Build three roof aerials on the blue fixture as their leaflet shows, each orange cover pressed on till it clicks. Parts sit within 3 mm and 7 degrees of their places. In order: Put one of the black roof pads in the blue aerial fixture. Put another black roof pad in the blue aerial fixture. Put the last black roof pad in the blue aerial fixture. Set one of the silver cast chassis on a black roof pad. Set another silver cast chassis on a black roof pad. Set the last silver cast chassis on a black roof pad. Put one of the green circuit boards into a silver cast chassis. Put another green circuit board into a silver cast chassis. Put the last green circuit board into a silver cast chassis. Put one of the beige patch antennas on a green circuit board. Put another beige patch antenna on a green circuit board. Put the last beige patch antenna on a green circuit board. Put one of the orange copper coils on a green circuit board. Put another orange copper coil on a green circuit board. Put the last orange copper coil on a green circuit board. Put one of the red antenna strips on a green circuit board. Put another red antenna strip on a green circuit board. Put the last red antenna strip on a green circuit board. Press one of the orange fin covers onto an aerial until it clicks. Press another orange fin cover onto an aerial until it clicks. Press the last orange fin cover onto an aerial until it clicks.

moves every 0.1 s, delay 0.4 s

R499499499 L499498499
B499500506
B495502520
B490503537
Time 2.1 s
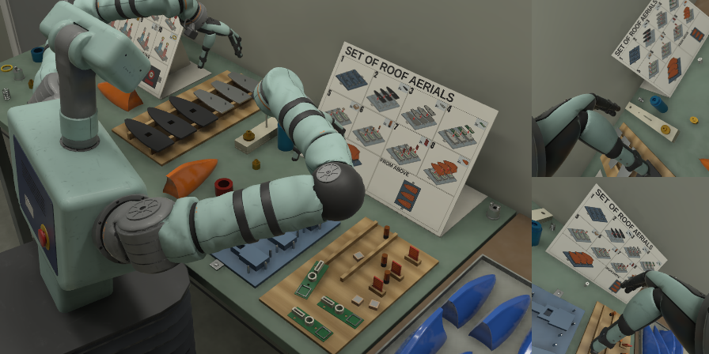C540 R523735560500600500586500551081t513490603i518589604m503590605e524691476 L471728637500600500414500449081t513510603i518411604m503410605e385708651

L496498499 B486504551
B485504558
B485504557
B487504549
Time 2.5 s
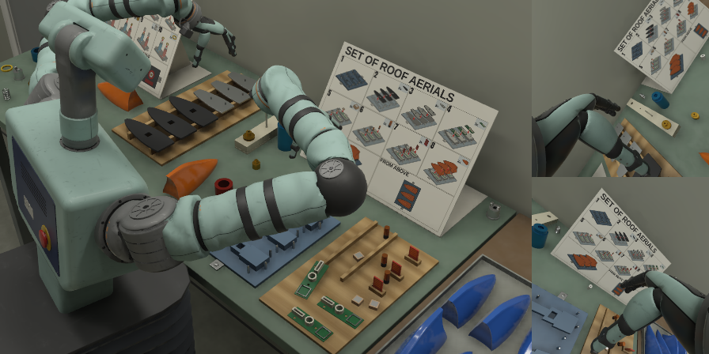C540 R519736566499600500583501556081t513490603i518589604m503590605e524691482 L463728640499600500417499444081t513510603i518411604m503410605e374708648

B491503534
B496501516
hold
R503499498
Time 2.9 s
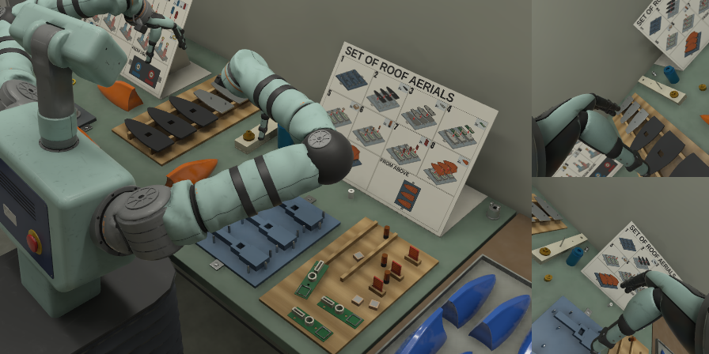C540 R501735582500600500573500569081t513490603i518589604m503590605e522691500 L433728646500600500428500431081t513510603i518411604m503410605e347708639

hold
hold
hold
hold
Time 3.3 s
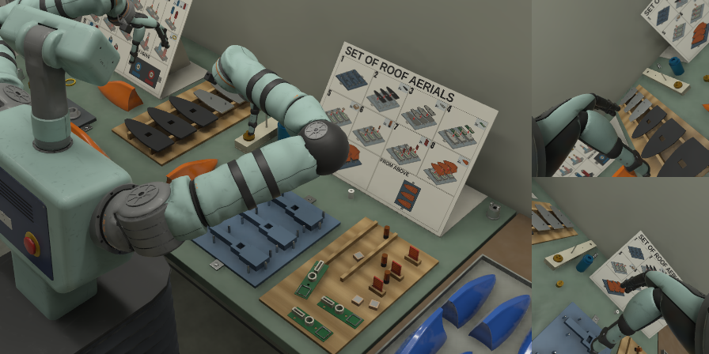C540 R500735585500600500571500571081t513490603i518589604m503590605e522692503 L430728646500600500430500429081t513510603i518411604m503410605e343708638

hold
hold
R510499500 L498508497t500495501i500505501m500505500
R520498501 L495519496t500490501i500510501m500511500
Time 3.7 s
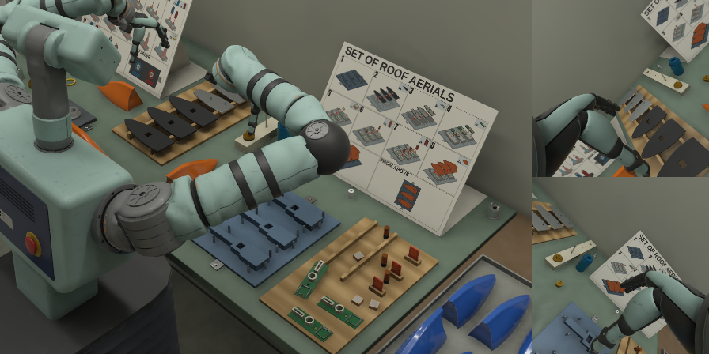C540 R499735584500600500571500571081t513490603i518589604m503590605e522691503 L429728646500600500429500429081t513510603i518411604m503410605e342708637

R532498502 L493530495t500492501i500512501m500512500
R542498503 L491539493t500494500i500505500m500505500
R547499504 L491545492500501500500t500495500i500504500m500505500
R549499505 L491546493t500497500i500501500m500501500
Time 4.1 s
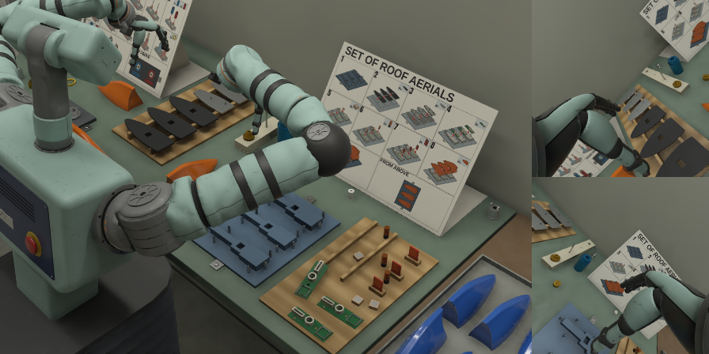C540 R504735585500600500571500571081t513490603i518589604m503590605e522692502 L429732646500600500430500429077t513506604i518416605m503415605e340709637

R549499505 L491546494t500484500i500511500m500507499e490523495
R548499505 L492546494t500496500i500502500m500501500
R547498505 L495546495t501483499i500510500m500506500
R543499504 L497544497t500506500i500495500m500498501
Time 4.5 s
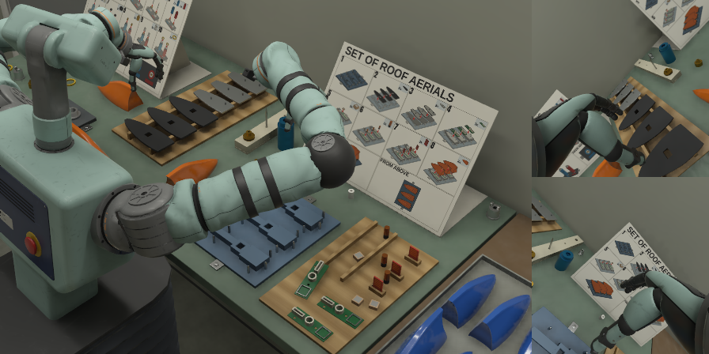C540 R524735588499600499571501571081t513490603i518589604m503590605e524695498 L425752643500600500429500430063t513499605i518424606m504423605e334715634

R534499503 L499534499
R523498502 L499522499m500497500
R512498500 L499510498
hold
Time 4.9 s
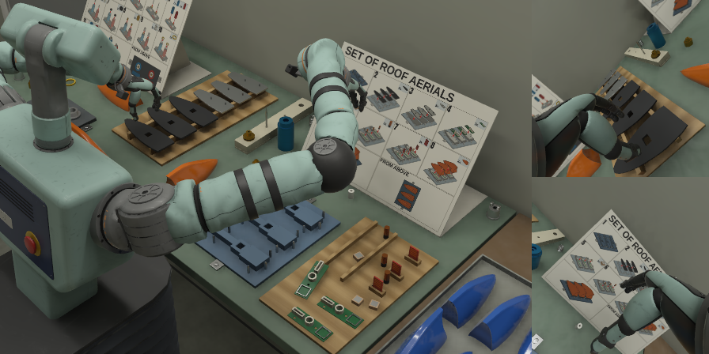C540 R544735591499600499570501571081t513490603i518589604m503590605e524698500 L423773642500600500429500430045t513487605i518431606m504427605e331727632

hold
hold
hold
hold
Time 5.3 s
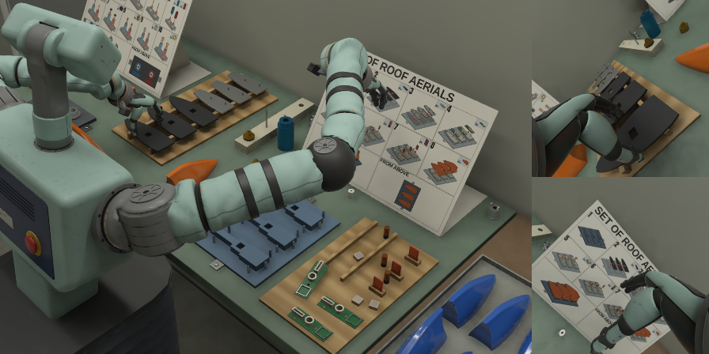C540 R551735592500600500571501571081t513490603i518589604m503590605e524698501 L423779641500600500429500430059t513496605i518424606m504424605e331731631

R499498499
R498497498 L499497499
R499497498
hold
L500498499
hold
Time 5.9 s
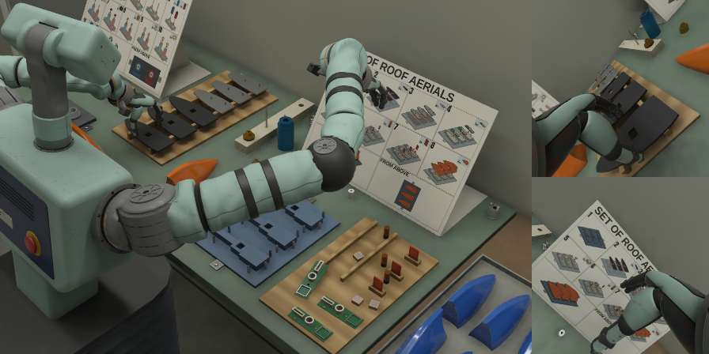C540 R551735592500600500571500571081t513490603i518589604m503590605e524698501 L423779641500600500429500430060t513497605i518424606m504424605e331731631

L500502500
L500508501501501500500
L499511501
L499511500
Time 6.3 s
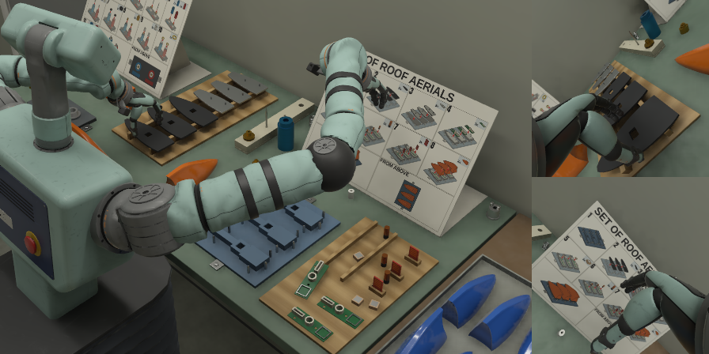C540 R551735591500600500571500571081t513490603i518589604m503590605e524698501 L423779641500600500429500430060t513497605i518424606m504424605e331731631

L499508499
hold
hold
Lt500499500i500501500m500503500
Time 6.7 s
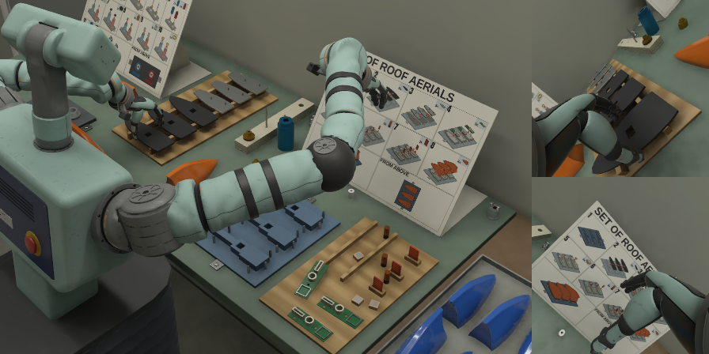C540 R551735591500600500571500571081t513490603i518589604m503590605e524698501 L423783642500600500428500430060t513497605i518424606m504424605e331734631

Lt500497500i500503500m500505500
Lm500505500
Lt500497500i500503500m500505500
Lt500501500i500504500m500502500
Lm500499500
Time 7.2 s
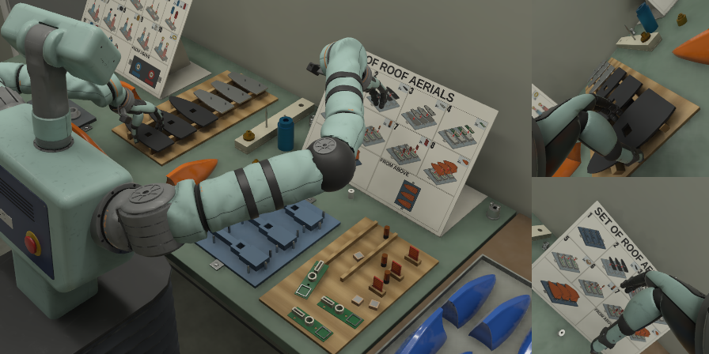C540 R551735591500600500571500571081t513490603i518589604m503590605e524698501 L423784642500600500428500430057t513496605i518425606m504427605e331735630

Lt500498500i500499500m500501500
Lt500491500i500502500m500503500
Lt501485499i500505500m500505499
Li500508500m500505499
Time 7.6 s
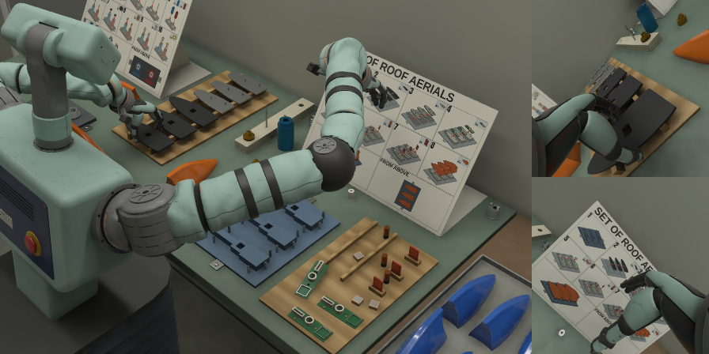C540 R551735591500600500571500571081t513490603i518589604m503590605e524698501 L423784642500600500428500430055t513496605i518428606m504429605e331735630

Lt500486499i500509499m500507499
hold
hold
hold
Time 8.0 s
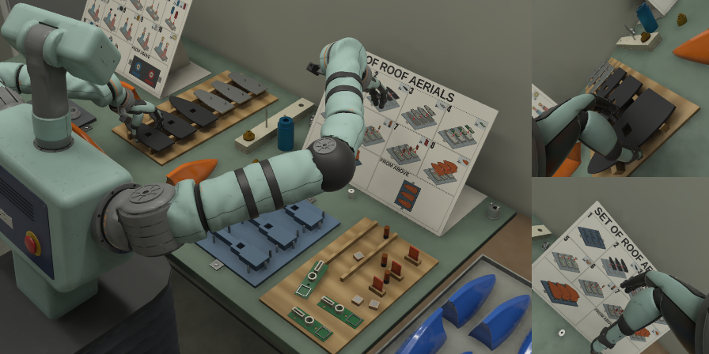C540 R551735591500600500571500571081t513490603i518589604m503590605e524698501 L423784642500600500428500430052t513493605i518428606m503429605e331735630

L500488499
L502478497
L511473490
L522472482
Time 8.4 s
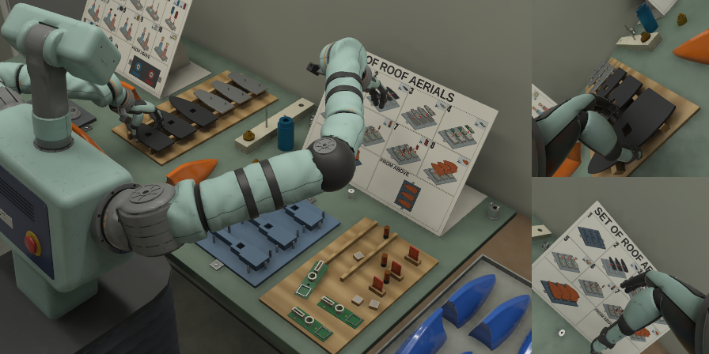C540 R551735591500600500571500571081t513490603i518589604m503590605e524698501 L423784642500600500428500430052t513493605i518428605m503430605e331735630

L533480473
L540488468
L542494466
L542497465
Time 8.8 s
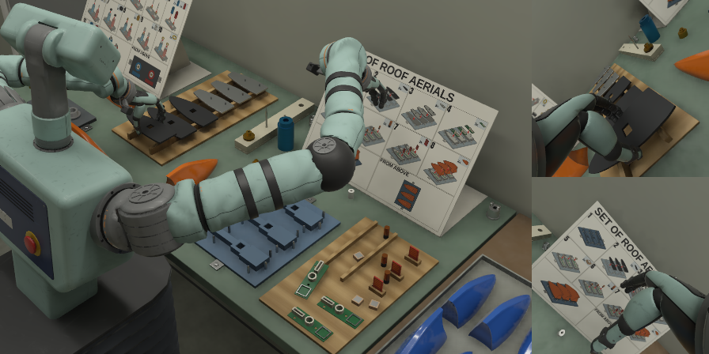C540 R550735591500600500571500571081t513490603i518589604m503590605e524698501 L428774638500600501428500430052t513493605i518429605m503430605e337732634

L542498465
L541498465
L541498465
L541498465
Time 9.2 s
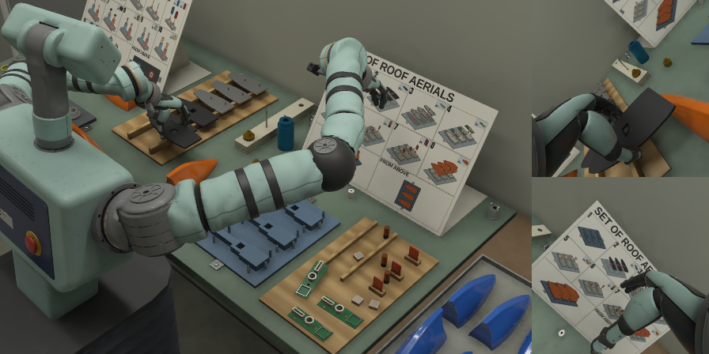C540 R551735592500600500571500571081t513490603i518589604m503590605e524698501 L446772625500600501428500430052t513493605i518429605m503430605e362740638

L542498466
L541498466
L541499466e548504475
L541498466
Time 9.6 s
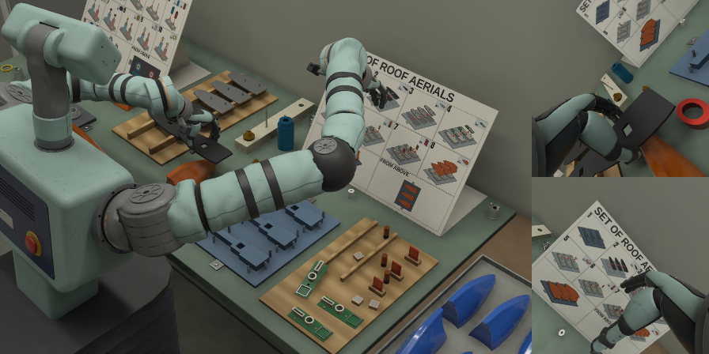C540 R551735591500600500571500571081t513490603i518589604m503590605e524698501 L465772610499600501428500430052t513493605i518429605m503430605e388743634

L541498467
L541498467
L540500466
L540503467
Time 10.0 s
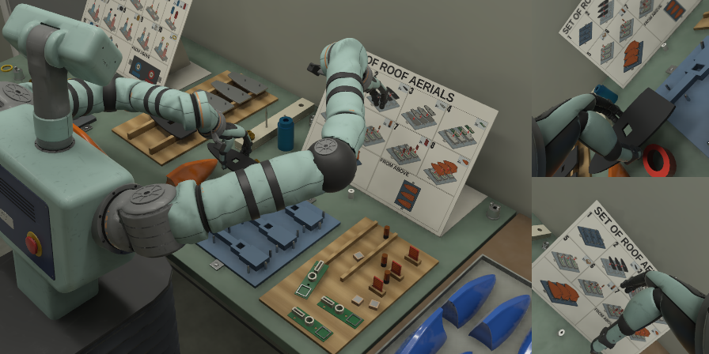C540 R551735591500600500571500571081t513490603i518589604m503590605e524699501 L484772595499600501428500430052t513493605i518429605m503430605e410743624

L538510470
L533518474
L520521484
L508519494
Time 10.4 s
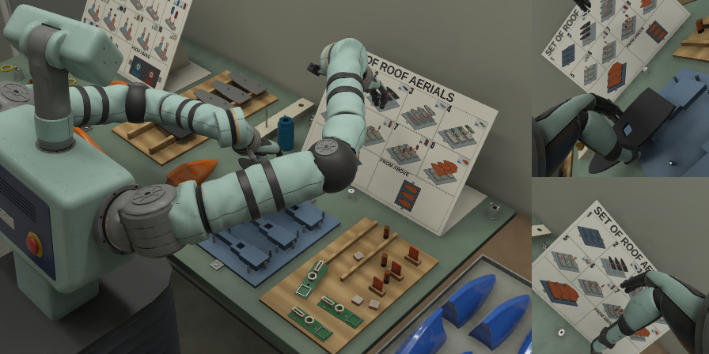C540 R551735591500600500571500571081t513490603i518589604m503590605e524699501 L503773581498600501428500430052t513493605i518429605m503430605e427740608

L501512500
L498503501
hold
hold
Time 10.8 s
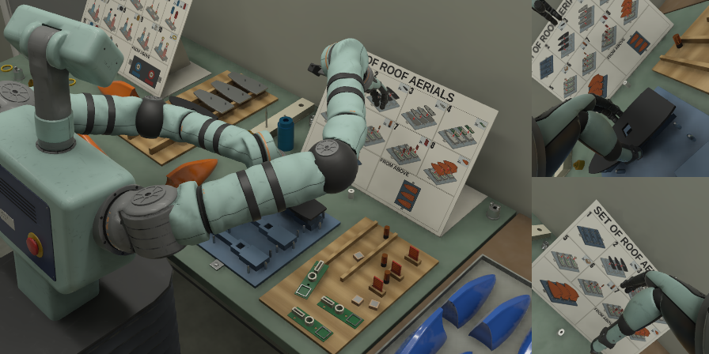C540 R551735591500600500571500571081t513490603i518589604m503590605e524699501 L514781573499600501428500430052t513493605i518429605m503430605e433741596

hold
Lt502486499i499508500
hold
L497498501
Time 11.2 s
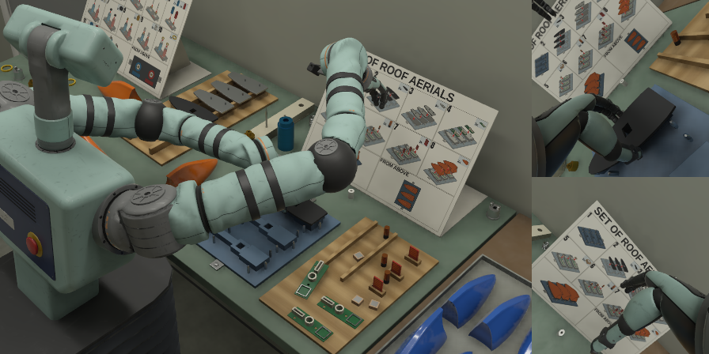C540 R551735591500600500571500571081t513490603i518589604m503590605e524699501 L514783573500600501428500430052t513493605i518429605m503430605e433742596

hold
hold
Lt499486499
hold
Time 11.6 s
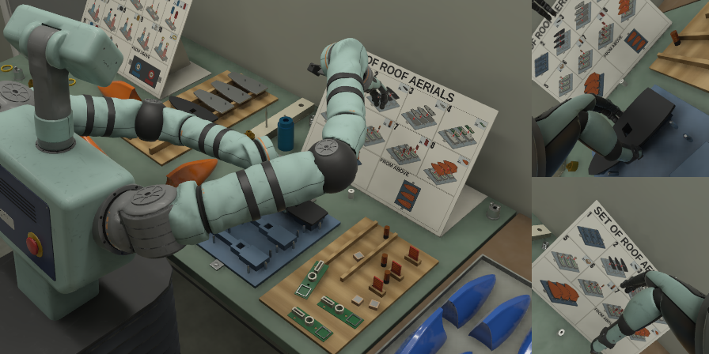C540 R551735591500600500571500571081t513490603i518589604m503590605e524699501 L514783573500600501428500430052t514493605i517428605m503430605e433742597

L498498501
L498498502499501500500
L497500502499502500500
L497502502
L498504502
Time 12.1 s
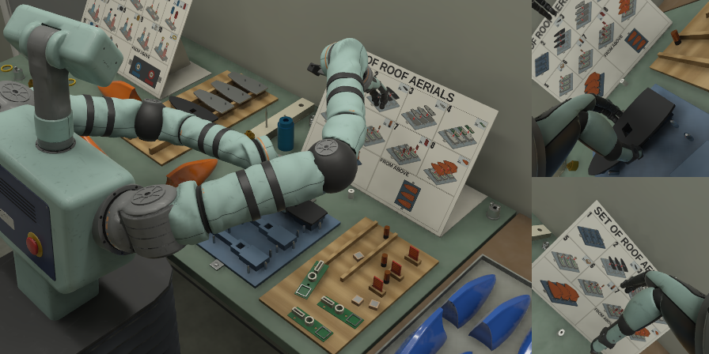C540 R551735591500600500571500571081t513490603i518589604m503590605e524699501 L513783573500600501428500430052t513493605i517428605m503430605e433742597

L499505501
L499504500
hold
hold
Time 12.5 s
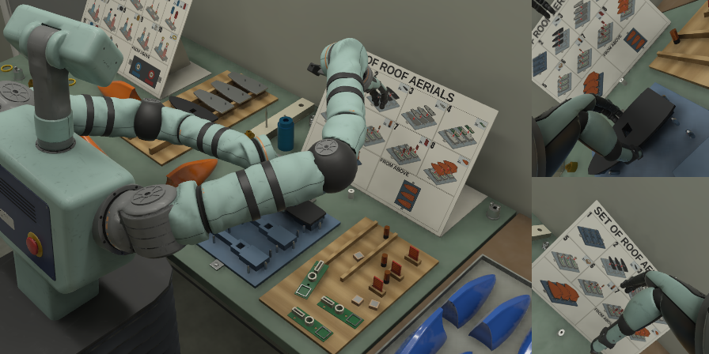C540 R551735591500600500571500571081t513490603i518589604m503590605e524699501 L513784574500600500427500432051t513493605i517428605m503430605e432743598

Lt499490499i500506500m500505499
Lt500497500i500502500m500502500
Lt500501500i500499500m500499500
Lt500501500i500498500m500498500
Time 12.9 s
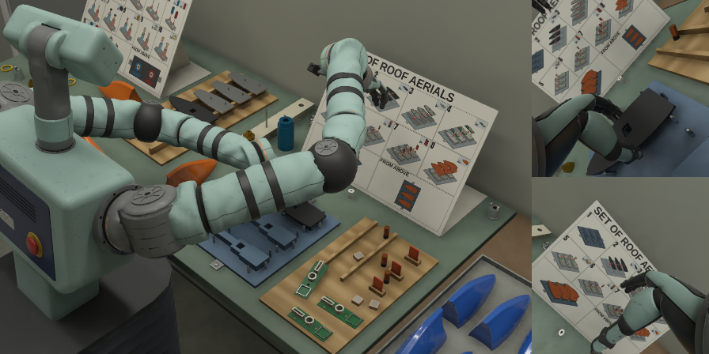C540 R551735591500600500571500571081t513490603i518589604m503590605e524699501 L513786574500600500427500432053t513495605i517428605m503430605e432743598

Lt500501500i500498500m500498500
Lt500502500i500497500m500497500
R498498500 Lt500503500m500497500
Lt500502500
Lm500497500
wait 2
L498488500
L498476500
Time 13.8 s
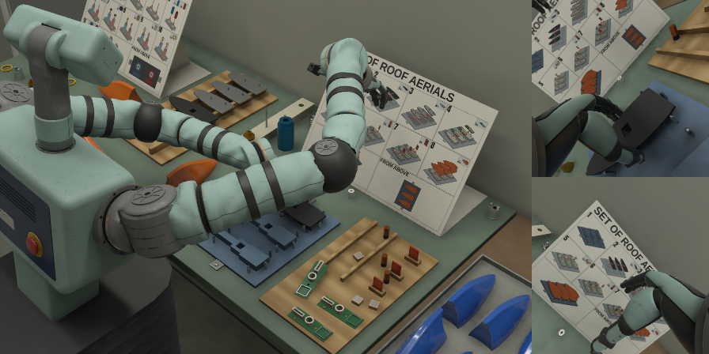C540 R551735591500600500571500571081t513490603i518589604m503590605e524699501 L513786574500600500427500432061t513498605i517424605m503424605e432743598

L498464500e504483504
L498457500e506479504
L499461500
L499472499
L499485500
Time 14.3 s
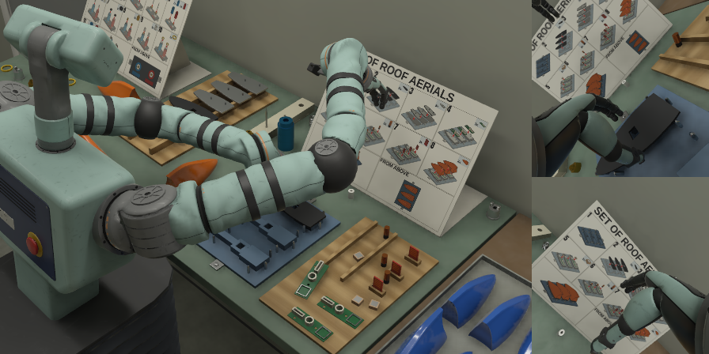C540 R551735591500600500571500571081t513490603i518589604m503590605e524698501 L513777574500600500427500432061t513498605i517424605m503424605e433740599

L498494500
hold
hold
B500500499
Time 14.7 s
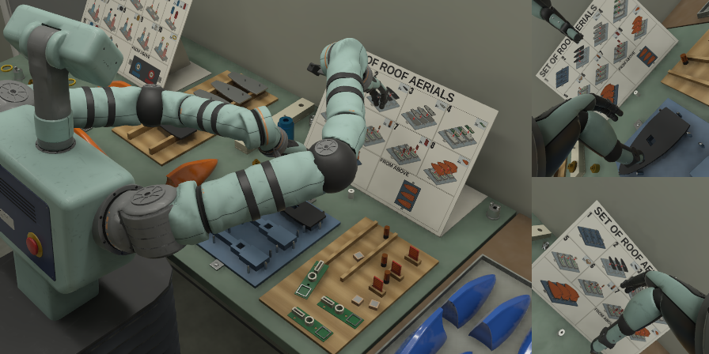C540 R551735591500600500571500571081t513490603i518589604m503590605e524699501 L513765574500600500427500432061t513498605i517424605m503424605e434734599

B498502491
B494506477
B491510461
B488513447
B486515438
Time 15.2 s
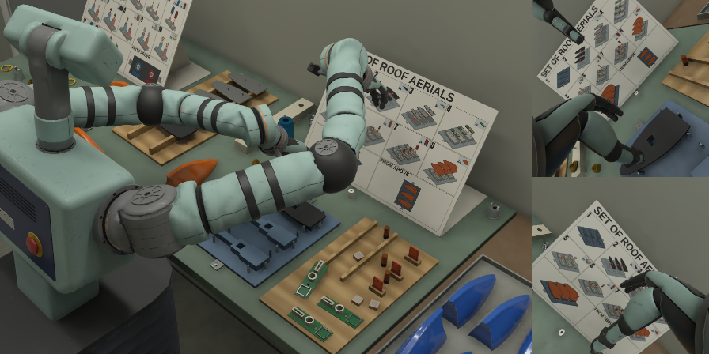C540 R552735590500600500571500570081t513490603i518589604m503590605e523699499 L514765573500600500426499432061t513498605i517424605m503424605e435734599

B485516434
B485516435
B486514439
B488512449
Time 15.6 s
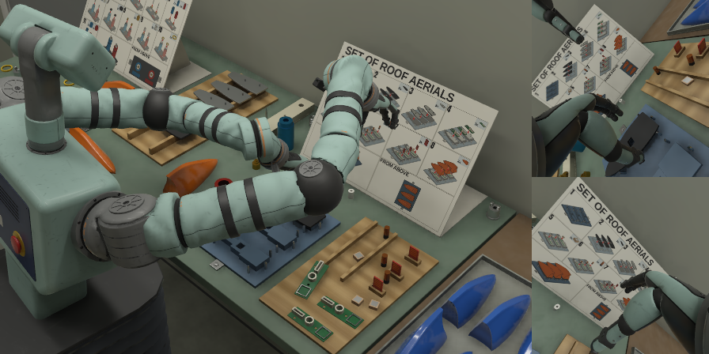C540 R554734566500600500581500558081t513490603i518589604m503590605e513698481 L514764555500600500417500444061t513498605i517424605m503424605e440734593

B491509462
B495505478
hold
hold
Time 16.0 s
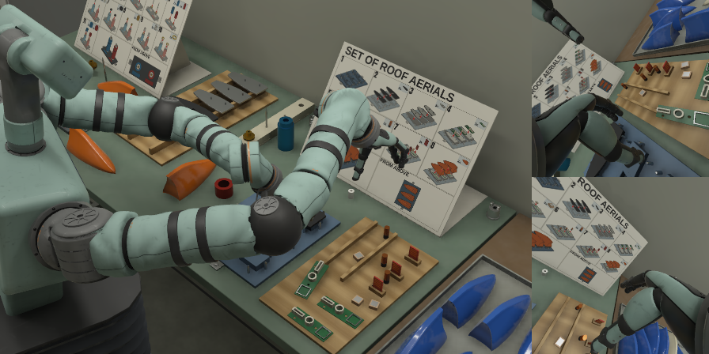C540 R552735537500600500590500543081t513490603i518589604m503590605e496699461 L511764534500600500408500460061t513498605i517424605m503424605e445734584

hold
hold
hold
hold
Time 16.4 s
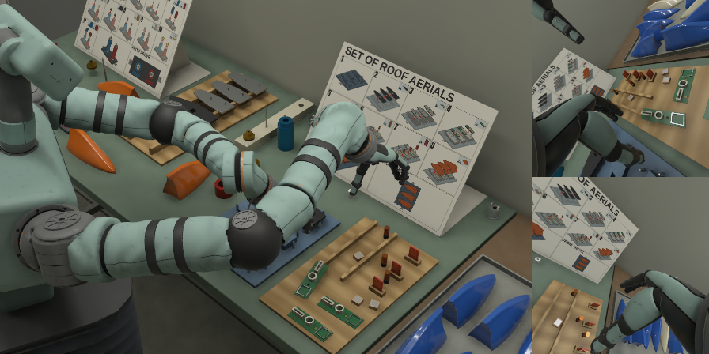C540 R551735531500600500592500539081t513490603i518589604m503590605e492699458 L510765529500600500407500464061t513498605i517424605m503424605e446734582

hold
hold
L495492507
L490486515500499500500
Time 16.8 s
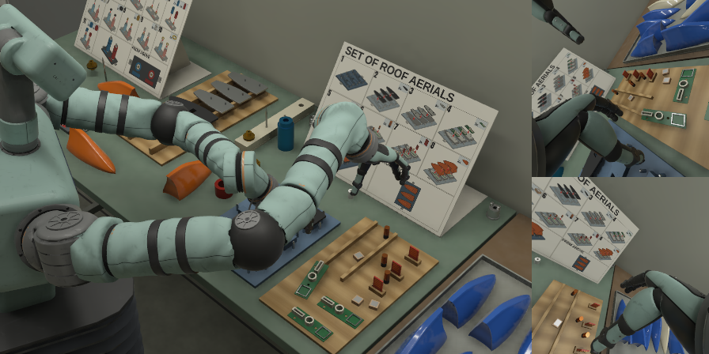C540 R551735531500600500592500539081t513490603i518589604m503590605e492698457 L510764529500600500407500464061t513498605i517424605m503424605e446734582

L482487528500497500500
L476490539500496500500t500499500
L474494545500496500500m500501500
L473497546500496501500i501500500
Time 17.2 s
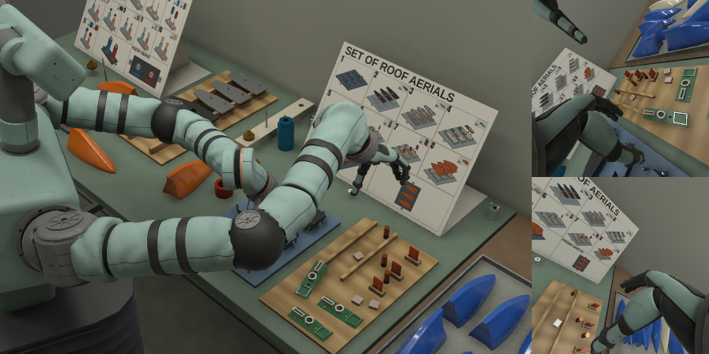C540 R551735531500600500592500539081t513490603i518589604m503590605e493699457 L508762532500600500407500463061t513498605i517424605m503424605e446733586

L473498546500495501500
L473498546501495501500
L472498546501496501500
L472499546500496501500e473500540
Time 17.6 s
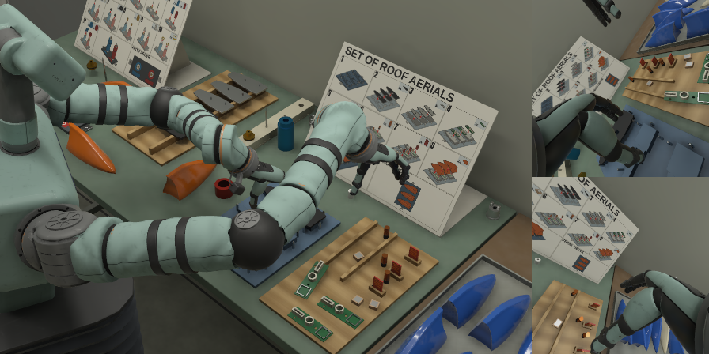C540 R551735531500600500592500539081t513490603i518589604m503590605e492699457 L497759550501600499409500458060t513497605i517424605m503424605e441736604

L473499546500495501500e470501537
L473499546501495501500e467501535
L473498546501495501500e464501533
L473499546501496501500e461501531
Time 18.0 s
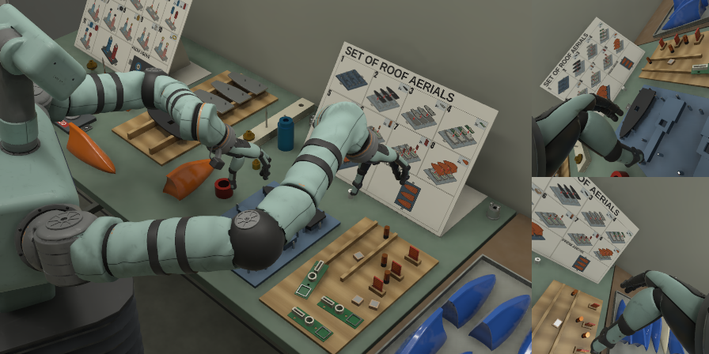C540 R551735531500600500592500539081t513490603i518589604m503590605e492699457 L486759570501600499412501452060t513497605i518424605m503425605e430736623

L472499546500496501500e457501529
L472499546500495501500e455501526
L473499546501495501500e453500522
L473499546501495501500e451499518
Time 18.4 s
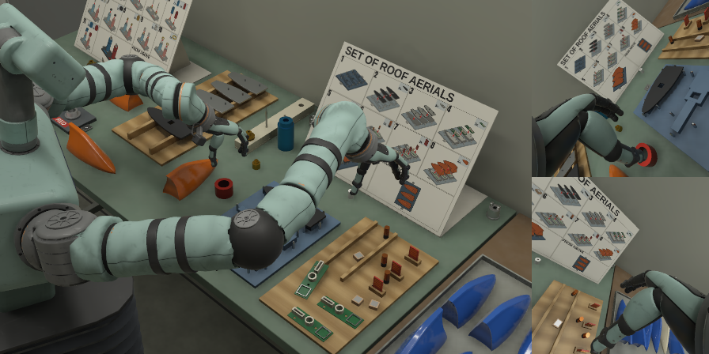C540 R551735531500600500592500539081t513490603i518589604m503590605e492699457 L474759590501600500415501447060t513497605i518424605m503425605e413736638

L473498545500496501500e449497515
L473499545500496500500e449494511
L474499545501495500500e449493508
L474499545501495500500e451491504
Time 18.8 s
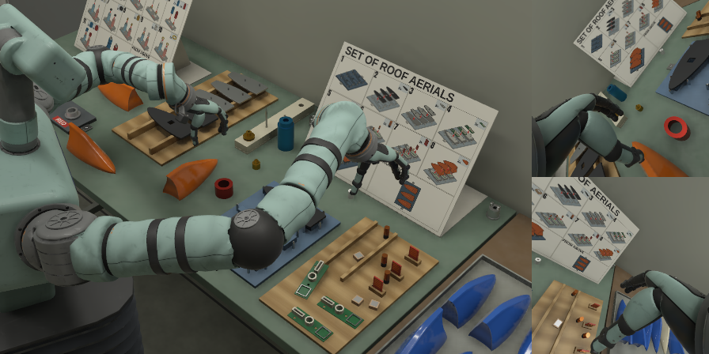C540 R551735532500600500592500539081t513490603i518589604m503590605e492698457 L462759610500600500419500441060t513497605i518424605m503425605e392736647

L473500545501496500500e452490500
L473502544501496500500e455492497
L475508542501496501500e461500494
L476518539500496501500e467511491
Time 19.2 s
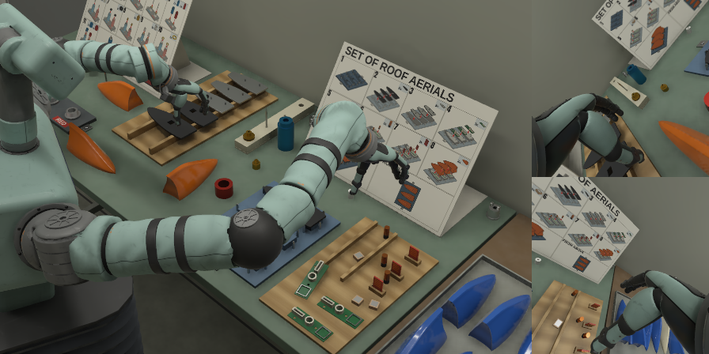C540 R551735532500600500592500539081t513490603i518589604m503590605e492699457 L450759630501600499423500436060t513497605i518424605m503425605e368732651

L481529531500496500500e475523489
L486537521501497500500e484530488
L492533511
L497524503
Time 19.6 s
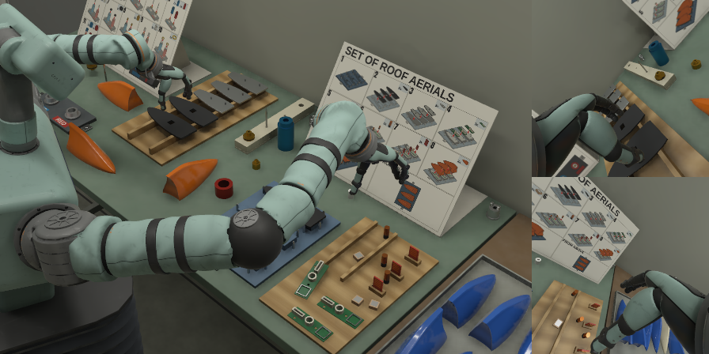C540 R551734532500600500592500539081t513490603i518589604m503590605e492699458 L439764649500600499427500432060t513497605i518424605m503425605e349732648

L499512499
hold
hold
hold
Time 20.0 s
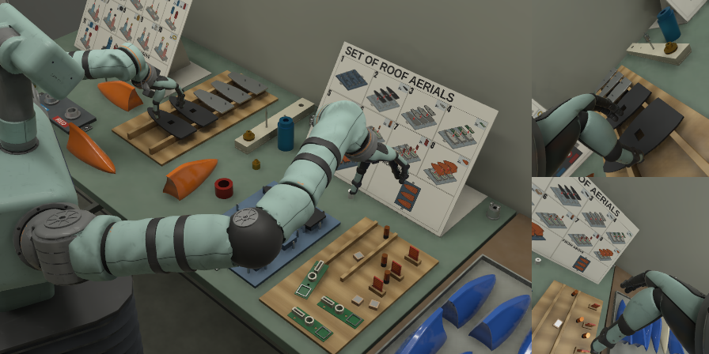C540 R551735532500600500592500539081t513490603i518589604m503590605e493699458 L435778655500600500428500430060t513497605i518424605m503425605e344742644

hold
hold
L501498497
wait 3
L499504500
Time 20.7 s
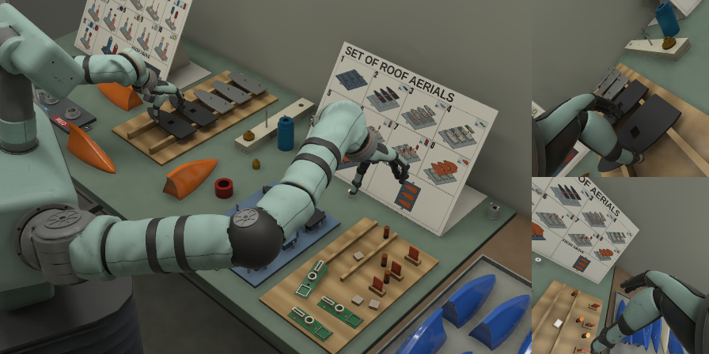C540 R551735532500600500592500539081t513490603i518589604m503590605e493699458 L435779655500600500429500430060t513497605i518424605m503425605e344743643

L499509500
L499511499
L499510499
hold
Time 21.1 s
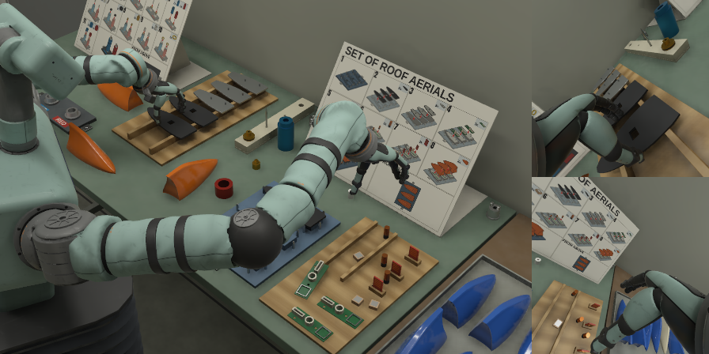C540 R551735532500600500592500539081t513490603i518589604m503590605e493699458 L436779655500600500429500430060t513497605i518424605m503425605e344744643

L499500499
hold
Lt500495500i500505500m500505500
hold
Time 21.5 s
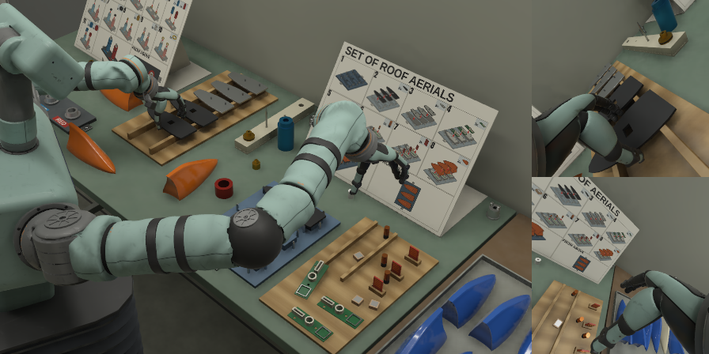C540 R551735532500600500592500539081t513490603i518589604m503590605e493699458 L436784655500600500429500430060t513497605i518424605m503425605e344746642

Lt500495500i500505500m500505500
Lt500501500i499500500m500505500
Lt500497500i500502500m500501500
Lt500491500i500505500m500502500
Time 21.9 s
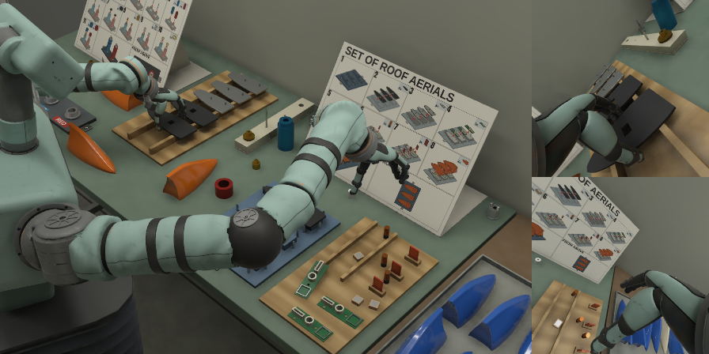C540 R551735532500600500592500539081t513490603i518589604m503590605e493699458 L436784655500600500429500430055t513495605i518427605m503428605e344746642

Lt500484499i500509500m500503499
hold
Lt501485499i499510500m500505499
Li499510499
hold
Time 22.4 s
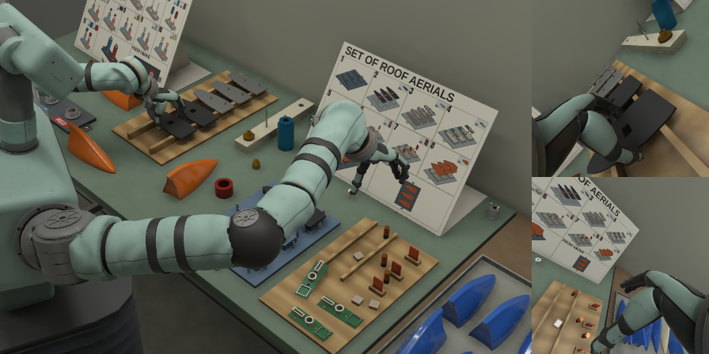C540 R551735532500600500592500539081t513490603i518589604m503590605e493699458 L436784655500600500429500430053t513494605i518428605m503429606e344746642

hold
L499488499
L501477497
L507472487
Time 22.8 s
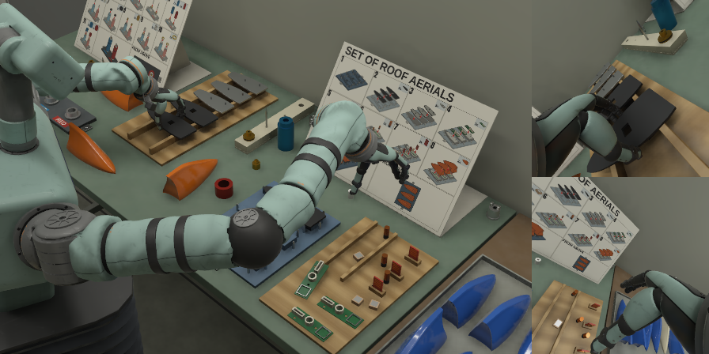C540 R551735532500600500592500539081t513490603i518589604m503590605e493699458 L436784655500600500429500430052t513493605i517428605m503429605e344746642

L515472474
L522479463e536497510
L526488456500499500500e546505507
L528494454e552510503
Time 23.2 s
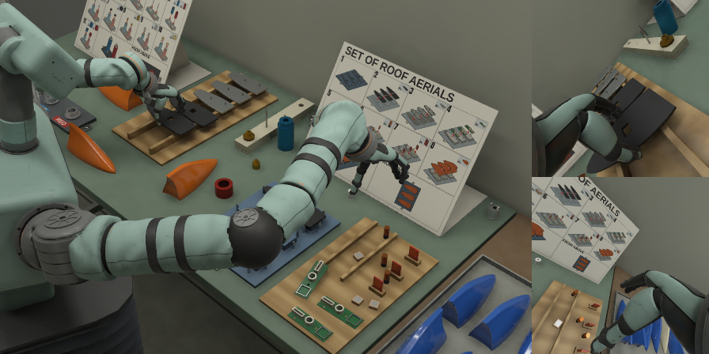C540 R551735532500600500592500539081t513490603i518589604m503590605e492699458 L436778654500600500429500430052t513493605i517428605m503429605e346742644

L529496453e554514498
L528497452e556514493
L528498452e557512489
L528498453e557510485
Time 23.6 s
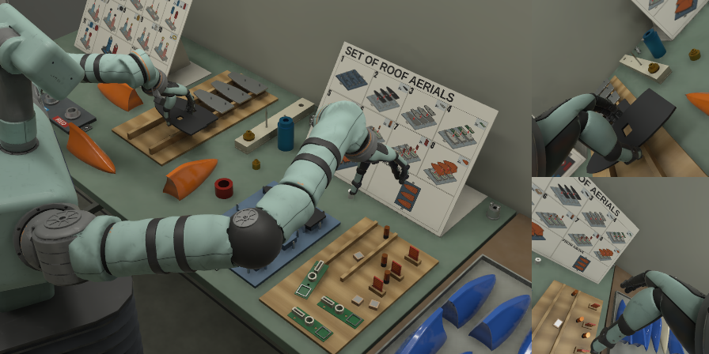C540 R551735532500600500592500539081t513490603i518589604m503590605e493699458 L447772638500600501429500429052t513493605i517429605m503429605e364742648

L528498453
R499498499 L528498453
L528498453
L528497453e550486476
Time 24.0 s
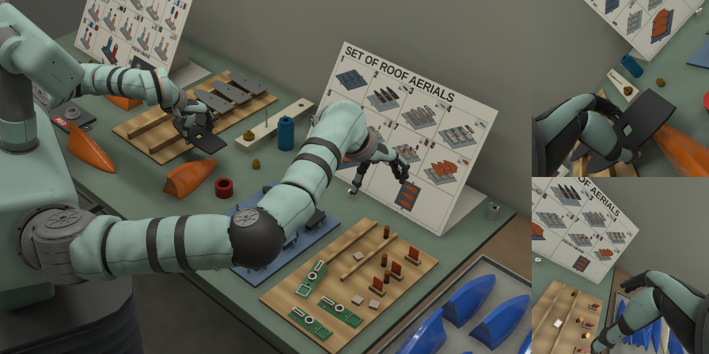C540 R551735532500600500592500539081t513490603i518589604m503590605e493699458 L460772618500600501429500429052t513493605i517429605m503429605e389747644

L527497453e548476476
L527498454e544481470
L527498454
L527500454e536489462
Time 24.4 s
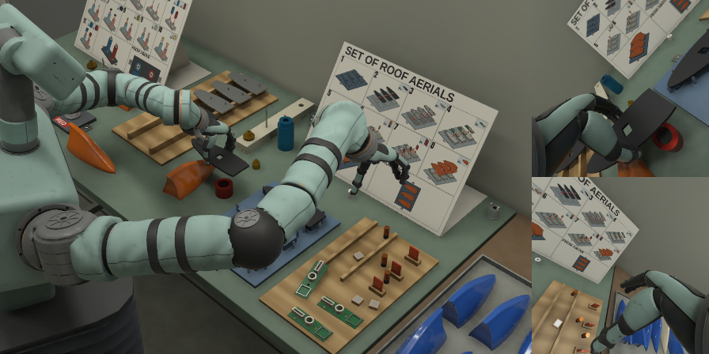C540 R551735531500600500592500539081t513490603i518589604m503590605e492699457 L473772597500600501429500429052t513493605i517429605m503429605e413744635

L527503454
L525509457
L522517463
L513521476
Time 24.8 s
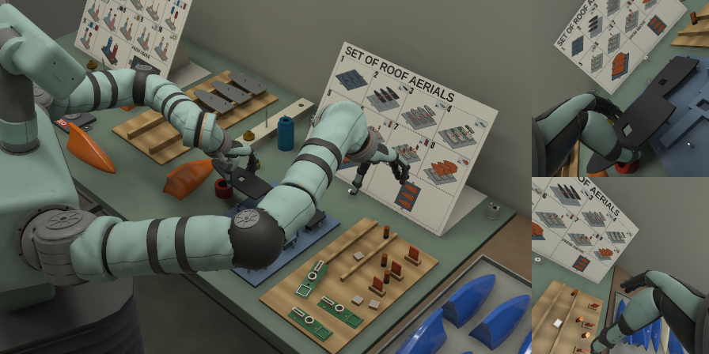C540 R551735531500600500592500539081t513490603i518589604m503590605e492699457 L487772577500600501429500429052t513493605i517429605m503429605e432736620

L504520490
L500512498
hold
hold
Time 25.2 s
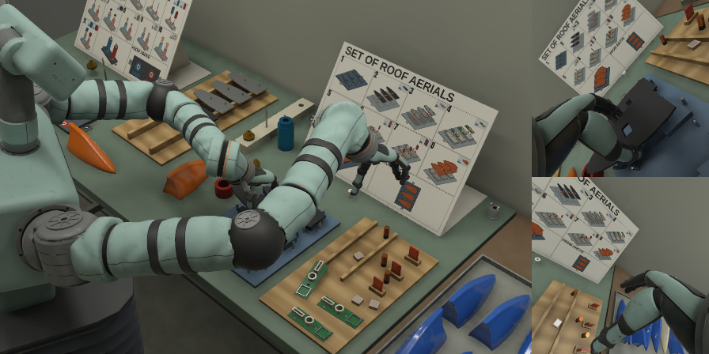C540 R551735531500600500592500539081t513490603i518589604m503590605e492699457 L498778560499600501429500429052t513493605i517429605m503429605e440739604

hold
L499499501
hold
L498500501
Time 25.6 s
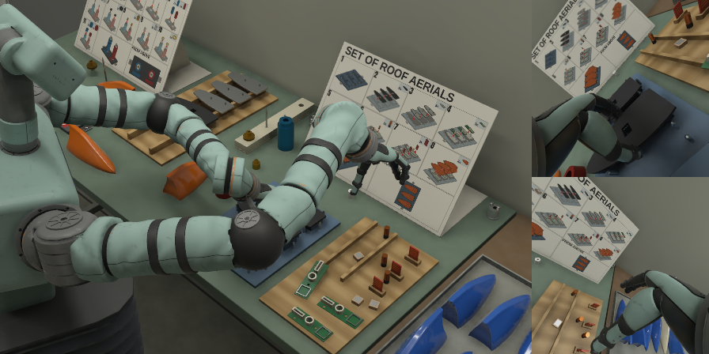C540 R551735531500600500592500539081t513490603i518589604m503590605e492699457 L499782558500600500429500429052t513493605i517429605m503429605e439741603

L497502503
L497505503t500485499i500510500
L498506502
L498505500
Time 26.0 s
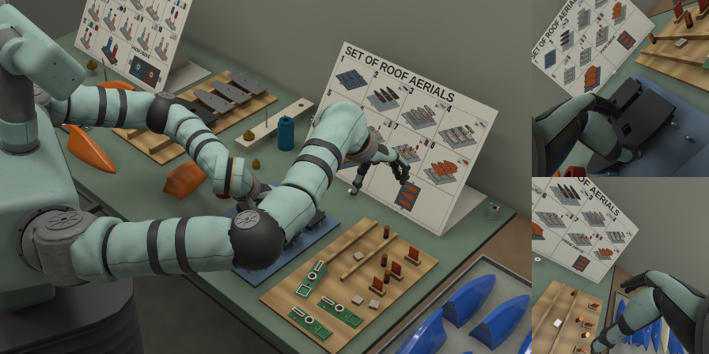C540 R551735531500600500592500539081t513490603i518589604m503590605e492699457 L499783558500600500429500429052t513493605i517429605m503429605e439742603

hold
hold
hold
Lt500493500i500505500m500503500
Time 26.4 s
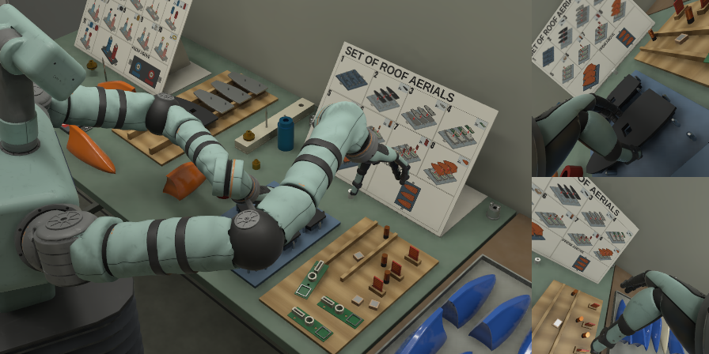C540 R551735531500600500592500539081t513490603i518589604m503590605e492699457 L498785559500600500429500429052t513493605i517428605m503429605e438743604

Lt500499500i500501500m500501500
Lt500501500i500499500m500499500
Lt500501500i500498500m500498500
Lt500502500i500498500m500497500
Lt500503500i500497500m500497500
L499498501
Li500499500m500498500
hold
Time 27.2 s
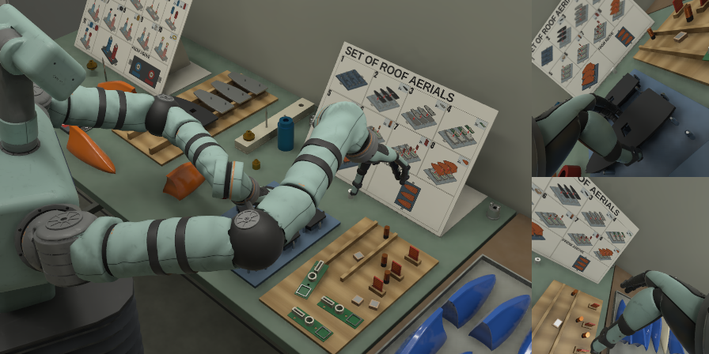C540 R551735531500600500592500539081t513490603i518589604m503590605e492699457 L498786559500600500429500429057t512496604i518426605m503427605e438744604

Lm501499500
hold
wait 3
L498499501
hold
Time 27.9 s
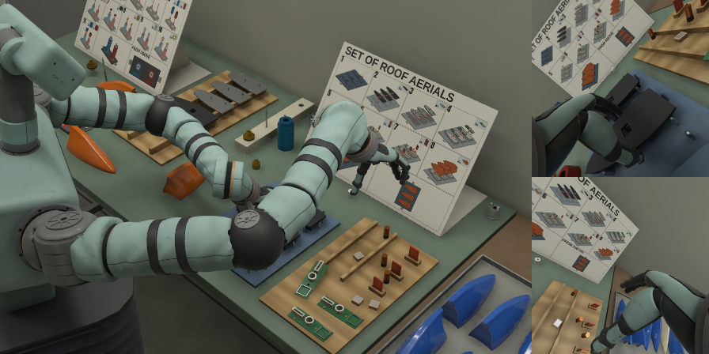C540 R551735531500600500592500539081t513490603i518589604m503590605e492699457 L498786559500600500429500429061t512498604i518424605m504424605e438743604

L498498501
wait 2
L498487501
L497476503
L492470514
L486468529
L481476541
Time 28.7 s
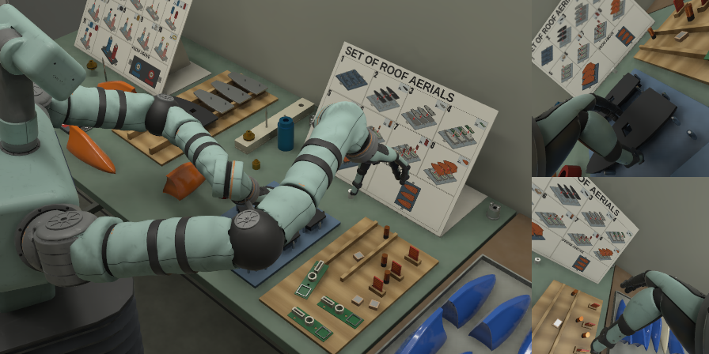C540 R551735531500600500592500539081t513490603i518589604m503590605e492699457 L498785559500600500429500429061t512498604i518424605m504424605e438743604

L478487548t500499500
L476493551e469502541
L476497551e464506538
L477499551e461505536
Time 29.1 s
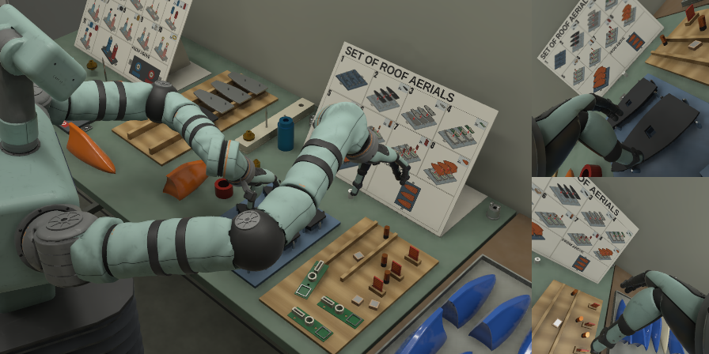C540 R551735531500600500592500539081t513490603i518589604m503590605e492699457 L494773568501600500429501429061t512498604i518424605m504424605e434736616

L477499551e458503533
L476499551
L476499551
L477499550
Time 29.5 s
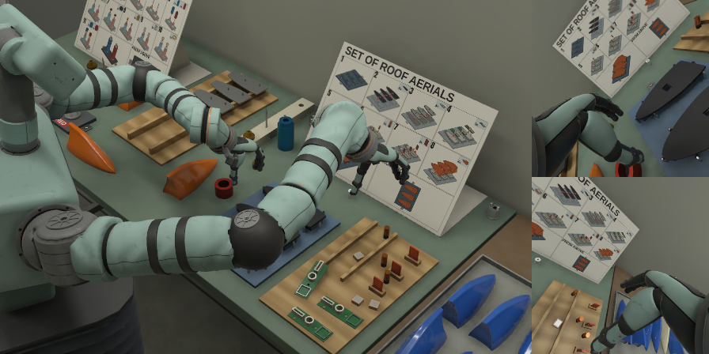C540 R551735531500600500592500539081t513490603i518589604m503590605e492699457 L484771590501600500429500430060t512497604i518424605m504424605e418737633

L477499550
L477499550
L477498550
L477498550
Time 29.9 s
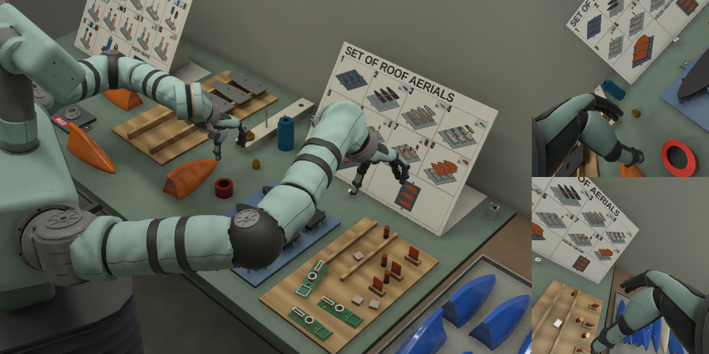C540 R551735531500600500592500539081t513490603i518589604m503590605e492699457 L474771612500600500429500430060t512497604i518424605m504424605e398736646

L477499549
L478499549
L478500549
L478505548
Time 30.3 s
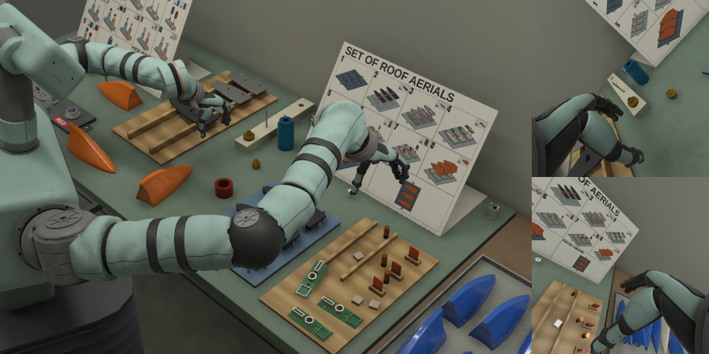C540 R551735532500600500592500539081t513490603i518589604m503590605e492699457 L464771634500600500429500430060t512497604i518424605m504424605e377729651

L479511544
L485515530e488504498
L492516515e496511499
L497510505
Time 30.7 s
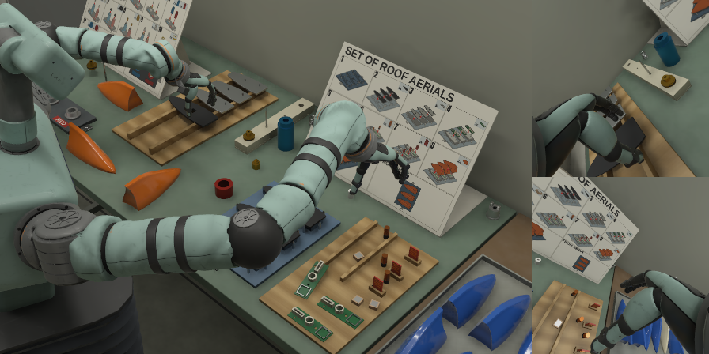C540 R551735532500600500592500539081t513490603i518589604m503590605e492699457 L454772656500600500429500430060t512497604i518424605m504424605e361721652

L499502500
hold
hold
hold
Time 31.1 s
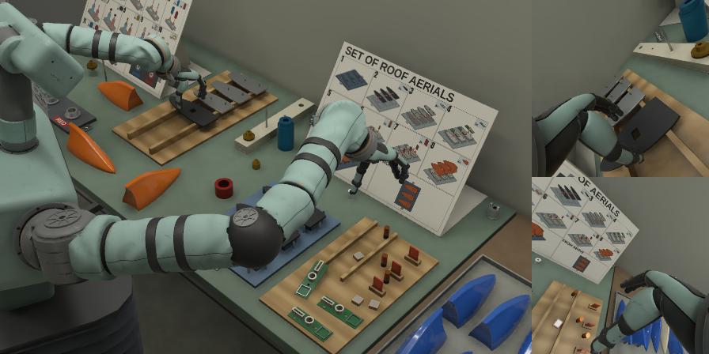C540 R551735532500600500592500539081t513490603i518589604m503590605e493699458 L448779668500600500429500429060t512497604i518424605m504424605e358722651

hold
L500498498
L501498498
hold
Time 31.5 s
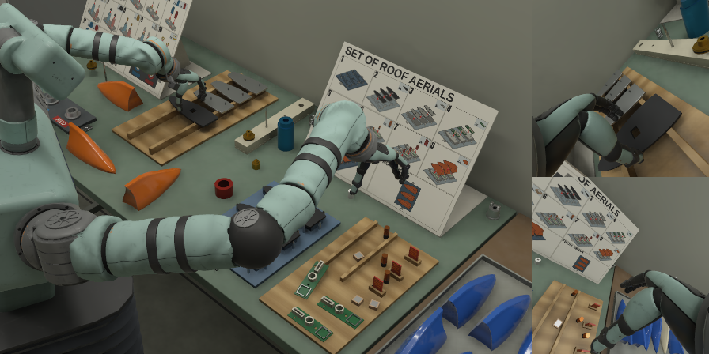C540 R551734532500600500592500539081t513490603i518589604m503590605e492699457 L448779668500600500429500429060t512497604i518424605m504424605e357722651

hold
hold
L499504499500501500500
L499510498
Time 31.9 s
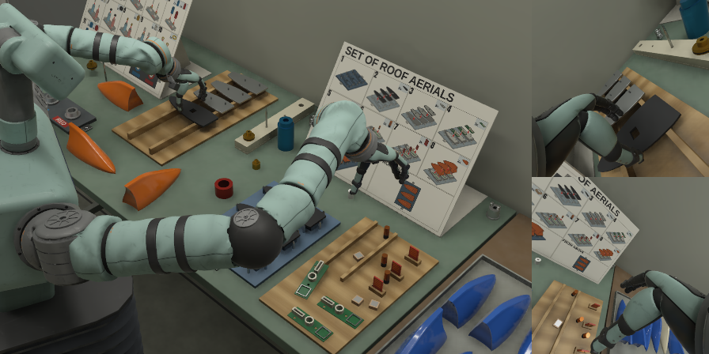C540 R551735532500600500592500539081t513490603i518589604m503590605e493699458 L449779668500600500429500429060t512497604i518424605m504424605e358722651

L499512498
L499510499
L499505500
hold
hold
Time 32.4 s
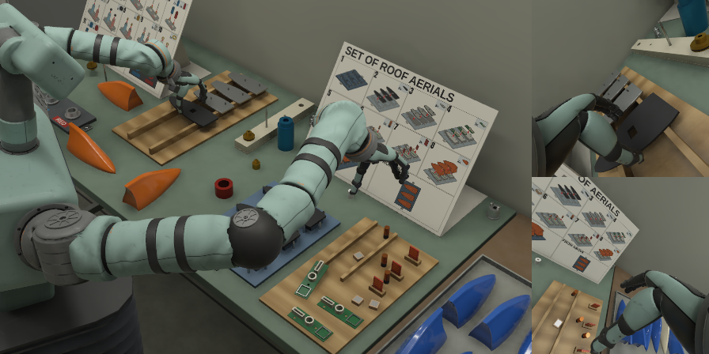C540 R551735532500600500592500539081t513490603i518589604m503590605e493699458 L449782668500600500429500430060t512497604i518424605m504424605e358724651

Lt500497500i500502500m500503500
Lt500495500i500504500m500505500
Li500504500
Lt500495500i500504500m500505500
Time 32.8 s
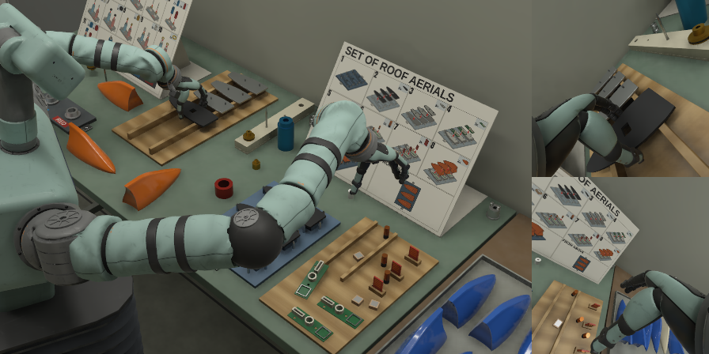C540 R551735532500600500592500539081t513490603i518589604m503590605e493699458 L449784668500600500429500430060t512497604i518424605m504424605e358726651

Lt500499500i501500500m499500500
Lt500494500i500503500m500501500
Lt501488500i500506500m500503500
Lt501485499i499509500m500505499
hold
Lt501486499i500510500m500506499
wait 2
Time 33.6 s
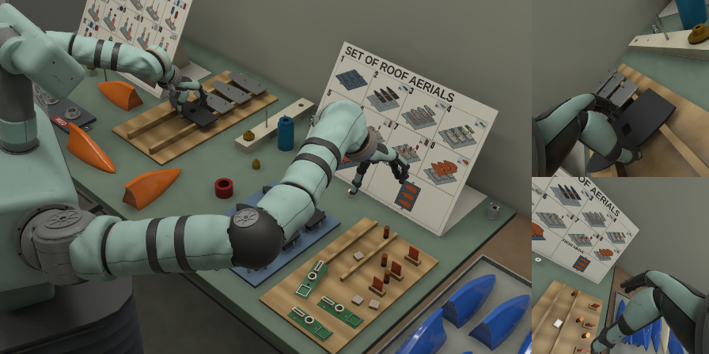C540 R551735532500600500592500539081t513490603i518589604m503590605e493699458 L449784668500600500429500430052t513493605i518427605m504428606e358726651

L499488498
L500477496
L503472484
L507471469
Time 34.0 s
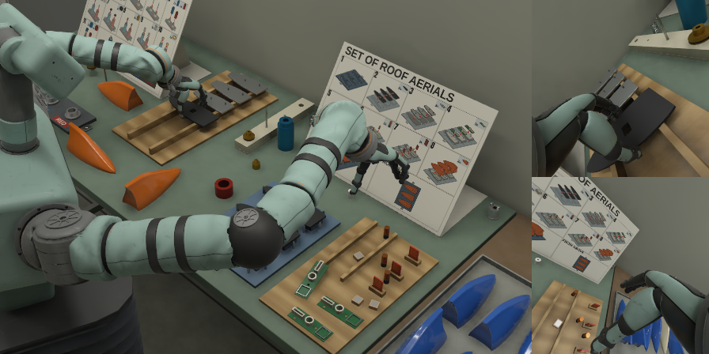C540 R551735532500600500592500539081t513490603i518589604m503590605e493699458 L449784668500600500429500430052t513492605i518428606m503429605e358726651

L510479457
L513489450
L514495446
L513497446
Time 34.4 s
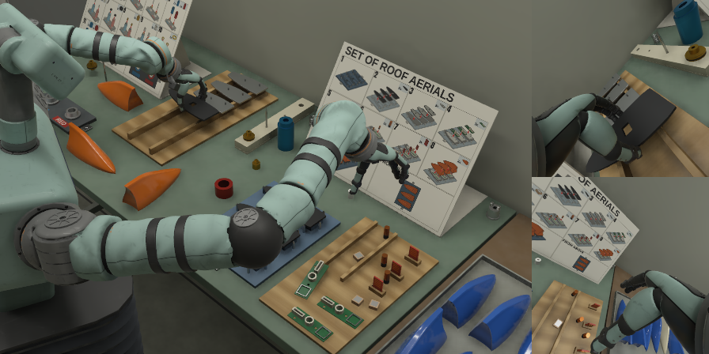C540 R551734532500600500592500539081t513490603i518589604m503590605e492699457 L450774661500600500429500430052t513492605i518428606m503429605e359721651

L513498446
L513498445
L513498445
L513498446
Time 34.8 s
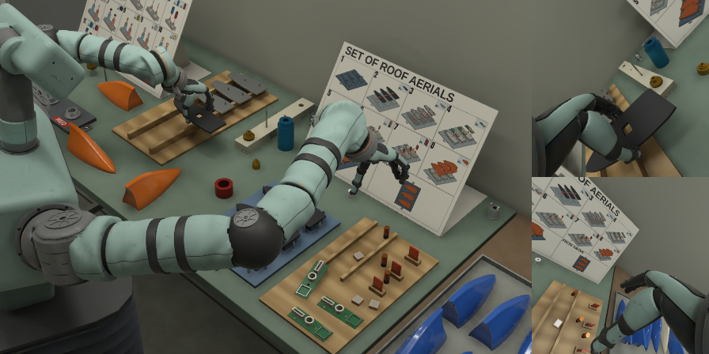C540 R551735532500600500592500539081t513490603i518589604m503590605e493699458 L457772639500600500429500430052t513492605i518428606m503429605e370728652

L514498446
L513498446
L513498446
L513498446
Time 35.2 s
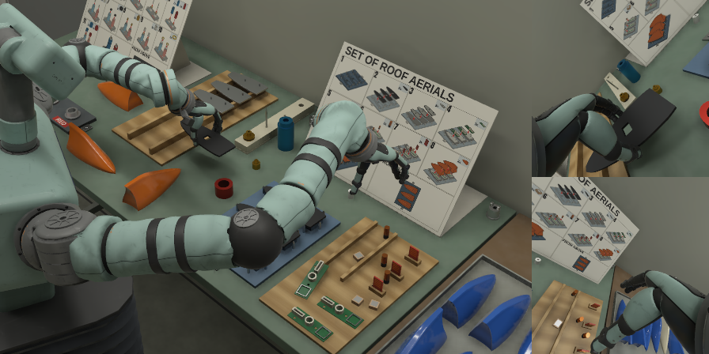C540 R551735532500600500592500539081t513490603i518589604m503590605e492699457 L463771615500600500429500430052t513492605i518428606m503429605e390735648

L513498446
L512498446e549475466
L512498446e546468462
L513498447499500500500e541470457
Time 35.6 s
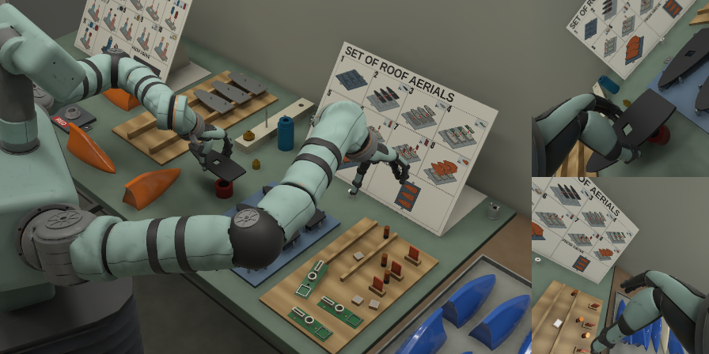C540 R551735531500600500592500539081t513490603i518589604m503590605e492699457 L470772592500600501429500430052t513492605i518428606m503429605e413735638

L512499447e534482454
L511502448e528489452
L511509450t500486498i499509499m501505499e522496452
L510517456e515510458
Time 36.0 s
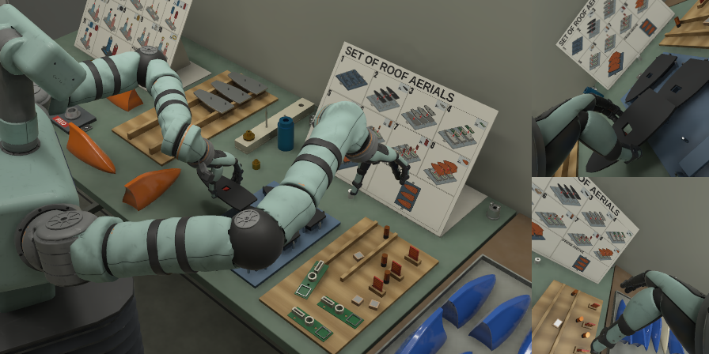C540 R551735531500600500592500539081t513490603i518589604m503590605e492699457 L477772568500600501429501430052t513492605i518428606m503429605e434722621

L506520472e507520473
L502520489e501522489
L499512498
hold
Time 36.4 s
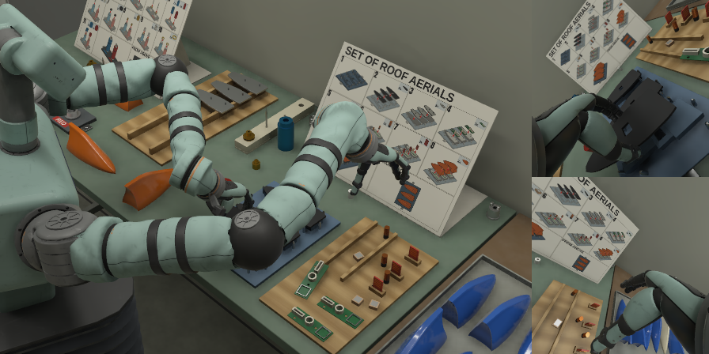C540 R551735531500600500592500539081t513490603i518589604m503590605e492698457 L482776546499600501429500430052t512493604i518428605m504429605e445719600

L498499501
hold
hold
hold
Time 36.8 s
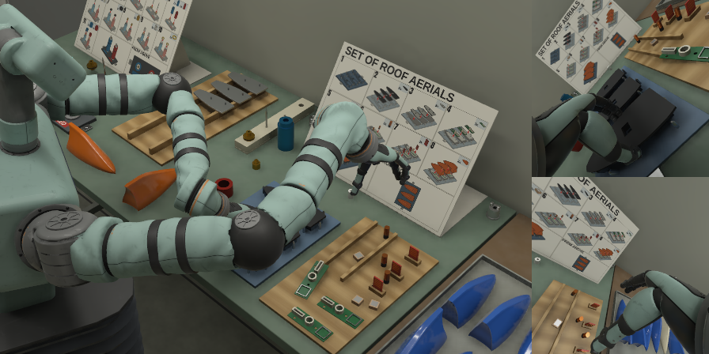C540 R551735531500600500592500539081t513490603i518589604m503590605e492698458 L483782543500600500429500430052t512493604i517428605m504429605e446725597

hold
L498499502
hold
L499498501
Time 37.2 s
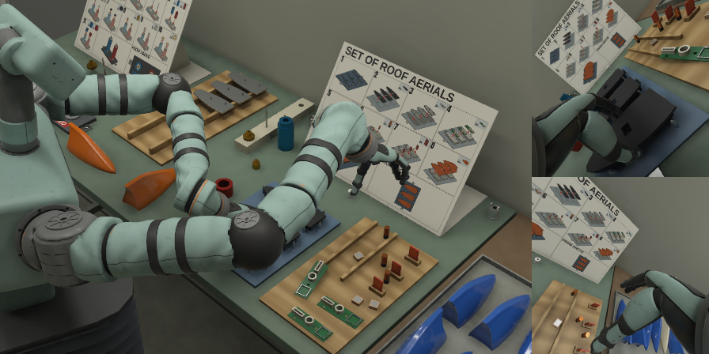C540 R551735531500600500592500539081t513490603i518589604m503590605e492699457 L483783543500600500429500430052t512493604i517428605m504429605e445725597

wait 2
L498499501500499500500
L498500502
L498502501500499500500
L498504501
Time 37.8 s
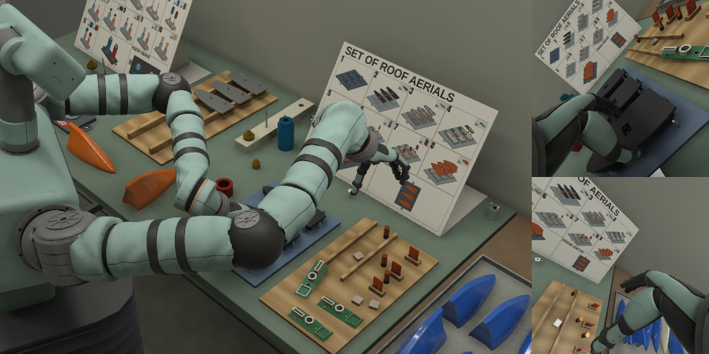C540 R551735531500600500592500539081t513490603i518589604m503590605e492699457 L483783544500600500429500430052t512493604i517428605m504429605e445725597

L498504501
L498504500
hold
hold
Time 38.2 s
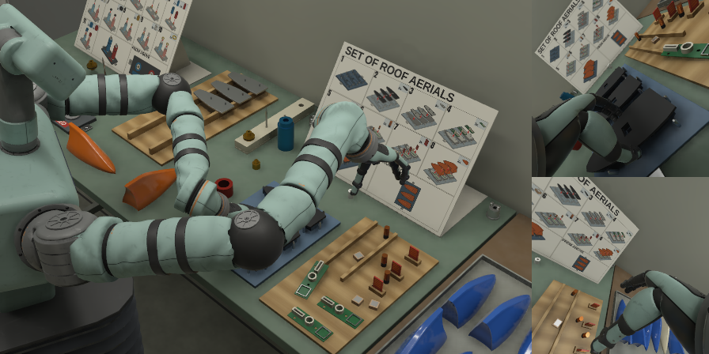C540 R551735531500600500592500539081t513490603i518589604m503590605e492699457 L483784544500600500430500429052t512493604i517428605m504429605e445726597

L499498501
hold
Lt501489500i500507500m500504500
Lt500496500i500502500m500501500
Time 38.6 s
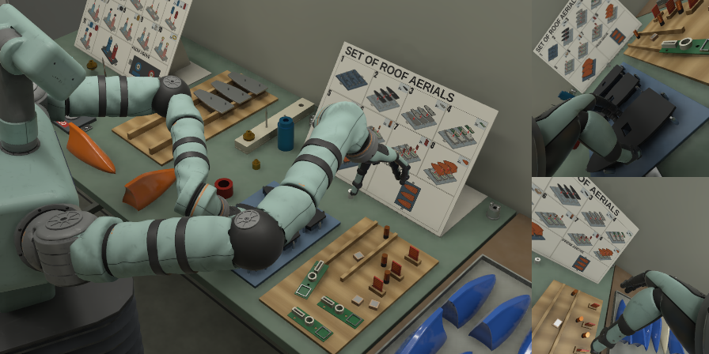C540 R551735531500600500592500539081t513490603i518589604m503590605e492699457 L483786544500600500430500429052t512493604i517428605m504429605e445727597

Lt500501500i500499500m500499500
Lt500501500i500499500m500499500
Lt500502500i500498500m500498500
Lt500502500i500498500m500497500
Lt500504500i500496500m500496500
Li500498500
Lt500502500m500499500
hold
Lt500499500m499500500
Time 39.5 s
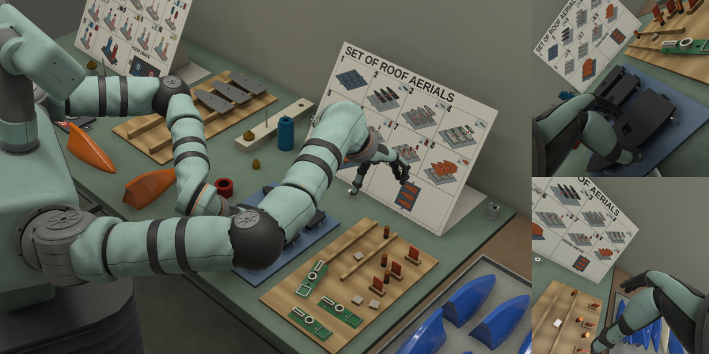C540 R551735531500600500592500539081t513490603i518589604m503590605e492699457 L483786544500600500430500429059t512496604i518425605m504425605e445727597

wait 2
L498489500
L498478503
L497470515
L495468528e492481529
L493475541e486489538
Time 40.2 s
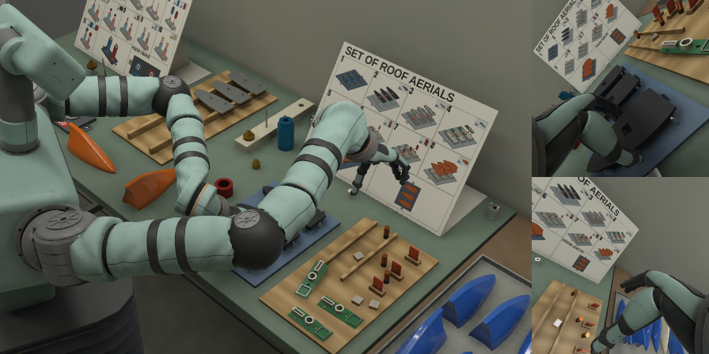C540 R551735531500600500592500539081t513490603i518589604m503590605e492699457 L483784544500600500430500429061t512498604i518424605m503424605e445725597

L492486549t501496500i500503500m500503500e479497545
L492493552t501494500i500506500m500505500e474504546
L491497553m500505500e470507545
L491499553501500500500t500495500m500501500e466509543
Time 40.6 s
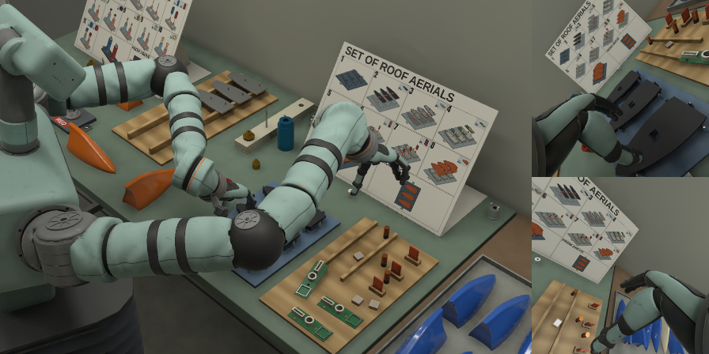C540 R551735531500600500592500539081t513490603i518589604m503590605e492699457 L481772555500600500430500429061t512498604i518424605m503424605e442717609

L491499553t500499500m500501500e463509539
L491499553m500501500e461507535
L491499552e459506532
L492498552
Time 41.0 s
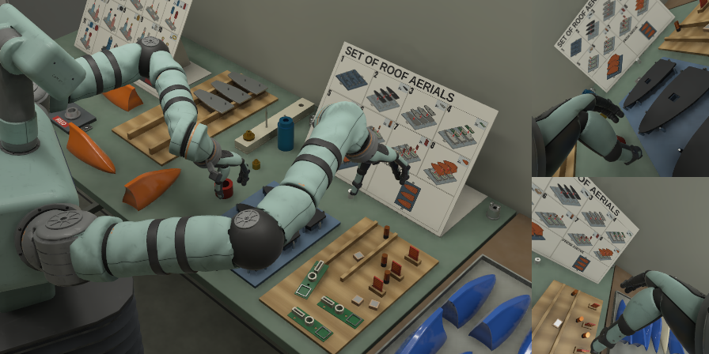C540 R551735531500600500592500539081t513490603i518589604m503590605e492699457 L478771578500600499429500429051t513492604i518429605m503428605e428719628

L492499552
L491499552
L491499552
L492498552
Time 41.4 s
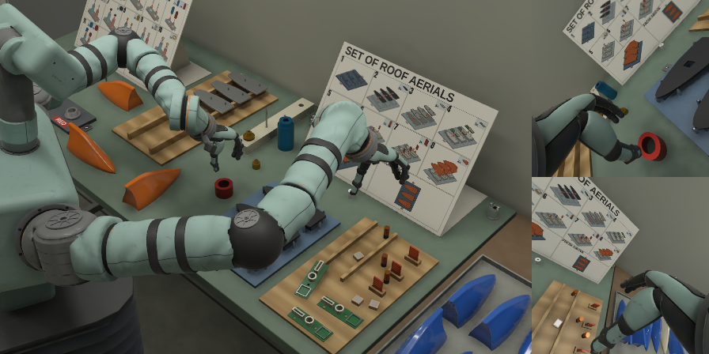C540 R551735531500600500592500539081t513490603i518589604m503590605e492699457 L474771601500600500429500429050t513492604i518429605m503429605e410721643

L492498551
L492499551500501500500
L492499552
L492498552
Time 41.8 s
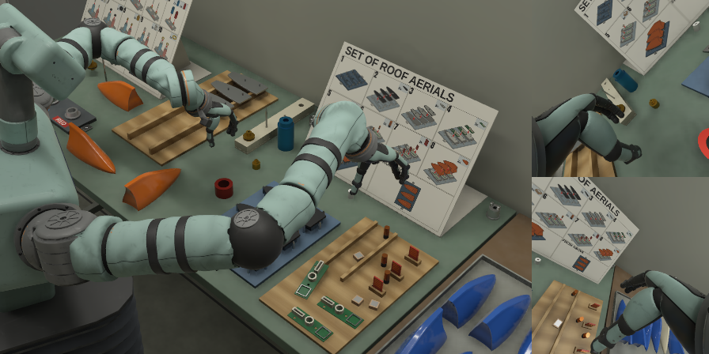C540 R551735532500600500592500539081t513490603i518589604m503590605e492699457 L470771625500600500429500429050t513492604i518429605m503429605e391719650

L492498551
L491499551
L491501551
L492506549
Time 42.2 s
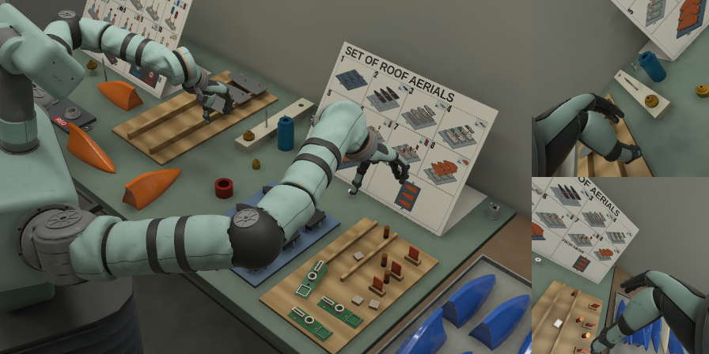C540 R551735532500600500592500539081t513490603i518589604m503590605e492699457 L467771648499600499429499430050t513492604i518429605m503429605e378716652

L493510544
L495515529
L497516515
L498509505
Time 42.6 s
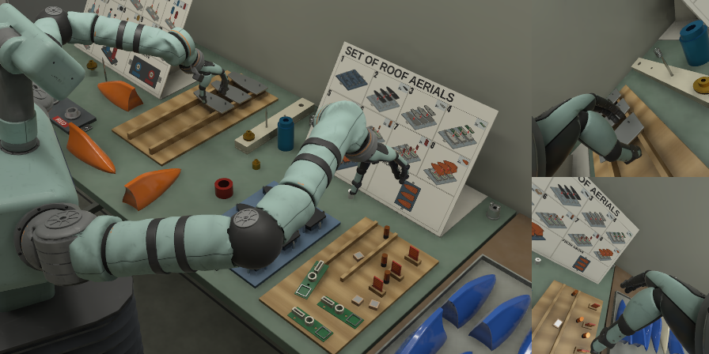C540 R551735532500600500592500539081t513490603i518589604m503590605e492699457 L463773671499600499429499430050t513492604i518429605m503429605e372714652

L499502499
hold
hold
hold
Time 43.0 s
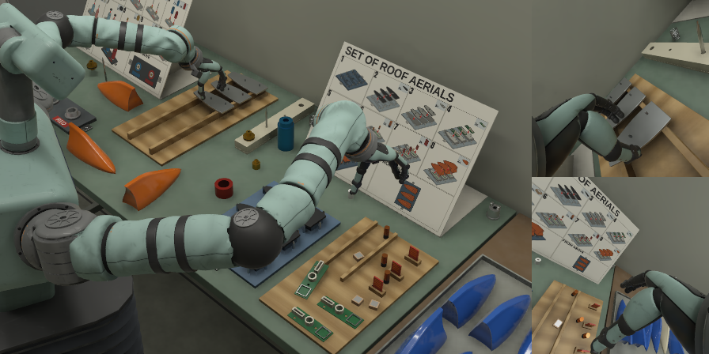C540 R551735532500600500592500539081t513490603i518589604m503590605e492699457 L461779680500600499429499430050t513492604i518429605m503429605e372717653

hold
L500498498
L500498497
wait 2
L500503500
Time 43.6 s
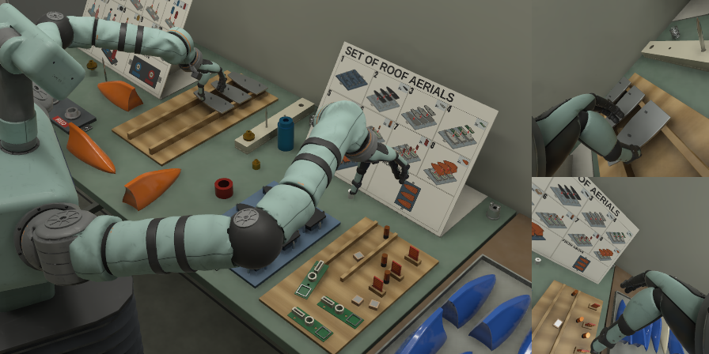C540 R551735532500600500592500539081t513490603i518589604m503590605e492699457 L461779680500600500429500430050t513492604i518429605m503429605e373718653

L500509500
L500511500
L499509499
L499504499
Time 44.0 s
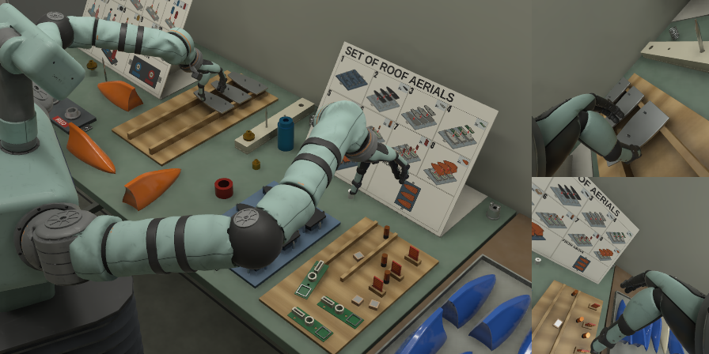C540 R551735532500600500592500539081t513490603i518589604m503590605e492699457 L462779679500600500429500430050t513492604i518429605m503429605e373718653

hold
hold
Lt500497500i500503500m500503500
Lt500495500i500505500m500505500
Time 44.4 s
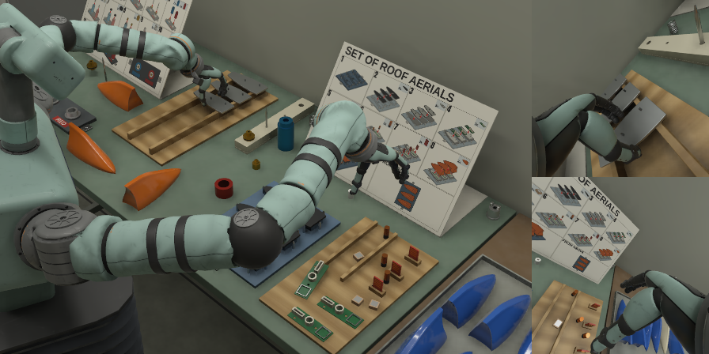C540 R551735532500600500592500539081t513490603i518589604m503590605e492699457 L462784680500600500429499430050t513492604i518429605m503429605e373720652

Lt500495500i500505500m500505500
Lt500495500i500502500m500505500
Lt500498500m500501500
Lt500491499i500505499m500502499
Lt501485498i500510499m500504499
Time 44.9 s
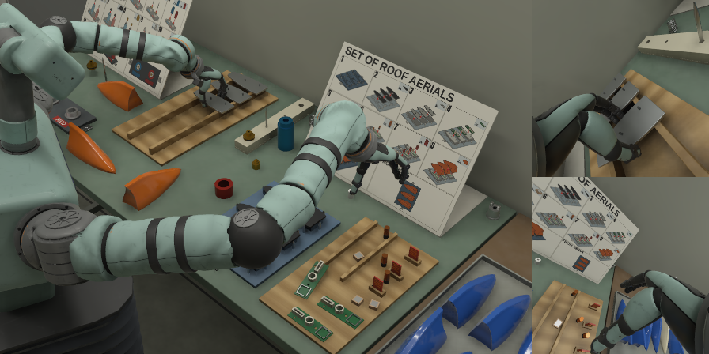C540 R551735532500600500592500539081t513490603i518589604m503590605e492699457 L462784680500600500429500430044t513490604i518432605m503433605e374720652

Lt501483498i500511499m500505499
Lt501483498i500511499m500506499
Lt501483497i499512498
Lm500507499
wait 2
L499488498
L500477498
L502468493
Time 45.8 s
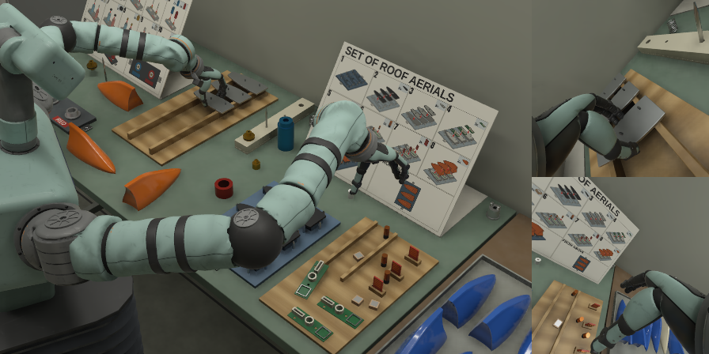C540 R551735532500600500592500539081t513490603i518589604m503590605e492699457 L462784680500600500429500430041t513488604i517434605m503434605e374720652

L505463485
L512468472e509488499
L518477460
L521486454
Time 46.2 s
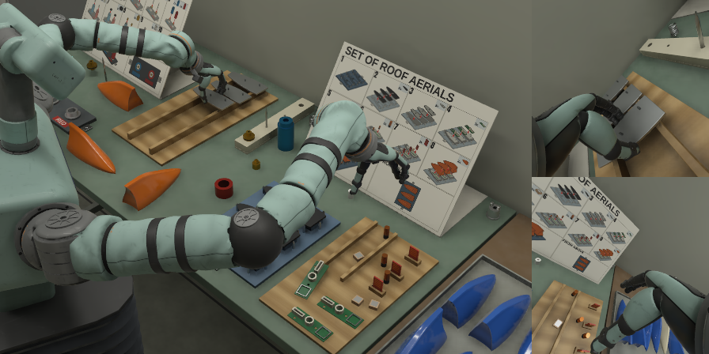C540 R551735532500600500592500539081t513490603i518589604m503590605e492699457 L462778679500600500429500430041t513488604i517434605m503435605e373717653

L522494451500500500500
L523496450
L522498451
L521498451
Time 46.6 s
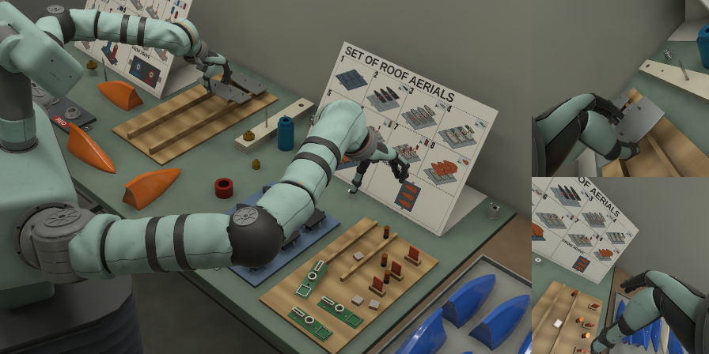C540 R551734532500600500592500539081t513490603i518589604m503590605e492698458 L468767666500600500429500430041t513488604i517434605m503435605e378714652

L521498451
L522498450
L522498450
L522498451
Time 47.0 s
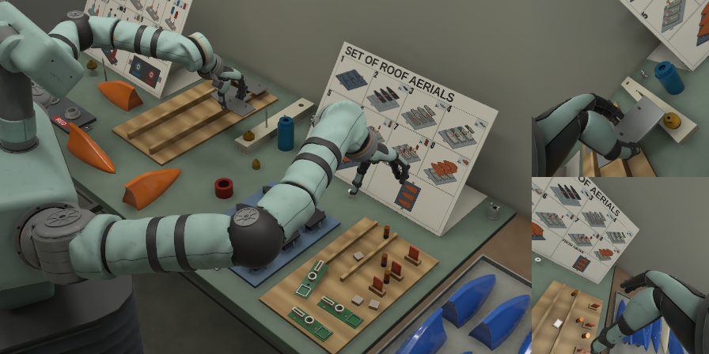C540 R551735532500600500592500539081t513490603i518589604m503590605e492698457 L479766645500600500429500430041t513488604i517434605m503435605e392718650

L522498451
L521498451
L521498451e539500471
L521498451
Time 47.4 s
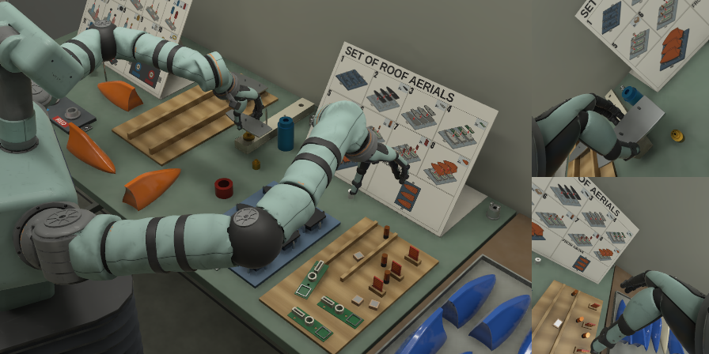C540 R551735532500600500592500539081t513490603i518589604m503590605e492698457 L489766623500600500429500430041t513488604i517434605m503435605e409721643

L521498452
L521500452500499499500
L520504452
L518512456
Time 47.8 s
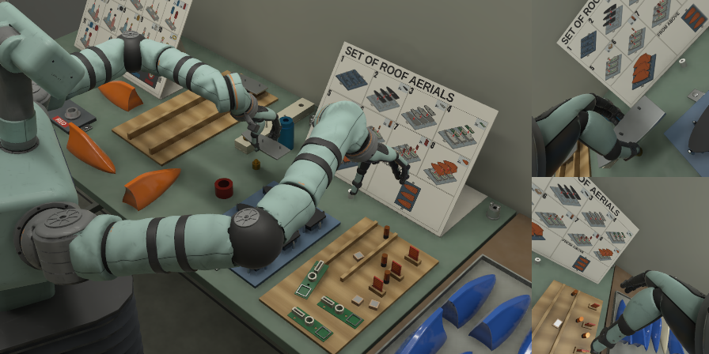C540 R551735531500600500592500539081t513490603i518589604m503590605e492699457 L500766602499600500429500430041t513488604i517434605m503435605e426721631

L516520463
L510523478
L503521492
L499511499
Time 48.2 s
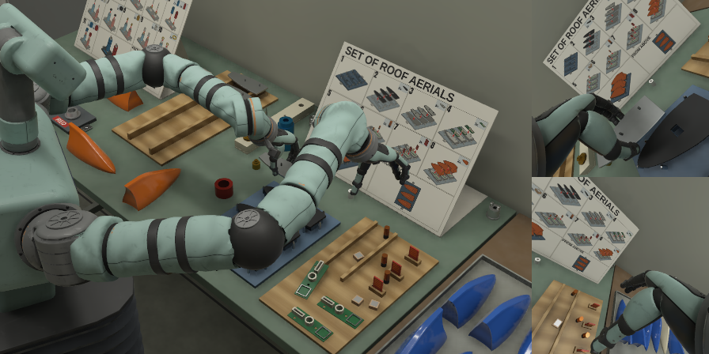C540 R551735531500600500592500539081t513490603i518589604m503590605e492698457 L510768581500600501430500429041t513488604i517434605m503435605e439723613

hold
L498499501
hold
hold
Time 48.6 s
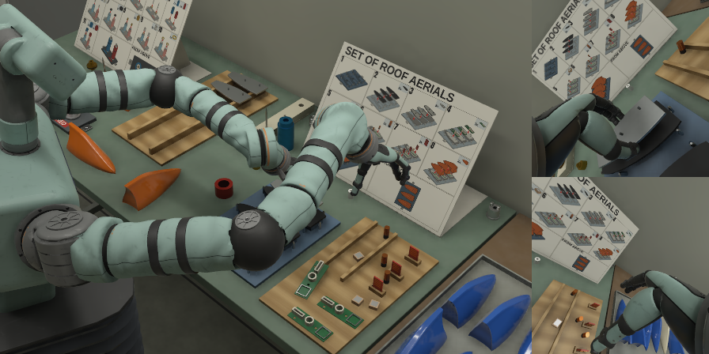C540 R551735531500600500592500539081t513490603i518589604m503590605e492698457 L514778573500600500430500429041t513488604i517434605m503435605e442728606

hold
L498498501
L497498502
hold
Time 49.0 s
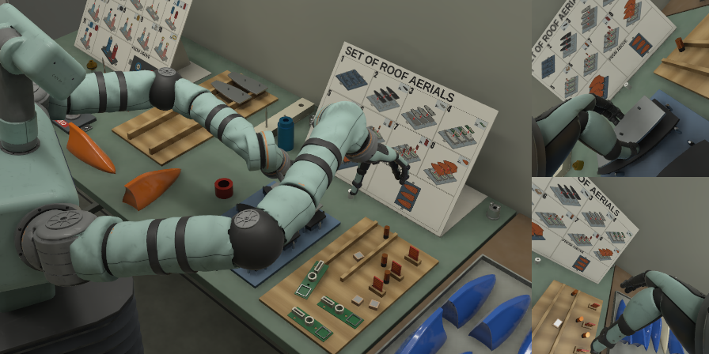C540 R551735531500600500592500539081t513490603i518589604m503590605e492698457 L514778573500600500430500429041t513488604i517434605m503435605e441728606

Lt500482497i501511499
hold
hold
L498499501500501500500
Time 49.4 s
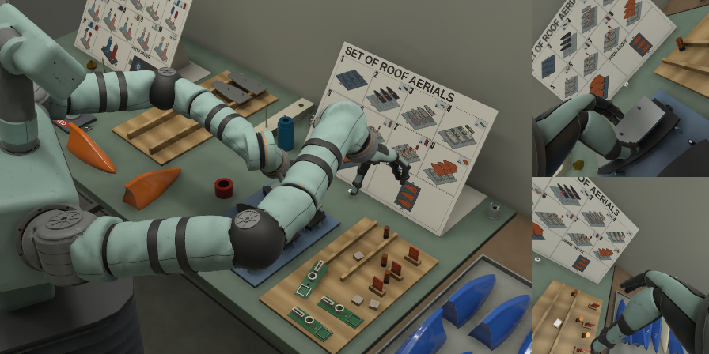C540 R551735531500600500592500539081t513490603i518589604m503590605e492698457 L514778573500600500430500429041t513488604i517434605m503435605e441728607

L498501502
L498505502499501500500
L498507501
L498508500500500500500
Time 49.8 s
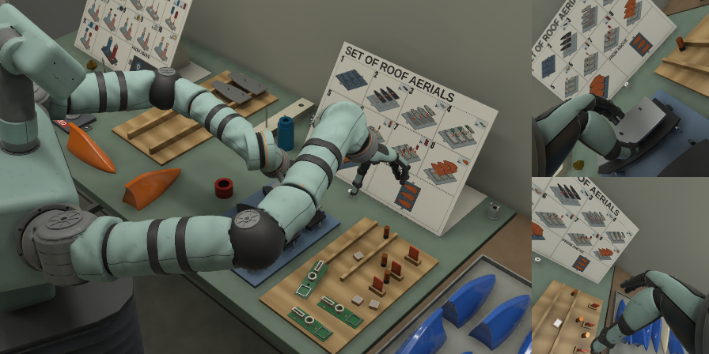C540 R551735531500600500592500539081t513490603i518589604m503590605e492698457 L514779573500600500429500429041t512488604i518434605m503435606e441728607

L498507500
L498504500
hold
hold
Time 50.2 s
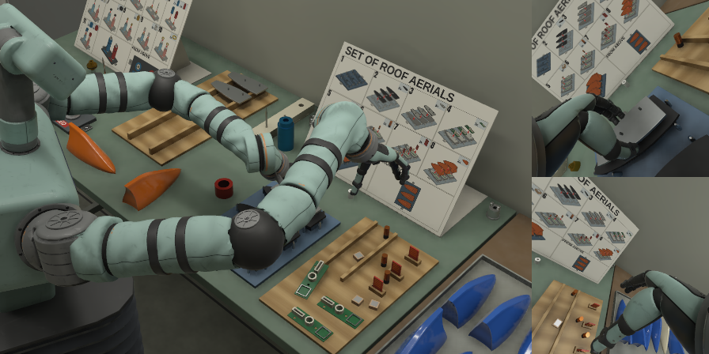C540 R551735531500600500592500539081t513490603i518589604m503590605e492698457 L514782574500600500429500430041t512488604i518434605m503435606e441730607

Lt502483497i499511498
Lt502487498i499508499m500505499
Lt500496500i500503500m500502500
Lt499500500i500499500m500499500
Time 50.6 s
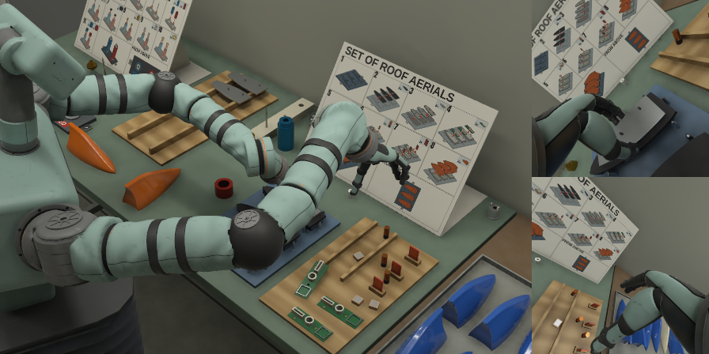C540 R551735531500600500592500539081t513490603i518589604m503590605e492698457 L514783574500600500429500430041t512488604i519434606m503434605e441731607

Lt499501500i501499500m500498500
Lt499501500i500498500m500497500
Lt499502500i500498500m500497500
Lt500505500i500495500m500493501
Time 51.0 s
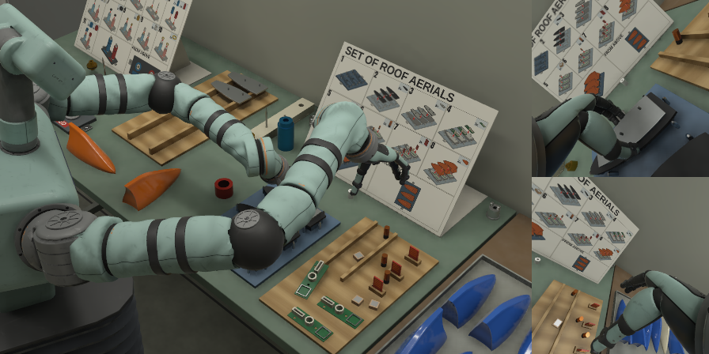C540 R551735531500600500592500539081t513490603i518589604m503590605e492698457 L514783574500600500429500430043t513489605i518433606m503434605e441731607

Lt500504500i500496500m500493501
Lt501502500i500498500m500493501
Li499500500m500498500
Lm500501500
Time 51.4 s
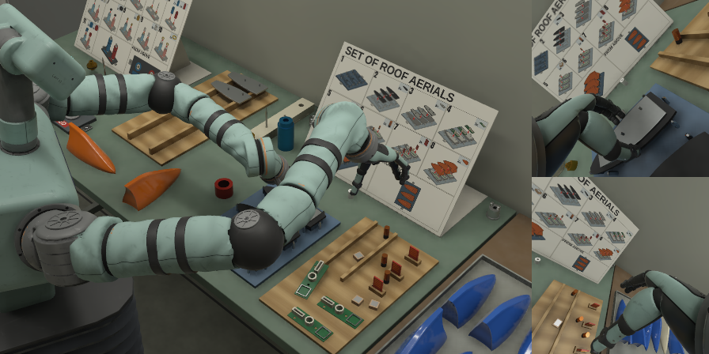C540 R551735531500600500592500539081t513490603i518589604m503590605e492698457 L514783574500600500429500430048t512492605i518430606m503432605e441731607

Lm500502499
hold
hold
L499487501
L498475503
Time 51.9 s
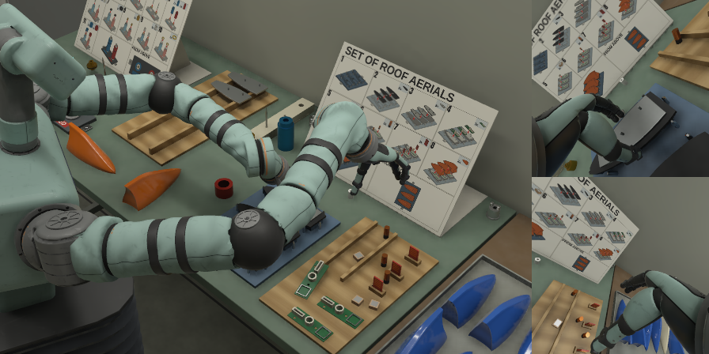C540 R551735531500600500592500539081t513490603i518589604m503590605e492698457 L514783574500600500429500430053t513494605i518428606m503428605e441731607

L495466511
L491462522
L487468535
L484479546t500498500i500501500m500501500
L482489551t500496500i500502500
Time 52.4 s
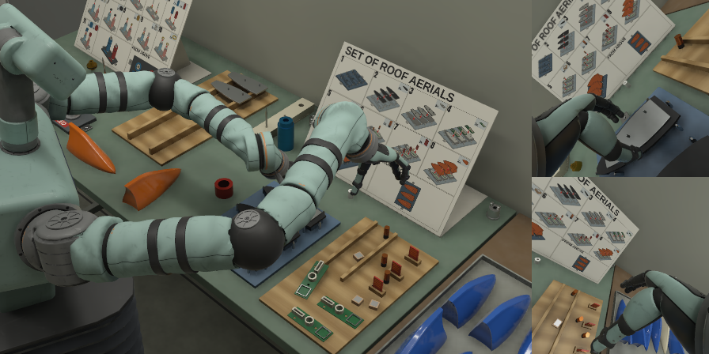C540 R551735531500600500592500539081t513490603i518589604m503590605e492698457 L513777575500600500429500430053t513494605i518428606m503428605e440726610

L481495552t500499500i500501500
L481498552t500495500i500503500m500502500
L482498552t500501500i500500499m500501500
L482498552
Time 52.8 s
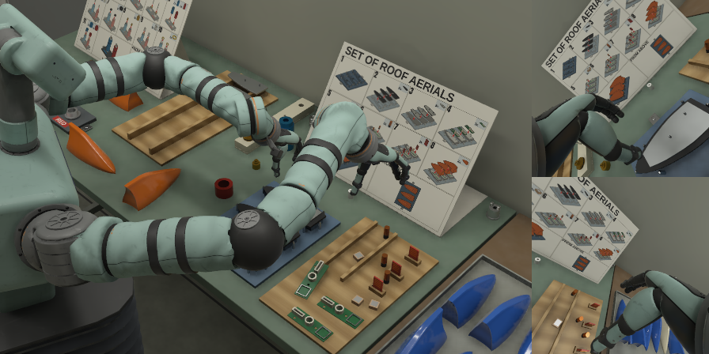C540 R551735531500600500592500539081t513490603i518589604m503590605e492698457 L508765591500600500429500430052t513493605i518428606m503428605e431721625

L481499552i500499500
L481499552e469496520
L482499551
L482498551
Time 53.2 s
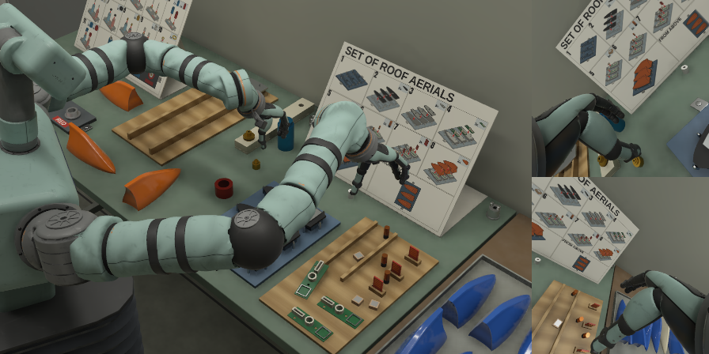C540 R551735531500600500592500539081t513490603i518589604m503590605e492698457 L500765614500600500429500430048t513490605i518430605m503430605e416721639

L482498551
L482499551
L482499551
L482498551
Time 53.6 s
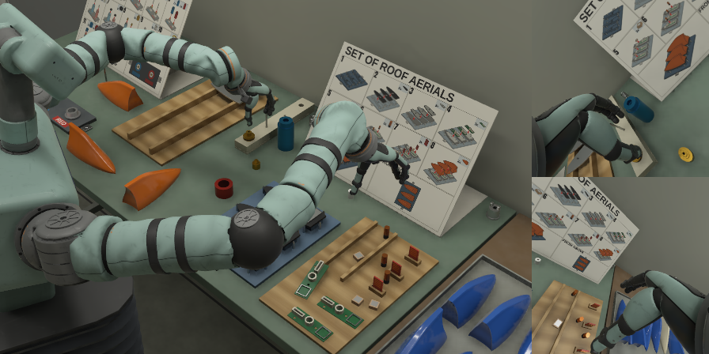C540 R551735532500600500592500539081t513490603i518589604m503590605e492698457 L492765637500600500429500430050t513492605i518430605m503430605e402720647

L482499551
L482501551
L482506549
L484516544
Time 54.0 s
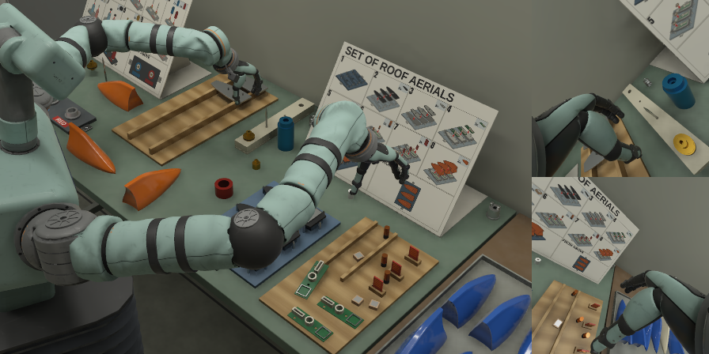C540 R551735532500600500592500539081t513490603i518589604m503590605e492698457 L484765660500600499429499430050t513492605i518430605m503430605e390718650

L487525536
L492527521
L496523508501500500500
L498512501
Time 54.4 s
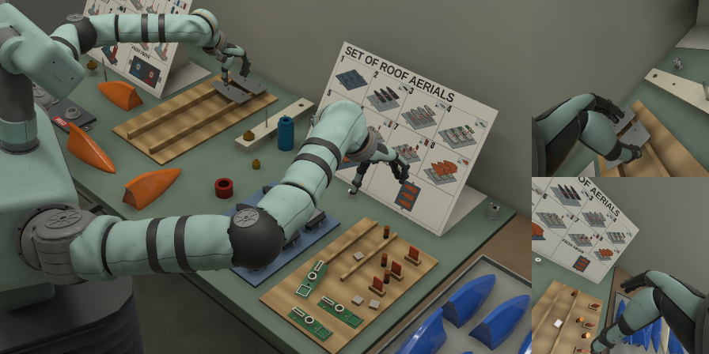C540 R551735532500600500592500539081t513490603i518589604m503590605e492698457 L476767682500600499429499430050t513492605i518430605m503430605e385720651

hold
hold
L500498498
L500499498
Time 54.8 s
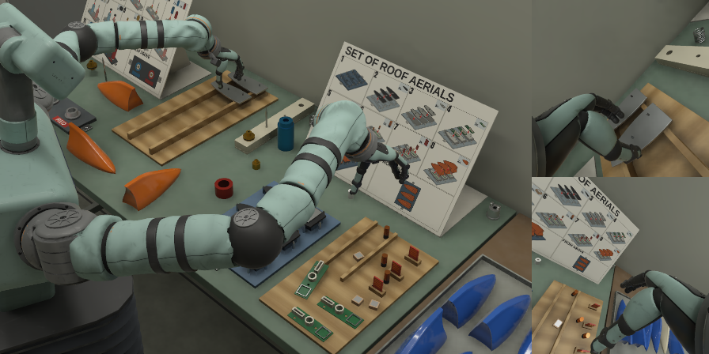C540 R551735532500600500592500539081t513490603i518589604m503590605e492698457 L473779691500600499428499430050t513492605i518430605m503430605e386725651

L500504498
L501509498
L500510499
L499509499
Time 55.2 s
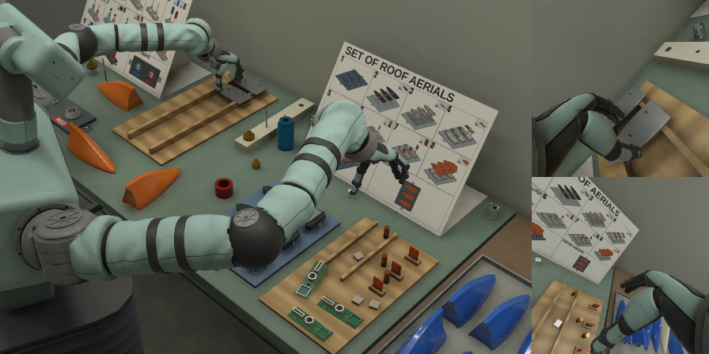C540 R551734532500600500592500539081t513490603i518589604m503590605e492698457 L473779691500600500429500430050t513492605i518430605m503430605e386725651

L499505498
Le502499499
hold
Lt500497500i500503500m500503500
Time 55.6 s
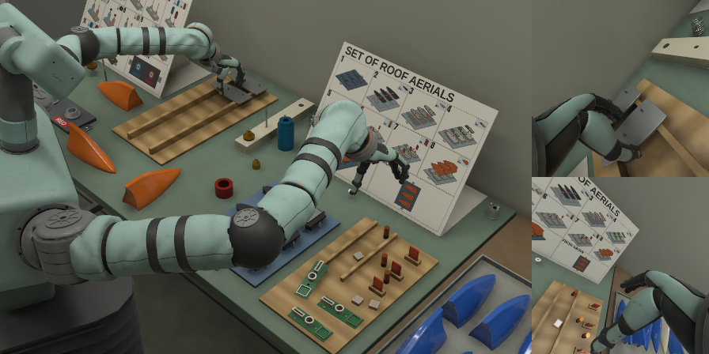C540 R551735532500600500592500539081t513490603i518589604m503590605e492698457 L473783691500600500429500430050t513492605i518430605m503430605e387727650

Lt500495500i500505500m500505500
hold
Lt500495500i500502500m500505500
Lt500497500m500501500
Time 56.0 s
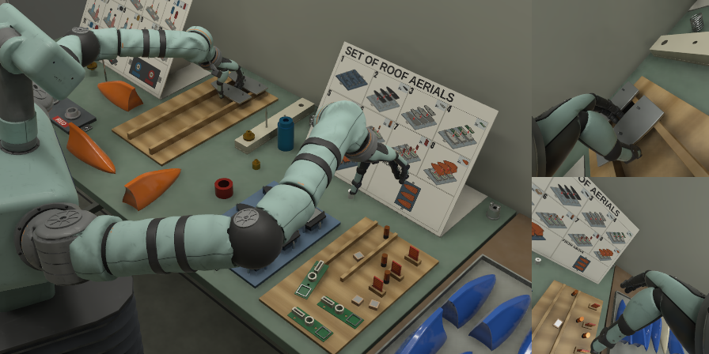C540 R551735532500600500592500539081t513490603i518589604m503590605e492699457 L473784691500600500429500430050t513492605i518430605m503430605e387727651

Lt501491499i500506499m500502499
Lt501485498i500510499m500504499
Lt501483497i500511498m500505499
Lt501483497i500512498m500506499
Lt501483497
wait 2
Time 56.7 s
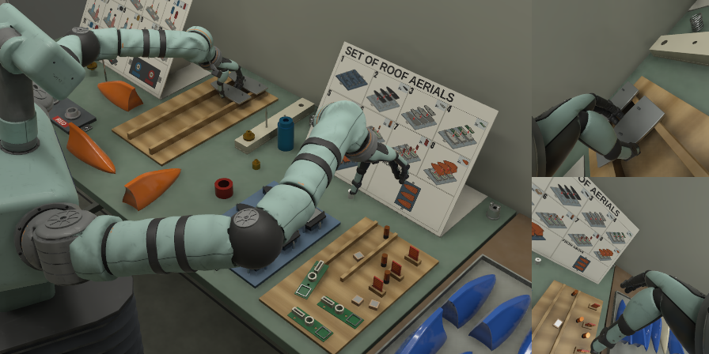C540 R551735532500600500592500539081t513490603i518589604m503590605e492699457 L473784691500600500429500430041t513488604i518434605m503434605e387727651

hold
hold
L500497498
L500497497
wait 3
L499488499
L500477498
L500467495
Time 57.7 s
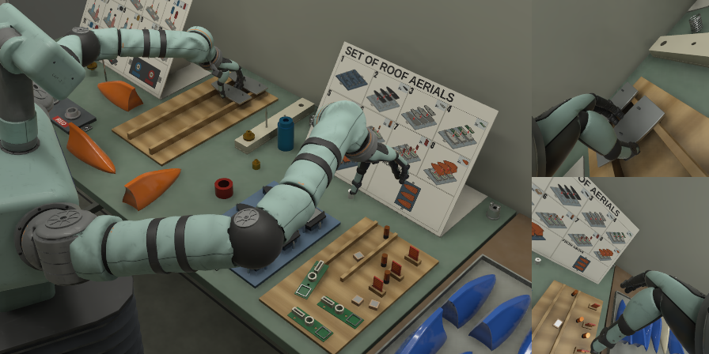C540 R551735532500600500592500539081t513490603i518589604m503590605e492699457 L473784690500600500429500430041t513488604i518434605m503434605e387726650

L501462490
L503464476
L505469462
L508479453
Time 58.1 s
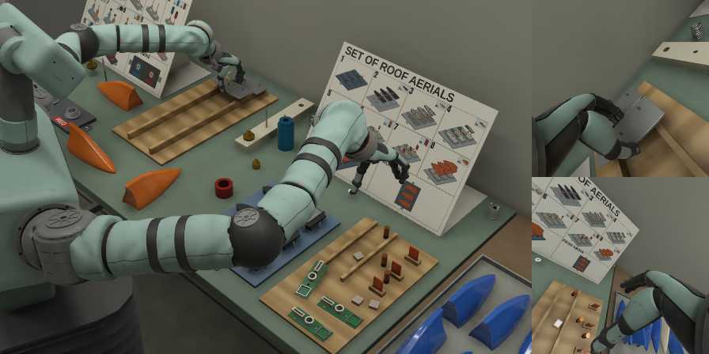C540 R551735532500600500592500539081t513490603i518589604m503590605e492698457 L473776690500600500429500430041t513488604i518434605m503434605e386723651

L509489449
L509495447500500500500
L509498446
L509498447e518500496
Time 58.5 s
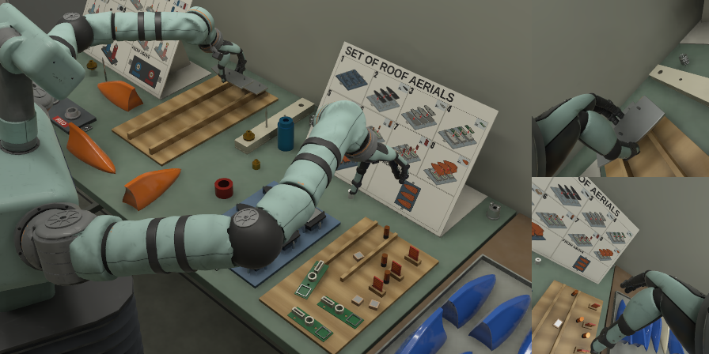C540 R551734532500600500592500539081t513490603i518589604m503590605e492698457 L476764675500600500429500430041t513488604i518434605m503434605e384717652

L508498447
L508498447
L508498447
L509498447
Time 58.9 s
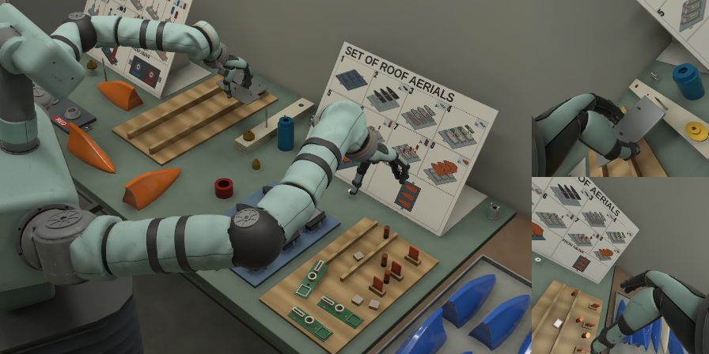C540 R551735532500600500592500539081t513490603i518589604m503590605e492699457 L481763653500600501429501430041t513488604i518434605m503434605e390717651

L509499447499499500500
L508499447
L508498448
L508498448
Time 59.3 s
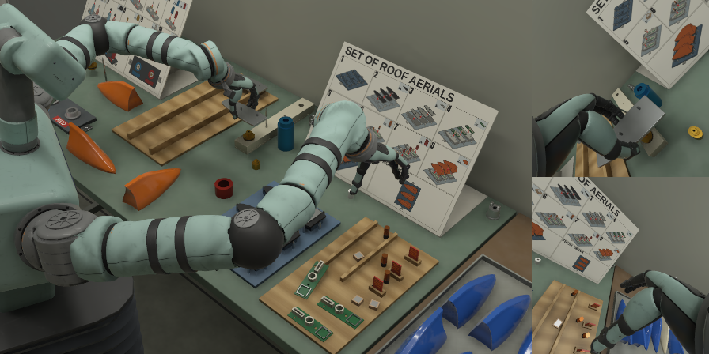C540 R551735532500600500592500539081t513490603i518589604m503590605e492699457 L485763630500600501429501430041t513488604i518434605m503434605e401718647

L508498448
L508498448
L508498448
L508498449
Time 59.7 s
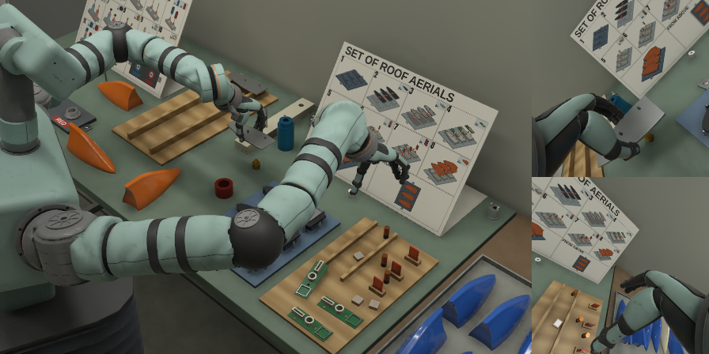C540 R551735531500600500592500539081t513490603i518589604m503590605e492699457 L490763607500600500430500429041t513488604i518434605m503434605e416718639

L507499449
L507503449
L507508450
L506518457
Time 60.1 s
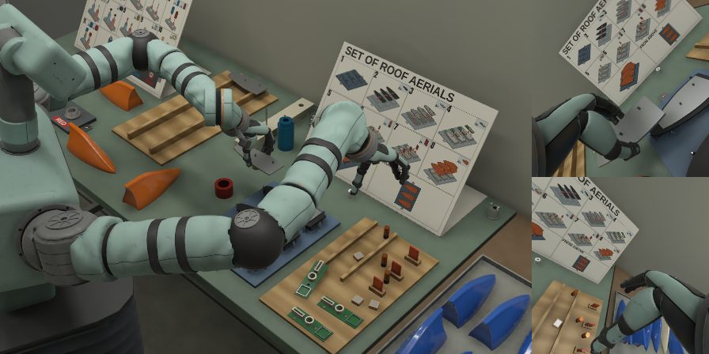C540 R551735531500600500592500539081t513490603i518589604m503590605e492699457 L494763584500600500430500429041t513488604i518434605m503434605e431716626

L504527467
L502527482
L500522494
L498512500499500500500
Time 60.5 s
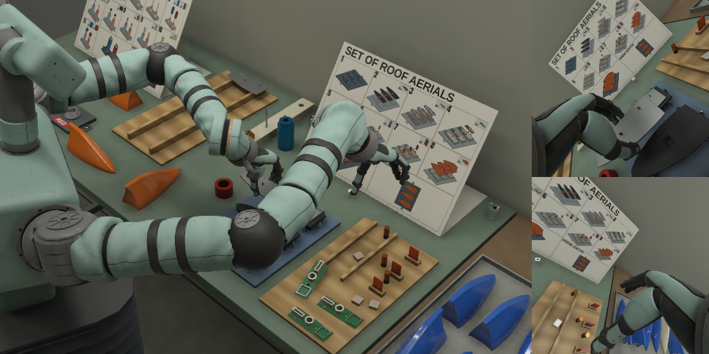C540 R551735531500600500592500539081t513490603i518589604m503590605e492699457 L498768563500600500430500429041t513488604i518434605m503434605e442717609

hold
hold
hold
hold
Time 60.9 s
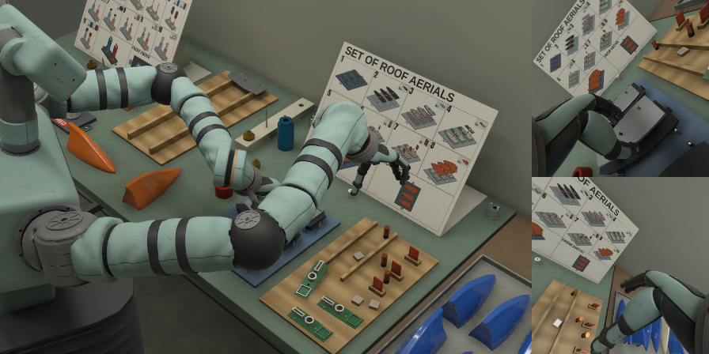C540 R551735531500600500592500539081t513490603i518589604m503590605e492699457 L499778558500600500430500429041t513488604i518434605m503434605e443724604

hold
L498499501
L498499502
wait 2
L498501501
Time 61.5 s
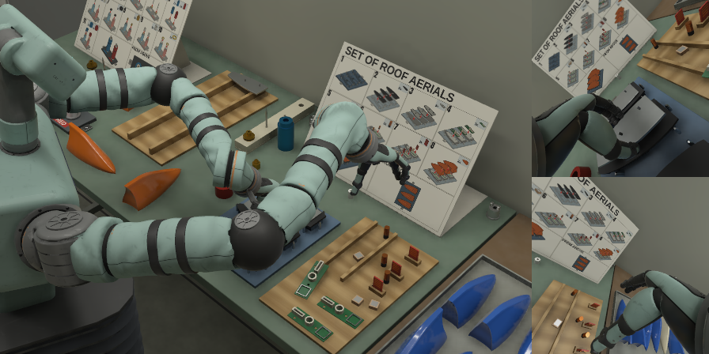C540 R551735531500600500592500539081t513490603i518589604m503590605e492699457 L499778558500600500430500429041t513488604i518434605m503434605e443724604

L497504502
L497506501501500499500
L498506501
L499506501500500500500
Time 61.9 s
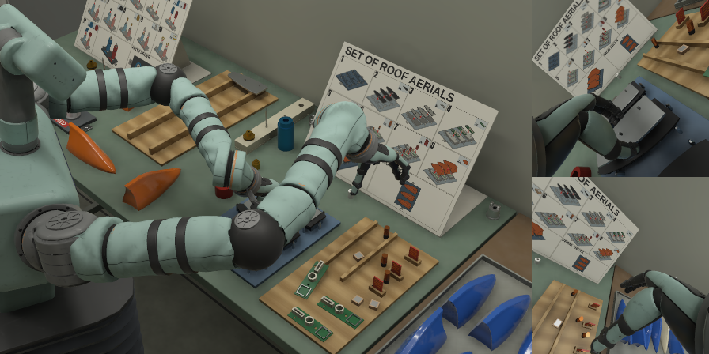C540 R551735531500600500592500539081t513490603i518589604m503590605e492699457 L499778558500600500430500429041t513488604i518434605m503434605e443724605

L499506500
hold
hold
L498499501t501487498i499509499m501505499
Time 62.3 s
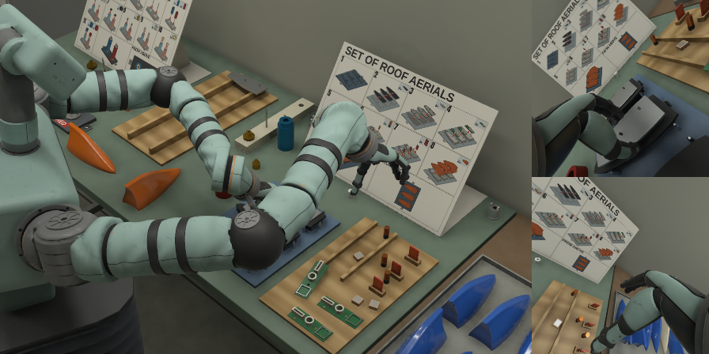C540 R551735531500600500592500539081t513490603i518589604m503590605e492699457 L499782559500600501430501429041t513488604i518434605m503434605e443726605

Lt500496500i500503500m500502500
Lt500501500i500499500m500499500
Lt500501500i500499500
Lt500502500i500498500m500498500
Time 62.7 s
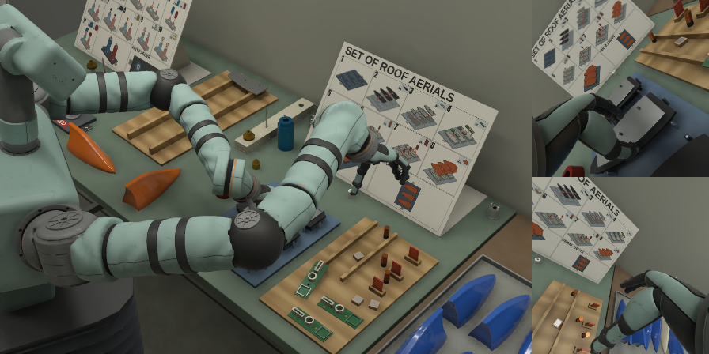C540 R551735531500600500592500539081t513490603i518589604m503590605e492699457 L499783558500600500430500429041t513488604i518434605m503434605e443727604

Lt500502500i500498500m500497500
Lt500504500i500496500m500494500
hold
Lm499495500
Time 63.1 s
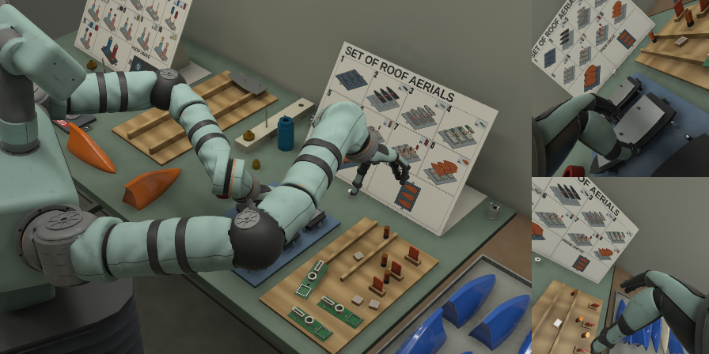C540 R551735531500600500592500539081t513490603i518589604m503590605e492699457 L499783558500600500430500429045t513490605i518432605m503434605e443727604

Lt500501500m500498500
Lm500500501
hold
Lm500501500
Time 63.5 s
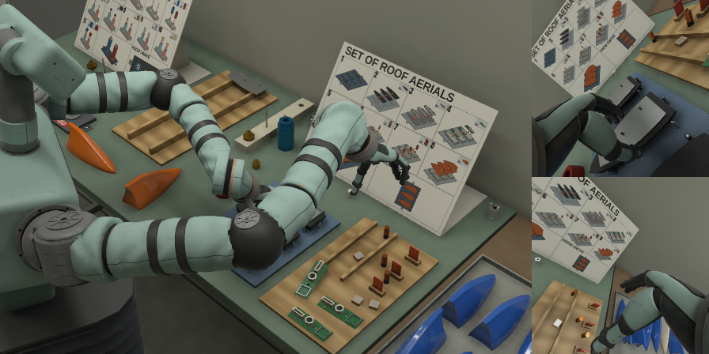C540 R551735531500600500592500539081t513490603i518589604m503590605e493699457 L499783558500600500430500429052t513493605i518428605m503428605e443727604

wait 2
L499488501
L499477502
L497467510
L496461521e493481520
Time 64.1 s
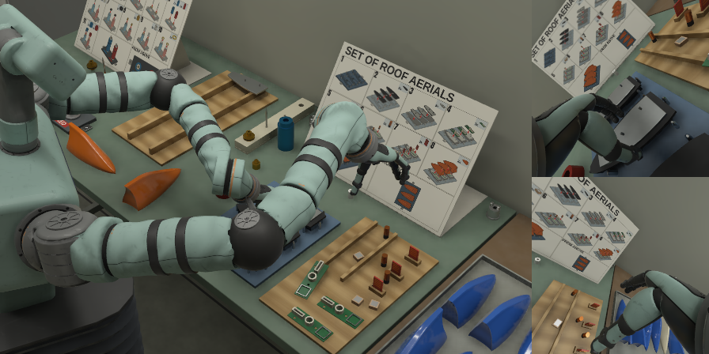C540 R551735531500600500592500539081t513490603i518589604m503590605e492699457 L499783558500600500430500429053t513494605i518428605m503428605e443727604

L496467535e487487529
L495478546t500498500i500501500m500501500
L494489552t500495500i500503500
L494495553t500498500i500501500
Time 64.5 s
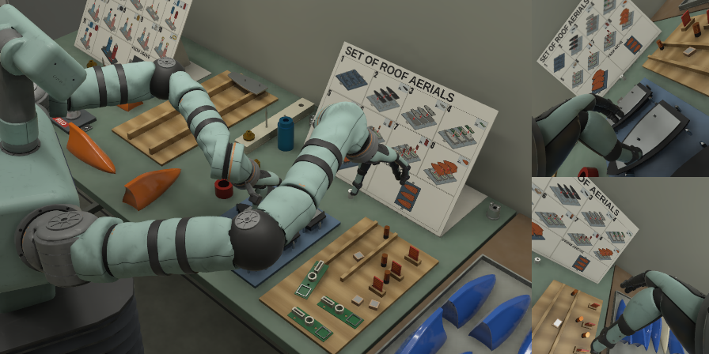C540 R551735531500600500592500539081t513490603i518589604m503590605e492699457 L498770563500600500430500429053t513494605i518428605m503428605e441719610

L494498553t500495500i500504500m500502500
L494498553t500501500i500499500m500501500
L494498553i500499500
L494498553
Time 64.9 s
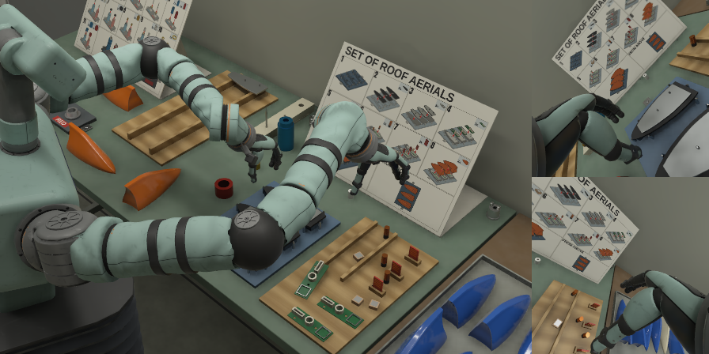C540 R551735531500600500592500539081t513490603i518589604m503590605e492699457 L496765585500600500429500429049t513491605i518430605m503429605e431718626

L494499553
L495499553
L495498552
L494498552
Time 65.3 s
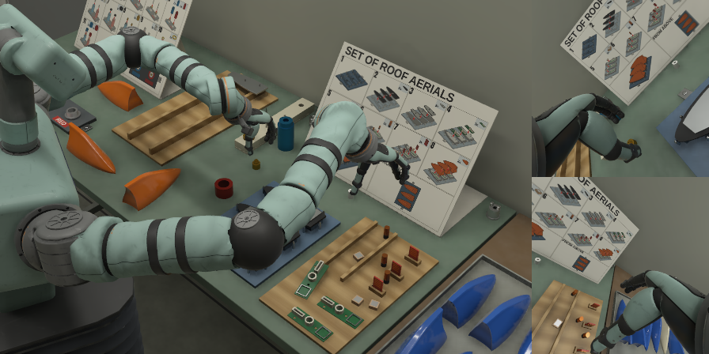C540 R551735531500600500592500539081t513490603i518589604m503590605e492699457 L493765608500600500429500429049t513491605i518429605m503430605e417719638

L494499553
L494499553
L495498552
L495498552500501500500
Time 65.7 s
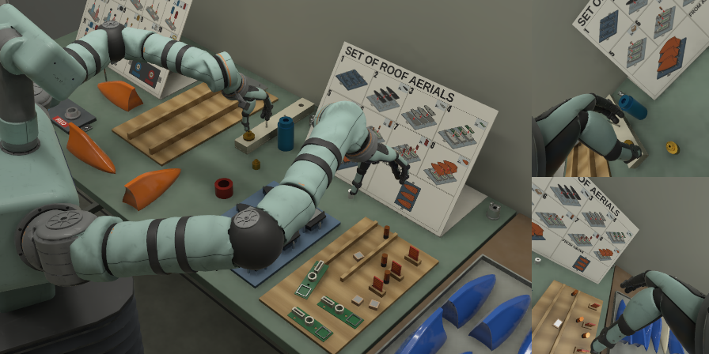C540 R551735532500600500592500539081t513490603i518589604m503590605e492699457 L491765632500600500429500429050t513492605i518429605m503430605e405719645

L494498552
L494499552
L494498552
L494499552
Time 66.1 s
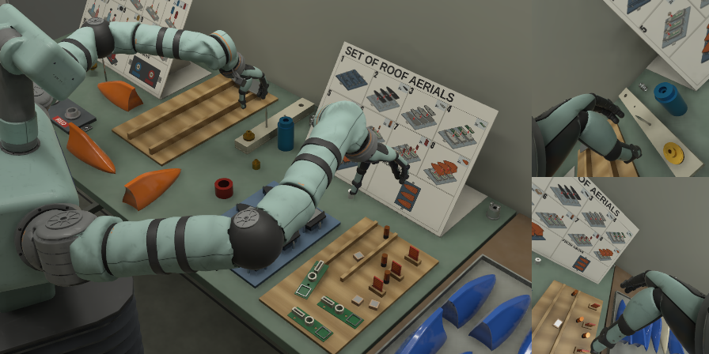C540 R551735532500600500592500539081t513490603i518589604m503590605e492699457 L489765656499600500429499430050t513492605i518429605m503430605e397719648

L495502551
L495507549
L496516544
L497525535
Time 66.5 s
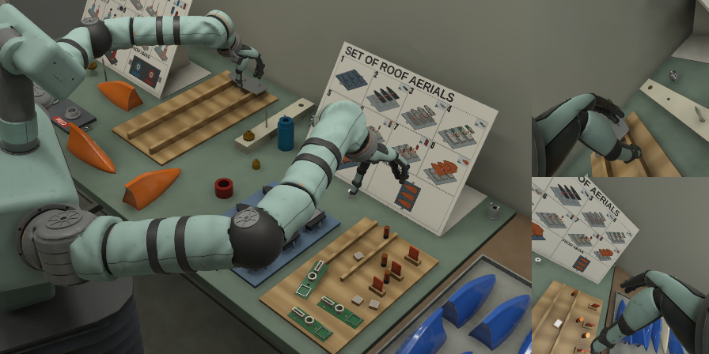C540 R551735532500600500592500539081t513490603i518589604m503590605e492699457 L486765679499600499429499430050t513492605i518429605m503430605e396720649

L498526521
L499522507
L499511500
L499502498
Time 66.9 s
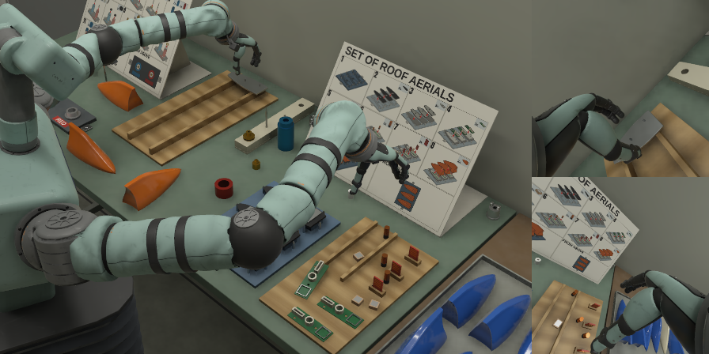C540 R551735532500600500592500539081t513490603i518589604m503590605e492699457 L484772699500600499429499430050t513492605i518429605m503430605e404725645

hold
hold
hold
hold
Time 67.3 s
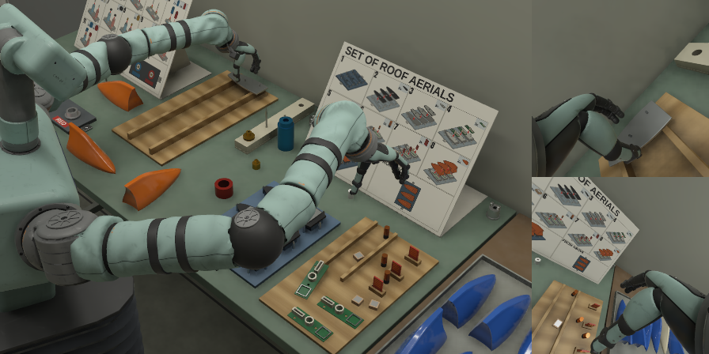C540 R551735532500600500592500539081t513490603i518589604m503590605e492699457 L484779702500600500429500430050t513492605i518429605m503430605e407728644

L499498497
L499497495
hold
hold
hold
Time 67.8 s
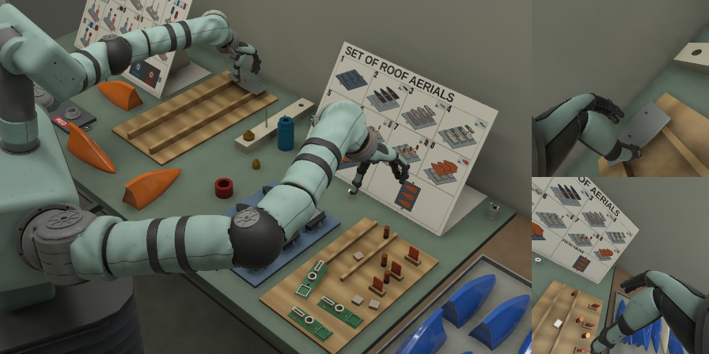C540 R551735532500600500592500539081t513490603i518589604m503590605e492699457 L484779702500600500429500430050t513492605i518429605m503430605e407728643

L498504499
L498510500
L499511500
L499509499
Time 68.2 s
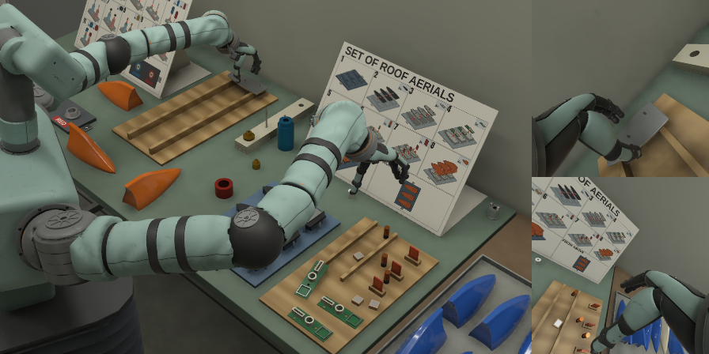C540 R551735532500600500592500539081t513490603i518589604m503590605e492699457 L484779701500600500429500430050t513492605i518429605m503430605e406728644

L498504498
hold
hold
Lt500497500i500503500m500503500
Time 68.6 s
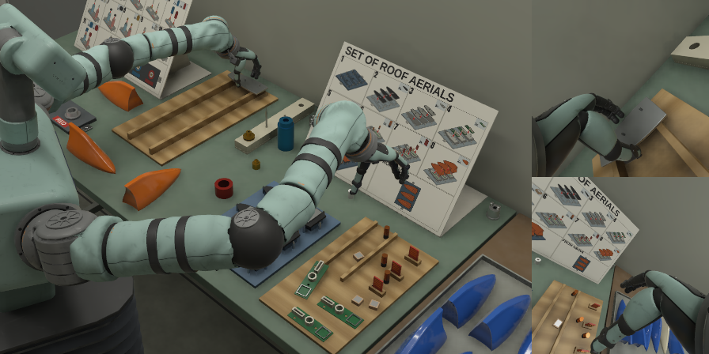C540 R551735532500600500592500539081t513490603i518589604m503590605e492699457 L484784702500600500429500430050t513492605i518429605m503430605e408730642

Lt500495500i500505500m500505500
Li500505500
Lt500496500i500505500m500505500
Lt500498500i500502500m500501500
Lt500491499i500505500m500502500
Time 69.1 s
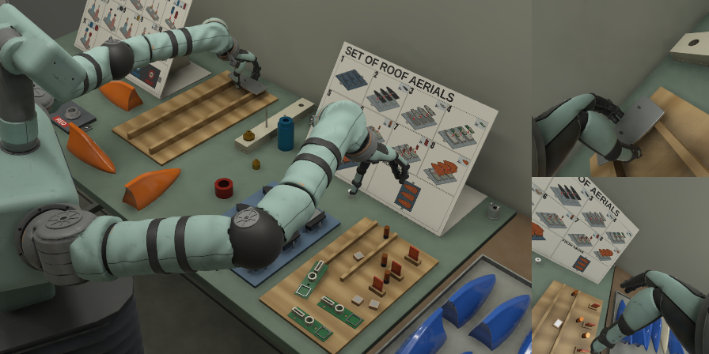C540 R551735532500600500592500539081t513490603i518589604m503590605e492699457 L484784702500600500429500430047t513491605i518430605m503431605e408731642

Lt501484498i500509499m500503499
Lt501482497i499510499m500504499
Lt501482497i499512498m500507499
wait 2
L499488498
L499477497
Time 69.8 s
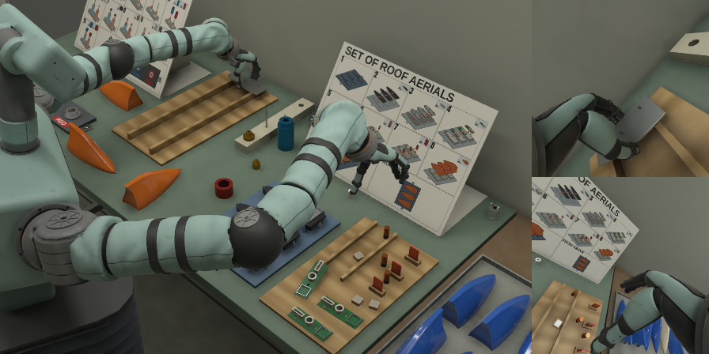C540 R551735532500600500592500539081t513490603i518589604m503590605e492699457 L484784702500600500429500430041t513487605i518433605m503434605e408731642

L498467494
L498461488e489482508
L498463475e482481510
L498469461
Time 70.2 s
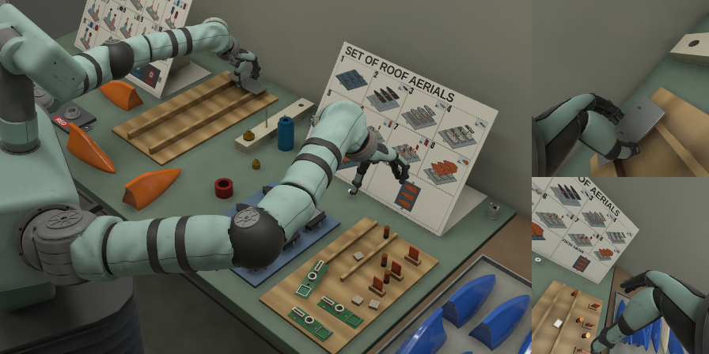C540 R551735532500600500592500539081t513490603i518589604m503590605e492699457 L484782702500600500429500430041t513488605i517434605m503435606e407729643

L497480452
L498489447
L498494446499500500500
L498497445
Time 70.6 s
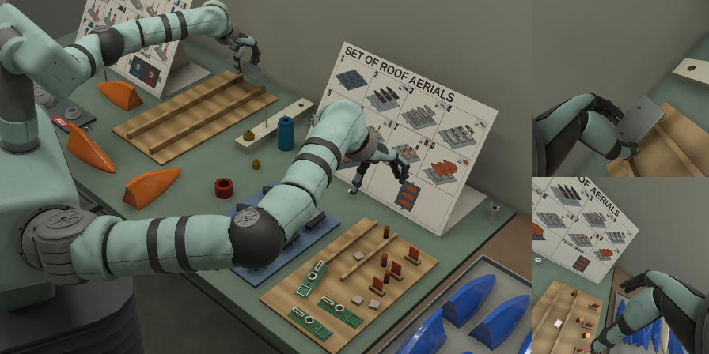C540 R551735532500600500592500539081t513490603i518589604m503590605e492699457 L484767694500600501429500430041t513488605i517434605m503435606e398721648

L498499445
L499499445
L499498446
L498498446
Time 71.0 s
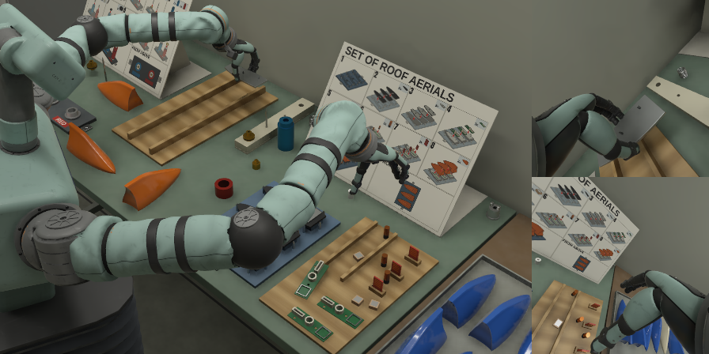C540 R551735532500600500592500539081t513490603i518589604m503590605e492699457 L484763672500600501429501430041t513488605i517434605m503435606e392718650

L498499445
L499499445
L499499445e524498491
L498498446
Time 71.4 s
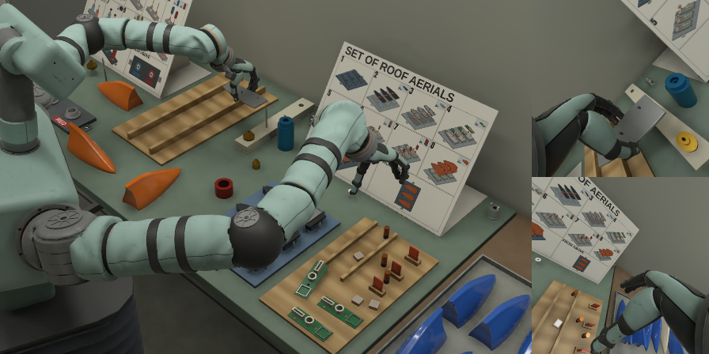C540 R551735532500600500592500539081t513490603i518589604m503590605e493699457 L484763649501600501429501430041t513488605i517434605m503435606e394718649

L498498446
L499498446
L499498446
L498499447500499500500
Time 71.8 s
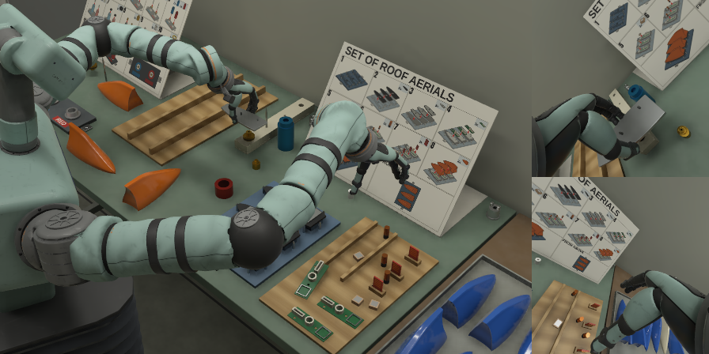C540 R551735532500600500592500539081t513490603i518589604m503590605e493699457 L484763625500600500429501430041t513488605i517434605m503435606e403717646

L498499447
L498498447
L498498447
L497498447
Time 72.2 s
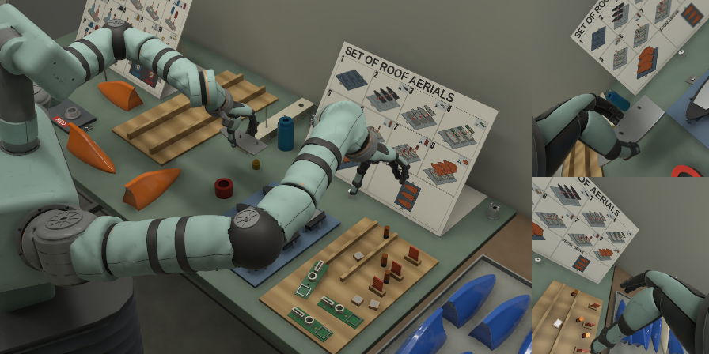C540 R551735531500600500592500539081t513490603i518589604m503590605e492699457 L484763602500600500429500429041t513488605i517434605m503435606e417716638

L497498447
L498499448e526495460
L498502448e524500457
L498508450
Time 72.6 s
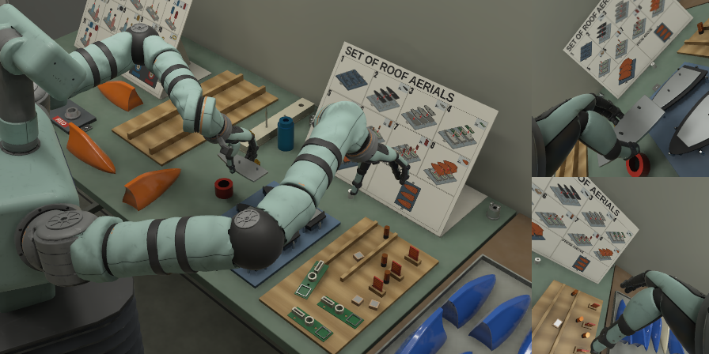C540 R551735531500600500592500539081t513490603i518589604m503590605e492699457 L484763578500600501430501429041t513488605i517434605m503435606e432711624

L498519457499500500500
L498527466
L497527481
L498521494e501523495
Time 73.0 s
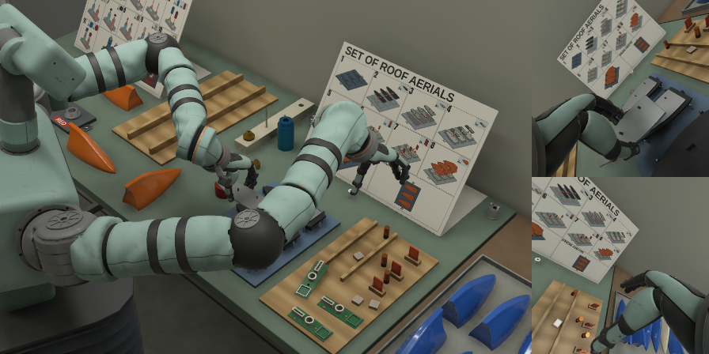C540 R551735531500600500592500539081t513490603i518589604m503590605e493699457 L484765555500600501430501429041t513488605i517434605m503435606e443709605

L498511500
hold
hold
L499498500
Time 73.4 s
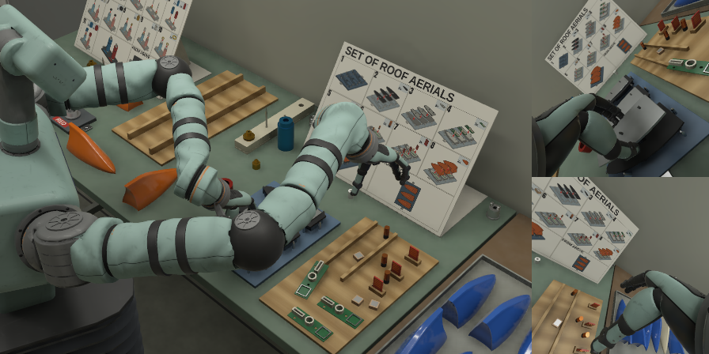C540 R551735531500600500592500539081t513490603i518589604m503590605e493699457 L484776542500600501430500429041t513488605i517434605m503435606e447717595

L499499500
L498501502500501500500
L498503504
L498505503
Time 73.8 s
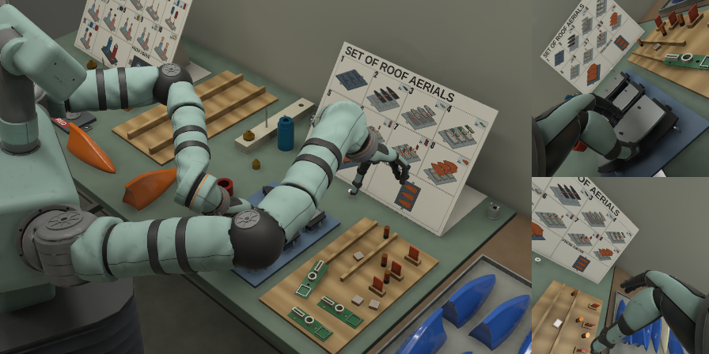C540 R551735531500600500592500539081t513490603i518589604m503590605e493699457 L484778542500600500430500429041t513488605i517434605m503435606e447718595

L498507501
L498508500
L499507500
L498504500
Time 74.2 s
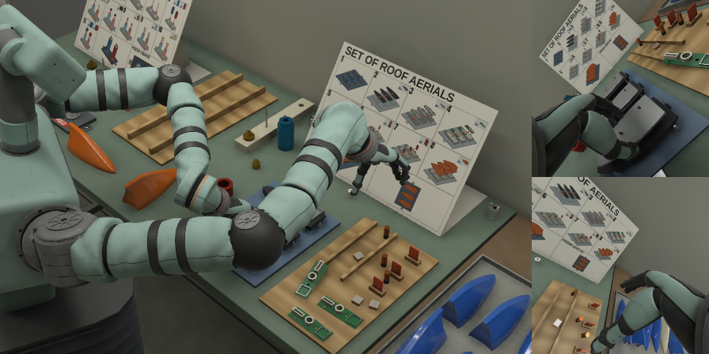C540 R551735531500600500592500539081t513490603i518589604m503590605e493699457 L484780543500600500429500429041t513488605i517434605m503435606e446720596

hold
L498500501499500500500
hold
hold
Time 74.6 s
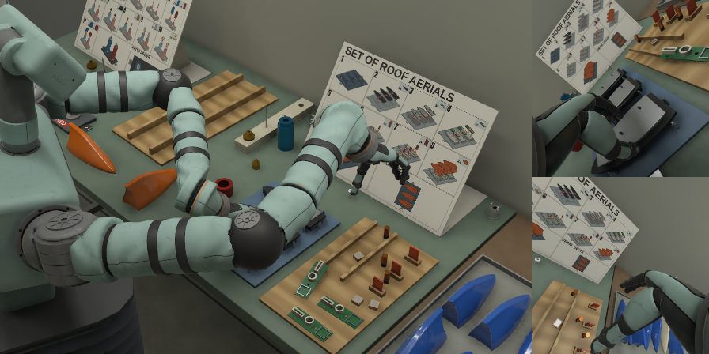C540 R551735531500600500592500539081t513490603i518589604m503590605e493699457 L484783543500600500429500429041t512488605i517434605m503435605e446722596

L499498501500500500500
hold
hold
hold
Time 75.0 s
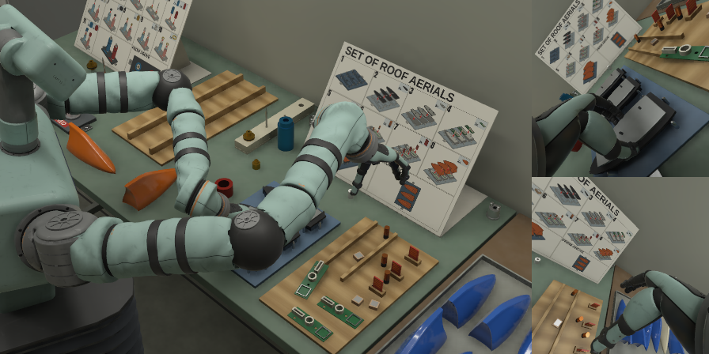C540 R551735531500600500592500539081t513490603i518589604m503590605e493699457 L484783543500600500429500430041t513488605i517434605m503435605e446722596

L498499500t500485498i500510499
Lt500494499i500504499m500502499
Lt500501500i500499500m500499500
Lt500501500i500499500
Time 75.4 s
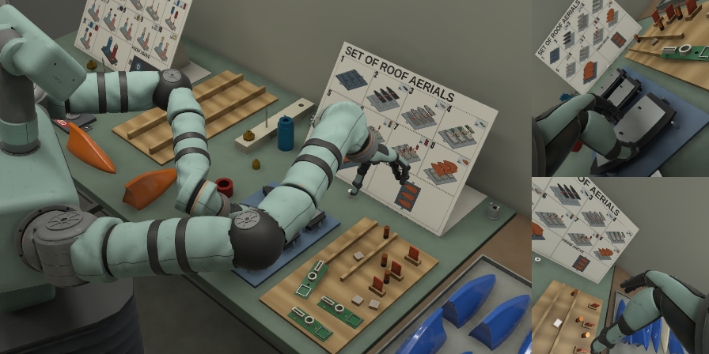C540 R551735531500600500592500539081t513490603i518589604m503590605e493699457 L484783543500600500429500430041t513488605i517434605m503435605e446722596

Lt500501500i500498500m500498500
Lt500502500i500498500m500497500
Lt500504500i500496500m500494500
Li500496500m500493500
Li500498500m501494500
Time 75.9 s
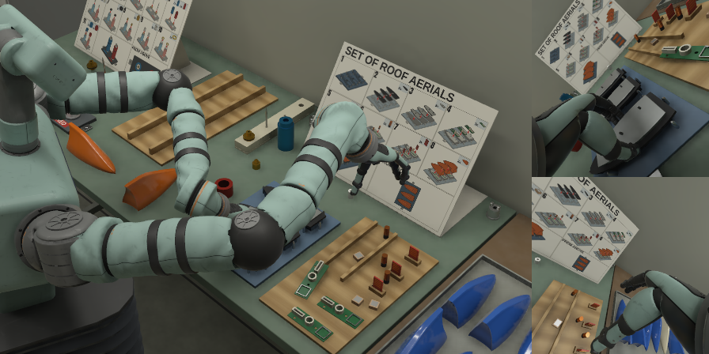C540 R551735531500600500592500539081t513490603i518589604m503590605e493699457 L484783543500600500429500430044t512490605i517432605m503434605e446722596

Lm501499500
hold
hold
hold
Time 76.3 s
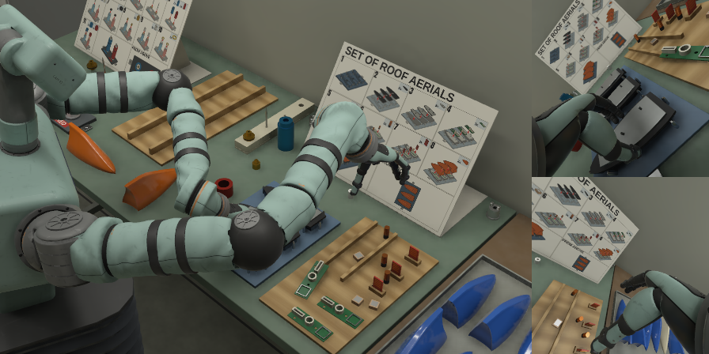C540 R551735531500600500592500539081t513490603i518589604m503590605e493699457 L484783543500600500429500430053t512493605i517428605m503427605e446722596

hold
L499498502
L498499503
L498499502
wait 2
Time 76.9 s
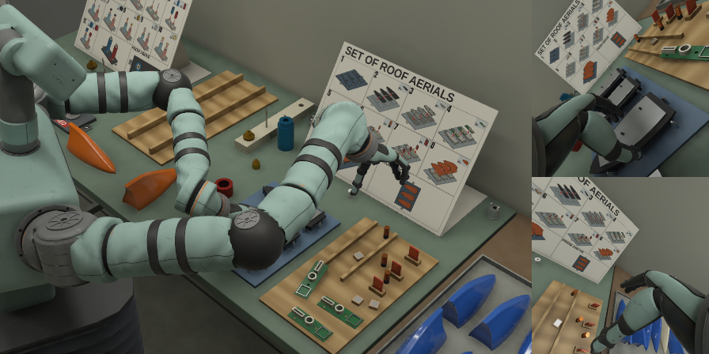C540 R551735531500600500592500539081t513490603i518589604m503590605e493699457 L484783544500600500429500430053t512494605i517428605m504427605e446722596

hold
Ri499500500m500490501
Ri497500500m500463490
Ri496500500m501450470
Ri496500500m502462462
Rm502482469
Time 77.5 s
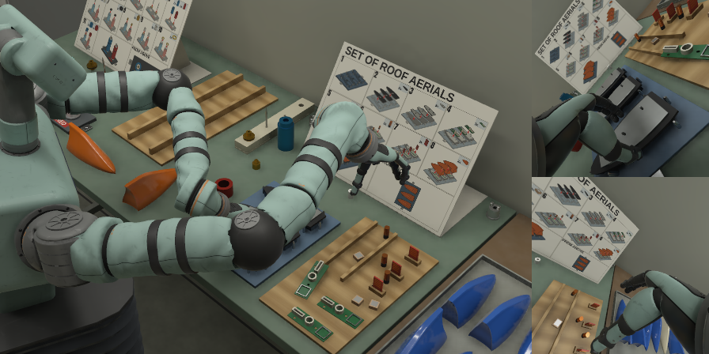C540 R551735531500600500592500539081t513490603i518589604m503588606e493699457 L484783544500600500429500430053t512494605i517428605m504427605e446722597

hold
Rm500498494
Rm500499496
R497499500500502500500t500505501i500495501 L498494501
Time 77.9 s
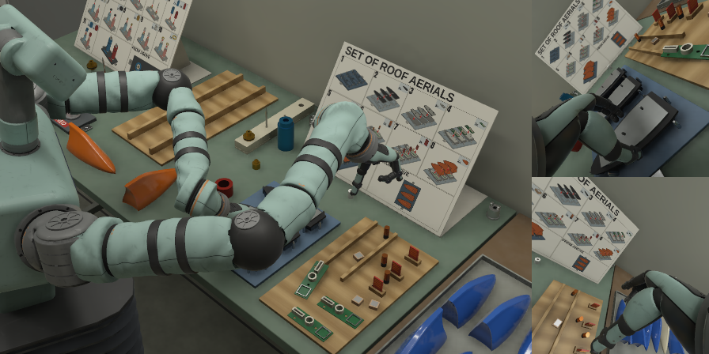C540 R551735531500600500592500539061t513490603i513588604m505538570e493699457 L484783544500600500429500430053t512494605i517428605m504427605e446722597

R496500498500505500500t500510501i500489501 L498485500
R495501495500509500500t500512501i500488501 L498473501500501500500
R492502493500514500500t500513500i500492499 L498460505500503500500
R491503493500517499500t500512500i500492499 L498454512500506500500e494476519
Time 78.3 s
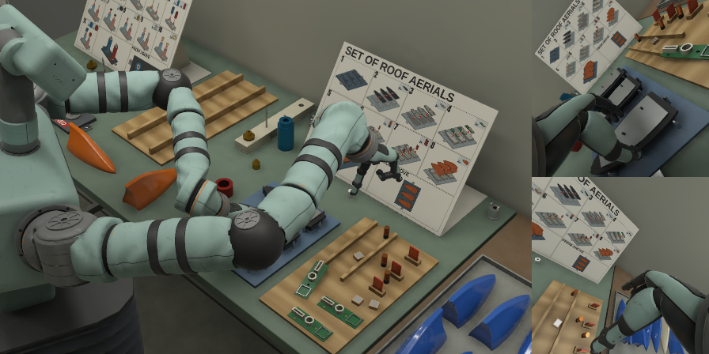C540 R551735531500600500592500538058t513490604i513586605m505536563e492699457 L483783544500600500429500430053t512494605i517428605m504427605e446721597

R491503493500518500500t500512500i500490500 L497457522500511500500e488486532
R491504493499518500500t500513500i500488500 L496467530500515500500e483498541
R490504493499518500500t500507500i500492500 L496480534500517501500e479512544
R491504492500518500500t500508499i500492499m500500499 L496491535500517501500e476522542
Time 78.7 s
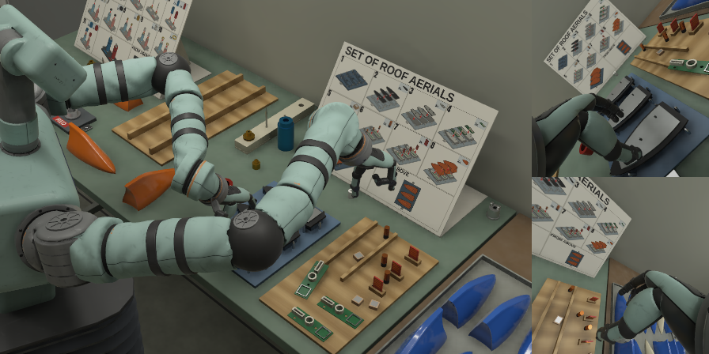C540 R549736528500600500598500520037t513505604i513573605m505536563e492697456 L483767546500600500426500433053t512494605i517428605m504427605e445711601

R491503491500518500500t500498500i500498500m500501500 L496496535501517500500
R491503491500518500500t500502500i500498500 L495497534501518500500
R491504491499518500500t501510498i501489498m500500499 L495497534500518500500
R491504492499518501500t500501500i500499500m500499500 L496498534500518500500
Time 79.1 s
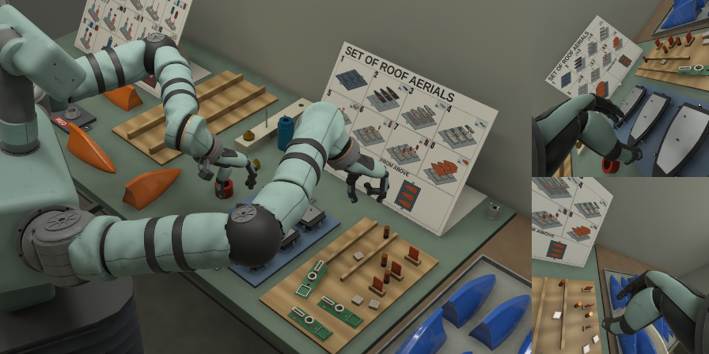C540 R545739524500600500600500492020t513517604i513561605m505536562e492696457 L482758560500600499411499454053t512494605i517428605m504427605e436714620

R491504492500518501500t500506499i500494499 L496498534500518500500
R491504491500518500500t499497501i499505501m500500501 L496497535500518500500
R491504491499518500500e499493509 L496497534501518500500
R491504491499518500500 L496498533501518500500
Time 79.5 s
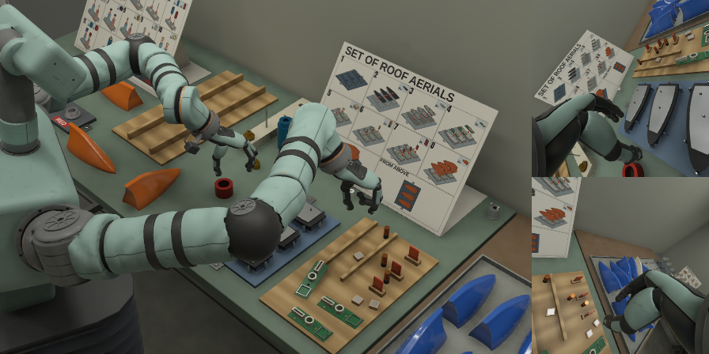C540 R542741521500600500594500465010t513522604i514554604m505536562e491694459 L480757575500600500402500480053t512494605i517428605m504427605e420723635

R492503491500518500500 L496498533500518500500
R492504491500518500500 L496497529500516499500
R491504491500518501500e500496510 L497498522500511500500e483506506
R491504490500518501500e500495511 L498498513500507500500
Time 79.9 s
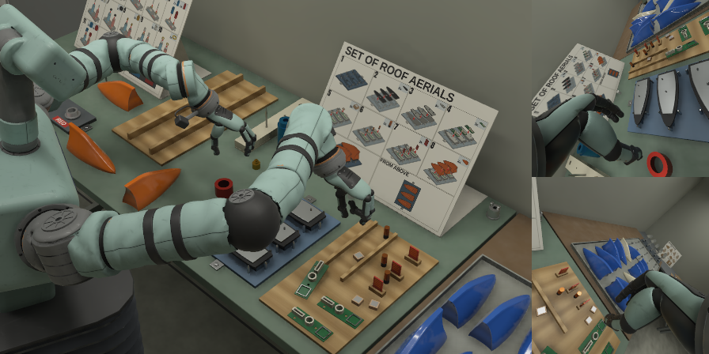C540 R539744517500600500580500440015t513520604i513558605m505536563e491691461 L478756590500600500400500507053t512494605i517428605m504427605e404726645

R492504490499518500500
R492504490500518500500
R492504490500518500500 L499499499
R492504490500518500500
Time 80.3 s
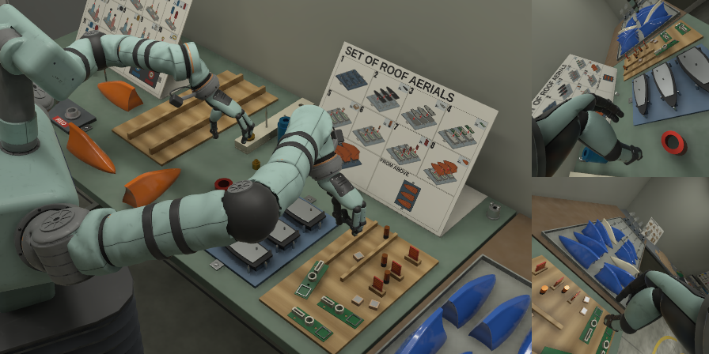C540 R535746513500600500561500420015t513520604i513559605m505536563e491689464 L477756601500600500403500525053t512494605i517428605m504427605e395728648

R491504491500518500500e500499506
R491504491500519500500
R491504491500518500500
R491505490500518501500
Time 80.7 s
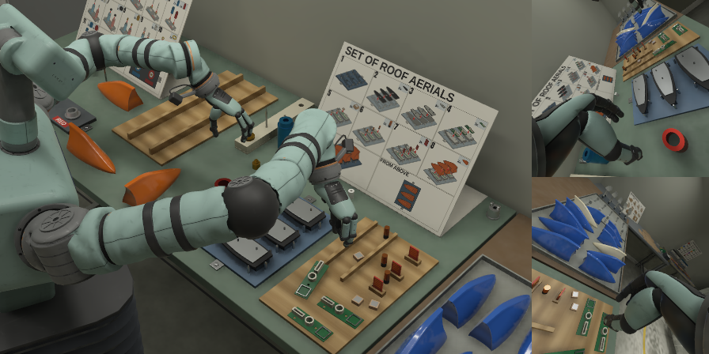C540 R532748509500600500537500407015t513520604i513559605m505536563e491690465 L477756601500600500403500525053t512494605i517428605m504427605e395728648

R492504490500518501500e500501504
R492504490500518500500
R492504491499518500500
R491503491500518500500
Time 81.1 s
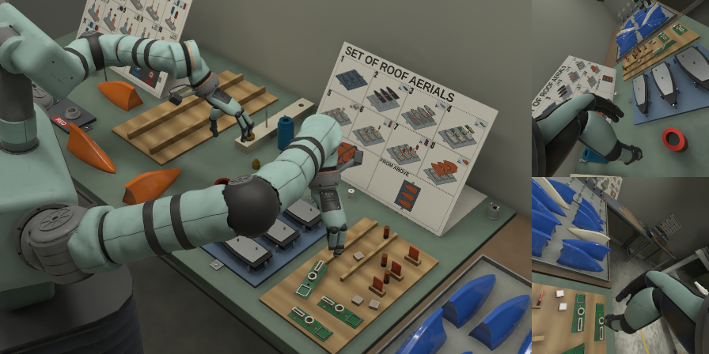C540 R529751505500600500509500400015t513520604i513559605m505536563e491690465 L477756601500600500403500525053t512494605i517428605m504427605e395728648

R491504490500518500500
R492504490500518500500
R492504491500518500500
R491506490500518501500
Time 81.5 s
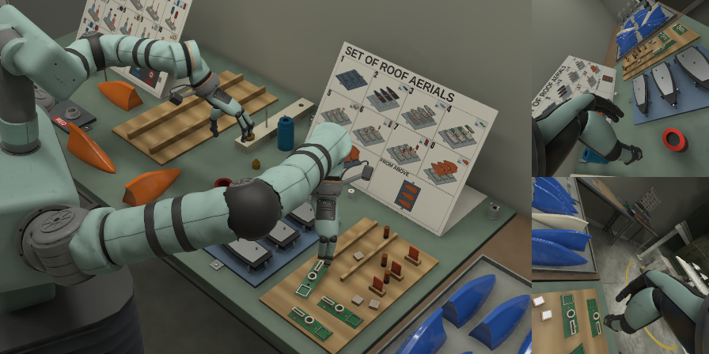C540 R525753501500600500481500402015t513520604i513559605m505536563e491691464 L477756601500600500403500525053t512494605i517428605m504427605e395728648

R491506490500518501500
R492513491500518500500e502512493
R492525491500517500500
R493536492500514500500
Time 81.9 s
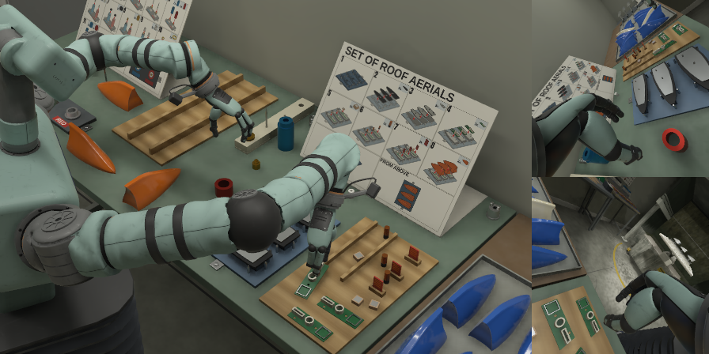C540 R522756497500600500455500411015t513520604i513559605m505536563e492694461 L477756601500600500403500525053t512494605i517428605m504427605e395728648

R495544494500510500500
R497542497501506500500
R498532499
R498519499
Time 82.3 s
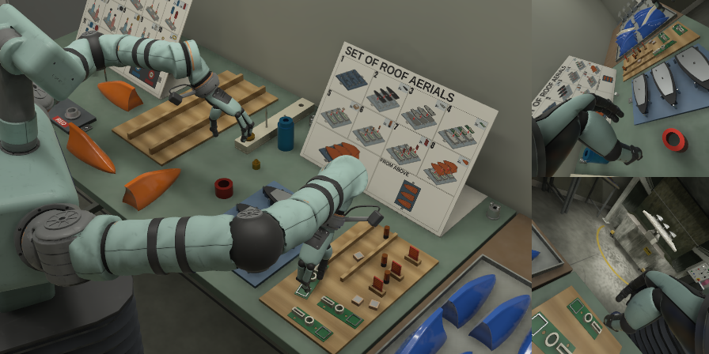C540 R519767494500600499434500425015t513520604i513559605m505536563e493703456 L477756601500600500403500525053t512494605i517428605m504427605e395728648

R498507499500500499500
hold
hold
hold
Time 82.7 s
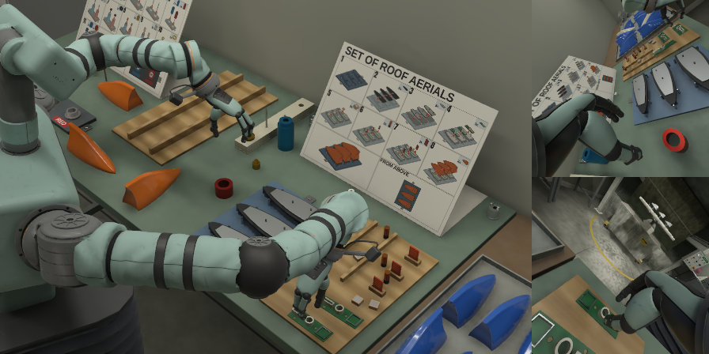C540 R519782493500600500430500429015t513520604i513559605m505536563e494713456 L477756601500600500403500525053t512494605i517428605m504427605e395728648

hold
hold
L500499499
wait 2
R498505500
R498510501500500501500
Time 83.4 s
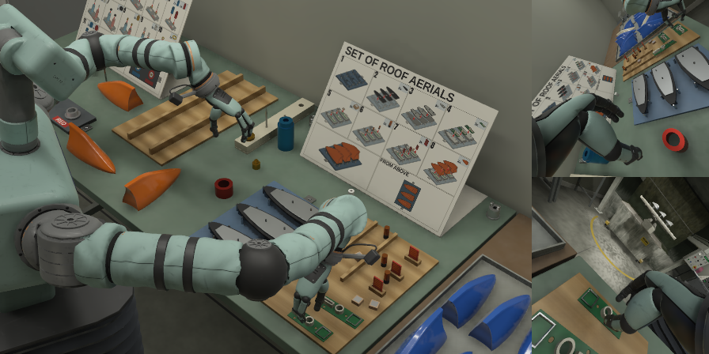C540 R518782493500600500430500429015t513520604i513559605m505536563e494714456 L477756601500600500403500525053t512494605i517428605m504427605e395728648

R498511501
R498510500
R499505499
hold
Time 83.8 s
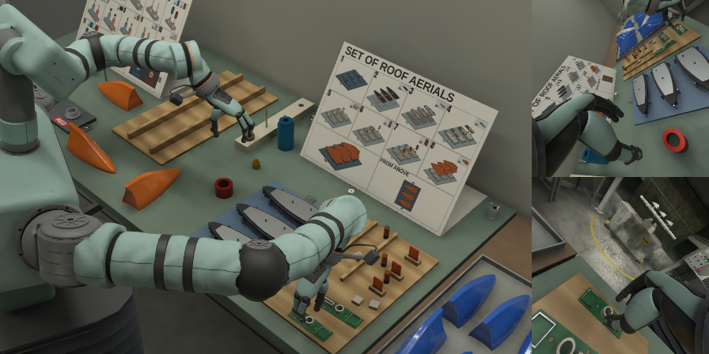C540 R518784493500600500430500429015t513520604i513559605m505536563e494715457 L477756601500600500403500525053t512494605i517428605m504427605e395728648

hold
Rt500506500i500495500
hold
R499499500i500495500
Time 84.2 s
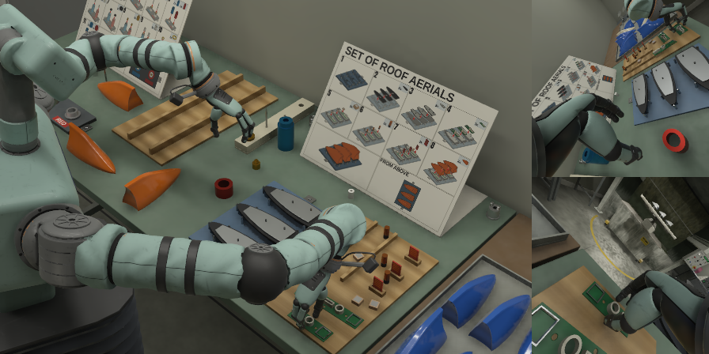C540 R518788493499600500430499429015t513520604i513559605m505536563e494717457 L477756601500600500403500525053t512494605i517428605m504427605e395728648

Rt500504500i500494500
Rt500504500i501495500
Rt500501500i500498500
Rt500504498i501494498m500500499
Rt501507497i501492497m500500497
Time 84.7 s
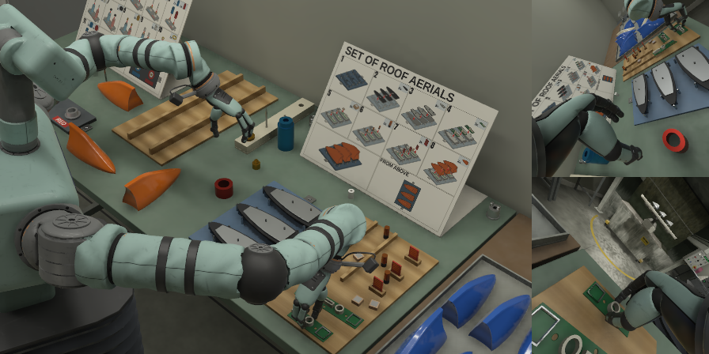C540 R518788493499600500430499429008t513525605i513554606m505536563e494717457 L477756601500600500403500525053t512494605i517428605m504427605e395728648

Rt501507498
Rt500508498i501491497m500500497
Ri501491498m500500497
hold
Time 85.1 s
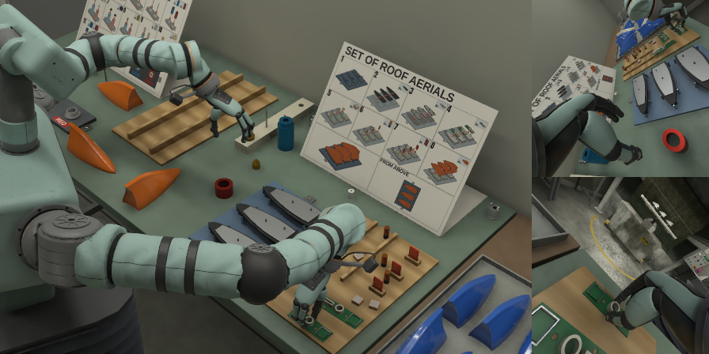C540 R518788493499600500430499429007t513525604i513553606m505537562e494717457 L477756601500600500403500525053t512494605i517428605m504427605e396728648

hold
R499489499m500500497
R499477500
R499465503501497500500t501507499i501494498
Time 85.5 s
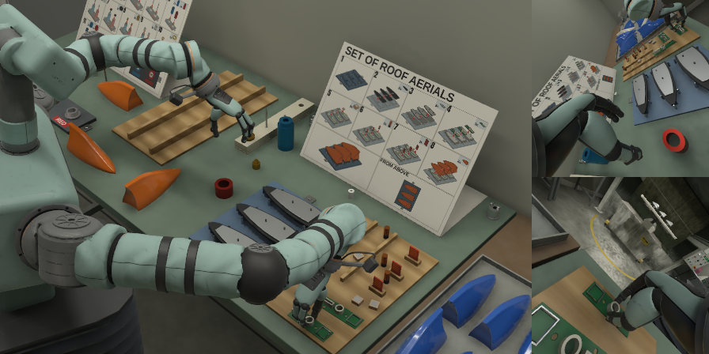C540 R518788493499600500430499429007t512525604i513552606m506537558e494717457 L477756601500600500403500525053t512494605i517428605m504427605e396728648

R499459507500492500500t501505499i501496499
R498467511500487500500m500500501
R498480515500483500500
R499490516500481500500
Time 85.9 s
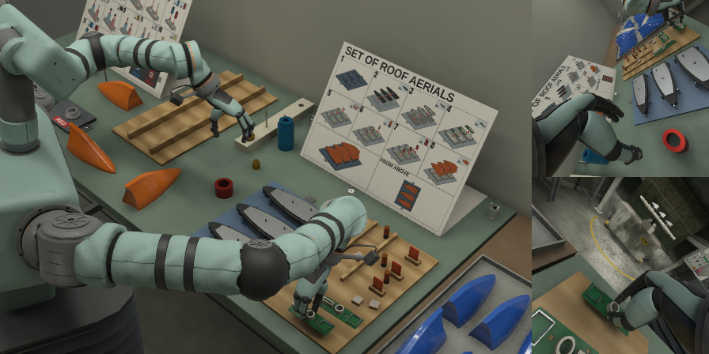C540 R518779494500600500431500427006t512525604i513551606m506537555e494711456 L478756601500600500403500525053t512494605i517428605m504427605e395728648

R500496516500481500500
R499498516500481500500
R498499516500481500500e501499516
R498499516500481500500e500499514
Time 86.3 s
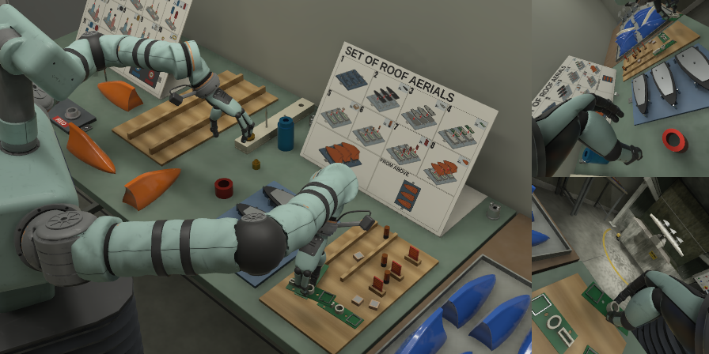C540 R518769500500600500451500413006t512525604i513552606m506537556e494703462 L477756601500600500403500525053t512494605i517428605m504427605e396728648

R499499515500481499500e500498514
R499498515500481499500e500498515
R498498516500482500500
R499498516501482500500
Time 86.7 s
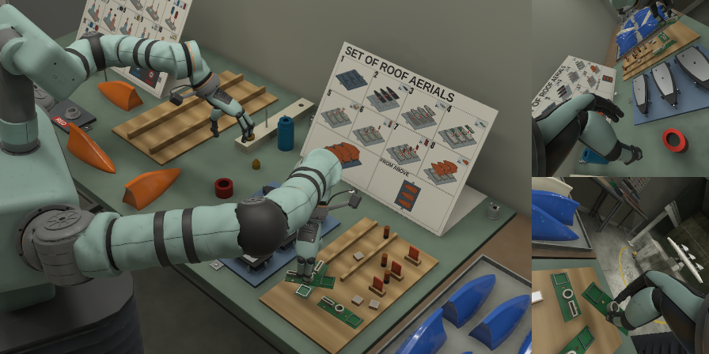C540 R518770507499600500478500402006t512525604i513552606m506537556e494701468 L477756601500600500403500525053t512494605i517428605m504427605e396728648

R499499515501481500500
R499499515500481500500
R499499515500481500500
R499498515501481500500
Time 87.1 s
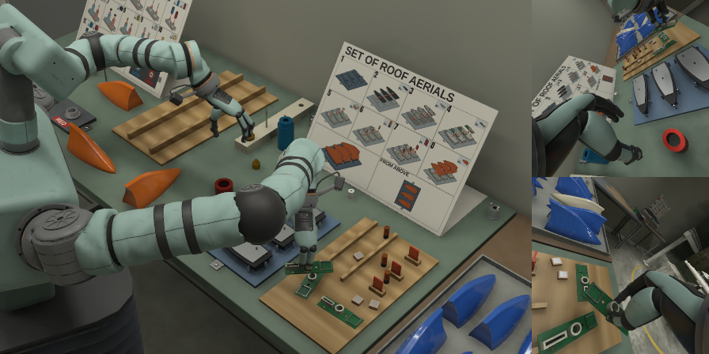C540 R517769514499600500506500400006t512525604i513552606m506537556e493699473 L477756601500600500403500525053t512494605i517428605m504427605e395728648

R499498516501482499500
R498499515500482499500
R499499515500481500500
R499498515501481500500
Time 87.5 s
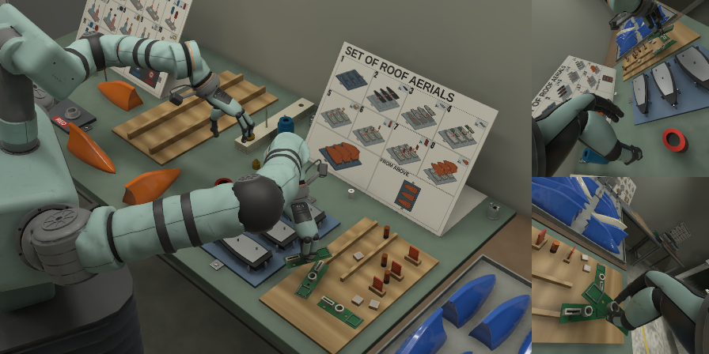C540 R517769522499600500535500406006t512525604i513552606m506537556e493698477 L477756601500600500403500525053t512494605i517428605m504427605e395728648

R499498515501481500500
R499498515500481500500
R499499515500481500500
R499499515501481500500e501505503
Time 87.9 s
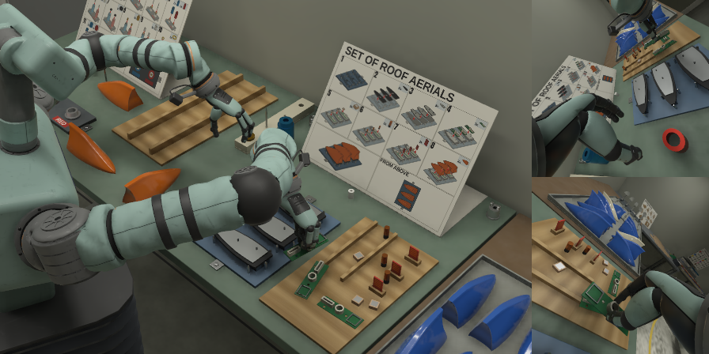C540 R517770529500600500560500420006t512525604i513552606m506537556e492696480 L477756601500600500403500525053t512494605i517428605m504427605e395728648

R499498515501482500500e501505502
R499498515501482500500
R499498515501481499500
R498499515501481499500
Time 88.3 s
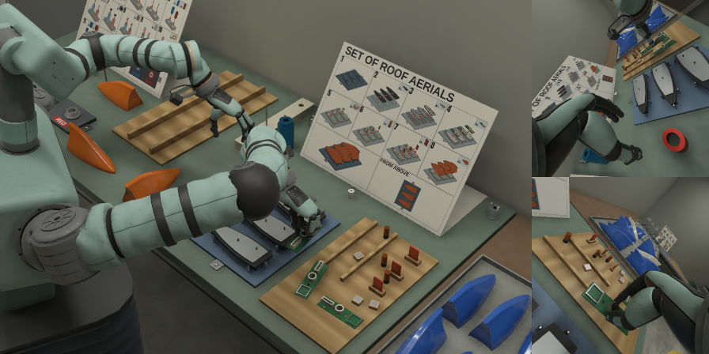C540 R517770536499600499581500441006t512525604i513552606m506537556e492696482 L477756601500600500403500525053t512494605i517428605m504427605e395728648

R499499515500481500500
R499499515500481500500t502505499m500500501
R499498515501481500500
R499498515501481500500
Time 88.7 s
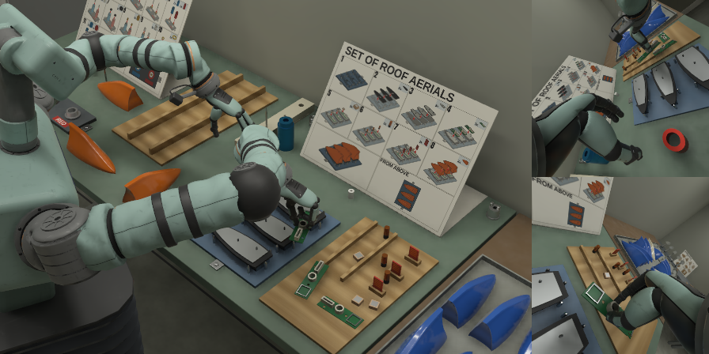C540 R516769543500600500594500466006t512525604i513552606m506537556e492697482 L477756601500600500403500525053t512494605i517428605m504427605e395728648

R499498515501482500500t501506498i500494498
R499498515501482500500t500507498
R499499514500481500500i501493498m500500499
R499499515500481500500t500508498m500500498
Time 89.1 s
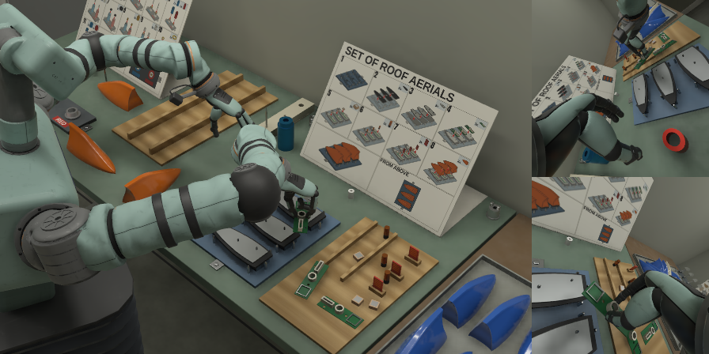C540 R516770551500600499600500495006t514525605i513552606m506537557e492697482 L477756601500600500403500525053t512494605i517428605m504427605e395728648

R499498515501481500500
R500498515501481500500m500501498
R500499515501481500500
R499499515501482500500e502512500
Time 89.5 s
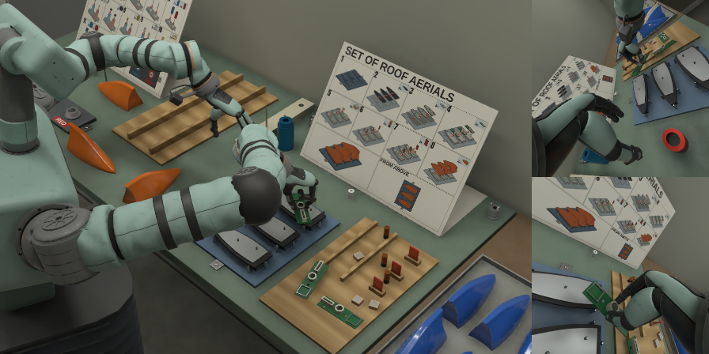C540 R516770558500600499597500524006t513526604i513552606m506537556e492699482 L477756601500600500403500525053t512494605i517428605m504427605e395728648

R499500515501482500500
R499506514501481500500
R499511513501482500500
R499518509500488500500
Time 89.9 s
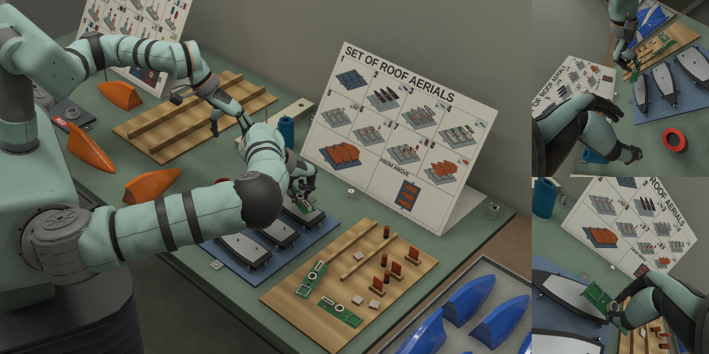C540 R516770565500600499586500550006t513526604i513552606m506538554e493702482 L477756601500600500403500525053t512494605i517428605m504427605e395728648

R499520504500494500500
R498512501t501506499
R499503499t500504499i500495498m500499501
R499499498501500500500m500499502
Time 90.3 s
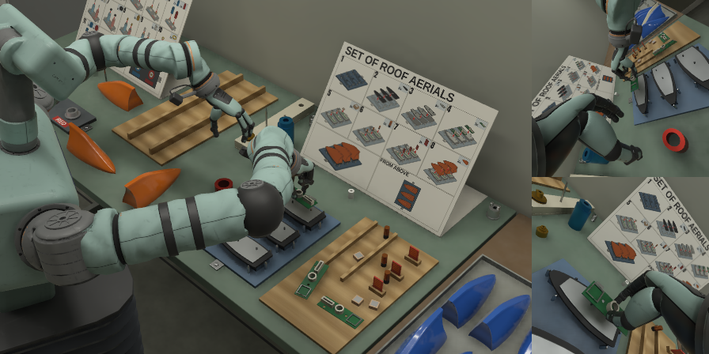C540 R516775571500600499572501570006t513526604i513552606m506538554e493708484 L477756601500600500403500525053t512494605i517428605m504427605e395728648

hold
Rt501505499i501496499
R499498499500500499500
R499498499501500498500
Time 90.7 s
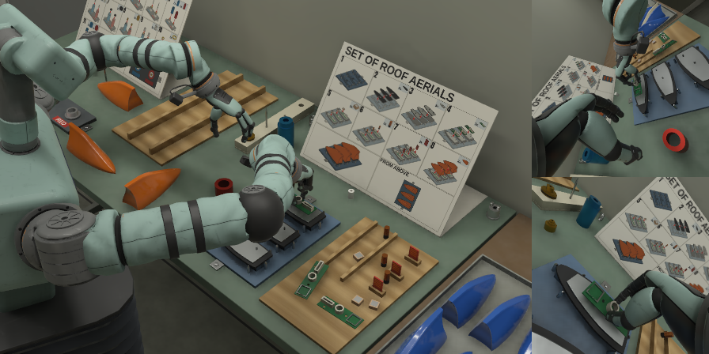C540 R516779572500600500570500571006t513525605i513552605m506537555e493711484 L477756601500600500403500525053t512494605i517428605m504427605e395728648

R499498499501500497500
R499499498501500497500
R499501498
R499504499500500499500
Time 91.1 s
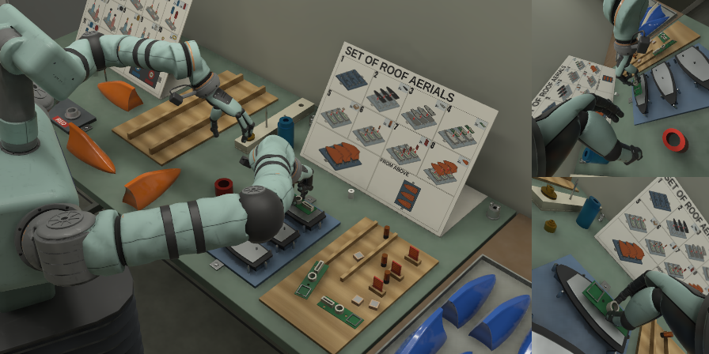C540 R516778572501600501570499571006t513526604i513552605m506537556e494711484 L477756601500600500403500525053t512494605i517428605m504427605e395728648

R499505499
R499505499
hold
hold
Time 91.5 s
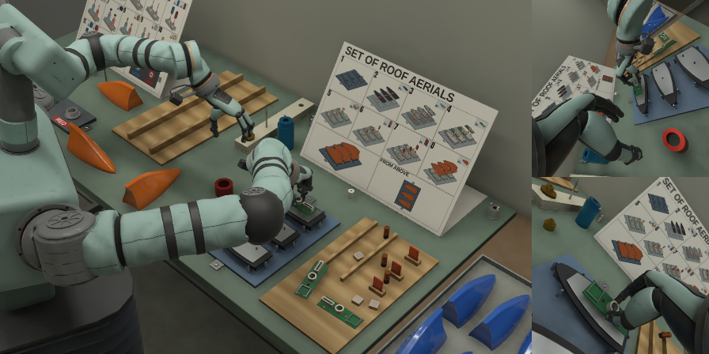C540 R516780572504600501570496571006t513526605i513552605m506537556e494711484 L477756601500600500403500525053t512494605i517428605m504427605e395728648

hold
hold
hold
R500499498
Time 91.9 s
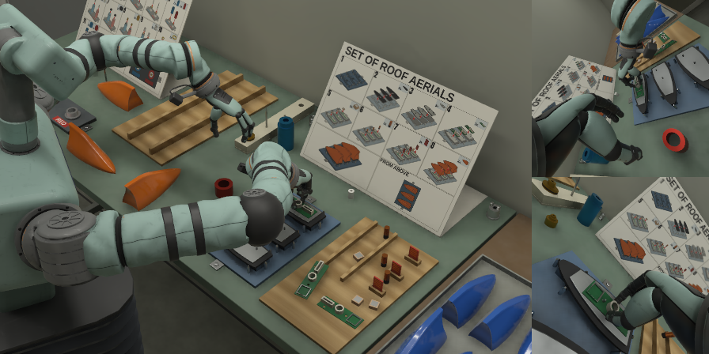C540 R516781572504600501570496571006t513526605i513552605m506537556e494712484 L477756601500600500403500525053t512494605i517428605m504427605e395728648

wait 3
Rt500503499i500497499
Rt499500500i500499500
Rt500499500i500501500
Rt500498500i500502500
Rt500497500i500503500
Rt500497500i500503500
Rt500495500i500504500
Rt500497500
Rm500500501
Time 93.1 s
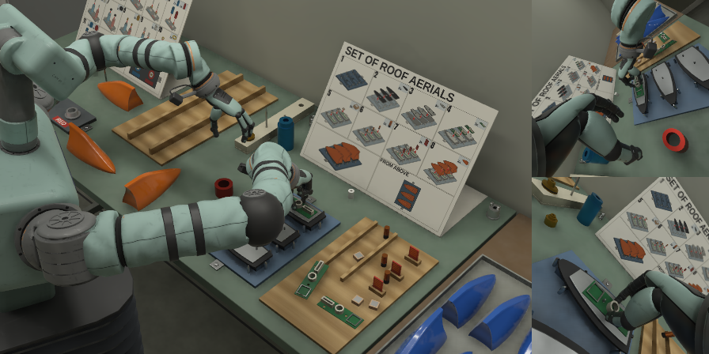C540 R516781571504600501570496571009t513524605i513554605m506537556e494712484 L477756601500600500403500525053t512494605i517428605m504427605e395728648

Rm500500503
Rm500500504
R499498499m500500504
Rm500500503
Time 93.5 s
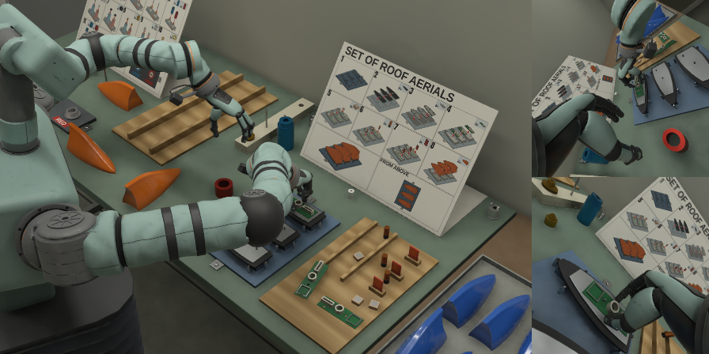C540 R516782571504600501570496571015t513520605i513558605m506537556e494712484 L477756601500600500403500525053t512494605i517428605m504427605e395728648

hold
hold
R499488498
R499477497500501500500m499500501
R500473494500507500500
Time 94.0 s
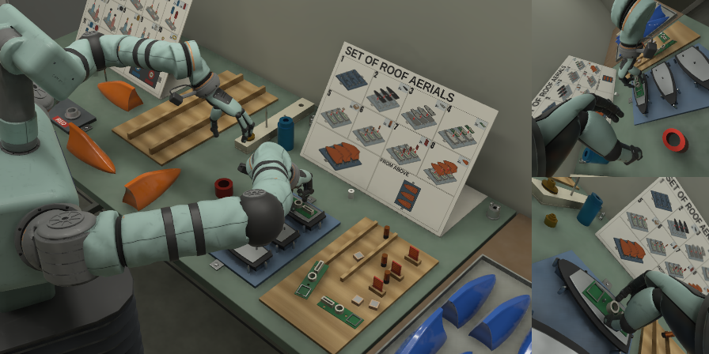C540 R516781571504600501570496571015t513520605i513558605m506537561e494712484 L477756601500600500403500525053t512494605i517428605m504427605e395728648

R501475489500513500500i500501500
R503482486500516500500
R503491485500518500500
R503496484500519501500
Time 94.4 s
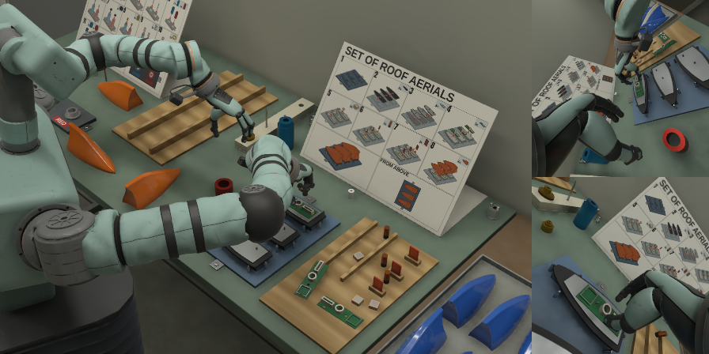C540 R516774570504600501573496568015t513520605i513558605m505537562e494707483 L477756601500600500403500525053t512494605i517428605m504427605e395728648

R503498484500518501500
R502499484499518500500
R502498484499519500500
R503498485500518500500
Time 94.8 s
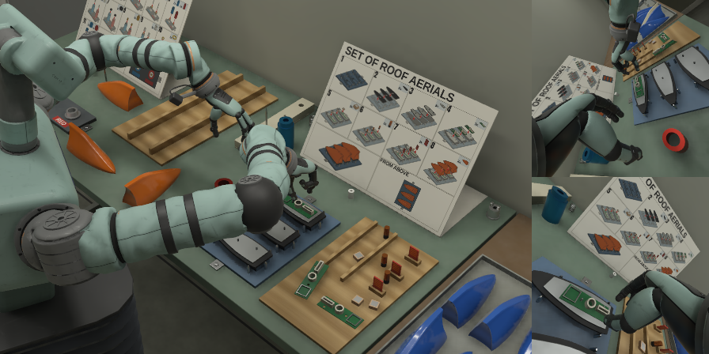C540 R518769564504600500589496546015t513520605i513559605m505537562e493702482 L477756601500600500403500525053t512494605i517428605m504427605e395728648

R503499485500518500500
R503499484500519500500
R503498484499519500500
R503498484499518500500
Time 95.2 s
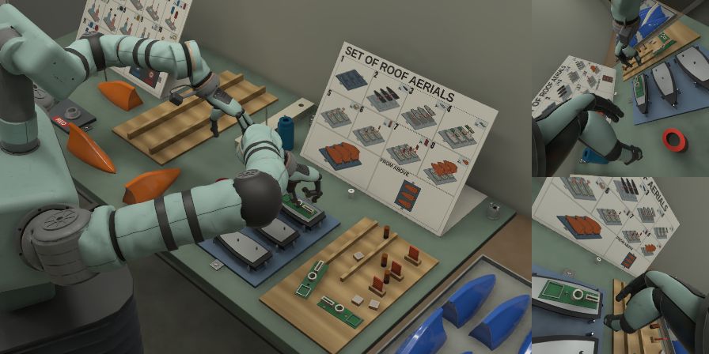C540 R519769558503600499598497520015t513520605i513559605m505537562e493700482 L477756601500600500403500525053t512494605i517428605m504427605e395728648

R502499485500518500500
R502499485500518500500
R503498484500518501500
R503498484500518501500e501505502
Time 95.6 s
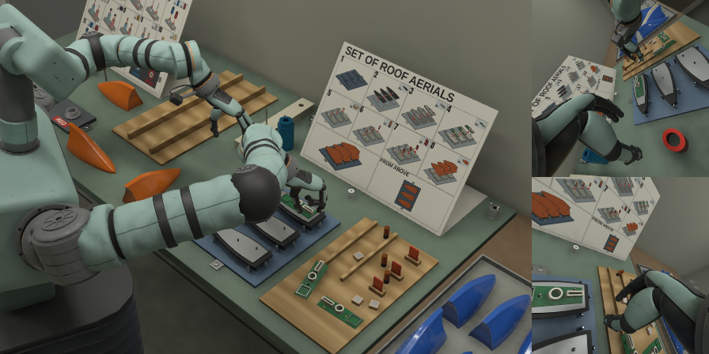C540 R521769551503600498600497492015t513520605i513559605m505537562e492698484 L477756601500600500403500525053t512494605i517428605m504427605e395728648

R503499484500518500500
R503499484500519500500
R502498484500518500500
R502499484500518500500
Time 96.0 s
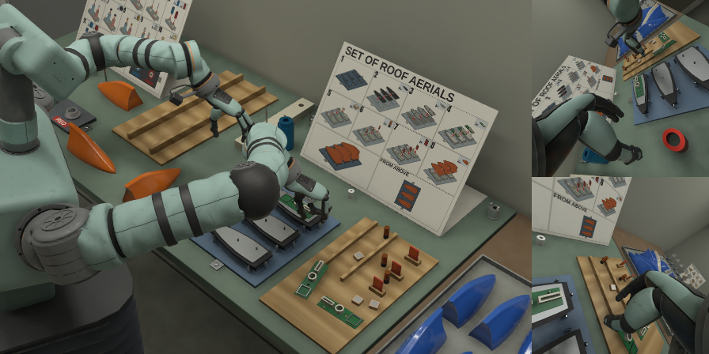C540 R522769545501600498593498464015t513520605i513559605m505537562e492698484 L477756601500600500403500525053t512494605i517428605m504427605e396728648

R503499484500519500500
R503499484500518500500
R503499484500518500500
R503498484500518500500
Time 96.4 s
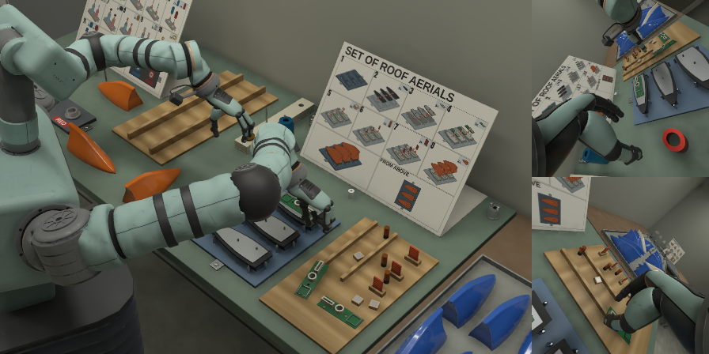C540 R524769538501600498580499440015t513520605i513559605m505537562e492699484 L477756601500600500403500525053t512494605i517428605m504427605e396728648

R502498484500518500500
R502499484500519500500
R503499484500519500500
R503499485500518500500
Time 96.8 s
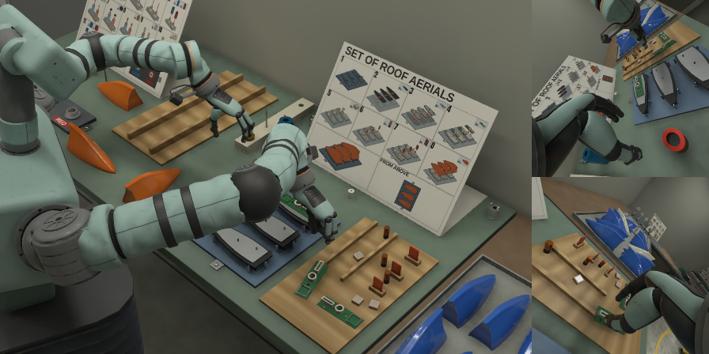C540 R526769531500600499560499420015t513520605i513559605m505537562e492699484 L477756601500600500403500525053t512494605i517428605m504427605e396728648

R503499485500518500500
R502498484500518500500
R502498484500518500500
R503499484500518500500
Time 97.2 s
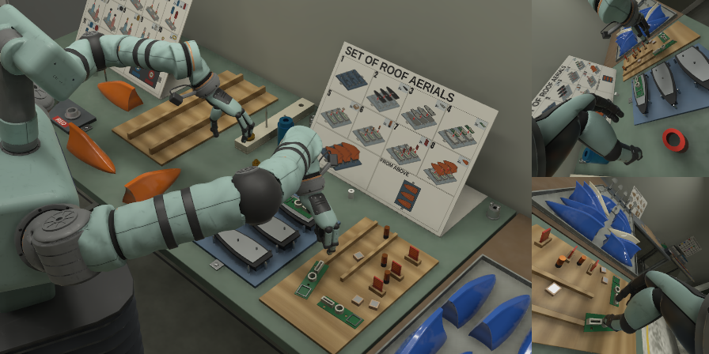C540 R527770525500600499534499406015t513520605i513559605m505537562e492700483 L477756601500600500403500525053t512494605i517428605m504427605e396728648

R503499484500518500500
R503499484500518500500
R502498484500518500500
R502498484500518500500
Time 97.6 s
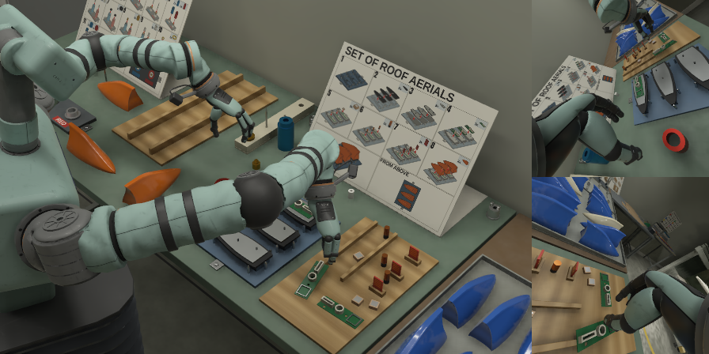C540 R529769518499600499507499400015t513520605i513559605m505537562e493701482 L477756601500600500403500525053t512494605i517428605m504427605e396728648

R503499484500518499500e502509496
R502499484500519500500e501510494
R502499484500519500500
R502501484500518500500
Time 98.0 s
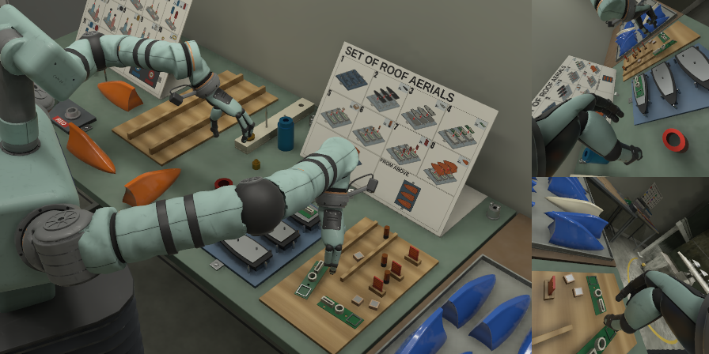C540 R531769512499600500479499402015t513520605i513559605m505537562e494703479 L477756601500600500403500525053t512494605i517428605m504427605e396728648

R502504484500518499500
R502513485500517499500
R502523487500515500500
R501526491500510500500
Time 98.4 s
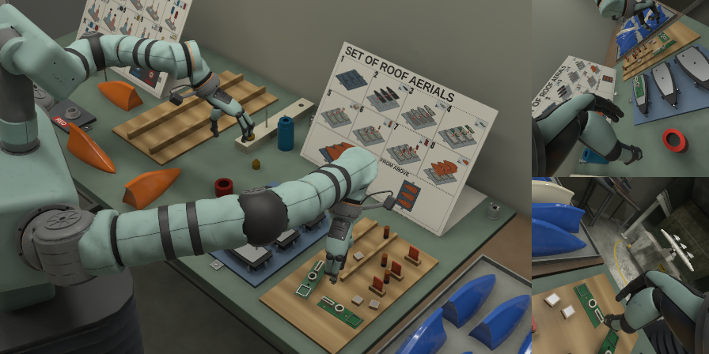C540 R532770505499600500452500412015t513520605i513559605m505537562e494706476 L477756601500600500403500525053t512494605i517428605m504427605e395728648

R499522495500505500500
R498512498
hold
hold
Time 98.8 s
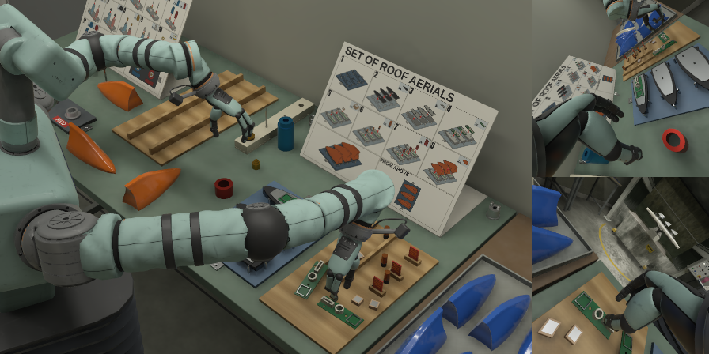C540 R534779500500600500434500425015t513520605i513559605m505537562e495714474 L477756601500600500403500525053t512494605i517428605m504427605e395728648

hold
R498504501500499499500
R498510502
R498512501
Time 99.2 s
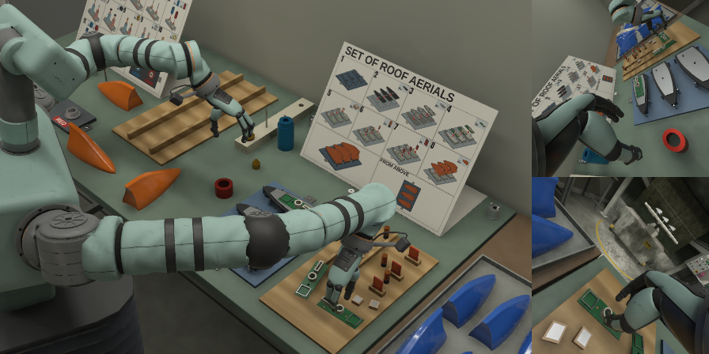C540 R534782500499600500433500426015t513520605i513559605m505537562e495716475 L477756601500600500403500525053t512494605i517428605m504427605e395728648

R498510500
R498505500
hold
hold
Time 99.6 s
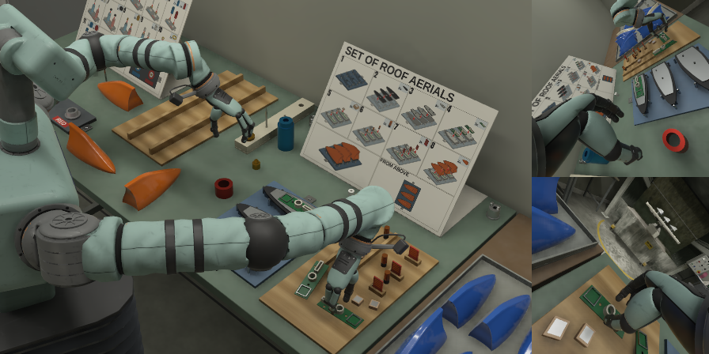C540 R533786500500600500434500425015t513520605i513559605m505537562e495719476 L477756601500600500403500525053t512494605i517428605m504427605e395728648

Rt500503500i500497500
Rt500505500i500495500
Rt500505500
Rt500505500i500495500
Rt500504500i500495500
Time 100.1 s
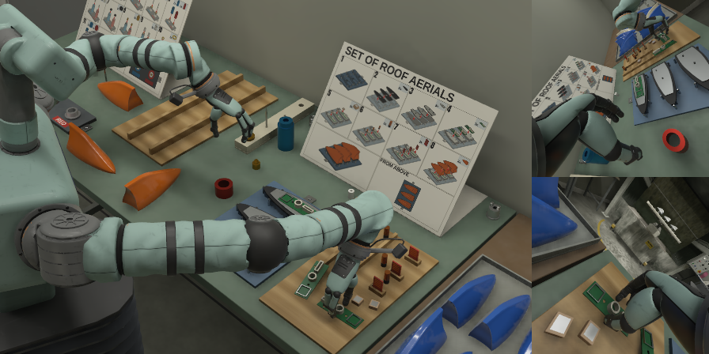C540 R533788501500600500434500425015t513520605i513559605m505537562e495720476 L477756601500600500403500525053t512494605i517428605m504427605e395728648

Rt500504500i500494500
Rt500502499i500496499
R499499499t500506498i500493497m500500498
Ri501493497m500500497
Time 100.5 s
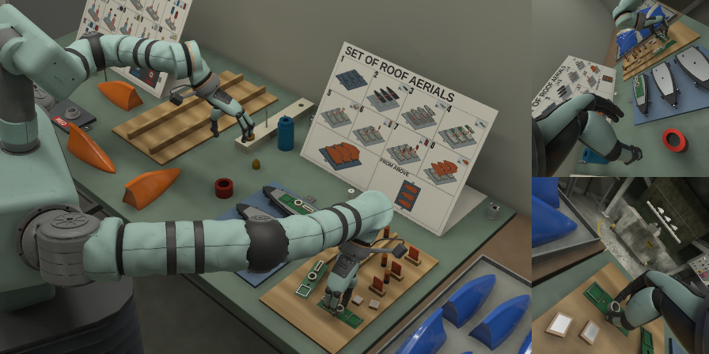C540 R533788501500600500434500425007t513525605i513554606m505537562e495720476 L477756601500600500403500525053t512494605i517428605m504427605e395728648

Rt500509498i501492498
Rm500500497
hold
Rm500500497
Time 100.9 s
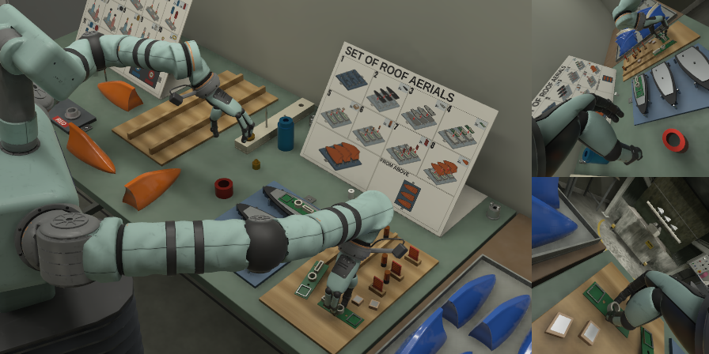C540 R533788500500600500434500425007t513525604i513553605m505537561e495720476 L477756601500600500403500525053t512494605i517428605m504427605e395728648

R498497499
R498489499
R499478499m500500498
R497466501501496500500t501507498i501493498
R495459504501492500500t501505499i501495499
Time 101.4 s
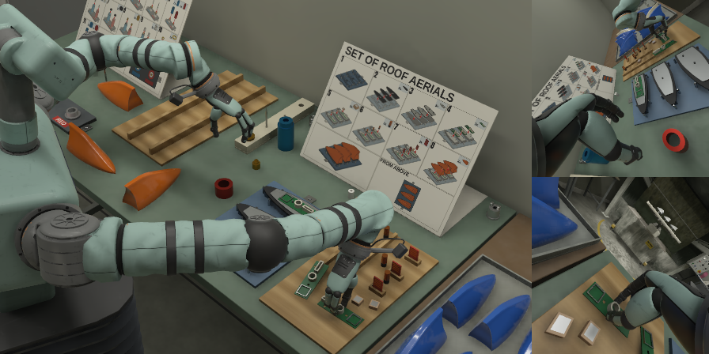C540 R533788501500600500434500425006t513526605i513552606m505537558e495719476 L477756601500600500403500525053t512494605i517428605m504427605e395728648

R494467507500488500500
R493479510499484500500m500500501
R492490511499482500500t500506498i501494498
R492496511500481501500i501493498
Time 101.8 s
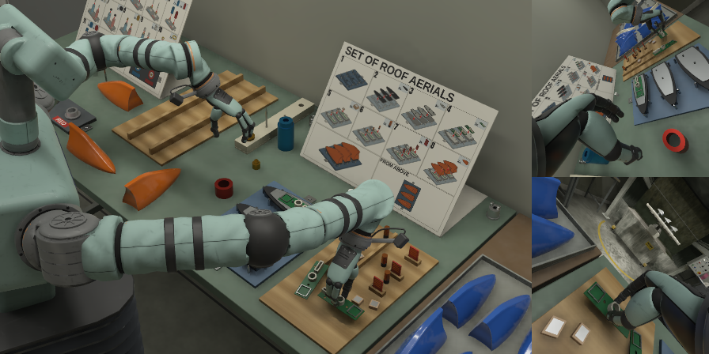C540 R533777501501600501437501422006t513526605i513552606m505537555e495710473 L477756601500600500403500525053t512494605i517428605m504427605e395728648

R492498511500481501500t500507498i501492498e500500504
R492499511500482500500t501508498m500500499e500501503
R492499511501482500500e500498504
R492498511501482500500m500500498
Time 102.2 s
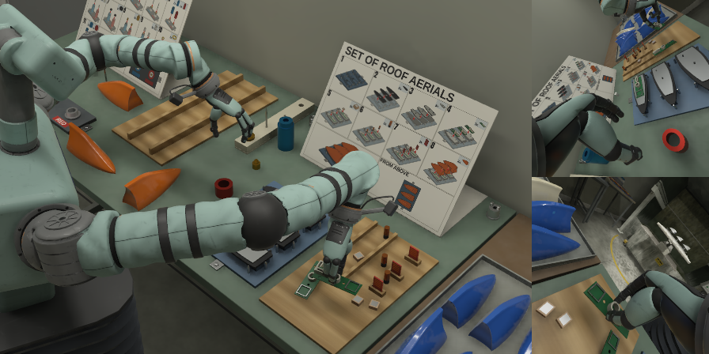C540 R530769506501600500458500409006t513526605i513552606m505537556e494703474 L477756601500600500403500525053t512494605i517428605m504427605e395728648

R492498511500482500500i501492497
R493499510500481500500
R493499510500481500500
R492498511500482500500
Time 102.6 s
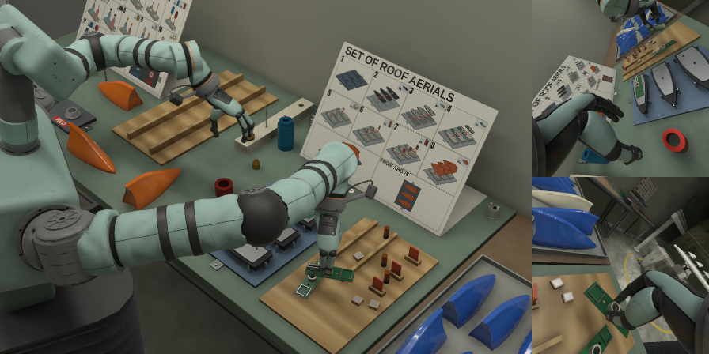C540 R527769511500600501485501401006t513526604i513552606m505537555e494702475 L477756601500600500403500525053t512494605i517428605m504427605e396728648

R492498511500482500500
R493499511501482500500
R493499511501482500500t500507498i500493498
R493498511500482500500t500506499i500494499
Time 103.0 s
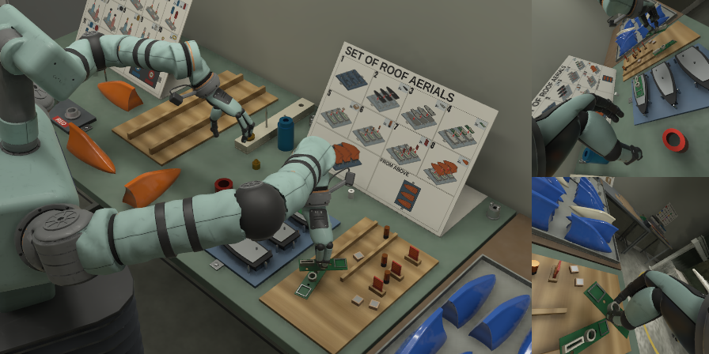C540 R524769516500600500514500401006t513526604i513552605m505537554e493700476 L477756601500600500403500525053t512494605i517428605m504427605e396728648

R492498511500481500500t500505499i500495499m500500501
R492498511500481500500i501495499m500500502
R493499510500482500500
R492499510500482500500m500500502
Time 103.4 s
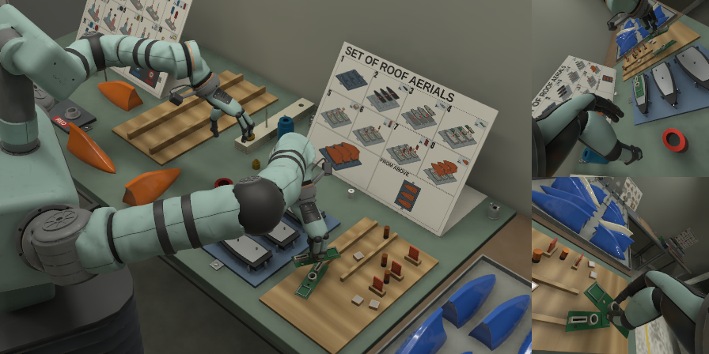C540 R521769521500600501541500409006t513526604i513552605m505537554e493698476 L477756601500600500403500525053t512494605i517428605m504427605e396728648

R492498511501481500500e501503497
R493498511501481500500e501504499
R493499510500482500500
R493499510500482500500
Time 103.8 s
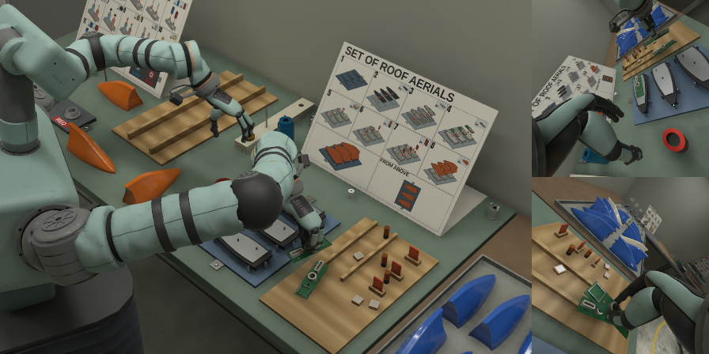C540 R518769526500600500565500424006t513526605i513553606m505537556e493696476 L477756601500600500403500525053t512494605i517428605m504427605e396728648

R493499510500482500500
R493498511501482500500
R493498511501482500500
R492498510500481500500
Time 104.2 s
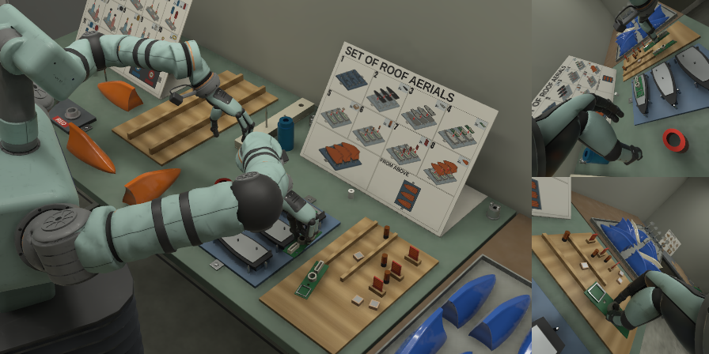C540 R515769532500600500584500446006t513526605i513553606m505537557e493696476 L477756601500600500403500525053t512494605i517428605m504427605e395728648

R492498510500481500500
R493499511500482500500
R493499511501482500500
R493498511501481500500
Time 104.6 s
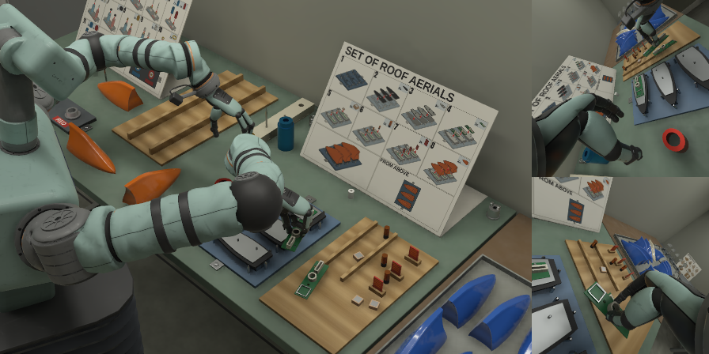C540 R512769537500600500596500472006t513526605i513553606m505537557e493695474 L477756601500600500403500525053t512494605i517428605m504427605e396728648

R493498510500481500500
R493499510500482500500
R492499511501482500500
R492499511501481500500
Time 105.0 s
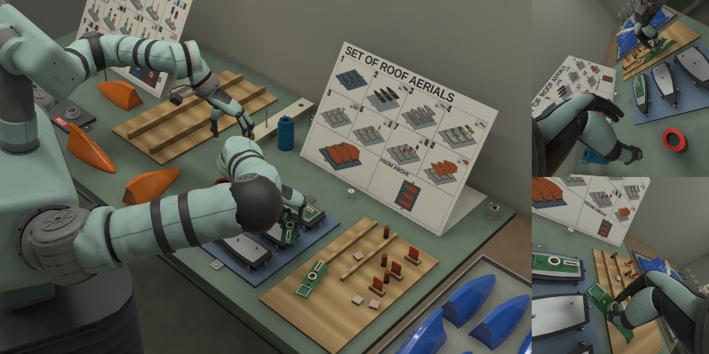C540 R509769542500600500600500500006t513526605i513553606m505537557e493696473 L477756601500600500403500525053t512494605i517428605m504427605e396728648

R493498510500481500500
R493498510500482500500i501494498
R493499511501482500500
R493501511501482501500t501506498i501493498
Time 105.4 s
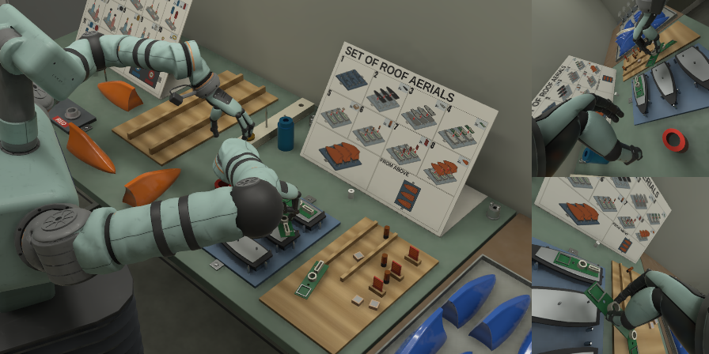C540 R506769547500600500596500528006t513526605i513553606m505537557e493697471 L477756601500600500403500525053t512494605i517428605m504427605e396728648

R493506510500482501500t501507498m500500499
R493512509500483500500t501508498i501492498
R495517506501488500500m500501498
R497519503501494500500t500506499i500494499
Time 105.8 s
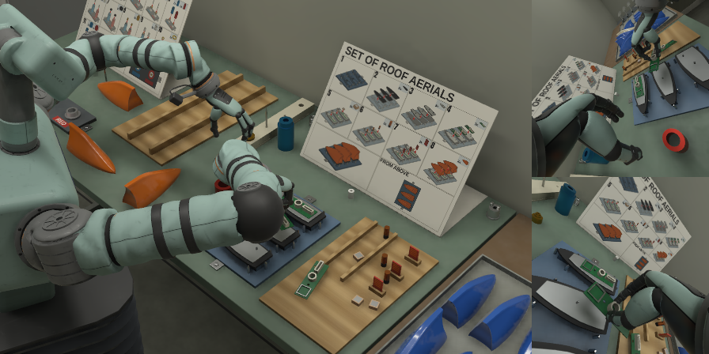C540 R503769552500600500584500554006t513526605i513552606m505537557e493698470 L477756601500600500403500525053t512494605i517428605m504427605e396728648

R498512500t500505499i500495499m500500501
R499503499
R499499499500500500500i501494498
hold
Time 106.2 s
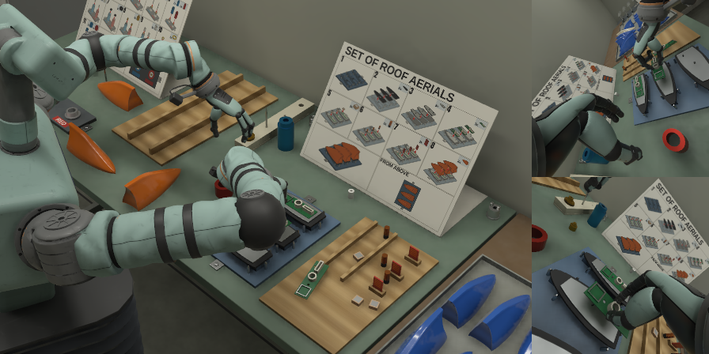C540 R501776556500600500571500571006t513526605i513552606m505537555e494704471 L477756601500600500403500525053t512494605i517428605m504427605e396728648

hold
R499499499500498499500
R498499500501495498500
R498498500501495498500
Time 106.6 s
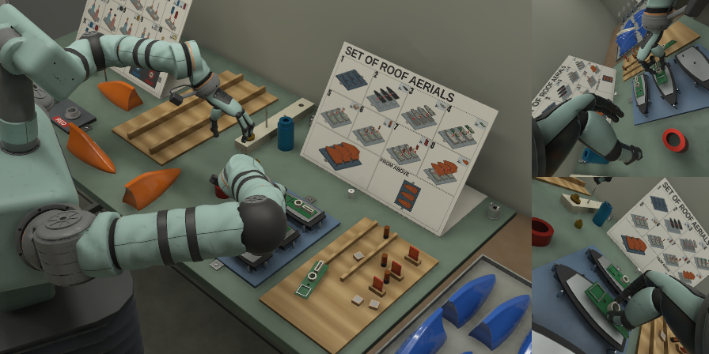C540 R501778556500600500570500571006t513526605i513552606m505537556e494704471 L477756601500600500403500525053t512494605i517428605m504427605e395728648

R498498500501495499500
hold
hold
hold
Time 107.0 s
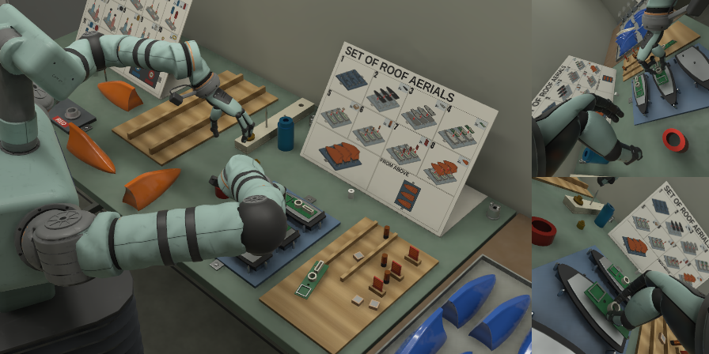C540 R500778557501600501567498574006t513526605i513552606m505537556e494705471 L477756601500600500403500525053t512494605i517428605m504427605e396728648

R499499499500501500500
R499500499
R499502499501501500500
R500504499
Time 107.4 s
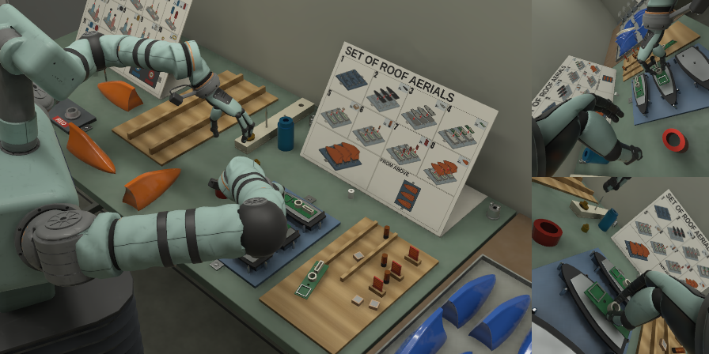C540 R500778557502600501564498577006t513526605i513552606m505537556e494705470 L477756601500600500403500525053t512494605i517428605m504427605e396728648

R500505499
R499505499
hold
hold
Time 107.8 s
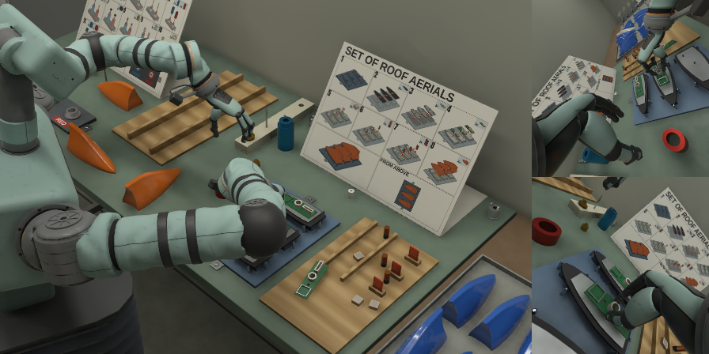C540 R500780557502600502565497576006t513526605i513552606m505537556e495706470 L477756601500600500403500525053t512494605i517428605m504427605e396728648

hold
Rt500503499i500497499
Rt501500500i500499500
Rt500499500i500501500
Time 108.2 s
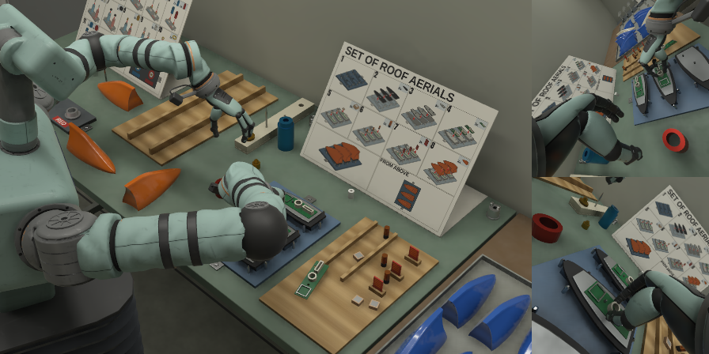C540 R500781557502600502565497576008t513525605i513554606m505537557e495707470 L477756601500600500403500525053t512494605i517428605m504427605e396728648

Rt500498500i500502500
Rt500498500i500502500
Rt500497500i500503500
Rt500495500i500505500m500500502
Rt500496500i500504500m500499503
Rt500498500m500500504
Rm500499503
Rm500500502
Ri500499500m500500502
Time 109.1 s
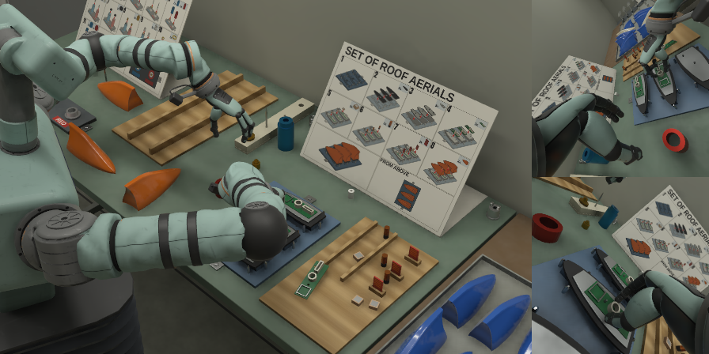C540 R500781557502600502565497576014t513521605i513558606m505537557e495707470 L477756601500600500403500525053t512494605i517428605m504427605e396728648

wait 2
R499490499
R499480499
R499470499
R499465499
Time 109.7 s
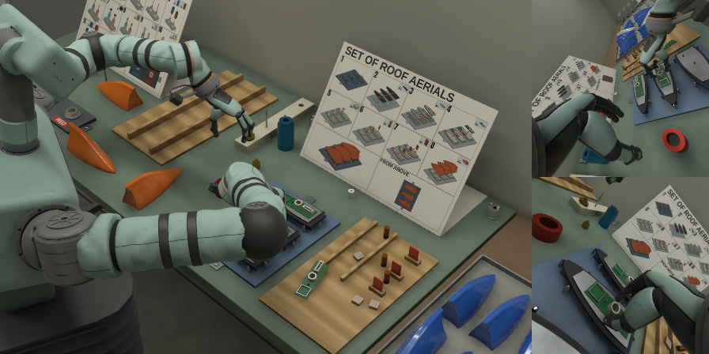C540 R500781557502600502565497576015t513520605i513559606m505536562e495707470 L477756601500600500403500525053t512494605i517428605m504427605e396728648

R499469499
R499476499
R500486499
hold
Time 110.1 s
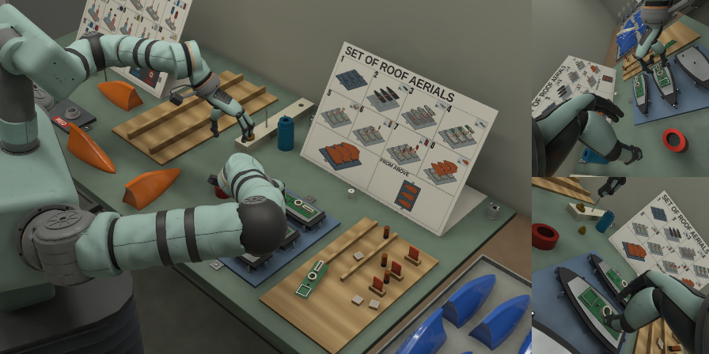C540 R500772557502600502565497576015t513520605i513559606m505536562e494700468 L477756601500600500403500525053t512494605i517428605m504427605e395728648

hold
hold
B500498502
B502491506
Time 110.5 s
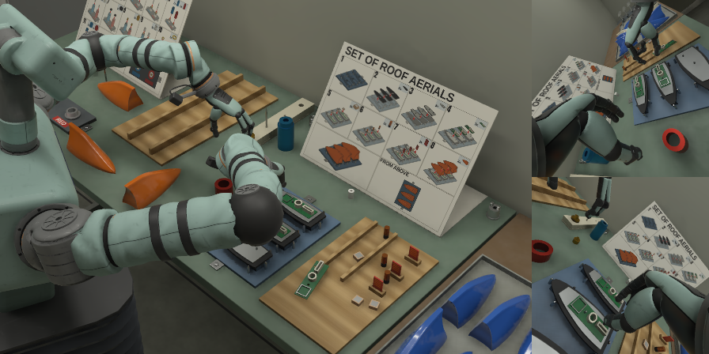C540 R500764557502600502565497576015t513520605i513558606m505536562e493696468 L477756601500600500403500525053t512494605i517428605m504427605e396728648

B503480512
B505470519
B507461525
B509453530
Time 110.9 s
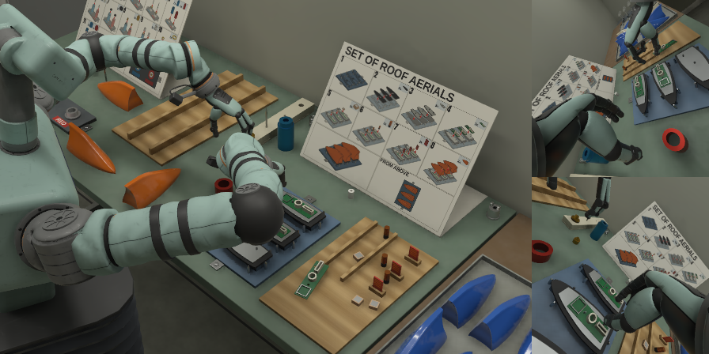C540 R500764557502600502565497576015t513520605i513558606m505536562e494696467 L477756601500600499403501525053t512494605i517428605m504427605e395728647

B510446534
B511441537
B512437540
B512435542
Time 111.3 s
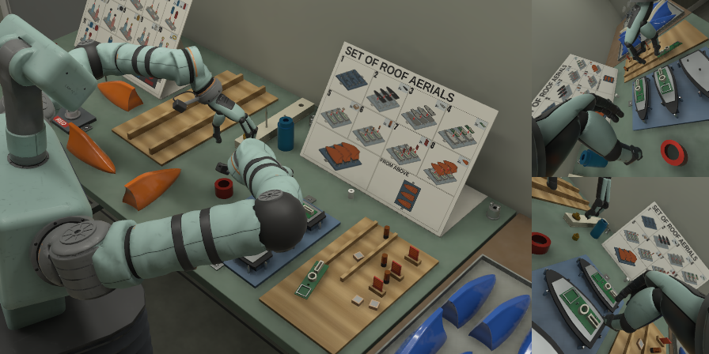C540 R507764551502600502559497581015t513520605i513558606m505536562e507696461 L480756593500600500402500518053t512494605i517428605m504427605e396728634

B512435542
B512436541
B512438539
L499499500 B511443537
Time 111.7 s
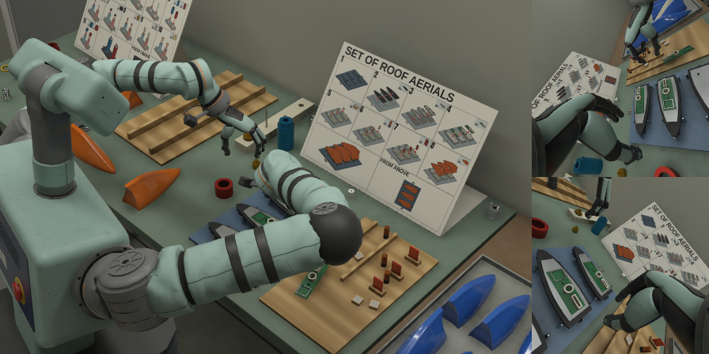C540 R517764544501600502549497587015t513520605i513558606m505536562e528696455 L486756582500600500400500505053t512494605i517428605m504427605e397728612

B510450532
B508457527
B506465522
B504475516
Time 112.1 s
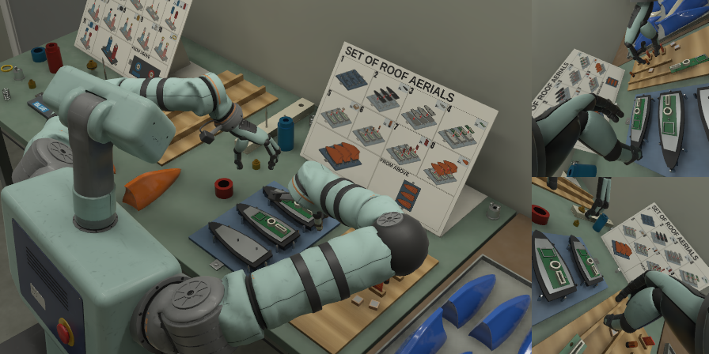C540 R530764537501600503538497592015t513520605i513558606m505536562e550696451 L494756571500600500400500493053t512494605i517428605m504427605e401728591

B502486510
hold
hold
hold
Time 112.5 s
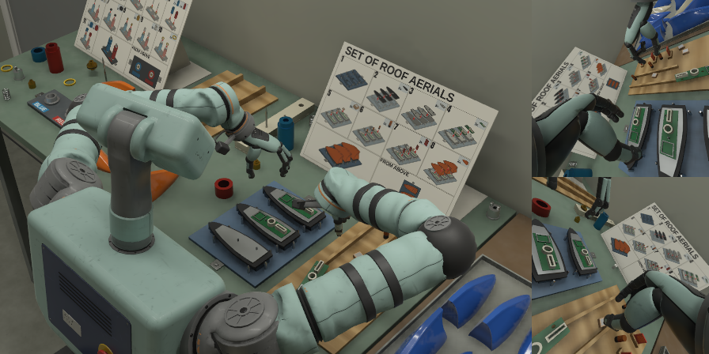C540 R537764534501600503531497595015t513520605i513558606m505536562e563696450 L499756566500600500401500486053t512494605i517428605m504427605e404728579

hold
R501499498
hold
hold
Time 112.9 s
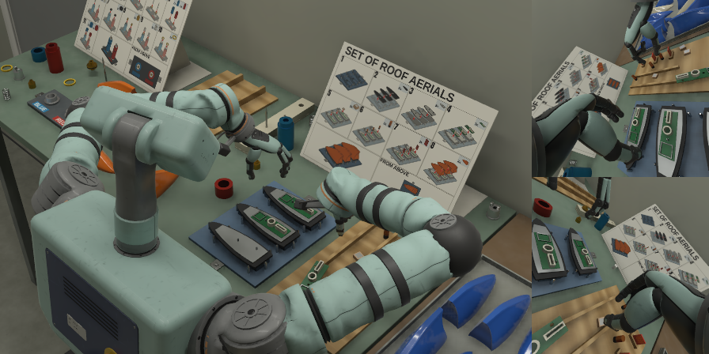C540 R536764535501600503531497595015t513520605i513558606m505536562e565696450 L498756566500600500401500486053t512494605i517428605m504427605e405728578

hold
hold
B499496498
B497490494
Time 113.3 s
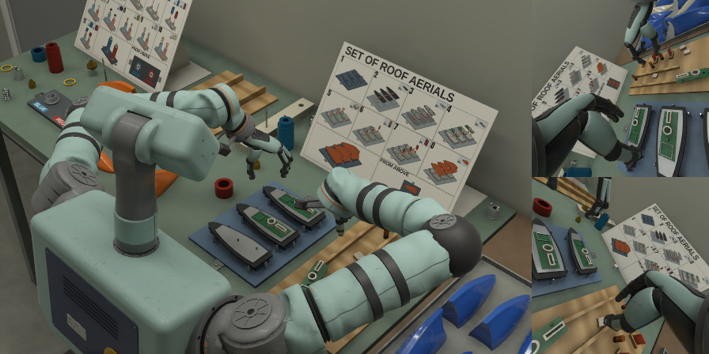C540 R537764534501600503531497595015t513520605i513558606m505536562e564696450 L499756566500600500401500486053t512494605i517428605m504427605e405728578

B496488493
hold
hold
hold
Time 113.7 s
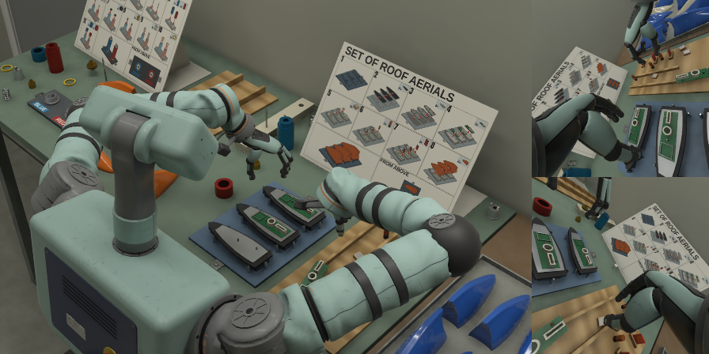C540 R538764533501600502531497595015t513520605i513558606m505536562e565696447 L500756565501600499401500486053t512494605i517428605m504427605e407728577

hold
hold
hold
hold
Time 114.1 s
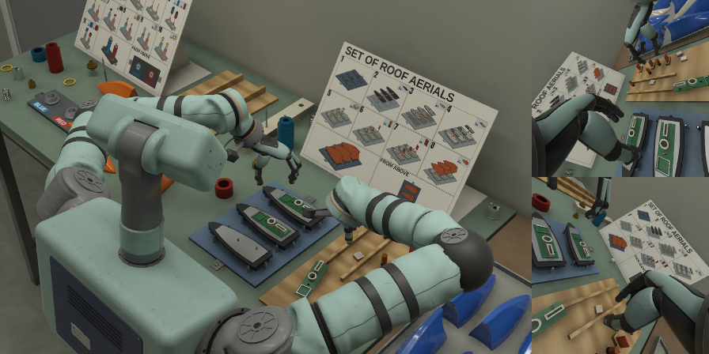C540 R540764529501600503532497595015t513520605i513558606m505536562e566696445 L502756561500600500401500487053t512494605i517428605m504427605e408728575

B497504500
B491514500
B483526499
B478533499
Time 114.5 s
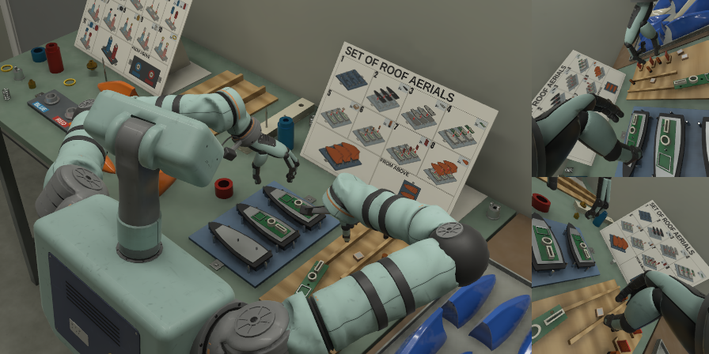C540 R540764530501600503532497595015t513520605i513558606m505536562e566696445 L502756562500600500401500487053t512494605i517428605m504427605e408728575

B478532499
B484523500
B493510500
hold
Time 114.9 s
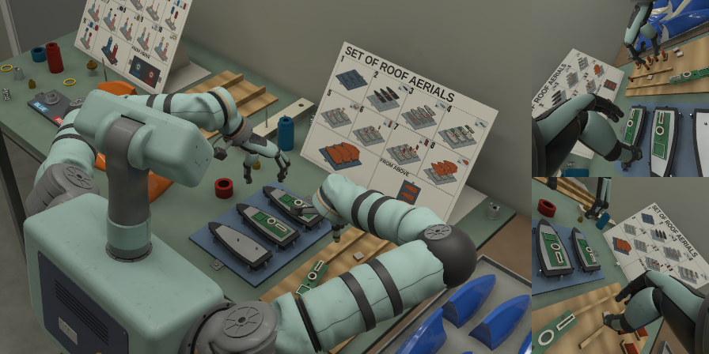C540 R529764532501600503532497595015t513520605i513558606m505536562e555695447 L491756564500600500401500487053t512494605i517428605m504427605e396728577

hold
hold
hold
hold
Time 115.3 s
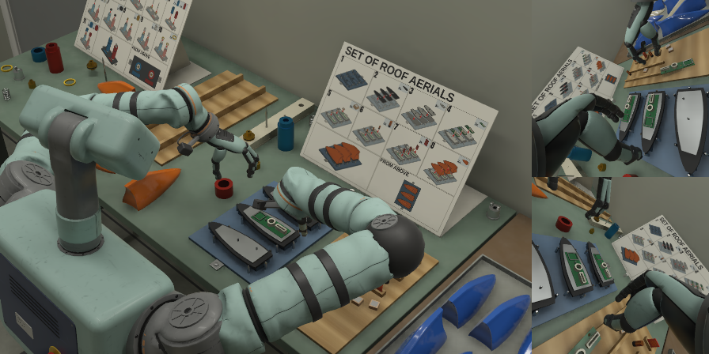C540 R521764533501600503532497595015t513520605i513558606m505536562e548696447 L483756565501600500401500487053t512494605i517428605m504427605e391728579

hold
hold
hold
hold
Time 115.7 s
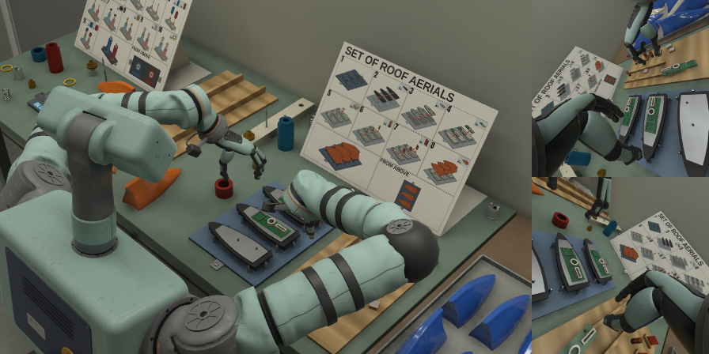C540 R521764533501600503532497595015t513520605i513558606m505536562e548696448 L483756565500600500401500487053t512494605i517428605m504427605e390728579

R499491496500497499500 L497498510500504500500
R497485493501493498500 L494498524500508500500
R497486488501489498500 L492498538500512500500
R499491484501486497500i500501500 L492498548500515500500
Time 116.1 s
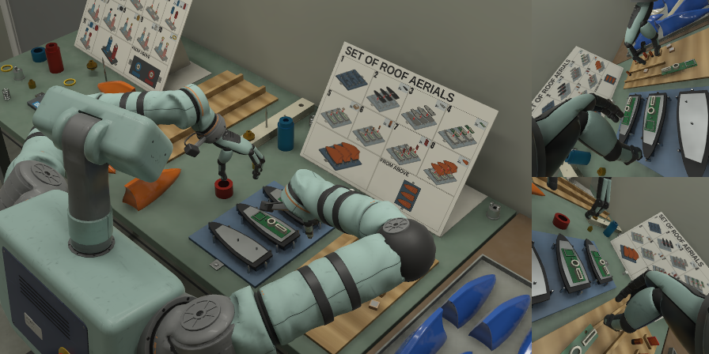C540 R522764533501600503532497595015t513520605i513558606m505536562e548696448 L484756565500600500401500487053t512494605i517428605m504427605e390728579

R500496483501483497500 L493499551501516500500
R500501482501482497500 L493499550501516500500
R500511482502483497500 L494498539501513500500
R499521483502484497500 L495498526501509500500
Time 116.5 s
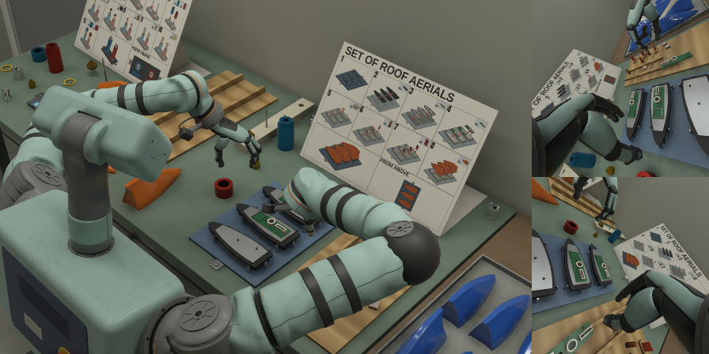C540 R521759529504600505517495598015t513520605i513559606m505536562e549693441 L481756581500600499400500505053t512494605i517428605m504427605e387729578

R499533486501487498500 L497498513501505500500
R499542490501491498500
R499536494
R499525497
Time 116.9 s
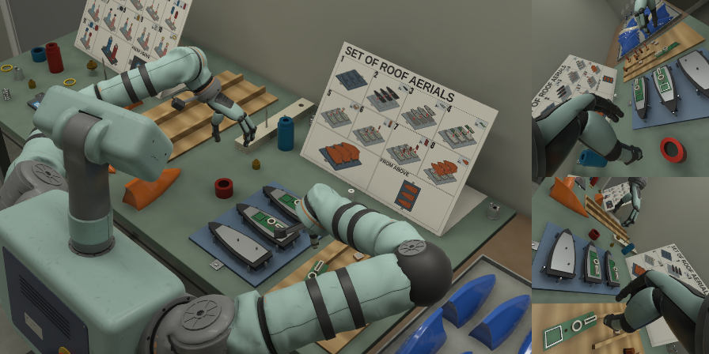C540 R521764522508599509490492599015t513520605i513559606m505536562e552696433 L478756599500600499403500524053t512494605i517428605m504427605e391729579

R499512499
hold
R499499499
hold
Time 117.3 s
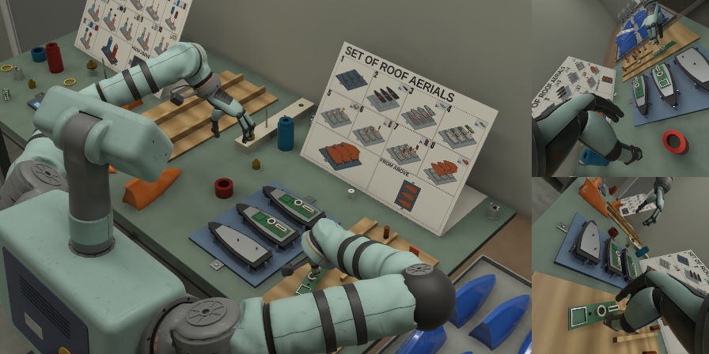C540 R521780519508599510482491598015t513520605i513559606m505536562e553706433 L478756600500600499403500526053t512494605i517428605m504427605e392729579

R500499499500499500500
R499504501500499501500
R498509502
R499511501
R500510500
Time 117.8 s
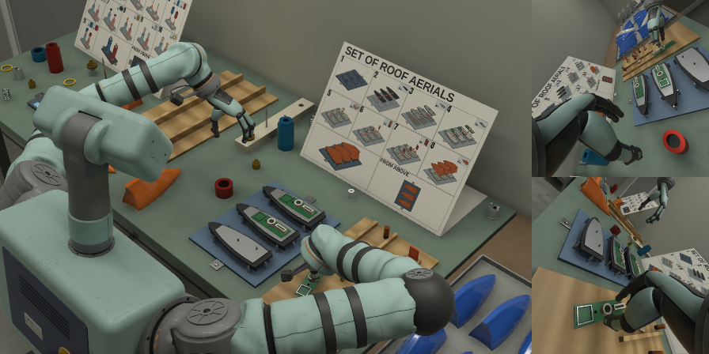C540 R521781519508599510482491598015t513520605i513559606m505536562e553707433 L478756600500600500403500526053t512494605i517428605m504427605e392729579

R500505500
hold
hold
Rt500504500i500496500
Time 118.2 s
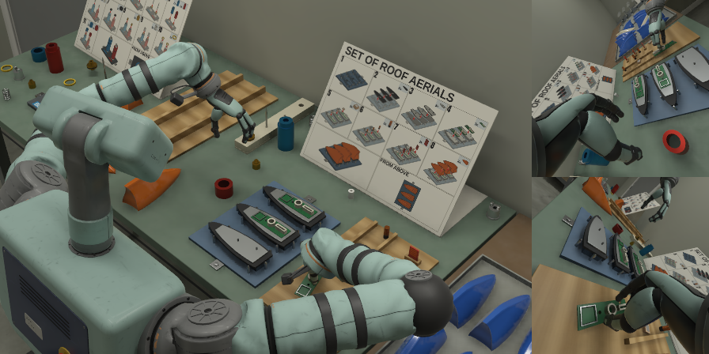C540 R521785520507599510482491598015t513520605i513559606m505536562e554711435 L478756600500600500403500526053t512494605i517428605m504427605e392729579

Rt500506500i500494500
Rt500506500i500493500
Rt500506499i500493499
Rt500506499i500492499
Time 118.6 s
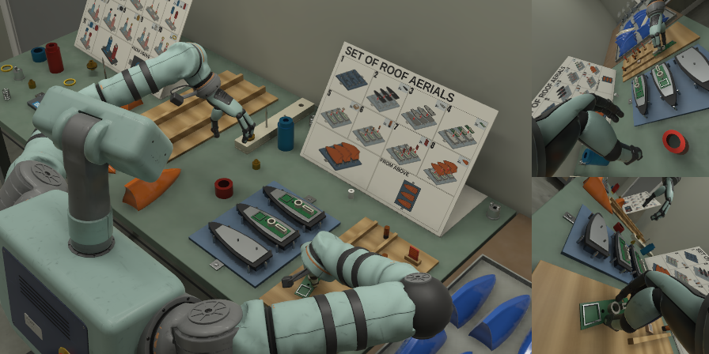C540 R521786520507599510482491598015t513520605i513559606m505536562e554712435 L478756600500600500403500526053t512494605i517428605m504427605e392729579

Rt500501499i500496499
Rt500505499i501494499m500500499
Rt500508498i501492497m500500497
hold
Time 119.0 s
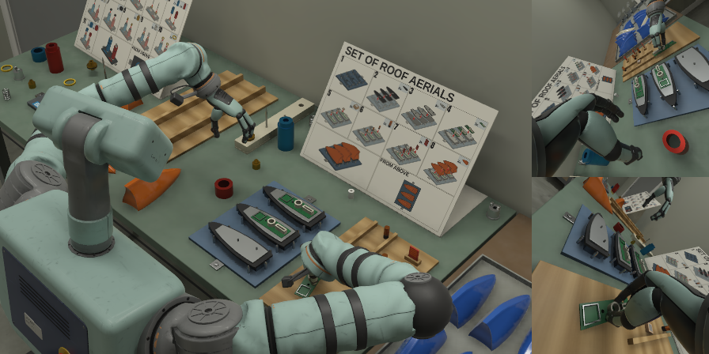C540 R521786520507599510482491598006t513526605i513553606m505536562e554711435 L478756600500600500403500526053t512494605i517428605m504427605e392729579

Rt501508498i501492498m500500497
Rm500500497
hold
hold
R500489499m500500497
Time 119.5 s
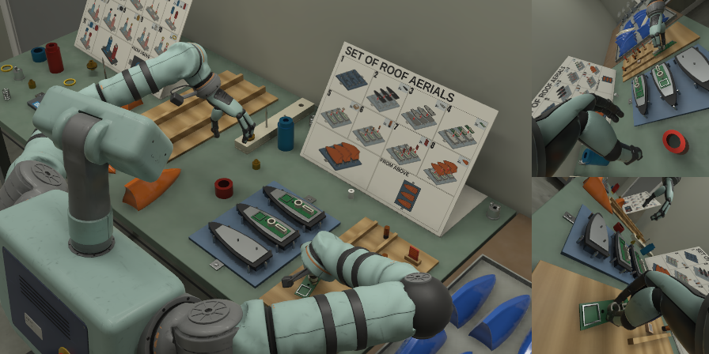C540 R521786521507599510482491598006t513526605i513552605m505536559e554712435 L478756600500600500403500526053t512494605i517428605m504427605e392729579

R499479499
R496471501500505501500
R493469503500510501500
R490478505499514501500
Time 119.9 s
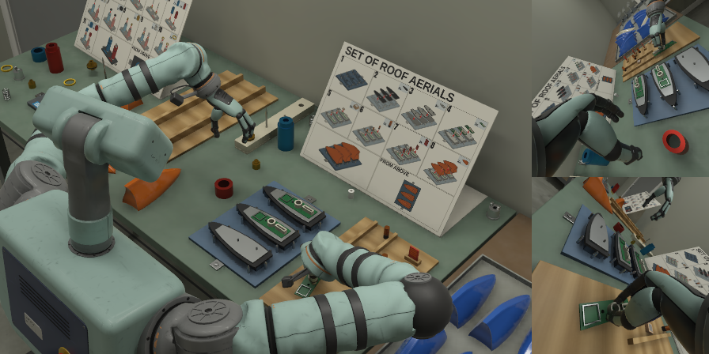C540 R521784521508599510482491598006t513526605i513552606m505537557e554710435 L478756600500600500403500526053t512494605i517428605m504427605e392729579

R487488506499517501500
R487494507499518501500
R487497507499518501500
R488498507500518500500
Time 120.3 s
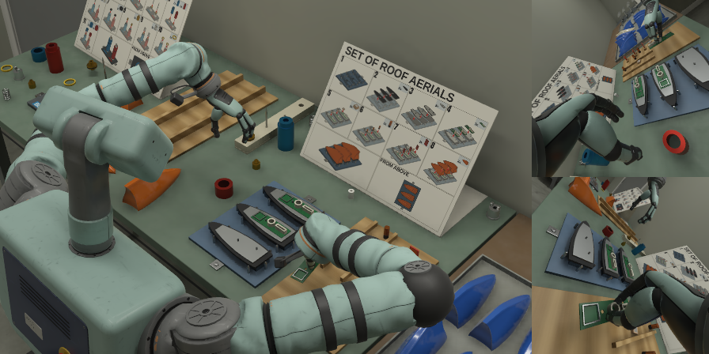C540 R518773522507599509495492600006t513526605i513552606m505537555e553704436 L478756600500600500403500526053t512494605i517428605m504427605e392729579

R487498507500518500500
R487499506499518501500
R487499506499518501500
R488498506500518501500
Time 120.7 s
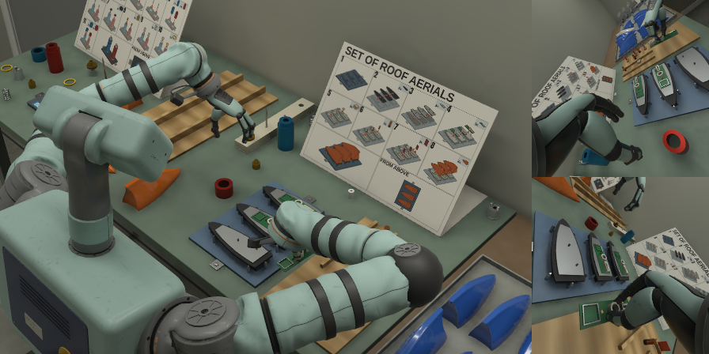C540 R513772525508600505523493597006t513526605i513552606m505537555e550705446 L478756600500600500403500526053t512494605i517428605m504427605e392729579

R488498506500518501500
R487499506500518501500e480491529
R487499506500518501500e478486528
R488498506500518501500e478489526
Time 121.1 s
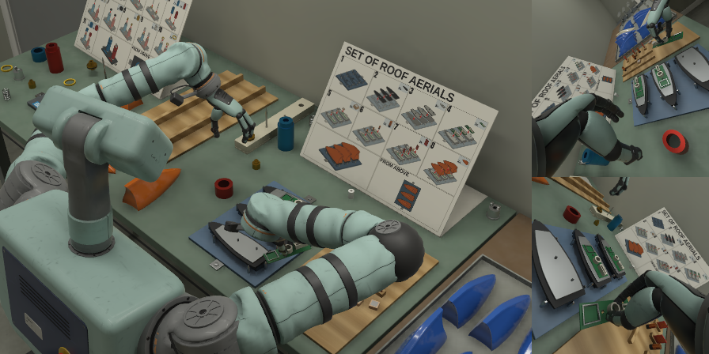C540 R507772528507600502549495587006t513526605i513552606m505537555e544704459 L478756600500600500403500526053t512494605i517428605m504427605e392729579

R488498506500518501500e477489524
R488498507500518501500e476490523
R488498507500517501500e477492520
R488499506500517501500e478498519
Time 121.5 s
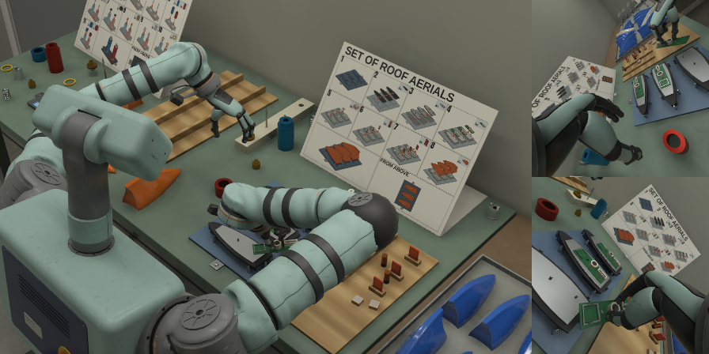C540 R502772532505600500571496570006t513526605i513552606m505537555e535699470 L478756600500600500403500526053t512494605i517428605m504427605e392729579

R488498506501518501500
R488499505501518501500
R488498506501518501500
R488498506501518501500
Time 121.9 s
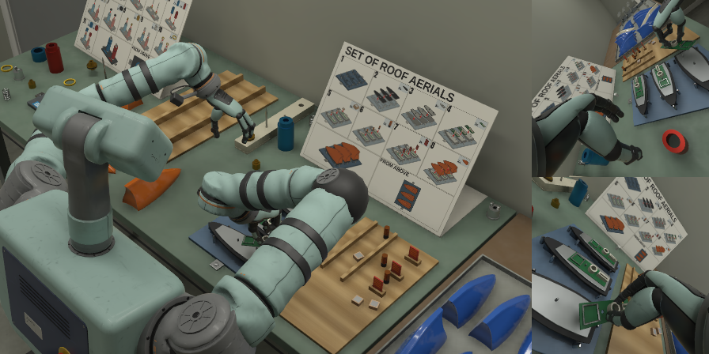C540 R496772535504600499588497548006t513526605i513552606m505537555e524696480 L478756600500600500403500526053t512494605i517428605m504427605e392729579

R488500505501518501500
R488503505501517501500
R489505505501516501500
R493510504501511501500
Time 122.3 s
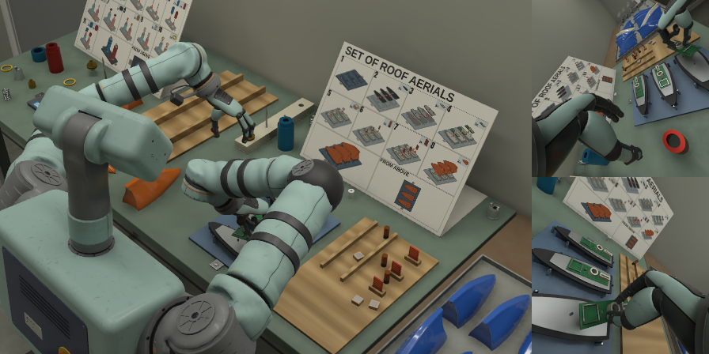C540 R491772538502600499598499522006t513526605i513552606m505537555e516698486 L478756600500600500403500526053t512494605i517428605m504427605e392729579

R496514502501506500500
R498509499501503500500
hold
R500499498
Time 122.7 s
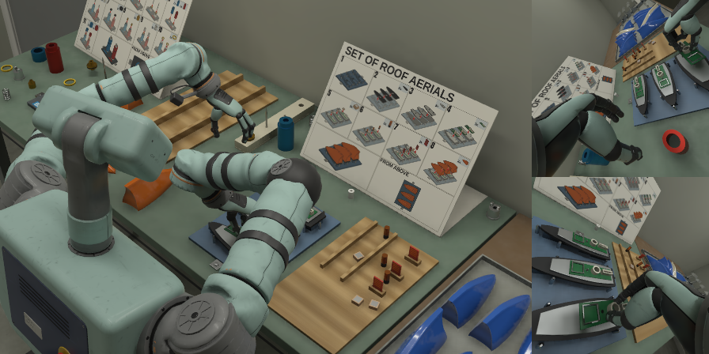C540 R486776541500600500600500499006t513526605i513552606m505537555e508702491 L478756600500600500403500526053t512494605i517428605m504427605e392729579

hold
hold
R500499500500499499500
R499499500
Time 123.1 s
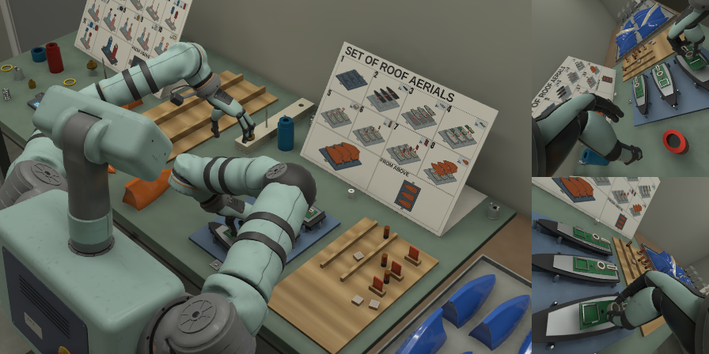C540 R486778541500600501600500496006t513526605i513552606m505537555e507704491 L478756600500600500403500526053t512494605i517428605m504427605e392729579

R499501499
R500504499
R500506499
R500505498
R500502498
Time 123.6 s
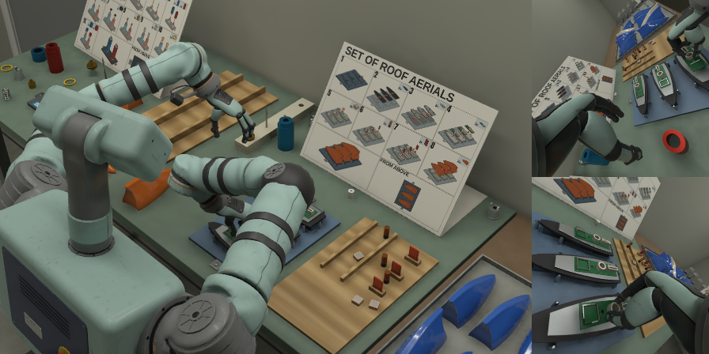C540 R485779542501600500600499497006t513526605i513552606m505537555e507705492 L478756600500600500403500526053t512494605i517428605m504427605e392729579

hold
hold
R500498499
hold
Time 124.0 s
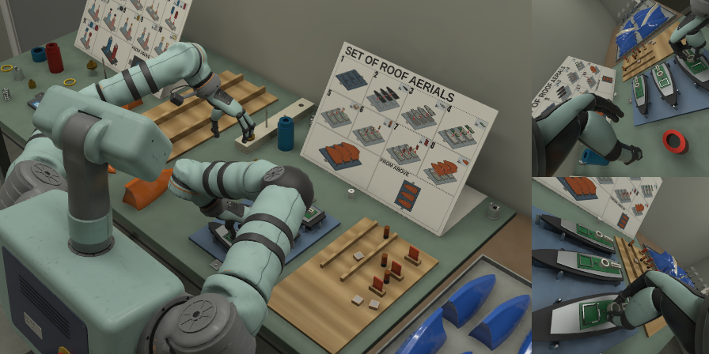C540 R485781542501600501600499497006t513526605i513551606m505537555e506706492 L478756600500600500403500526053t512494605i517428605m504427605e392729579

L500498499
R500499498
Rt500504499i501495499
Rt500501500i500499500
Rt500499500i500501500
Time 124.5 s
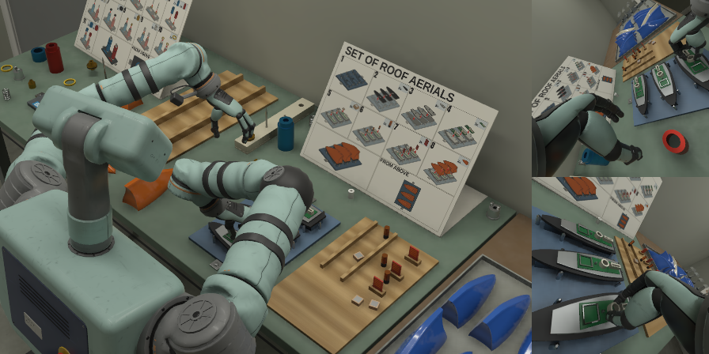C540 R485781542501600500600499497006t513526605i513551606m505537555e506706492 L478756600500600500403500526053t512494605i517428605m504427605e392729579

Rt500498500i500502500
Rt500498500i500502500
Rt500497500i499503500
Rt500494500i499508500m500500502
Rt500495500i499508499m500499503
Ri500507499m500500506
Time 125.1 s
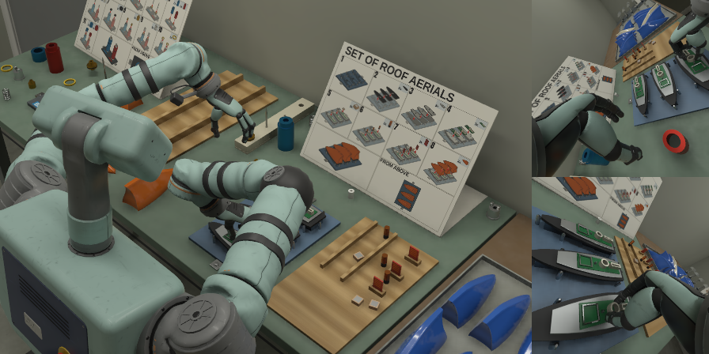C540 R485781542501600501600499497009t513523605i513553606m505537555e506706492 L478756600500600500403500526053t512494605i517428605m504427605e392729579

Ri500502499
Ri500499500
Ri500498500m500500502
Rt500499499m500500502
hold
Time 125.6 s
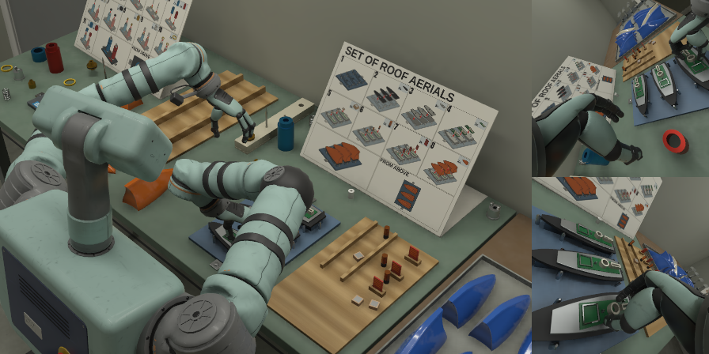C540 R486781542501600501600499497017t513519605i512561605m505536559e506706492 L478756600500600500403500526053t512494605i517428605m504427605e392729579

Ri500499500
R500495499t500501500
R500486499
R505478496500498499500
R516475488500493500500
R527476481500488500500
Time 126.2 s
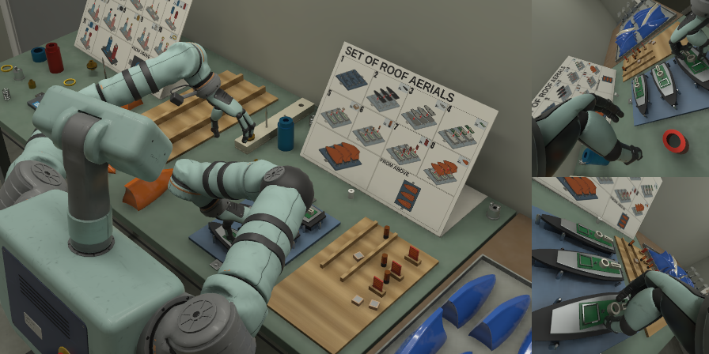C540 R485781542501600500600499497017t513518604i512559605m505536562e506706492 L478756600500600500403500526053t512494605i517428605m504427605e392729579

R535484476499484500500
R539492474499483500500t500502500i500498500e542489467
R540497473500483500500t500500501i500500501e542495463
R540498473500483500500e540498459
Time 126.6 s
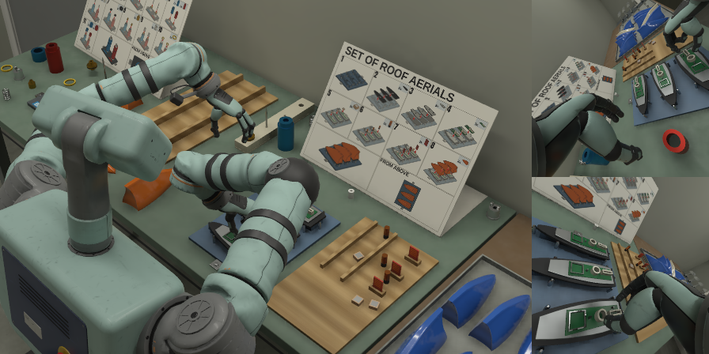C540 R490772539501600501600499505016t513519604i512559605m505536562e515697486 L478756600500600499403500526053t512494605i517428605m504427605e392729579

R539499473499483500500t500499500i500501500e536497456
R539499474499482500500e532499453
R539499474499482500500
R539500474499483500500
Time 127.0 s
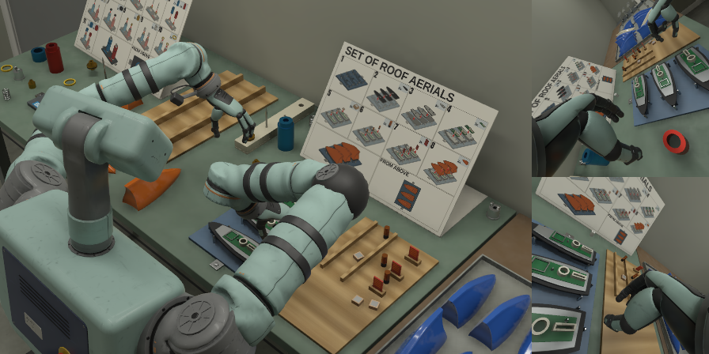C540 R508769528501600501595499531015t513520604i512559606m505536562e533693470 L478756600500600500403500526053t512494605i517428605m504427605e392729579

R540503473500483501500
R538509475500484501500
R533520477500486500500
R526526482500489500500
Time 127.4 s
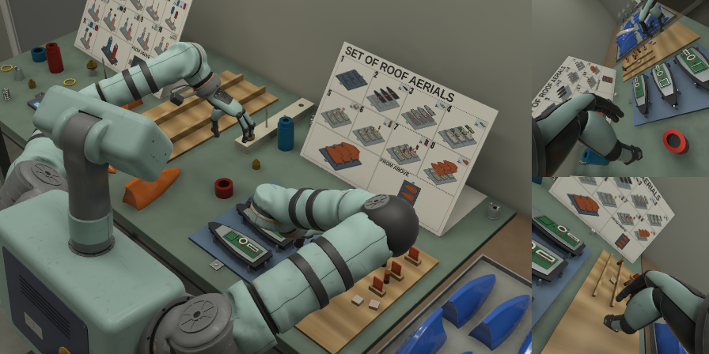C540 R525770518501600500583499555016t513519604i513559605m505536562e547692448 L478756600500600500403500526053t512494605i517428605m504427605e392729579

R514525490500493500500
R505518496
R500508499
hold
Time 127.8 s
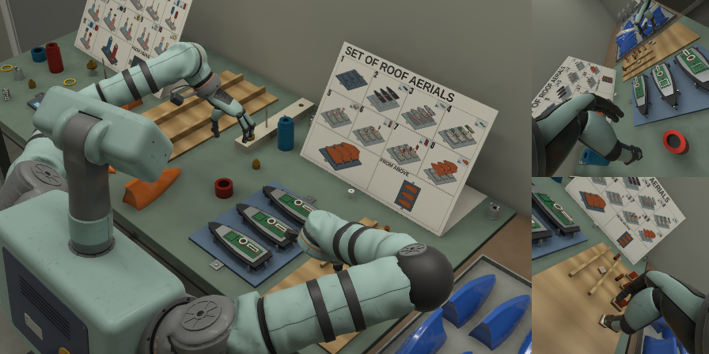C540 R541776508500600500568500573016t513519604i513559605m505536562e553698429 L478756600500600500403500526053t512494605i517428605m504427605e392729579

hold
hold
R499504500
R499509501
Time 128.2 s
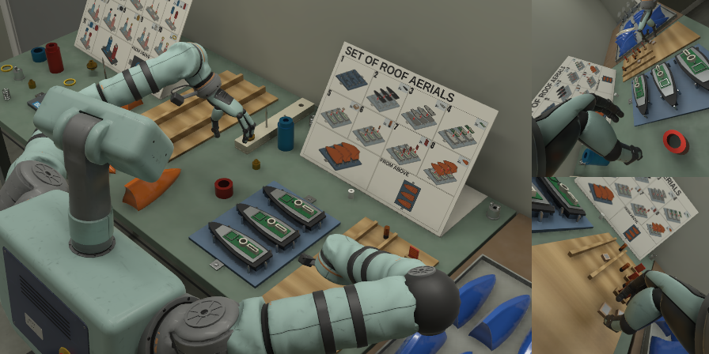C540 R543783506500600500565500576016t513519604i513559605m505536562e553701428 L478756600500600500403500526053t512494605i517428605m504427605e392729579

R499510501
R499508500
R499504499
hold
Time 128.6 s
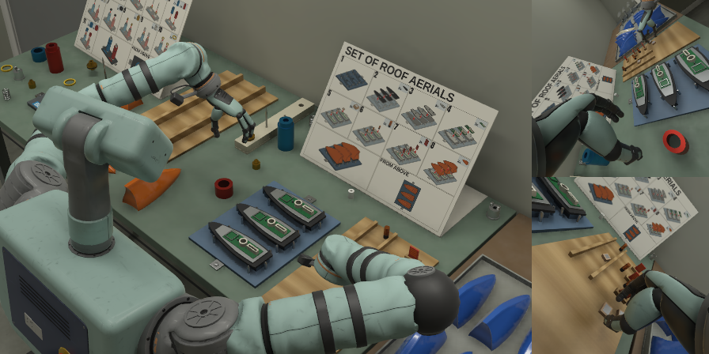C540 R543785506500600500565500576016t513519604i513559605m505536562e553703429 L478756600500600500403500526053t512494605i517428605m504427605e392729579

hold
Rt500502500i500497500
R500499499t500505500i500495500
Ri500495500
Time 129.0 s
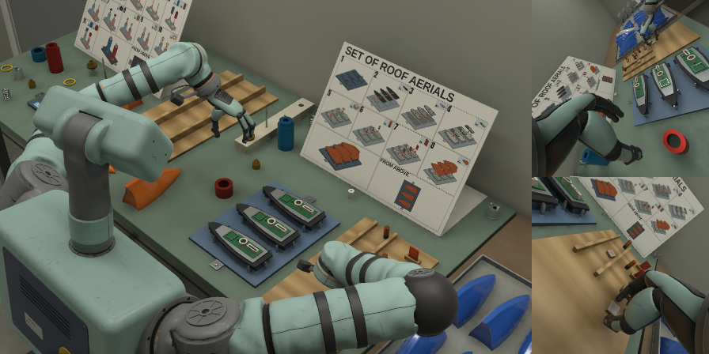C540 R543788507500600500565500576016t513519604i513559605m505536562e554705430 L478756600500600500403500526053t512494605i517428605m504427605e392729579

Rt500504500i500495500
Rt500503500i501495500
Rt500503500i501495500
Rt500499500i500499500
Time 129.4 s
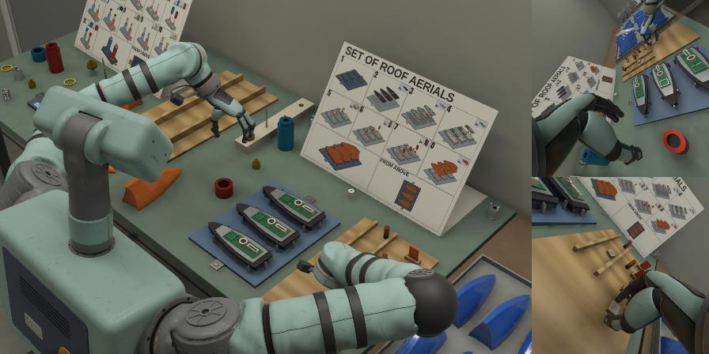C540 R543788507500600500565500576011t513523604i513556605m505536562e554705430 L478756600500600500403500526053t512494605i517428605m504427605e392729579

Rt500503499i500495498m500500499
Rt501506499i501494498m500500497
Rt501507498i501494498
Rm500500497
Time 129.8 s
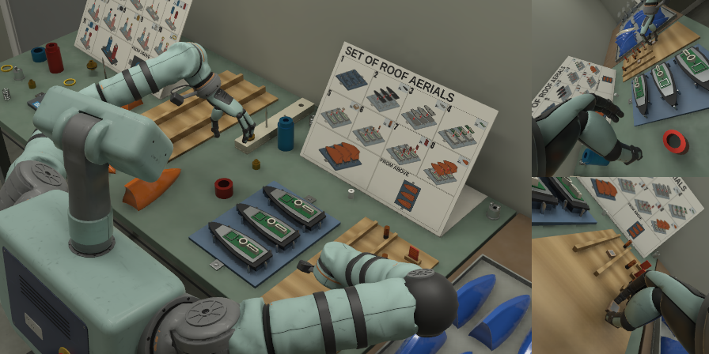C540 R543788507500600500565500576008t513524605i513553606m505536562e554705430 L478756600500600500403500526053t512494605i517428605m504427605e392729579

Rm500500497
hold
R499497499t500506499m500500497
R500489499
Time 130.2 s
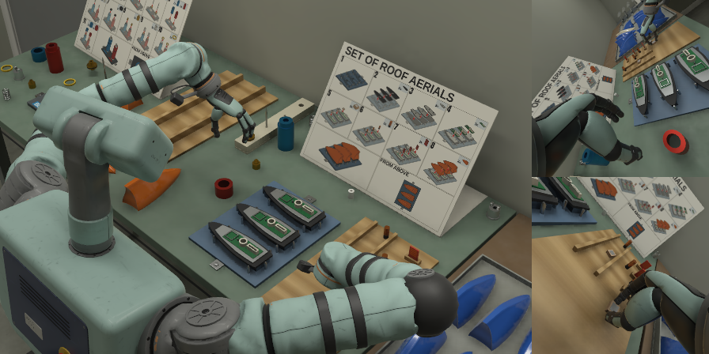C540 R543788507500600500565500576007t513525604i513551605m506537560e554705430 L478756600500600500403500526053t512494605i517428605m504427605e392729579

R499480500
R497470504
R494465511500501500500
R488468524
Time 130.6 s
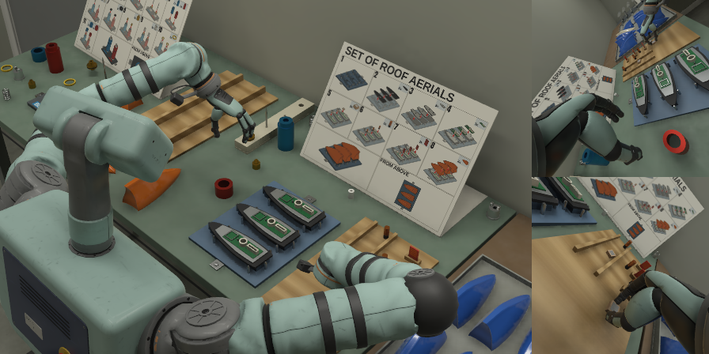C540 R543786507500600500565500576007t513525604i513552605m506537556e553703430 L478756600500600500403500526053t512494605i517428605m504427605e392729579

R483476535500501500500
R480485542
R479492544500501500500
R479496544500502499500
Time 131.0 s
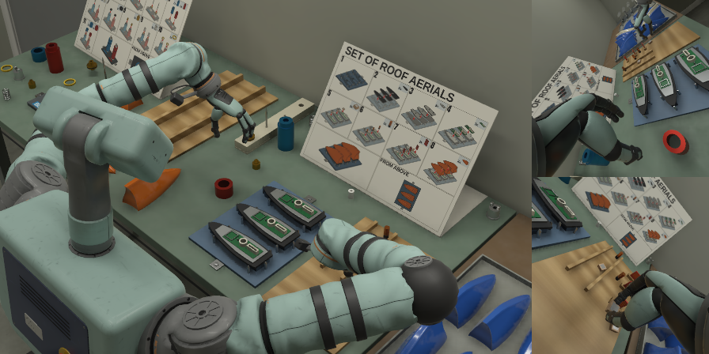C540 R540773512500600500566500575007t513525604i513552605m506537556e552696433 L478756600500600500403500526053t512494605i517428605m504427605e392729579

R479497544
R479498544501501500500
R479499544501501500500
R479499544501501500500
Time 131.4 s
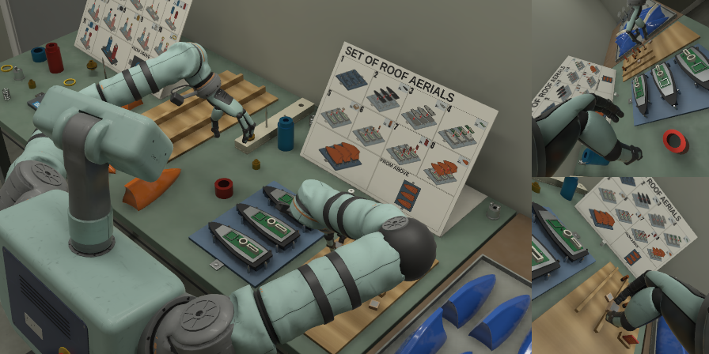C540 R531770532500600499568501574007t513525604i513552605m506537556e545695453 L478756600500600500403500526053t512494605i517428605m504427605e392729579

R479499544501501500500
R480500543
R480502543502501499500
R481508541502502499500
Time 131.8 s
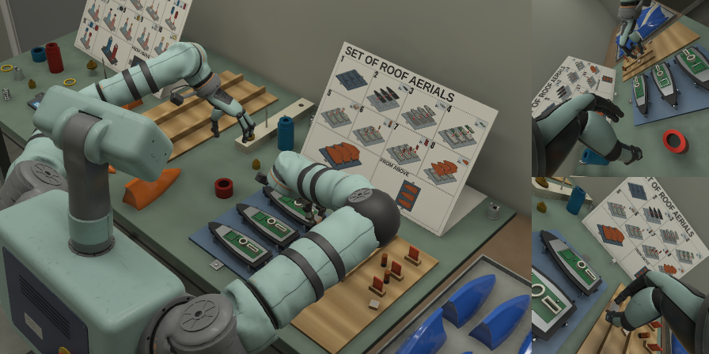C540 R521769552500600499569501573007t513525604i513552605m506537556e534698471 L478756600500600500403500526053t512494605i517428605m504427605e392729579

R483514536
R490517522
R496517509
R500511501
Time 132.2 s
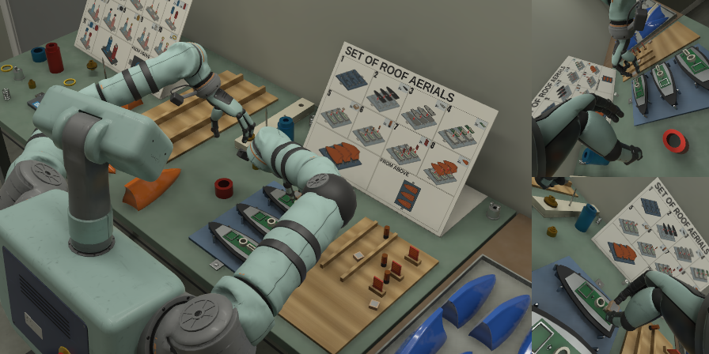C540 R512771571500600499570501571006t513525604i513552605m506537556e518706486 L478756600500600500403500526053t512494605i517428605m504427605e392729579

hold
hold
Rt502506499m500501499
hold
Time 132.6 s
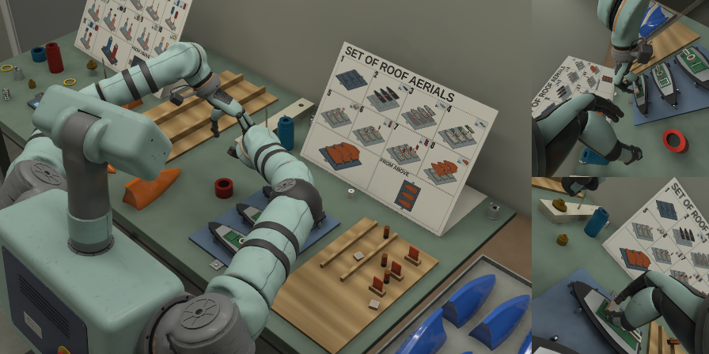C540 R509778578500600499571500571006t513525604i513552605m506537556e510713491 L478756600500600500403500526053t512494605i517428605m504427605e392729579

R499499499500501500500
R500499499500502500500
R500500499
R500502498501501500500
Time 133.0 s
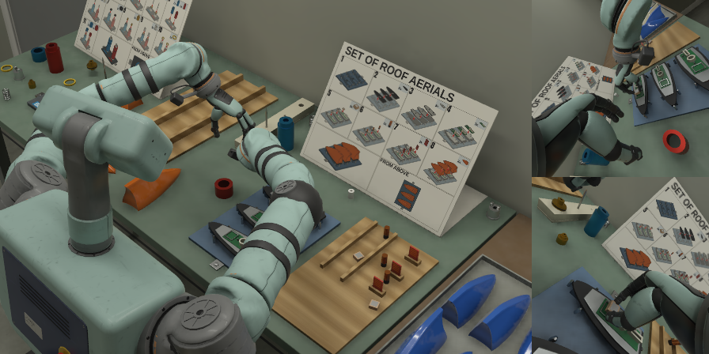C540 R509779578500600500571500571007t514525605i513552605m506537555e510713491 L478756600500600500403500526053t512494605i517428605m504427605e392729579

R500504498
R500504498
hold
Rt499506498
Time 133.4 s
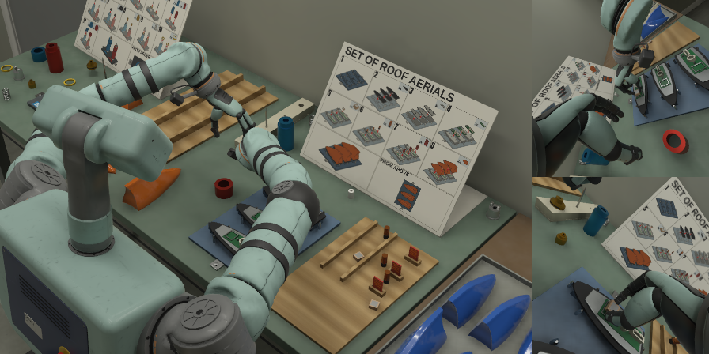C540 R509780578500600500572500569007t514525605i513552605m506538555e509714491 L478756600500600500403500526053t512494605i517428605m504427605e392729579

hold
R500500498
R500499498
R500494498
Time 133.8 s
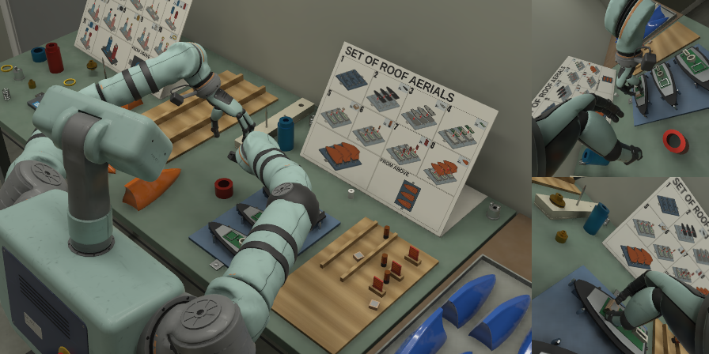C540 R509781578500600501572500569007t514525605i513552605m506538555e509715491 L478756600500600500403500526053t512494605i517428605m504427605e392729579

R500491498
R500492498
hold
hold
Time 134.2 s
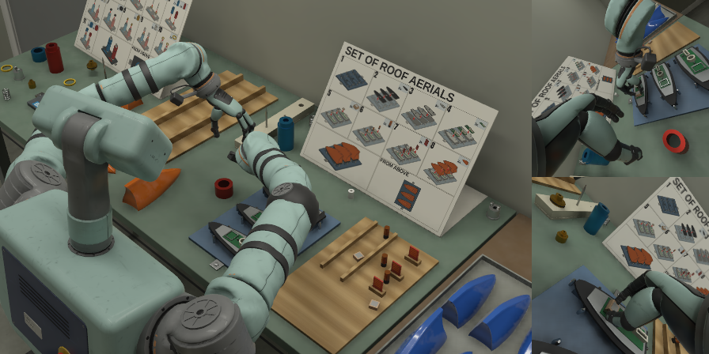C540 R509780578500600500572500569007t513525604i513552605m506538555e509715491 L478756600500600500403500526053t512494605i517428605m504427605e392729579

hold
hold
R500499498499500499500
R499498498499500498500
R499498498499500498500
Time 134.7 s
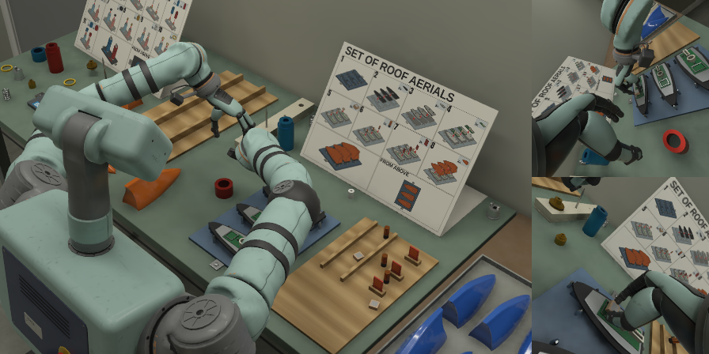C540 R509779578500600500572500569007t513525604i513552605m506538555e509714491 L478756600500600500403500526053t512494605i517428605m504427605e392729579

R499498498499499498500
R500498498499499497500
R500499498499500497500
R500500498499500498500
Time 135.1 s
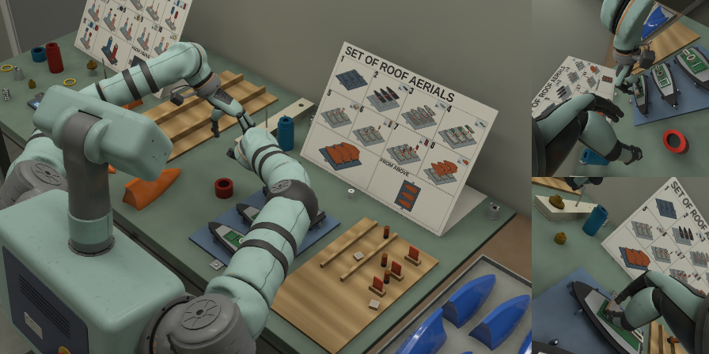C540 R509779578502600499572499569007t513525604i513552605m506538555e508714492 L478756600500600500403500526053t512494605i517428605m504427605e392729579

R499501498
R499503498500500499500
R500505498
hold
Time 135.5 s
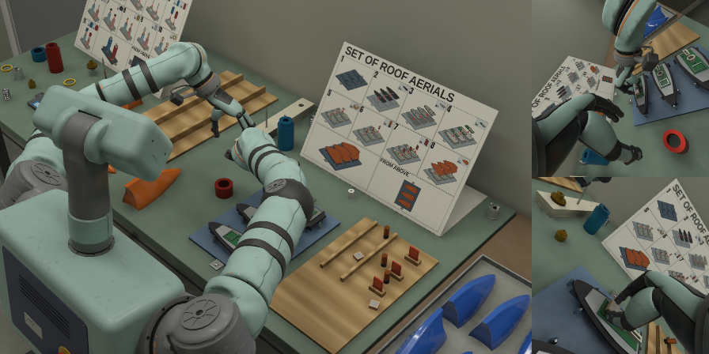C540 R509779578506600497572498570007t513525604i513552605m506538555e506714492 L478756600500600500403500526053t512494605i517428605m504427605e392729579

hold
hold
Rt501504499i500496499
Rt500501500i500499500
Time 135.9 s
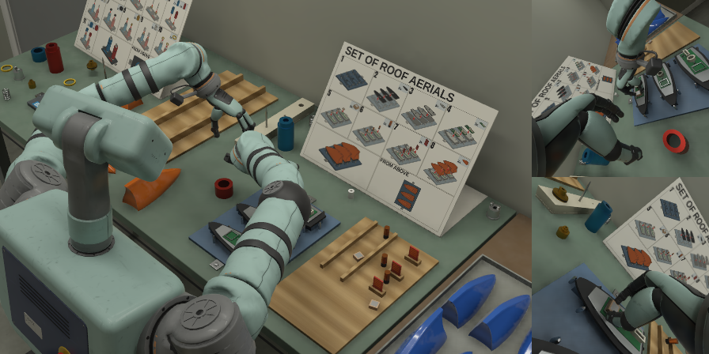C540 R509781578507600497572497570007t513525604i513552605m506538555e505715493 L478756600500600500403500526053t512494605i517428605m504427605e392729579

Rt500499500i500501500
Rt500499500i500501500
Rt500498500i500502500
Rt500497500i500503500
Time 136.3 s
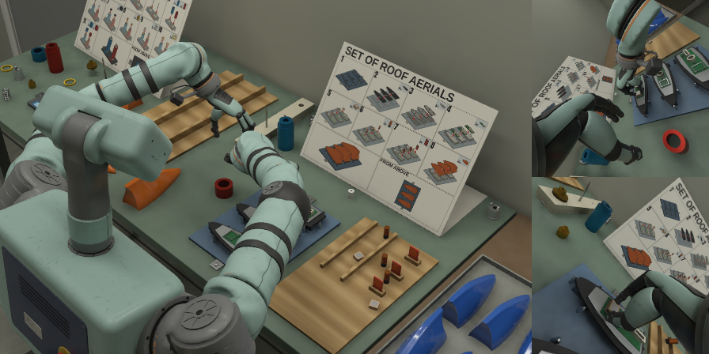C540 R509781578507600497572497570007t513525604i513552605m506538555e505715493 L478756600500600500403500526053t512494605i517428605m504427605e392729579

Rt500497500i500504500
Rt500497500
Rt500499500m500500501
Ri500501500m500499504
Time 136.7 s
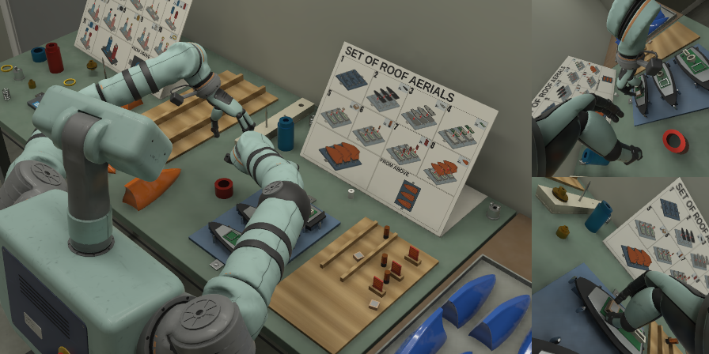C540 R509781578507600497572497570011t513523604i513554605m506538555e505715493 L478756600500600500403500526053t512494605i517428605m504427605e392729579

Rm500500505
Rm500500505
Rm500500502
Rm500500502
hold
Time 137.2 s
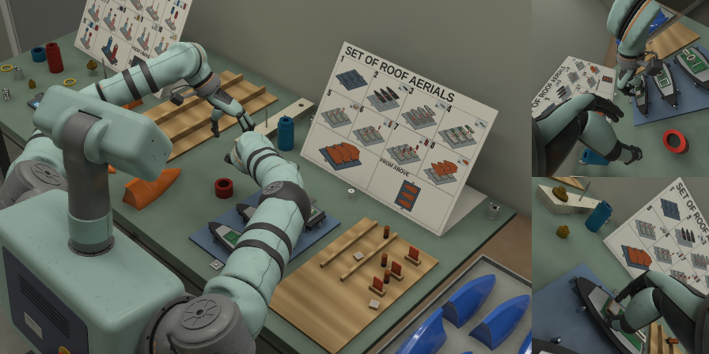C540 R509781578507600497572497570014t513521604i513557605m506537557e505715493 L478756600500600500403500526053t512494605i517428605m504427605e392729579

hold
Rm500500501
hold
R500498497
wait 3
R500488497
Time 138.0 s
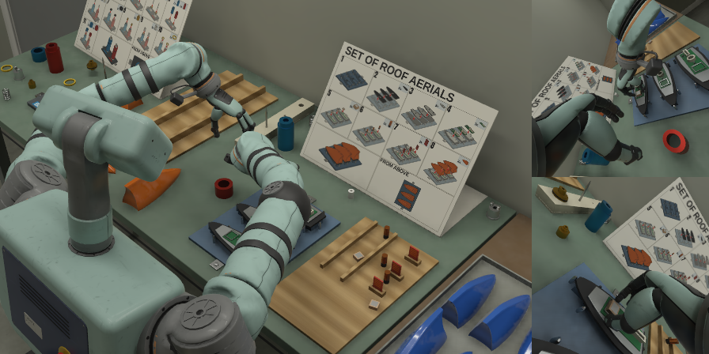C540 R509781578507600497572497570014t513521604i513558605m506537562e506715492 L478756600500600500403500526053t512494605i517428605m504427605e392729579

R503477494
R513474483500502501500
R524476471500505502500
R532483462501506502500
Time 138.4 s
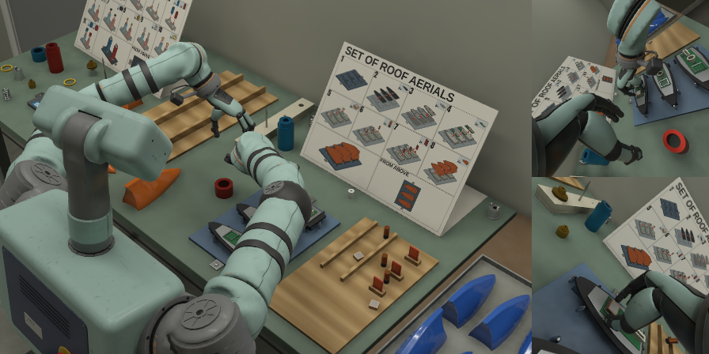C540 R509780578507600497572497570014t513521604i513558605m506537562e506714492 L478756600500600500403500526053t512494605i517428605m504427605e392729579

R535491458501507502500t500499500i500501500e540486470
R536496457500507502500e537493469
R537499458500507502500
R536502458500508502500
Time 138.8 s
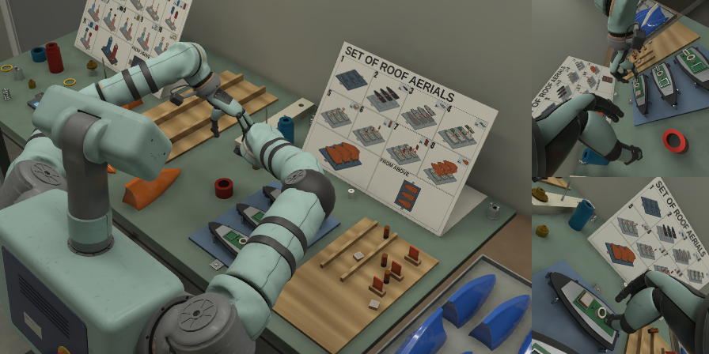C540 R518770568505600498575497566014t513521604i513558605m506537562e520702484 L478756600500600500403500526053t512494605i517428605m504427605e392729579

R535506458500507502500
R532515461500506502500
R528524467500506502500
R518526479500504501500
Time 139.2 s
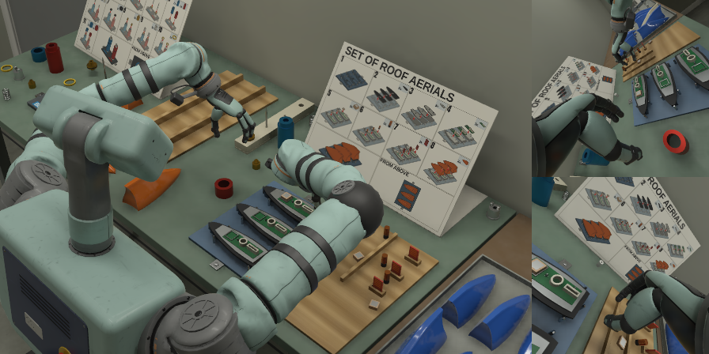C540 R534770550502600499582498557015t512520604i513559605m506537562e535699470 L478756600500600500403500526053t512494605i517428605m504427605e392729579

R507521490
R501512496
hold
hold
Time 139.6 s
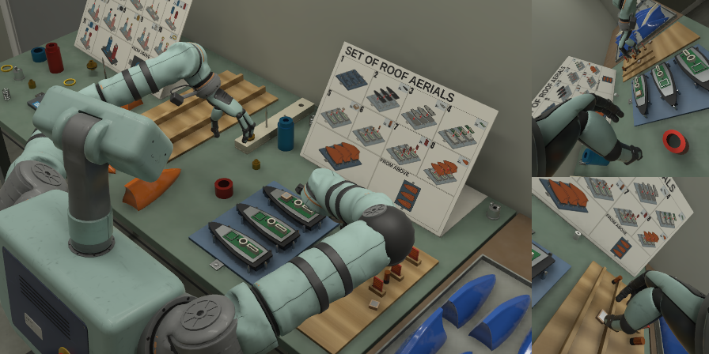C540 R546780537500600500586500551015t512520604i513559605m506537562e543702460 L478756600500600500403500526053t512494605i517428605m504427605e392729579

hold
R500504500500501500500
R500509501
R500510501
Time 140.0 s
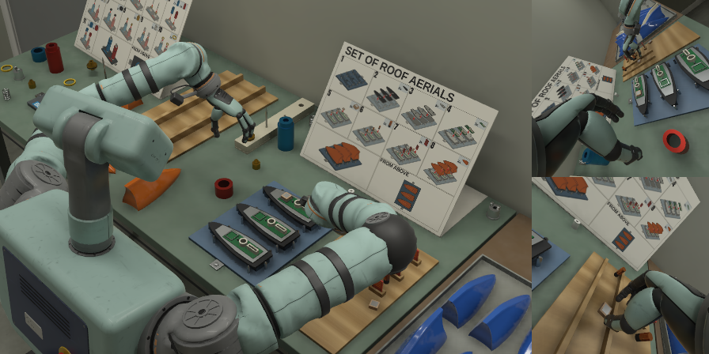C540 R547783537500600500586500551015t512520604i513559605m506537562e544704460 L478756600500600500403500526053t512494605i517428605m504427605e392729579

R499509500
R499504499501500500500
hold
hold
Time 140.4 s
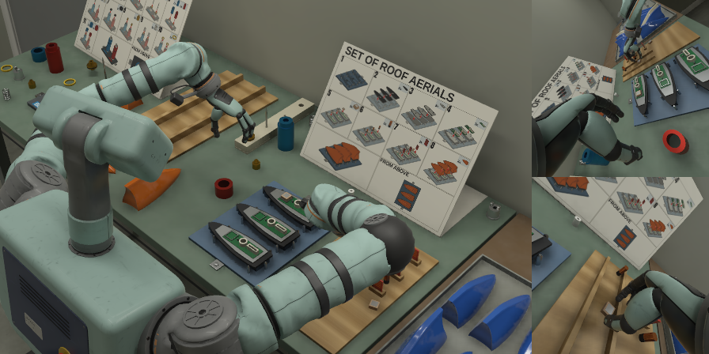C540 R547787537500600499587500550015t512520604i513559605m506537562e543707461 L478756600500600500403500526053t512494605i517428605m504427605e392729579

Rt500503500i499497500
Rt500505500i500495500
Ri500495500
Rt500504500i500494500
Rt500504500i500495500
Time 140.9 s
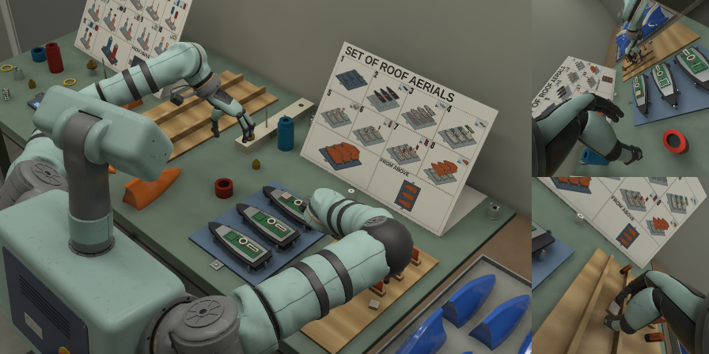C540 R546788537500600500587500550015t512520604i513559605m506537562e543708461 L478756600500600500403500526053t512494605i517428605m504427605e392729579

Ri500498500
R500499498i501496498
Rt500505498i501493497m500500497
Ri501493498
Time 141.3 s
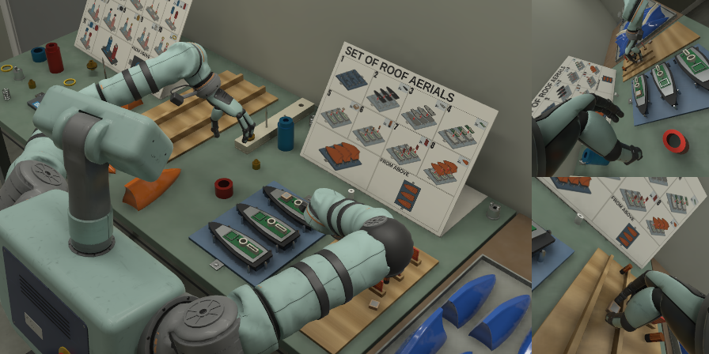C540 R546788537500600500587500550008t513524604i513553606m506537562e543708461 L478756600500600500403500526053t512494605i517428605m504427605e392729579

Rt501507498i501493499
Rm500500497
hold
Rm500500497
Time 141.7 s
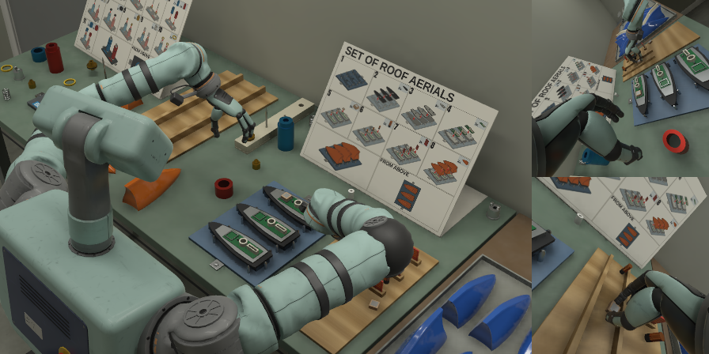C540 R546788537500600500587500550007t513525604i513551605m506537560e543708461 L478756600500600500403500526053t512494605i517428605m504427605e392729579

hold
hold
hold
R500499499
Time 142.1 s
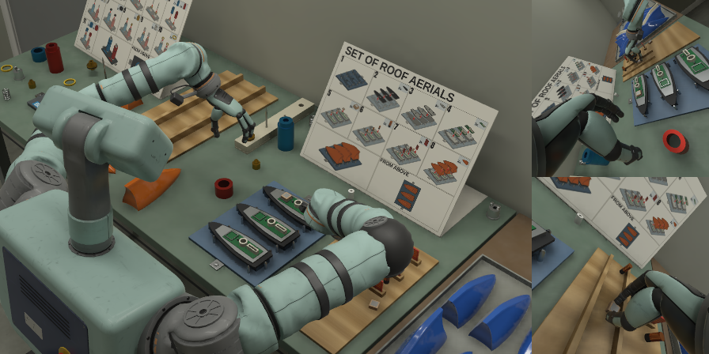C540 R546788537500600500587500550007t513525604i513552606m506537556e543708461 L478756600500600500403500526053t512494605i517428605m504427605e392729579

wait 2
R500489499
R499479500
R494469502500499500500
R486464505500498500500
R475468511500497500500
R464476517499495500500
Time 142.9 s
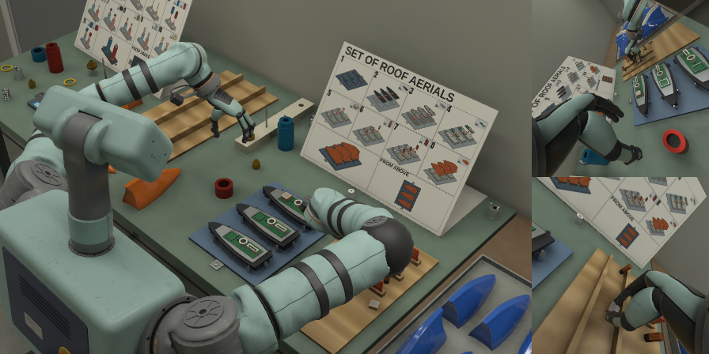C540 R547785537500600500587500550007t513525604i513551606m506537556e543705461 L478756600500600500403500526053t512494605i517428605m504427605e392729579

R457486521500494500500
R455493522500494500500
R455496521500493500500
R455498521500493500500
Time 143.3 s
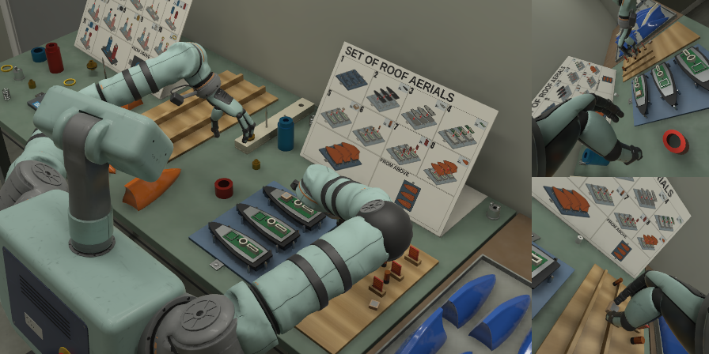C540 R538772541500600500585500553007t513525604i513551606m506537556e539697465 L478756600500600500403500526053t512494605i517428605m504427605e392729579

R454499521500494501500e476508525
R455502521501494501500e476513524
R458508520501494500500
R463514517501494500500
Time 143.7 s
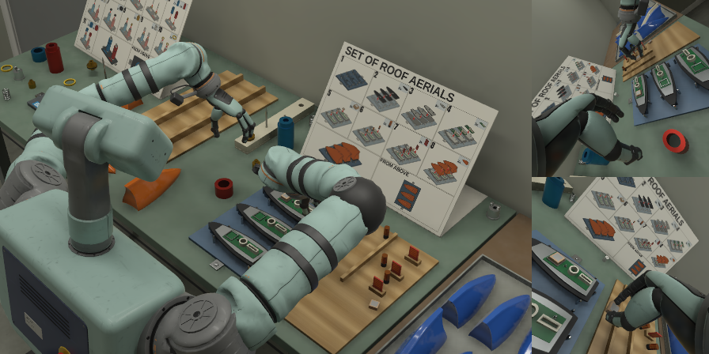C540 R518770551500600500579500561007t513525604i513551606m506537556e529696476 L478756600500600500403500526053t512494605i517428605m504427605e392729579

R476517510501496500500
R489516504
R497510500
hold
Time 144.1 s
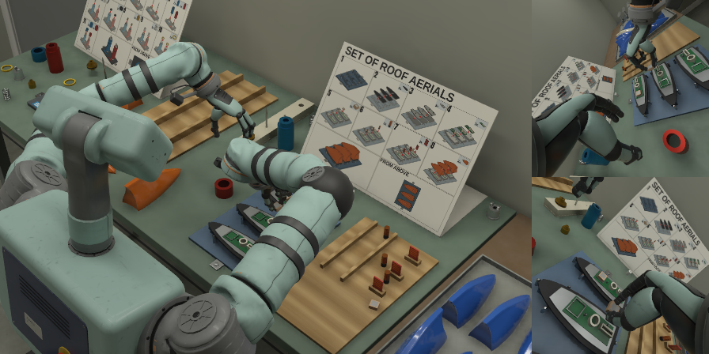C540 R499773561500600499573500568007t513525604i513551606m506537556e517702486 L478756600500600500403500526053t512494605i517428605m504427605e392729579

hold
hold
R499500499500499500500
R499502500
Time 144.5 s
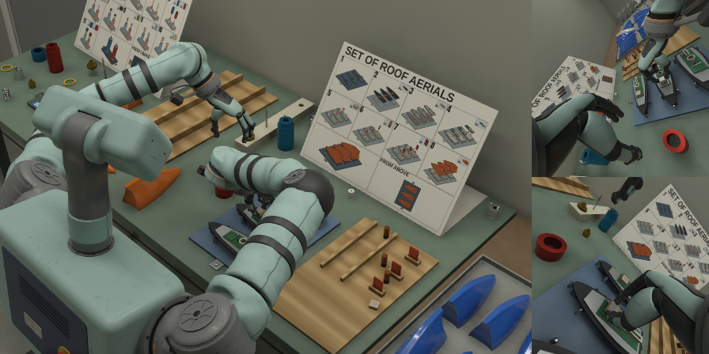C540 R494779563500600500572500570007t513525604i513552606m506537556e515705488 L478756600500600500403500526053t512494605i517428605m504427605e392729579

R500504499
R500504499
R500502498
R499500498
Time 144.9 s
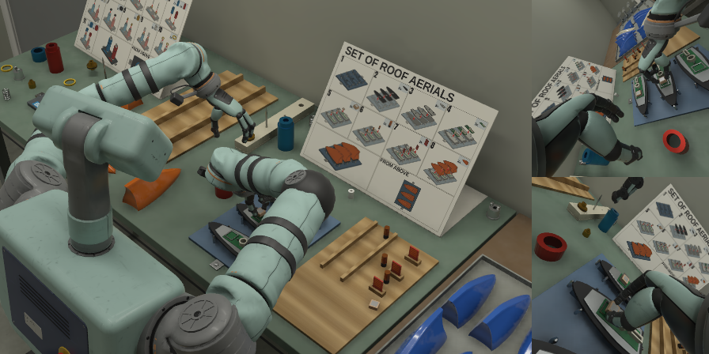C540 R494779563500600500571500570007t513525604i513552606m506537556e515706488 L478756600500600500403500526053t512494605i517428605m504427605e392729579

hold
hold
Rt501505499i501495498m500500499
Rt500502500i500498500
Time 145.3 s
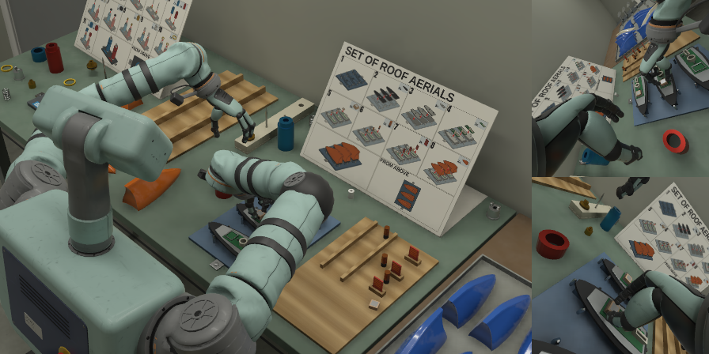C540 R494781563500600500571500570007t513525604i513552606m506537556e514707488 L478756600500600500403500526053t512494605i517428605m504427605e392729579

Rt500499500i500501500m500500501
Rt500499500i500501500m500500501
Rt500498500i500502500
Rt500498500i500503500
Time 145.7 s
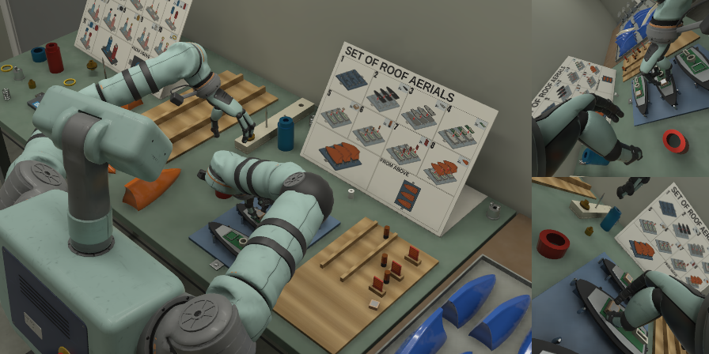C540 R494781563500600500571500570007t513525604i513552606m506537555e514707488 L478756600500600500403500526053t512494605i517428605m504427605e392729579

Rt500496500i500507500m500500501
Rm500499503
Rt500499500i500503500m499499504
Rm499500504
Rm500500503
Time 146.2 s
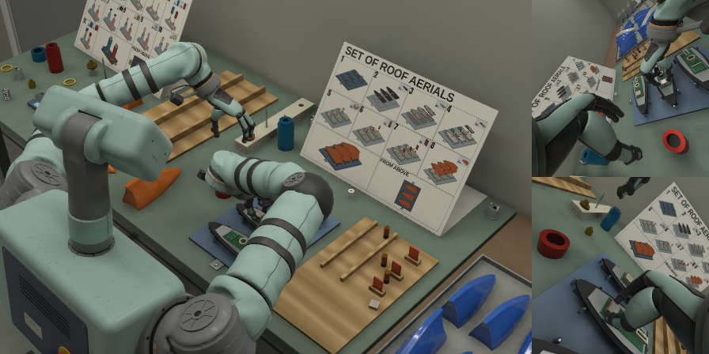C540 R494781563500600500571500570012t513522605i513556606m506537556e514707488 L478756600500600500403500526053t512494605i517428605m504427605e392729579

Rm500500502
hold
hold
R501488498
R503478496500501500500
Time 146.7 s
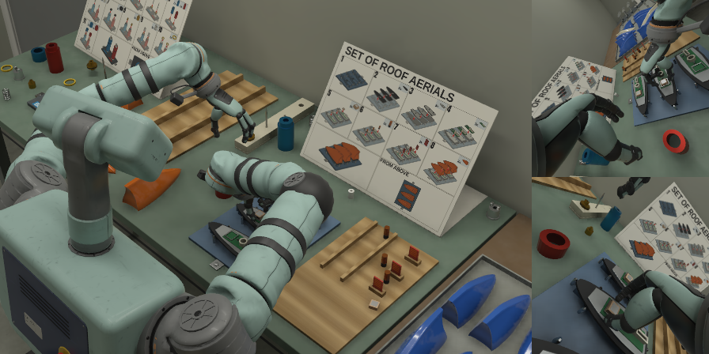C540 R494781563500600500571500570014t513521605i513559606m505536562e514707488 L478756600500600500403500526053t512494605i517428605m504427605e392729579

R511474487500506500500
R520475476500513500500t500499500
R526483470500517500500
R529491468500518500500
R530496467499518500500e518493484
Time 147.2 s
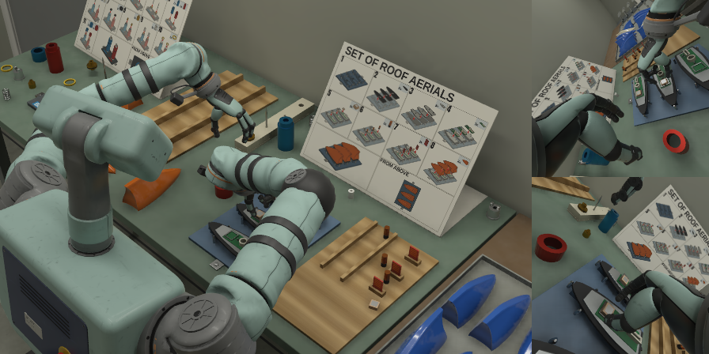C540 R495775562500600500572500569014t513521605i513559606m505536562e517701486 L478756600500600500403500526053t512494605i517428605m504427605e392729579

R530498467499518500500e519497483
R530499467499518500500
R529499466499519499500
R529500466499519499500
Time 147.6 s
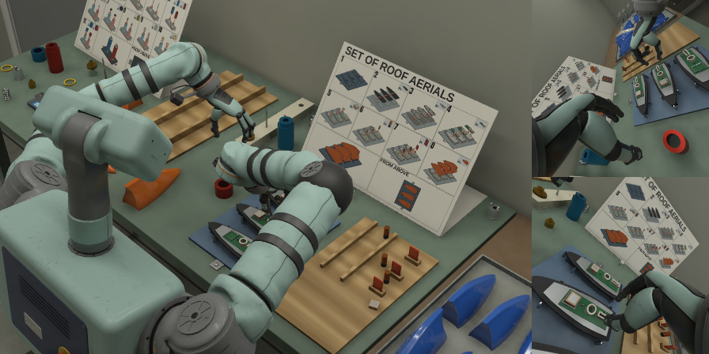C540 R507769550500600501587500549015t513520605i513559606m505536562e525694479 L478756600500600500403500526053t512494605i517428605m504427605e392729579

R530500467499519500500
R530499467499519500500
R530499466499519500500
R529499466500518500500
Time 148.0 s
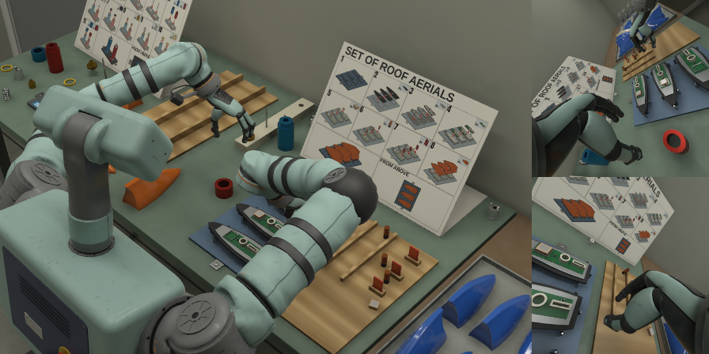C540 R520769536500600501597500524015t513520605i513559606m505536562e532692471 L478756600500600500403500526053t512494605i517428605m504427605e392729579

R530500466500518500500
R530502467499519500500
R529505468499518500500
R526516470499517499500e513515484
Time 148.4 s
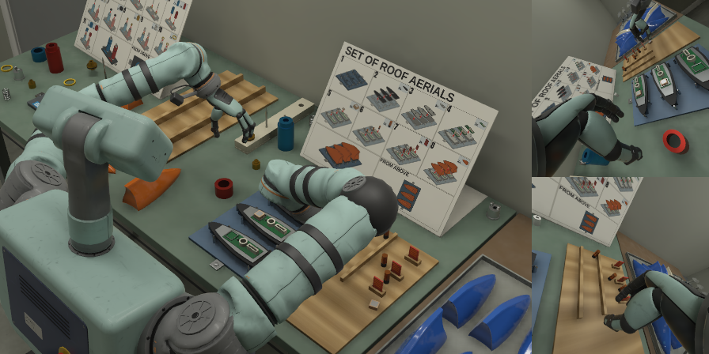C540 R533769523500600500600500496015t513520605i513559606m505536562e539690462 L478756600500600500403500526053t512494605i517428605m504427605e392729579

R522526474500514499500e512521488
R514526483500509500500e507519496
R506521492e503516502
R501512497
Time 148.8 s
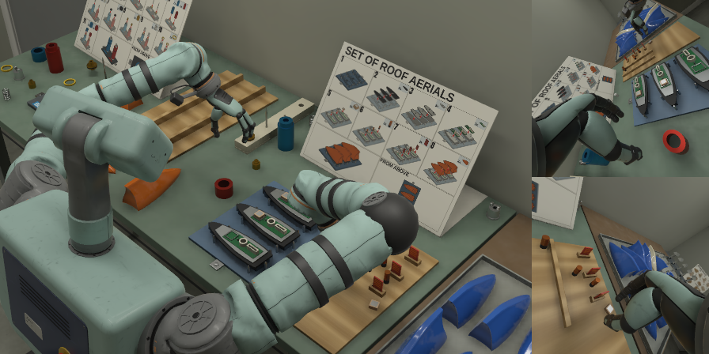C540 R546772509500600500595500469015t513520605i513559606m505536562e544693453 L478756600500600500403500526053t512494605i517428605m504427605e392729579

hold
R499499499
hold
R500500499
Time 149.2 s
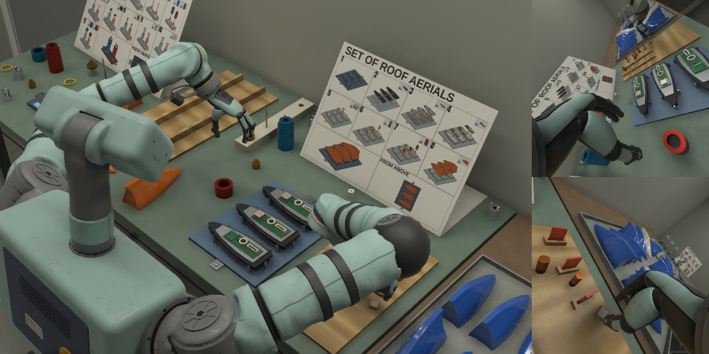C540 R551783503500600500591500459015t513520605i513559606m505536562e547699452 L478756600500600500403500526053t512494605i517428605m504427605e392729579

R499504500500501500500
R499509500
R499510500
R499508500
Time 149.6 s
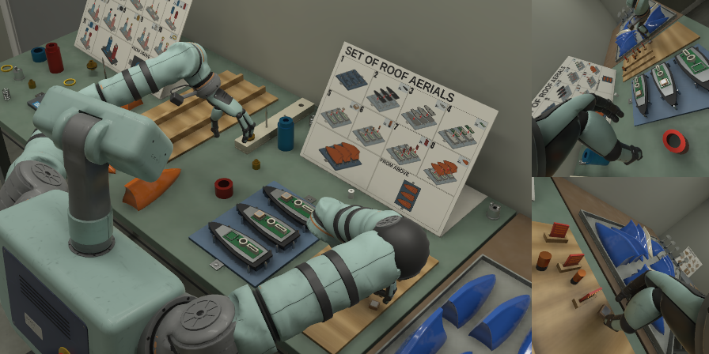C540 R551783503500600500591500459015t513520605i513559606m505536562e547699452 L478756600500600500403500526053t512494605i517428605m504427605e392729579

R500504499
hold
hold
R499499499t500503500i499495500
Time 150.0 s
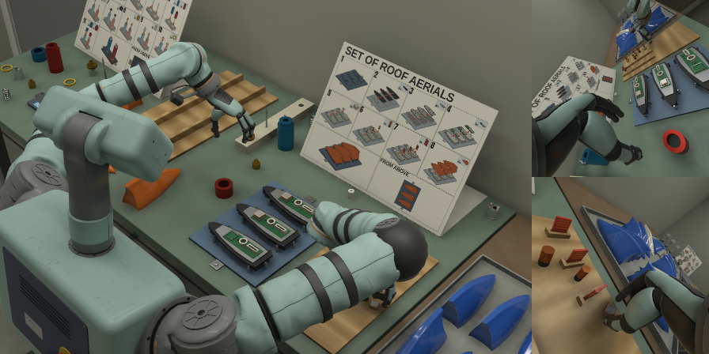C540 R551787504500600500591500458015t513520605i513559606m505536562e546703454 L478756600500600500403500526053t512494605i517428605m504427605e392729579

Rt500505500i500493500
Rt500505500i500493499
Rt500505500i501491499
Rt500505500i501492500
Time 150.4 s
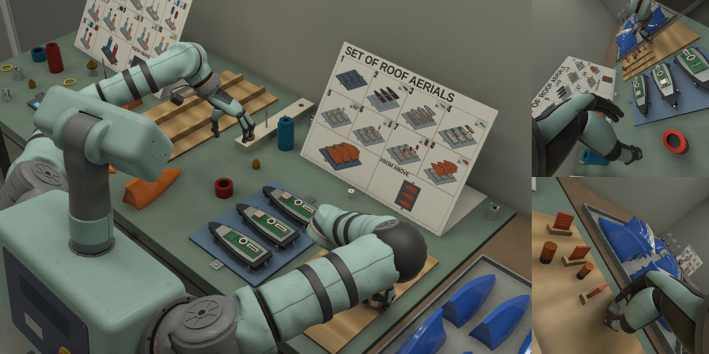C540 R551788504500600500591500458014t513520605i513558606m505536562e546703454 L478756600500600500403500526053t512494605i517428605m504427605e392729579

Rt500502499i500497499
Rt501506498i501494497m500500498
R500499499500501500500m500500497
Rt501509498i501492498
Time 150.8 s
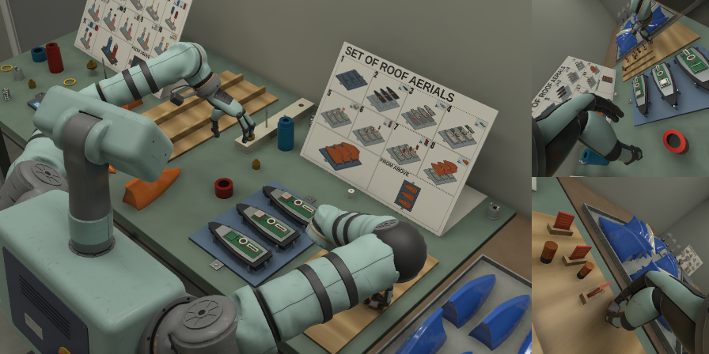C540 R551788504500600500591500458007t513524605i513552606m505536562e546703454 L478756600500600500403500526053t512494605i517428605m504427605e392729579

Rm500500497
hold
hold
Rm500500498
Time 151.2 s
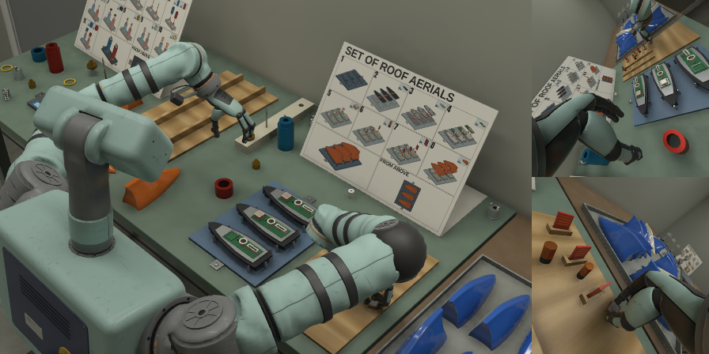C540 R551788504500600500590500457006t513525604i513551605m505536559e546703454 L478756600500600500403500526053t512494605i517428605m504427605e392729579

R500497498
R500488498
R499478500500499500500t500508498m500501498
R493467503500496500500
R485461507500493500500
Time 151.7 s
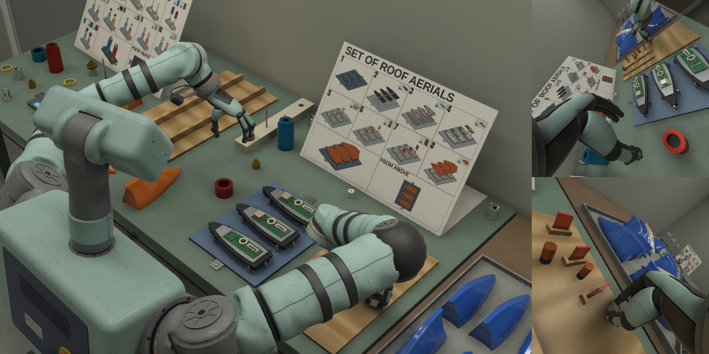C540 R551788504500600500590500457006t513525605i513551606m505536556e546703454 L478756600500600500403500526053t512494605i517428605m504427605e392729579

R474468514500488500500
R466479520500484500500
R463489523500482500500
R462495523500481500500
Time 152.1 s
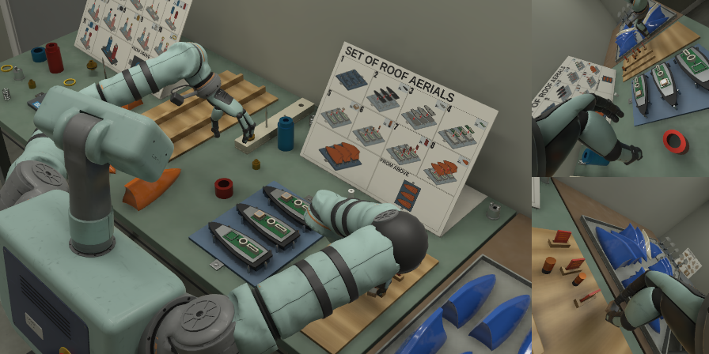C540 R548775506500600500593500463007t513525604i513551606m505537555e545693453 L478756600500600500403500526053t512494605i517428605m504427605e392729579

R462498523500481500500e488504521
R462499522500481501500e487504521
R463499522500481501500e485502521
R463498522501481500500e484503521
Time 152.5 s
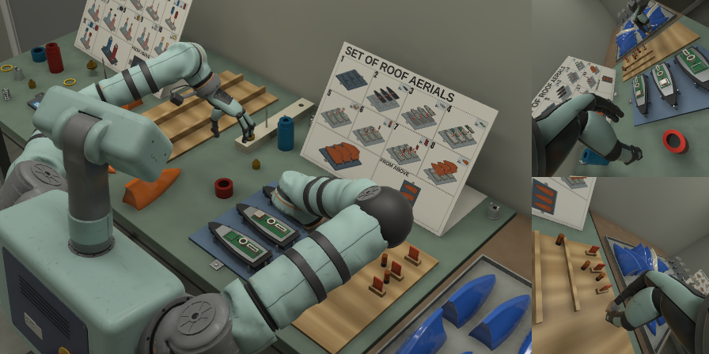C540 R532770515501600500599499489007t512525604i513551606m505537555e539689461 L478756600500600500403500526053t512494605i517428605m504427605e392729579

R463499522501482500500
R462498523500482501500
R462498522500481501500
R463499522501481500500
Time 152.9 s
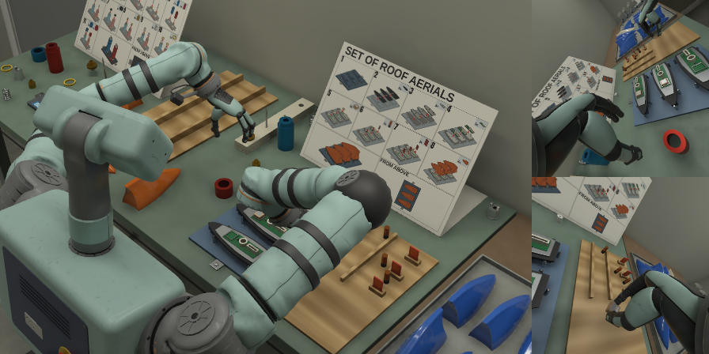C540 R515770526501600500598499518007t512525604i513551606m505537555e532690470 L478756600500600500403500526053t512494605i517428605m504427605e392729579

R463499522501481500500
R463500522501481501500
R464506522501482501500
R466513520500483501500e486520515
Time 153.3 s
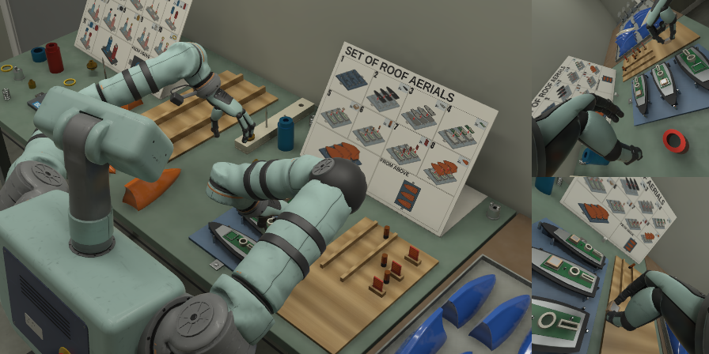C540 R498770536501600499590500545007t512525604i513551606m505537555e523691479 L478756600500600500403500526053t512494605i517428605m504427605e392729579

R477518513500488501500
R490519505501494500500
R497512500
hold
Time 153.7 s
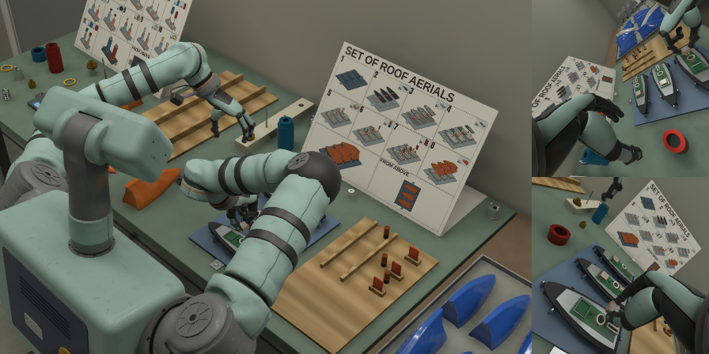C540 R482773546500600499574500567007t512525604i513551606m505537555e515695486 L478756600500600500403500526053t512494605i517428605m504427605e392729579

R501499498501500501500
hold
R500498499
hold
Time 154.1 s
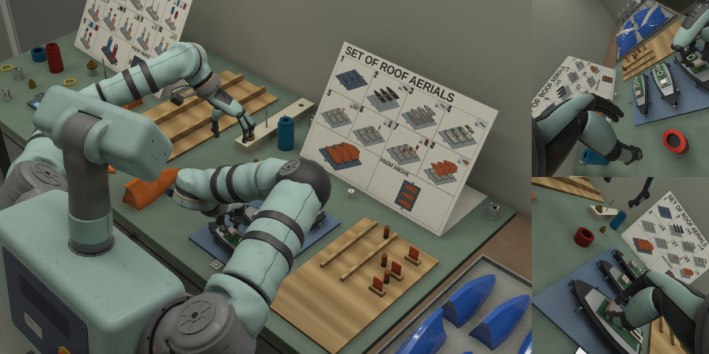C540 R479779548500600499570500571007t512525604i513551606m505537555e513700488 L478756600500600500403500526053t512494605i517428605m504427605e392729579

hold
R500499499500501500500
R500499500500502499500
R500500500500502499500
R500502499500502500500
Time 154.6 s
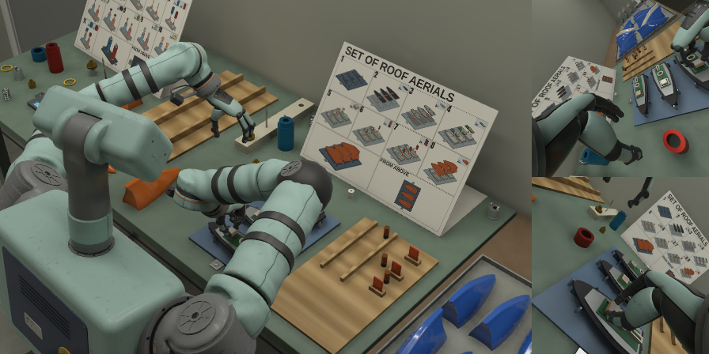C540 R479779548500600500570500571007t512525604i513551606m505537555e514700488 L478756600500600500403500526053t512494605i517428605m504427605e392729579

R500505499
R500505499
R500502499
hold
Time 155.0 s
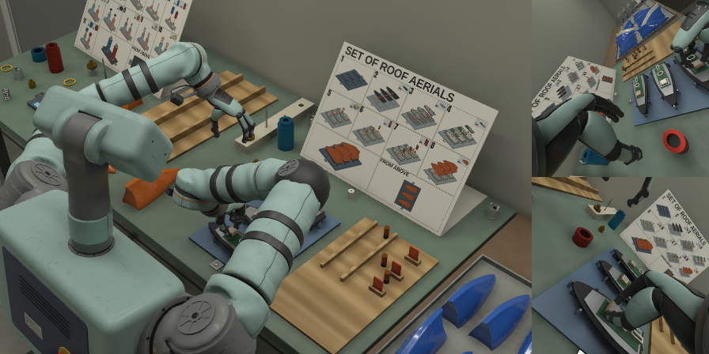C540 R479779548501600500572500569007t512525604i513551606m505537555e512700488 L478756600500600500403500526053t512494605i517428605m504427605e392729579

R500499498
hold
Rt501506499i501494498
Rt500502500i500498500
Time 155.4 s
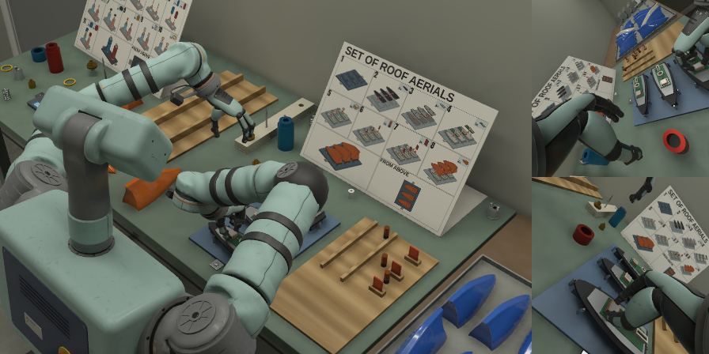C540 R479781548500600500572500569007t512525604i513551606m505537555e512702489 L478756600500600500403500526053t512494605i517428605m504427605e392729579

Rt500499500i500501500
Rt500499500i500501500
Rt500498500i500502500
Rt500497500i500502500
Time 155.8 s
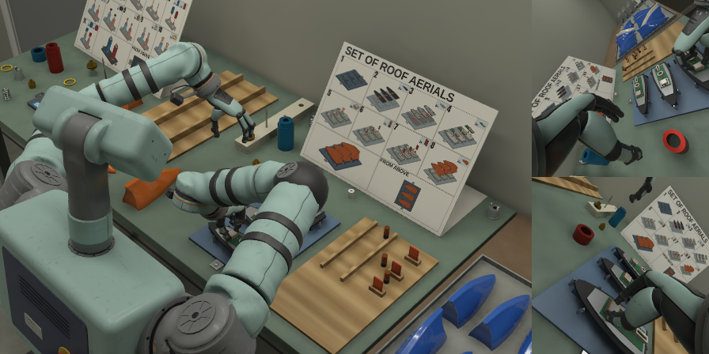C540 R479781548500600500572500569007t512525605i513552606m505537555e512702489 L478756600500600500403500526053t512494605i517428605m504427605e392729579

Rt500494500i499507500m500500501
Ri500507499m500500502
Rt501498500i500504499m500498504
Rt500501500m500499504
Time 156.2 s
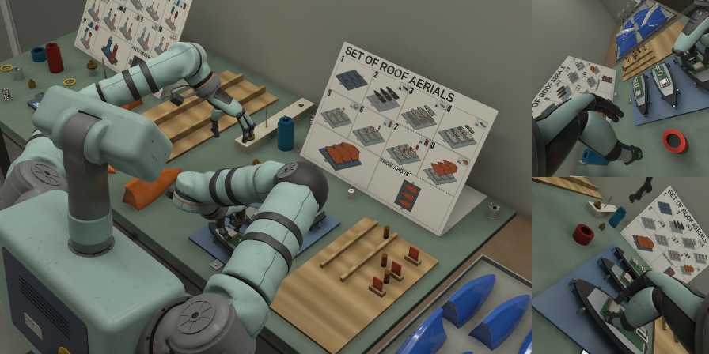C540 R479781548500600500572500569010t512523605i513554606m505537555e512702489 L478756600500600500403500526053t512494605i517428605m504427605e392729579

Ri500499500m500500505
Rt500502500
Rm500500502
Rm500500502
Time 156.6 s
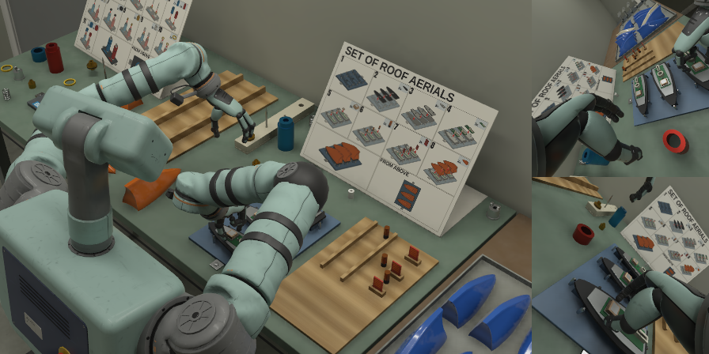C540 R479781548500600500572500569016t513519605i513559605m505536558e512702489 L478756600500600500403500526053t512494605i517428605m504427605e392729579

hold
R500497499
R500491499
R500485498
R499482498
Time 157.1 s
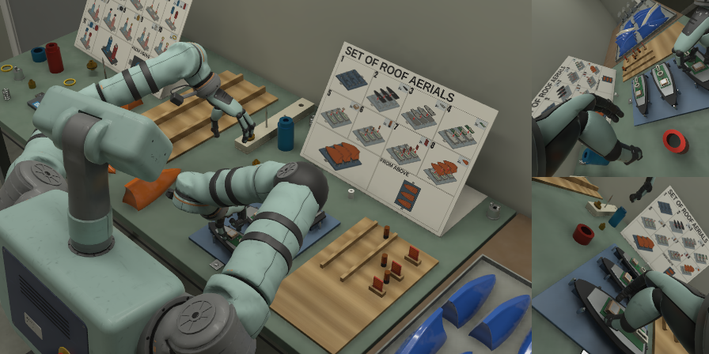C540 R479781548500600500572500569014t513521605i513559605m505536562e512702489 L478756600500600500403500526053t512494605i517428605m504427605e392729579

R499483499
R500489499
hold
hold
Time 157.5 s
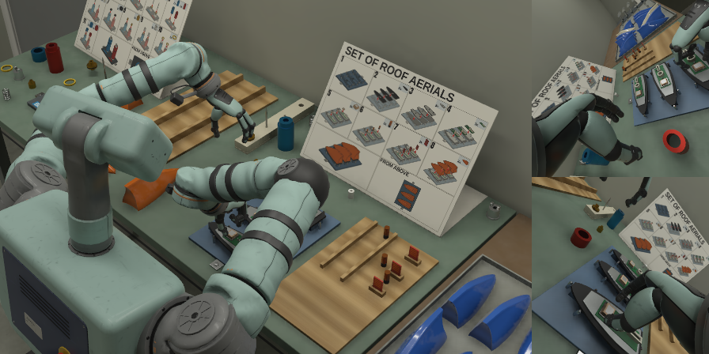C540 R479776548500600500573500569014t513521605i513559605m505536562e512698488 L478756600500600500403500526053t512494605i517428605m504427605e392729579

hold
Rt500499500i500501500
Rt500493501i501509502m499501510
Rt500482501i501519501m498509527
Rt500474499i504525499m498531539
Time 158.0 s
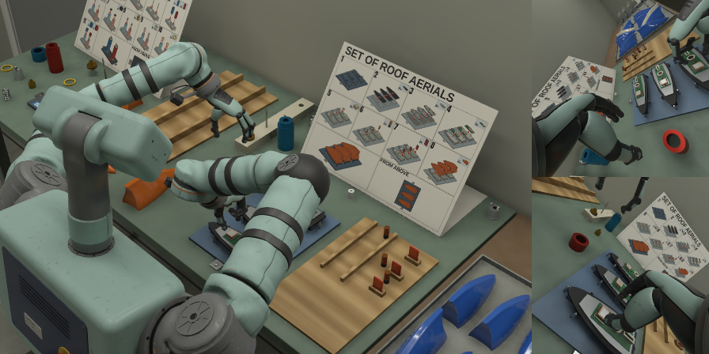C540 R479774548500600500572500569014t513521605i513559605m505536562e512696487 L478756600500600500403500526053t512494605i517428605m504427605e392729579

Rt500475497i503520497m500549532
Ri506513497m501539517
Ri504506499m502525503
Rm501512500
Ri501501500m501507499
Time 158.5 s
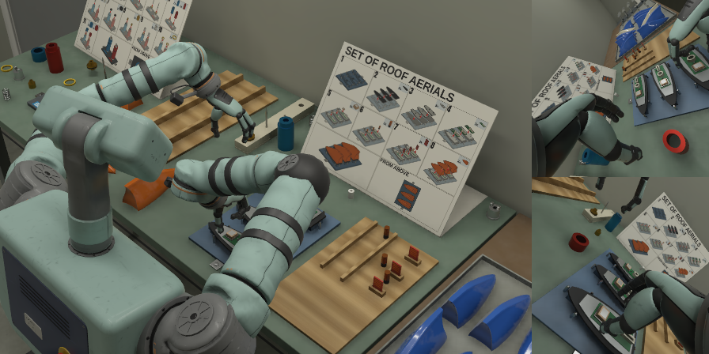C540 R479774548500600500572500569052t512501606i515580606m503552597e512696487 L478756600500600500403500526053t512494605i517428605m504427605e392729579

hold
R503496498
R509491499
R518488499
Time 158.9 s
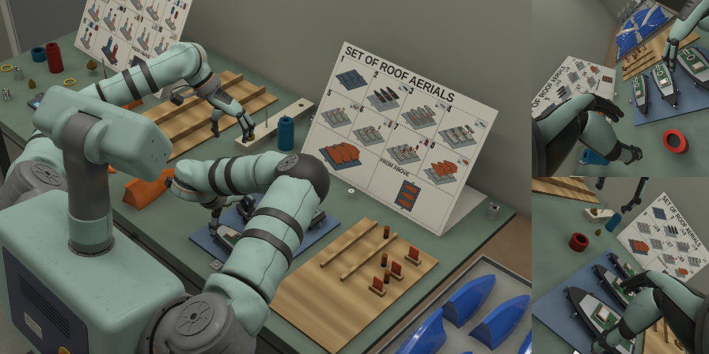C540 R479774548500600500572500569081t512490603i520589604m505588606e512696487 L478756600500600500403500526053t512494605i517428605m504427605e392729579

R530489499
R539491500
R544494500500499500500
R546497500t500510502i500495501m500495501
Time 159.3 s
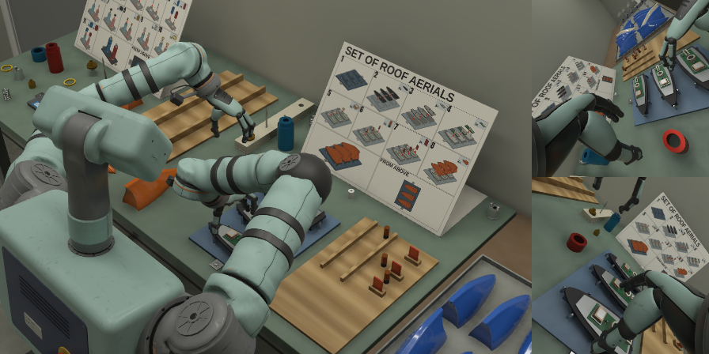C540 R482772548500600500572500569081t512489603i520588605m506590605e515695485 L478756600500600500403500526053t512494605i517428605m504427605e392729579

R546498500t500516502i500490501m500489501e524507481
R546498500t500517501i500489500m500488500e522509482
R546498500t500513500m500489499
R547498500500499500500t500511500i501493499m500489500
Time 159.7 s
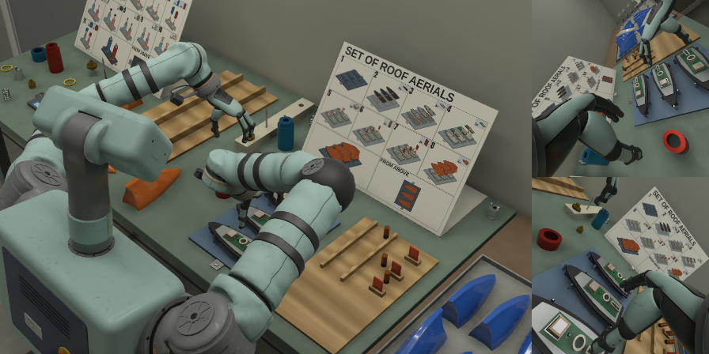C540 R499769549500600500572500570081t512489603i520588605m506590605e526694478 L478756600500600500403500526053t512494605i517428605m504427605e392729579

R546498500t500513500i500490500m500488500
R546499500t500514500i500488500m500488500
R546499500t500510500i500489500m500488500
R546500500t500503500i500489500m500490500
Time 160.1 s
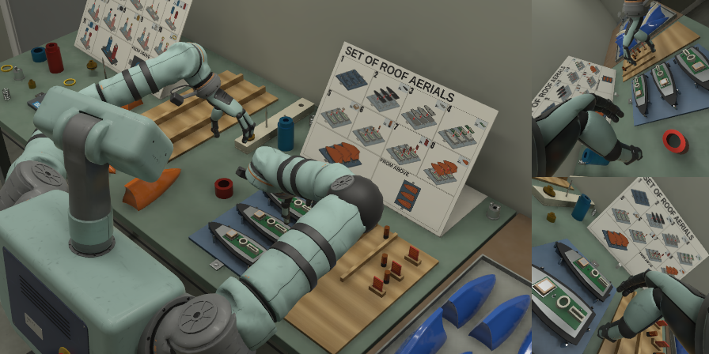C540 R520769550500600499572500570055t512508604i520575605m505576605e535697470 L478756600500600500403500526053t512494605i517428605m504427605e392729579

R546501500501499499500t500502500i500494500m500495500
R544505499t501500500i500499500m500499500
R540510499t501506499i500498499m500498499
R533513500t500500499i500499500m500499500
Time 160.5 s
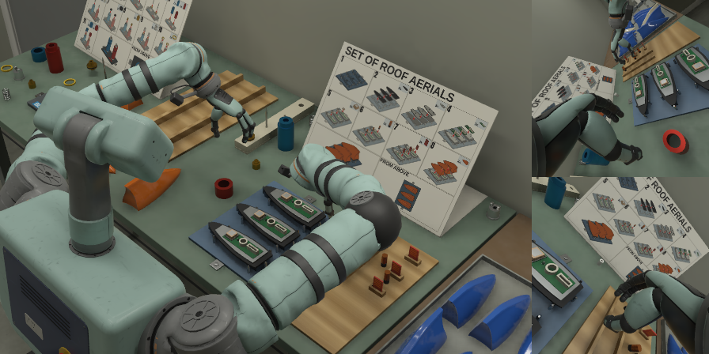C540 R541769551500600499571501570028t512521605i520562606m505561605e540700465 L478756600500600500403500526053t512494605i517428605m504427605e392729579

R520515500t500504499i500496499m500497499
R508514499t500503499m500497499
R502506498i500497499
R500500498
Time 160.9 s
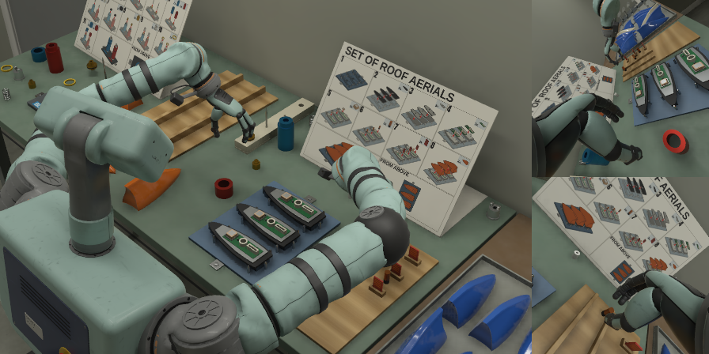C540 R559773552500600500570500571021t513524604i520558605m505557605e542707464 L478756600500600500403500526053t512494605i517428605m504427605e392729579

Rt500496501i500502501m500501501
Ri500502501m500502501
R499500499
R497502500500501501500
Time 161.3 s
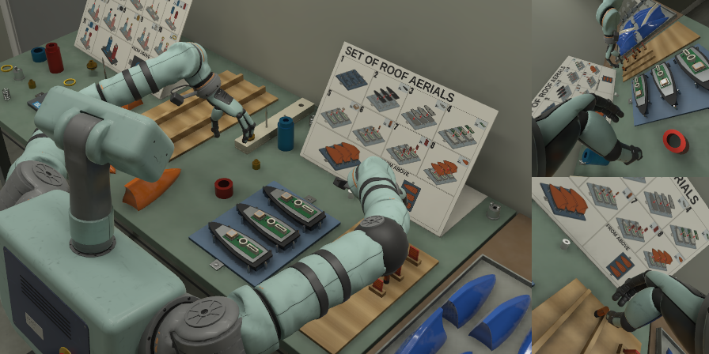C540 R563778552500600500570500571015t513527603i520554604m505554604e542710464 L478756600500600500403500526053t512494605i517428605m504427605e392729579

R497505500500502501500
R498508499
R499510498
R500510498
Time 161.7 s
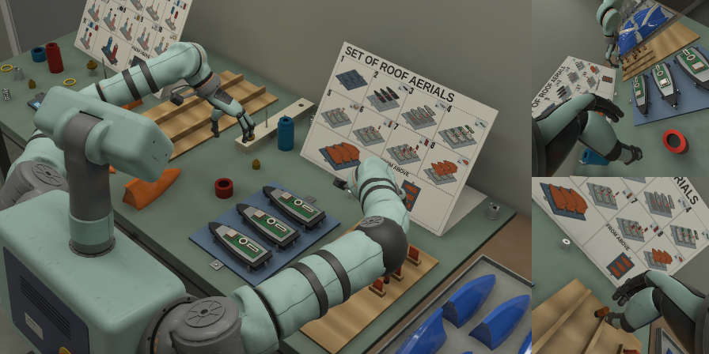C540 R563778553500600500571500571021t513523604i520556605m505556605e541711465 L478756600500600500403500526053t512494605i517428605m504427605e392729579

R500508498
R499503499501500500500
R499500499
hold
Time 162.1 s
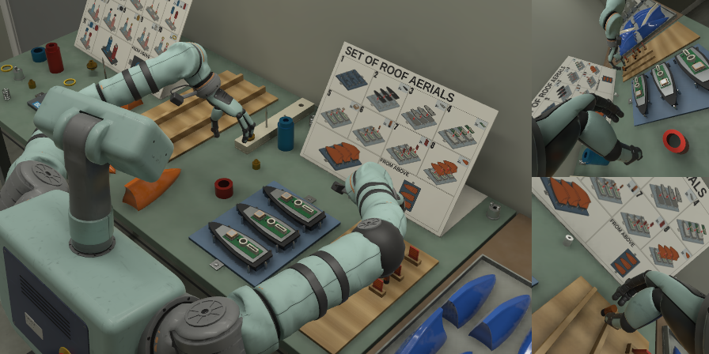C540 R563783553499600500572501570021t513523604i520556605m505556605e541713466 L478756600500600500403500526053t512494605i517428605m504427605e392729579

Rt500504500i500496500m500496500
Rt500505500i500495500
Ri500495500m500495500
Rt500504500i500495500m500495500
Rt500504500i500495500m500495500
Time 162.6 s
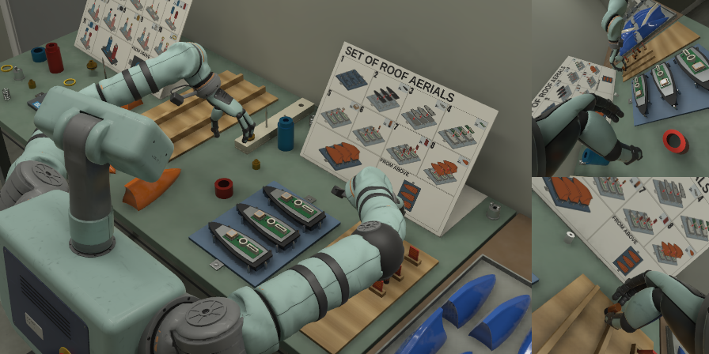C540 R563784553499600500572500570021t513523604i520556605m505556605e541714466 L478756600500600500403500526053t512494605i517428605m504427605e392729579

Ri500495500m500495500
Rt499500500i500494500m500499500
Rt499499500i500494500
Rt500504499i500499499m500498499
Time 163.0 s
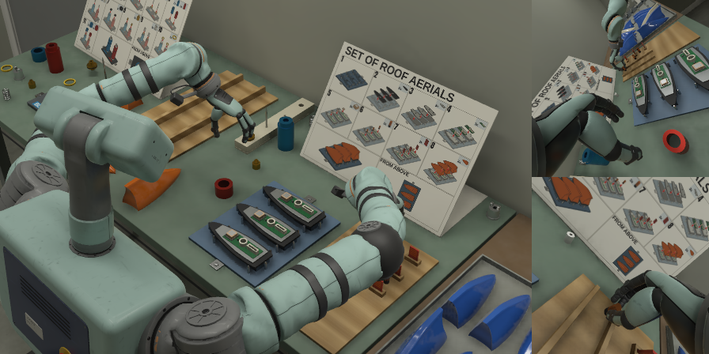C540 R563784553499600500572500570010t513528604i520550605m505550605e541714466 L478756600500600500403500526053t512494605i517428605m504427605e392729579

Rt501509497i499499498m500496498
Rt501508498i499501499
Ri499499499
Rm499496499
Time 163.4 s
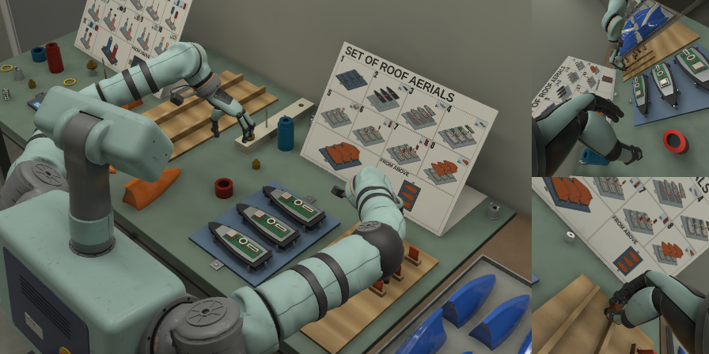C540 R563784553499600500572500570007t513527605i521544606m506549605e541714466 L478756600500600500403500526053t512494605i517428605m504427605e392729579

Ri500497499
hold
hold
hold
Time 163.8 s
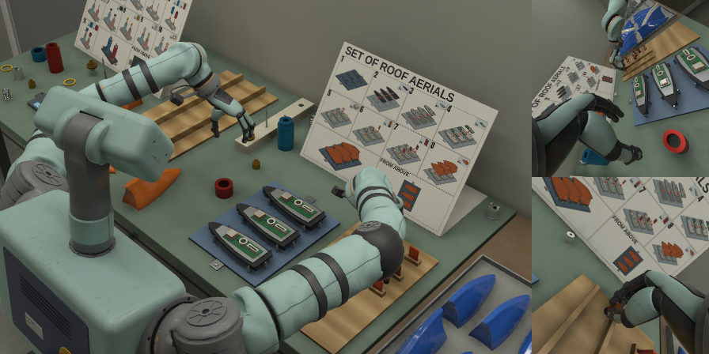C540 R563784553499600500572500570005t514530604i520546605m506549605e541714466 L478756600500600500403500526053t512494605i517428605m504427605e392729579

hold
hold
hold
hold
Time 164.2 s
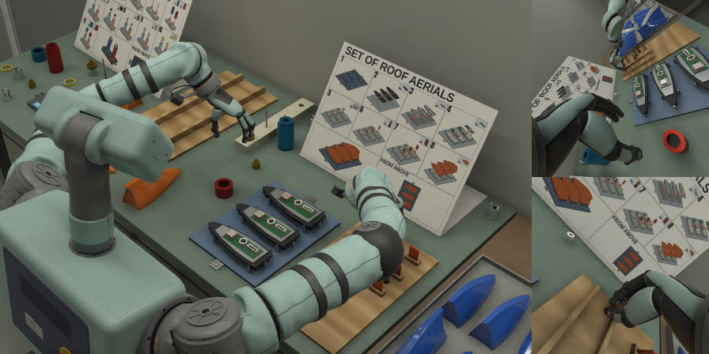C540 R563784553499600500572500570004t514530604i520545605m505548606e541714466 L478756600500600500403500526053t512494605i517428605m504427605e392729579

hold
R499489498
R498478498
R493467501
R485463504t499505499i499499500m500495498
R472468510
R460477515499499499500
R454487518
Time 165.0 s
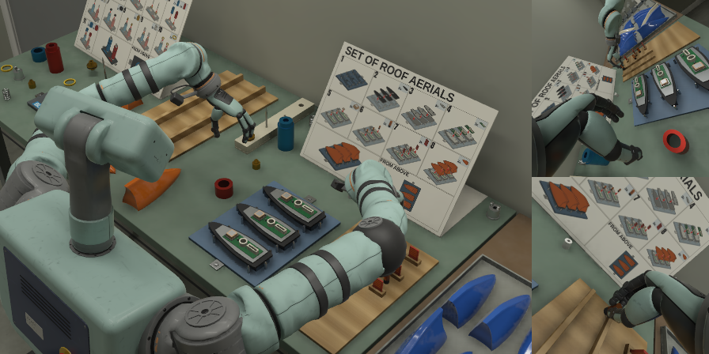C540 R561776553499600501572500570004t514530604i520545605m505548606e541709465 L478756600500600500403500526053t512494605i517428605m504427605e392729579

R452494519
R451497519499499500500
R452499518t499506498
R454503517t499507498i500498499
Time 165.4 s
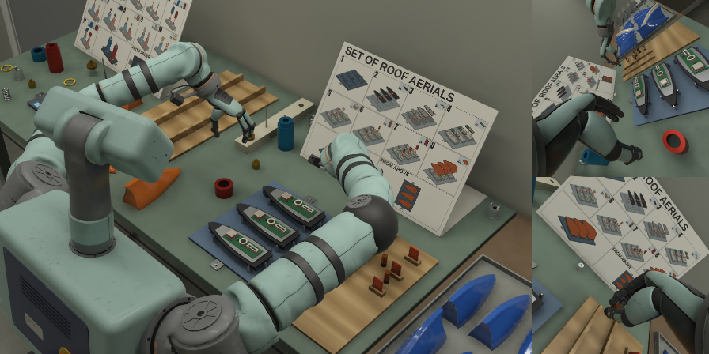C540 R545766560501600500571500570004t513530605i520545605m505548606e535701471 L478756600500600500403500526053t512494605i517428605m504427605e392729579

R457506516500499499500
R469510510t499508497i499497499m500494497
R484513505
R494509501t499507498i499498500
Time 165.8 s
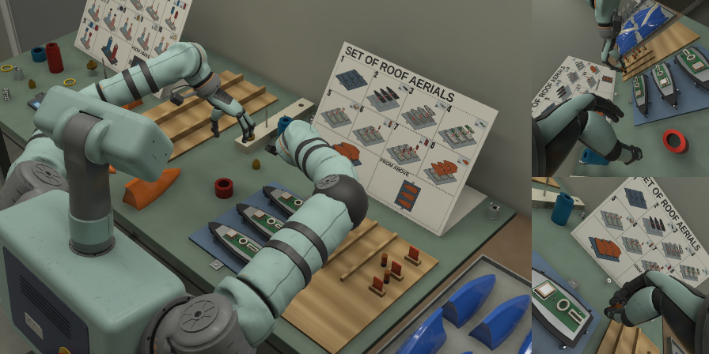C540 R524767568501600499571500571004t513530605i520545605m505548606e524701481 L478756600500600500403500526053t512494605i517428605m504427605e392729579

Rt499505499i500499500m500495498e500508500
hold
Rt499506498i500499499m500496498
hold
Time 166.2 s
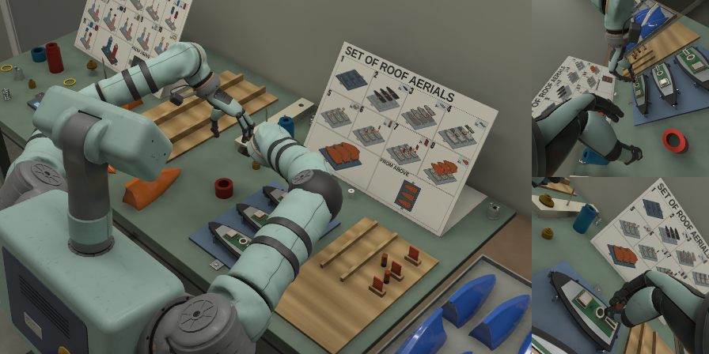C540 R515772572502600498570500571004t513530604i520545605m505548606e518704486 L478756600500600500403500526053t512494605i517428605m504427605e392729579

R500500499501500501500
R500503500502500502500
R500506500
R500508499
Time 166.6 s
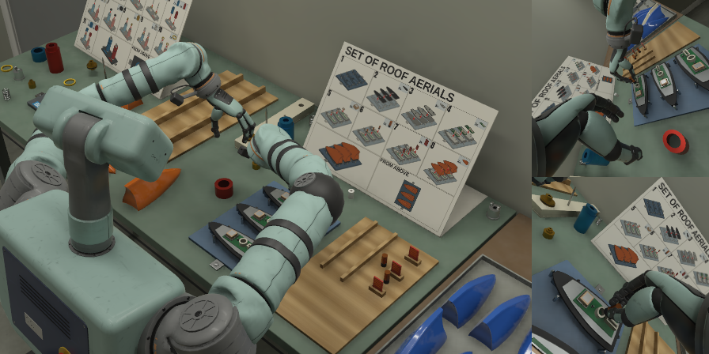C540 R515772572502600498570500571004t513530605i520545605m505548606e518705486 L478756600500600500403500526053t512494605i517428605m504427605e392729579

R499508498
R499508498
R500504498
hold
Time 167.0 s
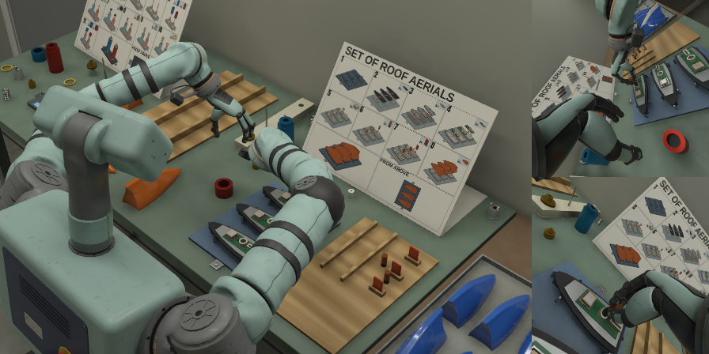C540 R515775572500600500570500571004t513530604i520545605m505548606e518708486 L478756600500600500403500526053t512494605i517428605m504427605e392729579

hold
hold
Rt499504499
Rt500501500i500499500m500499500
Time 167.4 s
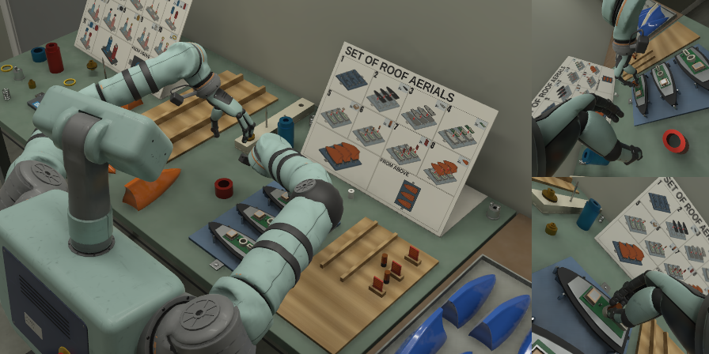C540 R515777572500600500570500571004t513530604i520545605m505548605e518709486 L478756600500600500403500526053t512494605i517428605m504427605e392729579

Rt500499500i500501500m500501500
R500499498t500499500i500502500m500502500
Rt500498500i500503500m500502500
Rt500498500i500503500m500503500
Rt500495500i500507500m500506500
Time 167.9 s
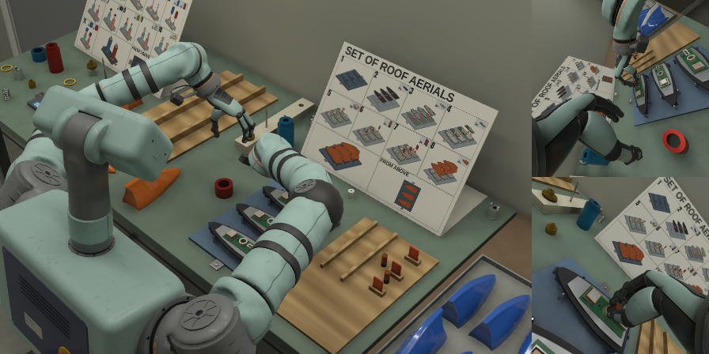C540 R515777572500600500570500571005t513529605i520545605m505548606e518709486 L478756600500600500403500526053t512494605i517428605m504427605e392729579

Rt500496500i500507501m500505500
hold
Ri500503500m500501500
hold
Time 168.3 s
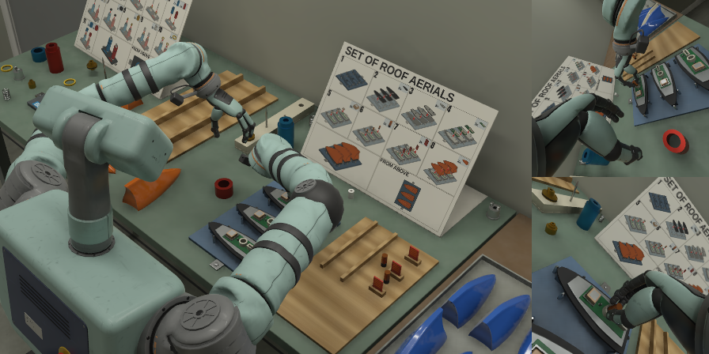C540 R515778572500600500570500571010t513527605i520548605m505551606e518709486 L478756600500600500403500526053t512494605i517428605m504427605e392729579

hold
hold
R500489498
R501480497
R509478489
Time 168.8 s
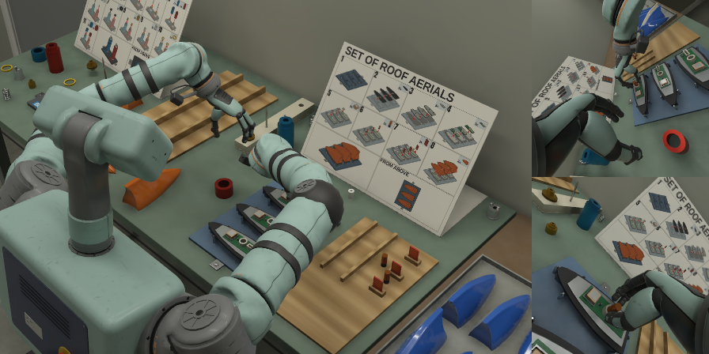C540 R515778572500600500570500571019t513523605i520555605m505556606e518709486 L478756600500600500403500526053t512494605i517428605m504427605e392729579

R519479480
R528485472
R534491467t500499500i500501500m500501500
R536495464
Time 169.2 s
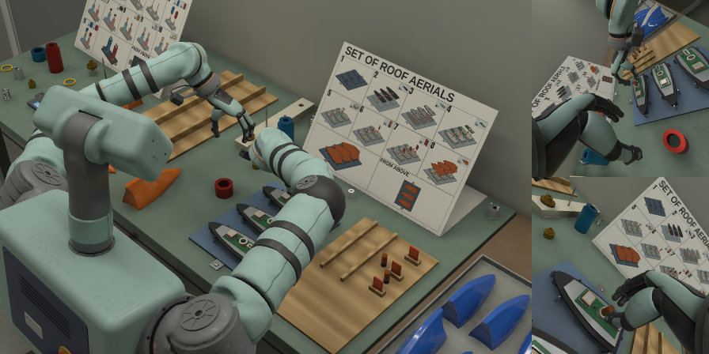C540 R517771571500600500570500571019t513523605i520555605m505556606e521704484 L478756600500600500403500526053t512494605i517428605m504427605e392729579

R536498464
R536499464
R535500464
R535501464
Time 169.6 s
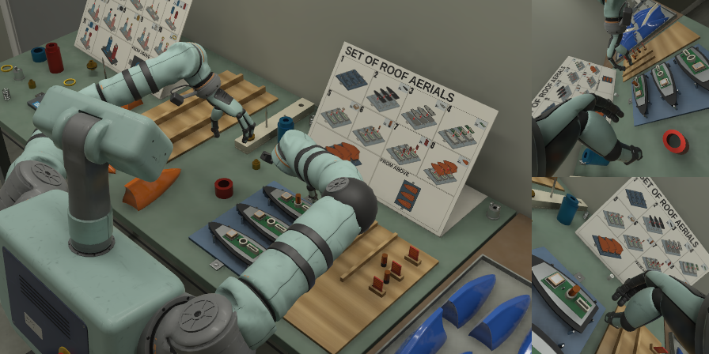C540 R531767558500600501570499572020t513523605i520556605m505556606e534698472 L478756600500600500403500526053t512494605i517428605m504427605e392729579

R535504465
R533511467
R528518472
R518519482
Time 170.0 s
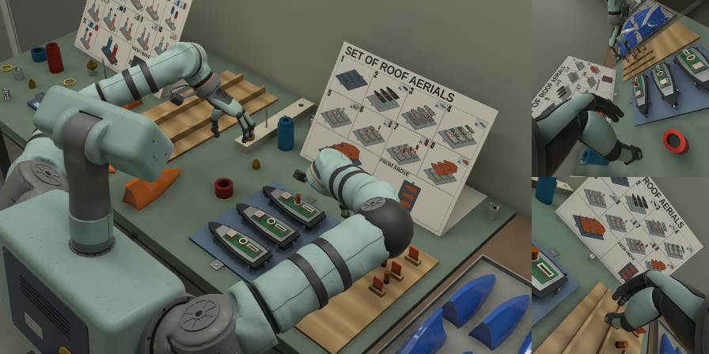C540 R547768543500600501570500571021t513523605i520556605m505556606e544697456 L478756600500600500403500526053t512494605i517428605m504427605e392729579

R508516491
R502509496
R499502499
hold
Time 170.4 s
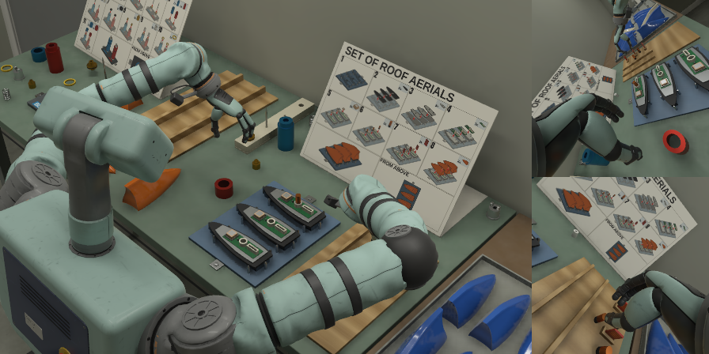C540 R559775532500600500570500572021t513523605i520556605m505556606e549700446 L478756600500600500403500526053t512494605i517428605m504427605e392729579

hold
R499503499500502500500
R498507500500503500500
R498509501500503500500
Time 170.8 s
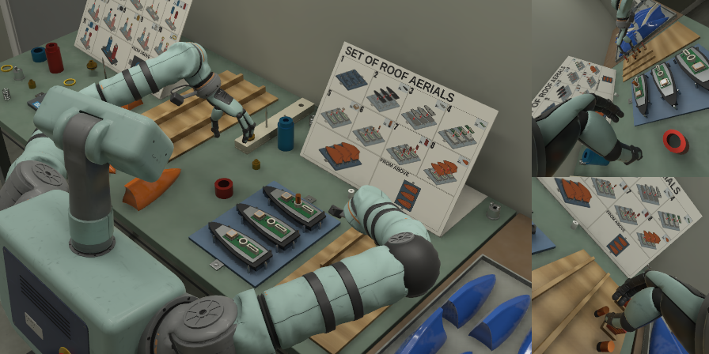C540 R559778531500600500570500571021t513523605i520556605m505556606e550702446 L478756600500600500403500526053t512494605i517428605m504427605e392729579

R499509500
R500509499
R500508498
hold
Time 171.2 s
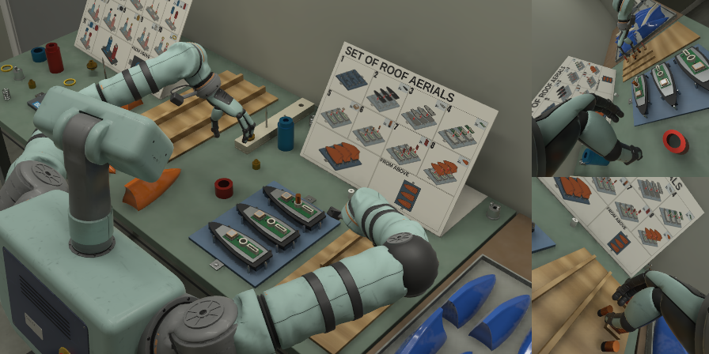C540 R559781532500600500572500569021t513523605i520556605m505556606e549704448 L478756600500600500403500526053t512494605i517428605m504427605e392729579

hold
hold
Rt500506500i500496500m500494500
hold
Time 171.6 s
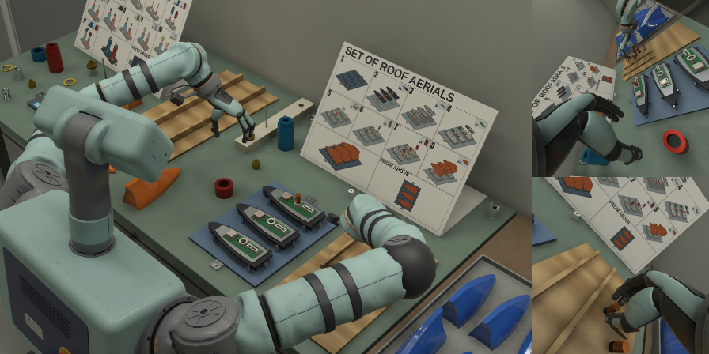C540 R559784532500600500573500569021t513523605i520556605m505556606e549706449 L478756600500600500403500526053t512494605i517428605m504427605e392729579

Ri500495500m500494499
Rt500505500i500495500m500494499
Rt500505500i500495500m500494500
Rt500505500i500495500
Rt500500499i500495500m500501500
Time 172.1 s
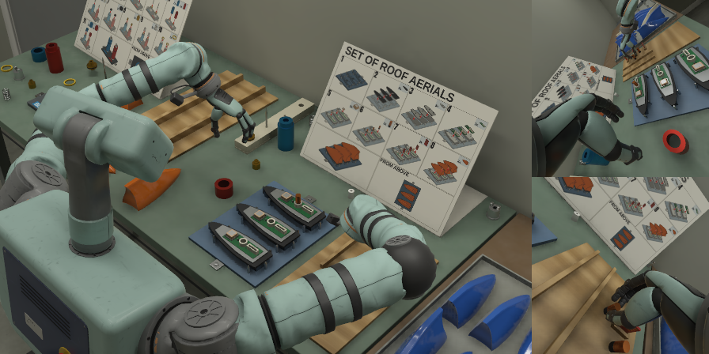C540 R559784532500600500573500569011t513528605i520552605m505551606e549706449 L478756600500600500403500526053t512494605i517428605m504427605e392729579

Rt500505498i499499499m500498498
Rt500509497i499498499m500496498
Ri499499499
hold
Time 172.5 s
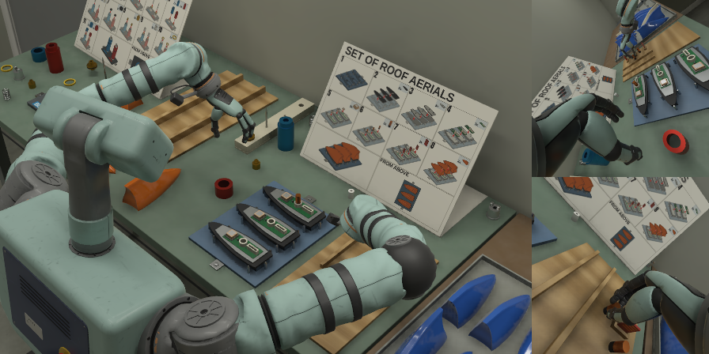C540 R559784532500600500573500569006t513529605i521548606m506548606e549706449 L478756600500600500403500526053t512494605i517428605m504427605e392729579

Rt500507498i499497499
Rm499495498
hold
hold
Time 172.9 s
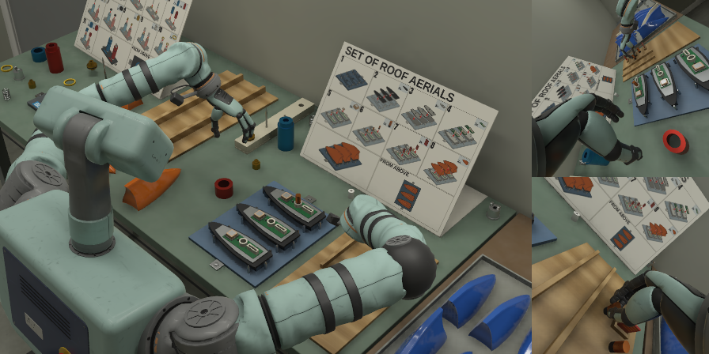C540 R559784532500600500573500569005t513530605i520548606m506548606e549706449 L478756600500600500403500526053t512494605i517428605m504427605e392729579

R499489499
R498478499
R493468502
R484463506
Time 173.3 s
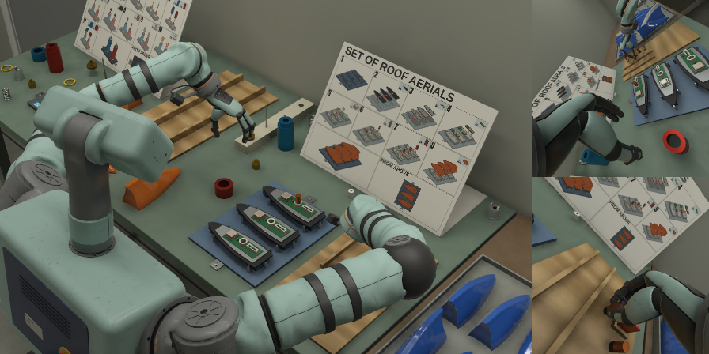C540 R559784532500600500573500569005t513530605i520548606m505548606e549706449 L478756600500600500403500526053t512494605i517428605m504427605e392729579

R471468511500499500500
R459477516
R454487519
R452493520e485500530
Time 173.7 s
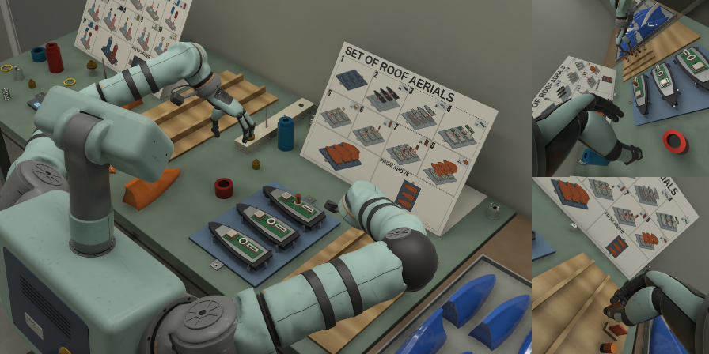C540 R556772533500600500573500569005t513530605i520548606m505548606e548698448 L478756600500600500403500526053t512494605i517428605m504427605e392729579

R451497520500499500500e483502531
R451498520t500508498i500496499
R452499520500499500500t500509497i499496498m500495497
R452500520
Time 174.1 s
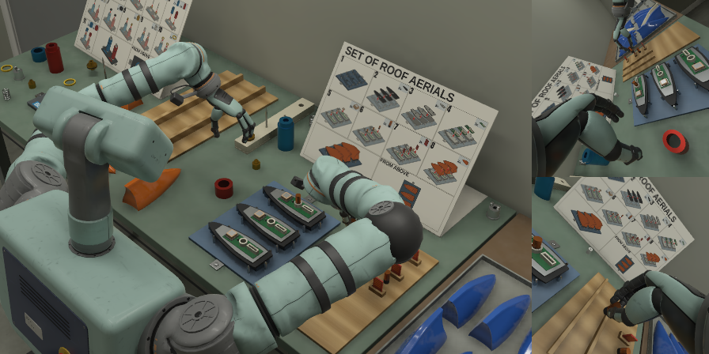C540 R536766541500600500572500569005t513530605i520548606m505548606e542694458 L478756600500600500403500526053t512494605i517428605m504427605e392729579

R453503519500499500500
R457506517m500495498
R470510511
R484513505
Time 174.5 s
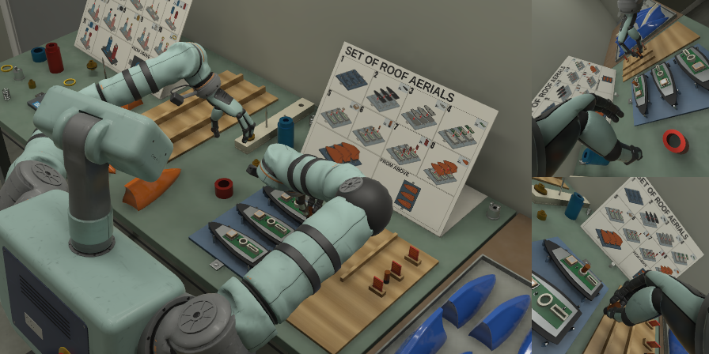C540 R515766550500600500571500570004t513531605i520548605m505547605e531694472 L478756600500600500403500526053t512494605i517428605m504427605e392729579

R494508501501499501500
R499501499t499506498i500497499m500496498
R500499498
hold
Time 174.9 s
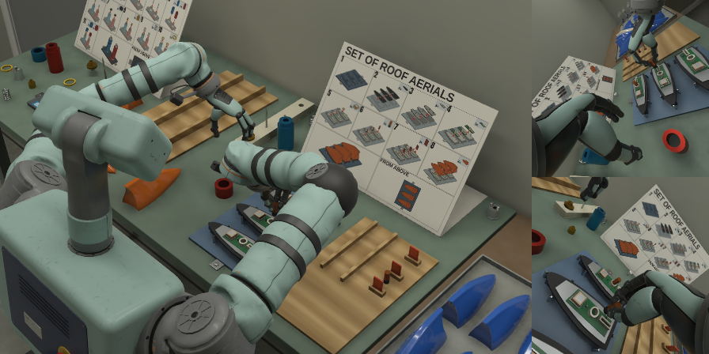C540 R501771556500600499571500571005t513531604i520548605m506548605e522697481 L478756600500600500403500526053t512494605i517428605m504427605e392729579

hold
R499502499
R499505499501500499500
R499507499
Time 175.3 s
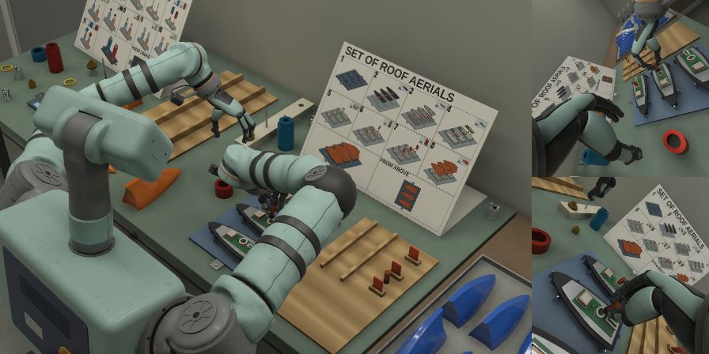C540 R500772556500600500570500571005t513530605i520548605m506548605e522698482 L478756600500600500403500526053t512494605i517428605m504427605e392729579

R500508499
R500508499
R500507498
R500503498
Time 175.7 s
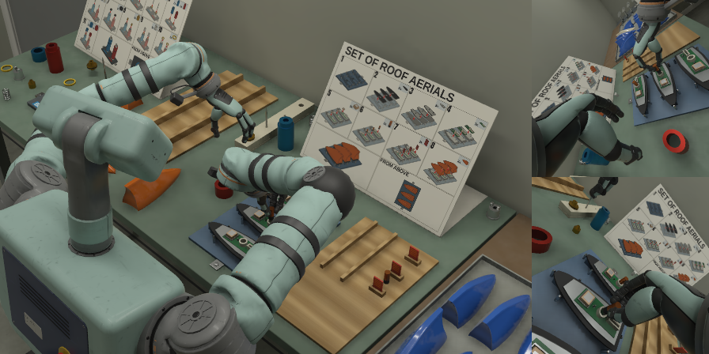C540 R500774556500600501570499571005t513530605i520548605m506548605e522699482 L478756600500600500403500526053t512494605i517428605m504427605e392729579

R500500498500500500500
Rt500508498m499495498
R500499499
Rt500506498m499496498
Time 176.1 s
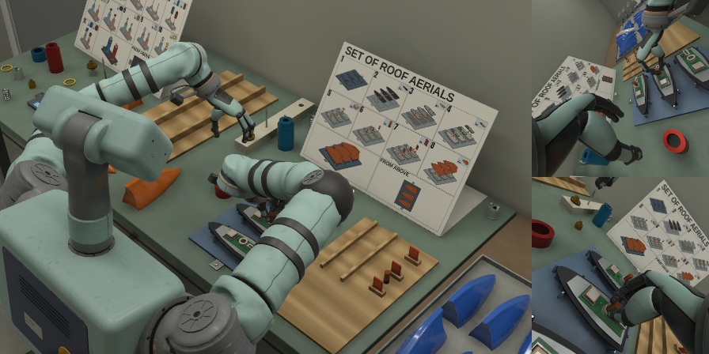C540 R500777556501600501570499571005t513530605i520548605m506548605e522701483 L478756600500600500403500526053t512494605i517428605m504427605e392729579

Rt500502500i500499500m500499500
Rt500499500i500501500m501501500
Rt500499500i500502500m501502500
Rt500498500i500502500m501502500
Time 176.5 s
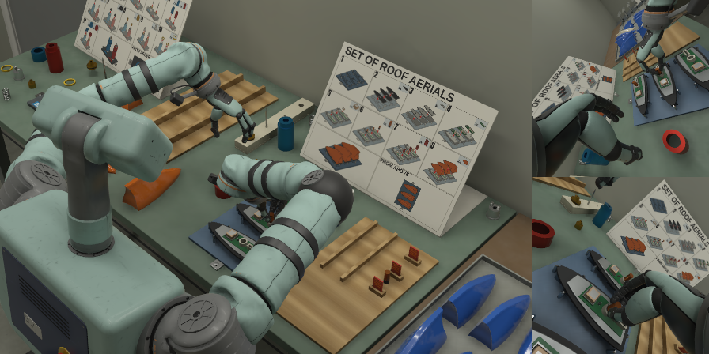C540 R500777556501600500570499571005t513530605i520548605m505547605e522701483 L478756600500600500403500526053t512494605i517428605m504427605e392729579

Rt500498500i500503500m500503500
Rt500494499i500505500m500506500
Rt500496499
Rt500497500
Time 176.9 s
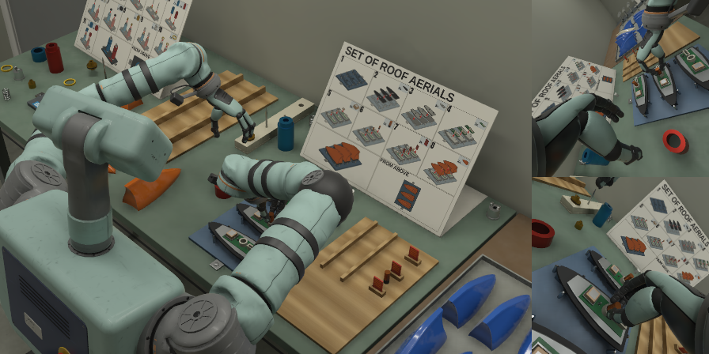C540 R500778556501600500570499571009t513528605i520550605m506549605e522702483 L478756600500600500403500526053t512494605i517428605m504427605e392729579

hold
hold
hold
R500489498
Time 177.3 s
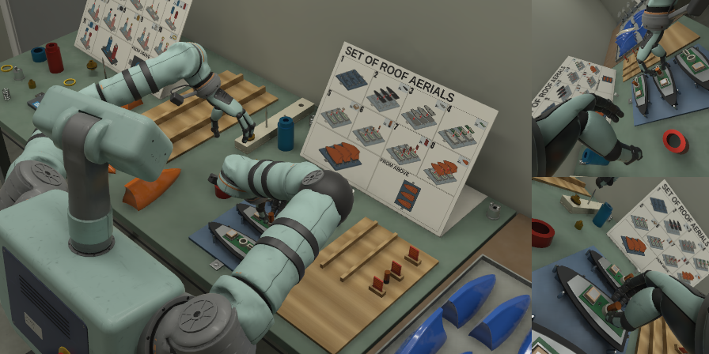C540 R500778556501600500570499571019t513524605i520554605m506555605e522702483 L478756600500600500403500526053t512494605i517428605m504427605e392729579

R501480497500501500500
R508477493500506500500i500501500m499500500
R516479488500511500500
R522485484500514500500
R526492482499516500500t500499500m500501500e510498491
R528496482500517500500e510499491
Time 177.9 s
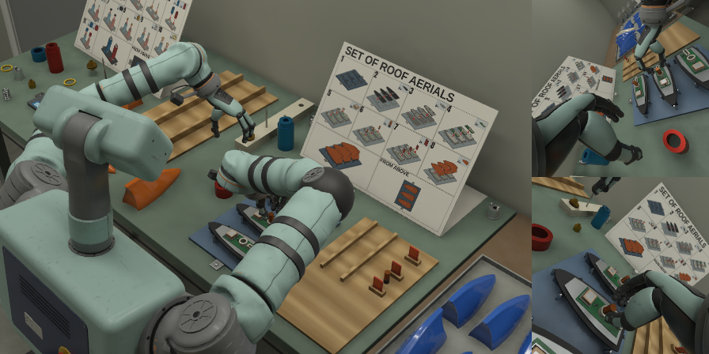C540 R501772556501600500572499570019t513524605i520554605m506555605e522697481 L478756600500600500403500526053t512494605i517428605m504427605e392729579

R527498481500518500500e509498491
R526499480499518500500
R527498481499517500500
R527498481500517500500
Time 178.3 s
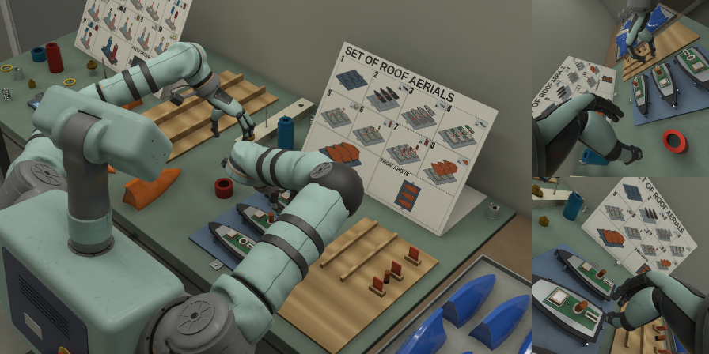C540 R511767550500600500585500552020t513523605i520555605m505556605e527693477 L478756600500600500403500526053t512494605i517428605m504427605e392729579

R527499481500518499500
R527499481500518499500
R527499481500517500500
R527499481499517500500
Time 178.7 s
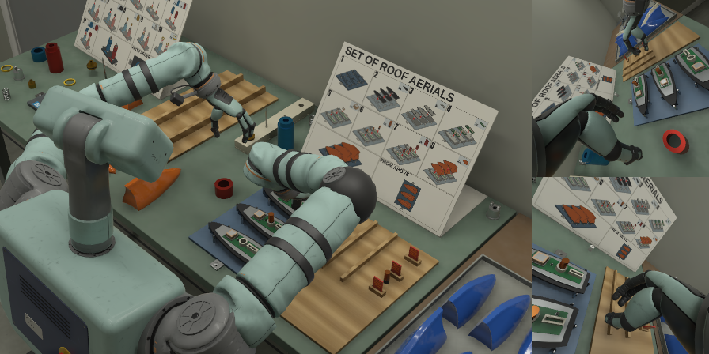C540 R523767542500600500596500528021t513523605i520555605m505556605e531692473 L478756600500600500403500526053t512494605i517428605m504427605e392729579

R527498481499517500500
R527498481500517500500
R526499481500518500500
R527500481500518499500
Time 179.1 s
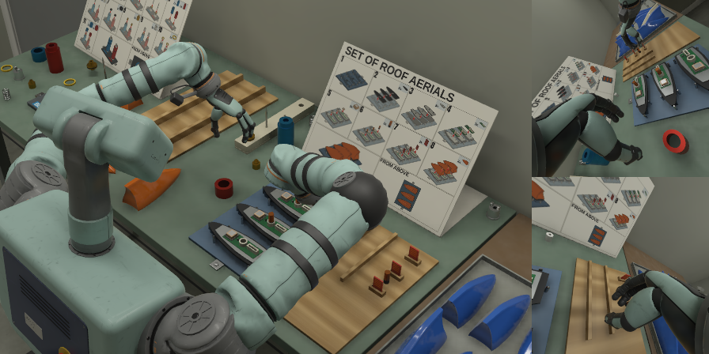C540 R535768534500600500600500501021t513523605i520555605m505556605e534692469 L478756600500600500403500526053t512494605i517428605m504427605e392729579

R527502481500517499500
R526510482500516500500
R523517484500515500500
R515519488500510500500
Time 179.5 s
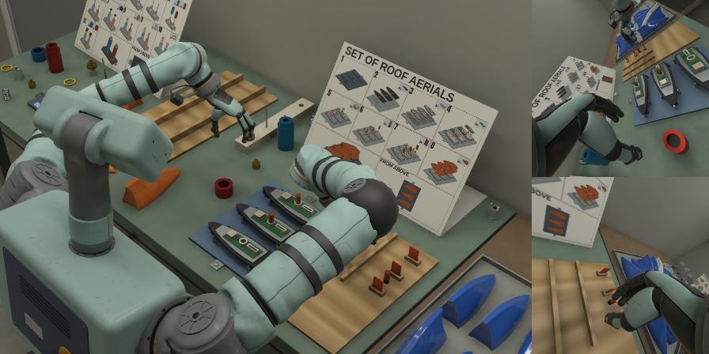C540 R547768527500600500597500474021t513523605i520555605m505556605e537692465 L478756600500600500403500526053t512494605i517428605m504427605e392729579

R507518493500504500500
R502511497
R500502499500501499500
hold
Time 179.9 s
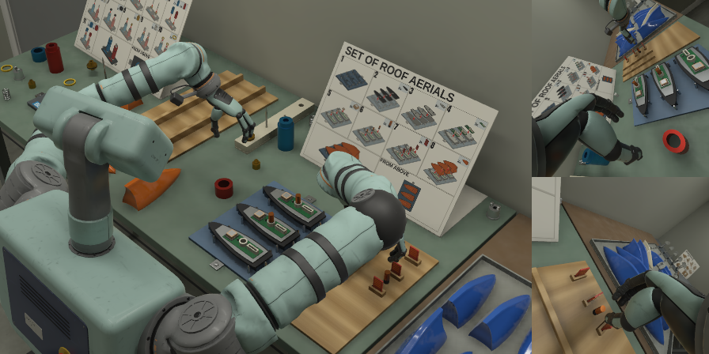C540 R558773520500600500588500453021t513523605i520555605m505556605e540698463 L478756600500600500403500526053t512494605i517428605m504427605e392729579

hold
R499502500501498500500
R498505501501497500500e502509499
R499508500
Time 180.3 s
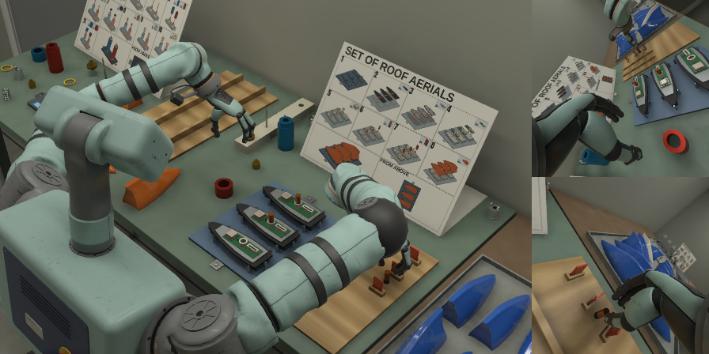C540 R559778519500600500587500450021t513523605i520555605m505556605e540700464 L478756600500600500403500526053t512494605i517428605m504427605e392729579

R500509499
R499510498
R499509498
R500505499
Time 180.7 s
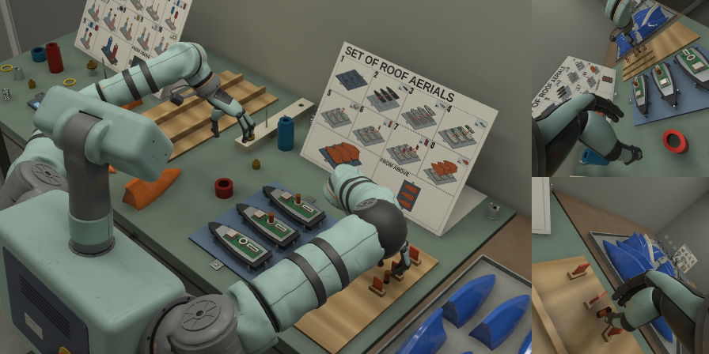C540 R559779520500600500588500452021t513523605i520555605m505556605e541702464 L478756600500600500403500526053t512494605i517428605m504427605e392729579

hold
hold
Rt500504500i500498501m500497500
Rt500506500i500496501m500495500
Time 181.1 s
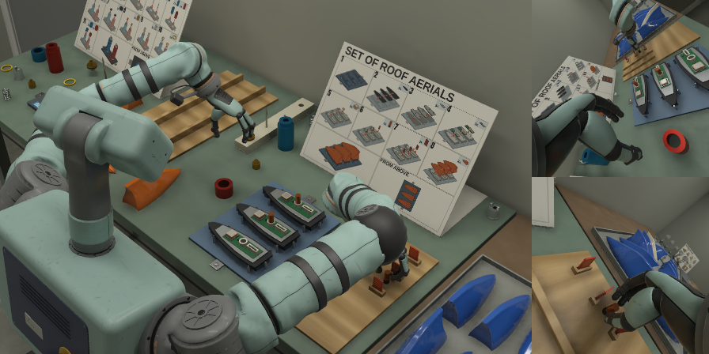C540 R559784520500600500588500452021t513523605i520555605m505556605e541705465 L478756600500600500403500526053t512494605i517428605m504427605e392729579

Rt500506500i500495500m500495500
Rt500506500i500493500m500495500
Rt500506500i500493500m500495500
Rt500506500i500494500m500495500
Rt500502499i499494499m500499499
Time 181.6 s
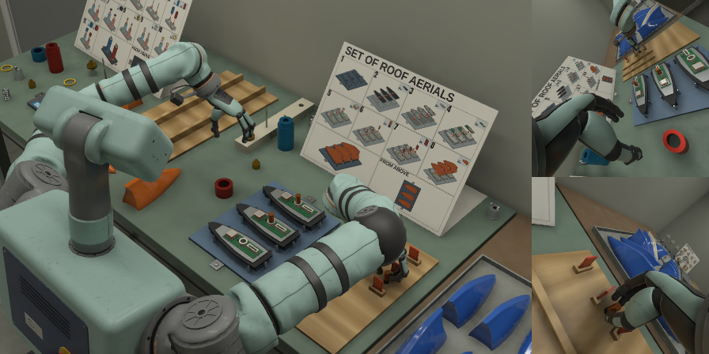C540 R559784520500600500588500452014t513526605i520553606m505553605e541705465 L478756600500600500403500526053t512494605i517428605m504427605e392729579

Rt500506497i499497498m500498498
Rt501511496i499497498m500496497
Rt501510497i499498499
Rt501507498i499498499m500497499
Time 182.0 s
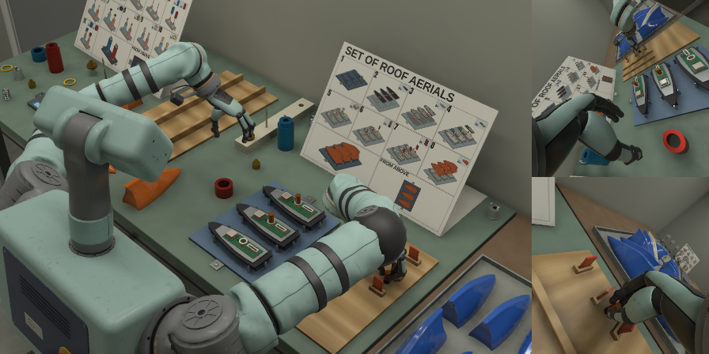C540 R559784520500600500588500452005t513530606i521547606m505549606e541705465 L478756600500600500403500526053t512494605i517428605m504427605e392729579

Rm500496499
hold
hold
hold
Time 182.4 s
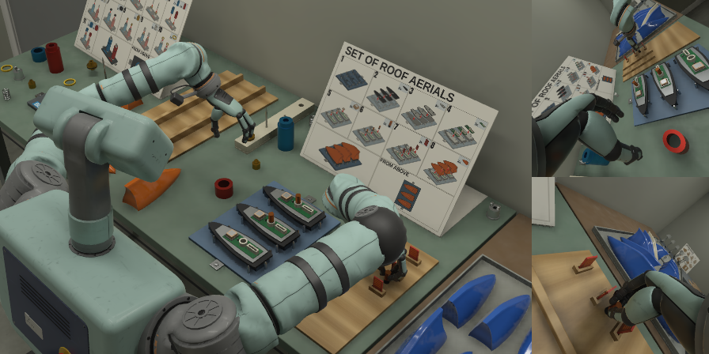C540 R559784520500600500588500452004t513531604i520547606m506550605e541705465 L478756600500600500403500526053t512494605i517428605m504427605e392729579

hold
hold
R500489498
R499478498500499500500
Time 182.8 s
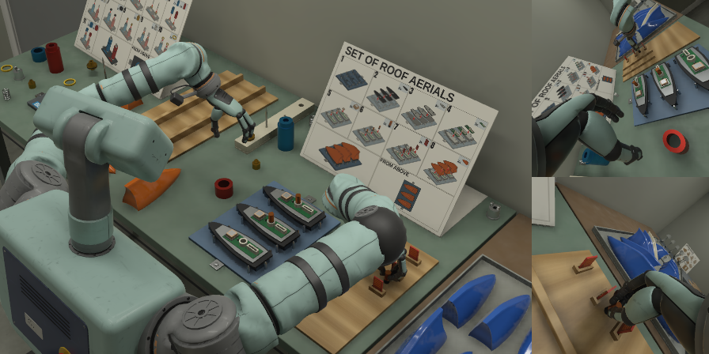C540 R559784520500600500588500452004t513531605i520547605m506550606e541705465 L478756600500600500403500526053t512494605i517428605m504427605e392729579

R494468500500497500500
R488463502500495501500
R478468505500490501500m499495498
R470478508500485500500t501508498
R466487509499483500500t501509497i499496499m499494497
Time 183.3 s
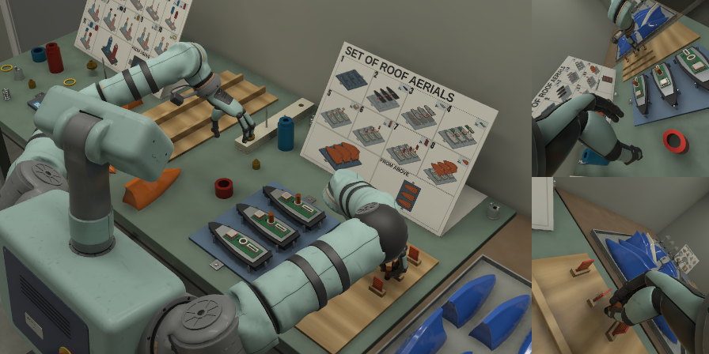C540 R559778520500600500589500454004t513531605i520547605m506550606e540699463 L478756600500600500403500526053t512494605i517428605m504427605e392729579

R465494509499482500500
R465498509500482500500t500508497m500495498
R465499509500483500500
R465498509500483501500
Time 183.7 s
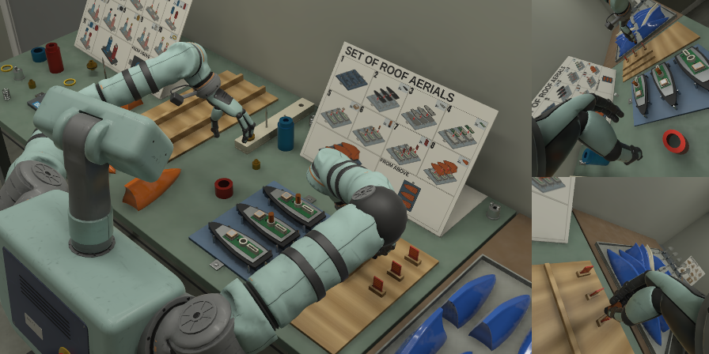C540 R548767523500600501595500470004t513531605i520547605m505549606e538691463 L478756600500600500403500526053t512494605i517428605m504427605e392729579

R466498509500483501500
R465499509500482500500e494502510
R465499509500483500500
R466499509501483501500
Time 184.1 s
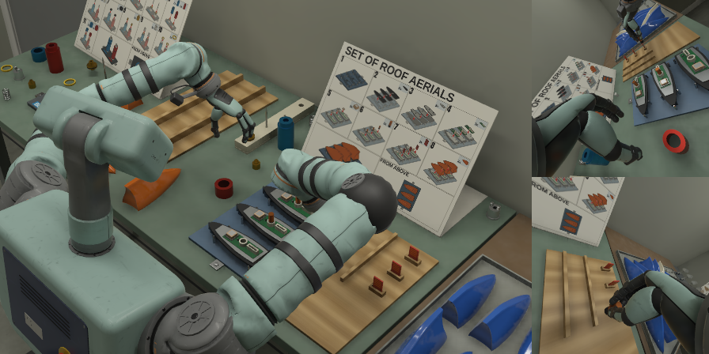C540 R532766527501600500600499497004t513531604i520546606m505549605e534688467 L478756600500600500403500526053t512494605i517428605m504427605e392729579

R466498509501482501500
R466498509500483500500
R465499509500483500500
R465499509500482501500
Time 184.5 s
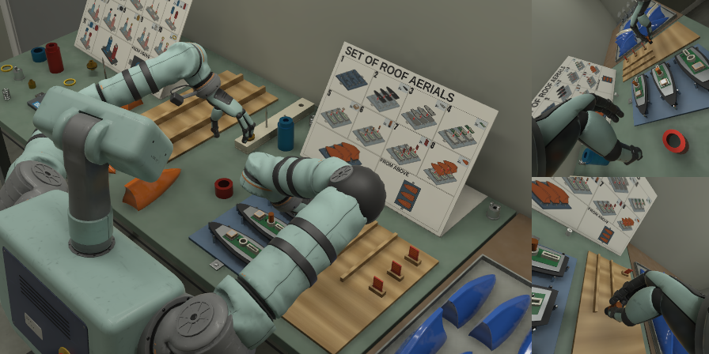C540 R517766532501600500597500523004t513531604i520546606m505549605e530688471 L478756600500600500403500526053t512494605i517428605m504427605e392729579

R466499509500483501500
R467503508500483500500
R469506508501484500500
R478510505501489501500
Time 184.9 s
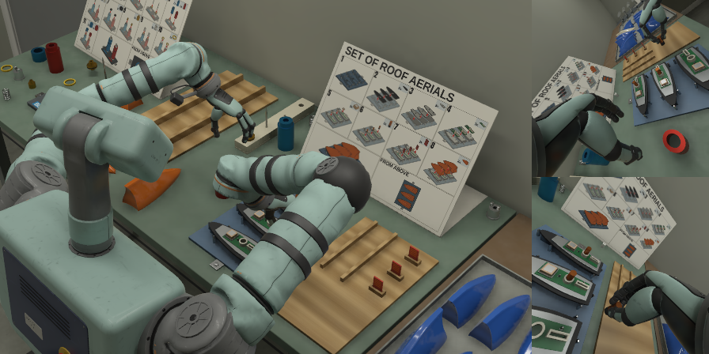C540 R501766536501600500587500548004t513531604i520546606m505549605e525688476 L478756600500600500403500526053t512494605i517428605m504427605e392729579

R488513502500494501500
R495509500
hold
hold
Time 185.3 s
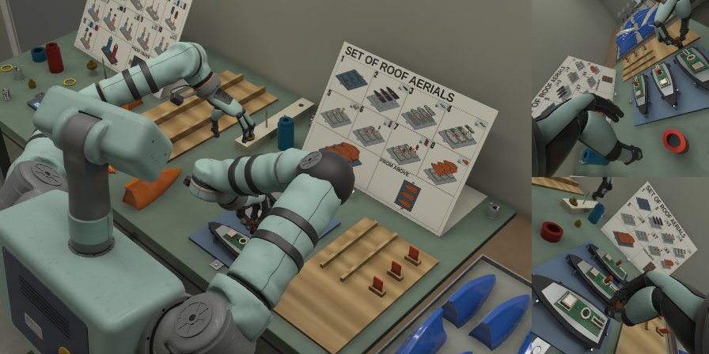C540 R487768540501600500573500568004t513531604i520546606m505549605e520690481 L478756600500600500403500526053t512494605i517428605m504427605e392729579

hold
R500499499502500500500e502504500
R499501499502500499500e501505501
R499502499502500499500e500506502
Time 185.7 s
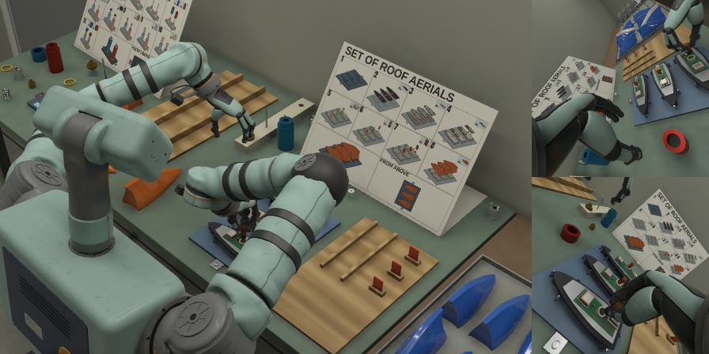C540 R485772541500600500571500571004t513531604i520546606m505549605e519692482 L478756600500600500403500526053t512494605i517428605m504427605e392729579

R499503500502500499500
R500506499
R500507499
R500507498
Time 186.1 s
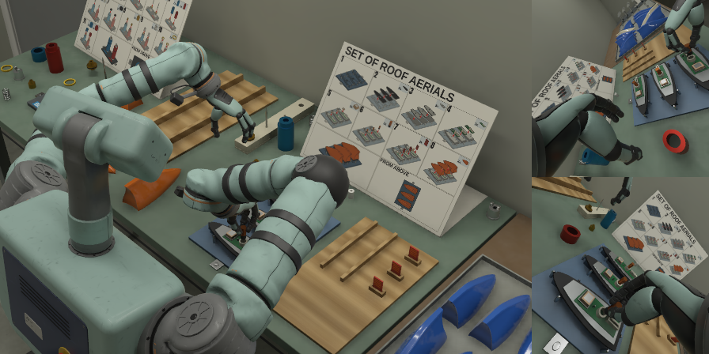C540 R485773541501600502571498571004t513531604i520546606m505549605e519693483 L478756600500600500403500526053t512494605i517428605m504427605e392729579

R500507498
hold
hold
hold
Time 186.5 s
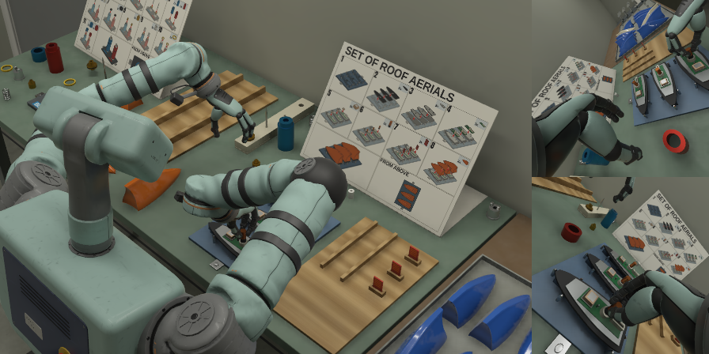C540 R485776541501600503571497571004t513531604i520546606m505549605e519696484 L478756600500600500403500526053t512494605i517428605m504427605e392729579

hold
Rt500506498i500498499m500496498
Rt500502500i500499500m500499500
Rt500499500i500501500m500501500
Rt500499500i500502500m500502500
Rt500498500i500502500m500502500
Rt500498500i500503500m500503500
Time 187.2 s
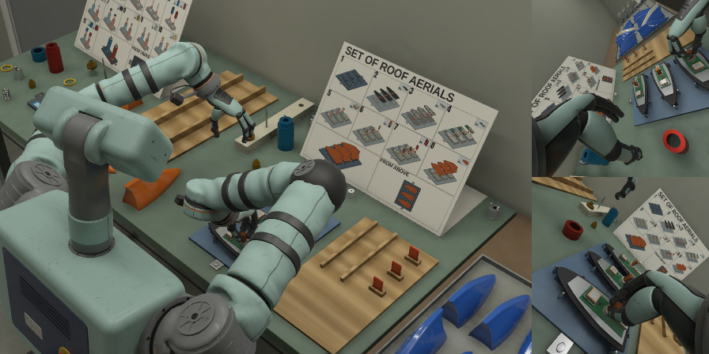C540 R485777541501600503571497571004t513531604i520546605m505549605e519697484 L478756600500600500403500526053t512494605i517428605m504427605e392729579

Rt500494500i500507500m500505500
hold
Rm500502500
hold
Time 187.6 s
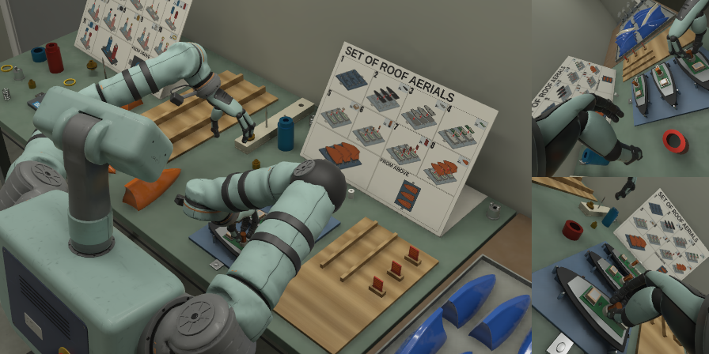C540 R485778541501600503571497571008t513529605i521548606m505552606e519697484 L478756600500600500403500526053t512494605i517428605m504427605e392729579

hold
hold
R500489499
R502480498
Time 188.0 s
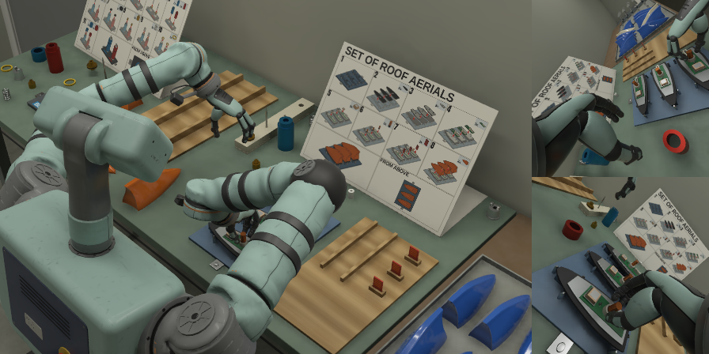C540 R485778541501600503571497571019t513524605i521555606m505556605e519697484 L478756600500600500403500526053t512494605i517428605m504427605e392729579

R513478493
R526480487
R537485483
R544492480499500500500t500502500i499498500m500497500
R546497479t500505499i499497499m500498499
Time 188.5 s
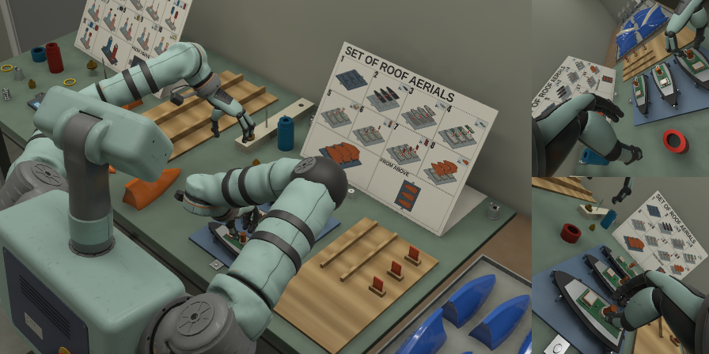C540 R486772541501600503571497571019t513524605i521555606m505555605e521692481 L478756600500600500403500526053t512494605i517428605m504427605e392729579

R546498479499500500500t500502500i500498500m500498500
R546498479i500499500
R546499478499500500500
R546499478
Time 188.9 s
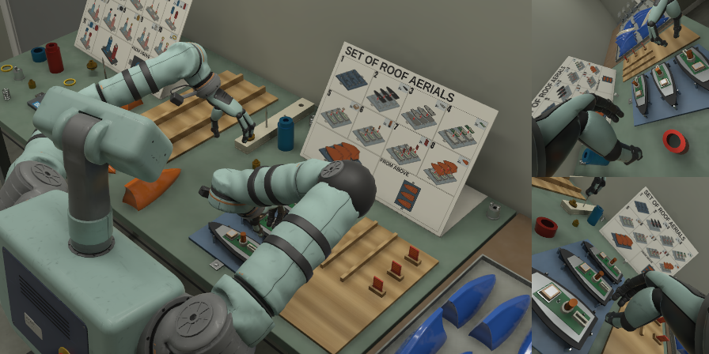C540 R503767534501600503571497571017t513524605i520554606m505554605e534688467 L478756600500600500403500526053t512494605i517428605m504427605e392729579

R546499479
R547500479499500500500
R546502479
R543507480
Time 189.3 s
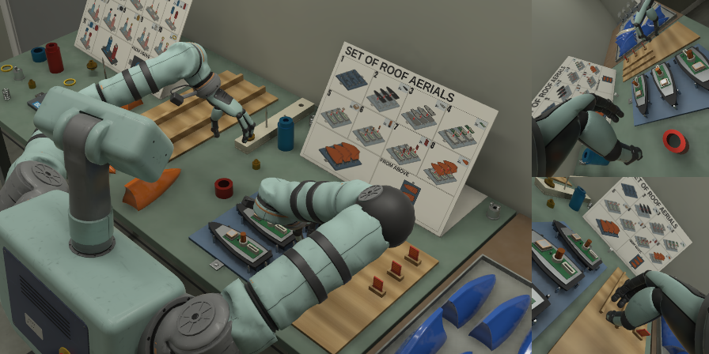C540 R523767525501600501570498571014t512526605i520553605m505553605e544688451 L478756600500600500403500526053t512494605i517428605m504427605e392729579

R539513482500501501500
R526516488
R512516494
R504509497500500499500
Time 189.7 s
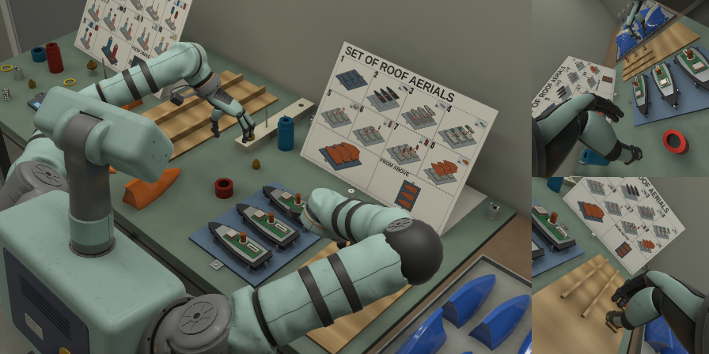C540 R544769517500600500570499571015t512526605i520553605m505553605e550691435 L478756600500600500403500526053t512494605i517428605m504427605e392729579

hold
hold
hold
hold
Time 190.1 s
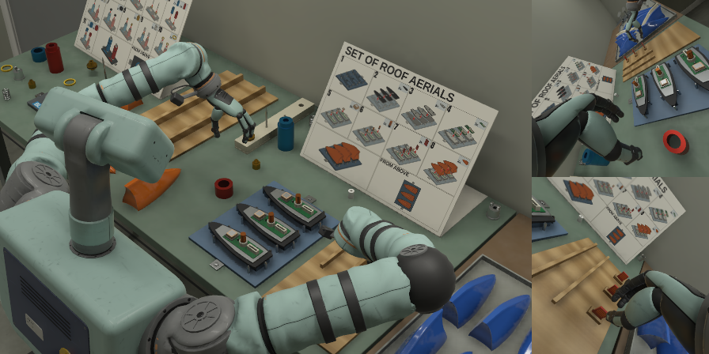C540 R554776513499600500571500571014t512526605i520553605m505553605e551695432 L478756600500600500403500526053t512494605i517428605m504427605e392729579

hold
R499505501
R498511502
R498512501
R499511499
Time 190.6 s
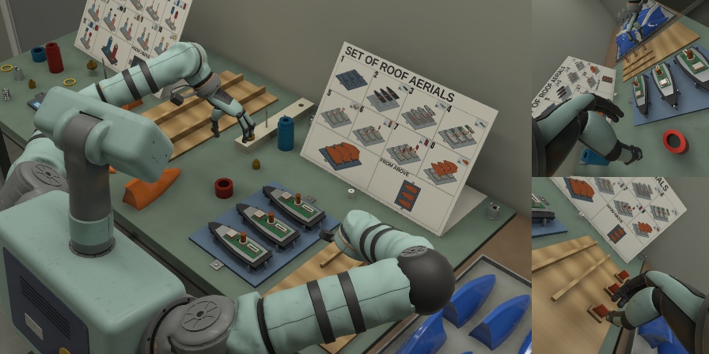C540 R554776513500600500571500571014t512526605i520553605m505553605e551695432 L478756600500600500403500526053t512494605i517428605m504427605e392729579

R499510499
R499509499
R499505499
hold
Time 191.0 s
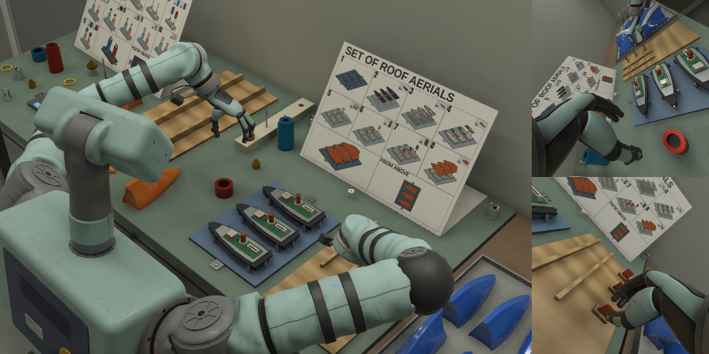C540 R554781514500600500571500571014t512526605i520553605m505553605e552698434 L478756600500600500403500526053t512494605i517428605m504427605e392729579

hold
Rt500503500i500497500m500497500
Rt500505500i500495500m500495500
Rt500505500i500495500m500495500
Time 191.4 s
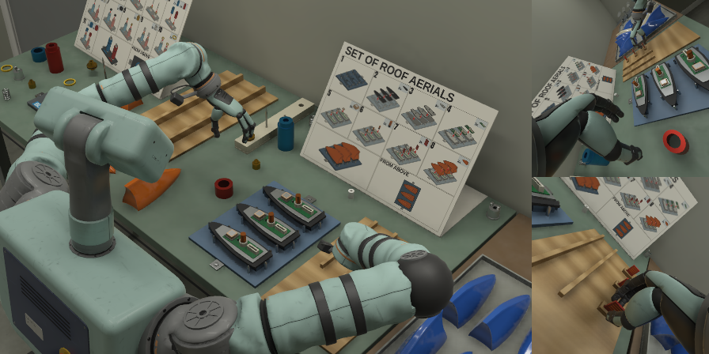C540 R553784514500600500571500571014t512526605i520553605m505553605e552700435 L478756600500600500403500526053t512494605i517428605m504427605e392729579

Rt500505500i500494500m500494500
Rt500505500i500494500m500494500
Rt500505500i500494500m500494500
Rt500502499i500497499m500499499
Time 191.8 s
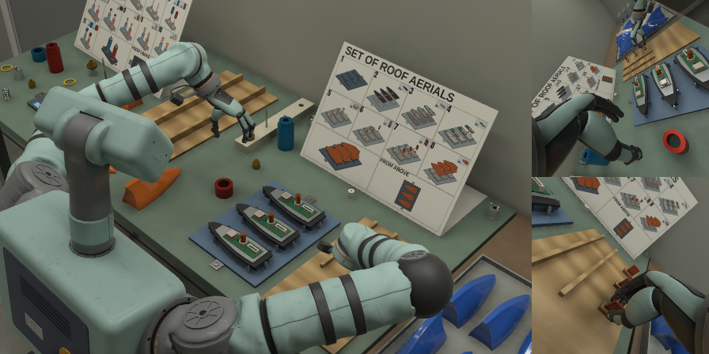C540 R553784514500600500571500571007t513529605i520549606m505549606e552700435 L478756600500600500403500526053t512494605i517428605m504427605e392729579

Rt501506497i499497498m500498498
Rt501509496
Rt501508497m500497498
Ri499496499
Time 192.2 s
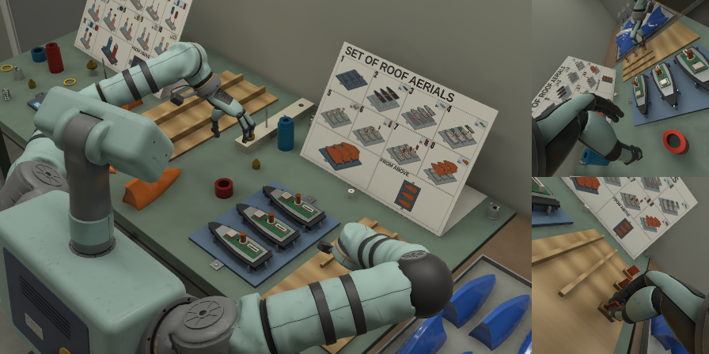C540 R553784514500600500571500571000t513532605i521544606m505544606e552700435 L478756600500600500403500526053t512494605i517428605m504427605e392729579

R500497499m500496498
R500488499
R499479500
R495470505
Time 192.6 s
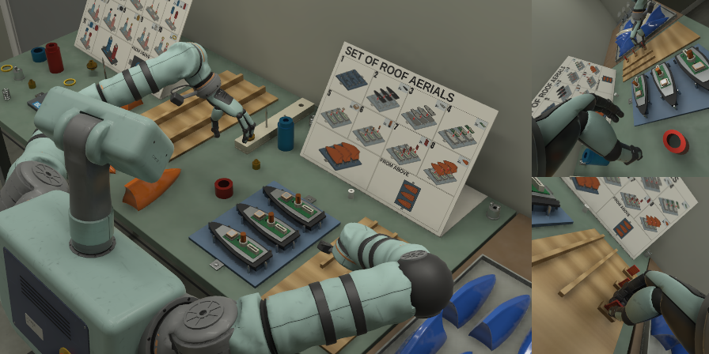C540 R553784514500600500571500571000t513533604i520545605m505545605e552700435 L478756600500600500403500526053t512494605i517428605m504427605e392729579

R490465513
R483470526
R478479537
R474488542
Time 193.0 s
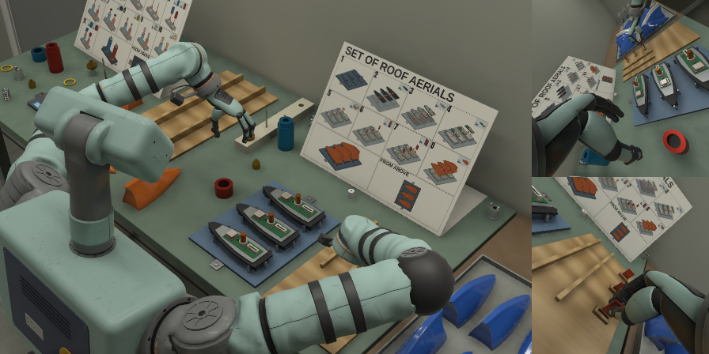C540 R553776515500600500570500571000t513533604i520544606m506545605e551695434 L478756600500600500403500526053t512494605i517428605m504427605e392729579

R473494543500501500500
R473496543
R473497542
R472499542
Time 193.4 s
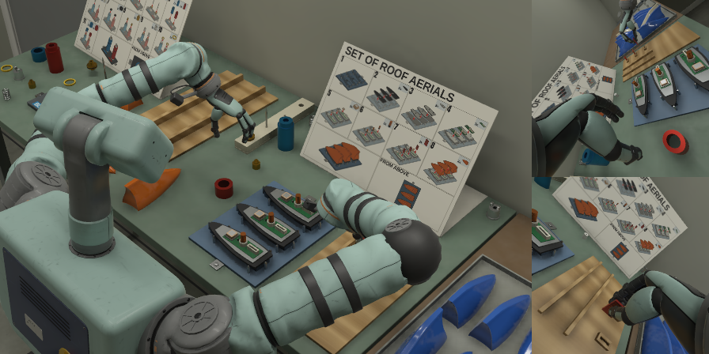C540 R544767530500600500571500571000t513533604i520544606m506545605e546691448 L478756600500600500403500526053t512494605i517428605m504427605e392729579

R473501543
R474503542
R476506537
R484511525
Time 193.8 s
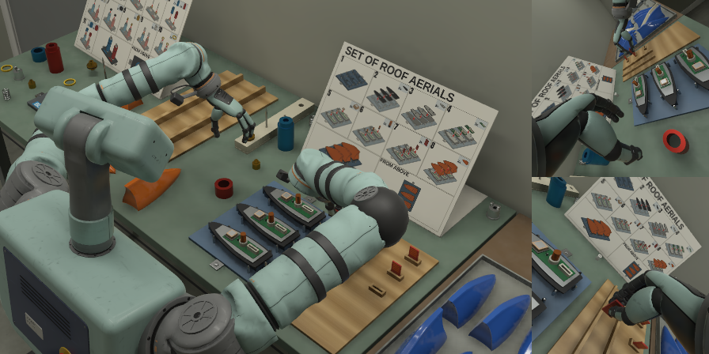C540 R531767549500600499571501570000t513533604i520544606m506545605e537694466 L478756600500600500403500526053t512494605i517428605m504427605e392729579

R492513513
R498508504
R500502499
R500499498
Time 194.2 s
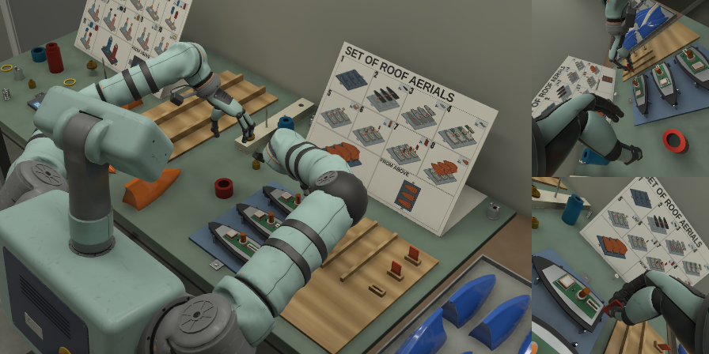C540 R521770565500600499571501570000t513533604i520544606m506545605e525700480 L478756601500600500403500526053t512494605i517428605m504427605e392729579

hold
hold
R500499498502500500500
R500499498503500499500
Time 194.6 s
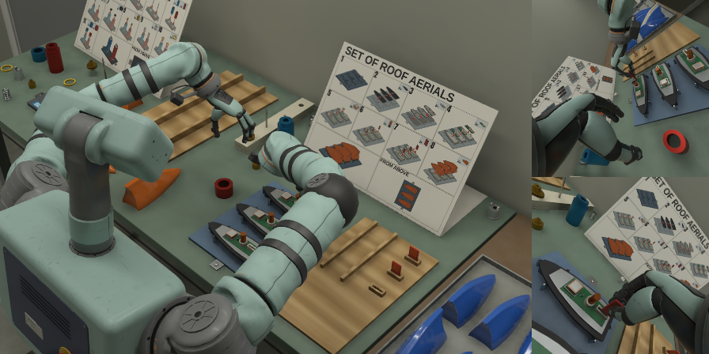C540 R520773567500600500571500570000t513533604i520544606m506545605e524702482 L478756600500600500403500526053t512494605i517428605m504427605e392729579

R500499498503500499500
R500499499503500499500
R500499499503500499500
hold
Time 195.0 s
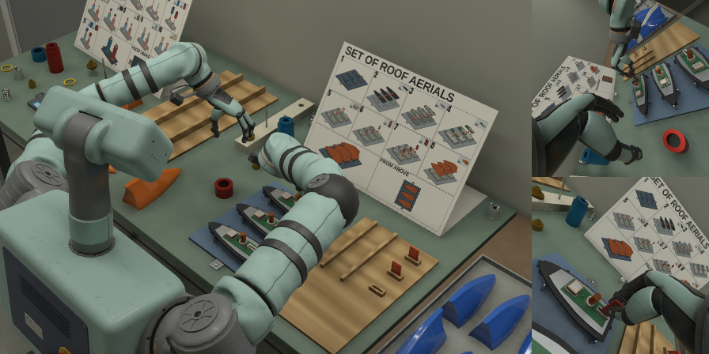C540 R520773567500600502571498570000t513533604i520544606m506545605e524702481 L478756600500600500403500526053t512494605i517428605m504427605e392729579

R500499498503500500500
R500500498503500499500
R500503498
R499506499501500500500
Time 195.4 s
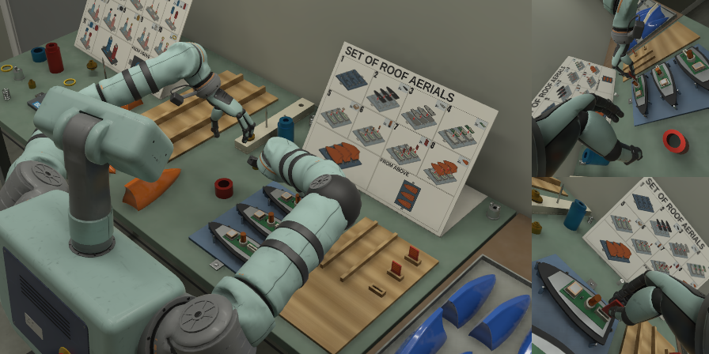C540 R520773567502600506571495570000t513533604i520544606m506545605e525702481 L478756600500600500403500526053t512494605i517428605m504427605e392729579

R499508499
R500508498
R500504498
hold
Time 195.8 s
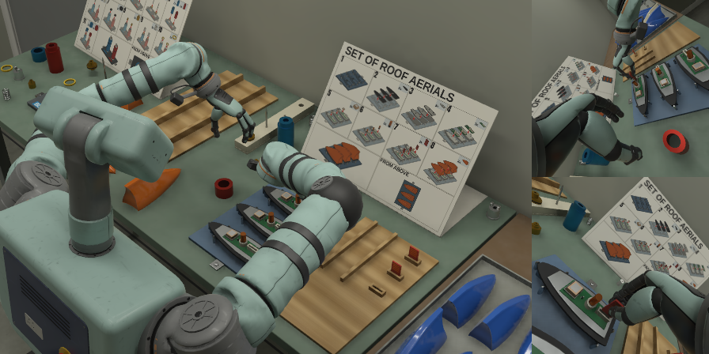C540 R520775567502600509571492570000t513533604i520544606m506545605e525704481 L478756600500600500403500526053t512494605i517428605m504427605e392729579

hold
hold
hold
hold
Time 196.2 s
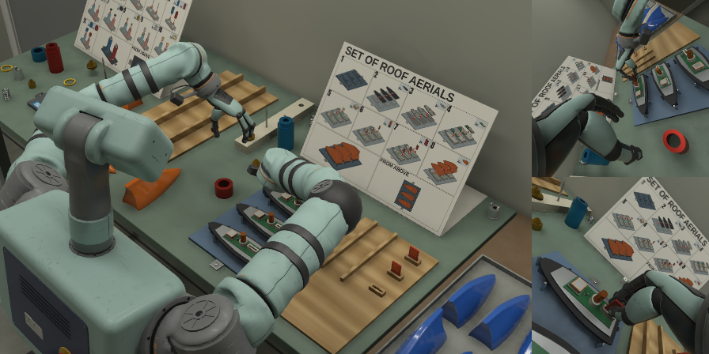C540 R520778567502600509571492570000t513533604i520544606m506545605e525705481 L478756600500600500403500526053t512494605i517428605m504427605e392729579

Rt501505499m500498499
Rt500502500i500499500m500499500
Rt500499500i500501500m500501500
Ri500502500
Rt500498500i500502500m500502500
Rt500498500i500503500m500503500
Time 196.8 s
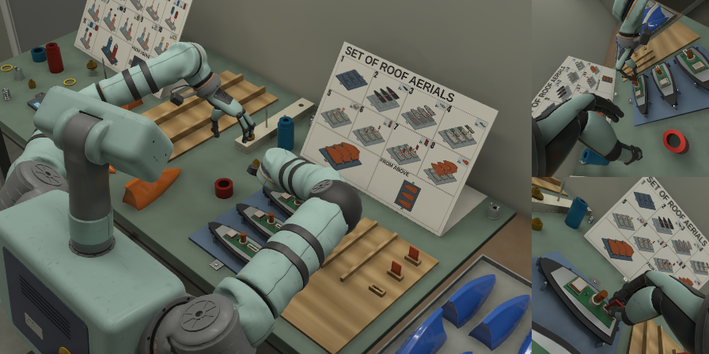C540 R520778567502600509571492570000t513533604i520544606m506545605e525705481 L478756600500600500403500526053t512494605i517428605m504427605e392729579

Rt500494500i500507500m500506500
Rt500496500
hold
Rt500499500
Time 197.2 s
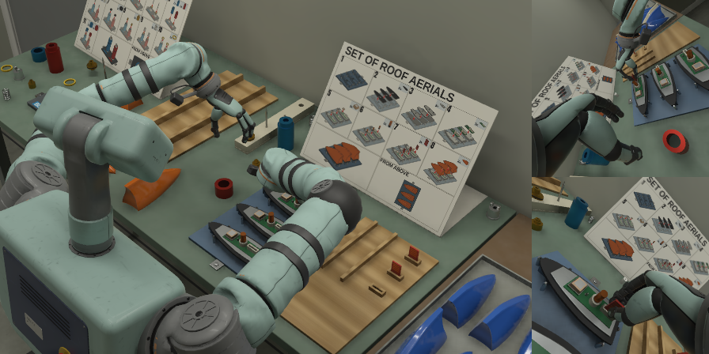C540 R520778567502600509571492570003t513531604i520546606m506547605e525705481 L478756600500600500403500526053t512494605i517428605m504427605e392729579

hold
hold
hold
hold
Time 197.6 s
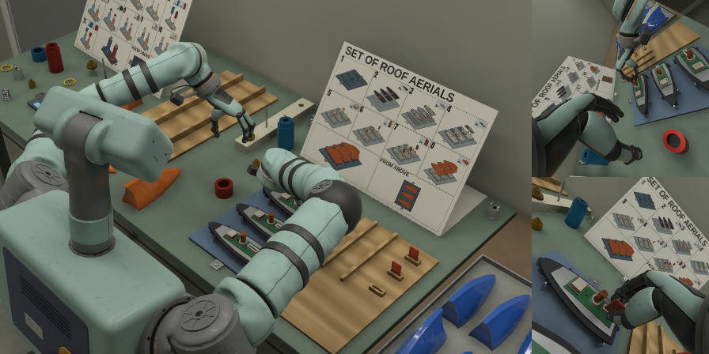C540 R520778567502600509571492570013t512527604i520553606m506552605e525705481 L478756600500600500403500526053t512494605i517428605m504427605e392729579

R500489499
R501479497
R507475491
R514475484499500500500
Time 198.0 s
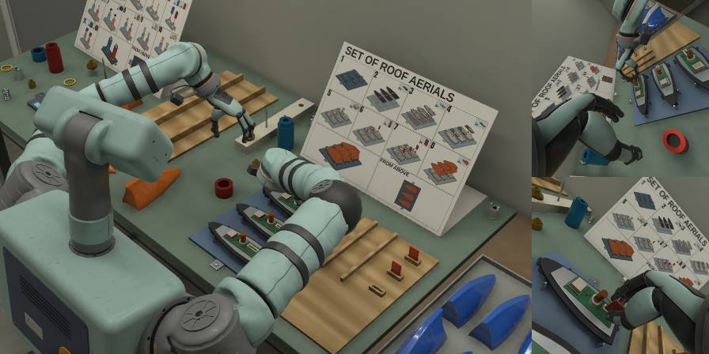C540 R520778567502600509571492570013t513527604i520553606m506552605e525705481 L478756600500600500403500526053t512494605i517428605m504427605e392729579

R525482474
R533490466498500501500
R536495462497500501500
R537497461497500501500
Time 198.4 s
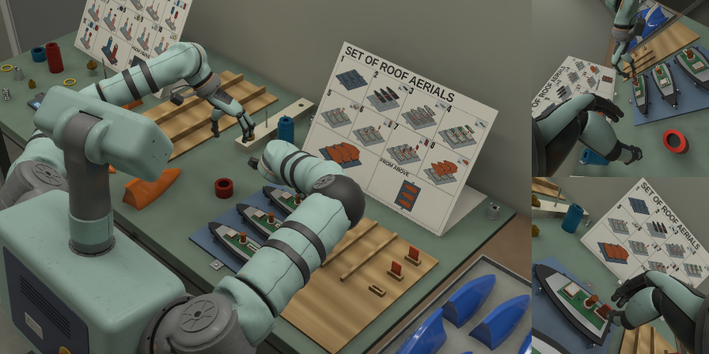C540 R522770565502600509571492570014t513527604i520553606m506552605e528698477 L478756600500600500403500526053t512494605i517428605m504427605e392729579

R537499461497500501500e523501464
R536499462
R536501462497499501500
R536504462
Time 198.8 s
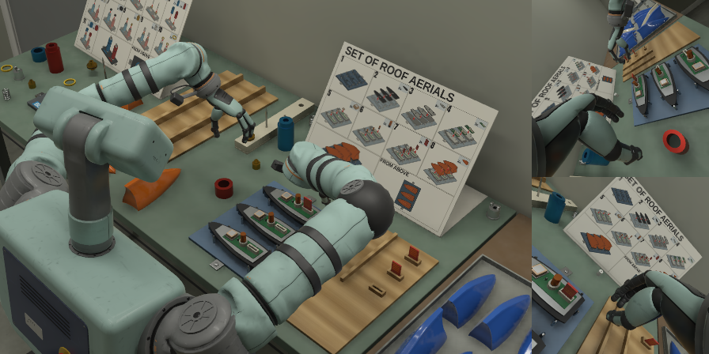C540 R537766551502600506571495570014t513527604i520553606m506552605e539694462 L478756600500600500403500526053t512494605i517428605m504427605e392729579

R534510465498500500500
R529517469498500500500
R519520479
R509518490499500500500
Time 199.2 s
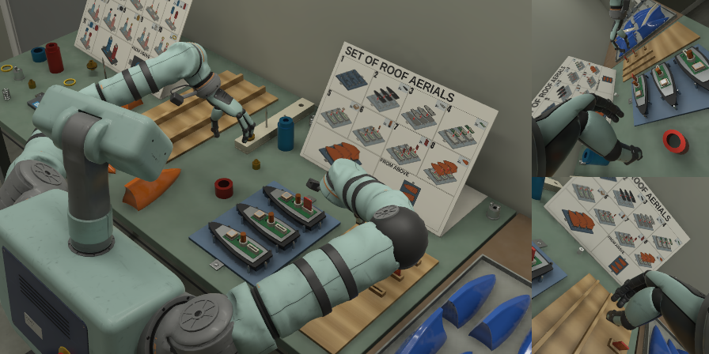C540 R553766535500600503570498571014t513527604i520553606m506552605e548694446 L478756600500600500403500526053t512494605i517428605m504427605e392729579

R503510496
hold
hold
hold
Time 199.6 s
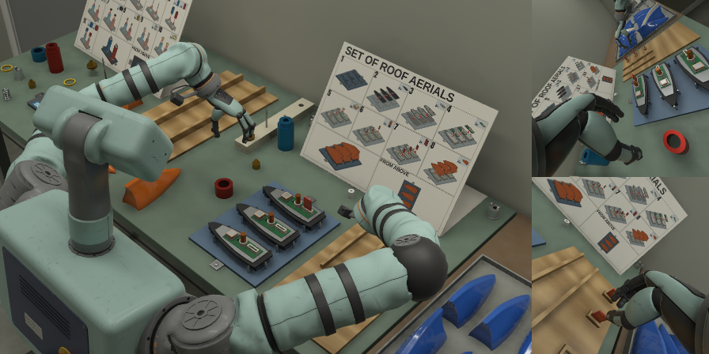C540 R564774524500600500570500571014t513527604i520553606m506552605e551698439 L478756600500600500403500526053t512494605i517428605m504427605e392729579

hold
hold
R498504501
R497510502
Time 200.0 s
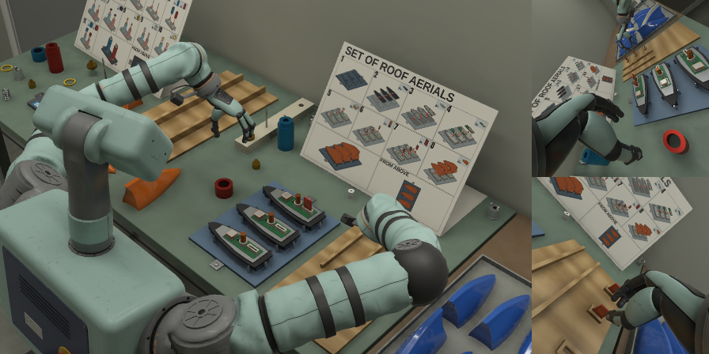C540 R565776523500600500570500571014t513527604i520553606m506552605e551699439 L478756600500600500403500526053t512494605i517428605m504427605e392729579

R498512501
R499511499
R499510498
R499509498
hold
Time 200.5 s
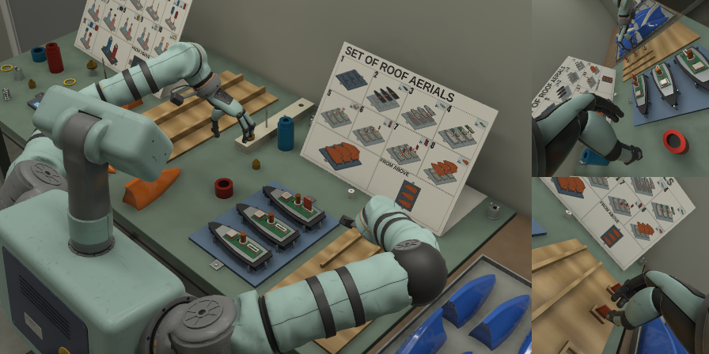C540 R564779524500600500570500571014t513527604i520553606m506552605e551701441 L478756600500600500403500526053t512494605i517428605m504427605e392729579

R500500499
hold
Rt500505500i500493499m500495500
hold
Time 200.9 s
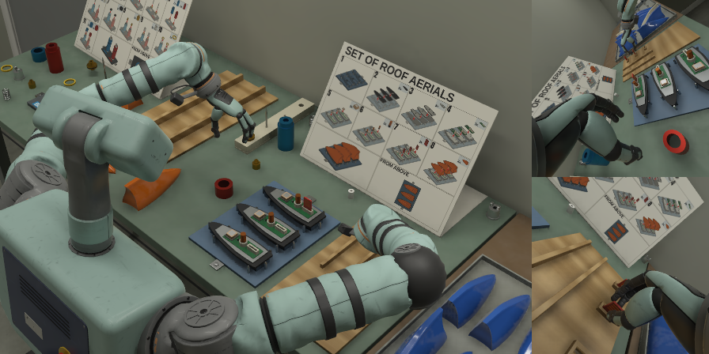C540 R564784524500600500570500571014t513527604i520553606m506552605e551704442 L478756600500600500403500526053t512494605i517428605m504427605e392729579

Rt500505500i500494500m500495500
Rt500505500i499495500m500495500
Rt500504500i500495500m500495500
Rm500495500
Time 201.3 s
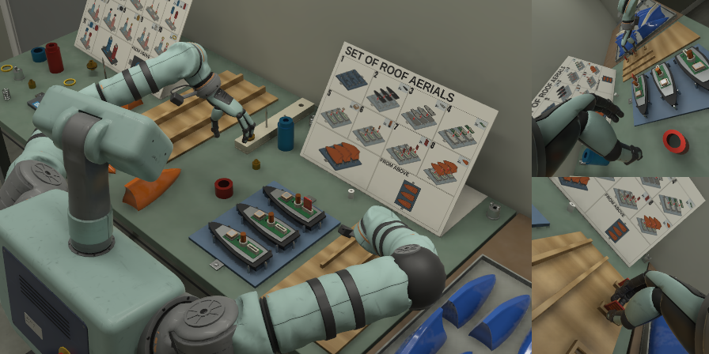C540 R564784524500600500570500571007t513529604i521548605m506549605e551704442 L478756600500600500403500526053t512494605i517428605m504427605e392729579

R499499499t500504499i499498499m499499499
Rt501508497i498497498m499498498
hold
Rt501509497i499495499m500495498
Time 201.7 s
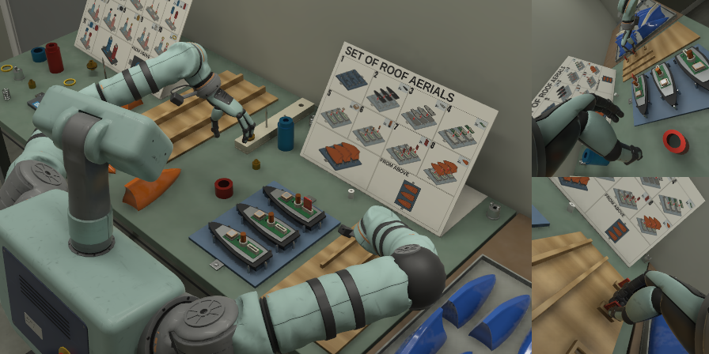C540 R564784524500600500570500571000t513532605i521544606m506545606e551704442 L478756600500600500403500526053t512494605i517428605m504427605e392729579

hold
hold
hold
R499489499
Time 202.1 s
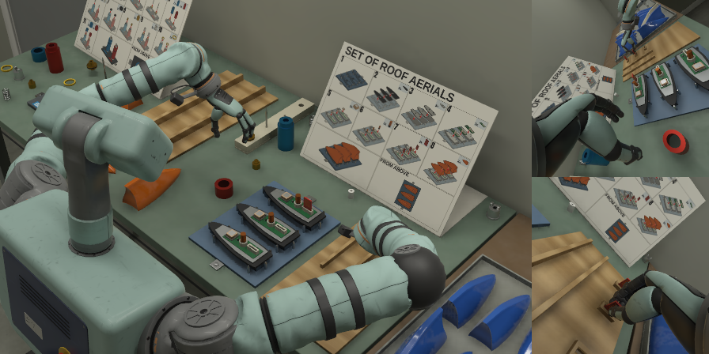C540 R564784524500600500570500571000t513533604i520545606m505545605e551704442 L478756600500600500403500526053t512494605i517428605m504427605e392729579

R498478499
R492468502
R483464507
R470470513
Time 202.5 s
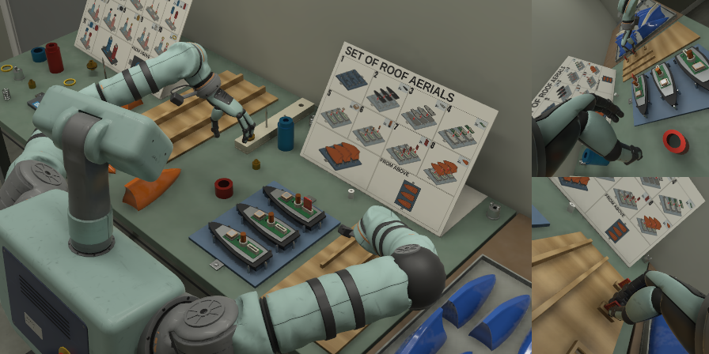C540 R564783524500600500570500571000t513533605i520544606m506544606e551703441 L478756600500600500403500526053t512494605i517428605m504427605e392729579

R459479519500501500500
R453488522
R452495522
R452498522
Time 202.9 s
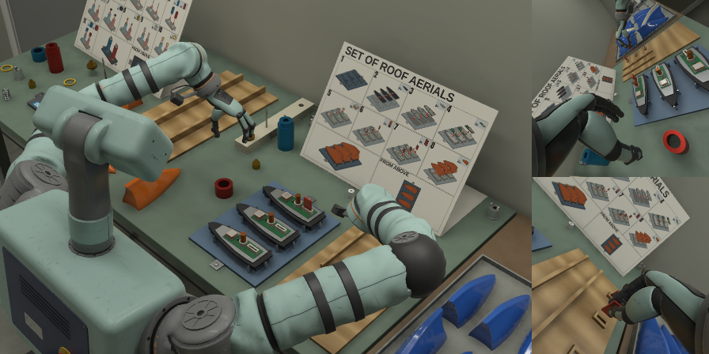C540 R556769528500600500570500571000t513533605i520544606m506544606e549695443 L478756600500600500403500526053t512494605i517428605m504427605e392729579

R452498521500501501500
R452499521
R452500522
R454502521
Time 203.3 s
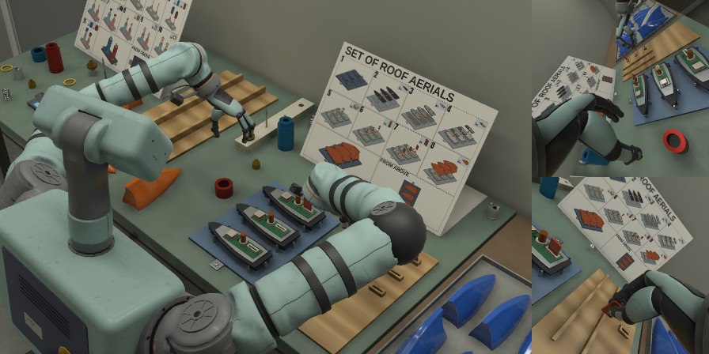C540 R536767538500600500571500571000t513533605i520544606m506544606e543692456 L478756600500600500403500526053t512494605i517428605m504427605e392729579

R458506519
R470511512500501500500
R484513506
R494508501501500500500
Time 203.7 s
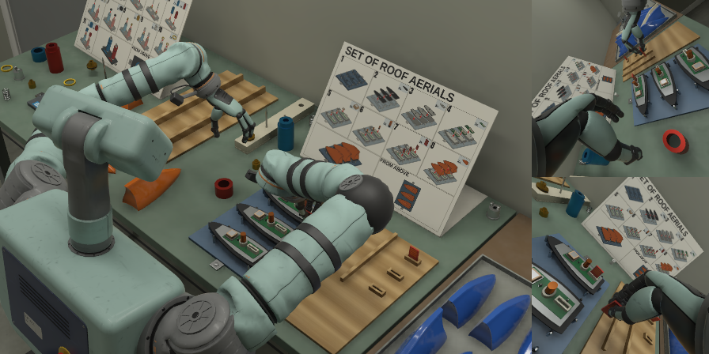C540 R514767547500600500572500570000t513533605i520544606m506544606e532692471 L478756600500600500403500526053t512494605i517428605m504427605e392729579

hold
R500499498
hold
hold
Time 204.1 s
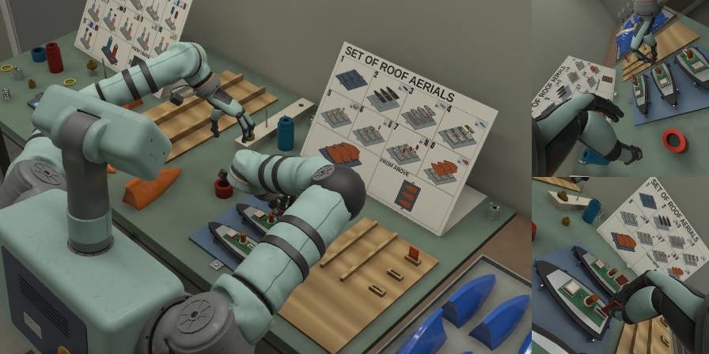C540 R505772551500600500572500569000t513533605i520544606m506544606e526695478 L478756600500600500403500526053t512494605i517428605m504427605e392729579

R500498499501500500500
R500499499503501500500
R500499498503501499500
R500499498503501499500
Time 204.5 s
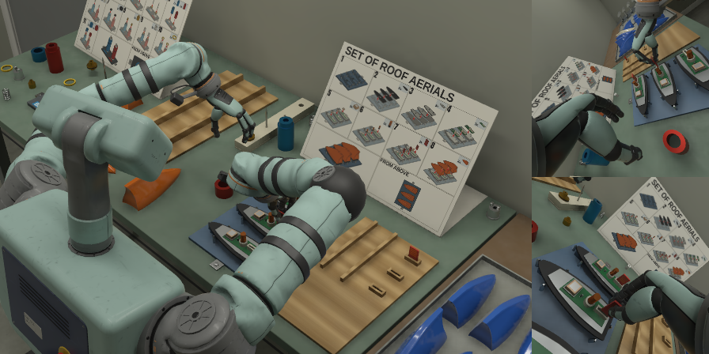C540 R505773551500600500572500569000t513533605i520544606m506544606e526696478 L478756600500600500403500526053t512494605i517428605m504427605e392729579

R500499499503501500500
R500500499503501500500
R500503499
R500506499
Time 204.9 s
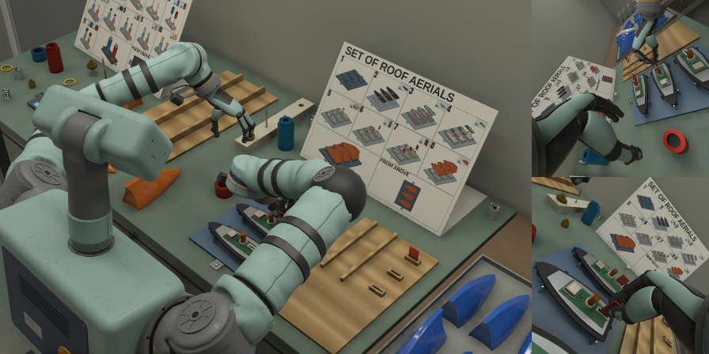C540 R505773552501600504573497568000t513533605i520544606m506544606e526696478 L478756600500600500403500526053t512494605i517428605m504427605e392729579

R500508498
R500508498
R500505499
hold
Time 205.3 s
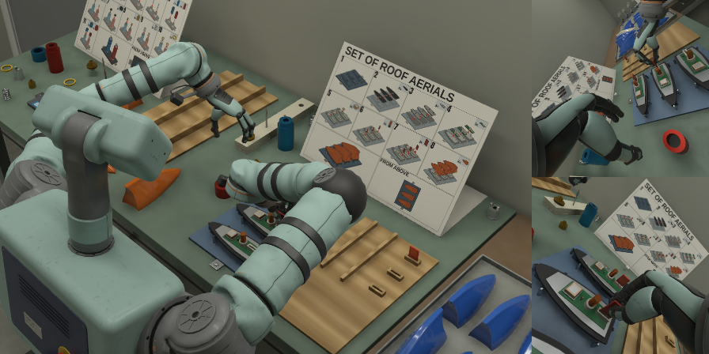C540 R505775552501600507573495568000t513533605i520544606m506544606e526697478 L478756600500600500403500526053t512494605i517428605m504427605e392729579

hold
hold
hold
Rt501506499i499497499m499497499
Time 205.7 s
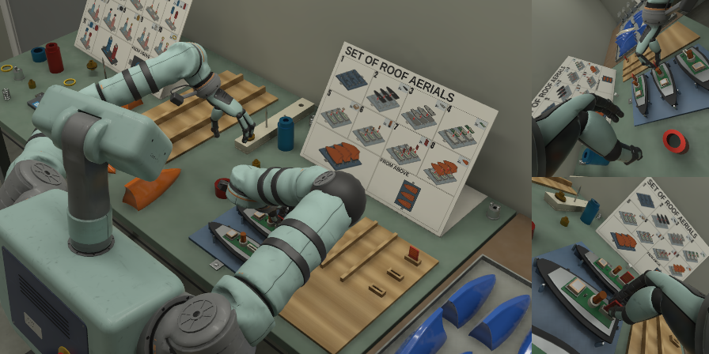C540 R505777552501600507573495568000t513533605i520544606m506544606e526699479 L478756600500600500403500526053t512494605i517428605m504427605e392729579

Rt500502500i500499500m500499500
Rt500499500i500501500m500501500
Ri500501500m500501500
Rt500498499i500504500m500502499
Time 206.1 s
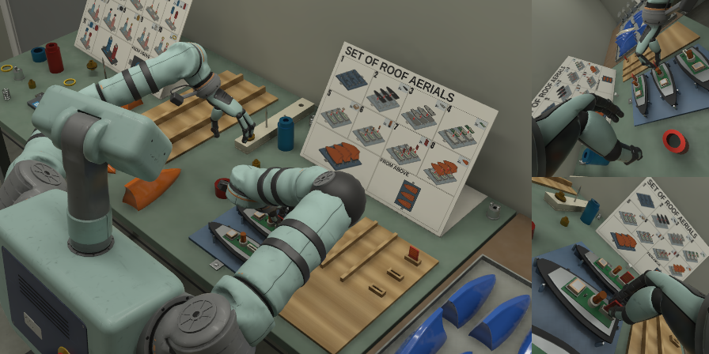C540 R505777552501600507573495568000t512533605i520544606m506544606e526699479 L478756600500600500403500526053t512494605i517428605m504427605e392729579

R500499498t500498499i500505500m500503499
Rt500495500i501510500m500506500
Rt500494500i501513500m500507500
Rt501496500i500507498m500505500
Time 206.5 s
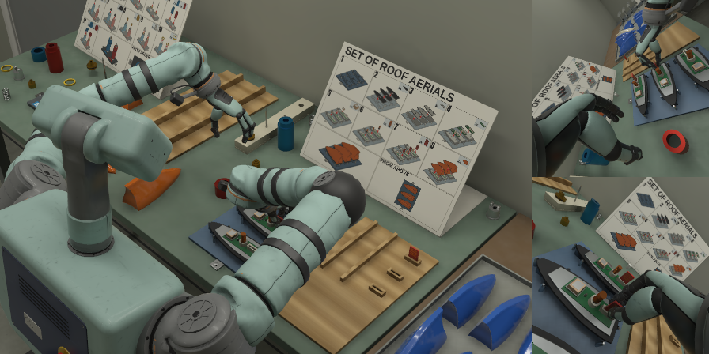C540 R505777552501600507573495568002t512530605i520543606m506546606e526699479 L478756600500600500403500526053t512494605i517428605m504427605e392729579

Rt501499500i500503499
hold
Rt500501500i500499500
hold
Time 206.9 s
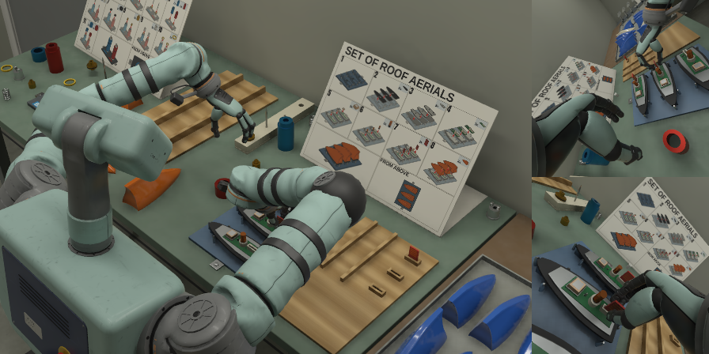C540 R505778552501600507573495568015t512525605i520554606m506552605e526699479 L478756600500600500403500526053t512494605i517428605m504427605e392729579

hold
R500489499
R501479498
R508475496
R518476493500499500500
R533482490499499500500
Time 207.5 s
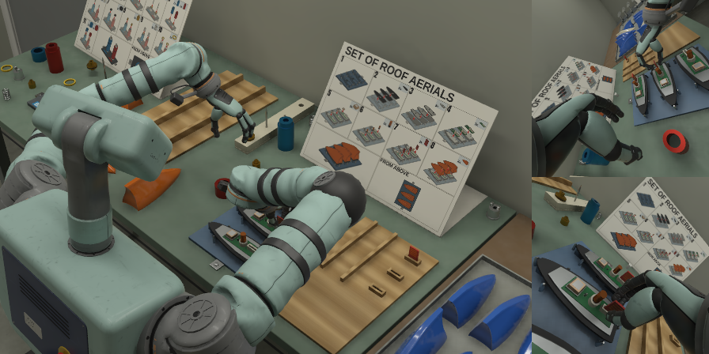C540 R505777552501600506573495568014t513526605i520553605m506553605e526698479 L478756600500600500403500526053t512494605i517428605m504427605e392729579

R544490487499499500500
R549495486499499500500
R550497485498499500500
R549498485498498500500
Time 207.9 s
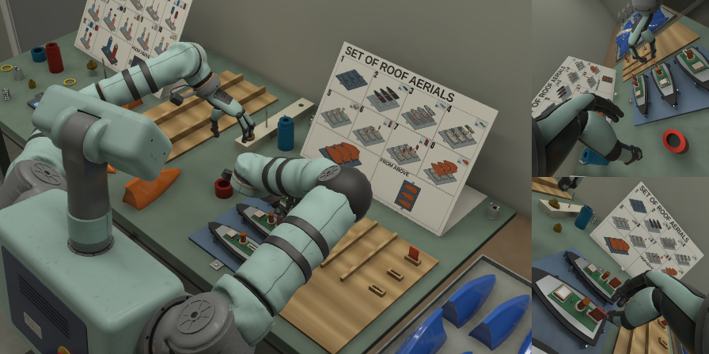C540 R511767550501600507573495568014t513526605i520553605m506553605e531692472 L478756600500600500403500526053t512494605i517428605m504427605e392729579

R549498486
R549498486499499500500
R549499485499499500500
R549501485499499500500
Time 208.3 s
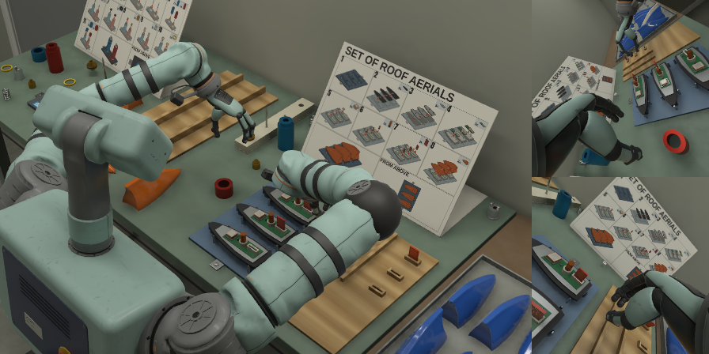C540 R533766545500600504572497570014t513526605i520553605m506553605e540692460 L478756600500600500403500526053t512494605i517428605m504427605e392729579

R548504486499499500500
R545510487499499500500
R539517488499499500500
R525519492
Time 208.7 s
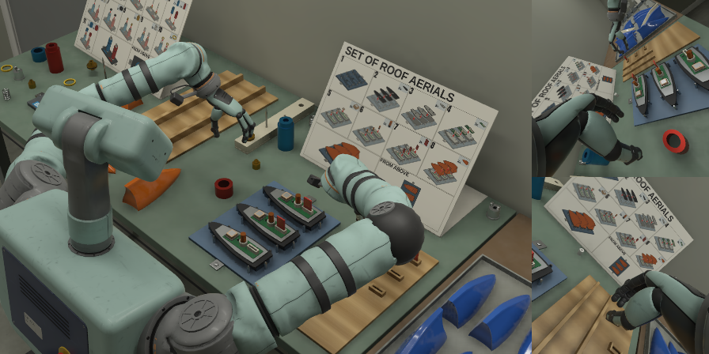C540 R555766539500600502570499571014t513526605i520553605m506553605e546695451 L478756600500600500403500526053t512494605i517428605m504427605e392729579

R511517496
R503510498
hold
hold
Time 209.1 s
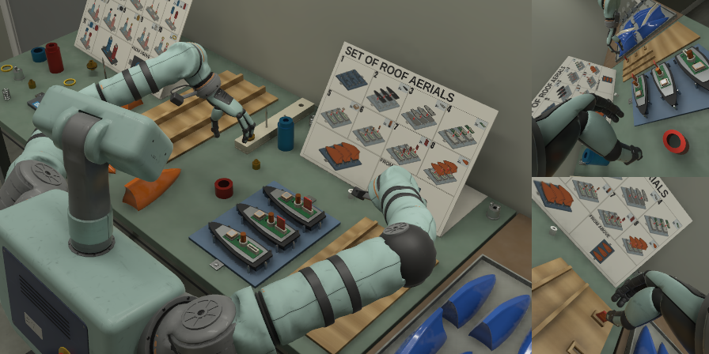C540 R574772535499600500569501572014t513526604i520553605m506553605e549702448 L478756600500600500403500526053t512494605i517428605m504427605e392729579

hold
hold
hold
R498505500500501500500
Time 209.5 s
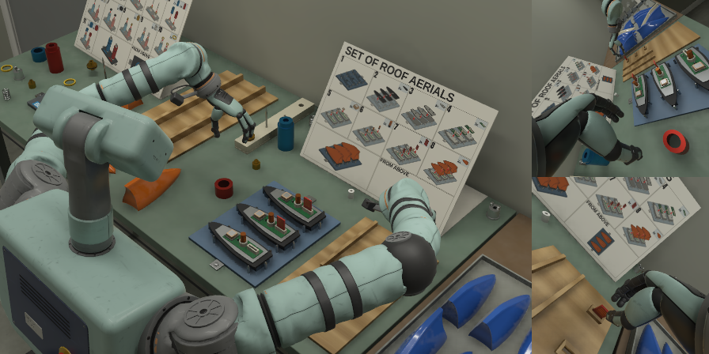C540 R575776534500600500569500572014t513526605i520553605m506553605e549704448 L478756600500600500403500526053t512494605i517428605m504427605e392729579

R496510500
R497511499500501499500
R499511499
R499510499
R499509499
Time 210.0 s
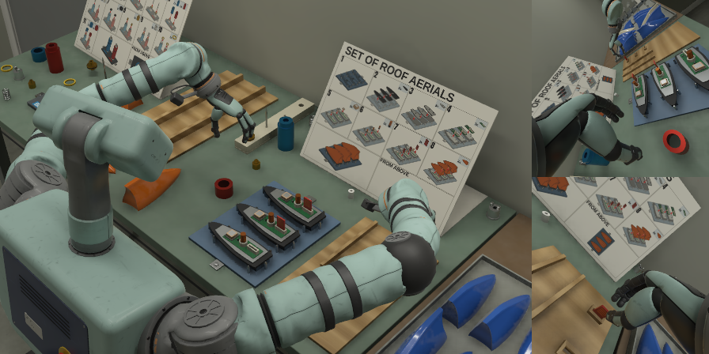C540 R575778535500600500569500572014t513526604i520553605m506553605e549705449 L478756600500600500403500526053t512494605i517428605m504427605e392729579

R499505498
hold
hold
Rt500503500i500497500m499498500
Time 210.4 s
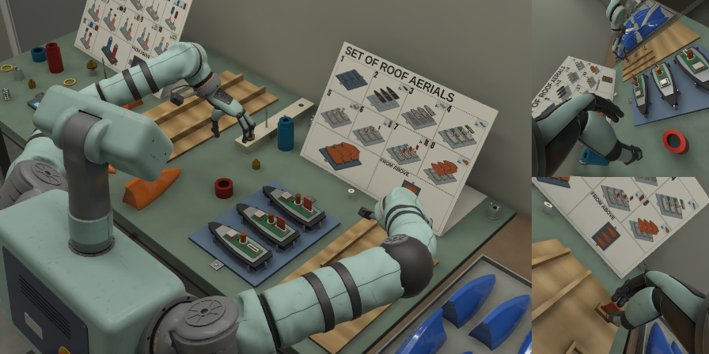C540 R574783535501600500570500572014t513526604i520553605m506553605e549708451 L478756600500600500403500526053t512494605i517428605m504427605e392729579

Rt500505500i500495500m499495500
Rt500505500i500495500
Rt500505500i500495500m500495500
Rt500505500i500495500m500495500
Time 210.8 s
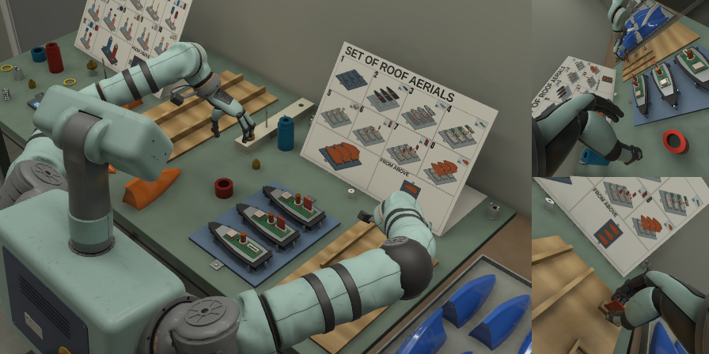C540 R574784535501600500570500571013t513527605i520552605m506553605e549708450 L478756600500600500403500526053t512494605i517428605m504427605e392729579

Rt500505500i500495500m500495500
Rt500502500m500495500
Rt500503499i499498499m500499499
Rt501508497i499497498m500498498
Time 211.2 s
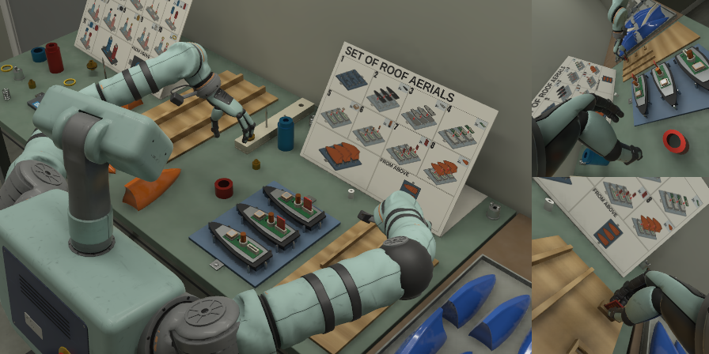C540 R574784535501600500570500571002t513532605i520546606m505547605e549708450 L478756600500600500403500526053t512494605i517428605m504427605e392729579

hold
Rt501509497i499495499m500497499
R500497499m500496499
R500489499
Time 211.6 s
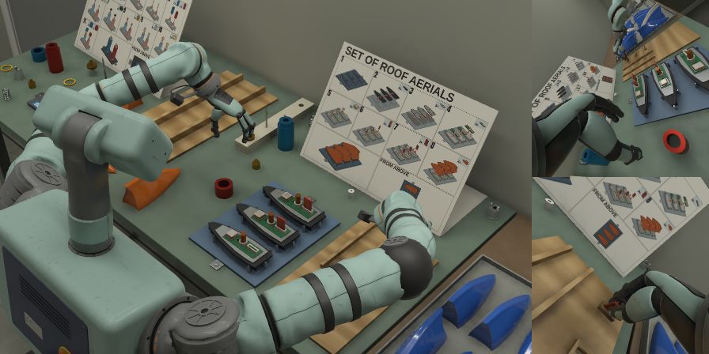C540 R574784535501600500570500571000t513533605i520545606m505545605e549708450 L478756600500600500403500526053t512494605i517428605m504427605e392729579

R498479499i499495498
R491470498
R483465499
R469470500
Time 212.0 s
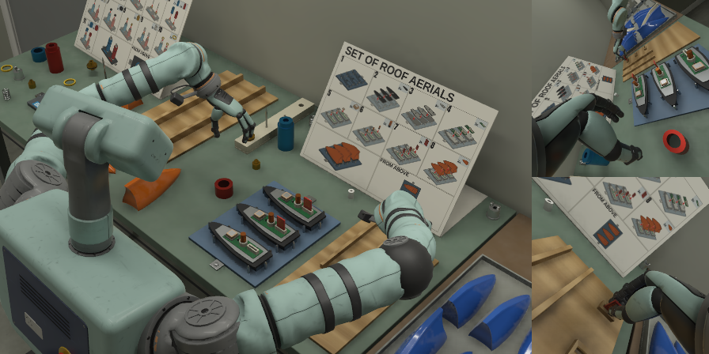C540 R575782535501600500570499571000t513534605i520545606m506545606e549707450 L478756600500600500403500526053t512494605i517428605m504427605e392729579

R457478500499501501500
R451487500
R449494501
R448497501500501500500
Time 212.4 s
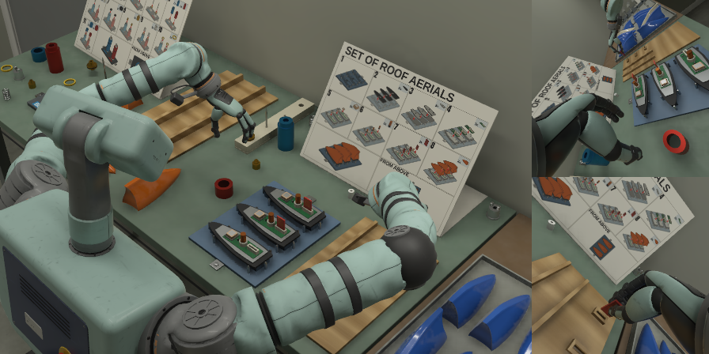C540 R567770535501600500570499571000t513534605i521545606m506546606e548698448 L478756600500600500403500526053t512494605i517428605m504427605e392729579

R448499500
R448499500
R449499500
R449499500
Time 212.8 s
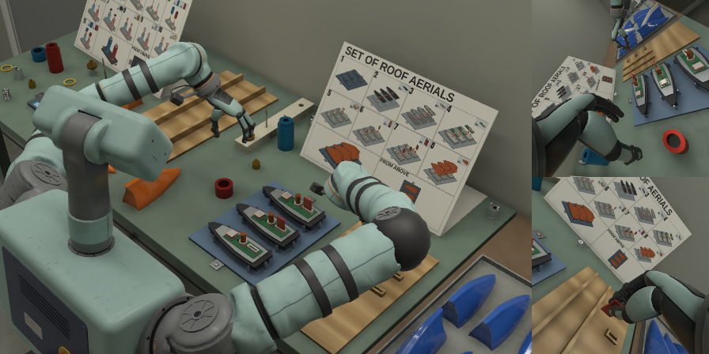C540 R545766535501600500571499570000t513534605i521545606m506546606e545691452 L478756600500600500403500526053t512494605i517428605m504427605e392729579

R449499500500501501500
R449499500m499495497
R449500501
R450503500
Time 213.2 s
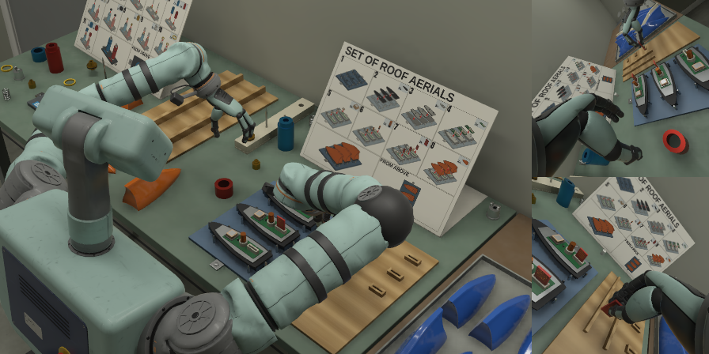C540 R522767535501600500571499570000t513534605i521545606m506546606e539688461 L478756600500600500403500526053t512494605i517428605m504427605e392729579

R455506500500501500500
R469511500
R484513499
R494508498
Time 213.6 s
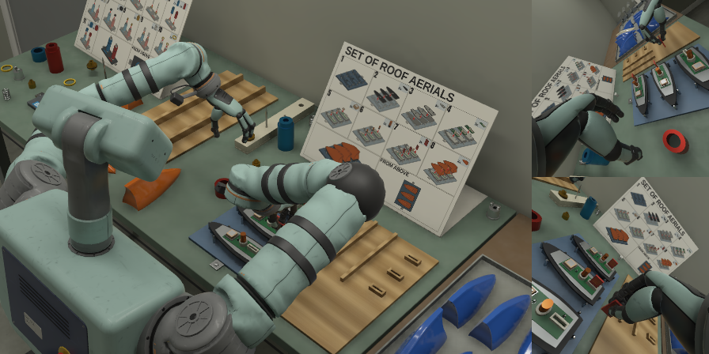C540 R500768536500600500572500569000t513534605i521545606m505545605e529687472 L478756600500600500403500526053t512494605i517428605m504427605e392729579

hold
R500499498
hold
hold
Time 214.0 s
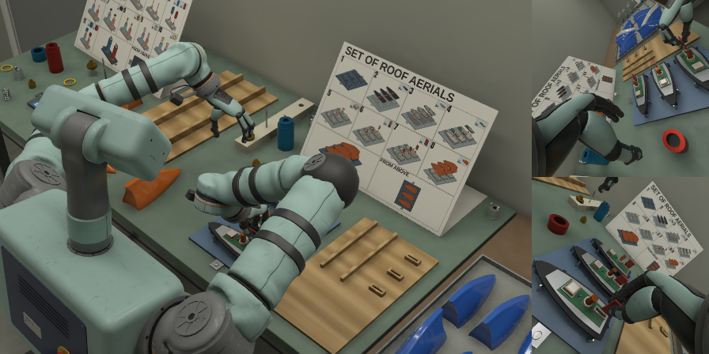C540 R491772536500600500573500569000t513533605i521545606m505545605e523690479 L478756600500600500403500526053t512494605i517428605m504427605e392729579

R499499499501500500500
R499499499502500500500
R500500499503500499500
R500500499
R499500499502499500500
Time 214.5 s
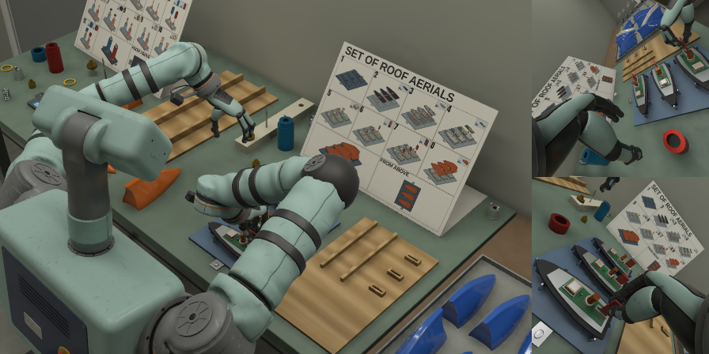C540 R491773536500600500573500569000t513533605i521545606m505545605e523690479 L478756600500600500403500526053t512494605i517428605m504427605e392729579

R499501499502500500500
R500504499502500499500
R500506499
R500507498
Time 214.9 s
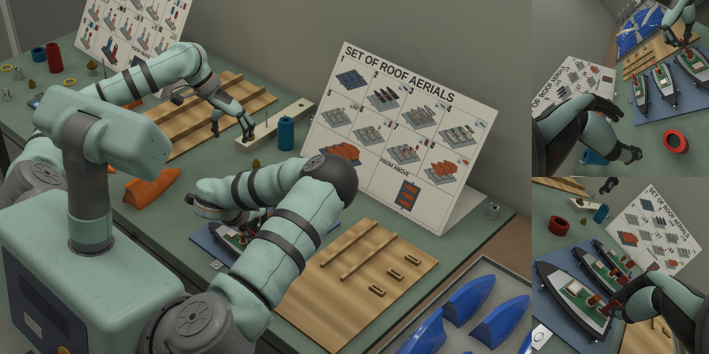C540 R490773536501600503572497569000t513533605i521545606m505545605e523690479 L478756600500600500403500526053t512494605i517428605m504427605e392729579

R500507498
R500504499
hold
hold
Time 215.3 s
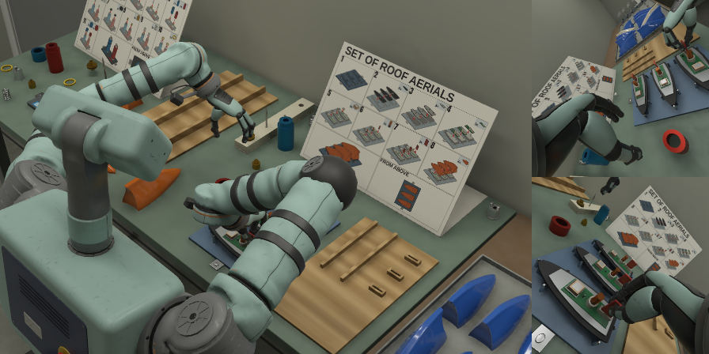C540 R490776536502600505572495569000t513533605i521545606m505545605e522692480 L478756600500600500403500526053t512494605i517428605m504427605e392729579

Rt501506498i499497499m500497499
Rt500502500i500499500m500499500
Rt500499500i500501500m500501500
Rt500499500i500501500m500501500
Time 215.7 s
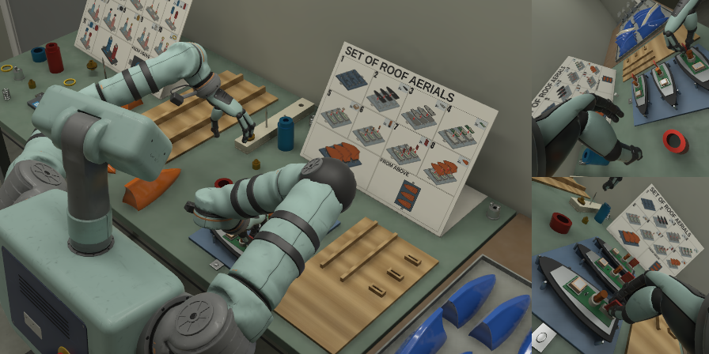C540 R490777536502600506572495569000t513533605i521544606m505545605e522693480 L478756600500600500403500526053t512494605i517428605m504427605e392729579

Rt500498500i500502500m500502500
Rt500498500i500503500m500503500
Rt500495500i500507500m500506500
hold
hold
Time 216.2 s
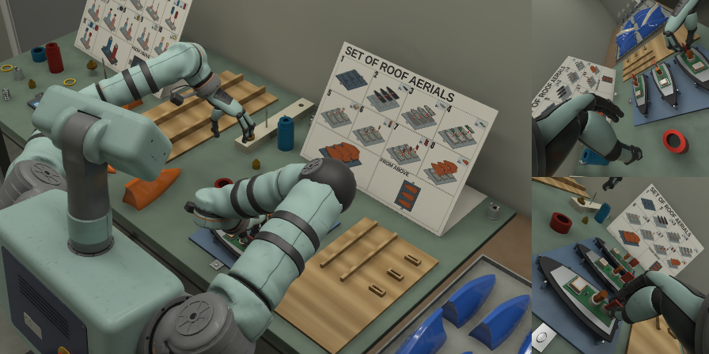C540 R490778536502600505572495569002t513532605i521546606m505546605e522693480 L478756600500600500403500526053t512494605i517428605m504427605e392729579

hold
hold
hold
hold
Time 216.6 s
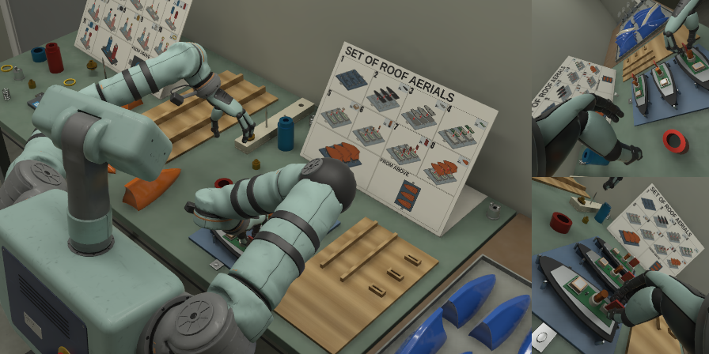C540 R490778536502600505572495569012t513527605i521552606m505552605e522693480 L478756600500600500403500526053t512494605i517428605m504427605e392729579

hold
R500489498 L488499497501502500500t500502500i500498500m500498500
R500479498e504492494 L475499495501506500500
R502471497e506486490 L461499493500509500500i500498500
R507467494 L451500492499512501500
R518468487499500500500 L446500491499513501500
R530473480 L446502491500513500500
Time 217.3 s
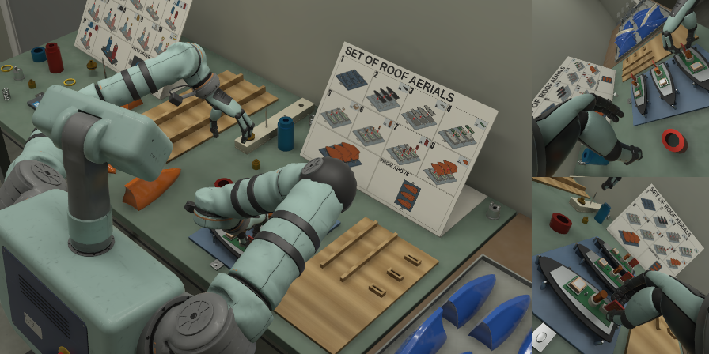C540 R490775536502600505572495569014t513526605i521553606m505552605e523691479 L474756600500600501404500528055t512494605i517427605m504427605e387729578

R539480476499500501500 L447504491500514501500
R542489474 L448508491499514501500
R543494473498499500500 L452518492499512501500
R543496473 L459526494499510501500
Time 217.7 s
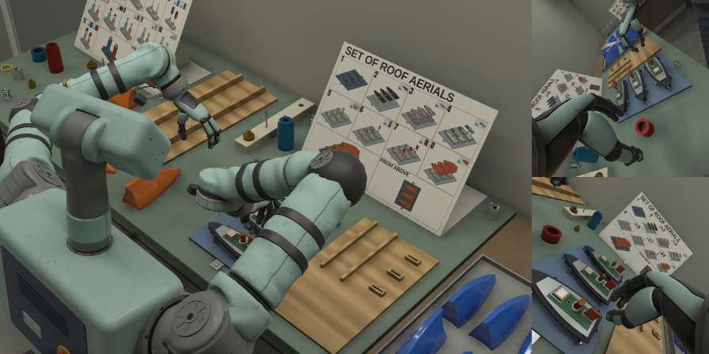C540 R496762533502600505572495569014t513526605i521553606m505552605e529682469 L453757597501600501410500544057t512495605i517426605m504426605e368726574

R543497474499500500500 L473526496499506501500
R543497474499500500500 L488523497500503501500
R543497473498500500500 L496513498
R543497473
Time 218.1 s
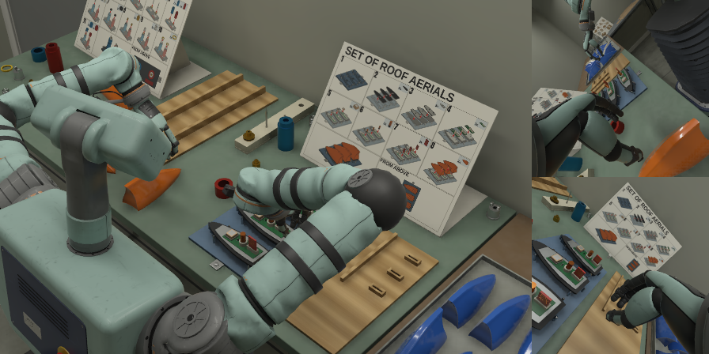C540 R515757522501600503571497570014t513526605i521553606m505552605e541680450 L432764593501600501420500560057t512495605i517426605m504426605e354724567

R542497473499500500500
R538497475499499500500
R530498480
R520498487499500500500
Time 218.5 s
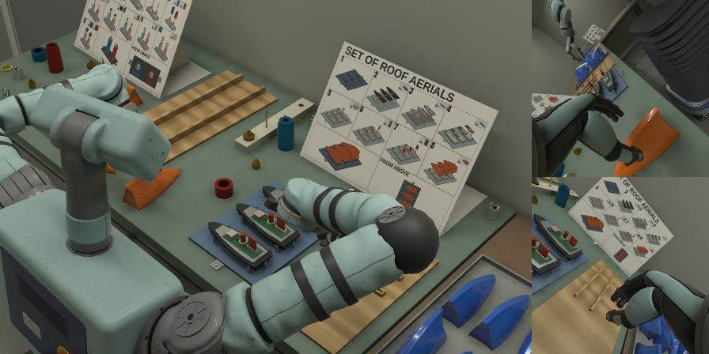C540 R534757511500600502571499570014t513526605i521553606m505552605e547681430 L426772593500600500423500564057t512495605i517426605m504426605e352726566

R510498493 L500499499
hold
hold
hold
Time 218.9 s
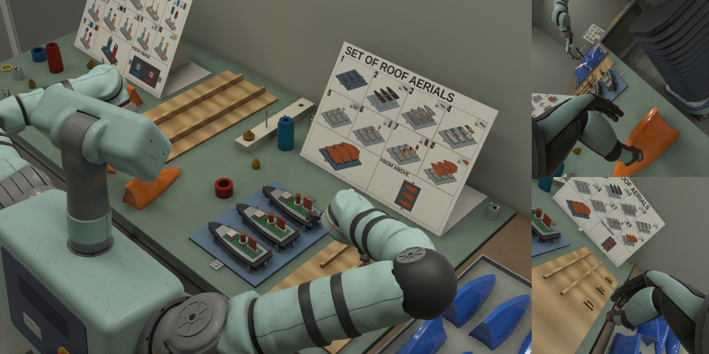C540 R549756502500600501570500571014t513526605i521553606m505552605e548683417 L426772592500600500423500564057t512495605i517426605m504426605e352726566

hold
hold
L500498498
hold
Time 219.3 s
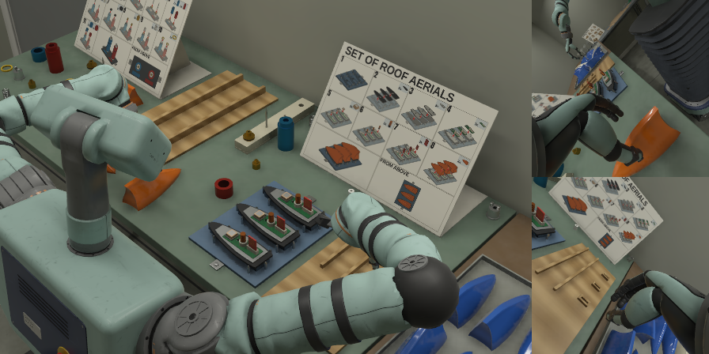C540 R551756501500600500571500571014t513526605i521553606m505552605e548683416 L427772593500600500423500564057t512495605i517426605m504426605e352726566

hold
L500507499500499500500
L500516500500498500500
R500499499 L500522500
L500525499500499500500
L500523498
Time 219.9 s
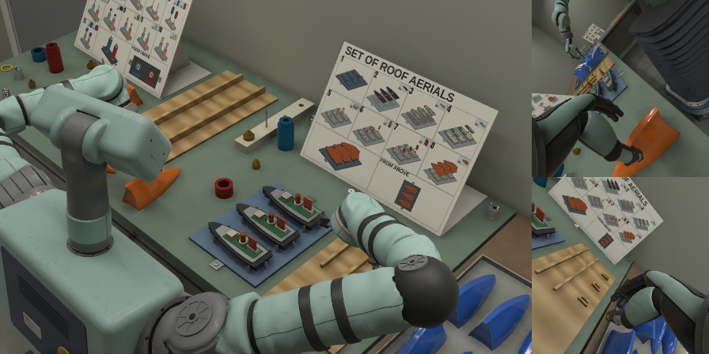C540 R551756501500600500571500571014t513526605i521553606m505552605e548683416 L427772592500600500423500564057t512495605i517426605m504426605e353727566

L499519498
L499510499
L500502499
hold
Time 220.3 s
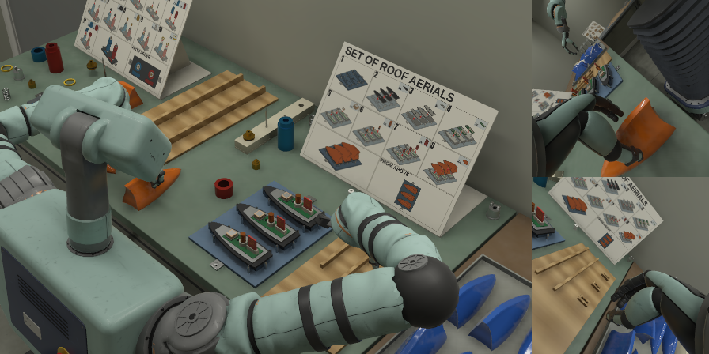C540 R551756501500600500571500571014t513526605i521553606m505552605e548683416 L427783593500600500422500562057t512495605i517426605m504426605e353734565

Lt500498500i500503500m500503500
Lt500496500i500505500m500505500
hold
Lt500496500i500505500m500505500
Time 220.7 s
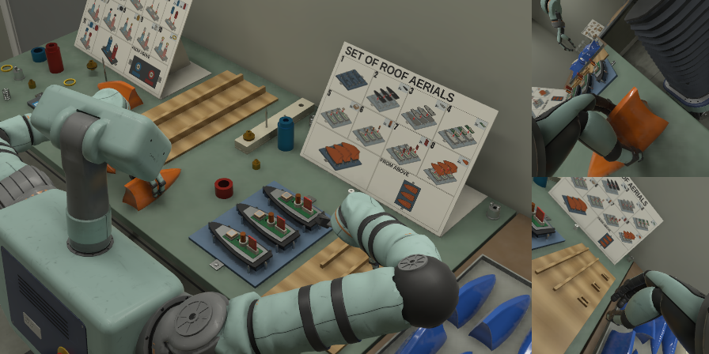C540 R551756501500600500571500571014t513526605i521553606m505552605e548683416 L427787593500600500422500562057t512495605i517426605m504426605e354736565

Lt500496500i500505500m500505500
Lt500496500i500505500m500505500
Lt500499500i500501500m499500500
Lt501491499i500504499m500501499
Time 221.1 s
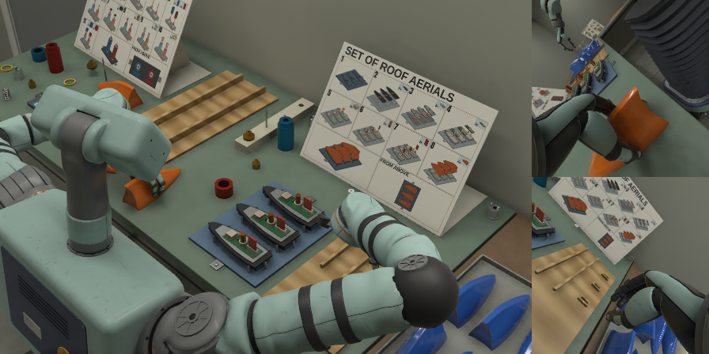C540 R551756501500600500571500571014t513526605i521553606m505552605e548683416 L427787593500600500422500562049t513492605i517431605m504431605e354736565

Lt501483498i500509499m500504499
Lt501478496i500513498m500507498
Lt501480497m500507499
Lt501479497i500515498m500509499
hold
Lt501479496
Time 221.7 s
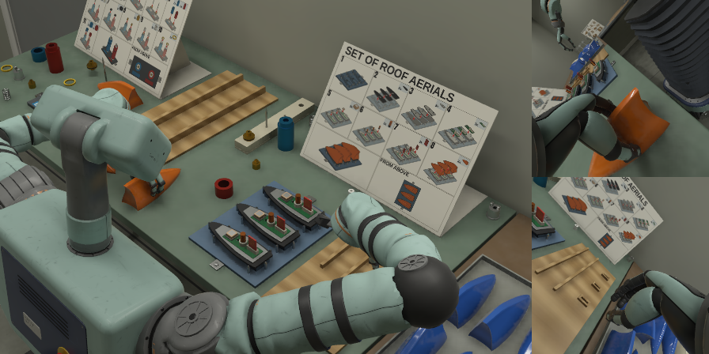C540 R551756501500600500571500571014t513526605i521553606m505552605e548683416 L427787593500600500422500562043t513489604i518433605m503433605e354736565

hold
L499498499
L499489499
L500478499
L502465498500499500500
L506455497500498500500
L515453494500493500500
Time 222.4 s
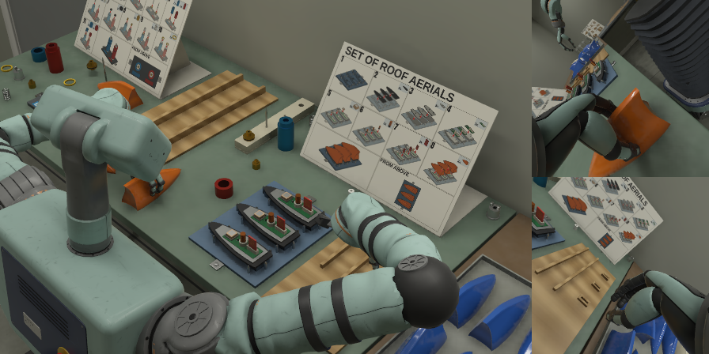C540 R551756501500600500571500571014t513526605i521553606m505552605e548683416 L427785593500600500422500562043t512489605i518434605m503434605e353734565

L525457492500488500500
L532470490500485500500
L537483489500483499500
L539492489500482499500
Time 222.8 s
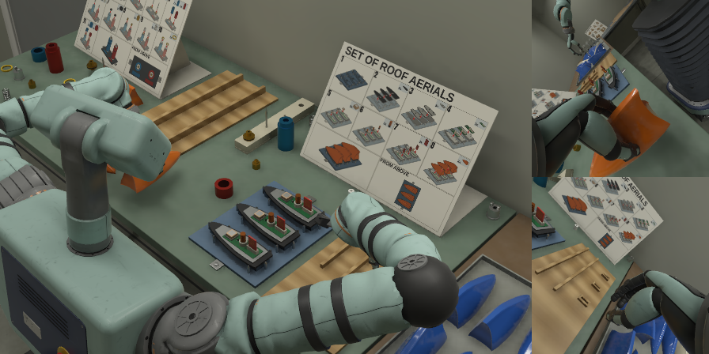C540 R551756501500600500571500571014t513526605i521553606m505552605e548683416 L430768592500600500418499558043t512489605i518434605m503434605e353725567

L539497488500482499500
L539498488500481499500
L539499488500481499500
L539499488500481499500
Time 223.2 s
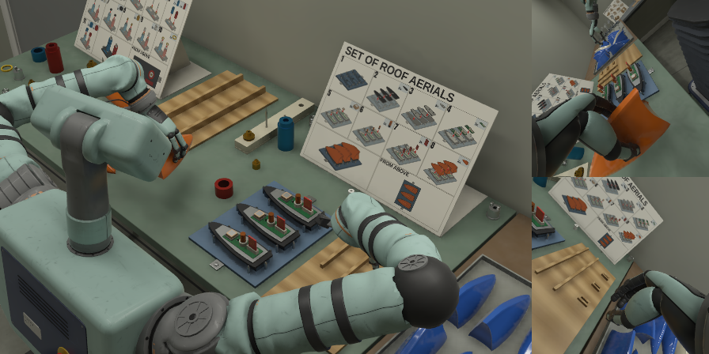C540 R551756501500600500571500571014t513526605i521553606m505552605e548683416 L446760588499600500407499536042t512489605i518434605m503434606e359723570

L539499488501482499500
L539498488501482499500
L539498488501481499500
L539499488501481499500
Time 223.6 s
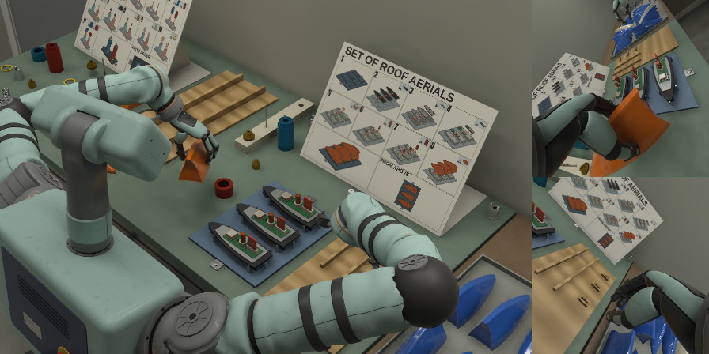C540 R551756501500600500571500571014t513526605i521553606m505552605e548683416 L463760584499600499400499508042t512489605i518434605m503434606e369725575

L540499488501482499500
L540499488501482499500
L539499488501481499500
L539499488500481499500t503479496i499514497
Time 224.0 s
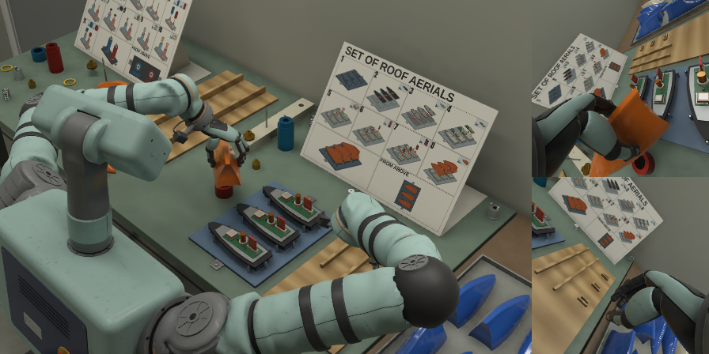C540 R551756501500600500571500571014t513526605i521553606m505552605e548683416 L480760580499600500402499479042t512489605i518434605m503434606e385727578

L539499488501482499500
L538501488501482500500
L537505488501482500500
L531514490501485499500
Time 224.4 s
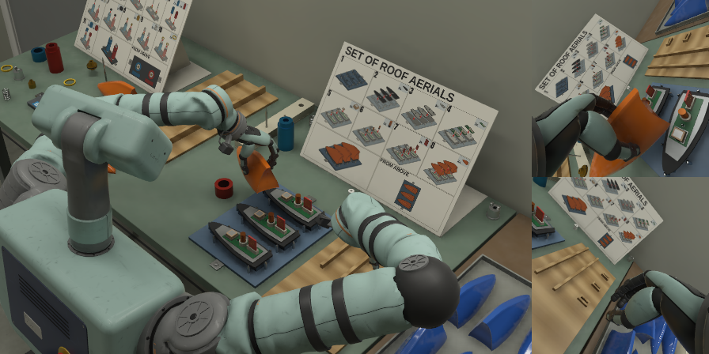C540 R551756501500600500571500571014t513526605i521553606m505552605e548683416 L498760575500600499412499453042t512489605i518434605m503434606e405728578

L522522493501489499500
L511525496t500478496m501507498
L502522498
L498513499
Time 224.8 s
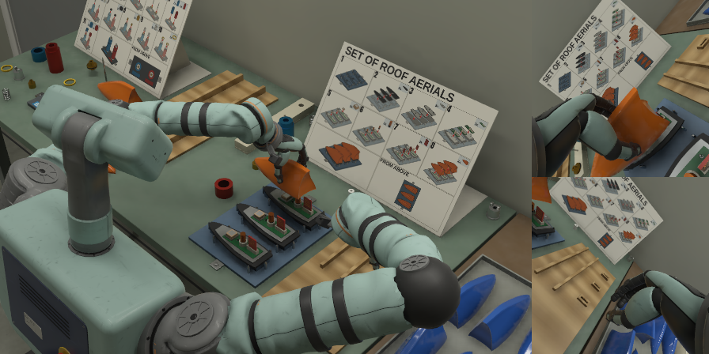C540 R551756501500600500571500571014t513526605i521553606m505552605e548683416 L514763571500600500427499432042t514489605i518434605m503434605e424729573

L498504500500500500500
hold
hold
hold
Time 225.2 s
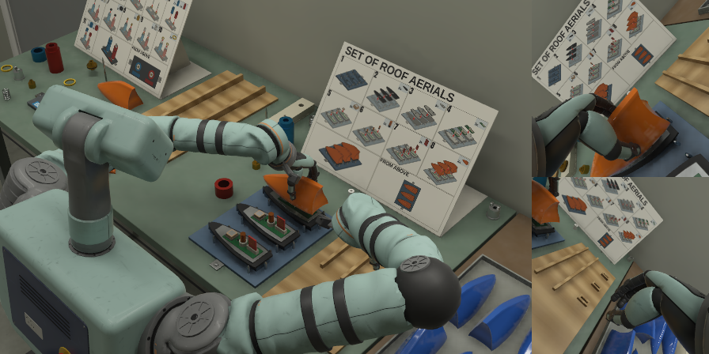C540 R551756501500600500571500571014t513526605i521553606m505552605e548683416 L517772570500600500430500429042t513489605i518434605m504434605e427733570

hold
hold
L498498500
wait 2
L499499500
hold
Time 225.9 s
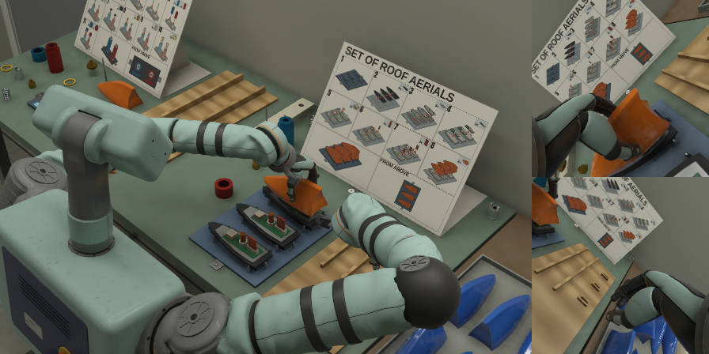C540 R551756501500600500571500571014t513526605i521553606m505552605e548683416 L517772571500600500430500429042t513489605i518434605m504434605e427734570

L498500500501500500500
L498502500502500500500
L498504500
L499505500501500500500
L499506500
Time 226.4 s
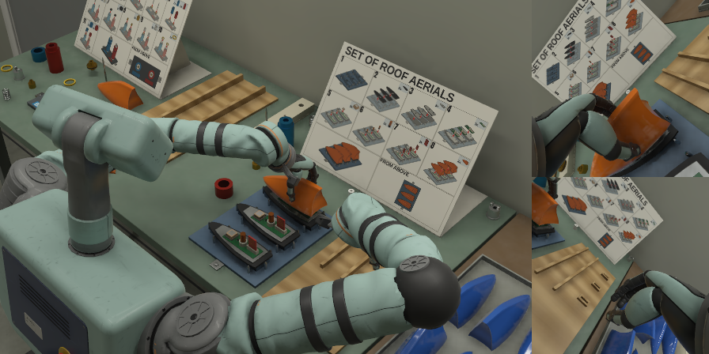C540 R551756501500600500571500571014t513526605i521553606m505552605e548683416 L517773571500600501430500429042t513489605i518434605m504434605e427734570

L498507499501500500500
L498506499
L499506500
L499505500
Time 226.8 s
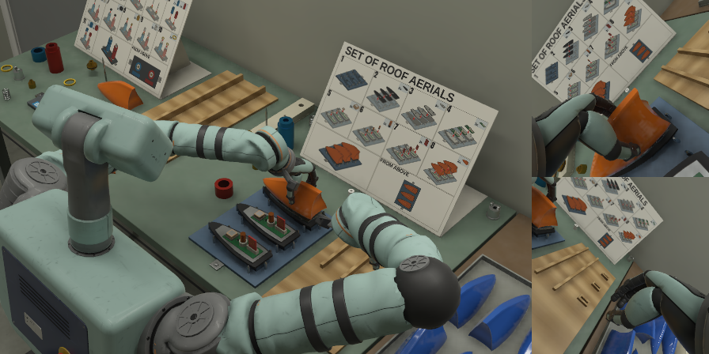C540 R551756501500600500571500571014t513526605i521553606m505552605e548683416 L517776571500600502430501429042t513489605i518434605m504434605e427735570

hold
hold
hold
L499500500
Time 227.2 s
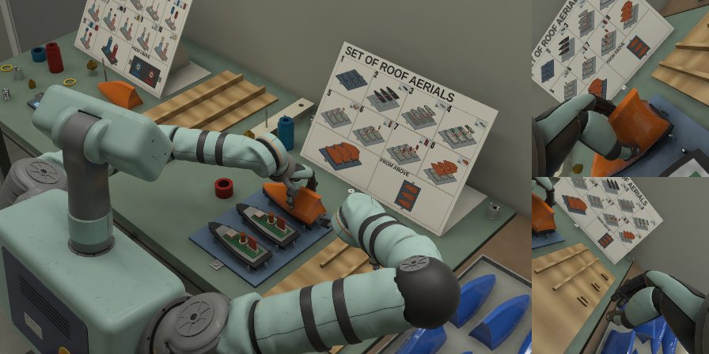C540 R551756501500600500571500571014t513526605i521553606m505552605e548683416 L517779571499600503430502429042t513489605i518434605m504434605e427737569

L499502500
L499504500
L499505500
L498507500
L498508500
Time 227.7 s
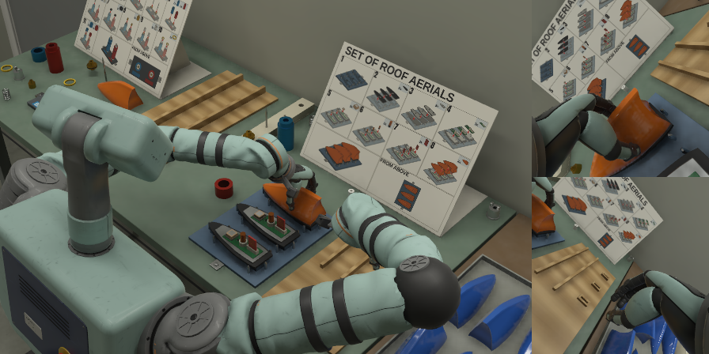C540 R551756501500600500571500571014t513526605i521553606m505552605e548683416 L517779571499600503430502429043t513489605i518434605m504434605e427737569

hold
hold
L499508500
L499509500
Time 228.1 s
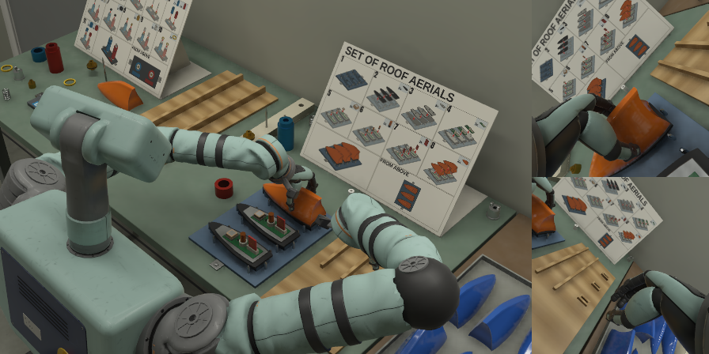C540 R551756501500600500571500571014t513526605i521553606m505552605e548683416 L517780571500600503430502429043t513489605i518434605m504434605e427738569

hold
L498509500
hold
hold
hold
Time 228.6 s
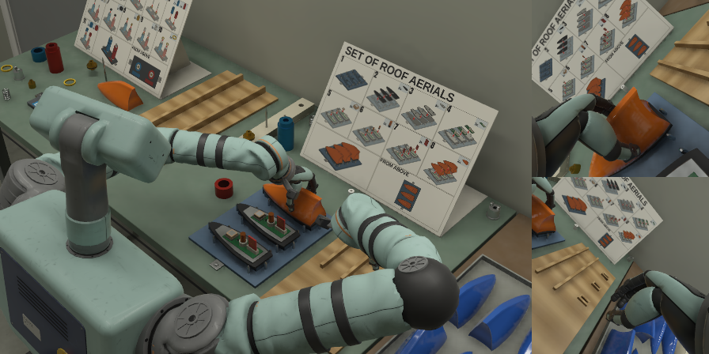C540 R551756501500600500571500571014t513526605i521553606m505552605e548683417 L517780571500600503430502429043t512490604i518434605m504434605e427738569

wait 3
L498508500
L498507500
hold
L498506500
L498505500
L498504500
L498503500
hold
L498502500
Lt501483498i500510499m500506499
Lt500494500i500504500m500502500
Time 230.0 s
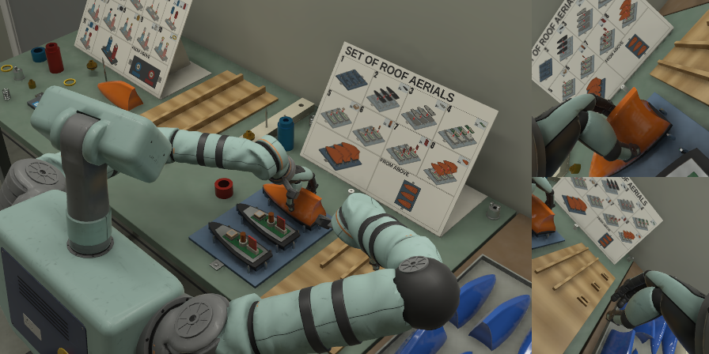C540 R551756501500600500571500571014t513526605i521553606m505552605e548683416 L517780571500600503430502429043t512490604i518434605m504434605e427738569

Lt500501500i500499500m500499500
Lt500501500i500499500m500499500
Lt500502500i500498500m500498500
L499501500t500502500i500498500m500498500
Lt500505500i500494500m500494500
Lt500505500i500493500m500494500
Li500495500
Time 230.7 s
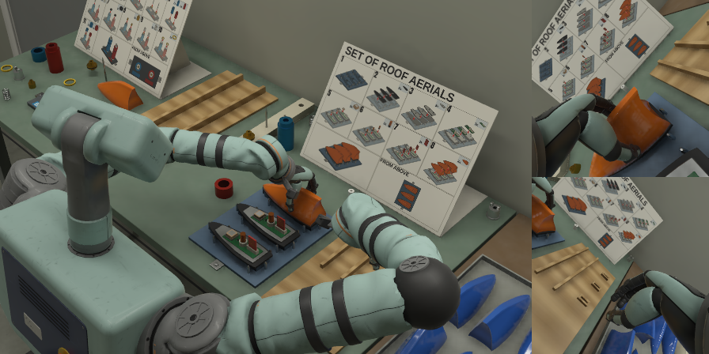C540 R551756501500600500571500571014t513526605i521553606m505552605e548683416 L517780571500600503430502429047t512492604i518432605m504432605e427738569

Lt500501500
Lt500499500m499499500
hold
hold
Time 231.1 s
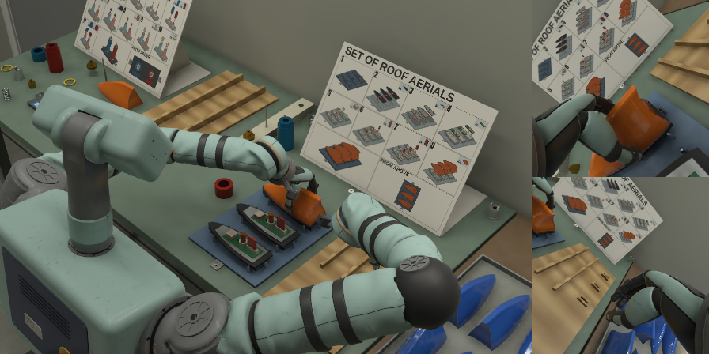C540 R551756501500600500571500571014t513526605i521553606m505552605e548683416 L517781571499600503430502429058t512497604i518426605m504426605e427738569

L499489499
L499480499
L498474500
L498471500
L499472499
L499477499
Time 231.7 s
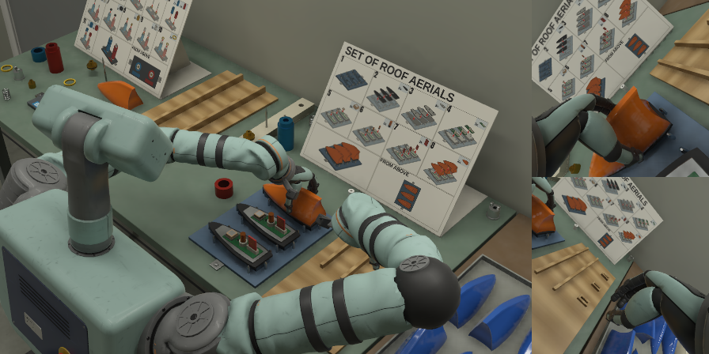C540 R551756501500600500571500571014t513526605i521553606m505552605e548683416 L517778571500600503430502429059t512497604i518425605m503425605e427736570

L499487500
hold
hold
hold
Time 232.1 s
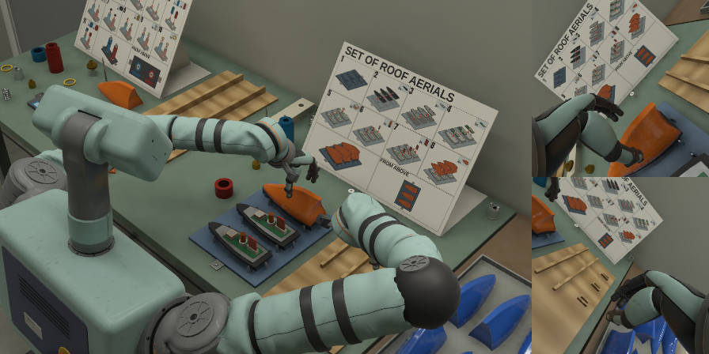C540 R551756501500600500571500571014t513526605i521553606m505552605e548683416 L517766571500600503430502429059t512497604i518425605m503425605e428731571

B500504500
B500516500
B500531500
B500544501
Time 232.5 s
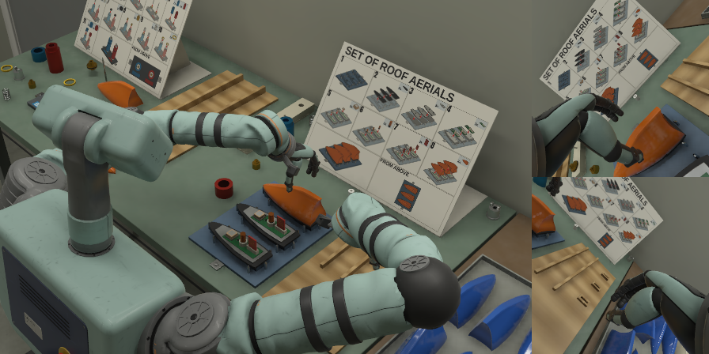C540 R551756501500600500571500571014t513526605i521553606m505552605e548683416 L517765571500600503430502429059t512497604i518425605m503425605e428730571

B499551501
B499550501
B500543501
B500530501
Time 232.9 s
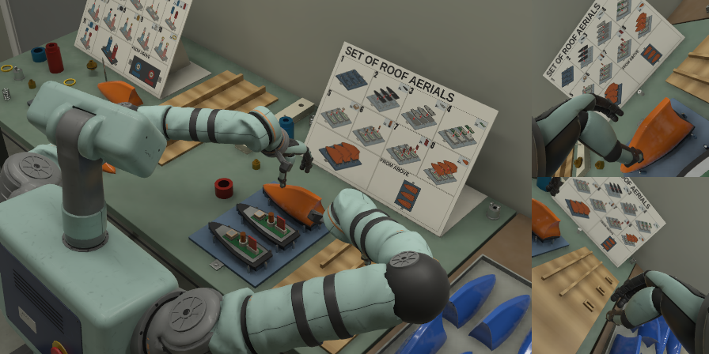C540 R543756509499600500571500571014t513526605i521553606m505552605e539683426 L509765579499600503430502429059t512497604i518425605m503425605e418730580

B500514500
hold
hold
hold
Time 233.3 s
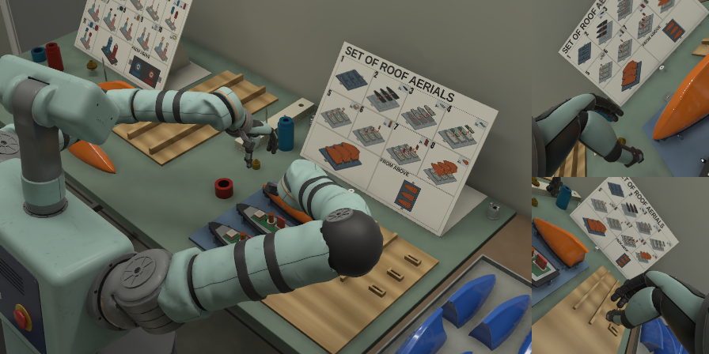C540 R527756524500600499570500571014t513526605i521553606m505552605e526683438 L493765594500600502430502428059t512497604i518425605m503425605e405730592

hold
hold
hold
hold
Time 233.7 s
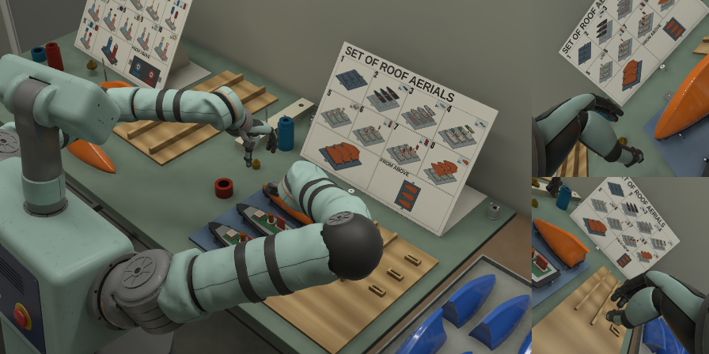C540 R529756523499600500570500571014t513526605i521553606m505552605e526683439 L495765593499600503430502428059t512497604i518425605m503425605e405730593

hold
R505499493 L494492505
R511498486 L486486513500499500500
R519498478 L476486524500498500500
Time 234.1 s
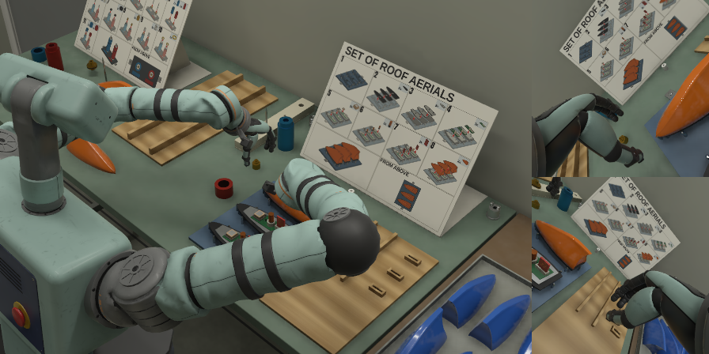C540 R528756524500600500570500571014t513526605i521553606m505552605e526683439 L493765594500600503430502428059t512497604i518425605m503425605e405730593

R525498472 L468490533500498500500
R529498469 L464494538499498500500
R530499468 L463497540499498500500
R529499468 L463499539500497500500
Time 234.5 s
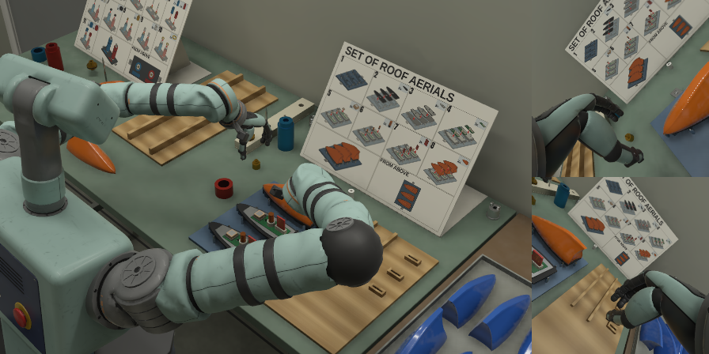C540 R534756518500600500570500571014t513526605i521553606m505552605e525684432 L488761599499600503431502427059t512497604i518425605m503425605e399728596

R527498471 L463499539500497500500
R521498477 L463499540500497500500
R514499484 L463499540
R507499492 L463498539500498500500
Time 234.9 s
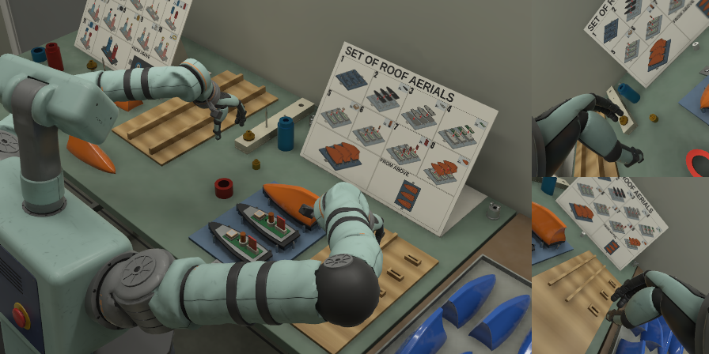C540 R547756504500600500570500571014t513526605i521553606m505552605e522687417 L472760616500600502434502425059t512497604i518425605m503425605e382727600

L463498539499497500500
L463499539499497500500
L463499539500497500500
L463498539
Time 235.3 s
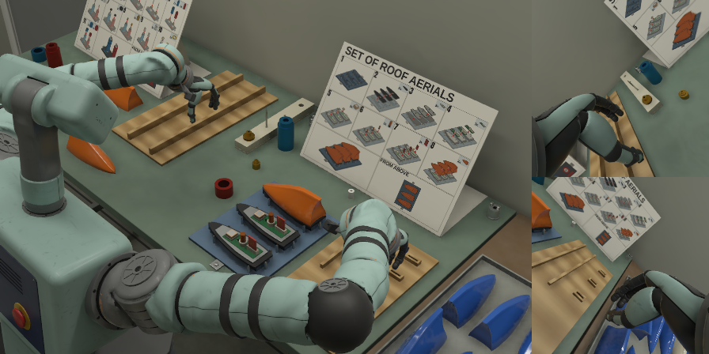C540 R555756497500600500570500571014t513526605i521553606m505552605e520689412 L456760634500600502436501423059t512497604i518425605m503425605e368725601

L464498539500498500500
L464499539500497500500
L464499539500497500500
L463501539501497500500
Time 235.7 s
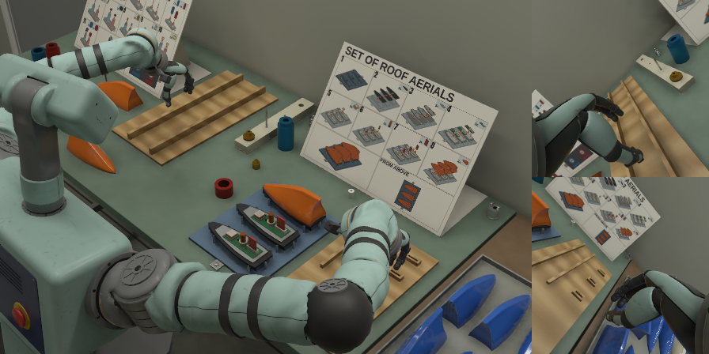C540 R555756497500600500570500571014t513526605i521553606m505552605e521689412 L440760651500600501439501421059t512497604i518425605m503425605e359724600

L464504537501497500500
L467512534500497500500
L471520530
L482523519501499501500
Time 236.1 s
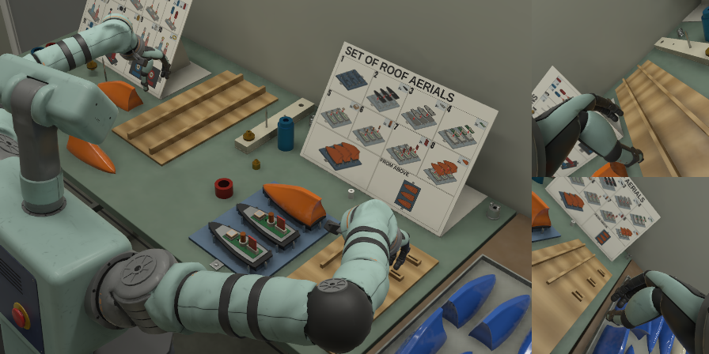C540 R555756497500600500570500571014t513526605i521553606m505552605e521689412 L424760669500600500442500418059t512497604i518425605m503425605e356723599

L493520508501499501500
L498511501
hold
hold
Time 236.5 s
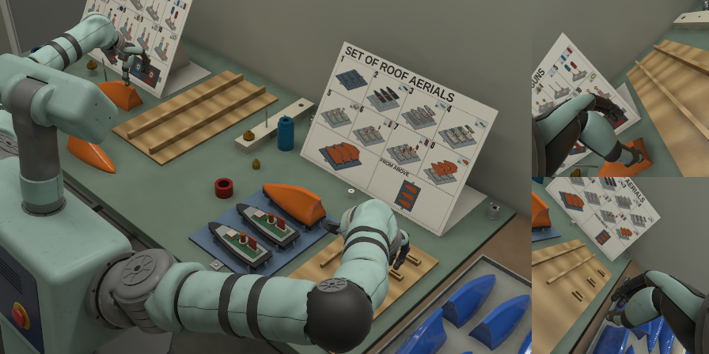C540 R554756498500600500570500571014t513526605i521553606m505552605e521689412 L411768681500600499445500417059t512497604i518425605m503425605e360727600

hold
hold
L500499499
R499499500
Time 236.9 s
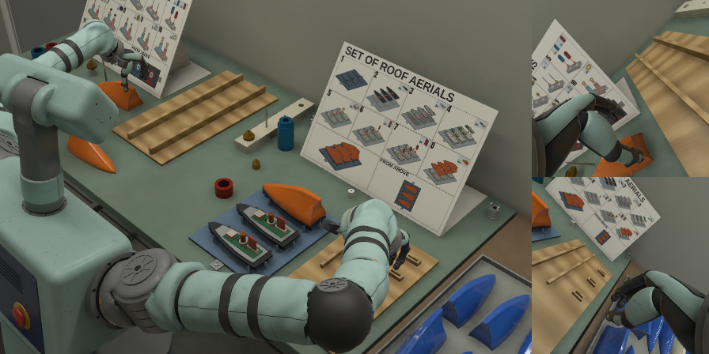C540 R554756497500600500570500571014t513526605i521553606m505552605e521689412 L411771682500600500445500416059t512497604i518425605m503425605e360728600

hold
hold
R499498499
hold
hold
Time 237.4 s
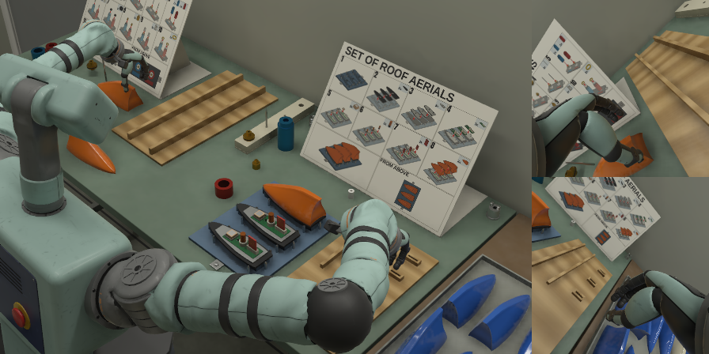C540 R554756498500600500570500571014t513526605i521553606m505552605e521689412 L411772682500600500445500416059t512497604i518425605m503425605e361728600

L499491499
L500484498
L500483498
L499484499
L499490499
hold
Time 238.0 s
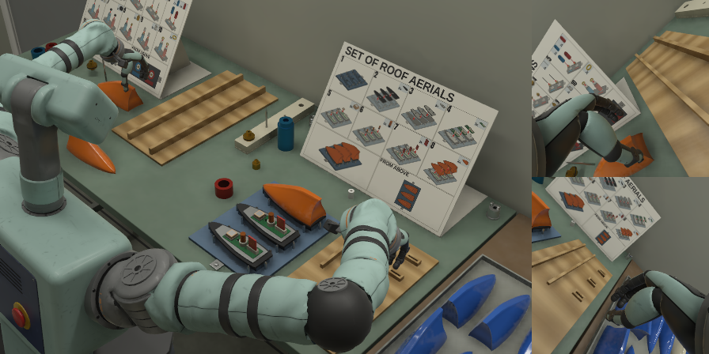C540 R554756498500600500570500571014t513526605i521553606m505552605e521689412 L411769682500600500445500416059t512497604i518425605m503425605e360727600

hold
B500501500
B497509500
B493522500
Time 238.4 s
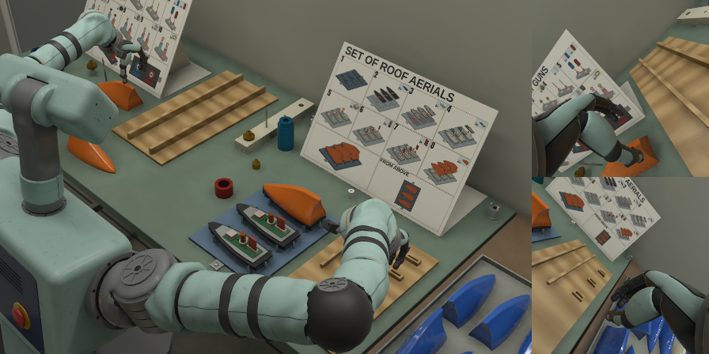C540 R554756498500600500570500571014t513526605i521553606m505552605e521689412 L411765682500600500445500416059t512497604i518425605m503425605e360725600

B488536499
B485545499
L493501502 B484549499
B485546500
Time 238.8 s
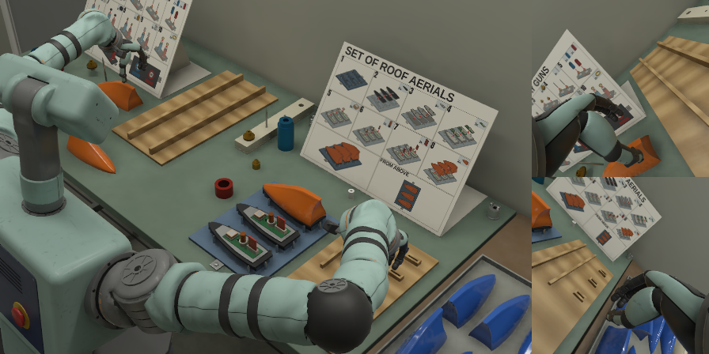C540 R552757499499600500570501571014t513526605i521553606m505552605e516689414 L409764683499600500445500416059t512497604i518425605m503425605e356725602

B488537500
B493524500
hold
hold
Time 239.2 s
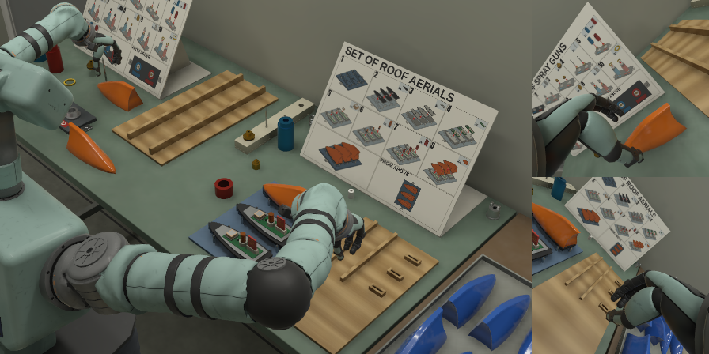C540 R530755510500600500570500571014t513526605i521553606m505552605e497689423 L387765694500600500445500417059t512497604i518425605m503425605e337725612

hold
hold
hold
hold
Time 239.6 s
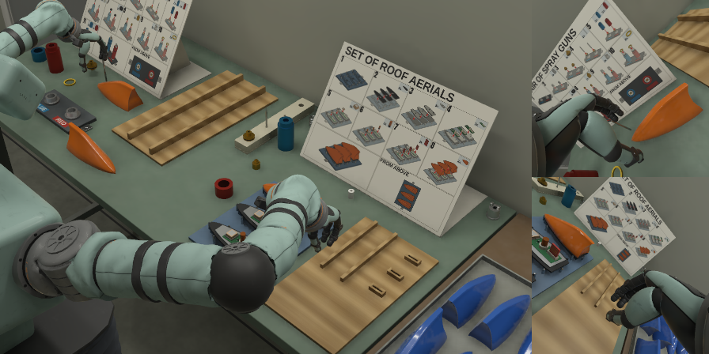C540 R526756512500600500571500571014t513526605i521553606m505552605e492689426 L383765697500600500445500417059t512497604i518425605m503425605e332725615

hold
hold
hold
hold
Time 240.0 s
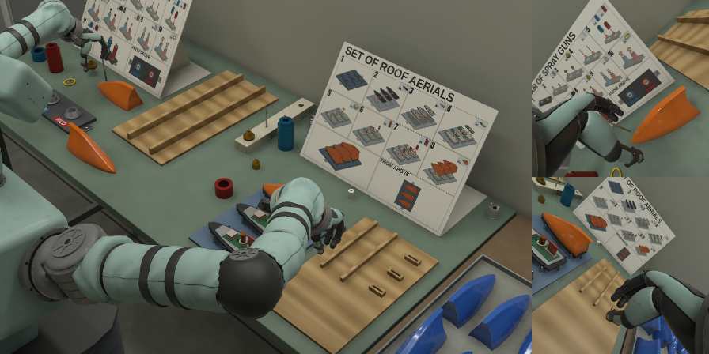C540 R525756512500600500570500571014t513526605i521553606m505552605e492689426 L382765697500600500445500417059t512497604i518425605m503425605e332725615

L504493497500502500500
L511488496500506500500
L522490493500510500500
L530496490500513500500
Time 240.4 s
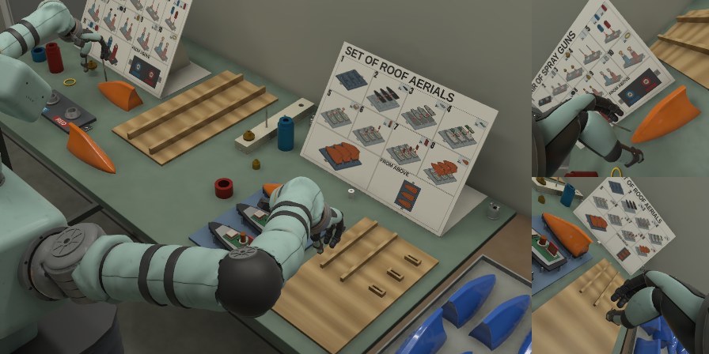C540 R526756512500600500570500571014t513526605i521553606m505552605e492689426 L383765696500600500445500417059t512497604i518425605m503425605e332725615

L531508490500513500500
L527518491500512499500
L516521494500508499500
L505518497
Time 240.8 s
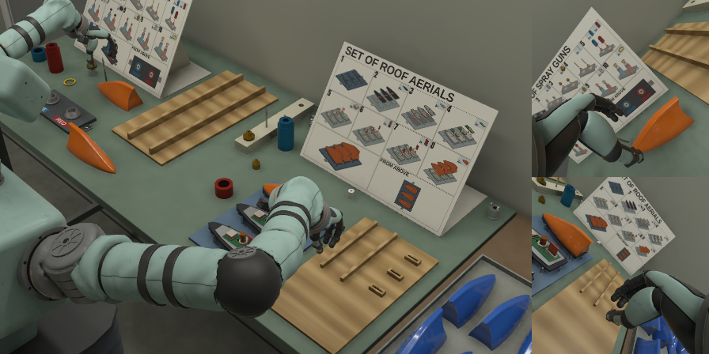C540 R526756512500600500570500571014t513526605i521553606m505552605e492689426 L392762694499600500434499425059t512497604i518425605m503425605e338725616

L500509498
L499502498
hold
L500498499
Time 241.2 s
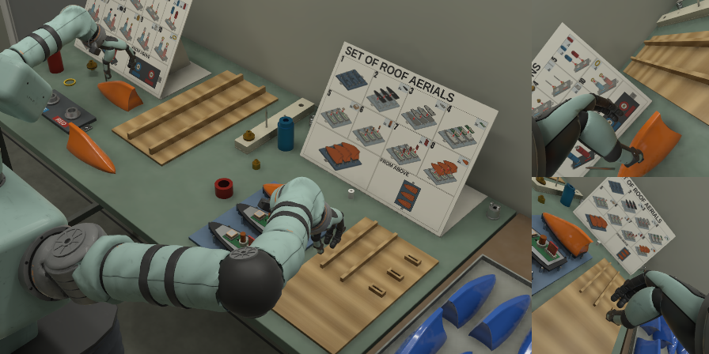C540 R526756512500600500570500571014t513526605i521553606m505552605e492689426 L400771692500600500425500434059t512497604i518425605m503425605e344729615

hold
hold
hold
hold
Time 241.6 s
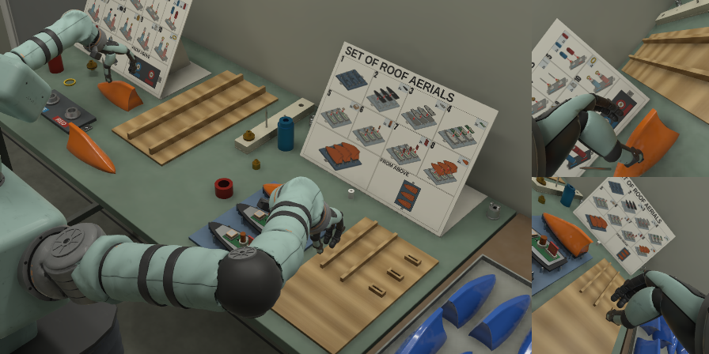C540 R526756512500600500570500571014t513526605i521553606m505552605e492689426 L400772692500600500425500434059t512497604i518425605m503425605e345729615

L499498498
L499498497
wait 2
L499498499
hold
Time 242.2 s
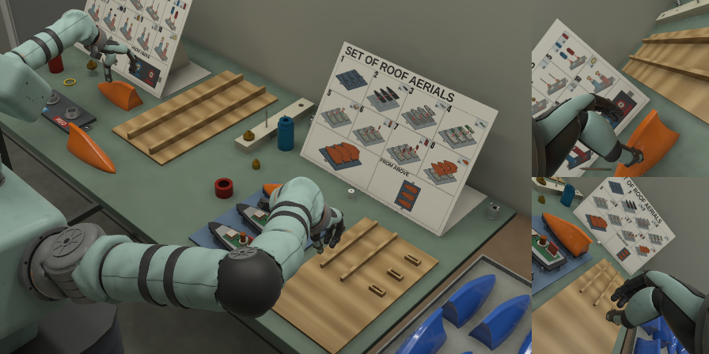C540 R526756512500600500570500571014t513526605i521553606m505552605e492689426 L400771692500600500425500434059t512497604i518425605m503425605e344730615

L497498500500499500500
L495498501501496500500
L494503501501495500500
L495513500500496500500
L497521500
L499524500
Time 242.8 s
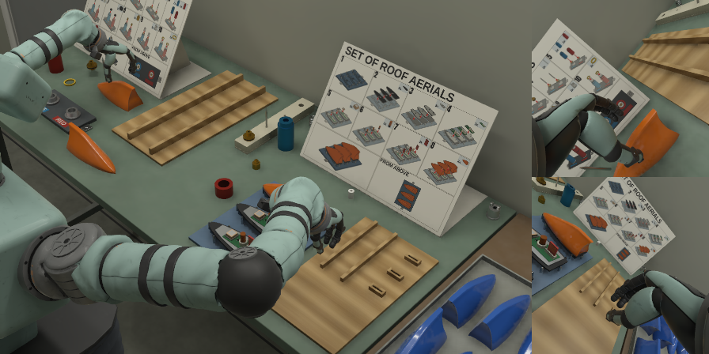C540 R526756512500600500570500571014t513526605i521553606m505552605e492689426 L399771692500600500426500432059t512497604i518425605m503425605e343730615

L500523499
L499521498
L499514498
L499505498
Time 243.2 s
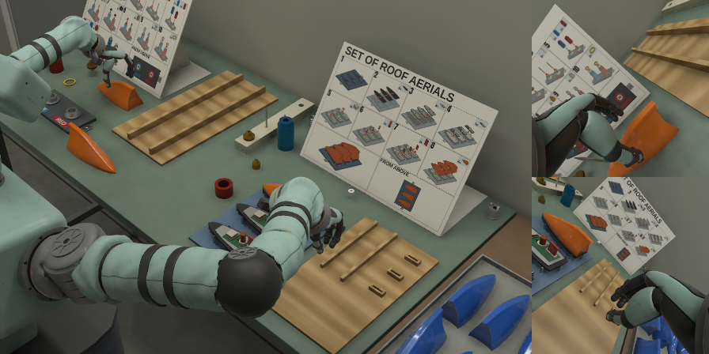C540 R526756512500600500570500571014t513526605i521553606m505552605e492689426 L398779693500600500430500429059t512497604i518425605m503425605e344733614

hold
hold
Lt500495500i500506500m500505500
hold
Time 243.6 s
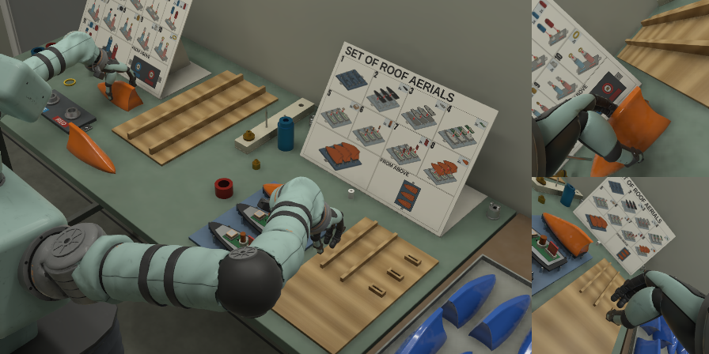C540 R526756512500600500570500571014t513526605i521553606m505552605e492689426 L398787693500600500430500429059t512497604i518425605m503425605e346736614

Lt500495500m500505500
Lt500495500i500505500m500505500
Lt500495500i500505500m500505500
Li499500500m500505500
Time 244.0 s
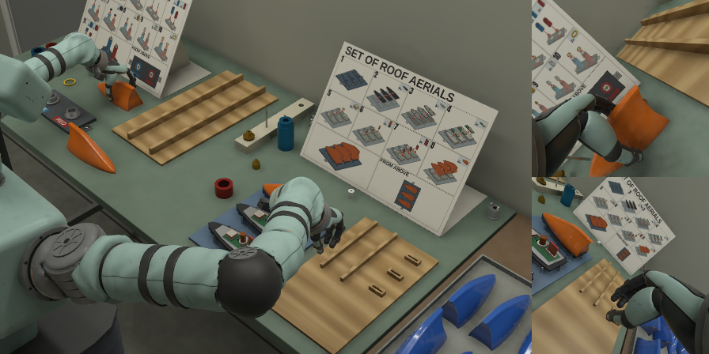C540 R526756512500600500570500571014t513526605i521553606m505552605e492689426 L398787693500600500430500429052t513493604i518429605m503428605e346736614

Lt500497500i500502500m500501500
Lt501489499i500507499m500502499
Lt501481497i500512498m500505498
Lt502478496i499513498m500507498
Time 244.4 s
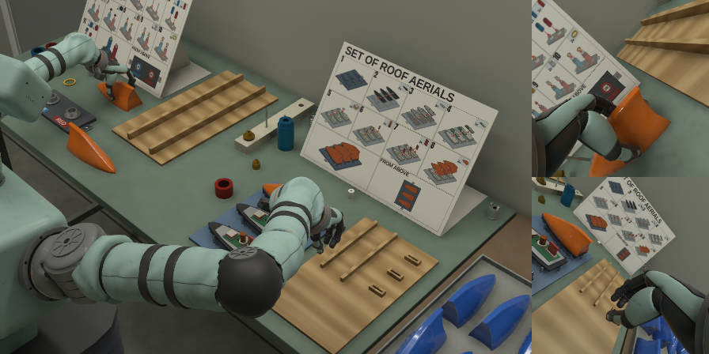C540 R526756512500600500570500571014t513526605i521553606m505552605e492689426 L398787693500600500430500429044t513490604i518433605m503433605e346736614

Lt501478496i499514498m500508499
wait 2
L499488499i500514498
L500476498
L501464496
L504455492
L511454482
L518459473e487483502
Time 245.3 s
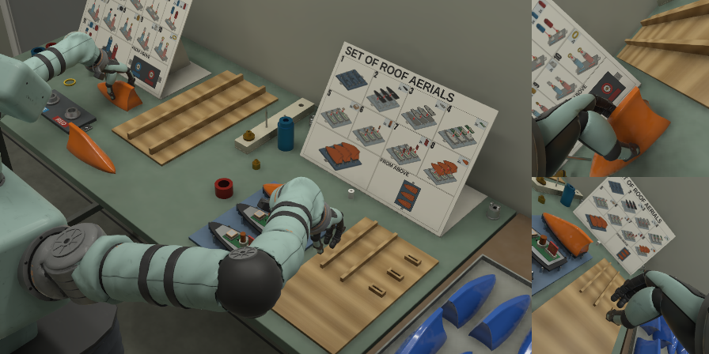C540 R526756512500600500570500571014t513526605i521553606m505552605e492689426 L398784693500600500430500429042t512489604i518434605m503434605e344734614

L524471464
L529482458
L531491456
L531496455
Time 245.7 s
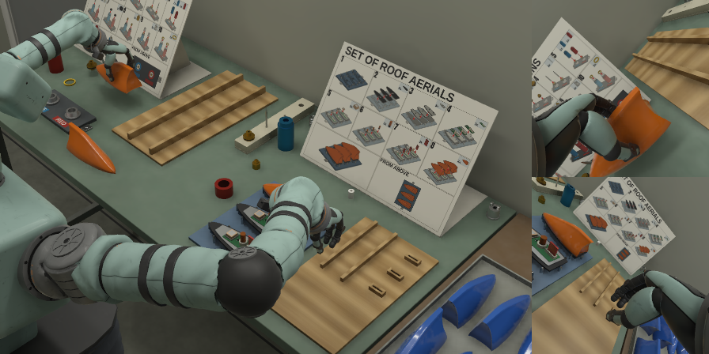C540 R526756512500600500570500571014t513526605i521553606m505552605e492689426 L402766688500600501430500429042t512489604i518434605m503434605e338727615

L531499454
L532499454
L532498454
L532498455
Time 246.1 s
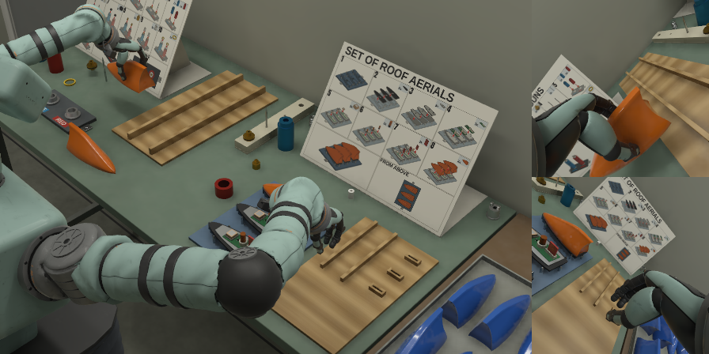C540 R526756512500600500570500571014t513526605i521553606m505552605e492689426 L415760670500600501430500429042t512489604i518434605m503434605e336726615

L532499455
L531498455
L531498455t503478496
L531499455
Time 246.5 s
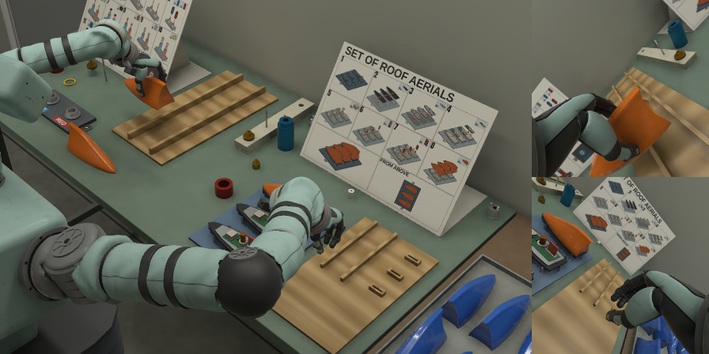C540 R526756512500600500570500571014t513526605i521553606m505552605e492689426 L430760651500600501430500429042t512489604i518434605m503434605e343727616

L531499455
L531498456
L531498456
L531498455
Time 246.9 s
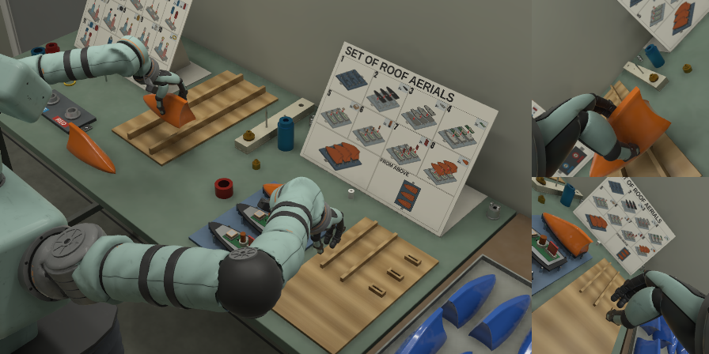C540 R526756512500600500571500571014t513526605i521553606m505552605e492689426 L444760631500600500430500429042t512489604i518434605m503434605e355728615

L530498455
L530498456
L530498456
L530499456
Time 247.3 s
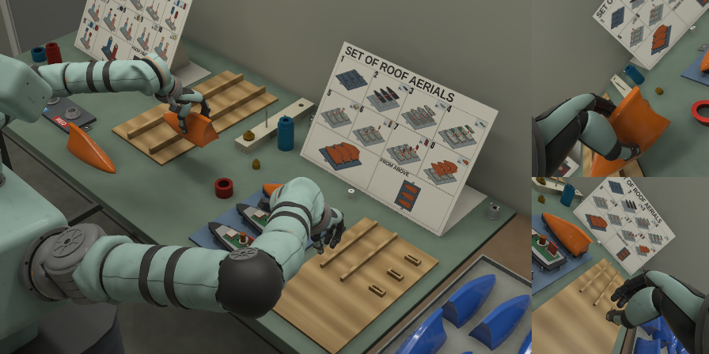C540 R526756512500600500571500571014t513526605i521553606m505552605e492689426 L459760612500600500430500429042t513489604i518434605m503434605e372728610

L530499455
L530498456500499499500
L530498456
L530498456
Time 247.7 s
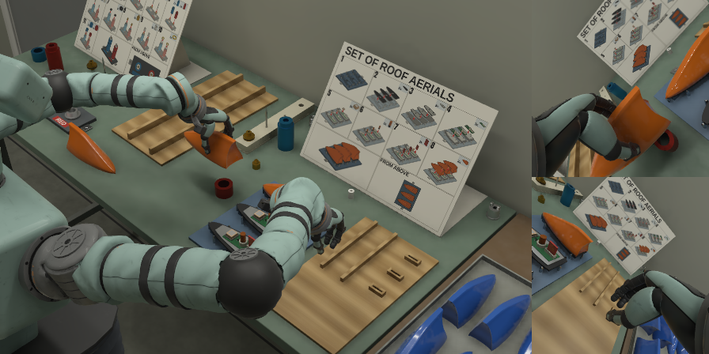C540 R526756512500600500571500571014t513526605i521553606m505552605e492689426 L473760593500600500430500429042t513489604i518434605m503434605e389727601

L530500456
L528504458
L522513466
L516521476e513500469
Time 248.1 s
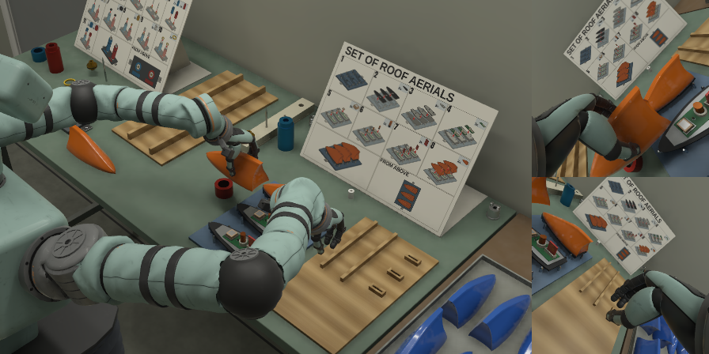C540 R526756512500600500571500571014t513526605i521553606m505552605e492689426 L488760573499600500431500428042t513489604i518434605m503434605e405725585

L508523488e507499482
L501521497e502500493
L498512501
hold
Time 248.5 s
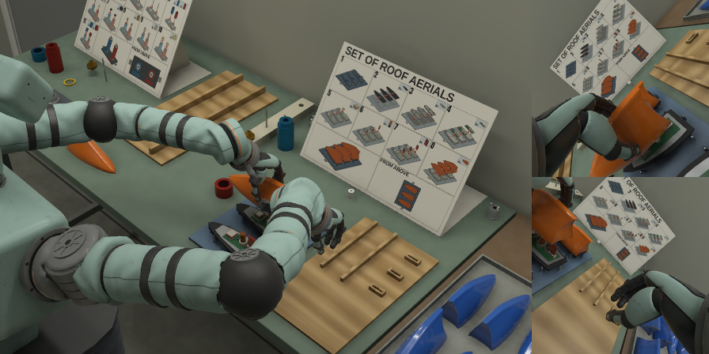C540 R526756512500600500571500571014t513526605i521553606m505552605e492689426 L500765557499600500431500428042t513489604i518434605m503434605e415724568

hold
L498498500t501478496m501507498
hold
hold
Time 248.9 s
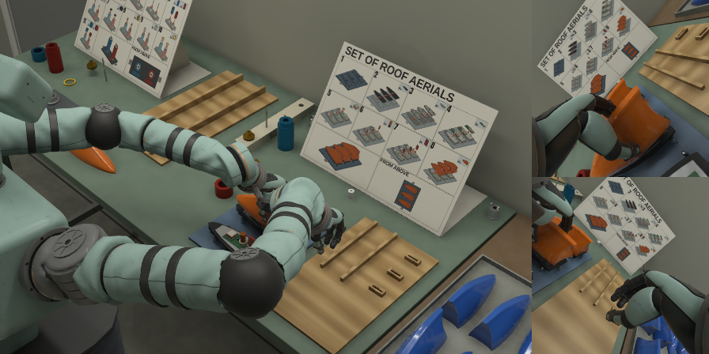C540 R526756512500600500570500571014t513526605i521553606m505552605e492689426 L502773555500600500430500428042t513489604i518434605m503434605e415724566

L497498501
L497498502
hold
hold
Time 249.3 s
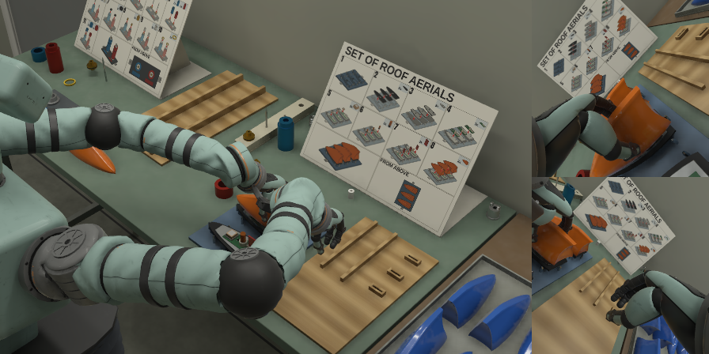C540 R526756512500600500571500571014t513526605i521553606m505552605e492689426 L502773555500600500430500428042t513489604i518434605m504434605e415724567

hold
L498502500
L498506501500500501500
L498508501
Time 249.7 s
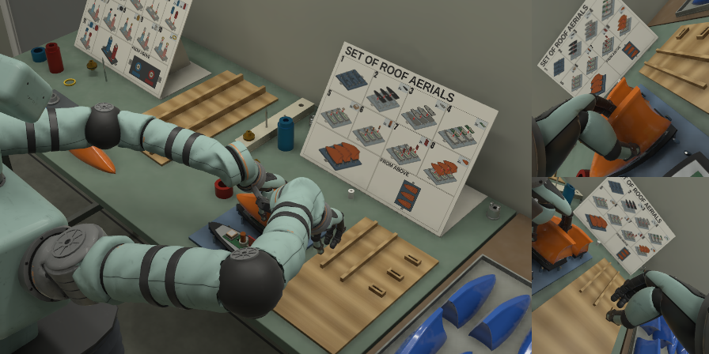C540 R526756512500600500570500571014t513526605i521553606m505552605e492689426 L502773556500600500430500428042t513489604i518434605m504434605e415725567

L498508500e501500497
L498508500e501498498
L498507500e501500497
L498503500e501501497
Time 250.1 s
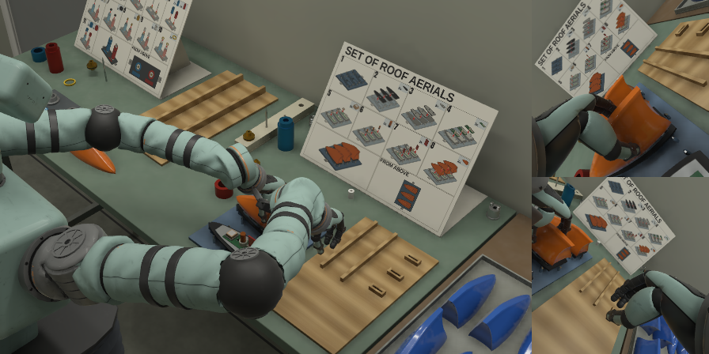C540 R526756512500600500570500571014t513526605i521553606m505552605e492689426 L502776556499600500430499428042t513489604i518434605m504434605e415726566

Le500500498
hold
hold
L498500500
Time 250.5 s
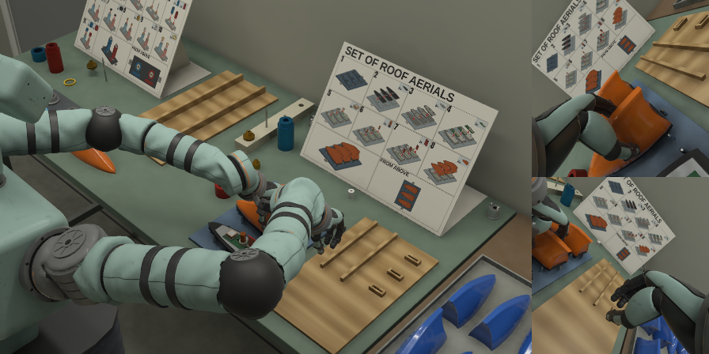C540 R526756512500600500570500571014t513526605i521553606m505552605e492689426 L501779556499600500430500428042t512489604i518434605m504434605e415725566

L498502500e501499497
L498504500e501497497
L498505500e501498497
L498507500e501500496
L498508500500500500500e501501496
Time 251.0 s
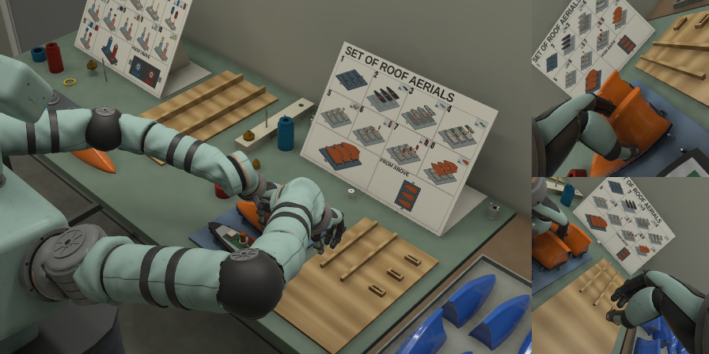C540 R526756512500600500570500571014t513526605i521553606m505552605e492689426 L501779556499600500430500428042t512489604i518434605m504434605e415725566

Le501503497
hold
L499507500
hold
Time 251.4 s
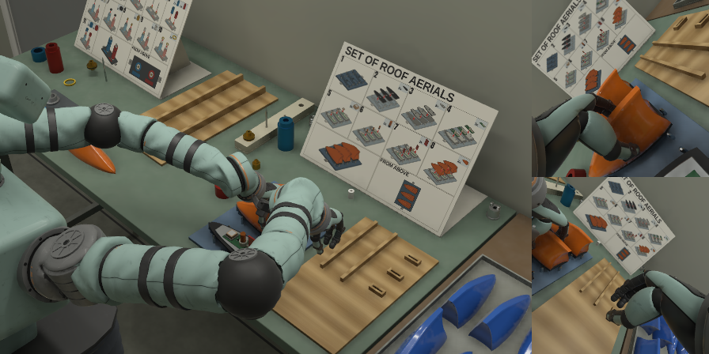C540 R526756512500600500570500571014t513526605i521553606m505552605e492689427 L501780556500600501430500428043t512489604i518433605m504433605e416723566

hold
hold
hold
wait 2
L499506500
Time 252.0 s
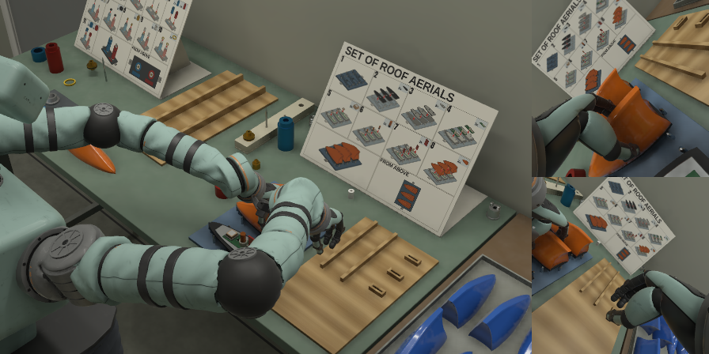C540 R526756512500600500570500571014t513526605i521553606m505552605e492689427 L501780556500600501430500428043t512489604i518433605m504433605e416723565

L499505500e501499498
L498504500e501496499
L498503500e501497498
Le501499498
L498502500
L498501500
L499501500t502484498i499511499m500506500
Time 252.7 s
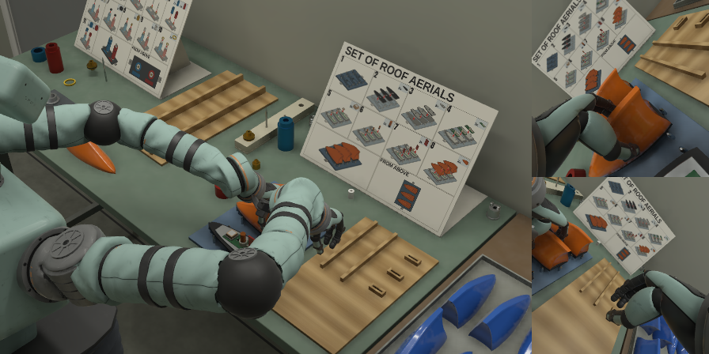C540 R526756512500600500570500571014t513526605i521553606m505552605e492689427 L501780556500600501430500428043t512489604i518434605m504433605e416721565

Lt500494500i500504500m500502500
L498501500t500501500i500499500m500499500
Lt500501500i500498500m500498500
Lt500501500i500498500m500498500
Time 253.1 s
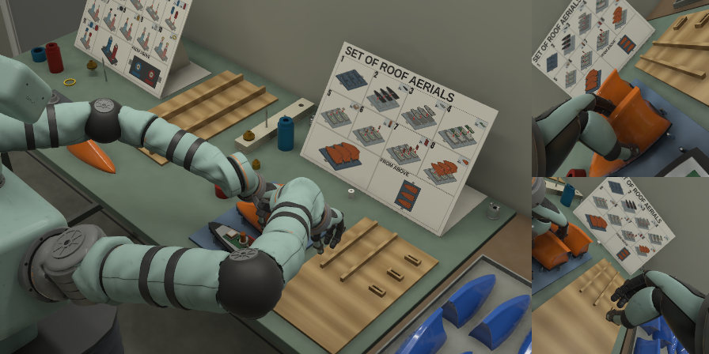C540 R526756512500600500570500571014t513526605i521553606m505552605e492689426 L501780556500600501430500428043t512489604i518434605m504434605e416720566

L498500500t500502500i500498500m500497500
Lt501505500i500494500m500494500
Lt501506500i500493500m500493500
Lt501504500i500495500m500496500
Lt501501500i500499500
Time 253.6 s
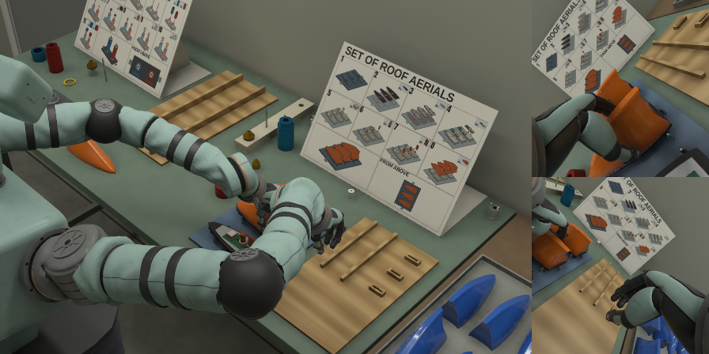C540 R526756512500600500570500571014t513526605i521553606m505552605e492689426 L501780556500600501430500428049t511492604i518431605m503431605e416720566

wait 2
L498489500
L498478500
L498472500
L497470500
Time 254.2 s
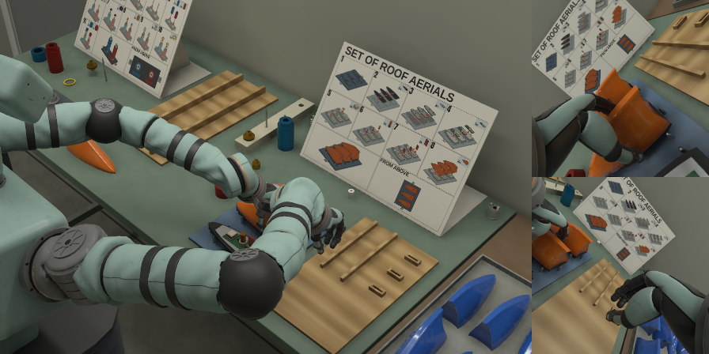C540 R526756512500600500570500571014t513526605i521553606m505552605e492689426 L501780556500600501430500428059t513497604i518425605m503425605e416720566

L493470503
L487472508
L474479518
L461487526e475485544
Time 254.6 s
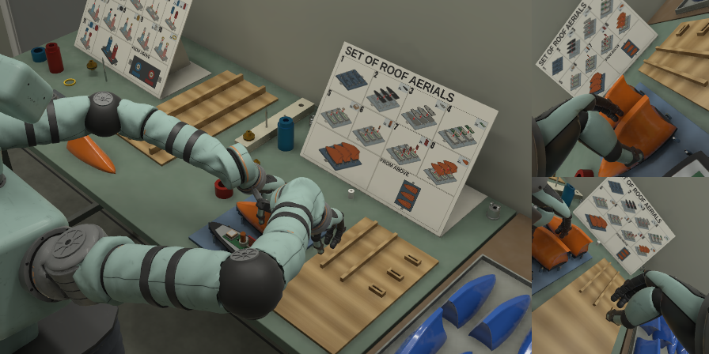C540 R526756512500600500570500571014t513526605i521553606m505552605e492689426 L501771556500600501430500428058t513496604i518425605m503425605e416714568

L455494530e470487545
L454497530
L455498530
L456499530
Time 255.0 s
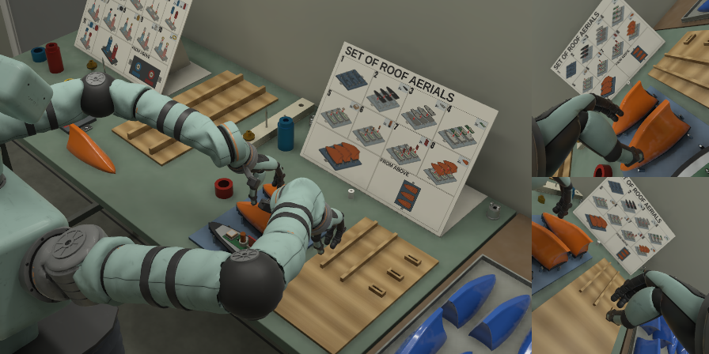C540 R526756512500600500570500571014t513526605i521553606m505552605e492689426 L493761561500600501430501428058t513496604i518425605m503425605e408707582

L455500530
L454500530
L454499530
L455499530500501501500
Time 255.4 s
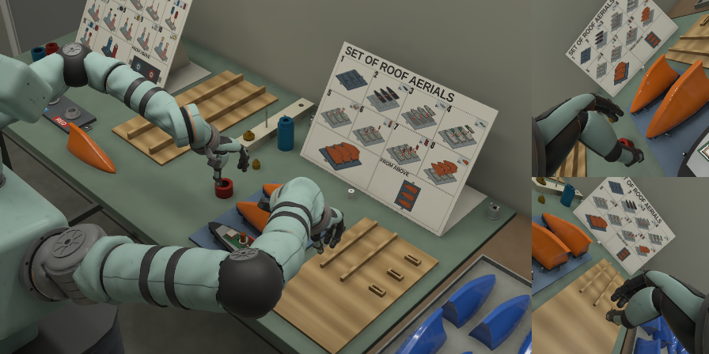C540 R526756512500600500570500571014t513526605i521553606m505552605e492689426 L474760574501600501430501428058t513496604i518425605m503425605e392703599

L455500530
L455500530
L455500530
L455499530
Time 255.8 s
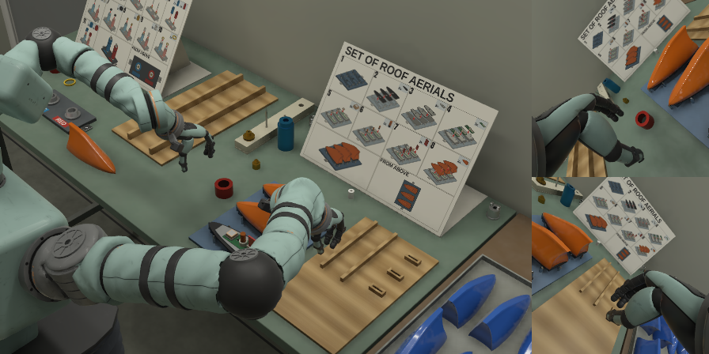C540 R526756512500600500570500571014t513526605i521553606m505552605e492689426 L455760587501600501430501429058t513496604i518425605m503425605e372702610

L455499530
L455499530
L455499530
L455499529499500501500
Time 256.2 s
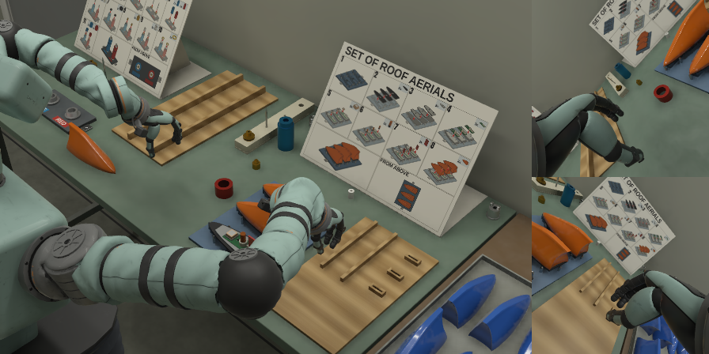C540 R526756512500600500570500571014t513526605i521553606m505552605e492689426 L435760600501600501429501429058t513496604i518425605m503425605e348702615

L456499529
L456500529
L456501529
L457504529
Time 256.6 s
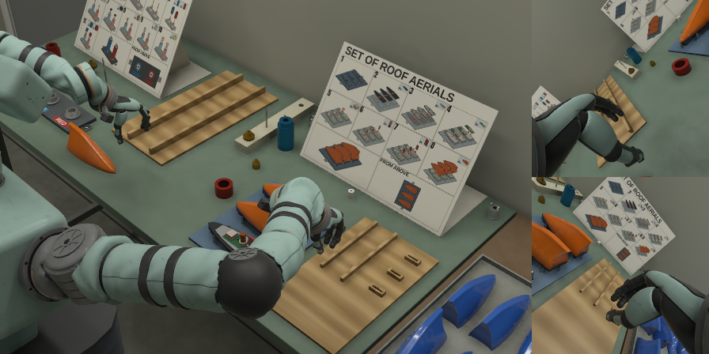C540 R526756512500600500570500571014t513526605i521553606m505552605e492689426 L415760613500600501429501429058t513496604i518425605m503425605e324700612

L460513527
L466521523
L478523514
L490520505
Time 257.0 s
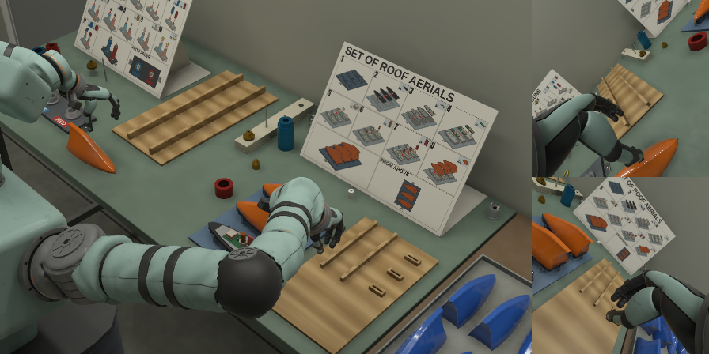C540 R526756512500600500570500571014t513526605i521553606m505552605e492689426 L396761625500600500429500429058t513496604i518425605m503425605e306697603

L497511501
hold
hold
hold
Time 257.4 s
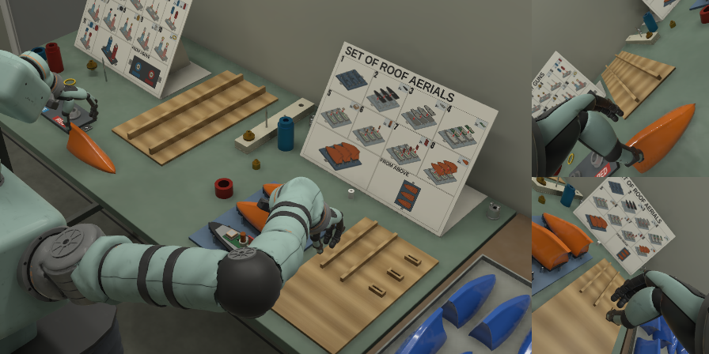C540 R526756512500600500570500571014t513526605i521553606m505552605e492689426 L384770634500600500429500429058t513496604i518425605m503425605e301697600

hold
hold
L501499499
hold
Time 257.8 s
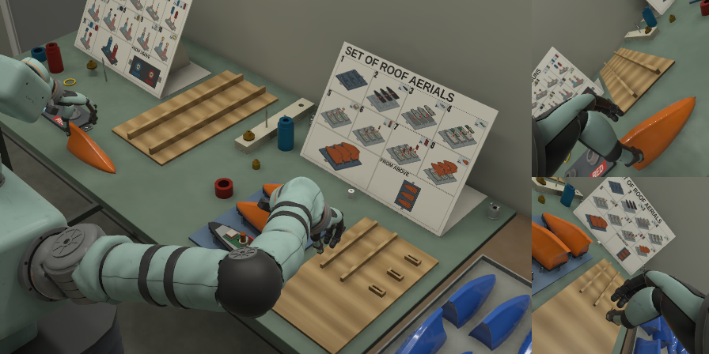C540 R526756512500600500570500571014t513526605i521553606m505552605e492689426 L383772634500600500429500429058t513496604i518425605m503425605e301697600

hold
hold
L501507497
L503515496500500499500
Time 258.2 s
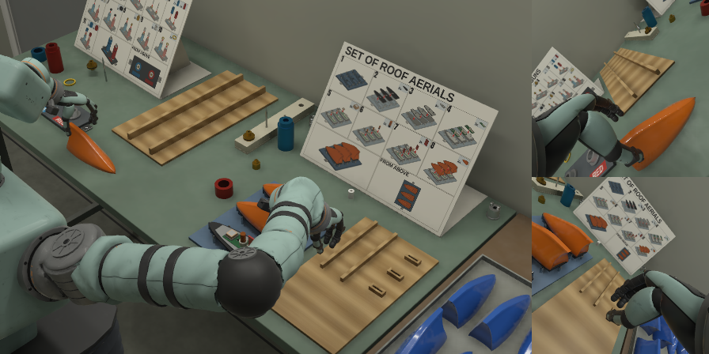C540 R526756512500600500570500571014t513526605i521553606m505552605e492689426 L384772634500600500429500429058t513496604i518425605m503425605e302697600

L502521497
L500524499
L500523499e510509508
L499519499
L499510499
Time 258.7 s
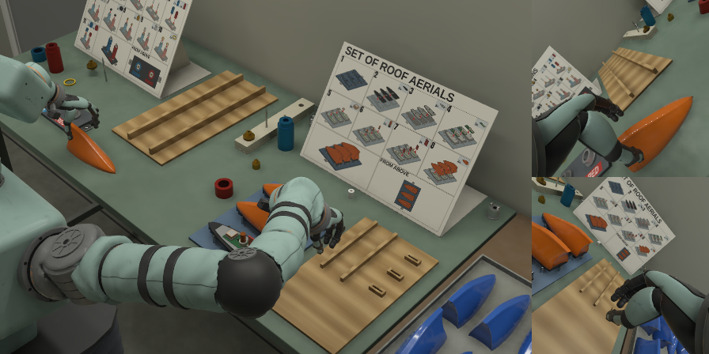C540 R526756512500600500570500571014t513526605i521553606m505552605e492689426 L385777633500600500429500429058t513496604i518425605m503425605e303700603

hold
hold
Lt500497500i500502500m500503500
Lt500495500i500505500m500505500
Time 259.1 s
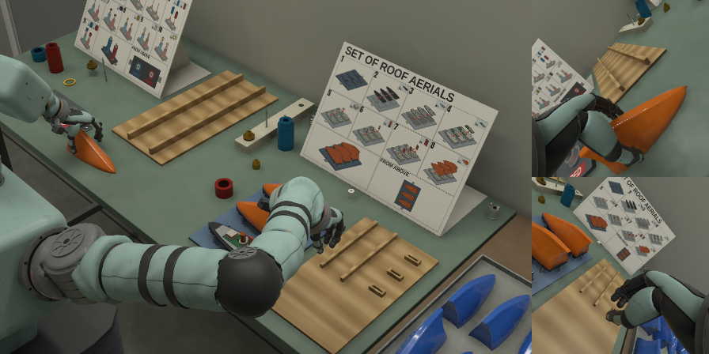C540 R526756512500600500570500571014t513526605i521553606m505552605e492689426 L385787633500600500429500429058t513496604i518425605m503425605e306703605

Lt500495500m500505500
Lt500495500i500505500m500505500
Lt500496500i500505500m500505500
Lt500496500i500505500m500505500
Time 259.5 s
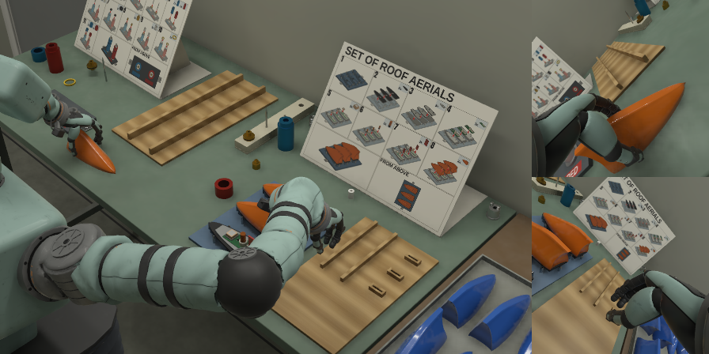C540 R526756512500600500570500571014t513526605i521553606m505552605e492689426 L385787633500600500429500429054t513494605i518427605m503428605e306703605

Lt500499500i499500500m500501500
Lt500491499i499504499m500501499
Lt501483498i499509499m500504499
Lt501478496i500513498m500506498
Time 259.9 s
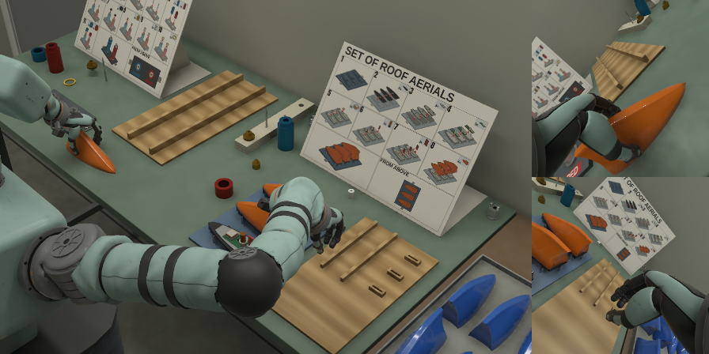C540 R526756512500600500570500571014t513526605i521553606m505552605e492689426 L385787633500600500429500429046t513491605i518433606m503433605e306703605

Lt501480497m500507499
Lt501479496i500515498m500509499
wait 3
L499489499
L500477499
L503464497500503500500
L508457495500507500500
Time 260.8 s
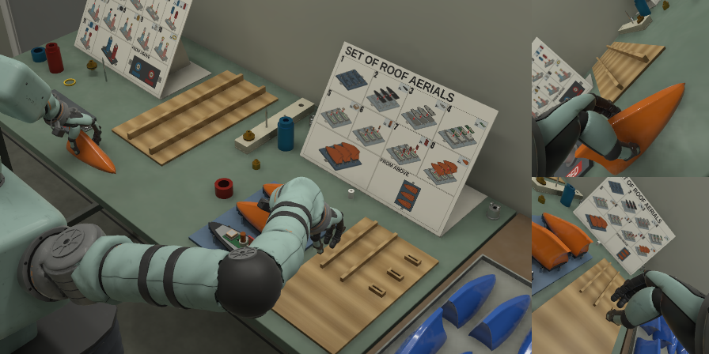C540 R526756512500600500570500571014t513526605i521553606m505552605e492689426 L385787633500600500429500429042t513489604i518434605m503433605e306703605

L514465492500512500500
L519479490500517500500
L522490490500519500500
L522496489500519500500
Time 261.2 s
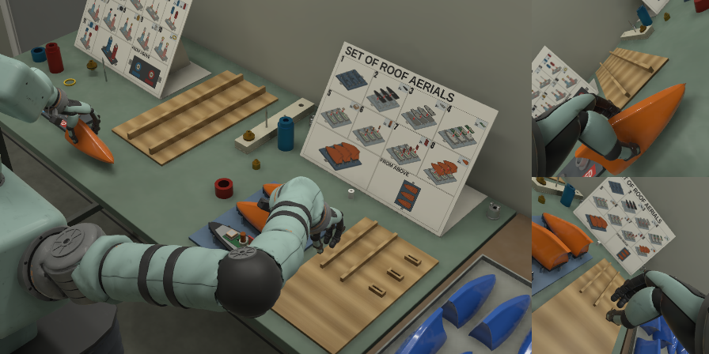C540 R526756512500600500570500571014t513526605i521553606m505552605e492689426 L387773632500600500426500433042t513489604i518434605m503433605e303698602

L521499488500518500500
L520498488500518500500
L520498487500519499500
L520498487500519499500
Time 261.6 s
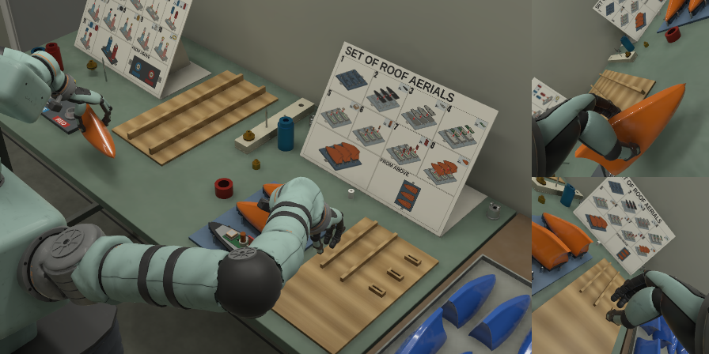C540 R526756512500600500570500571014t513526605i521553606m505552605e492689426 L396768628500600500411500455042t513489604i518434605m503433605e307698604

L519499487500519500500
L519499487500519500500
L519498486500519500500e521504508
L518498485500519500500
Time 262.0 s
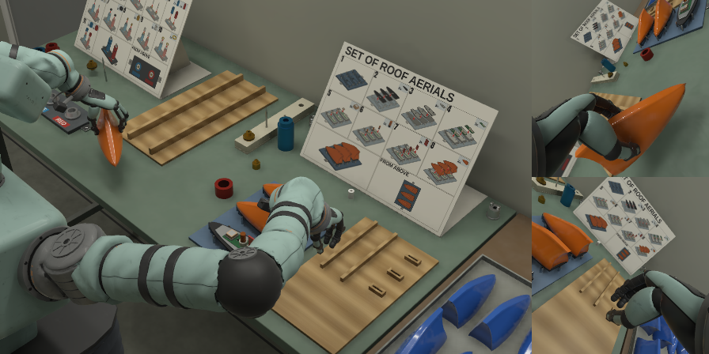C540 R526756512500600500570500571014t513526605i521553606m505552605e492689426 L405768623500600500402500482042t513489604i518434605m503433605e313701608

L518498485500518500500
L517499485500518499500
L517499485500519499500
L516499485500519500500
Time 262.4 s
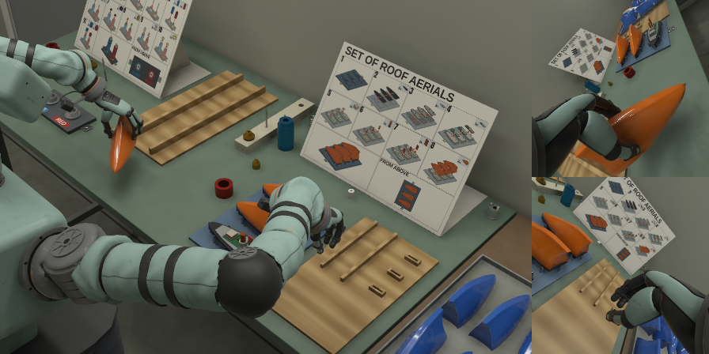C540 R526756512500600500571500571014t513526605i521553606m505552605e492689426 L414768617500600500401500512042t513489604i518434605m503433605e322703612

L516498484500518500500
L516498483500518500500
L516498483500519500500
L515498483500519500500
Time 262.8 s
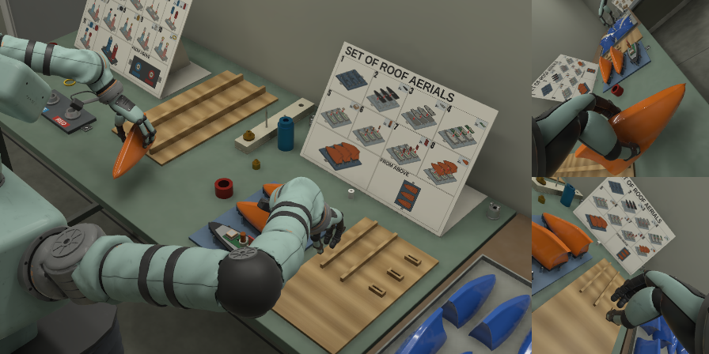C540 R526756512500600500570500571014t513526605i521553606m505552605e492689426 L422768611500600500408500539042t513489604i518434605m503433605e331707615

L515498483500518499500
L514499483500518499500
L514499482501519500500
L514498482501519500500e531503497
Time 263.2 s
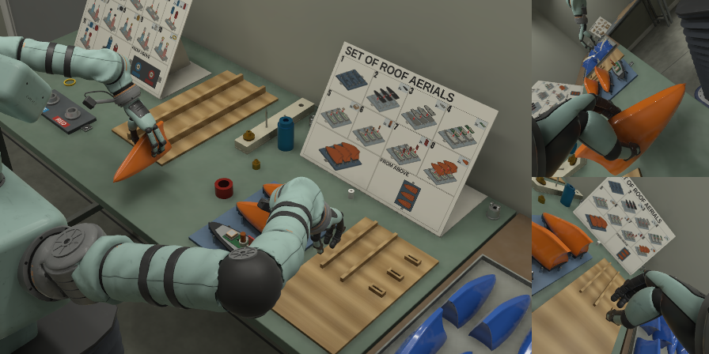C540 R526756512500600500571500571014t513526605i521553606m505552605e492689426 L430768604500600500423500564042t513489604i518434605m503433605e342711616

L513498482500518500500
L513498481500518500500
L512499480500519500500
L512499480500519500500
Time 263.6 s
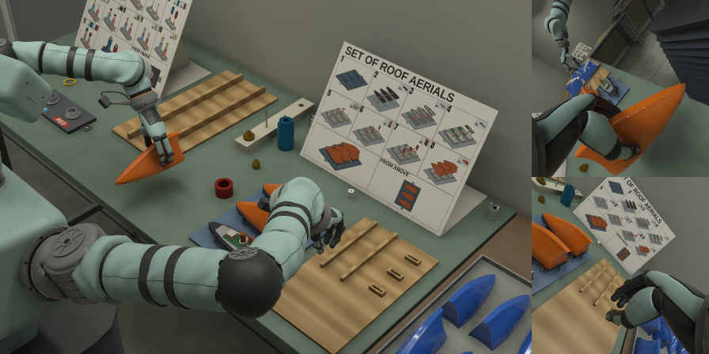C540 R526756512500600500571500571014t513526605i521553606m505552605e492689426 L437768596500600500445500583042t513489604i518434605m503433605e354714616

L512499480500518500500
L511501480500518500500
L510511481501518499500
L509521483501516499500
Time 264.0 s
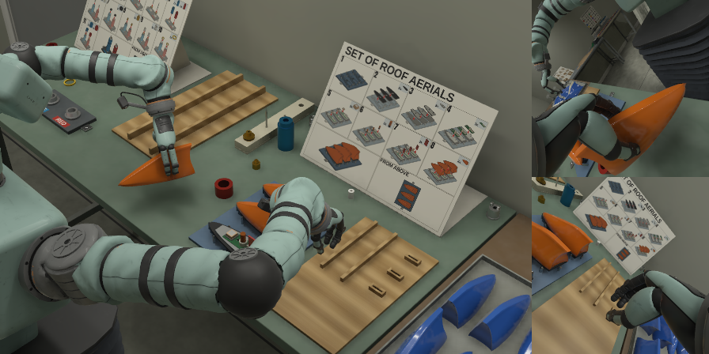C540 R526756512500600500571500571014t513526605i521553606m505552605e492689426 L443768588500600500471500596042t513489604i518434605m503433605e367716613

L505524489500510500500
L501522495500504500500
L499513499e503506497
hold
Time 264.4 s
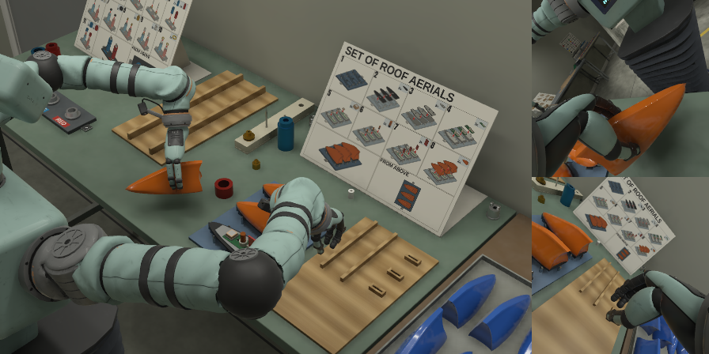C540 R526756512500600500571500571014t513526605i521553606m505552605e492689426 L448773580500600500498500600042t513489604i518434605m503433605e379721608

hold
hold
hold
hold
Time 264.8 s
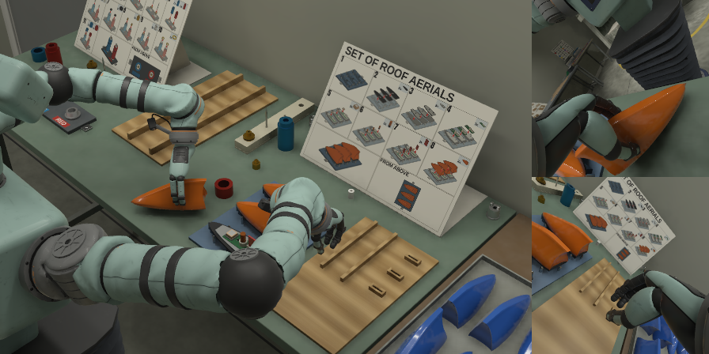C540 R526756512500600500570500571014t513526605i521553606m505552605e492689426 L449780579500600500501500600042t513489604i518434605m503433605e381724607

hold
L497498500
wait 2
L499499500
hold
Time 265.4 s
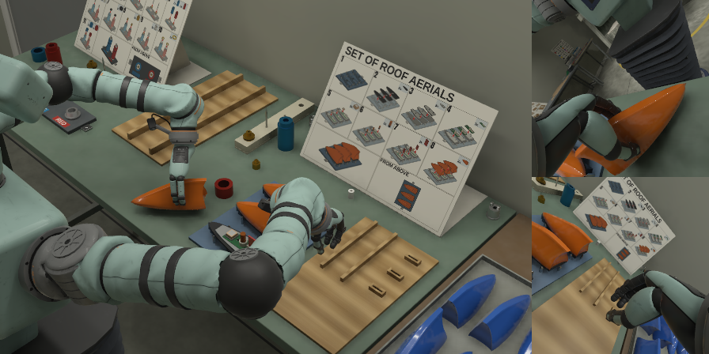C540 R526756512500600500570500571014t513526605i521553606m505552605e492689426 L449780579500600500501500600042t513489604i518434605m503433605e380724607

L498500500
L498502501
L498505501
L498506500
L498507500
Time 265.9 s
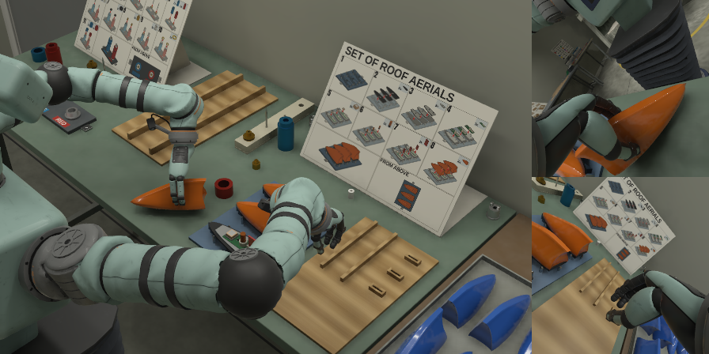C540 R526756512500600500570500571014t513526605i521553606m505552605e492689426 L449780579500600500501500600042t513489604i518434605m503433605e380724607

L498507500
L499507500
L499506500
L498504500
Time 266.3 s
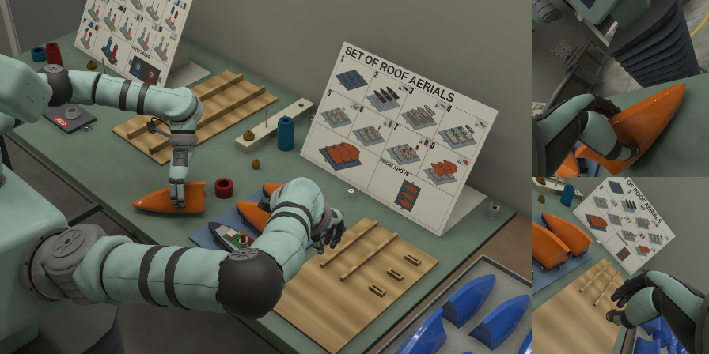C540 R526756512500600500570500571014t513526605i521553606m505552605e492689426 L448784579500600500501500600042t513489604i518434605m503433605e380726607

hold
hold
Lt501484498i500510499m500506499
L499500500t500494500i500503500m500502500
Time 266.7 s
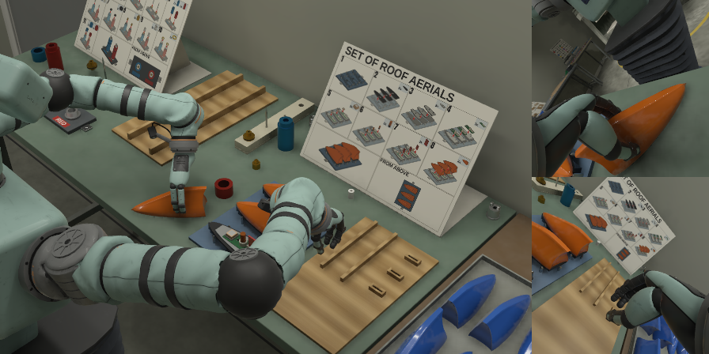C540 R526756512500600500570500571014t513526605i521553606m505552605e492689426 L448787579500600500501500600042t513489604i518434605m503433605e381728606

Lt500501500i500499500m500499500
Lt500501500i500499500m500499500
Lt500501500i500498500m500498500
Lt500502500i500498500m500497500
Lt500505500i500494500m500494500
Lt500507500i500493500m500493500
L498498499t500504500i500495500m500496500
hold
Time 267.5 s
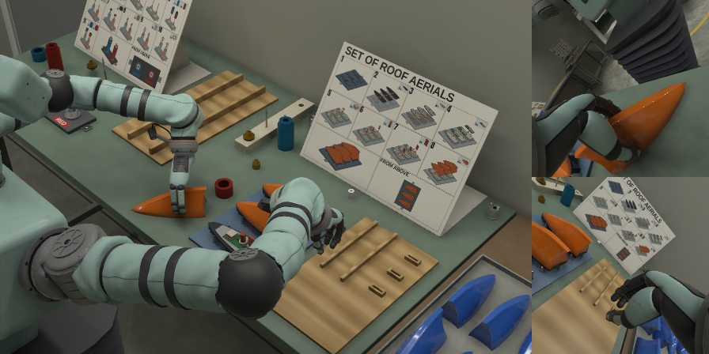C540 R526756512500600500570500571014t513526605i521553606m505552605e492689426 L448787579500600500501500600048t513492605i518431606m503431606e381728606

Lt500499500
hold
hold
R507498504500504500500 L499488500
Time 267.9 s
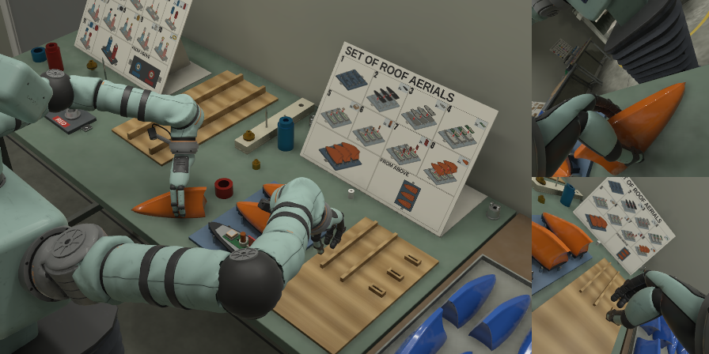C540 R526756512500600500570500571014t513526605i521553606m505552605e492689426 L448787579500600500501500600059t513496605i518425606m503425606e381728606

R517498509500508500500 L499477500
R528498514500512500500 L498471500
R536498517500515499500 L498469500499500500500
R540499519500517499500 L499469500499497500500
R541498520500518499500 L499471500500493500500e495481504
R540498519500518499500 L499479500500488500500
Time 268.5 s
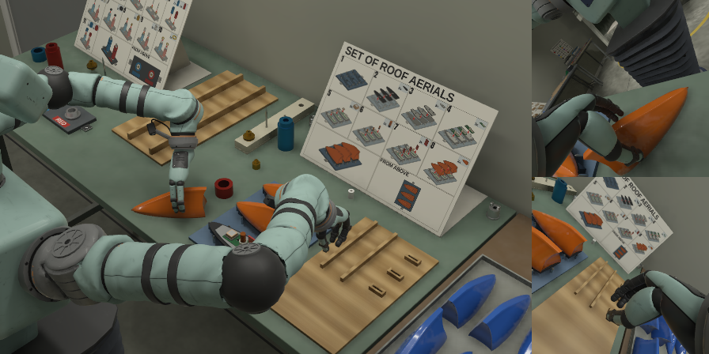C540 R532756514499600500576501565014t513526605i521553606m505552605e495689433 L448781579500600501501499600058t513496605i518425606m503425606e380724607

R537497518500517498500 L498488500499483500500
R529498514500514498500 L498495500499481500500
R520498510500510498500 L498498500500481500500
R510497504 L498498500500481500500
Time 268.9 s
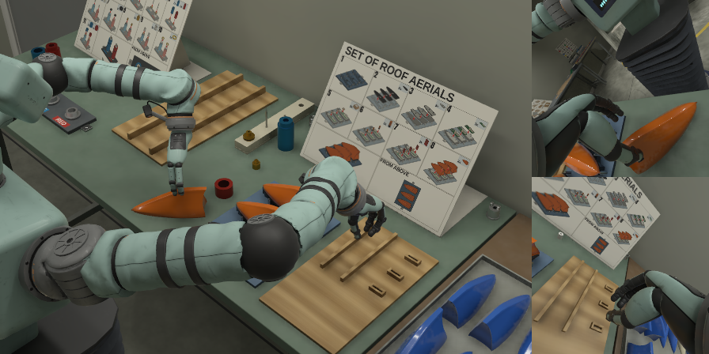C540 R550756523498600500590502543014t513526605i521553606m505552605e499690450 L449768579500600500493500600058t513496605i518425606m503425606e377717609

R502497500501501499500 L498498499500481500500
L499499499500482500500
L499499500500482499500
L499498500500481499500e490491503
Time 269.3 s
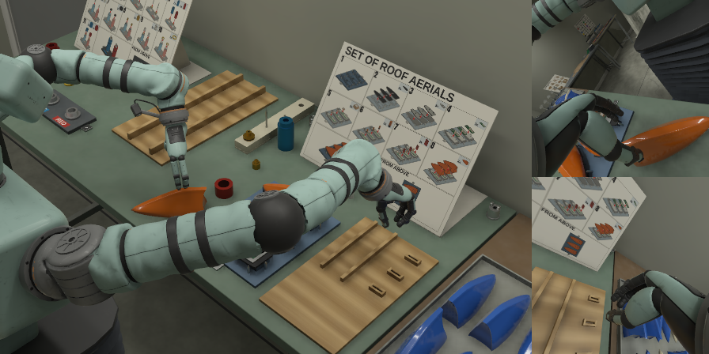C540 R561756529499600500596501526014t513526605i521553606m505552605e500692461 L448767579500600500465500594058t513496605i518425606m503425606e370715612

L499498500500481500500
L499499500499482500500
L499499499499482500500
L498499499500481500500
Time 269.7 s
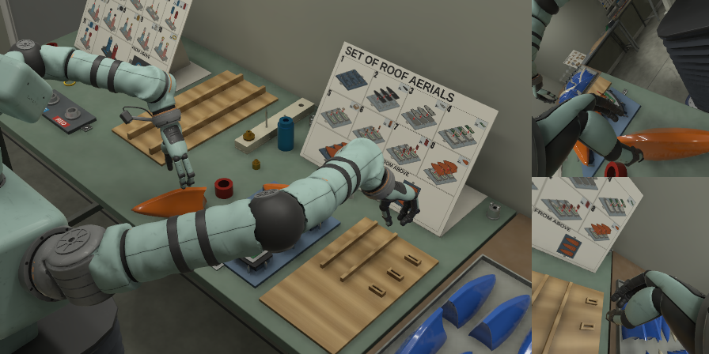C540 R562756529500600500597500526014t513526605i521553606m505552605e500693461 L448767579500600500440500580058t513496605i518425606m503425606e365712614

L498498499501481500500
L499498500500481499500
L499498499500482499500e502485497
L499499499500482500500
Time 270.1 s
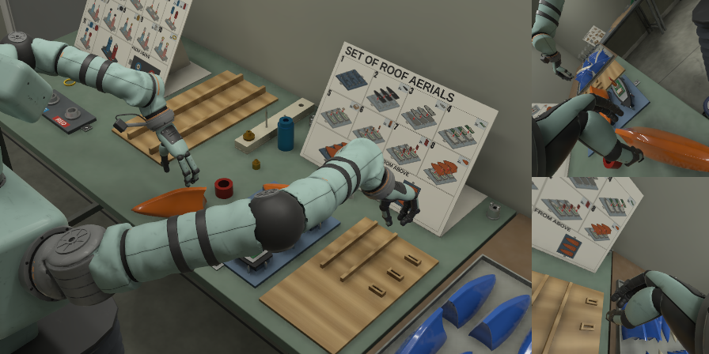C540 R562756529500600500597500526014t513526605i521553606m505552605e500693461 L449767579500600500420500560058t513496605i518425606m503425606e362707614

L499499499500481500500
L499498499500481500500
L499498500500481500500
L499498500500481500500
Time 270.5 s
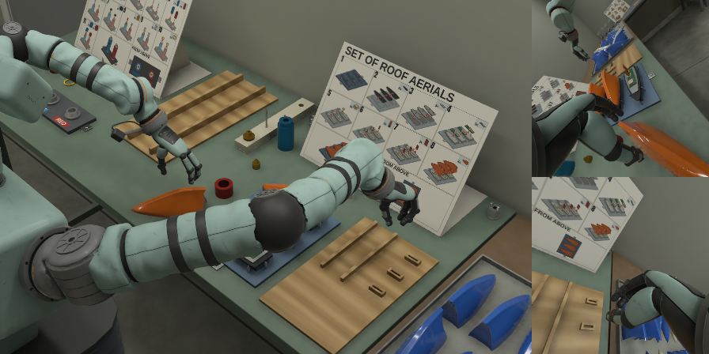C540 R562756529500600500597500526014t513526605i521553606m505552605e500692461 L449767579501600500406500535058t513496605i518425606m503425606e362700613

L498499499500481500500
L499499499500481500500
L499499499500481500500
L499498500500481500500
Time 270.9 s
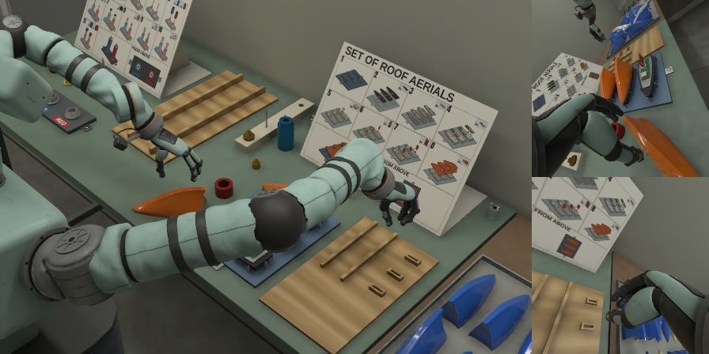C540 R562756529500600500597500526014t513526605i521553606m505552605e500692461 L449767579500600500400500506058t513496605i518425606m503425606e363698612

L499498500500481500500
L499499499500481500500
L499499499500481500500
L499499500501481500500
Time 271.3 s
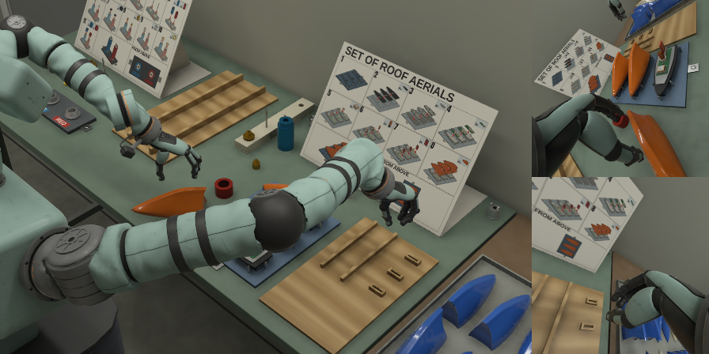C540 R562756529500600500597500526014t513526605i521553606m505552605e500692461 L449767579500600500403500477058t513496605i518425606m503425606e367698611

L499498500501481500500
L499498499500481500500
L499498499500481500500
L498499500500481500500
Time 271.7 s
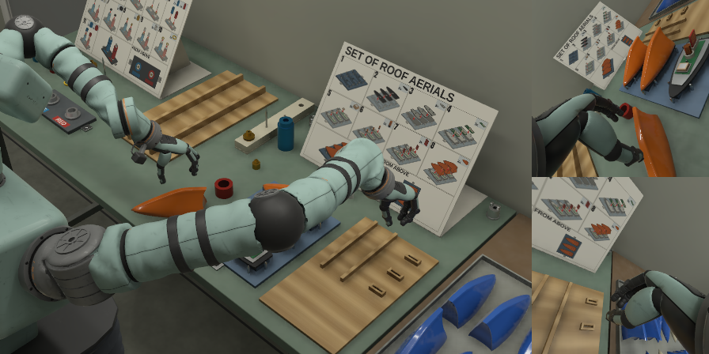C540 R562756529500600500597500526014t513526605i521553606m505552605e500692461 L449767579500600500413500450058t513496605i518425606m503425606e373696609

L498499500500481500500
L499499499500481500500
L499498499501482500500
L499498500501482500500
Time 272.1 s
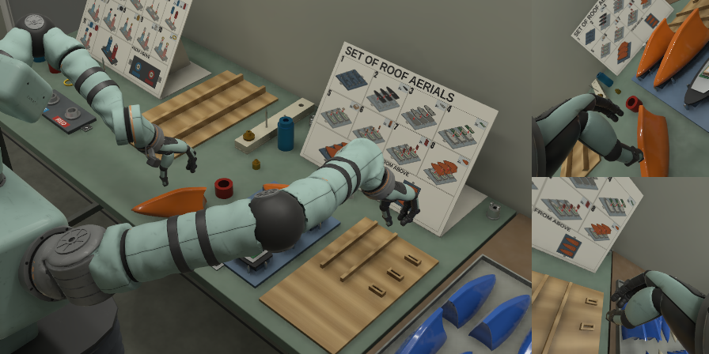C540 R562756529500600500597500526014t513526605i521553606m505552605e500692461 L449767579500600500431500427058t513496605i518425606m503425606e379693605

L499498500500481500500
L499498500500481500500
L498500500500481500500
L499501500500482500500
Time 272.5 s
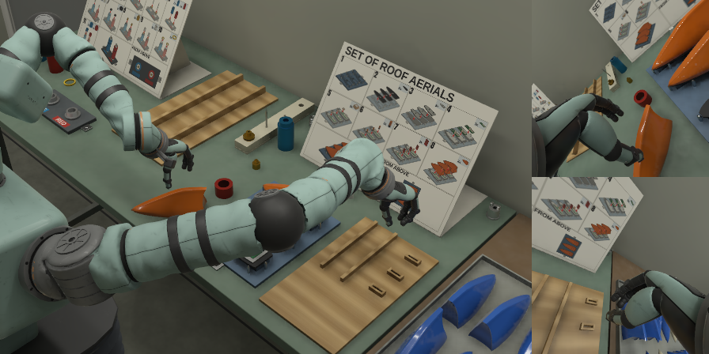C540 R562756529500600500597500526014t513526605i521553606m505552605e500692461 L449767579500600500455500411058t513496605i518425606m503425606e386690599

L499503500500483500500
L498502499500490500500
hold
hold
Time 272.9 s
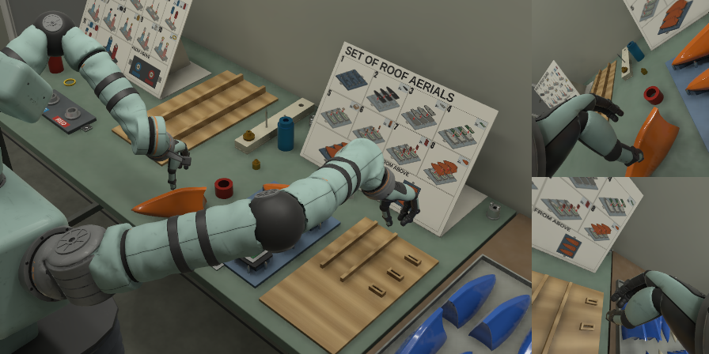C540 R562756529500600500597500526014t513526605i521553606m505552605e500692461 L449767579500600500483500402058t513496605i518425606m503425606e393687593

L499498500500500500500
hold
hold
hold
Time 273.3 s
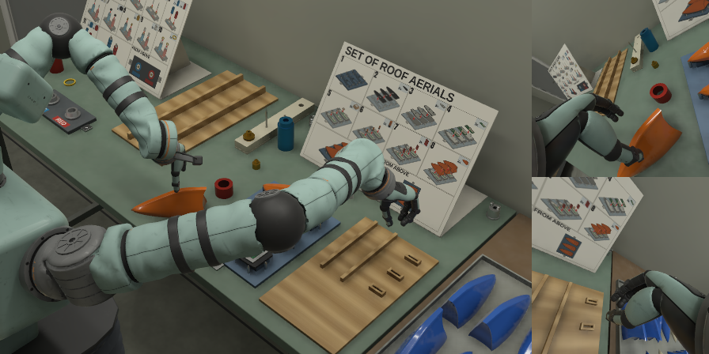C540 R562756529500600500597500526014t513526605i521553606m505552605e500692461 L449768579500600500495500400058t513496605i518425606m503425606e394686591

hold
hold
R497497500
hold
R498498500
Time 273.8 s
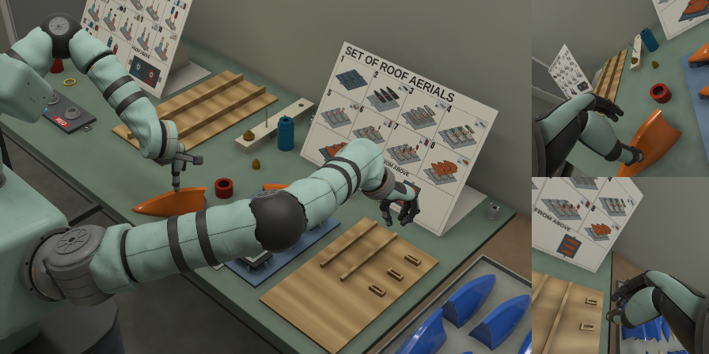C540 R562756529500600500597500526014t513526605i521553606m505552605e500692461 L449768579500600500495500400058t513496605i518425606m503425606e395686591

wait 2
L498506500500497500500
L498511500500494500500e509499490
L499508500e507497491
L499501500
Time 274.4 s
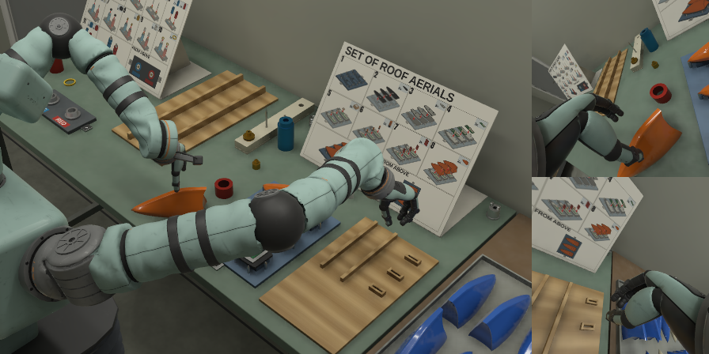C540 R562756529500600500597500526014t513526605i521553606m505552605e500692461 L449768579500600500495500400058t513496605i518425606m503425606e395686591

hold
hold
hold
hold
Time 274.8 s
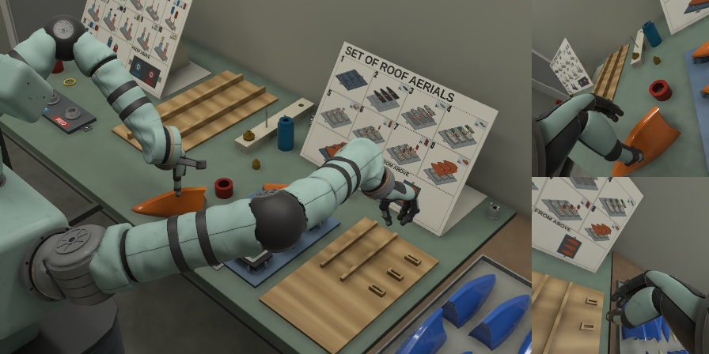C540 R562756529500600500597500526014t513526605i521553606m505552605e500692461 L449772579500600500500500400058t513496605i518425606m503425606e397686588

L499508500
L499517501e507509498
L498522502500501499500e509508493
L498524500e511507490
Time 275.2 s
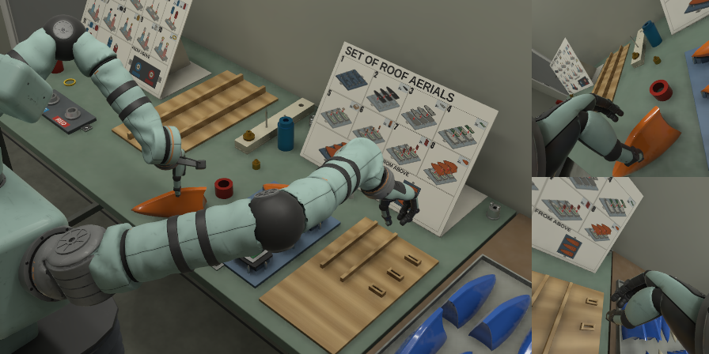C540 R562756529500600500597500526014t513526605i521553606m505552605e500692461 L449772579500600500500500400058t513496605i518425606m503425606e397686588

L499522500e511508490
L499519500e511509490
L498510500e507505493
L498502500500500500500
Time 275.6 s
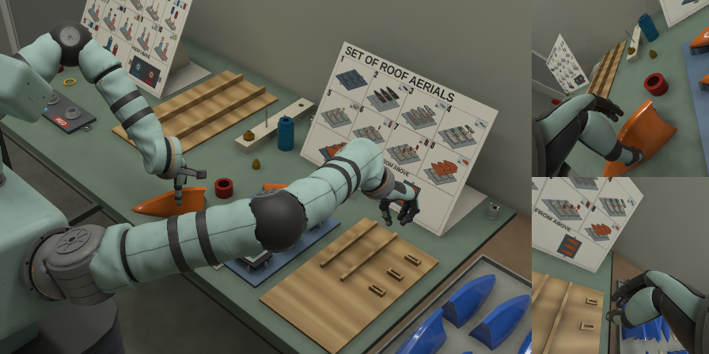C540 R562756529500600500597500526014t513526605i521553606m505552605e500692461 L449782579500600500499500400058t513496605i518425606m503425606e401689586

hold
Lt500498500i500501500m500503500
Lt500496500i500503500m500505500
hold
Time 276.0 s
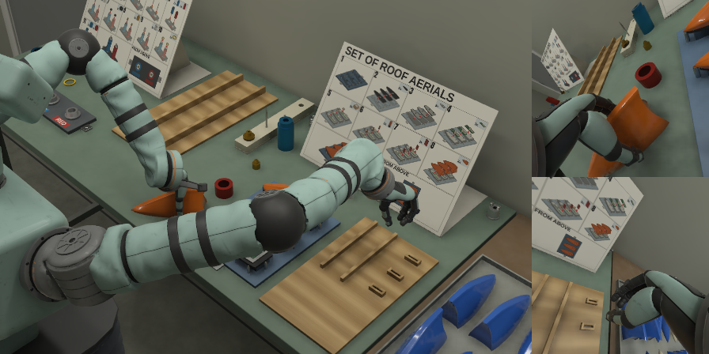C540 R562756529500600501597500526014t513526605i521553606m505552605e500692461 L449787579500600500499500400058t513496605i518425606m503425606e404690583

Lt500496500i500504500m500505500
Lt500496500i500504500m500505500
Li500504500m500505500
Lt500501500i500504500m500500499
Li500504500
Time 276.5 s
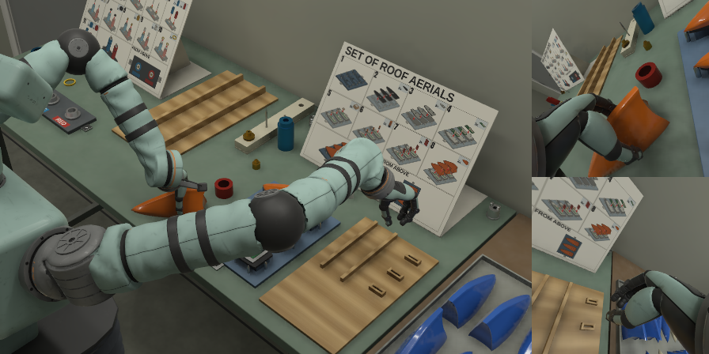C540 R562756529500600500597500526014t513526605i521553606m505552605e500692461 L449787579500600500499500400051t513492605i518428606m503430606e404690583

Li500505500
Lt500495500i500502500m500502500
Lt501486499i500506499m500505500
Lt501478497i499510498m501508499
Lt501479497i499512498
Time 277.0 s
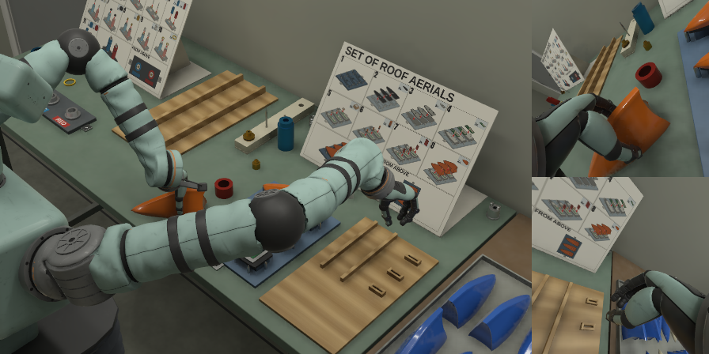C540 R562756529500600500597500526014t513526605i521553606m505552605e500692461 L449787579500600500499500400048t513493605i518433606m503432605e404690583

Lt501478496i499514498m500509499
Lm500509498
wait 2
L499489500
L499477499
L500465498500501500500
L503456494500503500500
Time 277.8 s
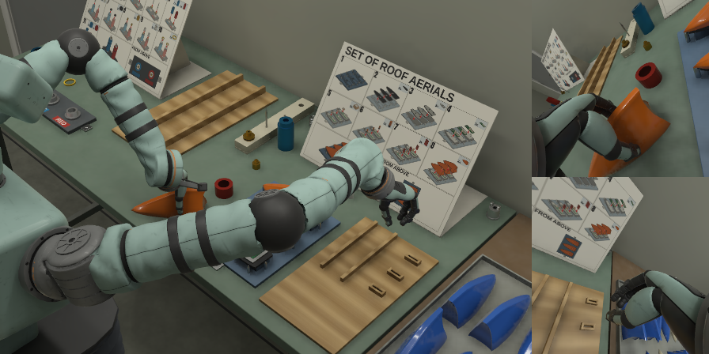C540 R562756529500600500597500526014t513526605i521553606m505552605e500692461 L449787579500600500499500400043t513490605i518434606m503434605e404690583

L511454486500507500500
L518459479500512500500
L525472473500515500500
L529484469500517500500
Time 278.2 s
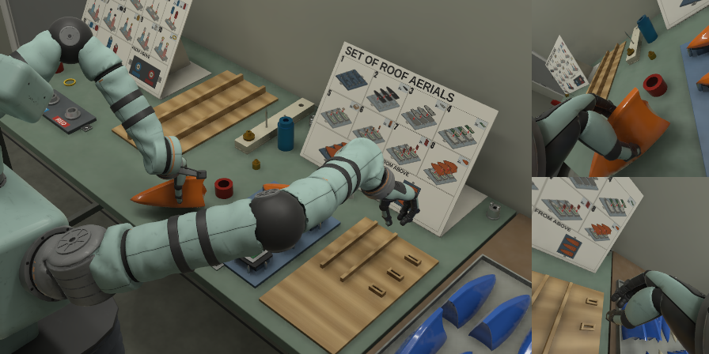C540 R562756529500600500597500526014t513526605i521553606m505552605e500692461 L450773578501600500497500400043t513490605i517434606m503434605e400680582

L530492467500518500500
L530497467500519500500
L530499467500519499500
L529500467500519499500
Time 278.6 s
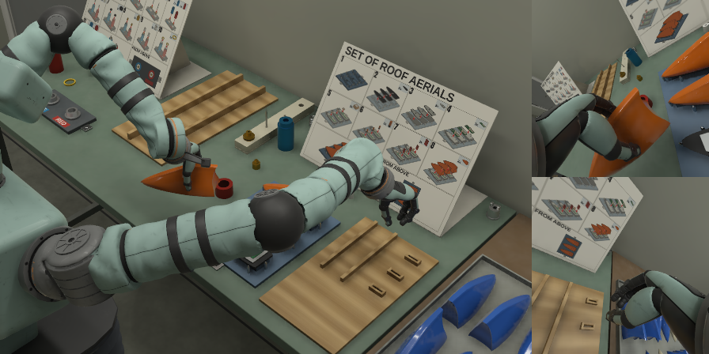C540 R562756529500600500597500526014t513526605i521553606m505552605e500692461 L461761567500600500476500403043t513490605i517434606m503434605e401676576

L529502467500519499500
L529505468499518499500
L523514473499515499500
L516523481500511499500
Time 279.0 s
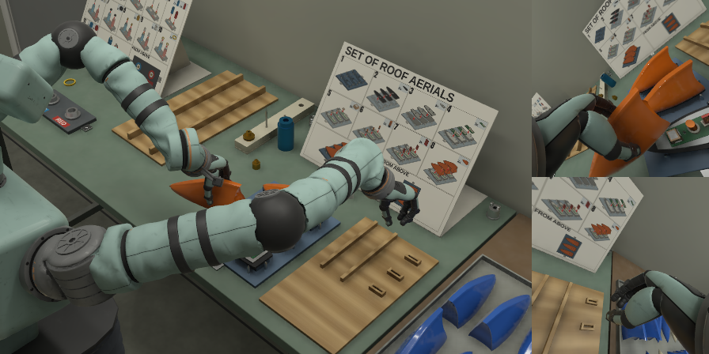C540 R562756529500600500597500526014t513526605i521553606m505552605e500692461 L475760552499600501449500414043t513490605i517434606m503434605e408682570

L508525490500506499500
L501522497
L498513500
L498503500499500499500
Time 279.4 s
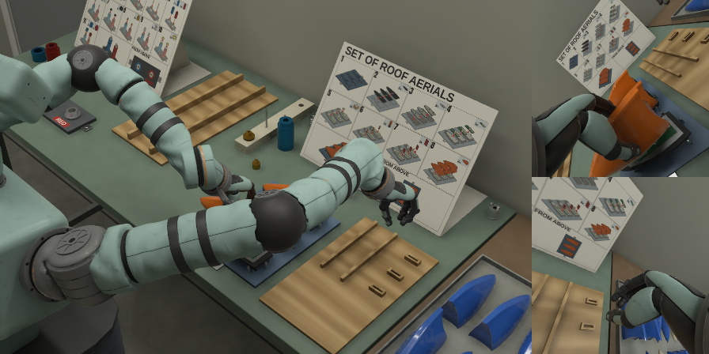C540 R562756529500600500597500526014t513526605i521553606m505552605e500692461 L486766541499600501431500427043t513490605i517434606m503434605e414692564

hold
hold
L498502501500501499500
L498506502500502499500
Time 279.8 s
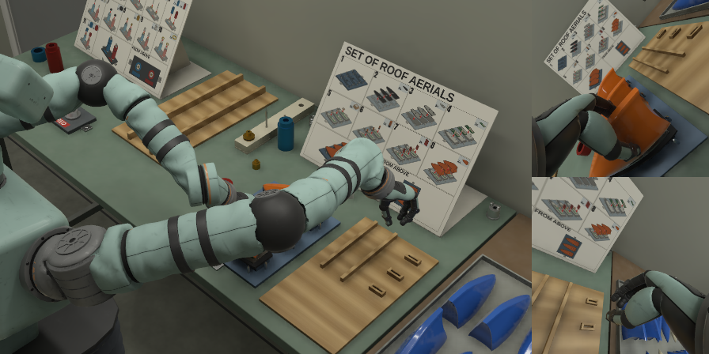C540 R562756529500600500597500526014t513526605i521553606m505552605e500692461 L487773540500600500430500428043t513490605i517434606m503434605e415697564

L498508502
L498509501
L498509500
L499508500
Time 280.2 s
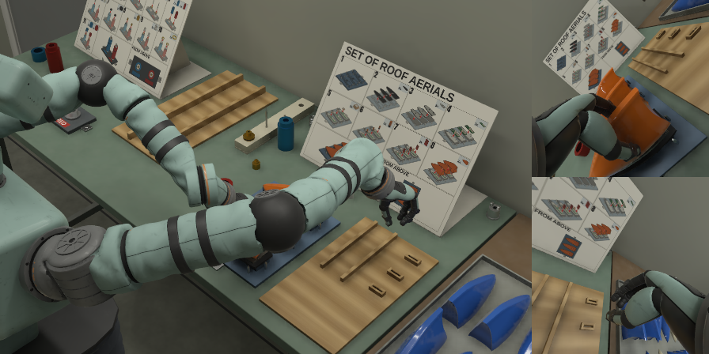C540 R562756529500600501597500526014t513526605i521553606m505552605e500692461 L487774541501600500429500429043t513490605i517434606m503434605e415697564

L499504500
hold
hold
hold
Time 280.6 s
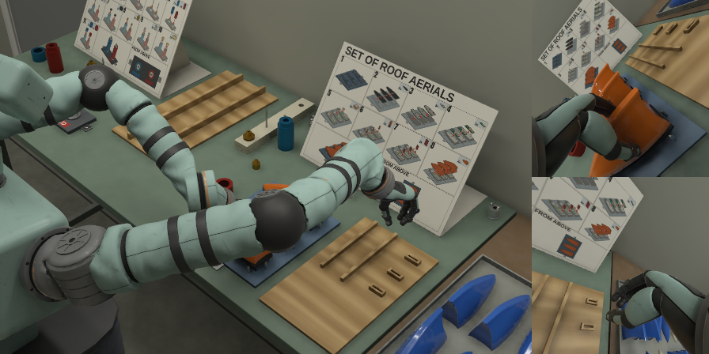C540 R562756529500600500597500526014t513526605i521553606m505552605e500692461 L487779541500600500429500430043t513490605i517434606m503434605e416701564

hold
L498501500
L498503500
L498504500
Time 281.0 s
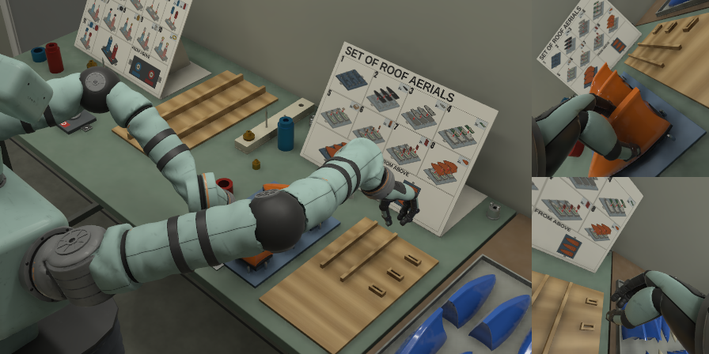C540 R562756529500600500597500526014t513526605i521553606m505552605e500692461 L487779541501600500429500430043t513490605i517434606m503434605e416701564

L498506500
L498507500
L498508500
L498509500
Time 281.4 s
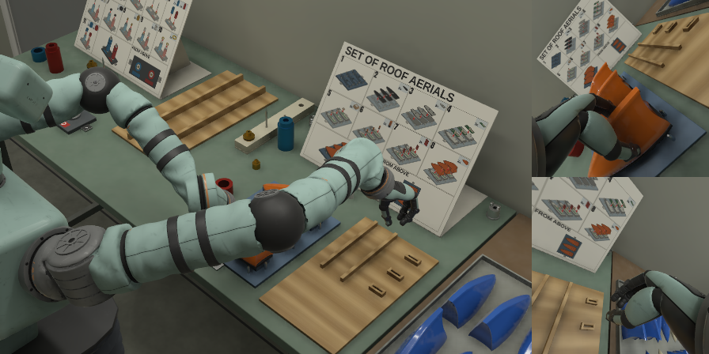C540 R561756529500600501597500526014t513526605i521553606m505552605e500692461 L487780541501600500429501429043t513490605i517434606m503434605e416701564

L498508500
hold
hold
hold
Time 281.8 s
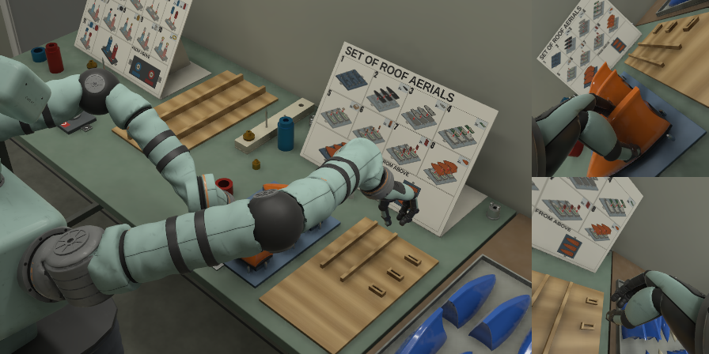C540 R561756529500600501597500526014t513526605i521553606m505552605e500692461 L487780541501600500429501429044t513491604i517434605m503434605e416702564

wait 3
L498507500
L498506500
L498505500
L498504500
L498503500
L498502500
hold
L498501500t501483498i500510498m500506499
Lt500494500i500503500m500502500
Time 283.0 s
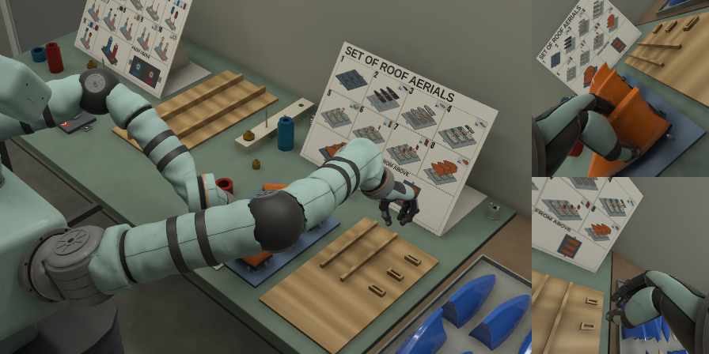C540 R561756529500600501597500526014t513526605i521553606m505552605e500693461 L487780541501600500429500429043t513490604i517434605m503434605e416702564

Lt500501500i500499500m500499500
Lt500501500i500499500m500499500
Lt500502500i500498500m500498500
Lt500502500i500498500m500497500
Lt500505500i500493500m500494500
Lt500505500i500492500m500493500
Lt500503500i500494500
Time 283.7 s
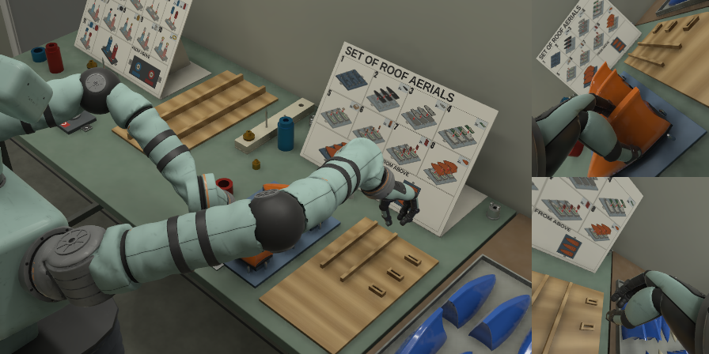C540 R562756529500600500597500526014t513526605i521553606m505552605e500692461 L487780541501600500429500429048t513493604i518432605m503433605e416702564

Lt500499500i500498500
Lt500499500i500501500
Lt500499500
hold
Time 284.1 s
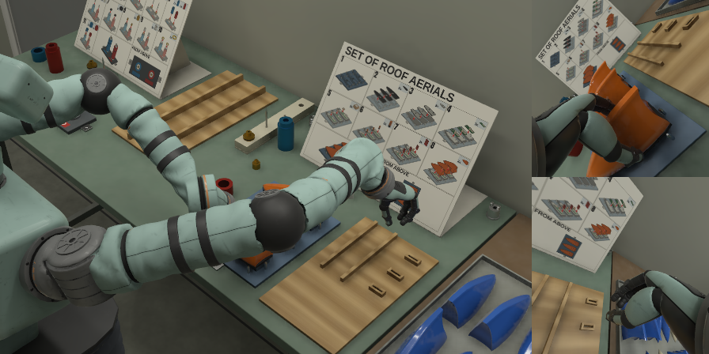C540 R562756529500600500597500526014t513526605i521553606m505552605e500692461 L487781541501600500429500429060t513498604i518425606m503426605e416702564

hold
L499489500
L499479500
L498473500
L498470500
L496468501
L492467504500501501500
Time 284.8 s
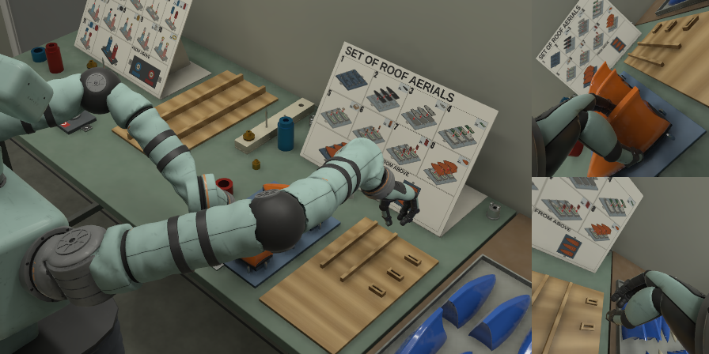C540 R562756529500600500597500526014t513526605i521553606m505552605e500692461 L487778541501600500429500429059t513496604i518425606m503425605e415699565

L481467512500502501500
L469469519500503500500
L462474524500504500500
L459478526500505501500
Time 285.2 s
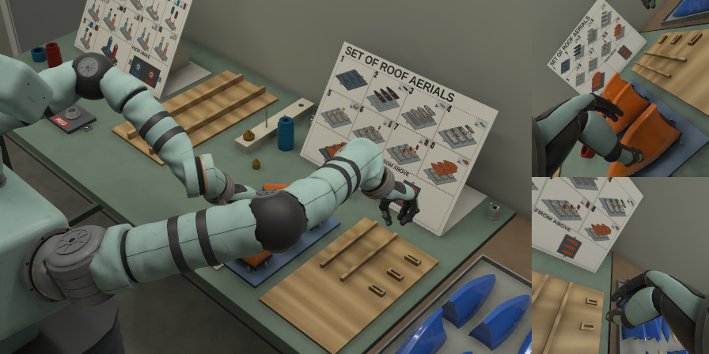C540 R562756529500600500597500526014t513526605i521553606m505552605e500692461 L486765541501600500429500430059t513496604i518425606m503425605e412690567

L458482526500505501500
L461484524500504501500
L469487519500503501500
L478491513500502501500
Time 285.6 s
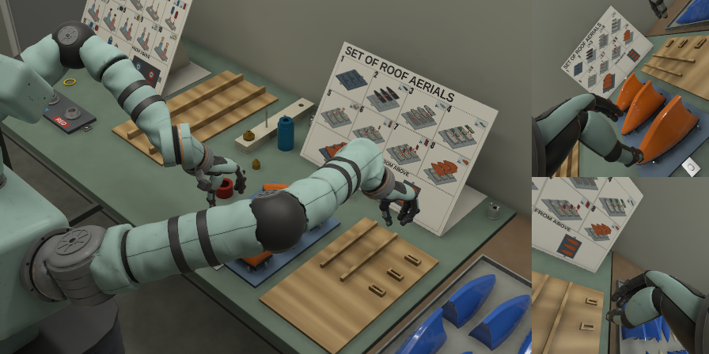C540 R562756529500600500597500526014t513526605i521553606m505552605e500692461 L473753550501600500425501434059t513496604i518425606m503425605e399679581

L488495507
hold
L499498500500500501500
hold
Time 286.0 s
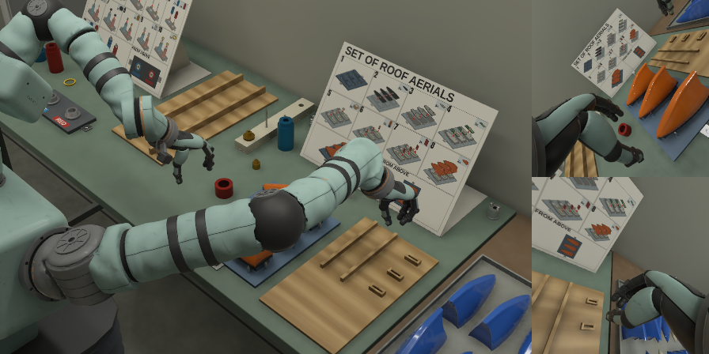C540 R561756529500600500597500526014t513526605i521553606m505552605e500692461 L458747559501600500421501438059t513496604i518425606m503425605e386674591

L498499500
hold
hold
hold
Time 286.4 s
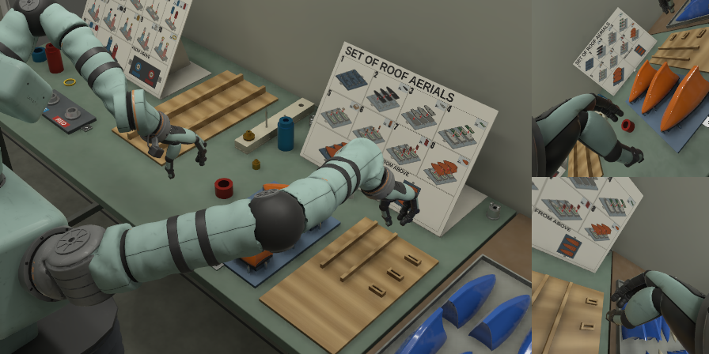C540 R562756529500600500597500526014t513526605i521553606m505552605e500692461 L457746560500600500421500439059t513496604i518425606m503425605e385673591

hold
L498499500
hold
hold
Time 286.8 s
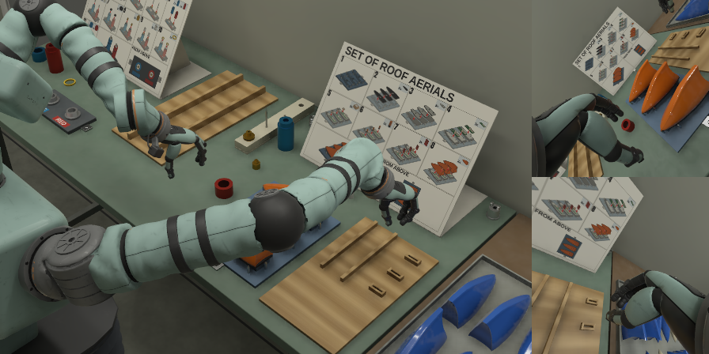C540 R562756529500600500597500526014t513526605i521553606m505552605e500692461 L456746560500600500421500439059t513496604i518425606m503425605e385673591

hold
hold
hold
hold
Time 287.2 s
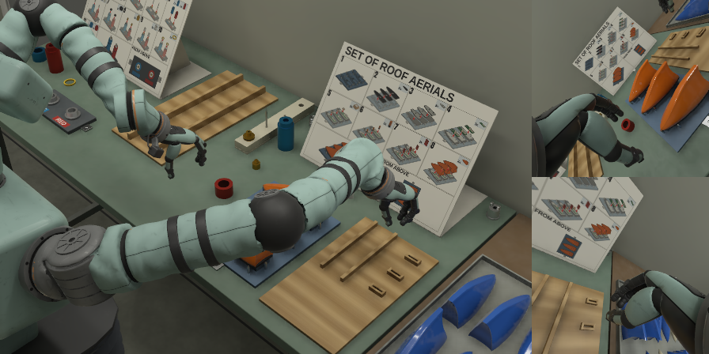C540 R562756529500600500597500526014t513526605i521553606m505552605e500692461 L456746560500600500421500439059t513496604i518425606m503425605e385673591

hold
hold
hold
hold
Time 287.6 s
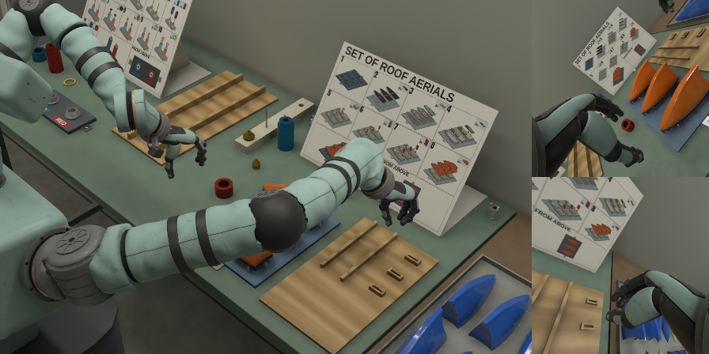C540 R562756529500600500597500526014t513526605i521553606m505552605e500692461 L456746560500600500421500439059t513496604i518425606m503425605e385673591

done
